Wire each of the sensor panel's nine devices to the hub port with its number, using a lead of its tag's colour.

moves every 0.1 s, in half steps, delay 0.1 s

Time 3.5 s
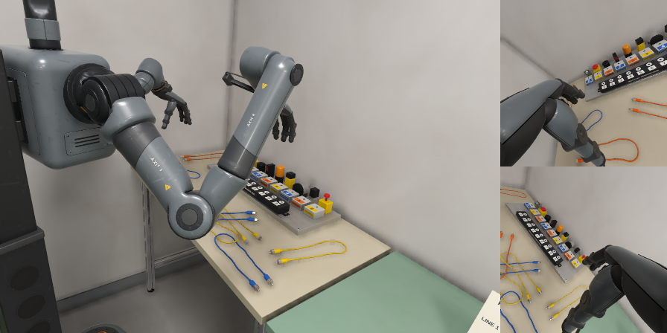C522 R522555451500600500558500581096t517487622i529606624m506607625r482607621e483580391 L441575546500600500441500419096t517513622i529394623m506393625r482393621e345566545

hold
Lm500502500
Lm500519499r501511502
Lm500544486r504542495
Li500501500m500556464r505563468
Lm500543457r504553450
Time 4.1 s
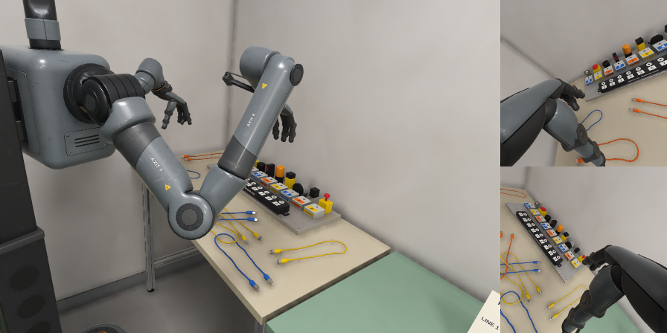C522 R522555451500600500558500581096t517487622i529606624m506607625r482607621e483580391 L441575546500600500441500419087t517513622i529394623m506425618r485421621e345566545

Lm500520468r501526455
hold
Lm500502493
Lm500500495r500499495
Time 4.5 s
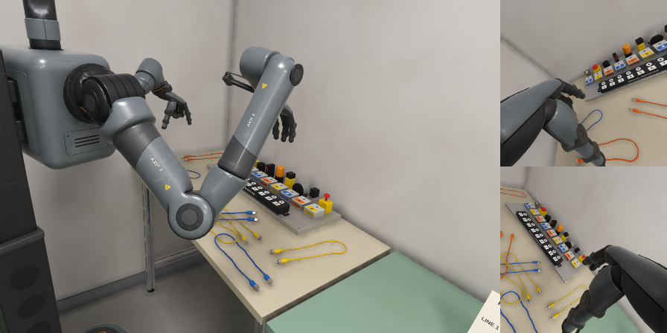C522 R522556451500600500558500581096t517487622i529606624m506607625r482607621e483580391 L441575546500600500441500419071t517513622i529395624m506456579r487461571e345566545

Rm500498500
Rm500481499r501490501
Rm500456486r504458495
Ri500499500m500444464r505437468
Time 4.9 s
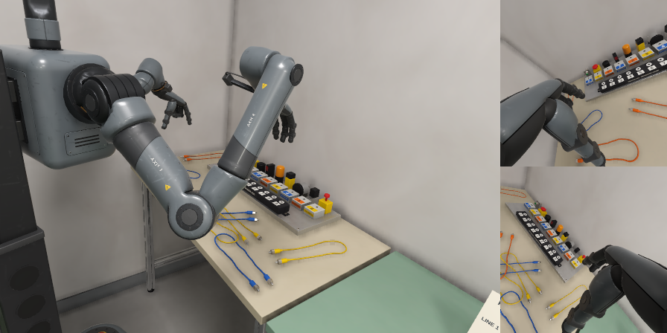C522 R522556451500600500558500581096t517487622i529606624m506596624r483601622e483580391 L441575546500600500441500419071t517513622i529395624m506456575r487460567e345566545

Rm500457457r504447448
Rm500480468r501475453
hold
Rm500498493r500500492
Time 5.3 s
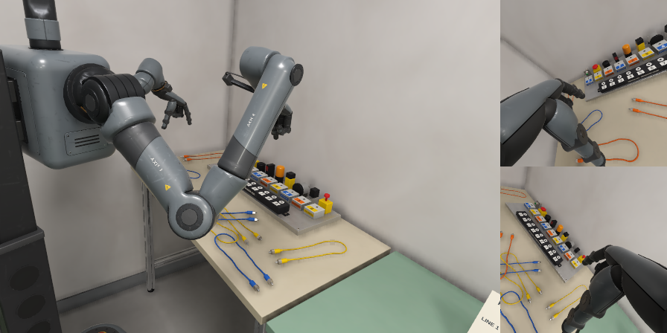C522 R522556451500600500558500581071t517487622i529605624m506544581r487540571e483580391 L441575546500600500441500419071t517513622i529395624m506456575r487460567e345566545

Ri500499501m500500495r500500497 Li500501501
R500494500t500506502i499489502 L500492500t500494502i499511502
R502484499t500511502i498483500 L500482500t500489502i498517500
R504482499t500512502i499486499 L500482500t500488502i499514499
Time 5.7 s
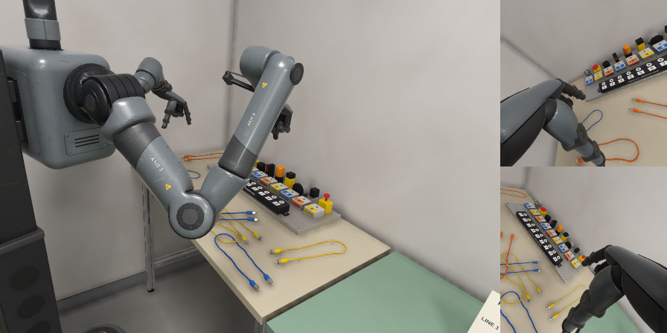C522 R522555451500600500558500581065t517490623i528599625m506544575r487540567e483580391 L441574546500600500441500419065t517510623i528401625m506456575r487460567e346566545

Rt500511500i499490493 L500490500t500489500i499510493
Rt500510494i499490486 Lt500490494i499510486
Rt500509491i499489486 Lt500491491i499511486
Rt500511485i499490491 Lt500489485i499510491
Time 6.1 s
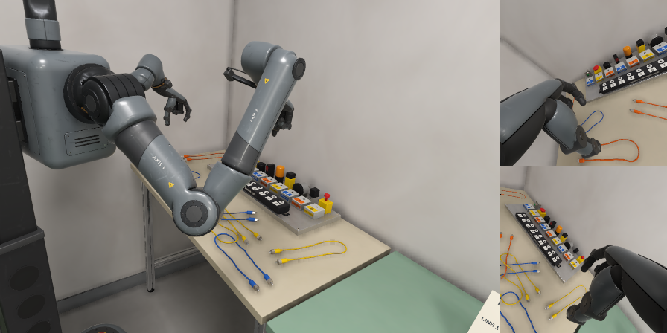C522 R523553451500600500558500581040t517505622i527580615m506544575r487540567e485579391 L441572546500600500441500419041t517495622i527420615m506456575r487460567e347565545

Rt500511488i499490497 Lt500489488i499510497
Rt500511492i499490499 Lt500489492i499510499
R500508500t500510497i499495500e497508499 L500508500t500490497i499505500e500506500
R498522501t500510499i500496500e497524499 L500522500t500490499i500504500e500522500
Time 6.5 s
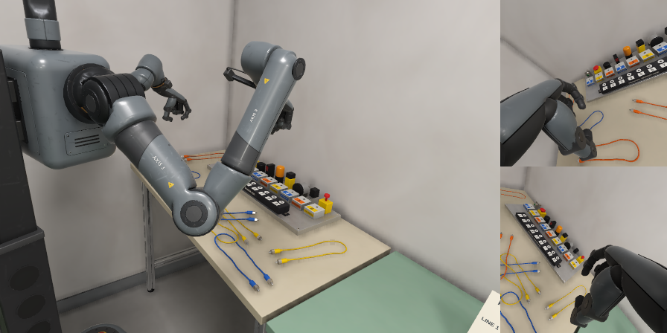C522 R523553451500600500558500581021t517518608i526568609m506544575r487540567e485579391 L441572546500600500441501419021t517482608i526432609m506456575r487460567e347565545

R498538501t501503499i500495498m500500499r500500499e497538497 L498538501t501497499i500505498m500500499r500500499e498536501
R500548500t500496500i500499500m500499500r500500501e494546496 L500548500t500504500i500501500m500501500r500501500e497544499
R500548500t499500500i500499500m500500501r500500501e493546498 L500548500t499500500i500501500m500500501r500501500e497544499
R500544500t500503500i500501501m500500501r500500501e496544499 L500544500t499497500i500499501m500500501r500500501e497542499
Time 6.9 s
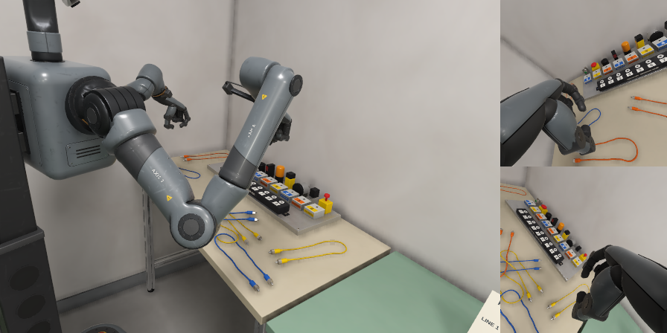C522 R523562451500600500558500581016t518522607i526565608m506544575r487540567e484586391 L441581546500600500441500419016t518478607i526435608m506457575r487460567e346572545

R500538500t500504500e500540500 L500538500t500496500r500499500e500538500
R500532500t501503499i500497499m500500499r500500499e504536501 L500534500t501497499i500503499m500500499e503536501
R500522500t501511496i499488494m500500497r500500497e511530502 L500524500t502489496i499512494m500500497r500500498e505534502
Rt500501500i500499500m500500499r500500499 Lt500499500i500501500m500500499r500501500
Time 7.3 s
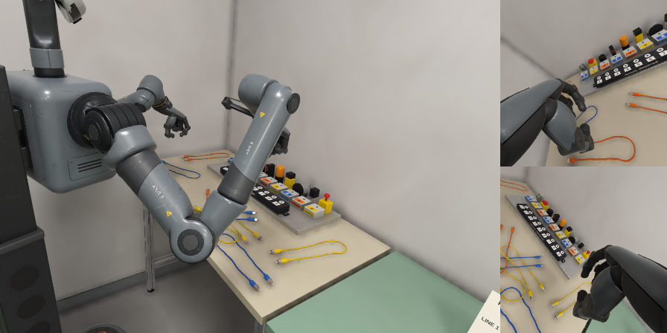C522 R523570451500600500558500581011t518526607i525564608m506544575r487540567e484595391 L441590546500600500441500419011t517474607i525436608m506456575r487460567e346581545

R500500500i500504502m500500501 Li500496502m500500501r500500501
Rt499496502 Lt499504502r500500501
Rm500500501r500500501 Lm500500501
Ri500501500 Li500499500
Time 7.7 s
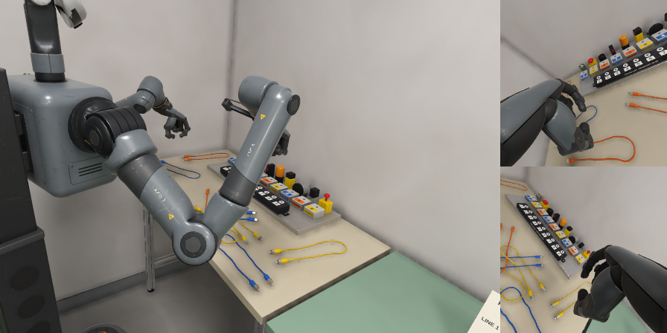C522 R523571450500600500558500581010t517528607i526565609m506544575r487540566e485596391 L441590546500600500441500419010t517472607i526435609m506456575r487460567e347583545

B502500497
B512500487
B527499472
R506504504500500500500 B542498456
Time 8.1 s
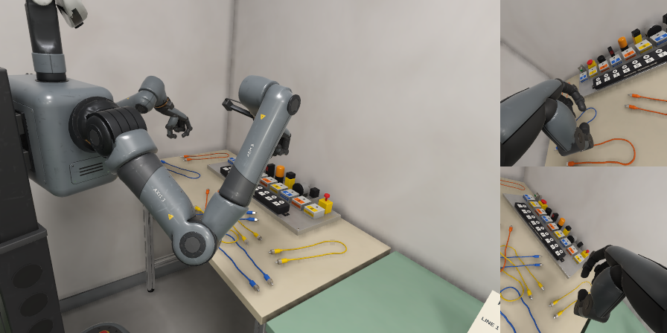C522 R524570449501600500560499580010t517528607i526565609m506544575r487540567e485596391 L445589547501600501440501420011t517472607i526435609m506456575r487460567e349583547

R511506507 L511506507 B551497446
R510504503 B555497443
B553497446
B547498453
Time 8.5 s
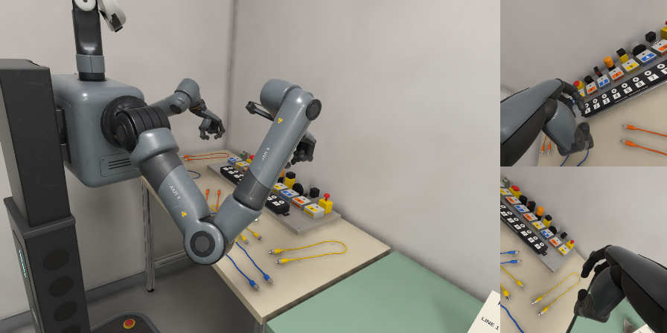C522 R541571443500600500572500569010t517528607i526565609m506544575r487540567e491596391 L479590553500600500427500431011t517472607i526435609m506456575r487460567e380583567

R494498496 B536499464
B522499479
R494498500
L490496497
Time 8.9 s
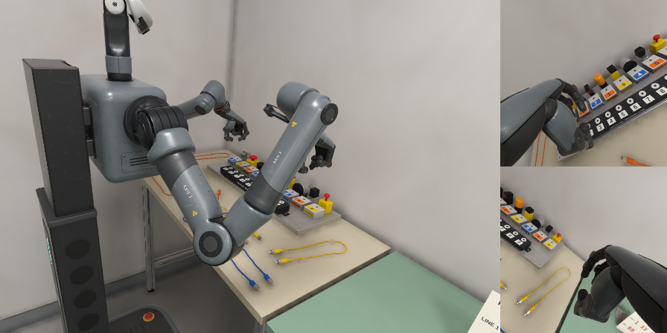C522 R550571439500600500579500562010t517528607i526565609m506544575r487540567e495596392 L499590553500600500421500439011t517472607i526435609m506456575r487460567e406583579

hold
hold
R505502502500498500500
hold
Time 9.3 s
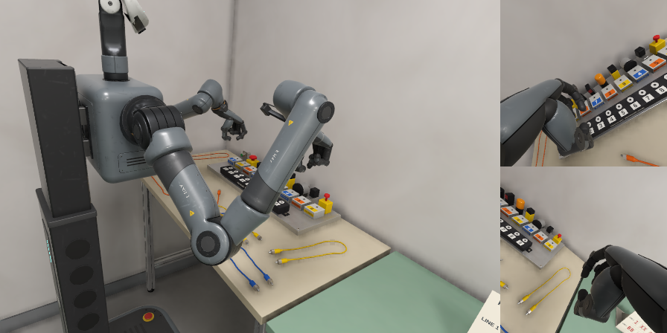C522 R548571439501600500578499562010t517528607i526565609m506544575r487540567e496596392 L497590553501600500421501438011t517472607i526435609m506456575r487460567e406583579

R500500500500500500500
hold
hold
hold
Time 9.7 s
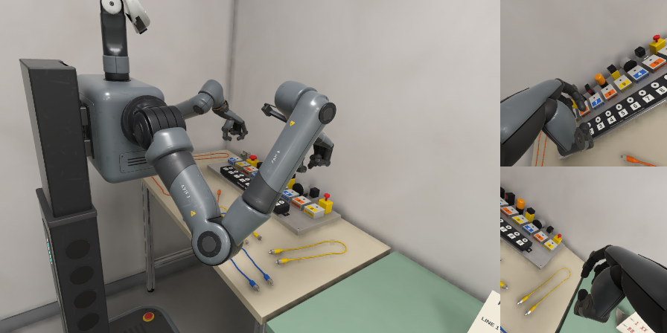C522 R549571439501600500578499563010t517528607i526565609m506544575r487540567e496596392 L497590553500600500421500438011t517472607i526435609m506456575r487460567e406583579

hold
R501500504500496500500
R500498511497492497500
R500498517494484496500
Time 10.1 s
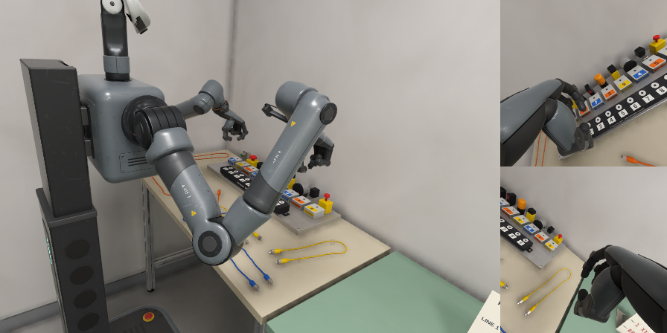C522 R549571439501600500577499564010t517528607i526565609m506544575r487540567e496596392 L497590553500600500421500438011t517472607i526435609m506456575r487460567e406583579

R502498525492476494500
R504498535488470491500e521490512
R502498542486464490500e526488514
R502498548483458489500e528482513
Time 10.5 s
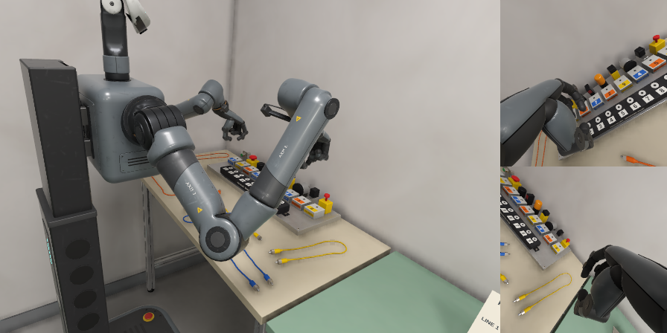C522 R550570445508599492563501578010t517528607i526565609m506544575r487540567e499594393 L497590553500600500421500438011t517472607i526435609m506456575r487460567e406583579

R502498552480452486500e531478515
R501498557479444484500e533476516
R500500561477440483500e535472515
R501500563474436481500e538468516
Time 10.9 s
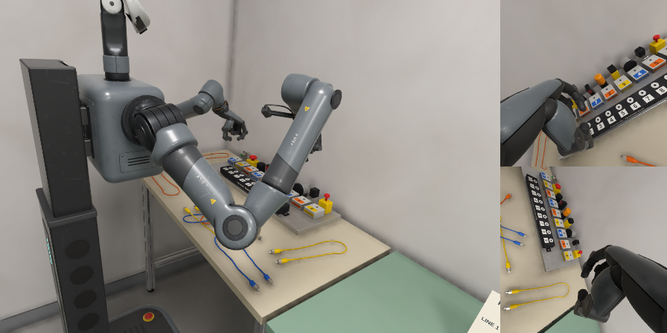C522 R551569457524596483529510595010t517528607i526565609m506544575r487540567e506590396 L497590553500600500421500438011t517472607i526435609m506456575r487460567e406583579

R499502564474432480500
R499506564471428478500
R501510563469426479500e534458518
R500512561469424479500e533452516
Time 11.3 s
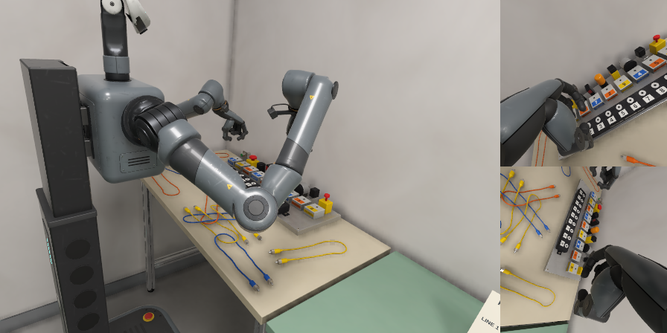C522 R552570471548585481481532593010t517528607i526565609m506544575r487540567e514582401 L497590553500600500421500438011t517472607i526435609m506456575r487460567e406583579

R503516556467422480500e531450515
R505520551465422480500e529448515
R509524543466422482500e526444512
R513526536465422485500e522442509
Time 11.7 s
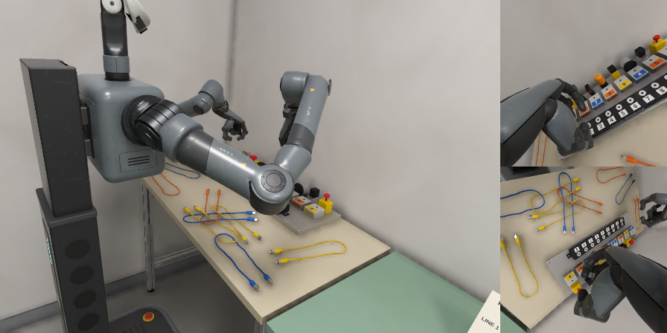C522 R553573484569573494442559556010t517528607i526565609m506544575r487540567e522570404 L497590553500600500421500438011t517472607i526435609m506456575r487460567e406583579

R514528529463424485500e519444512
R516528520463428485500e515440507
R517528513464430487500e512438504
R517524505462432488500e509442507
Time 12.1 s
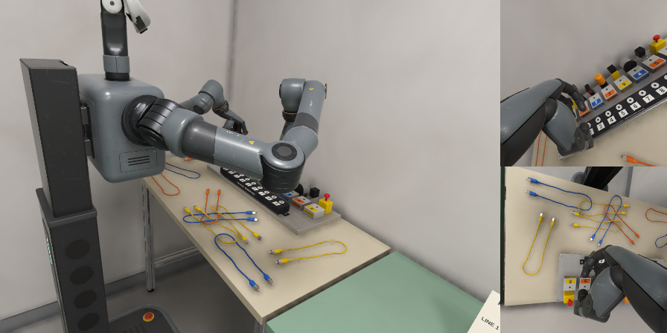C522 R557579490574566514434575500010t517528607i526565609m506544575r487540567e526557407 L497590553500600500421500438011t517472607i526435609m506456575r487460567e406583579

R516520498462434488500e506440506
R516518492462438490500e503440503 Le502504499
R516518484461442491500e499444504
R517516477459444493500e498444501 Le500498500
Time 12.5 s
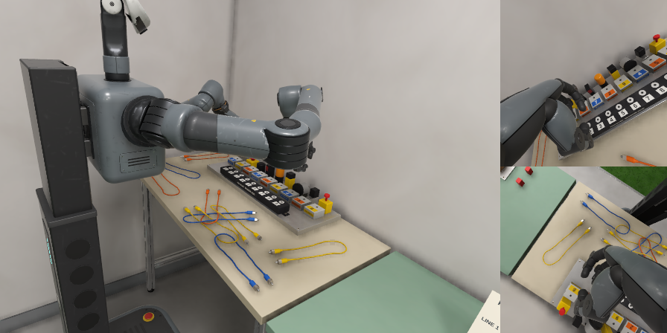C522 R561583490569566529453572449010t517528607i526565609m506544575r487540567e527544408 L497590553500600500421500438011t517472607i526435609m506456575r487460567e406584579

R518516468461448497500e494452494
R518514462461454499500e492450494
R518514454461458503500e489454493
R518512449462460507500e487460488
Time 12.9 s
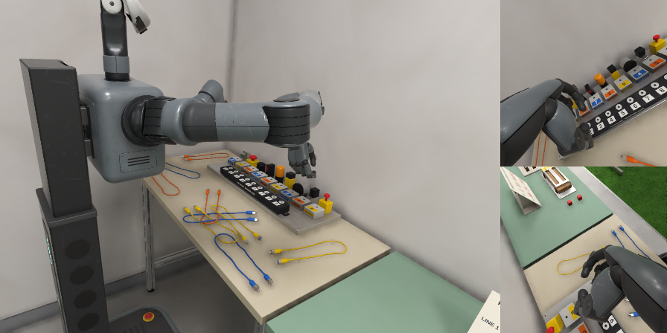C522 R565587483559574532480551416010t517528607i526565609m506544575r487540567e526533407 L497590553500600500421500438011t517472607i526435609m506456575r487460567e406583579

R517514447465464508500e486464486
R515512446467468509500e486470486
R512510445470470513500e484472484
R508510444473474514500e484474484
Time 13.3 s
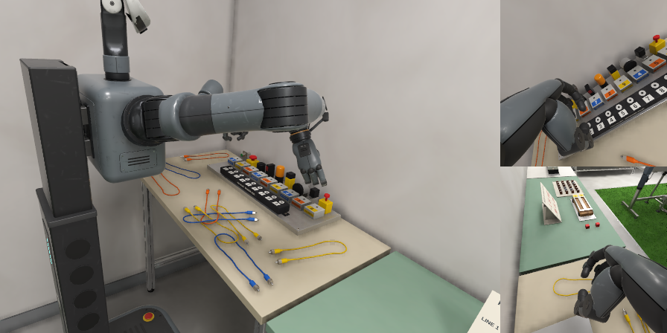C522 R568590471545586524502526404010t517528607i526565609m506544575r487540567e523525404 L497590553500600500421500438011t517472607i526435609m506456575r487460567e406583579

R507510447475478513500e486478484
R504512450479480514500e486482486
R500512453482482515500e486486486
R500508458484484514500e486488486
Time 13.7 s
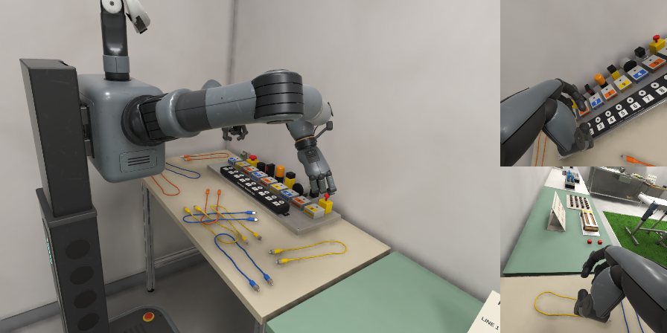C522 R569593459532593515517510402010t517528607i526565609m506544575r487540567e520520400 L497590553500600500421500438011t517472607i526435609m506456575r487460567e406583579

R497508463485486512500e490492489
R497508467487488511500e492494490
R496508472491490510500e492494490
R496506478493492509500e494496494
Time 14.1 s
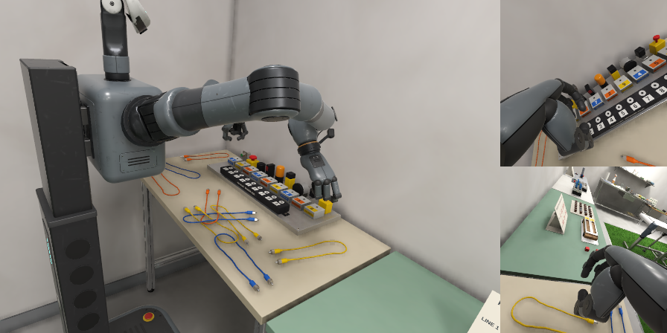C522 R568595451522597507526501403010t517528607i526565609m506544575r487540567e517518397 L497590553500600500421500438011t517472607i526435609m506456575r487460567e406583579

R497504484494494506500e496498495
R499502490e497498497
hold
R500500500500500500500
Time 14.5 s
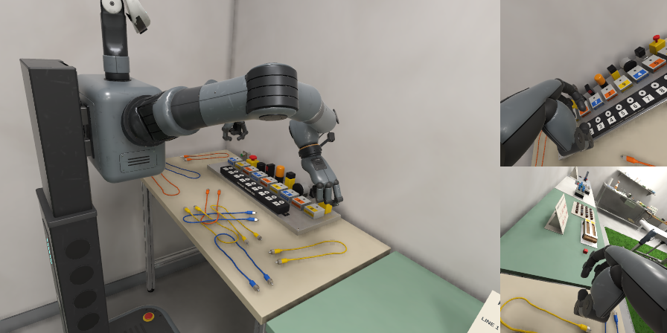C522 R568596448518598505530499404010t517528607i526565609m506544575r487540567e516517396 L497590553500600500421500438011t517472607i526435609m506456575r487460567e406583579

hold
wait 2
L503498501501502497500
L510494503505504496500
L517490505510508492500
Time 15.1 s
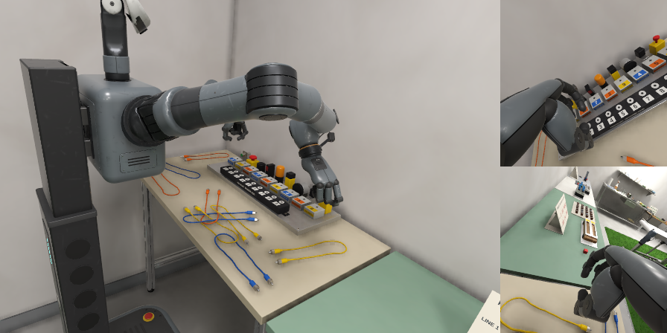C522 R568596448518598505530499404010t517528607i526565609m506544575r487540567e516517396 L497590553501600500421501439011t517472607i526435609m506456575r487460567e406583579

L526484508512510487500
L533478510516514484500e500480511
L538472510523518481500e499472515
L544464510529524479500e499470515
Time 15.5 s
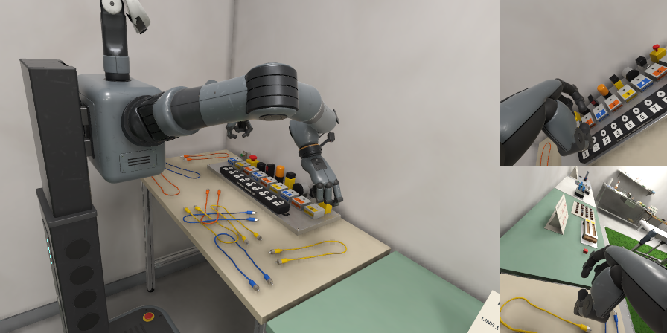C522 R568596448518598505530499404010t517528607i526565609m506544575r487540567e516517396 L503586555510599509417513446011t517472607i526435609m506456575r487460567e406581580

L547458507532528478500e497470516
L548452504538532476500e495466517
L549446502546534475500e495466517
L547442496553538475500e493460517
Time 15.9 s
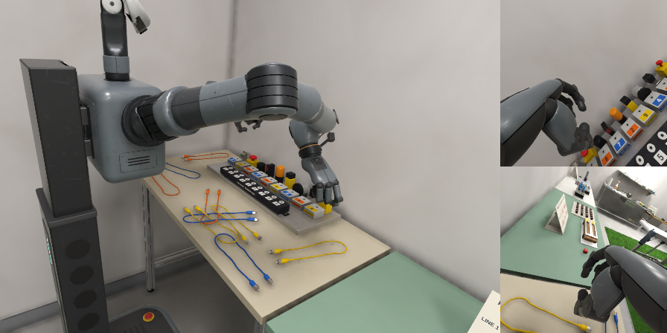C522 R568596448518598505530499404010t517528607i526565609m506544575r487540567e516517396 L514577557530591529413538470011t517472607i526435609m506456575r487460567e406573584

L545440488559544475500e489458517
L539442480564548477500e487452517
L532448470572550481500e486450515
L523456462579552483500e484446514
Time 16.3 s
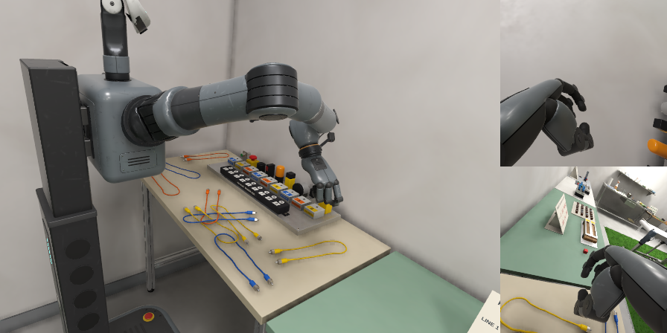C522 R568596448518598505530499404010t517528607i526565609m506544575r487540567e516517396 L525563555557565551419556519011t517472607i526435609m506456575r487460567e405564587

L514468455585554487500e483444512
L505484449590554491500e482446510
L497500448596556496500e484444508
Re500500500 L486522454600558501500e479444505
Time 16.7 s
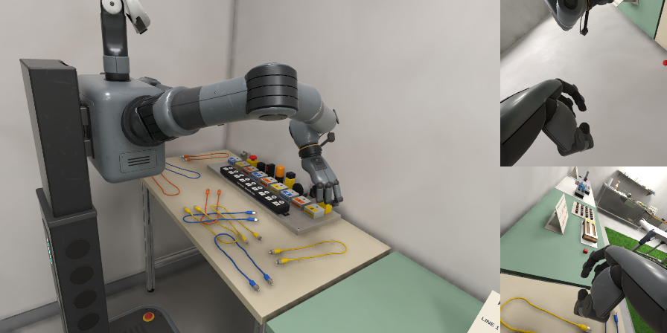C522 R568596448518598505530499404010t517528607i526565609m506544575r487540567e516517396 L529554546583523551444530577011t517472607i526435609m506456575r487460567e402552590

L473544467601556504500e477444502
L462564484601556511500
L451582507600554518500
L442592529599554522500
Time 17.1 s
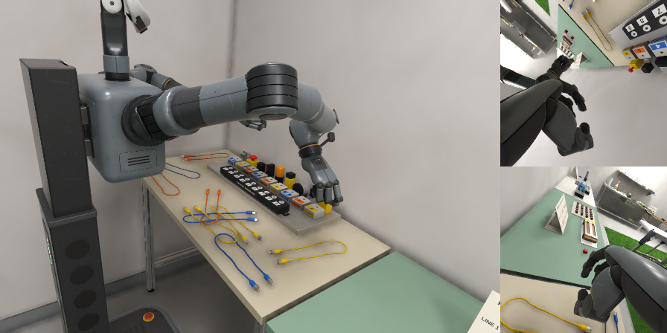C522 R568596448518598505530499404010t517528607i526565609m506544575r487540567e516517396 L524562537598497519482460590011t517472607i526435609m506456575r487460567e397539591

L433598556595552528500
L422596579590548534500
L411590602586542540500
L402580618580538546500
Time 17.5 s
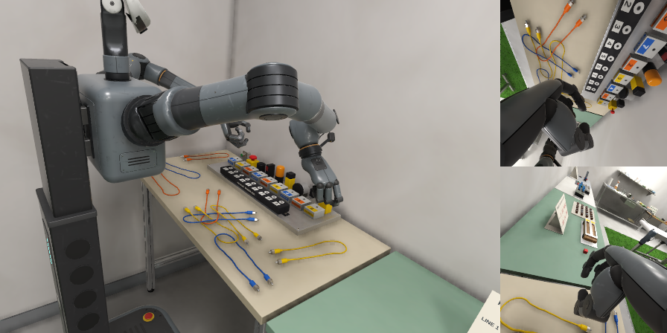C522 R568596448518598505530499404010t517528607i526565609m506544575r487540567e516517396 L510584547597515483521411539011t517472607i526435609m506456575r487460567e390530590

L395564628571534551500e471466489
L388548633564528554500e472466487
L385532632557522554500e470470487
L383518626551518554500e473478488
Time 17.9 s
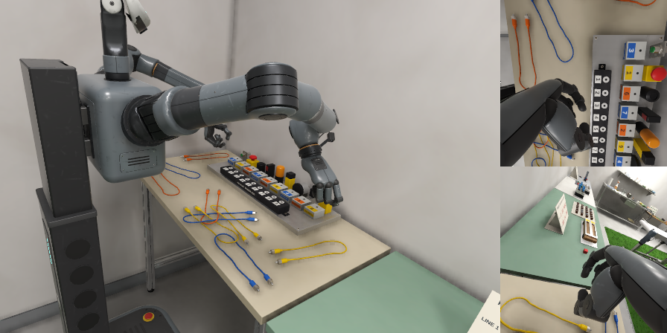C522 R568596448518598505530499404010t517528607i526565609m506544575r487540567e516517396 L487600574578559479555419480011t517472607i526435609m506456575r487460567e382522587

L383504618542512553500e477482489
L386494604535506551500e475484490
L394486590530504549500
L402482577524502544500
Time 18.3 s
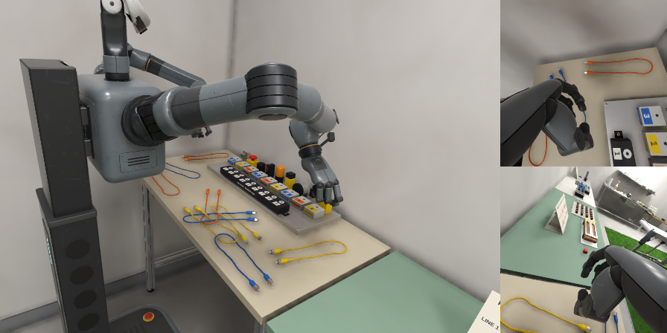C522 R568596448518598505530499404010t517528607i526565609m506544575r487540567e516517396 L460602600548587497576456452011t517472607i526435609m506456575r487460567e375518585

L414480562520498538500
L426480549516496533500
L439480538512496528500e492492494
L452484527510498522500e496490495
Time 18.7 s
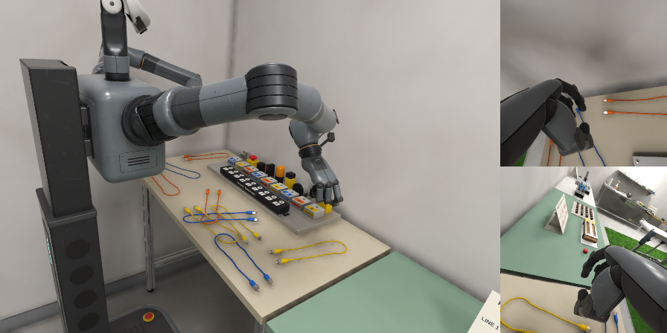C522 R568596448518598505530499404010t517528607i526565609m506544575r487540567e516517396 L440599616521597511584487448011t517472607i526435609m506456575r487460567e370518583

L466488518506498517500
L480492509503498509500
L493496505501498504500
L498500501
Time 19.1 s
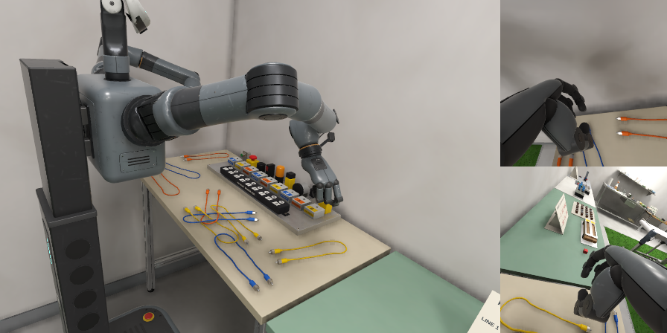C522 R568596448518598505530499404010t517528607i526565609m506544575r487540567e516517396 L431596620509598516586500449011t517472607i526435609m506456575r487460567e369517582

hold
hold
L487522498494512508500
L474546499485522518500
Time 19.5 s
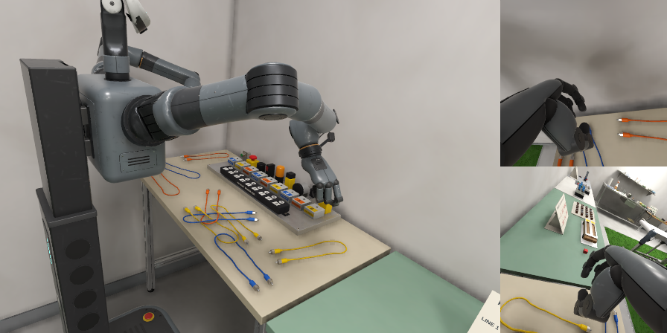C522 R568596448518598505530499404010t517528607i526565609m506544575r487540567e516517396 L431596620508598516586501449011t517472607i526435609m506456575r487460567e369517582

L470556500481530524500
L470556500478536529500
L472552499480538533500
R499500498 L475550500482538534500
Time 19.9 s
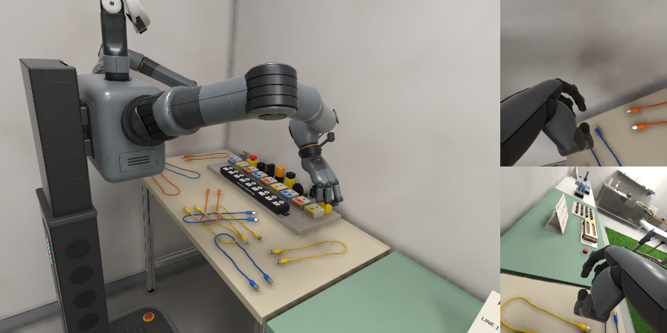C522 R568596448518598505530499404010t517528607i526565609m506544575r487540567e516517396 L424607620493600503572507431011t517472607i526435609m506456575r487460567e370519583

L475546500487536534500
L476544498489536536500e526518512
L476546498490538538500e532518512
L474546499492538537500e532520512
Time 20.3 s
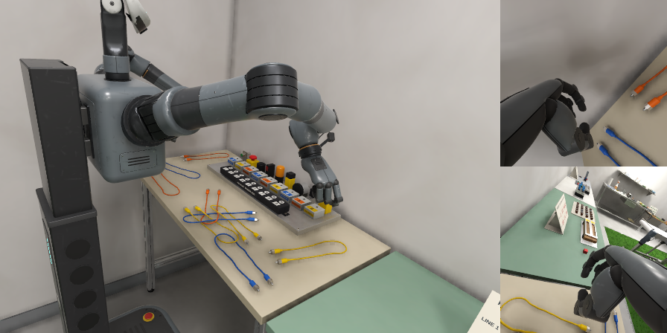C522 R567596448518598505530499404010t517528607i526565609m506544575r487540567e516517396 L418617620466594498547515413011t517472607i526435609m506456575r487460567e376522586

L474544499496538537500e526526512
L471548497500538536500
L471548497501534534500
L473544497502528529500
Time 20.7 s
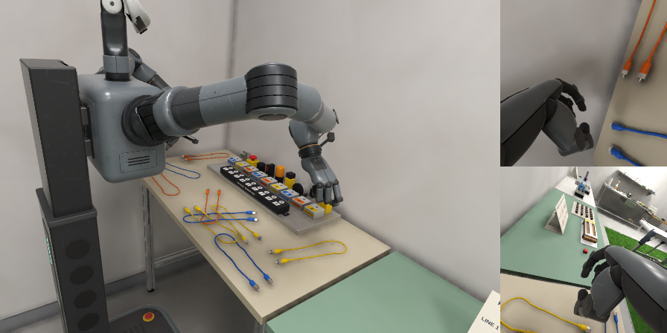C522 R567596448518598505530499404010t517528607i526565609m506544575r487540567e516517396 L411627620441581508515521403011t517472607i526435609m506456575r487460567e383527589

L482536498504522522500
L489530500503514514500
L494522500503508508500
L499516498501506504500
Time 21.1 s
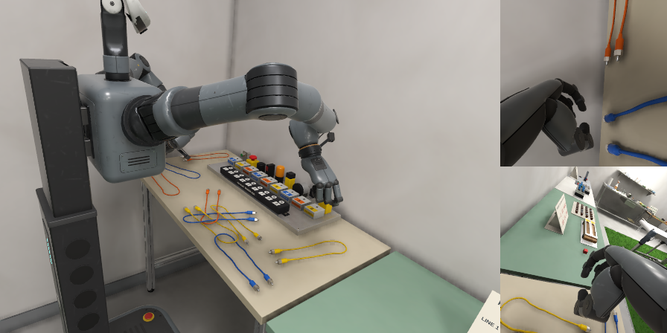C522 R568596448518598505530499404010t517528607i526565609m506544575r487540567e516517396 L407635620430569520494523403011t517472607i526435609m506456575r487460567e391533590

hold
L500502500
L500500500500500500500
hold
L500502500
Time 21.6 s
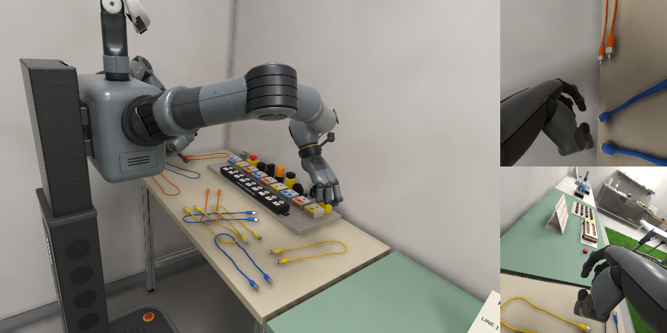C522 R567596448518598505530499404010t517528607i526565609m506544575r487540567e516517396 L407638620430567523491524403011t517472607i526435609m506456575r487460567e393534590

L501522504494500502500
L504544505489500504500
L503548503491500503500
L503538501
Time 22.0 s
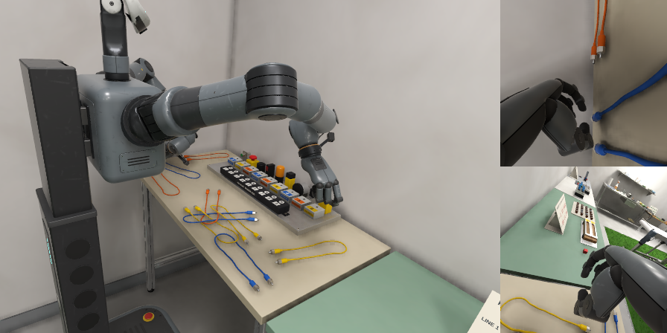C522 R567596448518598505530499404010t517528607i526565609m506544575r487540567e516517396 L407642620428567520491519402011t517472607i526435609m506456575r487460567e395537591

L500520500
hold
hold
hold
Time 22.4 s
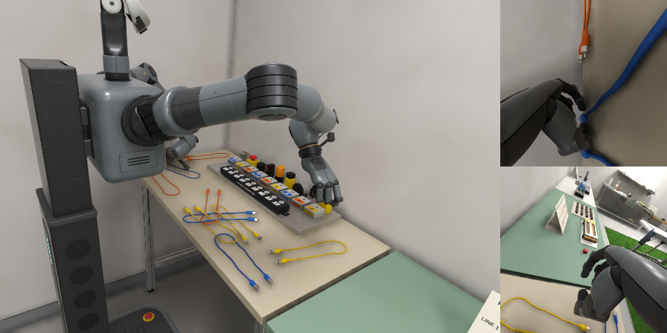C522 R567596447518598505530499404010t517528607i526565609m506544575r487540567e516517396 L407647621428567519491518402011t517472607i526434609m506456575r487460567e397541591

Lt501498500i500502500
Lt500495500i499505500
hold
hold
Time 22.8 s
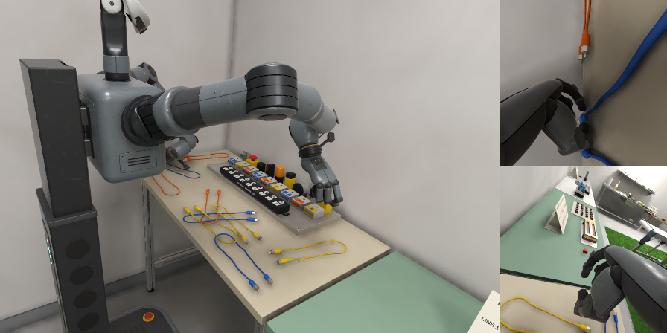C522 R567596447518598505530499404010t517528607i526565609m506544575r487540567e516517396 L407647621428567519491518402009t517471607i526435609m506456575r487460567e397541591

Li499505500
hold
Lt500499500i499504500
Lt500502500i500501500
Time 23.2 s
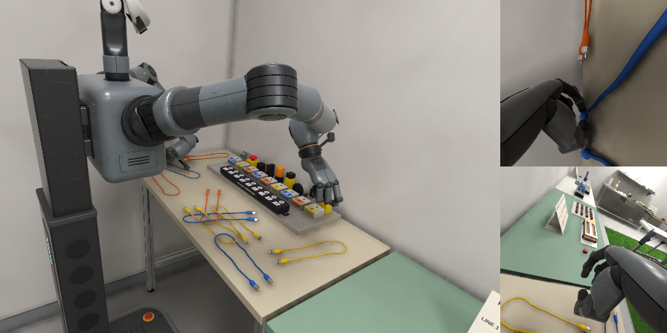C522 R567596447518598505530499404010t517528607i526565609m506544575r487540567e516517396 L407647621428567519491518402003t517468607i525439609m506456575r487460567e397541591

Lt501495497i499506497m500500498r500500498
Lt502488494i499512494m500500497r500500497
Lt503483492i499516491
Lm500500497r500500497
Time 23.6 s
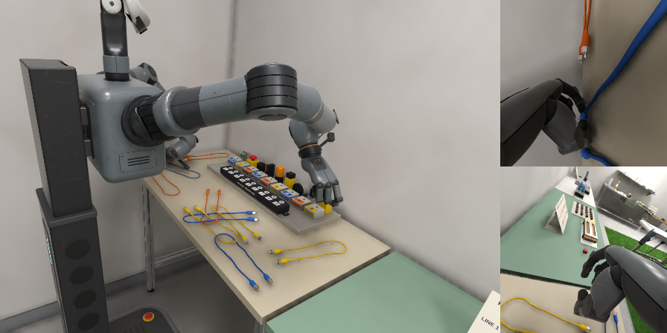C522 R567596448518598505530499404010t517528607i526565609m506544575r487540567e516517396 L407647621428567519491518402001t517466606i525441608m506456573r487460565e397541591

Li499516491m500500497r500500497
Lm500500497r500500497
Lm500500497r500500497
L497498499i499516490m500500497r500500497
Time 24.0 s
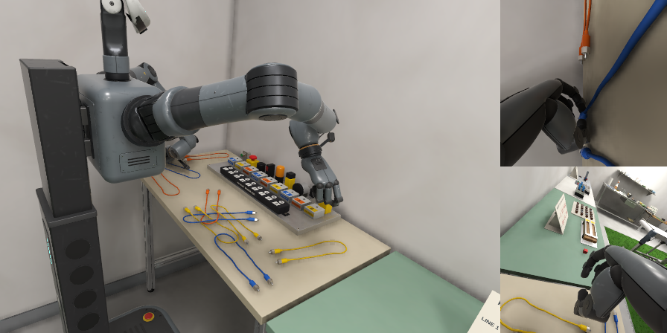C522 R567596447518598505530499404010t517528607i526565609m506544575r487540567e516517396 L408647621428567519491518402000t516465606i525441608m506456570r487460562e397541591

L502466499497500497500
L513430502497498491500t504487494i499515490m500500497r500499497
L547416500496496476500t503490496i499513492m500500497
L579420502495494462500t504488495i499514491
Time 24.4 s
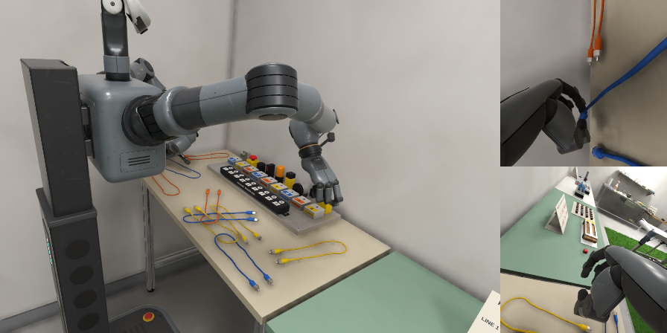C522 R568596448518598505530499404010t517528607i526565609m506544575r487540567e516517396 L409640621431570518492517402000t516465606i525442609m506456567r487460559e392534590

L599432505492494452500t504486493i499516489m500499498r500499499
L609444508491494446500t504487494i499515490r500498499
L606452507493492443500t504490496i499513492m500499499
L599456505493492443500t504488495i499514491
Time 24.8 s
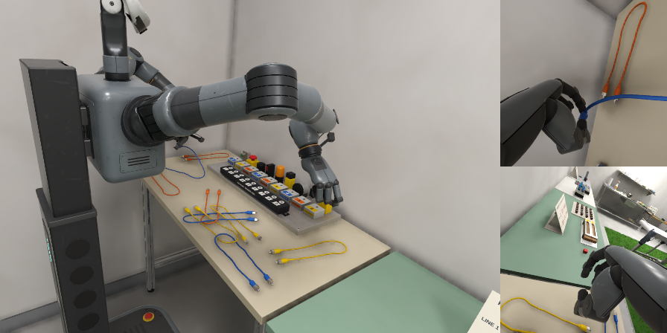C522 R568596448518598505530499404010t517528607i526565609m506544575r487540567e516517396 L430625621458590511501513401000t516465606i525442609m506455564r487458557e383525588

L599464505492492441500t504486493i499516489
L601474504494490441500t504485493
L606488505495490443500t505484493i499518488e516502503
L608500506495492443500t505484493
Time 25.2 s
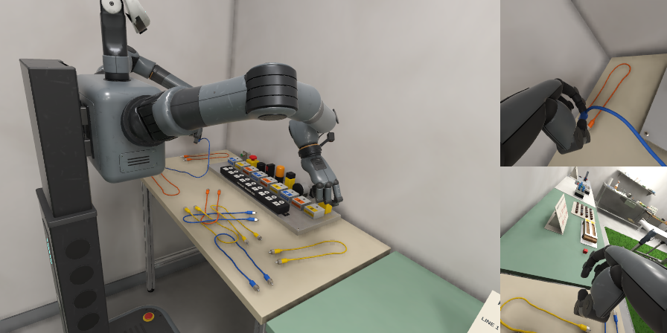C522 R567596448518598505530499404010t517528607i526565609m506544575r487540567e516517396 L454617622500600504512504401000t516465606i525442609m506455563r486457556e381524588

L613506507496492442500
L614506504497492444500
L618506503497492448500
L613510502496492453500
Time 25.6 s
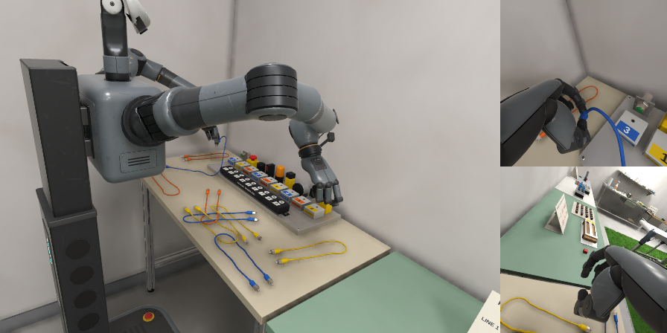C522 R567596448518598505530499404010t517528607i526565609m506544575r487540567e516517396 L480617623541591502517494402000t516465607i525442610m506455563r486457556e388528589

L592524502497494463500
L565536503499496473500
L532540501501498485500e532528499
L508536499e521518499
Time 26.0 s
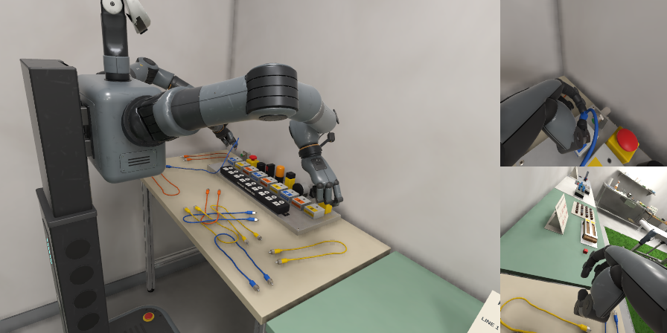C522 R568596448518598505530499404010t517528607i526565609m506544575r487540567e516517396 L501620623565576502519486403000t516465607i525442610m506455563r486457556e400536590

L499528498t505486494i499517488
L500520500t504490496i499513491m500500499
Lt503494498i499510493
L498504501
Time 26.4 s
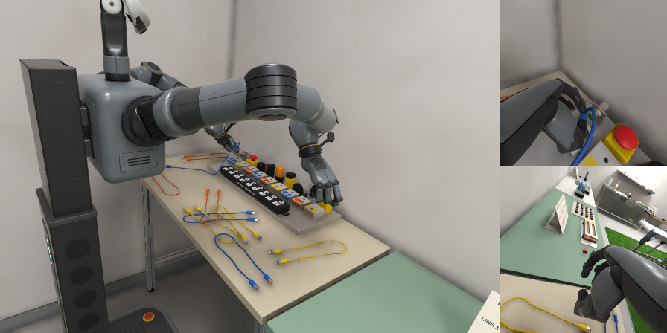C522 R567596448518598505530499404010t517528607i526565609m506544575r487540567e516517396 L503626623567574502519486403000t516465607i525442610m506455563r486457556e403539590

Lt503494498
Lm500500501
hold
hold
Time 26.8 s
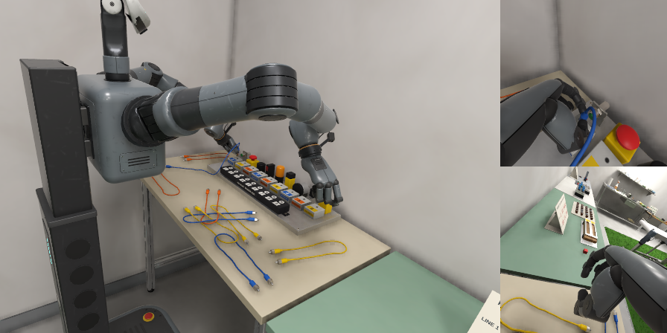C522 R567596448518598505530499404010t517528607i526565609m506544575r487540567e516517396 L503627624567575502519486403000t517466607i525442609m506455562r486457556e403539590

hold
L504508499501500497500
L506514498
L504514499
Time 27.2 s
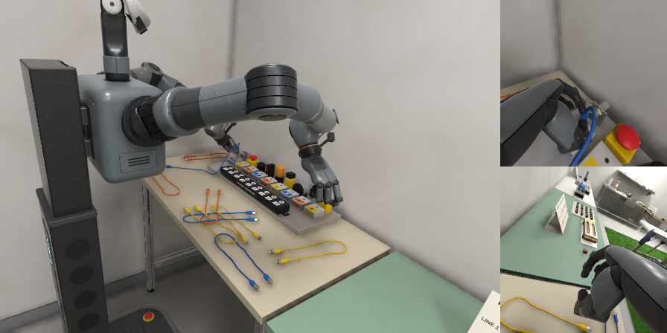C522 R567596448518598505530499404010t517528607i526565609m506544575r487540567e516517396 L503627624567574503519487403001t517466607i525442609m506455563r486457556e404540590

L502510499
L499512498
L500510500
L500508500
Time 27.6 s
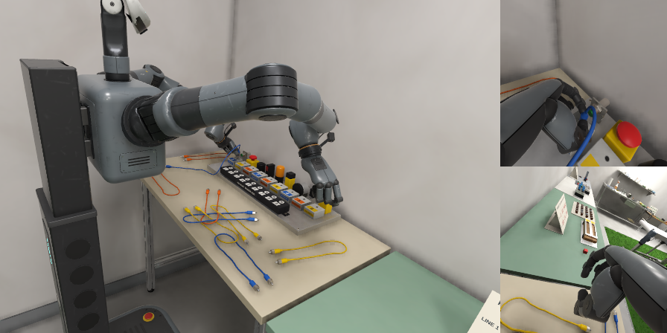C522 R567596448518598505530499404010t517528607i526565609m506544575r487540567e516517396 L504630623567574503519487403001t517466607i525442609m506455563r486457556e405542590

Lt502491497i499511493
Lt503489496i499513492
Lt503487495i499514490
L498506501t504485493i499516488
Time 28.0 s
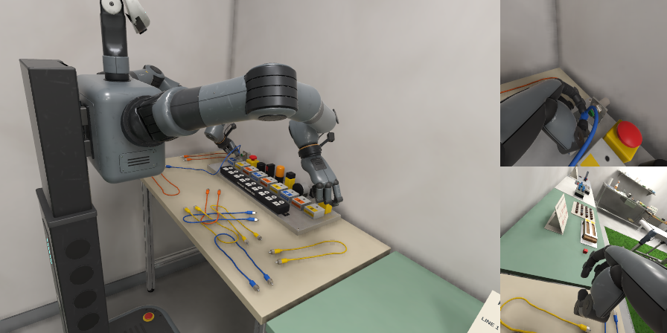C522 R567596448518598505530499404010t517528607i526565609m506544575r487540567e516517396 L504630623568574503519487403001t517466607i525442609m506455563r486457556e405542590

L496508501t504483492i499518487
L495514504
L495528504
L496538501
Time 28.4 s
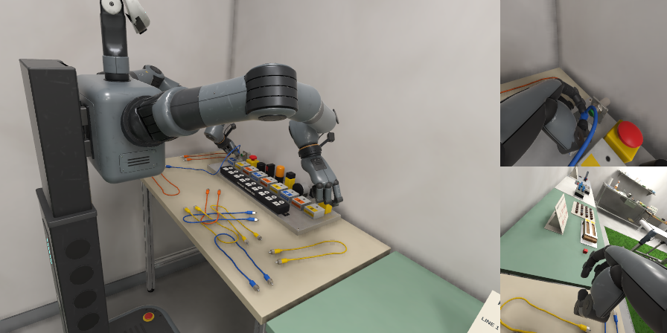C522 R567596447518598505530499404010t517528607i526565609m506544575r487540567e516517396 L504631624568574503519487403001t517466607i525442609m506455563r486457556e405542590

L496538501
L494538502t503482492i499516490
hold
R503502508 L494530502
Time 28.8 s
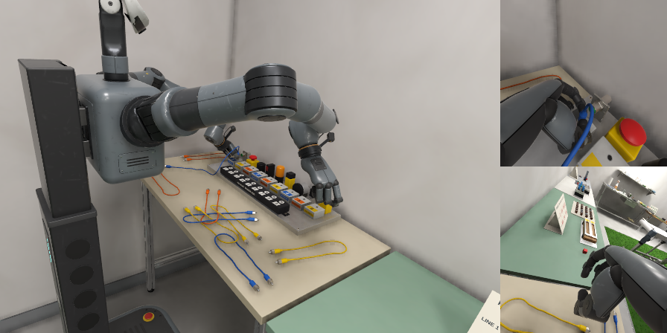C522 R567596447518598505529499404010t517528607i526565609m506544575r487540567e516517396 L504633624568573503519487403001t518466606i525442608m506455563r486457556e406544590

L494520502
R503500508 L494510502
hold
L495510504
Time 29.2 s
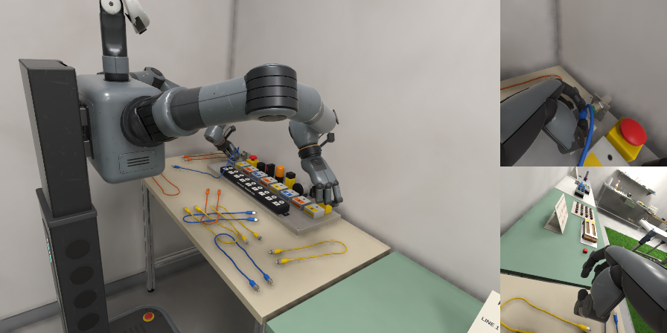C522 R567596447518598505529499404010t517528607i526565609m506544575r487540567e516517396 L504633624568573503519487403000t518465606i525442609m506455563r486457556e406544590

hold
R500500500 L497510503
Lt502487494i499513492
L497508503t501495499i500505498
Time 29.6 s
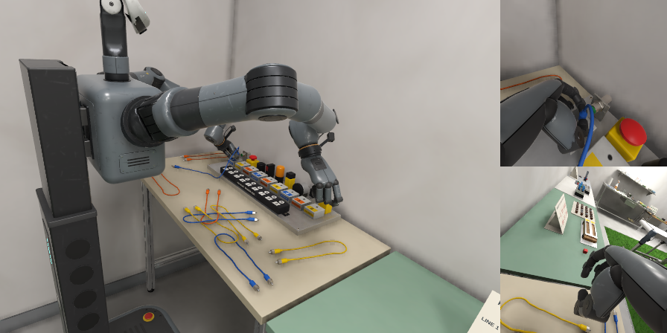C522 R567596447518598505530499404010t517528607i526565609m506544575r487540567e516517396 L504633624568573503519487403000t518465606i525442609m506455563r486457556e406544590

R501500504 Lt500501500i500499500
L494502502t500502500
L490496501t500502500i500498500
L484484503t500502500i500498500
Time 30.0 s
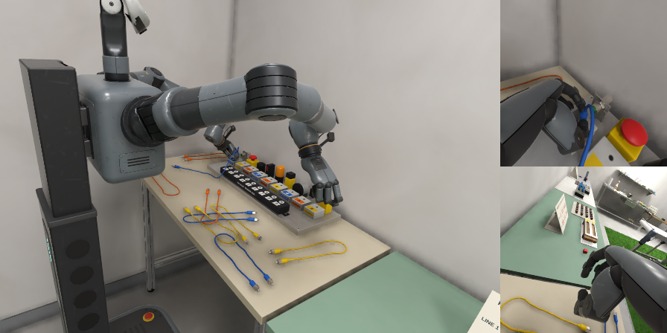C522 R567596448518598505530499404010t517528607i526565609m506544575r487540567e516517396 L503633624567574503519487403003t518467607i525441609m506455563r486457556e405544590

L478468504t500505500i501494500m500500502r500501502
L475450500t500506502m500501505r500501505
L475436500t500503501m500500506r500501505e464454500
L483426500501502508500m500500506r500501505e473448497
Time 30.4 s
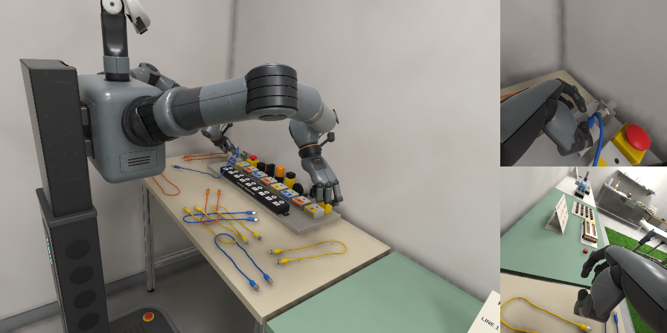C522 R568596448518598505530499404010t517528607i526565609m506544575r487540567e516517396 L499627624567574503519487403010t518472607i525436609m506455565r487458558e399539591

L489420498501502521500m500500506r500501505e481450494
L469426492503504537500m500501505r500501505
L441442483503506550500
L417466474502506554500m500500502
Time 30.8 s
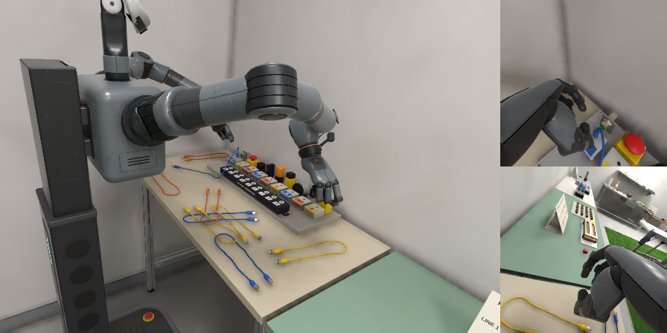C522 R568596448518598505530499404010t517528607i526565609m506544575r487540567e516517396 L493611624555583504519491402011t518472608i526435609m506456573r487459565e393528589

L405486472503506556500
L403496473505506557500
L408498473505508557500
L410502474505508557500
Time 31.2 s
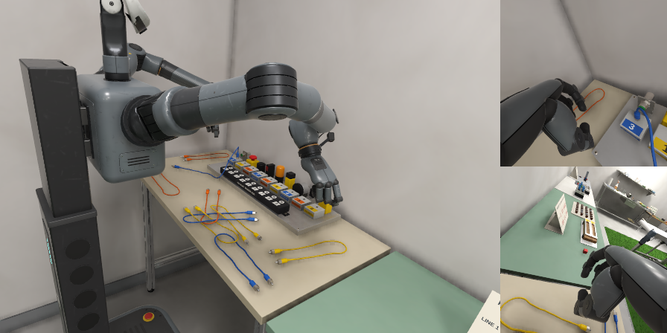C522 R567596448518598505530499404010t517528607i526565609m506544575r487540567e516517396 L472606618518598505516502401011t518472608i526435609m506456575r487459566e387521588

L412504474507506557500e507486495
L417518474508506559500e527492499
L424534478510506558500
L429558480510506558500
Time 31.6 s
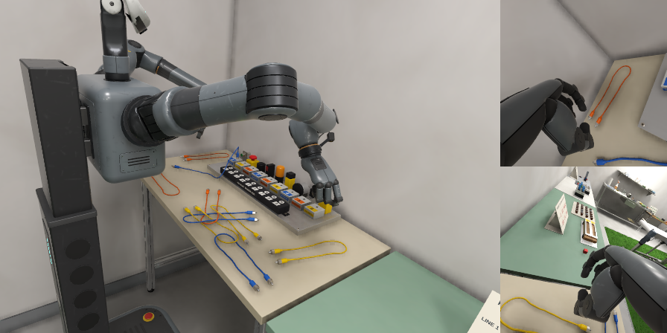C522 R567596448518598505530499404010t517528607i526565609m506544575r487540567e516517396 L452608612477597511508513401011t518472608i526435609m506456575r487459566e388519587

L433578479509506556500
L438584482509504550500
L445578483510504541500
L461562486507504527500
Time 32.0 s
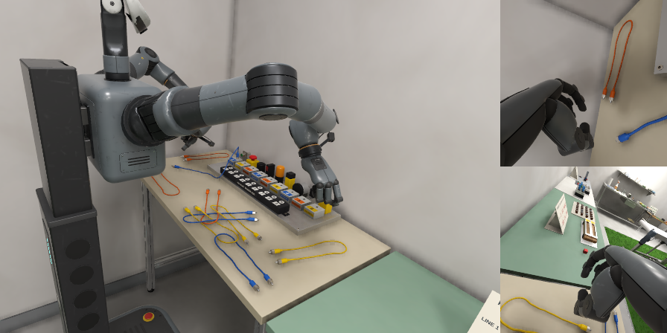C522 R568596448518598505530499404010t517528607i526565609m506544575r487540567e516517396 L436622609441579519497521402011t518472608i526435609m506456575r487459566e402526588

L478544491503502516500
L490528497501500508500
L496518499499500504500
L500510500
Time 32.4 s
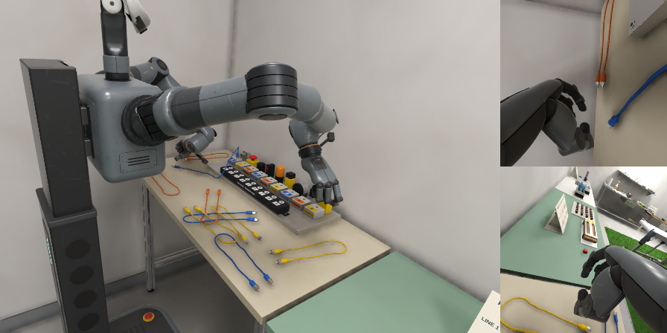C522 R567596448518598505530499404010t517528607i526565609m506544575r487540567e516517396 L430633607430568523492524403011t518472608i526435609m506456575r487459566e410535588

hold
L500500500500500500500
hold
L500502500
L494510502496500501500
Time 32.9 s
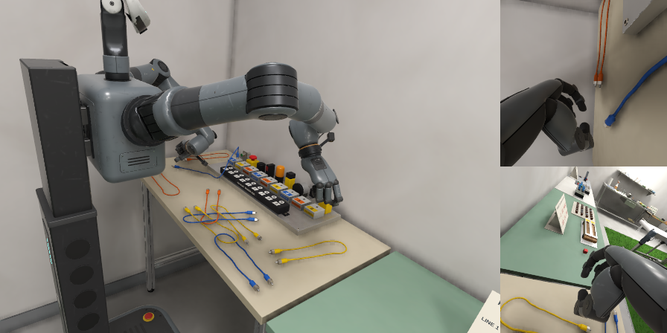C522 R567596448518598505530499404010t517528607i526565609m506544575r487540567e516517396 L430634607430567522492524403011t518472608i526435609m506456575r487459566e411536588

L489522504492500503500
L488536502492498503500
L492546501494498502500
L496550501496500501500
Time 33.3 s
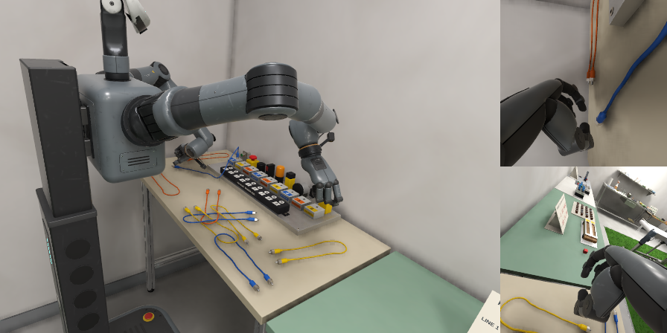C522 R567596448518598505530499404010t517528607i526565609m506544575r487540567e516517396 L428640607428567519492519402011t518472608i526435609m506456575r487459566e411538588

L498546501496500501500
L500526500
L500508500
hold
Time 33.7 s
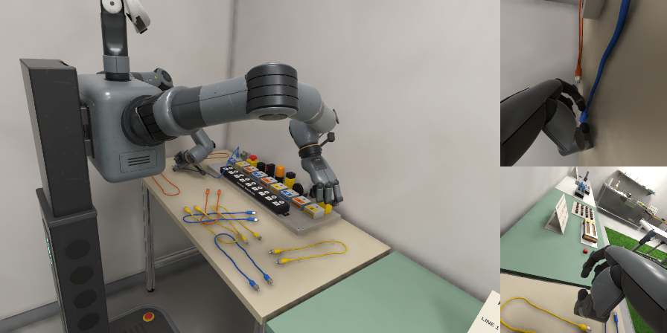C522 R568596448518598505530499404010t517528607i526565609m506544575r487540567e516517396 L427647608427566517493518402011t517472608i526435609m506456575r487459566e413544588

hold
Lt500498500i500503500
Lt500496500i500505500
hold
Lt500497500i500505500
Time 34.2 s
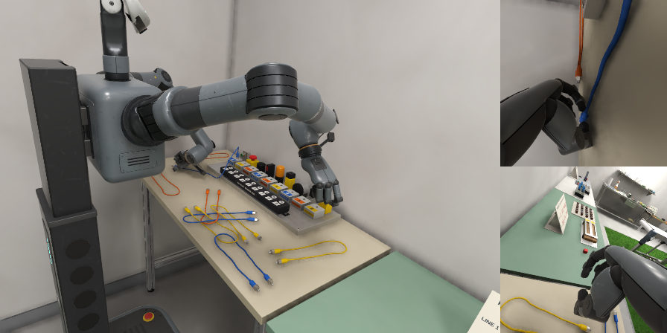C522 R567596448518598505530499404010t517528607i526565609m506544575r487540567e516517396 L427647608428567518493518402007t517470608i525437609m506456575r487459566e413544588

Li500505500
hold
Lt500504500i500505500
Lt500504500
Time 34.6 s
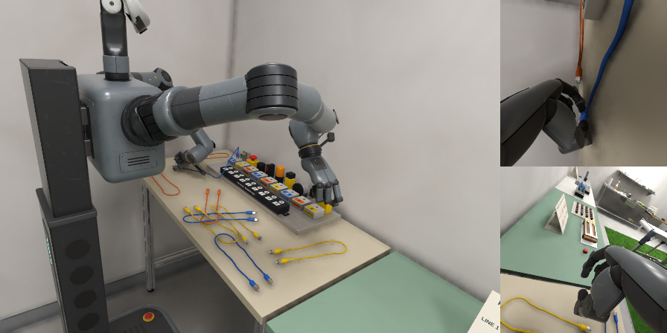C522 R567596448518598505530499404010t517528607i526565609m506544575r487540567e516517396 L427647608428567518493518402004t517468608i525440609m506456575r487459566e413544588

Li500505500
hold
Li500504501
Li500504501
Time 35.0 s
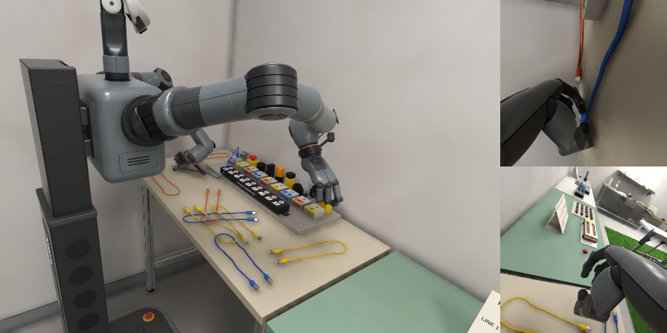C522 R567596448518598505530499404010t517528607i526565609m506544575r487540567e516517396 L427647608428567518493518402006t517472608i525443608m506456575r487459566e413544588

Li500504501
Li500501500
Lt501493498i500505497m500500499r500500499
Lt502486494i499511492m500500497r500500497
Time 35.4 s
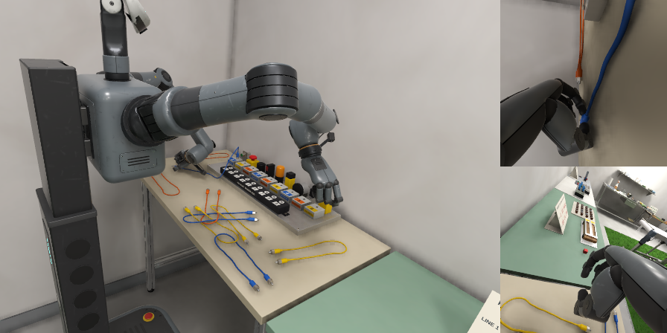C522 R567596448518598505530499404010t517528607i526565609m506544575r487540567e516517396 L428647608428567518493518402005t517472608i525445609m506456575r487459566e413544588

Lt503481492i499515490
Lm500500497r500500497
Li499516490m500500497r500500497
Lt503483492m500500497
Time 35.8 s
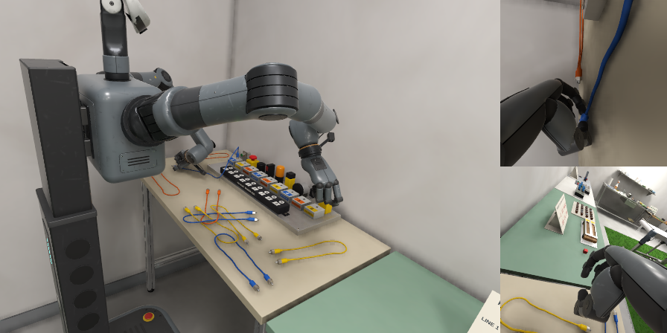C522 R567596448518598505530499404010t517528607i526565609m506544575r487540567e516517396 L427647608428567518493518402002t516469607i525445608m506456571r487459563e413544588

Lm500500497r500500497
L499500496i499517489m500500497
L501470497499502498500m500500497r500499497
L509434497497504492500
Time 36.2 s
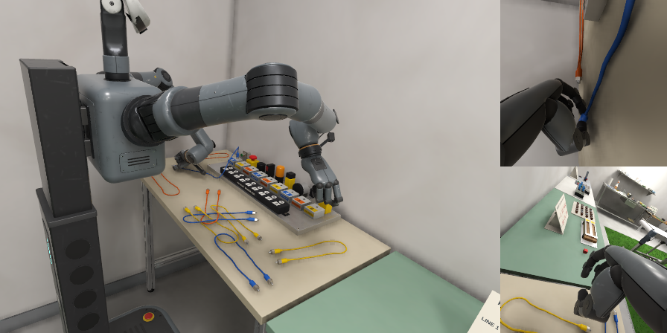C522 R568596448518598505530499404010t517528607i526565609m506544575r487540567e516517396 L427646607428567517492517402001t514468607i525445609m506456568r487459560e413544588

L533410486495506480500t506486494i499516489m500500497r500499498
L558404473493510468500t506484492i499517487m500500497r500499498
L577410464490514461500
L583422464489516457500m500499499r500499499
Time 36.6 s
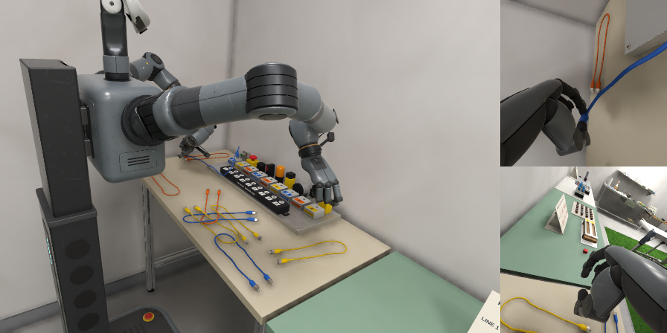C522 R567596448518598505530499404010t517528607i526565609m506544575r487540567e516517396 L437627603443580519489515402001t515468607i525445609m506456564r487458557e405530588

L585428466486516454500
L584430466483518451500
L583438464480518450500
L585450464478518450500
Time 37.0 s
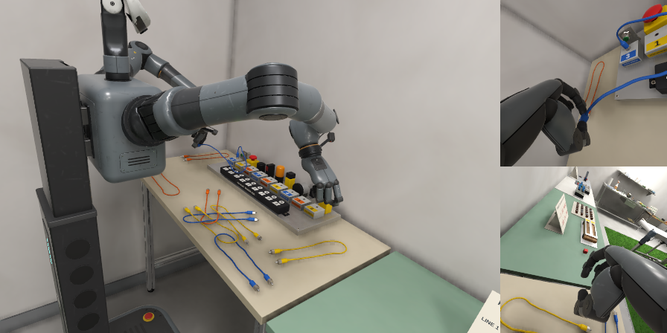C522 R568596448518598505530499404010t517528607i526565609m506544575r487540567e516517396 L457612595477596514480509403001t515468607i525445609m506455564r486457556e393520587

L590470462476516451500
L599488461474516452500e496504501
L604500459473518452500e512512504
L605504456471518455500e524520507
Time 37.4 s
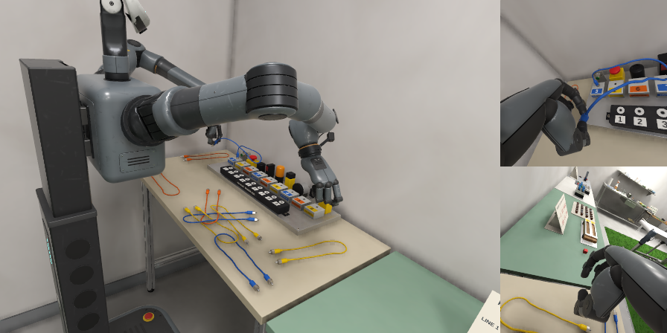C522 R567596448518598505530499404010t517528607i526565609m506544575r487540567e516517396 L479606586513599497469501405001t515468607i525445609m506455564r486457556e388518587

L605506456470516458500t507484493e534524507
L604512457469514460500e543532508
L589540464470514462500e544548510
L569570473471514466500
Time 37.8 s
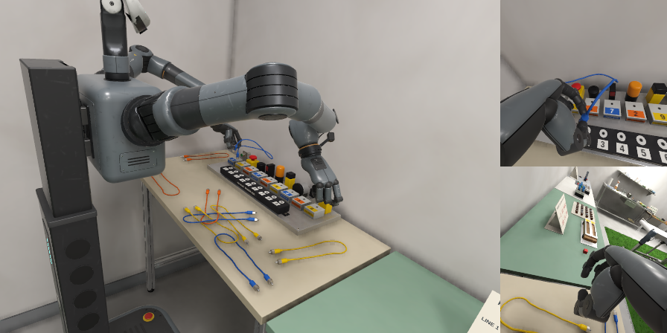C522 R567596448518598505530499404010t517528607i526565609m506544575r487540567e516517396 L503607575540587473456492410002t516468607i525445609m506455564r486457556e395523588

L535580485479510478500
L508572497487504488500
L496556501494502494500
L497540499t506486493
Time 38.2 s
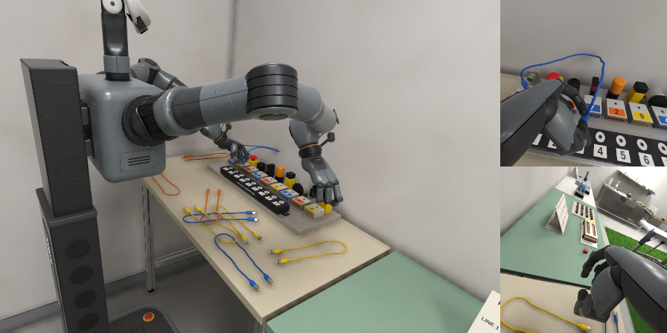C522 R568596448518598505530499404010t517528607i526565609m506544575r487540567e516517396 L510622572550576459449487415002t516468607i525445609m506455564r486457556e401535590

L499528498t505490496i499513491m500500499
L500520500t505494498i499509494r500500499
L499510503
Li499509493
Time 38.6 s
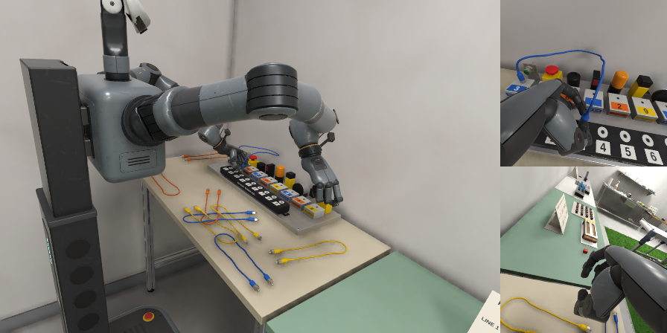C522 R568596448518598505530499404010t517528607i526565609m506544575r487540567e516517396 L510627572550576458449487415003t518469608i525445609m506455563r486457556e401540590

Lr500500501
hold
hold
L503504503508500493500
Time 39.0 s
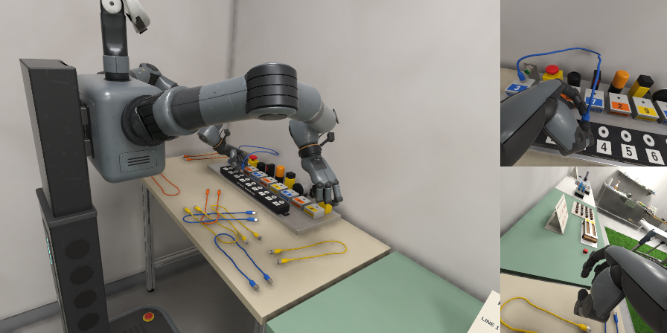C522 R567596448518598505530499404010t517528607i526565609m506544575r487540567e516517396 L509627572550576458449487415003t519470608i525446608m506455563r486457556e401540590

L504508505512500485500
L498512501509500488500t500491496i499509494m500500501
L494510496t500492497i499508495
L490506489
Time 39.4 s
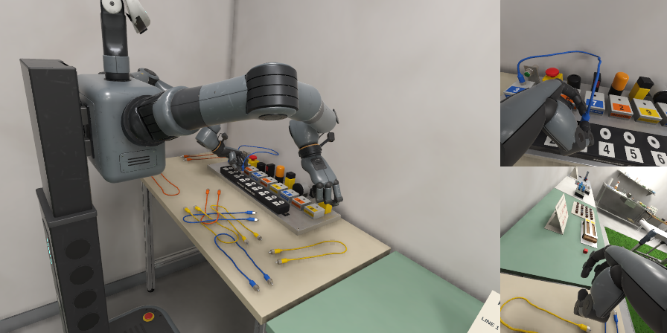C522 R567596448518598505530499404010t517528607i526565609m506544575r487540567e516517396 L510629573555575463448496415003t519470608i525446608m506455563r486457557e399545591

L487502488
hold
hold
L506498506
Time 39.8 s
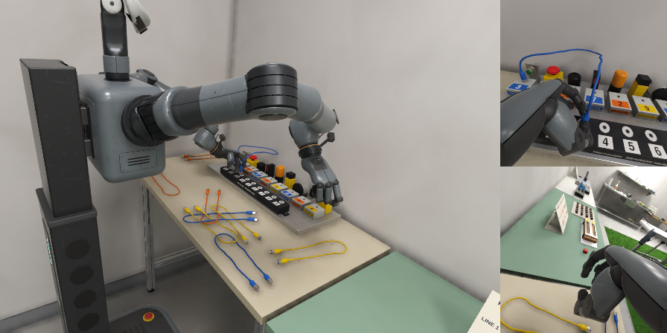C522 R567596448518598505530499404010t517528607i526565609m506544575r487540567e516517396 L508630571555575463448496414003t518470608i525446609m506455564r486457557e397546591

L512498511
L509500507
L503504503
L500508500
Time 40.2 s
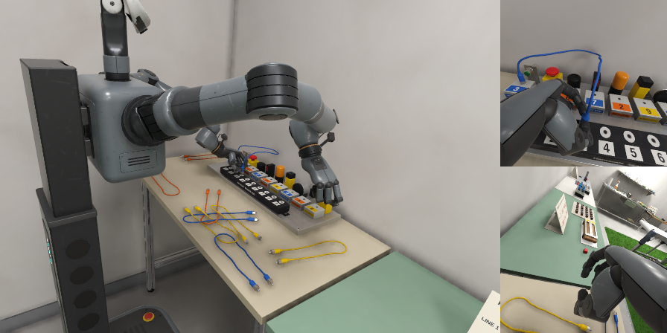C522 R568596448518598505530499404010t517528607i526565609m506544575r487540567e516517396 L510630572555575463448496415003t518470608i525446609m506455564r486457557e399546591

L498510501
hold
Lt501491496i499509494
Lt501489495i499510493
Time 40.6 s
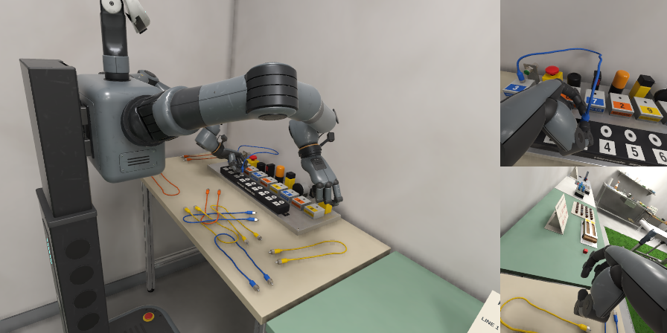C522 R567596448518598505530499404010t517528607i526565609m506544575r487540567e516517396 L510631572555574463448496415003t518470608i525446608m506455564r486457557e399547591

Lt502487494i499512492
Lt502485494i499513491
Lt502485493i499514490
L498508501t503483492i499516489
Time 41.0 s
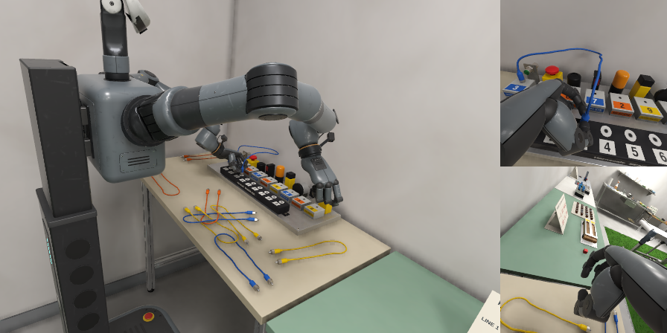C522 R567596448518598505530499404010t517528607i526565609m506544575r487540567e516517396 L510631572555574463448496415003t518470608i525446608m506455564r486457557e399547591

R500500500 L497514503t503482491i499516488
L497526503
L497536503e510516499
L499536503e510514499
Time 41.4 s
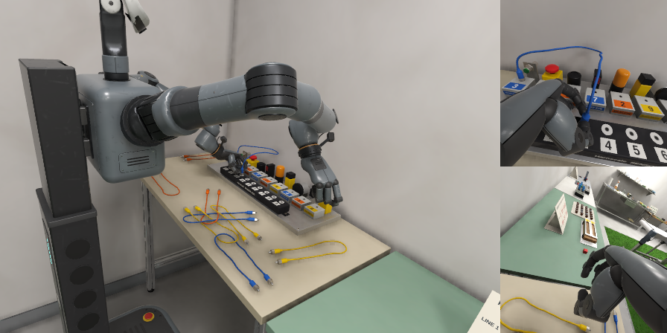C522 R567596447518598505530499404010t517528607i526565609m506544575r487540567e516517396 L509633572556574463448496415003t519470607i525445609m506455564r486457557e399548591

L501532502e508518497
L501530502
L501526502
L501518502
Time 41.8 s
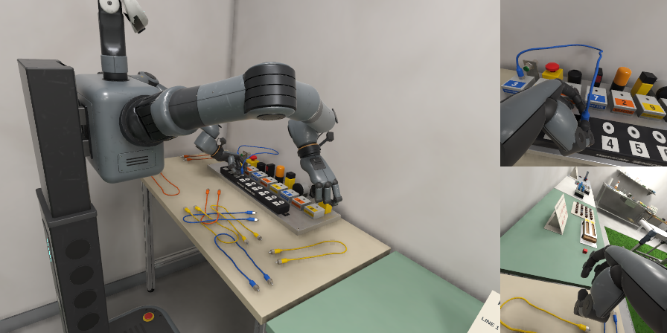C522 R567595447519598505530499404010t517528607i526565609m506544575r487540567e516517396 L509634573556574463448496415003t520469606i525445608m506455564r486457557e400549590

L501510502
L501508502
hold
hold
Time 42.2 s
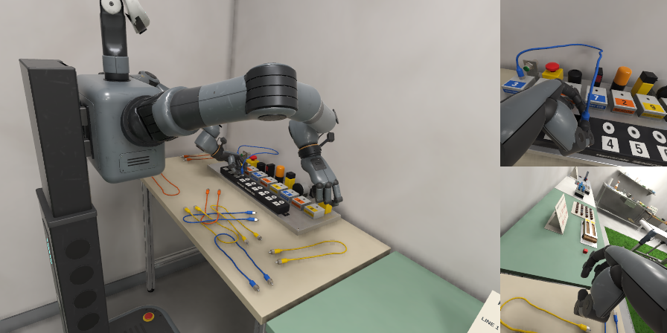C522 R567596448518598505530499404010t517528607i526565609m506544575r487540567e516517396 L509634573555574463448496415003t520469606i525445609m506455564r486457557e400548591

L501506502t500491497i499509495
L501504502t500501500i500501500
L499500503i500499500
L496492506t500502500i500498500
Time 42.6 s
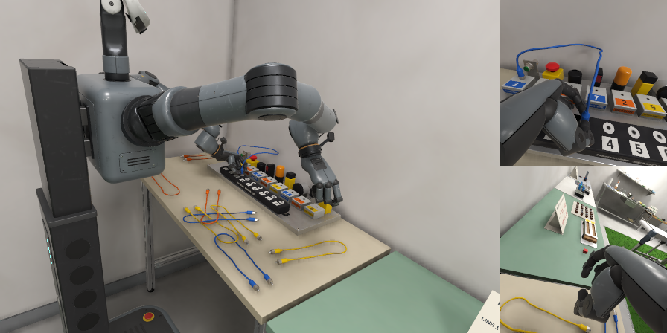C522 R567596448518598505530499404010t517528607i526565609m506544575r487540567e516517396 L509634573555575463448496415004t520470607i525445609m506455564r486457557e400548591

L491480510t500502500i500497500
L484468516t500503500i500497500
L481452519t499504500i501492500m500501504r500501504
L483440517t499502501m500500506r500501505
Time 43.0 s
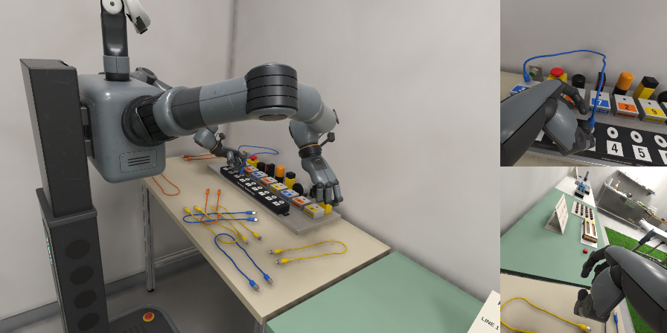C522 R568596448518598505530499404010t517528607i526565609m506544575r487540567e516517396 L507628575555575463448496414009t520473607i525441609m506455564r486457557e397545591

L489442510496500501500t498499501m500500506r500501505
L497448503495500504500m500500506r500501505
L500444500493500509500i500499500m500501505r500501505
L502440499491502510500m500501504r500501504e502436489
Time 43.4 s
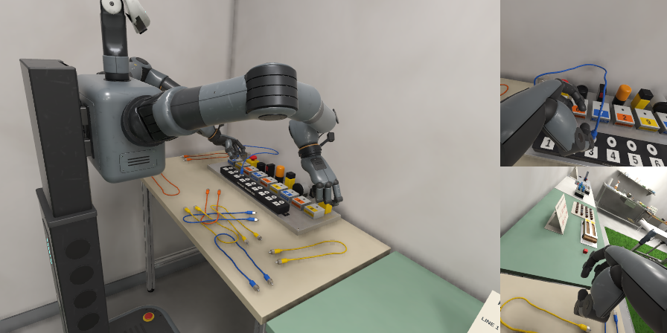C522 R567596448518598505530499404010t517528607i526565609m506544575r487540567e516517396 L504616577554575461449493414012t518473608i526435609m506456571r487459563e392535591

L503448501494502506500e500450489
L500462500497500503500e495472493
L498482501m500500501
hold
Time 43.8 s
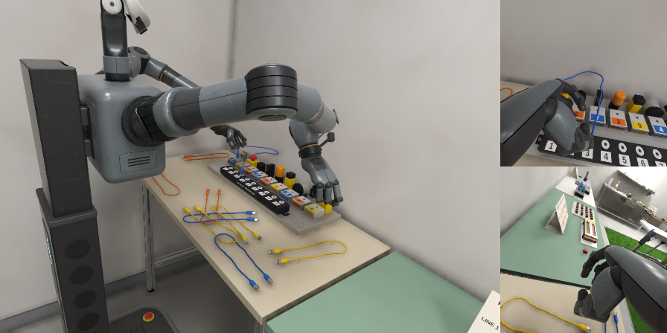C522 R567596448518598505530499404010t517528607i526565609m506544575r487540567e516517396 L505606577551575458449487415011t517473608i526435609m506456574r487459566e391525589

hold
hold
hold
L499500498 B500500492
B500500477
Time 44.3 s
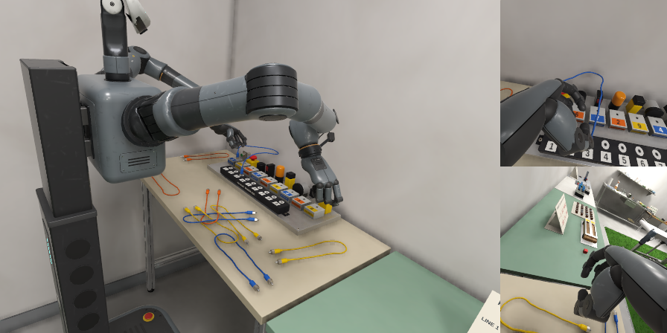C522 R568596448518598505530499404010t517528607i526565609m506544575r487540567e516517396 L505606577551575458449487415011t517473608i526435609m506456575r487459566e391524588

R499500498 L501500497 B500500459
R502502493 L505498496 B500500445
R502502493501500502500 L504498494 B500500436
B500500431
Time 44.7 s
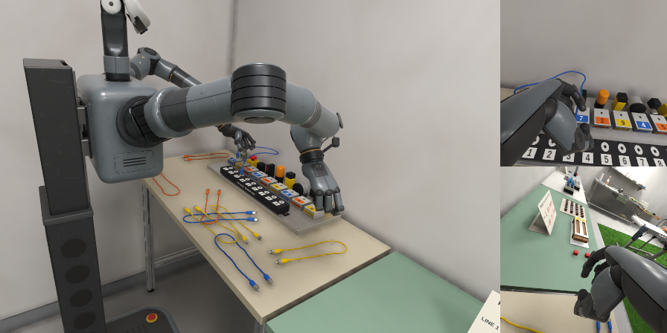C522 R565596431519598502519499402010t517528607i526565609m506544575r487540567e508517385 L516606567546575453440487421011t517473608i526435609m506456575r487459566e405524590

L499500498 B499500431
R498498501 B499500434
B499500440
B499500451
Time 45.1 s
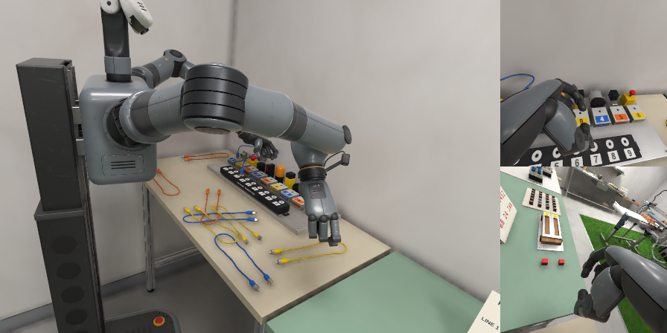C522 R555596399518598499499499400010t517528607i526565609m506544575r487540567e490517366 L536606541535575445425487435011t517473608i526435609m506456575r487459566e432525587

B499500466
R501500504 L499500504 B500500482
R500498506
R500498506 L498500507
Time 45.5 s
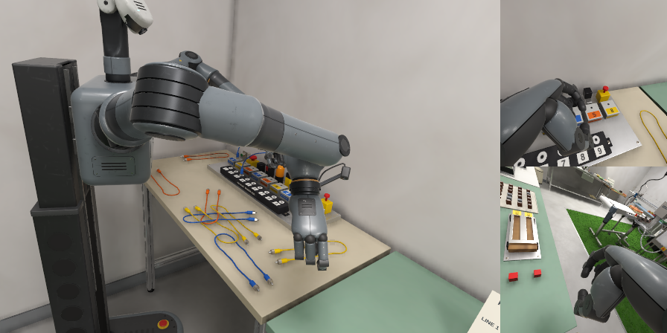C522 R547596382518598497487500401010t517528607i526565609m506544575r487540567e479517357 L544606526528576441418487444011t517473608i526435609m506456575r487459566e446524584

hold
hold
hold
hold
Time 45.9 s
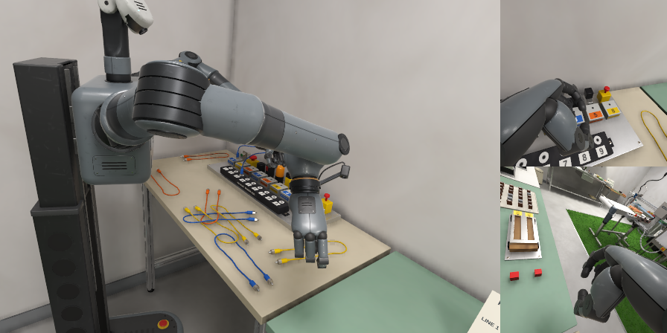C522 R548596383518598497488499401010t517528607i526565609m506544575r487540567e479517357 L544606527529575441419487444011t517473608i526435609m506456575r487459566e445524584

hold
hold
hold
hold
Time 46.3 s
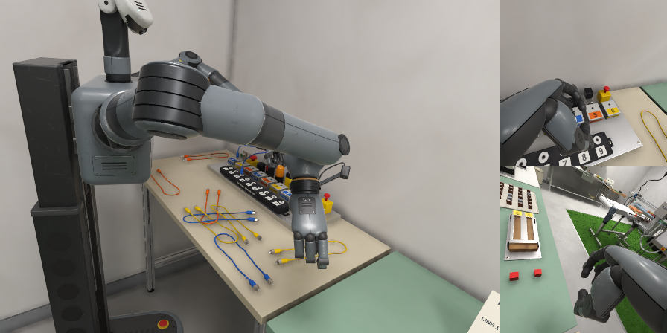C522 R548596383518598497488499401010t517528607i526565609m506544575r487540567e479517357 L544606527529575441419487444011t517473608i526435609m506456575r487459566e445524584

L472498529505494502500
L442498559512486504500
L422498579517480507500
L412498588521474512500
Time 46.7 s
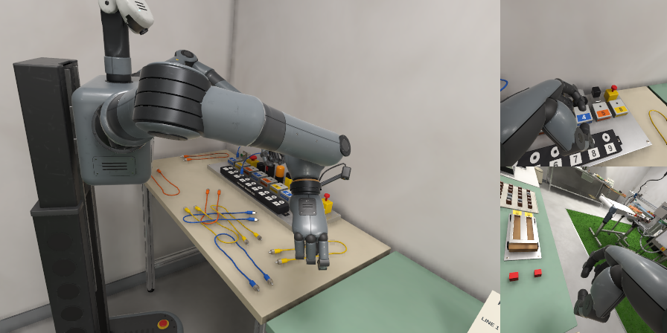C522 R548596383518598497487499401010t517528607i526565609m506544575r487540567e479517357 L538606533530578446422488439011t517473608i526435609m506456575r487459566e438524586

L409498591524470515500
L411500591526468519500
L413500590526466520500
L411500591528462524500
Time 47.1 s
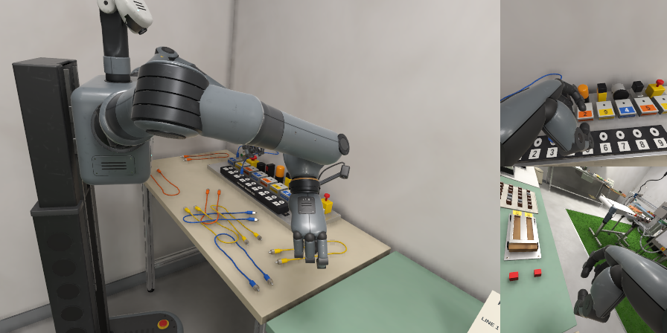C522 R547596383518598497488499401010t517528607i526565609m506544575r487540567e479517357 L519606554532589467438493422011t517473608i526435609m506456575r487459566e418522589

L409498591526460527500
L411498591526458531500
L413500590523458534500
L412500593522456537500
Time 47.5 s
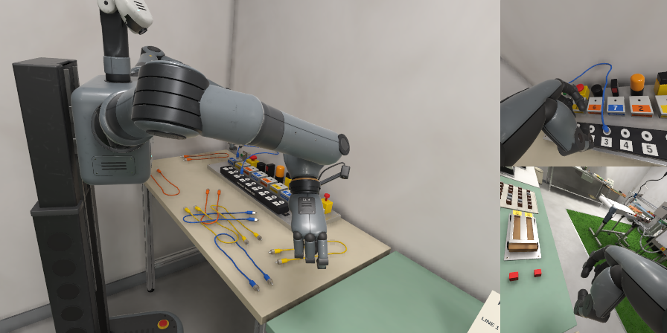C522 R547596383518598497488499401010t517528607i526565609m506544575r487540567e479517357 L499606575520598493464500407011t517473608i526435609m506456575r487459566e406523589

L412498593520454538500
L414498592517454541500
L413500595513456542500
L414500592508456542500
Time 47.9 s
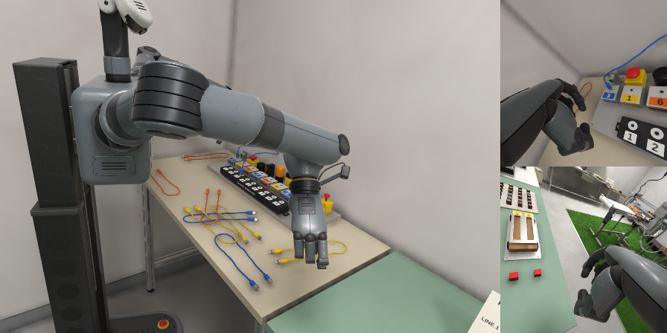C522 R547596383518598497488499401010t517528607i526565609m506544575r487540567e479517357 L479606596492599509496508400011t517473608i526435609m506456575r487459566e403523588

L413500595506456542500
L411506595502456542500
L416526591499456540500e542504506
L420550586497458539500
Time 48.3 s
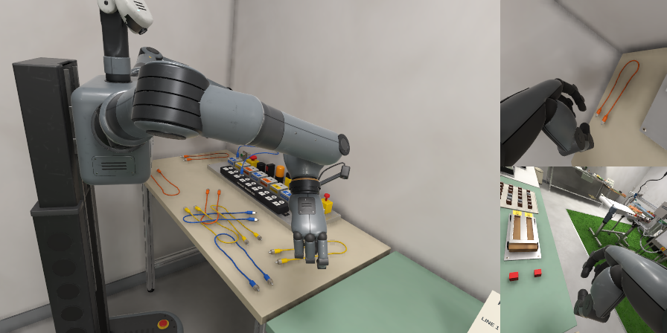C522 R547596383518598497488499401010t517528607i526565609m506544575r487540567e479517357 L459606616460592504525515404011t517473608i526435609m506456575r487459566e405524589

L427566583494462536500
L429584576492466532500
L436586571492470526500
L440580566493474522500
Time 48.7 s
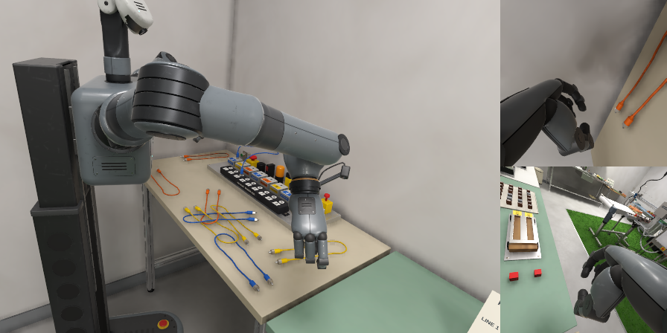C522 R548596383518598497488499401010t517528607i526565609m506544575r487540567e479517357 L442620633438577485547521414011t517473608i526435609m506456575r487459566e421530591

L454564550495482515500
L473548531496490508500
L488530513499494504500
L497520503
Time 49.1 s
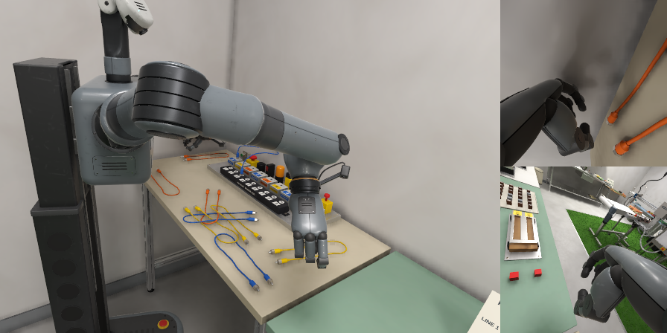C522 R547596383518598497488499401010t517528607i526565609m506544575r487540567e479517357 L432635644432567471557523421011t517473608i526435609m506456575r487459566e434546591

L500510500
hold
L498500501500500500500
hold
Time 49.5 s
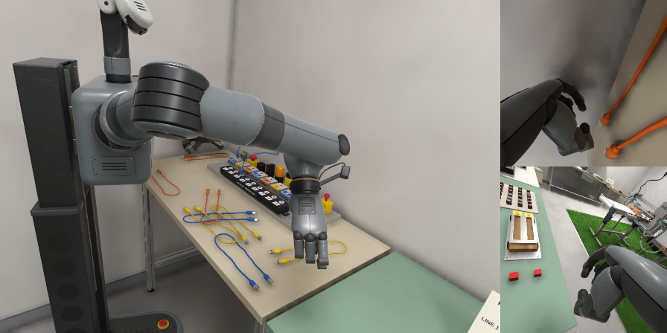C522 R548596383518598497488499401010t517528607i526565609m506544575r487540567e479517357 L432637644432567470558524422011t517473608i526435609m506456575r487459566e435549590

hold
L498524501494498496500
L496548501489496493500
L496552501492496496500
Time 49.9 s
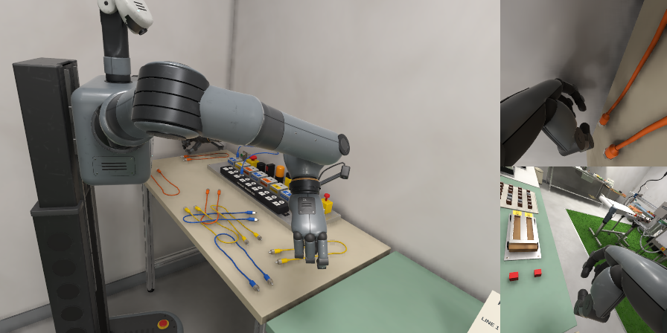C522 R547596383518598497488499401010t517528607i526565609m506544575r487540567e479517357 L431639644433567468558522422011t517473608i526435609m506456575r487459566e436551590

L499540503497498497500
L500522500
hold
hold
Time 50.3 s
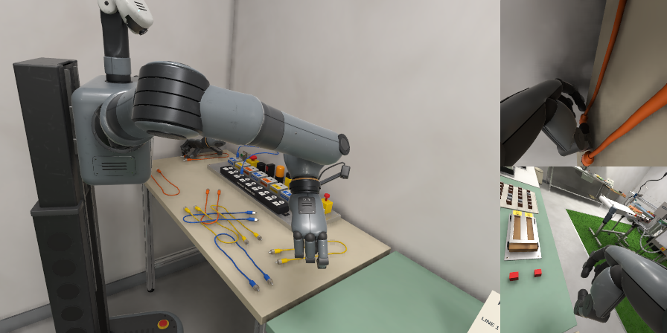C522 R548596383518598497488499401010t517528607i526565609m506544575r487540567e479517357 L431648644435567464561517422011t517473607i526435608m506456575r487459566e437560588

hold
Lt501500500
Lt501496500i500504500
hold
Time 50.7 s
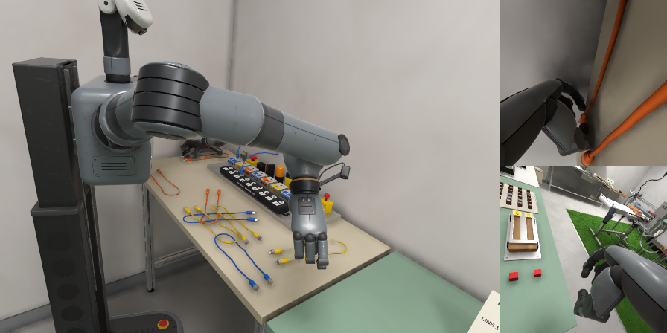C522 R547596383518598497488499401010t517528607i526565609m506544575r487540567e479517357 L431648644435567465561517422010t517472607i526435609m506456575r487459566e437560588

Lt500496500i499504500
Li500504500
Li500504500
Lt500504500i500504500
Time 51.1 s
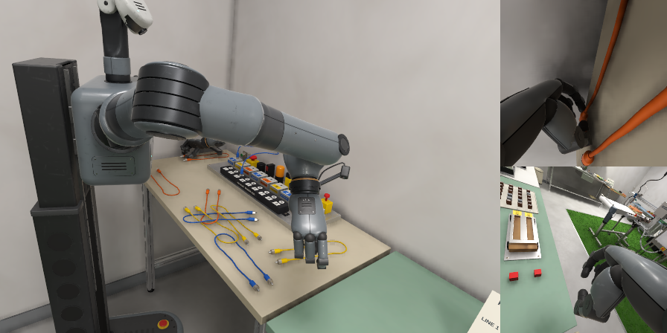C522 R547596383518598497488499401010t517528607i526565609m506544575r487540567e479517357 L431648645435567465561518422004t517468607i525439608m506456575r487459566e437560588

Lt500504500i499504500
Li499504500
Li499504501
Li499504501
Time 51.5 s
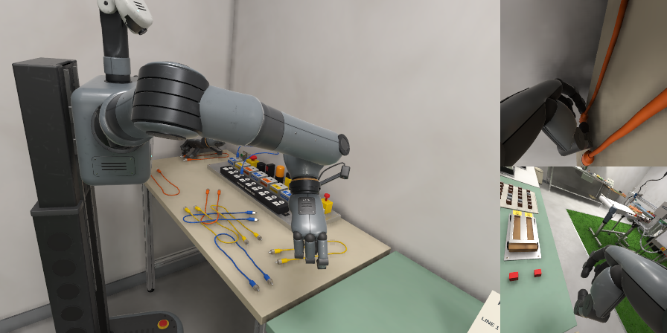C522 R547596383518598497488499401010t517528607i526565609m506544575r487540567e479517357 L431648645435567465561518422006t517472607i525443608m506456575r487459566e437560588

Li499504501
Li499505500
Lt501498500i500501500
Lt501491497i499506496m500500498r500500499
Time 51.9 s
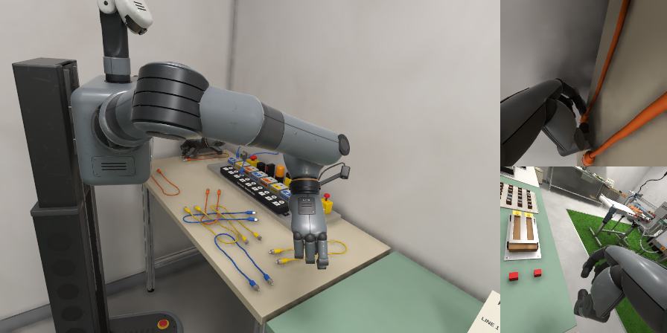C522 R547596383518598497488499401010t517528607i526565609m506544575r487540567e479517357 L431647645435567465561518422005t517472607i525446609m506456575r487459566e437559588

Lt502484493i499512491m500500497r500500497
Lt503482492i499515489
Lt503484493m500500497r500500497
Lt504483493i499517489m500500497r500500497
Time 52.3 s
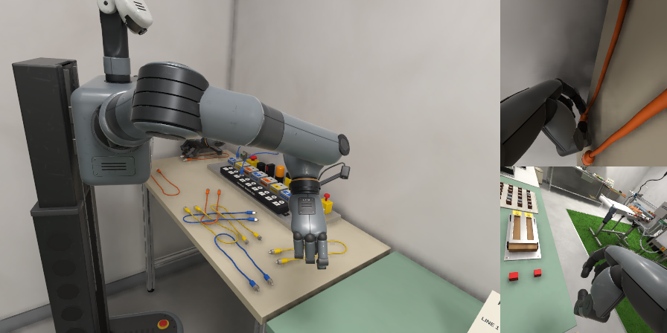C522 R547596383518598497488499401010t517528607i526565609m506544575r487540567e479517357 L431647644435567465561518422002t516469606i525445609m506456572r487459564e437559589

Lm500500497
Lm500500497r500500497
L502504499
L503478497499502498500m500500497r500499497
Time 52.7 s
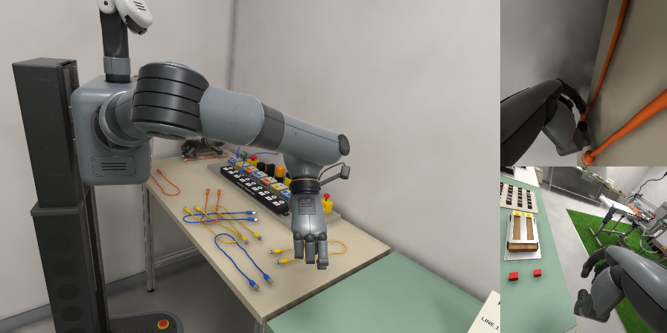C522 R547596383518598497488499401010t517528607i526565609m506544575r487540567e479517357 L431647644435568465561518422001t515468607i525445609m506456568r487459560e437559588

L506440494501502496500
L519410483509504488500t505485494m500500497r500499498
R499500498 L537402461514510478500t506484493i499518487m500500497r500499498
L552402443517514469500i499518486m500499498
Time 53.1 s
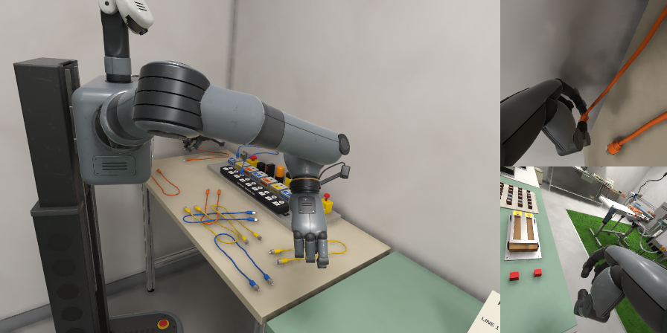C522 R548596383518598497488499401010t517528607i526565609m506544575r487540567e479517357 L434634642439573470559517421001t515468607i525446610m506456565r487458558e432545591

L562408436518514462500r500499499
L568414434521516457500t505483492m500499499
L570416433520516455500
L575432429519518451500
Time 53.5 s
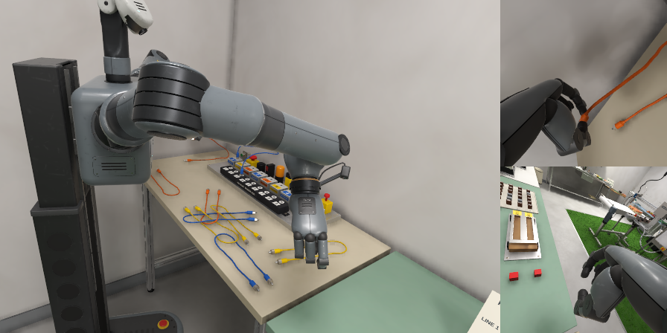C522 R548596383518598497487499401010t517528607i526565609m506544575r487540567e479517357 L449614629462592489553512416002t515468607i525446610m506455563r486457556e411527590

L580458425518518449500
L585480421516518448500
R500500500 L588496418513518447500
L589502416511518447500
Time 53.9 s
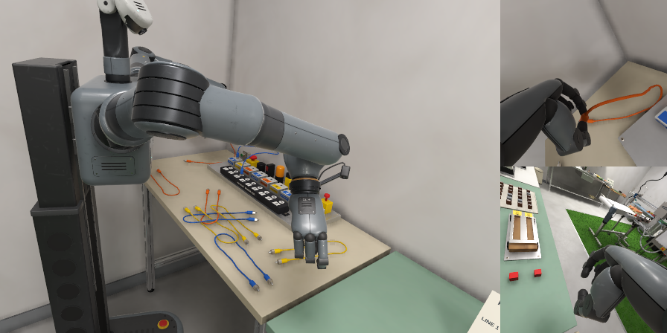C522 R547596383518598497488499401010t517528607i526565609m506544575r487540567e479517357 L468606612500600505544504410002t515468607i525446610m506455563r486457556e397524587

L589504416507518449500t506485493i499516487
L591504415505516449500t505487494i499515488
L590504417504514452500t506485493i499517487
L583522424502514453500t505486494i499516488e561496510
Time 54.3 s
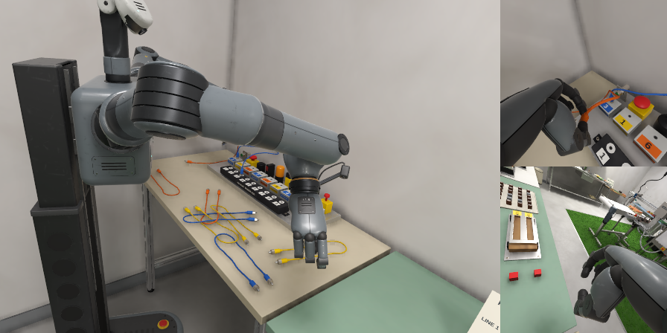C522 R547596383518598497488499401010t517528607i526565609m506544575r487540567e479517357 L488606594538592508533495406002t516468607i525446610m506455563r486457556e401524588

L571548437501514455500t505485493i499517487
L548564455500512464500t505483492i499518485
L518576479498508477500
L501564497498504488500
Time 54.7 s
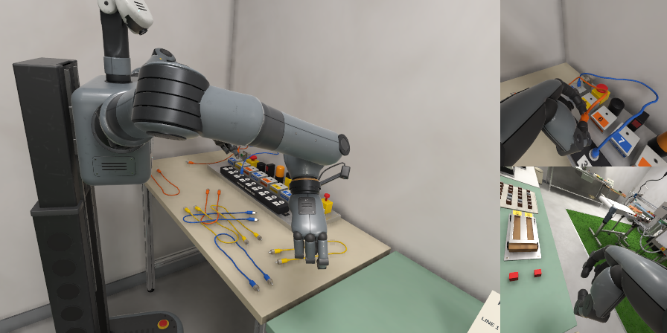C522 R548596383518598497488499401010t517528607i526565609m506544575r487540567e479517357 L503617581564577504521487403002t516468607i525446610m506455563r486457556e416524590

L495548504
L495532504
L498522501t505488495i499515489
L502512499t504493498i499511492m500500499r500499499
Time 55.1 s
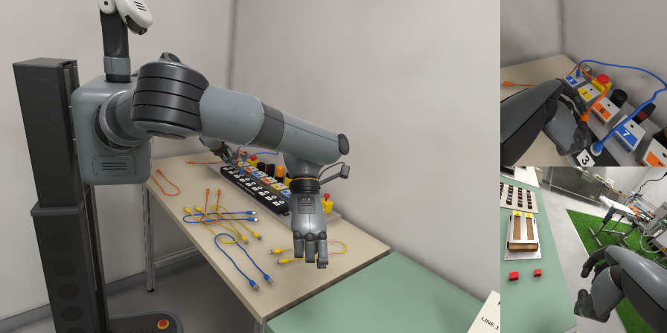C522 R547596383518598497488499401010t517528607i526565609m506544575r487540567e479517357 L502626581567575502519486403002t516468607i525446610m506455563r486457556e423528591

Li499510493
L498500501
Lm500500501r500501501
hold
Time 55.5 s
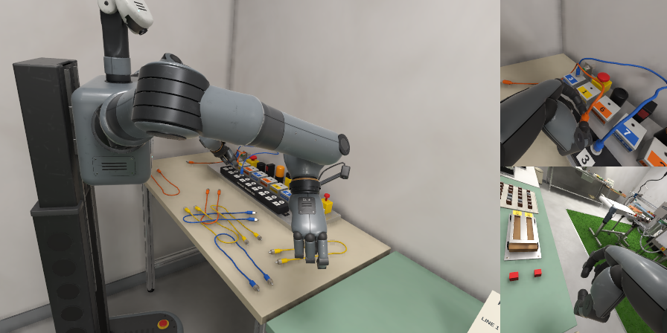C522 R547596383518598497488499401010t517528607i526565609m506544575r487540567e479517357 L503627581566575502519486403003t517469608i525446610m506455562r486456555e424529591

hold
L501508504504500499500
L500514506508502499500
L499514504
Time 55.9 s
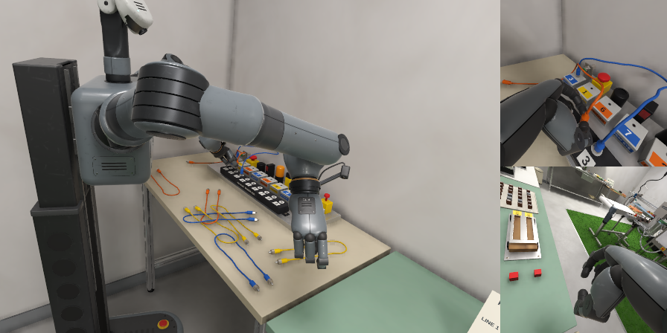C522 R547596383518598497488499401010t517528607i526565609m506544575r487540567e479517357 L503629582567574504519488403003t517469608i525446610m506455563r486457556e425529591

L501510502502500499500
L500510500
L500510500
L500506500
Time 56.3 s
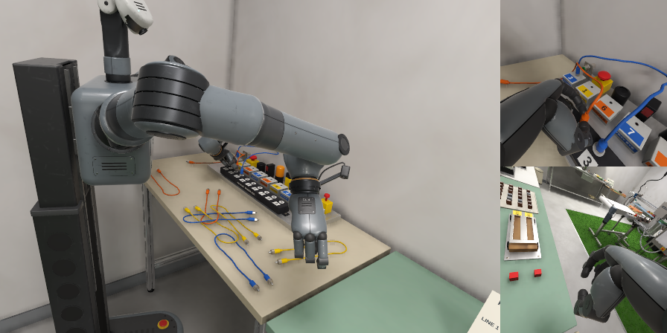C522 R547596383518598497488499401010t517528607i526565609m506544575r487540567e479517357 L503631582567574505518490402003t518469608i525446609m506455563r486457556e428531591

Li499511492
Lt502489496i499512491
Lt502487495i499513490
Lt503485493i499516488
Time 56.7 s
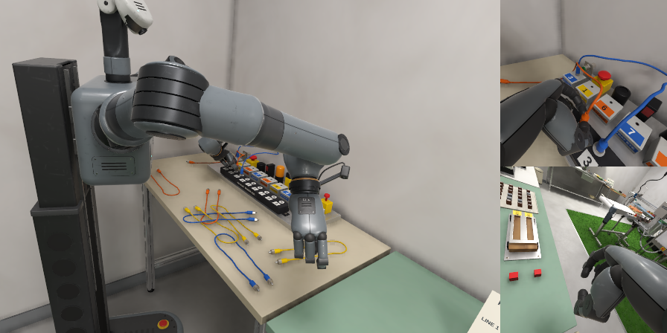C522 R547596383518598497488499401010t517528607i526565609m506544575r487540567e479517357 L503631582567574505518490402003t518470608i525446609m506455563r486457556e428531591

L496506499t503483493i499517487
L494512500t504482492i499518486
L496524499
L496536499
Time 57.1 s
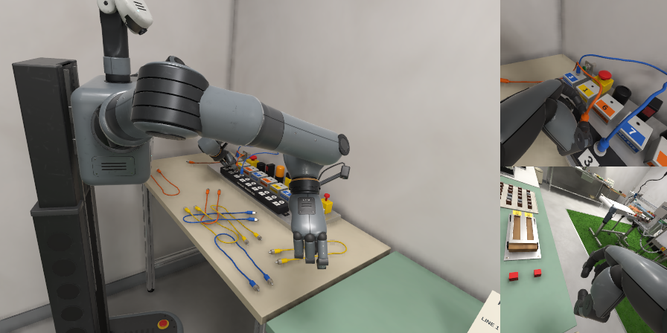C522 R547596383518598497488499401010t517528607i526565609m506544575r487540567e479517357 L502632582567574505518490402003t518470608i525446609m506455563r486457556e428531591

L496536499
L496532501t501482492i499517488
hold
L496526499
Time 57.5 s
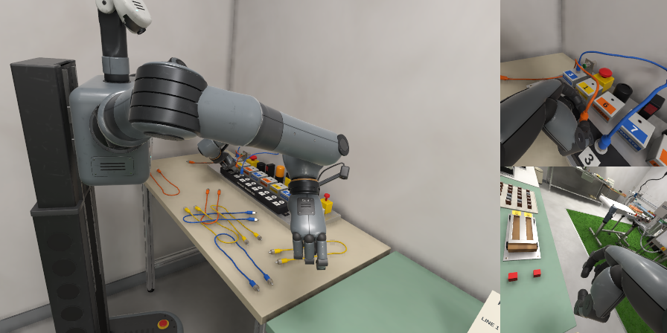C522 R547596382518598497488500401010t517528607i526565609m506544575r487540567e479517357 L503634582568573505518490402003t519469606i525446609m506455563r486457556e431533591

L496518499
L496510499
L496508499
hold
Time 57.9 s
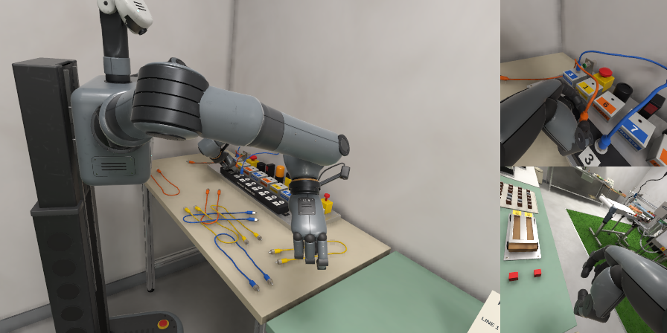C522 R547596383518598497488499401010t517528607i526565609m506544575r487540567e479517357 L503634582567574505518490402003t519469606i525446609m506455563r486457556e430533591

hold
L496508501
Lt501487495i499513491
L496506501t500495498i499505497
L496504501t500501500i500499500
L494500500t500502500
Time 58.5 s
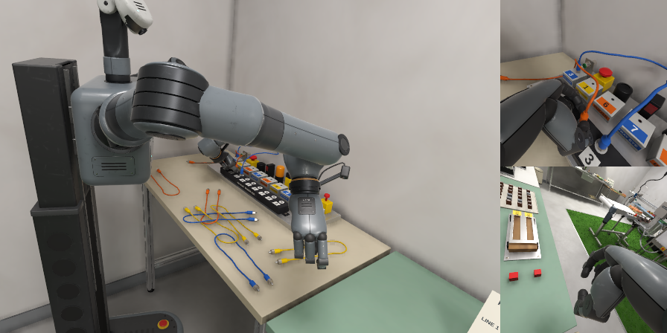C522 R547596383518598497488499401010t517528607i526565609m506544575r487540567e479517357 L503634582567574505518489402003t518469607i525445610m506455563r486457556e430533591

L490492501t500502500i500498500
L484480502t500503500i500498500
L477468502t500506501i501493500m500500502r500501502
L473452501t500505501i501491500m500501505r500501505
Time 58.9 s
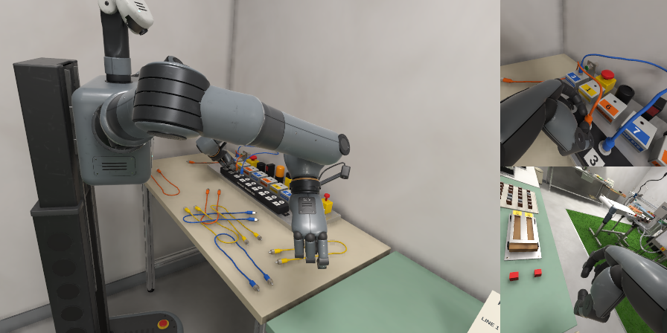C522 R548596383518598497488499401010t517528607i526565609m506544575r487540567e479517357 L500631582567574505518490402007t518472607i525443610m506455563r486457557e426531591

L475436500t499501500i501493499m500500506r500501505
L486424503501502508500t499497500m500500506r500501505
L490418508501506521500m500500506r500501505
L470426528502510535500m500501505r500501505
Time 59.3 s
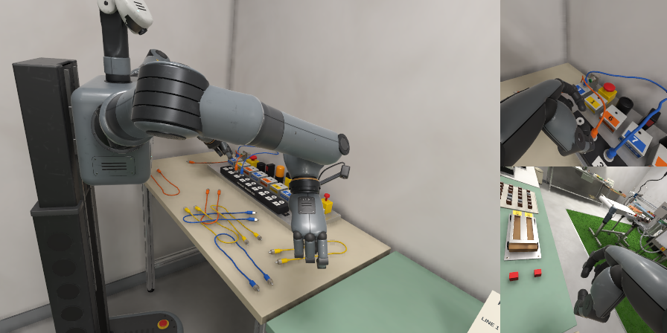C522 R547596383518598497488499401010t517528607i526565609m506544575r487540567e479517357 L495616583563577504518491402013t518474607i526435609m506455570r487459562e411526590

L443444550504514547500
L425468565506516553500
L417488572507516555500m500500501e432508475
L417498572509516556500
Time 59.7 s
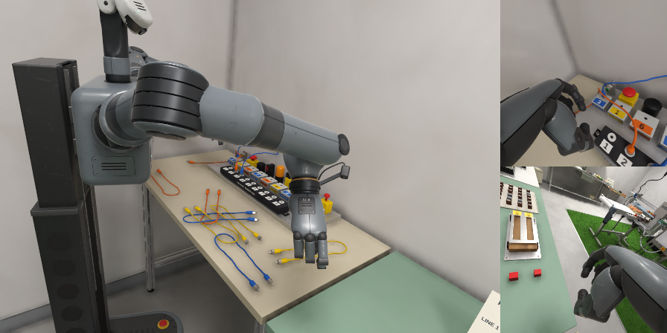C522 R547596383518598497488499401010t517528607i526565609m506544575r487540567e479517357 L481607594533594503510500400011t517473607i526435609m506456574r487460567e390524585

L423498570511516555500
L424498567512516557500
L425500565513516555500
L428510561517516555500
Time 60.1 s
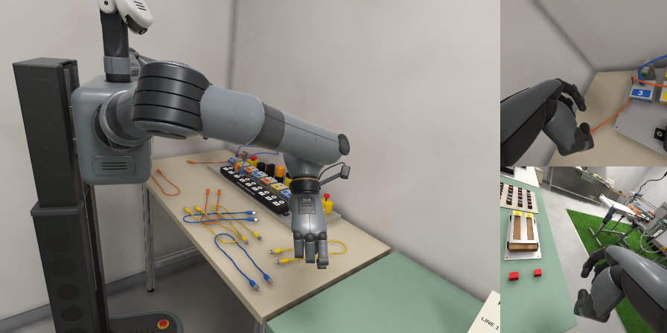C522 R547596383518598497488499401010t517528607i526565609m506544575r487540567e479517357 L462606610492599509496509400011t517473607i526435609m506456575r487460567e383525582

L435526557519516553500
L450558545521516552500
L463588534522514551500
L473602526520514546500
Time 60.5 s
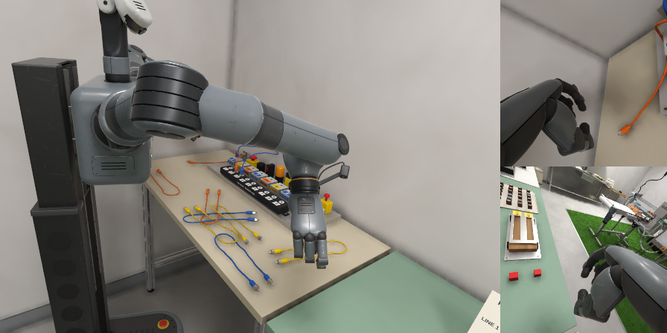C522 R547596383518598497488499401010t517528607i526565609m506544575r487540567e479517357 L448615622456586526479518404011t517473607i526435609m506456575r487460567e389523584

L478600521519512536500
L483580512513510525500e597538521
L489554506507506514500
L494532502505502507500
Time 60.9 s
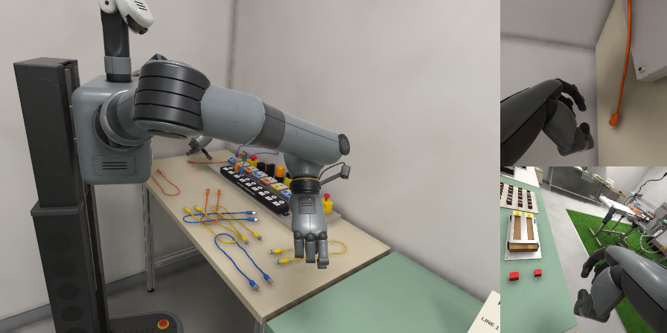C522 R548596383518598497488499401010t517528607i526565609m506544575r487540567e479517357 L443634626439569539466523409011t517473607i526435609m506456575r487460567e412531591

R500500500 L495522498503502503500
L501510497
R500500500
hold
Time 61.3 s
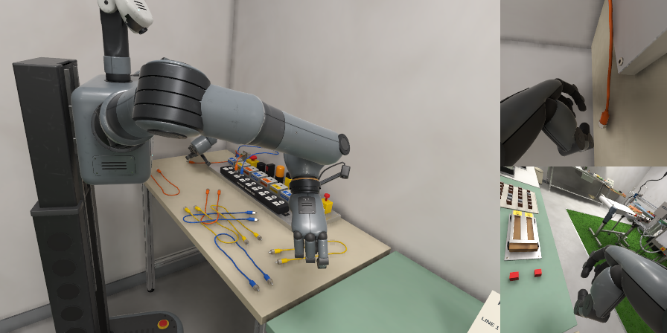C522 R548596383518598497488499401010t517528607i526565609m506544575r487540567e479517357 L443638626438567542465524409011t517473607i526435609m506456575r487460567e418534592

hold
hold
L501524502495498504500
L501548504489498506500
L503550503491500505500
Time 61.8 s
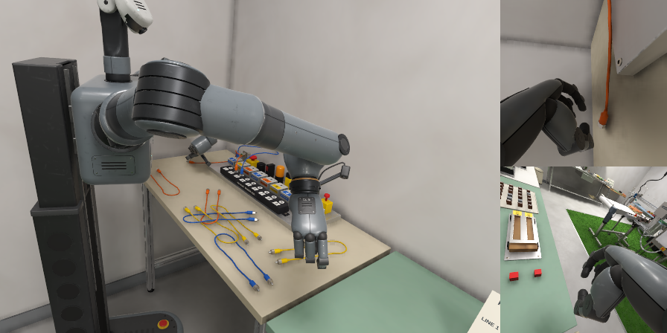C522 R547596383518598497488499401010t517528607i526565609m506544575r487540567e479517357 L442639626437567540465522409011t517473607i526435609m506456575r487460567e420535592

R500500500 L503538501494500502500
L500520500
hold
hold
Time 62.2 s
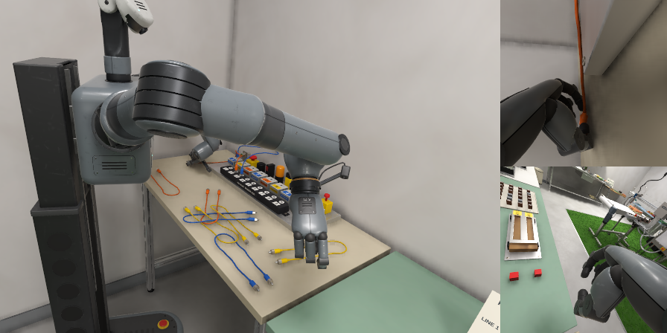C522 R548596383518598497488499401010t517528607i526565609m506544575r487540567e479517357 L443647627436567537465517408011t517473607i526435608m506456575r487460567e425539592

hold
Lt500498501i500502501
Lt500495500i499504500
hold
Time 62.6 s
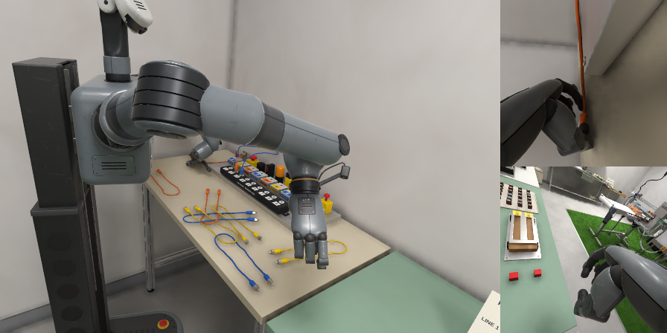C522 R547596383518598497488499401010t517528607i526565609m506544575r487540567e479517357 L443647627436567537465517408011t517473607i526435608m506456575r487460567e425539592

L497504499i499505500
Li499505500
hold
Lt500499500i499504500
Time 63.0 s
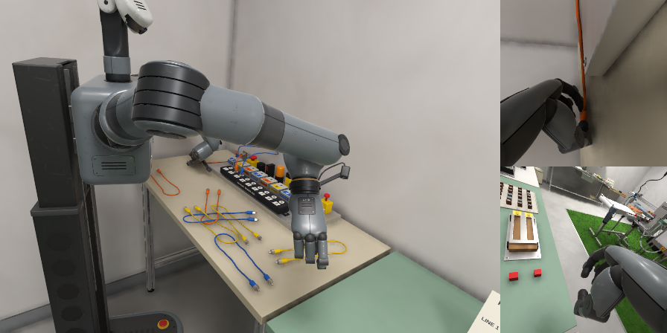C522 R547596383518598497488499401010t517528607i526565609m506544575r487540567e479517357 L443647627436567537465517408004t517468607i525439608m506456575r487460567e425539592

Lt500502500i500500501
Lt501496498i500505498m500500499r500500499
Lt502489494i499511494m500500497r500500497
Lt503483492i499516491
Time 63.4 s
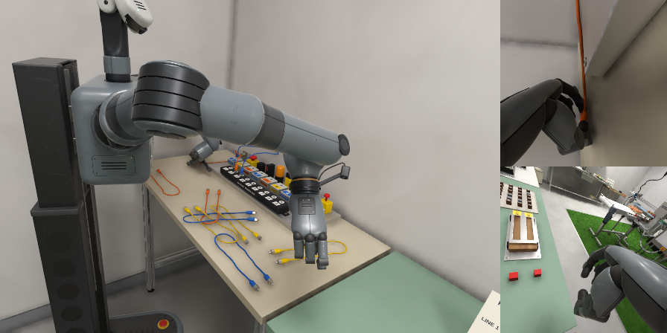C522 R547596383518598497488499401010t517528607i526565609m506544575r487540567e479517357 L443647627436567537465517408004t517468607i525440608m506456575r487460567e425539592

Li499513492m500500497r500500497
Lt504484492i499515492m500500497r500500497
Lt504484492m500500497r500500497
Lm500500497r500500497
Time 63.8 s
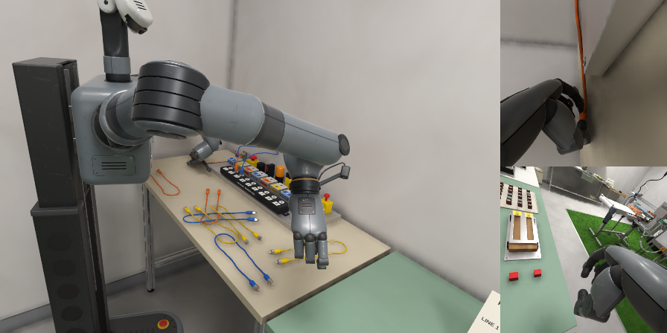C522 R547596383518598497488499401010t517528607i526565609m506544575r487540567e479517357 L443647627436567537465517408000t516466606i525442607m506456571r487460563e425539592

L497498499t505484492m500500497r500500497
L499466498499498498500
L504424499499496496500t505486493i499514492m500500497r500499497
L514394491493490487500t504490495i499510494m500500497
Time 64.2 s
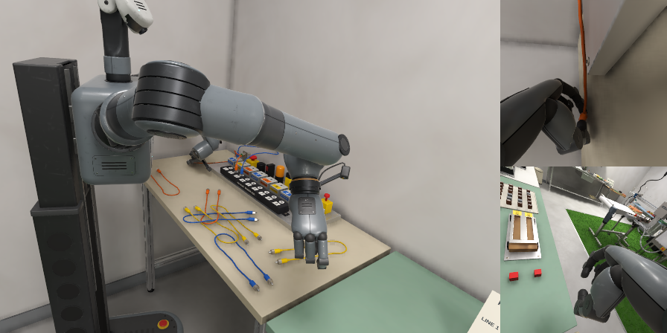C522 R548596383518598497488499401010t517528607i526565609m506544575r487540567e479517357 L443645627436568536466517408000t515466607i525443608m506456567r487460559e422537592

L522380484491482480500m500500497
L531376480491478474500t505488494i499511493m500499498r500499499
L541384477489476468500t505486493i499513492
L561408463489472462500t505484492i499514491r500498499
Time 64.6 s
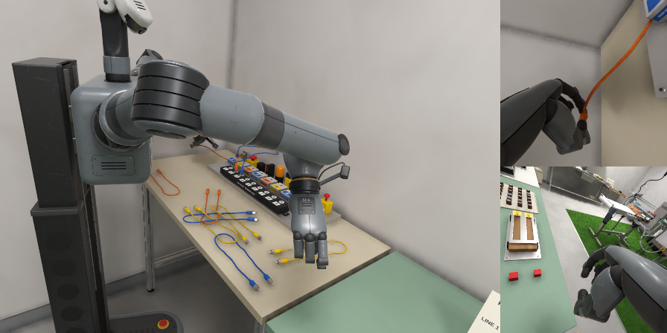C522 R547596383518598497488499401010t517528607i526565609m506544575r487540567e479517357 L448620623443578525478516404000t515466607i525443609m506456564r487459557e403526589

L580438450490468459500t505483491i499515490
L596470443492466458500t506482491i499517490
L604492440495466457500
L605502437497468456500
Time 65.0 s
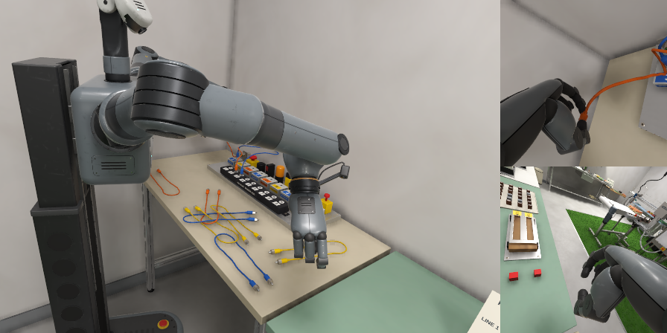C522 R547596383518598497488499401010t517528607i526565609m506544575r487540567e479517357 L465606613466594508505510401000t515466607i525443609m506455563r486457556e402524588

L604504435500468458500
L603502436504466456500e583498500
L603502436506466456500
L604500435509468454500
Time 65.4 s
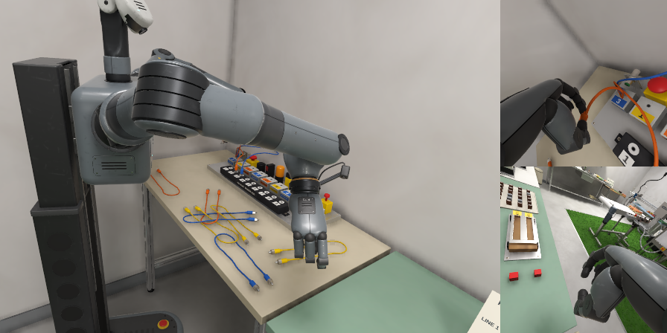C522 R547596383518598497488499401010t517528607i526565609m506544575r487540567e479517357 L489607598497600503532504405000t515466608i525443609m506455563r486457556e419524590

L604504435510468456500
L604504435511468460500
L604502435514470461500
L606502433516472462500
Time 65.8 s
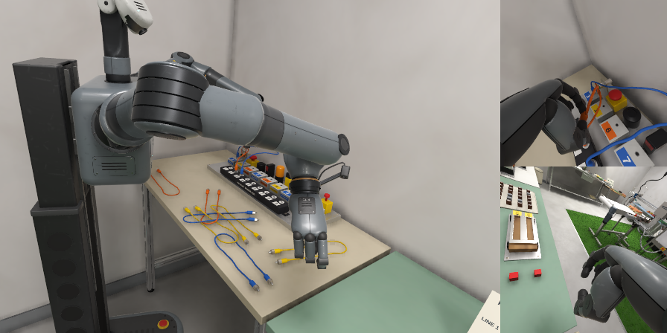C522 R547596383518598497488499401010t517528607i526565609m506544575r487540567e479517357 L510607586524596512552497415000t515466608i525443609m506455563r486457556e440526587

L606506433517472464500t506483491i499515489
L594530441516474467500i499516489
L578554451517476471500t507482490i499517488
L545570471514482478500
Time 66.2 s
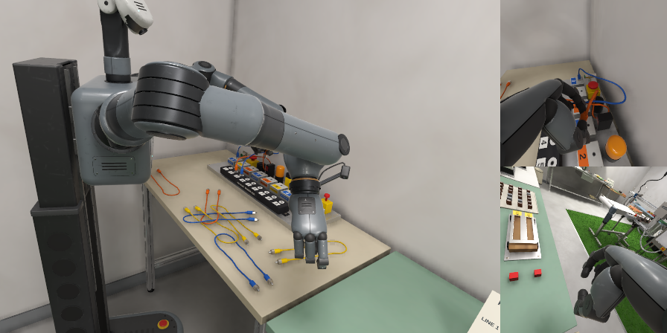C522 R547596383518598497488499401010t517528607i526565609m506544575r487540567e479517357 L536609571546583532570489429000t515466608i525443609m506455563r486457556e463533575

L514570491508490487500
R499498503 L497556503
L495540504501500497500t506483491i499516489
L496528501t505488494i499512492m500500499
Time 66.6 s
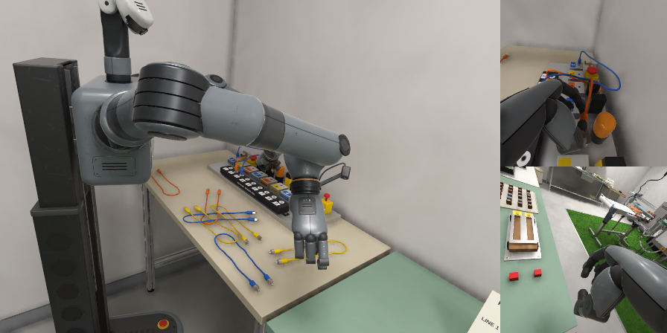C522 R548596383518598497488499401010t517528607i526565609m506544575r487540567e479517357 L542623567550575542575486435000t516466608i525443609m506455563r486457556e472544567

R499502498 L500518500t505491496i499508495
L502510499
hold
hold
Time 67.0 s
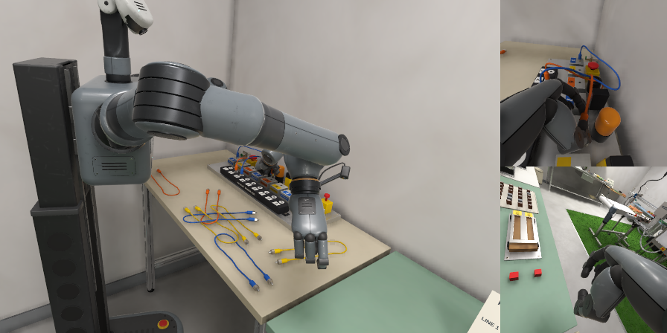C522 R548596383518598497488499401010t517528607i526565609m506544575r487540567e479517357 L542628567551575543575486435001t517466608i525443609m506455563r486457556e473546566

hold
hold
L499504498508500504500
L499508498515500507500
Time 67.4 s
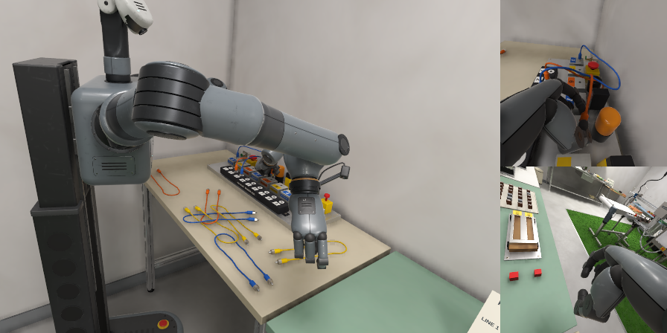C522 R547596383518598497488499401010t517528607i526565609m506544575r487540567e479517357 L542628567551575542575486435001t517467608i525443609m506455563r486457556e473546566

L499510498511500507500
L499510498
L500512500
R498498501 L498510501
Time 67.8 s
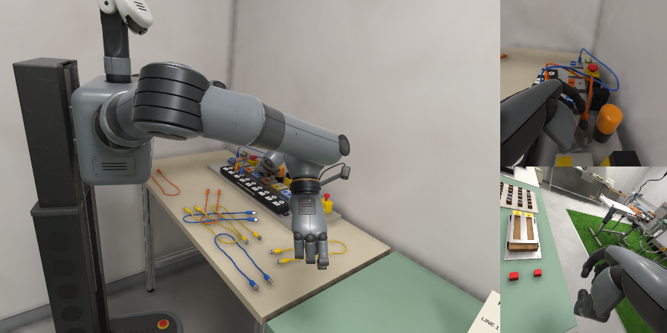C522 R548596383518598497488499401010t517528607i526565609m506544575r487540567e479517357 L542630567548574548575494434001t517467608i525443609m506455563r486457556e475549563

L500506500
L500504500i499509494m500500501
Lt503488494i499511493
Lt503486493i499513492
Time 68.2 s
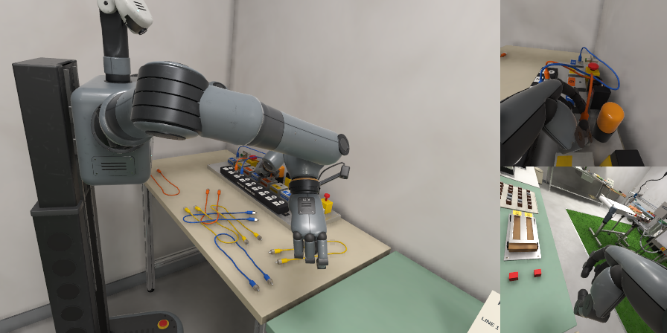C522 R547596383518598497488499401010t517528607i526565609m506544575r487540567e479517357 L542631567548574548575493434001t518467608i525443609m506455563r486457556e475549562

Lt503483492i499515491
L500506500t504482490i499516489
L498512501t504481490i499517489
L498524501
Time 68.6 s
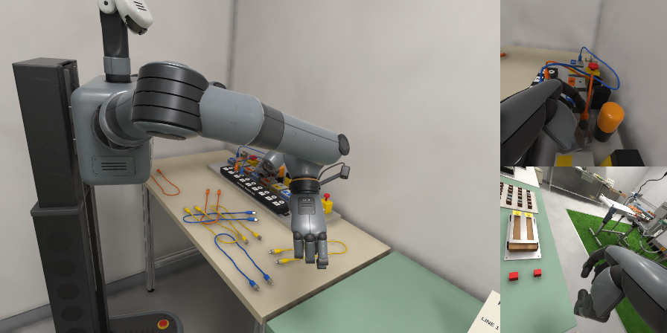C522 R547596383518598497488499401010t517528607i526565609m506544575r487540567e479517357 L542631567548574548575493434001t517466608i525443609m506455563r486457556e476549562

L498536501
L498534501
L498532501t502482491
L499530503
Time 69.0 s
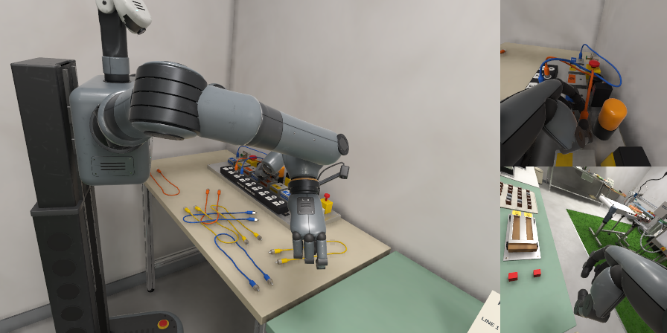C522 R547596383518598497488499401010t517528607i526565609m506544575r487540567e479517357 L542633567549573548575493434001t519466607i525442609m506455563r486457556e476551561

L499526503
L499518503
L499508503
L499508503
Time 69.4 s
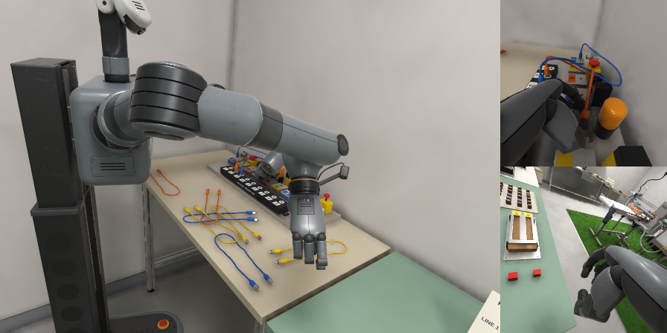C522 R547596383518598497488499401010t517528607i526565609m506544575r487540567e479517357 L542634567549573548575493434001t520466606i525442609m506455563r486457556e476551561

L499508503
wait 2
L499506503t501486494i499514492
Lt500495498i499505497
L496500501t500501500i500499500
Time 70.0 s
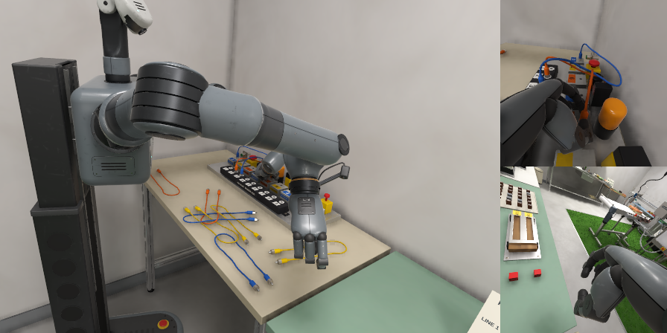C522 R547596383518598497488499401010t517528607i526565609m506544575r487540567e479517357 L542633567548574547575493434001t519466607i525442609m506455563r486457556e476551561

L493494498t500502500
L487482492t500502500i500498500
L481468488t500502500i500497500
L478452486t500504500i501493500m500500502r500501502
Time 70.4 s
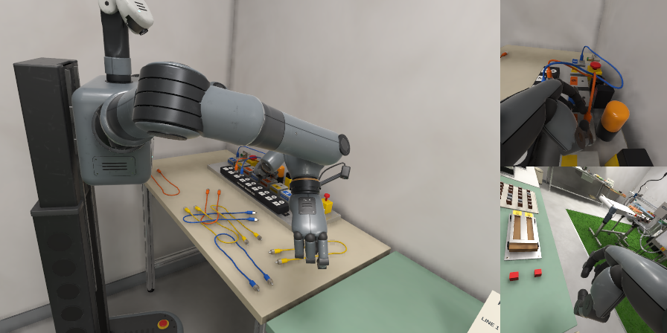C522 R548596383518598497488499401010t517528607i526565609m506544575r487540567e479517357 L540631566548574547575493434004t519469607i525441609m506455563r486457556e475549563

L480438486t499503500m500501506r500502506
L488426491497500497500m500502507r500503506
L497420497492500494500t499501501i500499500m500501507r500502507e478448523
L500426500492500494500m500500506r500501505e479450518
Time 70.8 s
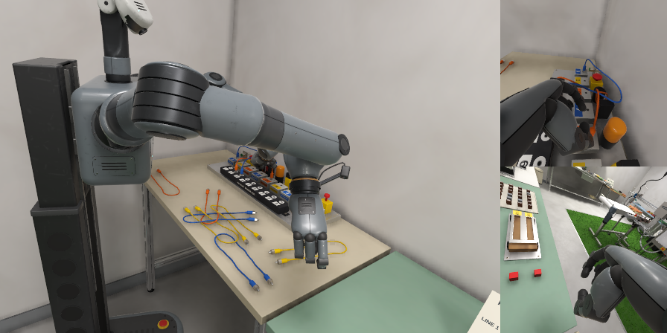C522 R547596383518598497488499401010t517528607i526565609m506544575r487540567e479517357 L537616564550574546575491434010t518472607i526434609m506457570r487459562e472541567

L501440502494500496500r500500504
L501466502
L502490499
hold
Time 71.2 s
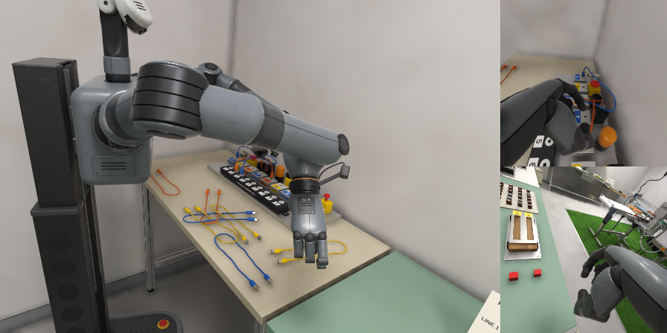C522 R547596383518598497488499401010t517528607i526565609m506544575r487540567e479517357 L536606564551574543574486434011t518472608i526434609m506456574r487460566e468533570

hold
B500500501
B498500509
B494500524
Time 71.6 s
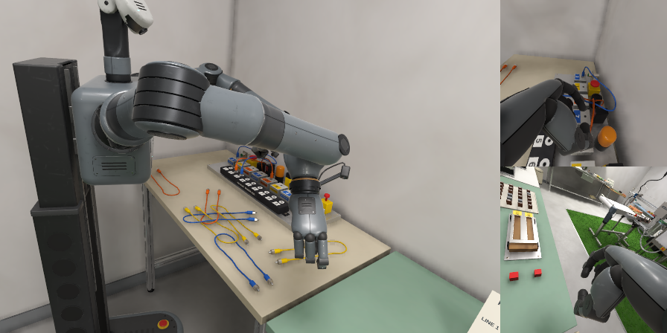C522 R548596383518598497488499401010t517528607i526565609m506544575r487540567e479517357 L537606564551574543574487435011t518472608i526434609m506456574r487460566e468533570

R499498503 L497500503 B490500541
R498496505 B487499555
R498496507 B484499564
L497500503 B483499569
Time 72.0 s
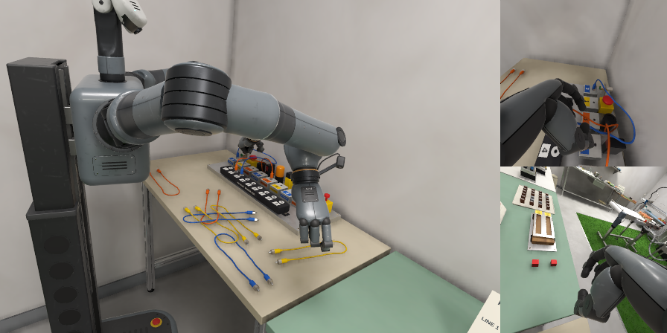C522 R552596401518598499501499400010t517528607i526565609m506544575r487540567e486517364 L518606578545574550582487445011t518472608i526435609m506456574r487460566e452533575

L497500499499500498500 B483499569
L499498498 B484499566
B485499558
B488499547
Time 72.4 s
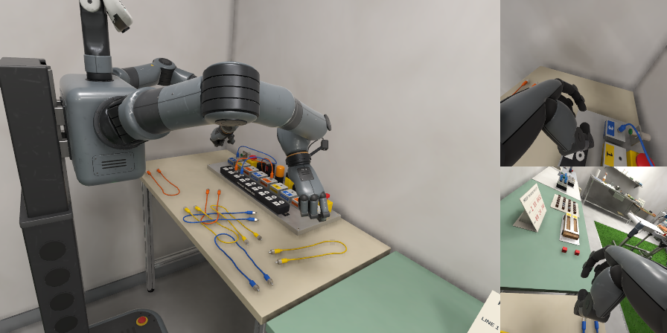C522 R555596430518598503521499402010t517528607i526565609m506544575r487540567e498517381 L484606596535574558592486463011t518472608i526435609m506456574r487460566e420533579

B492500532
R503502497 L503500497 B496500516
R504502494 L507500495
R502502495
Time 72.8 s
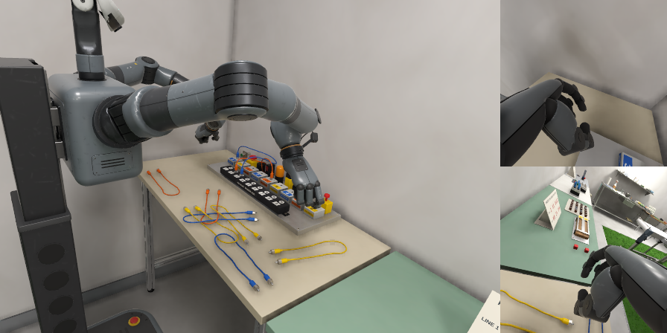C522 R554595442518598504530499404010t517528607i526565609m506544575r487540567e503517390 L469606601530574560595486471011t518472608i526435609m506456574r487460566e404533579

hold
hold
hold
hold
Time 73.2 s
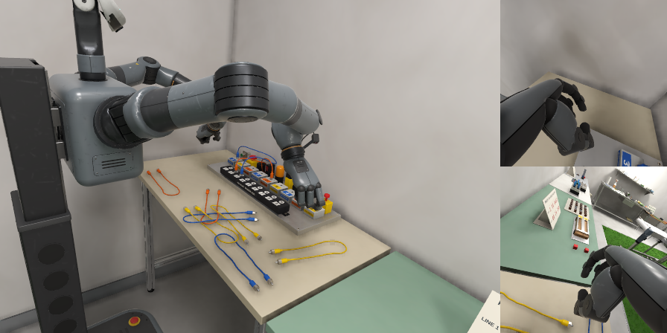C522 R554596441518598504529499404010t517528607i526565609m506544575r487540567e502517389 L470606601530574560595486471011t518472608i526435609m506456574r487460566e405533579

hold
L497500499498502501500
L473504495491512505500
L449508493483524512500
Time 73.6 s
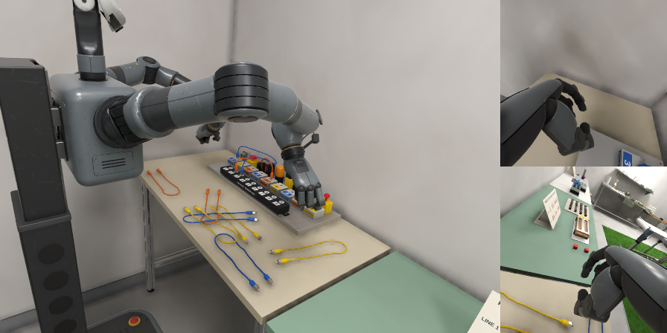C522 R554596441517598505529499404010t517528607i526565609m506544575r487540567e502517389 L470606600530575559594486469011t518472608i526435609m506456574r487460566e404533579

L437512490477532519500
L437518490472538523500
L444522492473540526500
L449524493475540530500
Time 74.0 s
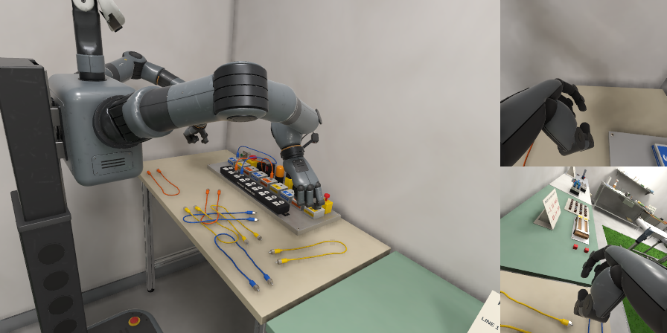C522 R554595441518598505529499404010t517528607i526565609m506544575r487540567e502517389 L456610598530588536585492448011t518472608i526435609m506456574r487460566e390529582

L453524493477542531500
R499500498 L458522494480542533500
L459520493482540534500
L459520493485540535500
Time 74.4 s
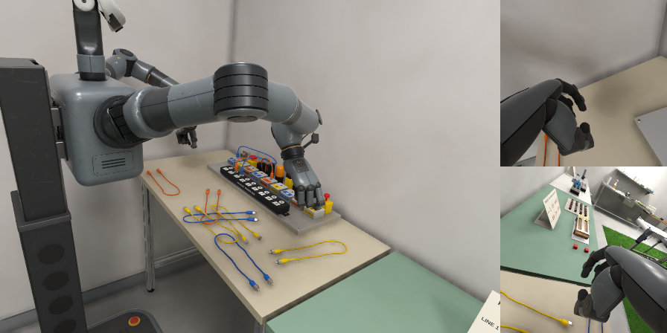C522 R554596441518598505529499404010t517528607i526565609m506544575r487540567e502517389 L446616596515598514565501424011t518472608i526435609m506456574r487460566e380528583

L460522495487542536500
L462522494492542537500
R501500502 L460520495496540537500
L459520493496540537500
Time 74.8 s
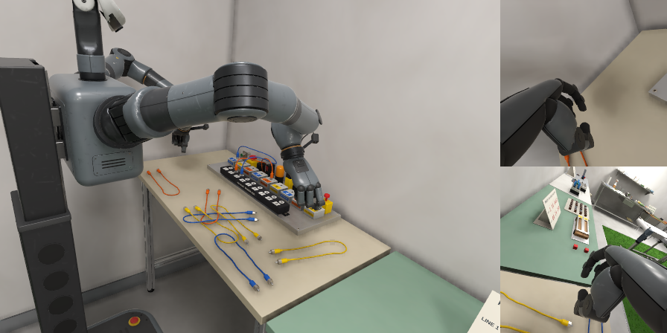C522 R554596441518598504529499404010t517528607i526565609m506544575r487540567e502517389 L436620594490599505537509408011t518472608i526435609m506456574r487460566e377527583

L461520492499540539500
L461522492503542537500e515498499
L459524493506542536500e521498499
L459524491509542537500e522504501
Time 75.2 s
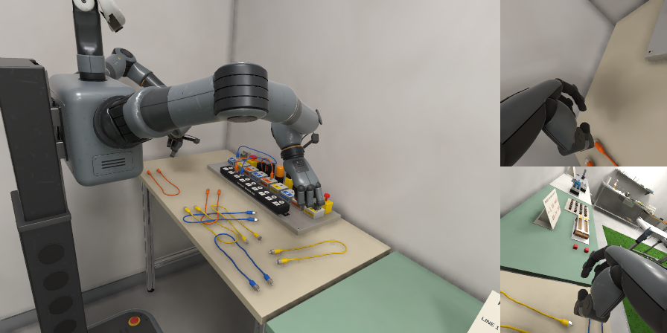C522 R554596441518598504529499404010t517528607i526565609m506544575r487540567e502517389 L426625593465593513503515401011t518472608i526435609m506456574r487460566e378527583

L456526490513540536500
L454528489514540533500
L456530488514536529500
L460530489515532524500
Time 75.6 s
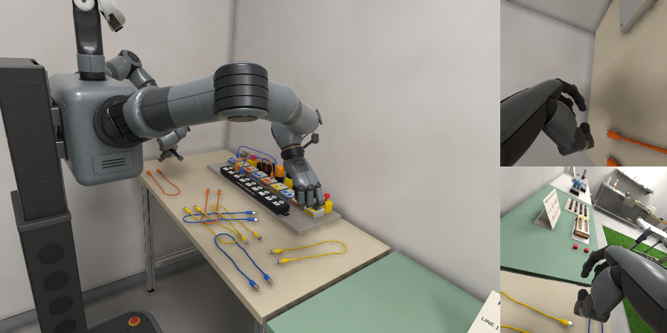C522 R554596441518598504529499404010t517528607i526565609m506544575r487540567e502517389 L416631592449579535469521407011t518472608i526435609m506456574r487460566e383529583

L472528493513526519500
L484524497508518512500
L493520498507510508500
L497516499504506505500
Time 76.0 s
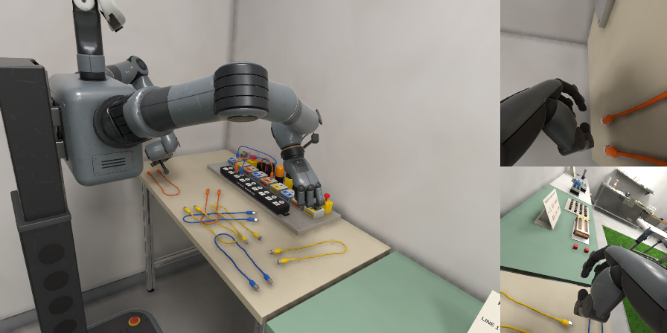C522 R554596441518598505529499404010t517528607i526565609m506544575r487540567e502517389 L411636591447568551450524416011t518472608i526435609m506456574r487460566e390534583

hold
hold
hold
L501524502495498504500
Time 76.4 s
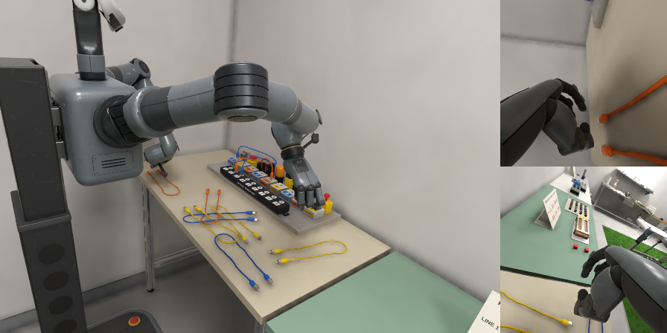C522 R554596441518598505529499404010t517528607i526565609m506544575r487540567e502517389 L411638591447567552448524418011t518472608i526435609m506456574r487460566e392536583

L500546506490496508500
L500548506492496507500
L501536502
L501520497
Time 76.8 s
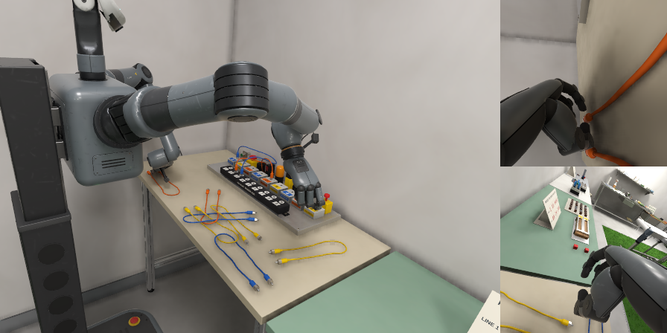C522 R554596441518598504529499404010t517528607i526565609m506544575r487540567e502517389 L410646592443567548449517415011t518472608i526435609m506456574r487460566e394541583

L499506498
hold
R500500500 L500504500t500501500i500501500
hold
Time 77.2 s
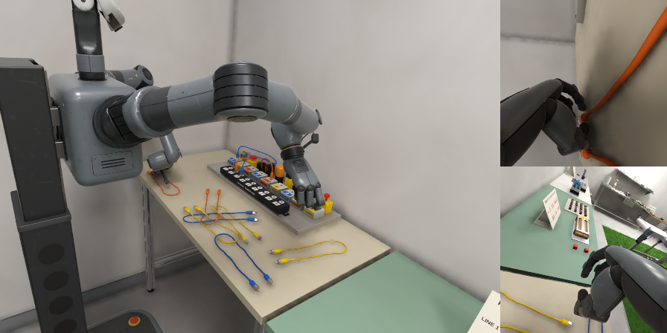C522 R554596440518598505529499404010t517528607i526565609m506544575r487540567e502517389 L411647592443567548450518416010t517472608i526434609m506456574r487460566e395543583

Lt500498500i500503500
Lt500495500i499505500
hold
Lt500497500i499505500
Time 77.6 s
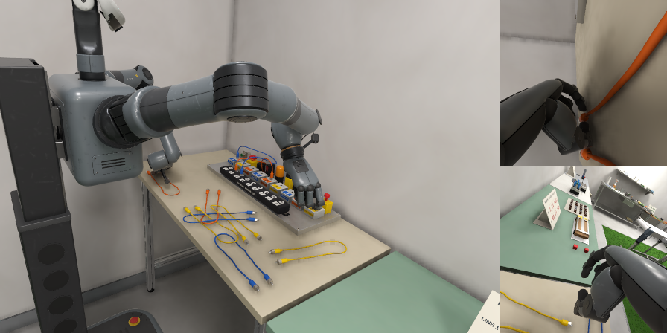C522 R554596440518598505529499404010t517528607i526565609m506544575r487540567e502517389 L411647592443567548450518416007t517470608i525436609m506456574r487460566e395543583

R501500502 Li499505500
hold
Lt500498500i499505500
Lt500497500i500501500
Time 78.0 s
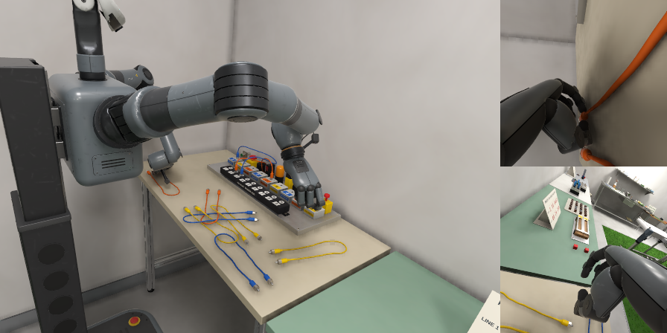C522 R554596440518598505529499404010t517528607i526565609m506544575r487540567e502517389 L411647592444567548450518416004t517468608i525440609m506456574r487460566e395543583

Lt501496497i500506497m500500499r500500499
Lt502489494i499511493m500500497r500500497
Lt503485491i499517490
Lt502486493i499515491m500500497r500500497
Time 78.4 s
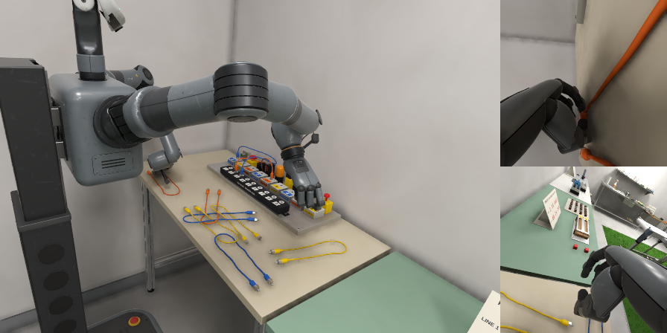C522 R554596440518598505529499404010t517528607i526565609m506544575r487540567e502517389 L411647592444567548450518416000t517465606i525441608m506456573r487460565e395543583

Li499516491m500500497r500500497
Li499517491m500500497
Lt504486494i499517490m500500497r500500497
L497498499m500500497r500500497
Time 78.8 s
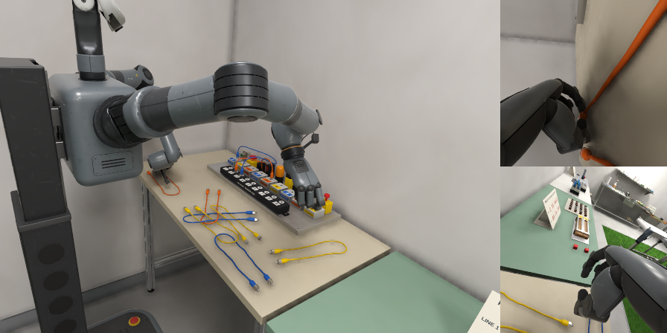C522 R554596440518598505529499404010t517528607i526565609m506544575r487540567e502517389 L411647592444567548450518416000t516465606i525441609m506456569r487460561e395543583

L500468500497498499500
L512432504496496495500t504487494i499515490m500500497r500499498
L546416503489494487500t504490496i499513492m500500497r500499498
L578416504484488478500t504488494i499515490
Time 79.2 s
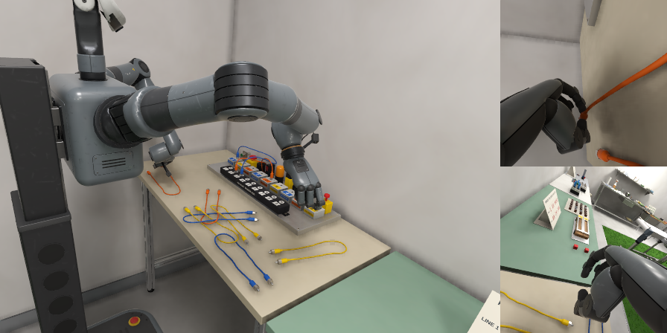C522 R554596441518598504529499404010t517528607i526565609m506544575r487540567e502517389 L413638592445570545452517414000t516465606i525441609m506456566r487459558e392536583

L598426508481484471500t504486493i499516489m500499498r500499499
L607436509480484467500t503490496i499513492r500499499
L609440508478482463500t502495498i499509495m500499499
L607442509480482461500t503493498i499510494r500499499
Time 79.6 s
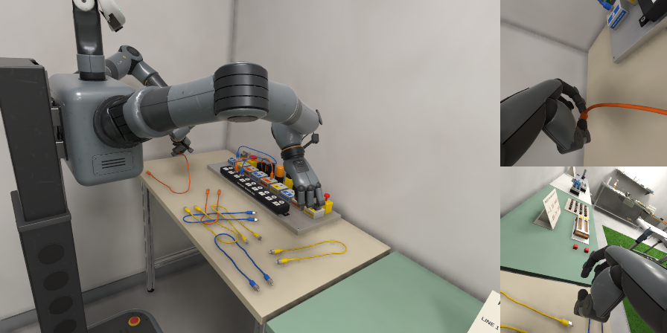C522 R554596441518598504529499404010t517528607i526565609m506544575r487540567e502517389 L435622593459587528465513407000t516465607i525442609m506455563r486458557e385525582

L607442509480480456500t503491496i499511492
L605446508480478454500t503489495i499513491
L609454508481478452500t503487494i499514490
L611468507485478450500t504486493i499516489
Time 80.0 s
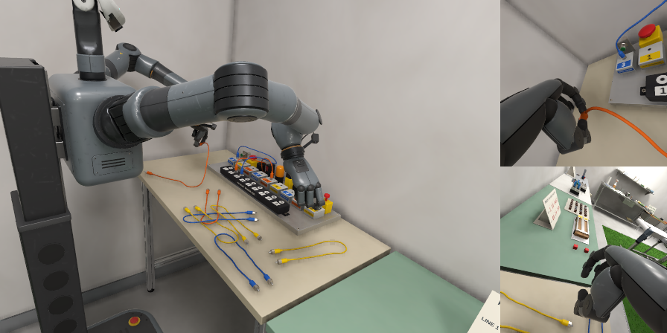C522 R554596441518598505529499404010t517528607i526565609m506544575r487540567e502517389 L460610593487599509484507402000t516465607i525442609m506455563r486457556e385522581

L613484507487478452500t504485493
L616496505487480452500t504484492i499518488
R500500500 L618504505490480453500
L619506507490480455500
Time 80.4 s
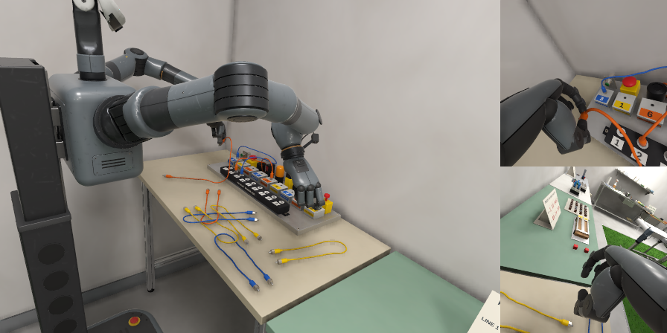C522 R554596441518598505529499404010t517528607i526565609m506544575r487540567e502517389 L487607594523597498501498400000t516465607i525442609m506455563r486457556e392526581

L619506507493480456500
L616510505495482457500e571534479
L603534502497484461500
L583558500497484463500
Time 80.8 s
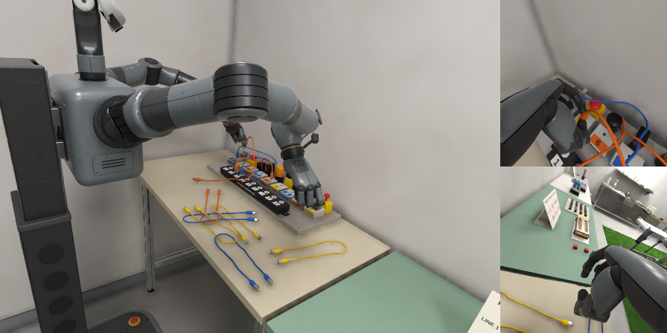C522 R554596441518598504529499404010t517528607i526565609m506544575r487540567e502517389 L514608595552585498513490401000t515465607i525442609m506455563r486457556e407533578

L547572500500488470500
L513572502502492482500
L498560501501496491500
L497540499t505486494i499517488
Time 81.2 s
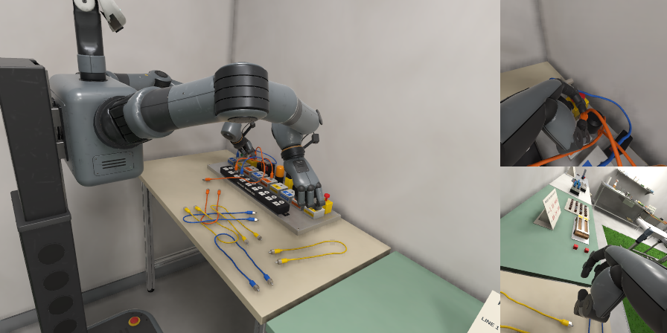C522 R554596441518598505529499404010t517528607i526565609m506544575r487540567e502517389 L523622596566575502519486403000t515465607i525442609m506455563r486457556e416544574

L497528499t503489495i499512492
L499520498t503492497i499509495
hold
hold
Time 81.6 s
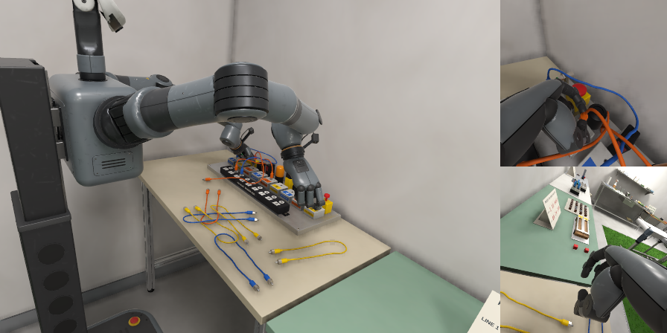C522 R554596441518598505529499404010t517528607i526565609m506544575r487540567e502517389 L523627596567574502519486403000t516465607i525442610m506455563r486457556e417548573

L497500499
hold
L500500500
L501502502494500502500
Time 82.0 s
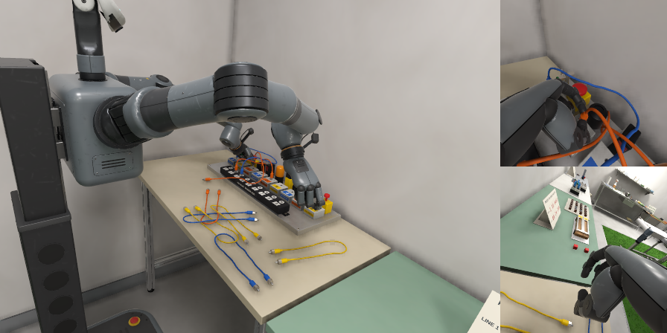C522 R554596441518598505529499404010t517528607i526565609m506544575r487540567e502517389 L523627596567574502519486403000t516465607i525442610m506455563r486457556e417549573

L502506499490500501500
L501508497
L499510492
L498506484
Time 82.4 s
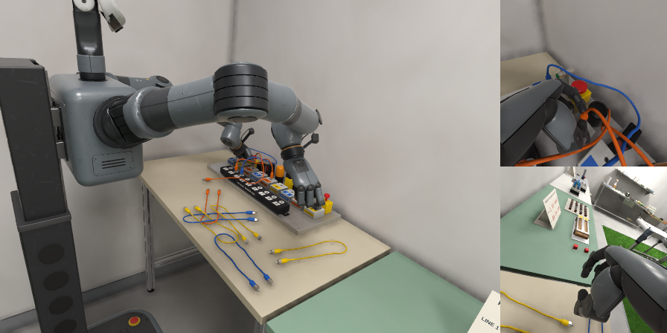C522 R554596441518598504529499404010t517528607i526565609m506544575r487540567e502517389 L523629595567575499519482404000t516465607i525442610m506455563r486457556e417549573

L500502481
L500498487t503491497i499510494
L499498498t502492497i499509495
L500498511
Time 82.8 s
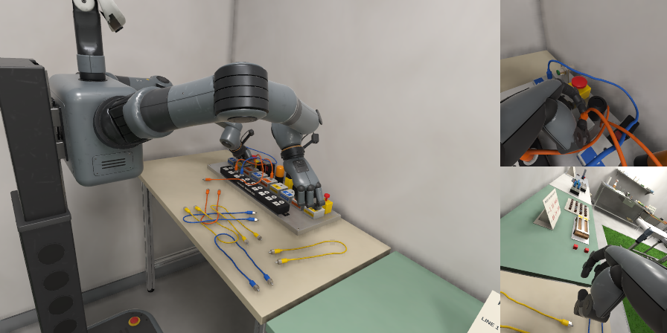C522 R554596441518598505529499404010t517528607i526565609m506544575r487540567e502517389 L523629592567575499519482404000t516465607i525442610m506455563r486457556e418550573

L500498517
L500500513
L499504504
L500508500
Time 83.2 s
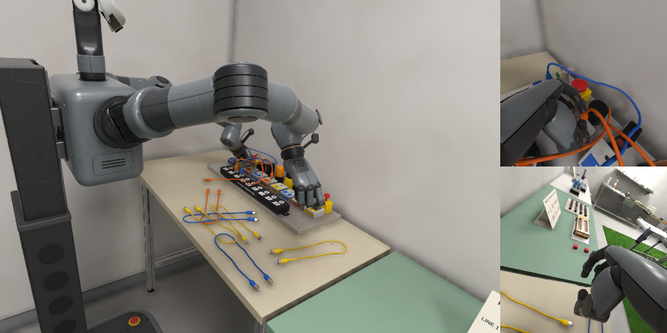C522 R554596441518598504529499404010t517528607i526565609m506544575r487540567e502517389 L523629595567575499519482404000t515465607i525442610m506455563r486457556e417550573

L500510500
hold
Lt503490496i499511493
R501500502 Lt503489495i499513492
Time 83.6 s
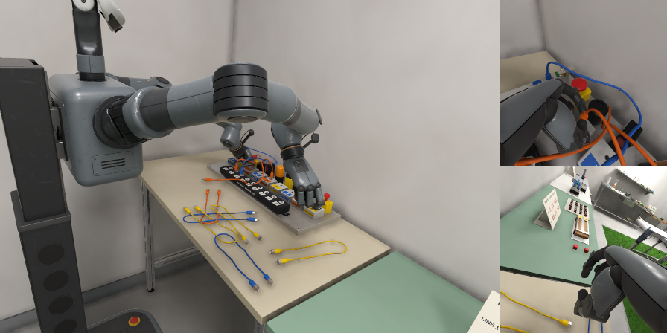C522 R554596440518598505529499404010t517528607i526565609m506544575r487540567e502517389 L523630595567574499519482404000t516465607i525442610m506455563r486457556e418550573

Lt504487494i499514491
Lt504484492i499517489
L498510501t505483492i499518488
L498516501
L498530501
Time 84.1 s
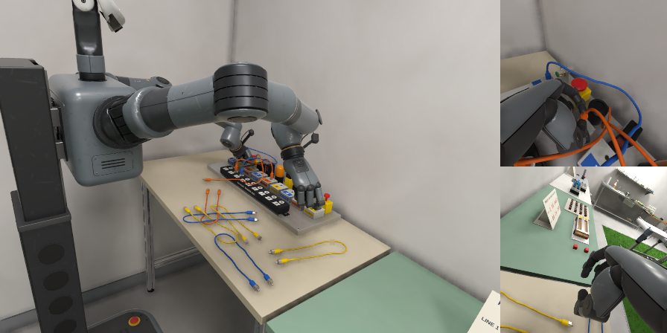C522 R554596441518598505529499404010t517528607i526565609m506544575r487540567e502517389 L523630595567574499519482404000t515465607i525442610m506455563r486457556e418550573

L496540501t505483491
L496540499
L496532499
L496532499
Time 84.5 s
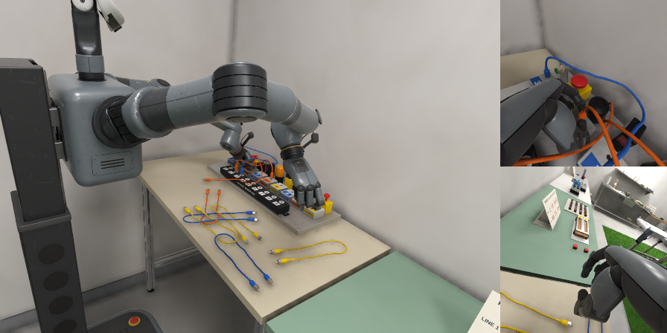C522 R553595440518598505529499404010t517528607i526565609m506544575r487540567e502517389 L524633595568574499519482403000t516465606i525443609m506455563r486457556e419553572

L496530499
L496520499
L496512499
L496510499
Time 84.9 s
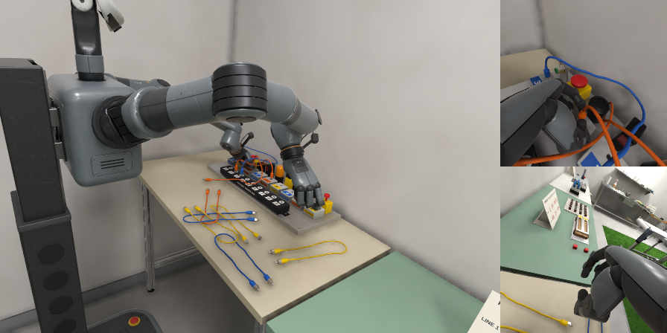C522 R554596440518598505529499404010t517528607i526565609m506544575r487540567e502517389 L524633595567574499519482403000t516465605i525443609m506455563r486457556e419553572

hold
hold
L496508501t504483493r500500501
L496506501t503489495i499512492m500501503r500501503
L494502500t502499500i500501497m500502507r500501505
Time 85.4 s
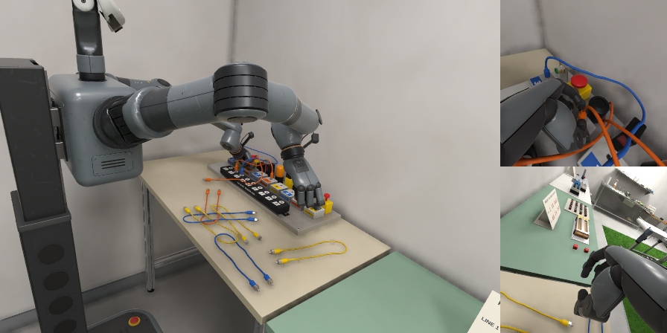C522 R554596440518598505529499404010t517528607i526565609m506544575r487540567e502517389 L524633595567574499519482403000t516465606i525443609m506455563r486457556e419552572

L489496500t502507502i501493500m500499508r500502509
L481484500t502509502i501492499m500499507r500502507
L473468503t501509502i501492500m500500506r500501506
L473450501t500504500i500497500
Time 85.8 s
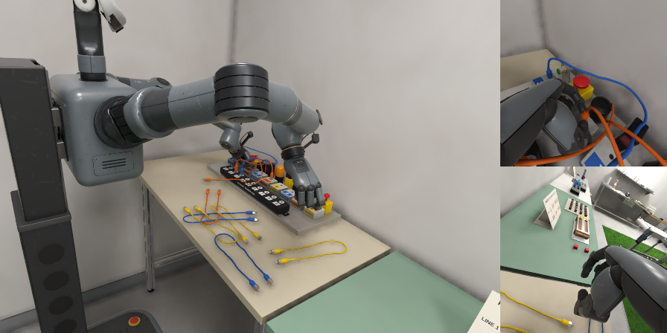C522 R554596441517598504529499404010t517528607i526565609m506544575r487540567e502517389 L521632595567575499519482404007t517470607i525438609m506455571r487459564e417551573

L477436500499500503500r500500501
R499500498 L485424499500502511500t500499499
L488420496502504523500t500499500
L465430480503506539500
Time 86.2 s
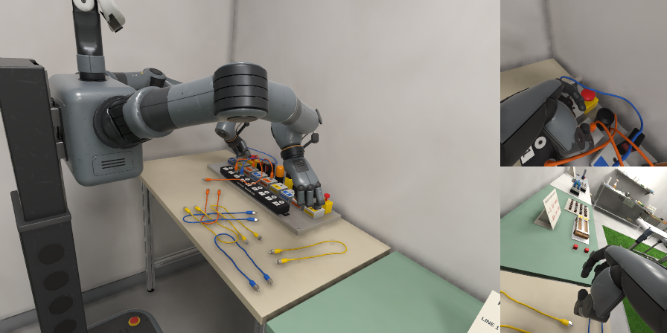C522 R554595441518598504529499404010t517528607i526565609m506544575r487540567e502517389 L516618595564577499519482404012t517473608i526434609m506456575r487460567e410542577

L437446467503506552500
L416470460505508557500
L406488455507508557500
L406498455508508559500
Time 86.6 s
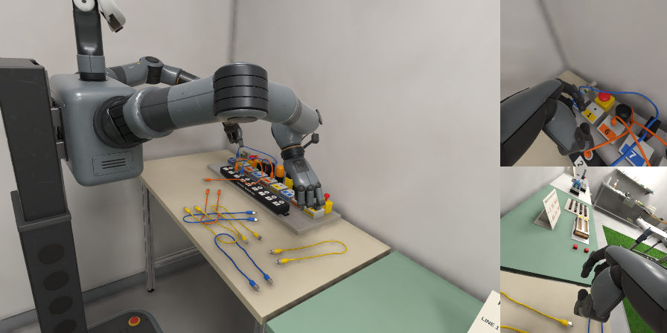C522 R554596440518598505529499404010t517528607i526565609m506544575r487540567e502517389 L503607589535594500519493402011t518473608i526434609m506457575r487460567e408531577

R501500502 L408500456508508559500e512470487
L418510459508508559500e526480482
L428524464510510558500e538498480
L445554471510510558500e555528476
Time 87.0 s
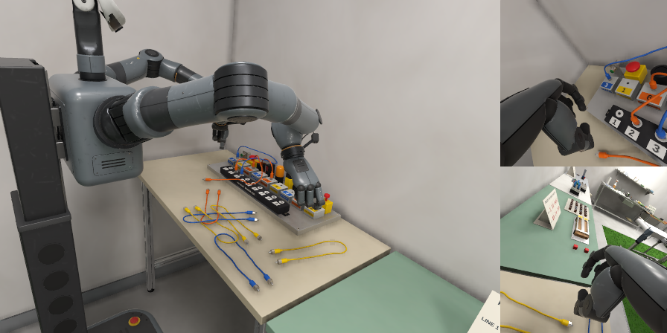C522 R554595441518598504529499404010t517528607i526565609m506544575r487540567e502517389 L482608580493600505513506401011t518473608i526434609m506457575r487460567e410525575

L464582481509508556500
L476600487510508552500
L484600491509508543500
L489578493507504527500
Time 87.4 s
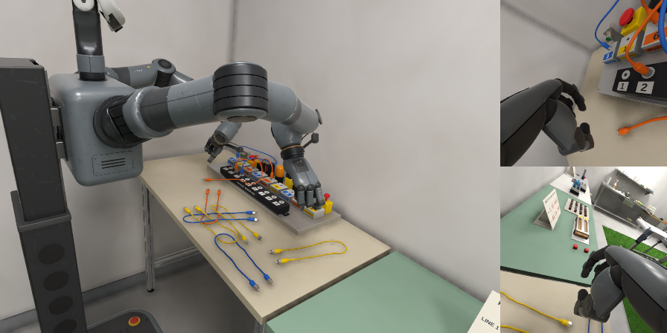C522 R554595441518598504529499404010t517528607i526565609m506544575r487540567e502517389 L471623576454588514502517402011t518473608i526434609m506456575r487460567e424535568

L494554494503502516500
L497532497501502508500
L498520501501502504500
hold
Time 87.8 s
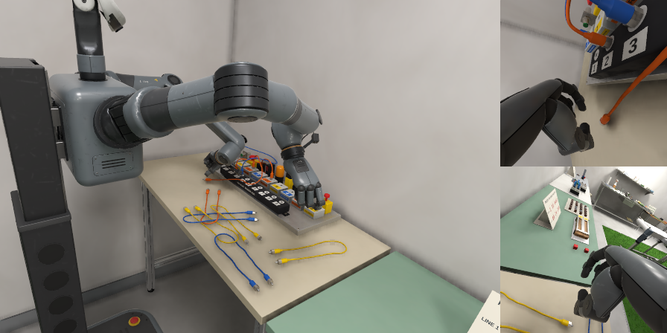C522 R554595441518598505529499404010t517528607i526565609m506544575r487540567e502517389 L469636575441579518497520402011t518473608i526434609m506457575r487460567e431546562

L500502500
L500500500500500500500
hold
hold
L503520501493510498500
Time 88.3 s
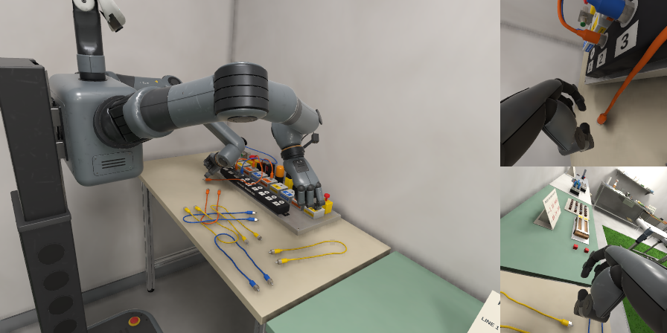C522 R554596441518598505529499404010t517528607i526565609m506544575r487540567e502517389 L469637575441578519496521402011t518473608i526434609m506457575r487460567e431547561

L503538503487518498500
L501538504491514499500
L501530502496506499500
L500518500
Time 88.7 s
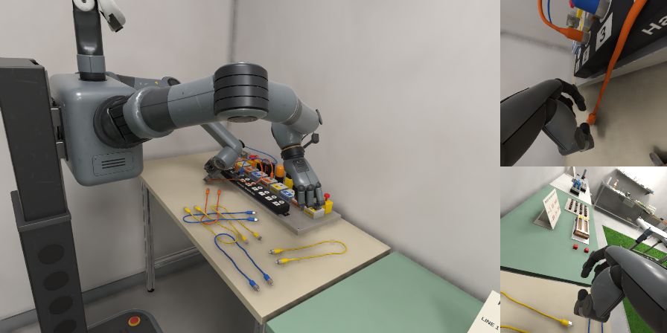C522 R554596441518598505529499404010t517528607i526565609m506544575r487540567e502517389 L470642576443580519488515402011t518473608i526434609m506457575r487460567e430549562

L500506500499500498500
hold
hold
Lt500498500i500502500
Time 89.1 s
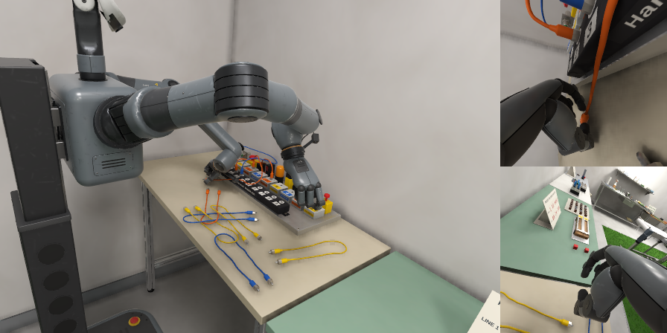C522 R554596441518598505529499404010t517528607i526565609m506544575r487540567e502517389 L470646576444580519487514402011t518473608i526434609m506457575r487460567e430551562

Lt500496500i500504500
Li500504500
Lt500497500i500505500
Lt500498500i500505500
Li500505500
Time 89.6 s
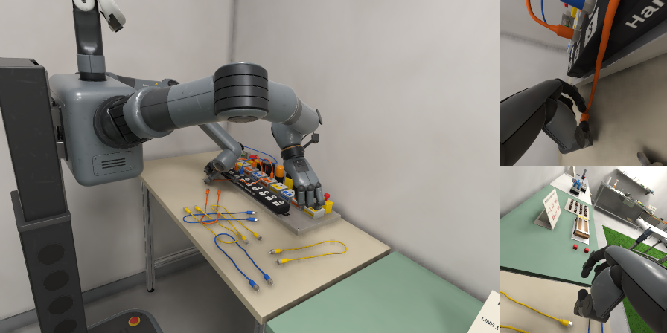C522 R554596441518598505529499404010t517528607i526565609m506544575r487540567e502517389 L470646576444580519487514402005t518469608i525439609m506456575r487460567e430551562

Lt500498500i500505500
Lt500499499i500502499
Lt501493496i500507496m500500497r500500498
Lt502487493i499511492r500500497
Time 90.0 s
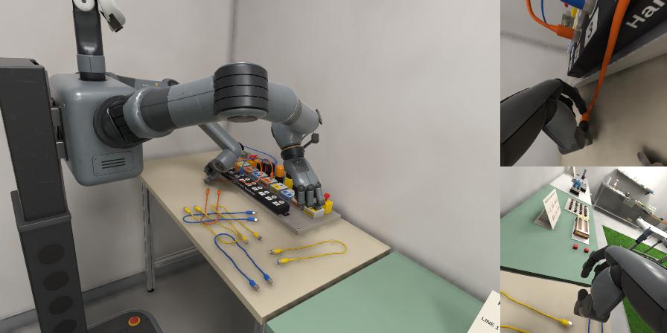C522 R554596441518598505529499404010t517528607i526565609m506544575r487540567e502517389 L470646576444580519487514402002t517468608i525443609m506457575r487460567e430551562

Lt502485492i499513491m500500497
Lt503484493i499515491m500500497r500500497
Lt503486494i499514492m500500497r500500497
Lt502490496i499510494m500500497
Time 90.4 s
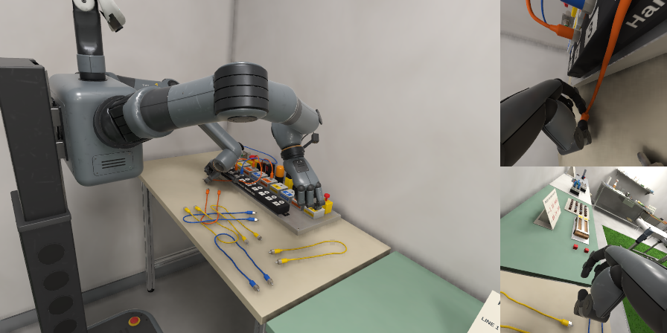C522 R554596441518598505529499404010t517528607i526565609m506544575r487540567e502517389 L470646576444580519487514402001t517467607i525443609m506456571r487460563e430551562

Lt502493497i499508495m500500497r500500497
L499494498m500500497
L501464497499500496500m500500497r500500497
L504428499497498491500
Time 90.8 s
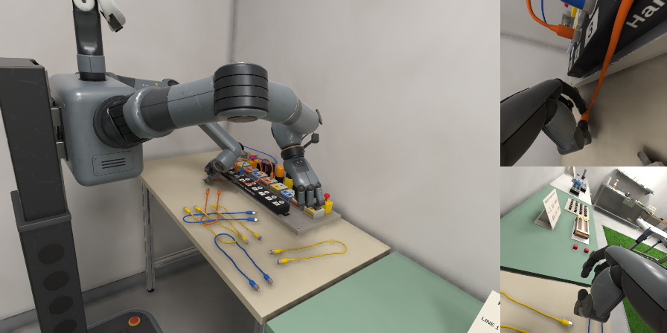C522 R554596441518598504529499404010t517528607i526565609m506544575r487540567e502517389 L470645576444580519487514402001t517467607i525443609m506456567r487460560e430550562

L511400496495496480500t502492496i499509494m500500497r500499498
L519386489491492469500t502490496i499511493m500499498
L530384483490490461500t503488495i499513492r500499499
L537392478490490455500t503486494i499514491m500499499r500499499
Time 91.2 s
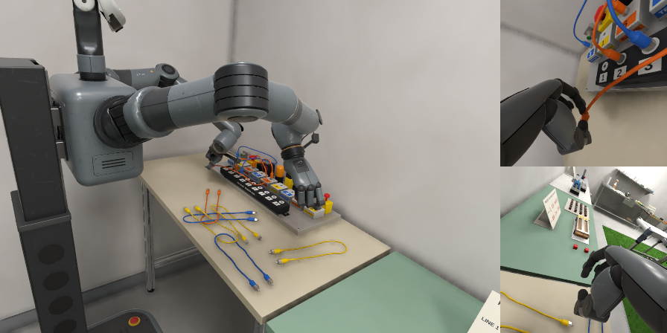C522 R554596441517598504529499404010t517528607i526565609m506544575r487540567e502517389 L473626574456589514492512401001t517467607i525443609m506456564r487459558e423535568

L553418471491490450500t504484492i499516489r500499499
L569446461490488448500t504483491i499517488
L585476451490488448500t504484492i499516489
L598496446492488448500t503489495i499512492r500499499
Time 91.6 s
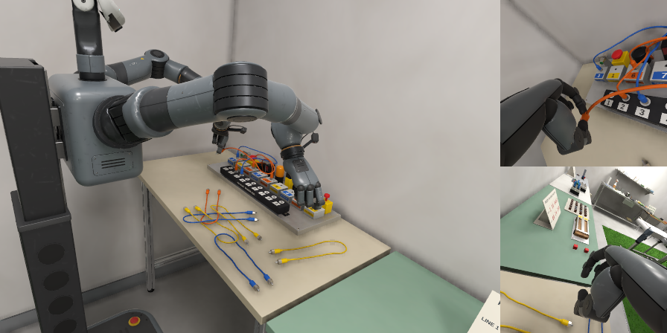C522 R554595441518598504529499404010t517528607i526565609m506544575r487540567e502517389 L485607567491599505503505400001t516467607i525443609m506455563r486458556e416525571

L601504443494488447500t503492497i499509494
L601504443493488445500t503490496i499511493
L598504442494488447500t503488494i499513491
L595510445497488450500t503486493i499514490r500500501
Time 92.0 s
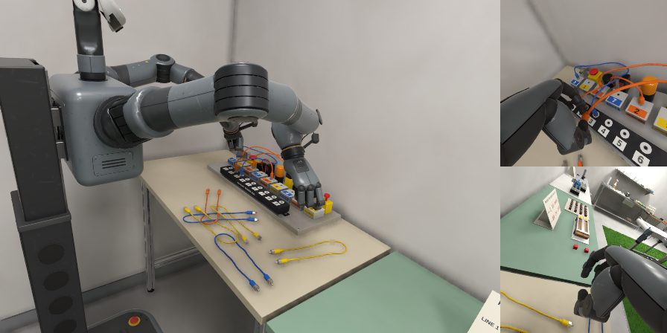C522 R554596441518598504529499404010t517528607i526565609m506544575r487540567e502517389 L508607555530595500512496401001t517467607i525443609m506455563r486457556e423529567

L581538454498488452500t503484492i499516489
L561566463497490456500t504483491i499517487
L533574480499494468500
L509568495500496483500
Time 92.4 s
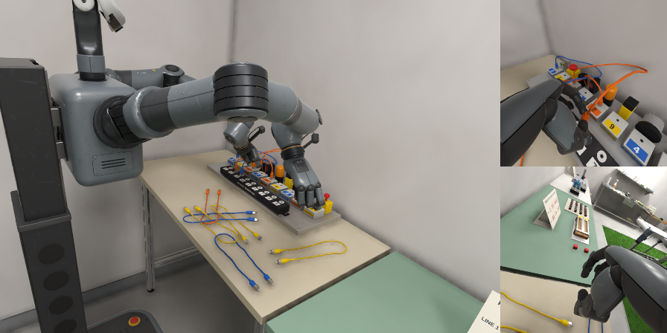C522 R554596440518598505529499404010t517528607i526565609m506544575r487540567e502517389 L527614544561579502518488402001t517467607i525443609m506455563r486457556e434538559

L498552501
L496536501501500497500t504485493i499516489
L498524501t503489495i499512492r500500499
L500518500t502493497i499509494m500500499
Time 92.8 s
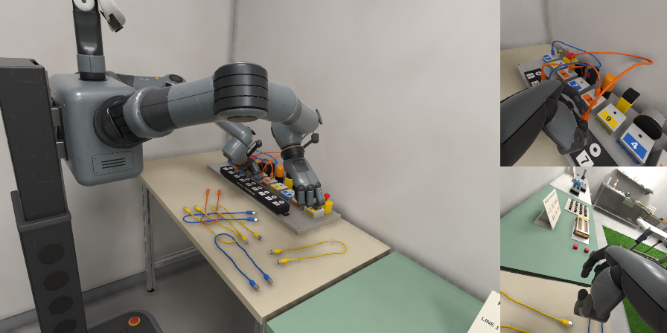C522 R554595441518598504529499404010t517528607i526565609m506544575r487540567e502517389 L529625544567574503519486403001t517467607i525443609m506455563r486457557e436546556

L500510500
hold
Lm500500501
hold
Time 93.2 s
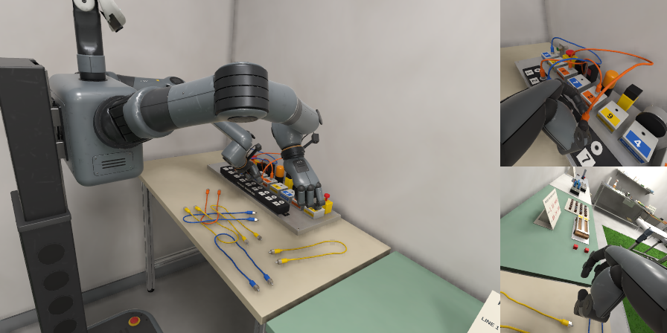C522 R554596441518598505529499404010t517528607i526565609m506544575r487540567e502517389 L529628544567574503519487403002t517467607i525443609m506455562r486457556e436547556

hold
L498504501
L497508503
L499510503
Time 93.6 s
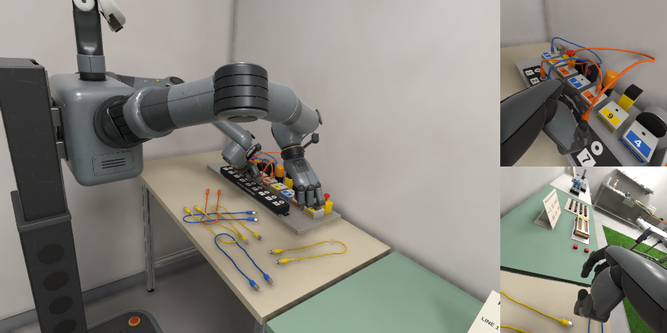C522 R554596441518598505529499404010t517528607i526565609m506544575r487540567e502517389 L529628544567574503519487403002t517467607i525444609m506455563r486457556e436547556

L500508500
L499510498
L499510498
L500506500
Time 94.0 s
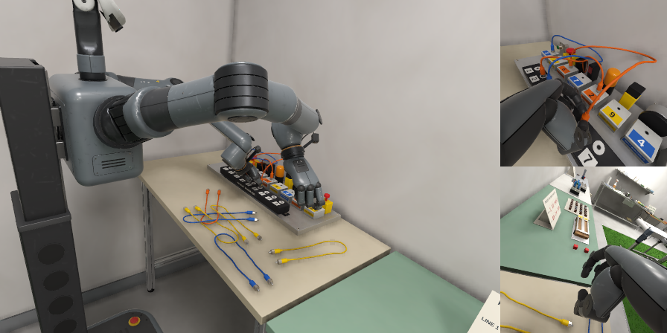C522 R554596441518598505529499404010t517528607i526565609m506544575r487540567e502517389 L528630544567574503519487403002t517467607i525444609m506455563r486457556e436548556

hold
Lt502491497i499510493r500500501
Lt503489496i499512492
Lt503486494i499514490
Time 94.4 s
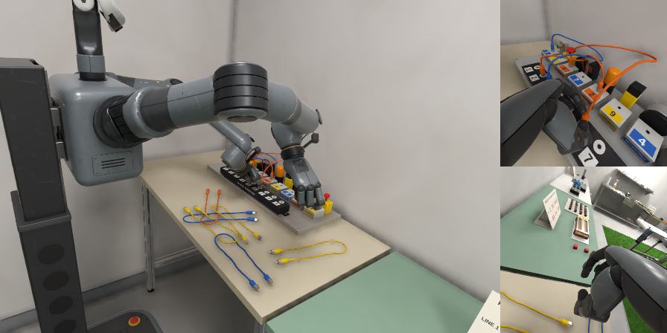C522 R554595441518598505529499404010t517528607i526565609m506544575r487540567e502517389 L528631544567574503519487403002t517467607i525444609m506455563r486457556e436549555

L498506501t503488495i499513492
L498510501t503486494i499514490
L498524501t503484493i499515489
L497534499t503482492i499517488
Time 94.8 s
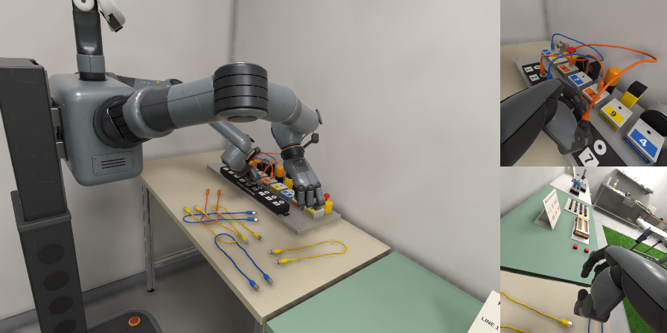C522 R554595441518598505529499404010t517528607i526565609m506544575r487540567e502517389 L528631544567574503519487403002t518468608i525444609m506455563r486457557e436549555

L499534498
L500528500t501481491i499516490
hold
L502526499
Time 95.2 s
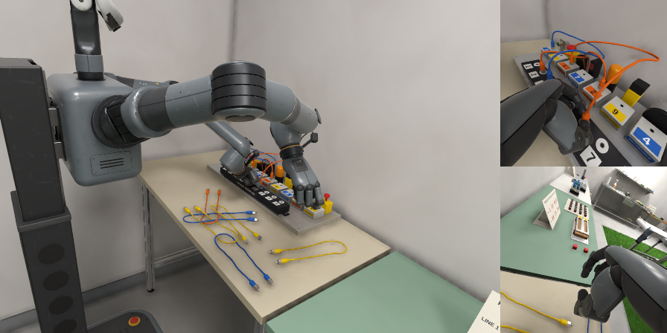C522 R553595440518598505529499404010t517528607i526565609m506544575r487540567e502517389 L528633544568573503519487403002t519468607i525444608m506455563r486457556e437551555

L502518499
L500508500
L502506499
hold
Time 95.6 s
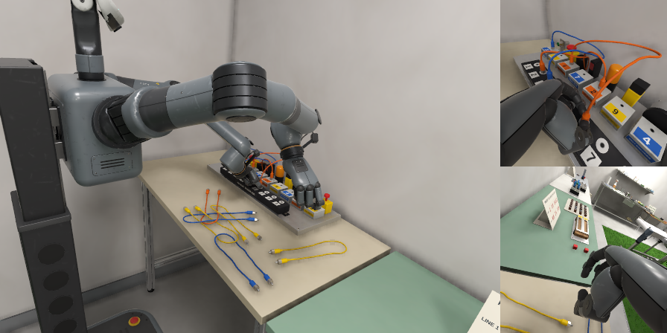C522 R554595440518598505529499404010t517528607i526565609m506544575r487540567e502517389 L528633544567574503519487403002t519468608i525444608m506455563r486457556e436551555

hold
hold
Lt502483492i499515491
L500504500t500492497i499507497
L500500500t500501500i500501500
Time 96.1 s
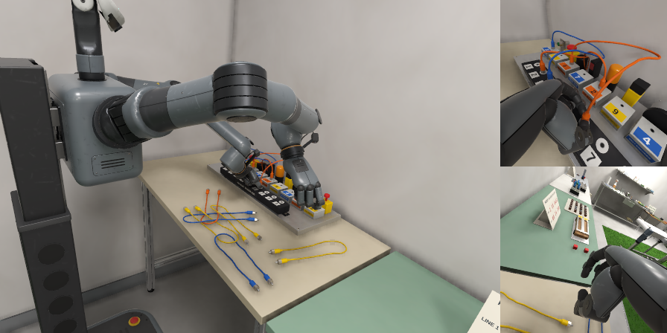C522 R554595441518598505529499404010t517528607i526565609m506544575r487540567e502517389 L528633544567574503519487403002t519468608i525444608m506455563r486457557e436551555

L496494499i500499500
L485482501t500502500i500498500
L477468502t500503500i500497500
L473452503t500505500i501493500m500501503r500501502
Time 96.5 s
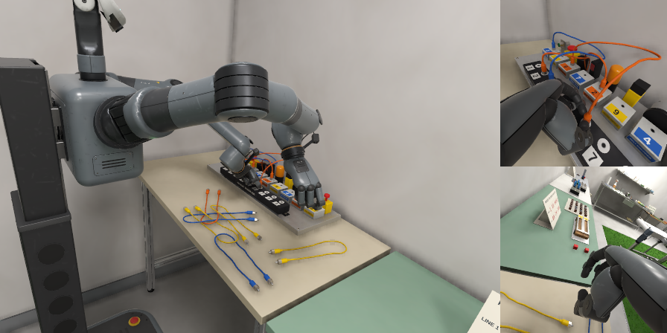C522 R554596441517598504529499404010t517528607i526565609m506544575r487540567e502517389 L527632544567574503519487403004t518469608i525443609m506455563r486457557e436549556

L475438502t500504500i501493500m500501507r500501505
L485426501499496503500t499502500m500502507r500501505
L489422506500490506500t499500500m500500507r500501505
L469430526500482513500m500500505r500501505
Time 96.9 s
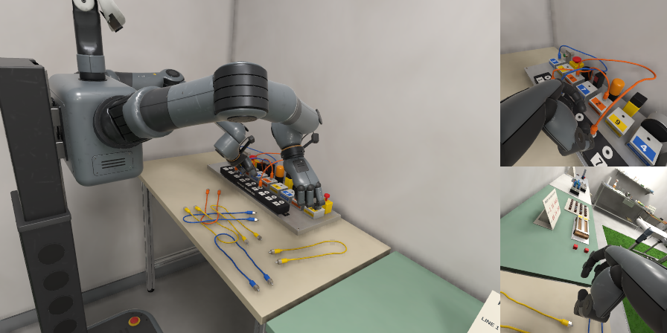C522 R554595441518598505529499404010t517528607i526565609m506544575r487540567e502517389 L522619544567574503520486403011t518473608i526436609m506457569r487458561e432540561

L441444550500476517500r500501504
L422468568498474520500r500501503
L412490576497472520500m500500501
L409500579495470521500
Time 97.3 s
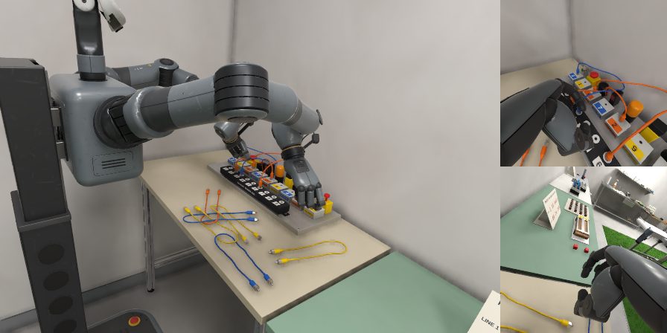C522 R554596440517598505529499404010t517528607i526565609m506544575r487540567e502517389 L510607554557581513537489408011t517473608i526435609m506457574r487459566e425531567

L409502579495468523500
L409502579493468524500
L409502579491468522500
L409502579490468520500
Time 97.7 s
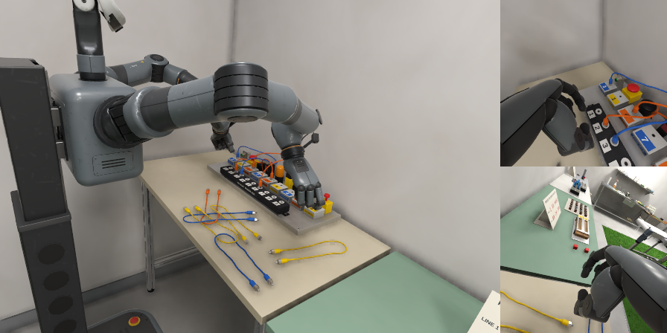C522 R554596441517598505529499404010t517528607i526565609m506544575r487540567e502517389 L490607571539590520558493419011t517473608i526435609m506457575r487460566e413529574

L409500579490468520500
L407498579490470519500
L409496579491474516500
L412494576492476513500
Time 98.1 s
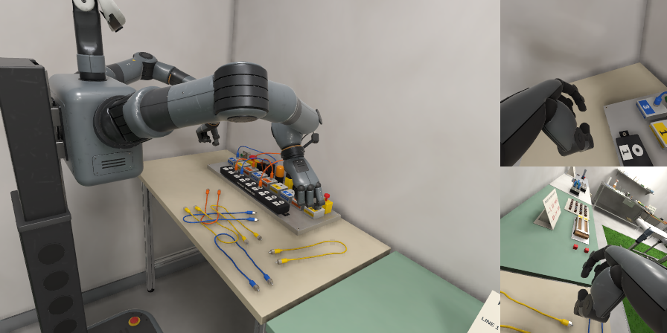C522 R554596441517598505529499404010t517528607i526565609m506544575r487540567e502517389 L469607589521596520576497435011t517473608i526435609m506457575r487460566e400529580

L417490572491480512500
L433490556494486508500
L455492539498492505500
L478494521499496503500
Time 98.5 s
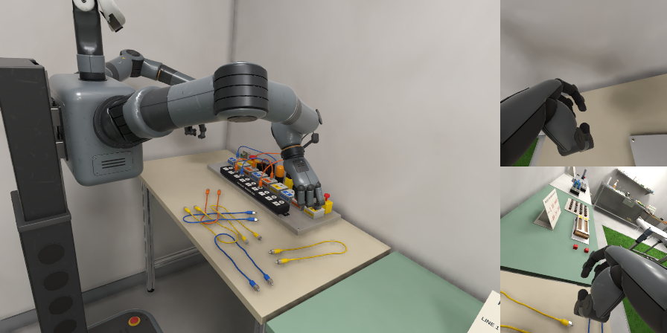C522 R554595441518598505529499404010t517528607i526565609m506544575r487540567e502517389 L451605604510598516585500447011t517473608i526435609m506457575r487460566e387527582

hold
hold
hold
L498500501
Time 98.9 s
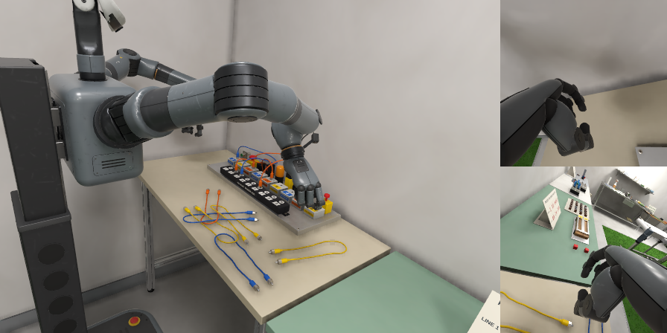C522 R554596441518598505529499404010t517528607i526565609m506544575r487540567e502517389 L449604606509598516586500449011t517473608i526435609m506457575r487460566e384527582

B505500510
B514500528
R502502506 B523501547
L501508510 B527501556
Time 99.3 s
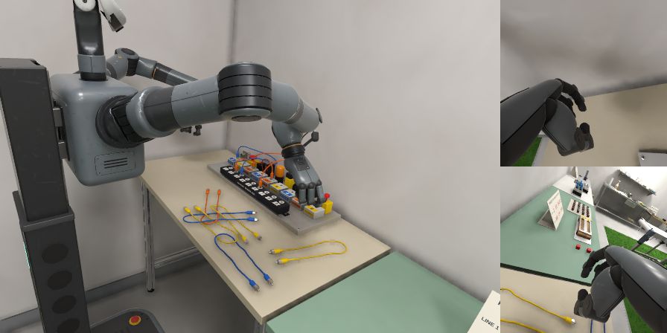C522 R556595446518598506532500405010t517528607i526565609m506544575r487540567e506517394 L445604609509598517587501452011t517473608i526435609m506457575r487460566e382527584

R502502512 B527501554
B522501542
L497494492 B514500526
R498496488
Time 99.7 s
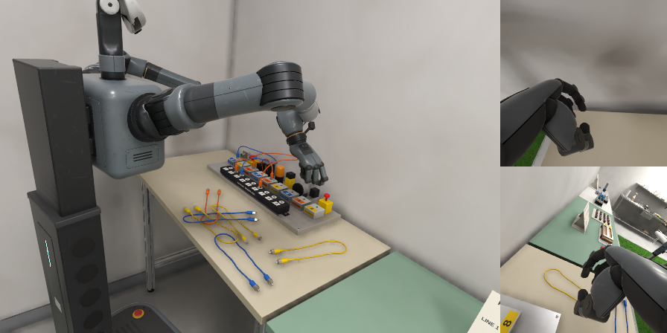C522 R564596483516598507547499412010t517528607i526565609m506544575r487540567e523517421 L428605625506598517594500466011t517473608i526435609m506457575r487460566e370527588

R500498487 L503494490
hold
hold
hold
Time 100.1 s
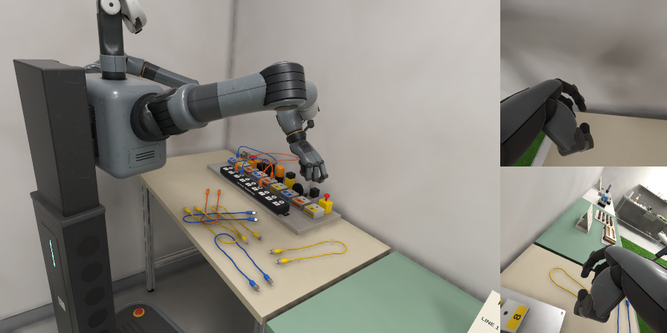C522 R564596484516598508548499412010t517528607i526565609m506544575r487540567e524517423 L427604624506598518594500467011t517473608i526435609m506457575r487460566e369527588

hold
hold
hold
hold
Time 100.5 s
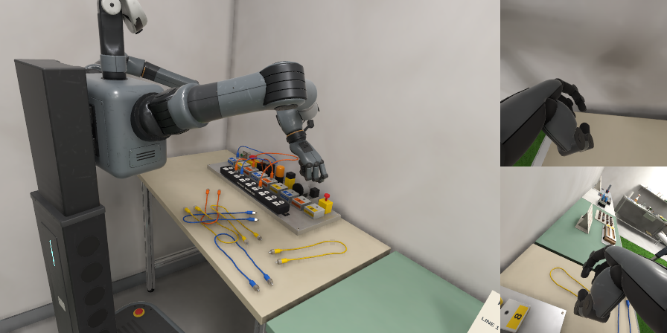C522 R564596484516598508548499412010t517528607i526565609m506544575r487540567e524517423 L427605625506598517594500467011t517473608i526435609m506457575r487460566e369527588

hold
R480516479492508507500
R461532456484516516500
R453542445478522527500
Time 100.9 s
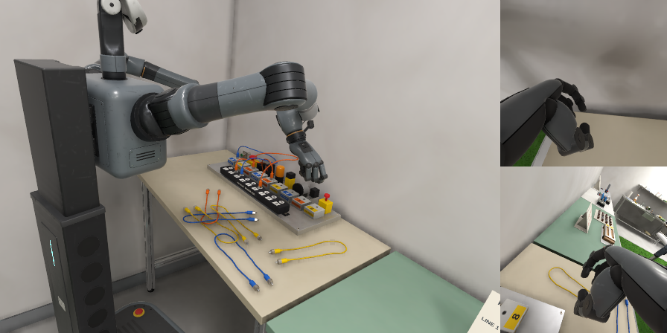C522 R563597483514599505546498411010t517528607i526565609m506544575r487540567e524518423 L427605625506598517595500467011t517473608i526435609m506457575r487460566e369527588

R451546441474526535500
R457550445474530539500
R463552456475530538500
R467556461478530540500
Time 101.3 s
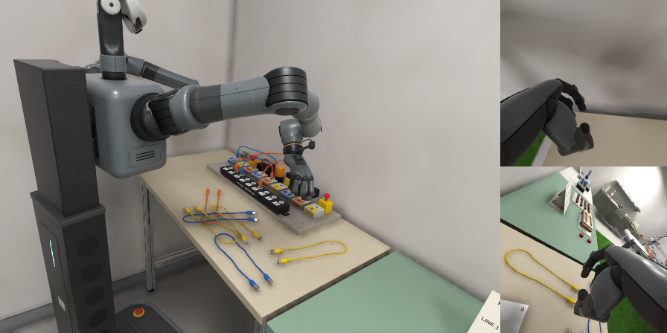C522 R552607470490599487530491405010t517528607i526565609m506544575r487540567e527521427 L427604625506598518595500467011t517473608i526435609m506457575r487460566e369527588

R471558461480530541500
R472564463484530544500
R472568463486530543500e518550538
R474568463489526540500e514552533
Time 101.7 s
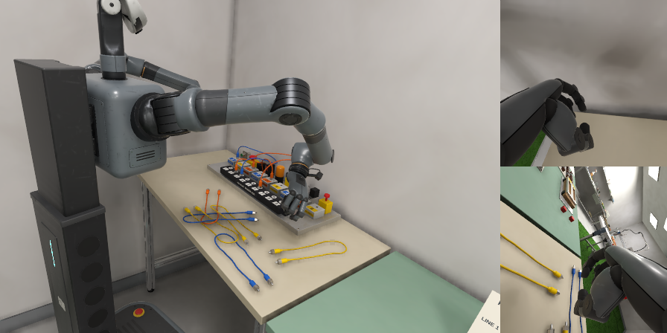C522 R543620461456587478512482402010t517528607i526565609m506544575r487540567e531529435 L427605625506598518595500467011t517473608i526435609m506457575r487460566e369527588

R475564466493522534500e511556524
R481552475496518525500e506546517
R488540485499512515500e503534516
R495526493498506507500e502524512
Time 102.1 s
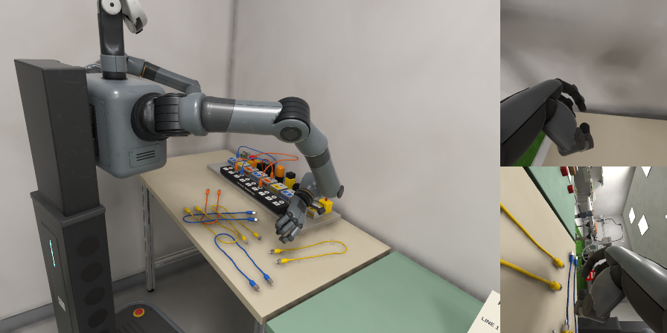C522 R537633454431570483500476403010t517528607i526565609m506544575r487540567e534540441 L427605625506598517595500467011t517473608i526435609m506457575r487460566e369527588

R499516498499502504500e501518504
R500510500
hold
hold
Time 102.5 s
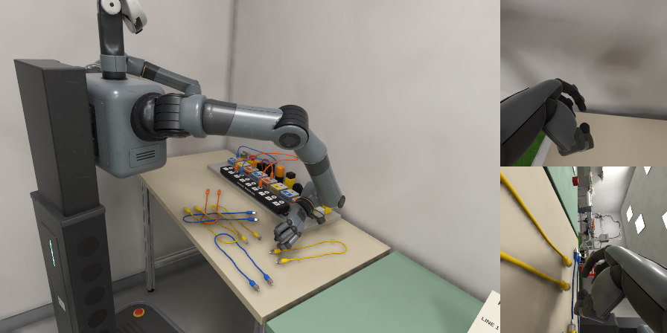C522 R537638454427567485498476403010t517528607i526565609m506544575r487540567e534545443 L427605625506598517595500467011t517473608i526435609m506457575r487460566e369527588

hold
R502520506506500500500
R503540509513500500500
R502542506511500500500
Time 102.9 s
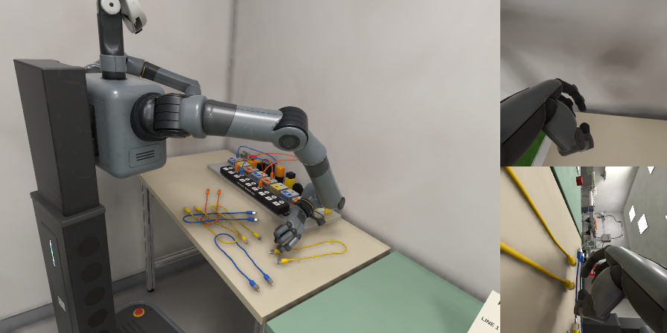C522 R537641455427567487498479402010t517528607i526565609m506544575r487540567e534546443 L427605625506598517595500467011t517473608i526435609m506457575r487460566e369527588

R503534501
R500520500
hold
hold
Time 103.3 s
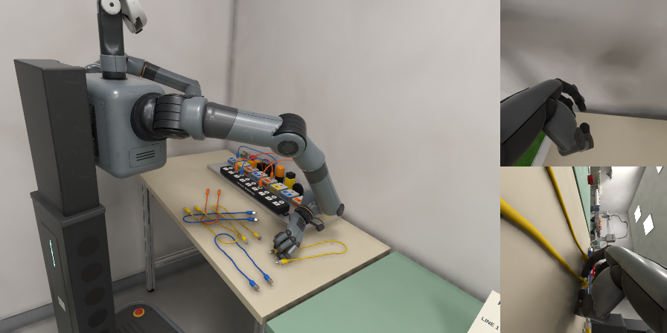C522 R537646455427567489498482402010t517528607i526565609m506544575r487540567e534550445 L427605625506598517595500467011t517473608i526435609m506457575r487460566e369527588

hold
Rt501502500i500498500
Rt501505500i500495500
hold
Rt500503500
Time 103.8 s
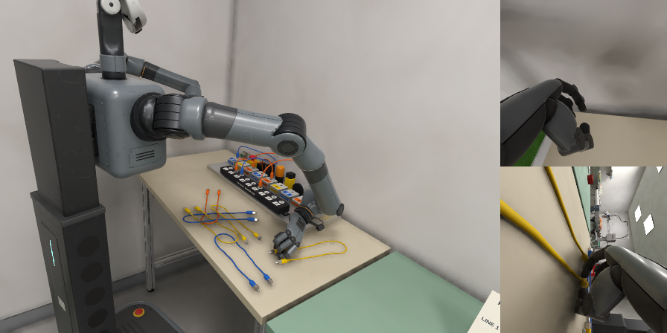C522 R537646455427568489498482402006t517531607i525563608m506544575r487540567e534550445 L427605625506598517595500467011t517473608i526435609m506457575r487460566e369527588

Ri500496500
Ri500496500
Rt500502500
Rt500498500i500501500
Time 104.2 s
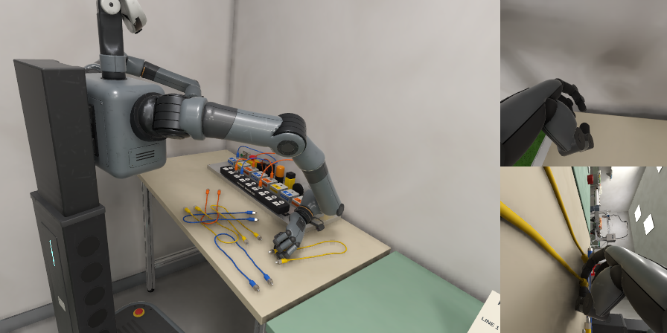C522 R537646455427568489498482402003t517532607i525560608m506544575r487540567e534550445 L427605625506598518595500467011t517473608i526435609m506457575r487460566e369527588

Rt501505498i500495498m500500498r500500499
Rt502512494i499489494m500500497r500500497
Rt503517491i499484491
Rt502515493m500500497r500500497
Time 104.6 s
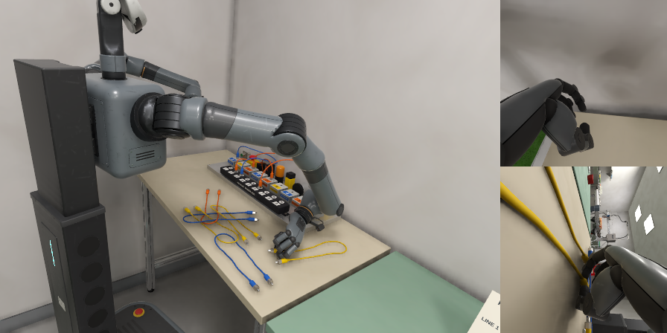C522 R537646455427568489498482402000t517535606i525559608m506544573r487540565e534550445 L427605625506598517595500467011t517473608i526435609m506457575r487460566e369527588

Ri499484491m500500497r500500497
Rm500500497r500500497
Rm500500497r500500497
R498496501t504514493m500500497r500500497
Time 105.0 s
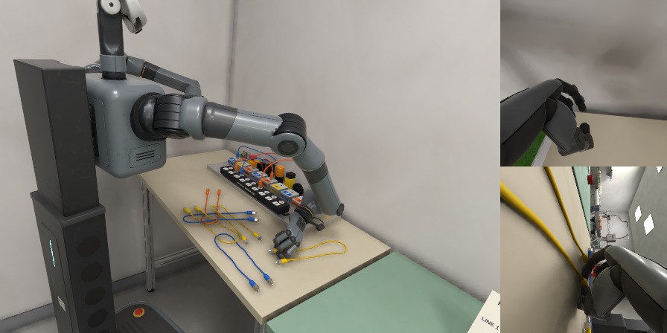C522 R537646455427568489498482402000t516536606i525559608m506544569r487540561e534550445 L427605625506598518595500467011t517473608i526435609m506457575r487460566e369527588

R498464505501498497500
R498428513501492491500t505513494m500500497r500501497
R498406537505482477500t504510496i499488492m500500497
R496402561508472463500t505512495i499486491
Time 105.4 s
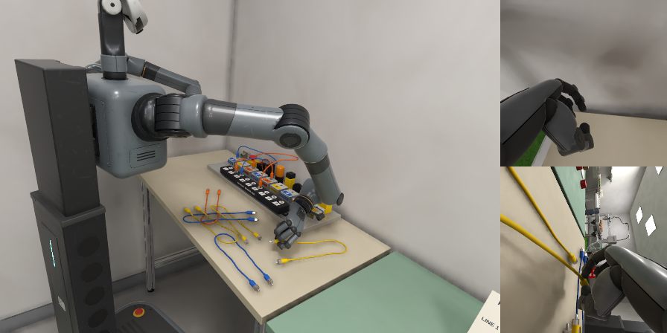C522 R537636457432572487502483401000t515536606i525558609m506544566r487541558e534543441 L427605625505598517595501467011t517473608i526435609m506457575r487460566e369527588

R497410575510466456500t505513494i499485490m500501498r500501499e488422496
R499426577512466456500t505514493i499484489r500502499
R500436572514468457500t505513494i499486490
R500440566518468460500t504511495i499487491
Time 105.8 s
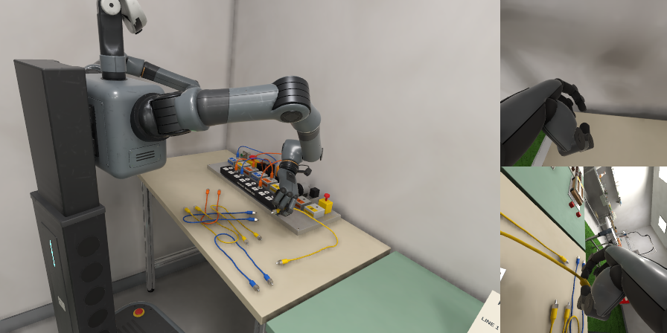C522 R538618473464591481522489403000t516536606i525558609m506545564r486543556e531527439 L427605625506598517595500467011t517473608i526435609m506457575r487460566e369527588

R499448564522466460500t504506498i499491494m500500499 L501498497
R498458566526466459500t504504499i500492495
R500472572529468462500 L500500500
R500484578530468464500
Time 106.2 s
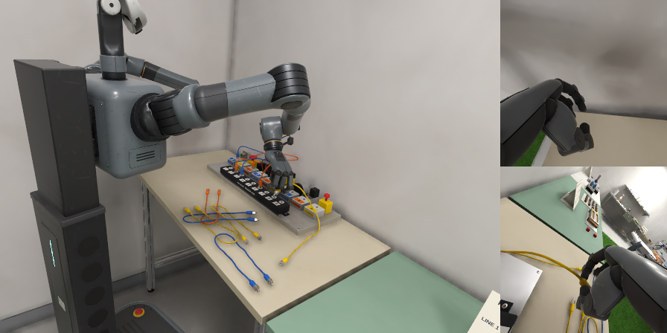C522 R539608488498600494543496410001t517534607i525558609m506545563r486543556e529519438 L427604624506598518595500467011t517473608i526435609m506457575r487460566e369527588

R501496582532468465500
R503502586535468468500t501508497i499491495m500500501
R502504590539468471500t501510496i499490494e500492530
R502508590542468475500t502512495i499488492
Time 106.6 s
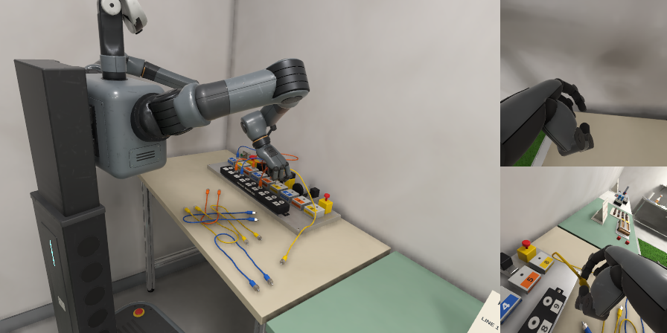C522 R541607508521595522564503423001t518534607i525558608m506545563r486543556e529517443 L427605625506598517595500467011t517473608i526435609m506457575r487460566e369527588

R503528580543468476500t503513494i499487491 L498500501
R504552564541470479500t503515493i499485490
R504568535533476486500i499484489
R501572508523484492500t504517492i499483488
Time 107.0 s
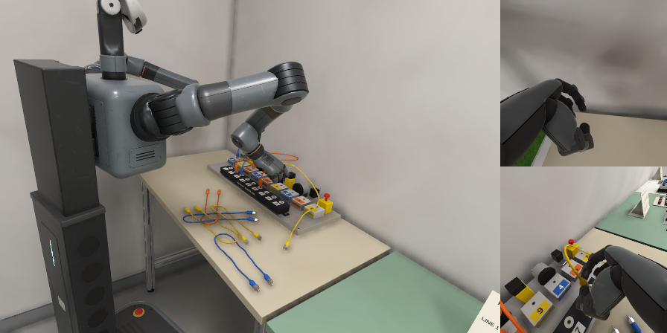C522 R541614526527579555582512443000t517535607i525558608m506545564r486543556e530519450 L427605625506598517595500467011t517473608i526435609m506457575r487460566e369527588

R501558496511492496500
R500542494
R501528496t504515494i499484490
R499520498t503510496i499488492m500500499
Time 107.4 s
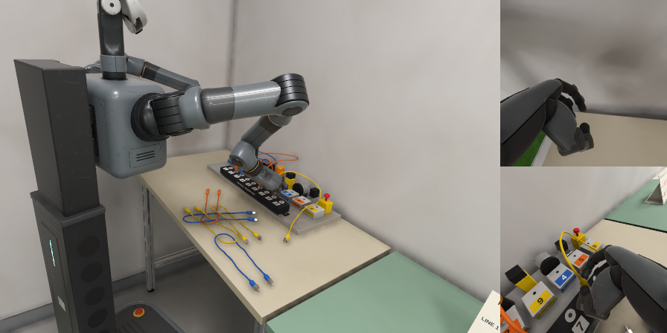C522 R541625526525574563585514449000t517535607i525558609m506545564r486543556e532526453 L427604625506598518595500467011t517473608i526435609m506457575r487460566e369527588

Rt502506498i499491494
hold
hold
hold
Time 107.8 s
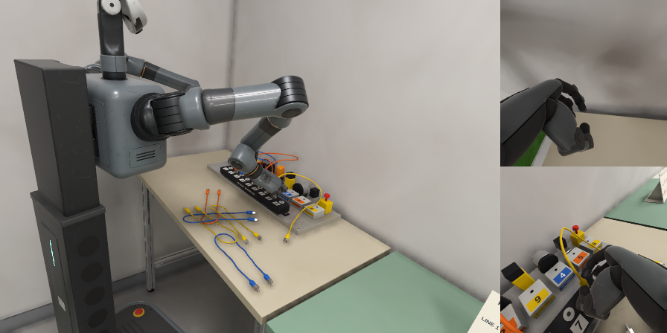C522 R541627526525574563585514449000t517535607i525558609m506545563r486543556e532528454 L427605625506598517595500467011t517473608i526435609m506457575r487460566e369527588

hold
R502502506
R503504509497500497500
R503504509e497500522
R501504508499498498500
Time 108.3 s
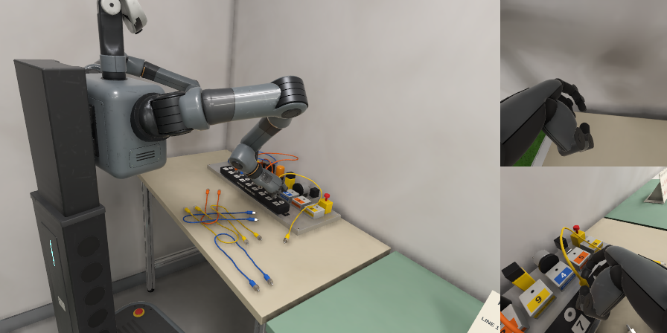C522 R542627527526574562585513449000t517535607i525558609m506545563r486543556e532528456 L427605625506598518595500467011t517473608i526435609m506457575r487460566e369527588

R499506504499498498500
R500510500
R502510499
R502510499
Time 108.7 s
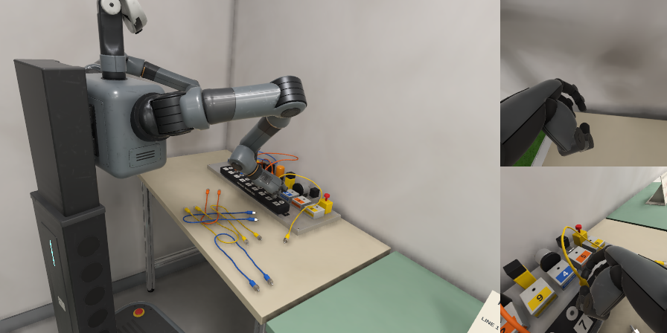C522 R542628529526574561586511450000t517535607i525558609m506545563r486543556e532529458 L427605625506598517595500467011t517473608i526435609m506457575r487460566e369527588

hold
Rt502508498i499490494m500500501
Rt502510497i499489493
Rt503512496i499487492
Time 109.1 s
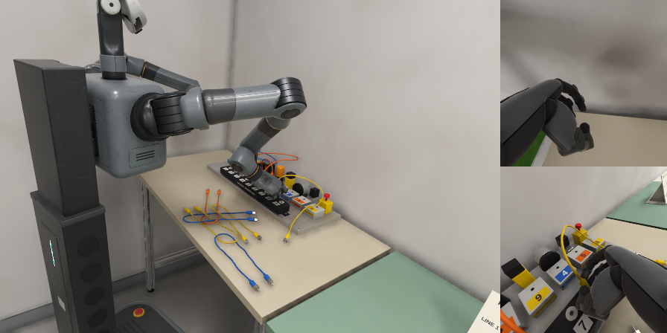C522 R542629529527574561586511450001t517534607i525558608m506545563r486543556e532529459 L427605625506598517595500467011t517473608i526435609m506457575r487460566e369527588

R499504498t503514494i499485490
R497504497t504516493i499484489
R495506493t504517492i499483488
R498508494
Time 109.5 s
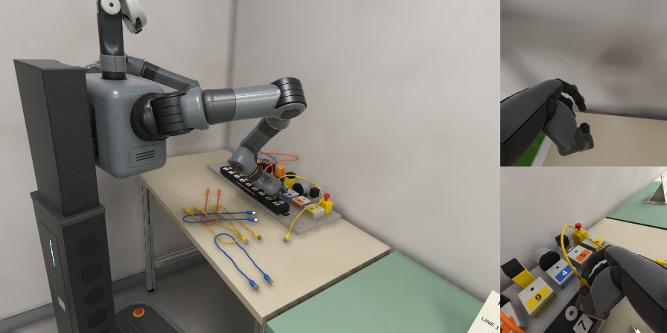C522 R542630528527574561586511450000t517535607i525558608m506545564r486543556e532529459 L427605625506598517595500467011t517473608i526435609m506457575r487460566e369527588

R498512494
R499524496
R499536496
R499536496
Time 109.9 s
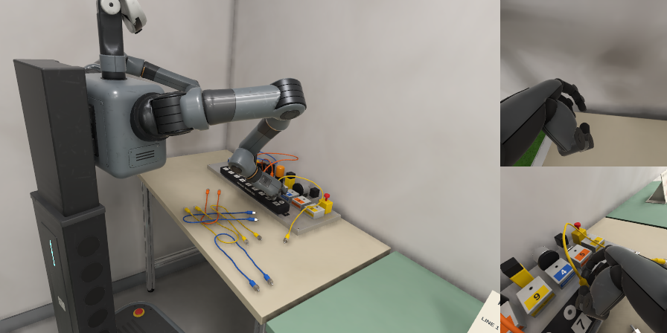C522 R542631528527574562586511450000t518534607i525558608m506545564r486543556e532531459 L427604625506598518595500467011t517473608i526435609m506457575r487460566e369527588

R501528496t502517492i499484490
hold
R501526496
R501516496
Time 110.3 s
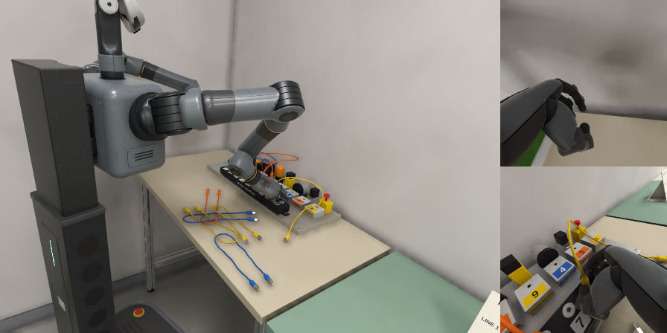C522 R542633528527573562586511450000t518535606i525558608m506545564r486543556e532532460 L426604624506598518595500467011t517473608i526435609m506457575r487460566e369527588

R501508496
R501506496
hold
hold
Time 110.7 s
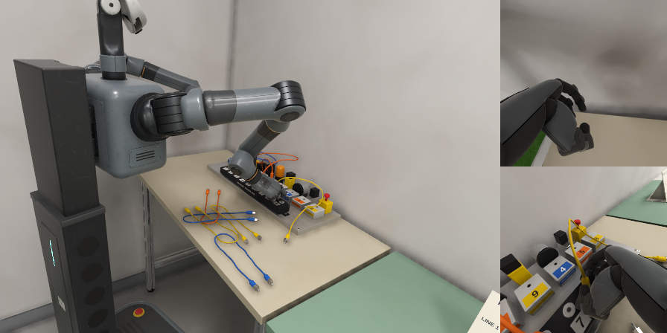C522 R542632528526574562586511450000t518535606i525558608m506545564r486543556e532532460 L427605625506598517595500467011t517473608i526435609m506457575r487460566e369527588

R501506496t501508497i499491496
R501504496t500499500i500499500 L502500499
R500498494i500501500
R499492490t500498500i500502500
R496482482t500499499i500502499
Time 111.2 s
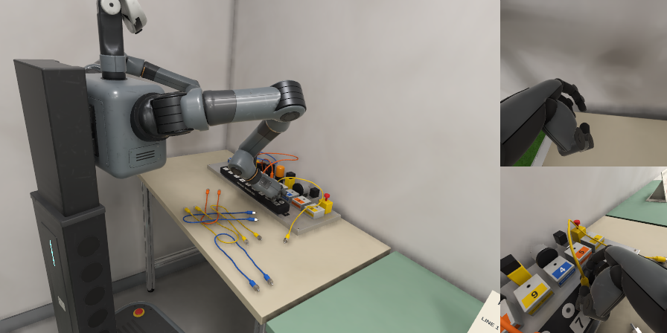C522 R542632528526574562586511450002t517533606i525559609m506545564r486543556e532531459 L427605625506598517595500467011t517473608i526435609m506457575r487460566e369527588

R495468479t500498499i500503499
R491450475t500497500i500504500
R492436477500502500500t500497501i500504501m500499505r500498504
R497428486492508503500t500497502i500503501m500498507r500499505e489454464
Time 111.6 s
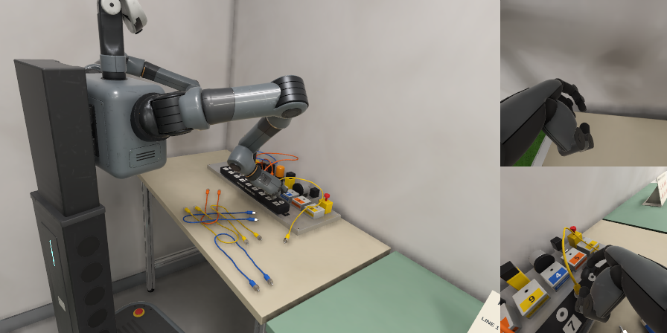C522 R540625523526574561586511449006t517531606i525562608m506545564r486543556e532526453 L427605625506598517595500467011t517473608i526435609m506457575r487460566e369527588

R505422490485514505500m500498508r500499505e486452471
R519420476474524511500t500498501i500501500m500500506r500499506
R533424454468532518500m500501504r500499505
R542434434465536521500m500501503r500499504
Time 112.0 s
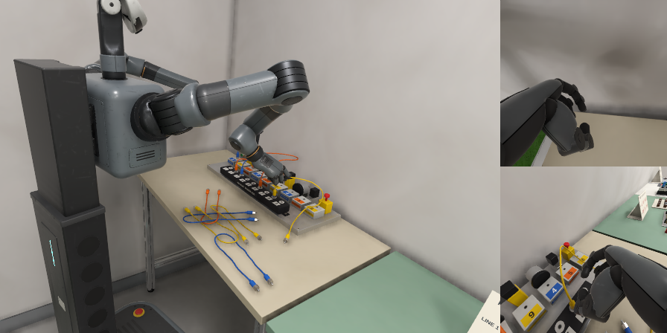C522 R542609518530582549579508439009t517528607i526565609m506543572r487541562e529517444 L427605625506598517595500467011t517473608i526435609m506457575r487460566e369527588

R550446421466536523500
R555452417469534526500r500500501
R556454419473532525500r500500501
R545464435481522517500
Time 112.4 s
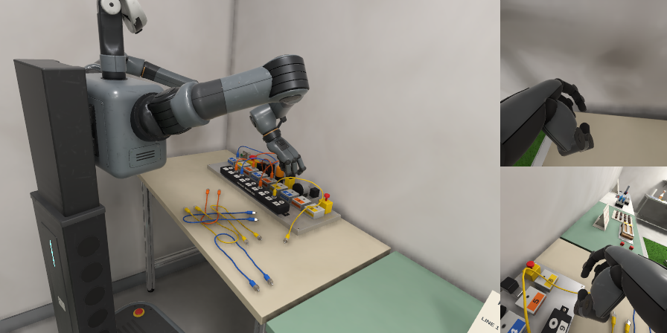C522 R552597501523595520559503419010t517528607i526565609m506544575r487540566e526514433 L427605625506598517595500467011t517473608i526435609m506457575r487460566e369527588

R530476453488512508500
R515488476494506502500
R504496492
hold
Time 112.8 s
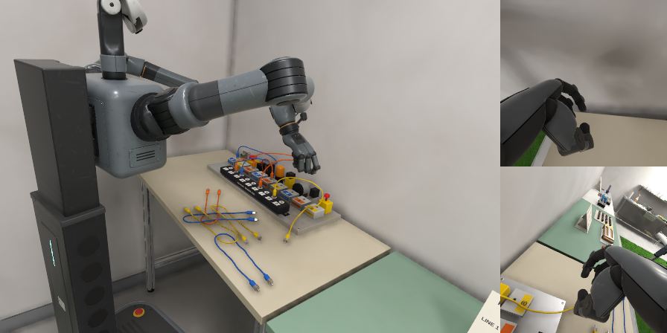C522 R558591489516598508549499413010t517528608i526565609m506544575r487540567e525515426 L427604625506598518595500467011t517473608i526435609m506457575r487460566e369527588

R501500502500500500500
hold
B500500499
B499500495
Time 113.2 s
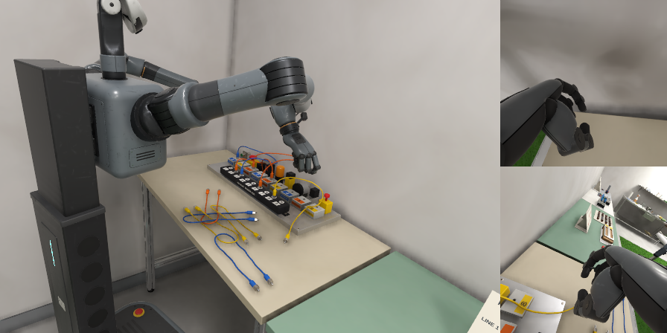C522 R559591489516598508548499413010t517528608i526565609m506544575r487540567e525515426 L427605625506598517595500467011t517473608i526435609m506457575r487460566e369527588

B497500487
B495500476
R501500496 L501498497 B493500465
R500500494 B491500456
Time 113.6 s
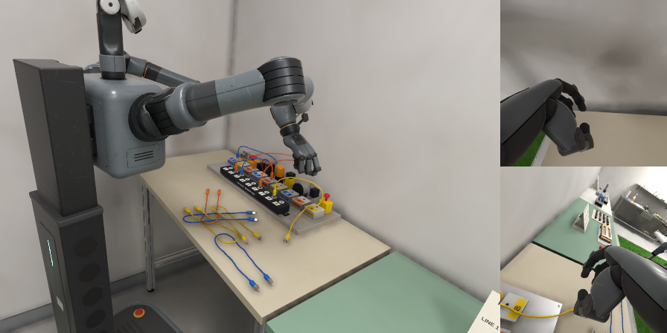C522 R558591484516598507546499411010t517528608i526565609m506544575r487540567e523515422 L431605623506598517593500464011t517473608i526435609m506457575r487460566e372527588

L503498497 B489501448
B487501440
R499498498 B485501433
B484501428
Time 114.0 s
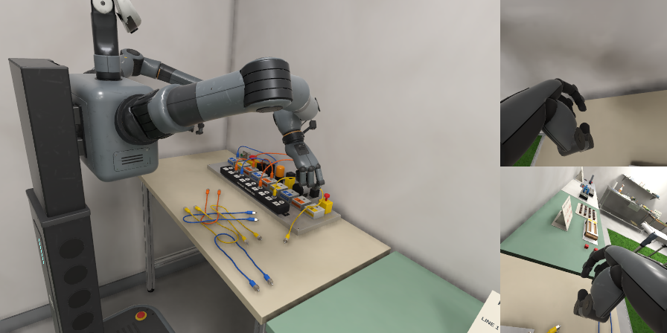C522 R556591458517598505532499405010t517528608i526565609m506544575r487540567e512515402 L451605614509598516587500451011t517473608i526435609m506457575r487460566e387527588

R499500496 L499498498 B484501422
R499500496500502500500 B483502419
L502500499 B482502416
B481502416
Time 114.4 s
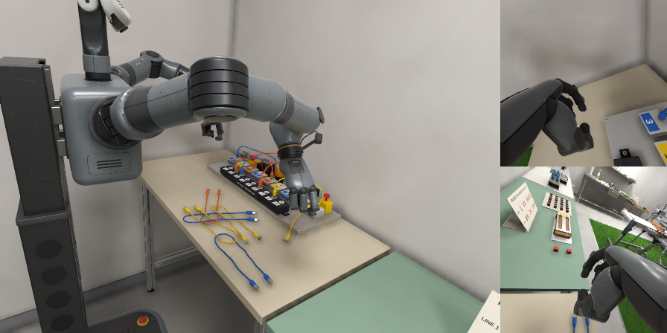C522 R546591420518598501510499401010t517528608i526565609m506544575r487540567e490515375 L477605596512598514575500434011t517473608i526435609m506457575r487460566e410527584

B482502416
B482502417
B482502419
B483502424
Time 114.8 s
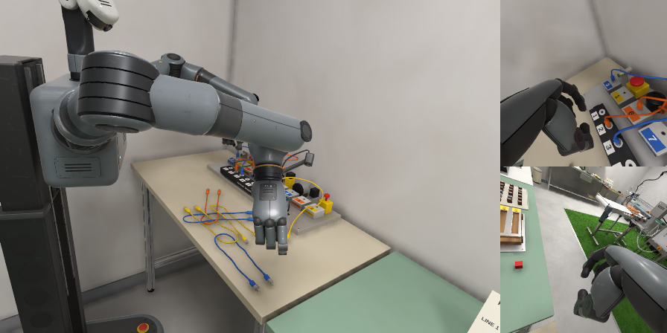C522 R524591381518598497485499401010t517528608i526565609m506544575r487540567e460515351 L501604568515598511556500417011t517473608i526435609m506457575r487460566e433527574

L498500501 B484502428
B485502434
R501500502 B486501441
L499500503 B488501449
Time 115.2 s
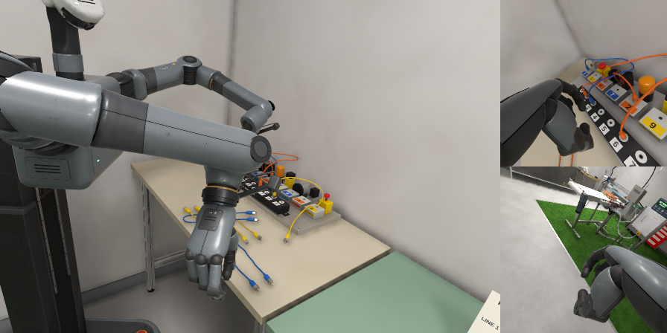C522 R498591352516598493464499407010t517528608i526565609m506544575r487540567e428515337 L516605540517598507537501407011t517473608i526435609m506457575r487460566e451527560

R501500504 B490501457
B492501465
B494501475
R503500501500498500500 L501500502 B496501484
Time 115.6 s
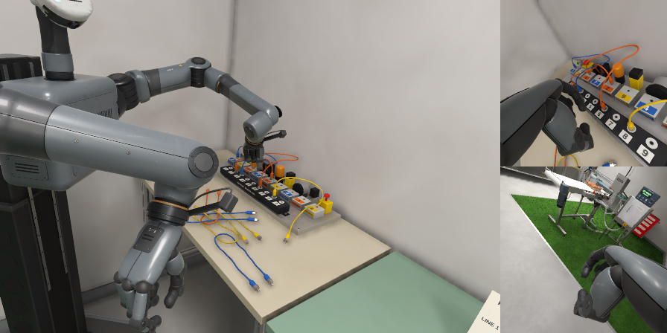C522 R478591337515598491451499413010t517528608i526565609m506544575r487540567e407515332 L522604521518598505523501403011t517473608i526435609m506457575r487460566e461527550

R503498503 L499500504 B499501493
B505501499
B516501501
B529501500
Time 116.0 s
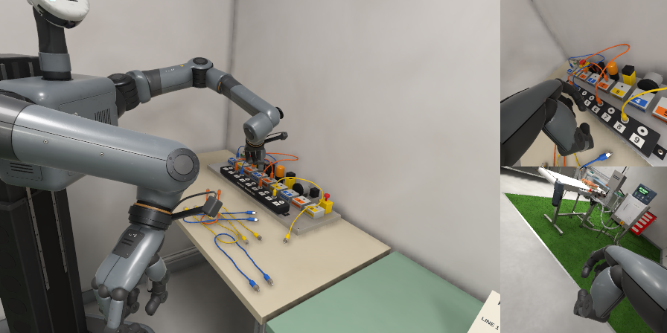C522 R474591334515598490450499414010t517528608i526565609m506544575r487540567e403515331 L523604517518598504520500402011t517473608i526435609m506457575r487460566e463527548

B541501498
B550500496
B556500495
R502502499 B559500496
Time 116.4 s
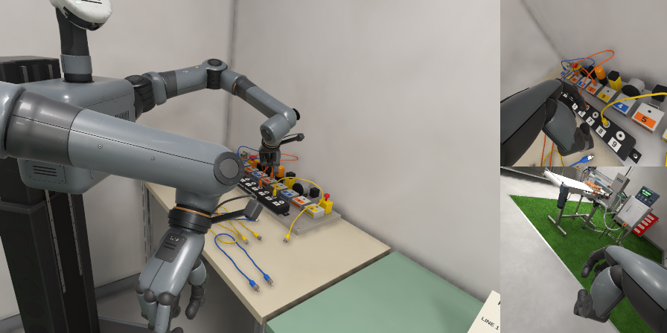C522 R492591333515598490450499413010t517528608i526565609m506544575r487540567e420515329 L540604515518598504521500402011t517473608i526435609m506457575r487460566e479527546

B558500498
B555500499
B549500499
B540500499
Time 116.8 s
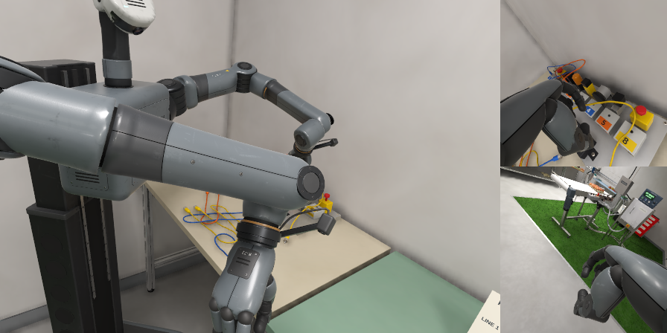C522 R517591328515598490450499414010t517528608i526565609m506544575r487540567e445515325 L565605510518598504521500402011t517473608i526435609m506457575r487460566e504527541

B527500499
B514500499
hold
hold
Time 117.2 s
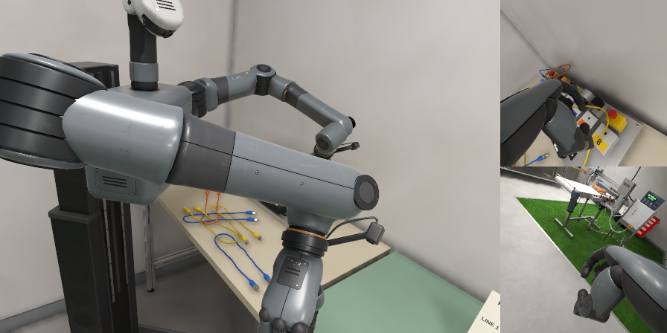C522 R530592326515598490450499414010t517528608i526565609m506544575r487540567e457515323 L579605508517598504520501402011t517473608i526435609m506457575r487460566e517527539

hold
hold
hold
hold
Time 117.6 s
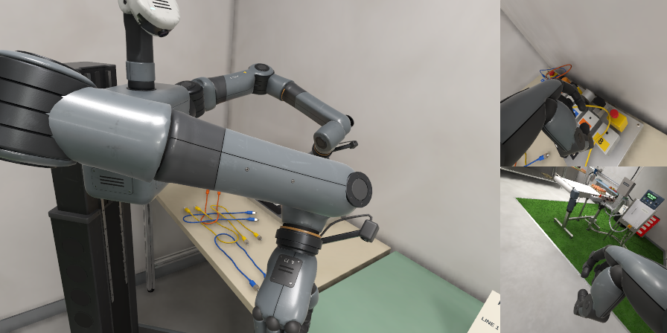C522 R528591326515598490449499414010t517528608i526565609m506544575r487540567e457515323 L578604508518598504520500402011t517473608i526435609m506457575r487460566e517527539

hold
hold
hold
hold
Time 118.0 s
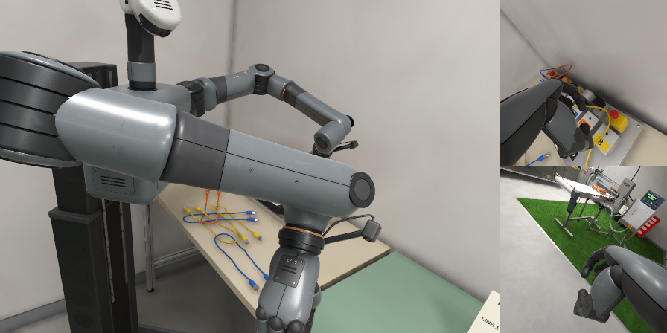C522 R529591326515598490450499414010t517528608i526565609m506544575r487540567e457515323 L578604508518598504520500402011t517473608i526435609m506457575r487460566e517527539

L479502471501488508500
L457502443500476519500
L445504428497466529500e537512449
L444504424496458536500e537504438
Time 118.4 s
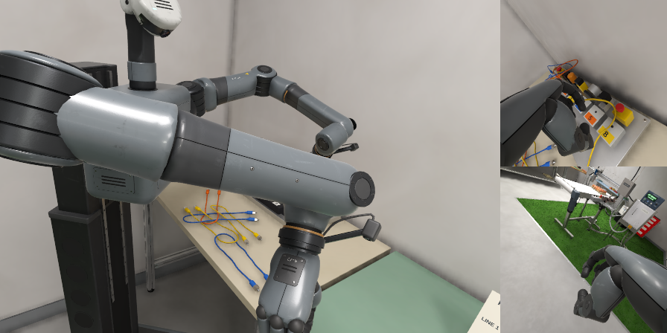C522 R529591326515598490450499414010t517528608i526565609m506544575r487540567e457515323 L573605503511599506529502404011t517473608i526435609m506457575r487460566e520529536

L445504428494456538500e532496436
L449504433492456537500e525496445
L453502438487456534500e517498458
L453504440482454534500e512510474
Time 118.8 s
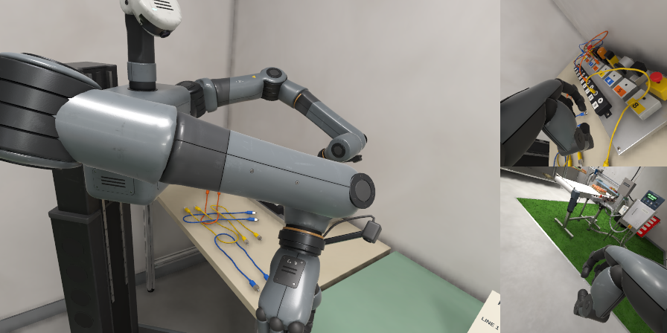C522 R529591326515598490450499414010t517528608i526565609m506544575r487540567e457515323 L560606487483599501556510418011t517473608i526435609m506457575r487460566e527529523

L457514445480454533500e507528495
L463528456479454531500
L474556469476454530500
L485584482473456526500
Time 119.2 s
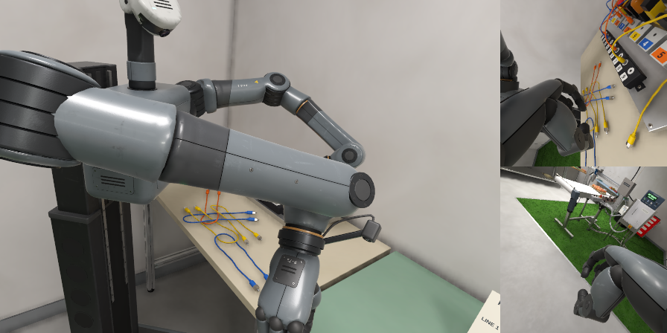C522 R529591326515598490450499414010t517528608i526565609m506544575r487540567e457515323 L550608474464591479577517439011t517473608i526435609m506457575r487460566e529534520

L494600494480470516500
L497602499489484506500
L498580501
L498554501498498501500
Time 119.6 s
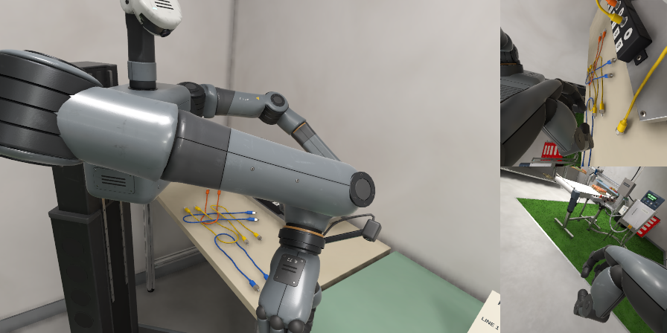C522 R529591326515598490450499414010t517528608i526565609m506544575r487540567e457515323 L548628471459581458587521455011t517473608i526435609m506457575r487460566e529551521

L498534501
L498520501
L501510502
hold
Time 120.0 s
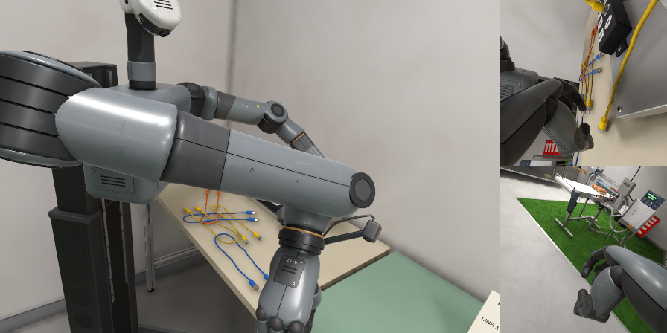C522 R529591326515598490450499414010t517528608i526565609m506544575r487540567e457515323 L548637471459580457587521456011t517473608i526435609m506457575r487460566e529556519

hold
hold
L499520496496500495500
L497540492492500490500
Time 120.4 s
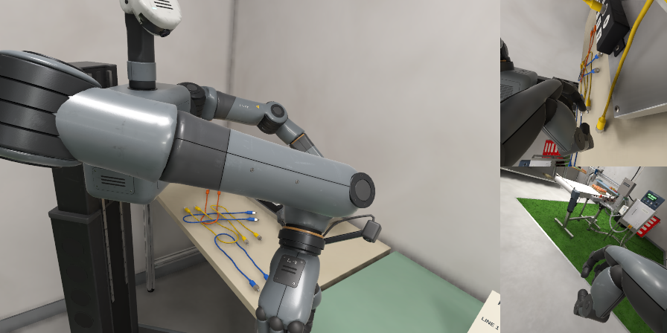C522 R529591326515598490450499414010t517528608i526565609m506544575r487540567e457515323 L548638471460581457587520456011t517473608i526435609m506457575r487460566e529557519

L496540495493500492500
L499530498
L500516500
L498506501499500498500
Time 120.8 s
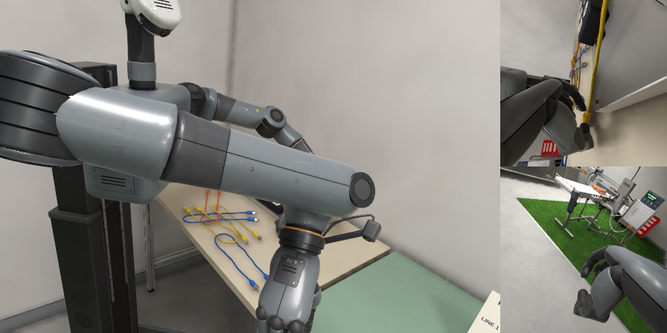C522 R529591326515598490450499414010t517528608i526565609m506544575r487540567e457515323 L548645470463580454588515455011t517473608i526435609m506457575r487460566e528560518

Le503494501
hold
hold
Lt500497500i500503500
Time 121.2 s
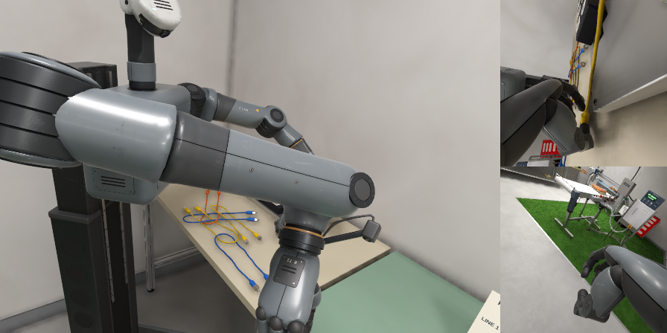C522 R529591326515598490450499414010t517528608i526565609m506544575r487540567e457515323 L548646470464581453588514455011t517473608i526435609m506457575r487460566e528560518

Lt500495500i499505500
hold
Li499505500
Li499505500
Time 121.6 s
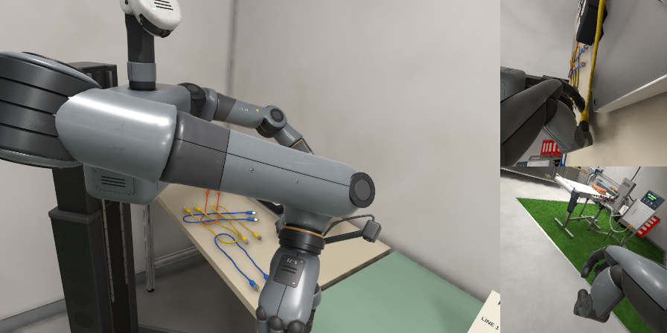C522 R529591326515598490450499414010t517528608i526565609m506544575r487540567e457515323 L548646470464581453588514455004t517469608i525440609m506457575r487460566e528560518

Lt500499500i499505500
Lt501497497i500505497m500500499r500500499
Lt502489494i499509493m500500497r500500497
Lt503484491i499514490
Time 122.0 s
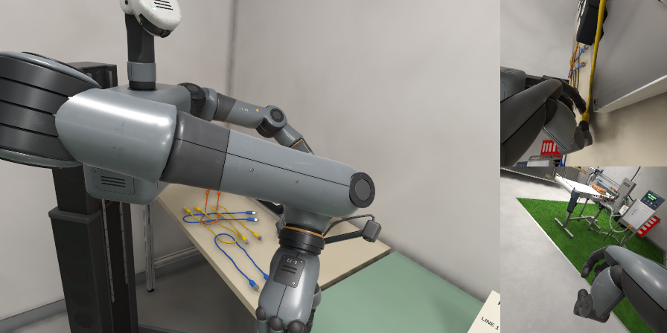C522 R529591326515598490450499414010t517528608i526565609m506544575r487540567e457515323 L548646470464581453588514455002t517468607i525444608m506457574r487460566e528560518

Li499513492m500500497r500500497
Lt503482491i499515491m500500497r500500497
Li499516491m500500497
Lt504482491i499516490m500500497r500500497
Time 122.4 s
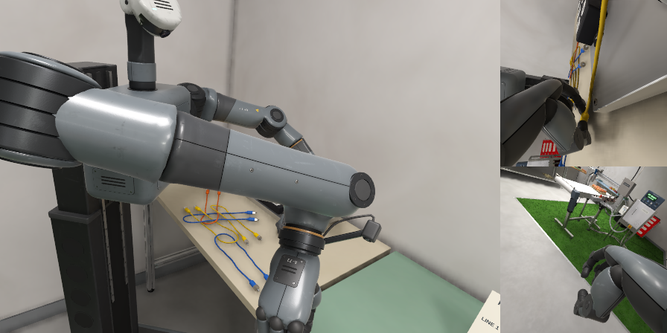C522 R529591326515598490450499414010t517528608i526565609m506544575r487540567e457515323 L548646470464581453588514455001t516467607i525444608m506456570r487460562e528560518

Lt505484493i499515491m500500497r500500497
Lt505486494i499513492m500500497
L500486500t504491496i499509494m500500497r500499497
L500452500t504492497i499508495m500500497
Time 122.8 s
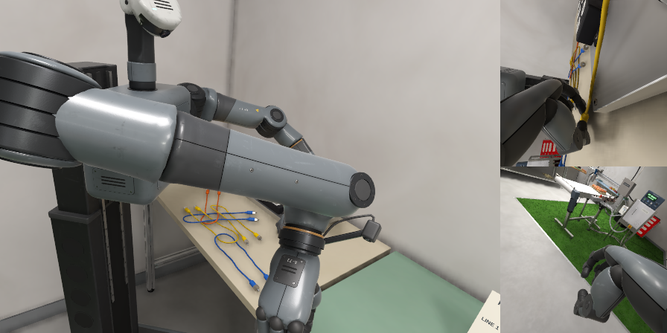C522 R529591326515598490450499414010t517528608i526565609m506544575r487540567e457515323 L548646470464581453588514455000t515467607i525444609m506456567r487459559e528560518

L502418499504500499500
L502392499509502495500t504491496i499509495m500499498r500499499
L502380499517506488500t504489495i499510494r500498499e495408523
L503378501531508479500t504487493i499512492e494396508
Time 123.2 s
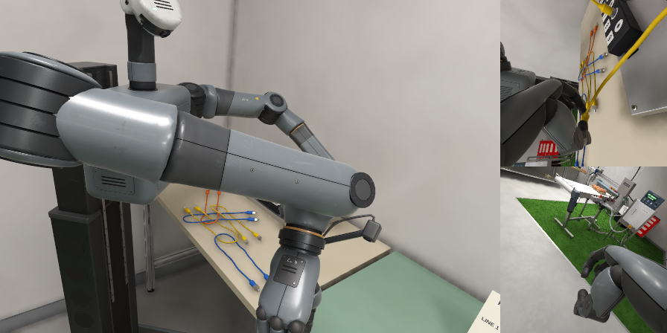C522 R529591326515598490450499414010t517528608i526565609m506544575r487540567e457515323 L548626470466584458588513455001t516467608i525444609m506456564r487458557e528549524

L508396510539510473500t504485493i499514491
L525428529542512470500t504484492i499515490
L543462550543512466500t505482490i499517488
L556486567542510464500
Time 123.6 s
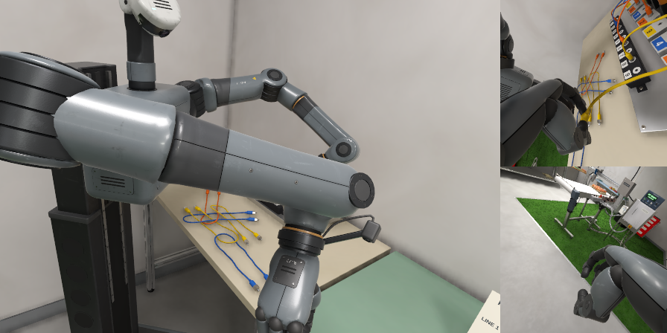C522 R529591326515598490450499414010t517528608i526565609m506544575r487540567e457515323 L551608474481597482587508452001t516467608i525444609m506455563r486457556e526530524

L561498576542510464500
L563502575540512463500
L563504577539512461500
L567506580538510459500
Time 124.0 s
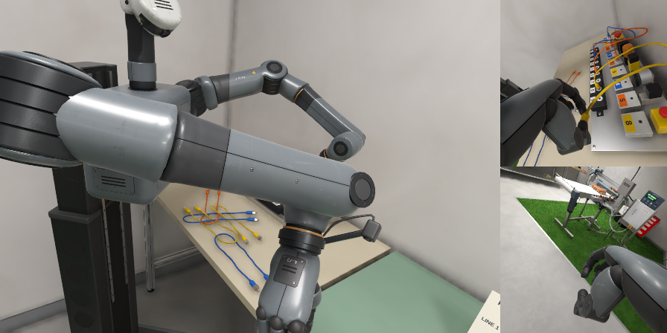C522 R529591326515598490450499414010t517528608i526565609m506544575r487540567e457515323 L567607493513598516584498445001t516467608i525444609m506455563r486457556e526523522

L563518577538510457500e503490484
L552544562536510458500
L534566543530510464500e517536481
L516574520519506476500e517550488
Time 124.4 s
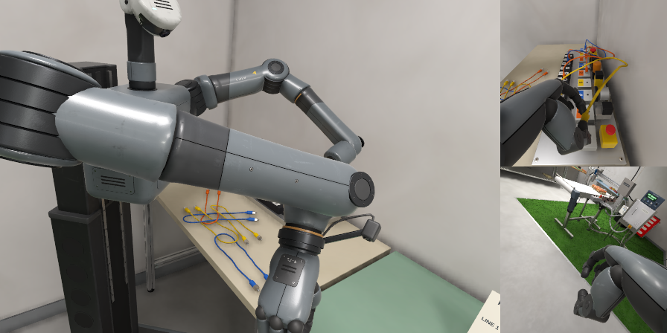C522 R529591326515598490450499414010t517528608i526565609m506544575r487540567e457515323 L580613508543581539578489438001t516467608i525444609m506455563r486457556e527522518

L504566505510504486500
L498548501
L496534501t505483491i499516489
L498524501t505484492i499514490
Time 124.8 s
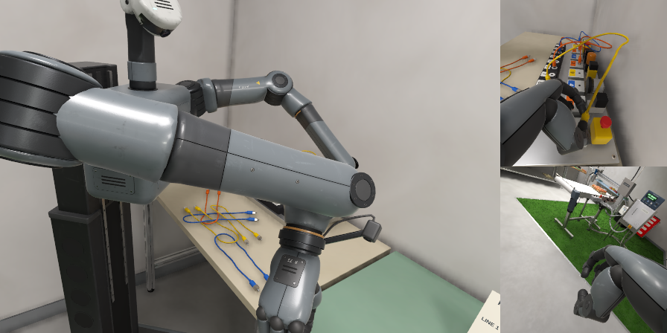C522 R529591326515598490450499414010t517528608i526565609m506544575r487540567e457515323 L582625510551574543575486435001t516467608i525444609m506455563r486457556e530531515

L499516498t504489494i499511493m500499499
Lt504492496i499508495
hold
hold
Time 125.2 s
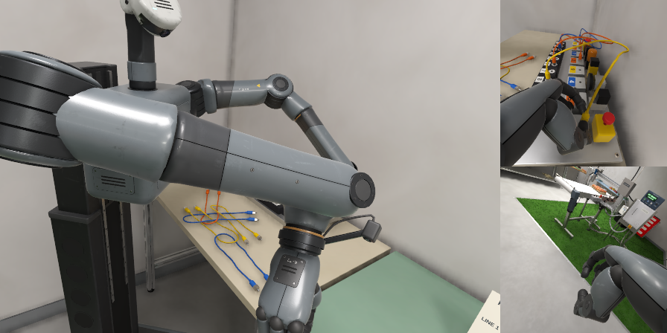C522 R529591326515598490450499414010t517528608i526565609m506544575r487540567e457515323 L582627510551574543575486435002t517468608i525444609m506455562r486457556e530533515

hold
L497508503505500507500
L495514504508500512500
L495516504507500508500t502490496i499509495m500501501
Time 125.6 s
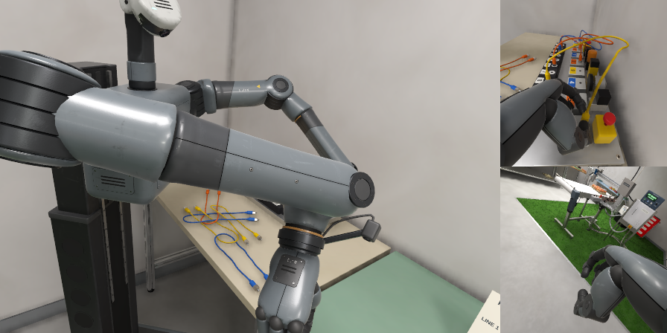C522 R529591326515598490450499414010t517528608i526565609m506544575r487540567e457515323 L581629511549575545575490435002t517468608i525444609m506454562r486457556e531534514

L498512501t502490495
L498510501i499509494
L500508500t503489495i499510494
L500506500
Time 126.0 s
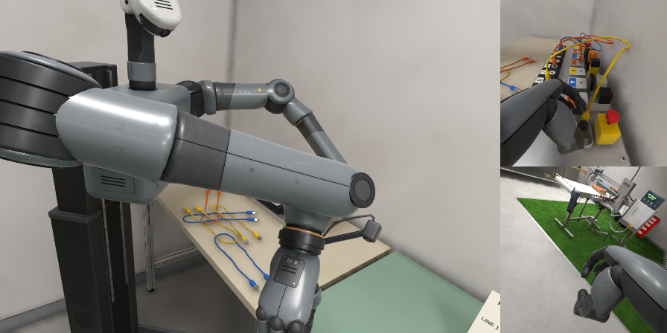C522 R529591326515598490450499414010t517528608i526565609m506544575r487540567e457515323 L581631511547575547575493435002t517468608i525444609m506455563r486457556e531537512

Lt503487494i499512493
Lt503485493i499513492
Lt503483491i499515490
Lt504481490i499516489
hold
L498506501
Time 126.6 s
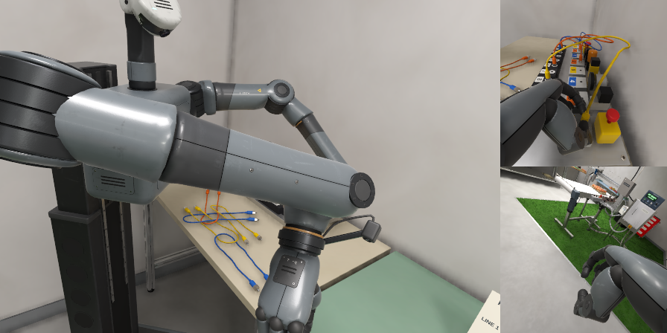C522 R529591326515598490450499414010t517528608i526565609m506544575r487540567e457515323 L581631511547575546575493435002t517468608i525444609m506455563r486457556e531537512

L498512501
L498526501
L498536501
L499534503
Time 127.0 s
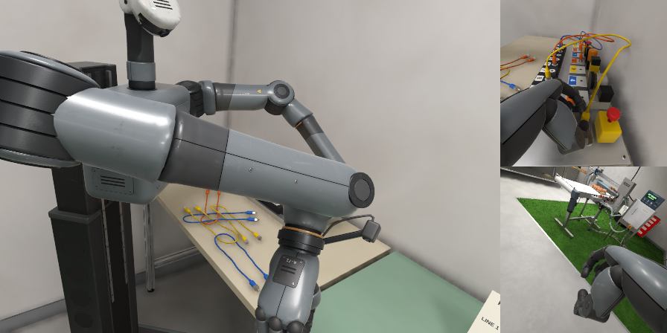C522 R529591326515598490450499414010t517528608i526565609m506544575r487540567e457515323 L581633510548575547575493435002t518468608i525444609m506455563r486457556e532539511

L499532504t501482491
hold
hold
L499518504
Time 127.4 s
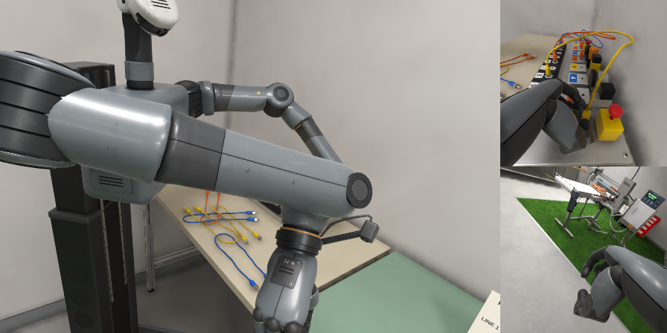C522 R528591326516598490450500414010t517528608i526565609m506544575r487540567e457515323 L581634510548574547575492435002t521468606i525443609m506455563r486457556e532540511

L499510504
L499508504
hold
hold
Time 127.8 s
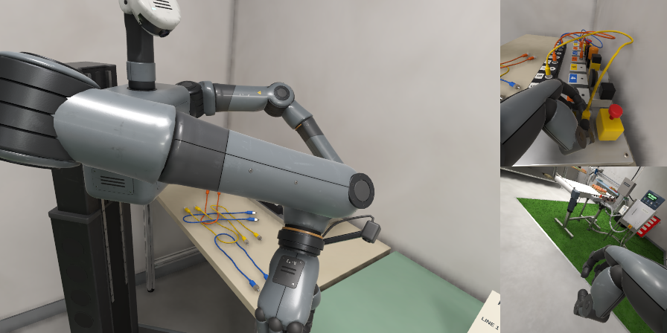C522 R529591326515598490450499414010t517528608i526565609m506544575r487540567e457515323 L581634510547575546575493435002t521468606i525443609m506455563r486457556e532539511

L499506504501500502500t499486495i499513492
L499504504t500495499i500505498
L497500503t500501500i500499500
L494494500t500502500
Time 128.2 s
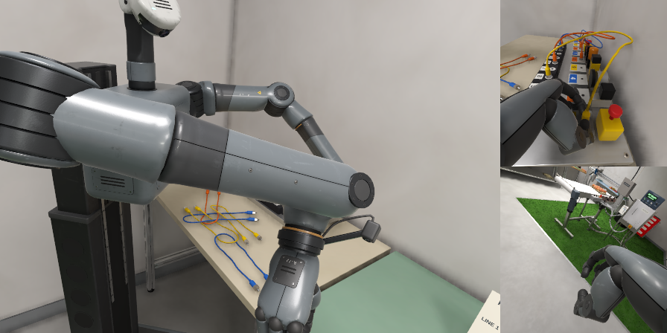C522 R529591326515598490450499414010t517528608i526565609m506544575r487540567e457515323 L581634510547575546575493435002t520468607i525444609m506455563r486457556e532539511

L488482496t500502500i500497500
L481468488t500502500i500497500
L478450485t500505501i501493500m500500502r500501502
L480436486498502501500t499504500i501494500m500500506r500502506
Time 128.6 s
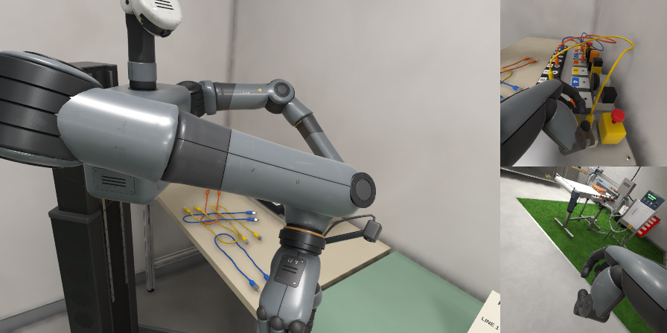C522 R529591326515598490450499414010t517528608i526565609m506544575r487540567e457515323 L578630509547575546575493435006t520471607i525441609m506455563r486457556e531536512

L488426491496510506500t498501500r500503506
L494420502490520514500i500498500m500500506r500502507
L491420518485532522500t498498500m500500505r500501505
L483424531482540528500m500501505r500500504
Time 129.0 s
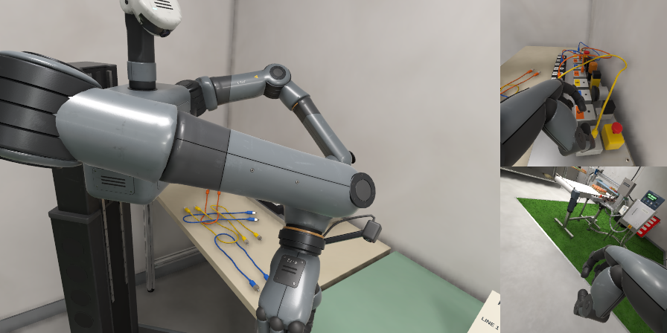C522 R529591326515598490450499414010t517528608i526565609m506544575r487540567e457515323 L575615507547579539570494429012t519473607i526435609m506456569r487460562e527524519

L474436545483544531500
L467446556485544535500m500500502
L463450564489542536500e416490591
L462452566493540534500e414500581
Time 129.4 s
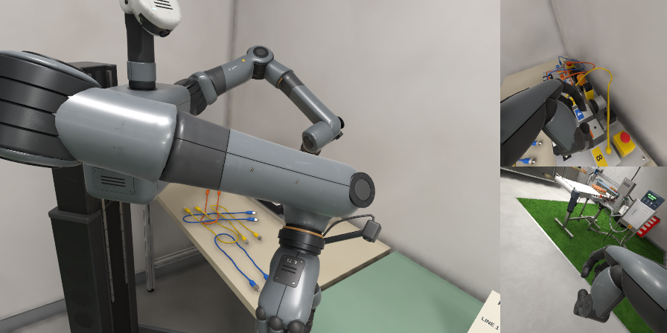C522 R529591326515598490450499414010t517528608i526565609m506544575r487540567e457515323 L569600516535592515544497410010t517472607i526435609m506456574r487460566e512512538

L468458558497532527500
L475468543500520517500
L486484522501510508500
L496496506
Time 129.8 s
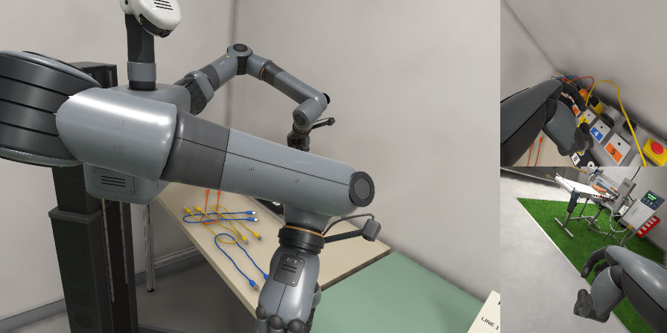C522 R529591326515598490450499414010t517528608i526565609m506544575r487540567e457515323 L562591528519598504522500402011t517472607i526435609m506456575r487460566e495513552

L500500500501500502500
L502500499
hold
B500500501
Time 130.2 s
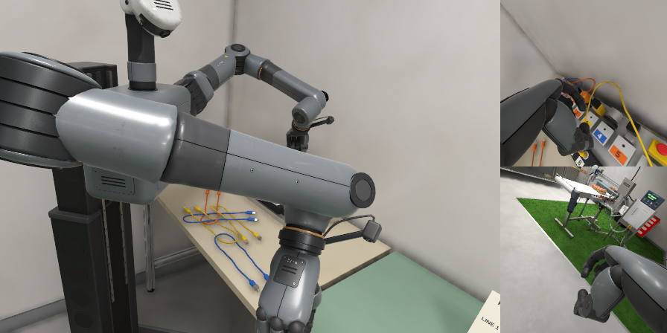C522 R529591326515598490450499414010t517528608i526565609m506544575r487540567e457515323 L561591528517598504520501402011t517472607i526435609m506456575r487460566e494513553

B500500509
B500500523
R501500502 L499500503 B500500541
R502498506 B500500555
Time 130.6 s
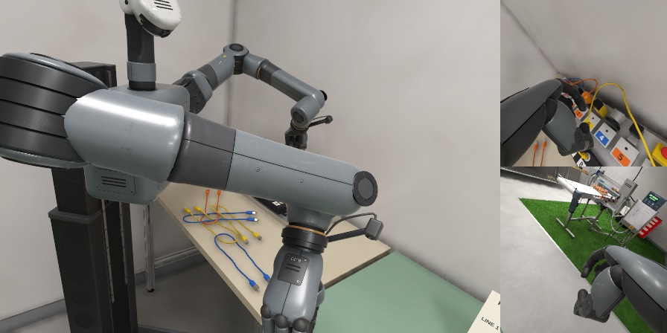C522 R532591328516598491452499412010t517528608i526565609m506544575r487540567e460515324 L559591531517598505523501403011t517472607i526435609m506456575r487460566e492513554

L498502507 B500500565
R501498504 B500500569
B500500569
B500500566
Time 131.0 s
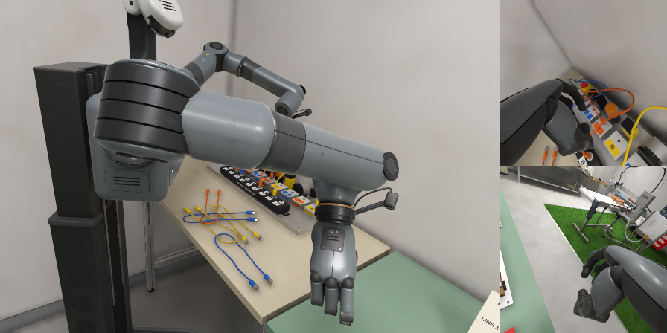C522 R552591350517598494469499405010t517528608i526565609m506544575r487540567e483515332 L541591555516598508541501409011t517472607i526435609m506456575r487460566e470513564

B500500559
B500500547
B500500532
R499500496 L501498497 B500500516
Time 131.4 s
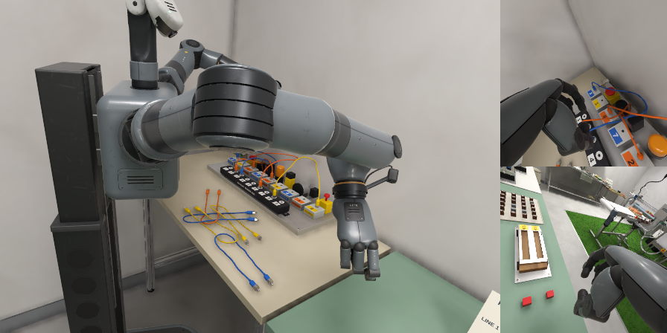C522 R567591374518598497486499401010t517528608i526565609m506544575r487540567e503515343 L519591573514598511556501417011t517472607i526435609m506456575r487460566e448513569

R498502494 L504498494
hold
hold
R500500500
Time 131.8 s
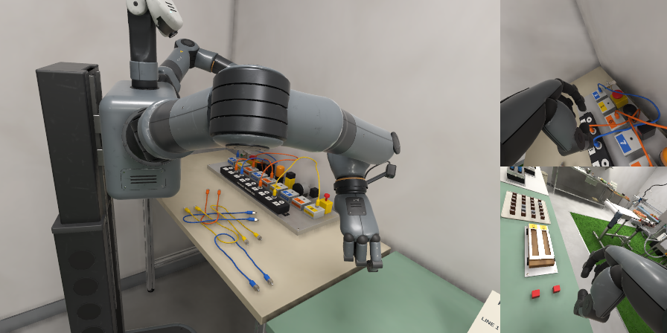C522 R569591377518598497489499401010t517528608i526565609m506544575r487540567e505515345 L516591575514598511559501419011t517472607i526435609m506456575r487460566e445513570

hold
hold
hold
R498502505
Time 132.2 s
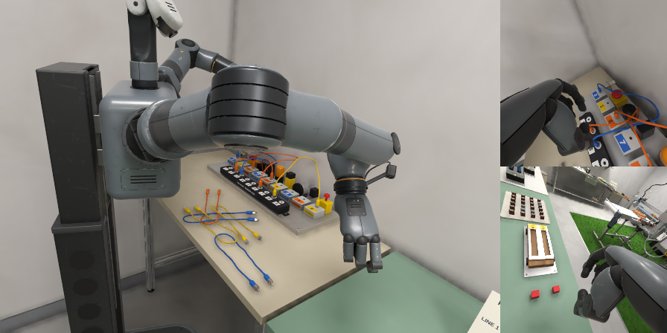C522 R569591377518598497489499401010t517528608i526565609m506544575r487540567e505515345 L516591575514598511559501419011t517472607i526435609m506456575r487460566e445513570

R482510534499506504500
R466518567498512507500
R457524594498518511500
R449526609498522513500
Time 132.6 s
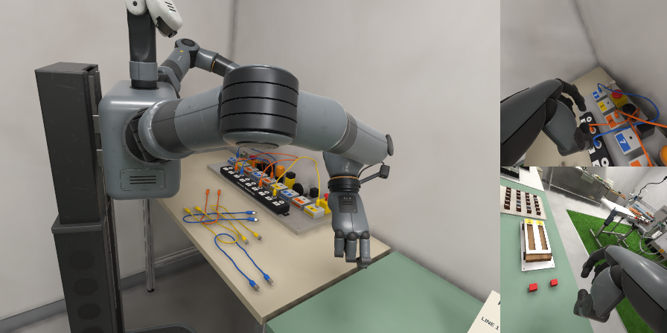C522 R565593384515599496485498401010t517528608i526565609m506544575r487540567e510515349 L516591574514598511559501419011t517472607i526435609m506456575r487460566e445513570

R446530612501526515500e567506580
R446530610502528516500e562512584
R447528608502530518500e557526582
R448528610503532520500e549534578
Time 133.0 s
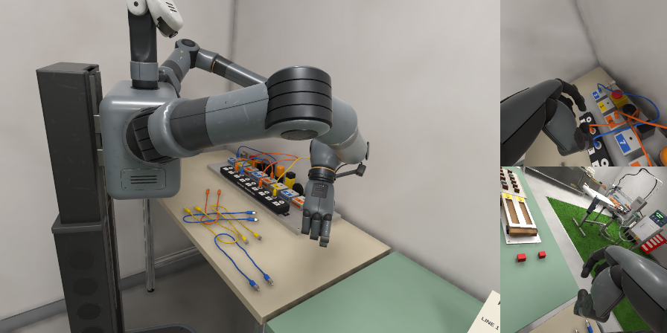C522 R553600408504600494467495406010t517528608i526565609m506544575r487540567e525516366 L516591575514598511559501419011t517472607i526435609m506456575r487460566e445513570

R448530610505534521500e541538575 L502500499
R448530612507536521500
R449530609507538521500
R449530609509538520500
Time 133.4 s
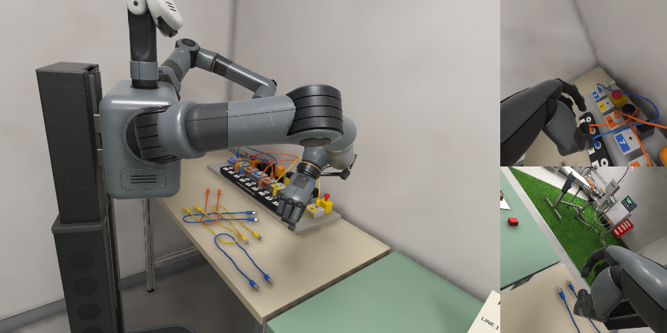C522 R541606432488599497446491416010t517528608i526565609m506544575r487540567e534525383 L516591575514598511559501419011t517472607i526435609m506456575r487460566e446513570

R448528612513538519500 L497500499
R448528612514540521500
R449528609516542520500e506552536 L498500501
R451530608517542517500e503550533
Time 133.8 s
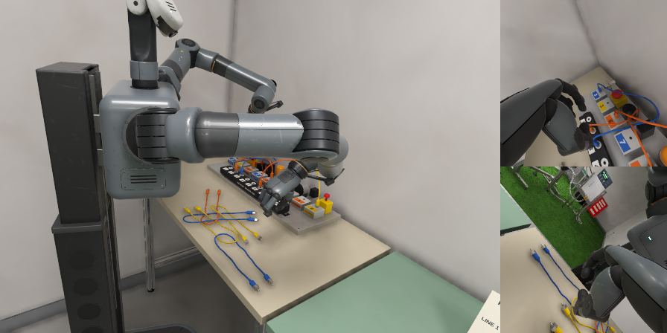C522 R529613457474596509426486434010t517528608i526565609m506544575r487540567e538537395 L516591575514598511559501419011t517472607i526435609m506456575r487460566e445513570

R453530608518540515500
R451530608518540515500
R449528609519540512500
R450526611521540512500
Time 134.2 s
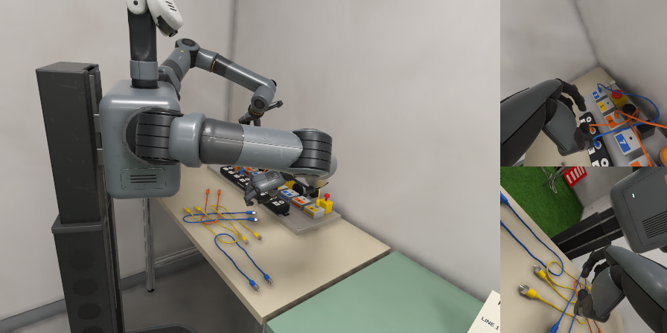C522 R517619481467590529412482456010t517528608i526565609m506544575r487540567e538549402 L516591575514598511559501419011t517472607i526435609m506456575r487460566e445513570

R449524609520540510500
R449524609520538508500
R450522611521536505500
R450524611520534503500e479552537
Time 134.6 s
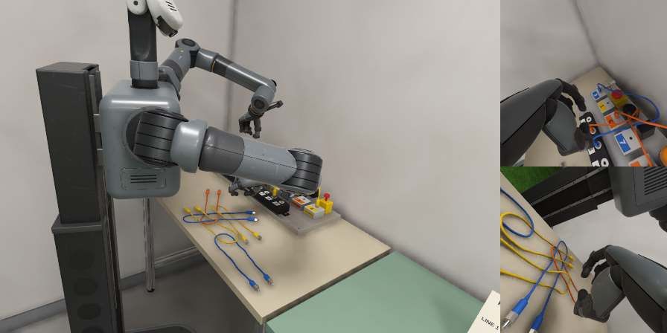C522 R505624506471582550404479480010t517528608i526565609m506544575r487540567e536561409 L516591575514598511559501419011t517472607i526435609m506456575r487460566e445513570

R448524612518532504500e474550545
R449524609518530502500e466554552
R450524605516528498500
R455526594514524497500
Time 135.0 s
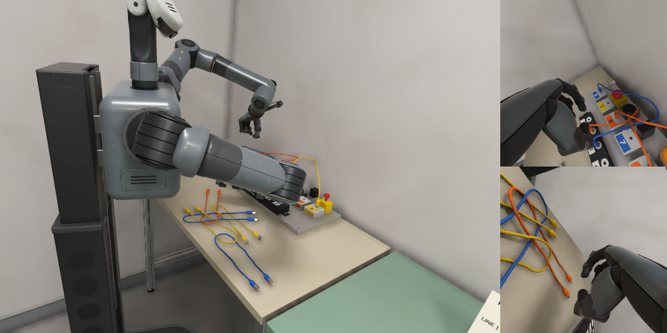C522 R493629531481573566403476499010t517528608i526565609m506544575r487540567e529573419 L516591575514598511559501419011t517472607i526435609m506456575r487460566e445513570

R468526571510518499500
R482524545508514499500
R493522522
R500520506504504499500
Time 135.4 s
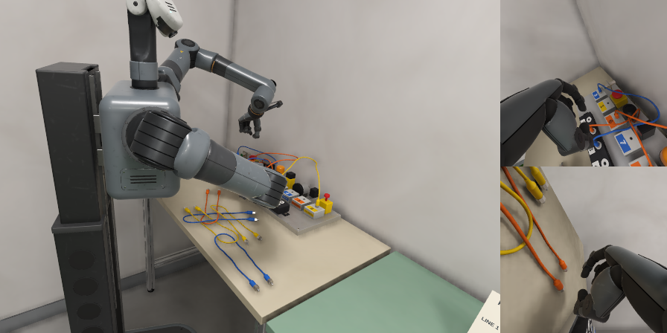C522 R486634547490568573404475510010t517528608i526565609m506544575r487540567e521581429 L516591575514598511559501419011t517472607i526435609m506456575r487460566e445513570

R502514499 L501498497
hold
L500500500
hold
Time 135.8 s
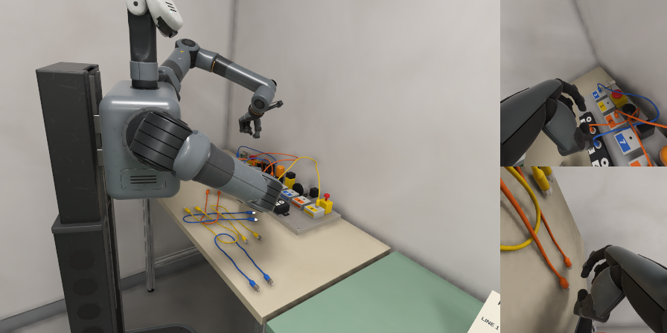C522 R485637548492567574404476511010t517528608i526565609m506544575r487540567e519584429 L516591575514598511559501419011t517472607i526435609m506456575r487460566e445513570

hold
hold
hold
R502498499
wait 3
R496524501499498492500
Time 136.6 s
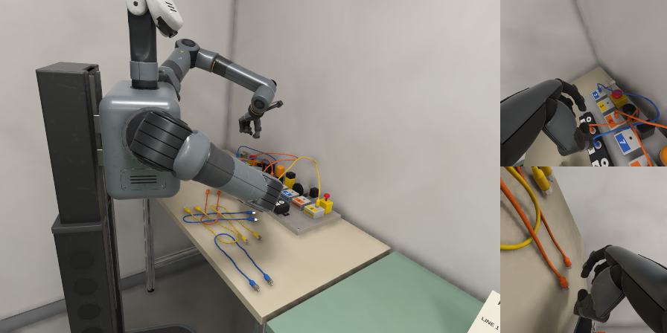C522 R486637548492567574404476511010t517528608i526565609m506544575r487540567e519584429 L516591575514598511559501419011t517472607i526435609m506456575r487460566e445513570

R492548503499496485500
R492550503500496489500
R496538499
R499520498
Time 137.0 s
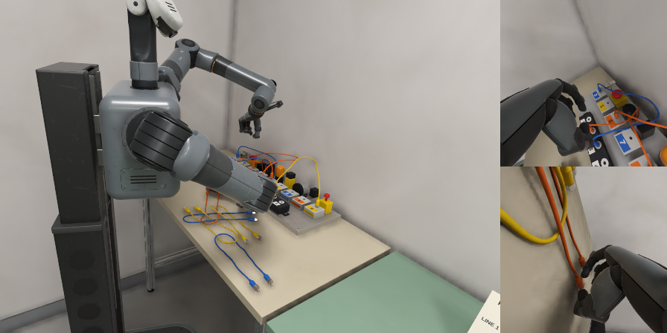C522 R485645549495567574402483509010t517528608i526565609m506544575r487540567e516586431 L516591575514598511559501419011t517472607i526435609m506456575r487460566e445513570

hold
L500500500
hold
Rt501502500i500498500
Rt501505500i500496500
hold
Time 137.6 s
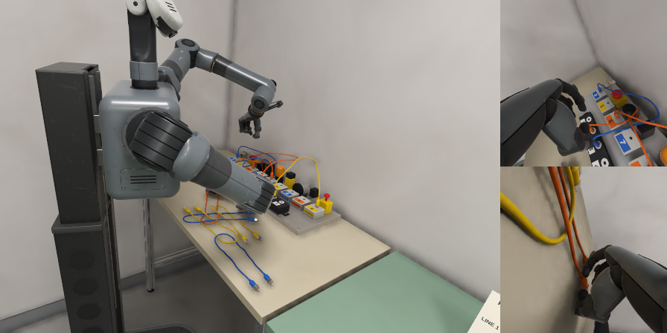C522 R485646549495567574402482509009t517528607i526565609m506544575r487540567e515587431 L516591575514598511559501419011t517472607i526435609m506456575r487460566e445513570

Ri500496500
Ri499496500
Ri500496500
Rt500496500i500496500
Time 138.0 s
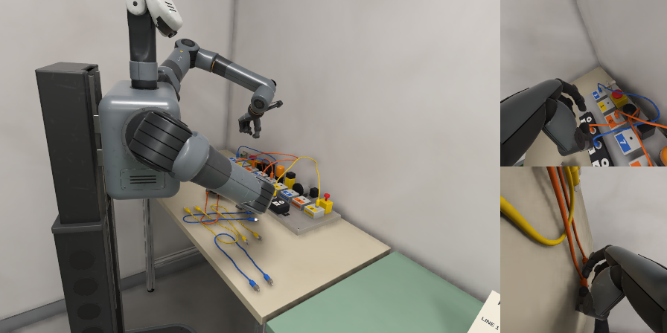C522 R484646549494567574402482509003t517533607i525561608m506544575r487540567e515587431 L516591575514598511559501419011t517472607i526435609m506456575r487460566e445513570

Ri500496500
Ri500496500
Ri500496501
Ri500496501
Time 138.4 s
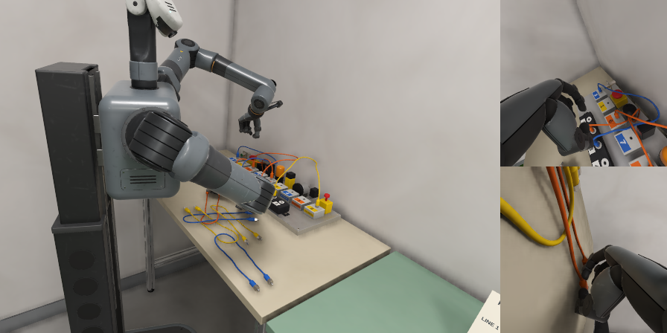C522 R484646549494567574402482509005t517529607i525558608m506544575r487540567e515587431 L516591575514598511559501419011t517472607i526435609m506456575r487460566e445513570

Ri500496501
Ri499495500
Rt501504499i500497498
Rt501511496i499492494m500500497r500500497
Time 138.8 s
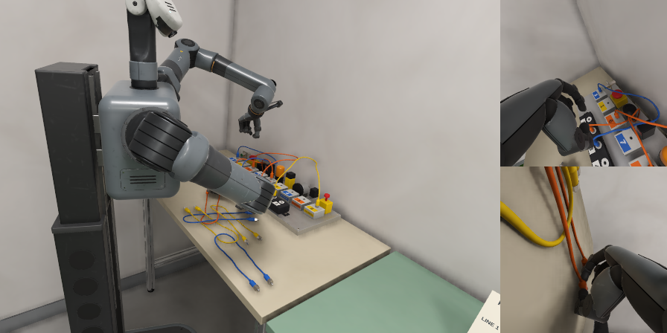C522 R484646548494567574402482509004t517528607i525555609m506544575r487540567e515587431 L516591575514598511559501419011t517472607i526435609m506456575r487460566e445513570

Rt502517493i499487491
Rt503517492i499485490m500500497r500500497
Rt503517493i499484490m500500497r500500497
Ri499483489m500500497r500500497
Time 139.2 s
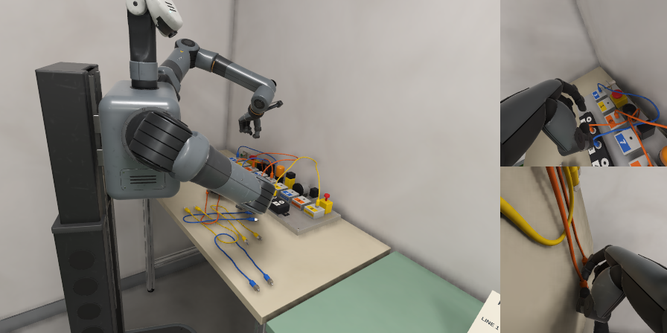C522 R484646548495567574402482509001t516532606i525555608m506544572r487540564e515587431 L516591575514598511559501419011t517472607i526435609m506456575r487460566e445513570

Rm500500497r500500497
Rt505516493m500500497r500500497
R504500499499500498500
R507466495497496499500m500500497r500501497
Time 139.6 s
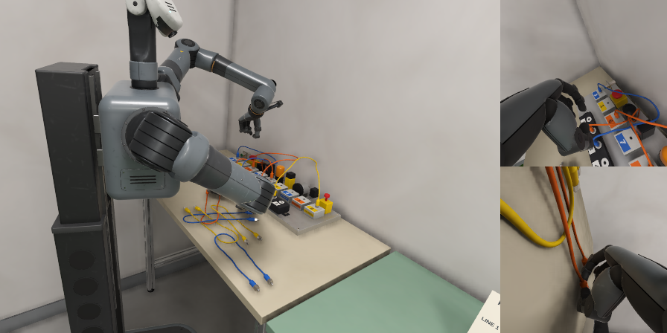C522 R484646548495567574402482509001t515532606i525555609m506544568r487541560e515587431 L516591575514598511559501419011t517472607i526435609m506456575r487460566e445513570

R510428486496492499500
R524414455489482500500t506514494i499484489m500500497
R540422420482474498500t505513495i499486490r500501499
R549434400478468497500t506514493i499484488m500501498
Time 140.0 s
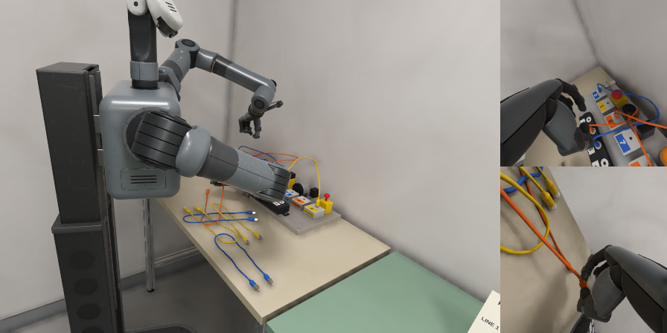C522 R488632541489572568401484501001t515532607i525555609m506544565r487542557e523577429 L516591575514598511559501419011t517472607i526435609m506456575r487460566e445513570

R550444395475466496500t506516492i499483487r500501499
R552448395473462495500
R549450393472460493500
R549450393471458489500
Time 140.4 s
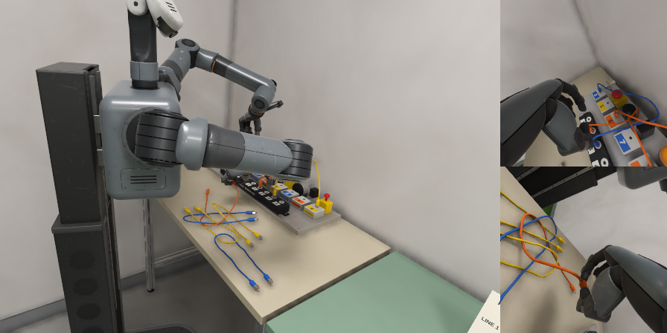C522 R499620517478584549403487478001t515532607i525555609m506545563r486543556e534558420 L516591575514598511559501419011t517472607i526435609m506456575r487460566e445513570

R549450393469456485500
R549446393470452481500
R546442397472452480500
R545438399472452476500e494414494
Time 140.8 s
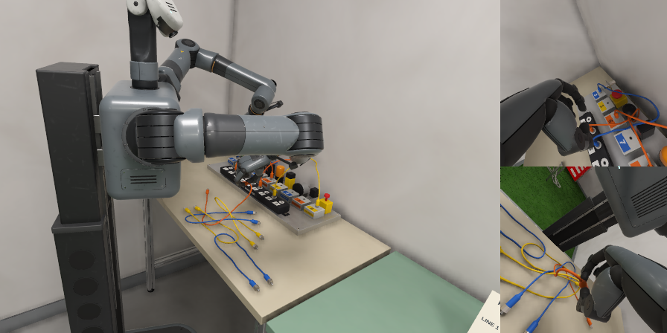C522 R510609494478595523414492450001t515532607i525555609m506545563r486543556e536542417 L516591575514598511559501419011t517472607i526435609m506456575r487460566e445513570

R545434399474452473500e489410487
R546432401477452470500e484412480
R543432400479452469500
R545432399482452466500
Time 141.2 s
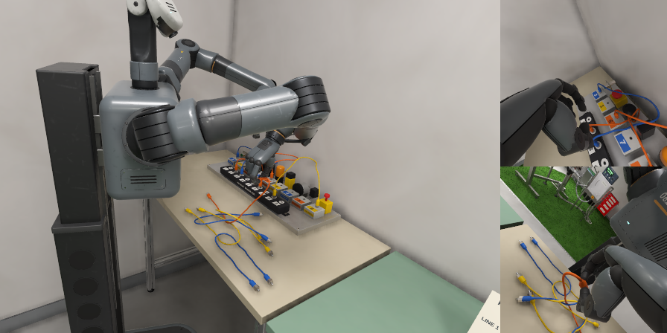C522 R521595471495600501435497424001t515532607i525555609m506545563r486543556e534523412 L516591575514598511559501419011t517472607i526435609m506456575r487460566e445513570

R547434399485452465500
R547434399490452465500
R546432397492454465500e452418419
R546432397496456465500e436418408
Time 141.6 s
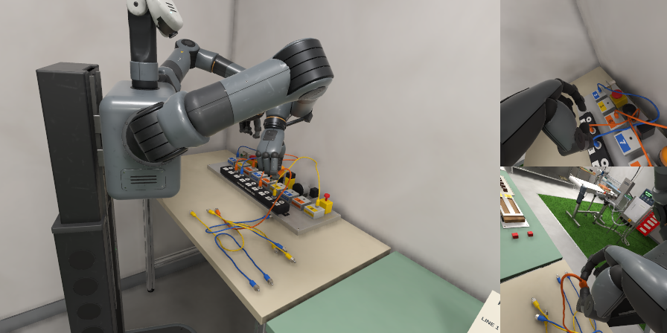C522 R532580449522597495465503407001t515532607i525555609m506545563r486543556e529506399 L516591575514598511559501419011t517472607i526435609m506456575r487460566e445513570

R547432399499456466500e432444386
R546432397501458468500e429476366
R550432395504460469500e419504350
R550432395506464470500
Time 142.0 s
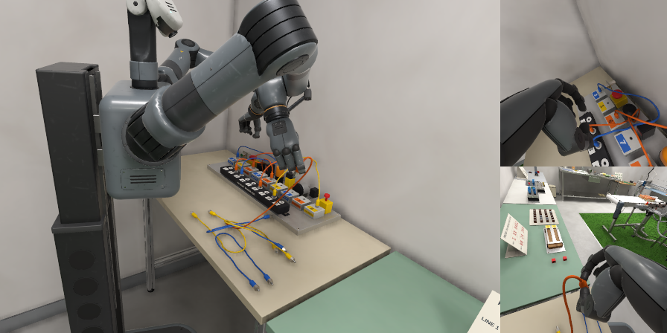C522 R543565428545589507498509400001t515532607i525555609m506545563r486543556e514494373 L516591575514598511559501419011t517472607i526435609m506456575r487460566e445513570

R551432397507466472500
R549430400508468476500
R548432402508474480500i499482486
R539446418505480483500
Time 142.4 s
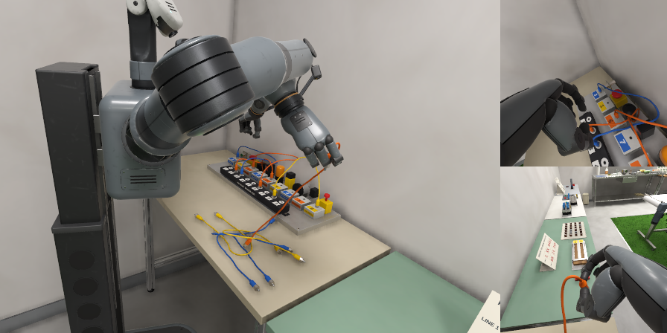C522 R554549406556579526524514404001t515532607i525555609m506545563r486543556e492509340 L516591575514598511559501419011t517472607i526435609m506456575r487460566e445513570

R530460441502488489500
R517478471502494493500
R506494494
hold
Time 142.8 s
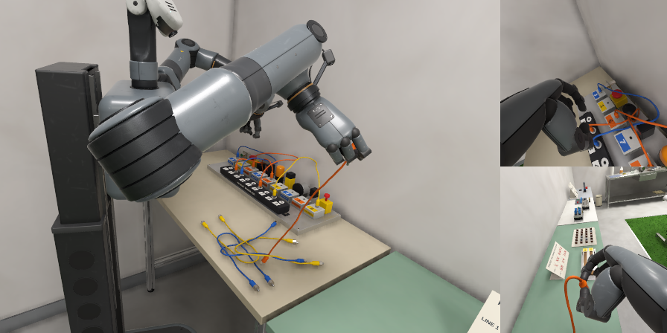C522 R559542396559574533533515407001t515532607i525555609m506545563r486543556e479525330 L516591575514598511559501419011t517472607i526435609m506456575r487460566e445513570

hold
hold
hold
Rt507516493
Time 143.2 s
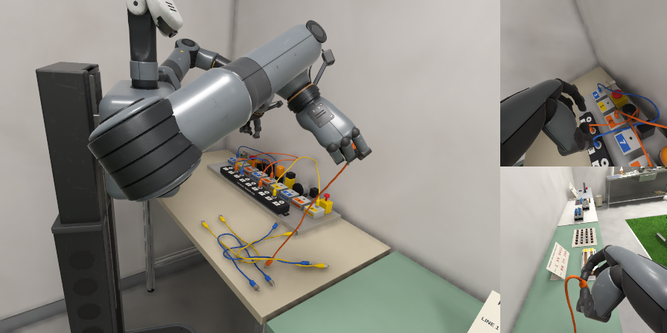C522 R559542396559574532533514407001t515532607i525555609m506545563r486543556e479525330 L516591575514598511559501419011t517472607i526435609m506456575r487460566e445513570

R497500499
hold
hold
hold
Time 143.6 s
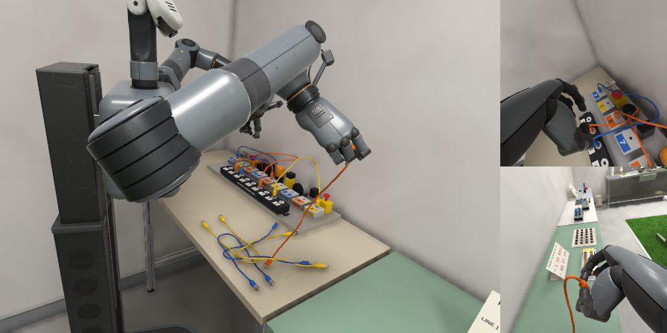C522 R559542396559574532533514407001t516532607i525554609m506545563r486543556e479525330 L516591575514598511559501419011t517472607i526435609m506456575r487460566e445513570

hold
hold
R501498502
hold
hold
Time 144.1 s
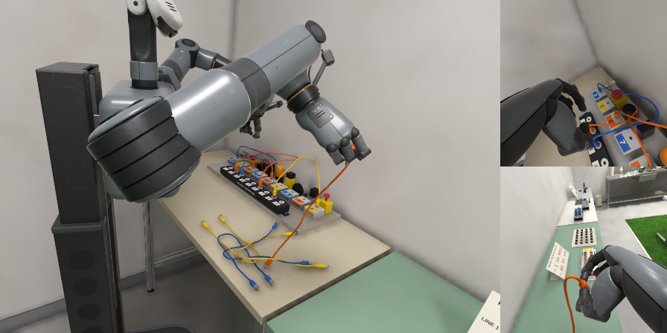C522 R559542396559574532533514407001t516532607i525554609m506545563r486543556e479525330 L516591575514598511559501419011t517472607i526435609m506456575r487460566e445513570

hold
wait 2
R489478512500494500500
R478454527500486500500
R467434537500474500500
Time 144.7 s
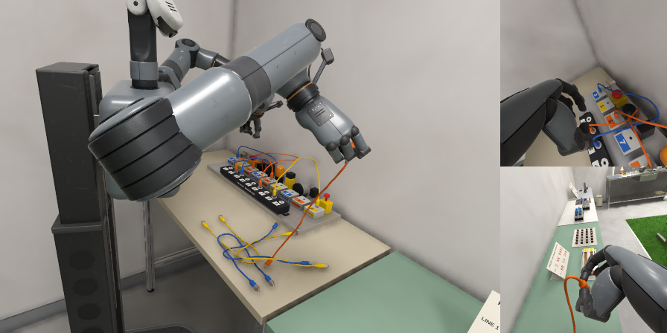C522 R558541397558574533534514407001t516532607i525554609m506545563r486543556e479524330 L516591575514598511559501419011t517472607i526435609m506456575r487460566e445513570

R461420546500464500500t506512495i499485488
R461414546502460499500t505509497i499488491m500500499
R461416546502458499500t505511496i499486489
R463420545502462499500t505513494i499485488
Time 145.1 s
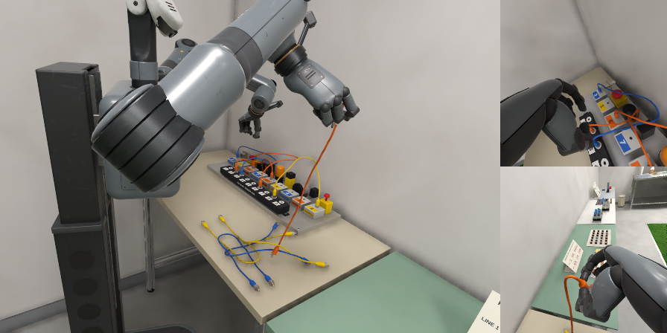C522 R550524407549574546556514418002t517531607i525554609m506545563r486543556e480522331 L516591575514598511559501419011t517472607i526435609m506456575r487460566e445513570

R466426542502468499500t505516493i499484487
R473442533500478500500t505517492i499482486m500500501
R483460523500486500500
R491480512
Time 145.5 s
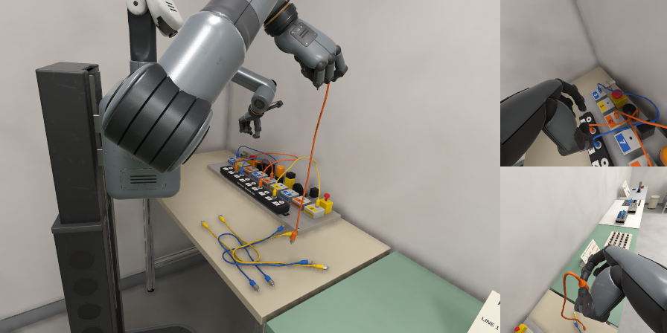C522 R542509416537575556573514433002t518531607i525554609m506545563r486543556e482516333 L516591575514598511559501419011t517472607i526435609m506456575r487460566e445513570

Rt504516493i499484487
R499502498502500499500t503511496i499487491m500500499
Rt503507498i499491493r500501499
R500500500
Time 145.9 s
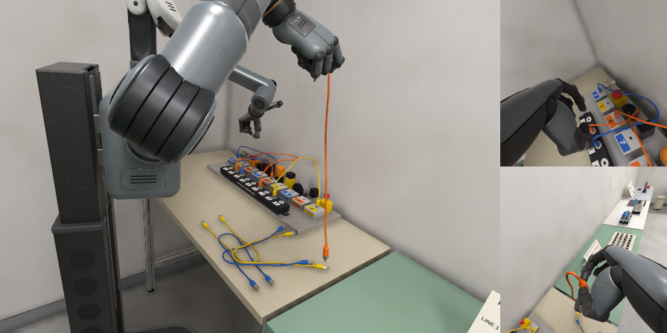C522 R540507417535574557575514436002t518531607i525554609m506545563r486543556e482515334 L516591575514598511559501419011t517472607i526435609m506456575r487460566e445513570

hold
Rt502508497m500500501r500500501
hold
R502500499
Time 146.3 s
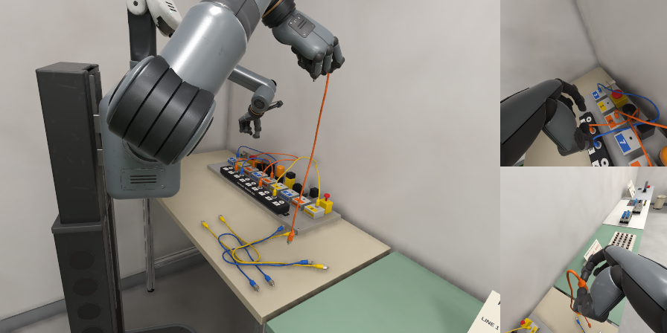C522 R540507417535574557575514436003t519530608i525554608m506545563r486544556e482515334 L516591575514598511559501419011t517472607i526435609m506456575r487460566e445513570

hold
hold
hold
hold
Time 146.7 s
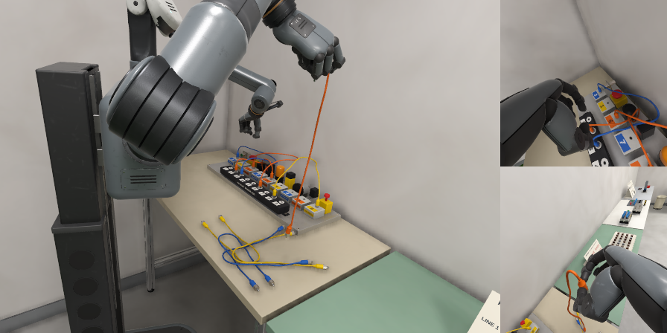C522 R541507417535574557575514436003t519530608i525554608m506545563r486543557e482515334 L516591575514598511559501419011t517472607i526435609m506456575r487460566e445513570

hold
hold
hold
hold
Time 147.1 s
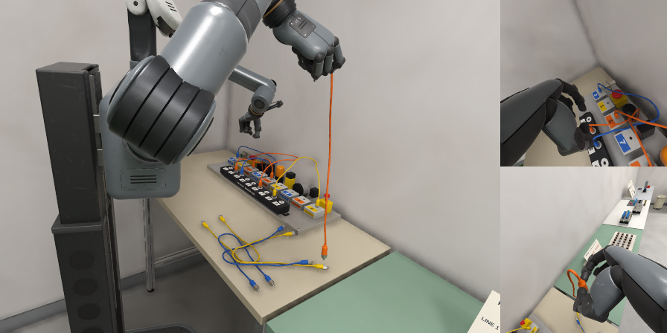C522 R541507417535574557575514436003t519530608i525554608m506545563r486543557e482515334 L516591575514598511559501419011t517472607i526435609m506456575r487460566e445513570

hold
Rt500509497i499492495
hold
hold
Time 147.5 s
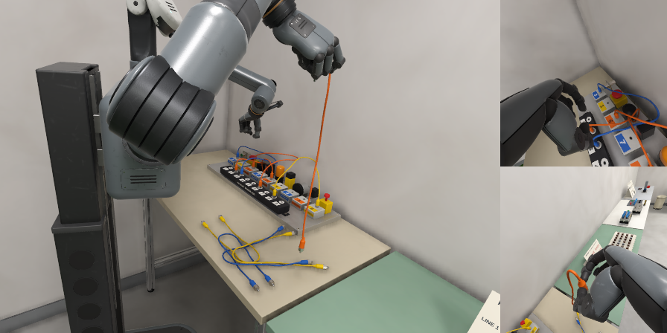C522 R541507417535574557575514436003t519530608i525554608m506545563r486543557e482515334 L516591575514598511559501419011t517472607i526435609m506456575r487460566e445513570

hold
hold
hold
hold
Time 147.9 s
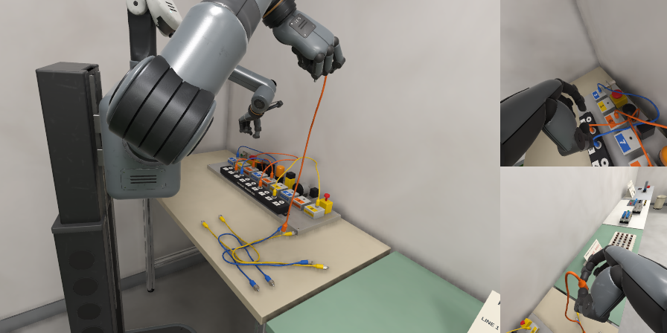C522 R541507417535574557575514436003t518530608i525554609m506545563r486543557e482515334 L516591575514598511559501419011t517472607i526435609m506456575r487460566e445513570

hold
hold
hold
hold
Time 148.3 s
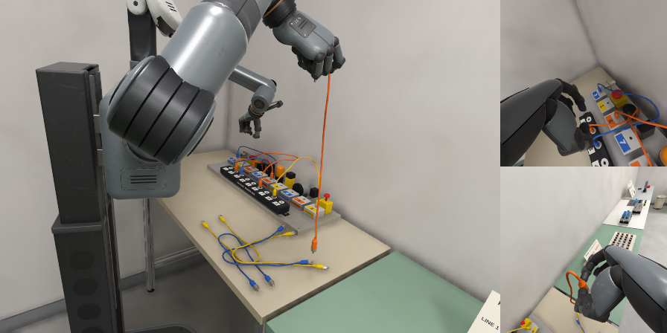C522 R541507417535574557575514436003t518530608i525554609m506545563r486543557e482515334 L516591575514598511559501419011t517472607i526435609m506456575r487460566e445513570

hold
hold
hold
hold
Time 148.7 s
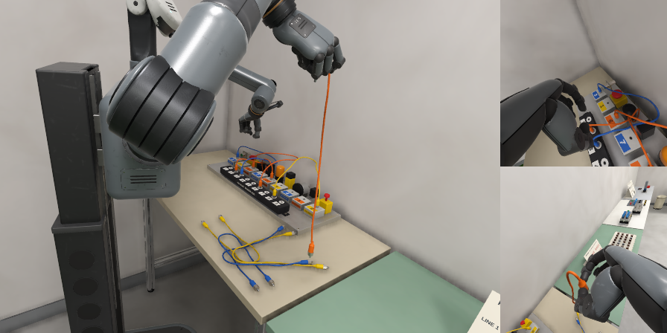C522 R541507417535574557575514436003t518530608i525554609m506545563r486543557e482515334 L516591575514598511559501419011t517472607i526435609m506456575r487460566e445513570

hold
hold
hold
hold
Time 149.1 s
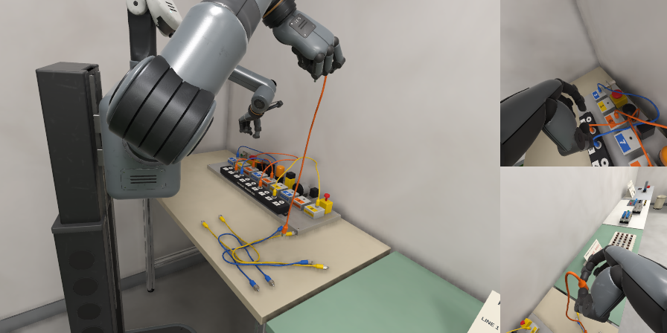C522 R541507417535574557575514436003t518530608i525554609m506545563r486543557e482515334 L516591575514598511559501419011t517472607i526435609m506456575r487460566e445513570

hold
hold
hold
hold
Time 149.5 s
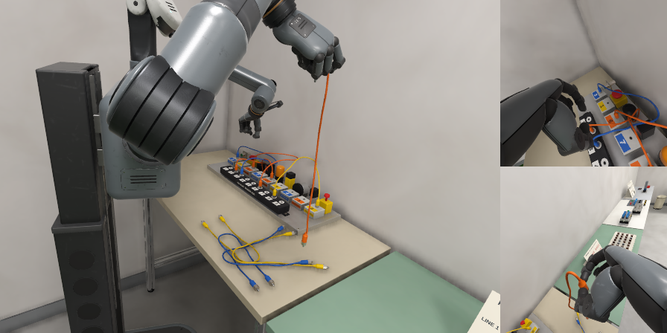C522 R541507417535574557575514436003t518530608i525554609m506545563r486543557e482515334 L516591575514598511559501419011t517472607i526435609m506456575r487460566e445513570

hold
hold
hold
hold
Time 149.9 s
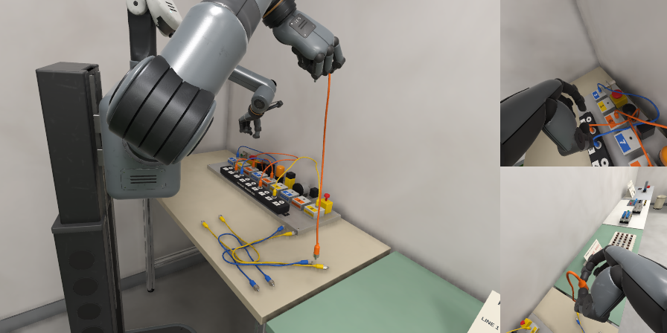C522 R541507417535574557575514436003t518530608i525554609m506545563r486543557e482515334 L516591575514598511559501419011t517472607i526435609m506456575r487460566e445513570

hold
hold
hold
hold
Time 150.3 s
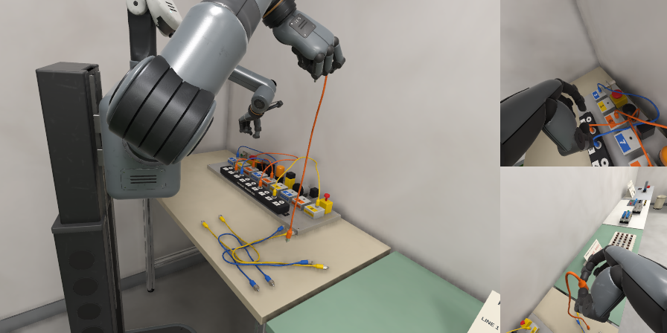C522 R541507417535574557575514436003t518530608i525554609m506545563r486543557e482515334 L516591575514598511559501419011t517472607i526435609m506456575r487460566e445513570

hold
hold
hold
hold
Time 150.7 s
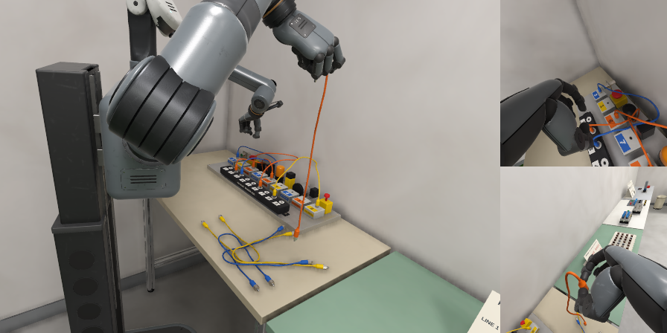C522 R541507417535574557575514436003t518530608i525554609m506545563r486543557e482515334 L516591575514598511559501419011t517472607i526435609m506456575r487460566e445513570

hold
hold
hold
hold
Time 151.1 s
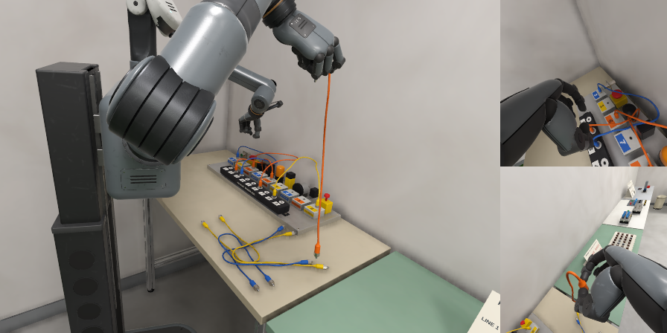C522 R541507417535574557575514436003t518530608i525554609m506545563r486543557e482515334 L516591575514598511559501419011t517472607i526435609m506456575r487460566e445513570

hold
Rt501509496i499493496
hold
hold
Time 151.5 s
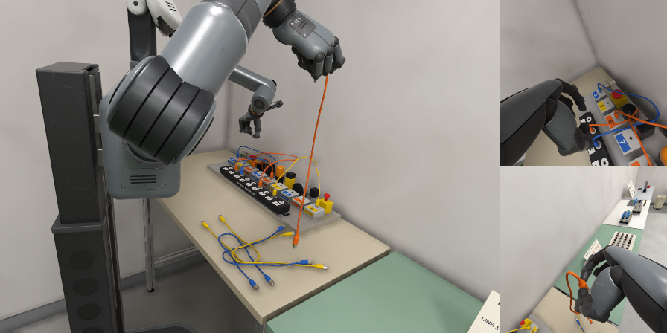C522 R541507417535574557575514436003t517530608i525554609m506545563r486543557e482515334 L516591575514598511559501419011t517472607i526435609m506456575r487460566e445513570

hold
hold
hold
hold
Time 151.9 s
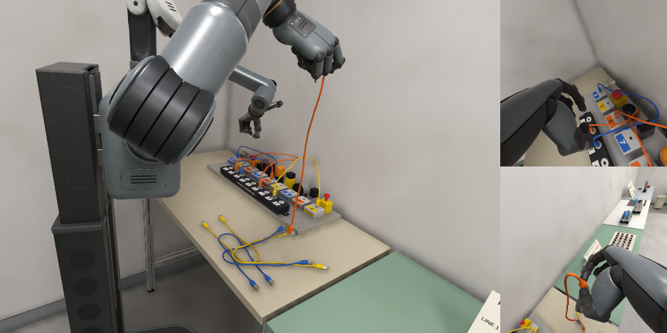C522 R541507417535574557575514436002t516531607i525555609m506545563r486543557e482515334 L516591575514598511559501419011t517472607i526435609m506456575r487460566e445513570

hold
hold
hold
hold
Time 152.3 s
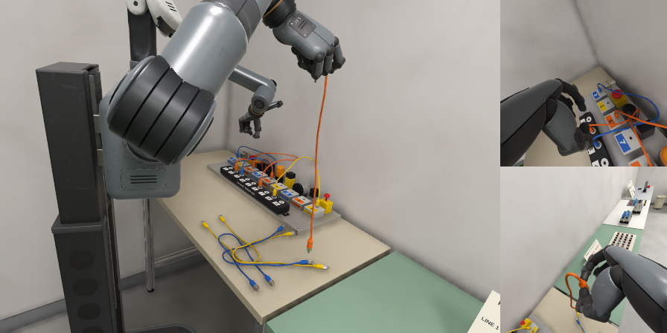C522 R541507417535574557575514436002t516531607i525555609m506545563r486543557e482515334 L516591575514598511559501419011t517472607i526435609m506456575r487460566e445513570

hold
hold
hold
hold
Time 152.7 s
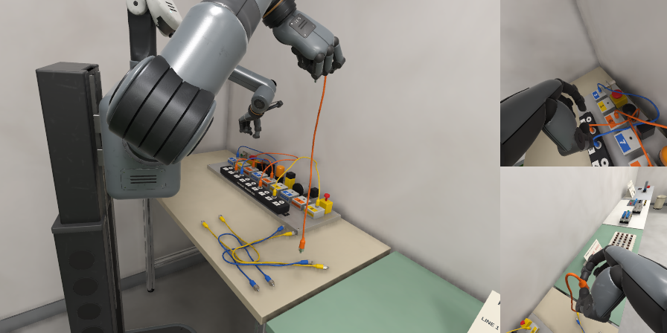C522 R541507417535574557575514436002t516531607i525555609m506545563r486543557e482515334 L516591575514598511559501419011t517472607i526435609m506456575r487460566e445513570

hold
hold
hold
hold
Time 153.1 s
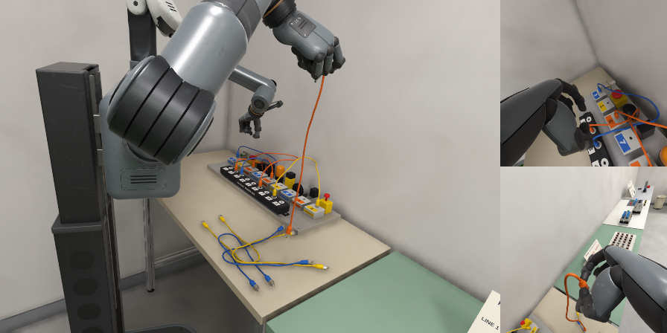C522 R541507417535574557575514436002t516531607i525555609m506545563r486543557e482515334 L516591575514598511559501419011t517472607i526435609m506456575r487460566e445513570

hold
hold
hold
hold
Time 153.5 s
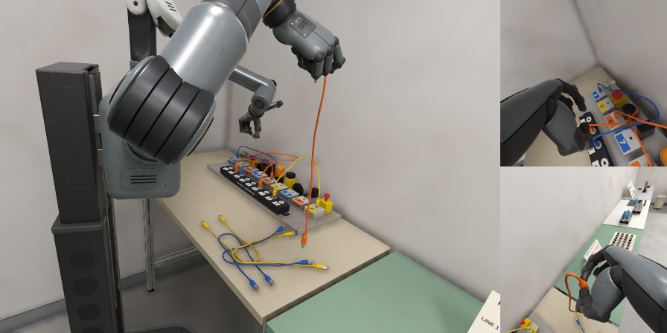C522 R541507417535574557575514436002t516531607i525555609m506545563r486543557e482515334 L516591575514598511559501419011t517472607i526435609m506456575r487460566e445513570

R481510536500498500500
R462524573500494500500
R451532596500488500500
R444536607500482500500t503508497i499491494
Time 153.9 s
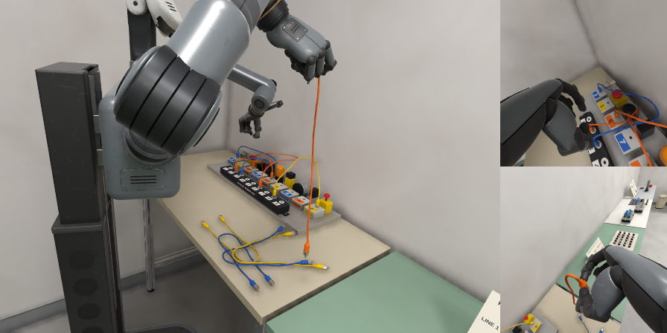C522 R537509424534574558576514437002t516531607i525555609m506545563r486543557e484512336 L516591574514598511559501419011t517472607i526435609m506456575r487460566e445513570

R443536609501474502500e520448538
R444536607501468502500t503510496i499489493
R444536605502462499500t504512495i499488492
R446536606502458499500t504514494i499486491
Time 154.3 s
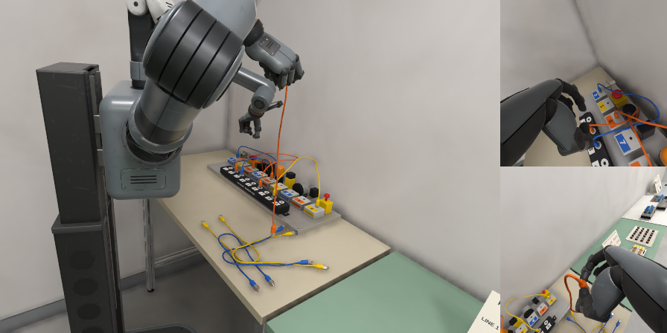C522 R525518448523575563586514452002t517531607i525554609m506545563r486543557e489500344 L516591575514598511559501419011t517472607i526435609m506456575r487460566e445513570

R447536608503456501500t504516493i499485489e527458552
R446534610503454501500t505517492i499483488e528458560
R446534610503454501500e533462569
R446536610502456499500t505517492
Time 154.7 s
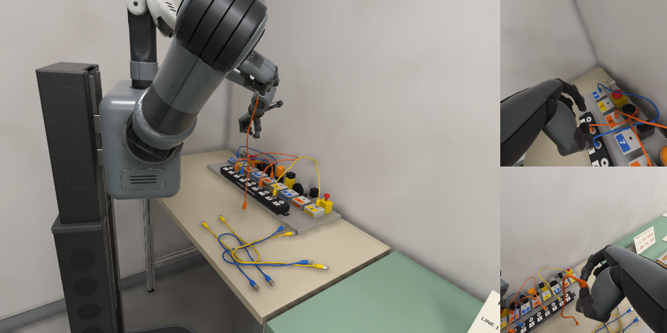C522 R512526472502575566597514482001t516532607i525554609m506545563r486543557e496491357 L516591575514598511559501419011t517472607i526435609m506456575r487460566e445513570

R446536610504458499500
R446536610504462501500e533472599
R446534610503468501500e524474610
R453538606502474499500e517482615
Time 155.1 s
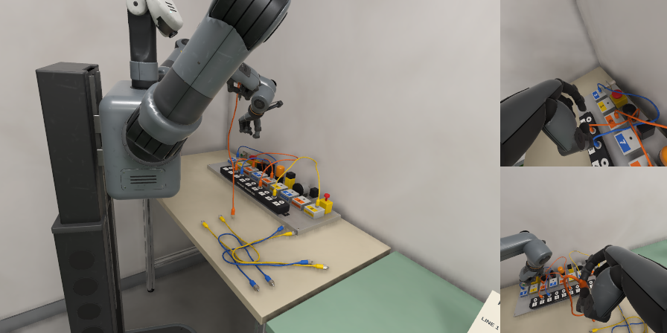C522 R499535496481575564598514512001t516532607i525554609m506545563r486543557e504483377 L516591575514598511559501419011t517472607i526435609m506456575r487460566e445513570

R482556593502482499500e518496604
R522576573502490499500
R560588543502502499500
R583594517502514499500
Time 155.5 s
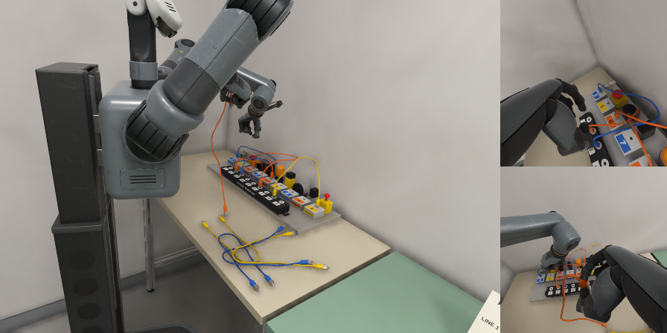C522 R494547516472575560595515526001t516532607i525554609m506545563r486543557e508482399 L516591575514598511559501419011t517472607i526435609m506456575r487460566e445513570

R591592506502524499500
R593590505500532500500
R596586506499538498500e509522562
R601582511499544498500e508526569
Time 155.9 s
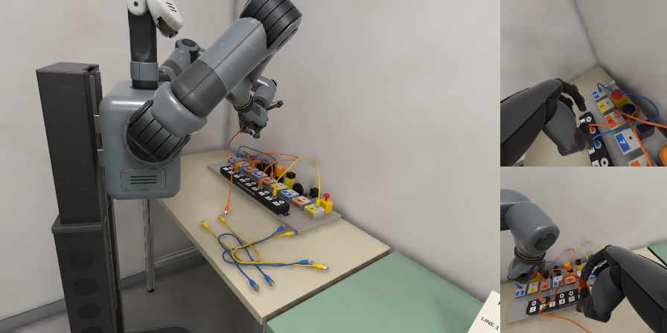C522 R513567519481574564598515511001t516532607i525554609m506545563r486543557e513487410 L516591574514598511559501419011t517472607i526435609m506456575r487460566e445513570

R606576511499548498500
R609574508499548498500
R609572508499546498500
R609572508499544498500
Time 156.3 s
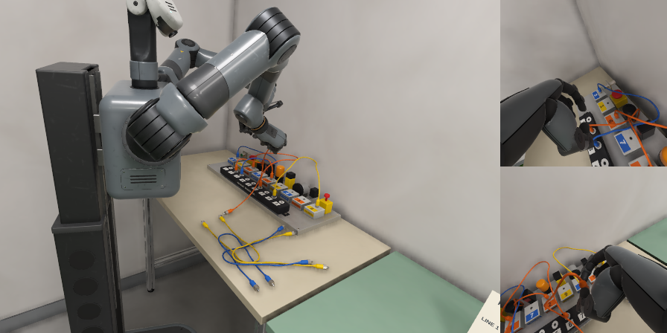C522 R536584522503574567597515479001t516532607i525554609m506545563r486543557e516495425 L516591575514598511559501419011t517472607i526435609m506456575r487460566e445513570

R610572510499538498500
R610574510499530498500
R600580507499520498500e516580539
R584588504499512498500
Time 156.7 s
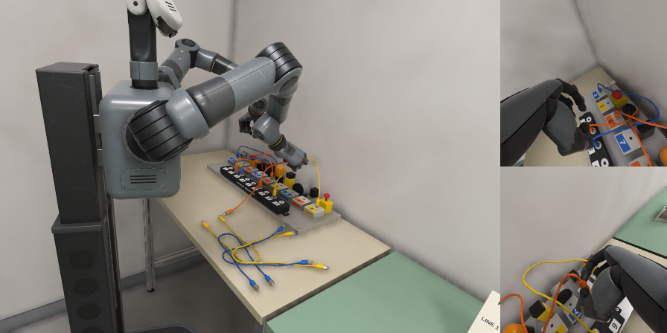C522 R559600525521574564587515454001t516532607i525554609m506545563r486543557e521512435 L516591575514598511559501419011t517472607i526435609m506456575r487460566e445513570

R551588501
R523582498e514576510
R509560497e512560504
R505542496t505519491i499482487
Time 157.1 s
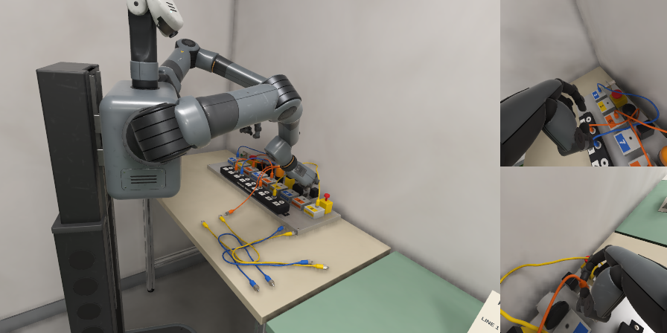C522 R571619526524574562585515450001t516532607i525554609m506545563r486543557e524529440 L516591575514598511559501419011t517472607i526435609m506456575r487460566e445513570

R503528497t504515494i499485491r500500499
R499522498t503510497i499489494m500500499
Rt504508497i499491494
hold
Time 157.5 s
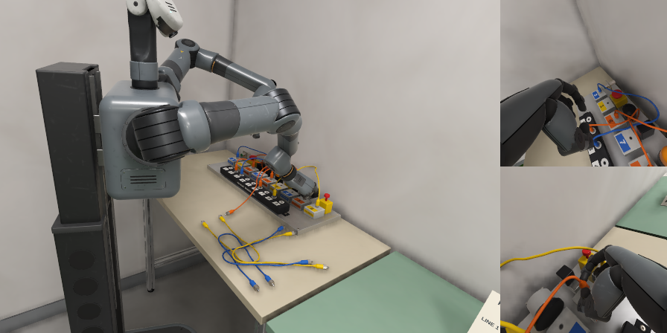C522 R571626526524574563585515449000t514533607i525554610m506545563r486543556e524535441 L516591575514598511559501419011t517472607i526435609m506456575r487460566e445513570

R501500497
hold
hold
hold
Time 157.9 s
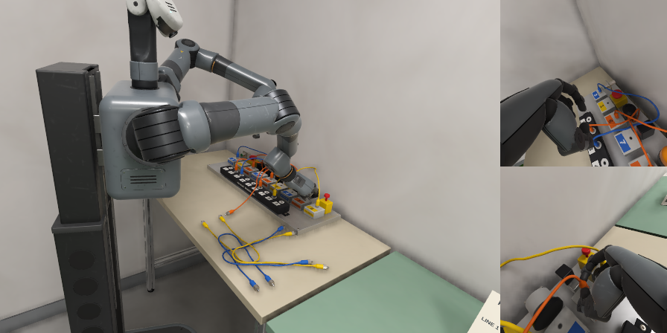C522 R571627526525574563585515449001t515532607i525554610m506545563r486543556e524535442 L516591575514598511559501419011t517472607i526435609m506456575r487460566e445513570

R506502506
R510504509501500502500
R506508506
R501510504
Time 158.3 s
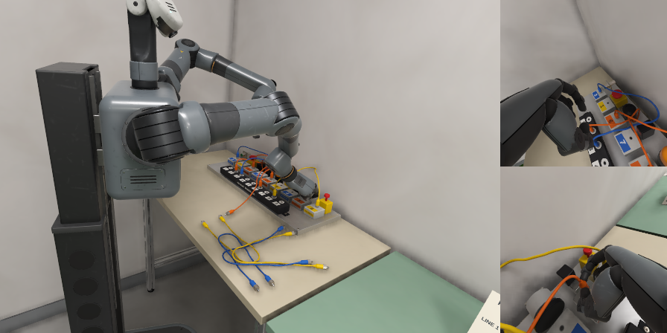C522 R572628527524574563585515449001t515532607i525554610m506545563r486543556e524537442 L516591575514598511559501419011t517472607i526435609m506456575r487460566e445513570

R498512501
R499510498
hold
R500504500t503510497i499490494m500500501r500500501
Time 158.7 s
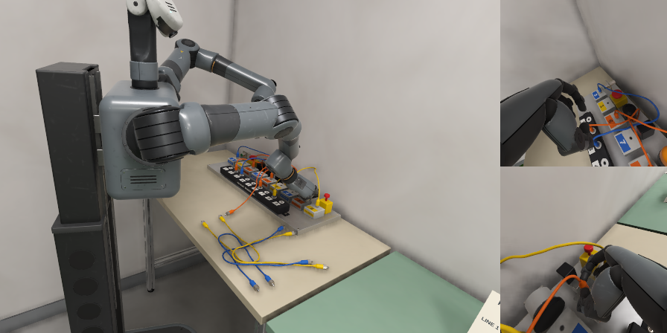C522 R572630527524574563585516449001t515532607i525554610m506545563r486543556e524539442 L516591575514598511559501419011t517472607i526435609m506456575r487460566e445513570

Rt503511496i499488493
Rt504513495i499487491
Rt504515494i499485490
Rt504516493i499484489
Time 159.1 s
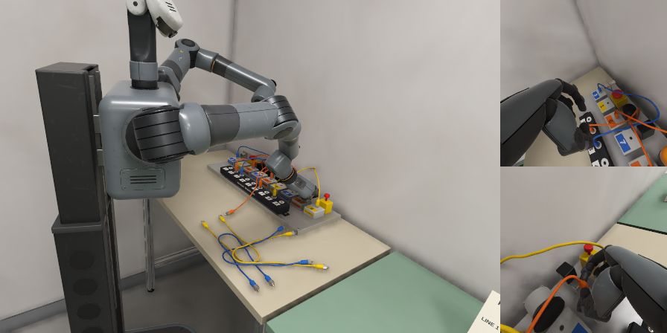C522 R572630527524574563585516449001t515532607i525554610m506545563r486543557e524539442 L516591575514598511559501419011t517472607i526435609m506456575r487460566e445513570

R501502496t505517492i499483488
R499504492t505518492i499482487
R500506494
R500512494
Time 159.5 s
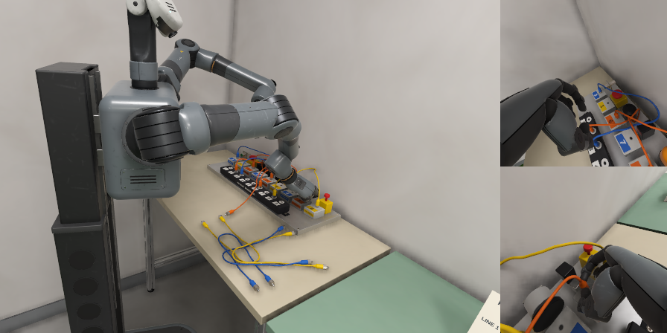C522 R572630527524574563585516450000t514532607i525554610m506545563r486543557e524539442 L516591575514598511559501419011t517472607i526435609m506456575r487460566e445513570

R501524496
R501534496 L502500499
R501534496
R501534497
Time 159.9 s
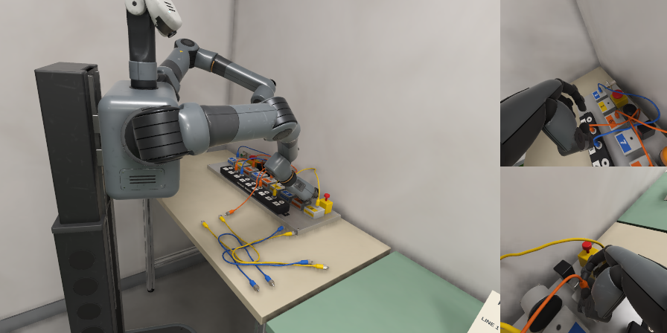C522 R572632527524573563585515450001t514532606i524553610m506545563r486543557e524540443 L516591575514598511559501419011t517472607i526435609m506456575r487460566e445513570

R501532497
hold
R501520497
R501510497
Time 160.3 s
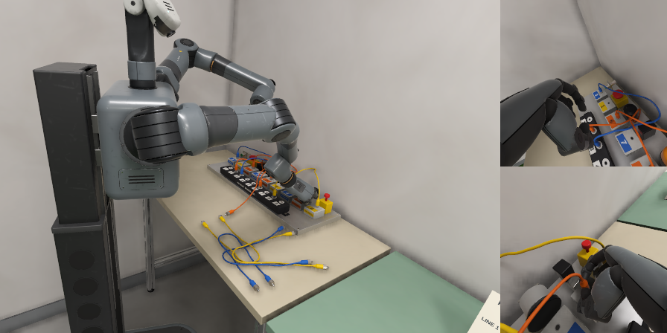C522 R572632526524573563585515450001t514532606i524553609m506545563r486543557e524541443 L515591575514598511559501419011t517472607i526435609m506456575r487460566e445513570

R501508497
hold
hold
R501508497t504514495i499487491
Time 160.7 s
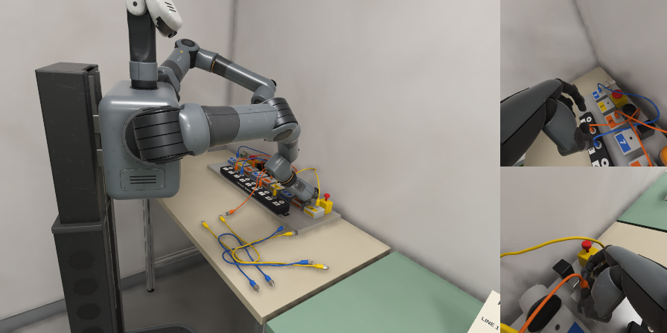C522 R572632526524574563585516450001t514532606i524553610m506545563r486543557e524540442 L516591575514598511559501419011t517472607i526435609m506456575r487460566e445513570

R501506497t502505498i500495497
R501500496t500499500i500501500
R499494492t500498500
R497482484t500498500i500502500 L500500500
R494468477t500498499i500502499e514468478
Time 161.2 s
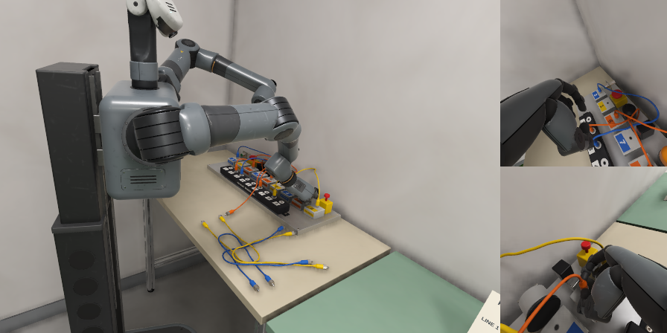C522 R572632526524574563585516449003t514530607i525555610m506545563r486543557e524539442 L516591575514598511559501419011t517472607i526435609m506456575r487460566e445513570

R491450474t501494501i501507499m500500502r500499501e520460461
R493436475t502495501i501511499m500499505r500499505
R499428485t502498501i501511499m500498507
R499428496497500499500t502502501i501506500m500499507r500499505
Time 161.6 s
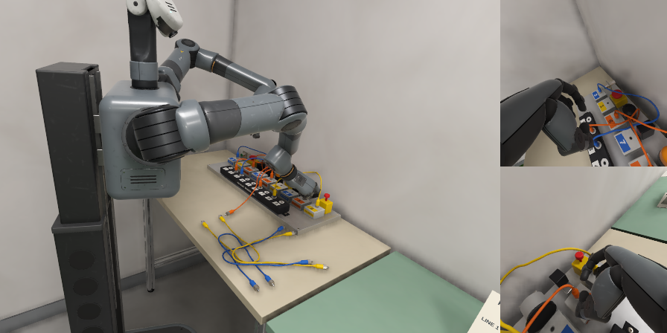C522 R571622520524574563585515449011t515525607i525561609m506545565r487543558e528530435 L516591575514598511559501419011t517472607i526435609m506456575r487460566e445513570

R499436503i500501500m500500506r500499505
R499448503499500498500t501502500m500501504r500499504
R500470500r500499504
Ri500499500r500499502
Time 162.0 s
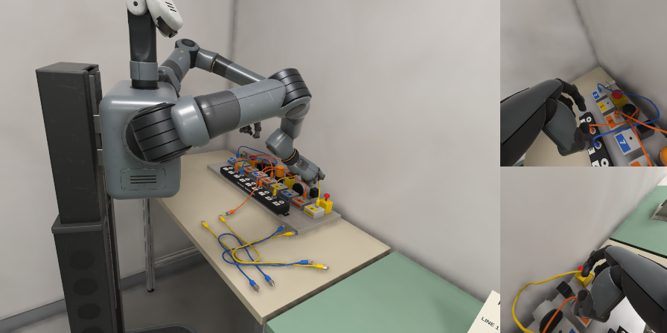C522 R570608520525574562585514449011t517527608i526566609m506544573r487541565e527521431 L516591575514598511559501419011t517472607i526435609m506456575r487460566e445513570

Rm500500501
hold
hold
R500500500
B500500502
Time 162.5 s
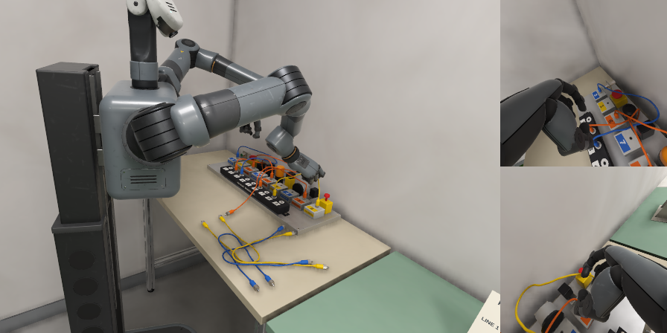C522 R570606520525574562585514449010t517528607i526565609m506544575r487540567e527521431 L516591575514598511559501419011t517472607i526435609m506456575r487460566e445513570

B500500509
B500500521
B500500533
R497500503 L495500504 B500500544
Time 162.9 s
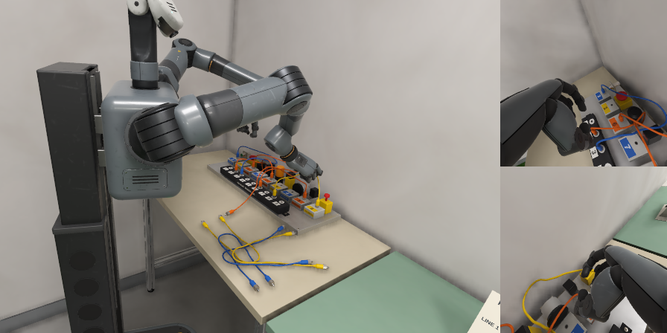C522 R568606525523574563587514453010t517528607i526565609m506544575r487540567e528521434 L511591578513598512562501421011t517472607i526435609m506456575r487460566e442513570

B500500552
R497498503 B500500559
B500500565
B500500571
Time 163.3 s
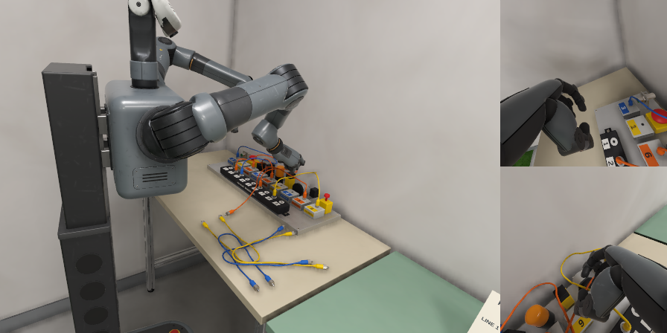C522 R552606547512574566593514467010t517528607i526565609m506544575r487540567e528521449 L488591590511598514574501432011t517472607i526435609m506456575r487460566e423513571

L497500499 B500500576
R498500501 B500500578
B500500580
R497500499 B500500579
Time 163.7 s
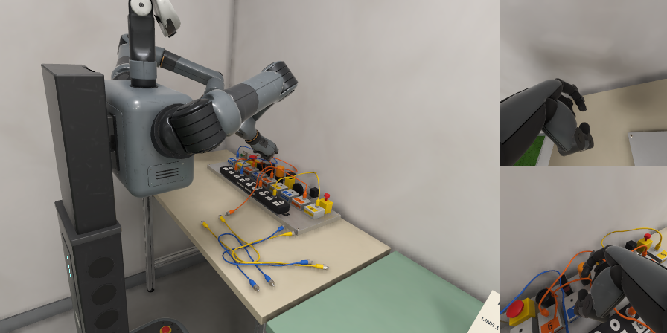C522 R526606573497574567598514489010t517528607i526565609m506544575r487540567e525521471 L453591599508598516587501451011t517472607i526435609m506456575r487460566e395513566

B500500578
B500500573
B500500568
B500500561
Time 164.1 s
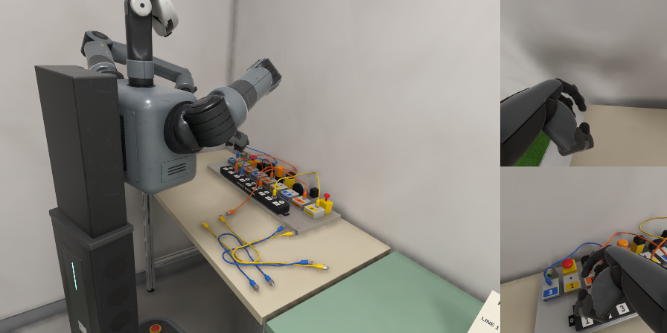C522 R494607591481574564598514512010t517528607i526565609m506544575r487540567e516521492 L417591600504598517596501472011t517472607i526435609m506456575r487460566e368513554

B500500554
R504500499 L502498499 B500500546
B500500536
R504500499 B500500525
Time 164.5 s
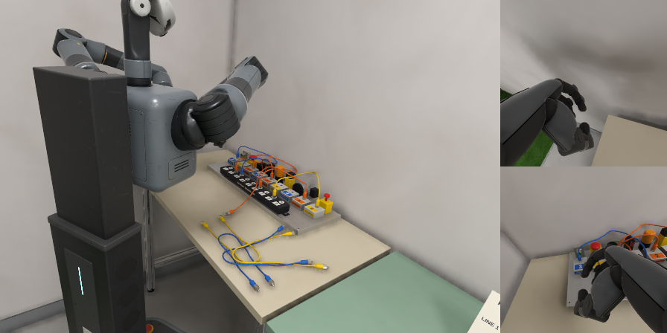C522 R470606599472574561595514528010t517528607i526565609m506544575r487540567e507521506 L393591597501598518599501488011t517472607i526435609m506456575r487460566e350513542

L504500501 B500500515
R506500498 L506500500
hold
hold
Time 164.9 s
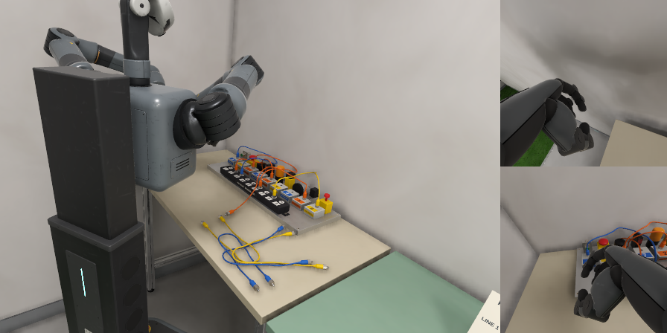C522 R465607601469574559594514531010t517528607i526565609m506544575r487540567e504521510 L388591595501598518600501492011t517472607i526435609m506456575r487460566e345513538

hold
R498498501
hold
hold
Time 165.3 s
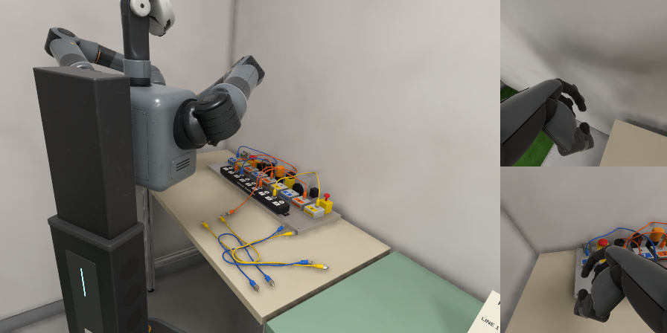C522 R465606601469574560594514531010t517528607i526565609m506544575r487540567e505521510 L388591595501598518600501492011t517472607i526435609m506456575r487460566e346513538

R513500466492506494500
R525502432481512490500
R533504408474518486500
R537510396464522483500
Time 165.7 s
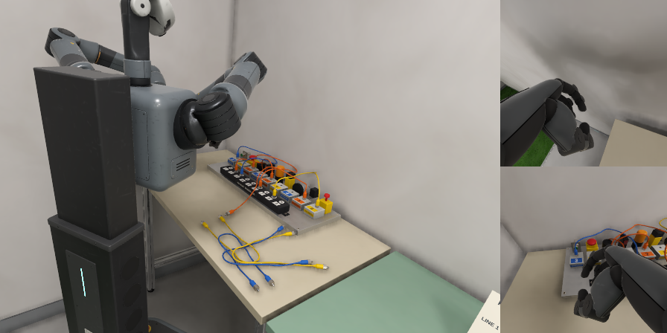C522 R469607591477580555596512524010t517528607i526565609m506544575r487540567e506518509 L388591595501598518600501492011t517472607i526435609m506456575r487460566e346513538

R537518396457526481500
R536526403453528481500
R533530408450528484500
R531530413449528486500
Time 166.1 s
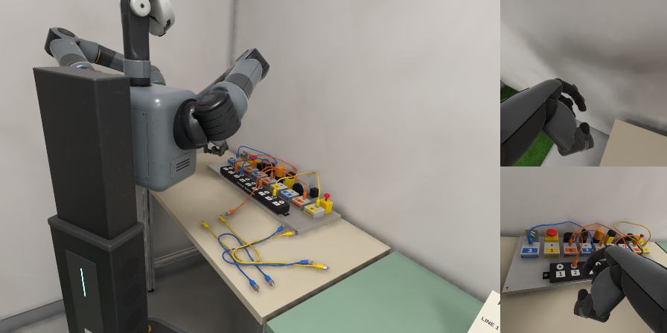C522 R478612568497596529600502502010t517528607i526565609m506544575r487540567e508515507 L388591595501598518600501492011t517472607i526435609m506456575r487460566e346513538

R530530417450528490500
R530530417449528493500
R530528417449528495500
R530530417450528496500
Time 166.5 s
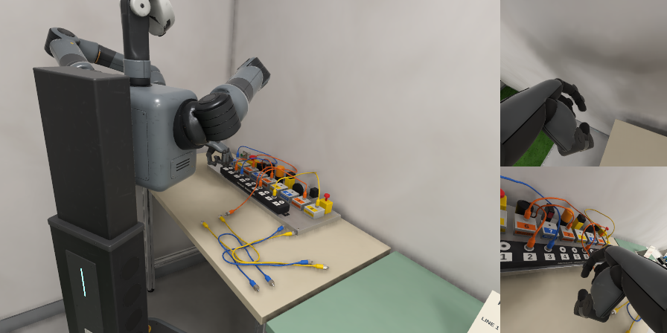C522 R485618549506600492598492481010t517528607i526565609m506544575r487540567e509521509 L388591595501598518600501492011t517472607i526435609m506456575r487460566e346513538

R532530417449528501500
R534530416450528503500
R536534411451528507500
R537536406452528508500e542548487
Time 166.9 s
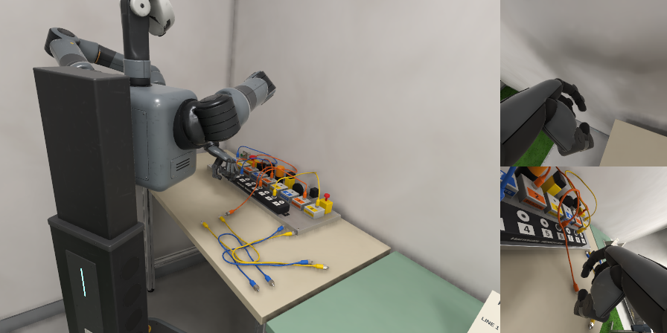C522 R492625529500590456592483465010t517528607i526565609m506544575r487540567e515531509 L388591595501598518600501492011t517472607i526435609m506456575r487460566e346513538

R536536409457524509500e543544483
R534536416463522509500e540546482
R525532438473516507500
R515528463483510506500
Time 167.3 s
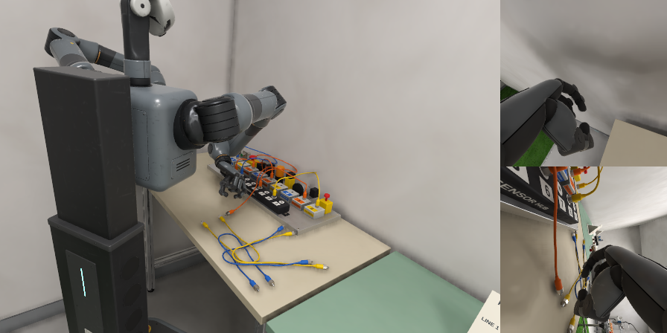C522 R499632509484572432586477455010t517528607i526565609m506544575r487540567e524542506 L388591595501598518600501492011t517472607i526435609m506456575r487460566e346513538

R507524483491504503500
R501518496496502501500
R498510501
R500504500
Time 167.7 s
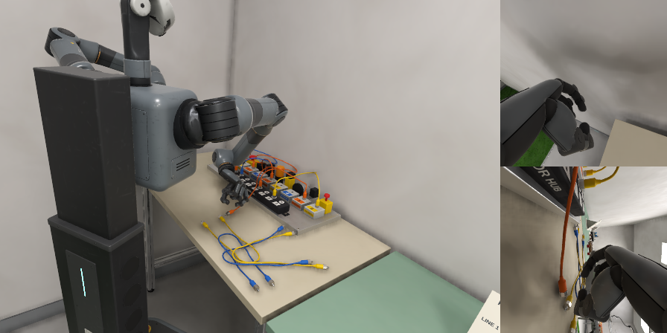C522 R500637506480567428585476453010t517528607i526565609m506544575r487540567e526548505 L388591595501598518600501492011t517472607i526435609m506456575r487460566e346513538

R502500499500500500500
hold
R500504500501500502500
R499522503503496508500
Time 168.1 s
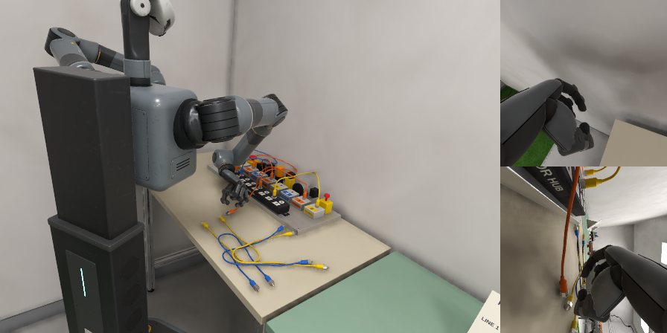C522 R500637506480567428585476453010t517528607i526565609m506544575r487540567e526548505 L388591595501598518600501492011t517472607i526435609m506456575r487460566e346513538

R499542503504492511500
R498544501503494509500
R499534498
R502518499
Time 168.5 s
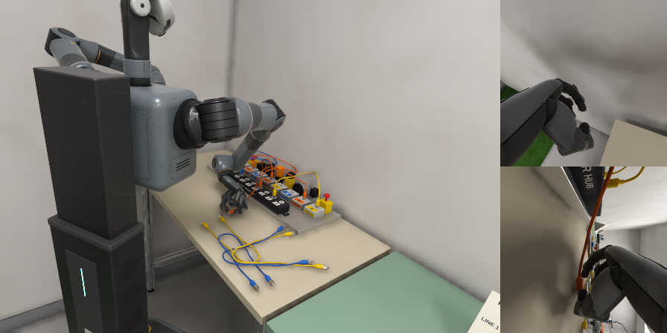C522 R500645506478567429588482456010t517528607i526565609m506544575r487540567e525553505 L388591595501598518600501492011t517472607i526435609m506456575r487460566e346513538

R500506500
hold
hold
Rt501502500i500498500
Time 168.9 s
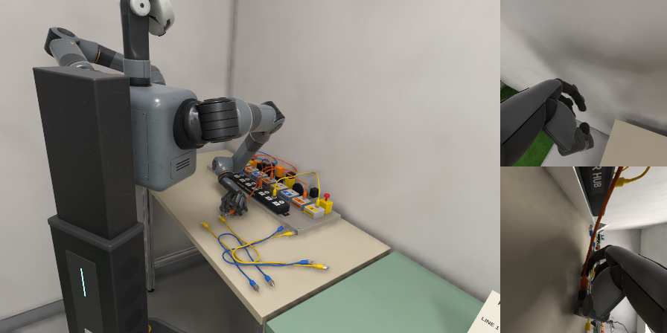C522 R500646506478567429588482456010t517528607i526565608m506544575r487540567e524554505 L388591595501598518600501492011t517472607i526435609m506456575r487460566e346513538

Rt500504500i499496500
hold
Rt500503500i500496500
Ri499496501
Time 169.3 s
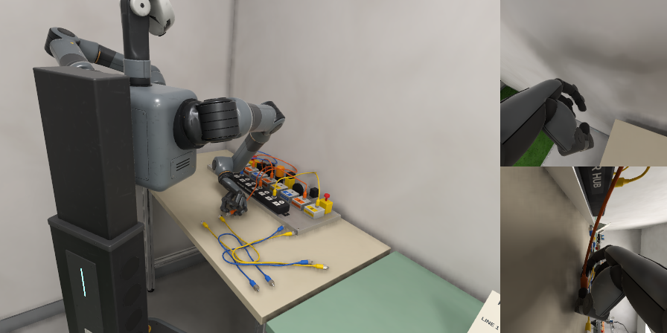C522 R500646506478567429588482456006t517531607i525563608m506544575r487540567e524554505 L388591595501598518600501492011t517472607i526435609m506456575r487460566e346513538

hold
Rt500502500i499496500
Rt500503500i499495500
Rt500499500i500499500
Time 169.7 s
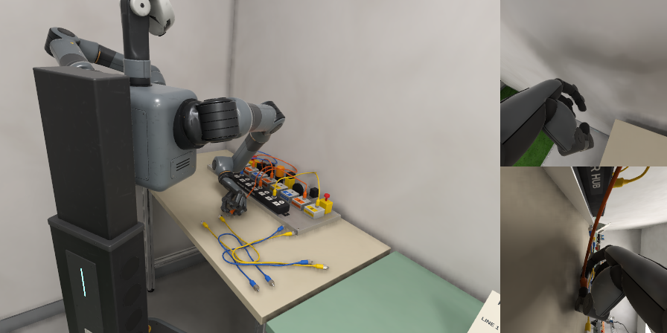C522 R500646506478567429588482456003t517532608i525560609m506544575r487540567e525554505 L388591595501598518600501492011t517472607i526435609m506456575r487460566e346513538

Rt501505497i499494497m500500498r500500499
Rt502512493i499489493m500500497r500500497
Rt503517491i499485491
Rm500500497r500500497
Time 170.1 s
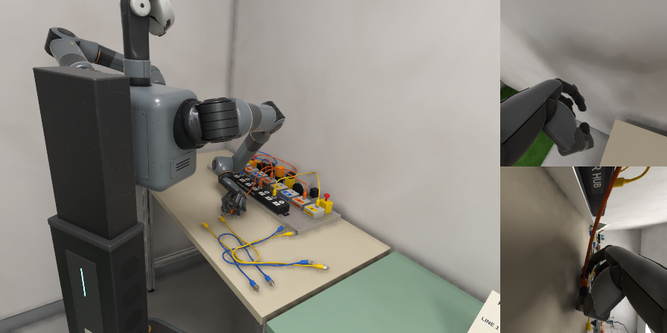C522 R500646506478567429588482456001t516533607i525557608m506544573r487540565e524554505 L388591595501598518600501492011t517472607i526435609m506456575r487460566e346513538

Rt504517492i499485492m500500497r500500497
Rm500500497r500500497
Rm500500497r500500497
Rt506516492i499484490m500500497r500500497
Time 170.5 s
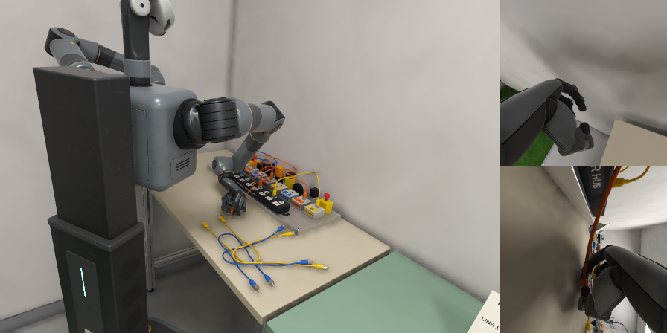C522 R500646506478567429588482456000t514535606i525558608m506544569r487540561e524554505 L388591595501598518600501492011t517472607i526435609m506456575r487460566e346513538

R499496498501500502500
R501464502504502501500m500500497r500501497
R503426509511508496500t506514493i499486491m500500497
R511404524525518487500t506511495i499488493
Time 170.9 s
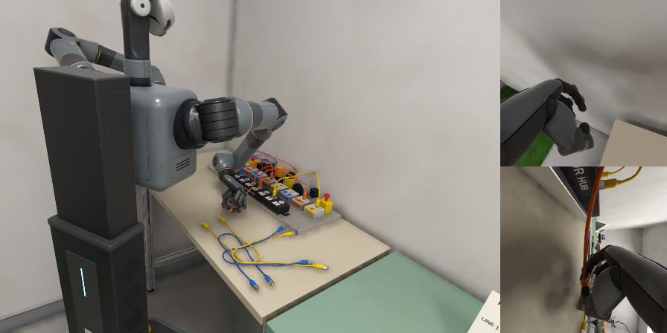C522 R500641507477569431588483455000t514535607i525557609m506544566r487541558e526551504 L388591595501598518600501492011t517472607i526435609m506456575r487460566e346513538

R515400537538526480500t506513493i499487491m500501498r500501499e539396467
R518412545543530476500t506515492i499485490e528408467
R519424548541532473500t506516492i499484490r500501499e522422465
R520432546539532471500e511434471
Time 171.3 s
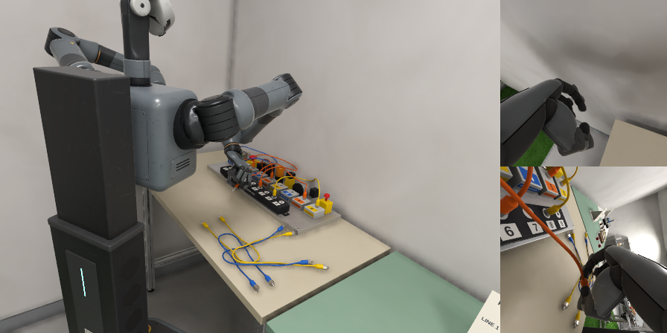C522 R503622516479589459574488434000t515535607i525557609m506545563r487542557e534531498 L388591595501598518600501492011t517472607i526435609m506456575r487460566e346513538

R519438546538532470500e502442476
R519452546535534466500e492454488
R521462552533534463500
R525478559531532461500t506512494i499488492
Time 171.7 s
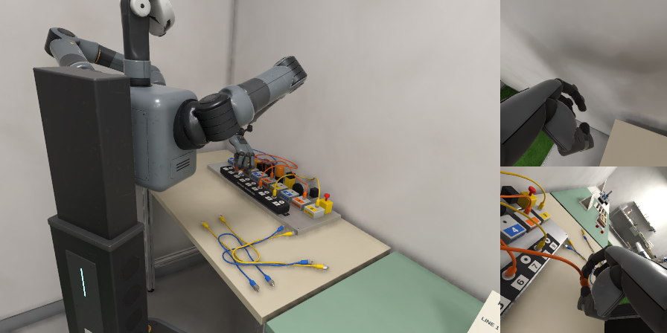C522 R508610527496599491553494415000t515535607i525557609m506545563r486543556e535518493 L388591595501598518600501492011t517472607i526435609m506456575r487460566e346513538

R527490565528532460500t506510495i499490493
R529500570528532458500t505506497i499493495m500500499r500501500
R530508572528532458500
R527526565525532457500t504508497
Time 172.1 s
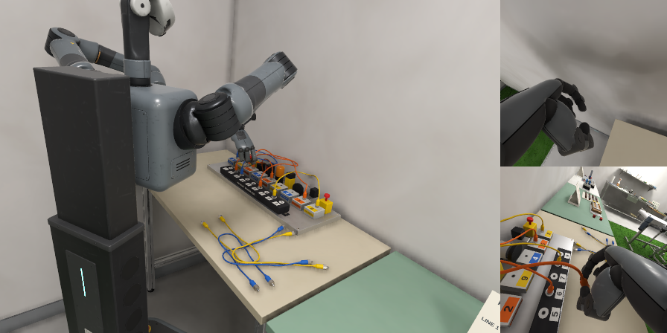C522 R515607543526596511530502405001t516534607i525557608m506545563r486543556e528516497 L388591595501598518600501492011t517472607i526435609m506456575r487460566e346513538

R521546552521530457500t504510496i499491495m500500501
R512564528515524463500t504512495i499489494
R503570509512518473500t504514493i499487492
R500558500507508485500t504515492i499486491
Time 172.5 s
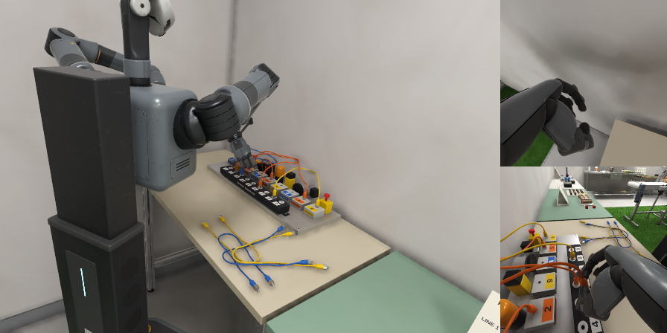C522 R520617553555582515511510401001t517534607i525557608m506545563r486543556e517526507 L388591595501598518600501492011t517472607i526435609m506456575r487460566e346513538

R501542497502502495500t505517491i499484490e500540506
R501528497t505515493i499486491e507530502
R499518498t504511495i499490494m500500499
R497510499t504507497i499493496
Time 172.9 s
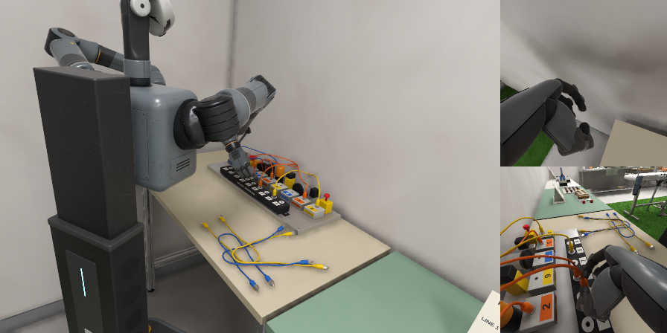C522 R520626553559579515509512401000t516534607i525557609m506545564r486543556e515535510 L388591595501598518600501492011t517472607i526435609m506456575r487460566e346513538

hold
hold
R502498499
hold
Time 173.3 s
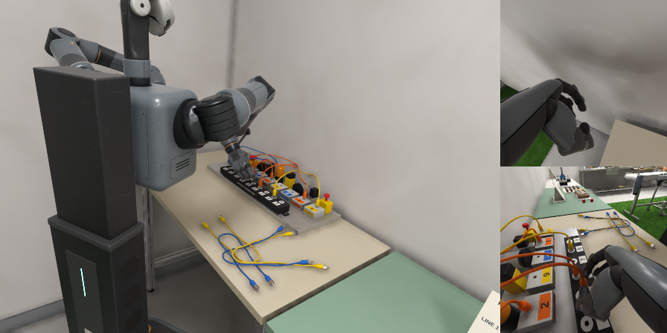C522 R520627553559579515509512401001t517534607i525557609m506545563r486543556e515536510 L388591595501598518600501492011t517472607i526435609m506456575r487460566e346513538

hold
R501504502496500495500
R501506504492500490500
R499506504492500490500
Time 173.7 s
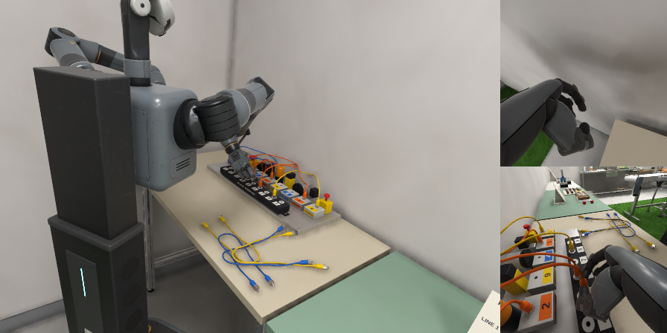C522 R520627553561578514510510401001t517534607i525557609m506545563r486543556e514536510 L388591595501598518600501492011t517472607i526435609m506456575r487460566e346513538

R501506504495498491500
R505510502
R510510505499500498500
R514508510
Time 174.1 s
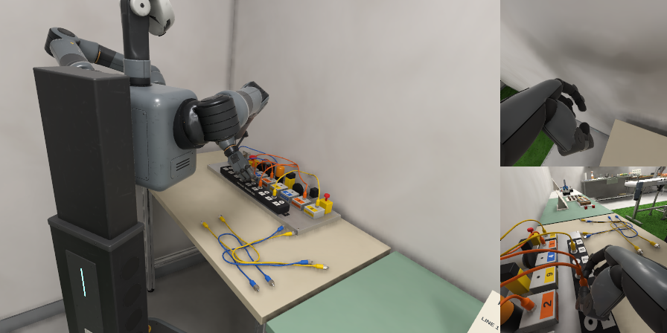C522 R521629554565575512511506401001t517534607i525557609m506545563r486543556e511540512 L388591595501598518600501492011t517472607i526435609m506456575r487460566e346513538

R517504511
R513500508
R506498504
R494496496
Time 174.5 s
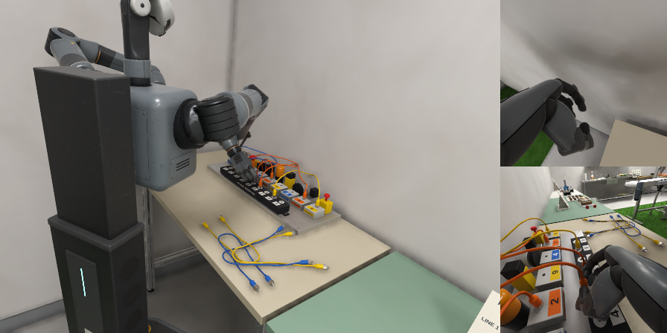C522 R524629556565575511510506401001t517534607i525557609m506545563r486543556e510543512 L388591595501598518600501492011t517472607i526435609m506456575r487460566e346513538

R485496488
R488500491
R495504498
R500508500
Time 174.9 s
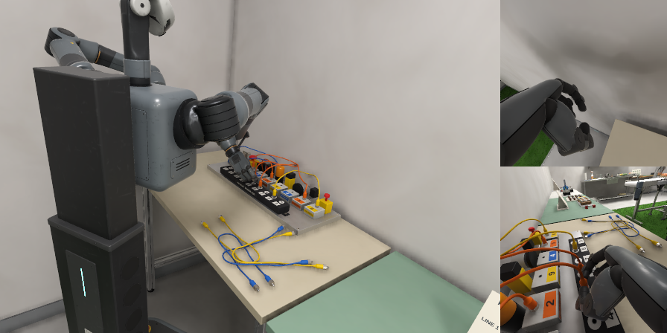C522 R522629554565575511510506401001t517534607i525557609m506545563r486543556e510542512 L388591595501598518600501492011t517472607i526435609m506456575r487460566e346513538

R500510500
hold
Rt502509496i499491495m500500501
Rt502511495i499490494
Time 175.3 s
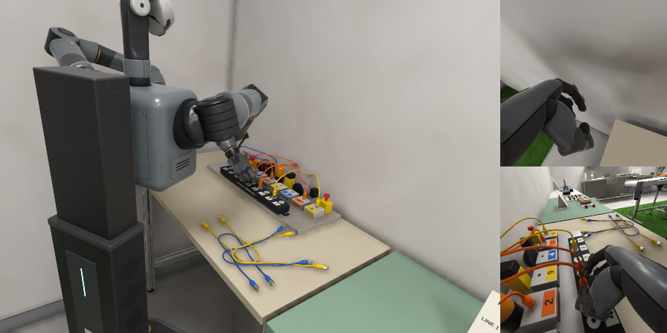C522 R522630554565575511510506401001t518533607i525557608m506545563r486543556e510543512 L388591595501598518600501492011t517472607i526435609m506456575r487460566e346513538

Rt503513494i499488493
Rt504516492i499486491
R499508498t504517492i499485490
R499514498
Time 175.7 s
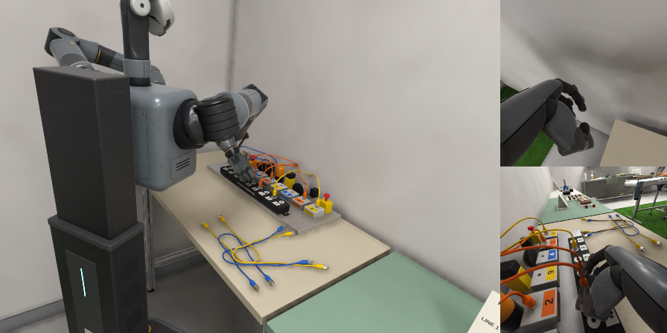C522 R522630554565575511510506401001t517534607i525557608m506545564r486543556e510543512 L388591595501598518600501492011t517472607i526435609m506456575r487460566e346513538

R499526498
R501538497
R501538496t502516493e503536497
R501532496e505530496
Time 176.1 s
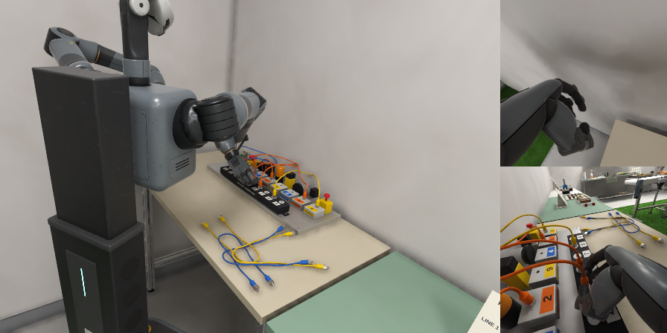C522 R522633555566575512510507401001t519534605i525558608m506545564r486543556e509545512 L388591595501598518600501492011t517472607i526435609m506456575r487460566e346513538

Re503524497
R501528496
R501518496
R501510496
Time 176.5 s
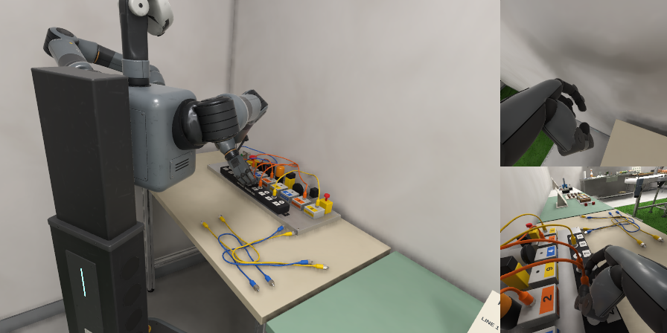C522 R522633555565575512510507401001t519534604i525558608m506545564r486543556e511547512 L388591595501598518600501492011t517472607i526435609m506456575r487460566e346513538

R501508496
hold
hold
R501508496t500508497i499492495
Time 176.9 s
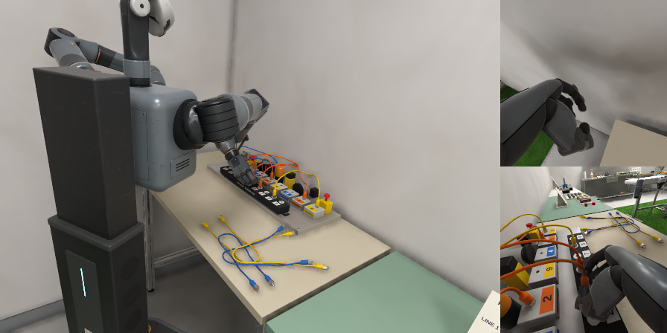C522 R522633555565575512510507401001t519534605i525557608m506545564r486543556e511546512 L388591595501598518600501492011t517472607i526435609m506456575r487460566e346513538

R501504496t500500499i500499500
R498498494t500499500i500501500
R494490494498500501500t500498500i500502500
R485480493t500498500i500503500
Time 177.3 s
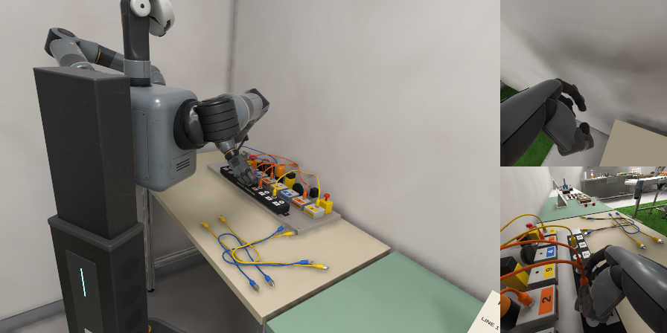C522 R522632554565575512510506401003t518532606i525558609m506545564r486543556e511546512 L388591595501598518600501492011t517472607i526435609m506456575r487460566e346513538

R478468491t500498500i500503500
R476450492t500497500i500504500
R478436493t500498501i501504500m500499505r500498504
R489424493498494505500t499499501m500500506r500499505
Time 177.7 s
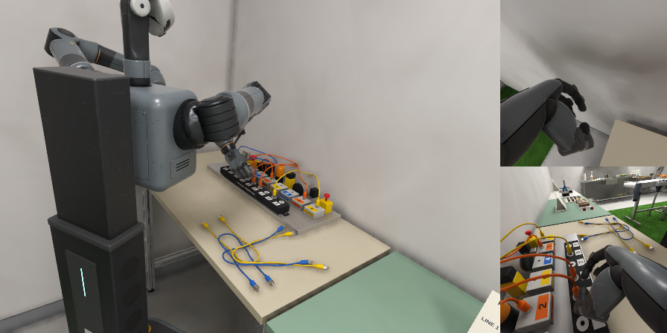C522 R517624552565575512511506401008t518529605i525562608m506545564r486543556e512540511 L388591595501598518600501492011t517472607i526435609m506456575r487460566e346513538

R509418488495488510500t499499502m500500506r500497507
R542424468495480517500i500501500m500500506r500498507
R574436444493472522500m500499505r500499505
R593450427492468524500m500499504r500500503e591418409
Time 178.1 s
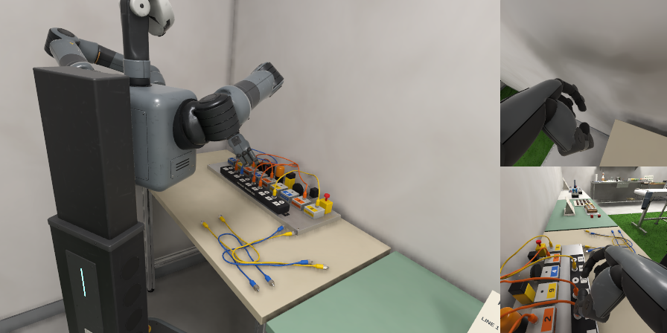C522 R521607548556581517522505403010t517528607i526565608m506544572r487540564e520524505 L388591595501598518600501492011t517472607i526435609m506456575r487460566e346513538

R601464420490468525500e587432393
R599470420487468524500r500500501
R600472422485466524500
R600472422485468522500e571492365
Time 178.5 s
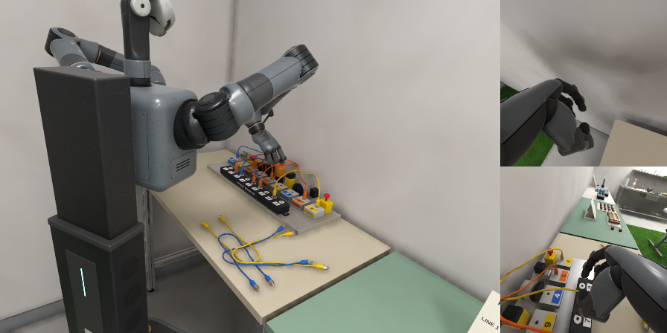C522 R543599531535592521546503411010t517528608i526565608m506543574r487540566e540509482 L388591595501598518600501492011t517472607i526435609m506456575r487460566e346513538

R600472422483470519500e560508364
R600472424484474514500e545520370
R594474429487478511500
R573480442490484508500
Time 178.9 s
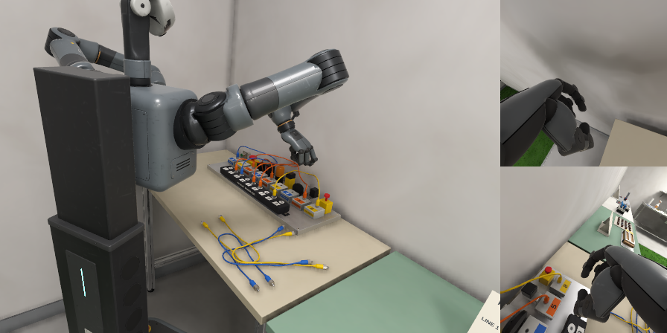C522 R564594514517597515563501423010t517528608i526565608m506543574r487540567e553510452 L388591595501598518600501492011t517472607i526435609m506456575r487460566e346513538

R550484461492490503500
R525492481
R509498495
hold
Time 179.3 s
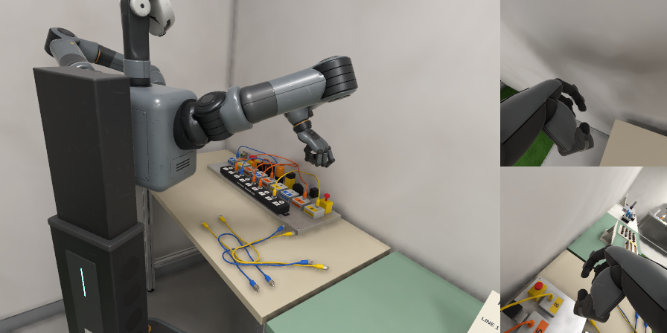C522 R573591506514598512568499427010t517528608i526565608m506543574r487540567e554513438 L388591595501598518600501492011t517472607i526435609m506456575r487460566e346513538

hold
R500500500500500500500 B500500499
B499500493
B496500480
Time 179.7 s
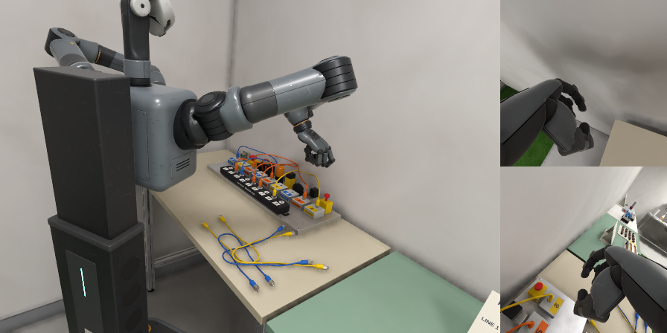C522 R573591506514598512568499427010t517528608i526565608m506543574r487540567e554513438 L388591595501598518600501492011t517472607i526435609m506456575r487460566e346513538

L502500499 B494500465
B492500451
R502500495 L505496496 B490501441
R502500495 B488501434
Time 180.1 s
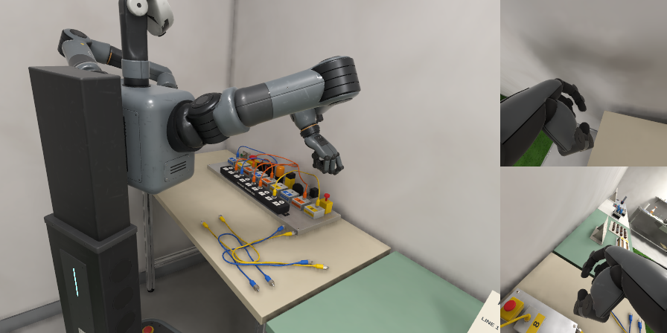C522 R577591487515598510559499420010t517528608i526565608m506543574r487540567e552513425 L404591596503598518598501480011t517472607i526435609m506456575r487460566e353513543

B487501429
B486501427
L500500500 B486501426
L500500500 B487501429
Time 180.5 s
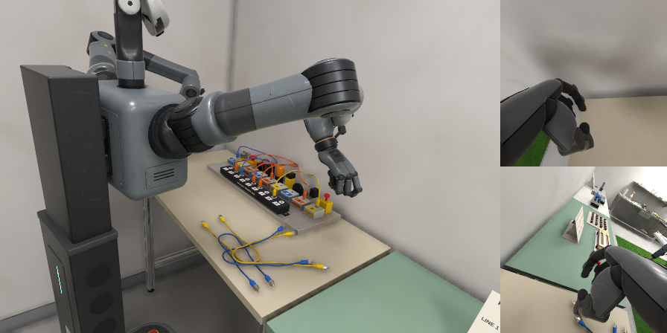C522 R580591449517598506541499409010t517528608i526565608m506543574r487540567e542513394 L435591593506598517591501460011t517472607i526435609m506456575r487460566e373513553

B488501435
B490501443
B492501454
R499500503 L497502503 B494500466
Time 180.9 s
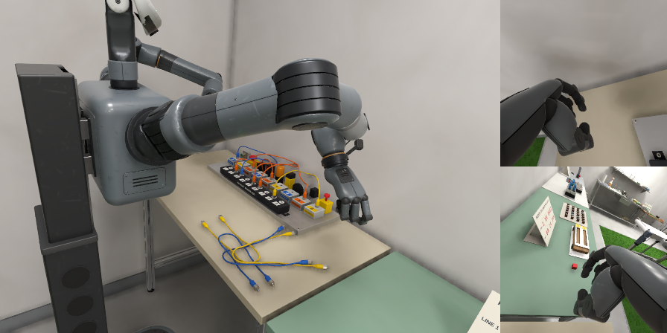C522 R575591415518598503522499403010t517528608i526565608m506543574r487540567e526513368 L461591585510598515582501443011t517472607i526435609m506456575r487460566e393513557

R499500504 L497502503 B496500480
hold
R499500504 L497500503
R501500504 L499500503
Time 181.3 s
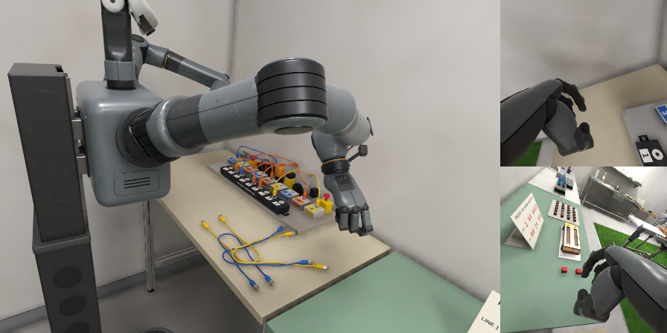C522 R573591407518598502517499402010t517528608i526565608m506543574r487540567e520513360 L467591582510598515579501439011t517472607i526435609m506456575r487460566e400513558

hold
hold
hold
L510516467496510506500
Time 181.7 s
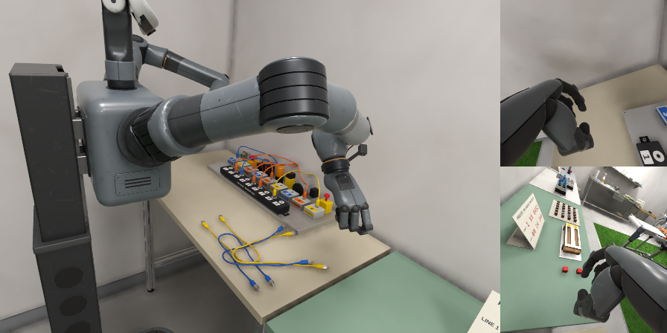C522 R573591408518598502518499402010t517528608i526565608m506543574r487540567e520513360 L466591583510598515579501439011t517472607i526435609m506456575r487460566e400513558

L520536436491522512500
L527548414490536519500
L532550404489546523500
L530550405488548527500e589494494
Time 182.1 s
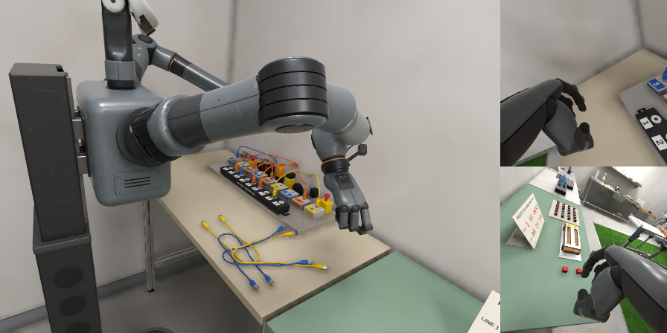C522 R573591408518598502517499402010t517528608i526565608m506543574r487540567e520513360 L470599568502600508565505424011t517472607i526435609m506456575r487460566e407512559

L527548410491550529500e596496489
L526544417494550530500e595504486
L525542421495550529500e596512479
L524540424500548530500e601514468
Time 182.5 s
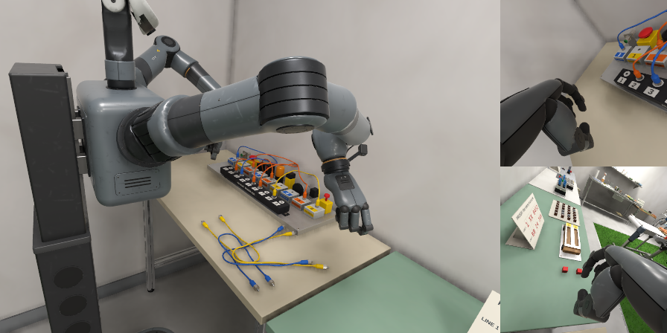C522 R573591408518598502517499402010t517528608i526565608m506543574r487540567e520512360 L476609548481598506530511405011t517472607i526435609m506456575r487460566e428512556

L524540424502548529500e602518460
L526540423504550528500
L526540423507550527500
L527538420511550526500
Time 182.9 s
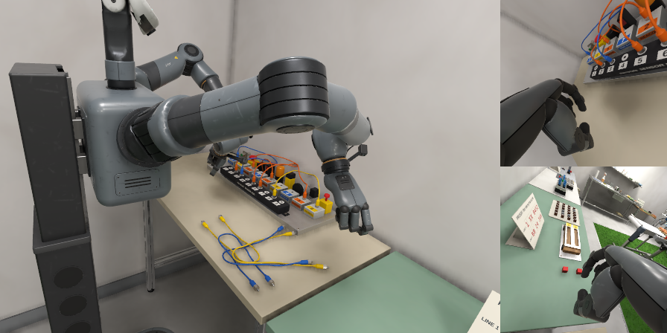C522 R573591408518598502517499402010t517528608i526565608m506543574r487540567e520512360 L481618532464591519489516402011t517472607i526435609m506456575r487460566e451517548

L526536417513550525500
L527538410515550524500
L530538405517550524500e580540378
L529540403519546519500e568538363
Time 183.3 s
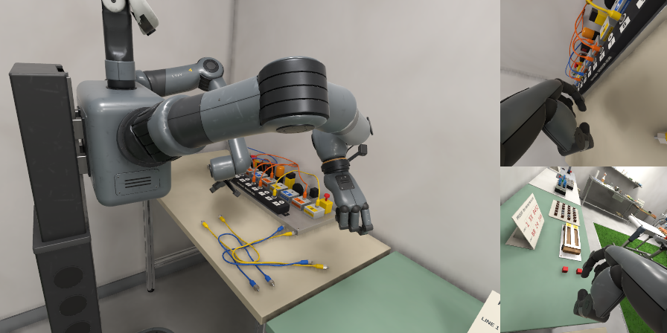C522 R573591408518598502517499402010t517528608i526565608m506543574r487540567e520512360 L486626514458580544451521416011t517472607i526435609m506456575r487460566e472526529

L526540406518542515500e548544373
L520536429512532511500e526544412
L511532458508520506500
L505526483505510502500
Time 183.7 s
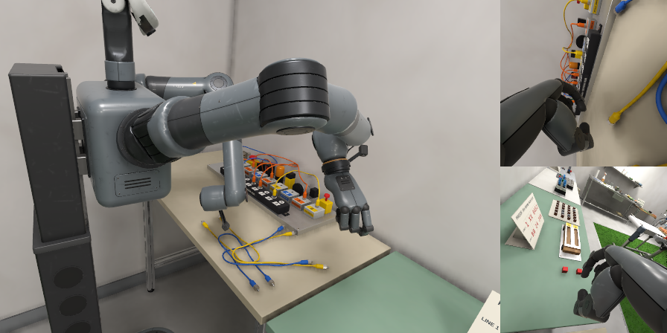C522 R573591407518598502517499402010t517528608i526565608m506543574r487540567e520513360 L492634497465568564427524436011t517472607i526435609m506456575r487460566e483535504

L501520496501506502500
R501500502 L500510500
R500500500
hold
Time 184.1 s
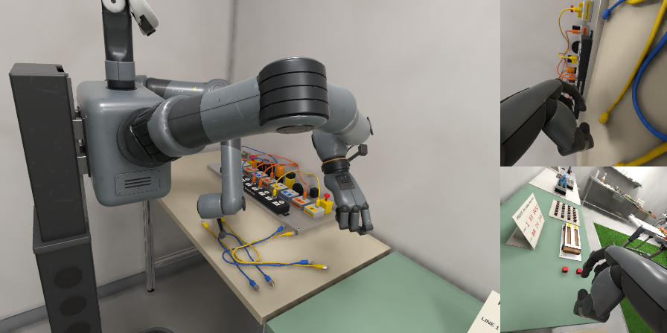C522 R573591408518598502517499402010t517528608i526565608m506543574r487540567e520513360 L492638496467567567425524439011t517472607i526435609m506456575r487460566e483539500

hold
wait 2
L501524502498500505500e501526510
Re499500498 L501546504495498510500e499544515
L501548504496498508500e497546516
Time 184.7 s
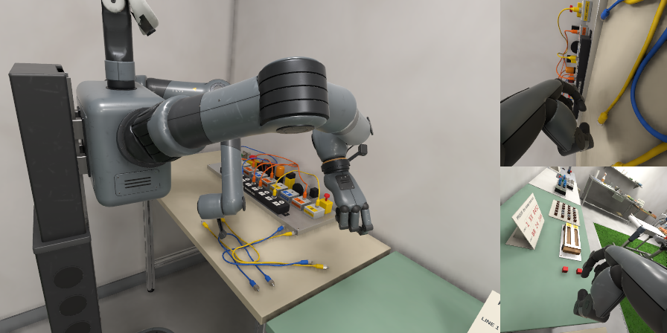C522 R573591408518598502517499402010t517528608i526565608m506543574r487540567e520513360 L492639496466567566424522438011t517472607i526435609m506456575r487460566e483541501

L501536502498500505500
L500520500
hold
hold
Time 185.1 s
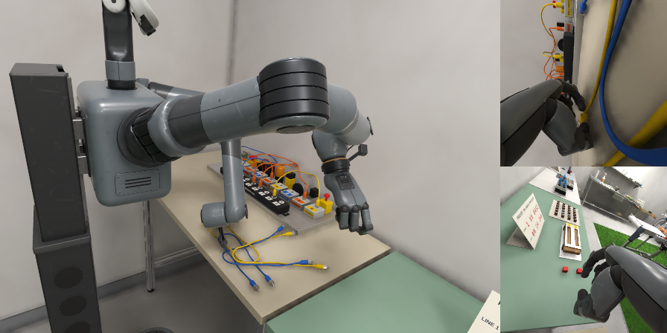C522 R573591408518598502517499402010t517528608i526565608m506543574r487540567e520513360 L493647496462566565424518437010t517472607i526435608m506456575r487460566e483549502

hold
Lt500498500i500502500
Lt500496500i500504500
Li500504500
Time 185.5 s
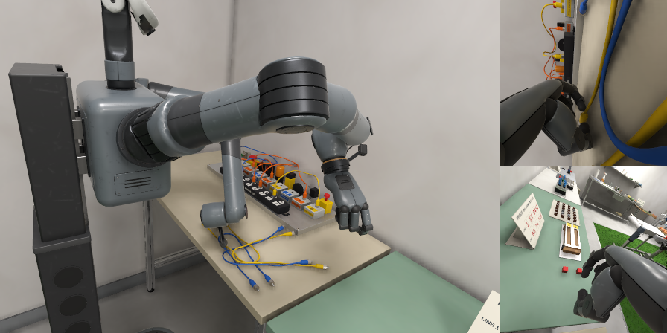C522 R573591408518598502517499402010t517528608i526565608m506543574r487540567e520513360 L493647496462567564424518437010t517472607i526435608m506456575r487460566e483549502

Lt500497500i500504500
Li500504500
Li500504500
Lt500503500i500504500
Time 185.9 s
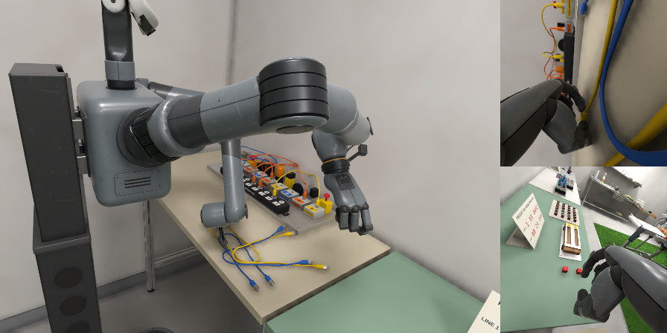C522 R573591408518598502517499402010t517528608i526565608m506543574r487540567e520513360 L493647496463567564424518437005t517468607i525438608m506456575r487460566e483549502

Li500504500
Li500504501
Li500504501
Li500504501
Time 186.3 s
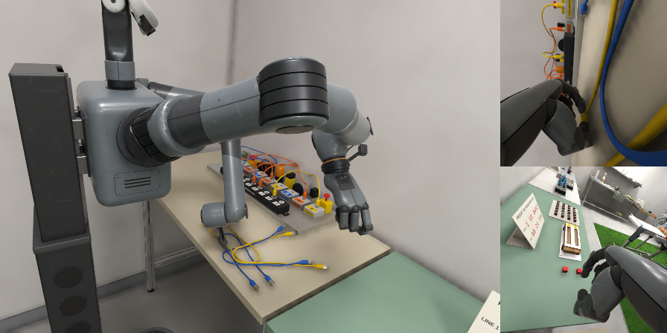C522 R573591408518598502517499402010t517528608i526565608m506543574r487540567e520513360 L493647496463567564424518437005t517471607i525442608m506456575r487460566e483548502

Li500505500
hold
Lt501493498i500505497m500500499r500500499
Lt502486495i499510494m500500497r500500497
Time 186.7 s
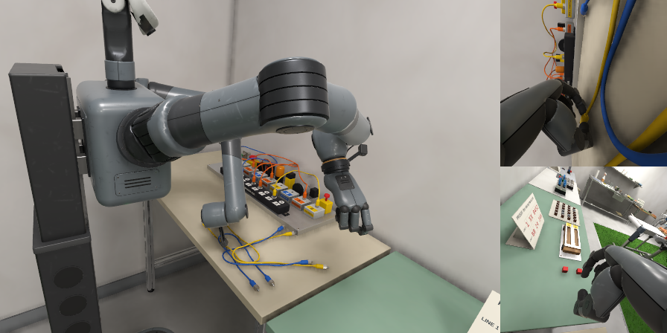C522 R573591408518598502517499402010t517528608i526565608m506543574r487540567e520513360 L493647496463567564424518437005t517472607i525445609m506456575r487460566e483548502

Lt503481492i499514490
L496504499500500500500m500500497r500500497
Lt504482492i499517489m500500497r500500497
Lm500500497
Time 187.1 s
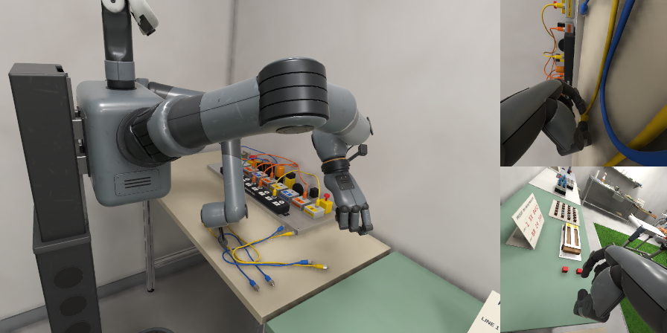C522 R573591408518598502517499402010t517528608i526565608m506543574r487540567e520513360 L493647496463567564424518437002t516468607i525445608m506456572r487460563e483548502

Lt504483492m500500497r500500497
hold
L496498499m500500497r500499497
L496464501498500501500
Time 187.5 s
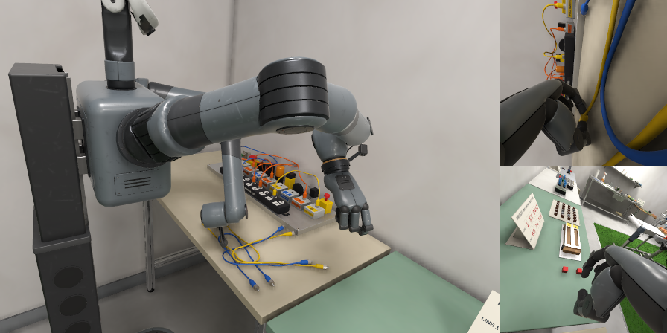C522 R573591408518598502517499402010t517528608i526565608m506543574r487540567e520513360 L493647496463567565424518437001t515468607i525445609m506456568r487460560e483548502

L499424503497498499500t505485493i499516489m500500497r500499498
L499392504494494496500t505488495i499513491m500500497r500499498
L498376507492492494500t506486494i499515489
L498370511489492493500t506484493i499516488m500499498r500499499e466368529
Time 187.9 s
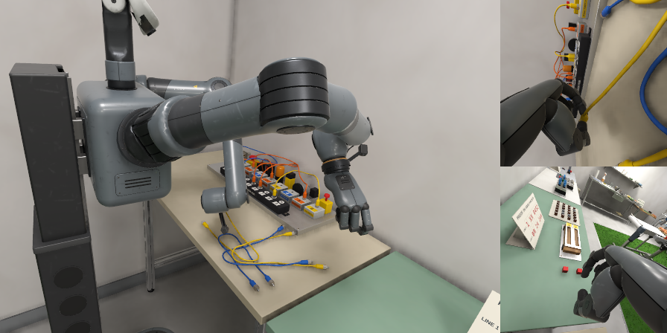C522 R573591408518598502517499402010t517528608i526565608m506543574r487540567e520513360 L492633496463569562425517436001t515468607i525445609m506456565r487458557e482536507

L496370512488490491500t506483492i499517487e451358517
L495372510488488489500e438376528
L495370510486488490500e421382530
L496370512485486488500e410394534
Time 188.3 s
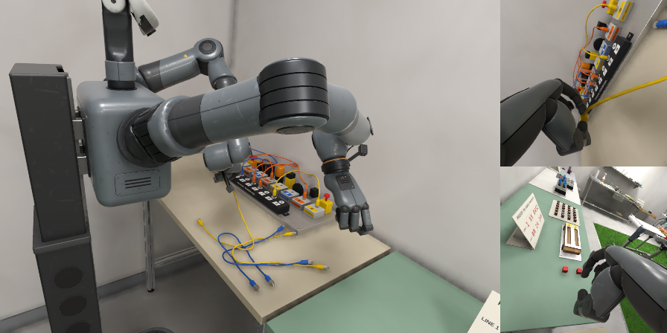C522 R573591408518598502517499402010t517528608i526565608m506543574r487540567e520513360 L492605498464577553431516429002t515468607i525445609m506455563r486457556e472508514

L496372512485486488500e405420544
L496374512485486486500e403440549
L496374512486486486500e403454545
L496372512486484484500e401458533
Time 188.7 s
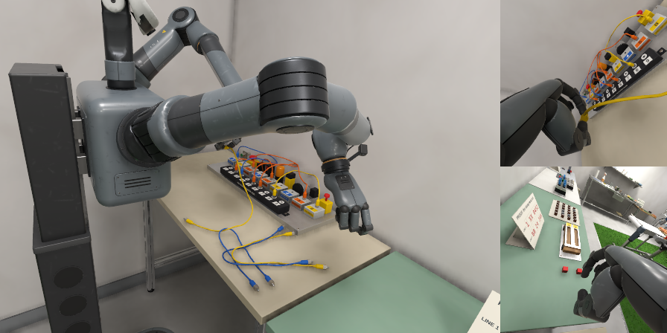C522 R573591408518598502517499402010t517528608i526565608m506543574r487540567e520513360 L491577500468586539440513421002t515468607i525445609m506455563r486457556e451489523

L491376516486484484500e397460520
L473388533484482480500e385478534
L452410555484480478500e376508557
L430440578484482478500e364538571
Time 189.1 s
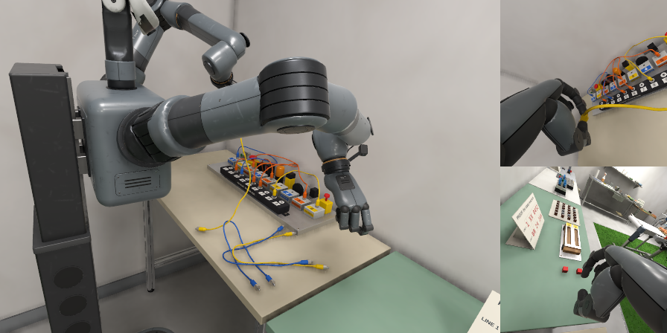C522 R573591407518598502517499402010t517528608i526565608m506543574r487540567e520513360 L488550504477594525452511413002t515468607i525445609m506455563r486457556e427481531

L418466591484482480500
L411478595486482479500
L413480595488482479500
L412480593488482479500
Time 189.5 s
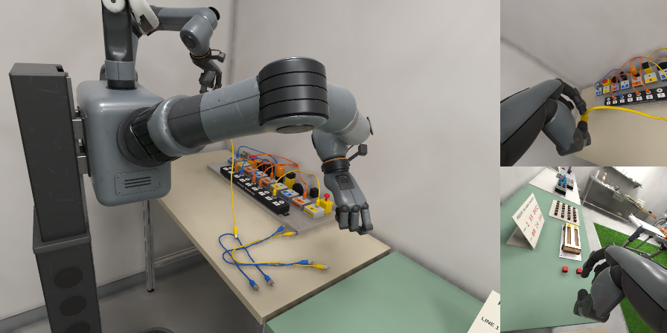C522 R573591408518598502517499402010t517528608i526565608m506543574r487540567e520513360 L471541522491599510465507406002t515468607i525445609m506455563r486457556e395495547

L414482592488480479500
L424498597489478476500e397636485
L445522596491478474500e408618462
L486558581491478475500e432578458
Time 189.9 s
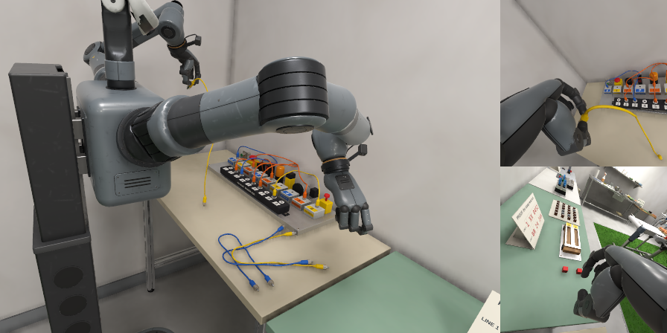C522 R573591408518598502517499402010t517528608i526565608m506543574r487540567e520513360 L454538542509600500479502402002t515468607i525445609m506455563r486457556e369526549

L526588563493480475500
L550602550494482477500
L555606546495484479500e490508491
L555606546496484478500e500496500
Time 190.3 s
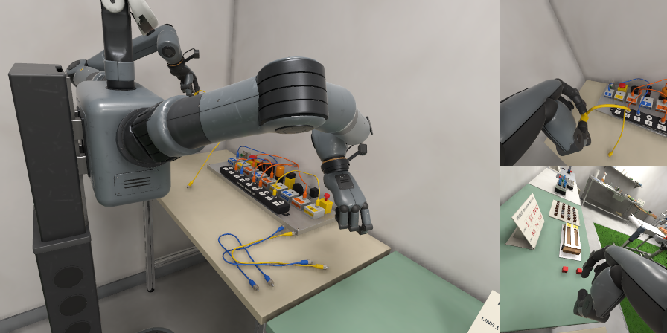C522 R573591408518598502517499402010t517528608i526565608m506543574r487540567e520513360 L457554557528596495494497400002t516468607i525445609m506455563r486457556e358538542

L552606550496484476500e506486506
L552608550496486478500e517478517
L553606547496486478500t507483492i499518486e533462528
L556606550497486480500e557442541
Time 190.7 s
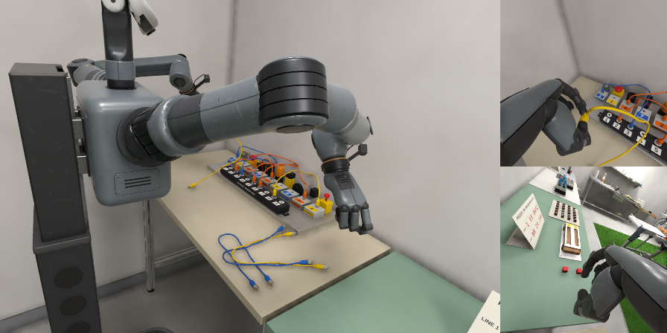C522 R573591408518598502517499402010t517528608i526565608m506543574r487540567e520512360 L470577567543590495504493400002t516468607i525445609m506455563r486457556e360535543

L560600555500486481500e584436551
L568588561500488481500
L576578564498490482500
L570582560498490484500
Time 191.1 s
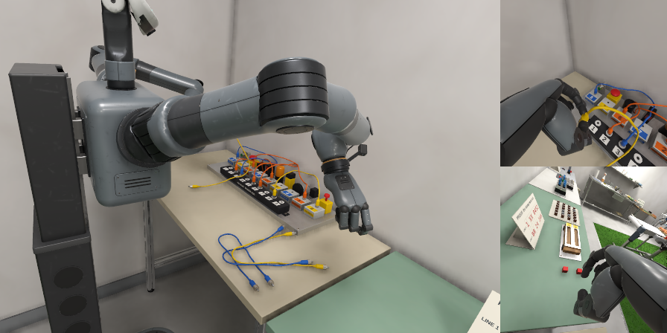C522 R573591408518598502517499402010t517528608i526565608m506543574r487540567e520513360 L483597579556583499513490401002t517468607i525445609m506455563r486457556e377523554

L558590550499490485500
L535590528500492487500
L513582508501496491500
L502564499501498496500
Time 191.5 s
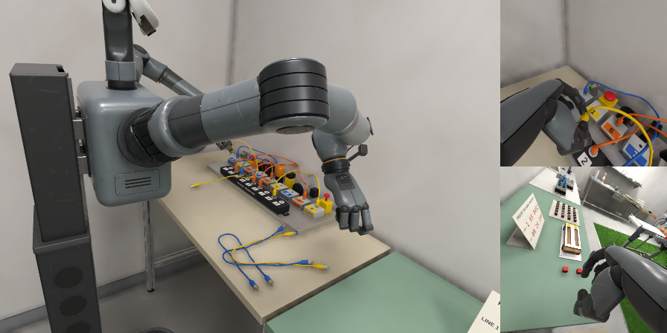C522 R573591408518598502517499402010t517528608i526565608m506543574r487540567e520513360 L496615590565576502518486403002t517468607i525445609m506455563r486457556e400522561

L501544497
L501532497t505484493i499517487
L501524497t505489496i499513490
L500512500t504493498i499510493
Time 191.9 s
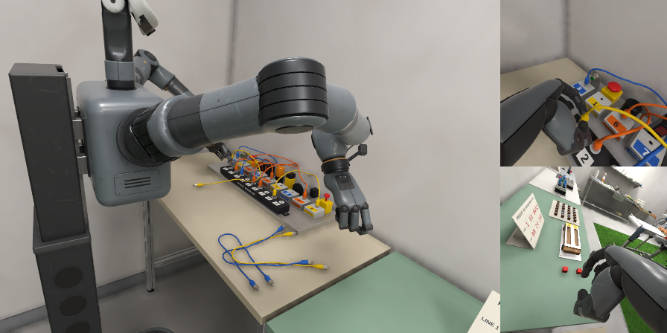C522 R573591408518598502517499402010t517528608i526565608m506543574r487540567e520513360 L496626590567575502519486403002t517468607i525445609m506455563r486457556e407526563

L500504500
hold
Lt503492497
hold
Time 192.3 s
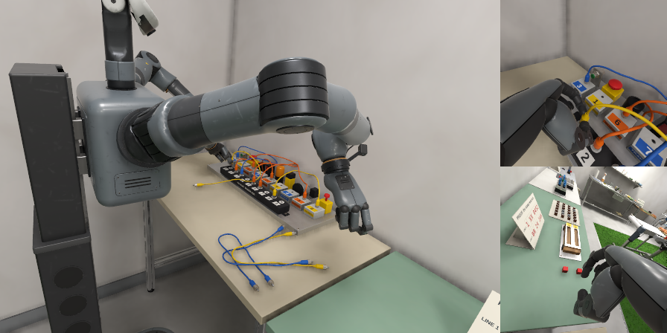C522 R573591408518598502517499402010t517528608i526565608m506543574r487540567e520513360 L496628590567575502519486403003t518469608i525446609m506455563r486457556e408527564

L500500500502500499500
L498504507506500498500
L498508511510500499500
L498510507508500499500
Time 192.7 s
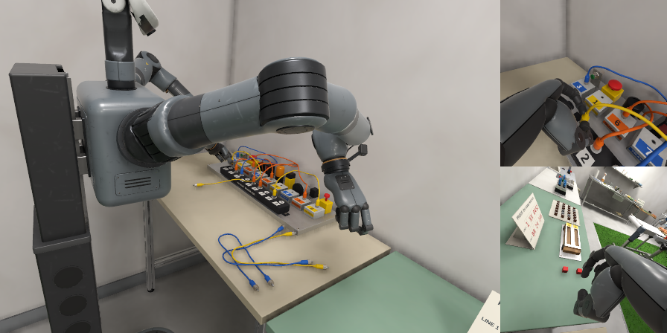C522 R573591408518598502517499402010t517528608i526565608m506543574r487540567e520513360 L496628591567574504519488402003t518469608i525446609m506455563r486457556e408528564

L501510502
L500510500
L499510498
hold
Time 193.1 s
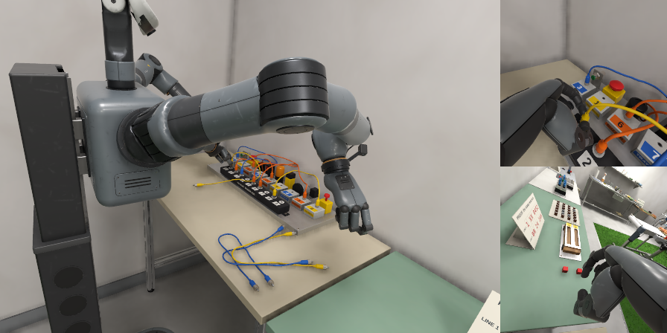C522 R573591408518598502517499402010t517528608i526565608m506543574r487540567e520513360 L496630592567574506519491402003t519469608i525446609m506455563r486457556e410530564

Lt501491497i499510493
R500500500 Lt502489496i499511492
Lt502487495i499513491
Lt503484493i499515489
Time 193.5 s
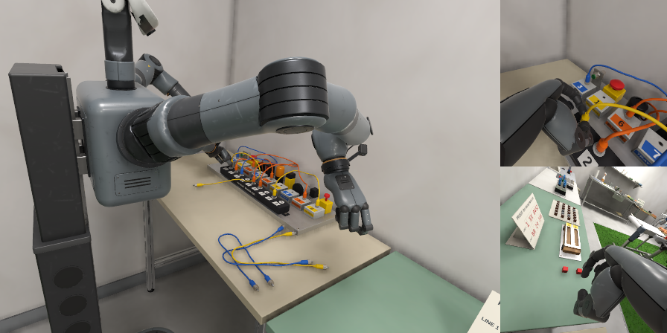C522 R573591408518598502517499402010t517528608i526565608m506543574r487540567e520513360 L496631592567574507519492402003t518469608i525446609m506455563r486457556e410530564

L498506501t503482492i499517488
L496512501i499517487
L496524499
L497534499
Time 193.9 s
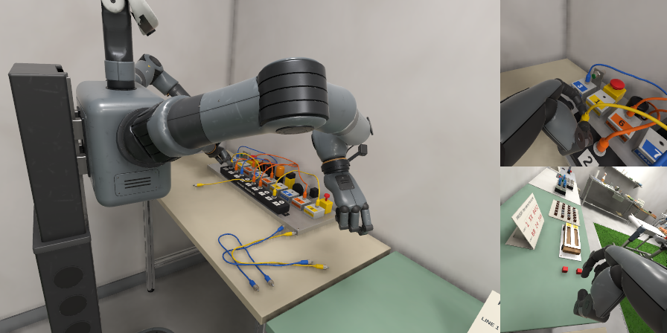C522 R573591407518598502517499402010t517528608i526565608m506543574r487540567e520513360 L496631592568573506519492402003t518469608i525446609m506455563r486457556e410530564

L498534501
L500532500t502481491i499516489
L498532501499500503500
L498526501
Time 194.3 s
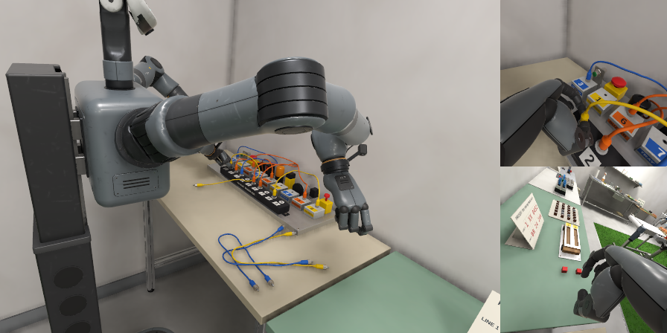C522 R572591407518598503517499402010t517528608i526565608m506543574r487540567e520513360 L496634592568573507519492402003t519470607i525445608m506455563r486457556e412532565

L498516501
L498508501
L498506501
hold
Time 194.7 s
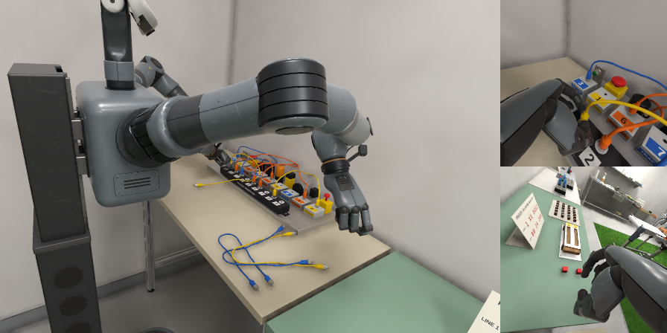C522 R573591407518598502517499402010t517528608i526565608m506543574r487540567e520513360 L496634592568573507519492402003t519469607i525445609m506455563r486457556e411532565

hold
L500506500t500490497i499509495
L498504501t500501500i500501500
L494500502i500499500
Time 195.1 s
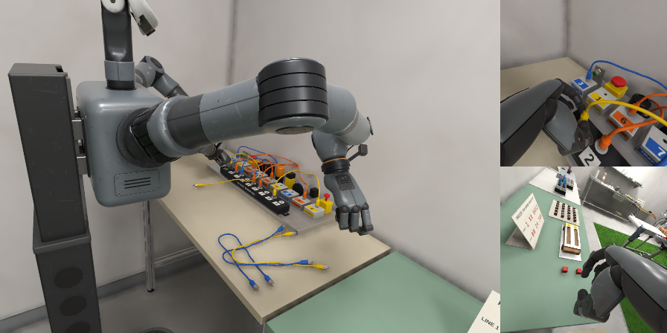C522 R573591407518598502517499402010t517528608i526565608m506543574r487540567e520513360 L496634592568573507519492402003t518469607i525445609m506455563r486457556e411532565

R501500502 L492494501t500502500i500498500
L484482502t500502500i500497500
L477468502t500503500i500497500e468478494
L475452500t500504500i501492500m500501504r500501504e456470490
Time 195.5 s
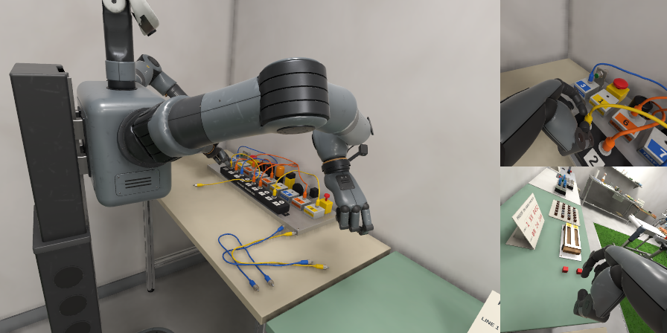C522 R573591408518598502517499402010t517528608i526565608m506543574r487540567e520513360 L493631592567574507519492402007t518472607i525442609m506455563r486457556e408530564

L477436500501500502500t499502500m500502507r500501505
L485424501501498515500t499499501m500501508r500500506
L492420496502498529500m500500507r500501506
L488430479501498544500m500500505
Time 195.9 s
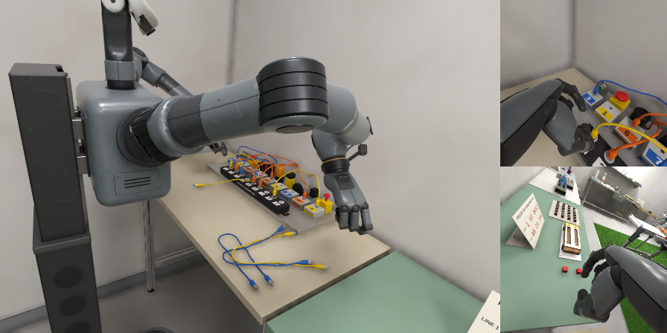C522 R573591408518598502517499402010t517528608i526565608m506543574r487540567e520513360 L489616592562578508520494402011t518474608i526435609m506457570r487458562e397524561

L476446462498496556500r500501504
L465470449498496560500m500500502r500501502
L458490443497496563500e551476501
L459510444497494563500
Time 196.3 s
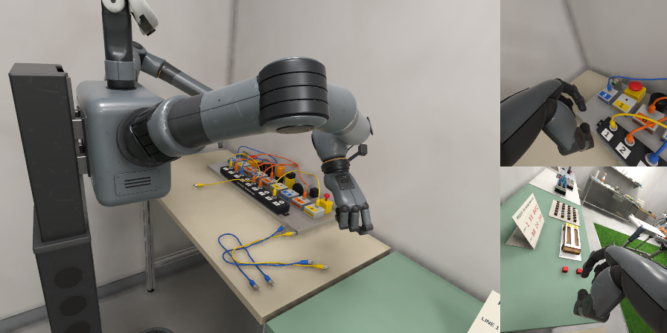C522 R573591408518598502517499402010t517528608i526565608m506543574r487540567e520513360 L481607583526596509524503403010t517473608i526435609m506457574r487460566e397519560

L464524447499494562500
L469540454499494562500
L471550459499494562500
L471560461496494561500
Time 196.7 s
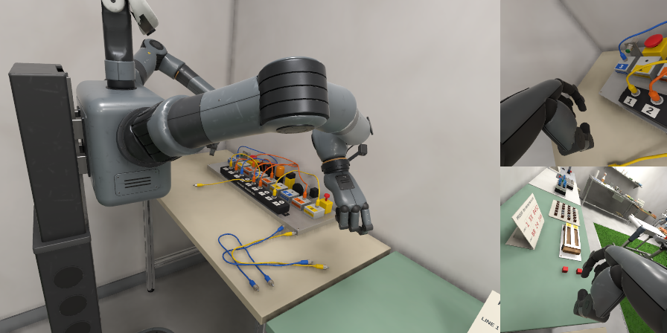C522 R573591408518598502517499402010t517528608i526565608m506543574r487540567e520513360 L472614573480598508525513404011t517473608i526435609m506456575r487460567e415516560

L473566461496494561500
L473570459497494556500
L473572461497496552500
L479560471499498539500
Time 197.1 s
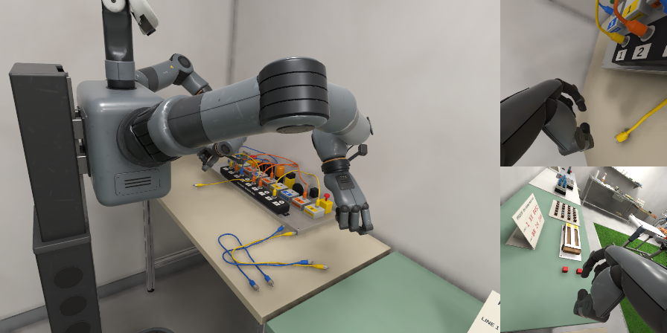C522 R573591408518598502517499402010t517528608i526565608m506543574r487540567e520513360 L464628564439579504522521405011t517473608i526435609m506456575r487460567e440527558

L485546482500498523500
L492532490498498513500
L497522497498500507500
hold
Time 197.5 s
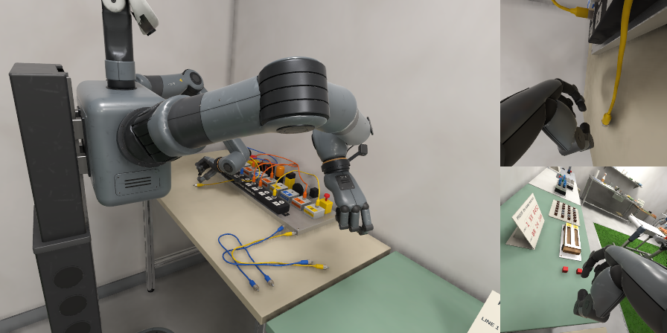C522 R573591408518598502517499402010t517528608i526565608m506543574r487540567e520513360 L461637560426567502519524405011t517473608i526435609m506456575r487460567e450539554

L500504500500500500500
hold
hold
L499496503501510491500
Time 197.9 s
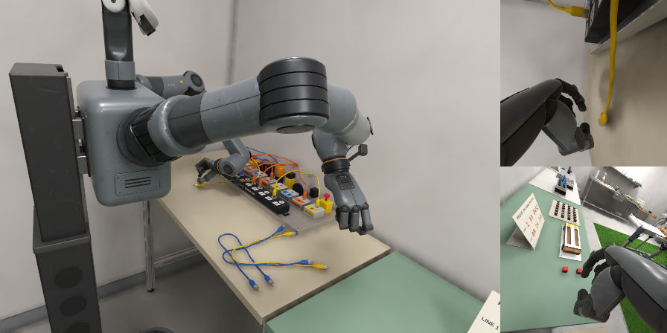C522 R573591408518598502517499402010t517528608i526565608m506543574r487540567e520513360 L461638560426567502519524405011t517473608i526435609m506456575r487460567e451541553

L498494501500522481500
L499494496498532471500
L500494494497536467500e470450511
L500496494496534470500
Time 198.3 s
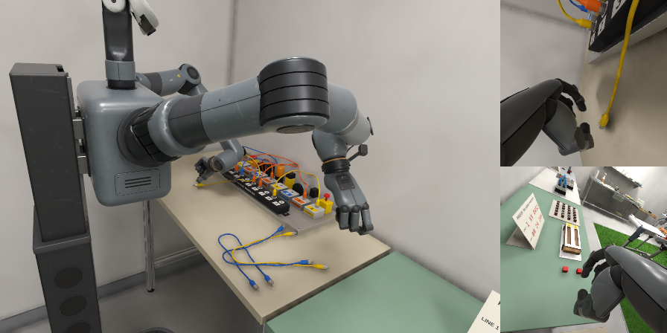C522 R573591408518598502517499402010t517528608i526565608m506543574r487540567e520513360 L462637560439578514505522402011t517473608i526435609m506456575r487460567e447535555

L500500494493528475500e464474513
R500500500 L502500495493520481500e461490516
L501500497495514487500
L499500498497508492500e481500507
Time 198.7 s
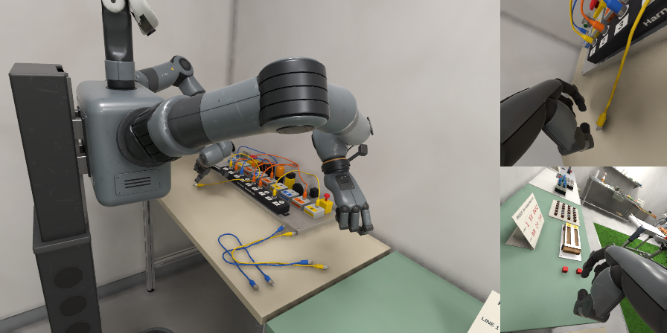C522 R573591408518598502517499402010t517528608i526565608m506543574r487540567e520513360 L462637560457588521489518402011t517473608i526435609m506456575r487460566e440529558

L499500498501504496500
L499500498499502498500
hold
hold
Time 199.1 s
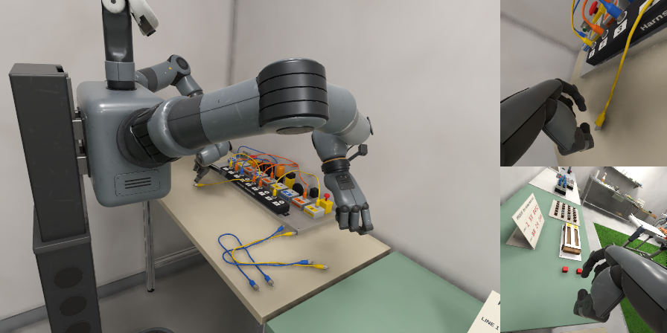C522 R573591408518598502517499402010t517528608i526565608m506543574r487540567e520513360 L462637559461589521486517402011t517473608i526435609m506456575r487460567e437528559

hold
hold
L501522508494494500500
L501544515488488502500
L500548511490490501500
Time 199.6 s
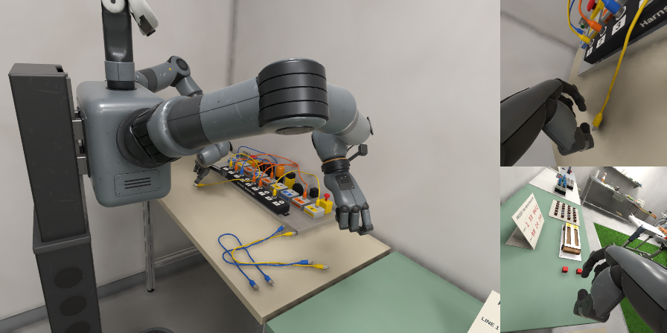C522 R573591407518598502517499402010t517528608i526565608m506543574r487540567e520513360 L463640560460590517490514402011t517473608i526435609m506456575r487460566e437529559

L499536504
L500518500
L499504498
L499500498
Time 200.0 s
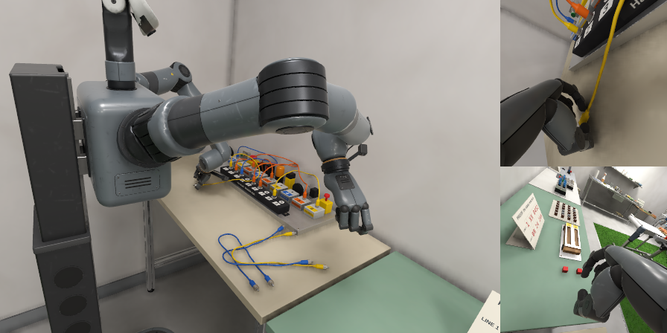C522 R573591408518598502517499402010t517528608i526565608m506543574r487540567e520513360 L463647561459590513493511401011t517473608i526435609m506456575r487460566e438534560

hold
Lt500497500i500503500
Lt500495500i500505500
Li500505500
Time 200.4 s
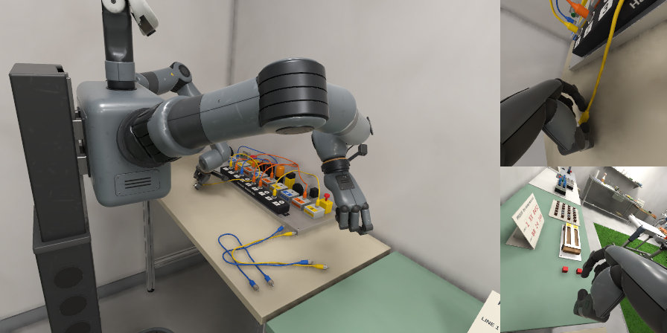C522 R573591408518598502517499402010t517528608i526565608m506543574r487540567e520513360 L463647561459590513492511401009t517471608i525436609m506456575r487460566e438535560

Li500505500
Li500505500
Lt500500498i500503498
Lt501493495i499508494m500500498r500500498
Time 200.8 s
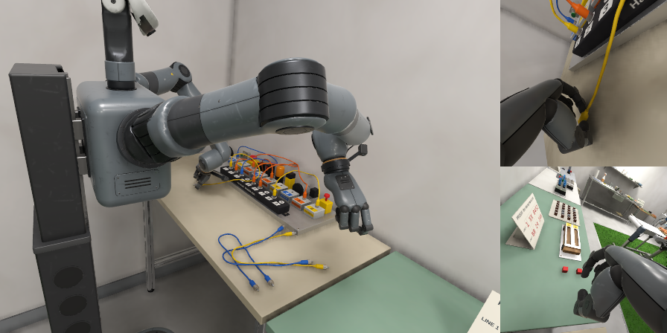C522 R573591408518598502517499402010t517528608i526565608m506543574r487540567e520513360 L462647561459590513492511401003t517469609i525442610m506456575r487460566e438535560

Lt502486492i499513491m500500497r500500497
Lt503484492i499513492
Lt504483493i499514493m500500497r500500497
Lm500500497r500500497
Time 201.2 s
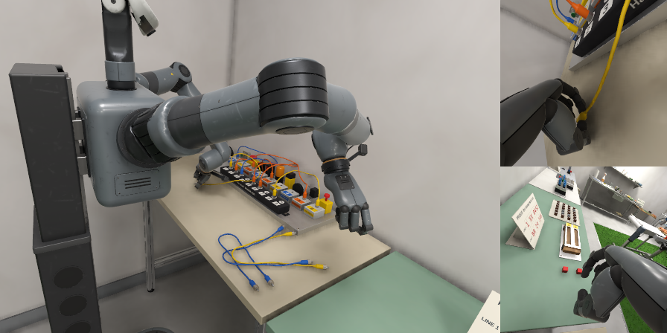C522 R573591408518598502517499402010t517528608i526565608m506543574r487540567e520513360 L463647561459590513492511401000t515466606i525444607m506456572r487460564e438535560

Li499515492m500500497
Li499515491m500500497r500500497
L500494500
L501460504499498496500i499515490m500500497r500499497
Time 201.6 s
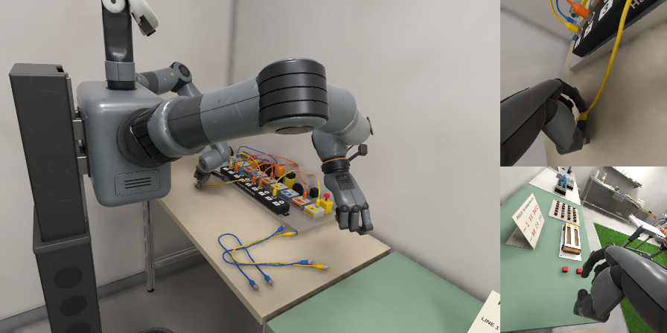C522 R573591408518598502517499402010t517528608i526565608m506543574r487540567e520513360 L462647561459590513492511401000t515466607i525444608m506456568r487460560e438535560

L507422508497496492500
L521398522495496480500t506485492m500500497r500499498
L534390537494494470500
L545392548491492463500
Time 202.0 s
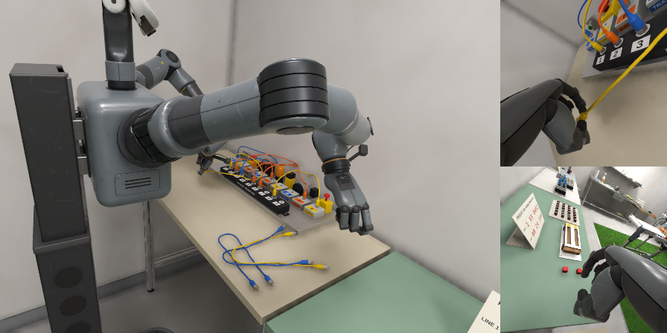C522 R573591408518598502517499402010t517528608i526565608m506543574r487540567e520513360 L466629564469594510496509400000t515466607i525444608m506456565r487459558e427524561

L552398558491490457500m500499499r500499499
L562420567493488451500
L572444578494486447500
L581472586494486447500e484504502
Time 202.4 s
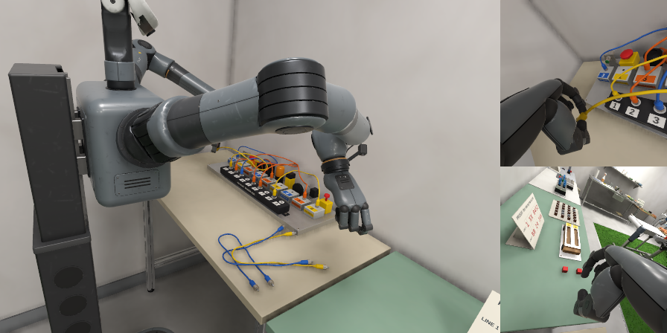C522 R573591408518598502517499402010t517528608i526565608m506543574r487540567e520513360 L480609577502600502506502400000t515466606i525444608m506455564r487458557e405517560

L585494591495488449500e515508505
L588506592497488448500
L586512588497488450500
L580528582498488452500
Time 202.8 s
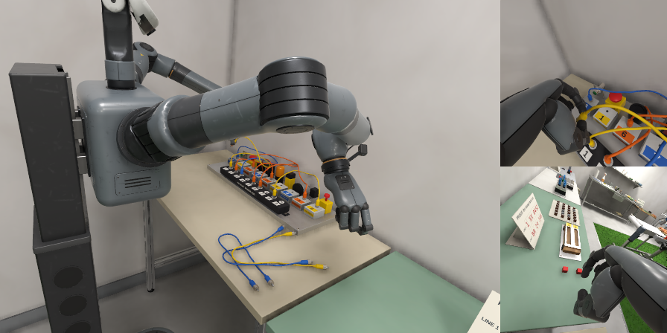C522 R573591408518598502517499402010t517528608i526565608m506543574r487540567e520513360 L500607597540592500515494401000t515466606i525444608m506455564r486458556e406519561

L568552572499488456500
L541572543499492466500
L515576512499496479500
L502564499500496489500e524528502
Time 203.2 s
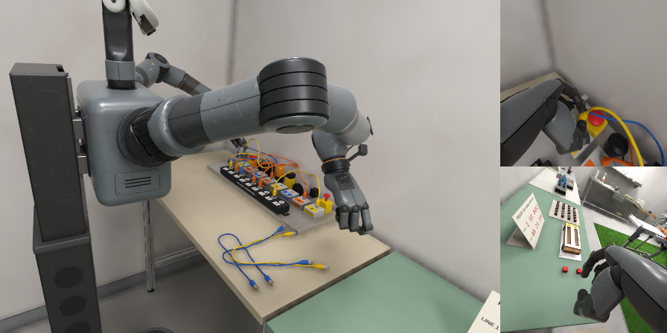C522 R573591408518598502517499402010t517528608i526565608m506543574r487540567e520513360 L513618610563577502519487403000t515466606i525444608m506455564r486458556e416528564

L499546496t505483492i499517490r500499500e523518500
L499532496
L497524499
hold
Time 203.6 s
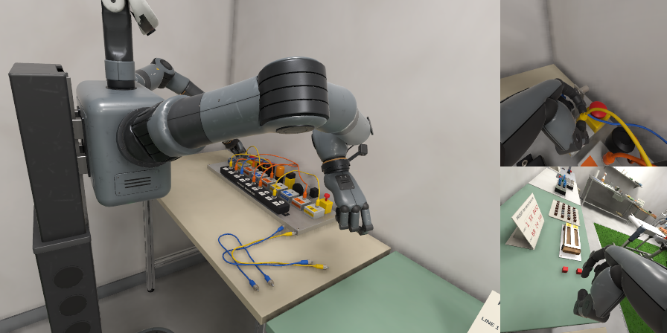C522 R573591407518598502517499402010t517528608i526565608m506543574r487540567e520513360 L513626609566575503519487403000t513465606i525445609m506455564r486457556e421533564

L498504501500500500500t507483492i499517489
hold
hold
hold
hold
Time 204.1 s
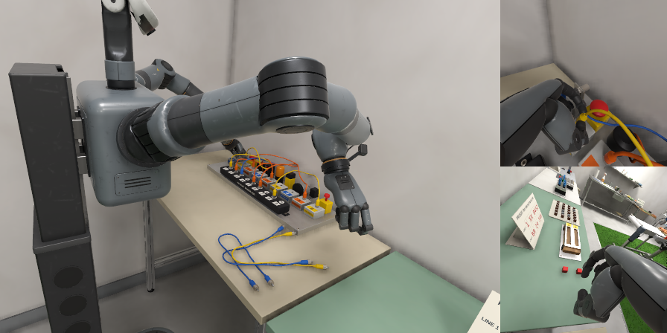C522 R573591408518598502517499402010t517528608i526565608m506543574r487540567e520513360 L513627609566575503519487403000t513465607i525445609m506455564r486457556e421533564

hold
L498502501
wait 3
L505504502490500497500
L510508503483498493500
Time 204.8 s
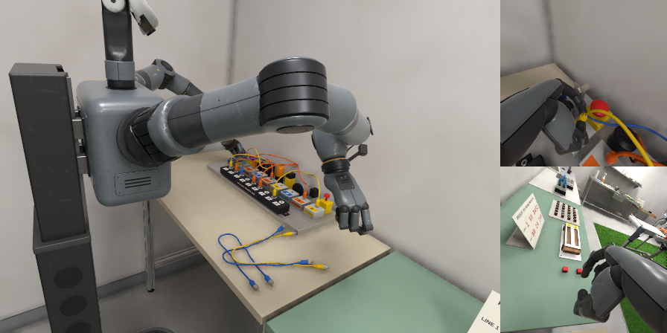C522 R573591408518598502517499402010t517528608i526565608m506543574r487540567e520513360 L513628609566575502519486403000t513465607i525445609m506455564r486457556e421534564

L510508503483498493500
L508508504485498495500
L505508502
L502510499
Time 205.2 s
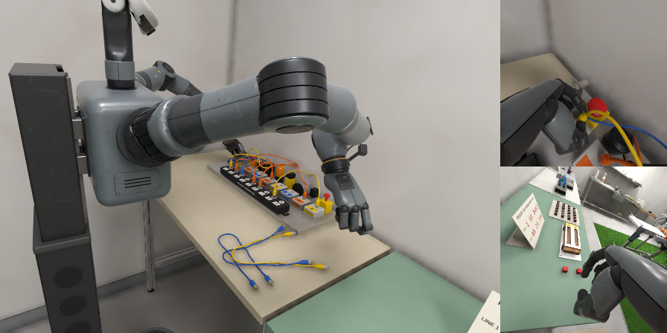C522 R573591408518598502517499402010t517528608i526565608m506543574r487540567e520513360 L515629610569572495520474405000t513465607i525445609m506455564r486457556e422535564

L502510499
L500510500
L498510501
hold
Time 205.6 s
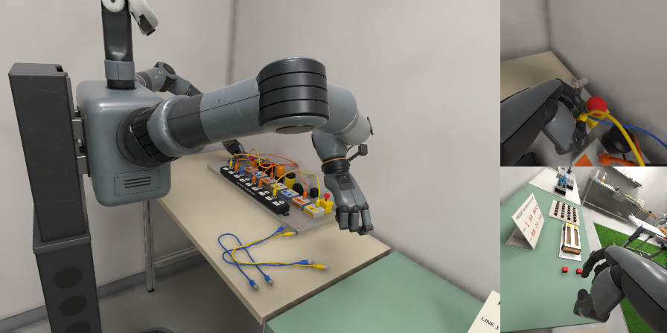C522 R573591407518598502517499402010t517528608i526565608m506543574r487540567e520513360 L516630610569572495520474405000t513465607i525446609m506455564r486457556e423536564

hold
L496508499
L493510498
L493512498
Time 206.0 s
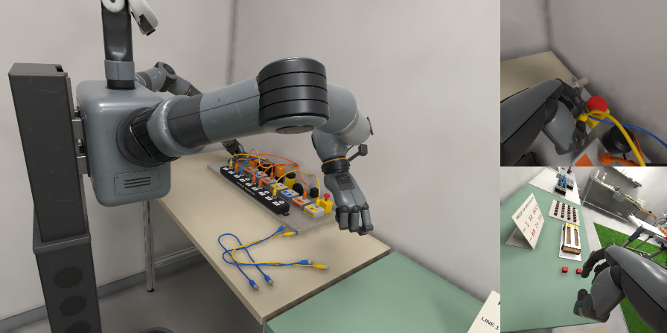C522 R573591407518598502517499402010t517528608i526565608m506543574r487540567e520513360 L515631610569572495520474405000t513465606i525446609m506455564r486457556e423536564

L494516500
L494530500
L492542501
L490544501
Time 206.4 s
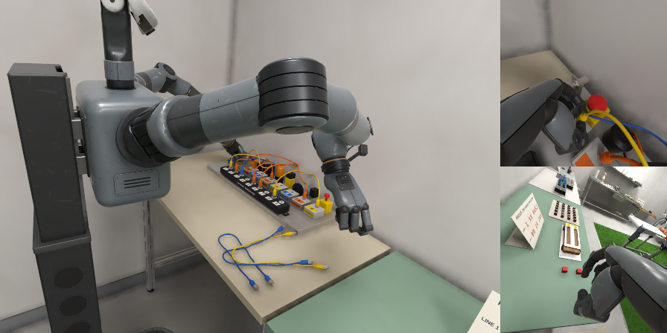C522 R573591407518598502517499402010t517528608i526565608m506543574r487540567e520513360 L515631609570572495520475405000t513465606i525446609m506455564r486457556e423537564

L490546501
R503500509
L490538501
L491528503
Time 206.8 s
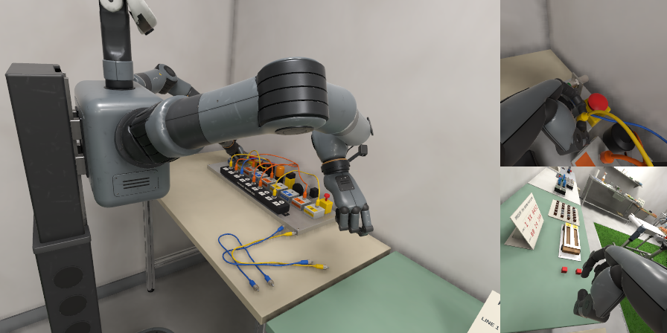C522 R573591407518598503517499402010t517528608i526565608m506543574r487540567e520513360 L516633609570571496519475405000t515466606i525446608m506455564r486457556e424538564

L491520503
L491518503
hold
hold
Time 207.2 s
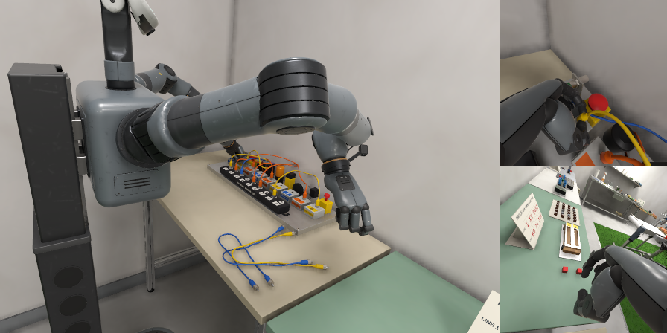C522 R573591407518598502517499402010t517528608i526565608m506543574r487540567e520513360 L515632609569572495520475405000t515466606i525446609m506455564r486457556e423538564

R499500504
hold
L489520504499500509500
L485520505499500515500
L485524505498500513500e510502499
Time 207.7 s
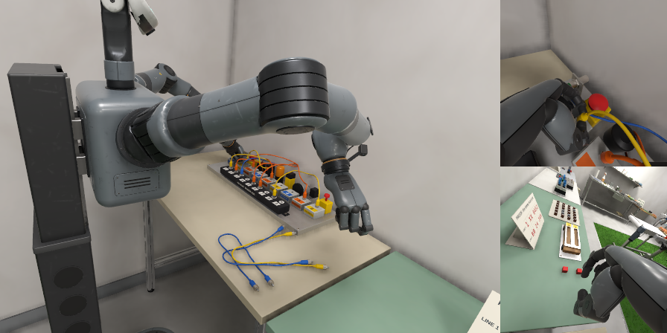C522 R573591407518598502517499402010t517528608i526565608m506543574r487540567e520513360 L515632609568573495520475405000t514466606i525446609m506455564r486457556e424537564

L484528503e510504499
L484532503
L484538503
L484544503
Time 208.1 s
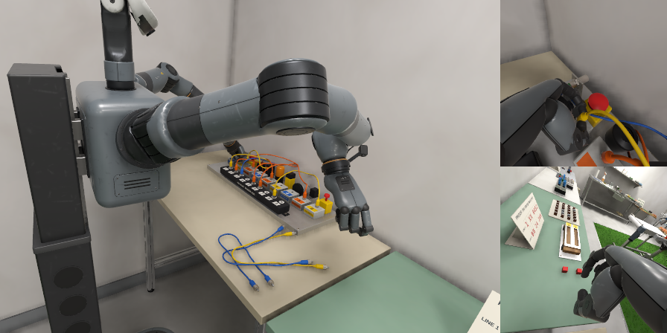C522 R573591407518598503517499402010t517528608i526565608m506543574r487540567e520513360 L515633609565576495521476405000t515466606i525446609m506455564r486457556e426537564

L482546504
hold
L484540503
L484528503
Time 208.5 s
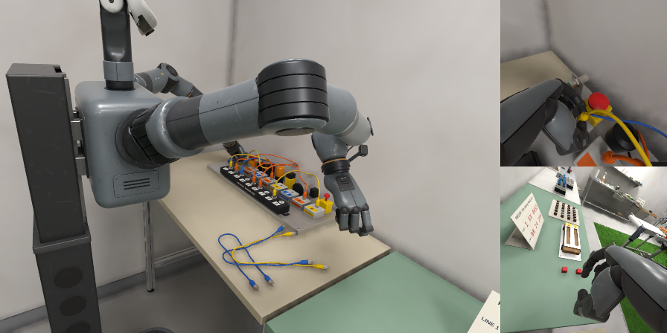C522 R573591407518598503517500402010t517528608i526565608m506543574r487540567e520513360 L515633609565576495521476405000t515467606i525446608m506455564r486457556e426537564

L484516503497498503500
L485516505
hold
L486516503
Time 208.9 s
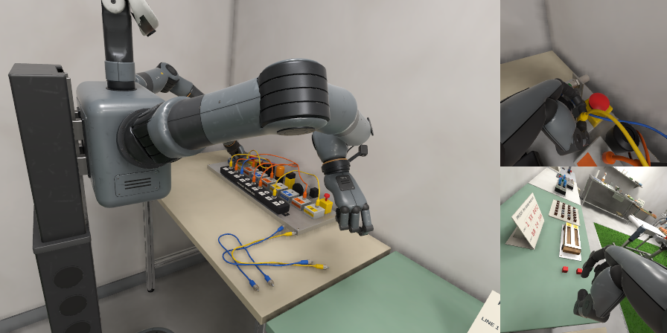C522 R573591407518598502517499402010t517528608i526565608m506543574r487540567e520513360 L515633610565576495521476405000t515467606i525446609m506455564r486457556e425537564

hold
R499500503 L489518504499500503500
hold
L489514504
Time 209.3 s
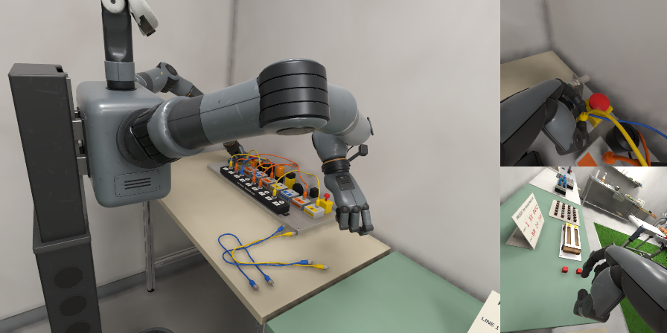C522 R573591407518598502517499402010t517528608i526565608m506543574r487540567e520513360 L515633609565576495521476405000t515467606i525446609m506455564r486457556e425536564

L489512504
L489506504499498498500
R499498503 L489502504498500494500
L489502504499500492500
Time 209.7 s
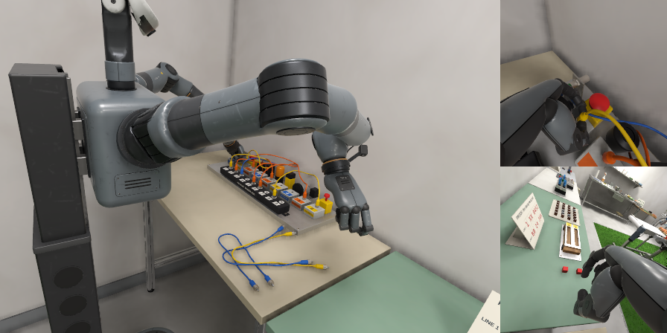C522 R573591407518598502517499402010t517528608i526565608m506543574r487540567e520513360 L515632610565576495521476405000t514466606i525446609m506455564r486457556e425536564

L491502503499498492500
hold
L492502503
L492502503500500500500
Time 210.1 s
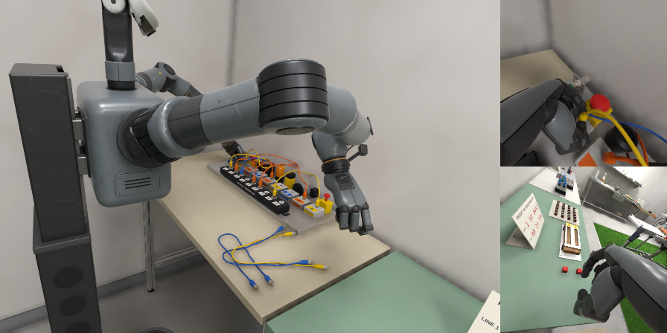C522 R573591408518598502517499402010t517528608i526565608m506543574r487540567e520513360 L514632610569572494520474406000t514466607i525445610m506455564r486457556e423536564

hold
hold
L494498502
L497496503
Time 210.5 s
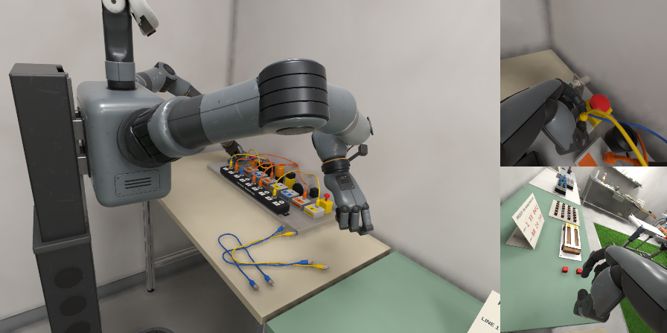C522 R573591408518598502517499402010t517528608i526565608m506543574r487540567e520513360 L514632609569572494519474405000t514466607i525445610m506455564r486457556e423536564

L499496503t506481491i499518487
L501498502
L501502502
L499506503
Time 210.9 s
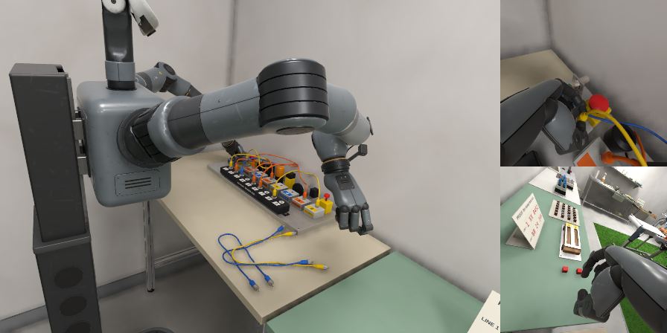C522 R573591408518598502517499402010t517528608i526565608m506543574r487540567e520513360 L515632609569572494520474406000t513465607i525445610m506455564r486457556e423536564

L497510503
L497512503
L497512503
hold
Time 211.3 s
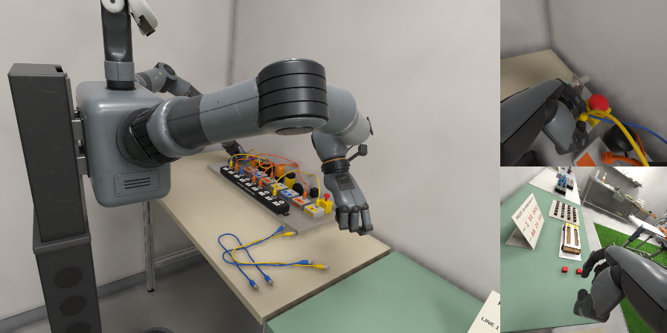C522 R573591407518598502517499402010t517528608i526565608m506543574r487540567e520513360 L515632609569572494519474405000t513466606i525446609m506455564r486457556e423537564

R501500504
hold
hold
L495512504500500506500
L495512504500500511500
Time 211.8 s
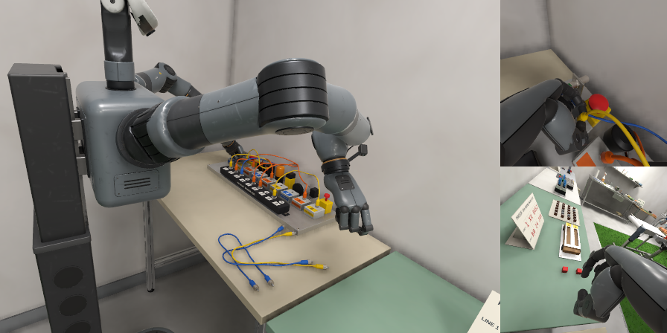C522 R573591407518598502517499402010t517528608i526565608m506543574r487540567e520513360 L515632609569572494520474405000t513466606i525446609m506455564r486457556e424537564

L493510505500500513500
L491510505500500513500
R499500504 L489510506500500513500
L487510507500500513500
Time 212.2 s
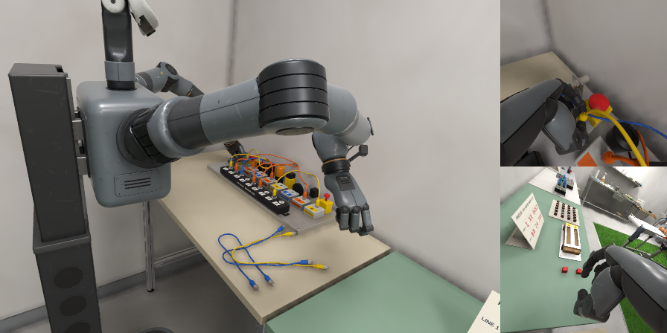C522 R573591407518598502517499402010t517528608i526565608m506543574r487540567e520513360 L515632609563578495521476405000t514466607i525446609m506455564r486457556e425536564

R499498504 L487512507499498509500
hold
hold
hold
L491508503
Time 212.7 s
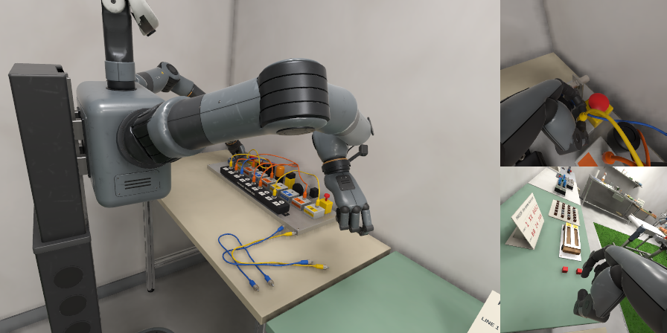C522 R573591407518598502517499402010t517528608i526565608m506543574r487540567e520513360 L515632609560580495523477405000t513466607i525446609m506455564r486457556e426536564

L494504502
L496498501
L496492501501500502500
L498486501
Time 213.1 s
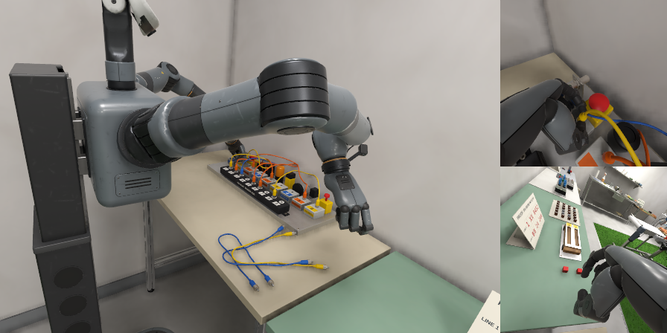C522 R573591408518598502517499402010t517528608i526565608m506543574r487540567e520513360 L515632609559581495523477406000t513465607i525445610m506455564r486457556e426536563

R497500497 L499482503
L498486501
R499500498
hold
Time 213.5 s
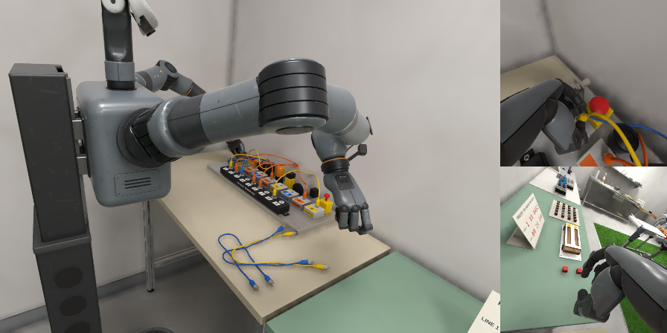C522 R573591408518598502518499402010t517528608i526565608m506543574r487540567e520513360 L514629610559581495523477406000t512465607i525445610m506455564r486457556e425534563

hold
L502500499
hold
L497500499499502496500
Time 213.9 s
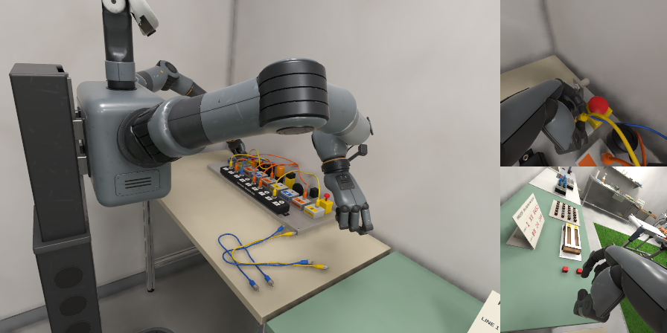C522 R573591408518598502517499402010t517528608i526565608m506543574r487540567e520513360 L515629610559581495523477405000t512465607i525445610m506455564r486457556e425534563

L498502501497502491500
L500502500495504485500
L499502498491506480500
L497502499490506478500e479510505
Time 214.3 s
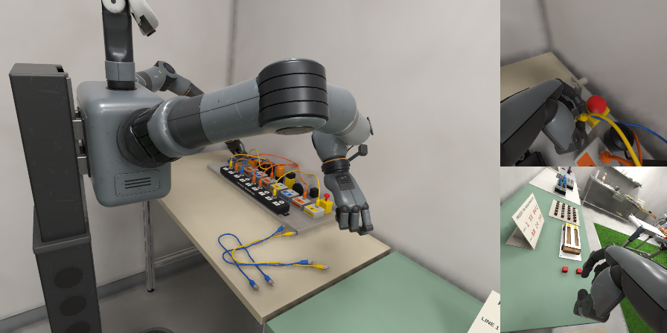C522 R573591408518598502517499402010t517528608i526565608m506543574r487540567e520513360 L515629609565575491519472406000t512465607i525445610m506455564r486457556e423535564

L499502498489506476500
L497502499491504480500
L498502501495504485500
hold
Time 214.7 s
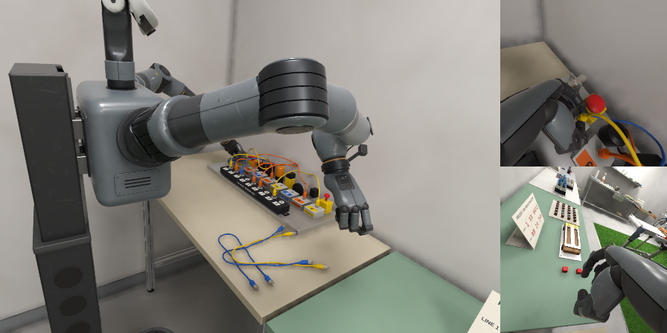C522 R573591408518598502517499402010t517528608i526565608m506543574r487540567e520513360 L515629609575564483510464407000t512465607i525445610m506455564r486457556e418538565

L498500501499500496500
hold
hold
hold
L498504501
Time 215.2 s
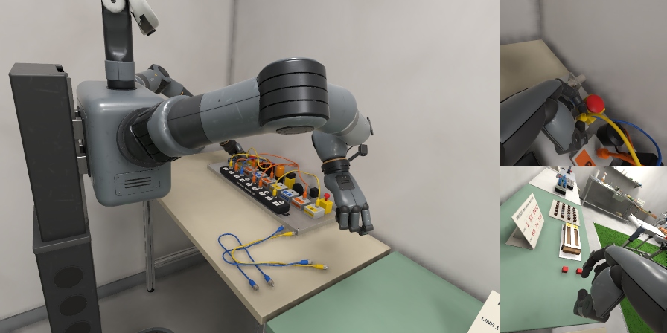C522 R573591408518598502517499402010t517528608i526565608m506543574r487540567e520513360 L515629609577561482509463408000t512465607i525445610m506455564r486457556e417539565

L498506501
L498508501
L498510501
L499512498
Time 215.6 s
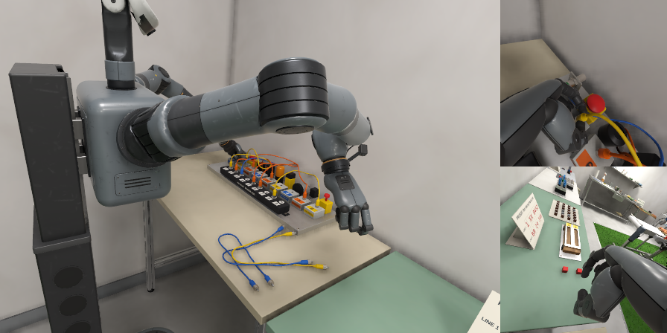C522 R573591408518598502517499402010t517528608i526565608m506543574r487540567e520513360 L515630609577561482508463408000t512465607i525445610m506455564r486457556e417539565

L499514498
hold
hold
hold
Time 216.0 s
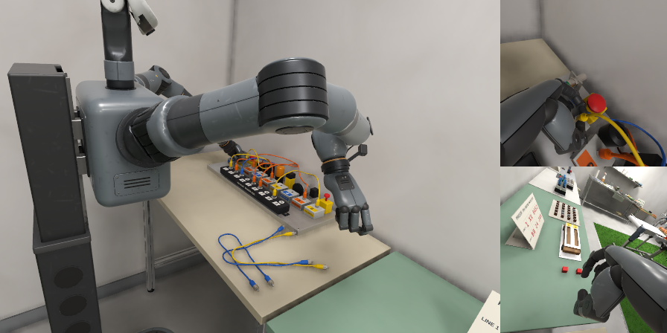C522 R573591407518598502517499402010t517528608i526565608m506543574r487540567e520513360 L515631609577561483509463407000t512465606i525446610m506455564r486457556e418540565

L499512498502500506500t507486494i499515490
L500508500508500510500t506489496i499512493
L498504501514498514500t506491497i499510494
L499504503516498516500t505492498i499509495
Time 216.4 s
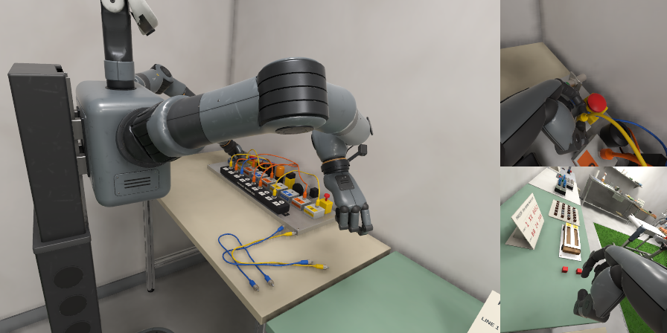C522 R573591407518598502517499402010t517528608i526565608m506543574r487540567e520513360 L515631609574566486510468406000t513466607i525445610m506455564r486457556e419539565

L497502503518498515500t505493498i499508496
L495502504519498517500i499507496
L497502503516498516500t504493498i500506496
L497504503513498512500t503493498
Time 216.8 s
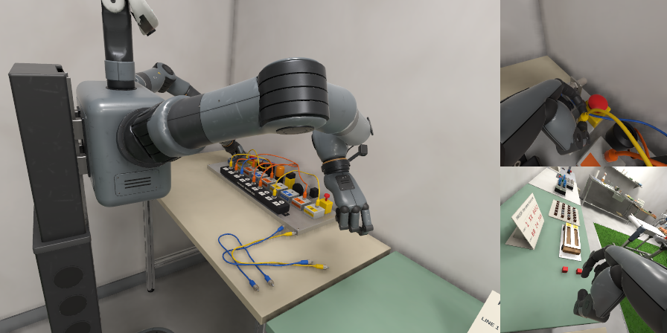C522 R573591407518598502517499402010t517528608i526565608m506543574r487540567e520513360 L515631610566575496514482403000t515467608i525445610m506455564r486457556e422537564

R501500502 L499506503t503494498
L498510501i500506497m500500501r500501501
Lt502494498
Lm500500502r500501502
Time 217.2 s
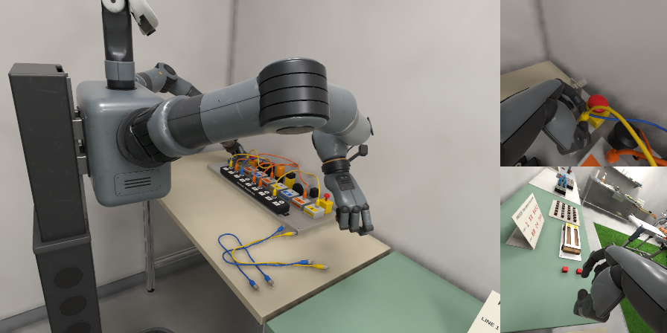C522 R573591407518598502517499402010t517528608i526565608m506543574r487540567e520513360 L515632610563578500516487402002t517468608i525445610m506455564r486457557e424537564

hold
hold
L496506501500500500500
L494504502501500497500
L492504503501500496500m500500501
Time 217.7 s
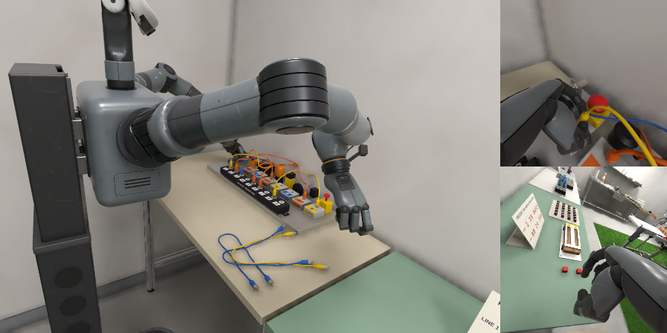C522 R573591407518598502517499402010t517528608i526565608m506543574r487540567e520513360 L515632610563577500516487402002t517468608i525445610m506455566r487458559e423537564

L492504503500500494500r500500501
L492506503499498492500
L491506503497498492500
L492508503499500496500
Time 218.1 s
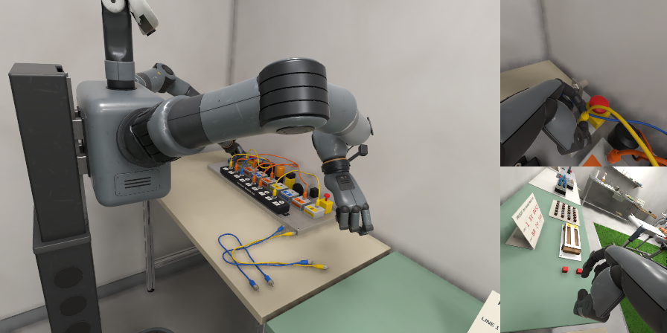C522 R573591407518598502517499402010t517528608i526565608m506543574r487540567e520513360 L514632610567574500515486402002t517468608i525445610m506455567r487458559e421537565

L495512504
L495512504
hold
hold
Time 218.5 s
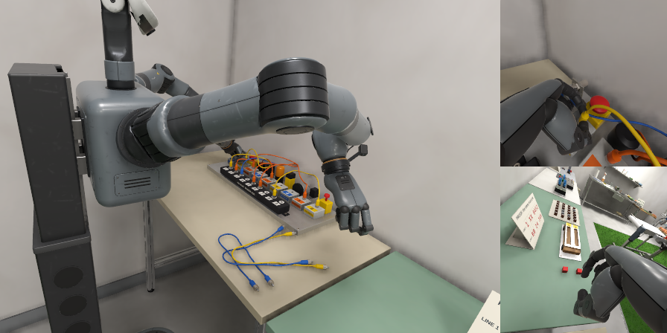C522 R573591407518598502517499402010t517528608i526565608m506543574r487540567e520513360 L514632610569573499515485402002t517468608i525445610m506455567r487458559e421538565

L493508505
L493504505
L495504504
hold
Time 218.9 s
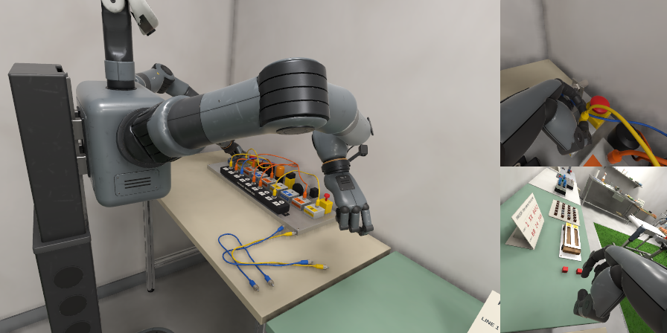C522 R573591407518598502517499402010t517528608i526565608m506543574r487540567e520513360 L514632610568573499515485402002t517468608i525445610m506455567r487458559e421538565

hold
Lt501494498i500505497m500501501
Lt501495499i500504498r500501501
L498506501m500501502r500501502
L498508501m500500502
L497510503t501495499m500500503r500500502
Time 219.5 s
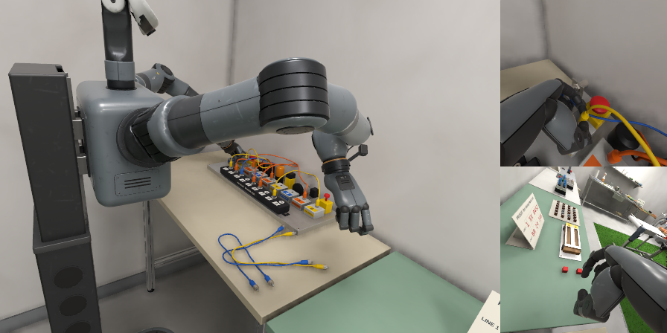C522 R573591407518598502517499402010t517528608i526565608m506543574r487540567e520513360 L514632610568573499515485402002t517468608i525445610m506456568r487459561e421538565

Li500503498r500500502
L496510501m500500502
Lt500496499r500501502
Lm500500501
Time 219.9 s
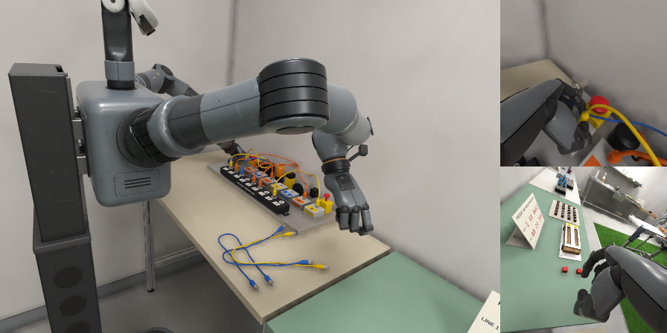C522 R573591407518598502517499402010t517528608i526565608m506543574r487540567e520513360 L514632610569573499515485402002t517469608i525445610m506456571r487459563e421538565

L494510502m500500501
Lt501495498i500504498
L494508502499496504500t501494498r500499499
L494506502500494506500i500505498m500500499
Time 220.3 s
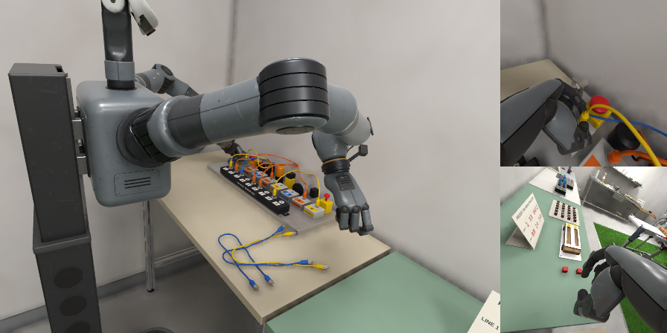C522 R573591407518598502517499402010t517528608i526565608m506543574r487540567e520513360 L514632610568573500515485402002t517469608i525445610m506456572r487460564e421538565

L494506502500490511500m500500498r500499498
L492506501500488513500
L492506501500490513500m500500498
L492508501500490513500
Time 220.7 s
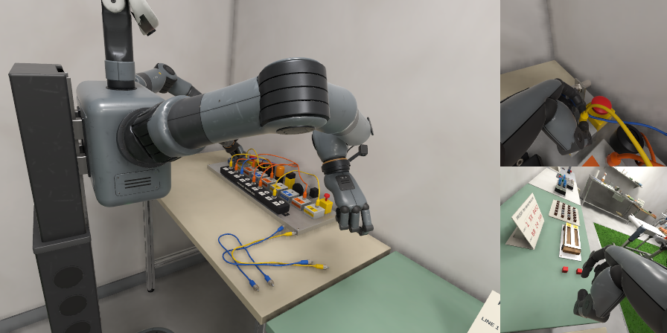C522 R573591407518598502517499402010t517528608i526565608m506543574r487540567e520513360 L513632610563578504523487403002t517469608i525445610m506456570r487459562e423537564

L491510503
L491512503
L491514503
hold
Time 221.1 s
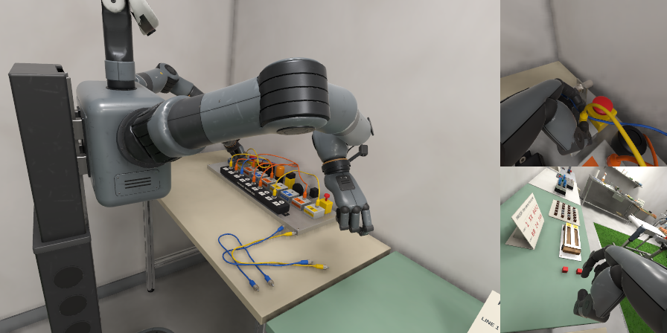C522 R573591407518598502517499402010t517528608i526565608m506543574r487540567e520513360 L513632610560580506526488404002t517469608i525445609m506456569r487459562e425537564

hold
L494510502t501492497i500506497
L496506501t502486494i499511494r500500499
L498506501t503479490i499517489m500500498r500500498
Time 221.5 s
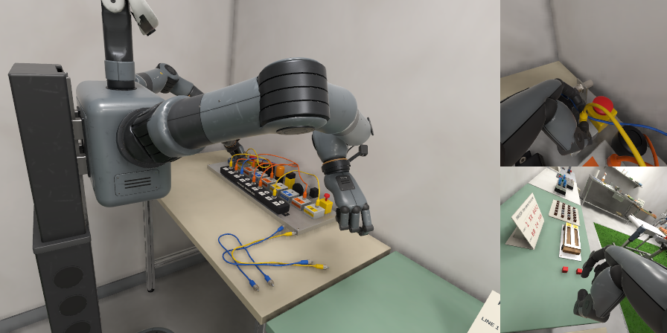C522 R573591407518598502517499402010t517528608i526565608m506543574r487540567e520513360 L513632610559580506526488404002t517469608i525445609m506456569r487459562e425537564

R499498503 L498506501t504476488i499519487m500500497r500500497
L498510501
L497514503m500500497r500499497
L495514504
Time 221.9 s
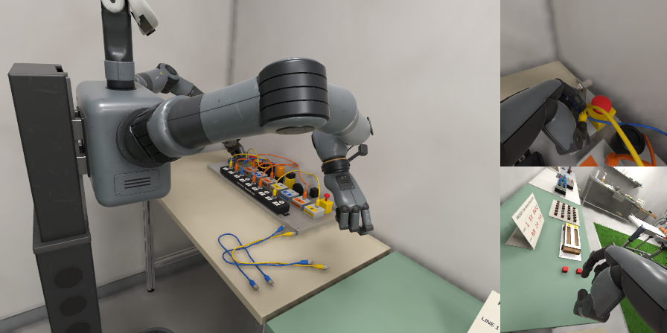C522 R573591407518598502517499402010t517528608i526565608m506543574r487540567e520513360 L514632610560580506526488404000t514467608i525446610m506456566r487459559e425537564

hold
Li499519486m500499499r500499499
hold
hold
L497516503
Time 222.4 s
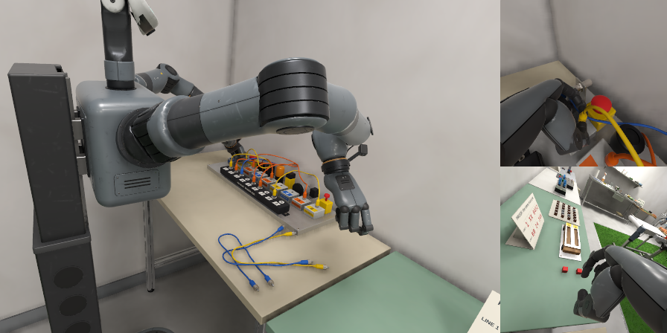C522 R573591407518598502517499402010t517528608i526565608m506543574r487540567e520513360 L514632610560580506526488404000t514467608i525446610m506455564r486457557e426537564

L497520503
L497530503
L494538502
L492540503
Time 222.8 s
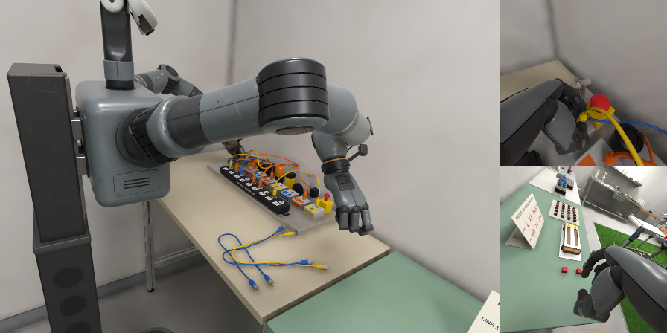C522 R573591407518598503517499402010t517528608i526565608m506543574r487540567e520513360 L515633610560580507526488404000t513467607i525446609m506455564r486457557e426538564

L491544505
hold
L491540505
R503500509 L491532505
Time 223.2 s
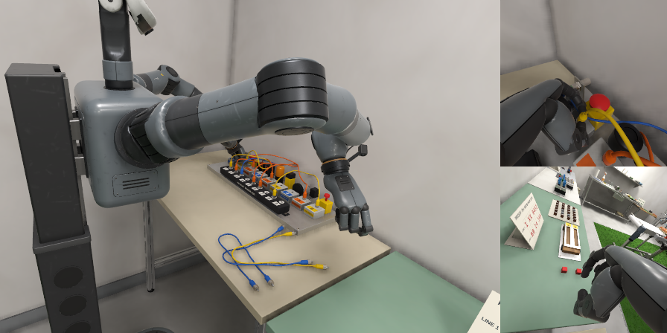C522 R572591406518598503517500402010t517528608i526565608m506543574r487540567e520513360 L515633610560579507526488404000t513467606i525446608m506455564r486457557e427539564

R503500509 L489522506
hold
L491522505
hold
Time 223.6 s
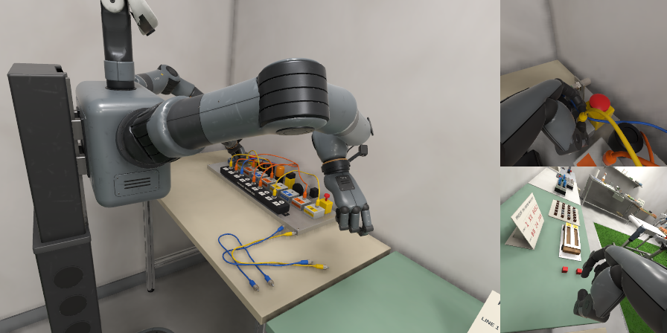C522 R573591407518598502517499402010t517528608i526565608m506543574r487540567e520513360 L515633610560580506526488404000t513467607i525446609m506455564r486457557e426538564

hold
L489518506
L488514508e504496499
R500500506 L486514509e506498500
L487514511e498502501
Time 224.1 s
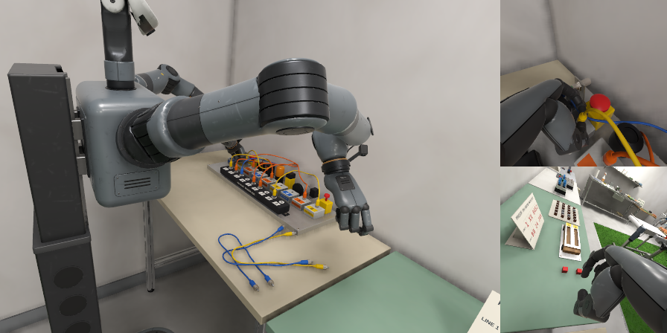C522 R573591407518598502517499402010t517528608i526565608m506543574r487540567e520513360 L514633610560580506526488404000t513467607i525447609m506455564r486457557e427538564

L487514511
hold
hold
L490512508t507480491i499515489
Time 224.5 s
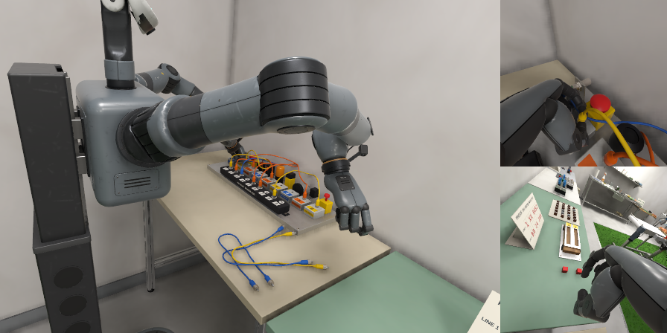C522 R573591407518598502517499402010t517528608i526565608m506543574r487540567e520512360 L514633610560580506526488404000t513467607i525447609m506455564r486457557e427537564

L494510506t506490496i500505495m500501504r500502504
L496508506t505502500i501492499m500500506r500500506
L495504504t504506500i501488500m500502508r500502509
L497500503t503507501i501488501m500500507
R499500498 L501496502t501506501i501490501m500500505
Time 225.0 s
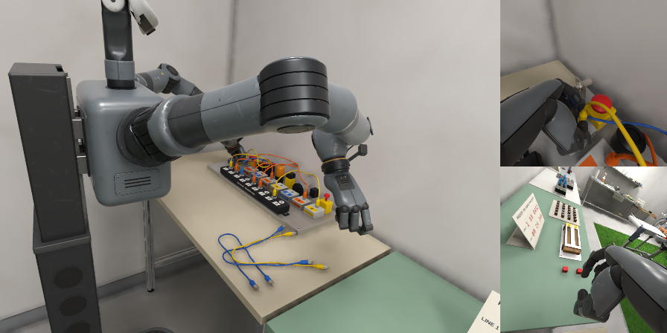C522 R573591408518598502518499402010t517528608i526565608m506543574r487540567e520512361 L514633610559580506527488404004t517469607i525441608m506456570r487458563e426537564

L502492499t500502500i501493500
R499500498 L500488500
L498488501t499499500
L498492501i500499501
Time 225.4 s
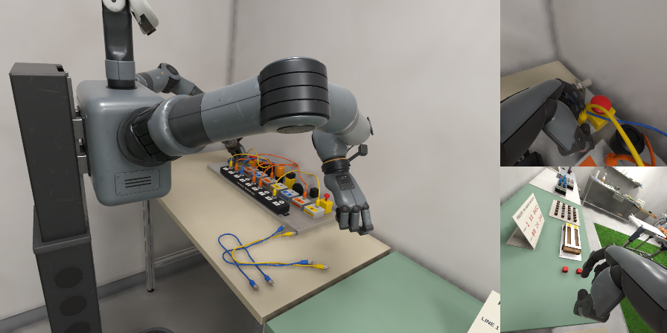C522 R573591408518598502518499402010t517528608i526565608m506543574r487540567e520512360 L514632610559580506527488404014t518474607i526432608m506456574r487459566e426537564

L498496501
Li500500501
Li500501500
Li500501500
Lt500499500i500502500
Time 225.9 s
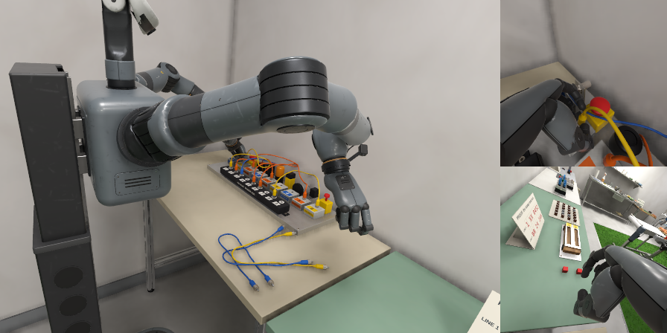C522 R573591408518598502517499402010t517528608i526565608m506543574r487540567e520512360 L514631610559580506527488404013t517473608i526432609m506456575r487459566e426536564

L498500501t500496500i499505500
L496502499i499505500
Li499505500
Li499505500
L500500500t500498500i499505500
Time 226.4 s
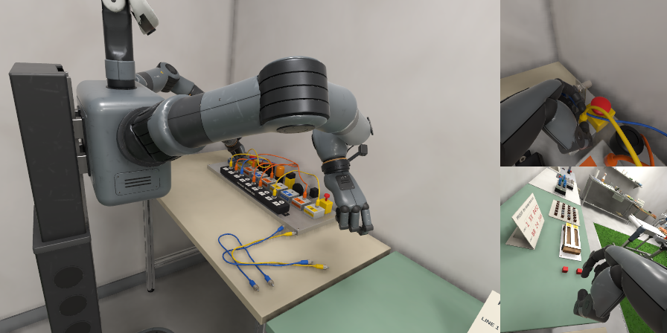C522 R573591408518598502517499402010t517528608i526565608m506543574r487540567e520512360 L514631610559580506526488404007t517470608i525438609m506456575r487459566e426536564

Li499505500
Lt500503500i499505500
Lt501498498i500503498
Lt501489495i499510494m500500498r500500498
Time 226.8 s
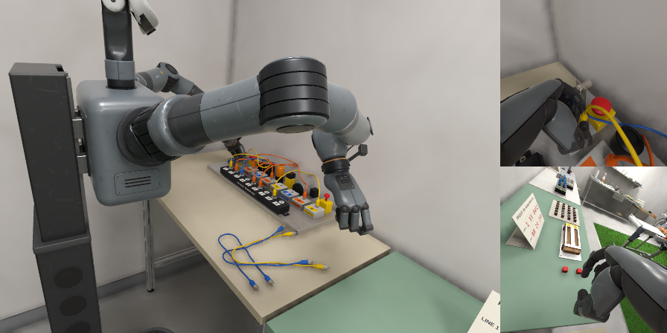C522 R573591408518598502517499402010t517528608i526565608m506543574r487540567e520512360 L514631610559580506527488404004t517470608i525443610m506456575r487459566e426536564

Lt503481491i499515489m500500497r500500497
Lt503480490i499517488
L497502499t504481491m500500497r500500497
L496504499m500500497r500500497
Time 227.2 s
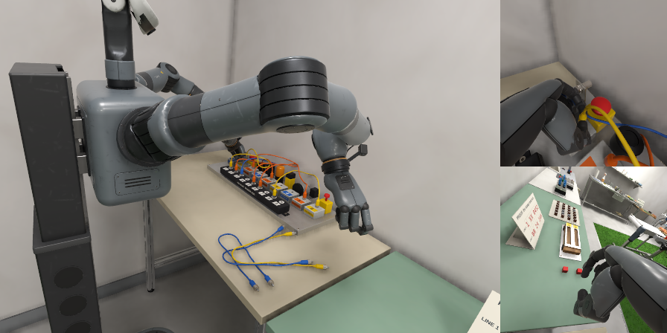C522 R573591408518598502517499402010t517528608i526565608m506543574r487540567e520512360 L514631610559580506527488404000t516467606i525445609m506456572r487459564e426536564

L494506500i499518488m500500497
L494508500m500500497r500500497
hold
R499500503 Lt505481491m500500497r500499497
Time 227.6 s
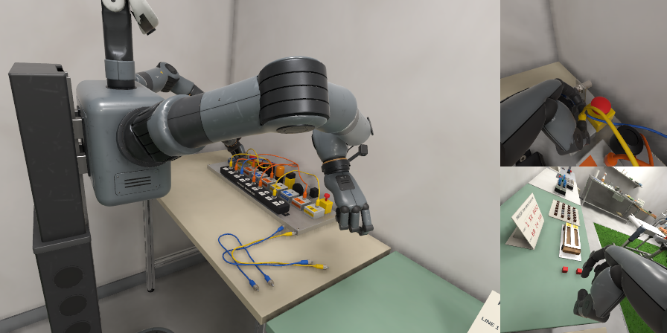C522 R573591407518598502517499402010t517528608i526565608m506543574r487540567e520512360 L514631610559580507526488404000t515466606i525445609m506456568r487459561e425536564

L494508502
Li499518487m500500497r500499498
L494510502
L492516503
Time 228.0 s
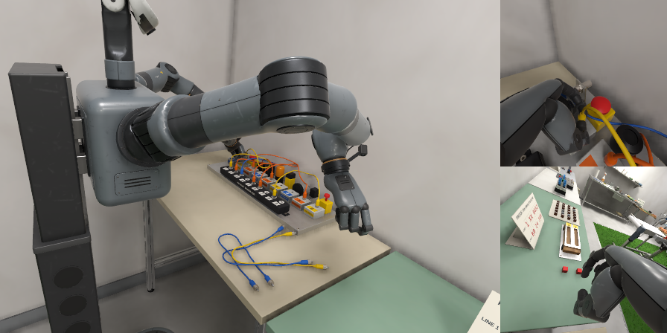C522 R573591407518598502517499402010t517528608i526565608m506543574r487540567e520512360 L514631610560580506526488404000t514466606i525445609m506456565r487458558e425536564

L492522503m500499499r500499499
L491534503
L489542506
L489540506
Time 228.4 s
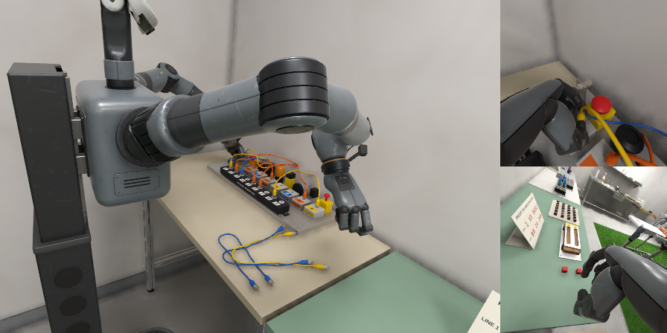C522 R573591407518598502517499402010t517528608i526565608m506543574r487540567e520512360 L514631610560580507526488404000t514466606i525445609m506456564r486458557e426537564

R503500508 L490538508
hold
L490532508
L492522507t506483494i499515491
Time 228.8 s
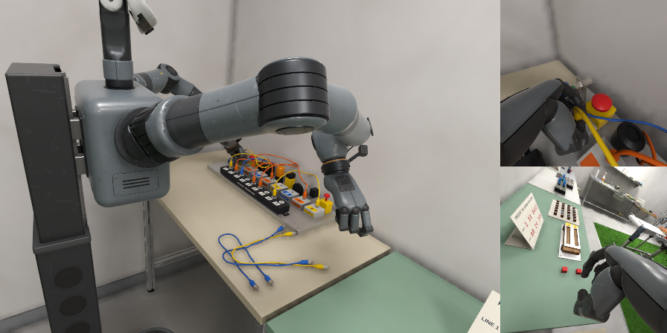C522 R573591406518598503517500402010t517528608i526565608m506543574r487540567e520512360 L514633609560580507526488404000t514465604i524448606m506455564r486457556e426538564

L492514507
L494514506
L494514506
hold
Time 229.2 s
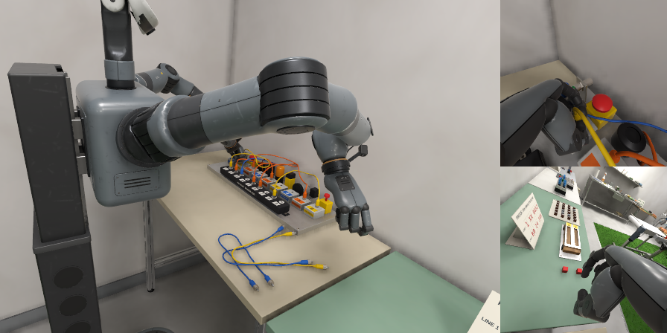C522 R573591407518598502517499402010t517528608i526565608m506543574r487540567e520512361 L513632609559580506526488404000t514466605i524448607m506455564r486457556e426537564

hold
L497512503t506483493i499514491r500500501
L497510503t505490497i500505496m500501504r500501504
R499500503 L497506503499496503500t504501501i501493501m500502507r500503507
L497504503499494503500t503506502i501488502m500500507r500501506
L499502503501492502500t503507503i501488502m500500506r500500506
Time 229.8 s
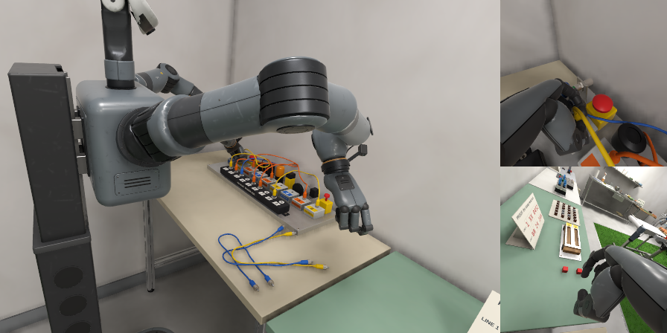C522 R573591408518598502517499402010t517528608i526565608m506543574r487540567e520512360 L513632610559581507528488405000t515466605i525446607m506456567r487459560e426537564

L501500502501492502500t501508503i501490502m500500505r500500505
L501498502501492502500i501493501m500500504r500501503
L500496500501492502500t500501500i501495500
L498496501t500499499
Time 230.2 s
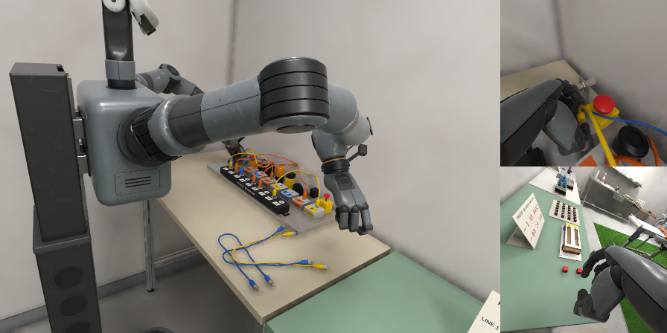C522 R573591408518598502518499402010t517528608i526565608m506543574r487540567e520513360 L513633610557582510533488406012t518474608i526434609m506457574r487459567e427537563

hold
Li500499500
hold
Li500500501
L496496499
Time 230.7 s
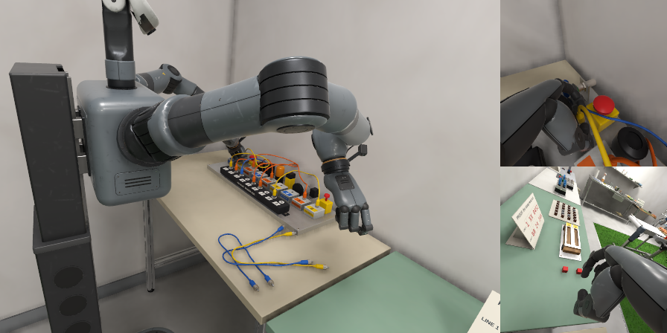C522 R573591408518598502517499402010t517528608i526565608m506543574r487540567e520512360 L513633610556582511535489407012t518473607i526433609m506456575r487460567e428537563

L491496499i500501500
L491496499
R500498500 L494496500
hold
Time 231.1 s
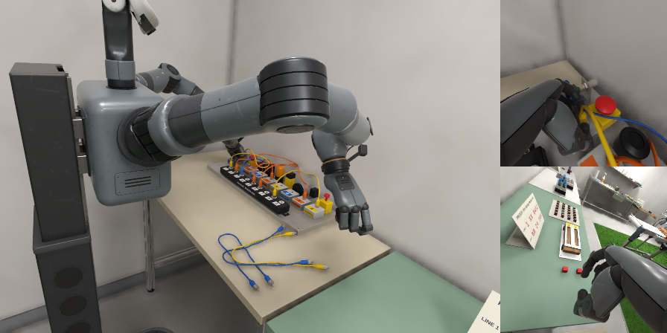C522 R573591408518598502517499402010t517528608i526565608m506543574r487540567e520512360 L512632610556582511535489407011t518473607i526435609m506456575r487460567e427537563

L496498501i500500501
R498500501
hold
Lt500498500i500503500
Lt500496500i500506499
R499500498 L499498498t500496500
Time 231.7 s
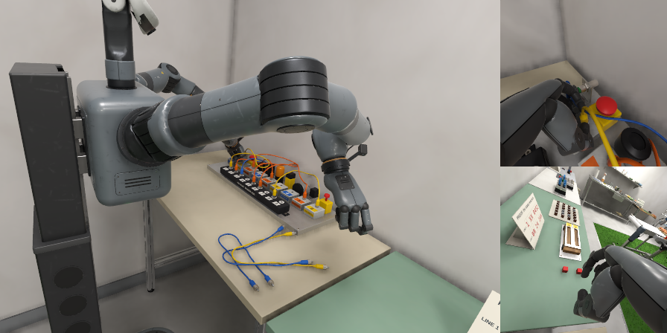C522 R573591408518598502517499402010t517528608i526565608m506543574r487540567e520512360 L512632610556582511535489407009t518472607i525438609m506456575r487460567e427537564

Lt500496500i500505500
Lt500502500i500504500
Lt500502500i500501500
Lt501493497i500507496m500500498r500500499
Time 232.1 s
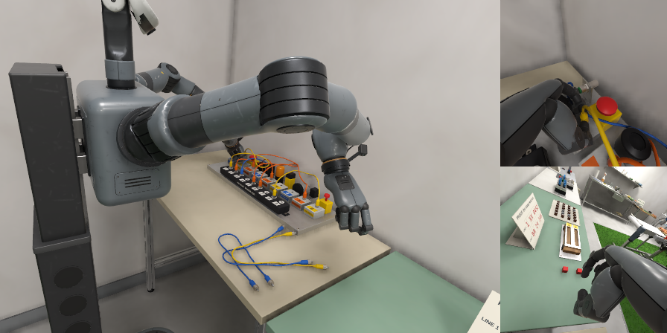C522 R573591408518598502517499402010t517528608i526565608m506543574r487540567e520512360 L512632610556582511535489407004t518470608i525443609m506456575r487460567e426536564

Lt502484494i499513492m500500497r500500497
Lt503479490i499517488
Lm500500497r500500497
Lt503481490i499518488m500500497r500500497
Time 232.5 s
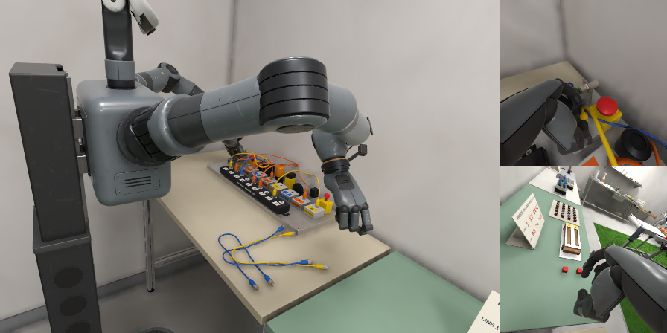C522 R573591408518598502517499402010t517528608i526565608m506543574r487540567e520512360 L512632610556582512535489407001t517468607i525444609m506456572r487460564e426536564

Lm500500497r500500497
Lt503481490m500500497r500500497
Lt504481490i499519487m500500497r500500497
L502502499498500507500
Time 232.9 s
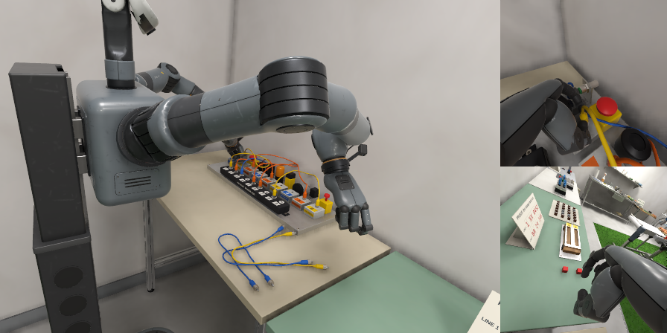C522 R573591408518598502517499402010t517528608i526565608m506543574r487540567e520512360 L512631610556582512535489407001t516467607i525444609m506456568r487460560e426536564

L504502501498500513500m500500497r500499498
L506502500498500518500
L504504501498500518500
L504508499498500511500t504480490m500499498r500499499
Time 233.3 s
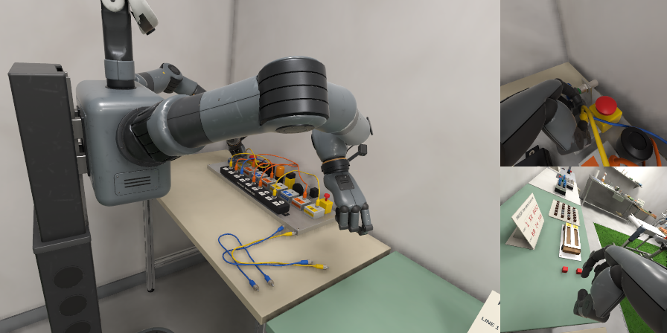C522 R573591407518598502517499402010t517528608i526565608m506543574r487540567e520512360 L512631610548587511536492407001t516467607i525444609m506456565r487459558e429537563

L500514500
L498518501
L500520500
L500516500
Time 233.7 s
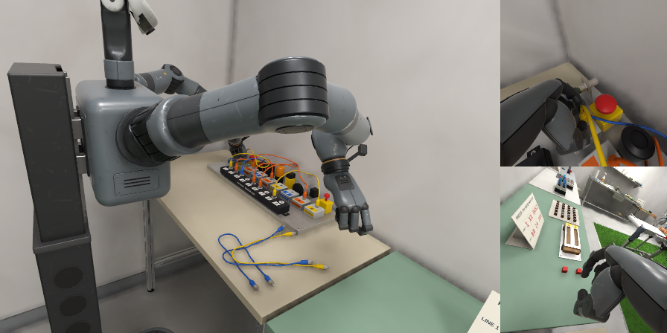C522 R573591407518598502517499402010t517528608i526565608m506543574r487540567e520512360 L512632610545589510537492407001t515467607i525444609m506455564r487458557e431537563

hold
hold
L501522502
L501526502
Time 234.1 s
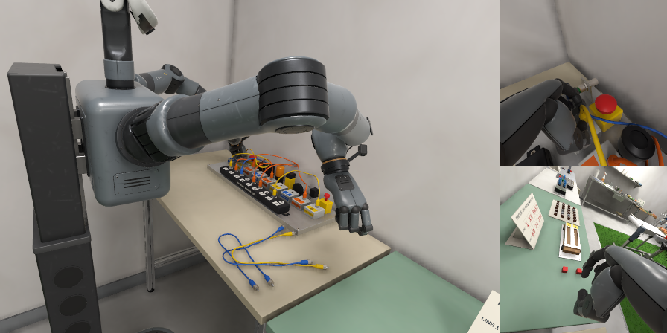C522 R573591407518598502517499402010t517528608i526565608m506543574r487540567e520512360 L512632610545589511537492407001t515467607i525444609m506455564r487458557e431537563

L500530500
L501534502
L501534502
hold
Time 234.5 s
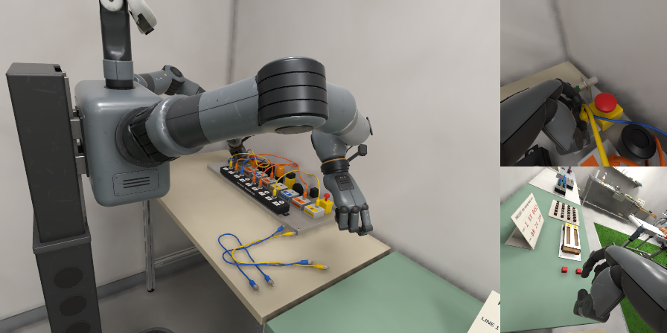C522 R572591407518598502517499402010t517528608i526565608m506543574r487540567e520512360 L512634610545588511537492407002t515467606i525444609m506455564r487458557e432539562

hold
R483520512496486508500 L500522500t505483492i499517489m500500501r500499500
R464542519491472516500e507514502 L500518500t503491497i499507495m500501505r500501504
R459552521486462520500e513516508 L498510501t502502500i500496499m500502508r500501505e504496499
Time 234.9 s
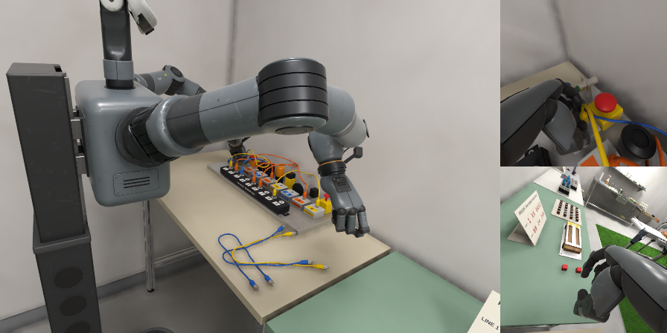C522 R570594408514599502525498403010t517528608i526565608m506543574r487540567e520513360 L512634610545589511537492407001t515467607i525444609m506455564r486458557e432539562

R457552522483456523500e517508517 L494500500t502506501i501491500m500500506r500503507
R458548519480454522500e518500526 L485486499i501490500m500500506r500501506
R459542517479452520500e520500531 L475468500t501505501i501492500m500500505r500500505
R460540514479452518500e522500537 L470448500i500494500
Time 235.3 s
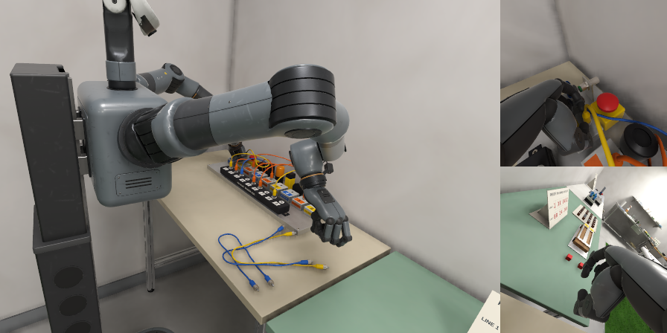C522 R560605412499599489555491417010t517528608i526565608m506543574r487540567e524515364 L511632609544589510536492407010t517472607i526436608m506456572r487460565e430536563

R462538513478454516500 L470434500r500500501
R462538513475452513500 L482432498499494504500t499500500i500500501
R464540513472452512500 L493434498498488507500i500503500
R467540514472454510500 L486432496496476514500
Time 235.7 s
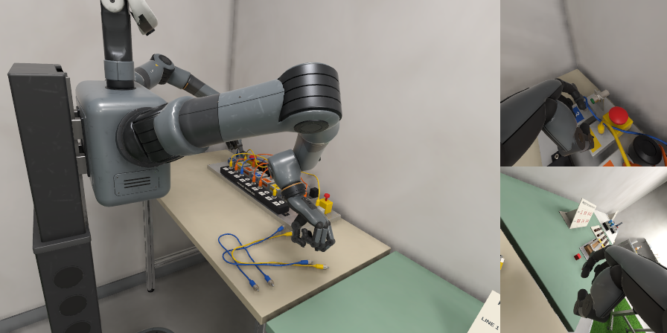C522 R552614414496595469582486445010t517528608i526565608m506543574r487540567e529515373 L505618609543590511540493408013t517473607i526432609m506457575r487460567e422529563

R464538513473454507500 L468434492497464520500i500502500
R460538514473454503500 L441450489495458523500
R456538513471454502500 L419472486492458524500
R455538516471452497500 L409486490490462520500
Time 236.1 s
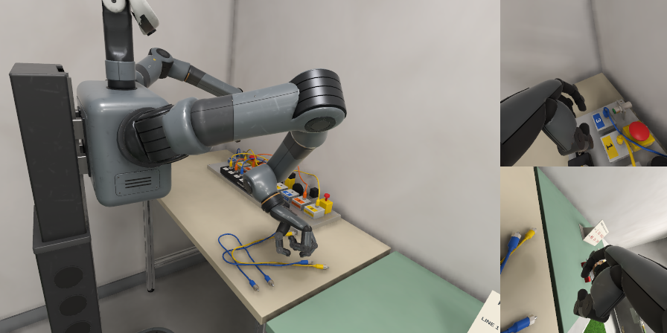C522 R545622417506586449596481480010t517528608i526565608m506543574r487540567e535518389 L495606607526595517563497422011t517473607i526435609m506457575r487460567e421523562

R454540519473452495500 L412492491491466518500
R454540519475458494500e502548614 L429496491494476513500
R459540515477464495500e492550609 L451496494496486508500e480490498
R470534511483472495500 L473498497
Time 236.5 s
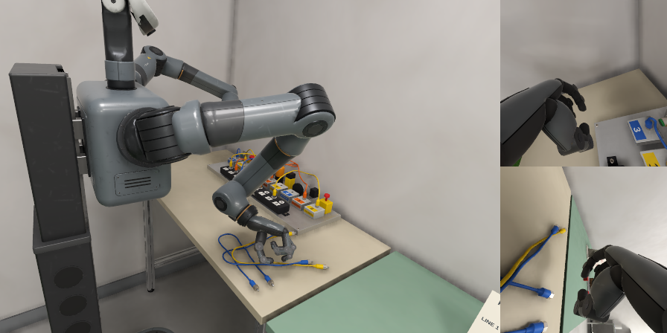C522 R535630421529573438596477518010t517528608i526565608m506543574r487540567e537527412 L478605605512598516578500437011t517473607i526435609m506457575r487460567e414522562

R482530504490482495500
R494524500494488496500
R498516501497492499500
R500510500
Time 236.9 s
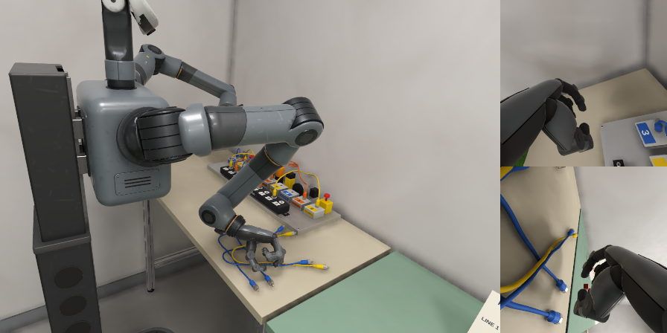C522 R532636422540567437592476532010t517528608i526565608m506543574r487540567e535536425 L476605605511598516579501438011t517473607i526435609m506457575r487460567e413521562

hold
hold
hold
hold
R503522501496498506500
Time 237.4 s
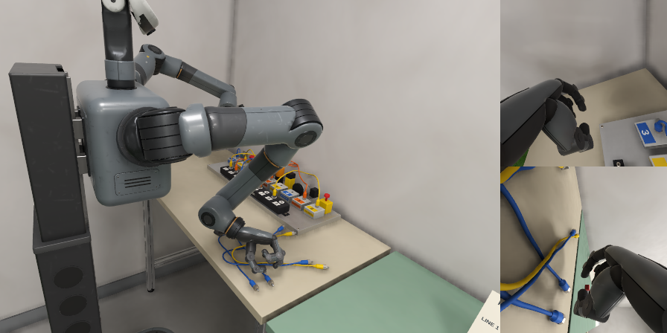C522 R532637422540567437591476533010t517528608i526565608m506543574r487540567e535538425 L476605605511598516579501438011t517473607i526435609m506457575r487460567e413521562

R504544501493498511500
R504546499494498508500
R502536499498500505500
R498520501
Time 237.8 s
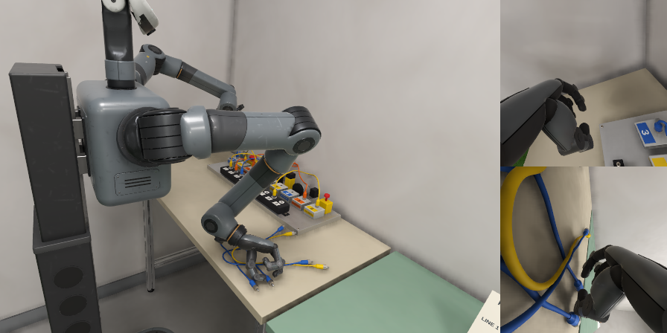C522 R533645422537566435592482535010t517528608i526565608m506543574r487540567e535542426 L476605605511598516579501438011t517473607i526435609m506457575r487460567e413521562

R498506501
Ri500501501
hold
Rt500503500i500498501
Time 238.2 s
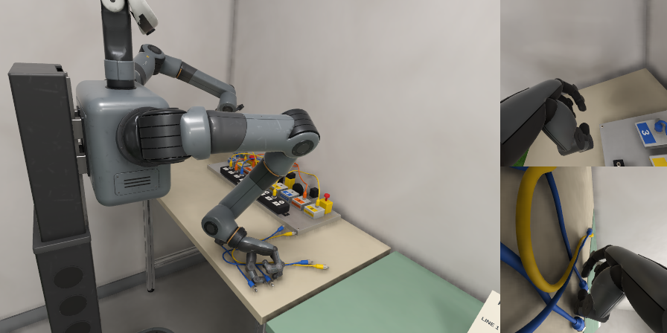C522 R533646422536567435592483534010t517528608i526565608m506543574r487540567e535544426 L475605605511598516579501438011t517473607i526435609m506457575r487460567e413521562

Rt500505500i500496501
hold
Ri500496500
Ri500495500
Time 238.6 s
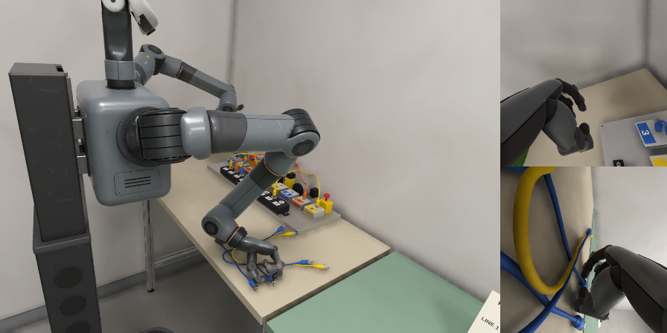C522 R533646422537567435592482534005t517532608i525563609m506543574r487540567e535543426 L475605605511598516579501438011t517473607i526435609m506457575r487460567e413521562

hold
Rt500502500i500496500
Ri500496501
Rt500503500i500496501
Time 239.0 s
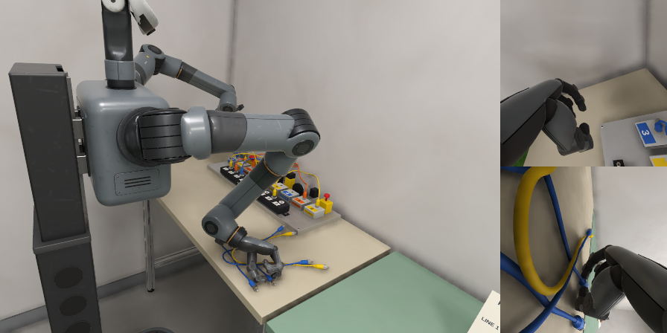C522 R533646422537567435592482534002t517533608i525560608m506543574r487540567e535543426 L475605605511598516579501438011t517473607i526435609m506457575r487460567e413521562

Rt501501498i500498499
Rt501508495i499492495m500500498r500500498
Rt503514492i499486491m500500497r500500497
Rt503516492i499485491
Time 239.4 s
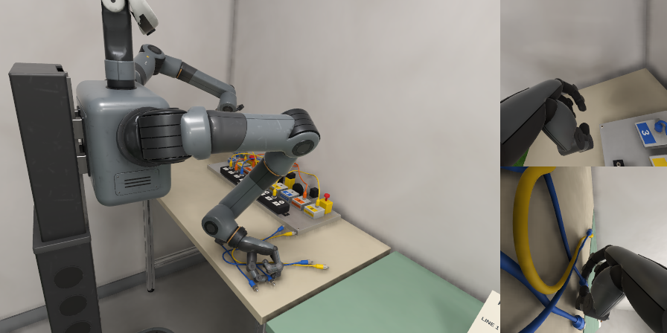C522 R533646422537567435592482534000t517535606i525559608m506544574r487540566e535543426 L475605605511598516579501438011t517473607i526435609m506457575r487460567e413521562

Rm500500497r500500497
Ri499484491m500500497r500500497
Rm500500497
Rm500500497r500500497
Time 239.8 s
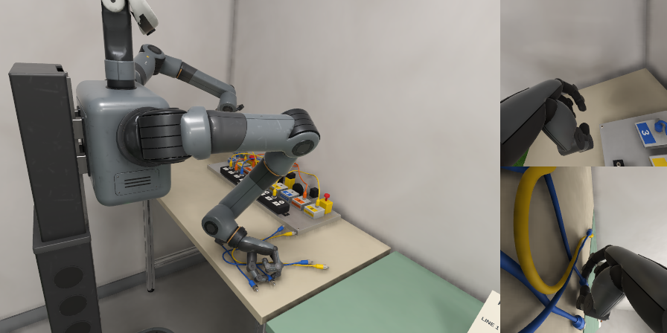C522 R533646422537567435592483534000t517535606i525559608m506544570r487540562e535543426 L475605605511598516579501438011t517473607i526435609m506457575r487460567e413521562

R497498499
R496464501501500502500m500500497r500500497
R493424509503500501500
R477400531505504502500t503512494i499488492m500500497r500501498e498414482
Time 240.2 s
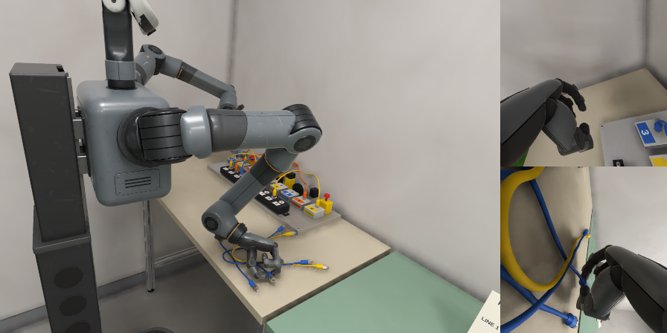C522 R533641423536568436593483534000t516535607i525558609m506544566r487541559e535541426 L476605605511598516579501438011t517473607i526435609m506457575r487460567e413521562

R461396552508506506500i499487492m500501498e491422482
R451402566510508505500t504514493i499486491m500501498r500501499
R448408574512508504500t504516492i499484490r500501499e471426519 L498500501
R446408576515508505500r500501499e451410534
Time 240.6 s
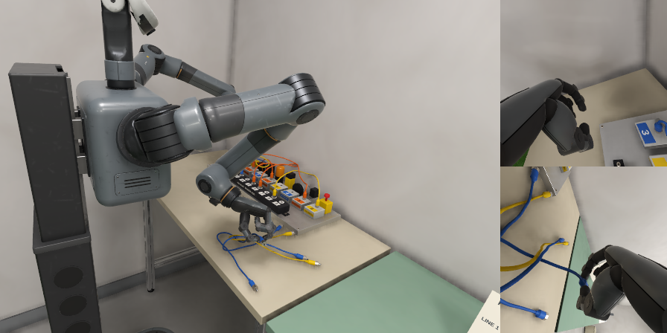C522 R524619434531573439594484529000t516535607i525558609m506545564r487542557e534523423 L475605605511598516579501438011t517473607i526435609m506457575r487460567e413521562

R442408576515508505500t504517492i499483489r500501499e450414526
R442410576515510507500e448418514 L500500500
R445412572515510507500e455432503 L501500497
R446410574517510507500e449432499
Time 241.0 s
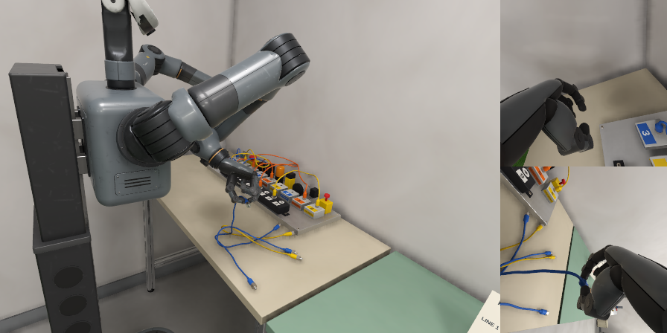C522 R511600450524581446597485521000t516535607i525558609m506545563r486543556e523505428 L475605606511598515579501438011t517473607i526435609m506457575r487460567e413521562

R446410574519512506500e449438499
R444410575519512506500e459454498
R445410572519512506500e456454496
R446410574522512507500e446452498
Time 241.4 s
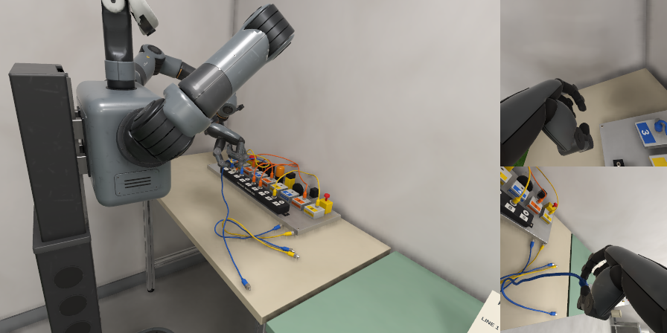C522 R498580466517589457598487511000t515536607i525558609m506545563r486543556e513492428 L475605605511598516579501438011t517473607i526435609m506457575r487460567e413521562

R446410574522512507500e451462500
R445410572521510505500
R447410572522512503500
R447412572522512503500
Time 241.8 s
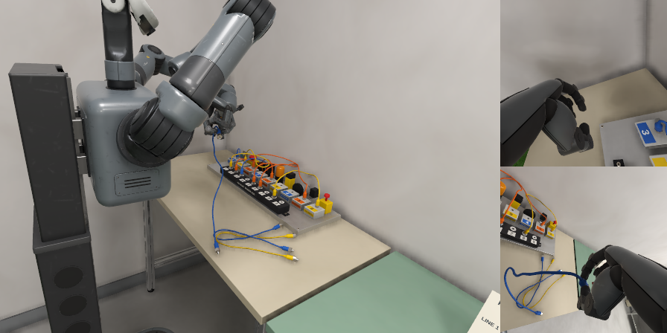C522 R485561483510595471599490501000t515536607i525558609m506545563r486543556e502484428 L475605605511598516579501438011t517473607i526435609m506457575r487460567e413521562

R447412572523512505500
R446412570523512505500e448484521
R447414572524514502500
R456424575528516501500t506516492i499482488
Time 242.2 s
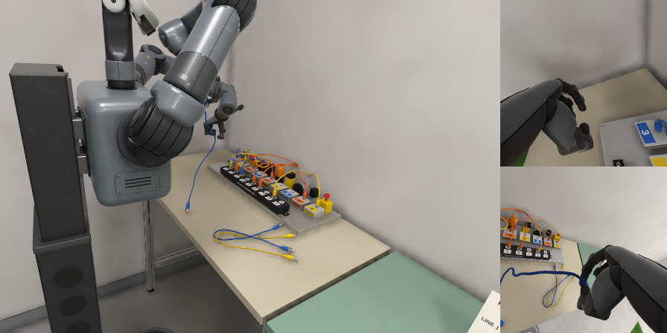C522 R473541499505599487599494490000t515536607i525558609m506545563r486543556e492480432 L476605605511598516579501438011t517473607i526435609m506457575r487460567e413521562

R474446575530516502500
R521502558530516500500
R568562537528514501500
R592590525526514501500
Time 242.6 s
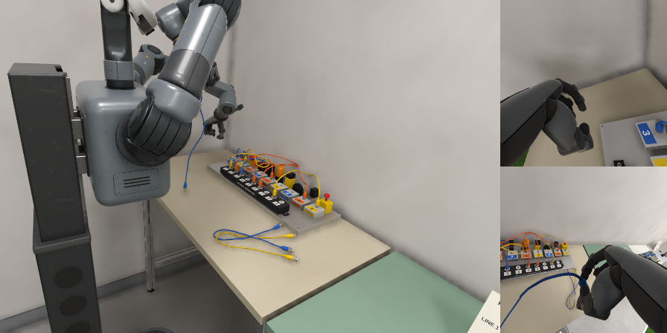C522 R471536514504600507597497477000t516535608i525558609m506545563r486543556e485480438 L475605605511598516579501438011t517473607i526435609m506457575r487460567e413521562

R594592520523514500500e547520496
R588592520523514498500e547526500
R582590522522512496500e551536505
R584592521522512496500e548538509
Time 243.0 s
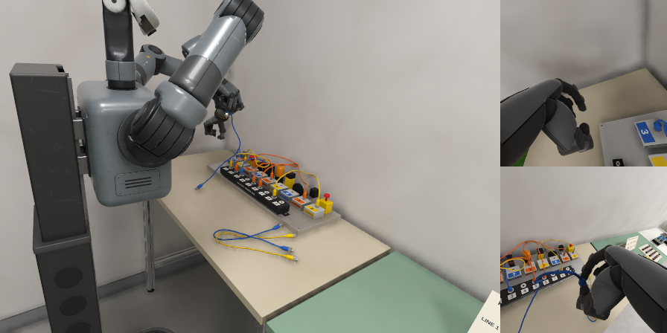C522 R492556520506597525595502468000t516535608i525558609m506545563r486543556e497486437 L476605605511598516579501438011t517473607i526435609m506457575r487460567e413521562

R588592520520512497500e540536511
R592588520520512497500e534538513
R595584522520512497500
R598576525520512495500
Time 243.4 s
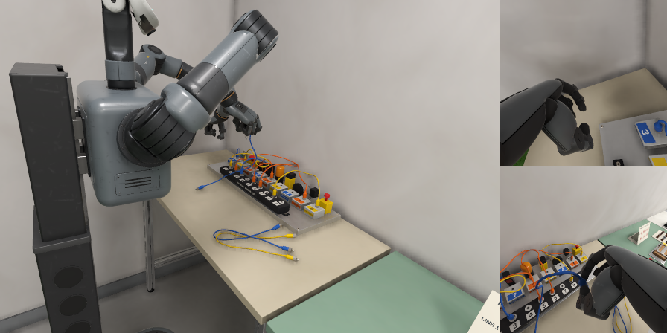C522 R512575526510592539592506461000t516535608i525558609m506545563r486543556e506494440 L476605605511598516579501438011t517473607i526435609m506457575r487460567e413521562

R601570528520512495500
R605568527518510496500
R607568526517510494500i499482486
R607568526517510494500
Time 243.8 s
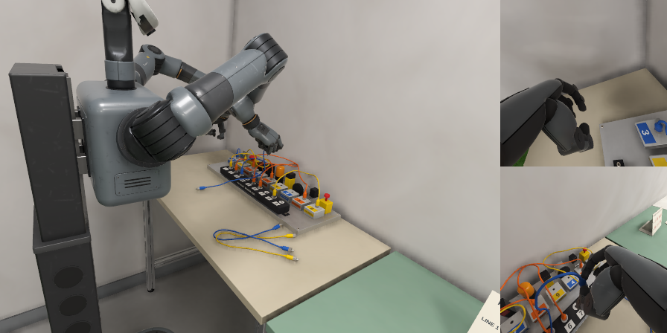C522 R534591532516585550589510455000t516535608i525558609m506545563r486543556e513505443 L475605605511598516579501438011t517473607i526435609m506457575r487460567e413521562

R605568527515508495500
R596574525513508495500
R584584521513508495500
R553586513511506496500
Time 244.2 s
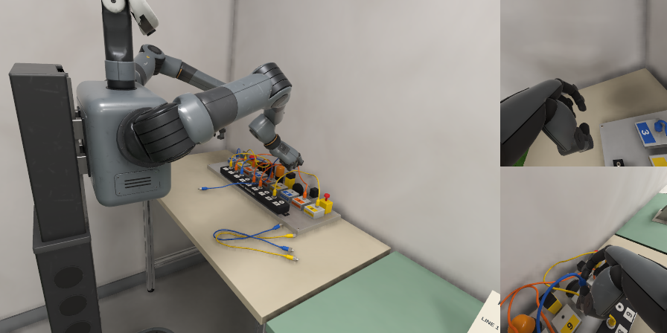C522 R556607539522579557586513450000t516535608i525558609m506545563r486543556e518521448 L476605605511598516579501438011t517473607i526435609m506457575r487460567e413521562

R523582505509504497500e502568516
R505562502e500552511
R500542500503502497500t504518490i499483489e496536508
R499530498t504517491i499484490
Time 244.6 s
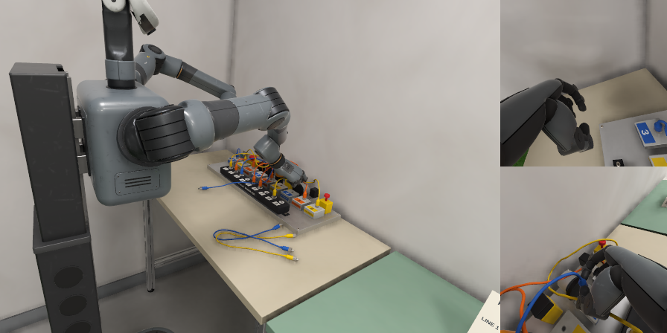C522 R562622540524575561585514449000t516535608i525558609m506545563r486543556e519536451 L476605605511598516579501438011t517473607i526435609m506457575r487460567e413521562

R497526499t503512494i499488493m500501499
R500512500t503508496i499491495
hold
hold
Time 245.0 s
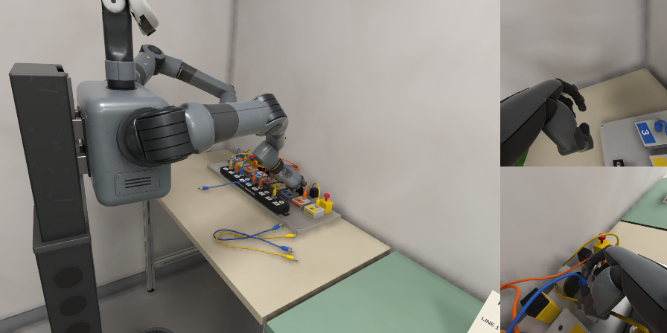C522 R561626540525575561585514449000t515535607i525558610m506546563r486543556e518540452 L476605605511598515579501438011t517473607i526435609m506457575r487460567e413521562

hold
hold
R499504503
R495508504501500497500
R497510503
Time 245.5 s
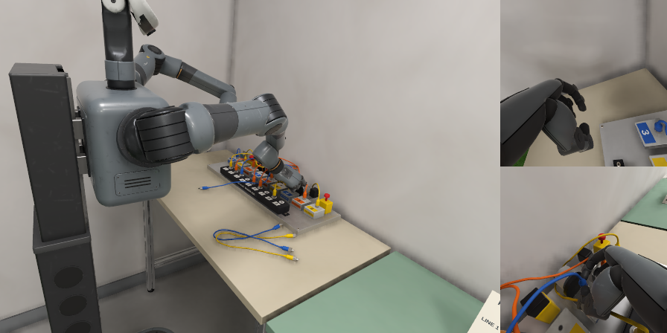C522 R561627540525575561585513449000t516535607i525558610m506546563r486543556e518540452 L475605605511598516579501438011t517473607i526435609m506457575r487460567e413521562

R500510500
R502510499
R500508500
R500506500
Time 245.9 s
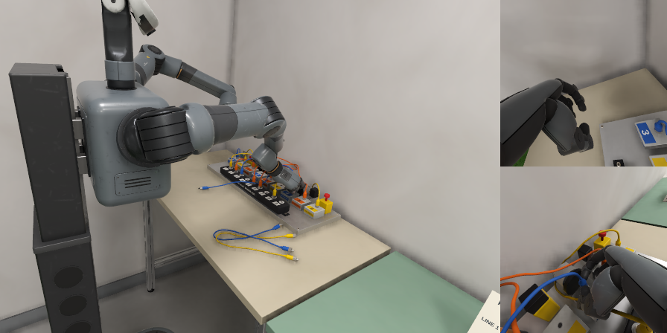C522 R561629541526574562585513449000t516535607i525558610m506546563r486543556e517542453 L475605605511598516579501438011t517473607i526435609m506457575r487460567e413521562

Rt503511496i499489494m500499501
Rt503512494i499487492
Rt503514493i499486491
Rt504516492i499484490
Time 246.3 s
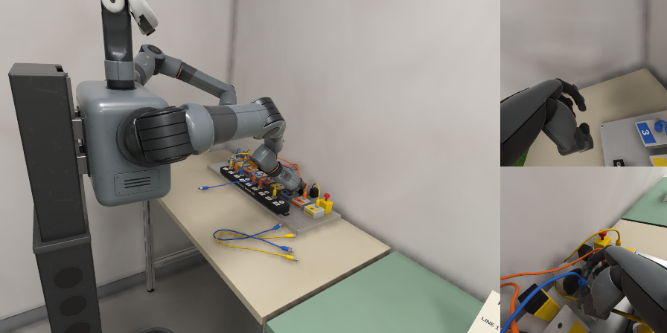C522 R561629541526574562585513449000t516535607i525558610m506545563r486543556e517543453 L475605605511598516579501438011t517473607i526435609m506457575r487460567e413521562

R499504498i499484489
R499508496t505518490i499482488
R499512496
R499526496
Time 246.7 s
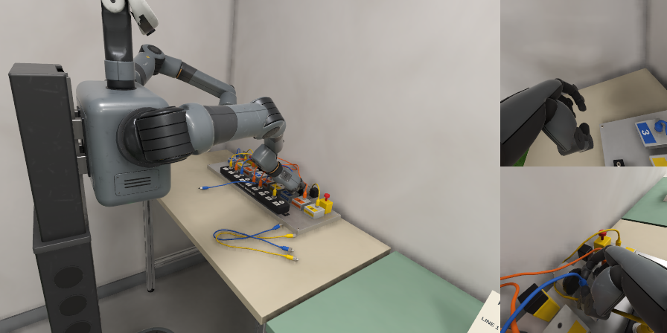C522 R561629541526574562585513449000t515535607i525558610m506545563r486543556e517543453 L475605605511598516579501438011t517473607i526435609m506457575r487460567e413521562

R499540496e502536495
R499538496
R501536496
hold
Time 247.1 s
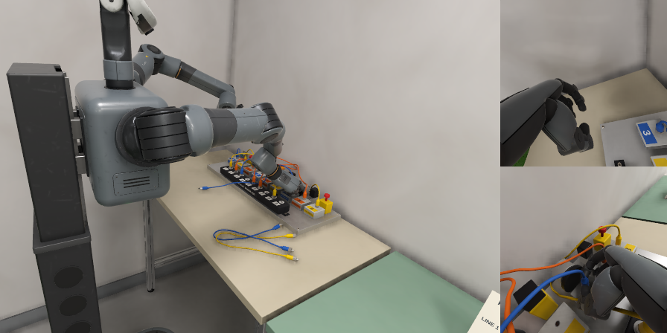C522 R561632541526573563585513449000t516536606i525558609m506545563r486543556e517547453 L475604605511598516579501438011t517473607i526435609m506457575r487460567e413521562

R500526494
R500516494
R498508494
R498506494498500501500
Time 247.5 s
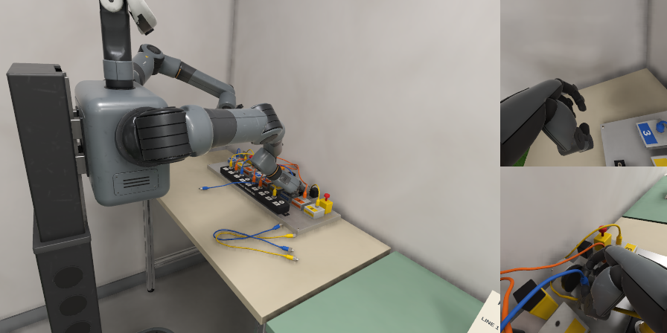C522 R561632541526574562585513449000t516536606i525558610m506545563r486543556e517547453 L475605605511598516579501438011t517473607i526435609m506457575r487460567e413521562

hold
hold
hold
R500506494t504517492
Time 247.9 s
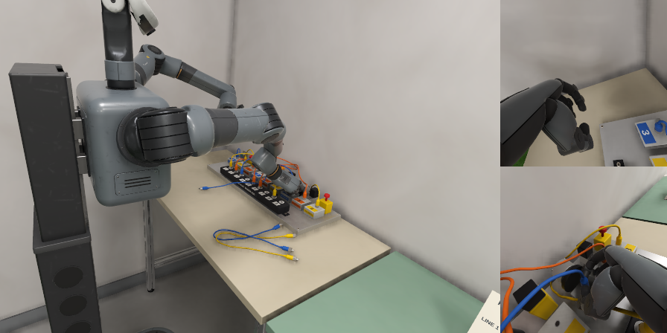C522 R561632541526574562585512449000t516536606i525558610m506545563r486543556e517546453 L475605605511598515579501438011t517473607i526435609m506457575r487460567e413521562

R500504494t503512495i499488491m500500502r500499503
R499500492t502501500i500499497m500499507r500499505
R498494488t501493502i500506499m500499507r500498509 L500498494498500501500
R495482480t501491501i501507499m500500506r500498508 L497500467496504506500
R493466475500500500500t501491501i501507500m500500506r500499505 L494504436492512513500
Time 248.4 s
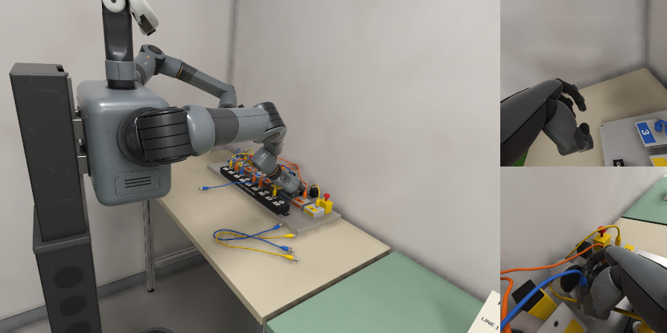C522 R561632540526574562585512449001t517534607i525560609m506544569r487541561e518545452 L475605605510598515579501438011t517473607i526435609m506457575r487460567e413521562

R491450475t500494500i500503500r500500502 L492506412486520522500
R494436477 L490510400481528530500
R497424480496504501500t499500500 L491520403481530536500
R503418478492510503500t500502500 L494532411482532538500
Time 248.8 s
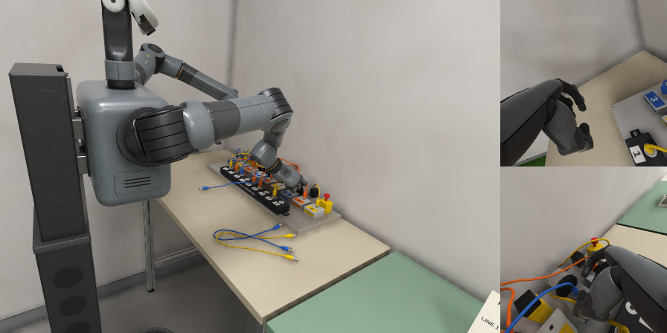C522 R559621535526574562585512449013t518525608i526565608m506543575r487540566e521534448 L473606587496600505568506427011t517473607i526435609m506457575r487460567e414520561

R515434446489516506500 L495548421484532540500
R527458408487520507500 L496560427487532541500e578520492
R533478384486522507500t500501500 L498566429491534539500e588530486
R534492375484524508500 L498570429492532539500e591542481
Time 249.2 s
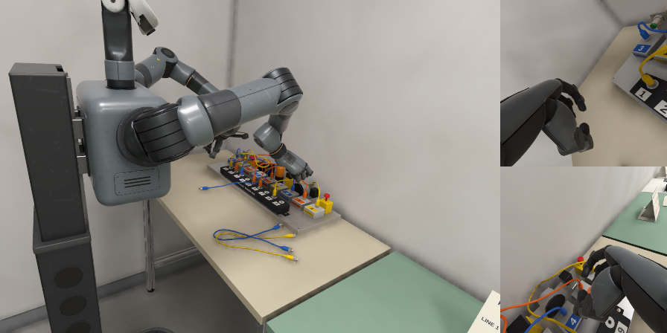C522 R562607523530579553579511439011t517527608i526565608m506544575r487540566e525521439 L471616569467594499545514412011t517473607i526435609m506457575r487460567e428523560

R535496371482526510500 L498570433496528536500
R534498374482528510500 L496564442497522529500
R533496376483530512500 L497550463498516518500
R533494376483530512500 L497536480500510511500
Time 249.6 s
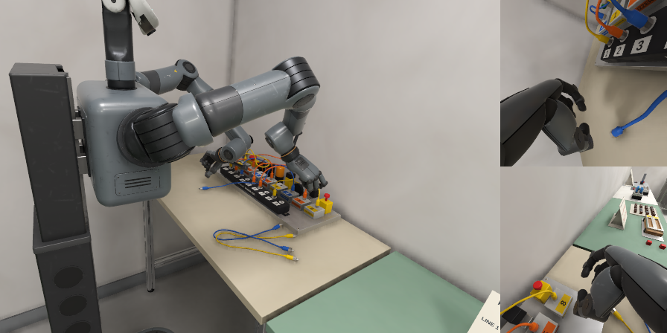C522 R570606495533586538565508424011t517527608i526565608m506544575r487540566e530515424 L469631555443582505521520404011t517473607i526435609m506457575r487460567e446533555

R533486376484528514500e508482433 L497524492499504504500
R535478377486528514500 L499516498499502503500
R535472377486528514500 L500508500
R534470375486528515500 L502502499
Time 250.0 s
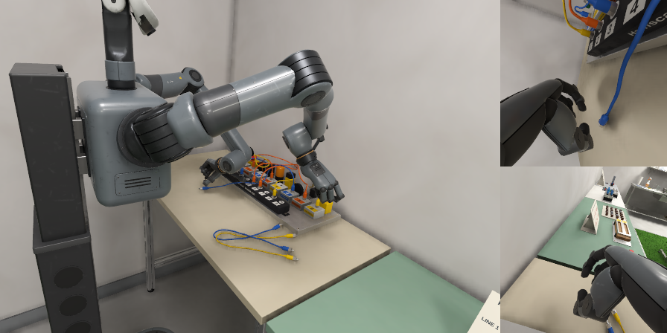C522 R577603467531593521547505412011t517527608i526565608m506544575r487540566e532511409 L469637552439579508515521403011t517473607i526435609m506457575r487460567e451538553

R534470375488526515500e500500415
R533470378490524514500e495506415
R534470380491520512500e490508417
R532470387493516509500e487512420
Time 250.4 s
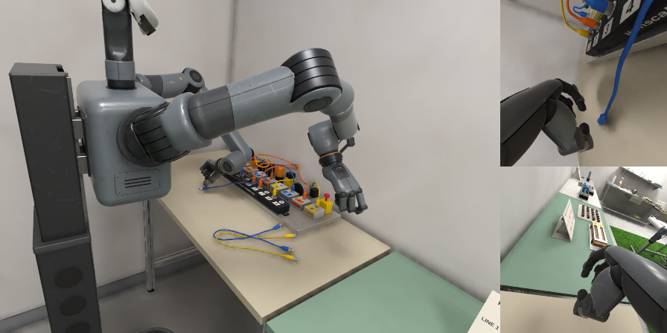C522 R584597440523597508528501404011t517527608i526565608m506544575r487540566e532510390 L469637552439579508515521403011t517473607i526435609m506457575r487460567e451538553

R525476408494512508500
R517484435498508505500
R510490467498504501500
hold
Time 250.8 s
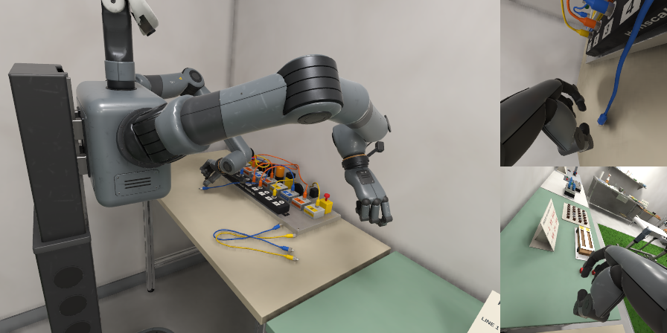C522 R589591419518598503519500402011t517527608i526565608m506544575r487540566e529512376 L469637552439579508514521403011t517473607i526435609m506457575r487460567e451538553

L498500501
L498500501
L498504501
L499522504494498500500
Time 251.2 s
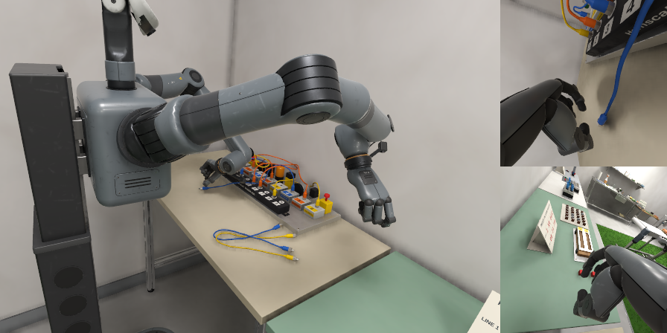C522 R590591418518598502518499402011t517527608i526565608m506544575r487540566e528512376 L469637552439579508515521403011t517473607i526435609m506457575r487460567e451538553

L498540507489498500500
L498542507491498499500
L499534503496498499500
L500518500
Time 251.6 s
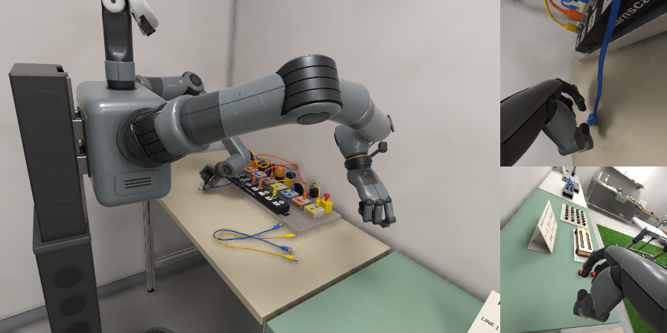C522 R590591418518598502518499402011t517527608i526565608m506544575r487540566e529512376 L469644554439579503516516403011t517473607i526435609m506457575r487460567e451542554

L499504498
hold
L498500501
Lt501498500i500503500
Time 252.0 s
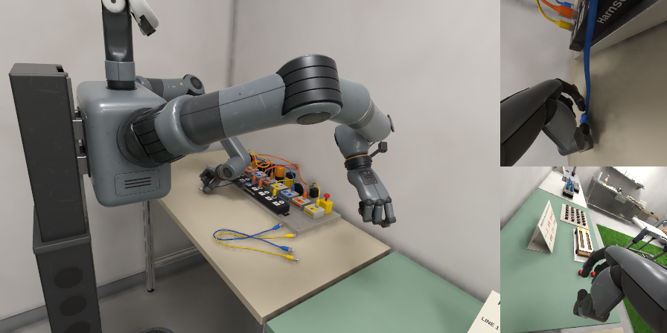C522 R590591418518598502518499402011t517527608i526565608m506544575r487540566e529512376 L469646553439579502516515402011t517473607i526435609m506457575r487460567e451544553

R500500500 Lt501496500i500505500
hold
Lt500497500i500505500
Lt500498500i500505500
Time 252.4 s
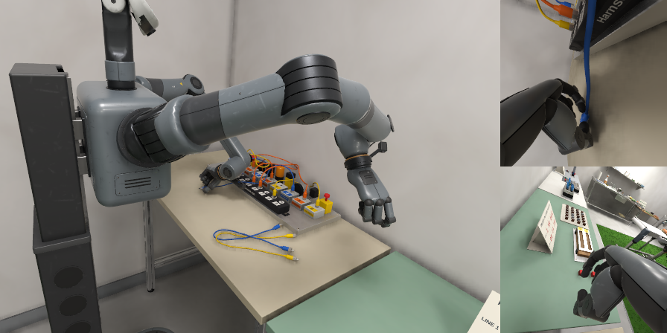C522 R590591418518598502518499402011t517527608i526565608m506544575r487540566e529512376 L469646553439579502516515402006t518470607i525439609m506457575r487460567e451544553

Li500505500
Lt500498500i500505500
Lt501496498i500505497m500500498r500500499
Lt501489494i499510492m500500497r500500497
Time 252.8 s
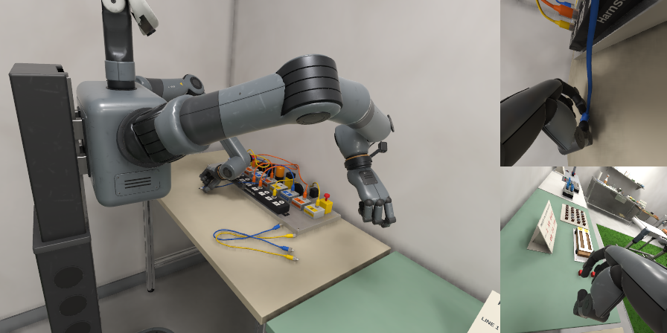C522 R590591418518598502518499402011t517527608i526565608m506544575r487540566e529512376 L469646553439579502516515402003t517469608i525443610m506457575r487460567e451544553

Lt503483491i499515489
Lm500500497r500500497
Lt504482492i499517489m500500497r500500497
Lm500500497r500500497
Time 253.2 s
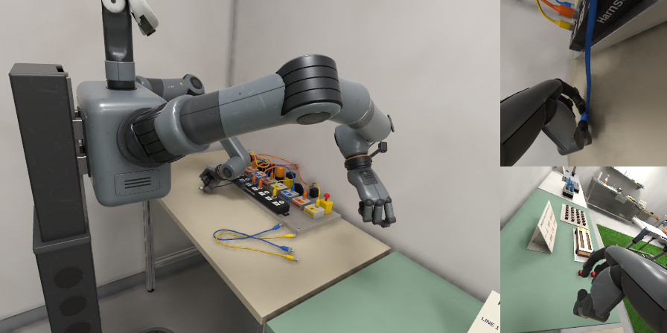C522 R590591418518598502518499402011t517527608i526565608m506544575r487540566e529512376 L469646553439579502516515402001t517467607i525444609m506456572r487460564e451544553

Lm500500497r500500497
Lm500500497r500500497
hold
Lm500500497r500499498
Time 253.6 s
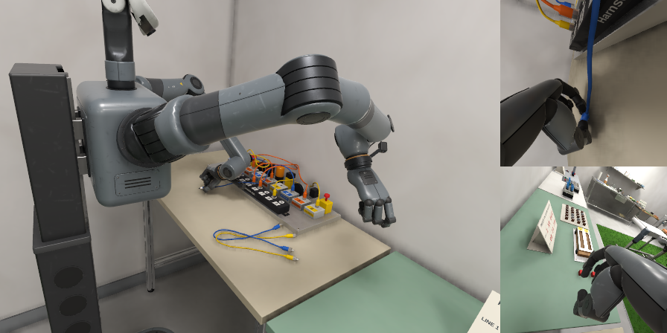C522 R590591418518598502518499402011t517527608i526565608m506544575r487540566e529512376 L469646553439579502516515402000t517467607i525444610m506456568r487460560e451544553

hold
hold
Lm500499498r500499498
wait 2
L504460499500494494500
L509422501500488487500
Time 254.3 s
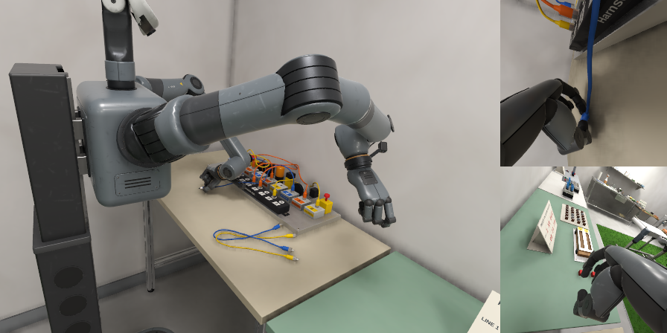C522 R590591418518598502518499402011t517527608i526565608m506544575r487540566e529512376 L469645553439579501517515403001t517467607i525444610m506455564r487458556e451544553

L518406504504474475500
L527410505507462466500
L536420506509458461500
L539432508512458462500
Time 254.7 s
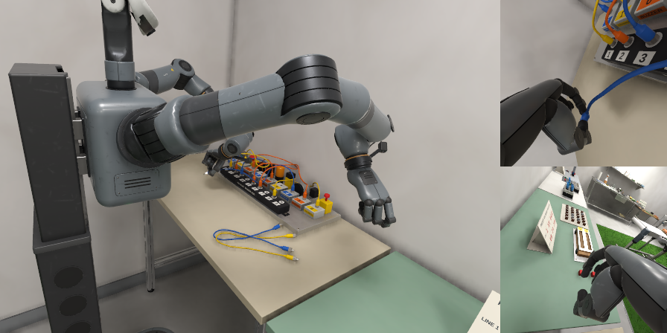C522 R590591418518598502518499402011t517527608i526565608m506544575r487540566e529512376 L474626554459591493540512409001t517467607i525444610m506455564r487458556e441531558

L539438508515456463500
L539442508519456464500
L541452507522458467500e496476495
L544460506525458468500
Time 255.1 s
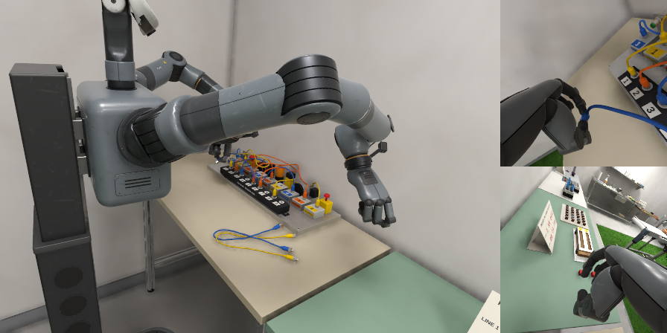C522 R590591418518598502518499402011t517527608i526565608m506544575r487540566e529512376 L484613556488599496570506429001t516467607i525444610m506455564r487458556e434525559

L549472506528458471500
L556482510529456473500
L563492510531456474500
L565500511534458475500
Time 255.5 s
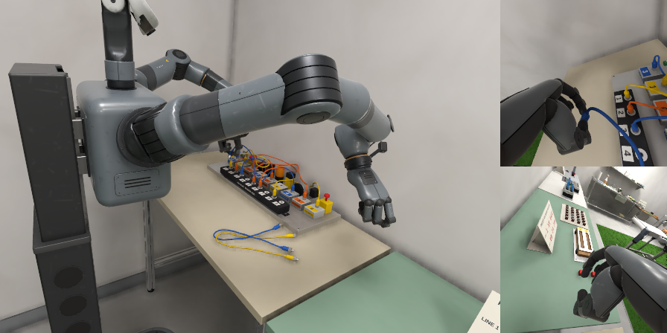C522 R590591418518598502518499402011t517527608i526565608m506544575r487540566e529512376 L496607558509598517590500457001t516467607i525444610m506455564r487458556e438523557

L568506512535458479500
L567512510536458481500
L556530508536458483500
L542550506538460487500
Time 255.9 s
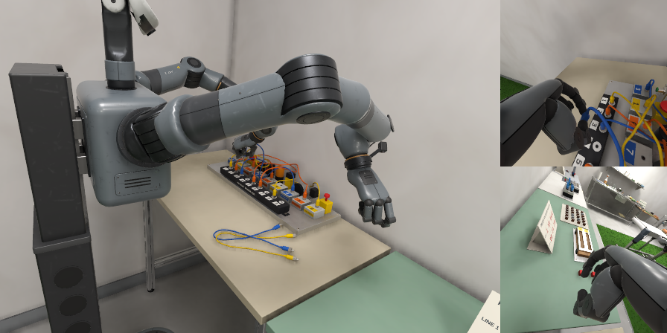C522 R590591418518598502518499402011t517527608i526565608m506544575r487540566e529512376 L511609561513588545599493487001t516467607i525444610m506455564r487458556e453528550

L523562505533468491500
L507568502523478494500
L500556500511488496500i499518487r500499500
L498540501
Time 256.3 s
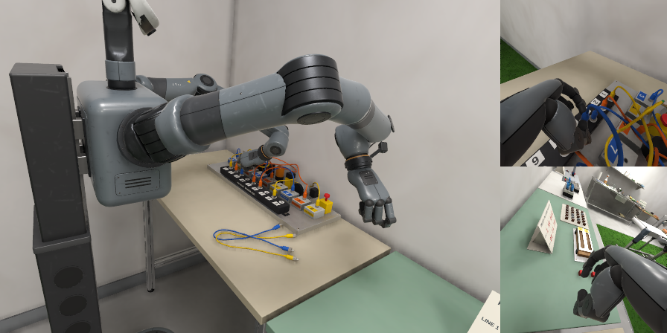C522 R590591418518598502518499402011t517527608i526565608m506544575r487540566e529512376 L515622562505576565599487507001t516467607i525444610m506455564r487458556e465541541

L498526501t504482490i499519487
L498518501
L500510500
hold
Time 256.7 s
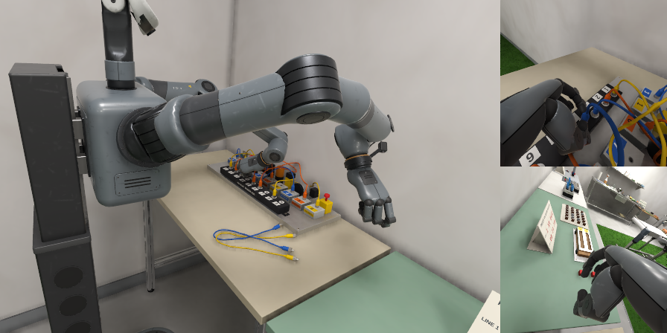C522 R590591418518598502518499402011t517527608i526565608m506544575r487540566e529512376 L515627563505576565599487508001t516467607i525444610m506455564r486457556e466546540

hold
hold
L498508501501500496500
L496516501499500492500
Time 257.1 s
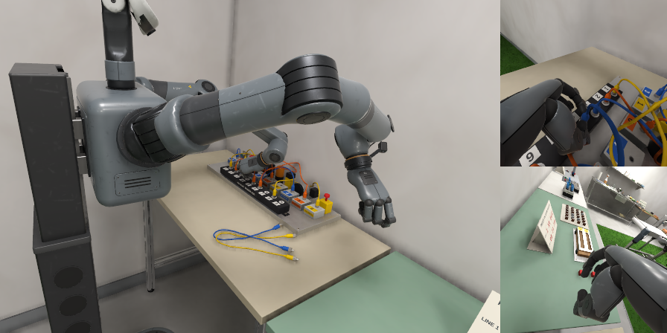C522 R590591418518598502518499402011t517527608i526565608m506544575r487540566e529512376 L515628563506576565599486508000t515467607i525444610m506455564r486457556e466546540

L497516503
L497512503
L498512501
L497512499
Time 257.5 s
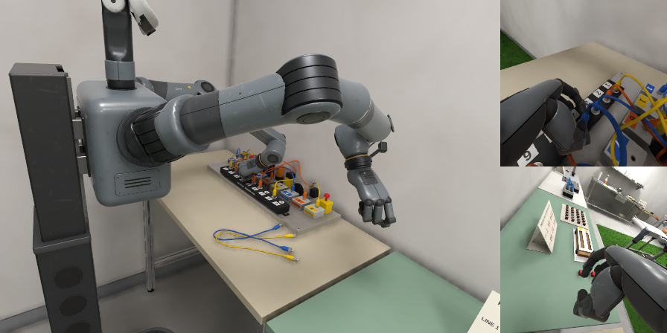C522 R590591418518598502518499402011t517527608i526565608m506544575r487540566e529512376 L515630563508576564598483508001t515467607i525444610m506455564r486457556e465547541

L497510499
hold
hold
L497510499
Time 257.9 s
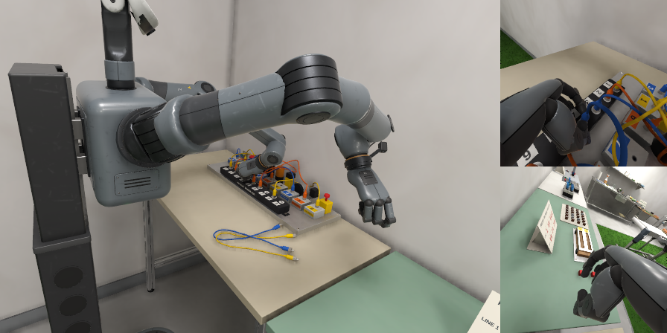C522 R590591418518598502518499402011t517527608i526565608m506544575r487540566e529512376 L515631563508576565598483508001t516467607i525444610m506455564r486457556e466547541

L497516499
L497528499
L497540499
L497540499
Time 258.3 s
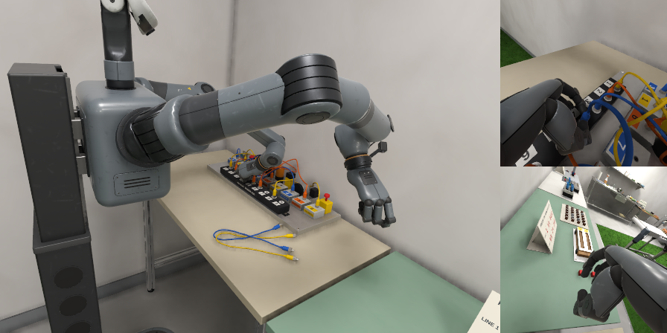C522 R589591418518598503518499402011t517527608i526565608m506544575r487540566e529512376 L515633563508576565598482509002t517468607i525444610m506455564r486457556e466548540

L496536501
hold
L499532503
L499522503
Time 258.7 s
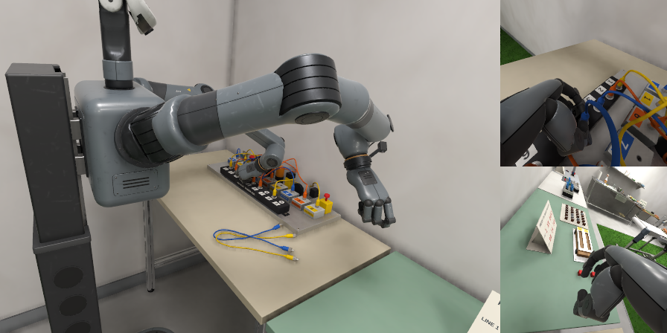C522 R589591417518598503518499402011t517527608i526565608m506544575r487540566e529512376 L515634563508576565598482509002t517468606i525444609m506455564r486457556e466550540

L498514501
L498512501
hold
hold
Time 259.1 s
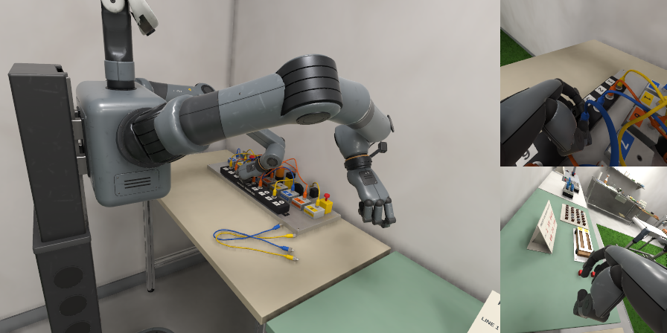C522 R590591418518598502518499402011t517527608i526565608m506544575r487540566e529512376 L515634563508576564598483509002t517468606i525444610m506455564r486457556e466549540

hold
L499510503t503480492
L498506501t502486495i499512492m500500502r500501502
L497500499t501496499i500500497m500501507r500502506
L496494495t501504501i501492499m500500508r500502506
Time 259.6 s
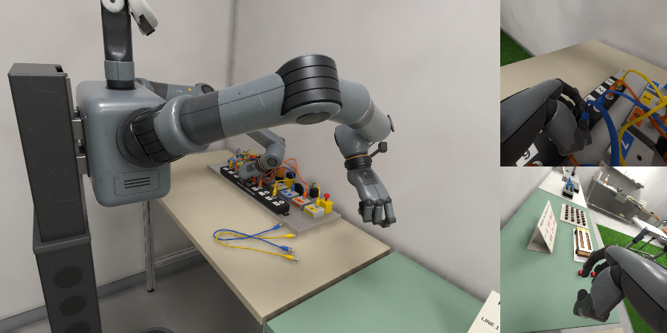C522 R590591418518598502518499402011t517527608i526565608m506544575r487540566e529512376 L515634562508576564598483508002t517468607i525444610m506455564r486457557e466549540

L495482487t501506501i501490499r500501505
R498498501 L493468479t500506501i501490501m500500505r500501505
L493450475i500496500r500500504
L495436474t499502500r500500503
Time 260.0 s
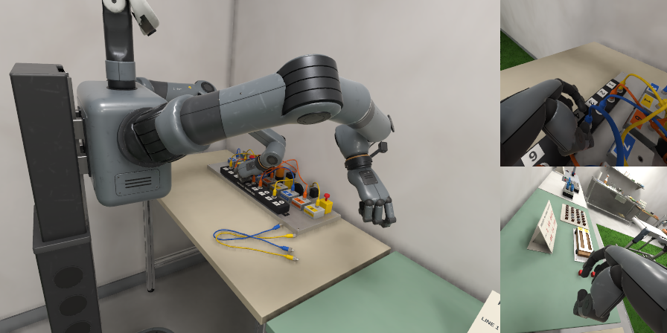C522 R590591418518598502518499402011t517527608i526565608m506544575r487540566e529512376 L514630560508576564598483508011t518473608i526435609m506456572r487460564e465546541

R499502498 L500426481501500502500i500501500
L502422493502500506500t500499500
L503428501502500506500
L501444502499500504500
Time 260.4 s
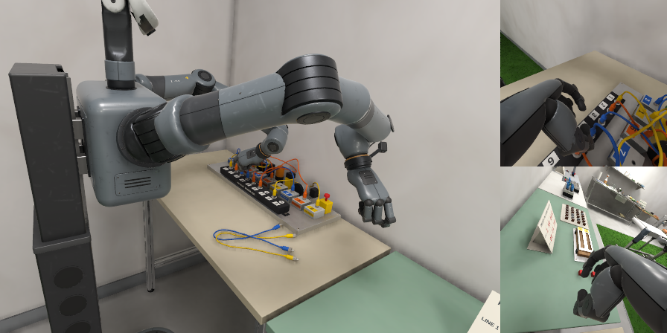C522 R590591418518598502518499402011t517527608i526565608m506544575r487540566e529512376 L513614556507576565599485508013t517474608i526434609m506456575r487460566e463536543

L499468503
L500490500501500502500
L500500500
hold
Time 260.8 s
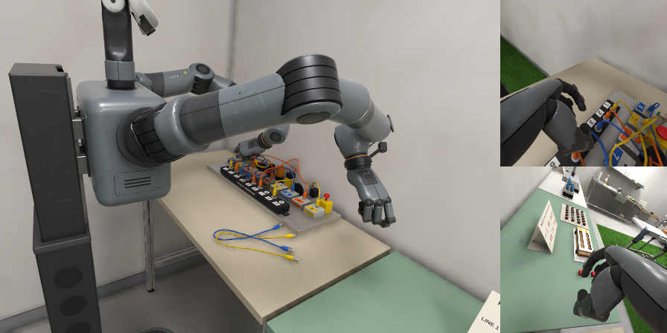C522 R590591418518598502518499402011t517527608i526565608m506544575r487540566e529512376 L513606556505576565599487507012t517473608i526435609m506456575r487460566e462532543

B500500499
B500500490
B500500472
R501500496 L501500497 B500500453
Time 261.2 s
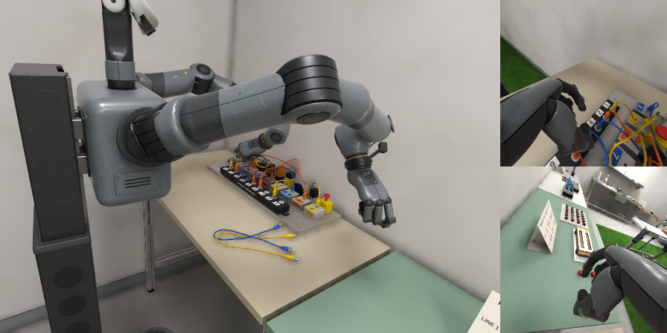C522 R590591417518598502517499402011t517527608i526565608m506544575r487540566e528512375 L514606556506576565599487507012t517473608i526435609m506456575r487460566e463532543

L504498492 B500500443
R501502491 B500500444
B500500454
B500500471
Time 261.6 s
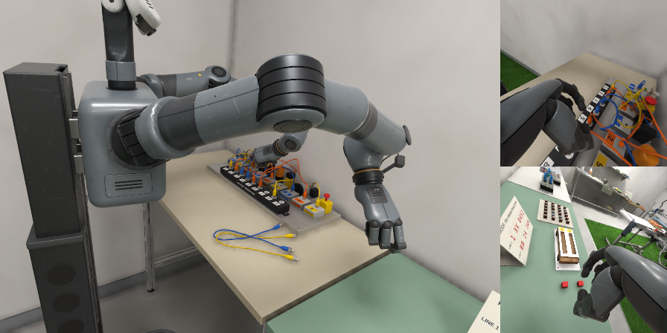C522 R585591390518598500502499400011t517527608i526565608m506544575r487540566e518512359 L532606539515576563599487491012t517473608i526435609m506456575r487460566e480532534

R497496510 L496502508
R500498511
hold
R500500500
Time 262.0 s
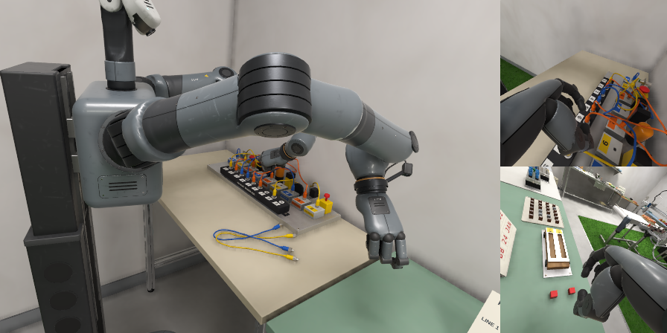C522 R582591382518598499497499400011t517527608i526565608m506544575r487540566e514512354 L537606534519576563598487486012t517473608i526435609m506456575r487460566e485532531

hold
L499498498
hold
hold
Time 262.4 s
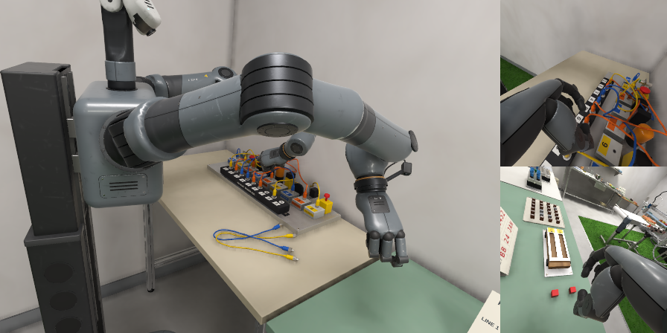C522 R582591383518598499497499400011t517527608i526565608m506544575r487540566e514512354 L537606534519576563598487487012t517473608i526435609m506456575r487460566e484532532

L505500466489490504500e515498476
L511500428479478507500e526498453
L514498408471468508500e528514452
L515498405463460509500e520534465
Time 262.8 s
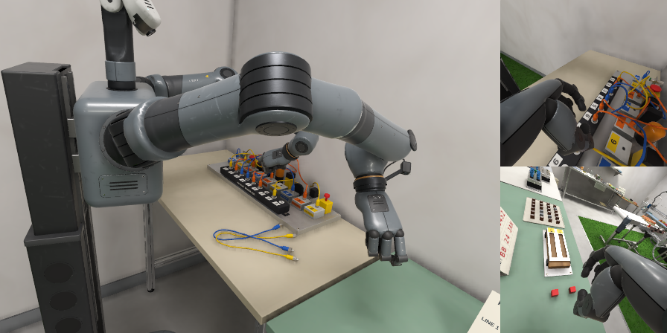C522 R582591383518598498497499400011t517527608i526565608m506544575r487540566e514512354 L538607527512581558599489495012t517473608i526435609m506456575r487460566e487532527

L514500414460458506500e512546481
L511502424458458502500e507544491
R499498504 L509502429459460498500
L510500431458460496500
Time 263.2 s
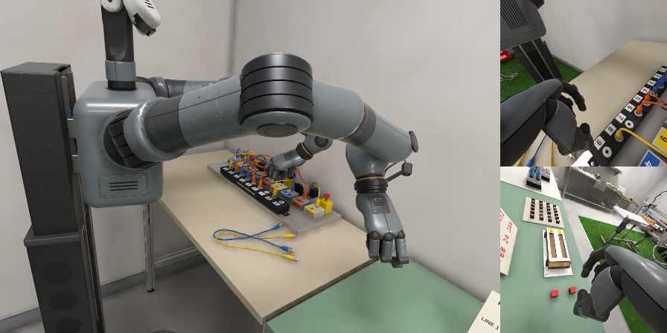C522 R582591383518598499497499400011t517527608i526565608m506544575r487540566e514512354 L540607506494594532596497527012t517473608i526435609m506456575r487460566e491540521

L510498433459458493500
L509500435460458489500
L508506438459458487500
L507512440460458484500
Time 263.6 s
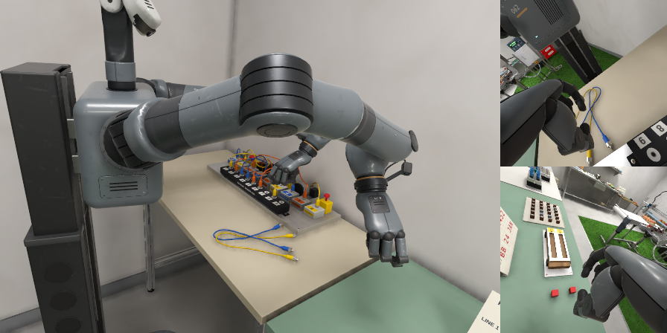C522 R583591383518598499497499400011t517527608i526565608m506544575r487540566e514512354 L543607490494600501584505555012t517473608i526435609m506456575r487460566e488546526

L506520445463458479500
L505530447464458477500
L504542450465458474500
R499500498 L504552452467458472500e437570550
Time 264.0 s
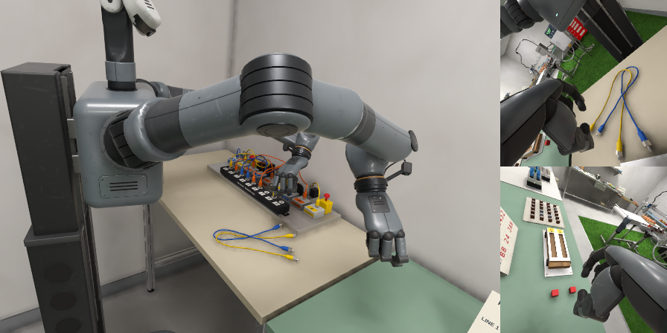C522 R583591383518598499497499400011t517527608i526565608m506544575r487540566e514512354 L545611476512596473564513575012t517473608i526435609m506456575r487460566e480554538

L504558452470458468500e435582538
L504562450473458467500e435584525
L503566448477462466500e438586511
L502566453480466469500
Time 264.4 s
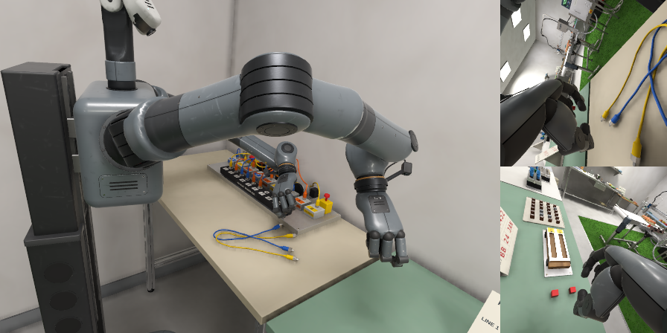C522 R582591383518598499497499400011t517527608i526565608m506544575r487540566e514512354 L547623465541582462542520588012t517473608i526435609m506456575r487460566e467570546

L500554464487472475500
L499542479491480482500
L499530490496488489500
R499500503 L499522498497494492500
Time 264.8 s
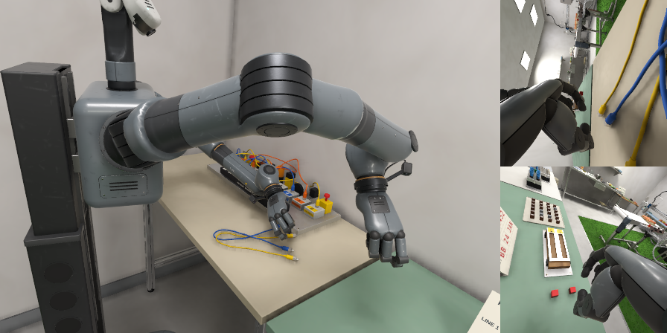C522 R582591383518598499497499400011t517527608i526565608m506544575r487540566e514512354 L548634457563569464527524593012t517473608i526435609m506456575r487460566e457585544

hold
R500500500 L498504501
hold
hold
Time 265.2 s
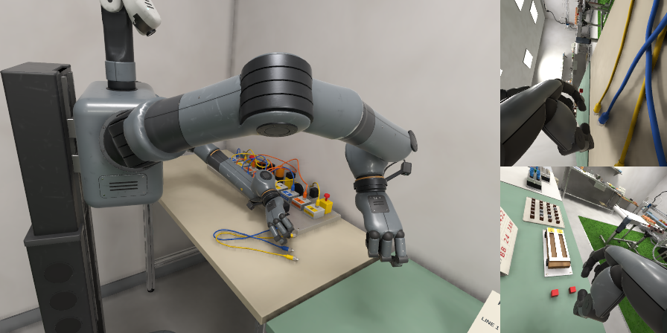C522 R582591383518598499497499400011t517527608i526565608m506544575r487540566e514512354 L549637457566566465526524594012t517473608i526435609m506456575r487460566e455589543

L501522497506498498500
L502544495511498496500
L501546496509498497500
L499536498506500498500
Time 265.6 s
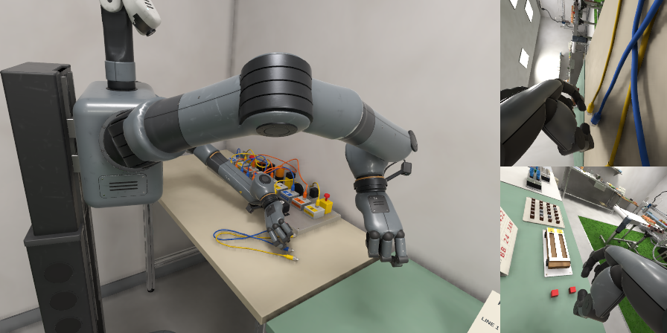C522 R582591383518598499497499400011t517527608i526565608m506544575r487540566e514512354 L549642456567567468525520595012t517473608i526435609m506456575r487460566e455590541

L498520501
hold
hold
hold
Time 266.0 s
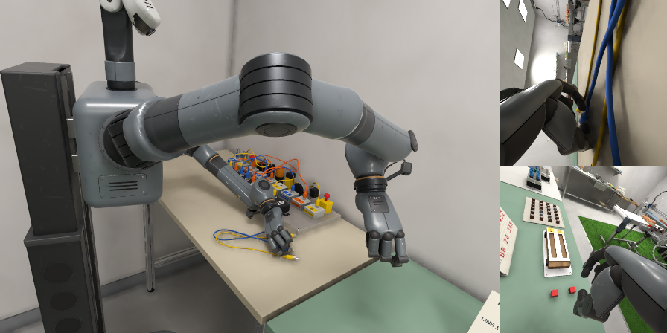C522 R582591383518598499497499400011t517527608i526565608m506544575r487540566e514512354 L549646456568567470525517595011t517473608i526434609m506456575r487460566e455592540

Lt501498500i500503500
Lt500496500i499505500
hold
Lt500497500i499505500
Lt500498500i499505500
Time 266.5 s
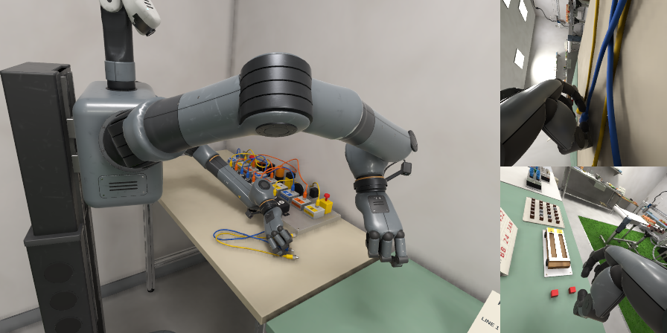C522 R582591383518598499497499400011t517527608i526565608m506544575r487540566e514512354 L549646456568567470525518595007t517470608i525437609m506456575r487460566e455592540

hold
Lt500498500i499505500
Lt500497500i499505500
Lt500501500i500501500
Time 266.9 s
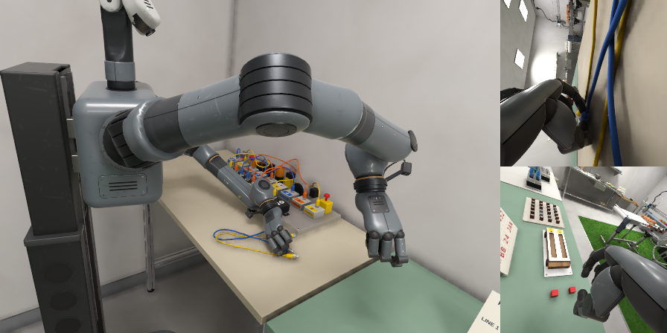C522 R582591383518598499497499400011t517527608i526565608m506544575r487540566e514512354 L549646456568567469525518595003t517468608i525441609m506456575r487460566e455592540

Lt501494497i499507497m500500499r500500499
Lt502487493i499513492m500500497r500500497
Lt503481490i499518489
Lt503483491m500500497r500500497
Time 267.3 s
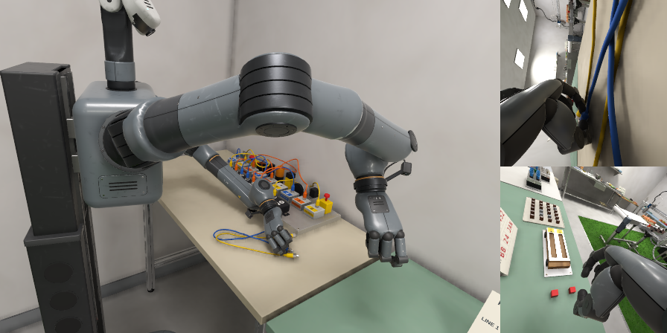C522 R582591383518598499497499400011t517527608i526565608m506544575r487540566e514512354 L549646456568567469525518595001t517466607i525442609m506456574r487459565e455592540

Lm500500497r500500497
Lm500500497
Lm500500497r500500497
Lm500500497r500500497
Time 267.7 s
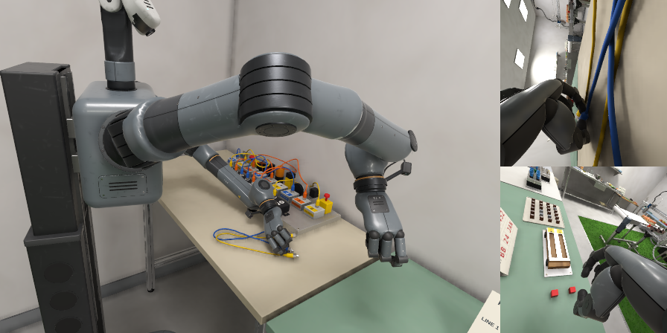C522 R582591383518598499497499400011t517527608i526565608m506544575r487540566e514512354 L548646456568567469525518595000t515465606i525442609m506456570r487459562e455592540

L501500502
L499464504503500501500t505484492m500500497r500499497
R500500500 L494422506503502503500
L477392514503508508500
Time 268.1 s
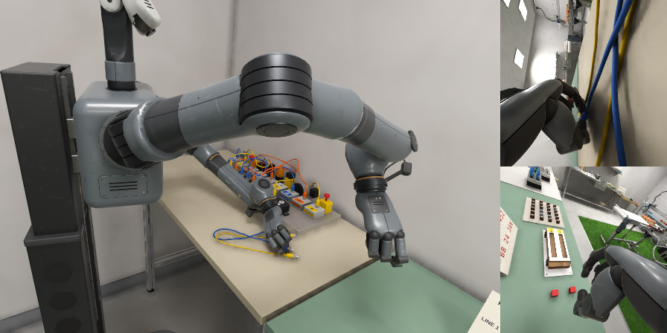C522 R582591383518598499497499400011t517527608i526565608m506544575r487540566e514512354 L548644456567568470525517595000t515465607i525442610m506456566r487459558e456589542

L457384522504512511500t505485493i499517489m500499498r500499499
L446382528505514513500t505483491i499518487
L440384530508516516500r500499499
L439386532509516518500
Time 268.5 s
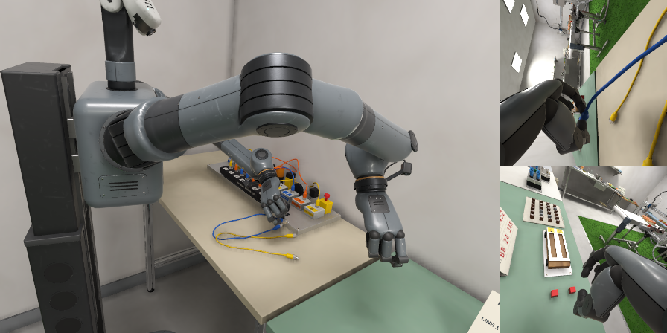C522 R582591383518598499497499400011t517527608i526565608m506544575r487540566e514512354 L540619460560573468531516594000t515465607i525443610m506455564r487458557e456569554

L439386532509518518500
L439388530509518520500
L439386530511520519500
L439386532513520519500
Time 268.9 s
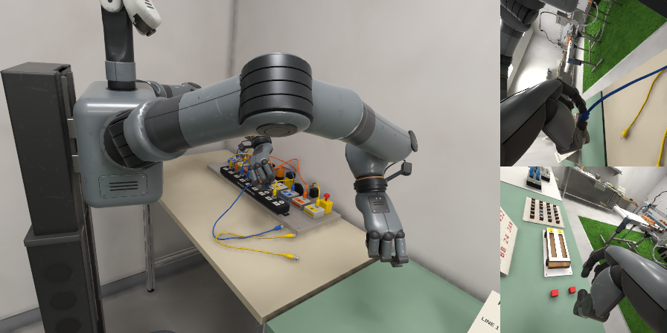C522 R582591383518598499497499400011t517527608i526565608m506544575r487540566e514512354 L526595467546582467540514590000t514464606i525443610m506455563r486457556e451549561

L439386532514522521500
L439386530514522523500
L439386530516522522500
L439386532518522521500
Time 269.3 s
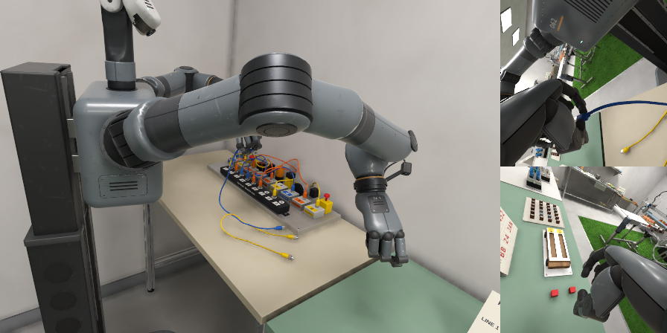C522 R582591383518598499497499400011t517527608i526565608m506544575r487540566e514512354 L512571474529591470552511585000t513464606i525444609m506455563r486457556e446535562

L439386532518522521500
L439386530519524519500
L439386530521524518500e509450482
L437388531523524517500e512450479
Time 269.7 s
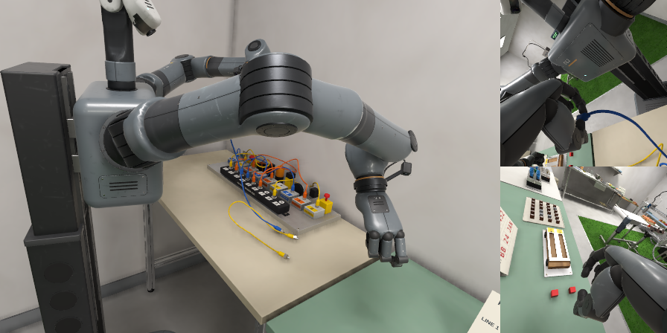C522 R582591383518598499497499400011t517527608i526565608m506544575r487540566e514512354 L498547481512597480564508577000t513464606i525444609m506455563r486457556e446525560

R500500500 L444400533524526519500e518458479
L472456542528528518500
L507520549532530518500e531478479
L536572549531528517500e523466475
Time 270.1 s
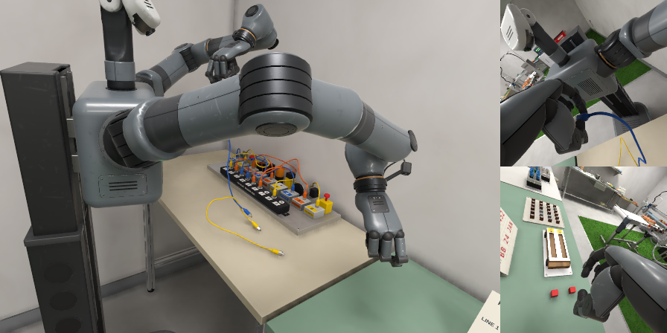C522 R582591383518598499497499400011t517527608i526565608m506544575r487540566e514512354 L486529490498600498576503565000t513464606i525444609m506455563r486457556e449516556

R502500499 L550600546527526512500e522462471
R500500500 L552610545524524508500e530478472
L551610543524522507500e544498474
L554612545525522506500e551502469
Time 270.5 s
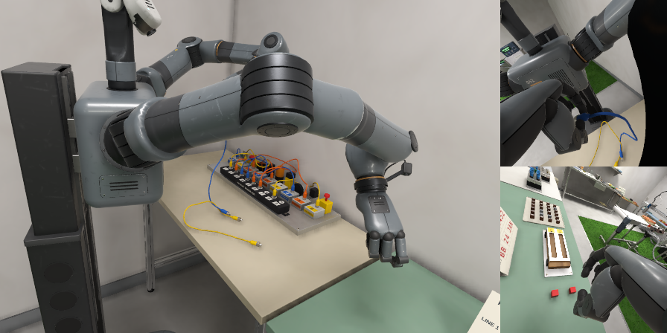C522 R582591383518598499497499400011t517527608i526565608m506544575r487540566e514512354 L495548501490598520587499549000t513464606i525444609m506455563r486457556e455510550

L556614544525522504500e553490458
L555612542524520502500t508485492i499517488e553488452
L554610545523520500500e557510457
L557606548521520499500e558534465
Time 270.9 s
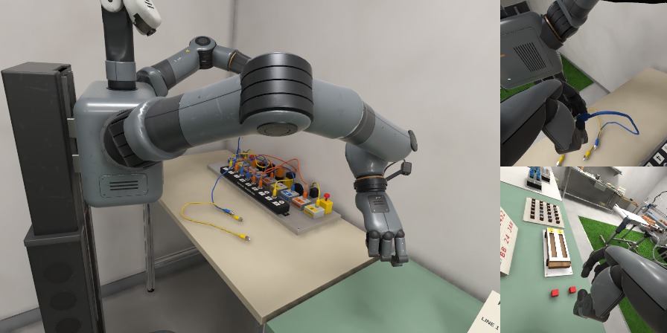C522 R582591383518598499497499400011t517527608i526565608m506544575r487540566e514512354 L507573511490592539594495535000t513464606i525444609m506455563r486457556e466509542

L563606552519518500500e559548464
L571596558518518498500
L574588561518518498500
L571590556518516496500
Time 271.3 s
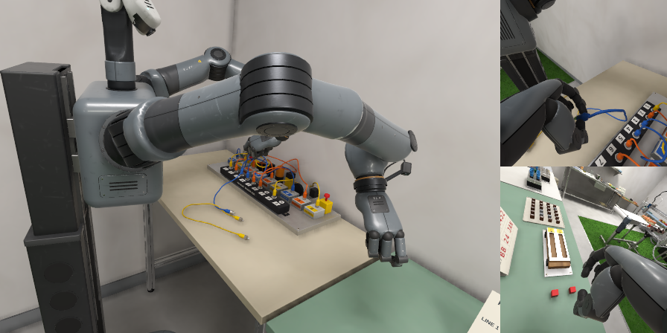C522 R582591383518598499497499400011t517527608i526565608m506544575r487540566e514512354 L521594523496584553597491521000t513464606i525444609m506455563r486457556e479519534

L562598548516514497500
R499498498 L540596530512514498500
L517590511509512497500
L503570501
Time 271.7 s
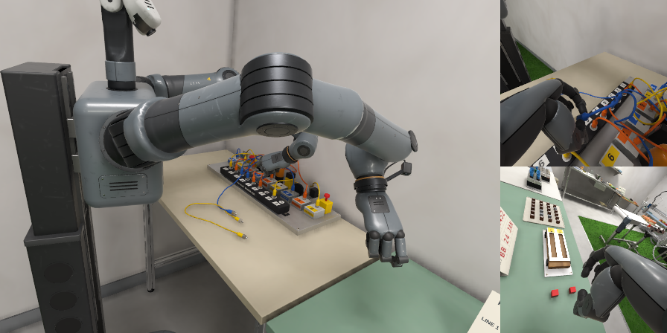C522 R583591383518598499497499400011t517527608i526565608m506544575r487540566e514512354 L535614534502578563599488510000t513464606i525444609m506455563r486457556e488534525

R498500501 L499548498
L499534498t506485494i499516490
L497526499t506488495i499514492
L499514498t506486494i499515490
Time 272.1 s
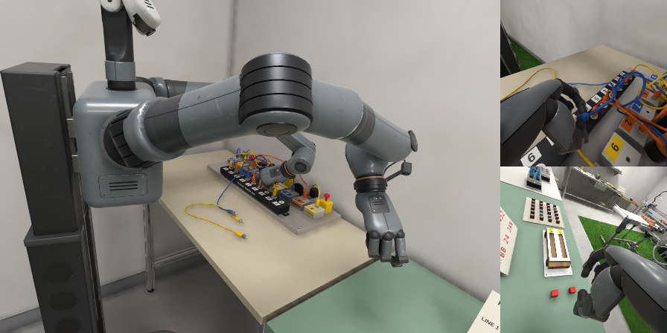C522 R582591383518598499497499400011t517527608i526565608m506544575r487540566e514512354 L535626535505576565599487508000t514464606i525444609m506455563r486457556e490542523

Lt506484492i498517488
Lt506482491i499518487
hold
hold
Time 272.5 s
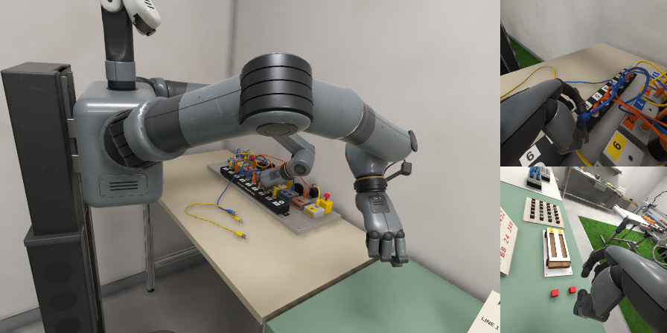C522 R582591383518598499497499400011t517527608i526565608m506544575r487540566e514512354 L535627534505576564599486508000t514464606i525444610m506455563r486457556e490543523

L499506504506500492500
L501508508509498484500
L500508511510496481500
L500508511509496482500
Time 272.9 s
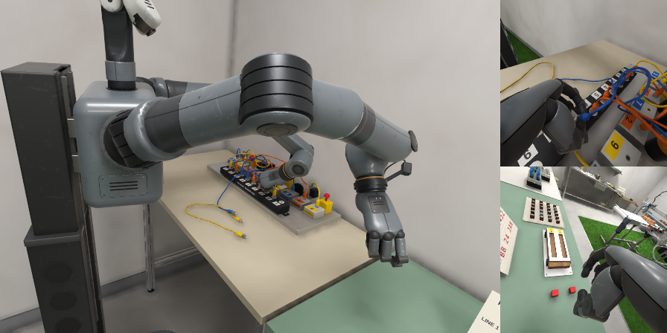C522 R582591383518598499497499400011t517527608i526565608m506544575r487540566e514512354 L535628535509574567598480508000t513464606i525444610m506455563r486457556e490542524

L501506508505498490500
L499502504503500497500
hold
Lt508485493i499517489
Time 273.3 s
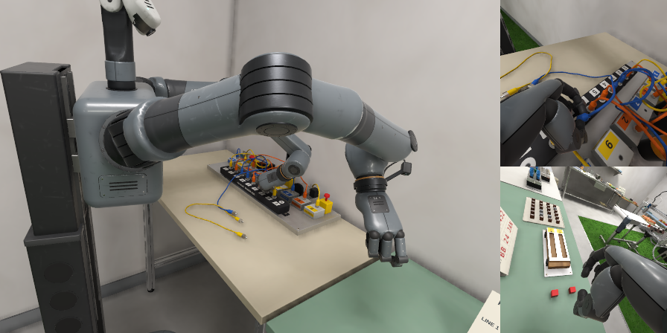C522 R582591383518598499497499400011t517527608i526565608m506544575r487540566e514512354 L536629537514570570595471509000t512463606i525444610m506455563r486457556e489541525

Lt508483491i499518487
L501500502499500498500
L501502504497498492500
L501506504496496489500t508484493i499517489
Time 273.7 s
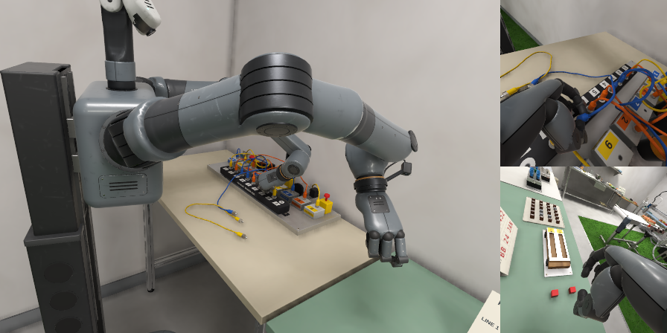C522 R582591383518598499497499400011t517527608i526565608m506544575r487540566e514512354 L536629537515570570595470509000t512464606i525445610m506455563r486457556e489541525

L501508502497498491500t507489495i499513492m500500499
L500508500t506492497i499510494r500499500
L500508500
L500508500
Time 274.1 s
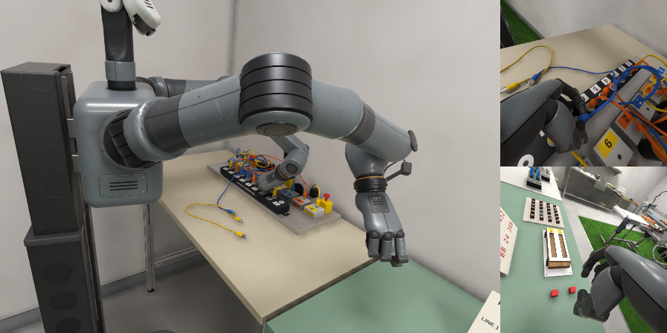C522 R582591383518598499497499400011t517527608i526565608m506544575r487540566e514512354 L536631538518570569593465511000t512464607i525445610m506455563r486457556e488540527

L500508500t506490496i499511493
Lt506488495i499512492m500500501r500501500
L502506499t506486494i499514491
Lt507485493i499515490
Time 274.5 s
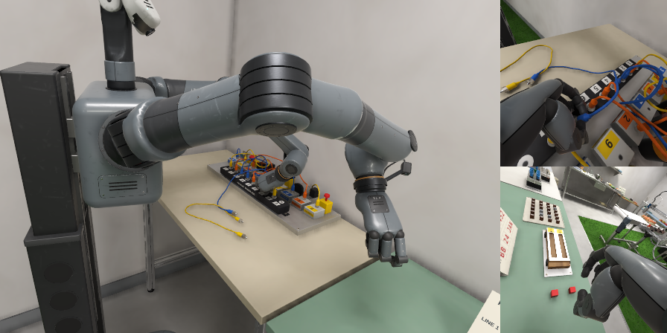C522 R582591383518598499497499400011t517527608i526565608m506544575r487540566e514512354 L536631538518570569593465511000t513465607i525445610m506455563r486457556e488541527

Lt507482491i499518487
L501504496t507481491
L500502494
L499500492
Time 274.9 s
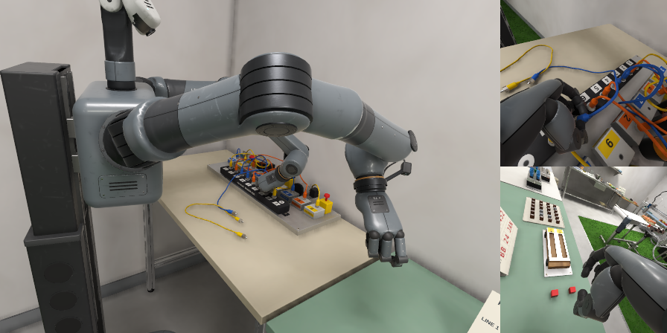C522 R582591383518598499497499400011t517527608i526565608m506544575r487540566e514512354 L536631537518570569593465511000t512464607i525445610m506455563r486457556e488541527

L499500490
L500500487
R499500498 L499500485
L498500484
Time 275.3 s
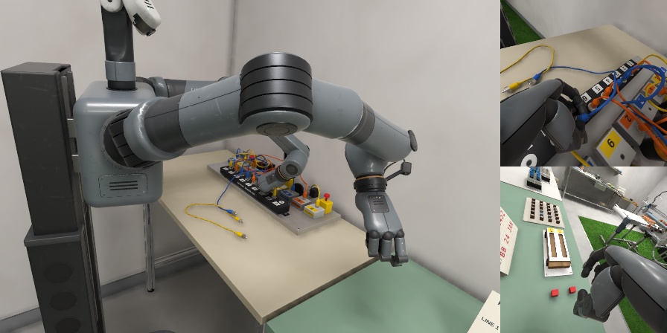C522 R582591383518598498497499400011t517527608i526565608m506544575r487540566e514512354 L536631536518570569593465511000t512464607i525445610m506455563r486457556e488540527

L499502485
hold
L500504487
hold
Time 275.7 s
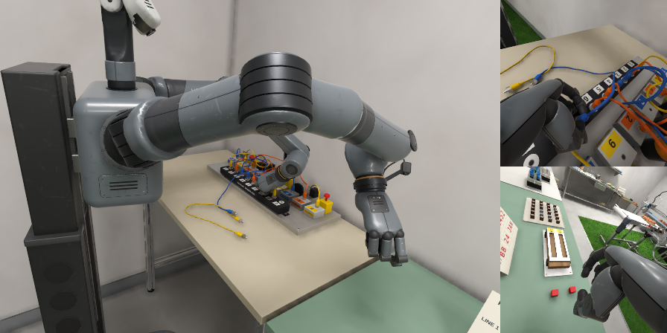C522 R582591383518598498497499400011t517527608i526565608m506544575r487540566e514512354 L536631536518570569593465511000t512464607i525445610m506455563r486457556e488540526

hold
hold
L499498490
L499492492
L500492500
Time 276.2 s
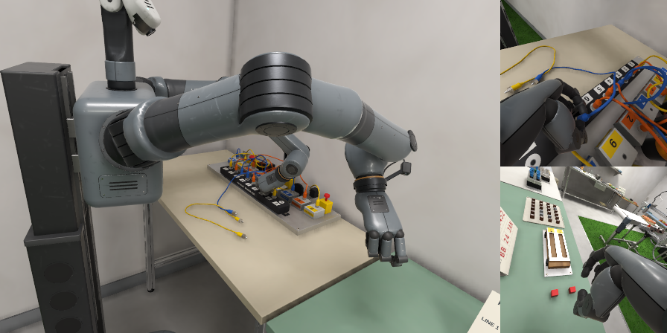C522 R582591383518598498497499400011t517527608i526565608m506544575r487540566e514512354 L536631535518570569593465511000t512464607i525445610m506455563r486457556e488540526

R500498500 L498498505
R499498503 L496506506
L497510503
R501500502
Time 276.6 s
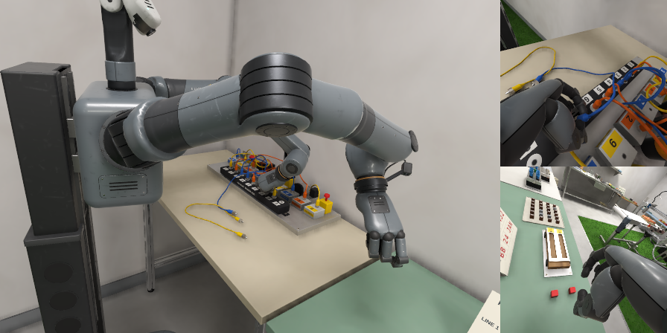C522 R582591383518598499497499400011t517527608i526565608m506544575r487540566e514512354 L536630535518570569593465511000t512463607i525445610m506455563r486457556e488540527

L499504498
hold
L499502498
R500500500
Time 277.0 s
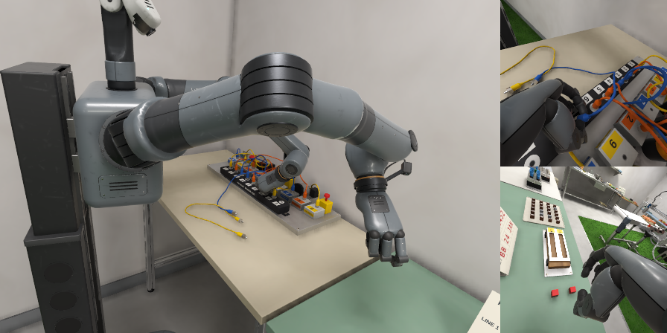C522 R582591383518598499497499400011t517527608i526565608m506544575r487540566e514512355 L536631535518570569593465511000t512463607i525445610m506455563r486457556e488540527

L499498498
R499500498 L499488498
L499482498
L501486497
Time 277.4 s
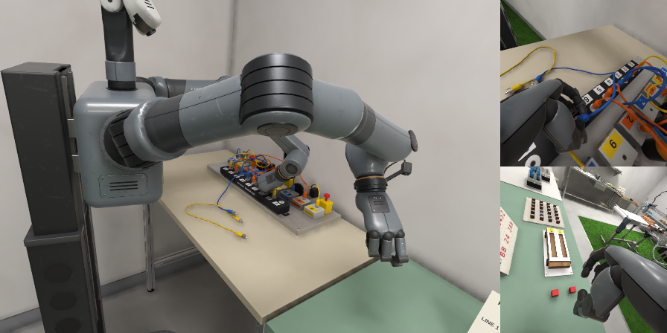C522 R583591383518598499497499400011t517527608i526565608m506544575r487540566e514512354 L535630535518571569593465511000t512463607i525445610m506455563r486457556e488539527

R499500498 Lt508485493i499516489
Lt507490495i499512492m500500499r500499500
R500500500 Lt506492497i499510494
hold
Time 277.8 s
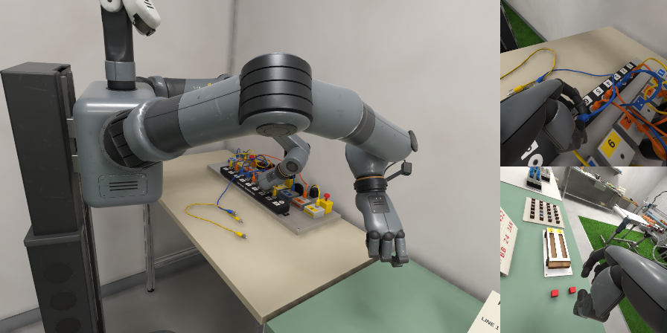C522 R582591383518598499497499400011t517527608i526565608m506544575r487540566e514512354 L536628535518570569593465511000t512463607i525445610m506455563r486457556e488538527

Lt506491497
L499500503
L500502511
L501504515
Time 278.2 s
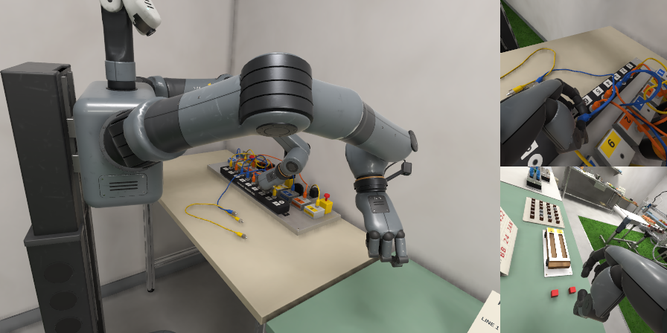C522 R582591383518598499497499400011t517527608i526565608m506544575r487540566e514512354 L536628535518570569593465511000t513465608i525444610m506455563r486456556e488538527

L500506513
L500508506
L504510499
R500500500 L508508493
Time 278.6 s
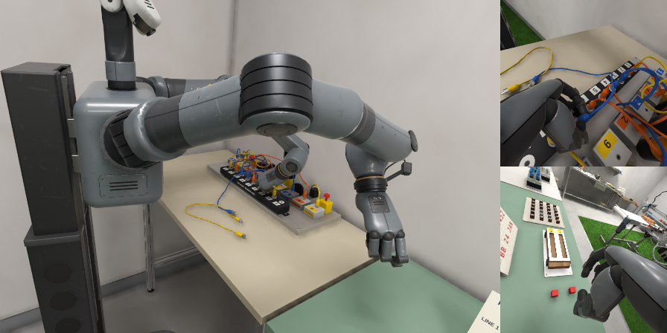C522 R582591383518598499497499400011t517527608i526565608m506544575r487540566e514512354 L536630538518570569593465511000t513465608i525444610m506455563r486456556e487539528

L510504492
L509500501
L505500513t506488494i499512492m500500501r500501500
L500500519t506487494i499514491
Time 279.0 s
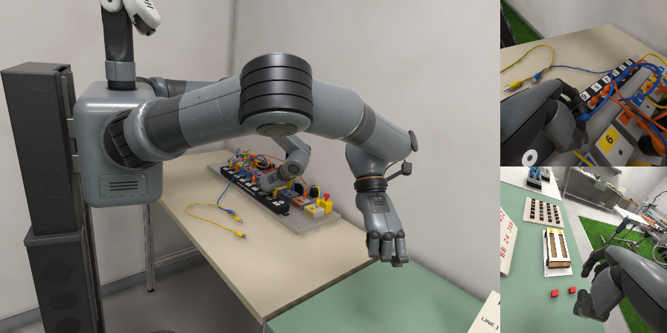C522 R582591383518598499497499400011t517527608i526565608m506544575r487540566e514512354 L538631537518570569593466511000t513465608i525444610m506455563r486456556e488541526

R500500500 L491502518t506485492i499515489
L484502510t506486493i499514490
L479498501t505490495i499511493m500500499
L480498492t505491496i499510494
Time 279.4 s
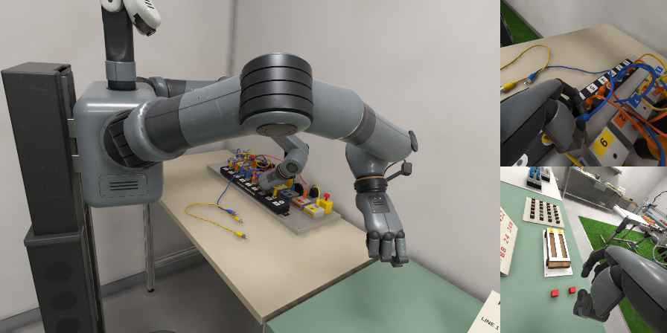C522 R583591383518598499497499400011t517527608i526565608m506544575r487540566e514512354 L536631540518570569593465511000t513465607i525445610m506455563r486457556e487540528

L488500483
R501500502 L500500481
L510500481
L517500488
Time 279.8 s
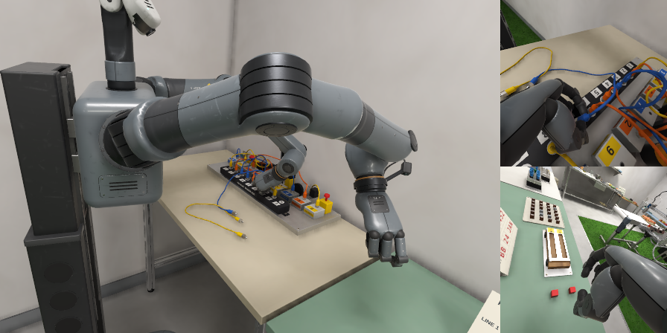C522 R582591383518598499497499400011t517527608i526565608m506544575r487540566e514512354 L533631537518570569593465511000t513465607i525445610m506455563r486457556e487539529

L518500496
L511498507
L498498513
L492498513
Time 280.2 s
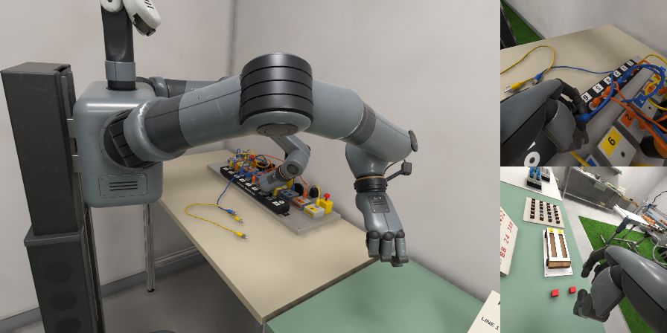C522 R582591383518598499497499400011t517527608i526565608m506544575r487540566e514512354 L537630536518570569593465511000t513465607i525445610m506455563r486457556e488541527

L494502508
L499506503
L500508500
R499500498 L501508497t505489496i499511493m500500501
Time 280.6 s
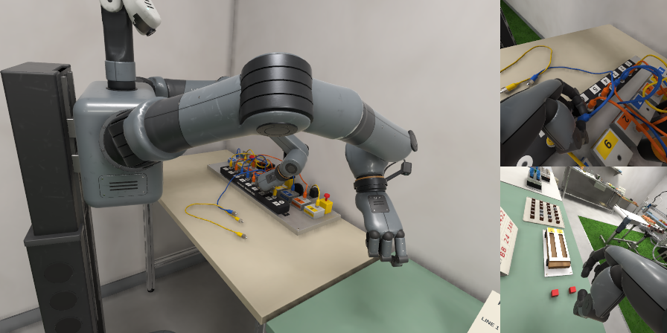C522 R582591383518598499497499400011t517527608i526565608m506544575r487540566e514512354 L536631538518570569593465511000t513465607i525445610m506455563r486457556e487540528

L499508498t505487495i499513492
L499508498t506485493i499514490
Lt506484492i499516489
Lt506482491i499517488
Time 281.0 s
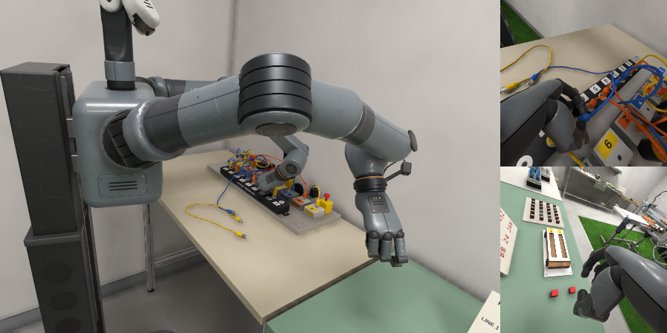C522 R582591383518598499497499400011t517527608i526565608m506544575r487540566e514512354 L536631538518570569593465511000t513465607i525445610m506455563r486457556e487541528

L499502498t507480490i499519487
L499490498
L500486500t507481490
L500488500t507485493i499515489
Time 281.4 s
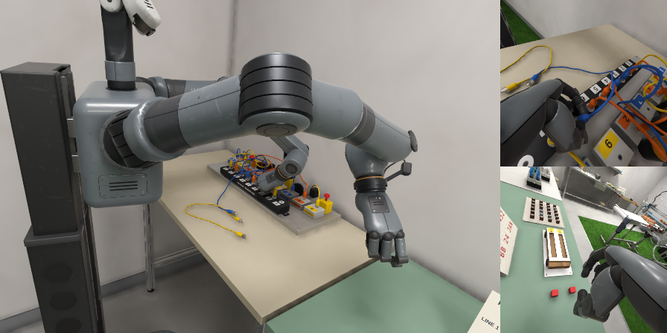C522 R582591383518598499497499400011t517527608i526565608m506544575r487540566e514512354 L536630538518570569593465511000t512464607i525445610m506455563r486457556e487540528

L498496501t506490496i499511493m500500499r500499500
Lt506491497i499510494
R501500502
Lt506491496
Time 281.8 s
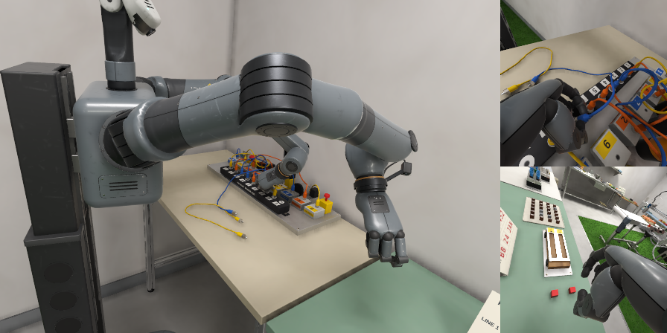C522 R582591383518598499497499400011t517527608i526565608m506544575r487540566e514512354 L536629538518570569593465511000t512464607i525445610m506455563r486457556e487539528

hold
L499504498501500502500
L499506498
L499508498
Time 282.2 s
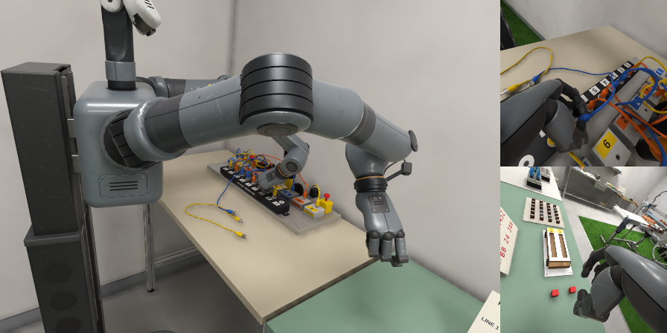C522 R582591383518598499497499400011t517527608i526565608m506544575r487540566e514512354 L536629538518570569593466511000t513465608i525445611m506455563r486456556e487539528

L500508500
L500510500
L500508500
Lt505489495i499511492m500500501r500501500
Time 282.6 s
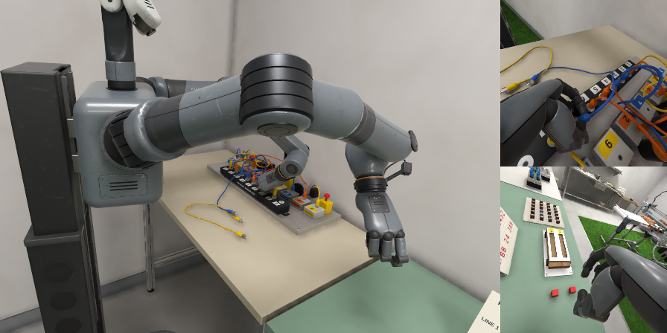C522 R582591383518598499497499400011t517527608i526565608m506544575r487540566e514512354 L536631538517570569593466511000t513465608i525445611m506455563r486456556e488541527

R499500498 L499506498t505487494i499513491
Lt506485493i499514490
Lt506483492i499516489
L501504497t507481490i499518487
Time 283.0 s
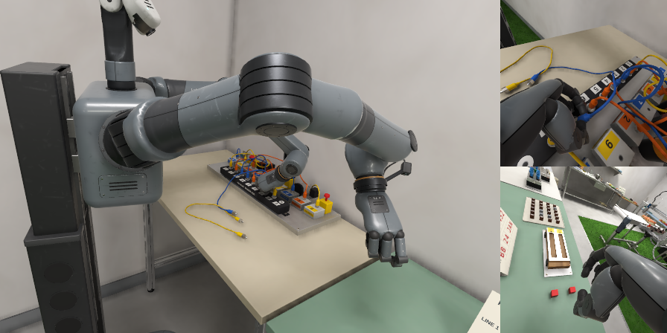C522 R582591383518598499497499400011t517527608i526565608m506544575r487540566e514512354 L536631538517570569593466511000t513465607i525445610m506455563r486457556e488541527

L501502496
L500500494t507481490
L499500492
L499500490
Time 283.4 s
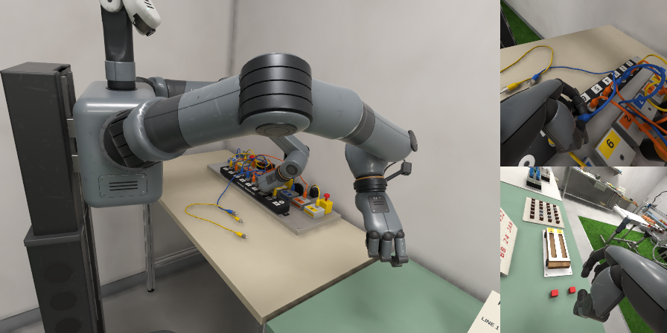C522 R582591383518598499497499400011t517527608i526565608m506544575r487540566e514512354 L536631537517570569593466511000t513464607i525445610m506455563r486457556e488541527

L500500487
L499500485
L499502485
L500502487
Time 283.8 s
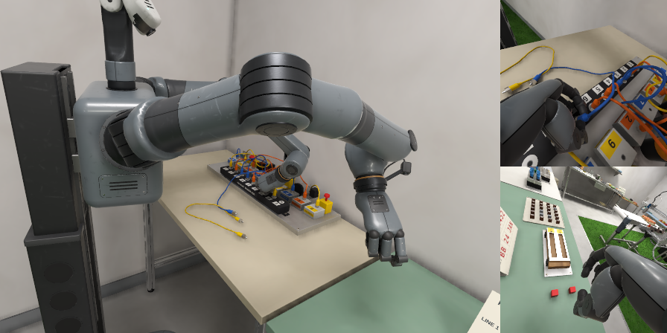C522 R582591383518598498497499400011t517527608i526565608m506544575r487540566e514512354 L536631536517570569593466511000t512464607i525445610m506455563r486457556e488541527

hold
hold
hold
hold
L500466489
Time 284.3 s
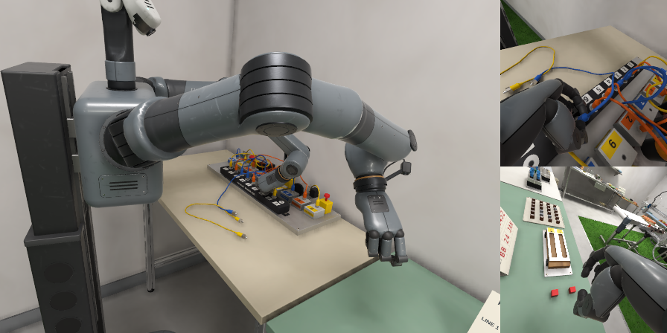C522 R582591383518598498497499400011t517527608i526565608m506544575r487540566e514512354 L536631536517570569593466511000t512464607i525445610m506455563r486457556e488541526

L500426489498504501500
L499398496487518507500
R498498501 L491396499474534511500
R499498504 L480414497471544514500t508484492i499517488
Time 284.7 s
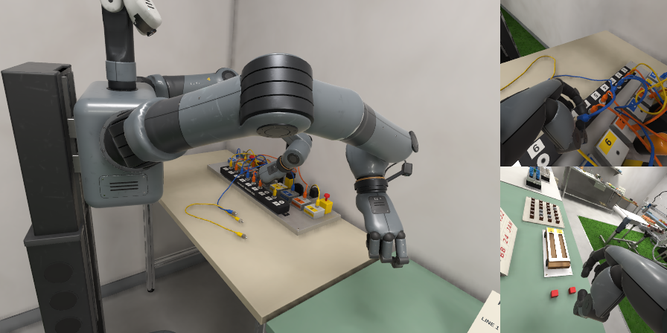C522 R582591382518598499497499400011t517527608i526565608m506544575r487540566e514512354 L536618534520573565595468506000t512464607i525445610m506455563r486457556e485531530

L469442490471546519500t508482491i499518487
R501500502 L457468481472546523500i499518486
L452484472474546522500
L446494468476546523500
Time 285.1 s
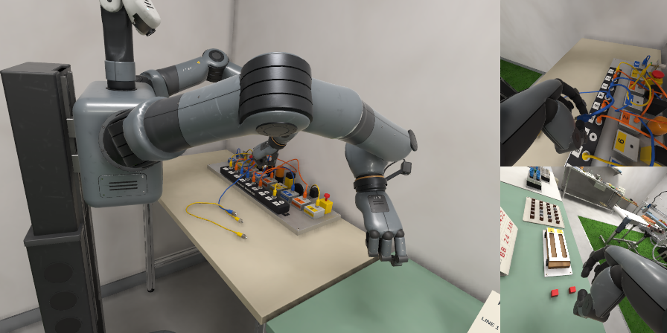C522 R582591383518598498497499400011t517527608i526565608m506544575r487540566e514512354 L529604530527588538596480479000t512464607i525445610m506455563r486457556e474518539

R499500498 L447500470480546526500
L450508473480546528500e486492509
L455516476483546529500
L460526478485548531500
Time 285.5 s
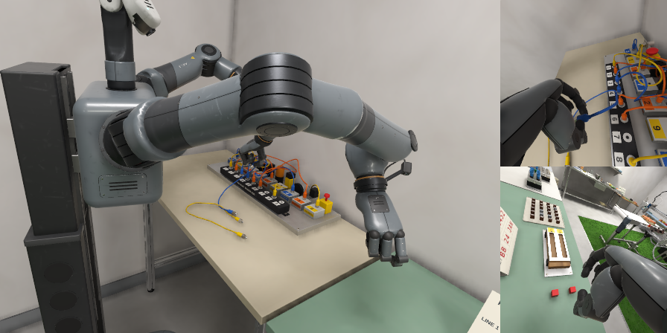C522 R582591383518598499497499400011t517527608i526565608m506544575r487540566e514512354 L517605523519597514585491448000t512463607i525445610m506455563r486457556e468515544

R499500498 L465534478488548532500
L468542482490546533500
L469548483492546532500t508484492i499517488
L471550483494548532500t507488495i499513492m500500499
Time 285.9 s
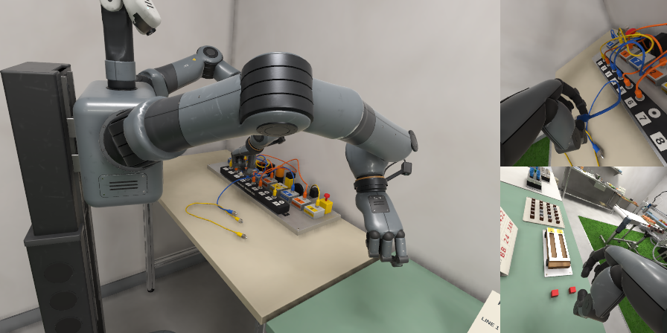C522 R582591383518598499497499400011t517527608i526565608m506544575r487540566e514512354 L509612518498600502562503421000t512463607i525445610m506455563r486457556e470518543

L471552483497548533500t507492497i499510494
L468554482499548532500
L465558478501548532500
L464564477504546530500e547540452
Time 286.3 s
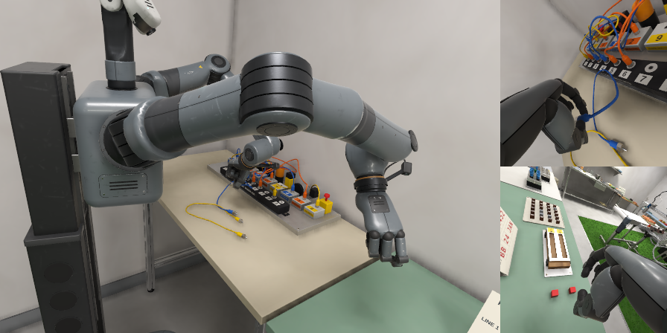C522 R582591383518598499497499400011t517527608i526565608m506544575r487540566e514512354 L501624514474596505527512405000t513465607i525445611m506455563r486457556e477524538

L465568478506544530500
L473564484504534524500
L484552491503524516500t505489495i499511493m500500501
L492530496503512508500t504490495i499510493
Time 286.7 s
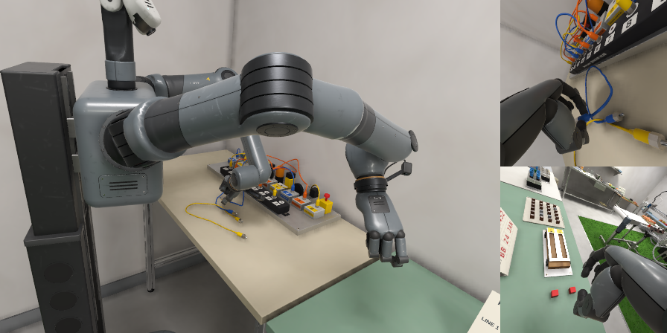C522 R582591383518598499497499400011t517527608i526565608m506544575r487540566e514512354 L493637511457588519493518402000t514465608i525445611m506455563r486457556e487534528

L497510499501504502500
L500500500
Li499510494
hold
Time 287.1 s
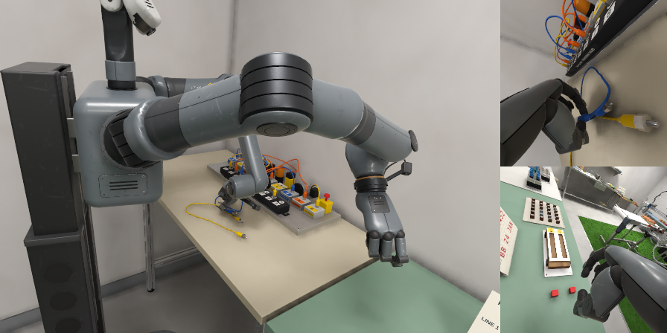C522 R582591383518598499497499400011t517527608i526565608m506544575r487540566e514512354 L492642510455586523486519403000t513465607i525445610m506455563r486457556e488538526

L500506500
L500520500
L500526500
L500524500
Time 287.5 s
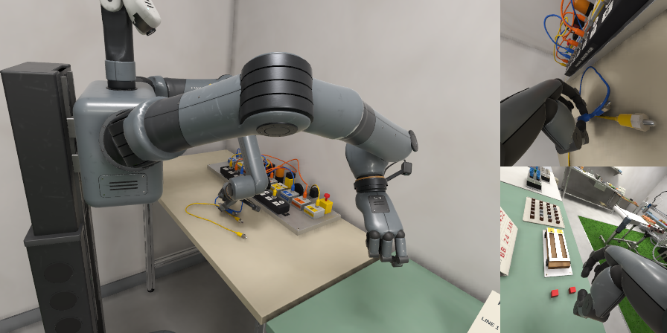C522 R582591383518598499497499400011t517527608i526565608m506544575r487540566e514512354 L492643510455586523486519403000t513465607i525445610m506455563r486457556e489539525

L500516500
Lt505489496i499511493
L500510500t506487495i499513492
Lt506486494i499515491
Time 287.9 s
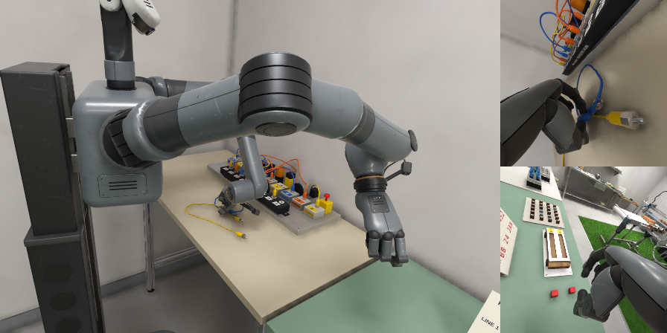C522 R582591383518598499497499400011t517527608i526565608m506544575r487540566e514512354 L492646510455586523487519403000t513465607i525444610m506455563r486457556e489541525

Lt507483492i499516489
L500508500t507484493i499515490r500500501
L500506500t506492496i500508494m500501504r500501504
L500500500t505503500i501496498m500501508r500500507
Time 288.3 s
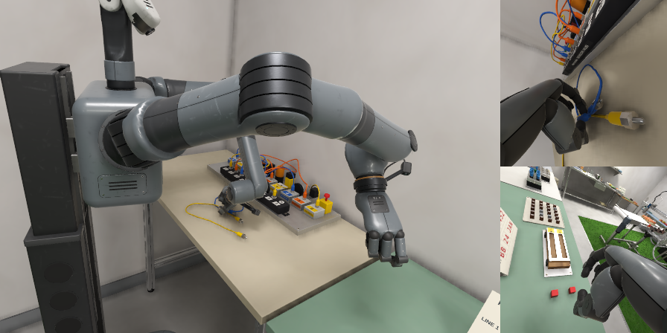C522 R582591383518598499497499400011t517527608i526565608m506544575r487540566e514512354 L492646510455586523487519403000t513465607i525444610m506455563r486457556e489541525

L500488500t504508500i501491499m500499508r500502509
L500466500t503508501i501490500m500500506
L500438500m500500505
L498434501i500498500
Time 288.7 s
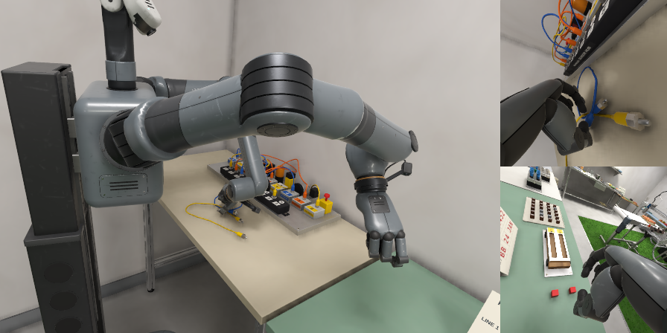C522 R583591383518598499497499400011t517527608i526565608m506544575r487540566e514512354 L493643510455586523486519403009t517471607i525437608m506455572r487459565e488538526

R498500501 L498460501t500500499r500500501
Lt500499500i500501500
hold
hold
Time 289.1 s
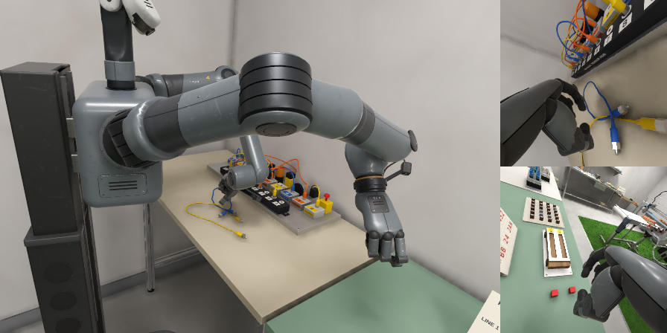C522 R582591383518598499497499400011t517527608i526565608m506544575r487540566e514512354 L492634510455586523486519403011t517473607i526434609m506456575r487460567e487532528

hold
L498476520498492494500
L501452544495486487500
L502440571495476479500
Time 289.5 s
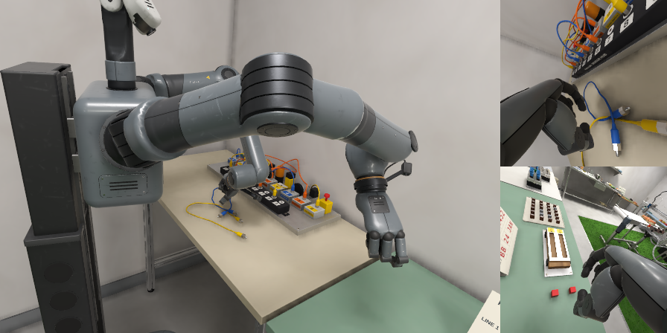C522 R583591383518598499497499400011t517527608i526565608m506544575r487540566e514512354 L492632512456587522489519402011t517472608i526435609m506456575r487460567e485530530

L502438590494468472500
L502438597496464470500
L502440595499462466500
L502442590501462466500
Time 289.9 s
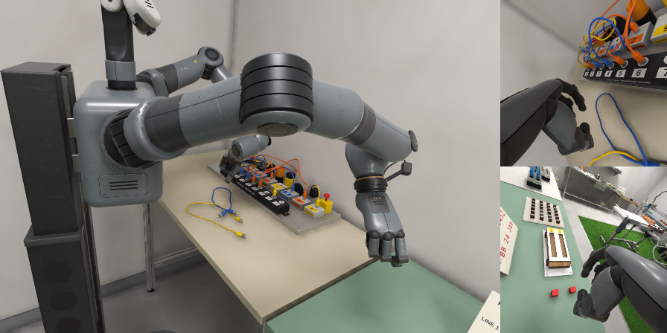C522 R582591383518598499497499400011t517527608i526565608m506544575r487540566e514512354 L494619529471595509514514402011t517472608i526435609m506456575r487460567e466517546

R499500498 L503442588503462465500e392488549
L504440590507462466500e397498539
L503438592508462468500
L504438590509468471500
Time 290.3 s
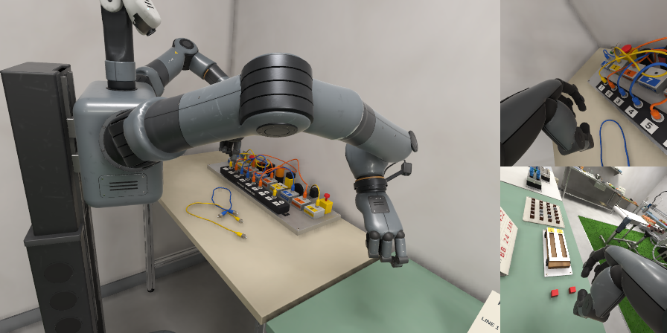C522 R582591383518598499497499400011t517527608i526565608m506544575r487540566e514512354 L495606549496600505544507411011t517472608i526435609m506456575r487460567e442513557

L503442582511474477500
L504454564507480485500
L503468545505488490500
L502484523
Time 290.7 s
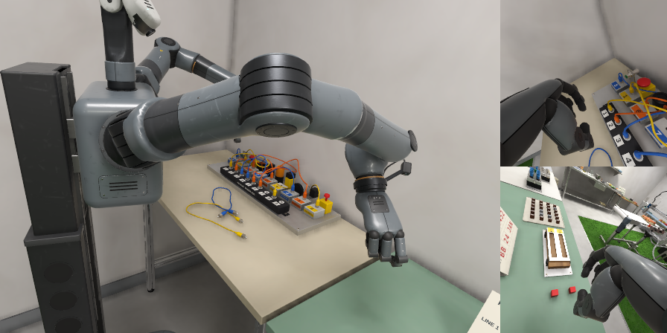C522 R582591383518598499497499400011t517527608i526565608m506544575r487540566e514512354 L497593567512599511563501422011t517472608i526435609m506456575r487460567e428513559

L500496506502498499500
hold
L499500498
hold
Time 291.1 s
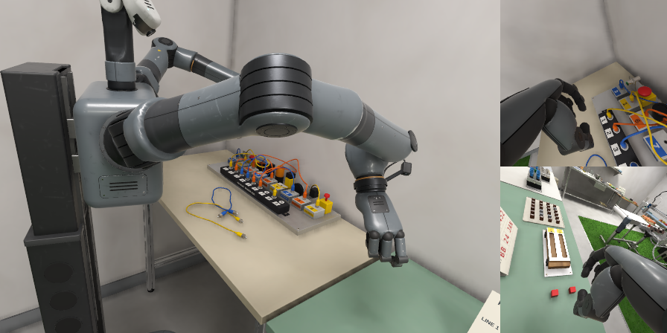C522 R582591383518598499497499400011t517527608i526565608m506544575r487540566e514512354 L497591570514598513565501424011t517472608i526435609m506456575r487460567e426513560

hold
B500500503
B501500510
B503500522
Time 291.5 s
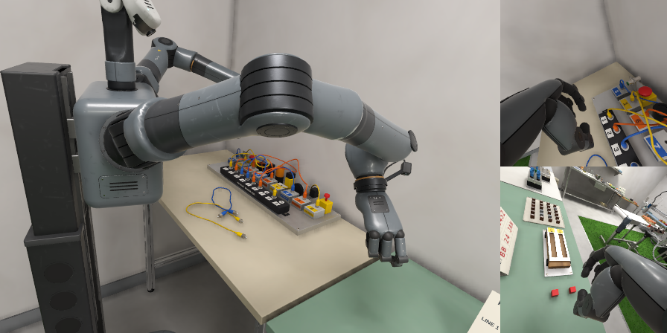C522 R583591384518598499497499400011t517527608i526565608m506544575r487540566e514512354 L496591570514598513565501424011t517472608i526435609m506456575r487460567e426513560

B504500534
L499502504 B505500544
R500498506 L498502505 B506500552
B507500559
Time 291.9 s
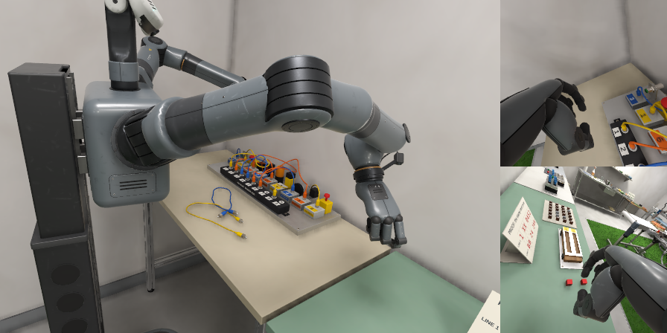C522 R589591402518598501508499400011t517527608i526565608m506544575r487540566e522512364 L483591578512598514573501431011t517472608i526435609m506456575r487460567e416513560

L498500501 B508500566
R500500500 B509501572
L498500501 B510501577
B510501578
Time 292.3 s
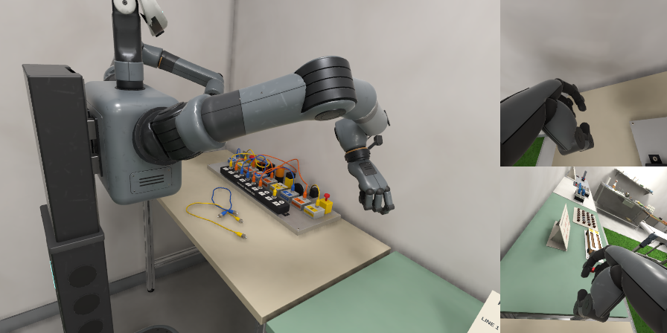C522 R596591439518598504528499404011t517527608i526565608m506544575r487540566e537512387 L455591590509598517585501448011t517472608i526435609m506456575r487460567e395513559

B509501578
B509501578
B509501576
B509501572
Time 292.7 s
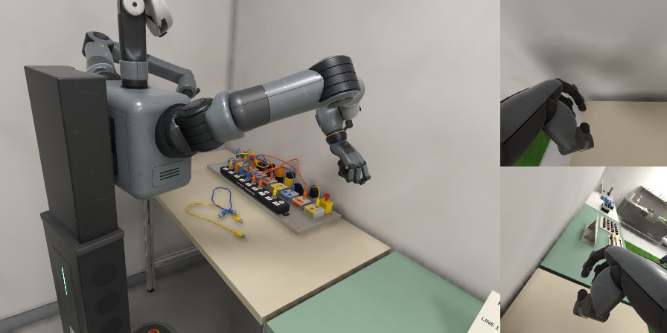C522 R593591483516598508550499414011t517527608i526565608m506544575r487540566e549512418 L421591596505598518595501469011t517472608i526435609m506456575r487460567e370514551

B508501566
B508501559
B507500551
L501498497 B505500542
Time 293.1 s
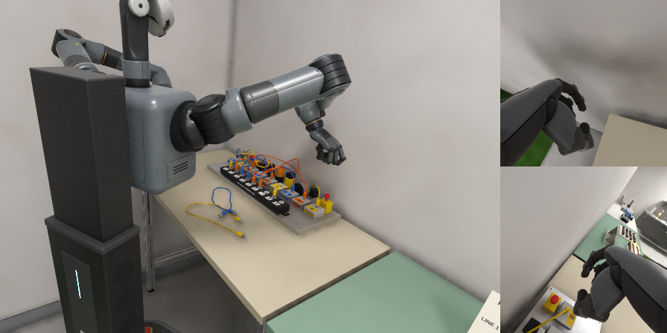C522 R583591518514598511566499425011t517527608i526565608m506544575r487540566e553512447 L392591595501598519599501489011t517472608i526435609m506456575r487460567e350514539

B504500533
R502500495 L504498499 B503500523
B501500512
R503500497
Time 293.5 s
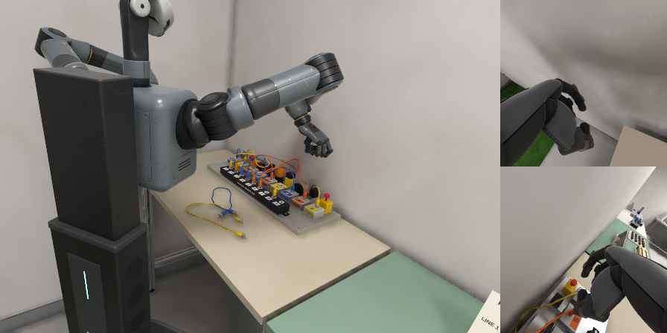C522 R577591532513598512573499432011t517527608i526565608m506544575r487540566e553512462 L380591592500598519600501498011t517472608i526435609m506456575r487460567e341513532

hold
L501498497
hold
hold
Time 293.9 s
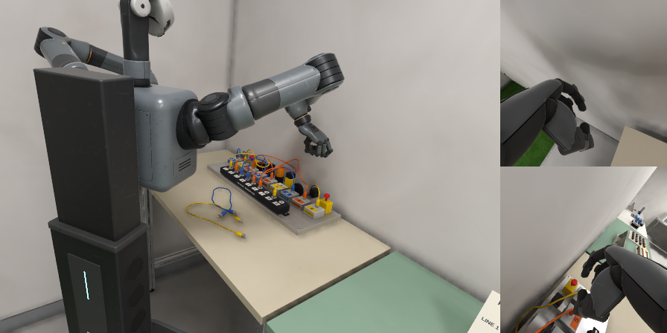C522 R577591532513598513573499432011t517527608i526565608m506544575r487540566e553512462 L380591592499598519600501498011t517472608i526435609m506456575r487460567e341513532

hold
L500500500
hold
hold
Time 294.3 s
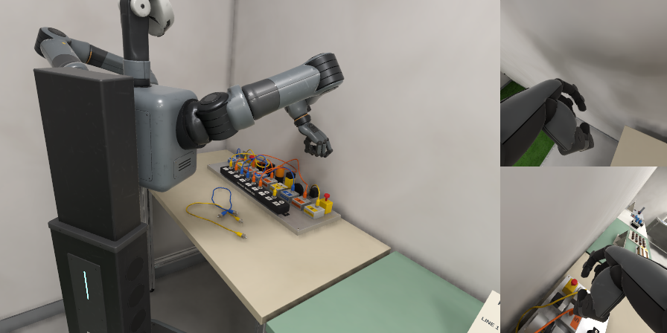C522 R577591532513598513573499432011t517527608i526565608m506544575r487540566e553512462 L380591592499598519600501498011t517472608i526435609m506456575r487460567e341513532

hold
R469508490494502502500
R435518478489504506500
R409526471484504510500
R397528466481506511500
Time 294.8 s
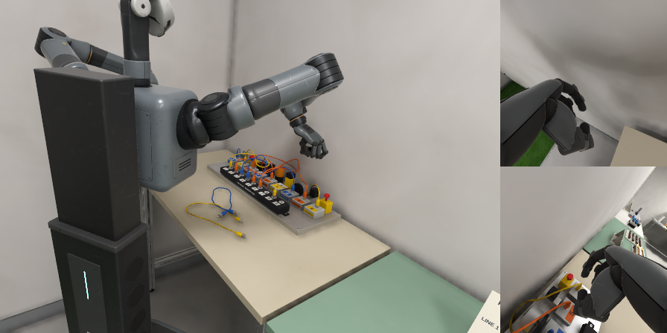C522 R570593530511599509572498431011t517527608i526565608m506544575r487540566e553512463 L380591592499598519600501498011t517472608i526435609m506456575r487460567e341513532

R392530464477508512500
R392532464472510516500
R392530464471510519500e484512550
R392532464471510521500
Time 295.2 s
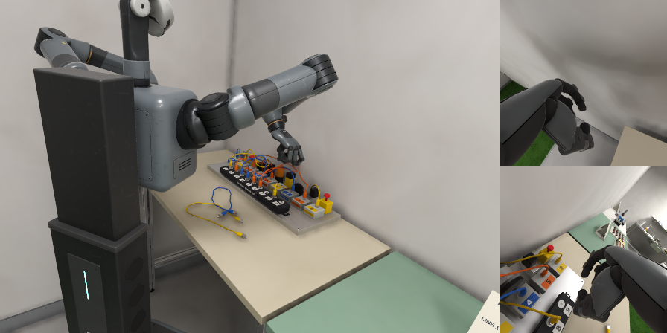C522 R547600522502600492569492428011t517527608i526565608m506544575r487540566e551514470 L380591592499598519600501498011t517472608i526435609m506456575r487460567e341513532

R394534465469512521500
R394542465469512521500
R401554467469510521500
R408566469472510523500
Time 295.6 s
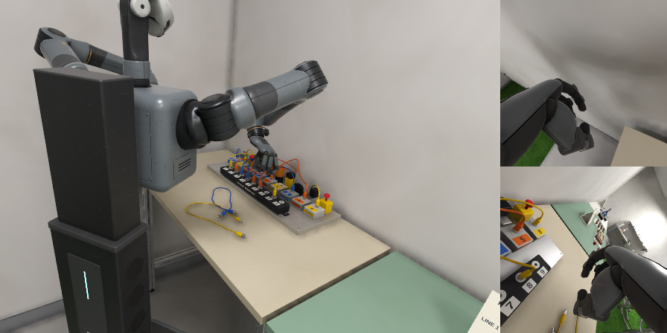C522 R523607513487595470564485425011t517527608i526565608m506544575r487540566e547520482 L380591592499598519600501498011t517472608i526435609m506456575r487460567e341513532

R413574471476510521500
R416578472478510521500e475572549
R423572474481510517500
R435564478486508514500
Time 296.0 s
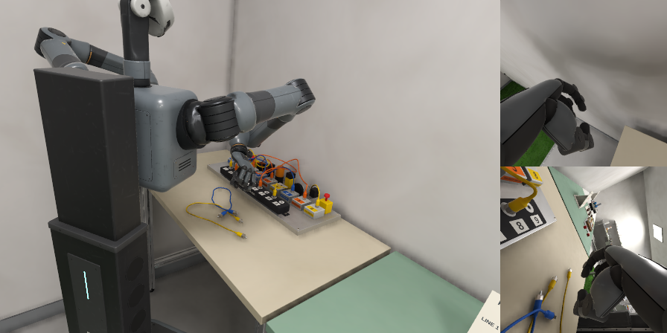C522 R503623506471584454562480424011t517527608i526565608m506544575r487540566e543535493 L380591592499598519600501498011t517472608i526435609m506456575r487460567e341513532

R454552484491504510500
R476538492496502506500
R490526495498502505500
R497518499
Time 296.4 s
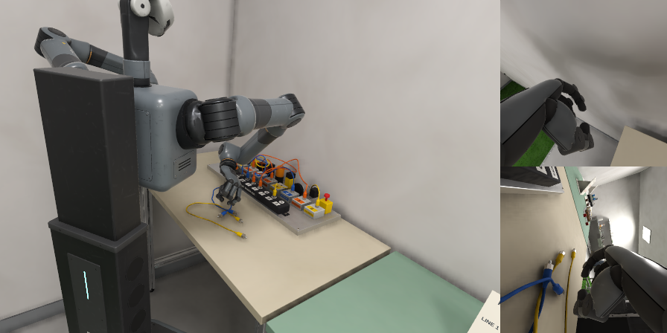C522 R493634502463577448561478424011t517527608i526565608m506544575r487540566e538546498 L380591592499598519600501498011t517472608i526435609m506456575r487460567e341513532

R500510500
hold
hold
hold
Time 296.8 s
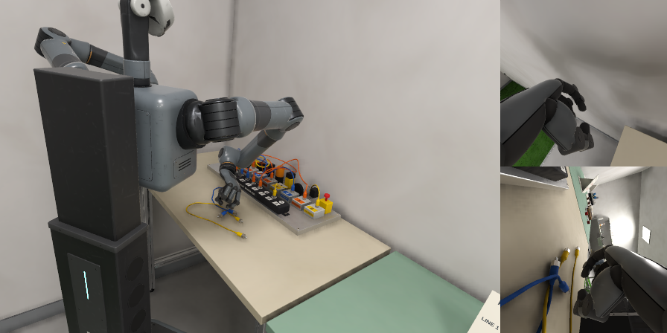C522 R492637502462576448561478424011t517527608i526565608m506544575r487540566e538548499 L380591592499598519600501498011t517472608i526435609m506456575r487460567e341513532

R501522502504496505500
R501542502508494510500
R500542500507496508500
R501532502505498502500
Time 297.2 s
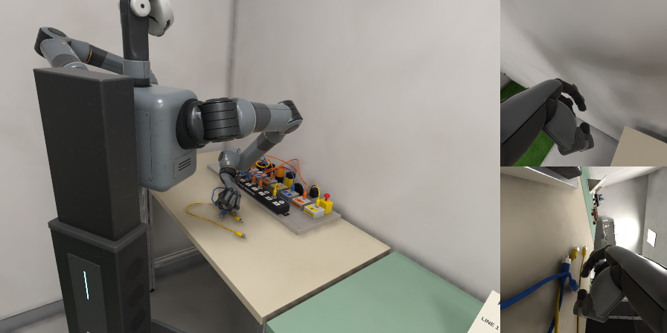C522 R492642503460576449564483425011t517527608i526565608m506544575r487540566e538551499 L380591592499598519600501498011t517472608i526435609m506456575r487460567e341513532

R500518500
hold
hold
hold
Rt500504500i500496501
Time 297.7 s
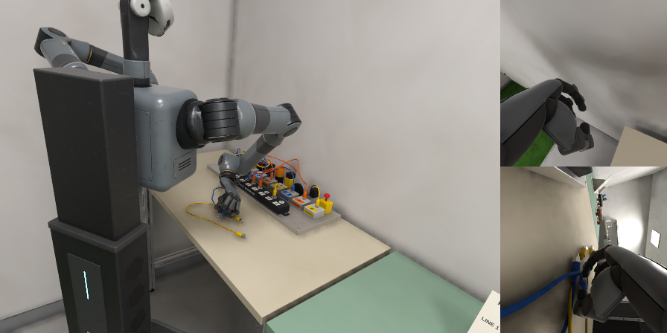C522 R492646503460577450564485425011t517527608i526565608m506544575r487540566e537553499 L380591592499598519600501498011t517472608i526435609m506456575r487460567e341513532

hold
Rt500504500i500495500
Ri500494500
Ri500495500
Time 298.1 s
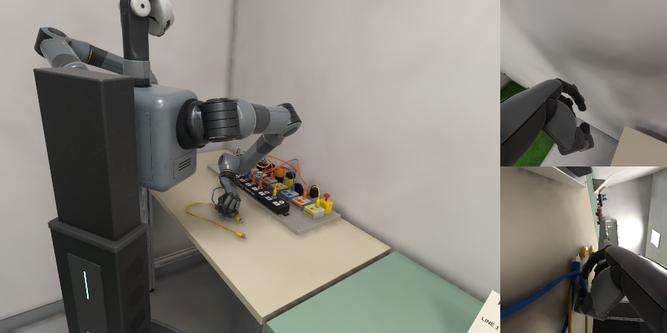C522 R492646503460577450564485425005t517531608i525561609m506544575r487540566e537553499 L380591592499598519600501498011t517472608i526435609m506456575r487460567e341513532

Rt500502500i500495500
Rt500501499i500497498
Rt501508496i499492495m500500497r500500498
Rt502514492i499486490r500500497
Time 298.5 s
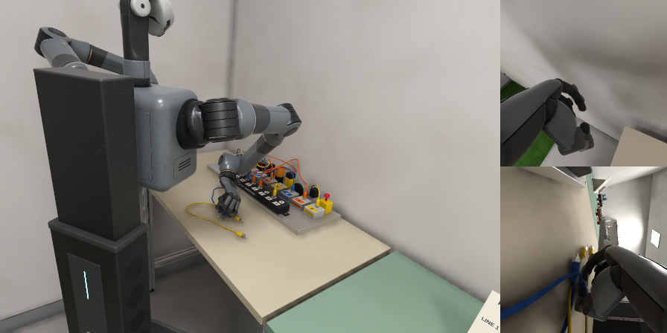C522 R492646503460577450564485425002t517531608i525557609m506544575r487540566e537553499 L380591592499598519600501498011t517472608i526435609m506456575r487460567e341513532

Rt503516492i499485490m500500497
Rt503517492i499483489m500500497r500500497
Rm500500497r500500497
Rm500500497
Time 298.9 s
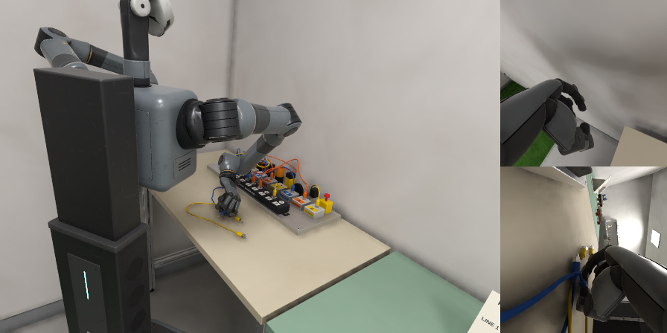C522 R492646503460577450564485425000t516533607i525556609m506544571r487540563e537553499 L380591592499598519600501498011t517472608i526435609m506456575r487460567e341513532

Rm500500497r500500497
hold
R503482501502502499500t504512495i499486491m500500497r500501497
R503448503505504496500t504508497i499490494m500500497r500501497
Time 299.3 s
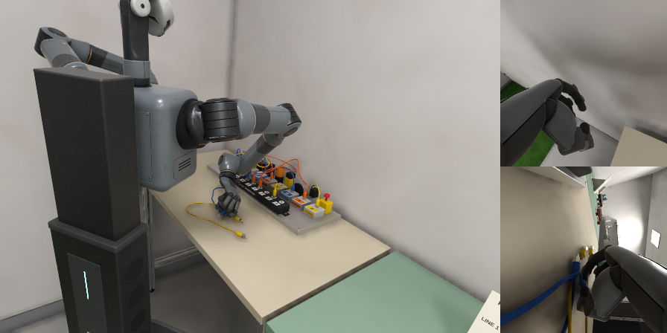C522 R492646503460577450564485425000t515533607i525556610m506544568r487540560e537553499 L380591592499598519600501498011t517472608i526435609m506456575r487460567e341513532

R512422509512512487500t504507497i499491494m500500497e527430480 Le500500500
R526414519521524476500m500501497r500501498e531412468
R535420528525532470500t503509496i499489493
R541430532524534466500t503511495i499488492r500501500
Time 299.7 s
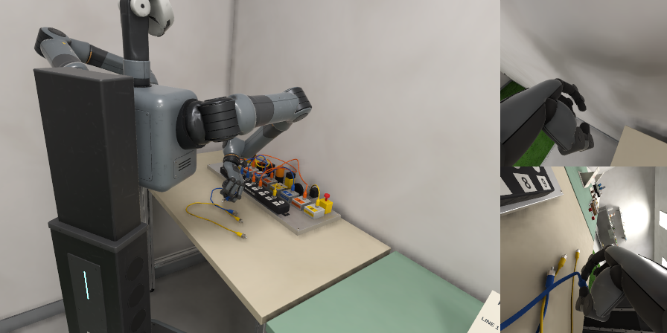C522 R496629506465587466552488415001t517533607i525556610m506544564r487542556e543540494 L380591592499598519600501498011t517472608i526435609m506456575r487460567e341513532

R541442532522532465500t503512494i499487491r500501500
R539448533521532463500t503513494
R539452533518534460500t504514494i499485490
R539454531515534459500t504515493i499484489
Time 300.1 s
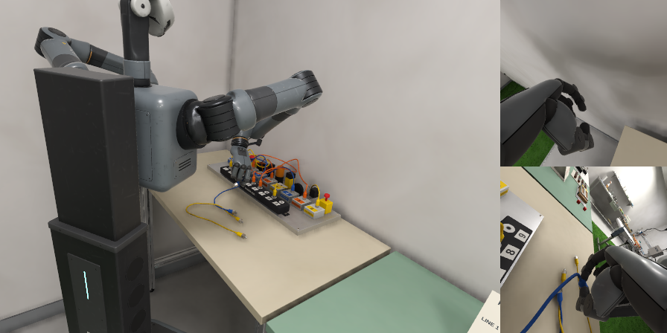C522 R506617514485598490526494404001t516533607i525556610m506545563r486543556e546526486 L380591592499598519600501498011t517472608i526435609m506456575r487460567e341513532

R539460531513532459500t505517492i499483488
R542468534511532458500i499483487
R545478537508534457500
R551490541506534458500
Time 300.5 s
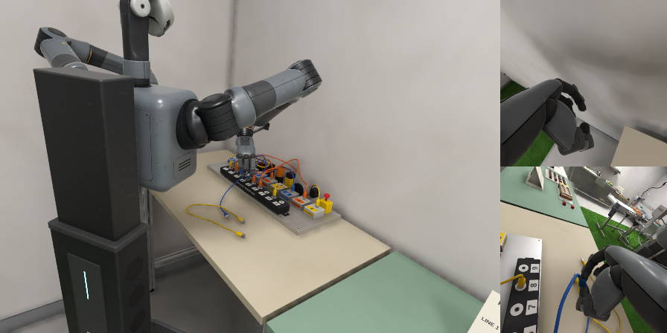C522 R516608522516599500499500400001t516533607i525556610m506545563r486543556e545519485 L380591592499598519600501498011t517472608i526435609m506456575r487460567e341513532

R553500543504532456500
R554508545501532455500e465508544
R549524538499532456500e462522549
R536546530498532458500e461542552
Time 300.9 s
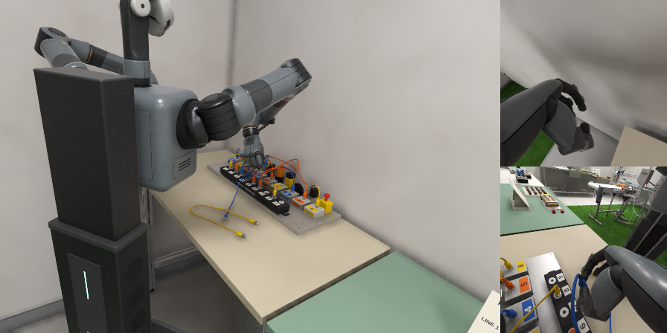C522 R529608531547588494475507404001t516533607i525556610m506545563r486543556e538519493 L380591592499598519600501498011t517472608i526435609m506456575r487460567e341513532

R523560517498526465500
R509564507498518475500
R502554499499510485500
R499540498
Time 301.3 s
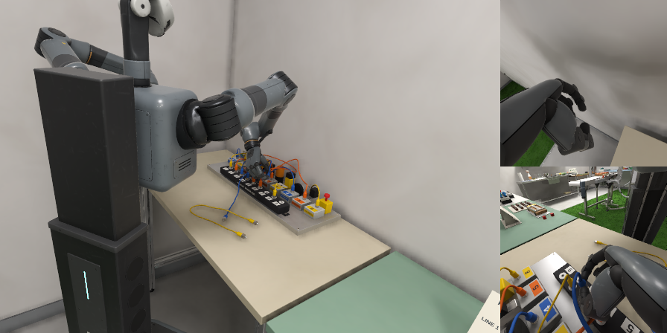C522 R533621535564575483460513409001t516533607i525556610m506545563r486543556e531530503 L380591592499598519600501498011t517472608i526435609m506456575r487460567e341513532

R499528498t505515493i499484488e503528503
R499520498t503512495i499487492e508526499
R502512499500500500500t502510496i499489494e506516498
hold
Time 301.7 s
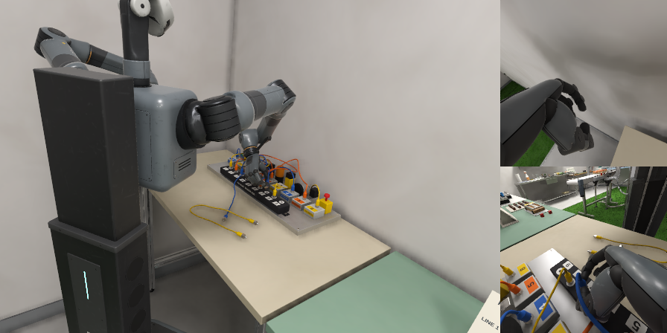C522 R533626534565574483459514410001t516533607i525556610m506545563r486543556e531536504 L380591592499598519600501498011t517472608i526435609m506456575r487460567e341513532

Ri499488493
hold
hold
hold
R497502499
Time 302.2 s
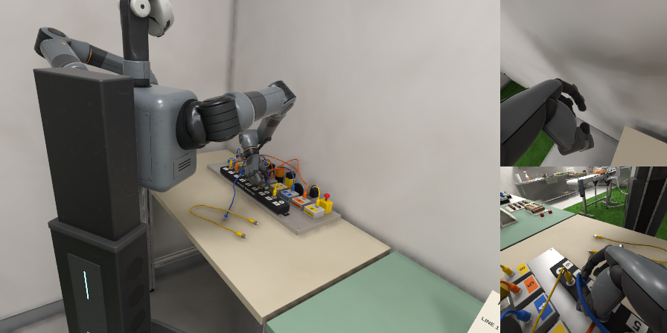C522 R533626534565574483460514410001t516533607i525556610m506545563r486543556e531537504 L380591592499598519600501498011t517472608i526435609m506456575r487460567e341513532

R497504499
R502508499
R508510504t503512495i499487492
R512508509t503514494i499486491
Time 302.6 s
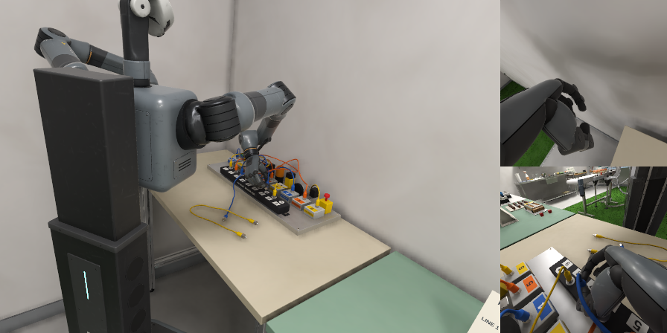C522 R534628535565574483460514410001t516533607i525556610m506545563r486543556e531538504 L380591592499598519600501498011t517472608i526435609m506456575r487460567e341513532

R516504509500500500500t504516493i499484489
R513500508t504516492i499483488
hold
R497498497t504512495i499486491
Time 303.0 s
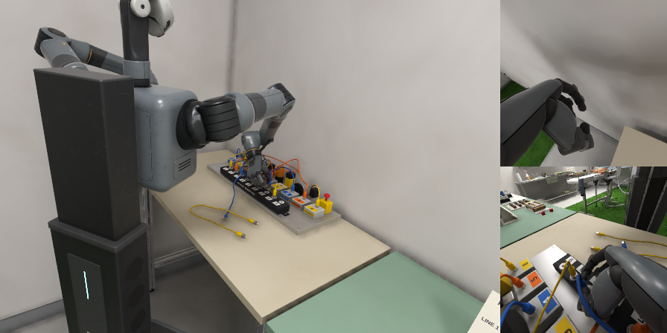C522 R536628536565574483460514410000t514534607i525556610m506545563r486543556e531539504 L380591592499598519600501498011t517472608i526435609m506456575r487460567e341513532

R488498491t504509497i499489494
R489500493
R495504498500500500500t504511495i499488492
R499508498t504513494i499486490
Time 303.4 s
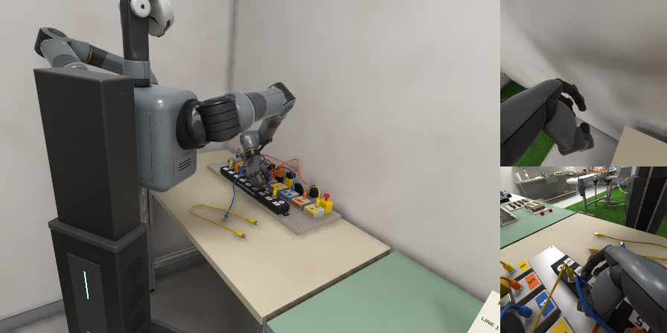C522 R535628535565574483459514410000t515533607i525555611m506545563r486543556e531539504 L380591592499598519600501498011t517472608i526435609m506456575r487460567e341513532

R499510498t505515493i499484489
R499508498t505517492i499483488
Rt505519491i498482487
Ri498481486
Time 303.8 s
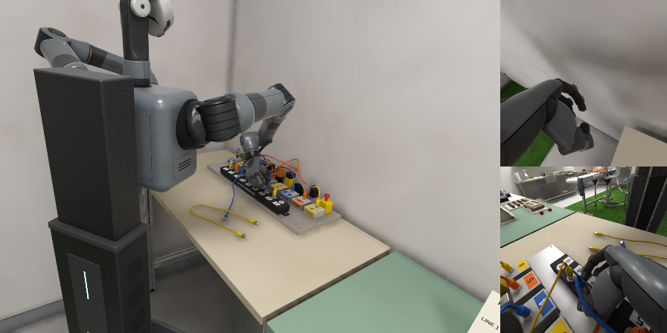C522 R535629535565574483459515410000t515534607i525555611m506545563r486543556e531539504 L380591592499598519600501498011t517472608i526435609m506456575r487460567e341513532

hold
hold
R502498499
R502492499
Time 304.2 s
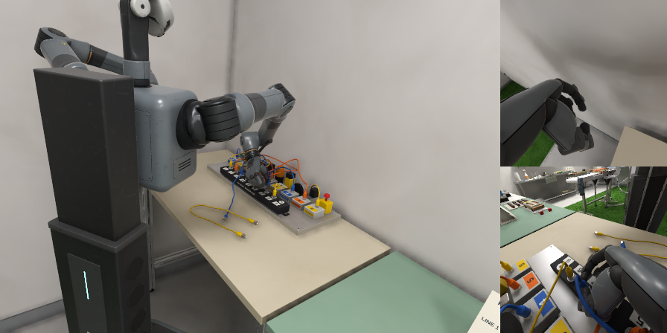C522 R535629535565574483459515410000t514534607i525555611m506545563r486543556e531539504 L380591592499598519600501498011t517472608i526435609m506456575r487460567e341513532

R504494499
R504500499
R504506499t507517492i499483487
R502510499t506512495i499486491
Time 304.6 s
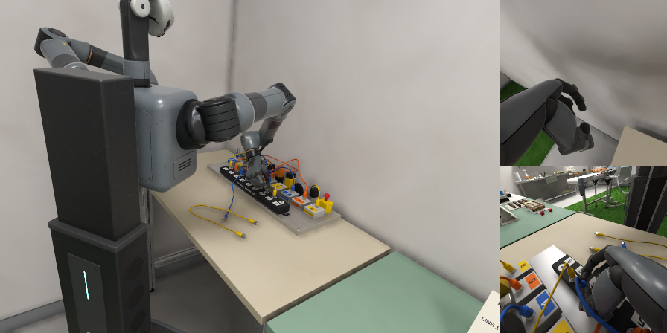C522 R535629535565574483459514410000t513535607i525555610m506545563r486543556e531539504 L380591592499598519600501498011t517472608i526435609m506456575r487460567e341514532

Rt506509497i499489493
Rt506511495i499487491
Rt506513494i499485490
Rt506515493i499484489
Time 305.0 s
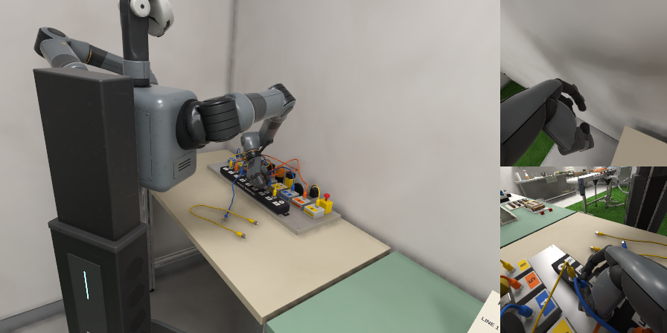C522 R536629535565574483459514410000t513534607i525555611m506545563r486543556e531540504 L380591592499598519600501498011t517472608i526435609m506456575r487460567e341513532

Rt507518492i499482487
R500496500t507519491i499481486
R500492500501500497500
R500492500507502489500
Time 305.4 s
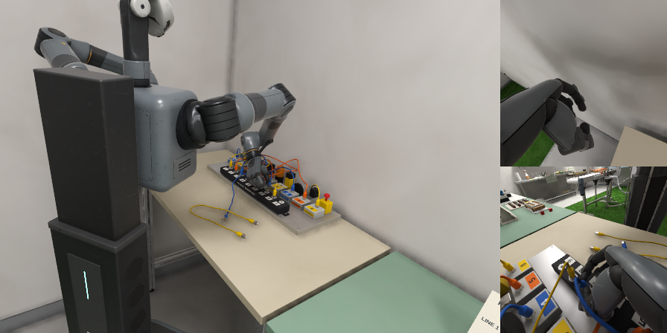C522 R536629535565574483459515410000t513535607i525555611m506545563r486543556e531539504 L380591592499598519600501498011t517472608i526435609m506456575r487460567e341513532

R499494498510504481500t506515493i499484488
R499498498510504481500t506511496i499487492
R497502499508502487500
R500502500504502492500
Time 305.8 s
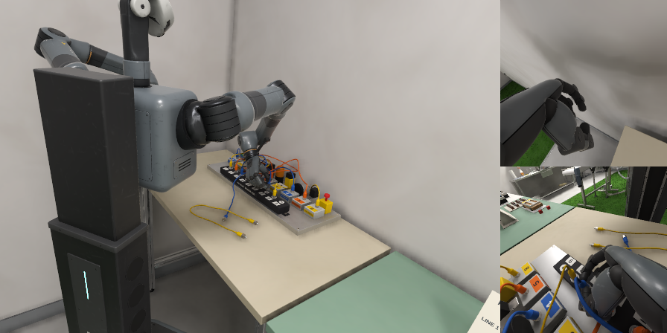C522 R536628535573567486460526412000t513535607i525555611m506545563r486543556e531537504 L380591592499598519600501498011t517472608i526435609m506456575r487460567e341513532

hold
hold
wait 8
R497500499
R497502499
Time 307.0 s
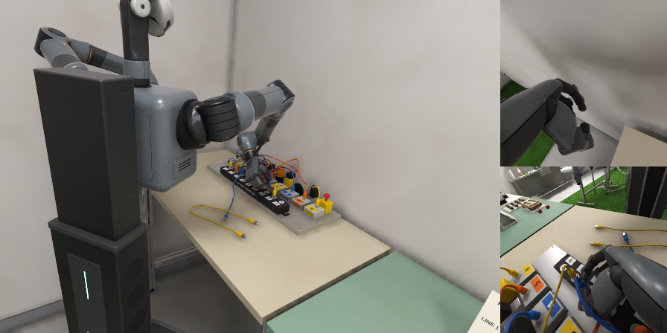C522 R536628535574566486460527413000t514534607i525555611m506545563r486543556e530537505 L380591592499598519600501498011t517472608i526435609m506456575r487460567e341513532

R497506499
R499508498
R499510498t505512495i499486491
R499512498t505514493i499484489
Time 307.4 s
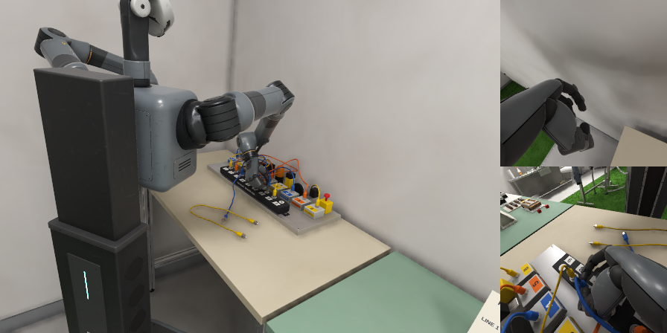C522 R535629535574566486459527413000t514534607i525555611m506545563r486543556e530537505 L380591592499598519600501498011t517472608i526435609m506456575r487460567e341513532

Rt506516492i499483488e504512499
Rt506518491i499482486
Rt506520490i499480485
hold
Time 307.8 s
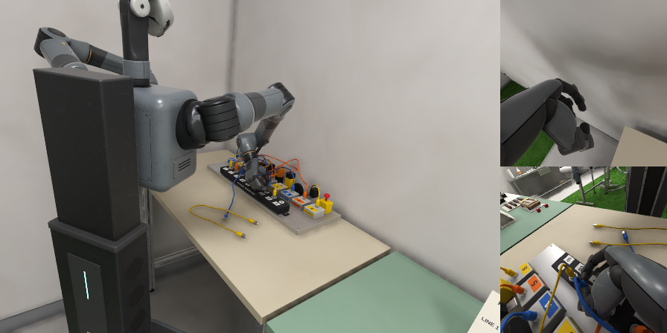C522 R535630535574566486459528413000t514534607i525555611m506545563r486543556e531539505 L380591592499598519600501498011t517472608i526435609m506456575r487460567e341513532

R499506498
R497506499
R496506499
R494506500
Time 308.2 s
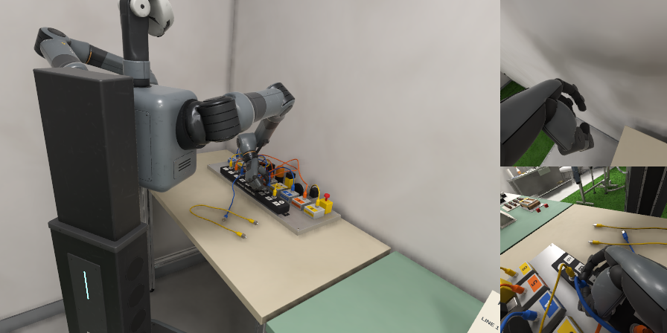C522 R535630535574566486459528413000t514534607i525555611m506545563r486543556e530539505 L380591592499598519600501498011t517472608i526435609m506456575r487460567e341513532

R491508499
R491508499500498500500
R494506500
hold
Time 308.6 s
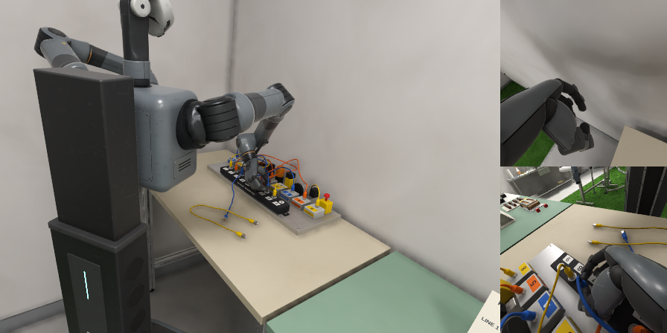C522 R535630535574566487459528413000t514534607i525555611m506545563r486543556e530539505 L380591592499598519600501498011t517472608i526435609m506456575r487460567e341513532

hold
hold
hold
hold
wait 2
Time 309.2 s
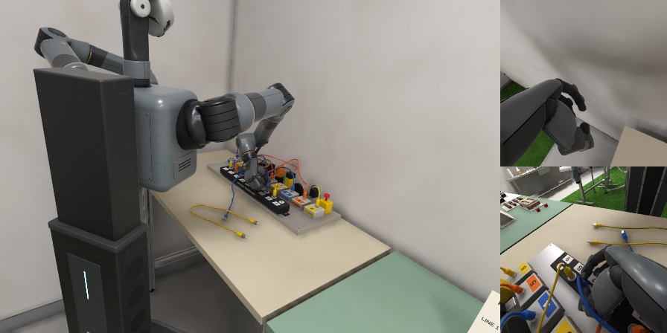C522 R535630535574566487459528413000t513534607i525555611m506545563r486543556e530539505 L380591592499598519600501498011t517472608i526435609m506456575r487460567e341513532

hold
hold
hold
hold
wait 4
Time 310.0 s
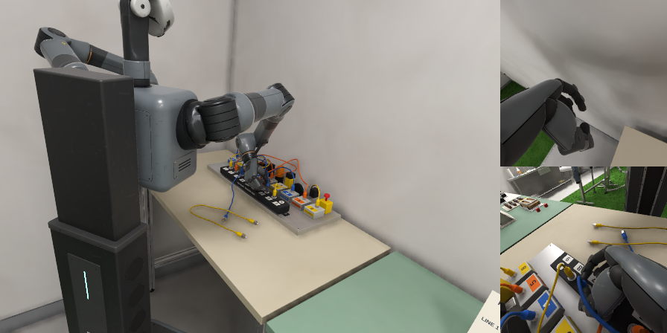C522 R535630535574566487459528413000t513534607i525555611m506545563r486543556e530539505 L380591592499598519600501498011t517472608i526435609m506456575r487460567e341513532

hold
hold
hold
hold
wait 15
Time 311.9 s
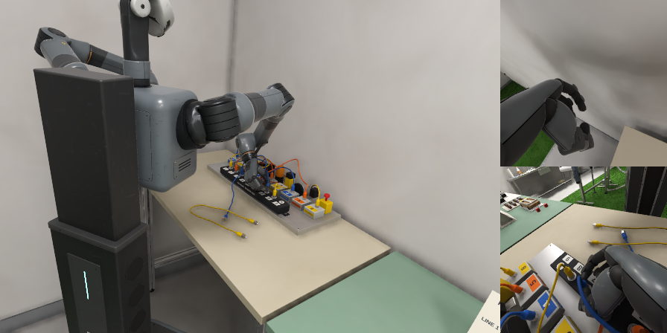C522 R535630535574566487460528413000t513534607i525555611m506545563r486543556e530539505 L380591592499598519600501498011t517472608i526435609m506456575r487460567e341513532

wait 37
Rt507518491i499482486m500500501r500500501
R497502499t505510495i499491491m500499504r500499504
Rt504498500i500504497m500499509r500500506
R497500499t504492502i501511498m500501508r500498508
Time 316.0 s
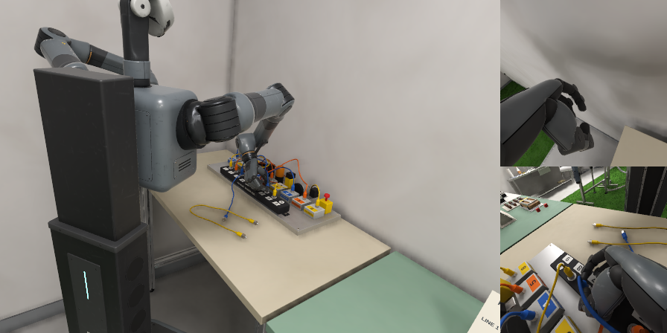C522 R535630535574566487460528413000t513534607i525555611m506544564r486543557e530539505 L380591592499598519600501498011t517472608i526435609m506456575r487460567e341513532

R499496498t503491502i501511499m500500506r500498507
Rt502493501m500500504r500499504
R500500500494498508500t501496499i500502500m500499503r500499502
R499502503491496518500t500500499
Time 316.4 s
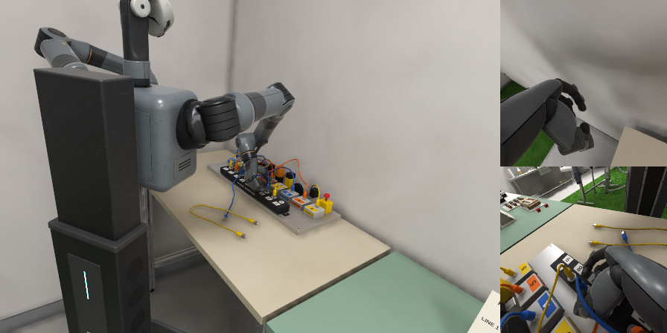C522 R535630535574566487460528413013t517526609i526566609m506544573r487540566e530539505 L380591592499598519600501498011t517472608i526435609m506456575r487460567e341513532

R501502502489496523500
R501502502489496523500t499502500
hold
R500502500499498504500
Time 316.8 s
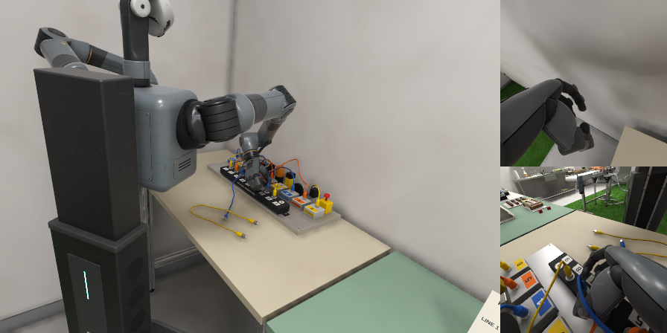C522 R534630535563576483459514410012t518526608i526566609m506543575r487540567e532541504 L380591592499598519600501498011t517472608i526435609m506456575r487460567e341513532

Rt500501500
hold
Rt500502499i500497500
R502502499t500504500i500495500
Rt500504500
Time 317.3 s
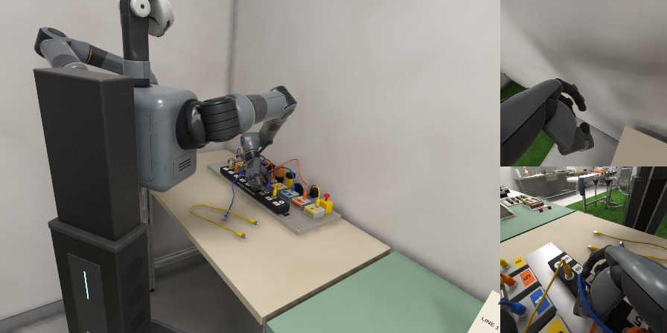C522 R534631536562577484460513410011t517527608i526565609m506543575r487540567e532541504 L380591592499598519600501498011t517472608i526435609m506456575r487460567e341513532

R502502499i500495500
Rt500502500i500495500
Rt500497500i500495500
Ri500495500
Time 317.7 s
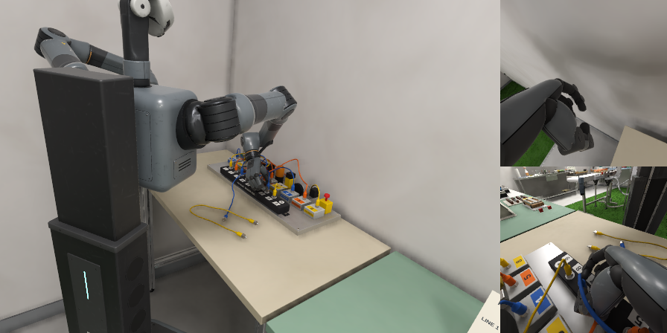C522 R534631536562577484460513410004t518531608i525559609m506543575r487540567e532541503 L380591592499598519600501498011t517472608i526435609m506456575r487460567e341513532

Ri500495500
Ri500497500
R500502500t500508497i499494496m500500499r500500499
Rt501517494i499488492m500500497r500500497
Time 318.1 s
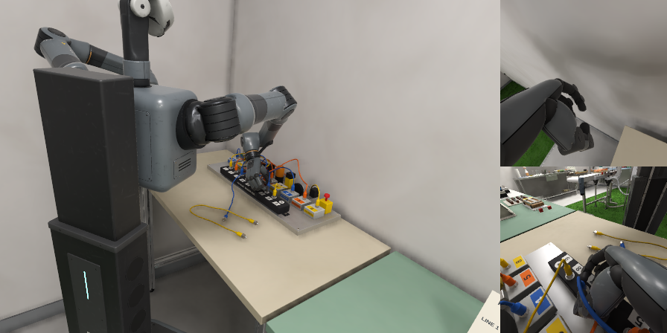C522 R534631535562577484460513410005t518527608i525554609m506543575r487540567e532541503 L380591592499598519600501498011t517472608i526435609m506456575r487460567e341513532

R500502500499500498500t503522490i499483487
R497502499502500495500m500500497r500500497
R495502498507500491500t504520491i499481486m500500497r500500497
R494502496507500491500m500500497r500500497
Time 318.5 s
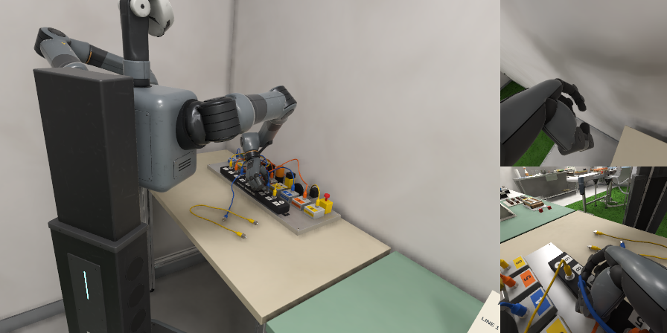C522 R534631535563576484460515410002t517531607i525555610m506544572r487540564e532541504 L380591592499598519600501498011t517472608i526435609m506456575r487460567e341513532

R494502496506500494500m500500497r500500497
R497504497t504521490i499480485m500500497r500500497
hold
R499504498500498500500m500500497r500501498
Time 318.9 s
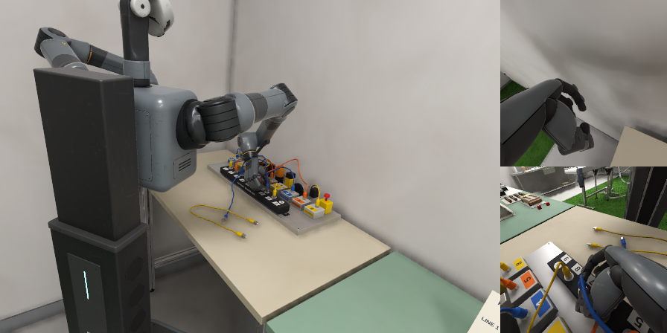C522 R533631535567573488460521411001t516531607i525554610m506544568r487540560e532539503 L380591592499598519600501498011t517472608i526435609m506456575r487460567e341513532

hold
hold
R499506498m500501498r500501499
R500510500
R500518500
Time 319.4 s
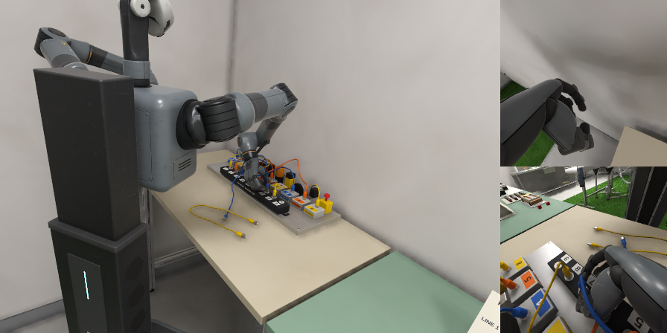C522 R534631535567574488461522411001t516531607i525554610m506544565r487541558e532539503 L380591592499598519600501498011t517472608i526435609m506456575r487460567e341513532

R500526500r500501499
R500528500
R500526500
hold
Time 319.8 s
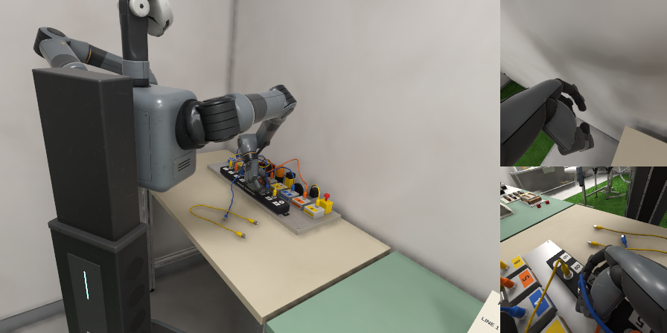C522 R534633535567574488460522411002t516531607i525554610m506545564r486542557e532540504 L380591592499598519600501498011t517472608i526435609m506456575r487460567e341513532

R499518498
R499512498
R499504498
hold
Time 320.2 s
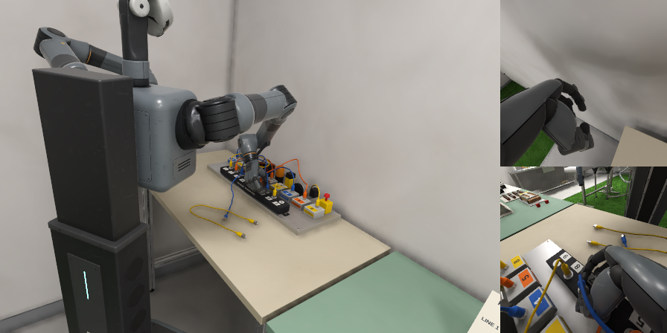C522 R534633535566574488460522411002t516531607i525554610m506545564r486543557e532540503 L380591592499598519600501498011t517472608i526435609m506456575r487460567e341513532

R497504499
R497504499
hold
hold
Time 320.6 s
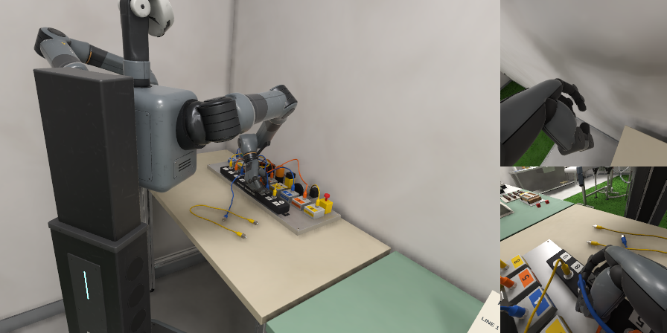C522 R534632535566574488460521411002t516532607i525555610m506545564r486543557e532540503 L380591592499598519600501498011t517472608i526435609m506456575r487460567e341514532

Rt503515493i499486489m500500502r500499502
R497502499t502505498i500500496m500499507r500498506
R496498499t501497500i501509498r500499506
R491492499t501495501i501511499m500500506r500499506
R483482500i501511501m500500506r500499505
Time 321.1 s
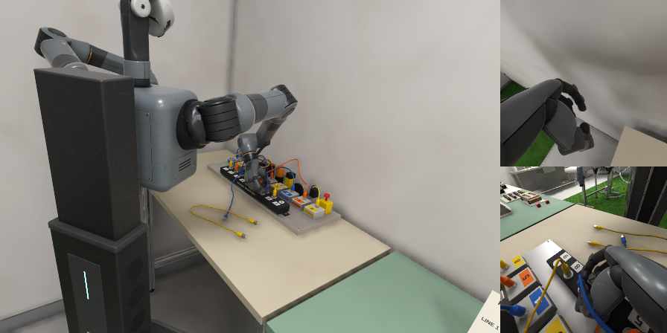C522 R533632535566574488460521411005t517530607i525559608m506544570r487541562e532540503 L380591592499598519600501498011t517472608i526435609m506456575r487460567e341513532

R475470502t500497500i500504500
R472452506
R474438505500498500500i500499500
R484436502501484508500
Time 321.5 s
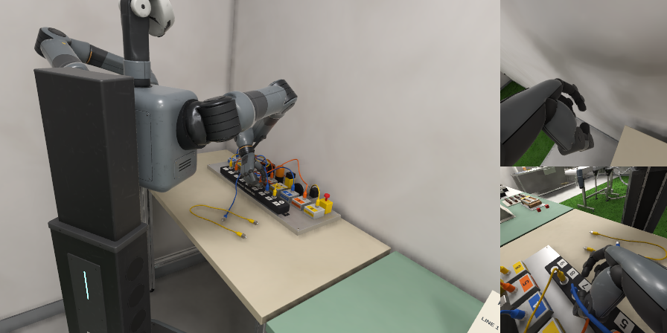C522 R529624536567574489461521410012t518526608i526566608m506544575r487540566e532536503 L380591592499598519600501498011t517472608i526435609m506456575r487460567e341513532

R493442498502470516500
R499448490500460523500t500501500
R500456481497452529500
R500466475495448529500e528454454
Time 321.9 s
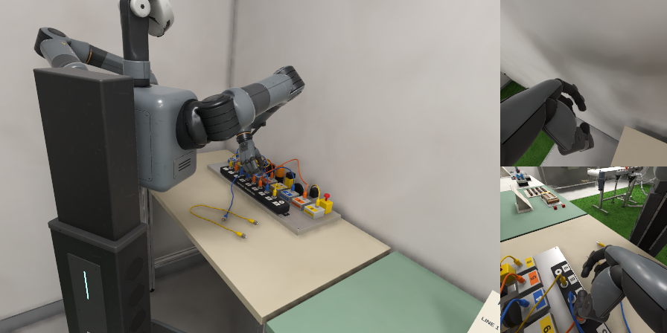C522 R526612535556582504482517403012t518526608i526565609m506544575r487540566e535525498 L380591592499598519600501498011t517472608i526435609m506456575r487460567e341513532

R496476472493450528500e525464457
R494484466488450527500e527476456
R495490462487450528500e527482456
R496496459483450525500
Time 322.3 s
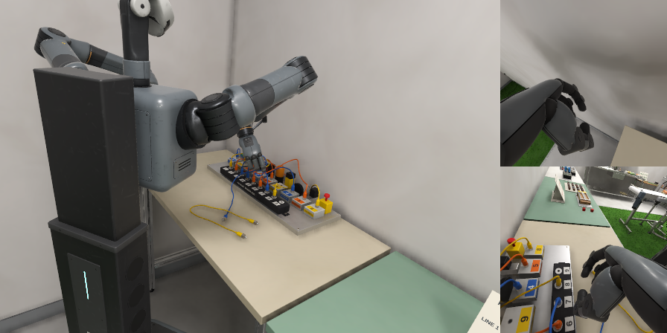C522 R525607528533593516518510402011t518527608i526565609m506544575r487540566e542517488 L380591592499598519600501498011t517472608i526435609m506456575r487460567e341513532

R495498457483448523500
R494498460480448522500
R493498462477450519500
R496502463476450517500
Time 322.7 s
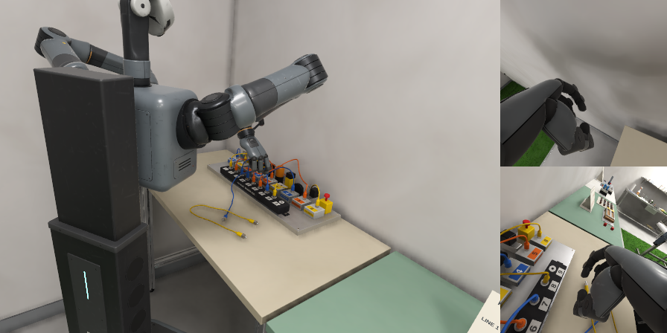C522 R523607519511599510553503415011t518527608i526565609m506544575r487540566e547514479 L380591592499598519600501498011t517472608i526435609m506456575r487460567e341513532

R496506465476448515500
R498510469472448512500
R496512472472448510500e493496509
R495516474473448507500
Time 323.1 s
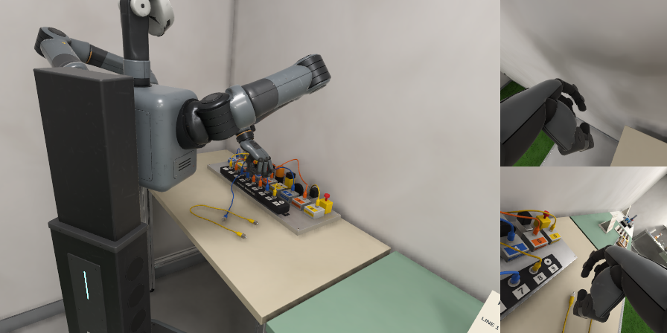C522 R522609511501600492582494443011t518527608i526565609m506544575r487540566e548514476 L380591592499598519600501498011t517472608i526435609m506456575r487460567e341513532

R496520476472448504500
R496526476471448502500
R497528480472450499500
R497532480473450495500
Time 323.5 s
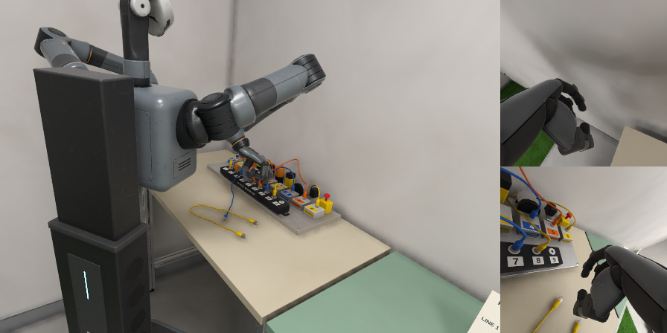C522 R521614505506595471597488481011t518527608i526565609m506544575r487540566e546515481 L380591592499598519600501498011t517472608i526435609m506456575r487460567e341513532

R497534480472448493500
R495536480474448492500
R495540480475448490500e457522558
R496542478476448485500
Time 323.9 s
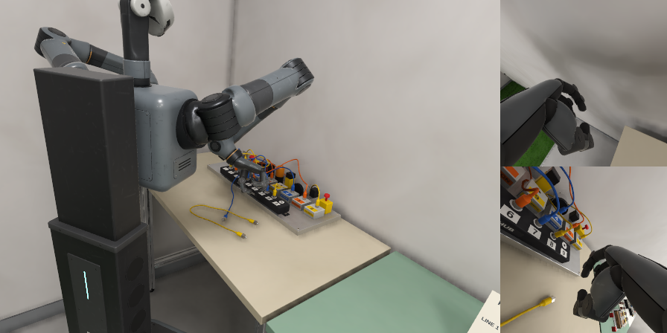C522 R521621501526587457596482522011t518527608i526565609m506544575r487540566e540519491 L380591592499598519600501498011t517472608i526435609m506456575r487460567e341513532

R496542478478448485500
R495546479479452484500
R495546480481456483500
R497538484486466486500
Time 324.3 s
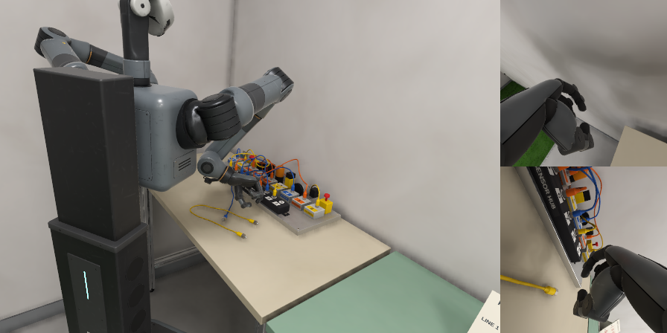C522 R521631497553574458578478559011t518527608i526565609m506544575r487540566e528527504 L380591592499598519600501498011t517472608i526435609m506456575r487460567e341513532

R499530490492478490500
R501522496495486493500
R500514500499492496500
R500508500499496498500
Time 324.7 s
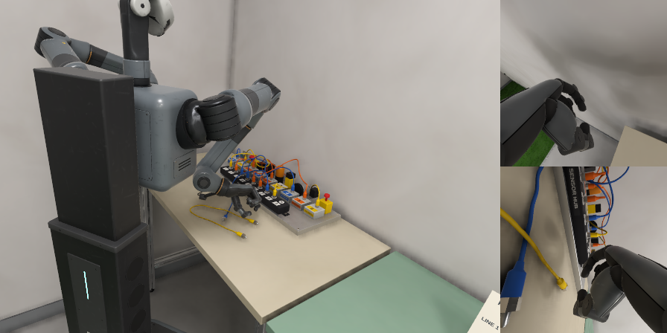C522 R521636495565567463565476572011t518527608i526565609m506544575r487540566e520537511 L380591592499598519600501498011t517472608i526435609m506456575r487460567e341513532

hold
hold
hold
R501522502496498506500
R501544504490496508500
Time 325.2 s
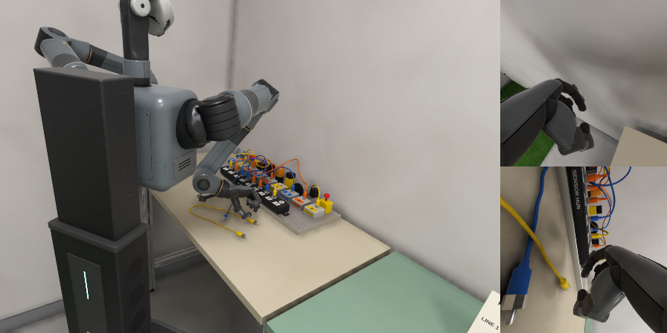C522 R521637496566566464564476573011t518527608i526565609m506544575r487540566e519538511 L380591592499598519600501498011t517472608i526435609m506456575r487460567e341513532

R503546503491498505500
R501536502
R500520500501500502500
hold
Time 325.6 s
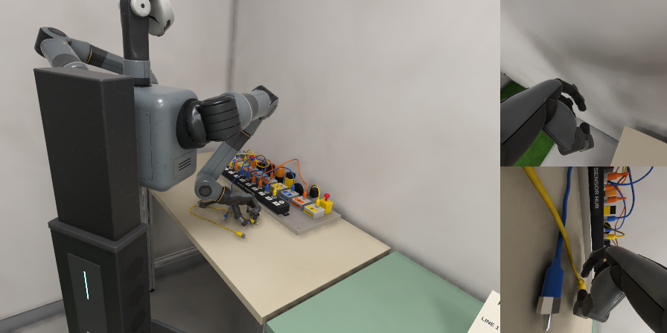C522 R522646496564567461564483575011t518527608i526565609m506544575r487540566e518544512 L380591592499598519600501498011t517472608i526435609m506456575r487460567e341513532

hold
hold
Rt500502499i500498499
Rt501508497i500492497m500500497r500501498
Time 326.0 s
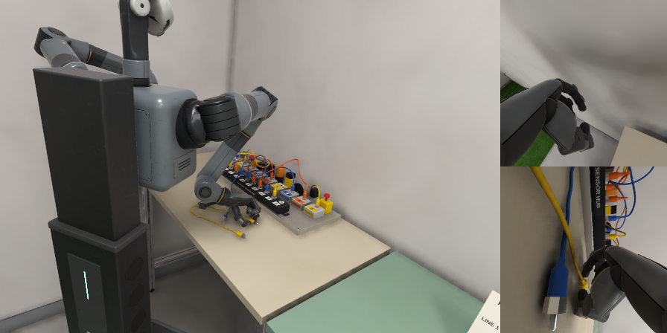C522 R522646496563567462564482575011t517527607i526566608m506544575r487540566e518544512 L380591592499598519600501498011t517472608i526435609m506456575r487460567e341513532

Rt502515494i499487494r500500497
Rt502516493i499485493m500500497
Rt501513495i499489495m500500497r500500497
Rm500500497r500500497
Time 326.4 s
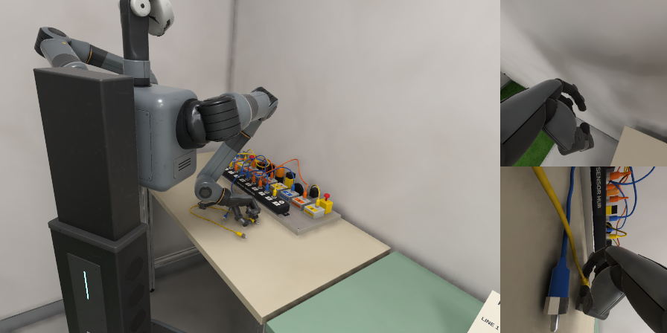C522 R522647496563567462564482575001t518534605i525560606m506544572r487540564e518544512 L380591592499598519600501498011t517472608i526435609m506456575r487460567e341513532

Rt503512495i499487494m500500497
Rt504513495i499485493m500500497r500500497
Rt504513495m500500497
hold
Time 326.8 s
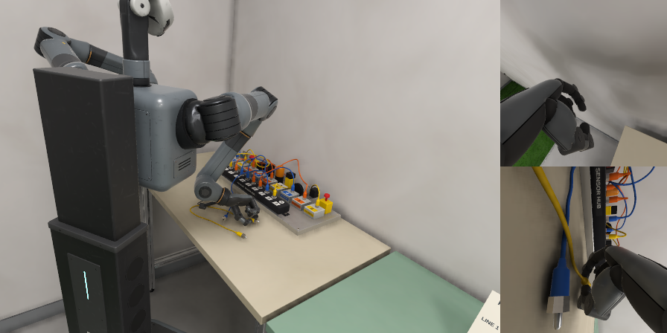C522 R522646496563567462564482575000t516536605i525559607m506544569r487540561e518544512 L380591592499598519600501498011t517472608i526435609m506456575r487460567e341513532

Rm500500497r500501498
Rt503510496i499489494m500500498
Rt501503499i499496498m500500501r500500499
R501500497t500499500i500501500r500499501
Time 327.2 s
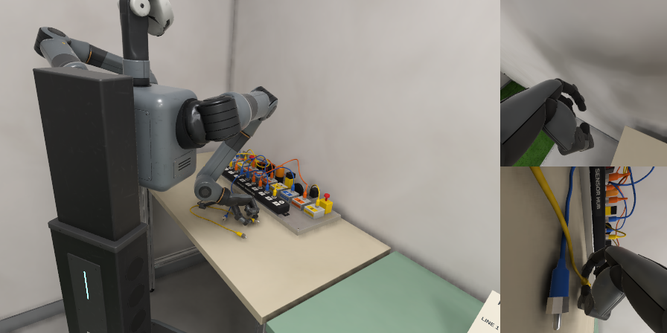C522 R521646496563567462564482575000t516536606i525559608m506544565r487541558e518544512 L380591592499598519600501498011t517472608i526435609m506456575r487460567e341513532

Rt500498500
R502498499t500498500i500502500
Rt500498500i500503500
R502498499t500496501i500505500
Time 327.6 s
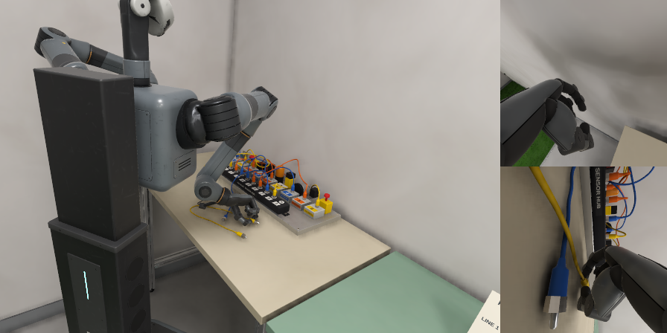C522 R522646496563567462564483575002t515534606i525560608m506544567r487540559e518544512 L380591592499598519600501498011t517472608i526435609m506456575r487460567e341513532

Rt500496500i500503500m500500501r500500502
Rt501495501i500502501m500500504r500500504
Rt502497501i500501501m500500506r500500505
Rt502497501r500500505
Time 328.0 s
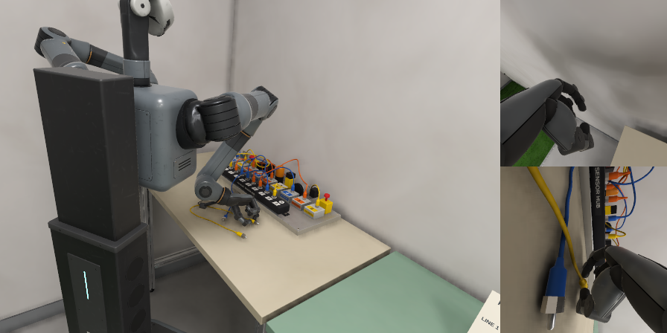C522 R522646496563567462564483575008t515530606i526565608m506544568r487540561e519543511 L380591592499598519600501498011t517472608i526435609m506456575r487460567e341513532

Rt501502501i500498501m500500504r500500504
Rt501504501i500496501
Rt500504500i499495500
Rt500503500i499495500
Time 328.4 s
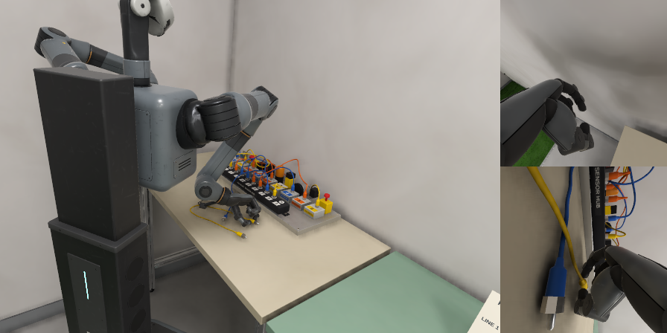C522 R522646496563567462564483575007t517530608i525563609m506544574r487540566e519543511 L380591592499598519600501498011t517472608i526435609m506456575r487460567e341513532

Ri500495500
Ri499495500
Rt500498500i500499500
Rt501505497i500494496m500500499r500500499
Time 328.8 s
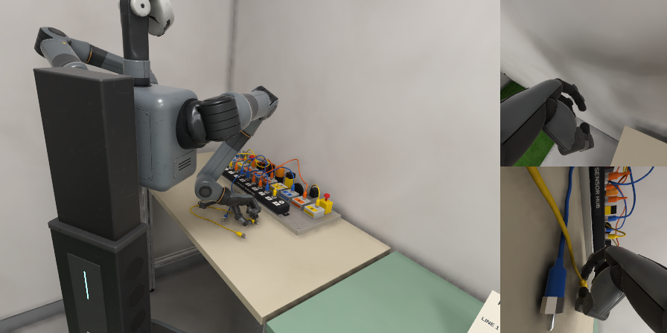C522 R522646496563567462564482575002t517532608i525558610m506544575r487540566e518543512 L380591592499598519600501498011t517472608i526435609m506456575r487460567e341513532

Rt502513493i499489492m500500497r500500497
Rt502515493i499487492
Rt501509497i499491495m500500497r500500497
Rt502505498i500494496m500500497r500500497
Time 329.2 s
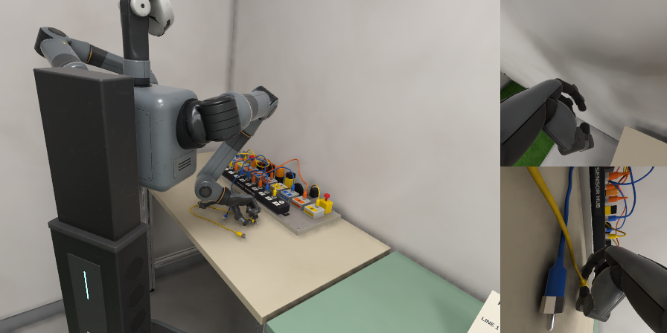C522 R522646496563567462564483575001t516533606i525557609m506544572r487540564e518543511 L380591592499598519600501498011t517472608i526435609m506456575r487460567e341513532

Rm500500497
Rm500500497r500500497
Rt502507498i499492496m500500497r500500497
R500494500
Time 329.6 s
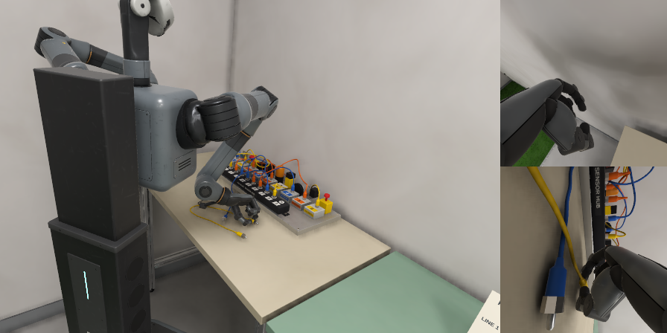C522 R522646496563567462564483575001t517533606i525557608m506544569r487540561e518543511 L380591592499598519600501498011t517472608i526435609m506456575r487460567e341513532

R500464500501504504500m500500497r500501498
R503432503506510511500
R509418507517520519500t502508497i499491495m500501498r500501499
R513416508525532527500t502510496i499489493m500501498r500501499
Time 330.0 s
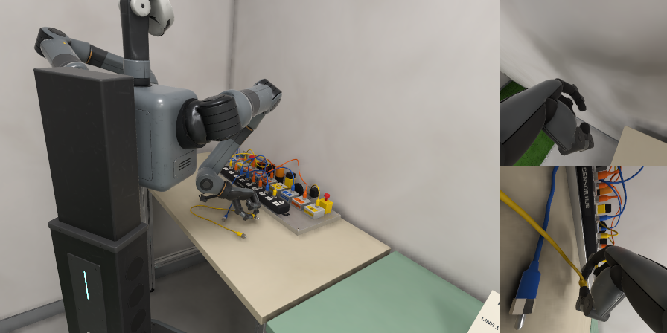C522 R522641496561569461566483573001t517533607i525557609m506544566r487541558e522535509 L380591592499598519600501498011t517472608i526435609m506456575r487460567e341513532

R517424511530536530500t503512495i499488492r500501499
R519432512532538529500t503514494i499486491r500501499e576418386
R519440510532538525500t504515493i499484490r500501499e567440383
R517444511533536522500i499485490e567466372
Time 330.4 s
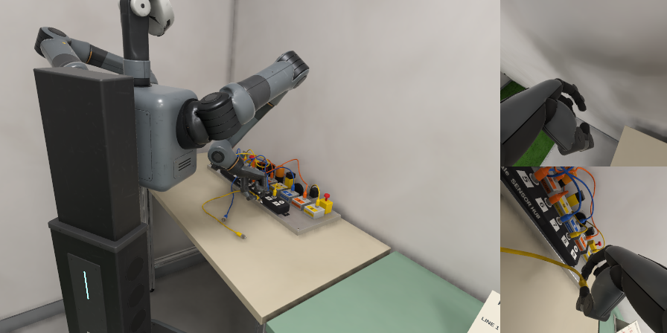C522 R525622499533588467586487550001t516533607i525557609m506545563r487542557e538512489 L380591592499598519600501498011t517472608i526435609m506456575r487460567e341513532

R519448512537536521500t503510496i499489493m500501499r500501499e565494365
R522456514538538518500t502507498i499491495e559518367
R529466515540538516500e542526383
R533474520538538512500
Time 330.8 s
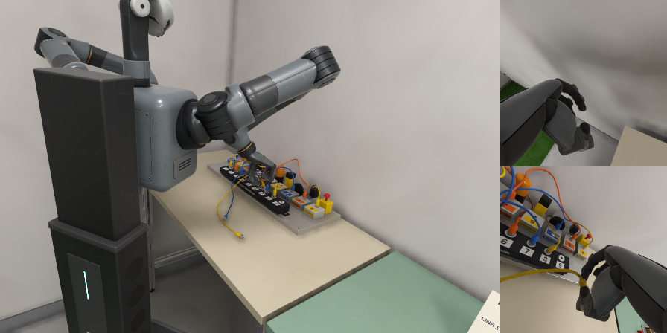C522 R528611502510599487597493521001t516533607i525557609m506546563r486543556e552510461 L380591592499598519600501498011t517472608i526435609m506456575r487460567e341513532

R534484524539538509500t503507497m500499501r500500501e518526426
R537492527541536507500e514532438
R544498529542536504500
R547502530541538502500
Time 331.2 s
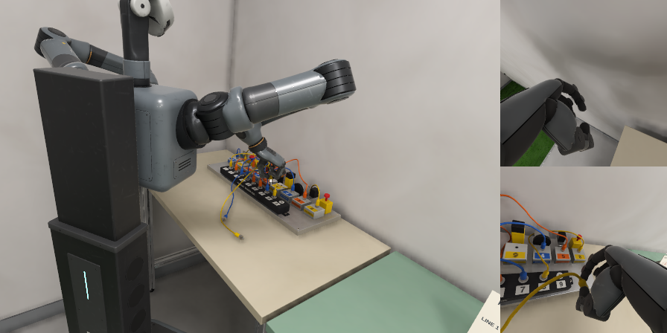C522 R535607508501599516600500492001t517533607i525556610m506545563r486543556e556516443 L380591592499598519600501498011t517472608i526435609m506456575r487460567e341513532

R544512529540538501500
R537522527542538498500
R529536522540536494500t502509496i499490493
R520548514537534491500t503511495i499488492
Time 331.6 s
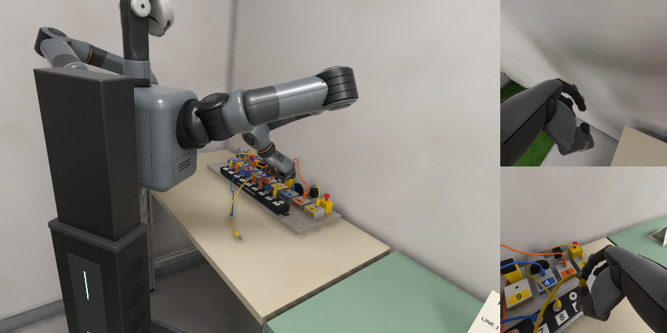C522 R545609515509589545594508466001t517533607i525556610m506545563r486543557e557518442 L380591592499598519600501498011t517472608i526435609m506456575r487460567e341513532

R508556506529528492500t503513494i499487490
R502558499521520495500t504514493i499485489
R499546498511512496500t503514494i499486490e500522553
R499532498t503509497i499490493m500501499r500500499
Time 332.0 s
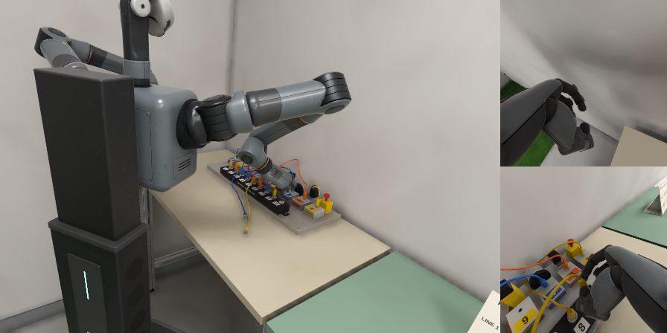C522 R548620518524575562586513451001t516533607i525556609m506545563r486543557e558524457 L380591592499598519600501498011t517472608i526435609m506456575r487460567e341513532

R499522498t503507497i500492494
R499516498
R499508498
Rt502507498m500499501
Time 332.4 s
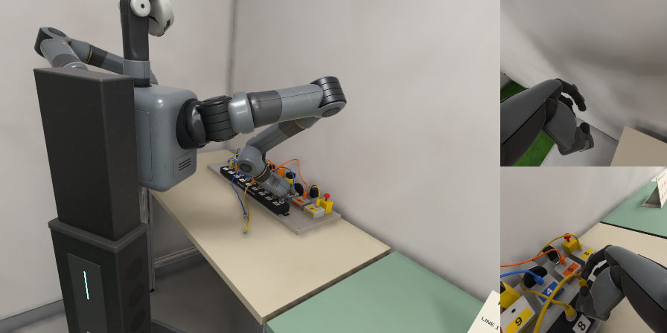C522 R548626518525574562585514449001t517533607i525557609m506546563r486543556e558527463 L380591592499598519600501498011t517472608i526435609m506456575r487460567e341513532

hold
hold
R503506501
R506512504499500498500
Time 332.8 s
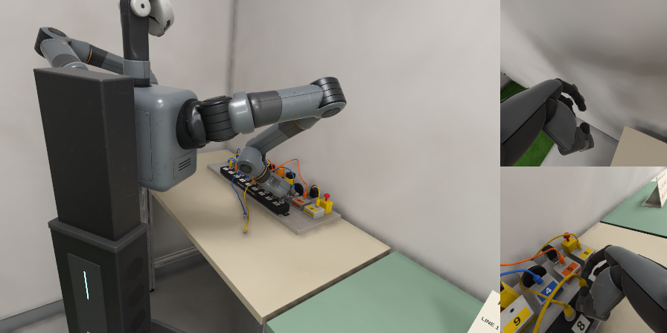C522 R548626518525574562585514449001t517533607i525557609m506545563r486543556e558527463 L380591592499598519600501498011t517472608i526435609m506456575r487460567e341513532

R503514503
R500512500
R500510500
R500510500
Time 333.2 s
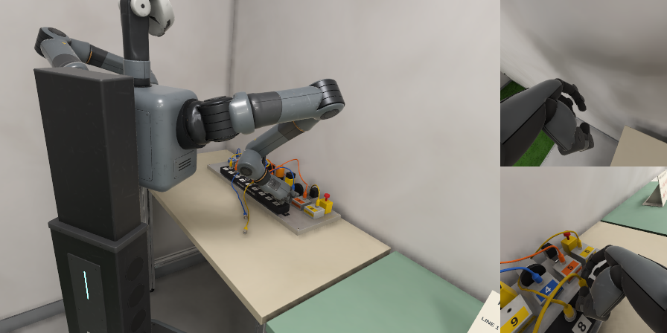C522 R548629519526574562585513449001t517533607i525557609m506545563r486543556e558529465 L380591592499598519600501498011t517472608i526435609m506456575r487460567e341513532

hold
Rt502508497i499490494r500500501
Rt503510496i499489493
Rt503512495i499487492
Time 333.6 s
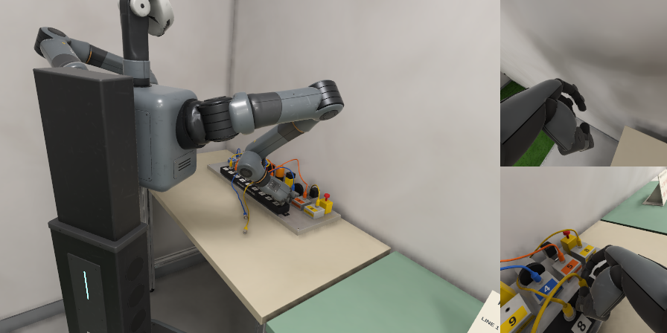C522 R548630519526574562585513449001t517533607i525557609m506545563r486543556e558530465 L380591592499598519600501498011t517472608i526435609m506456575r487460567e341513532

Rt503514494i499485490
R499506498t504516493i499484489
R499512496t504517492i499483488
R501524496
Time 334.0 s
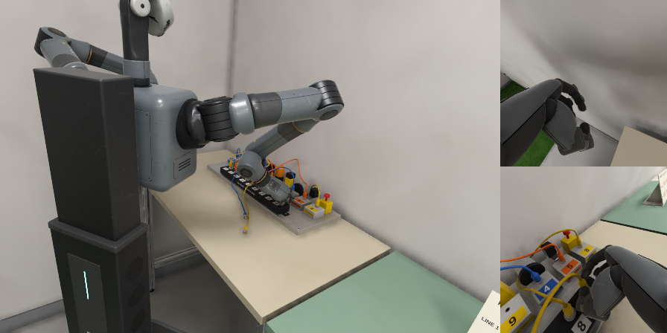C522 R548630519526574562585513449001t517533607i525557609m506545563r486543557e558530466 L380591592499598519600501498011t517472608i526435609m506456575r487460567e341513532

R501536496
R501534496
R502530495
hold
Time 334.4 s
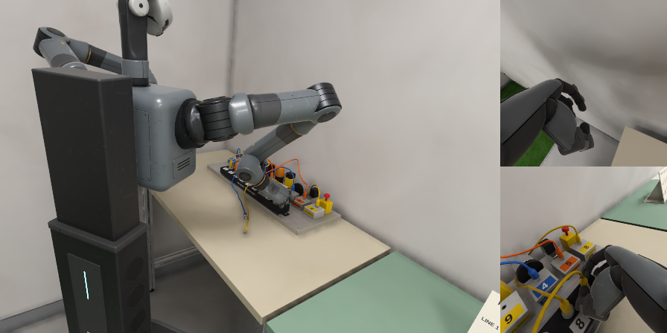C522 R548633519527573563585513449001t518533606i525557609m506545564r486543556e557532468 L379591592500598519600501498011t517472608i526435609m506456575r487460567e341513532

R503526497
R503518497
R501508497
R501506497
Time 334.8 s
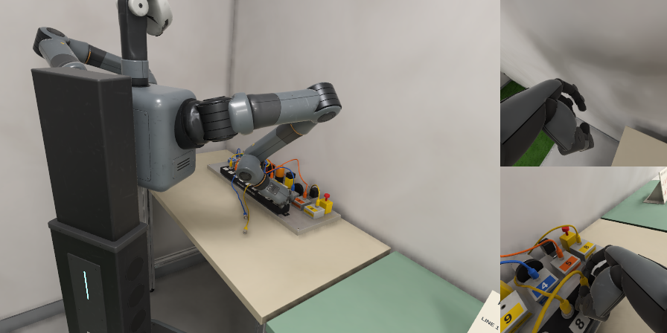C522 R548633519526574562585513449001t518533605i525557609m506545564r486543556e558532467 L379591592500598519600501498011t517472608i526435609m506456575r487460567e341513532

hold
hold
hold
R503506497t502513495i499487492
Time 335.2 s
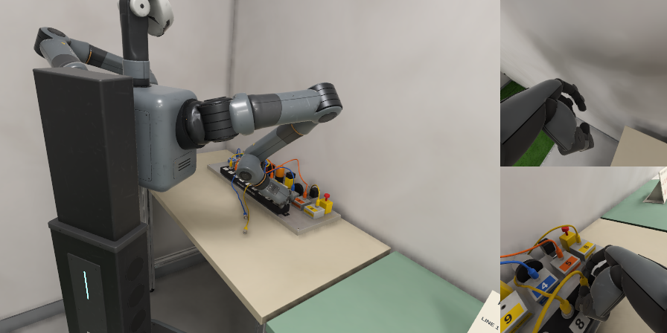C522 R548633519526574562585513449001t518534606i525557609m506545564r486543557e558532467 L380591592499598519600501498011t517472608i526435609m506456575r487460567e341513532

R503504497t501504499i500495498
R502500493t500499500i500501500
R501492491t500498500
R497482484t500498500i500502500
R495468479t500498500i500503500
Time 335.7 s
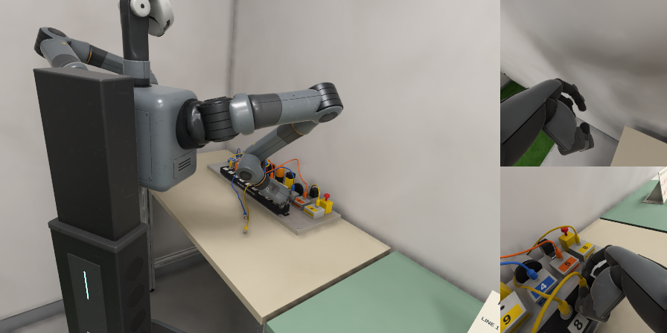C522 R548632518526574562585513449003t517531607i525558609m506545564r486543557e558531466 L380591592499598519600501498011t517472608i526435609m506456575r487460567e341513532

R491452475t500495501i500507500m500500502r500499501e502466463
R491438475498500501500t500497501i501507500m500499506r500499505
R493426486484498503500m500500506
R493420492469498509500i500502500m500500506r500499505
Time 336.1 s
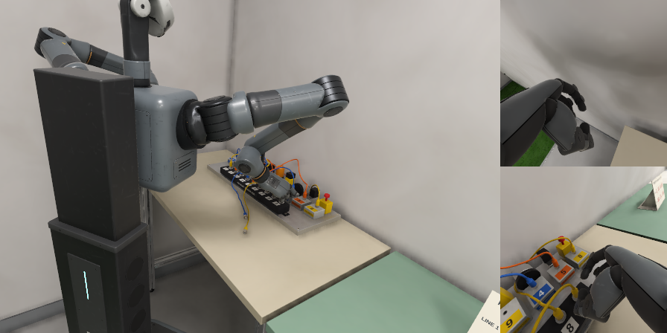C522 R547622512526574562585513449010t517527607i525563609m506544566r487542558e558525457 L380591592499598519600501498011t517472608i526435609m506456575r487460567e341513532

R480432486459496515500m500500506r500499505
R463452473449494518500
R452474462443494518500r500499504
R447494457442496516500r500499502
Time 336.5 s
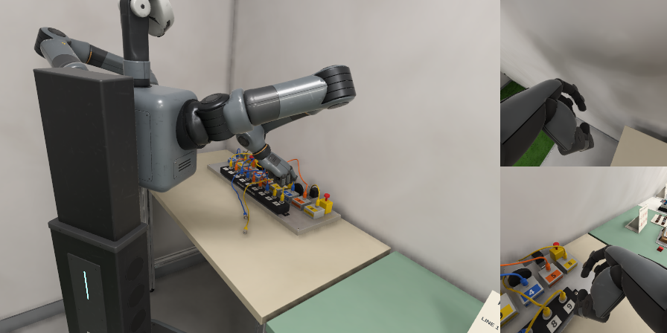C522 R542608507517591537586505448011t517527607i526565609m506544573r487541565e557518446 L380591592499598519600501498011t517472608i526435609m506456575r487460567e341513532

R449512457442496516500m500500501e487492572
R454526459442496516500
R458540464441496514500
R460552465441496514500
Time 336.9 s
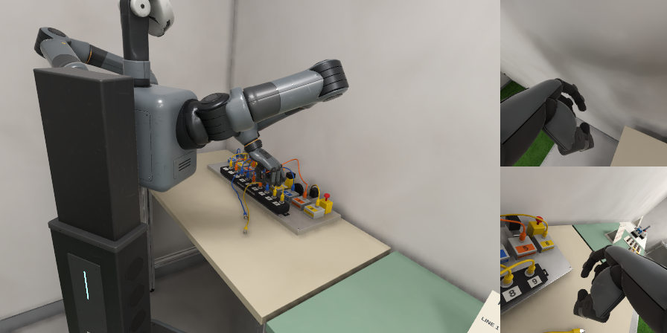C522 R531610496505600494587493451011t517527607i526565609m506544575r487540567e555516459 L380591592499598519600501498011t517472608i526435609m506456575r487460567e341513532

R461558467442496516500
R460562465444496516500
R461566463447498512500
R462566465451498511500
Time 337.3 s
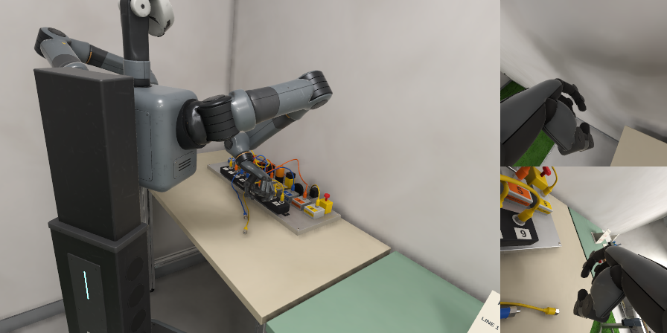C522 R521622487496587452590482460011t517527607i526565609m506544575r487540567e551527480 L380591592499598519600501498011t517472608i526435609m506456575r487460567e341513532

R472556474463498509500
R481544483477498506500
R490532491489498504500
R499522496494498502500
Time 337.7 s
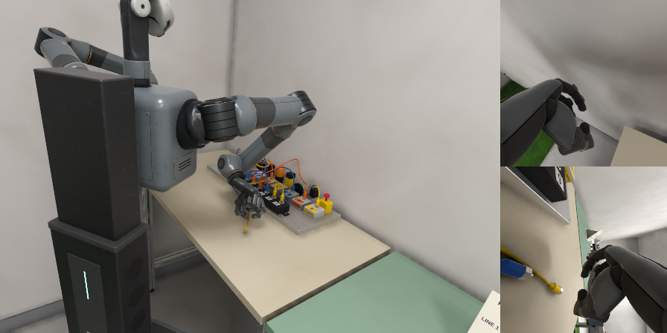C522 R515634480492569428591476467011t517527607i526565609m506544575r487540567e545543492 L380591592499598519600501498011t517472608i526435609m506456575r487460567e341513532

R502510499498500501500
hold
hold
R497522503500488506500
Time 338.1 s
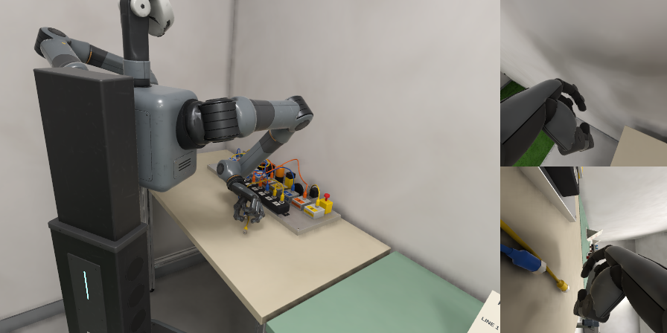C522 R515637480492567426592476468011t517527607i526565609m506544575r487540567e544546493 L380591592499598519600501498011t517472608i526435609m506456575r487460567e341513532

R495544504502478512500
R496546501501484510500
R500536500502492506500
R501520497
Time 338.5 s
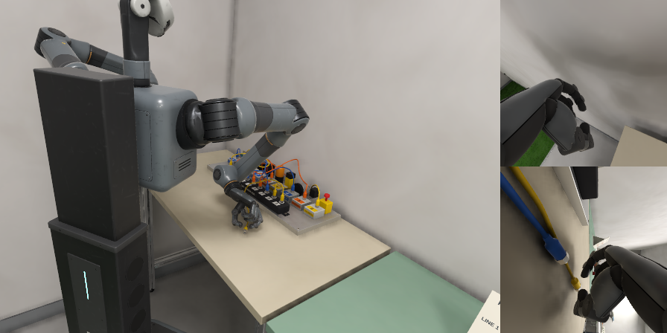C522 R514644481495567426596482478011t517527607i526565609m506544575r487540567e542550495 L380591592499598519600501498011t517472608i526435609m506456575r487460567e341513532

hold
hold
hold
Rt500502500i500497500
Rt500505500i500495500
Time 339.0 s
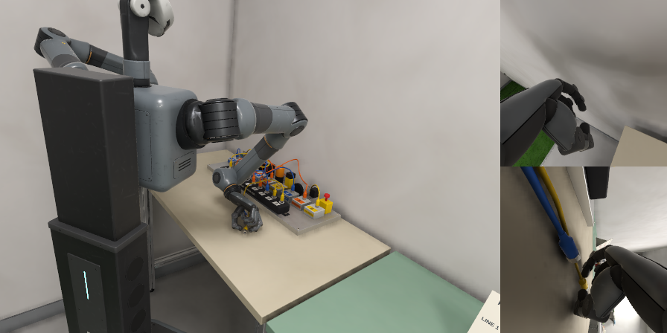C522 R514646480496567426596483479011t517527607i526565609m506544575r487540567e541552495 L380591592499598519600501498011t517472608i526435609m506456575r487460567e341513532

hold
Ri500495500
Ri500495500
hold
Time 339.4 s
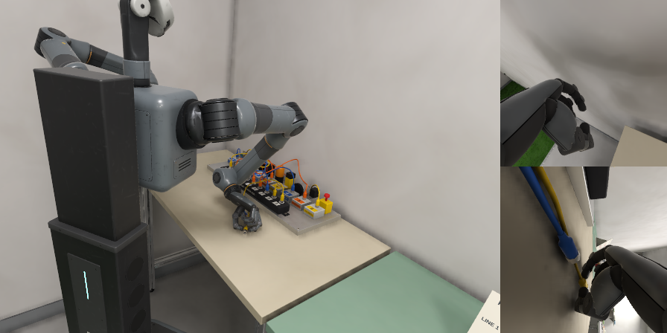C522 R514646480496567426596483479004t517532607i525561609m506544575r487540567e541552495 L380591592499598519600501498011t517472608i526435609m506456575r487460567e341513532

Rt500502500i500495500
Rt500501499i500498499
Rt501508496i499492496m500500497r500500498
Rt502514492i499487491r500500497
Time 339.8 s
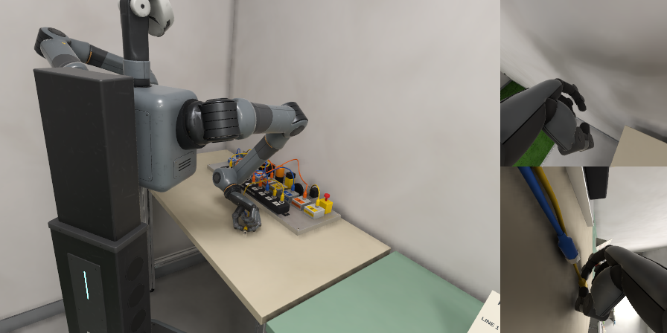C522 R514646480496567426596483479002t517532608i525558609m506544575r487540567e541551495 L380591592499598519600501498011t517472608i526435609m506456575r487460567e341513532

Rt503516492i499485491m500500497
Rt503516492i499484490m500500497r500500497
Rt504516493m500500497r500500497
Ri499483490m500500497
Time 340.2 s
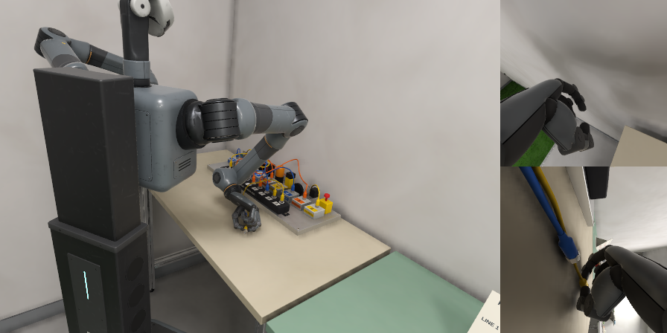C522 R514646480496567426596483479000t516534606i525558608m506544571r487540563e541552495 L380591592499598519600501498011t517472608i526435609m506456575r487460567e341513532

Rm500500497r500500497
R500496500
R501464504504502501500i499483489m500500497r500501497
R506424511510502499500t505514493i499485489m500500497e519432483 Le500500500
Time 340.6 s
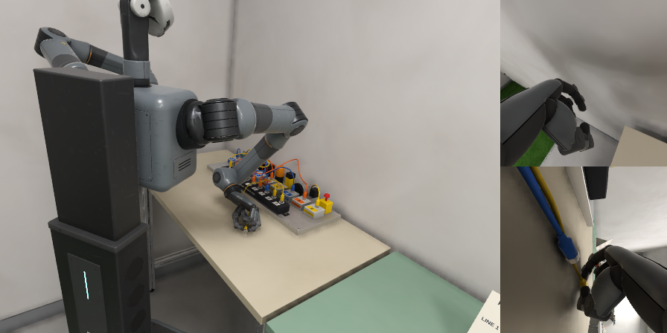C522 R514646480496567426596483479000t515534607i525557609m506544568r487540560e541551495 L380591592499598519600501498011t517472608i526435609m506456575r487460567e341513532

R515400531522504496500t504511495i499487491m500500497r500501498e525406468
R524392549534506494500t505513494i499485490r500501498e532394446
R533394563542506494500t505515493i499484489m500501498e529398432
R538402571548508492500t505516492i499483488r500501499e523412426
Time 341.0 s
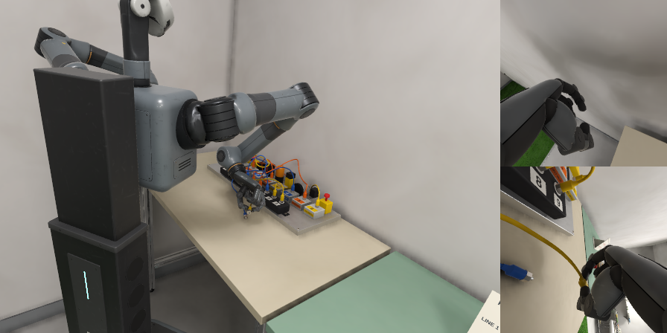C522 R517627487496579439595485474000t516534607i525557609m506544564r487542557e547532488 L380591592499598519600501498011t517472608i526435609m506456575r487460567e341513532

R540418577552510490500e516432431
R542436583555510487500r500501500
R547464592557510486500
R552488600557510486500
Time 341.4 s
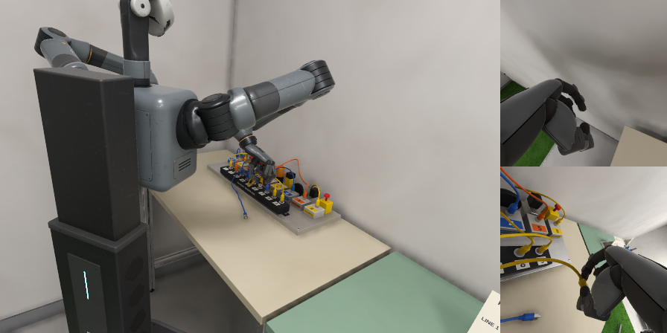C522 R526609505499597474592491462000t516534607i525557609m506545563r486543556e551517472 L380591592499598519600501498011t517472608i526435609m506456575r487460567e341513532

R554502604556510484500
R554506606556512484500
R555506608554512485500e494504519
R555510608552510486500
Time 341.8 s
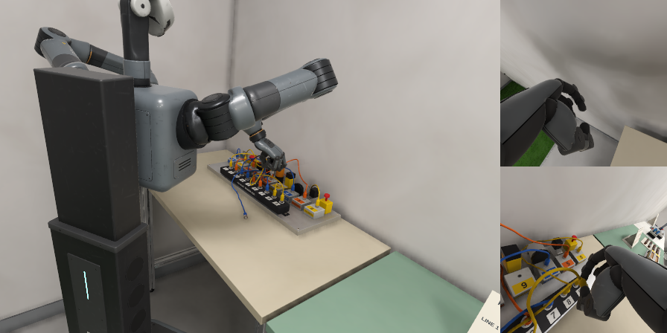C522 R536607526507599512589499454000t516534607i525557609m506545563r486543556e552516470 L380591592499598519600501498011t517472608i526435609m506456575r487460567e341513532

R551526601552510484500
R546546588548510485500
R529564553538506489500
R511572519525504491500
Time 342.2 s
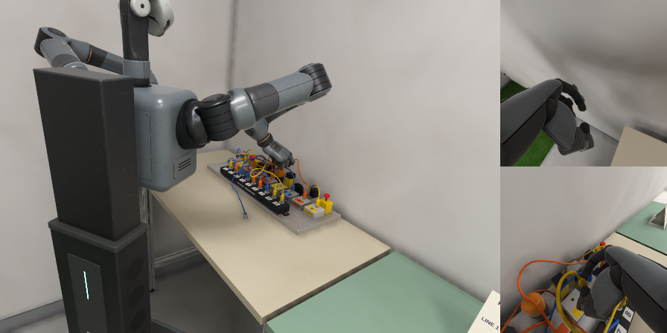C522 R549611552521584551585510449000t516534607i525557609m506545563r486543556e550521478 L380591592499598519600501498011t517472608i526435609m506456575r487460567e341513532

R501562502513502495500t504518491i498482488
R499546496
R499530496t504516492i499483489
R499522498t504512495i499487492r500500499
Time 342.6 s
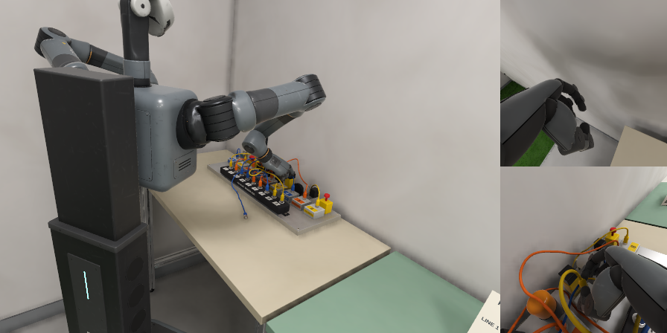C522 R551623556525576560585513449000t515535607i525557610m506545563r486543556e549529484 L380591592499598519600501498011t517472608i526435609m506456575r487460567e341513532

R499512498
Rt505514494i499485490
Rt506515493i499484489
Rt506517492i499482488r500500501
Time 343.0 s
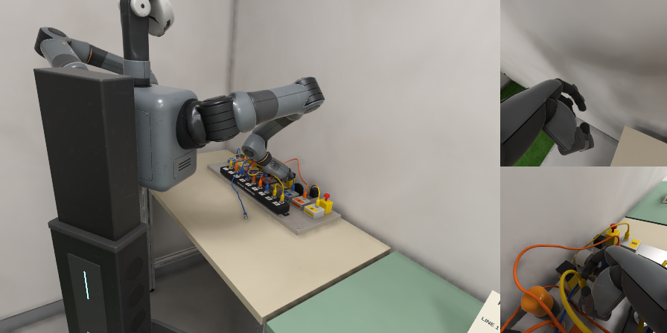C522 R551626556525576560585513449000t514535607i525557610m506545563r486543556e549530485 L380591592499598519600501498011t517472608i526435609m506456575r487460567e341513532

Rt506518491i499481487
hold
R502504499503500501500
R504510501506500506500
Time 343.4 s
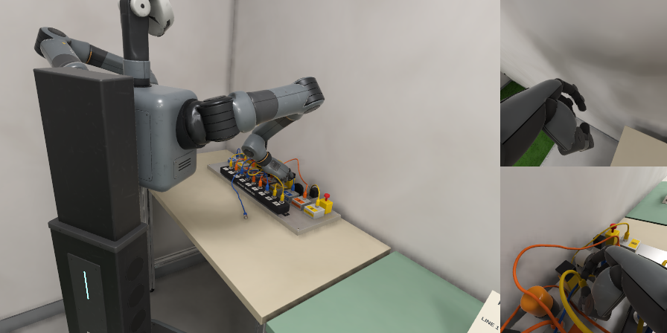C522 R551626556525576560585513449000t514535607i525557610m506545563r486543556e549530485 L380591592499598519600501498011t517472608i526435609m506456575r487460567e341513532

R504514501509500507500
R503512501
R502512499
R500512500
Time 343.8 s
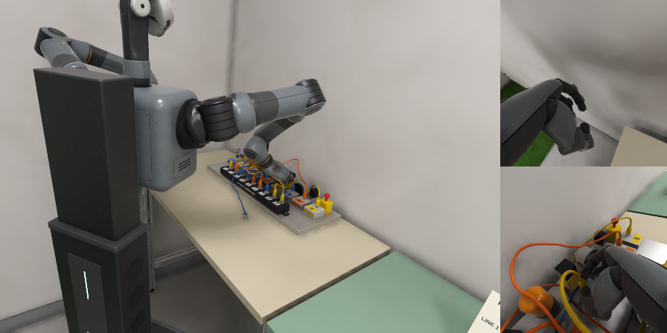C522 R551628556522574563584518450000t514535607i525557610m506545563r486543557e550531484 L380591592499598519600501498011t517472608i526435609m506456575r487460567e341513532

R502510499
R501508497
hold
hold
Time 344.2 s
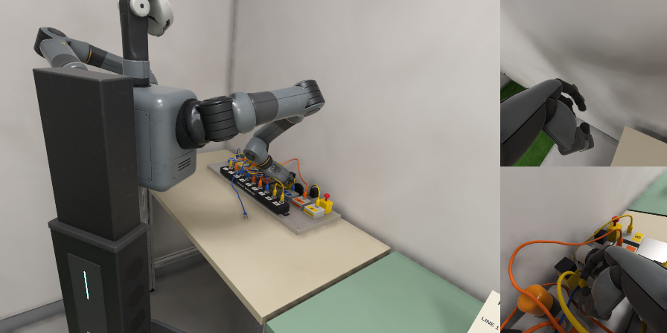C522 R551629556522574564585518450000t514535607i525557610m506545563r486543557e550532484 L380591592499598519600501498011t517472608i526435609m506456575r487460567e341513532

R501510497
R502516495
R502530495
R502540495e493518515
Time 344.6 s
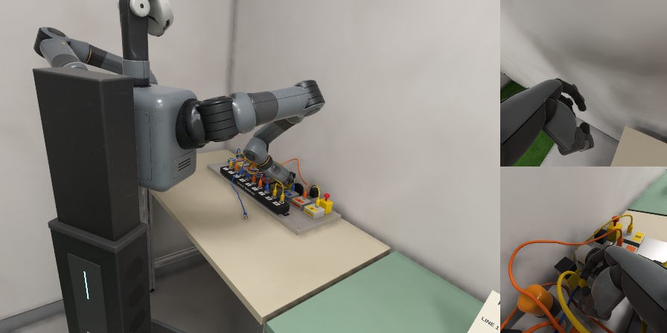C522 R551630556522574564585518450000t514535607i525557610m506545563r486543557e550533484 L380591592499598519600501498011t517472608i526435609m506456575r487460567e341513532

R502540493
R502542493
hold
R505532496
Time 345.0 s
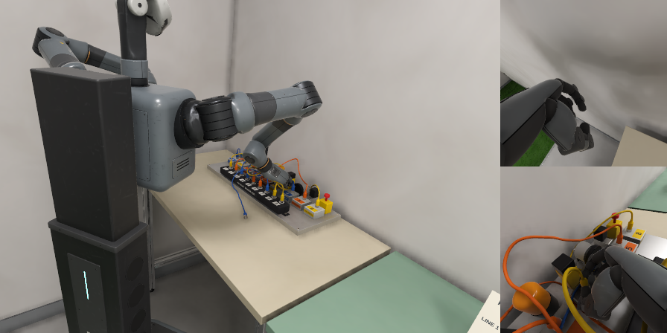C522 R551632556523573564584518450000t515535605i525557610m506545563r486543557e549534486 L379591591500598519600501498011t517472608i526435609m506456575r487460567e341513532

R505522496
R503514497
R503512497
hold
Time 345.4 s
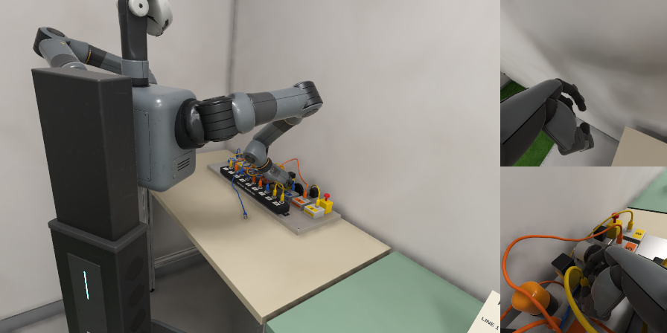C522 R551632556522574563584518450000t515535605i525556610m506545563r486543557e549534485 L379591592499598519600501498011t517472608i526435609m506456575r487460567e341513532

R503512497500500500500
hold
hold
R503510497t504513496i499488491m500499503r500499502
R503506497t503502500i500499497m500498507r500498506
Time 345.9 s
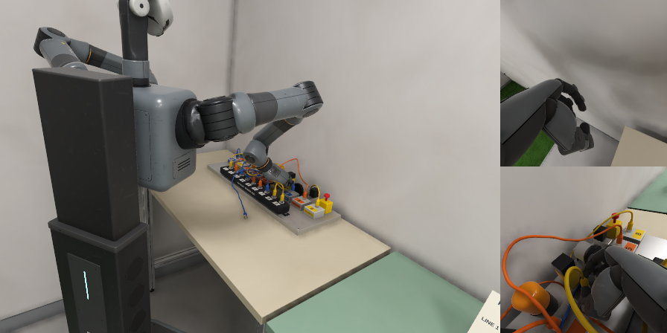C522 R551632556522574563584518450000t515535606i525556610m506545563r486543557e549533485 L380591592499598519600501498011t517472608i526435609m506456575r487460567e341513532

R502500495t502494502i501508499m500501508r500499507
R501492491t502492502i501509499m500500509
R500478483t502492502i501509500r500499505
R496466476i501507500
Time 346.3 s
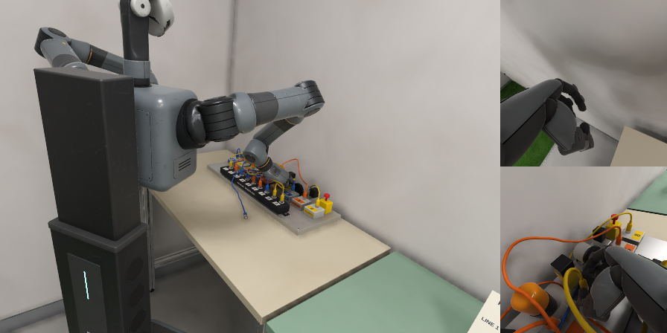C522 R551631555522575563585518450008t517529608i525563608m506544573r487542564e549533485 L380591592499598519600501498011t517472608i526435609m506456575r487460567e341513532

R494450470t500499500
R492434471498502501500
R494422477488498502500t500501499i501504501
R490422484479494505500i500502501
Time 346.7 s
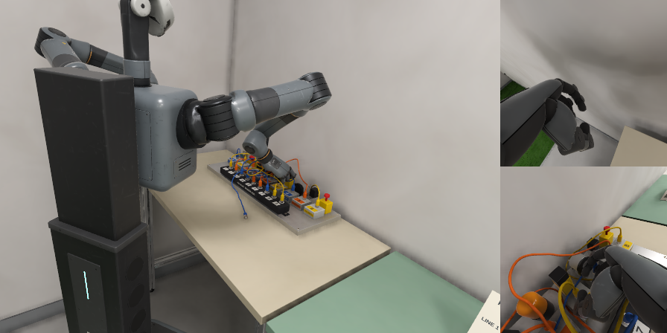C522 R550620550521576562584518449013t517527608i526568608m506544575r487540566e552526478 L380591592499598519600501498011t517472608i526435609m506456575r487460567e341513532

R474436473465492510500i500498501
R456454454453488510500i500497500
R445472439446486510500e490474497
R437488431446486510500e487482511
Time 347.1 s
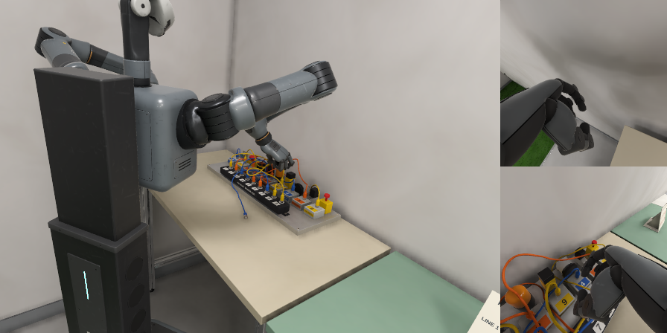C522 R543608540512592538587509452012t518527607i526566609m506544575r487540566e552518471 L380591592499598519600501498011t517472608i526435609m506456575r487460567e341513532

R437496429446486509500i500499500e486492522
R441498434446484509500e485496529
R444498437445484507500
R444502437444486505500
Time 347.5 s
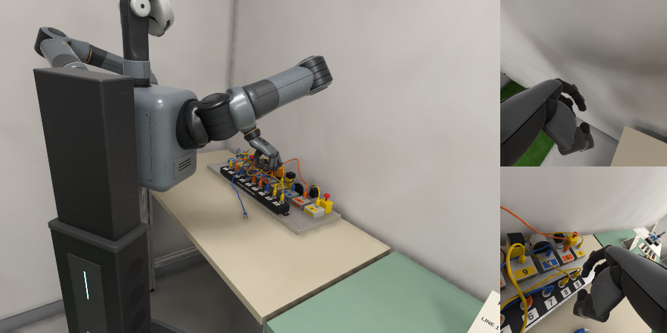C522 R529607524504600500592496460011t518527607i526565609m506544575r487540566e549515475 L380591592499598519600501498011t517472608i526435609m506456575r487460567e341513532

R448516444444486505500
R457534451444484503500
R467560461446484502500
R473582471447486500500
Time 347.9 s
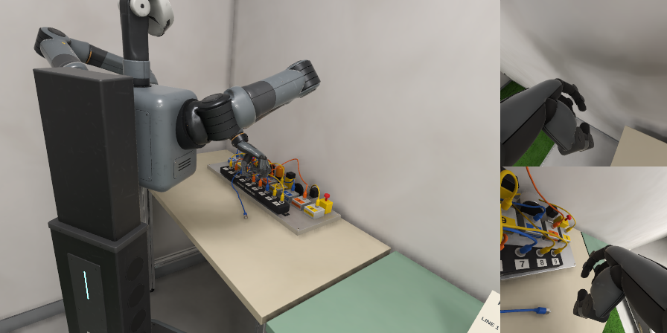C522 R519612511505591459595484475011t518527607i526565609m506544575r487540566e544519486 L380591592499598519600501498011t517472608i526435609m506456575r487460567e341513532

R479594478451488500500
R483592481460490499500
R488572485472492499500
R492548490485494499500
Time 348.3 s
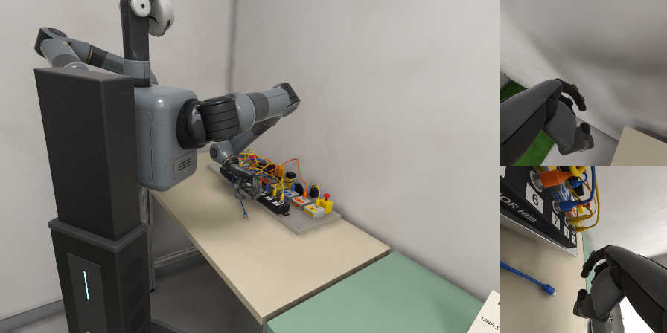C522 R515631505510571431597477490011t518527607i526565609m506544575r487540566e534538502 L380591592499598519600501498011t517472608i526435609m506456575r487460567e341513532

R498530494494496500500
R499520498496498501500
R500510500498500501500
hold
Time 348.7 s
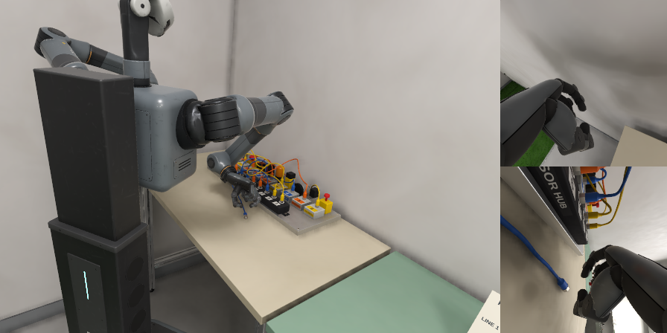C522 R514637504512567426597476494011t518527607i526565609m506544575r487540566e530546505 L380591592499598519600501498011t517472608i526435609m506456575r487460567e341513532

hold
hold
R503522501500498506500
R503544501500494513500
R502546499500496511500
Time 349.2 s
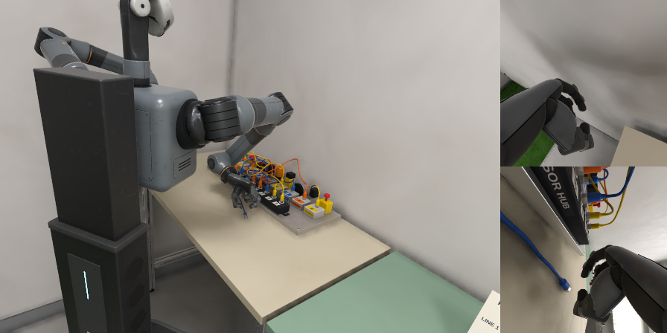C522 R514639504511567426597478494011t518527607i526565609m506544575r487540566e530547505 L380591592499598519600501498011t517472608i526435609m506456575r487460567e341513532

R500534500
R500518500
hold
hold
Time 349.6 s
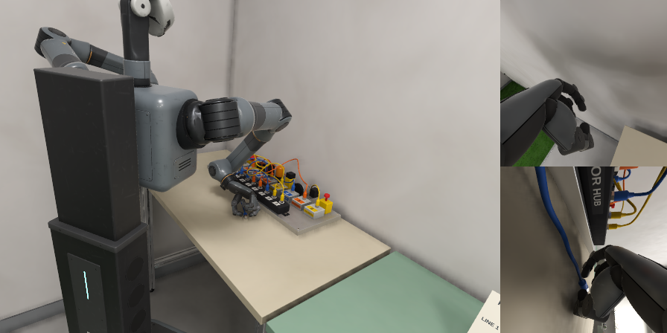C522 R514646505509567426598482496011t518527607i526565609m506544575r487540566e530552505 L380591592499598519600501498011t517472608i526435609m506456575r487460567e341513532

R500502500
Rt500502500i500497500
Rt500504500i500495500
hold
Rt500503500i500495500
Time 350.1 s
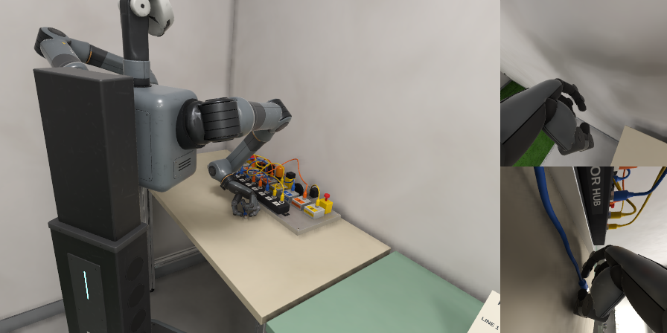C522 R514646505509567426598482496009t518529607i525564609m506544575r487540566e530552505 L380591592499598519600501498011t517472608i526435609m506456575r487460567e341513532

Rt500502500i500495500
hold
Rt500502500i500495500
Rt500499500i500500501
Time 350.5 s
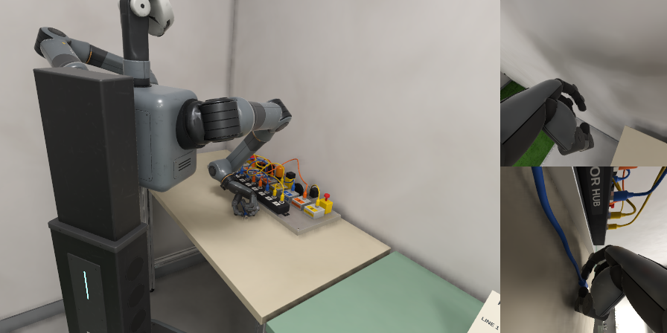C522 R515646505509567427598482496003t518532607i525559609m506544575r487540566e530552505 L380591592499598519600501498011t517472608i526435609m506456575r487460567e341513532

Rt501505497i500495497m500500498r500500499
Rt501512494i499489493m500500497r500500497
Rt502517492i499485490
Rt502515493m500500497r500500497
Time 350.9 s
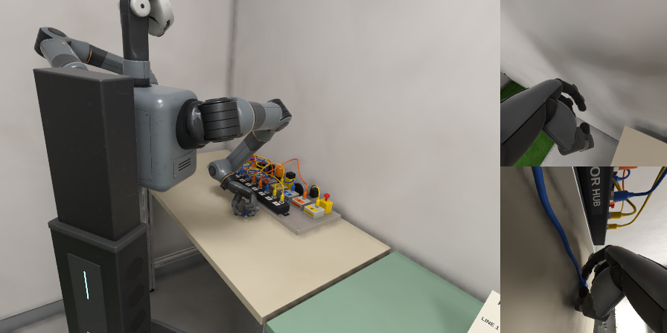C522 R514646505509567427598482496001t518533606i525558608m506544573r487540565e530552505 L380591592499598519600501498011t517472608i526435609m506456575r487460567e341513532

Rt504516493i499484491m500500497r500500497
Rt504516493m500500497
Rm500500497r500500497
R499496498i499484490m500500497r500500497
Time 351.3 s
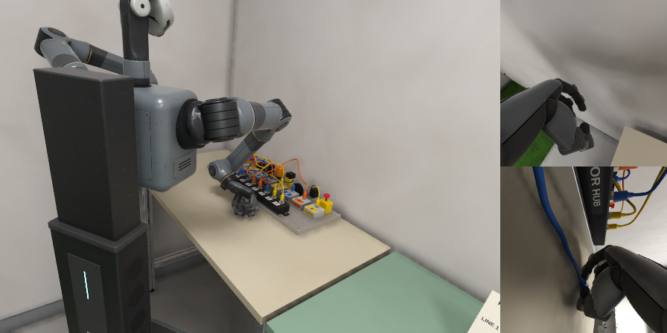C522 R514646505509567427598482496000t516534607i525557608m506544570r487540562e530552505 L380591592499598519600501498011t517472608i526435609m506456575r487460567e341513532

R500466500503500501500e509466497
R501430504509502501500t505514493i499485490m500500497r500501497e520436491
R503400516520506502500t505511495i499487492m500500497
R506386528530508502500t505513494i499486491
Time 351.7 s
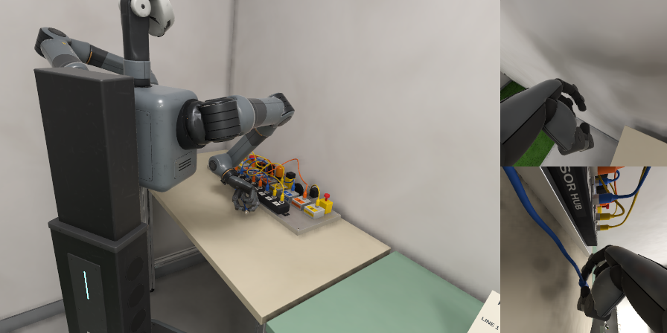C522 R515639505508570429598483495000t515534607i525557609m506544566r487541558e532544504 L380591592499598519600501498011t517472608i526435609m506456575r487460567e341513532

R509384537538510499500t506515492i499484489m500501498r500501499
R512390547544512499500t505516492r500502499
R513414561548514498500i499483488
R517442577550516497500
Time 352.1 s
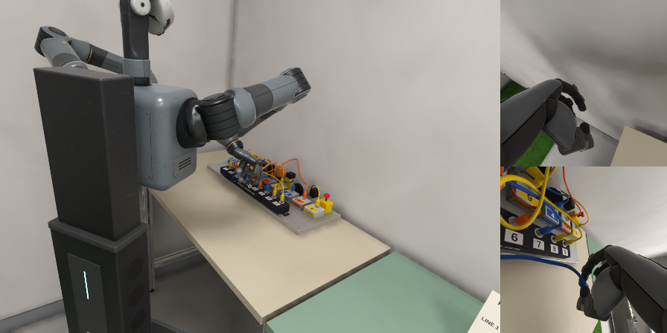C522 R516614514504587451598487484000t516534607i525557609m506545563r487542556e540523493 L380591592499598519600501498011t517472608i526435609m506456575r487460567e341513532

R522472592551516495500
R523494602553516494500
R525502606552516492500
R525504606552516492500e484502516
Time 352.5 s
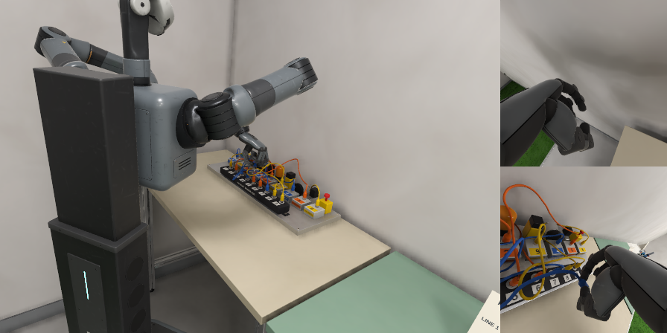C522 R520607534503599489595494468000t516534607i525557609m506545563r486543556e542517488 L380591592499598519600501498011t517472608i526435609m506456575r487460567e341513532

R523506606552516490500
R523506608551516488500
R524506610551516488500
R524512610549514489500
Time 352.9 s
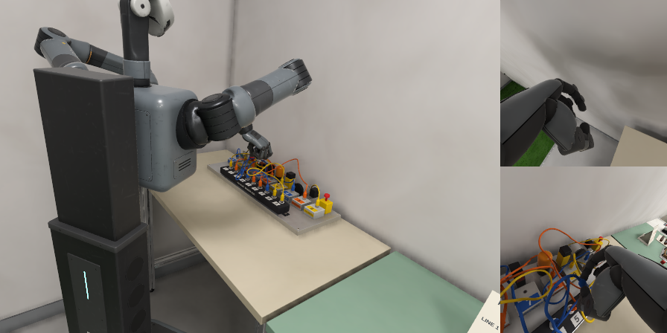C522 R526607559510596526590502456000t516534607i525557609m506545563r486543556e538519493 L380591592499598519600501498011t517472608i526435609m506456575r487460567e341513532

R521534596547514488500
R517556577542514487500
R509568543533510491500
R503566514521504493500t505518491i499482488
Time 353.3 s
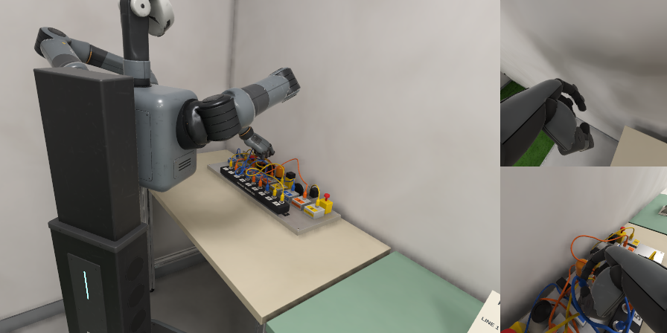C522 R531613581522580555585512449000t515534607i525557609m506545563r486543556e532528502 L380591592499598519600501498011t517472608i526435609m506456575r487460567e341513532

R499552498
R499538496
R499526498
R499520498
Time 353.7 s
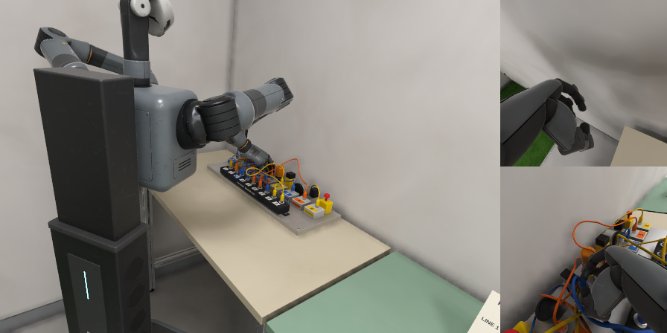C522 R531623584525574562585514449000t515534607i525557610m506545563r486543556e529535505 L380591592499598519600501498011t517472608i526435609m506456575r487460567e341513532

R499512498
hold
hold
hold
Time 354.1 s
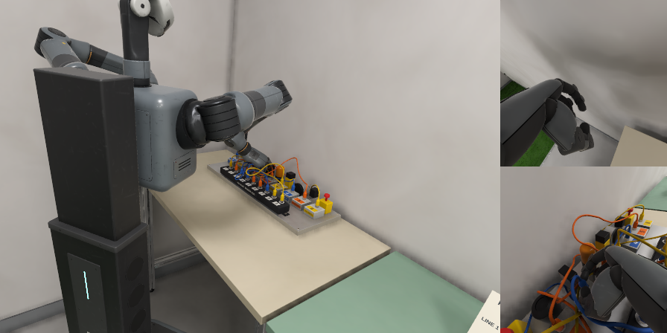C522 R531626584525574562585514449000t515534607i525557610m506545563r486543556e528537506 L380591592499598519600501498011t517472608i526435609m506456575r487460567e341513532

R503506501503500503500
R504512505
R503514503
R503512501501500502500
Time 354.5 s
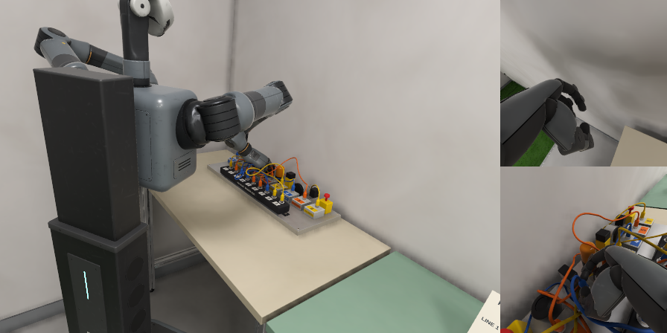C522 R531627584524574563585515449000t515534607i525557610m506545563r486543556e529537506 L380591592499598519600501498011t517472608i526435609m506456575r487460567e341513532

R502512499
R500512500
hold
hold
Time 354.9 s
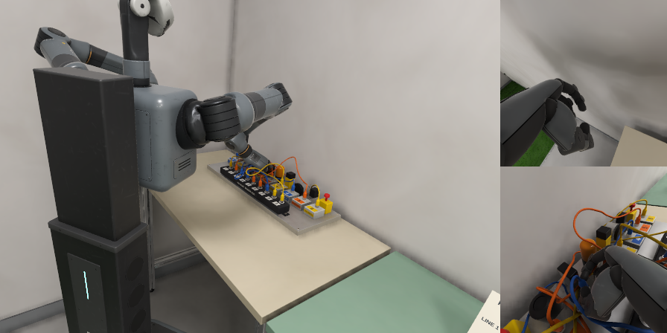C522 R532629584524574563585515450000t515534607i525557610m506545563r486543556e529539506 L380591592499598519600501498011t517472608i526435609m506456575r487460567e341513532

hold
R501512497
R501516496
R501530496
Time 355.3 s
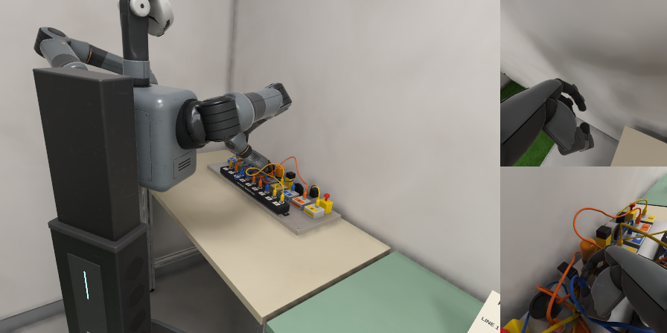C522 R531629584524574563585516450000t515534607i525557610m506545563r486543556e529539506 L380591592499598519600501498011t517472608i526435609m506456575r487460567e341513532

R501540496
R501542496
R502536495
R501534497
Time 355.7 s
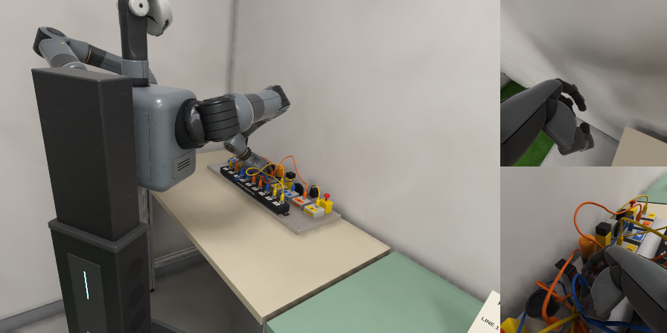C522 R531632584524574563585516450000t516534606i525557609m506545563r486543556e528541507 L379591591500598519600501498011t517472608i526435609m506456575r487460567e341513532

R501532497
R501522497
R501514497
R501512497
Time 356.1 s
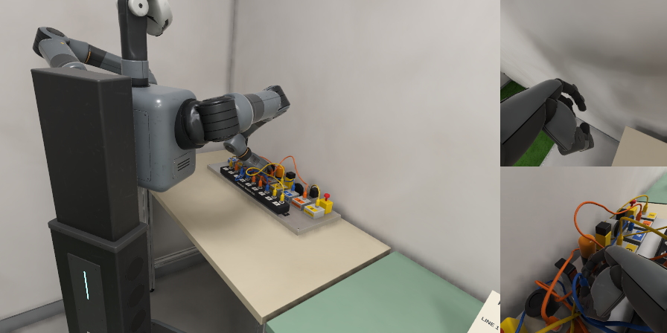C522 R531632584524574563585515450000t516534606i525557609m506545563r486543556e528541507 L379591591500598519600501498011t517472608i526435609m506456575r487460567e341513532

hold
hold
R501510497t504518492
R501506497t503512495i499488492m500499503r500499503
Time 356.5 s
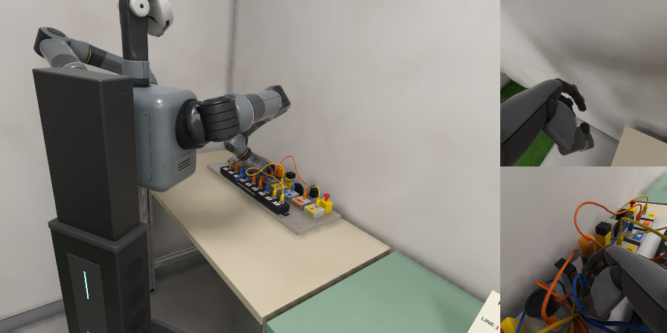C522 R531632584524574563585516450000t516534606i525557609m506545563r486543556e528541506 L380591592499598519600501498011t517472608i526435609m506456575r487460567e341513532

R502500495t502502499i500499497m500500506r500499505
R501492491t502494501i501508499m500498508r500498508
R498480482502502499500t502493502i501509500m500499508r500500507
R495466474t502493501i501509500m500500506r500499507
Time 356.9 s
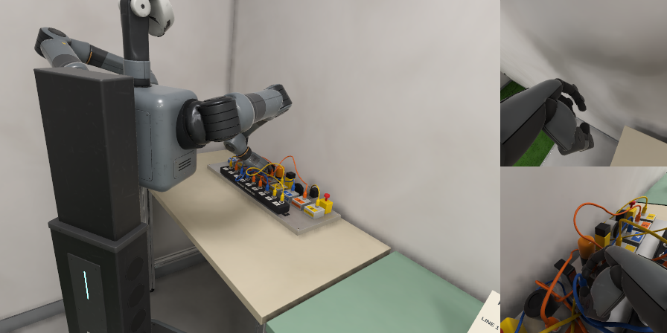C522 R531631583523575563585516450003t517532607i525560608m506543570r487541562e529540506 L380591592499598519600501498011t517472608i526435609m506456575r487460567e341513532

R492450471t501494501i501507501r500499507
R494434470t500496500i501507500r500499504
R492420477500496500500i500505501r500499500e515438476
R481416483500490500500t499499500i500501500r500500498
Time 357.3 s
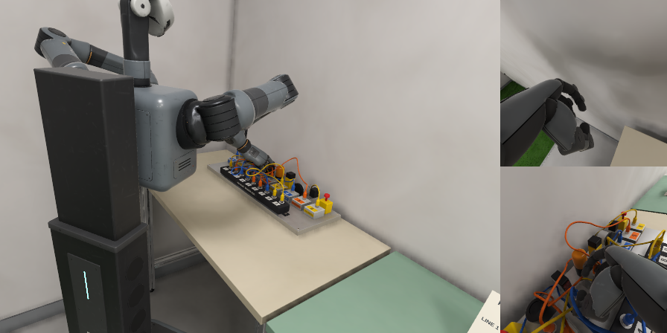C522 R530619577523574563585516450014t518525608i526568609m506544575r487540569e532532502 L380591592499598519600501498011t517472608i526435609m506456575r487460567e341513532

R450432467500484500500i500497500
R419452444500476500500t499500500
R401470431499474498500t500502500
R396480428499474498500
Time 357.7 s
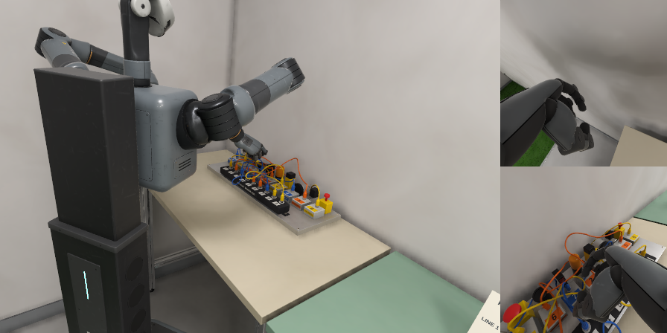C522 R517606568514574566592516463014t517525608i526566609m506544575r487540567e534519496 L380591592499598519600501498011t517472608i526435609m506456575r487460567e341513532

R396484427500474500500t500502500
R396484428500474500500
R399474430500476500500e462472513
R407466435500480500500
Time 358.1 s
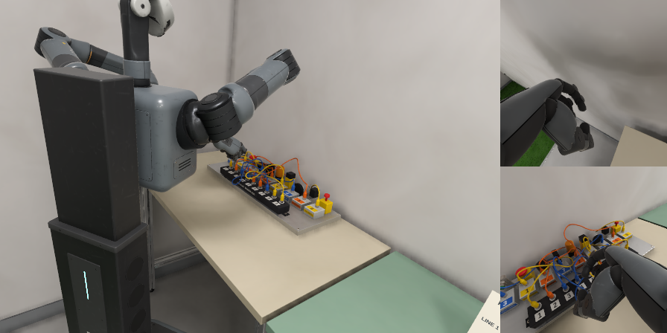C522 R493602552501574568597515482011t517527608i526566609m506544575r487540567e530513497 L380591592499598519600501498011t517472608i526435609m506456575r487460567e341513532

R424470448500486500500
R447478464498492501500
R474488481498496501500
hold
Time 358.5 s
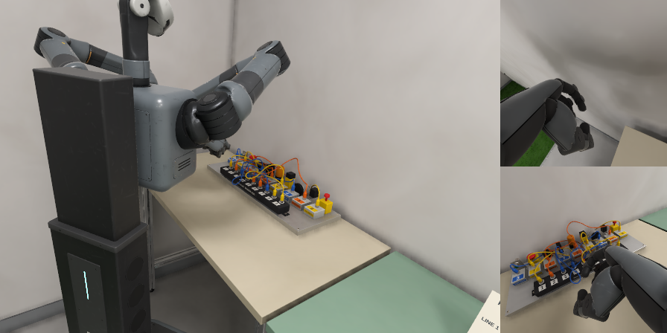C522 R478596542495574567599514491011t517527608i526566609m506544575r487540567e522508500 L380591592499598519600501498011t517472608i526435609m506456575r487460567e341513532

R500500500500500500500
hold
hold
hold
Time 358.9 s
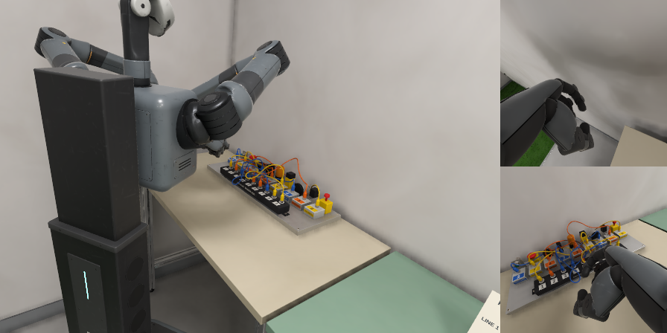C522 R478596541495574567599514491011t517527608i526566609m506544575r487540567e522508500 L380591592499598519600501498011t517472608i526435609m506456575r487460567e341513532

hold
hold
hold
hold
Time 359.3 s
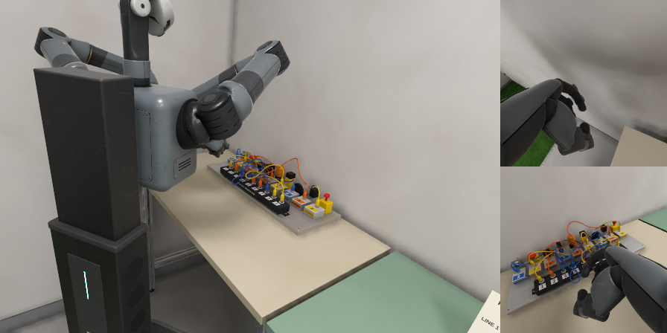C522 R478596541495574567599514491011t517527608i526566609m506544575r487540567e522508500 L380591592499598519600501498011t517472608i526435609m506456575r487460567e341513532

hold
hold
hold
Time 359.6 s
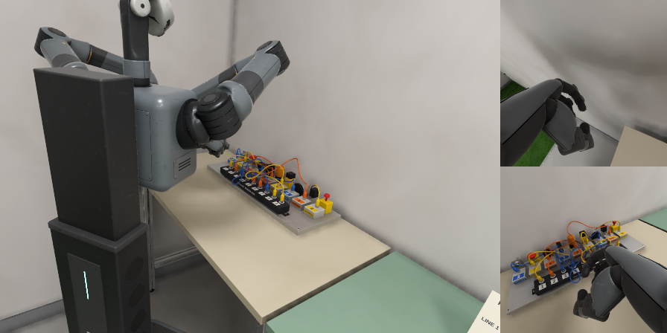C522 R478596541495574567599514491011t517527608i526566609m506544575r487540567e522508500 L380591592499598519600501498011t517472608i526435609m506456575r487460567e341513532

hold
hold
R500500500
done
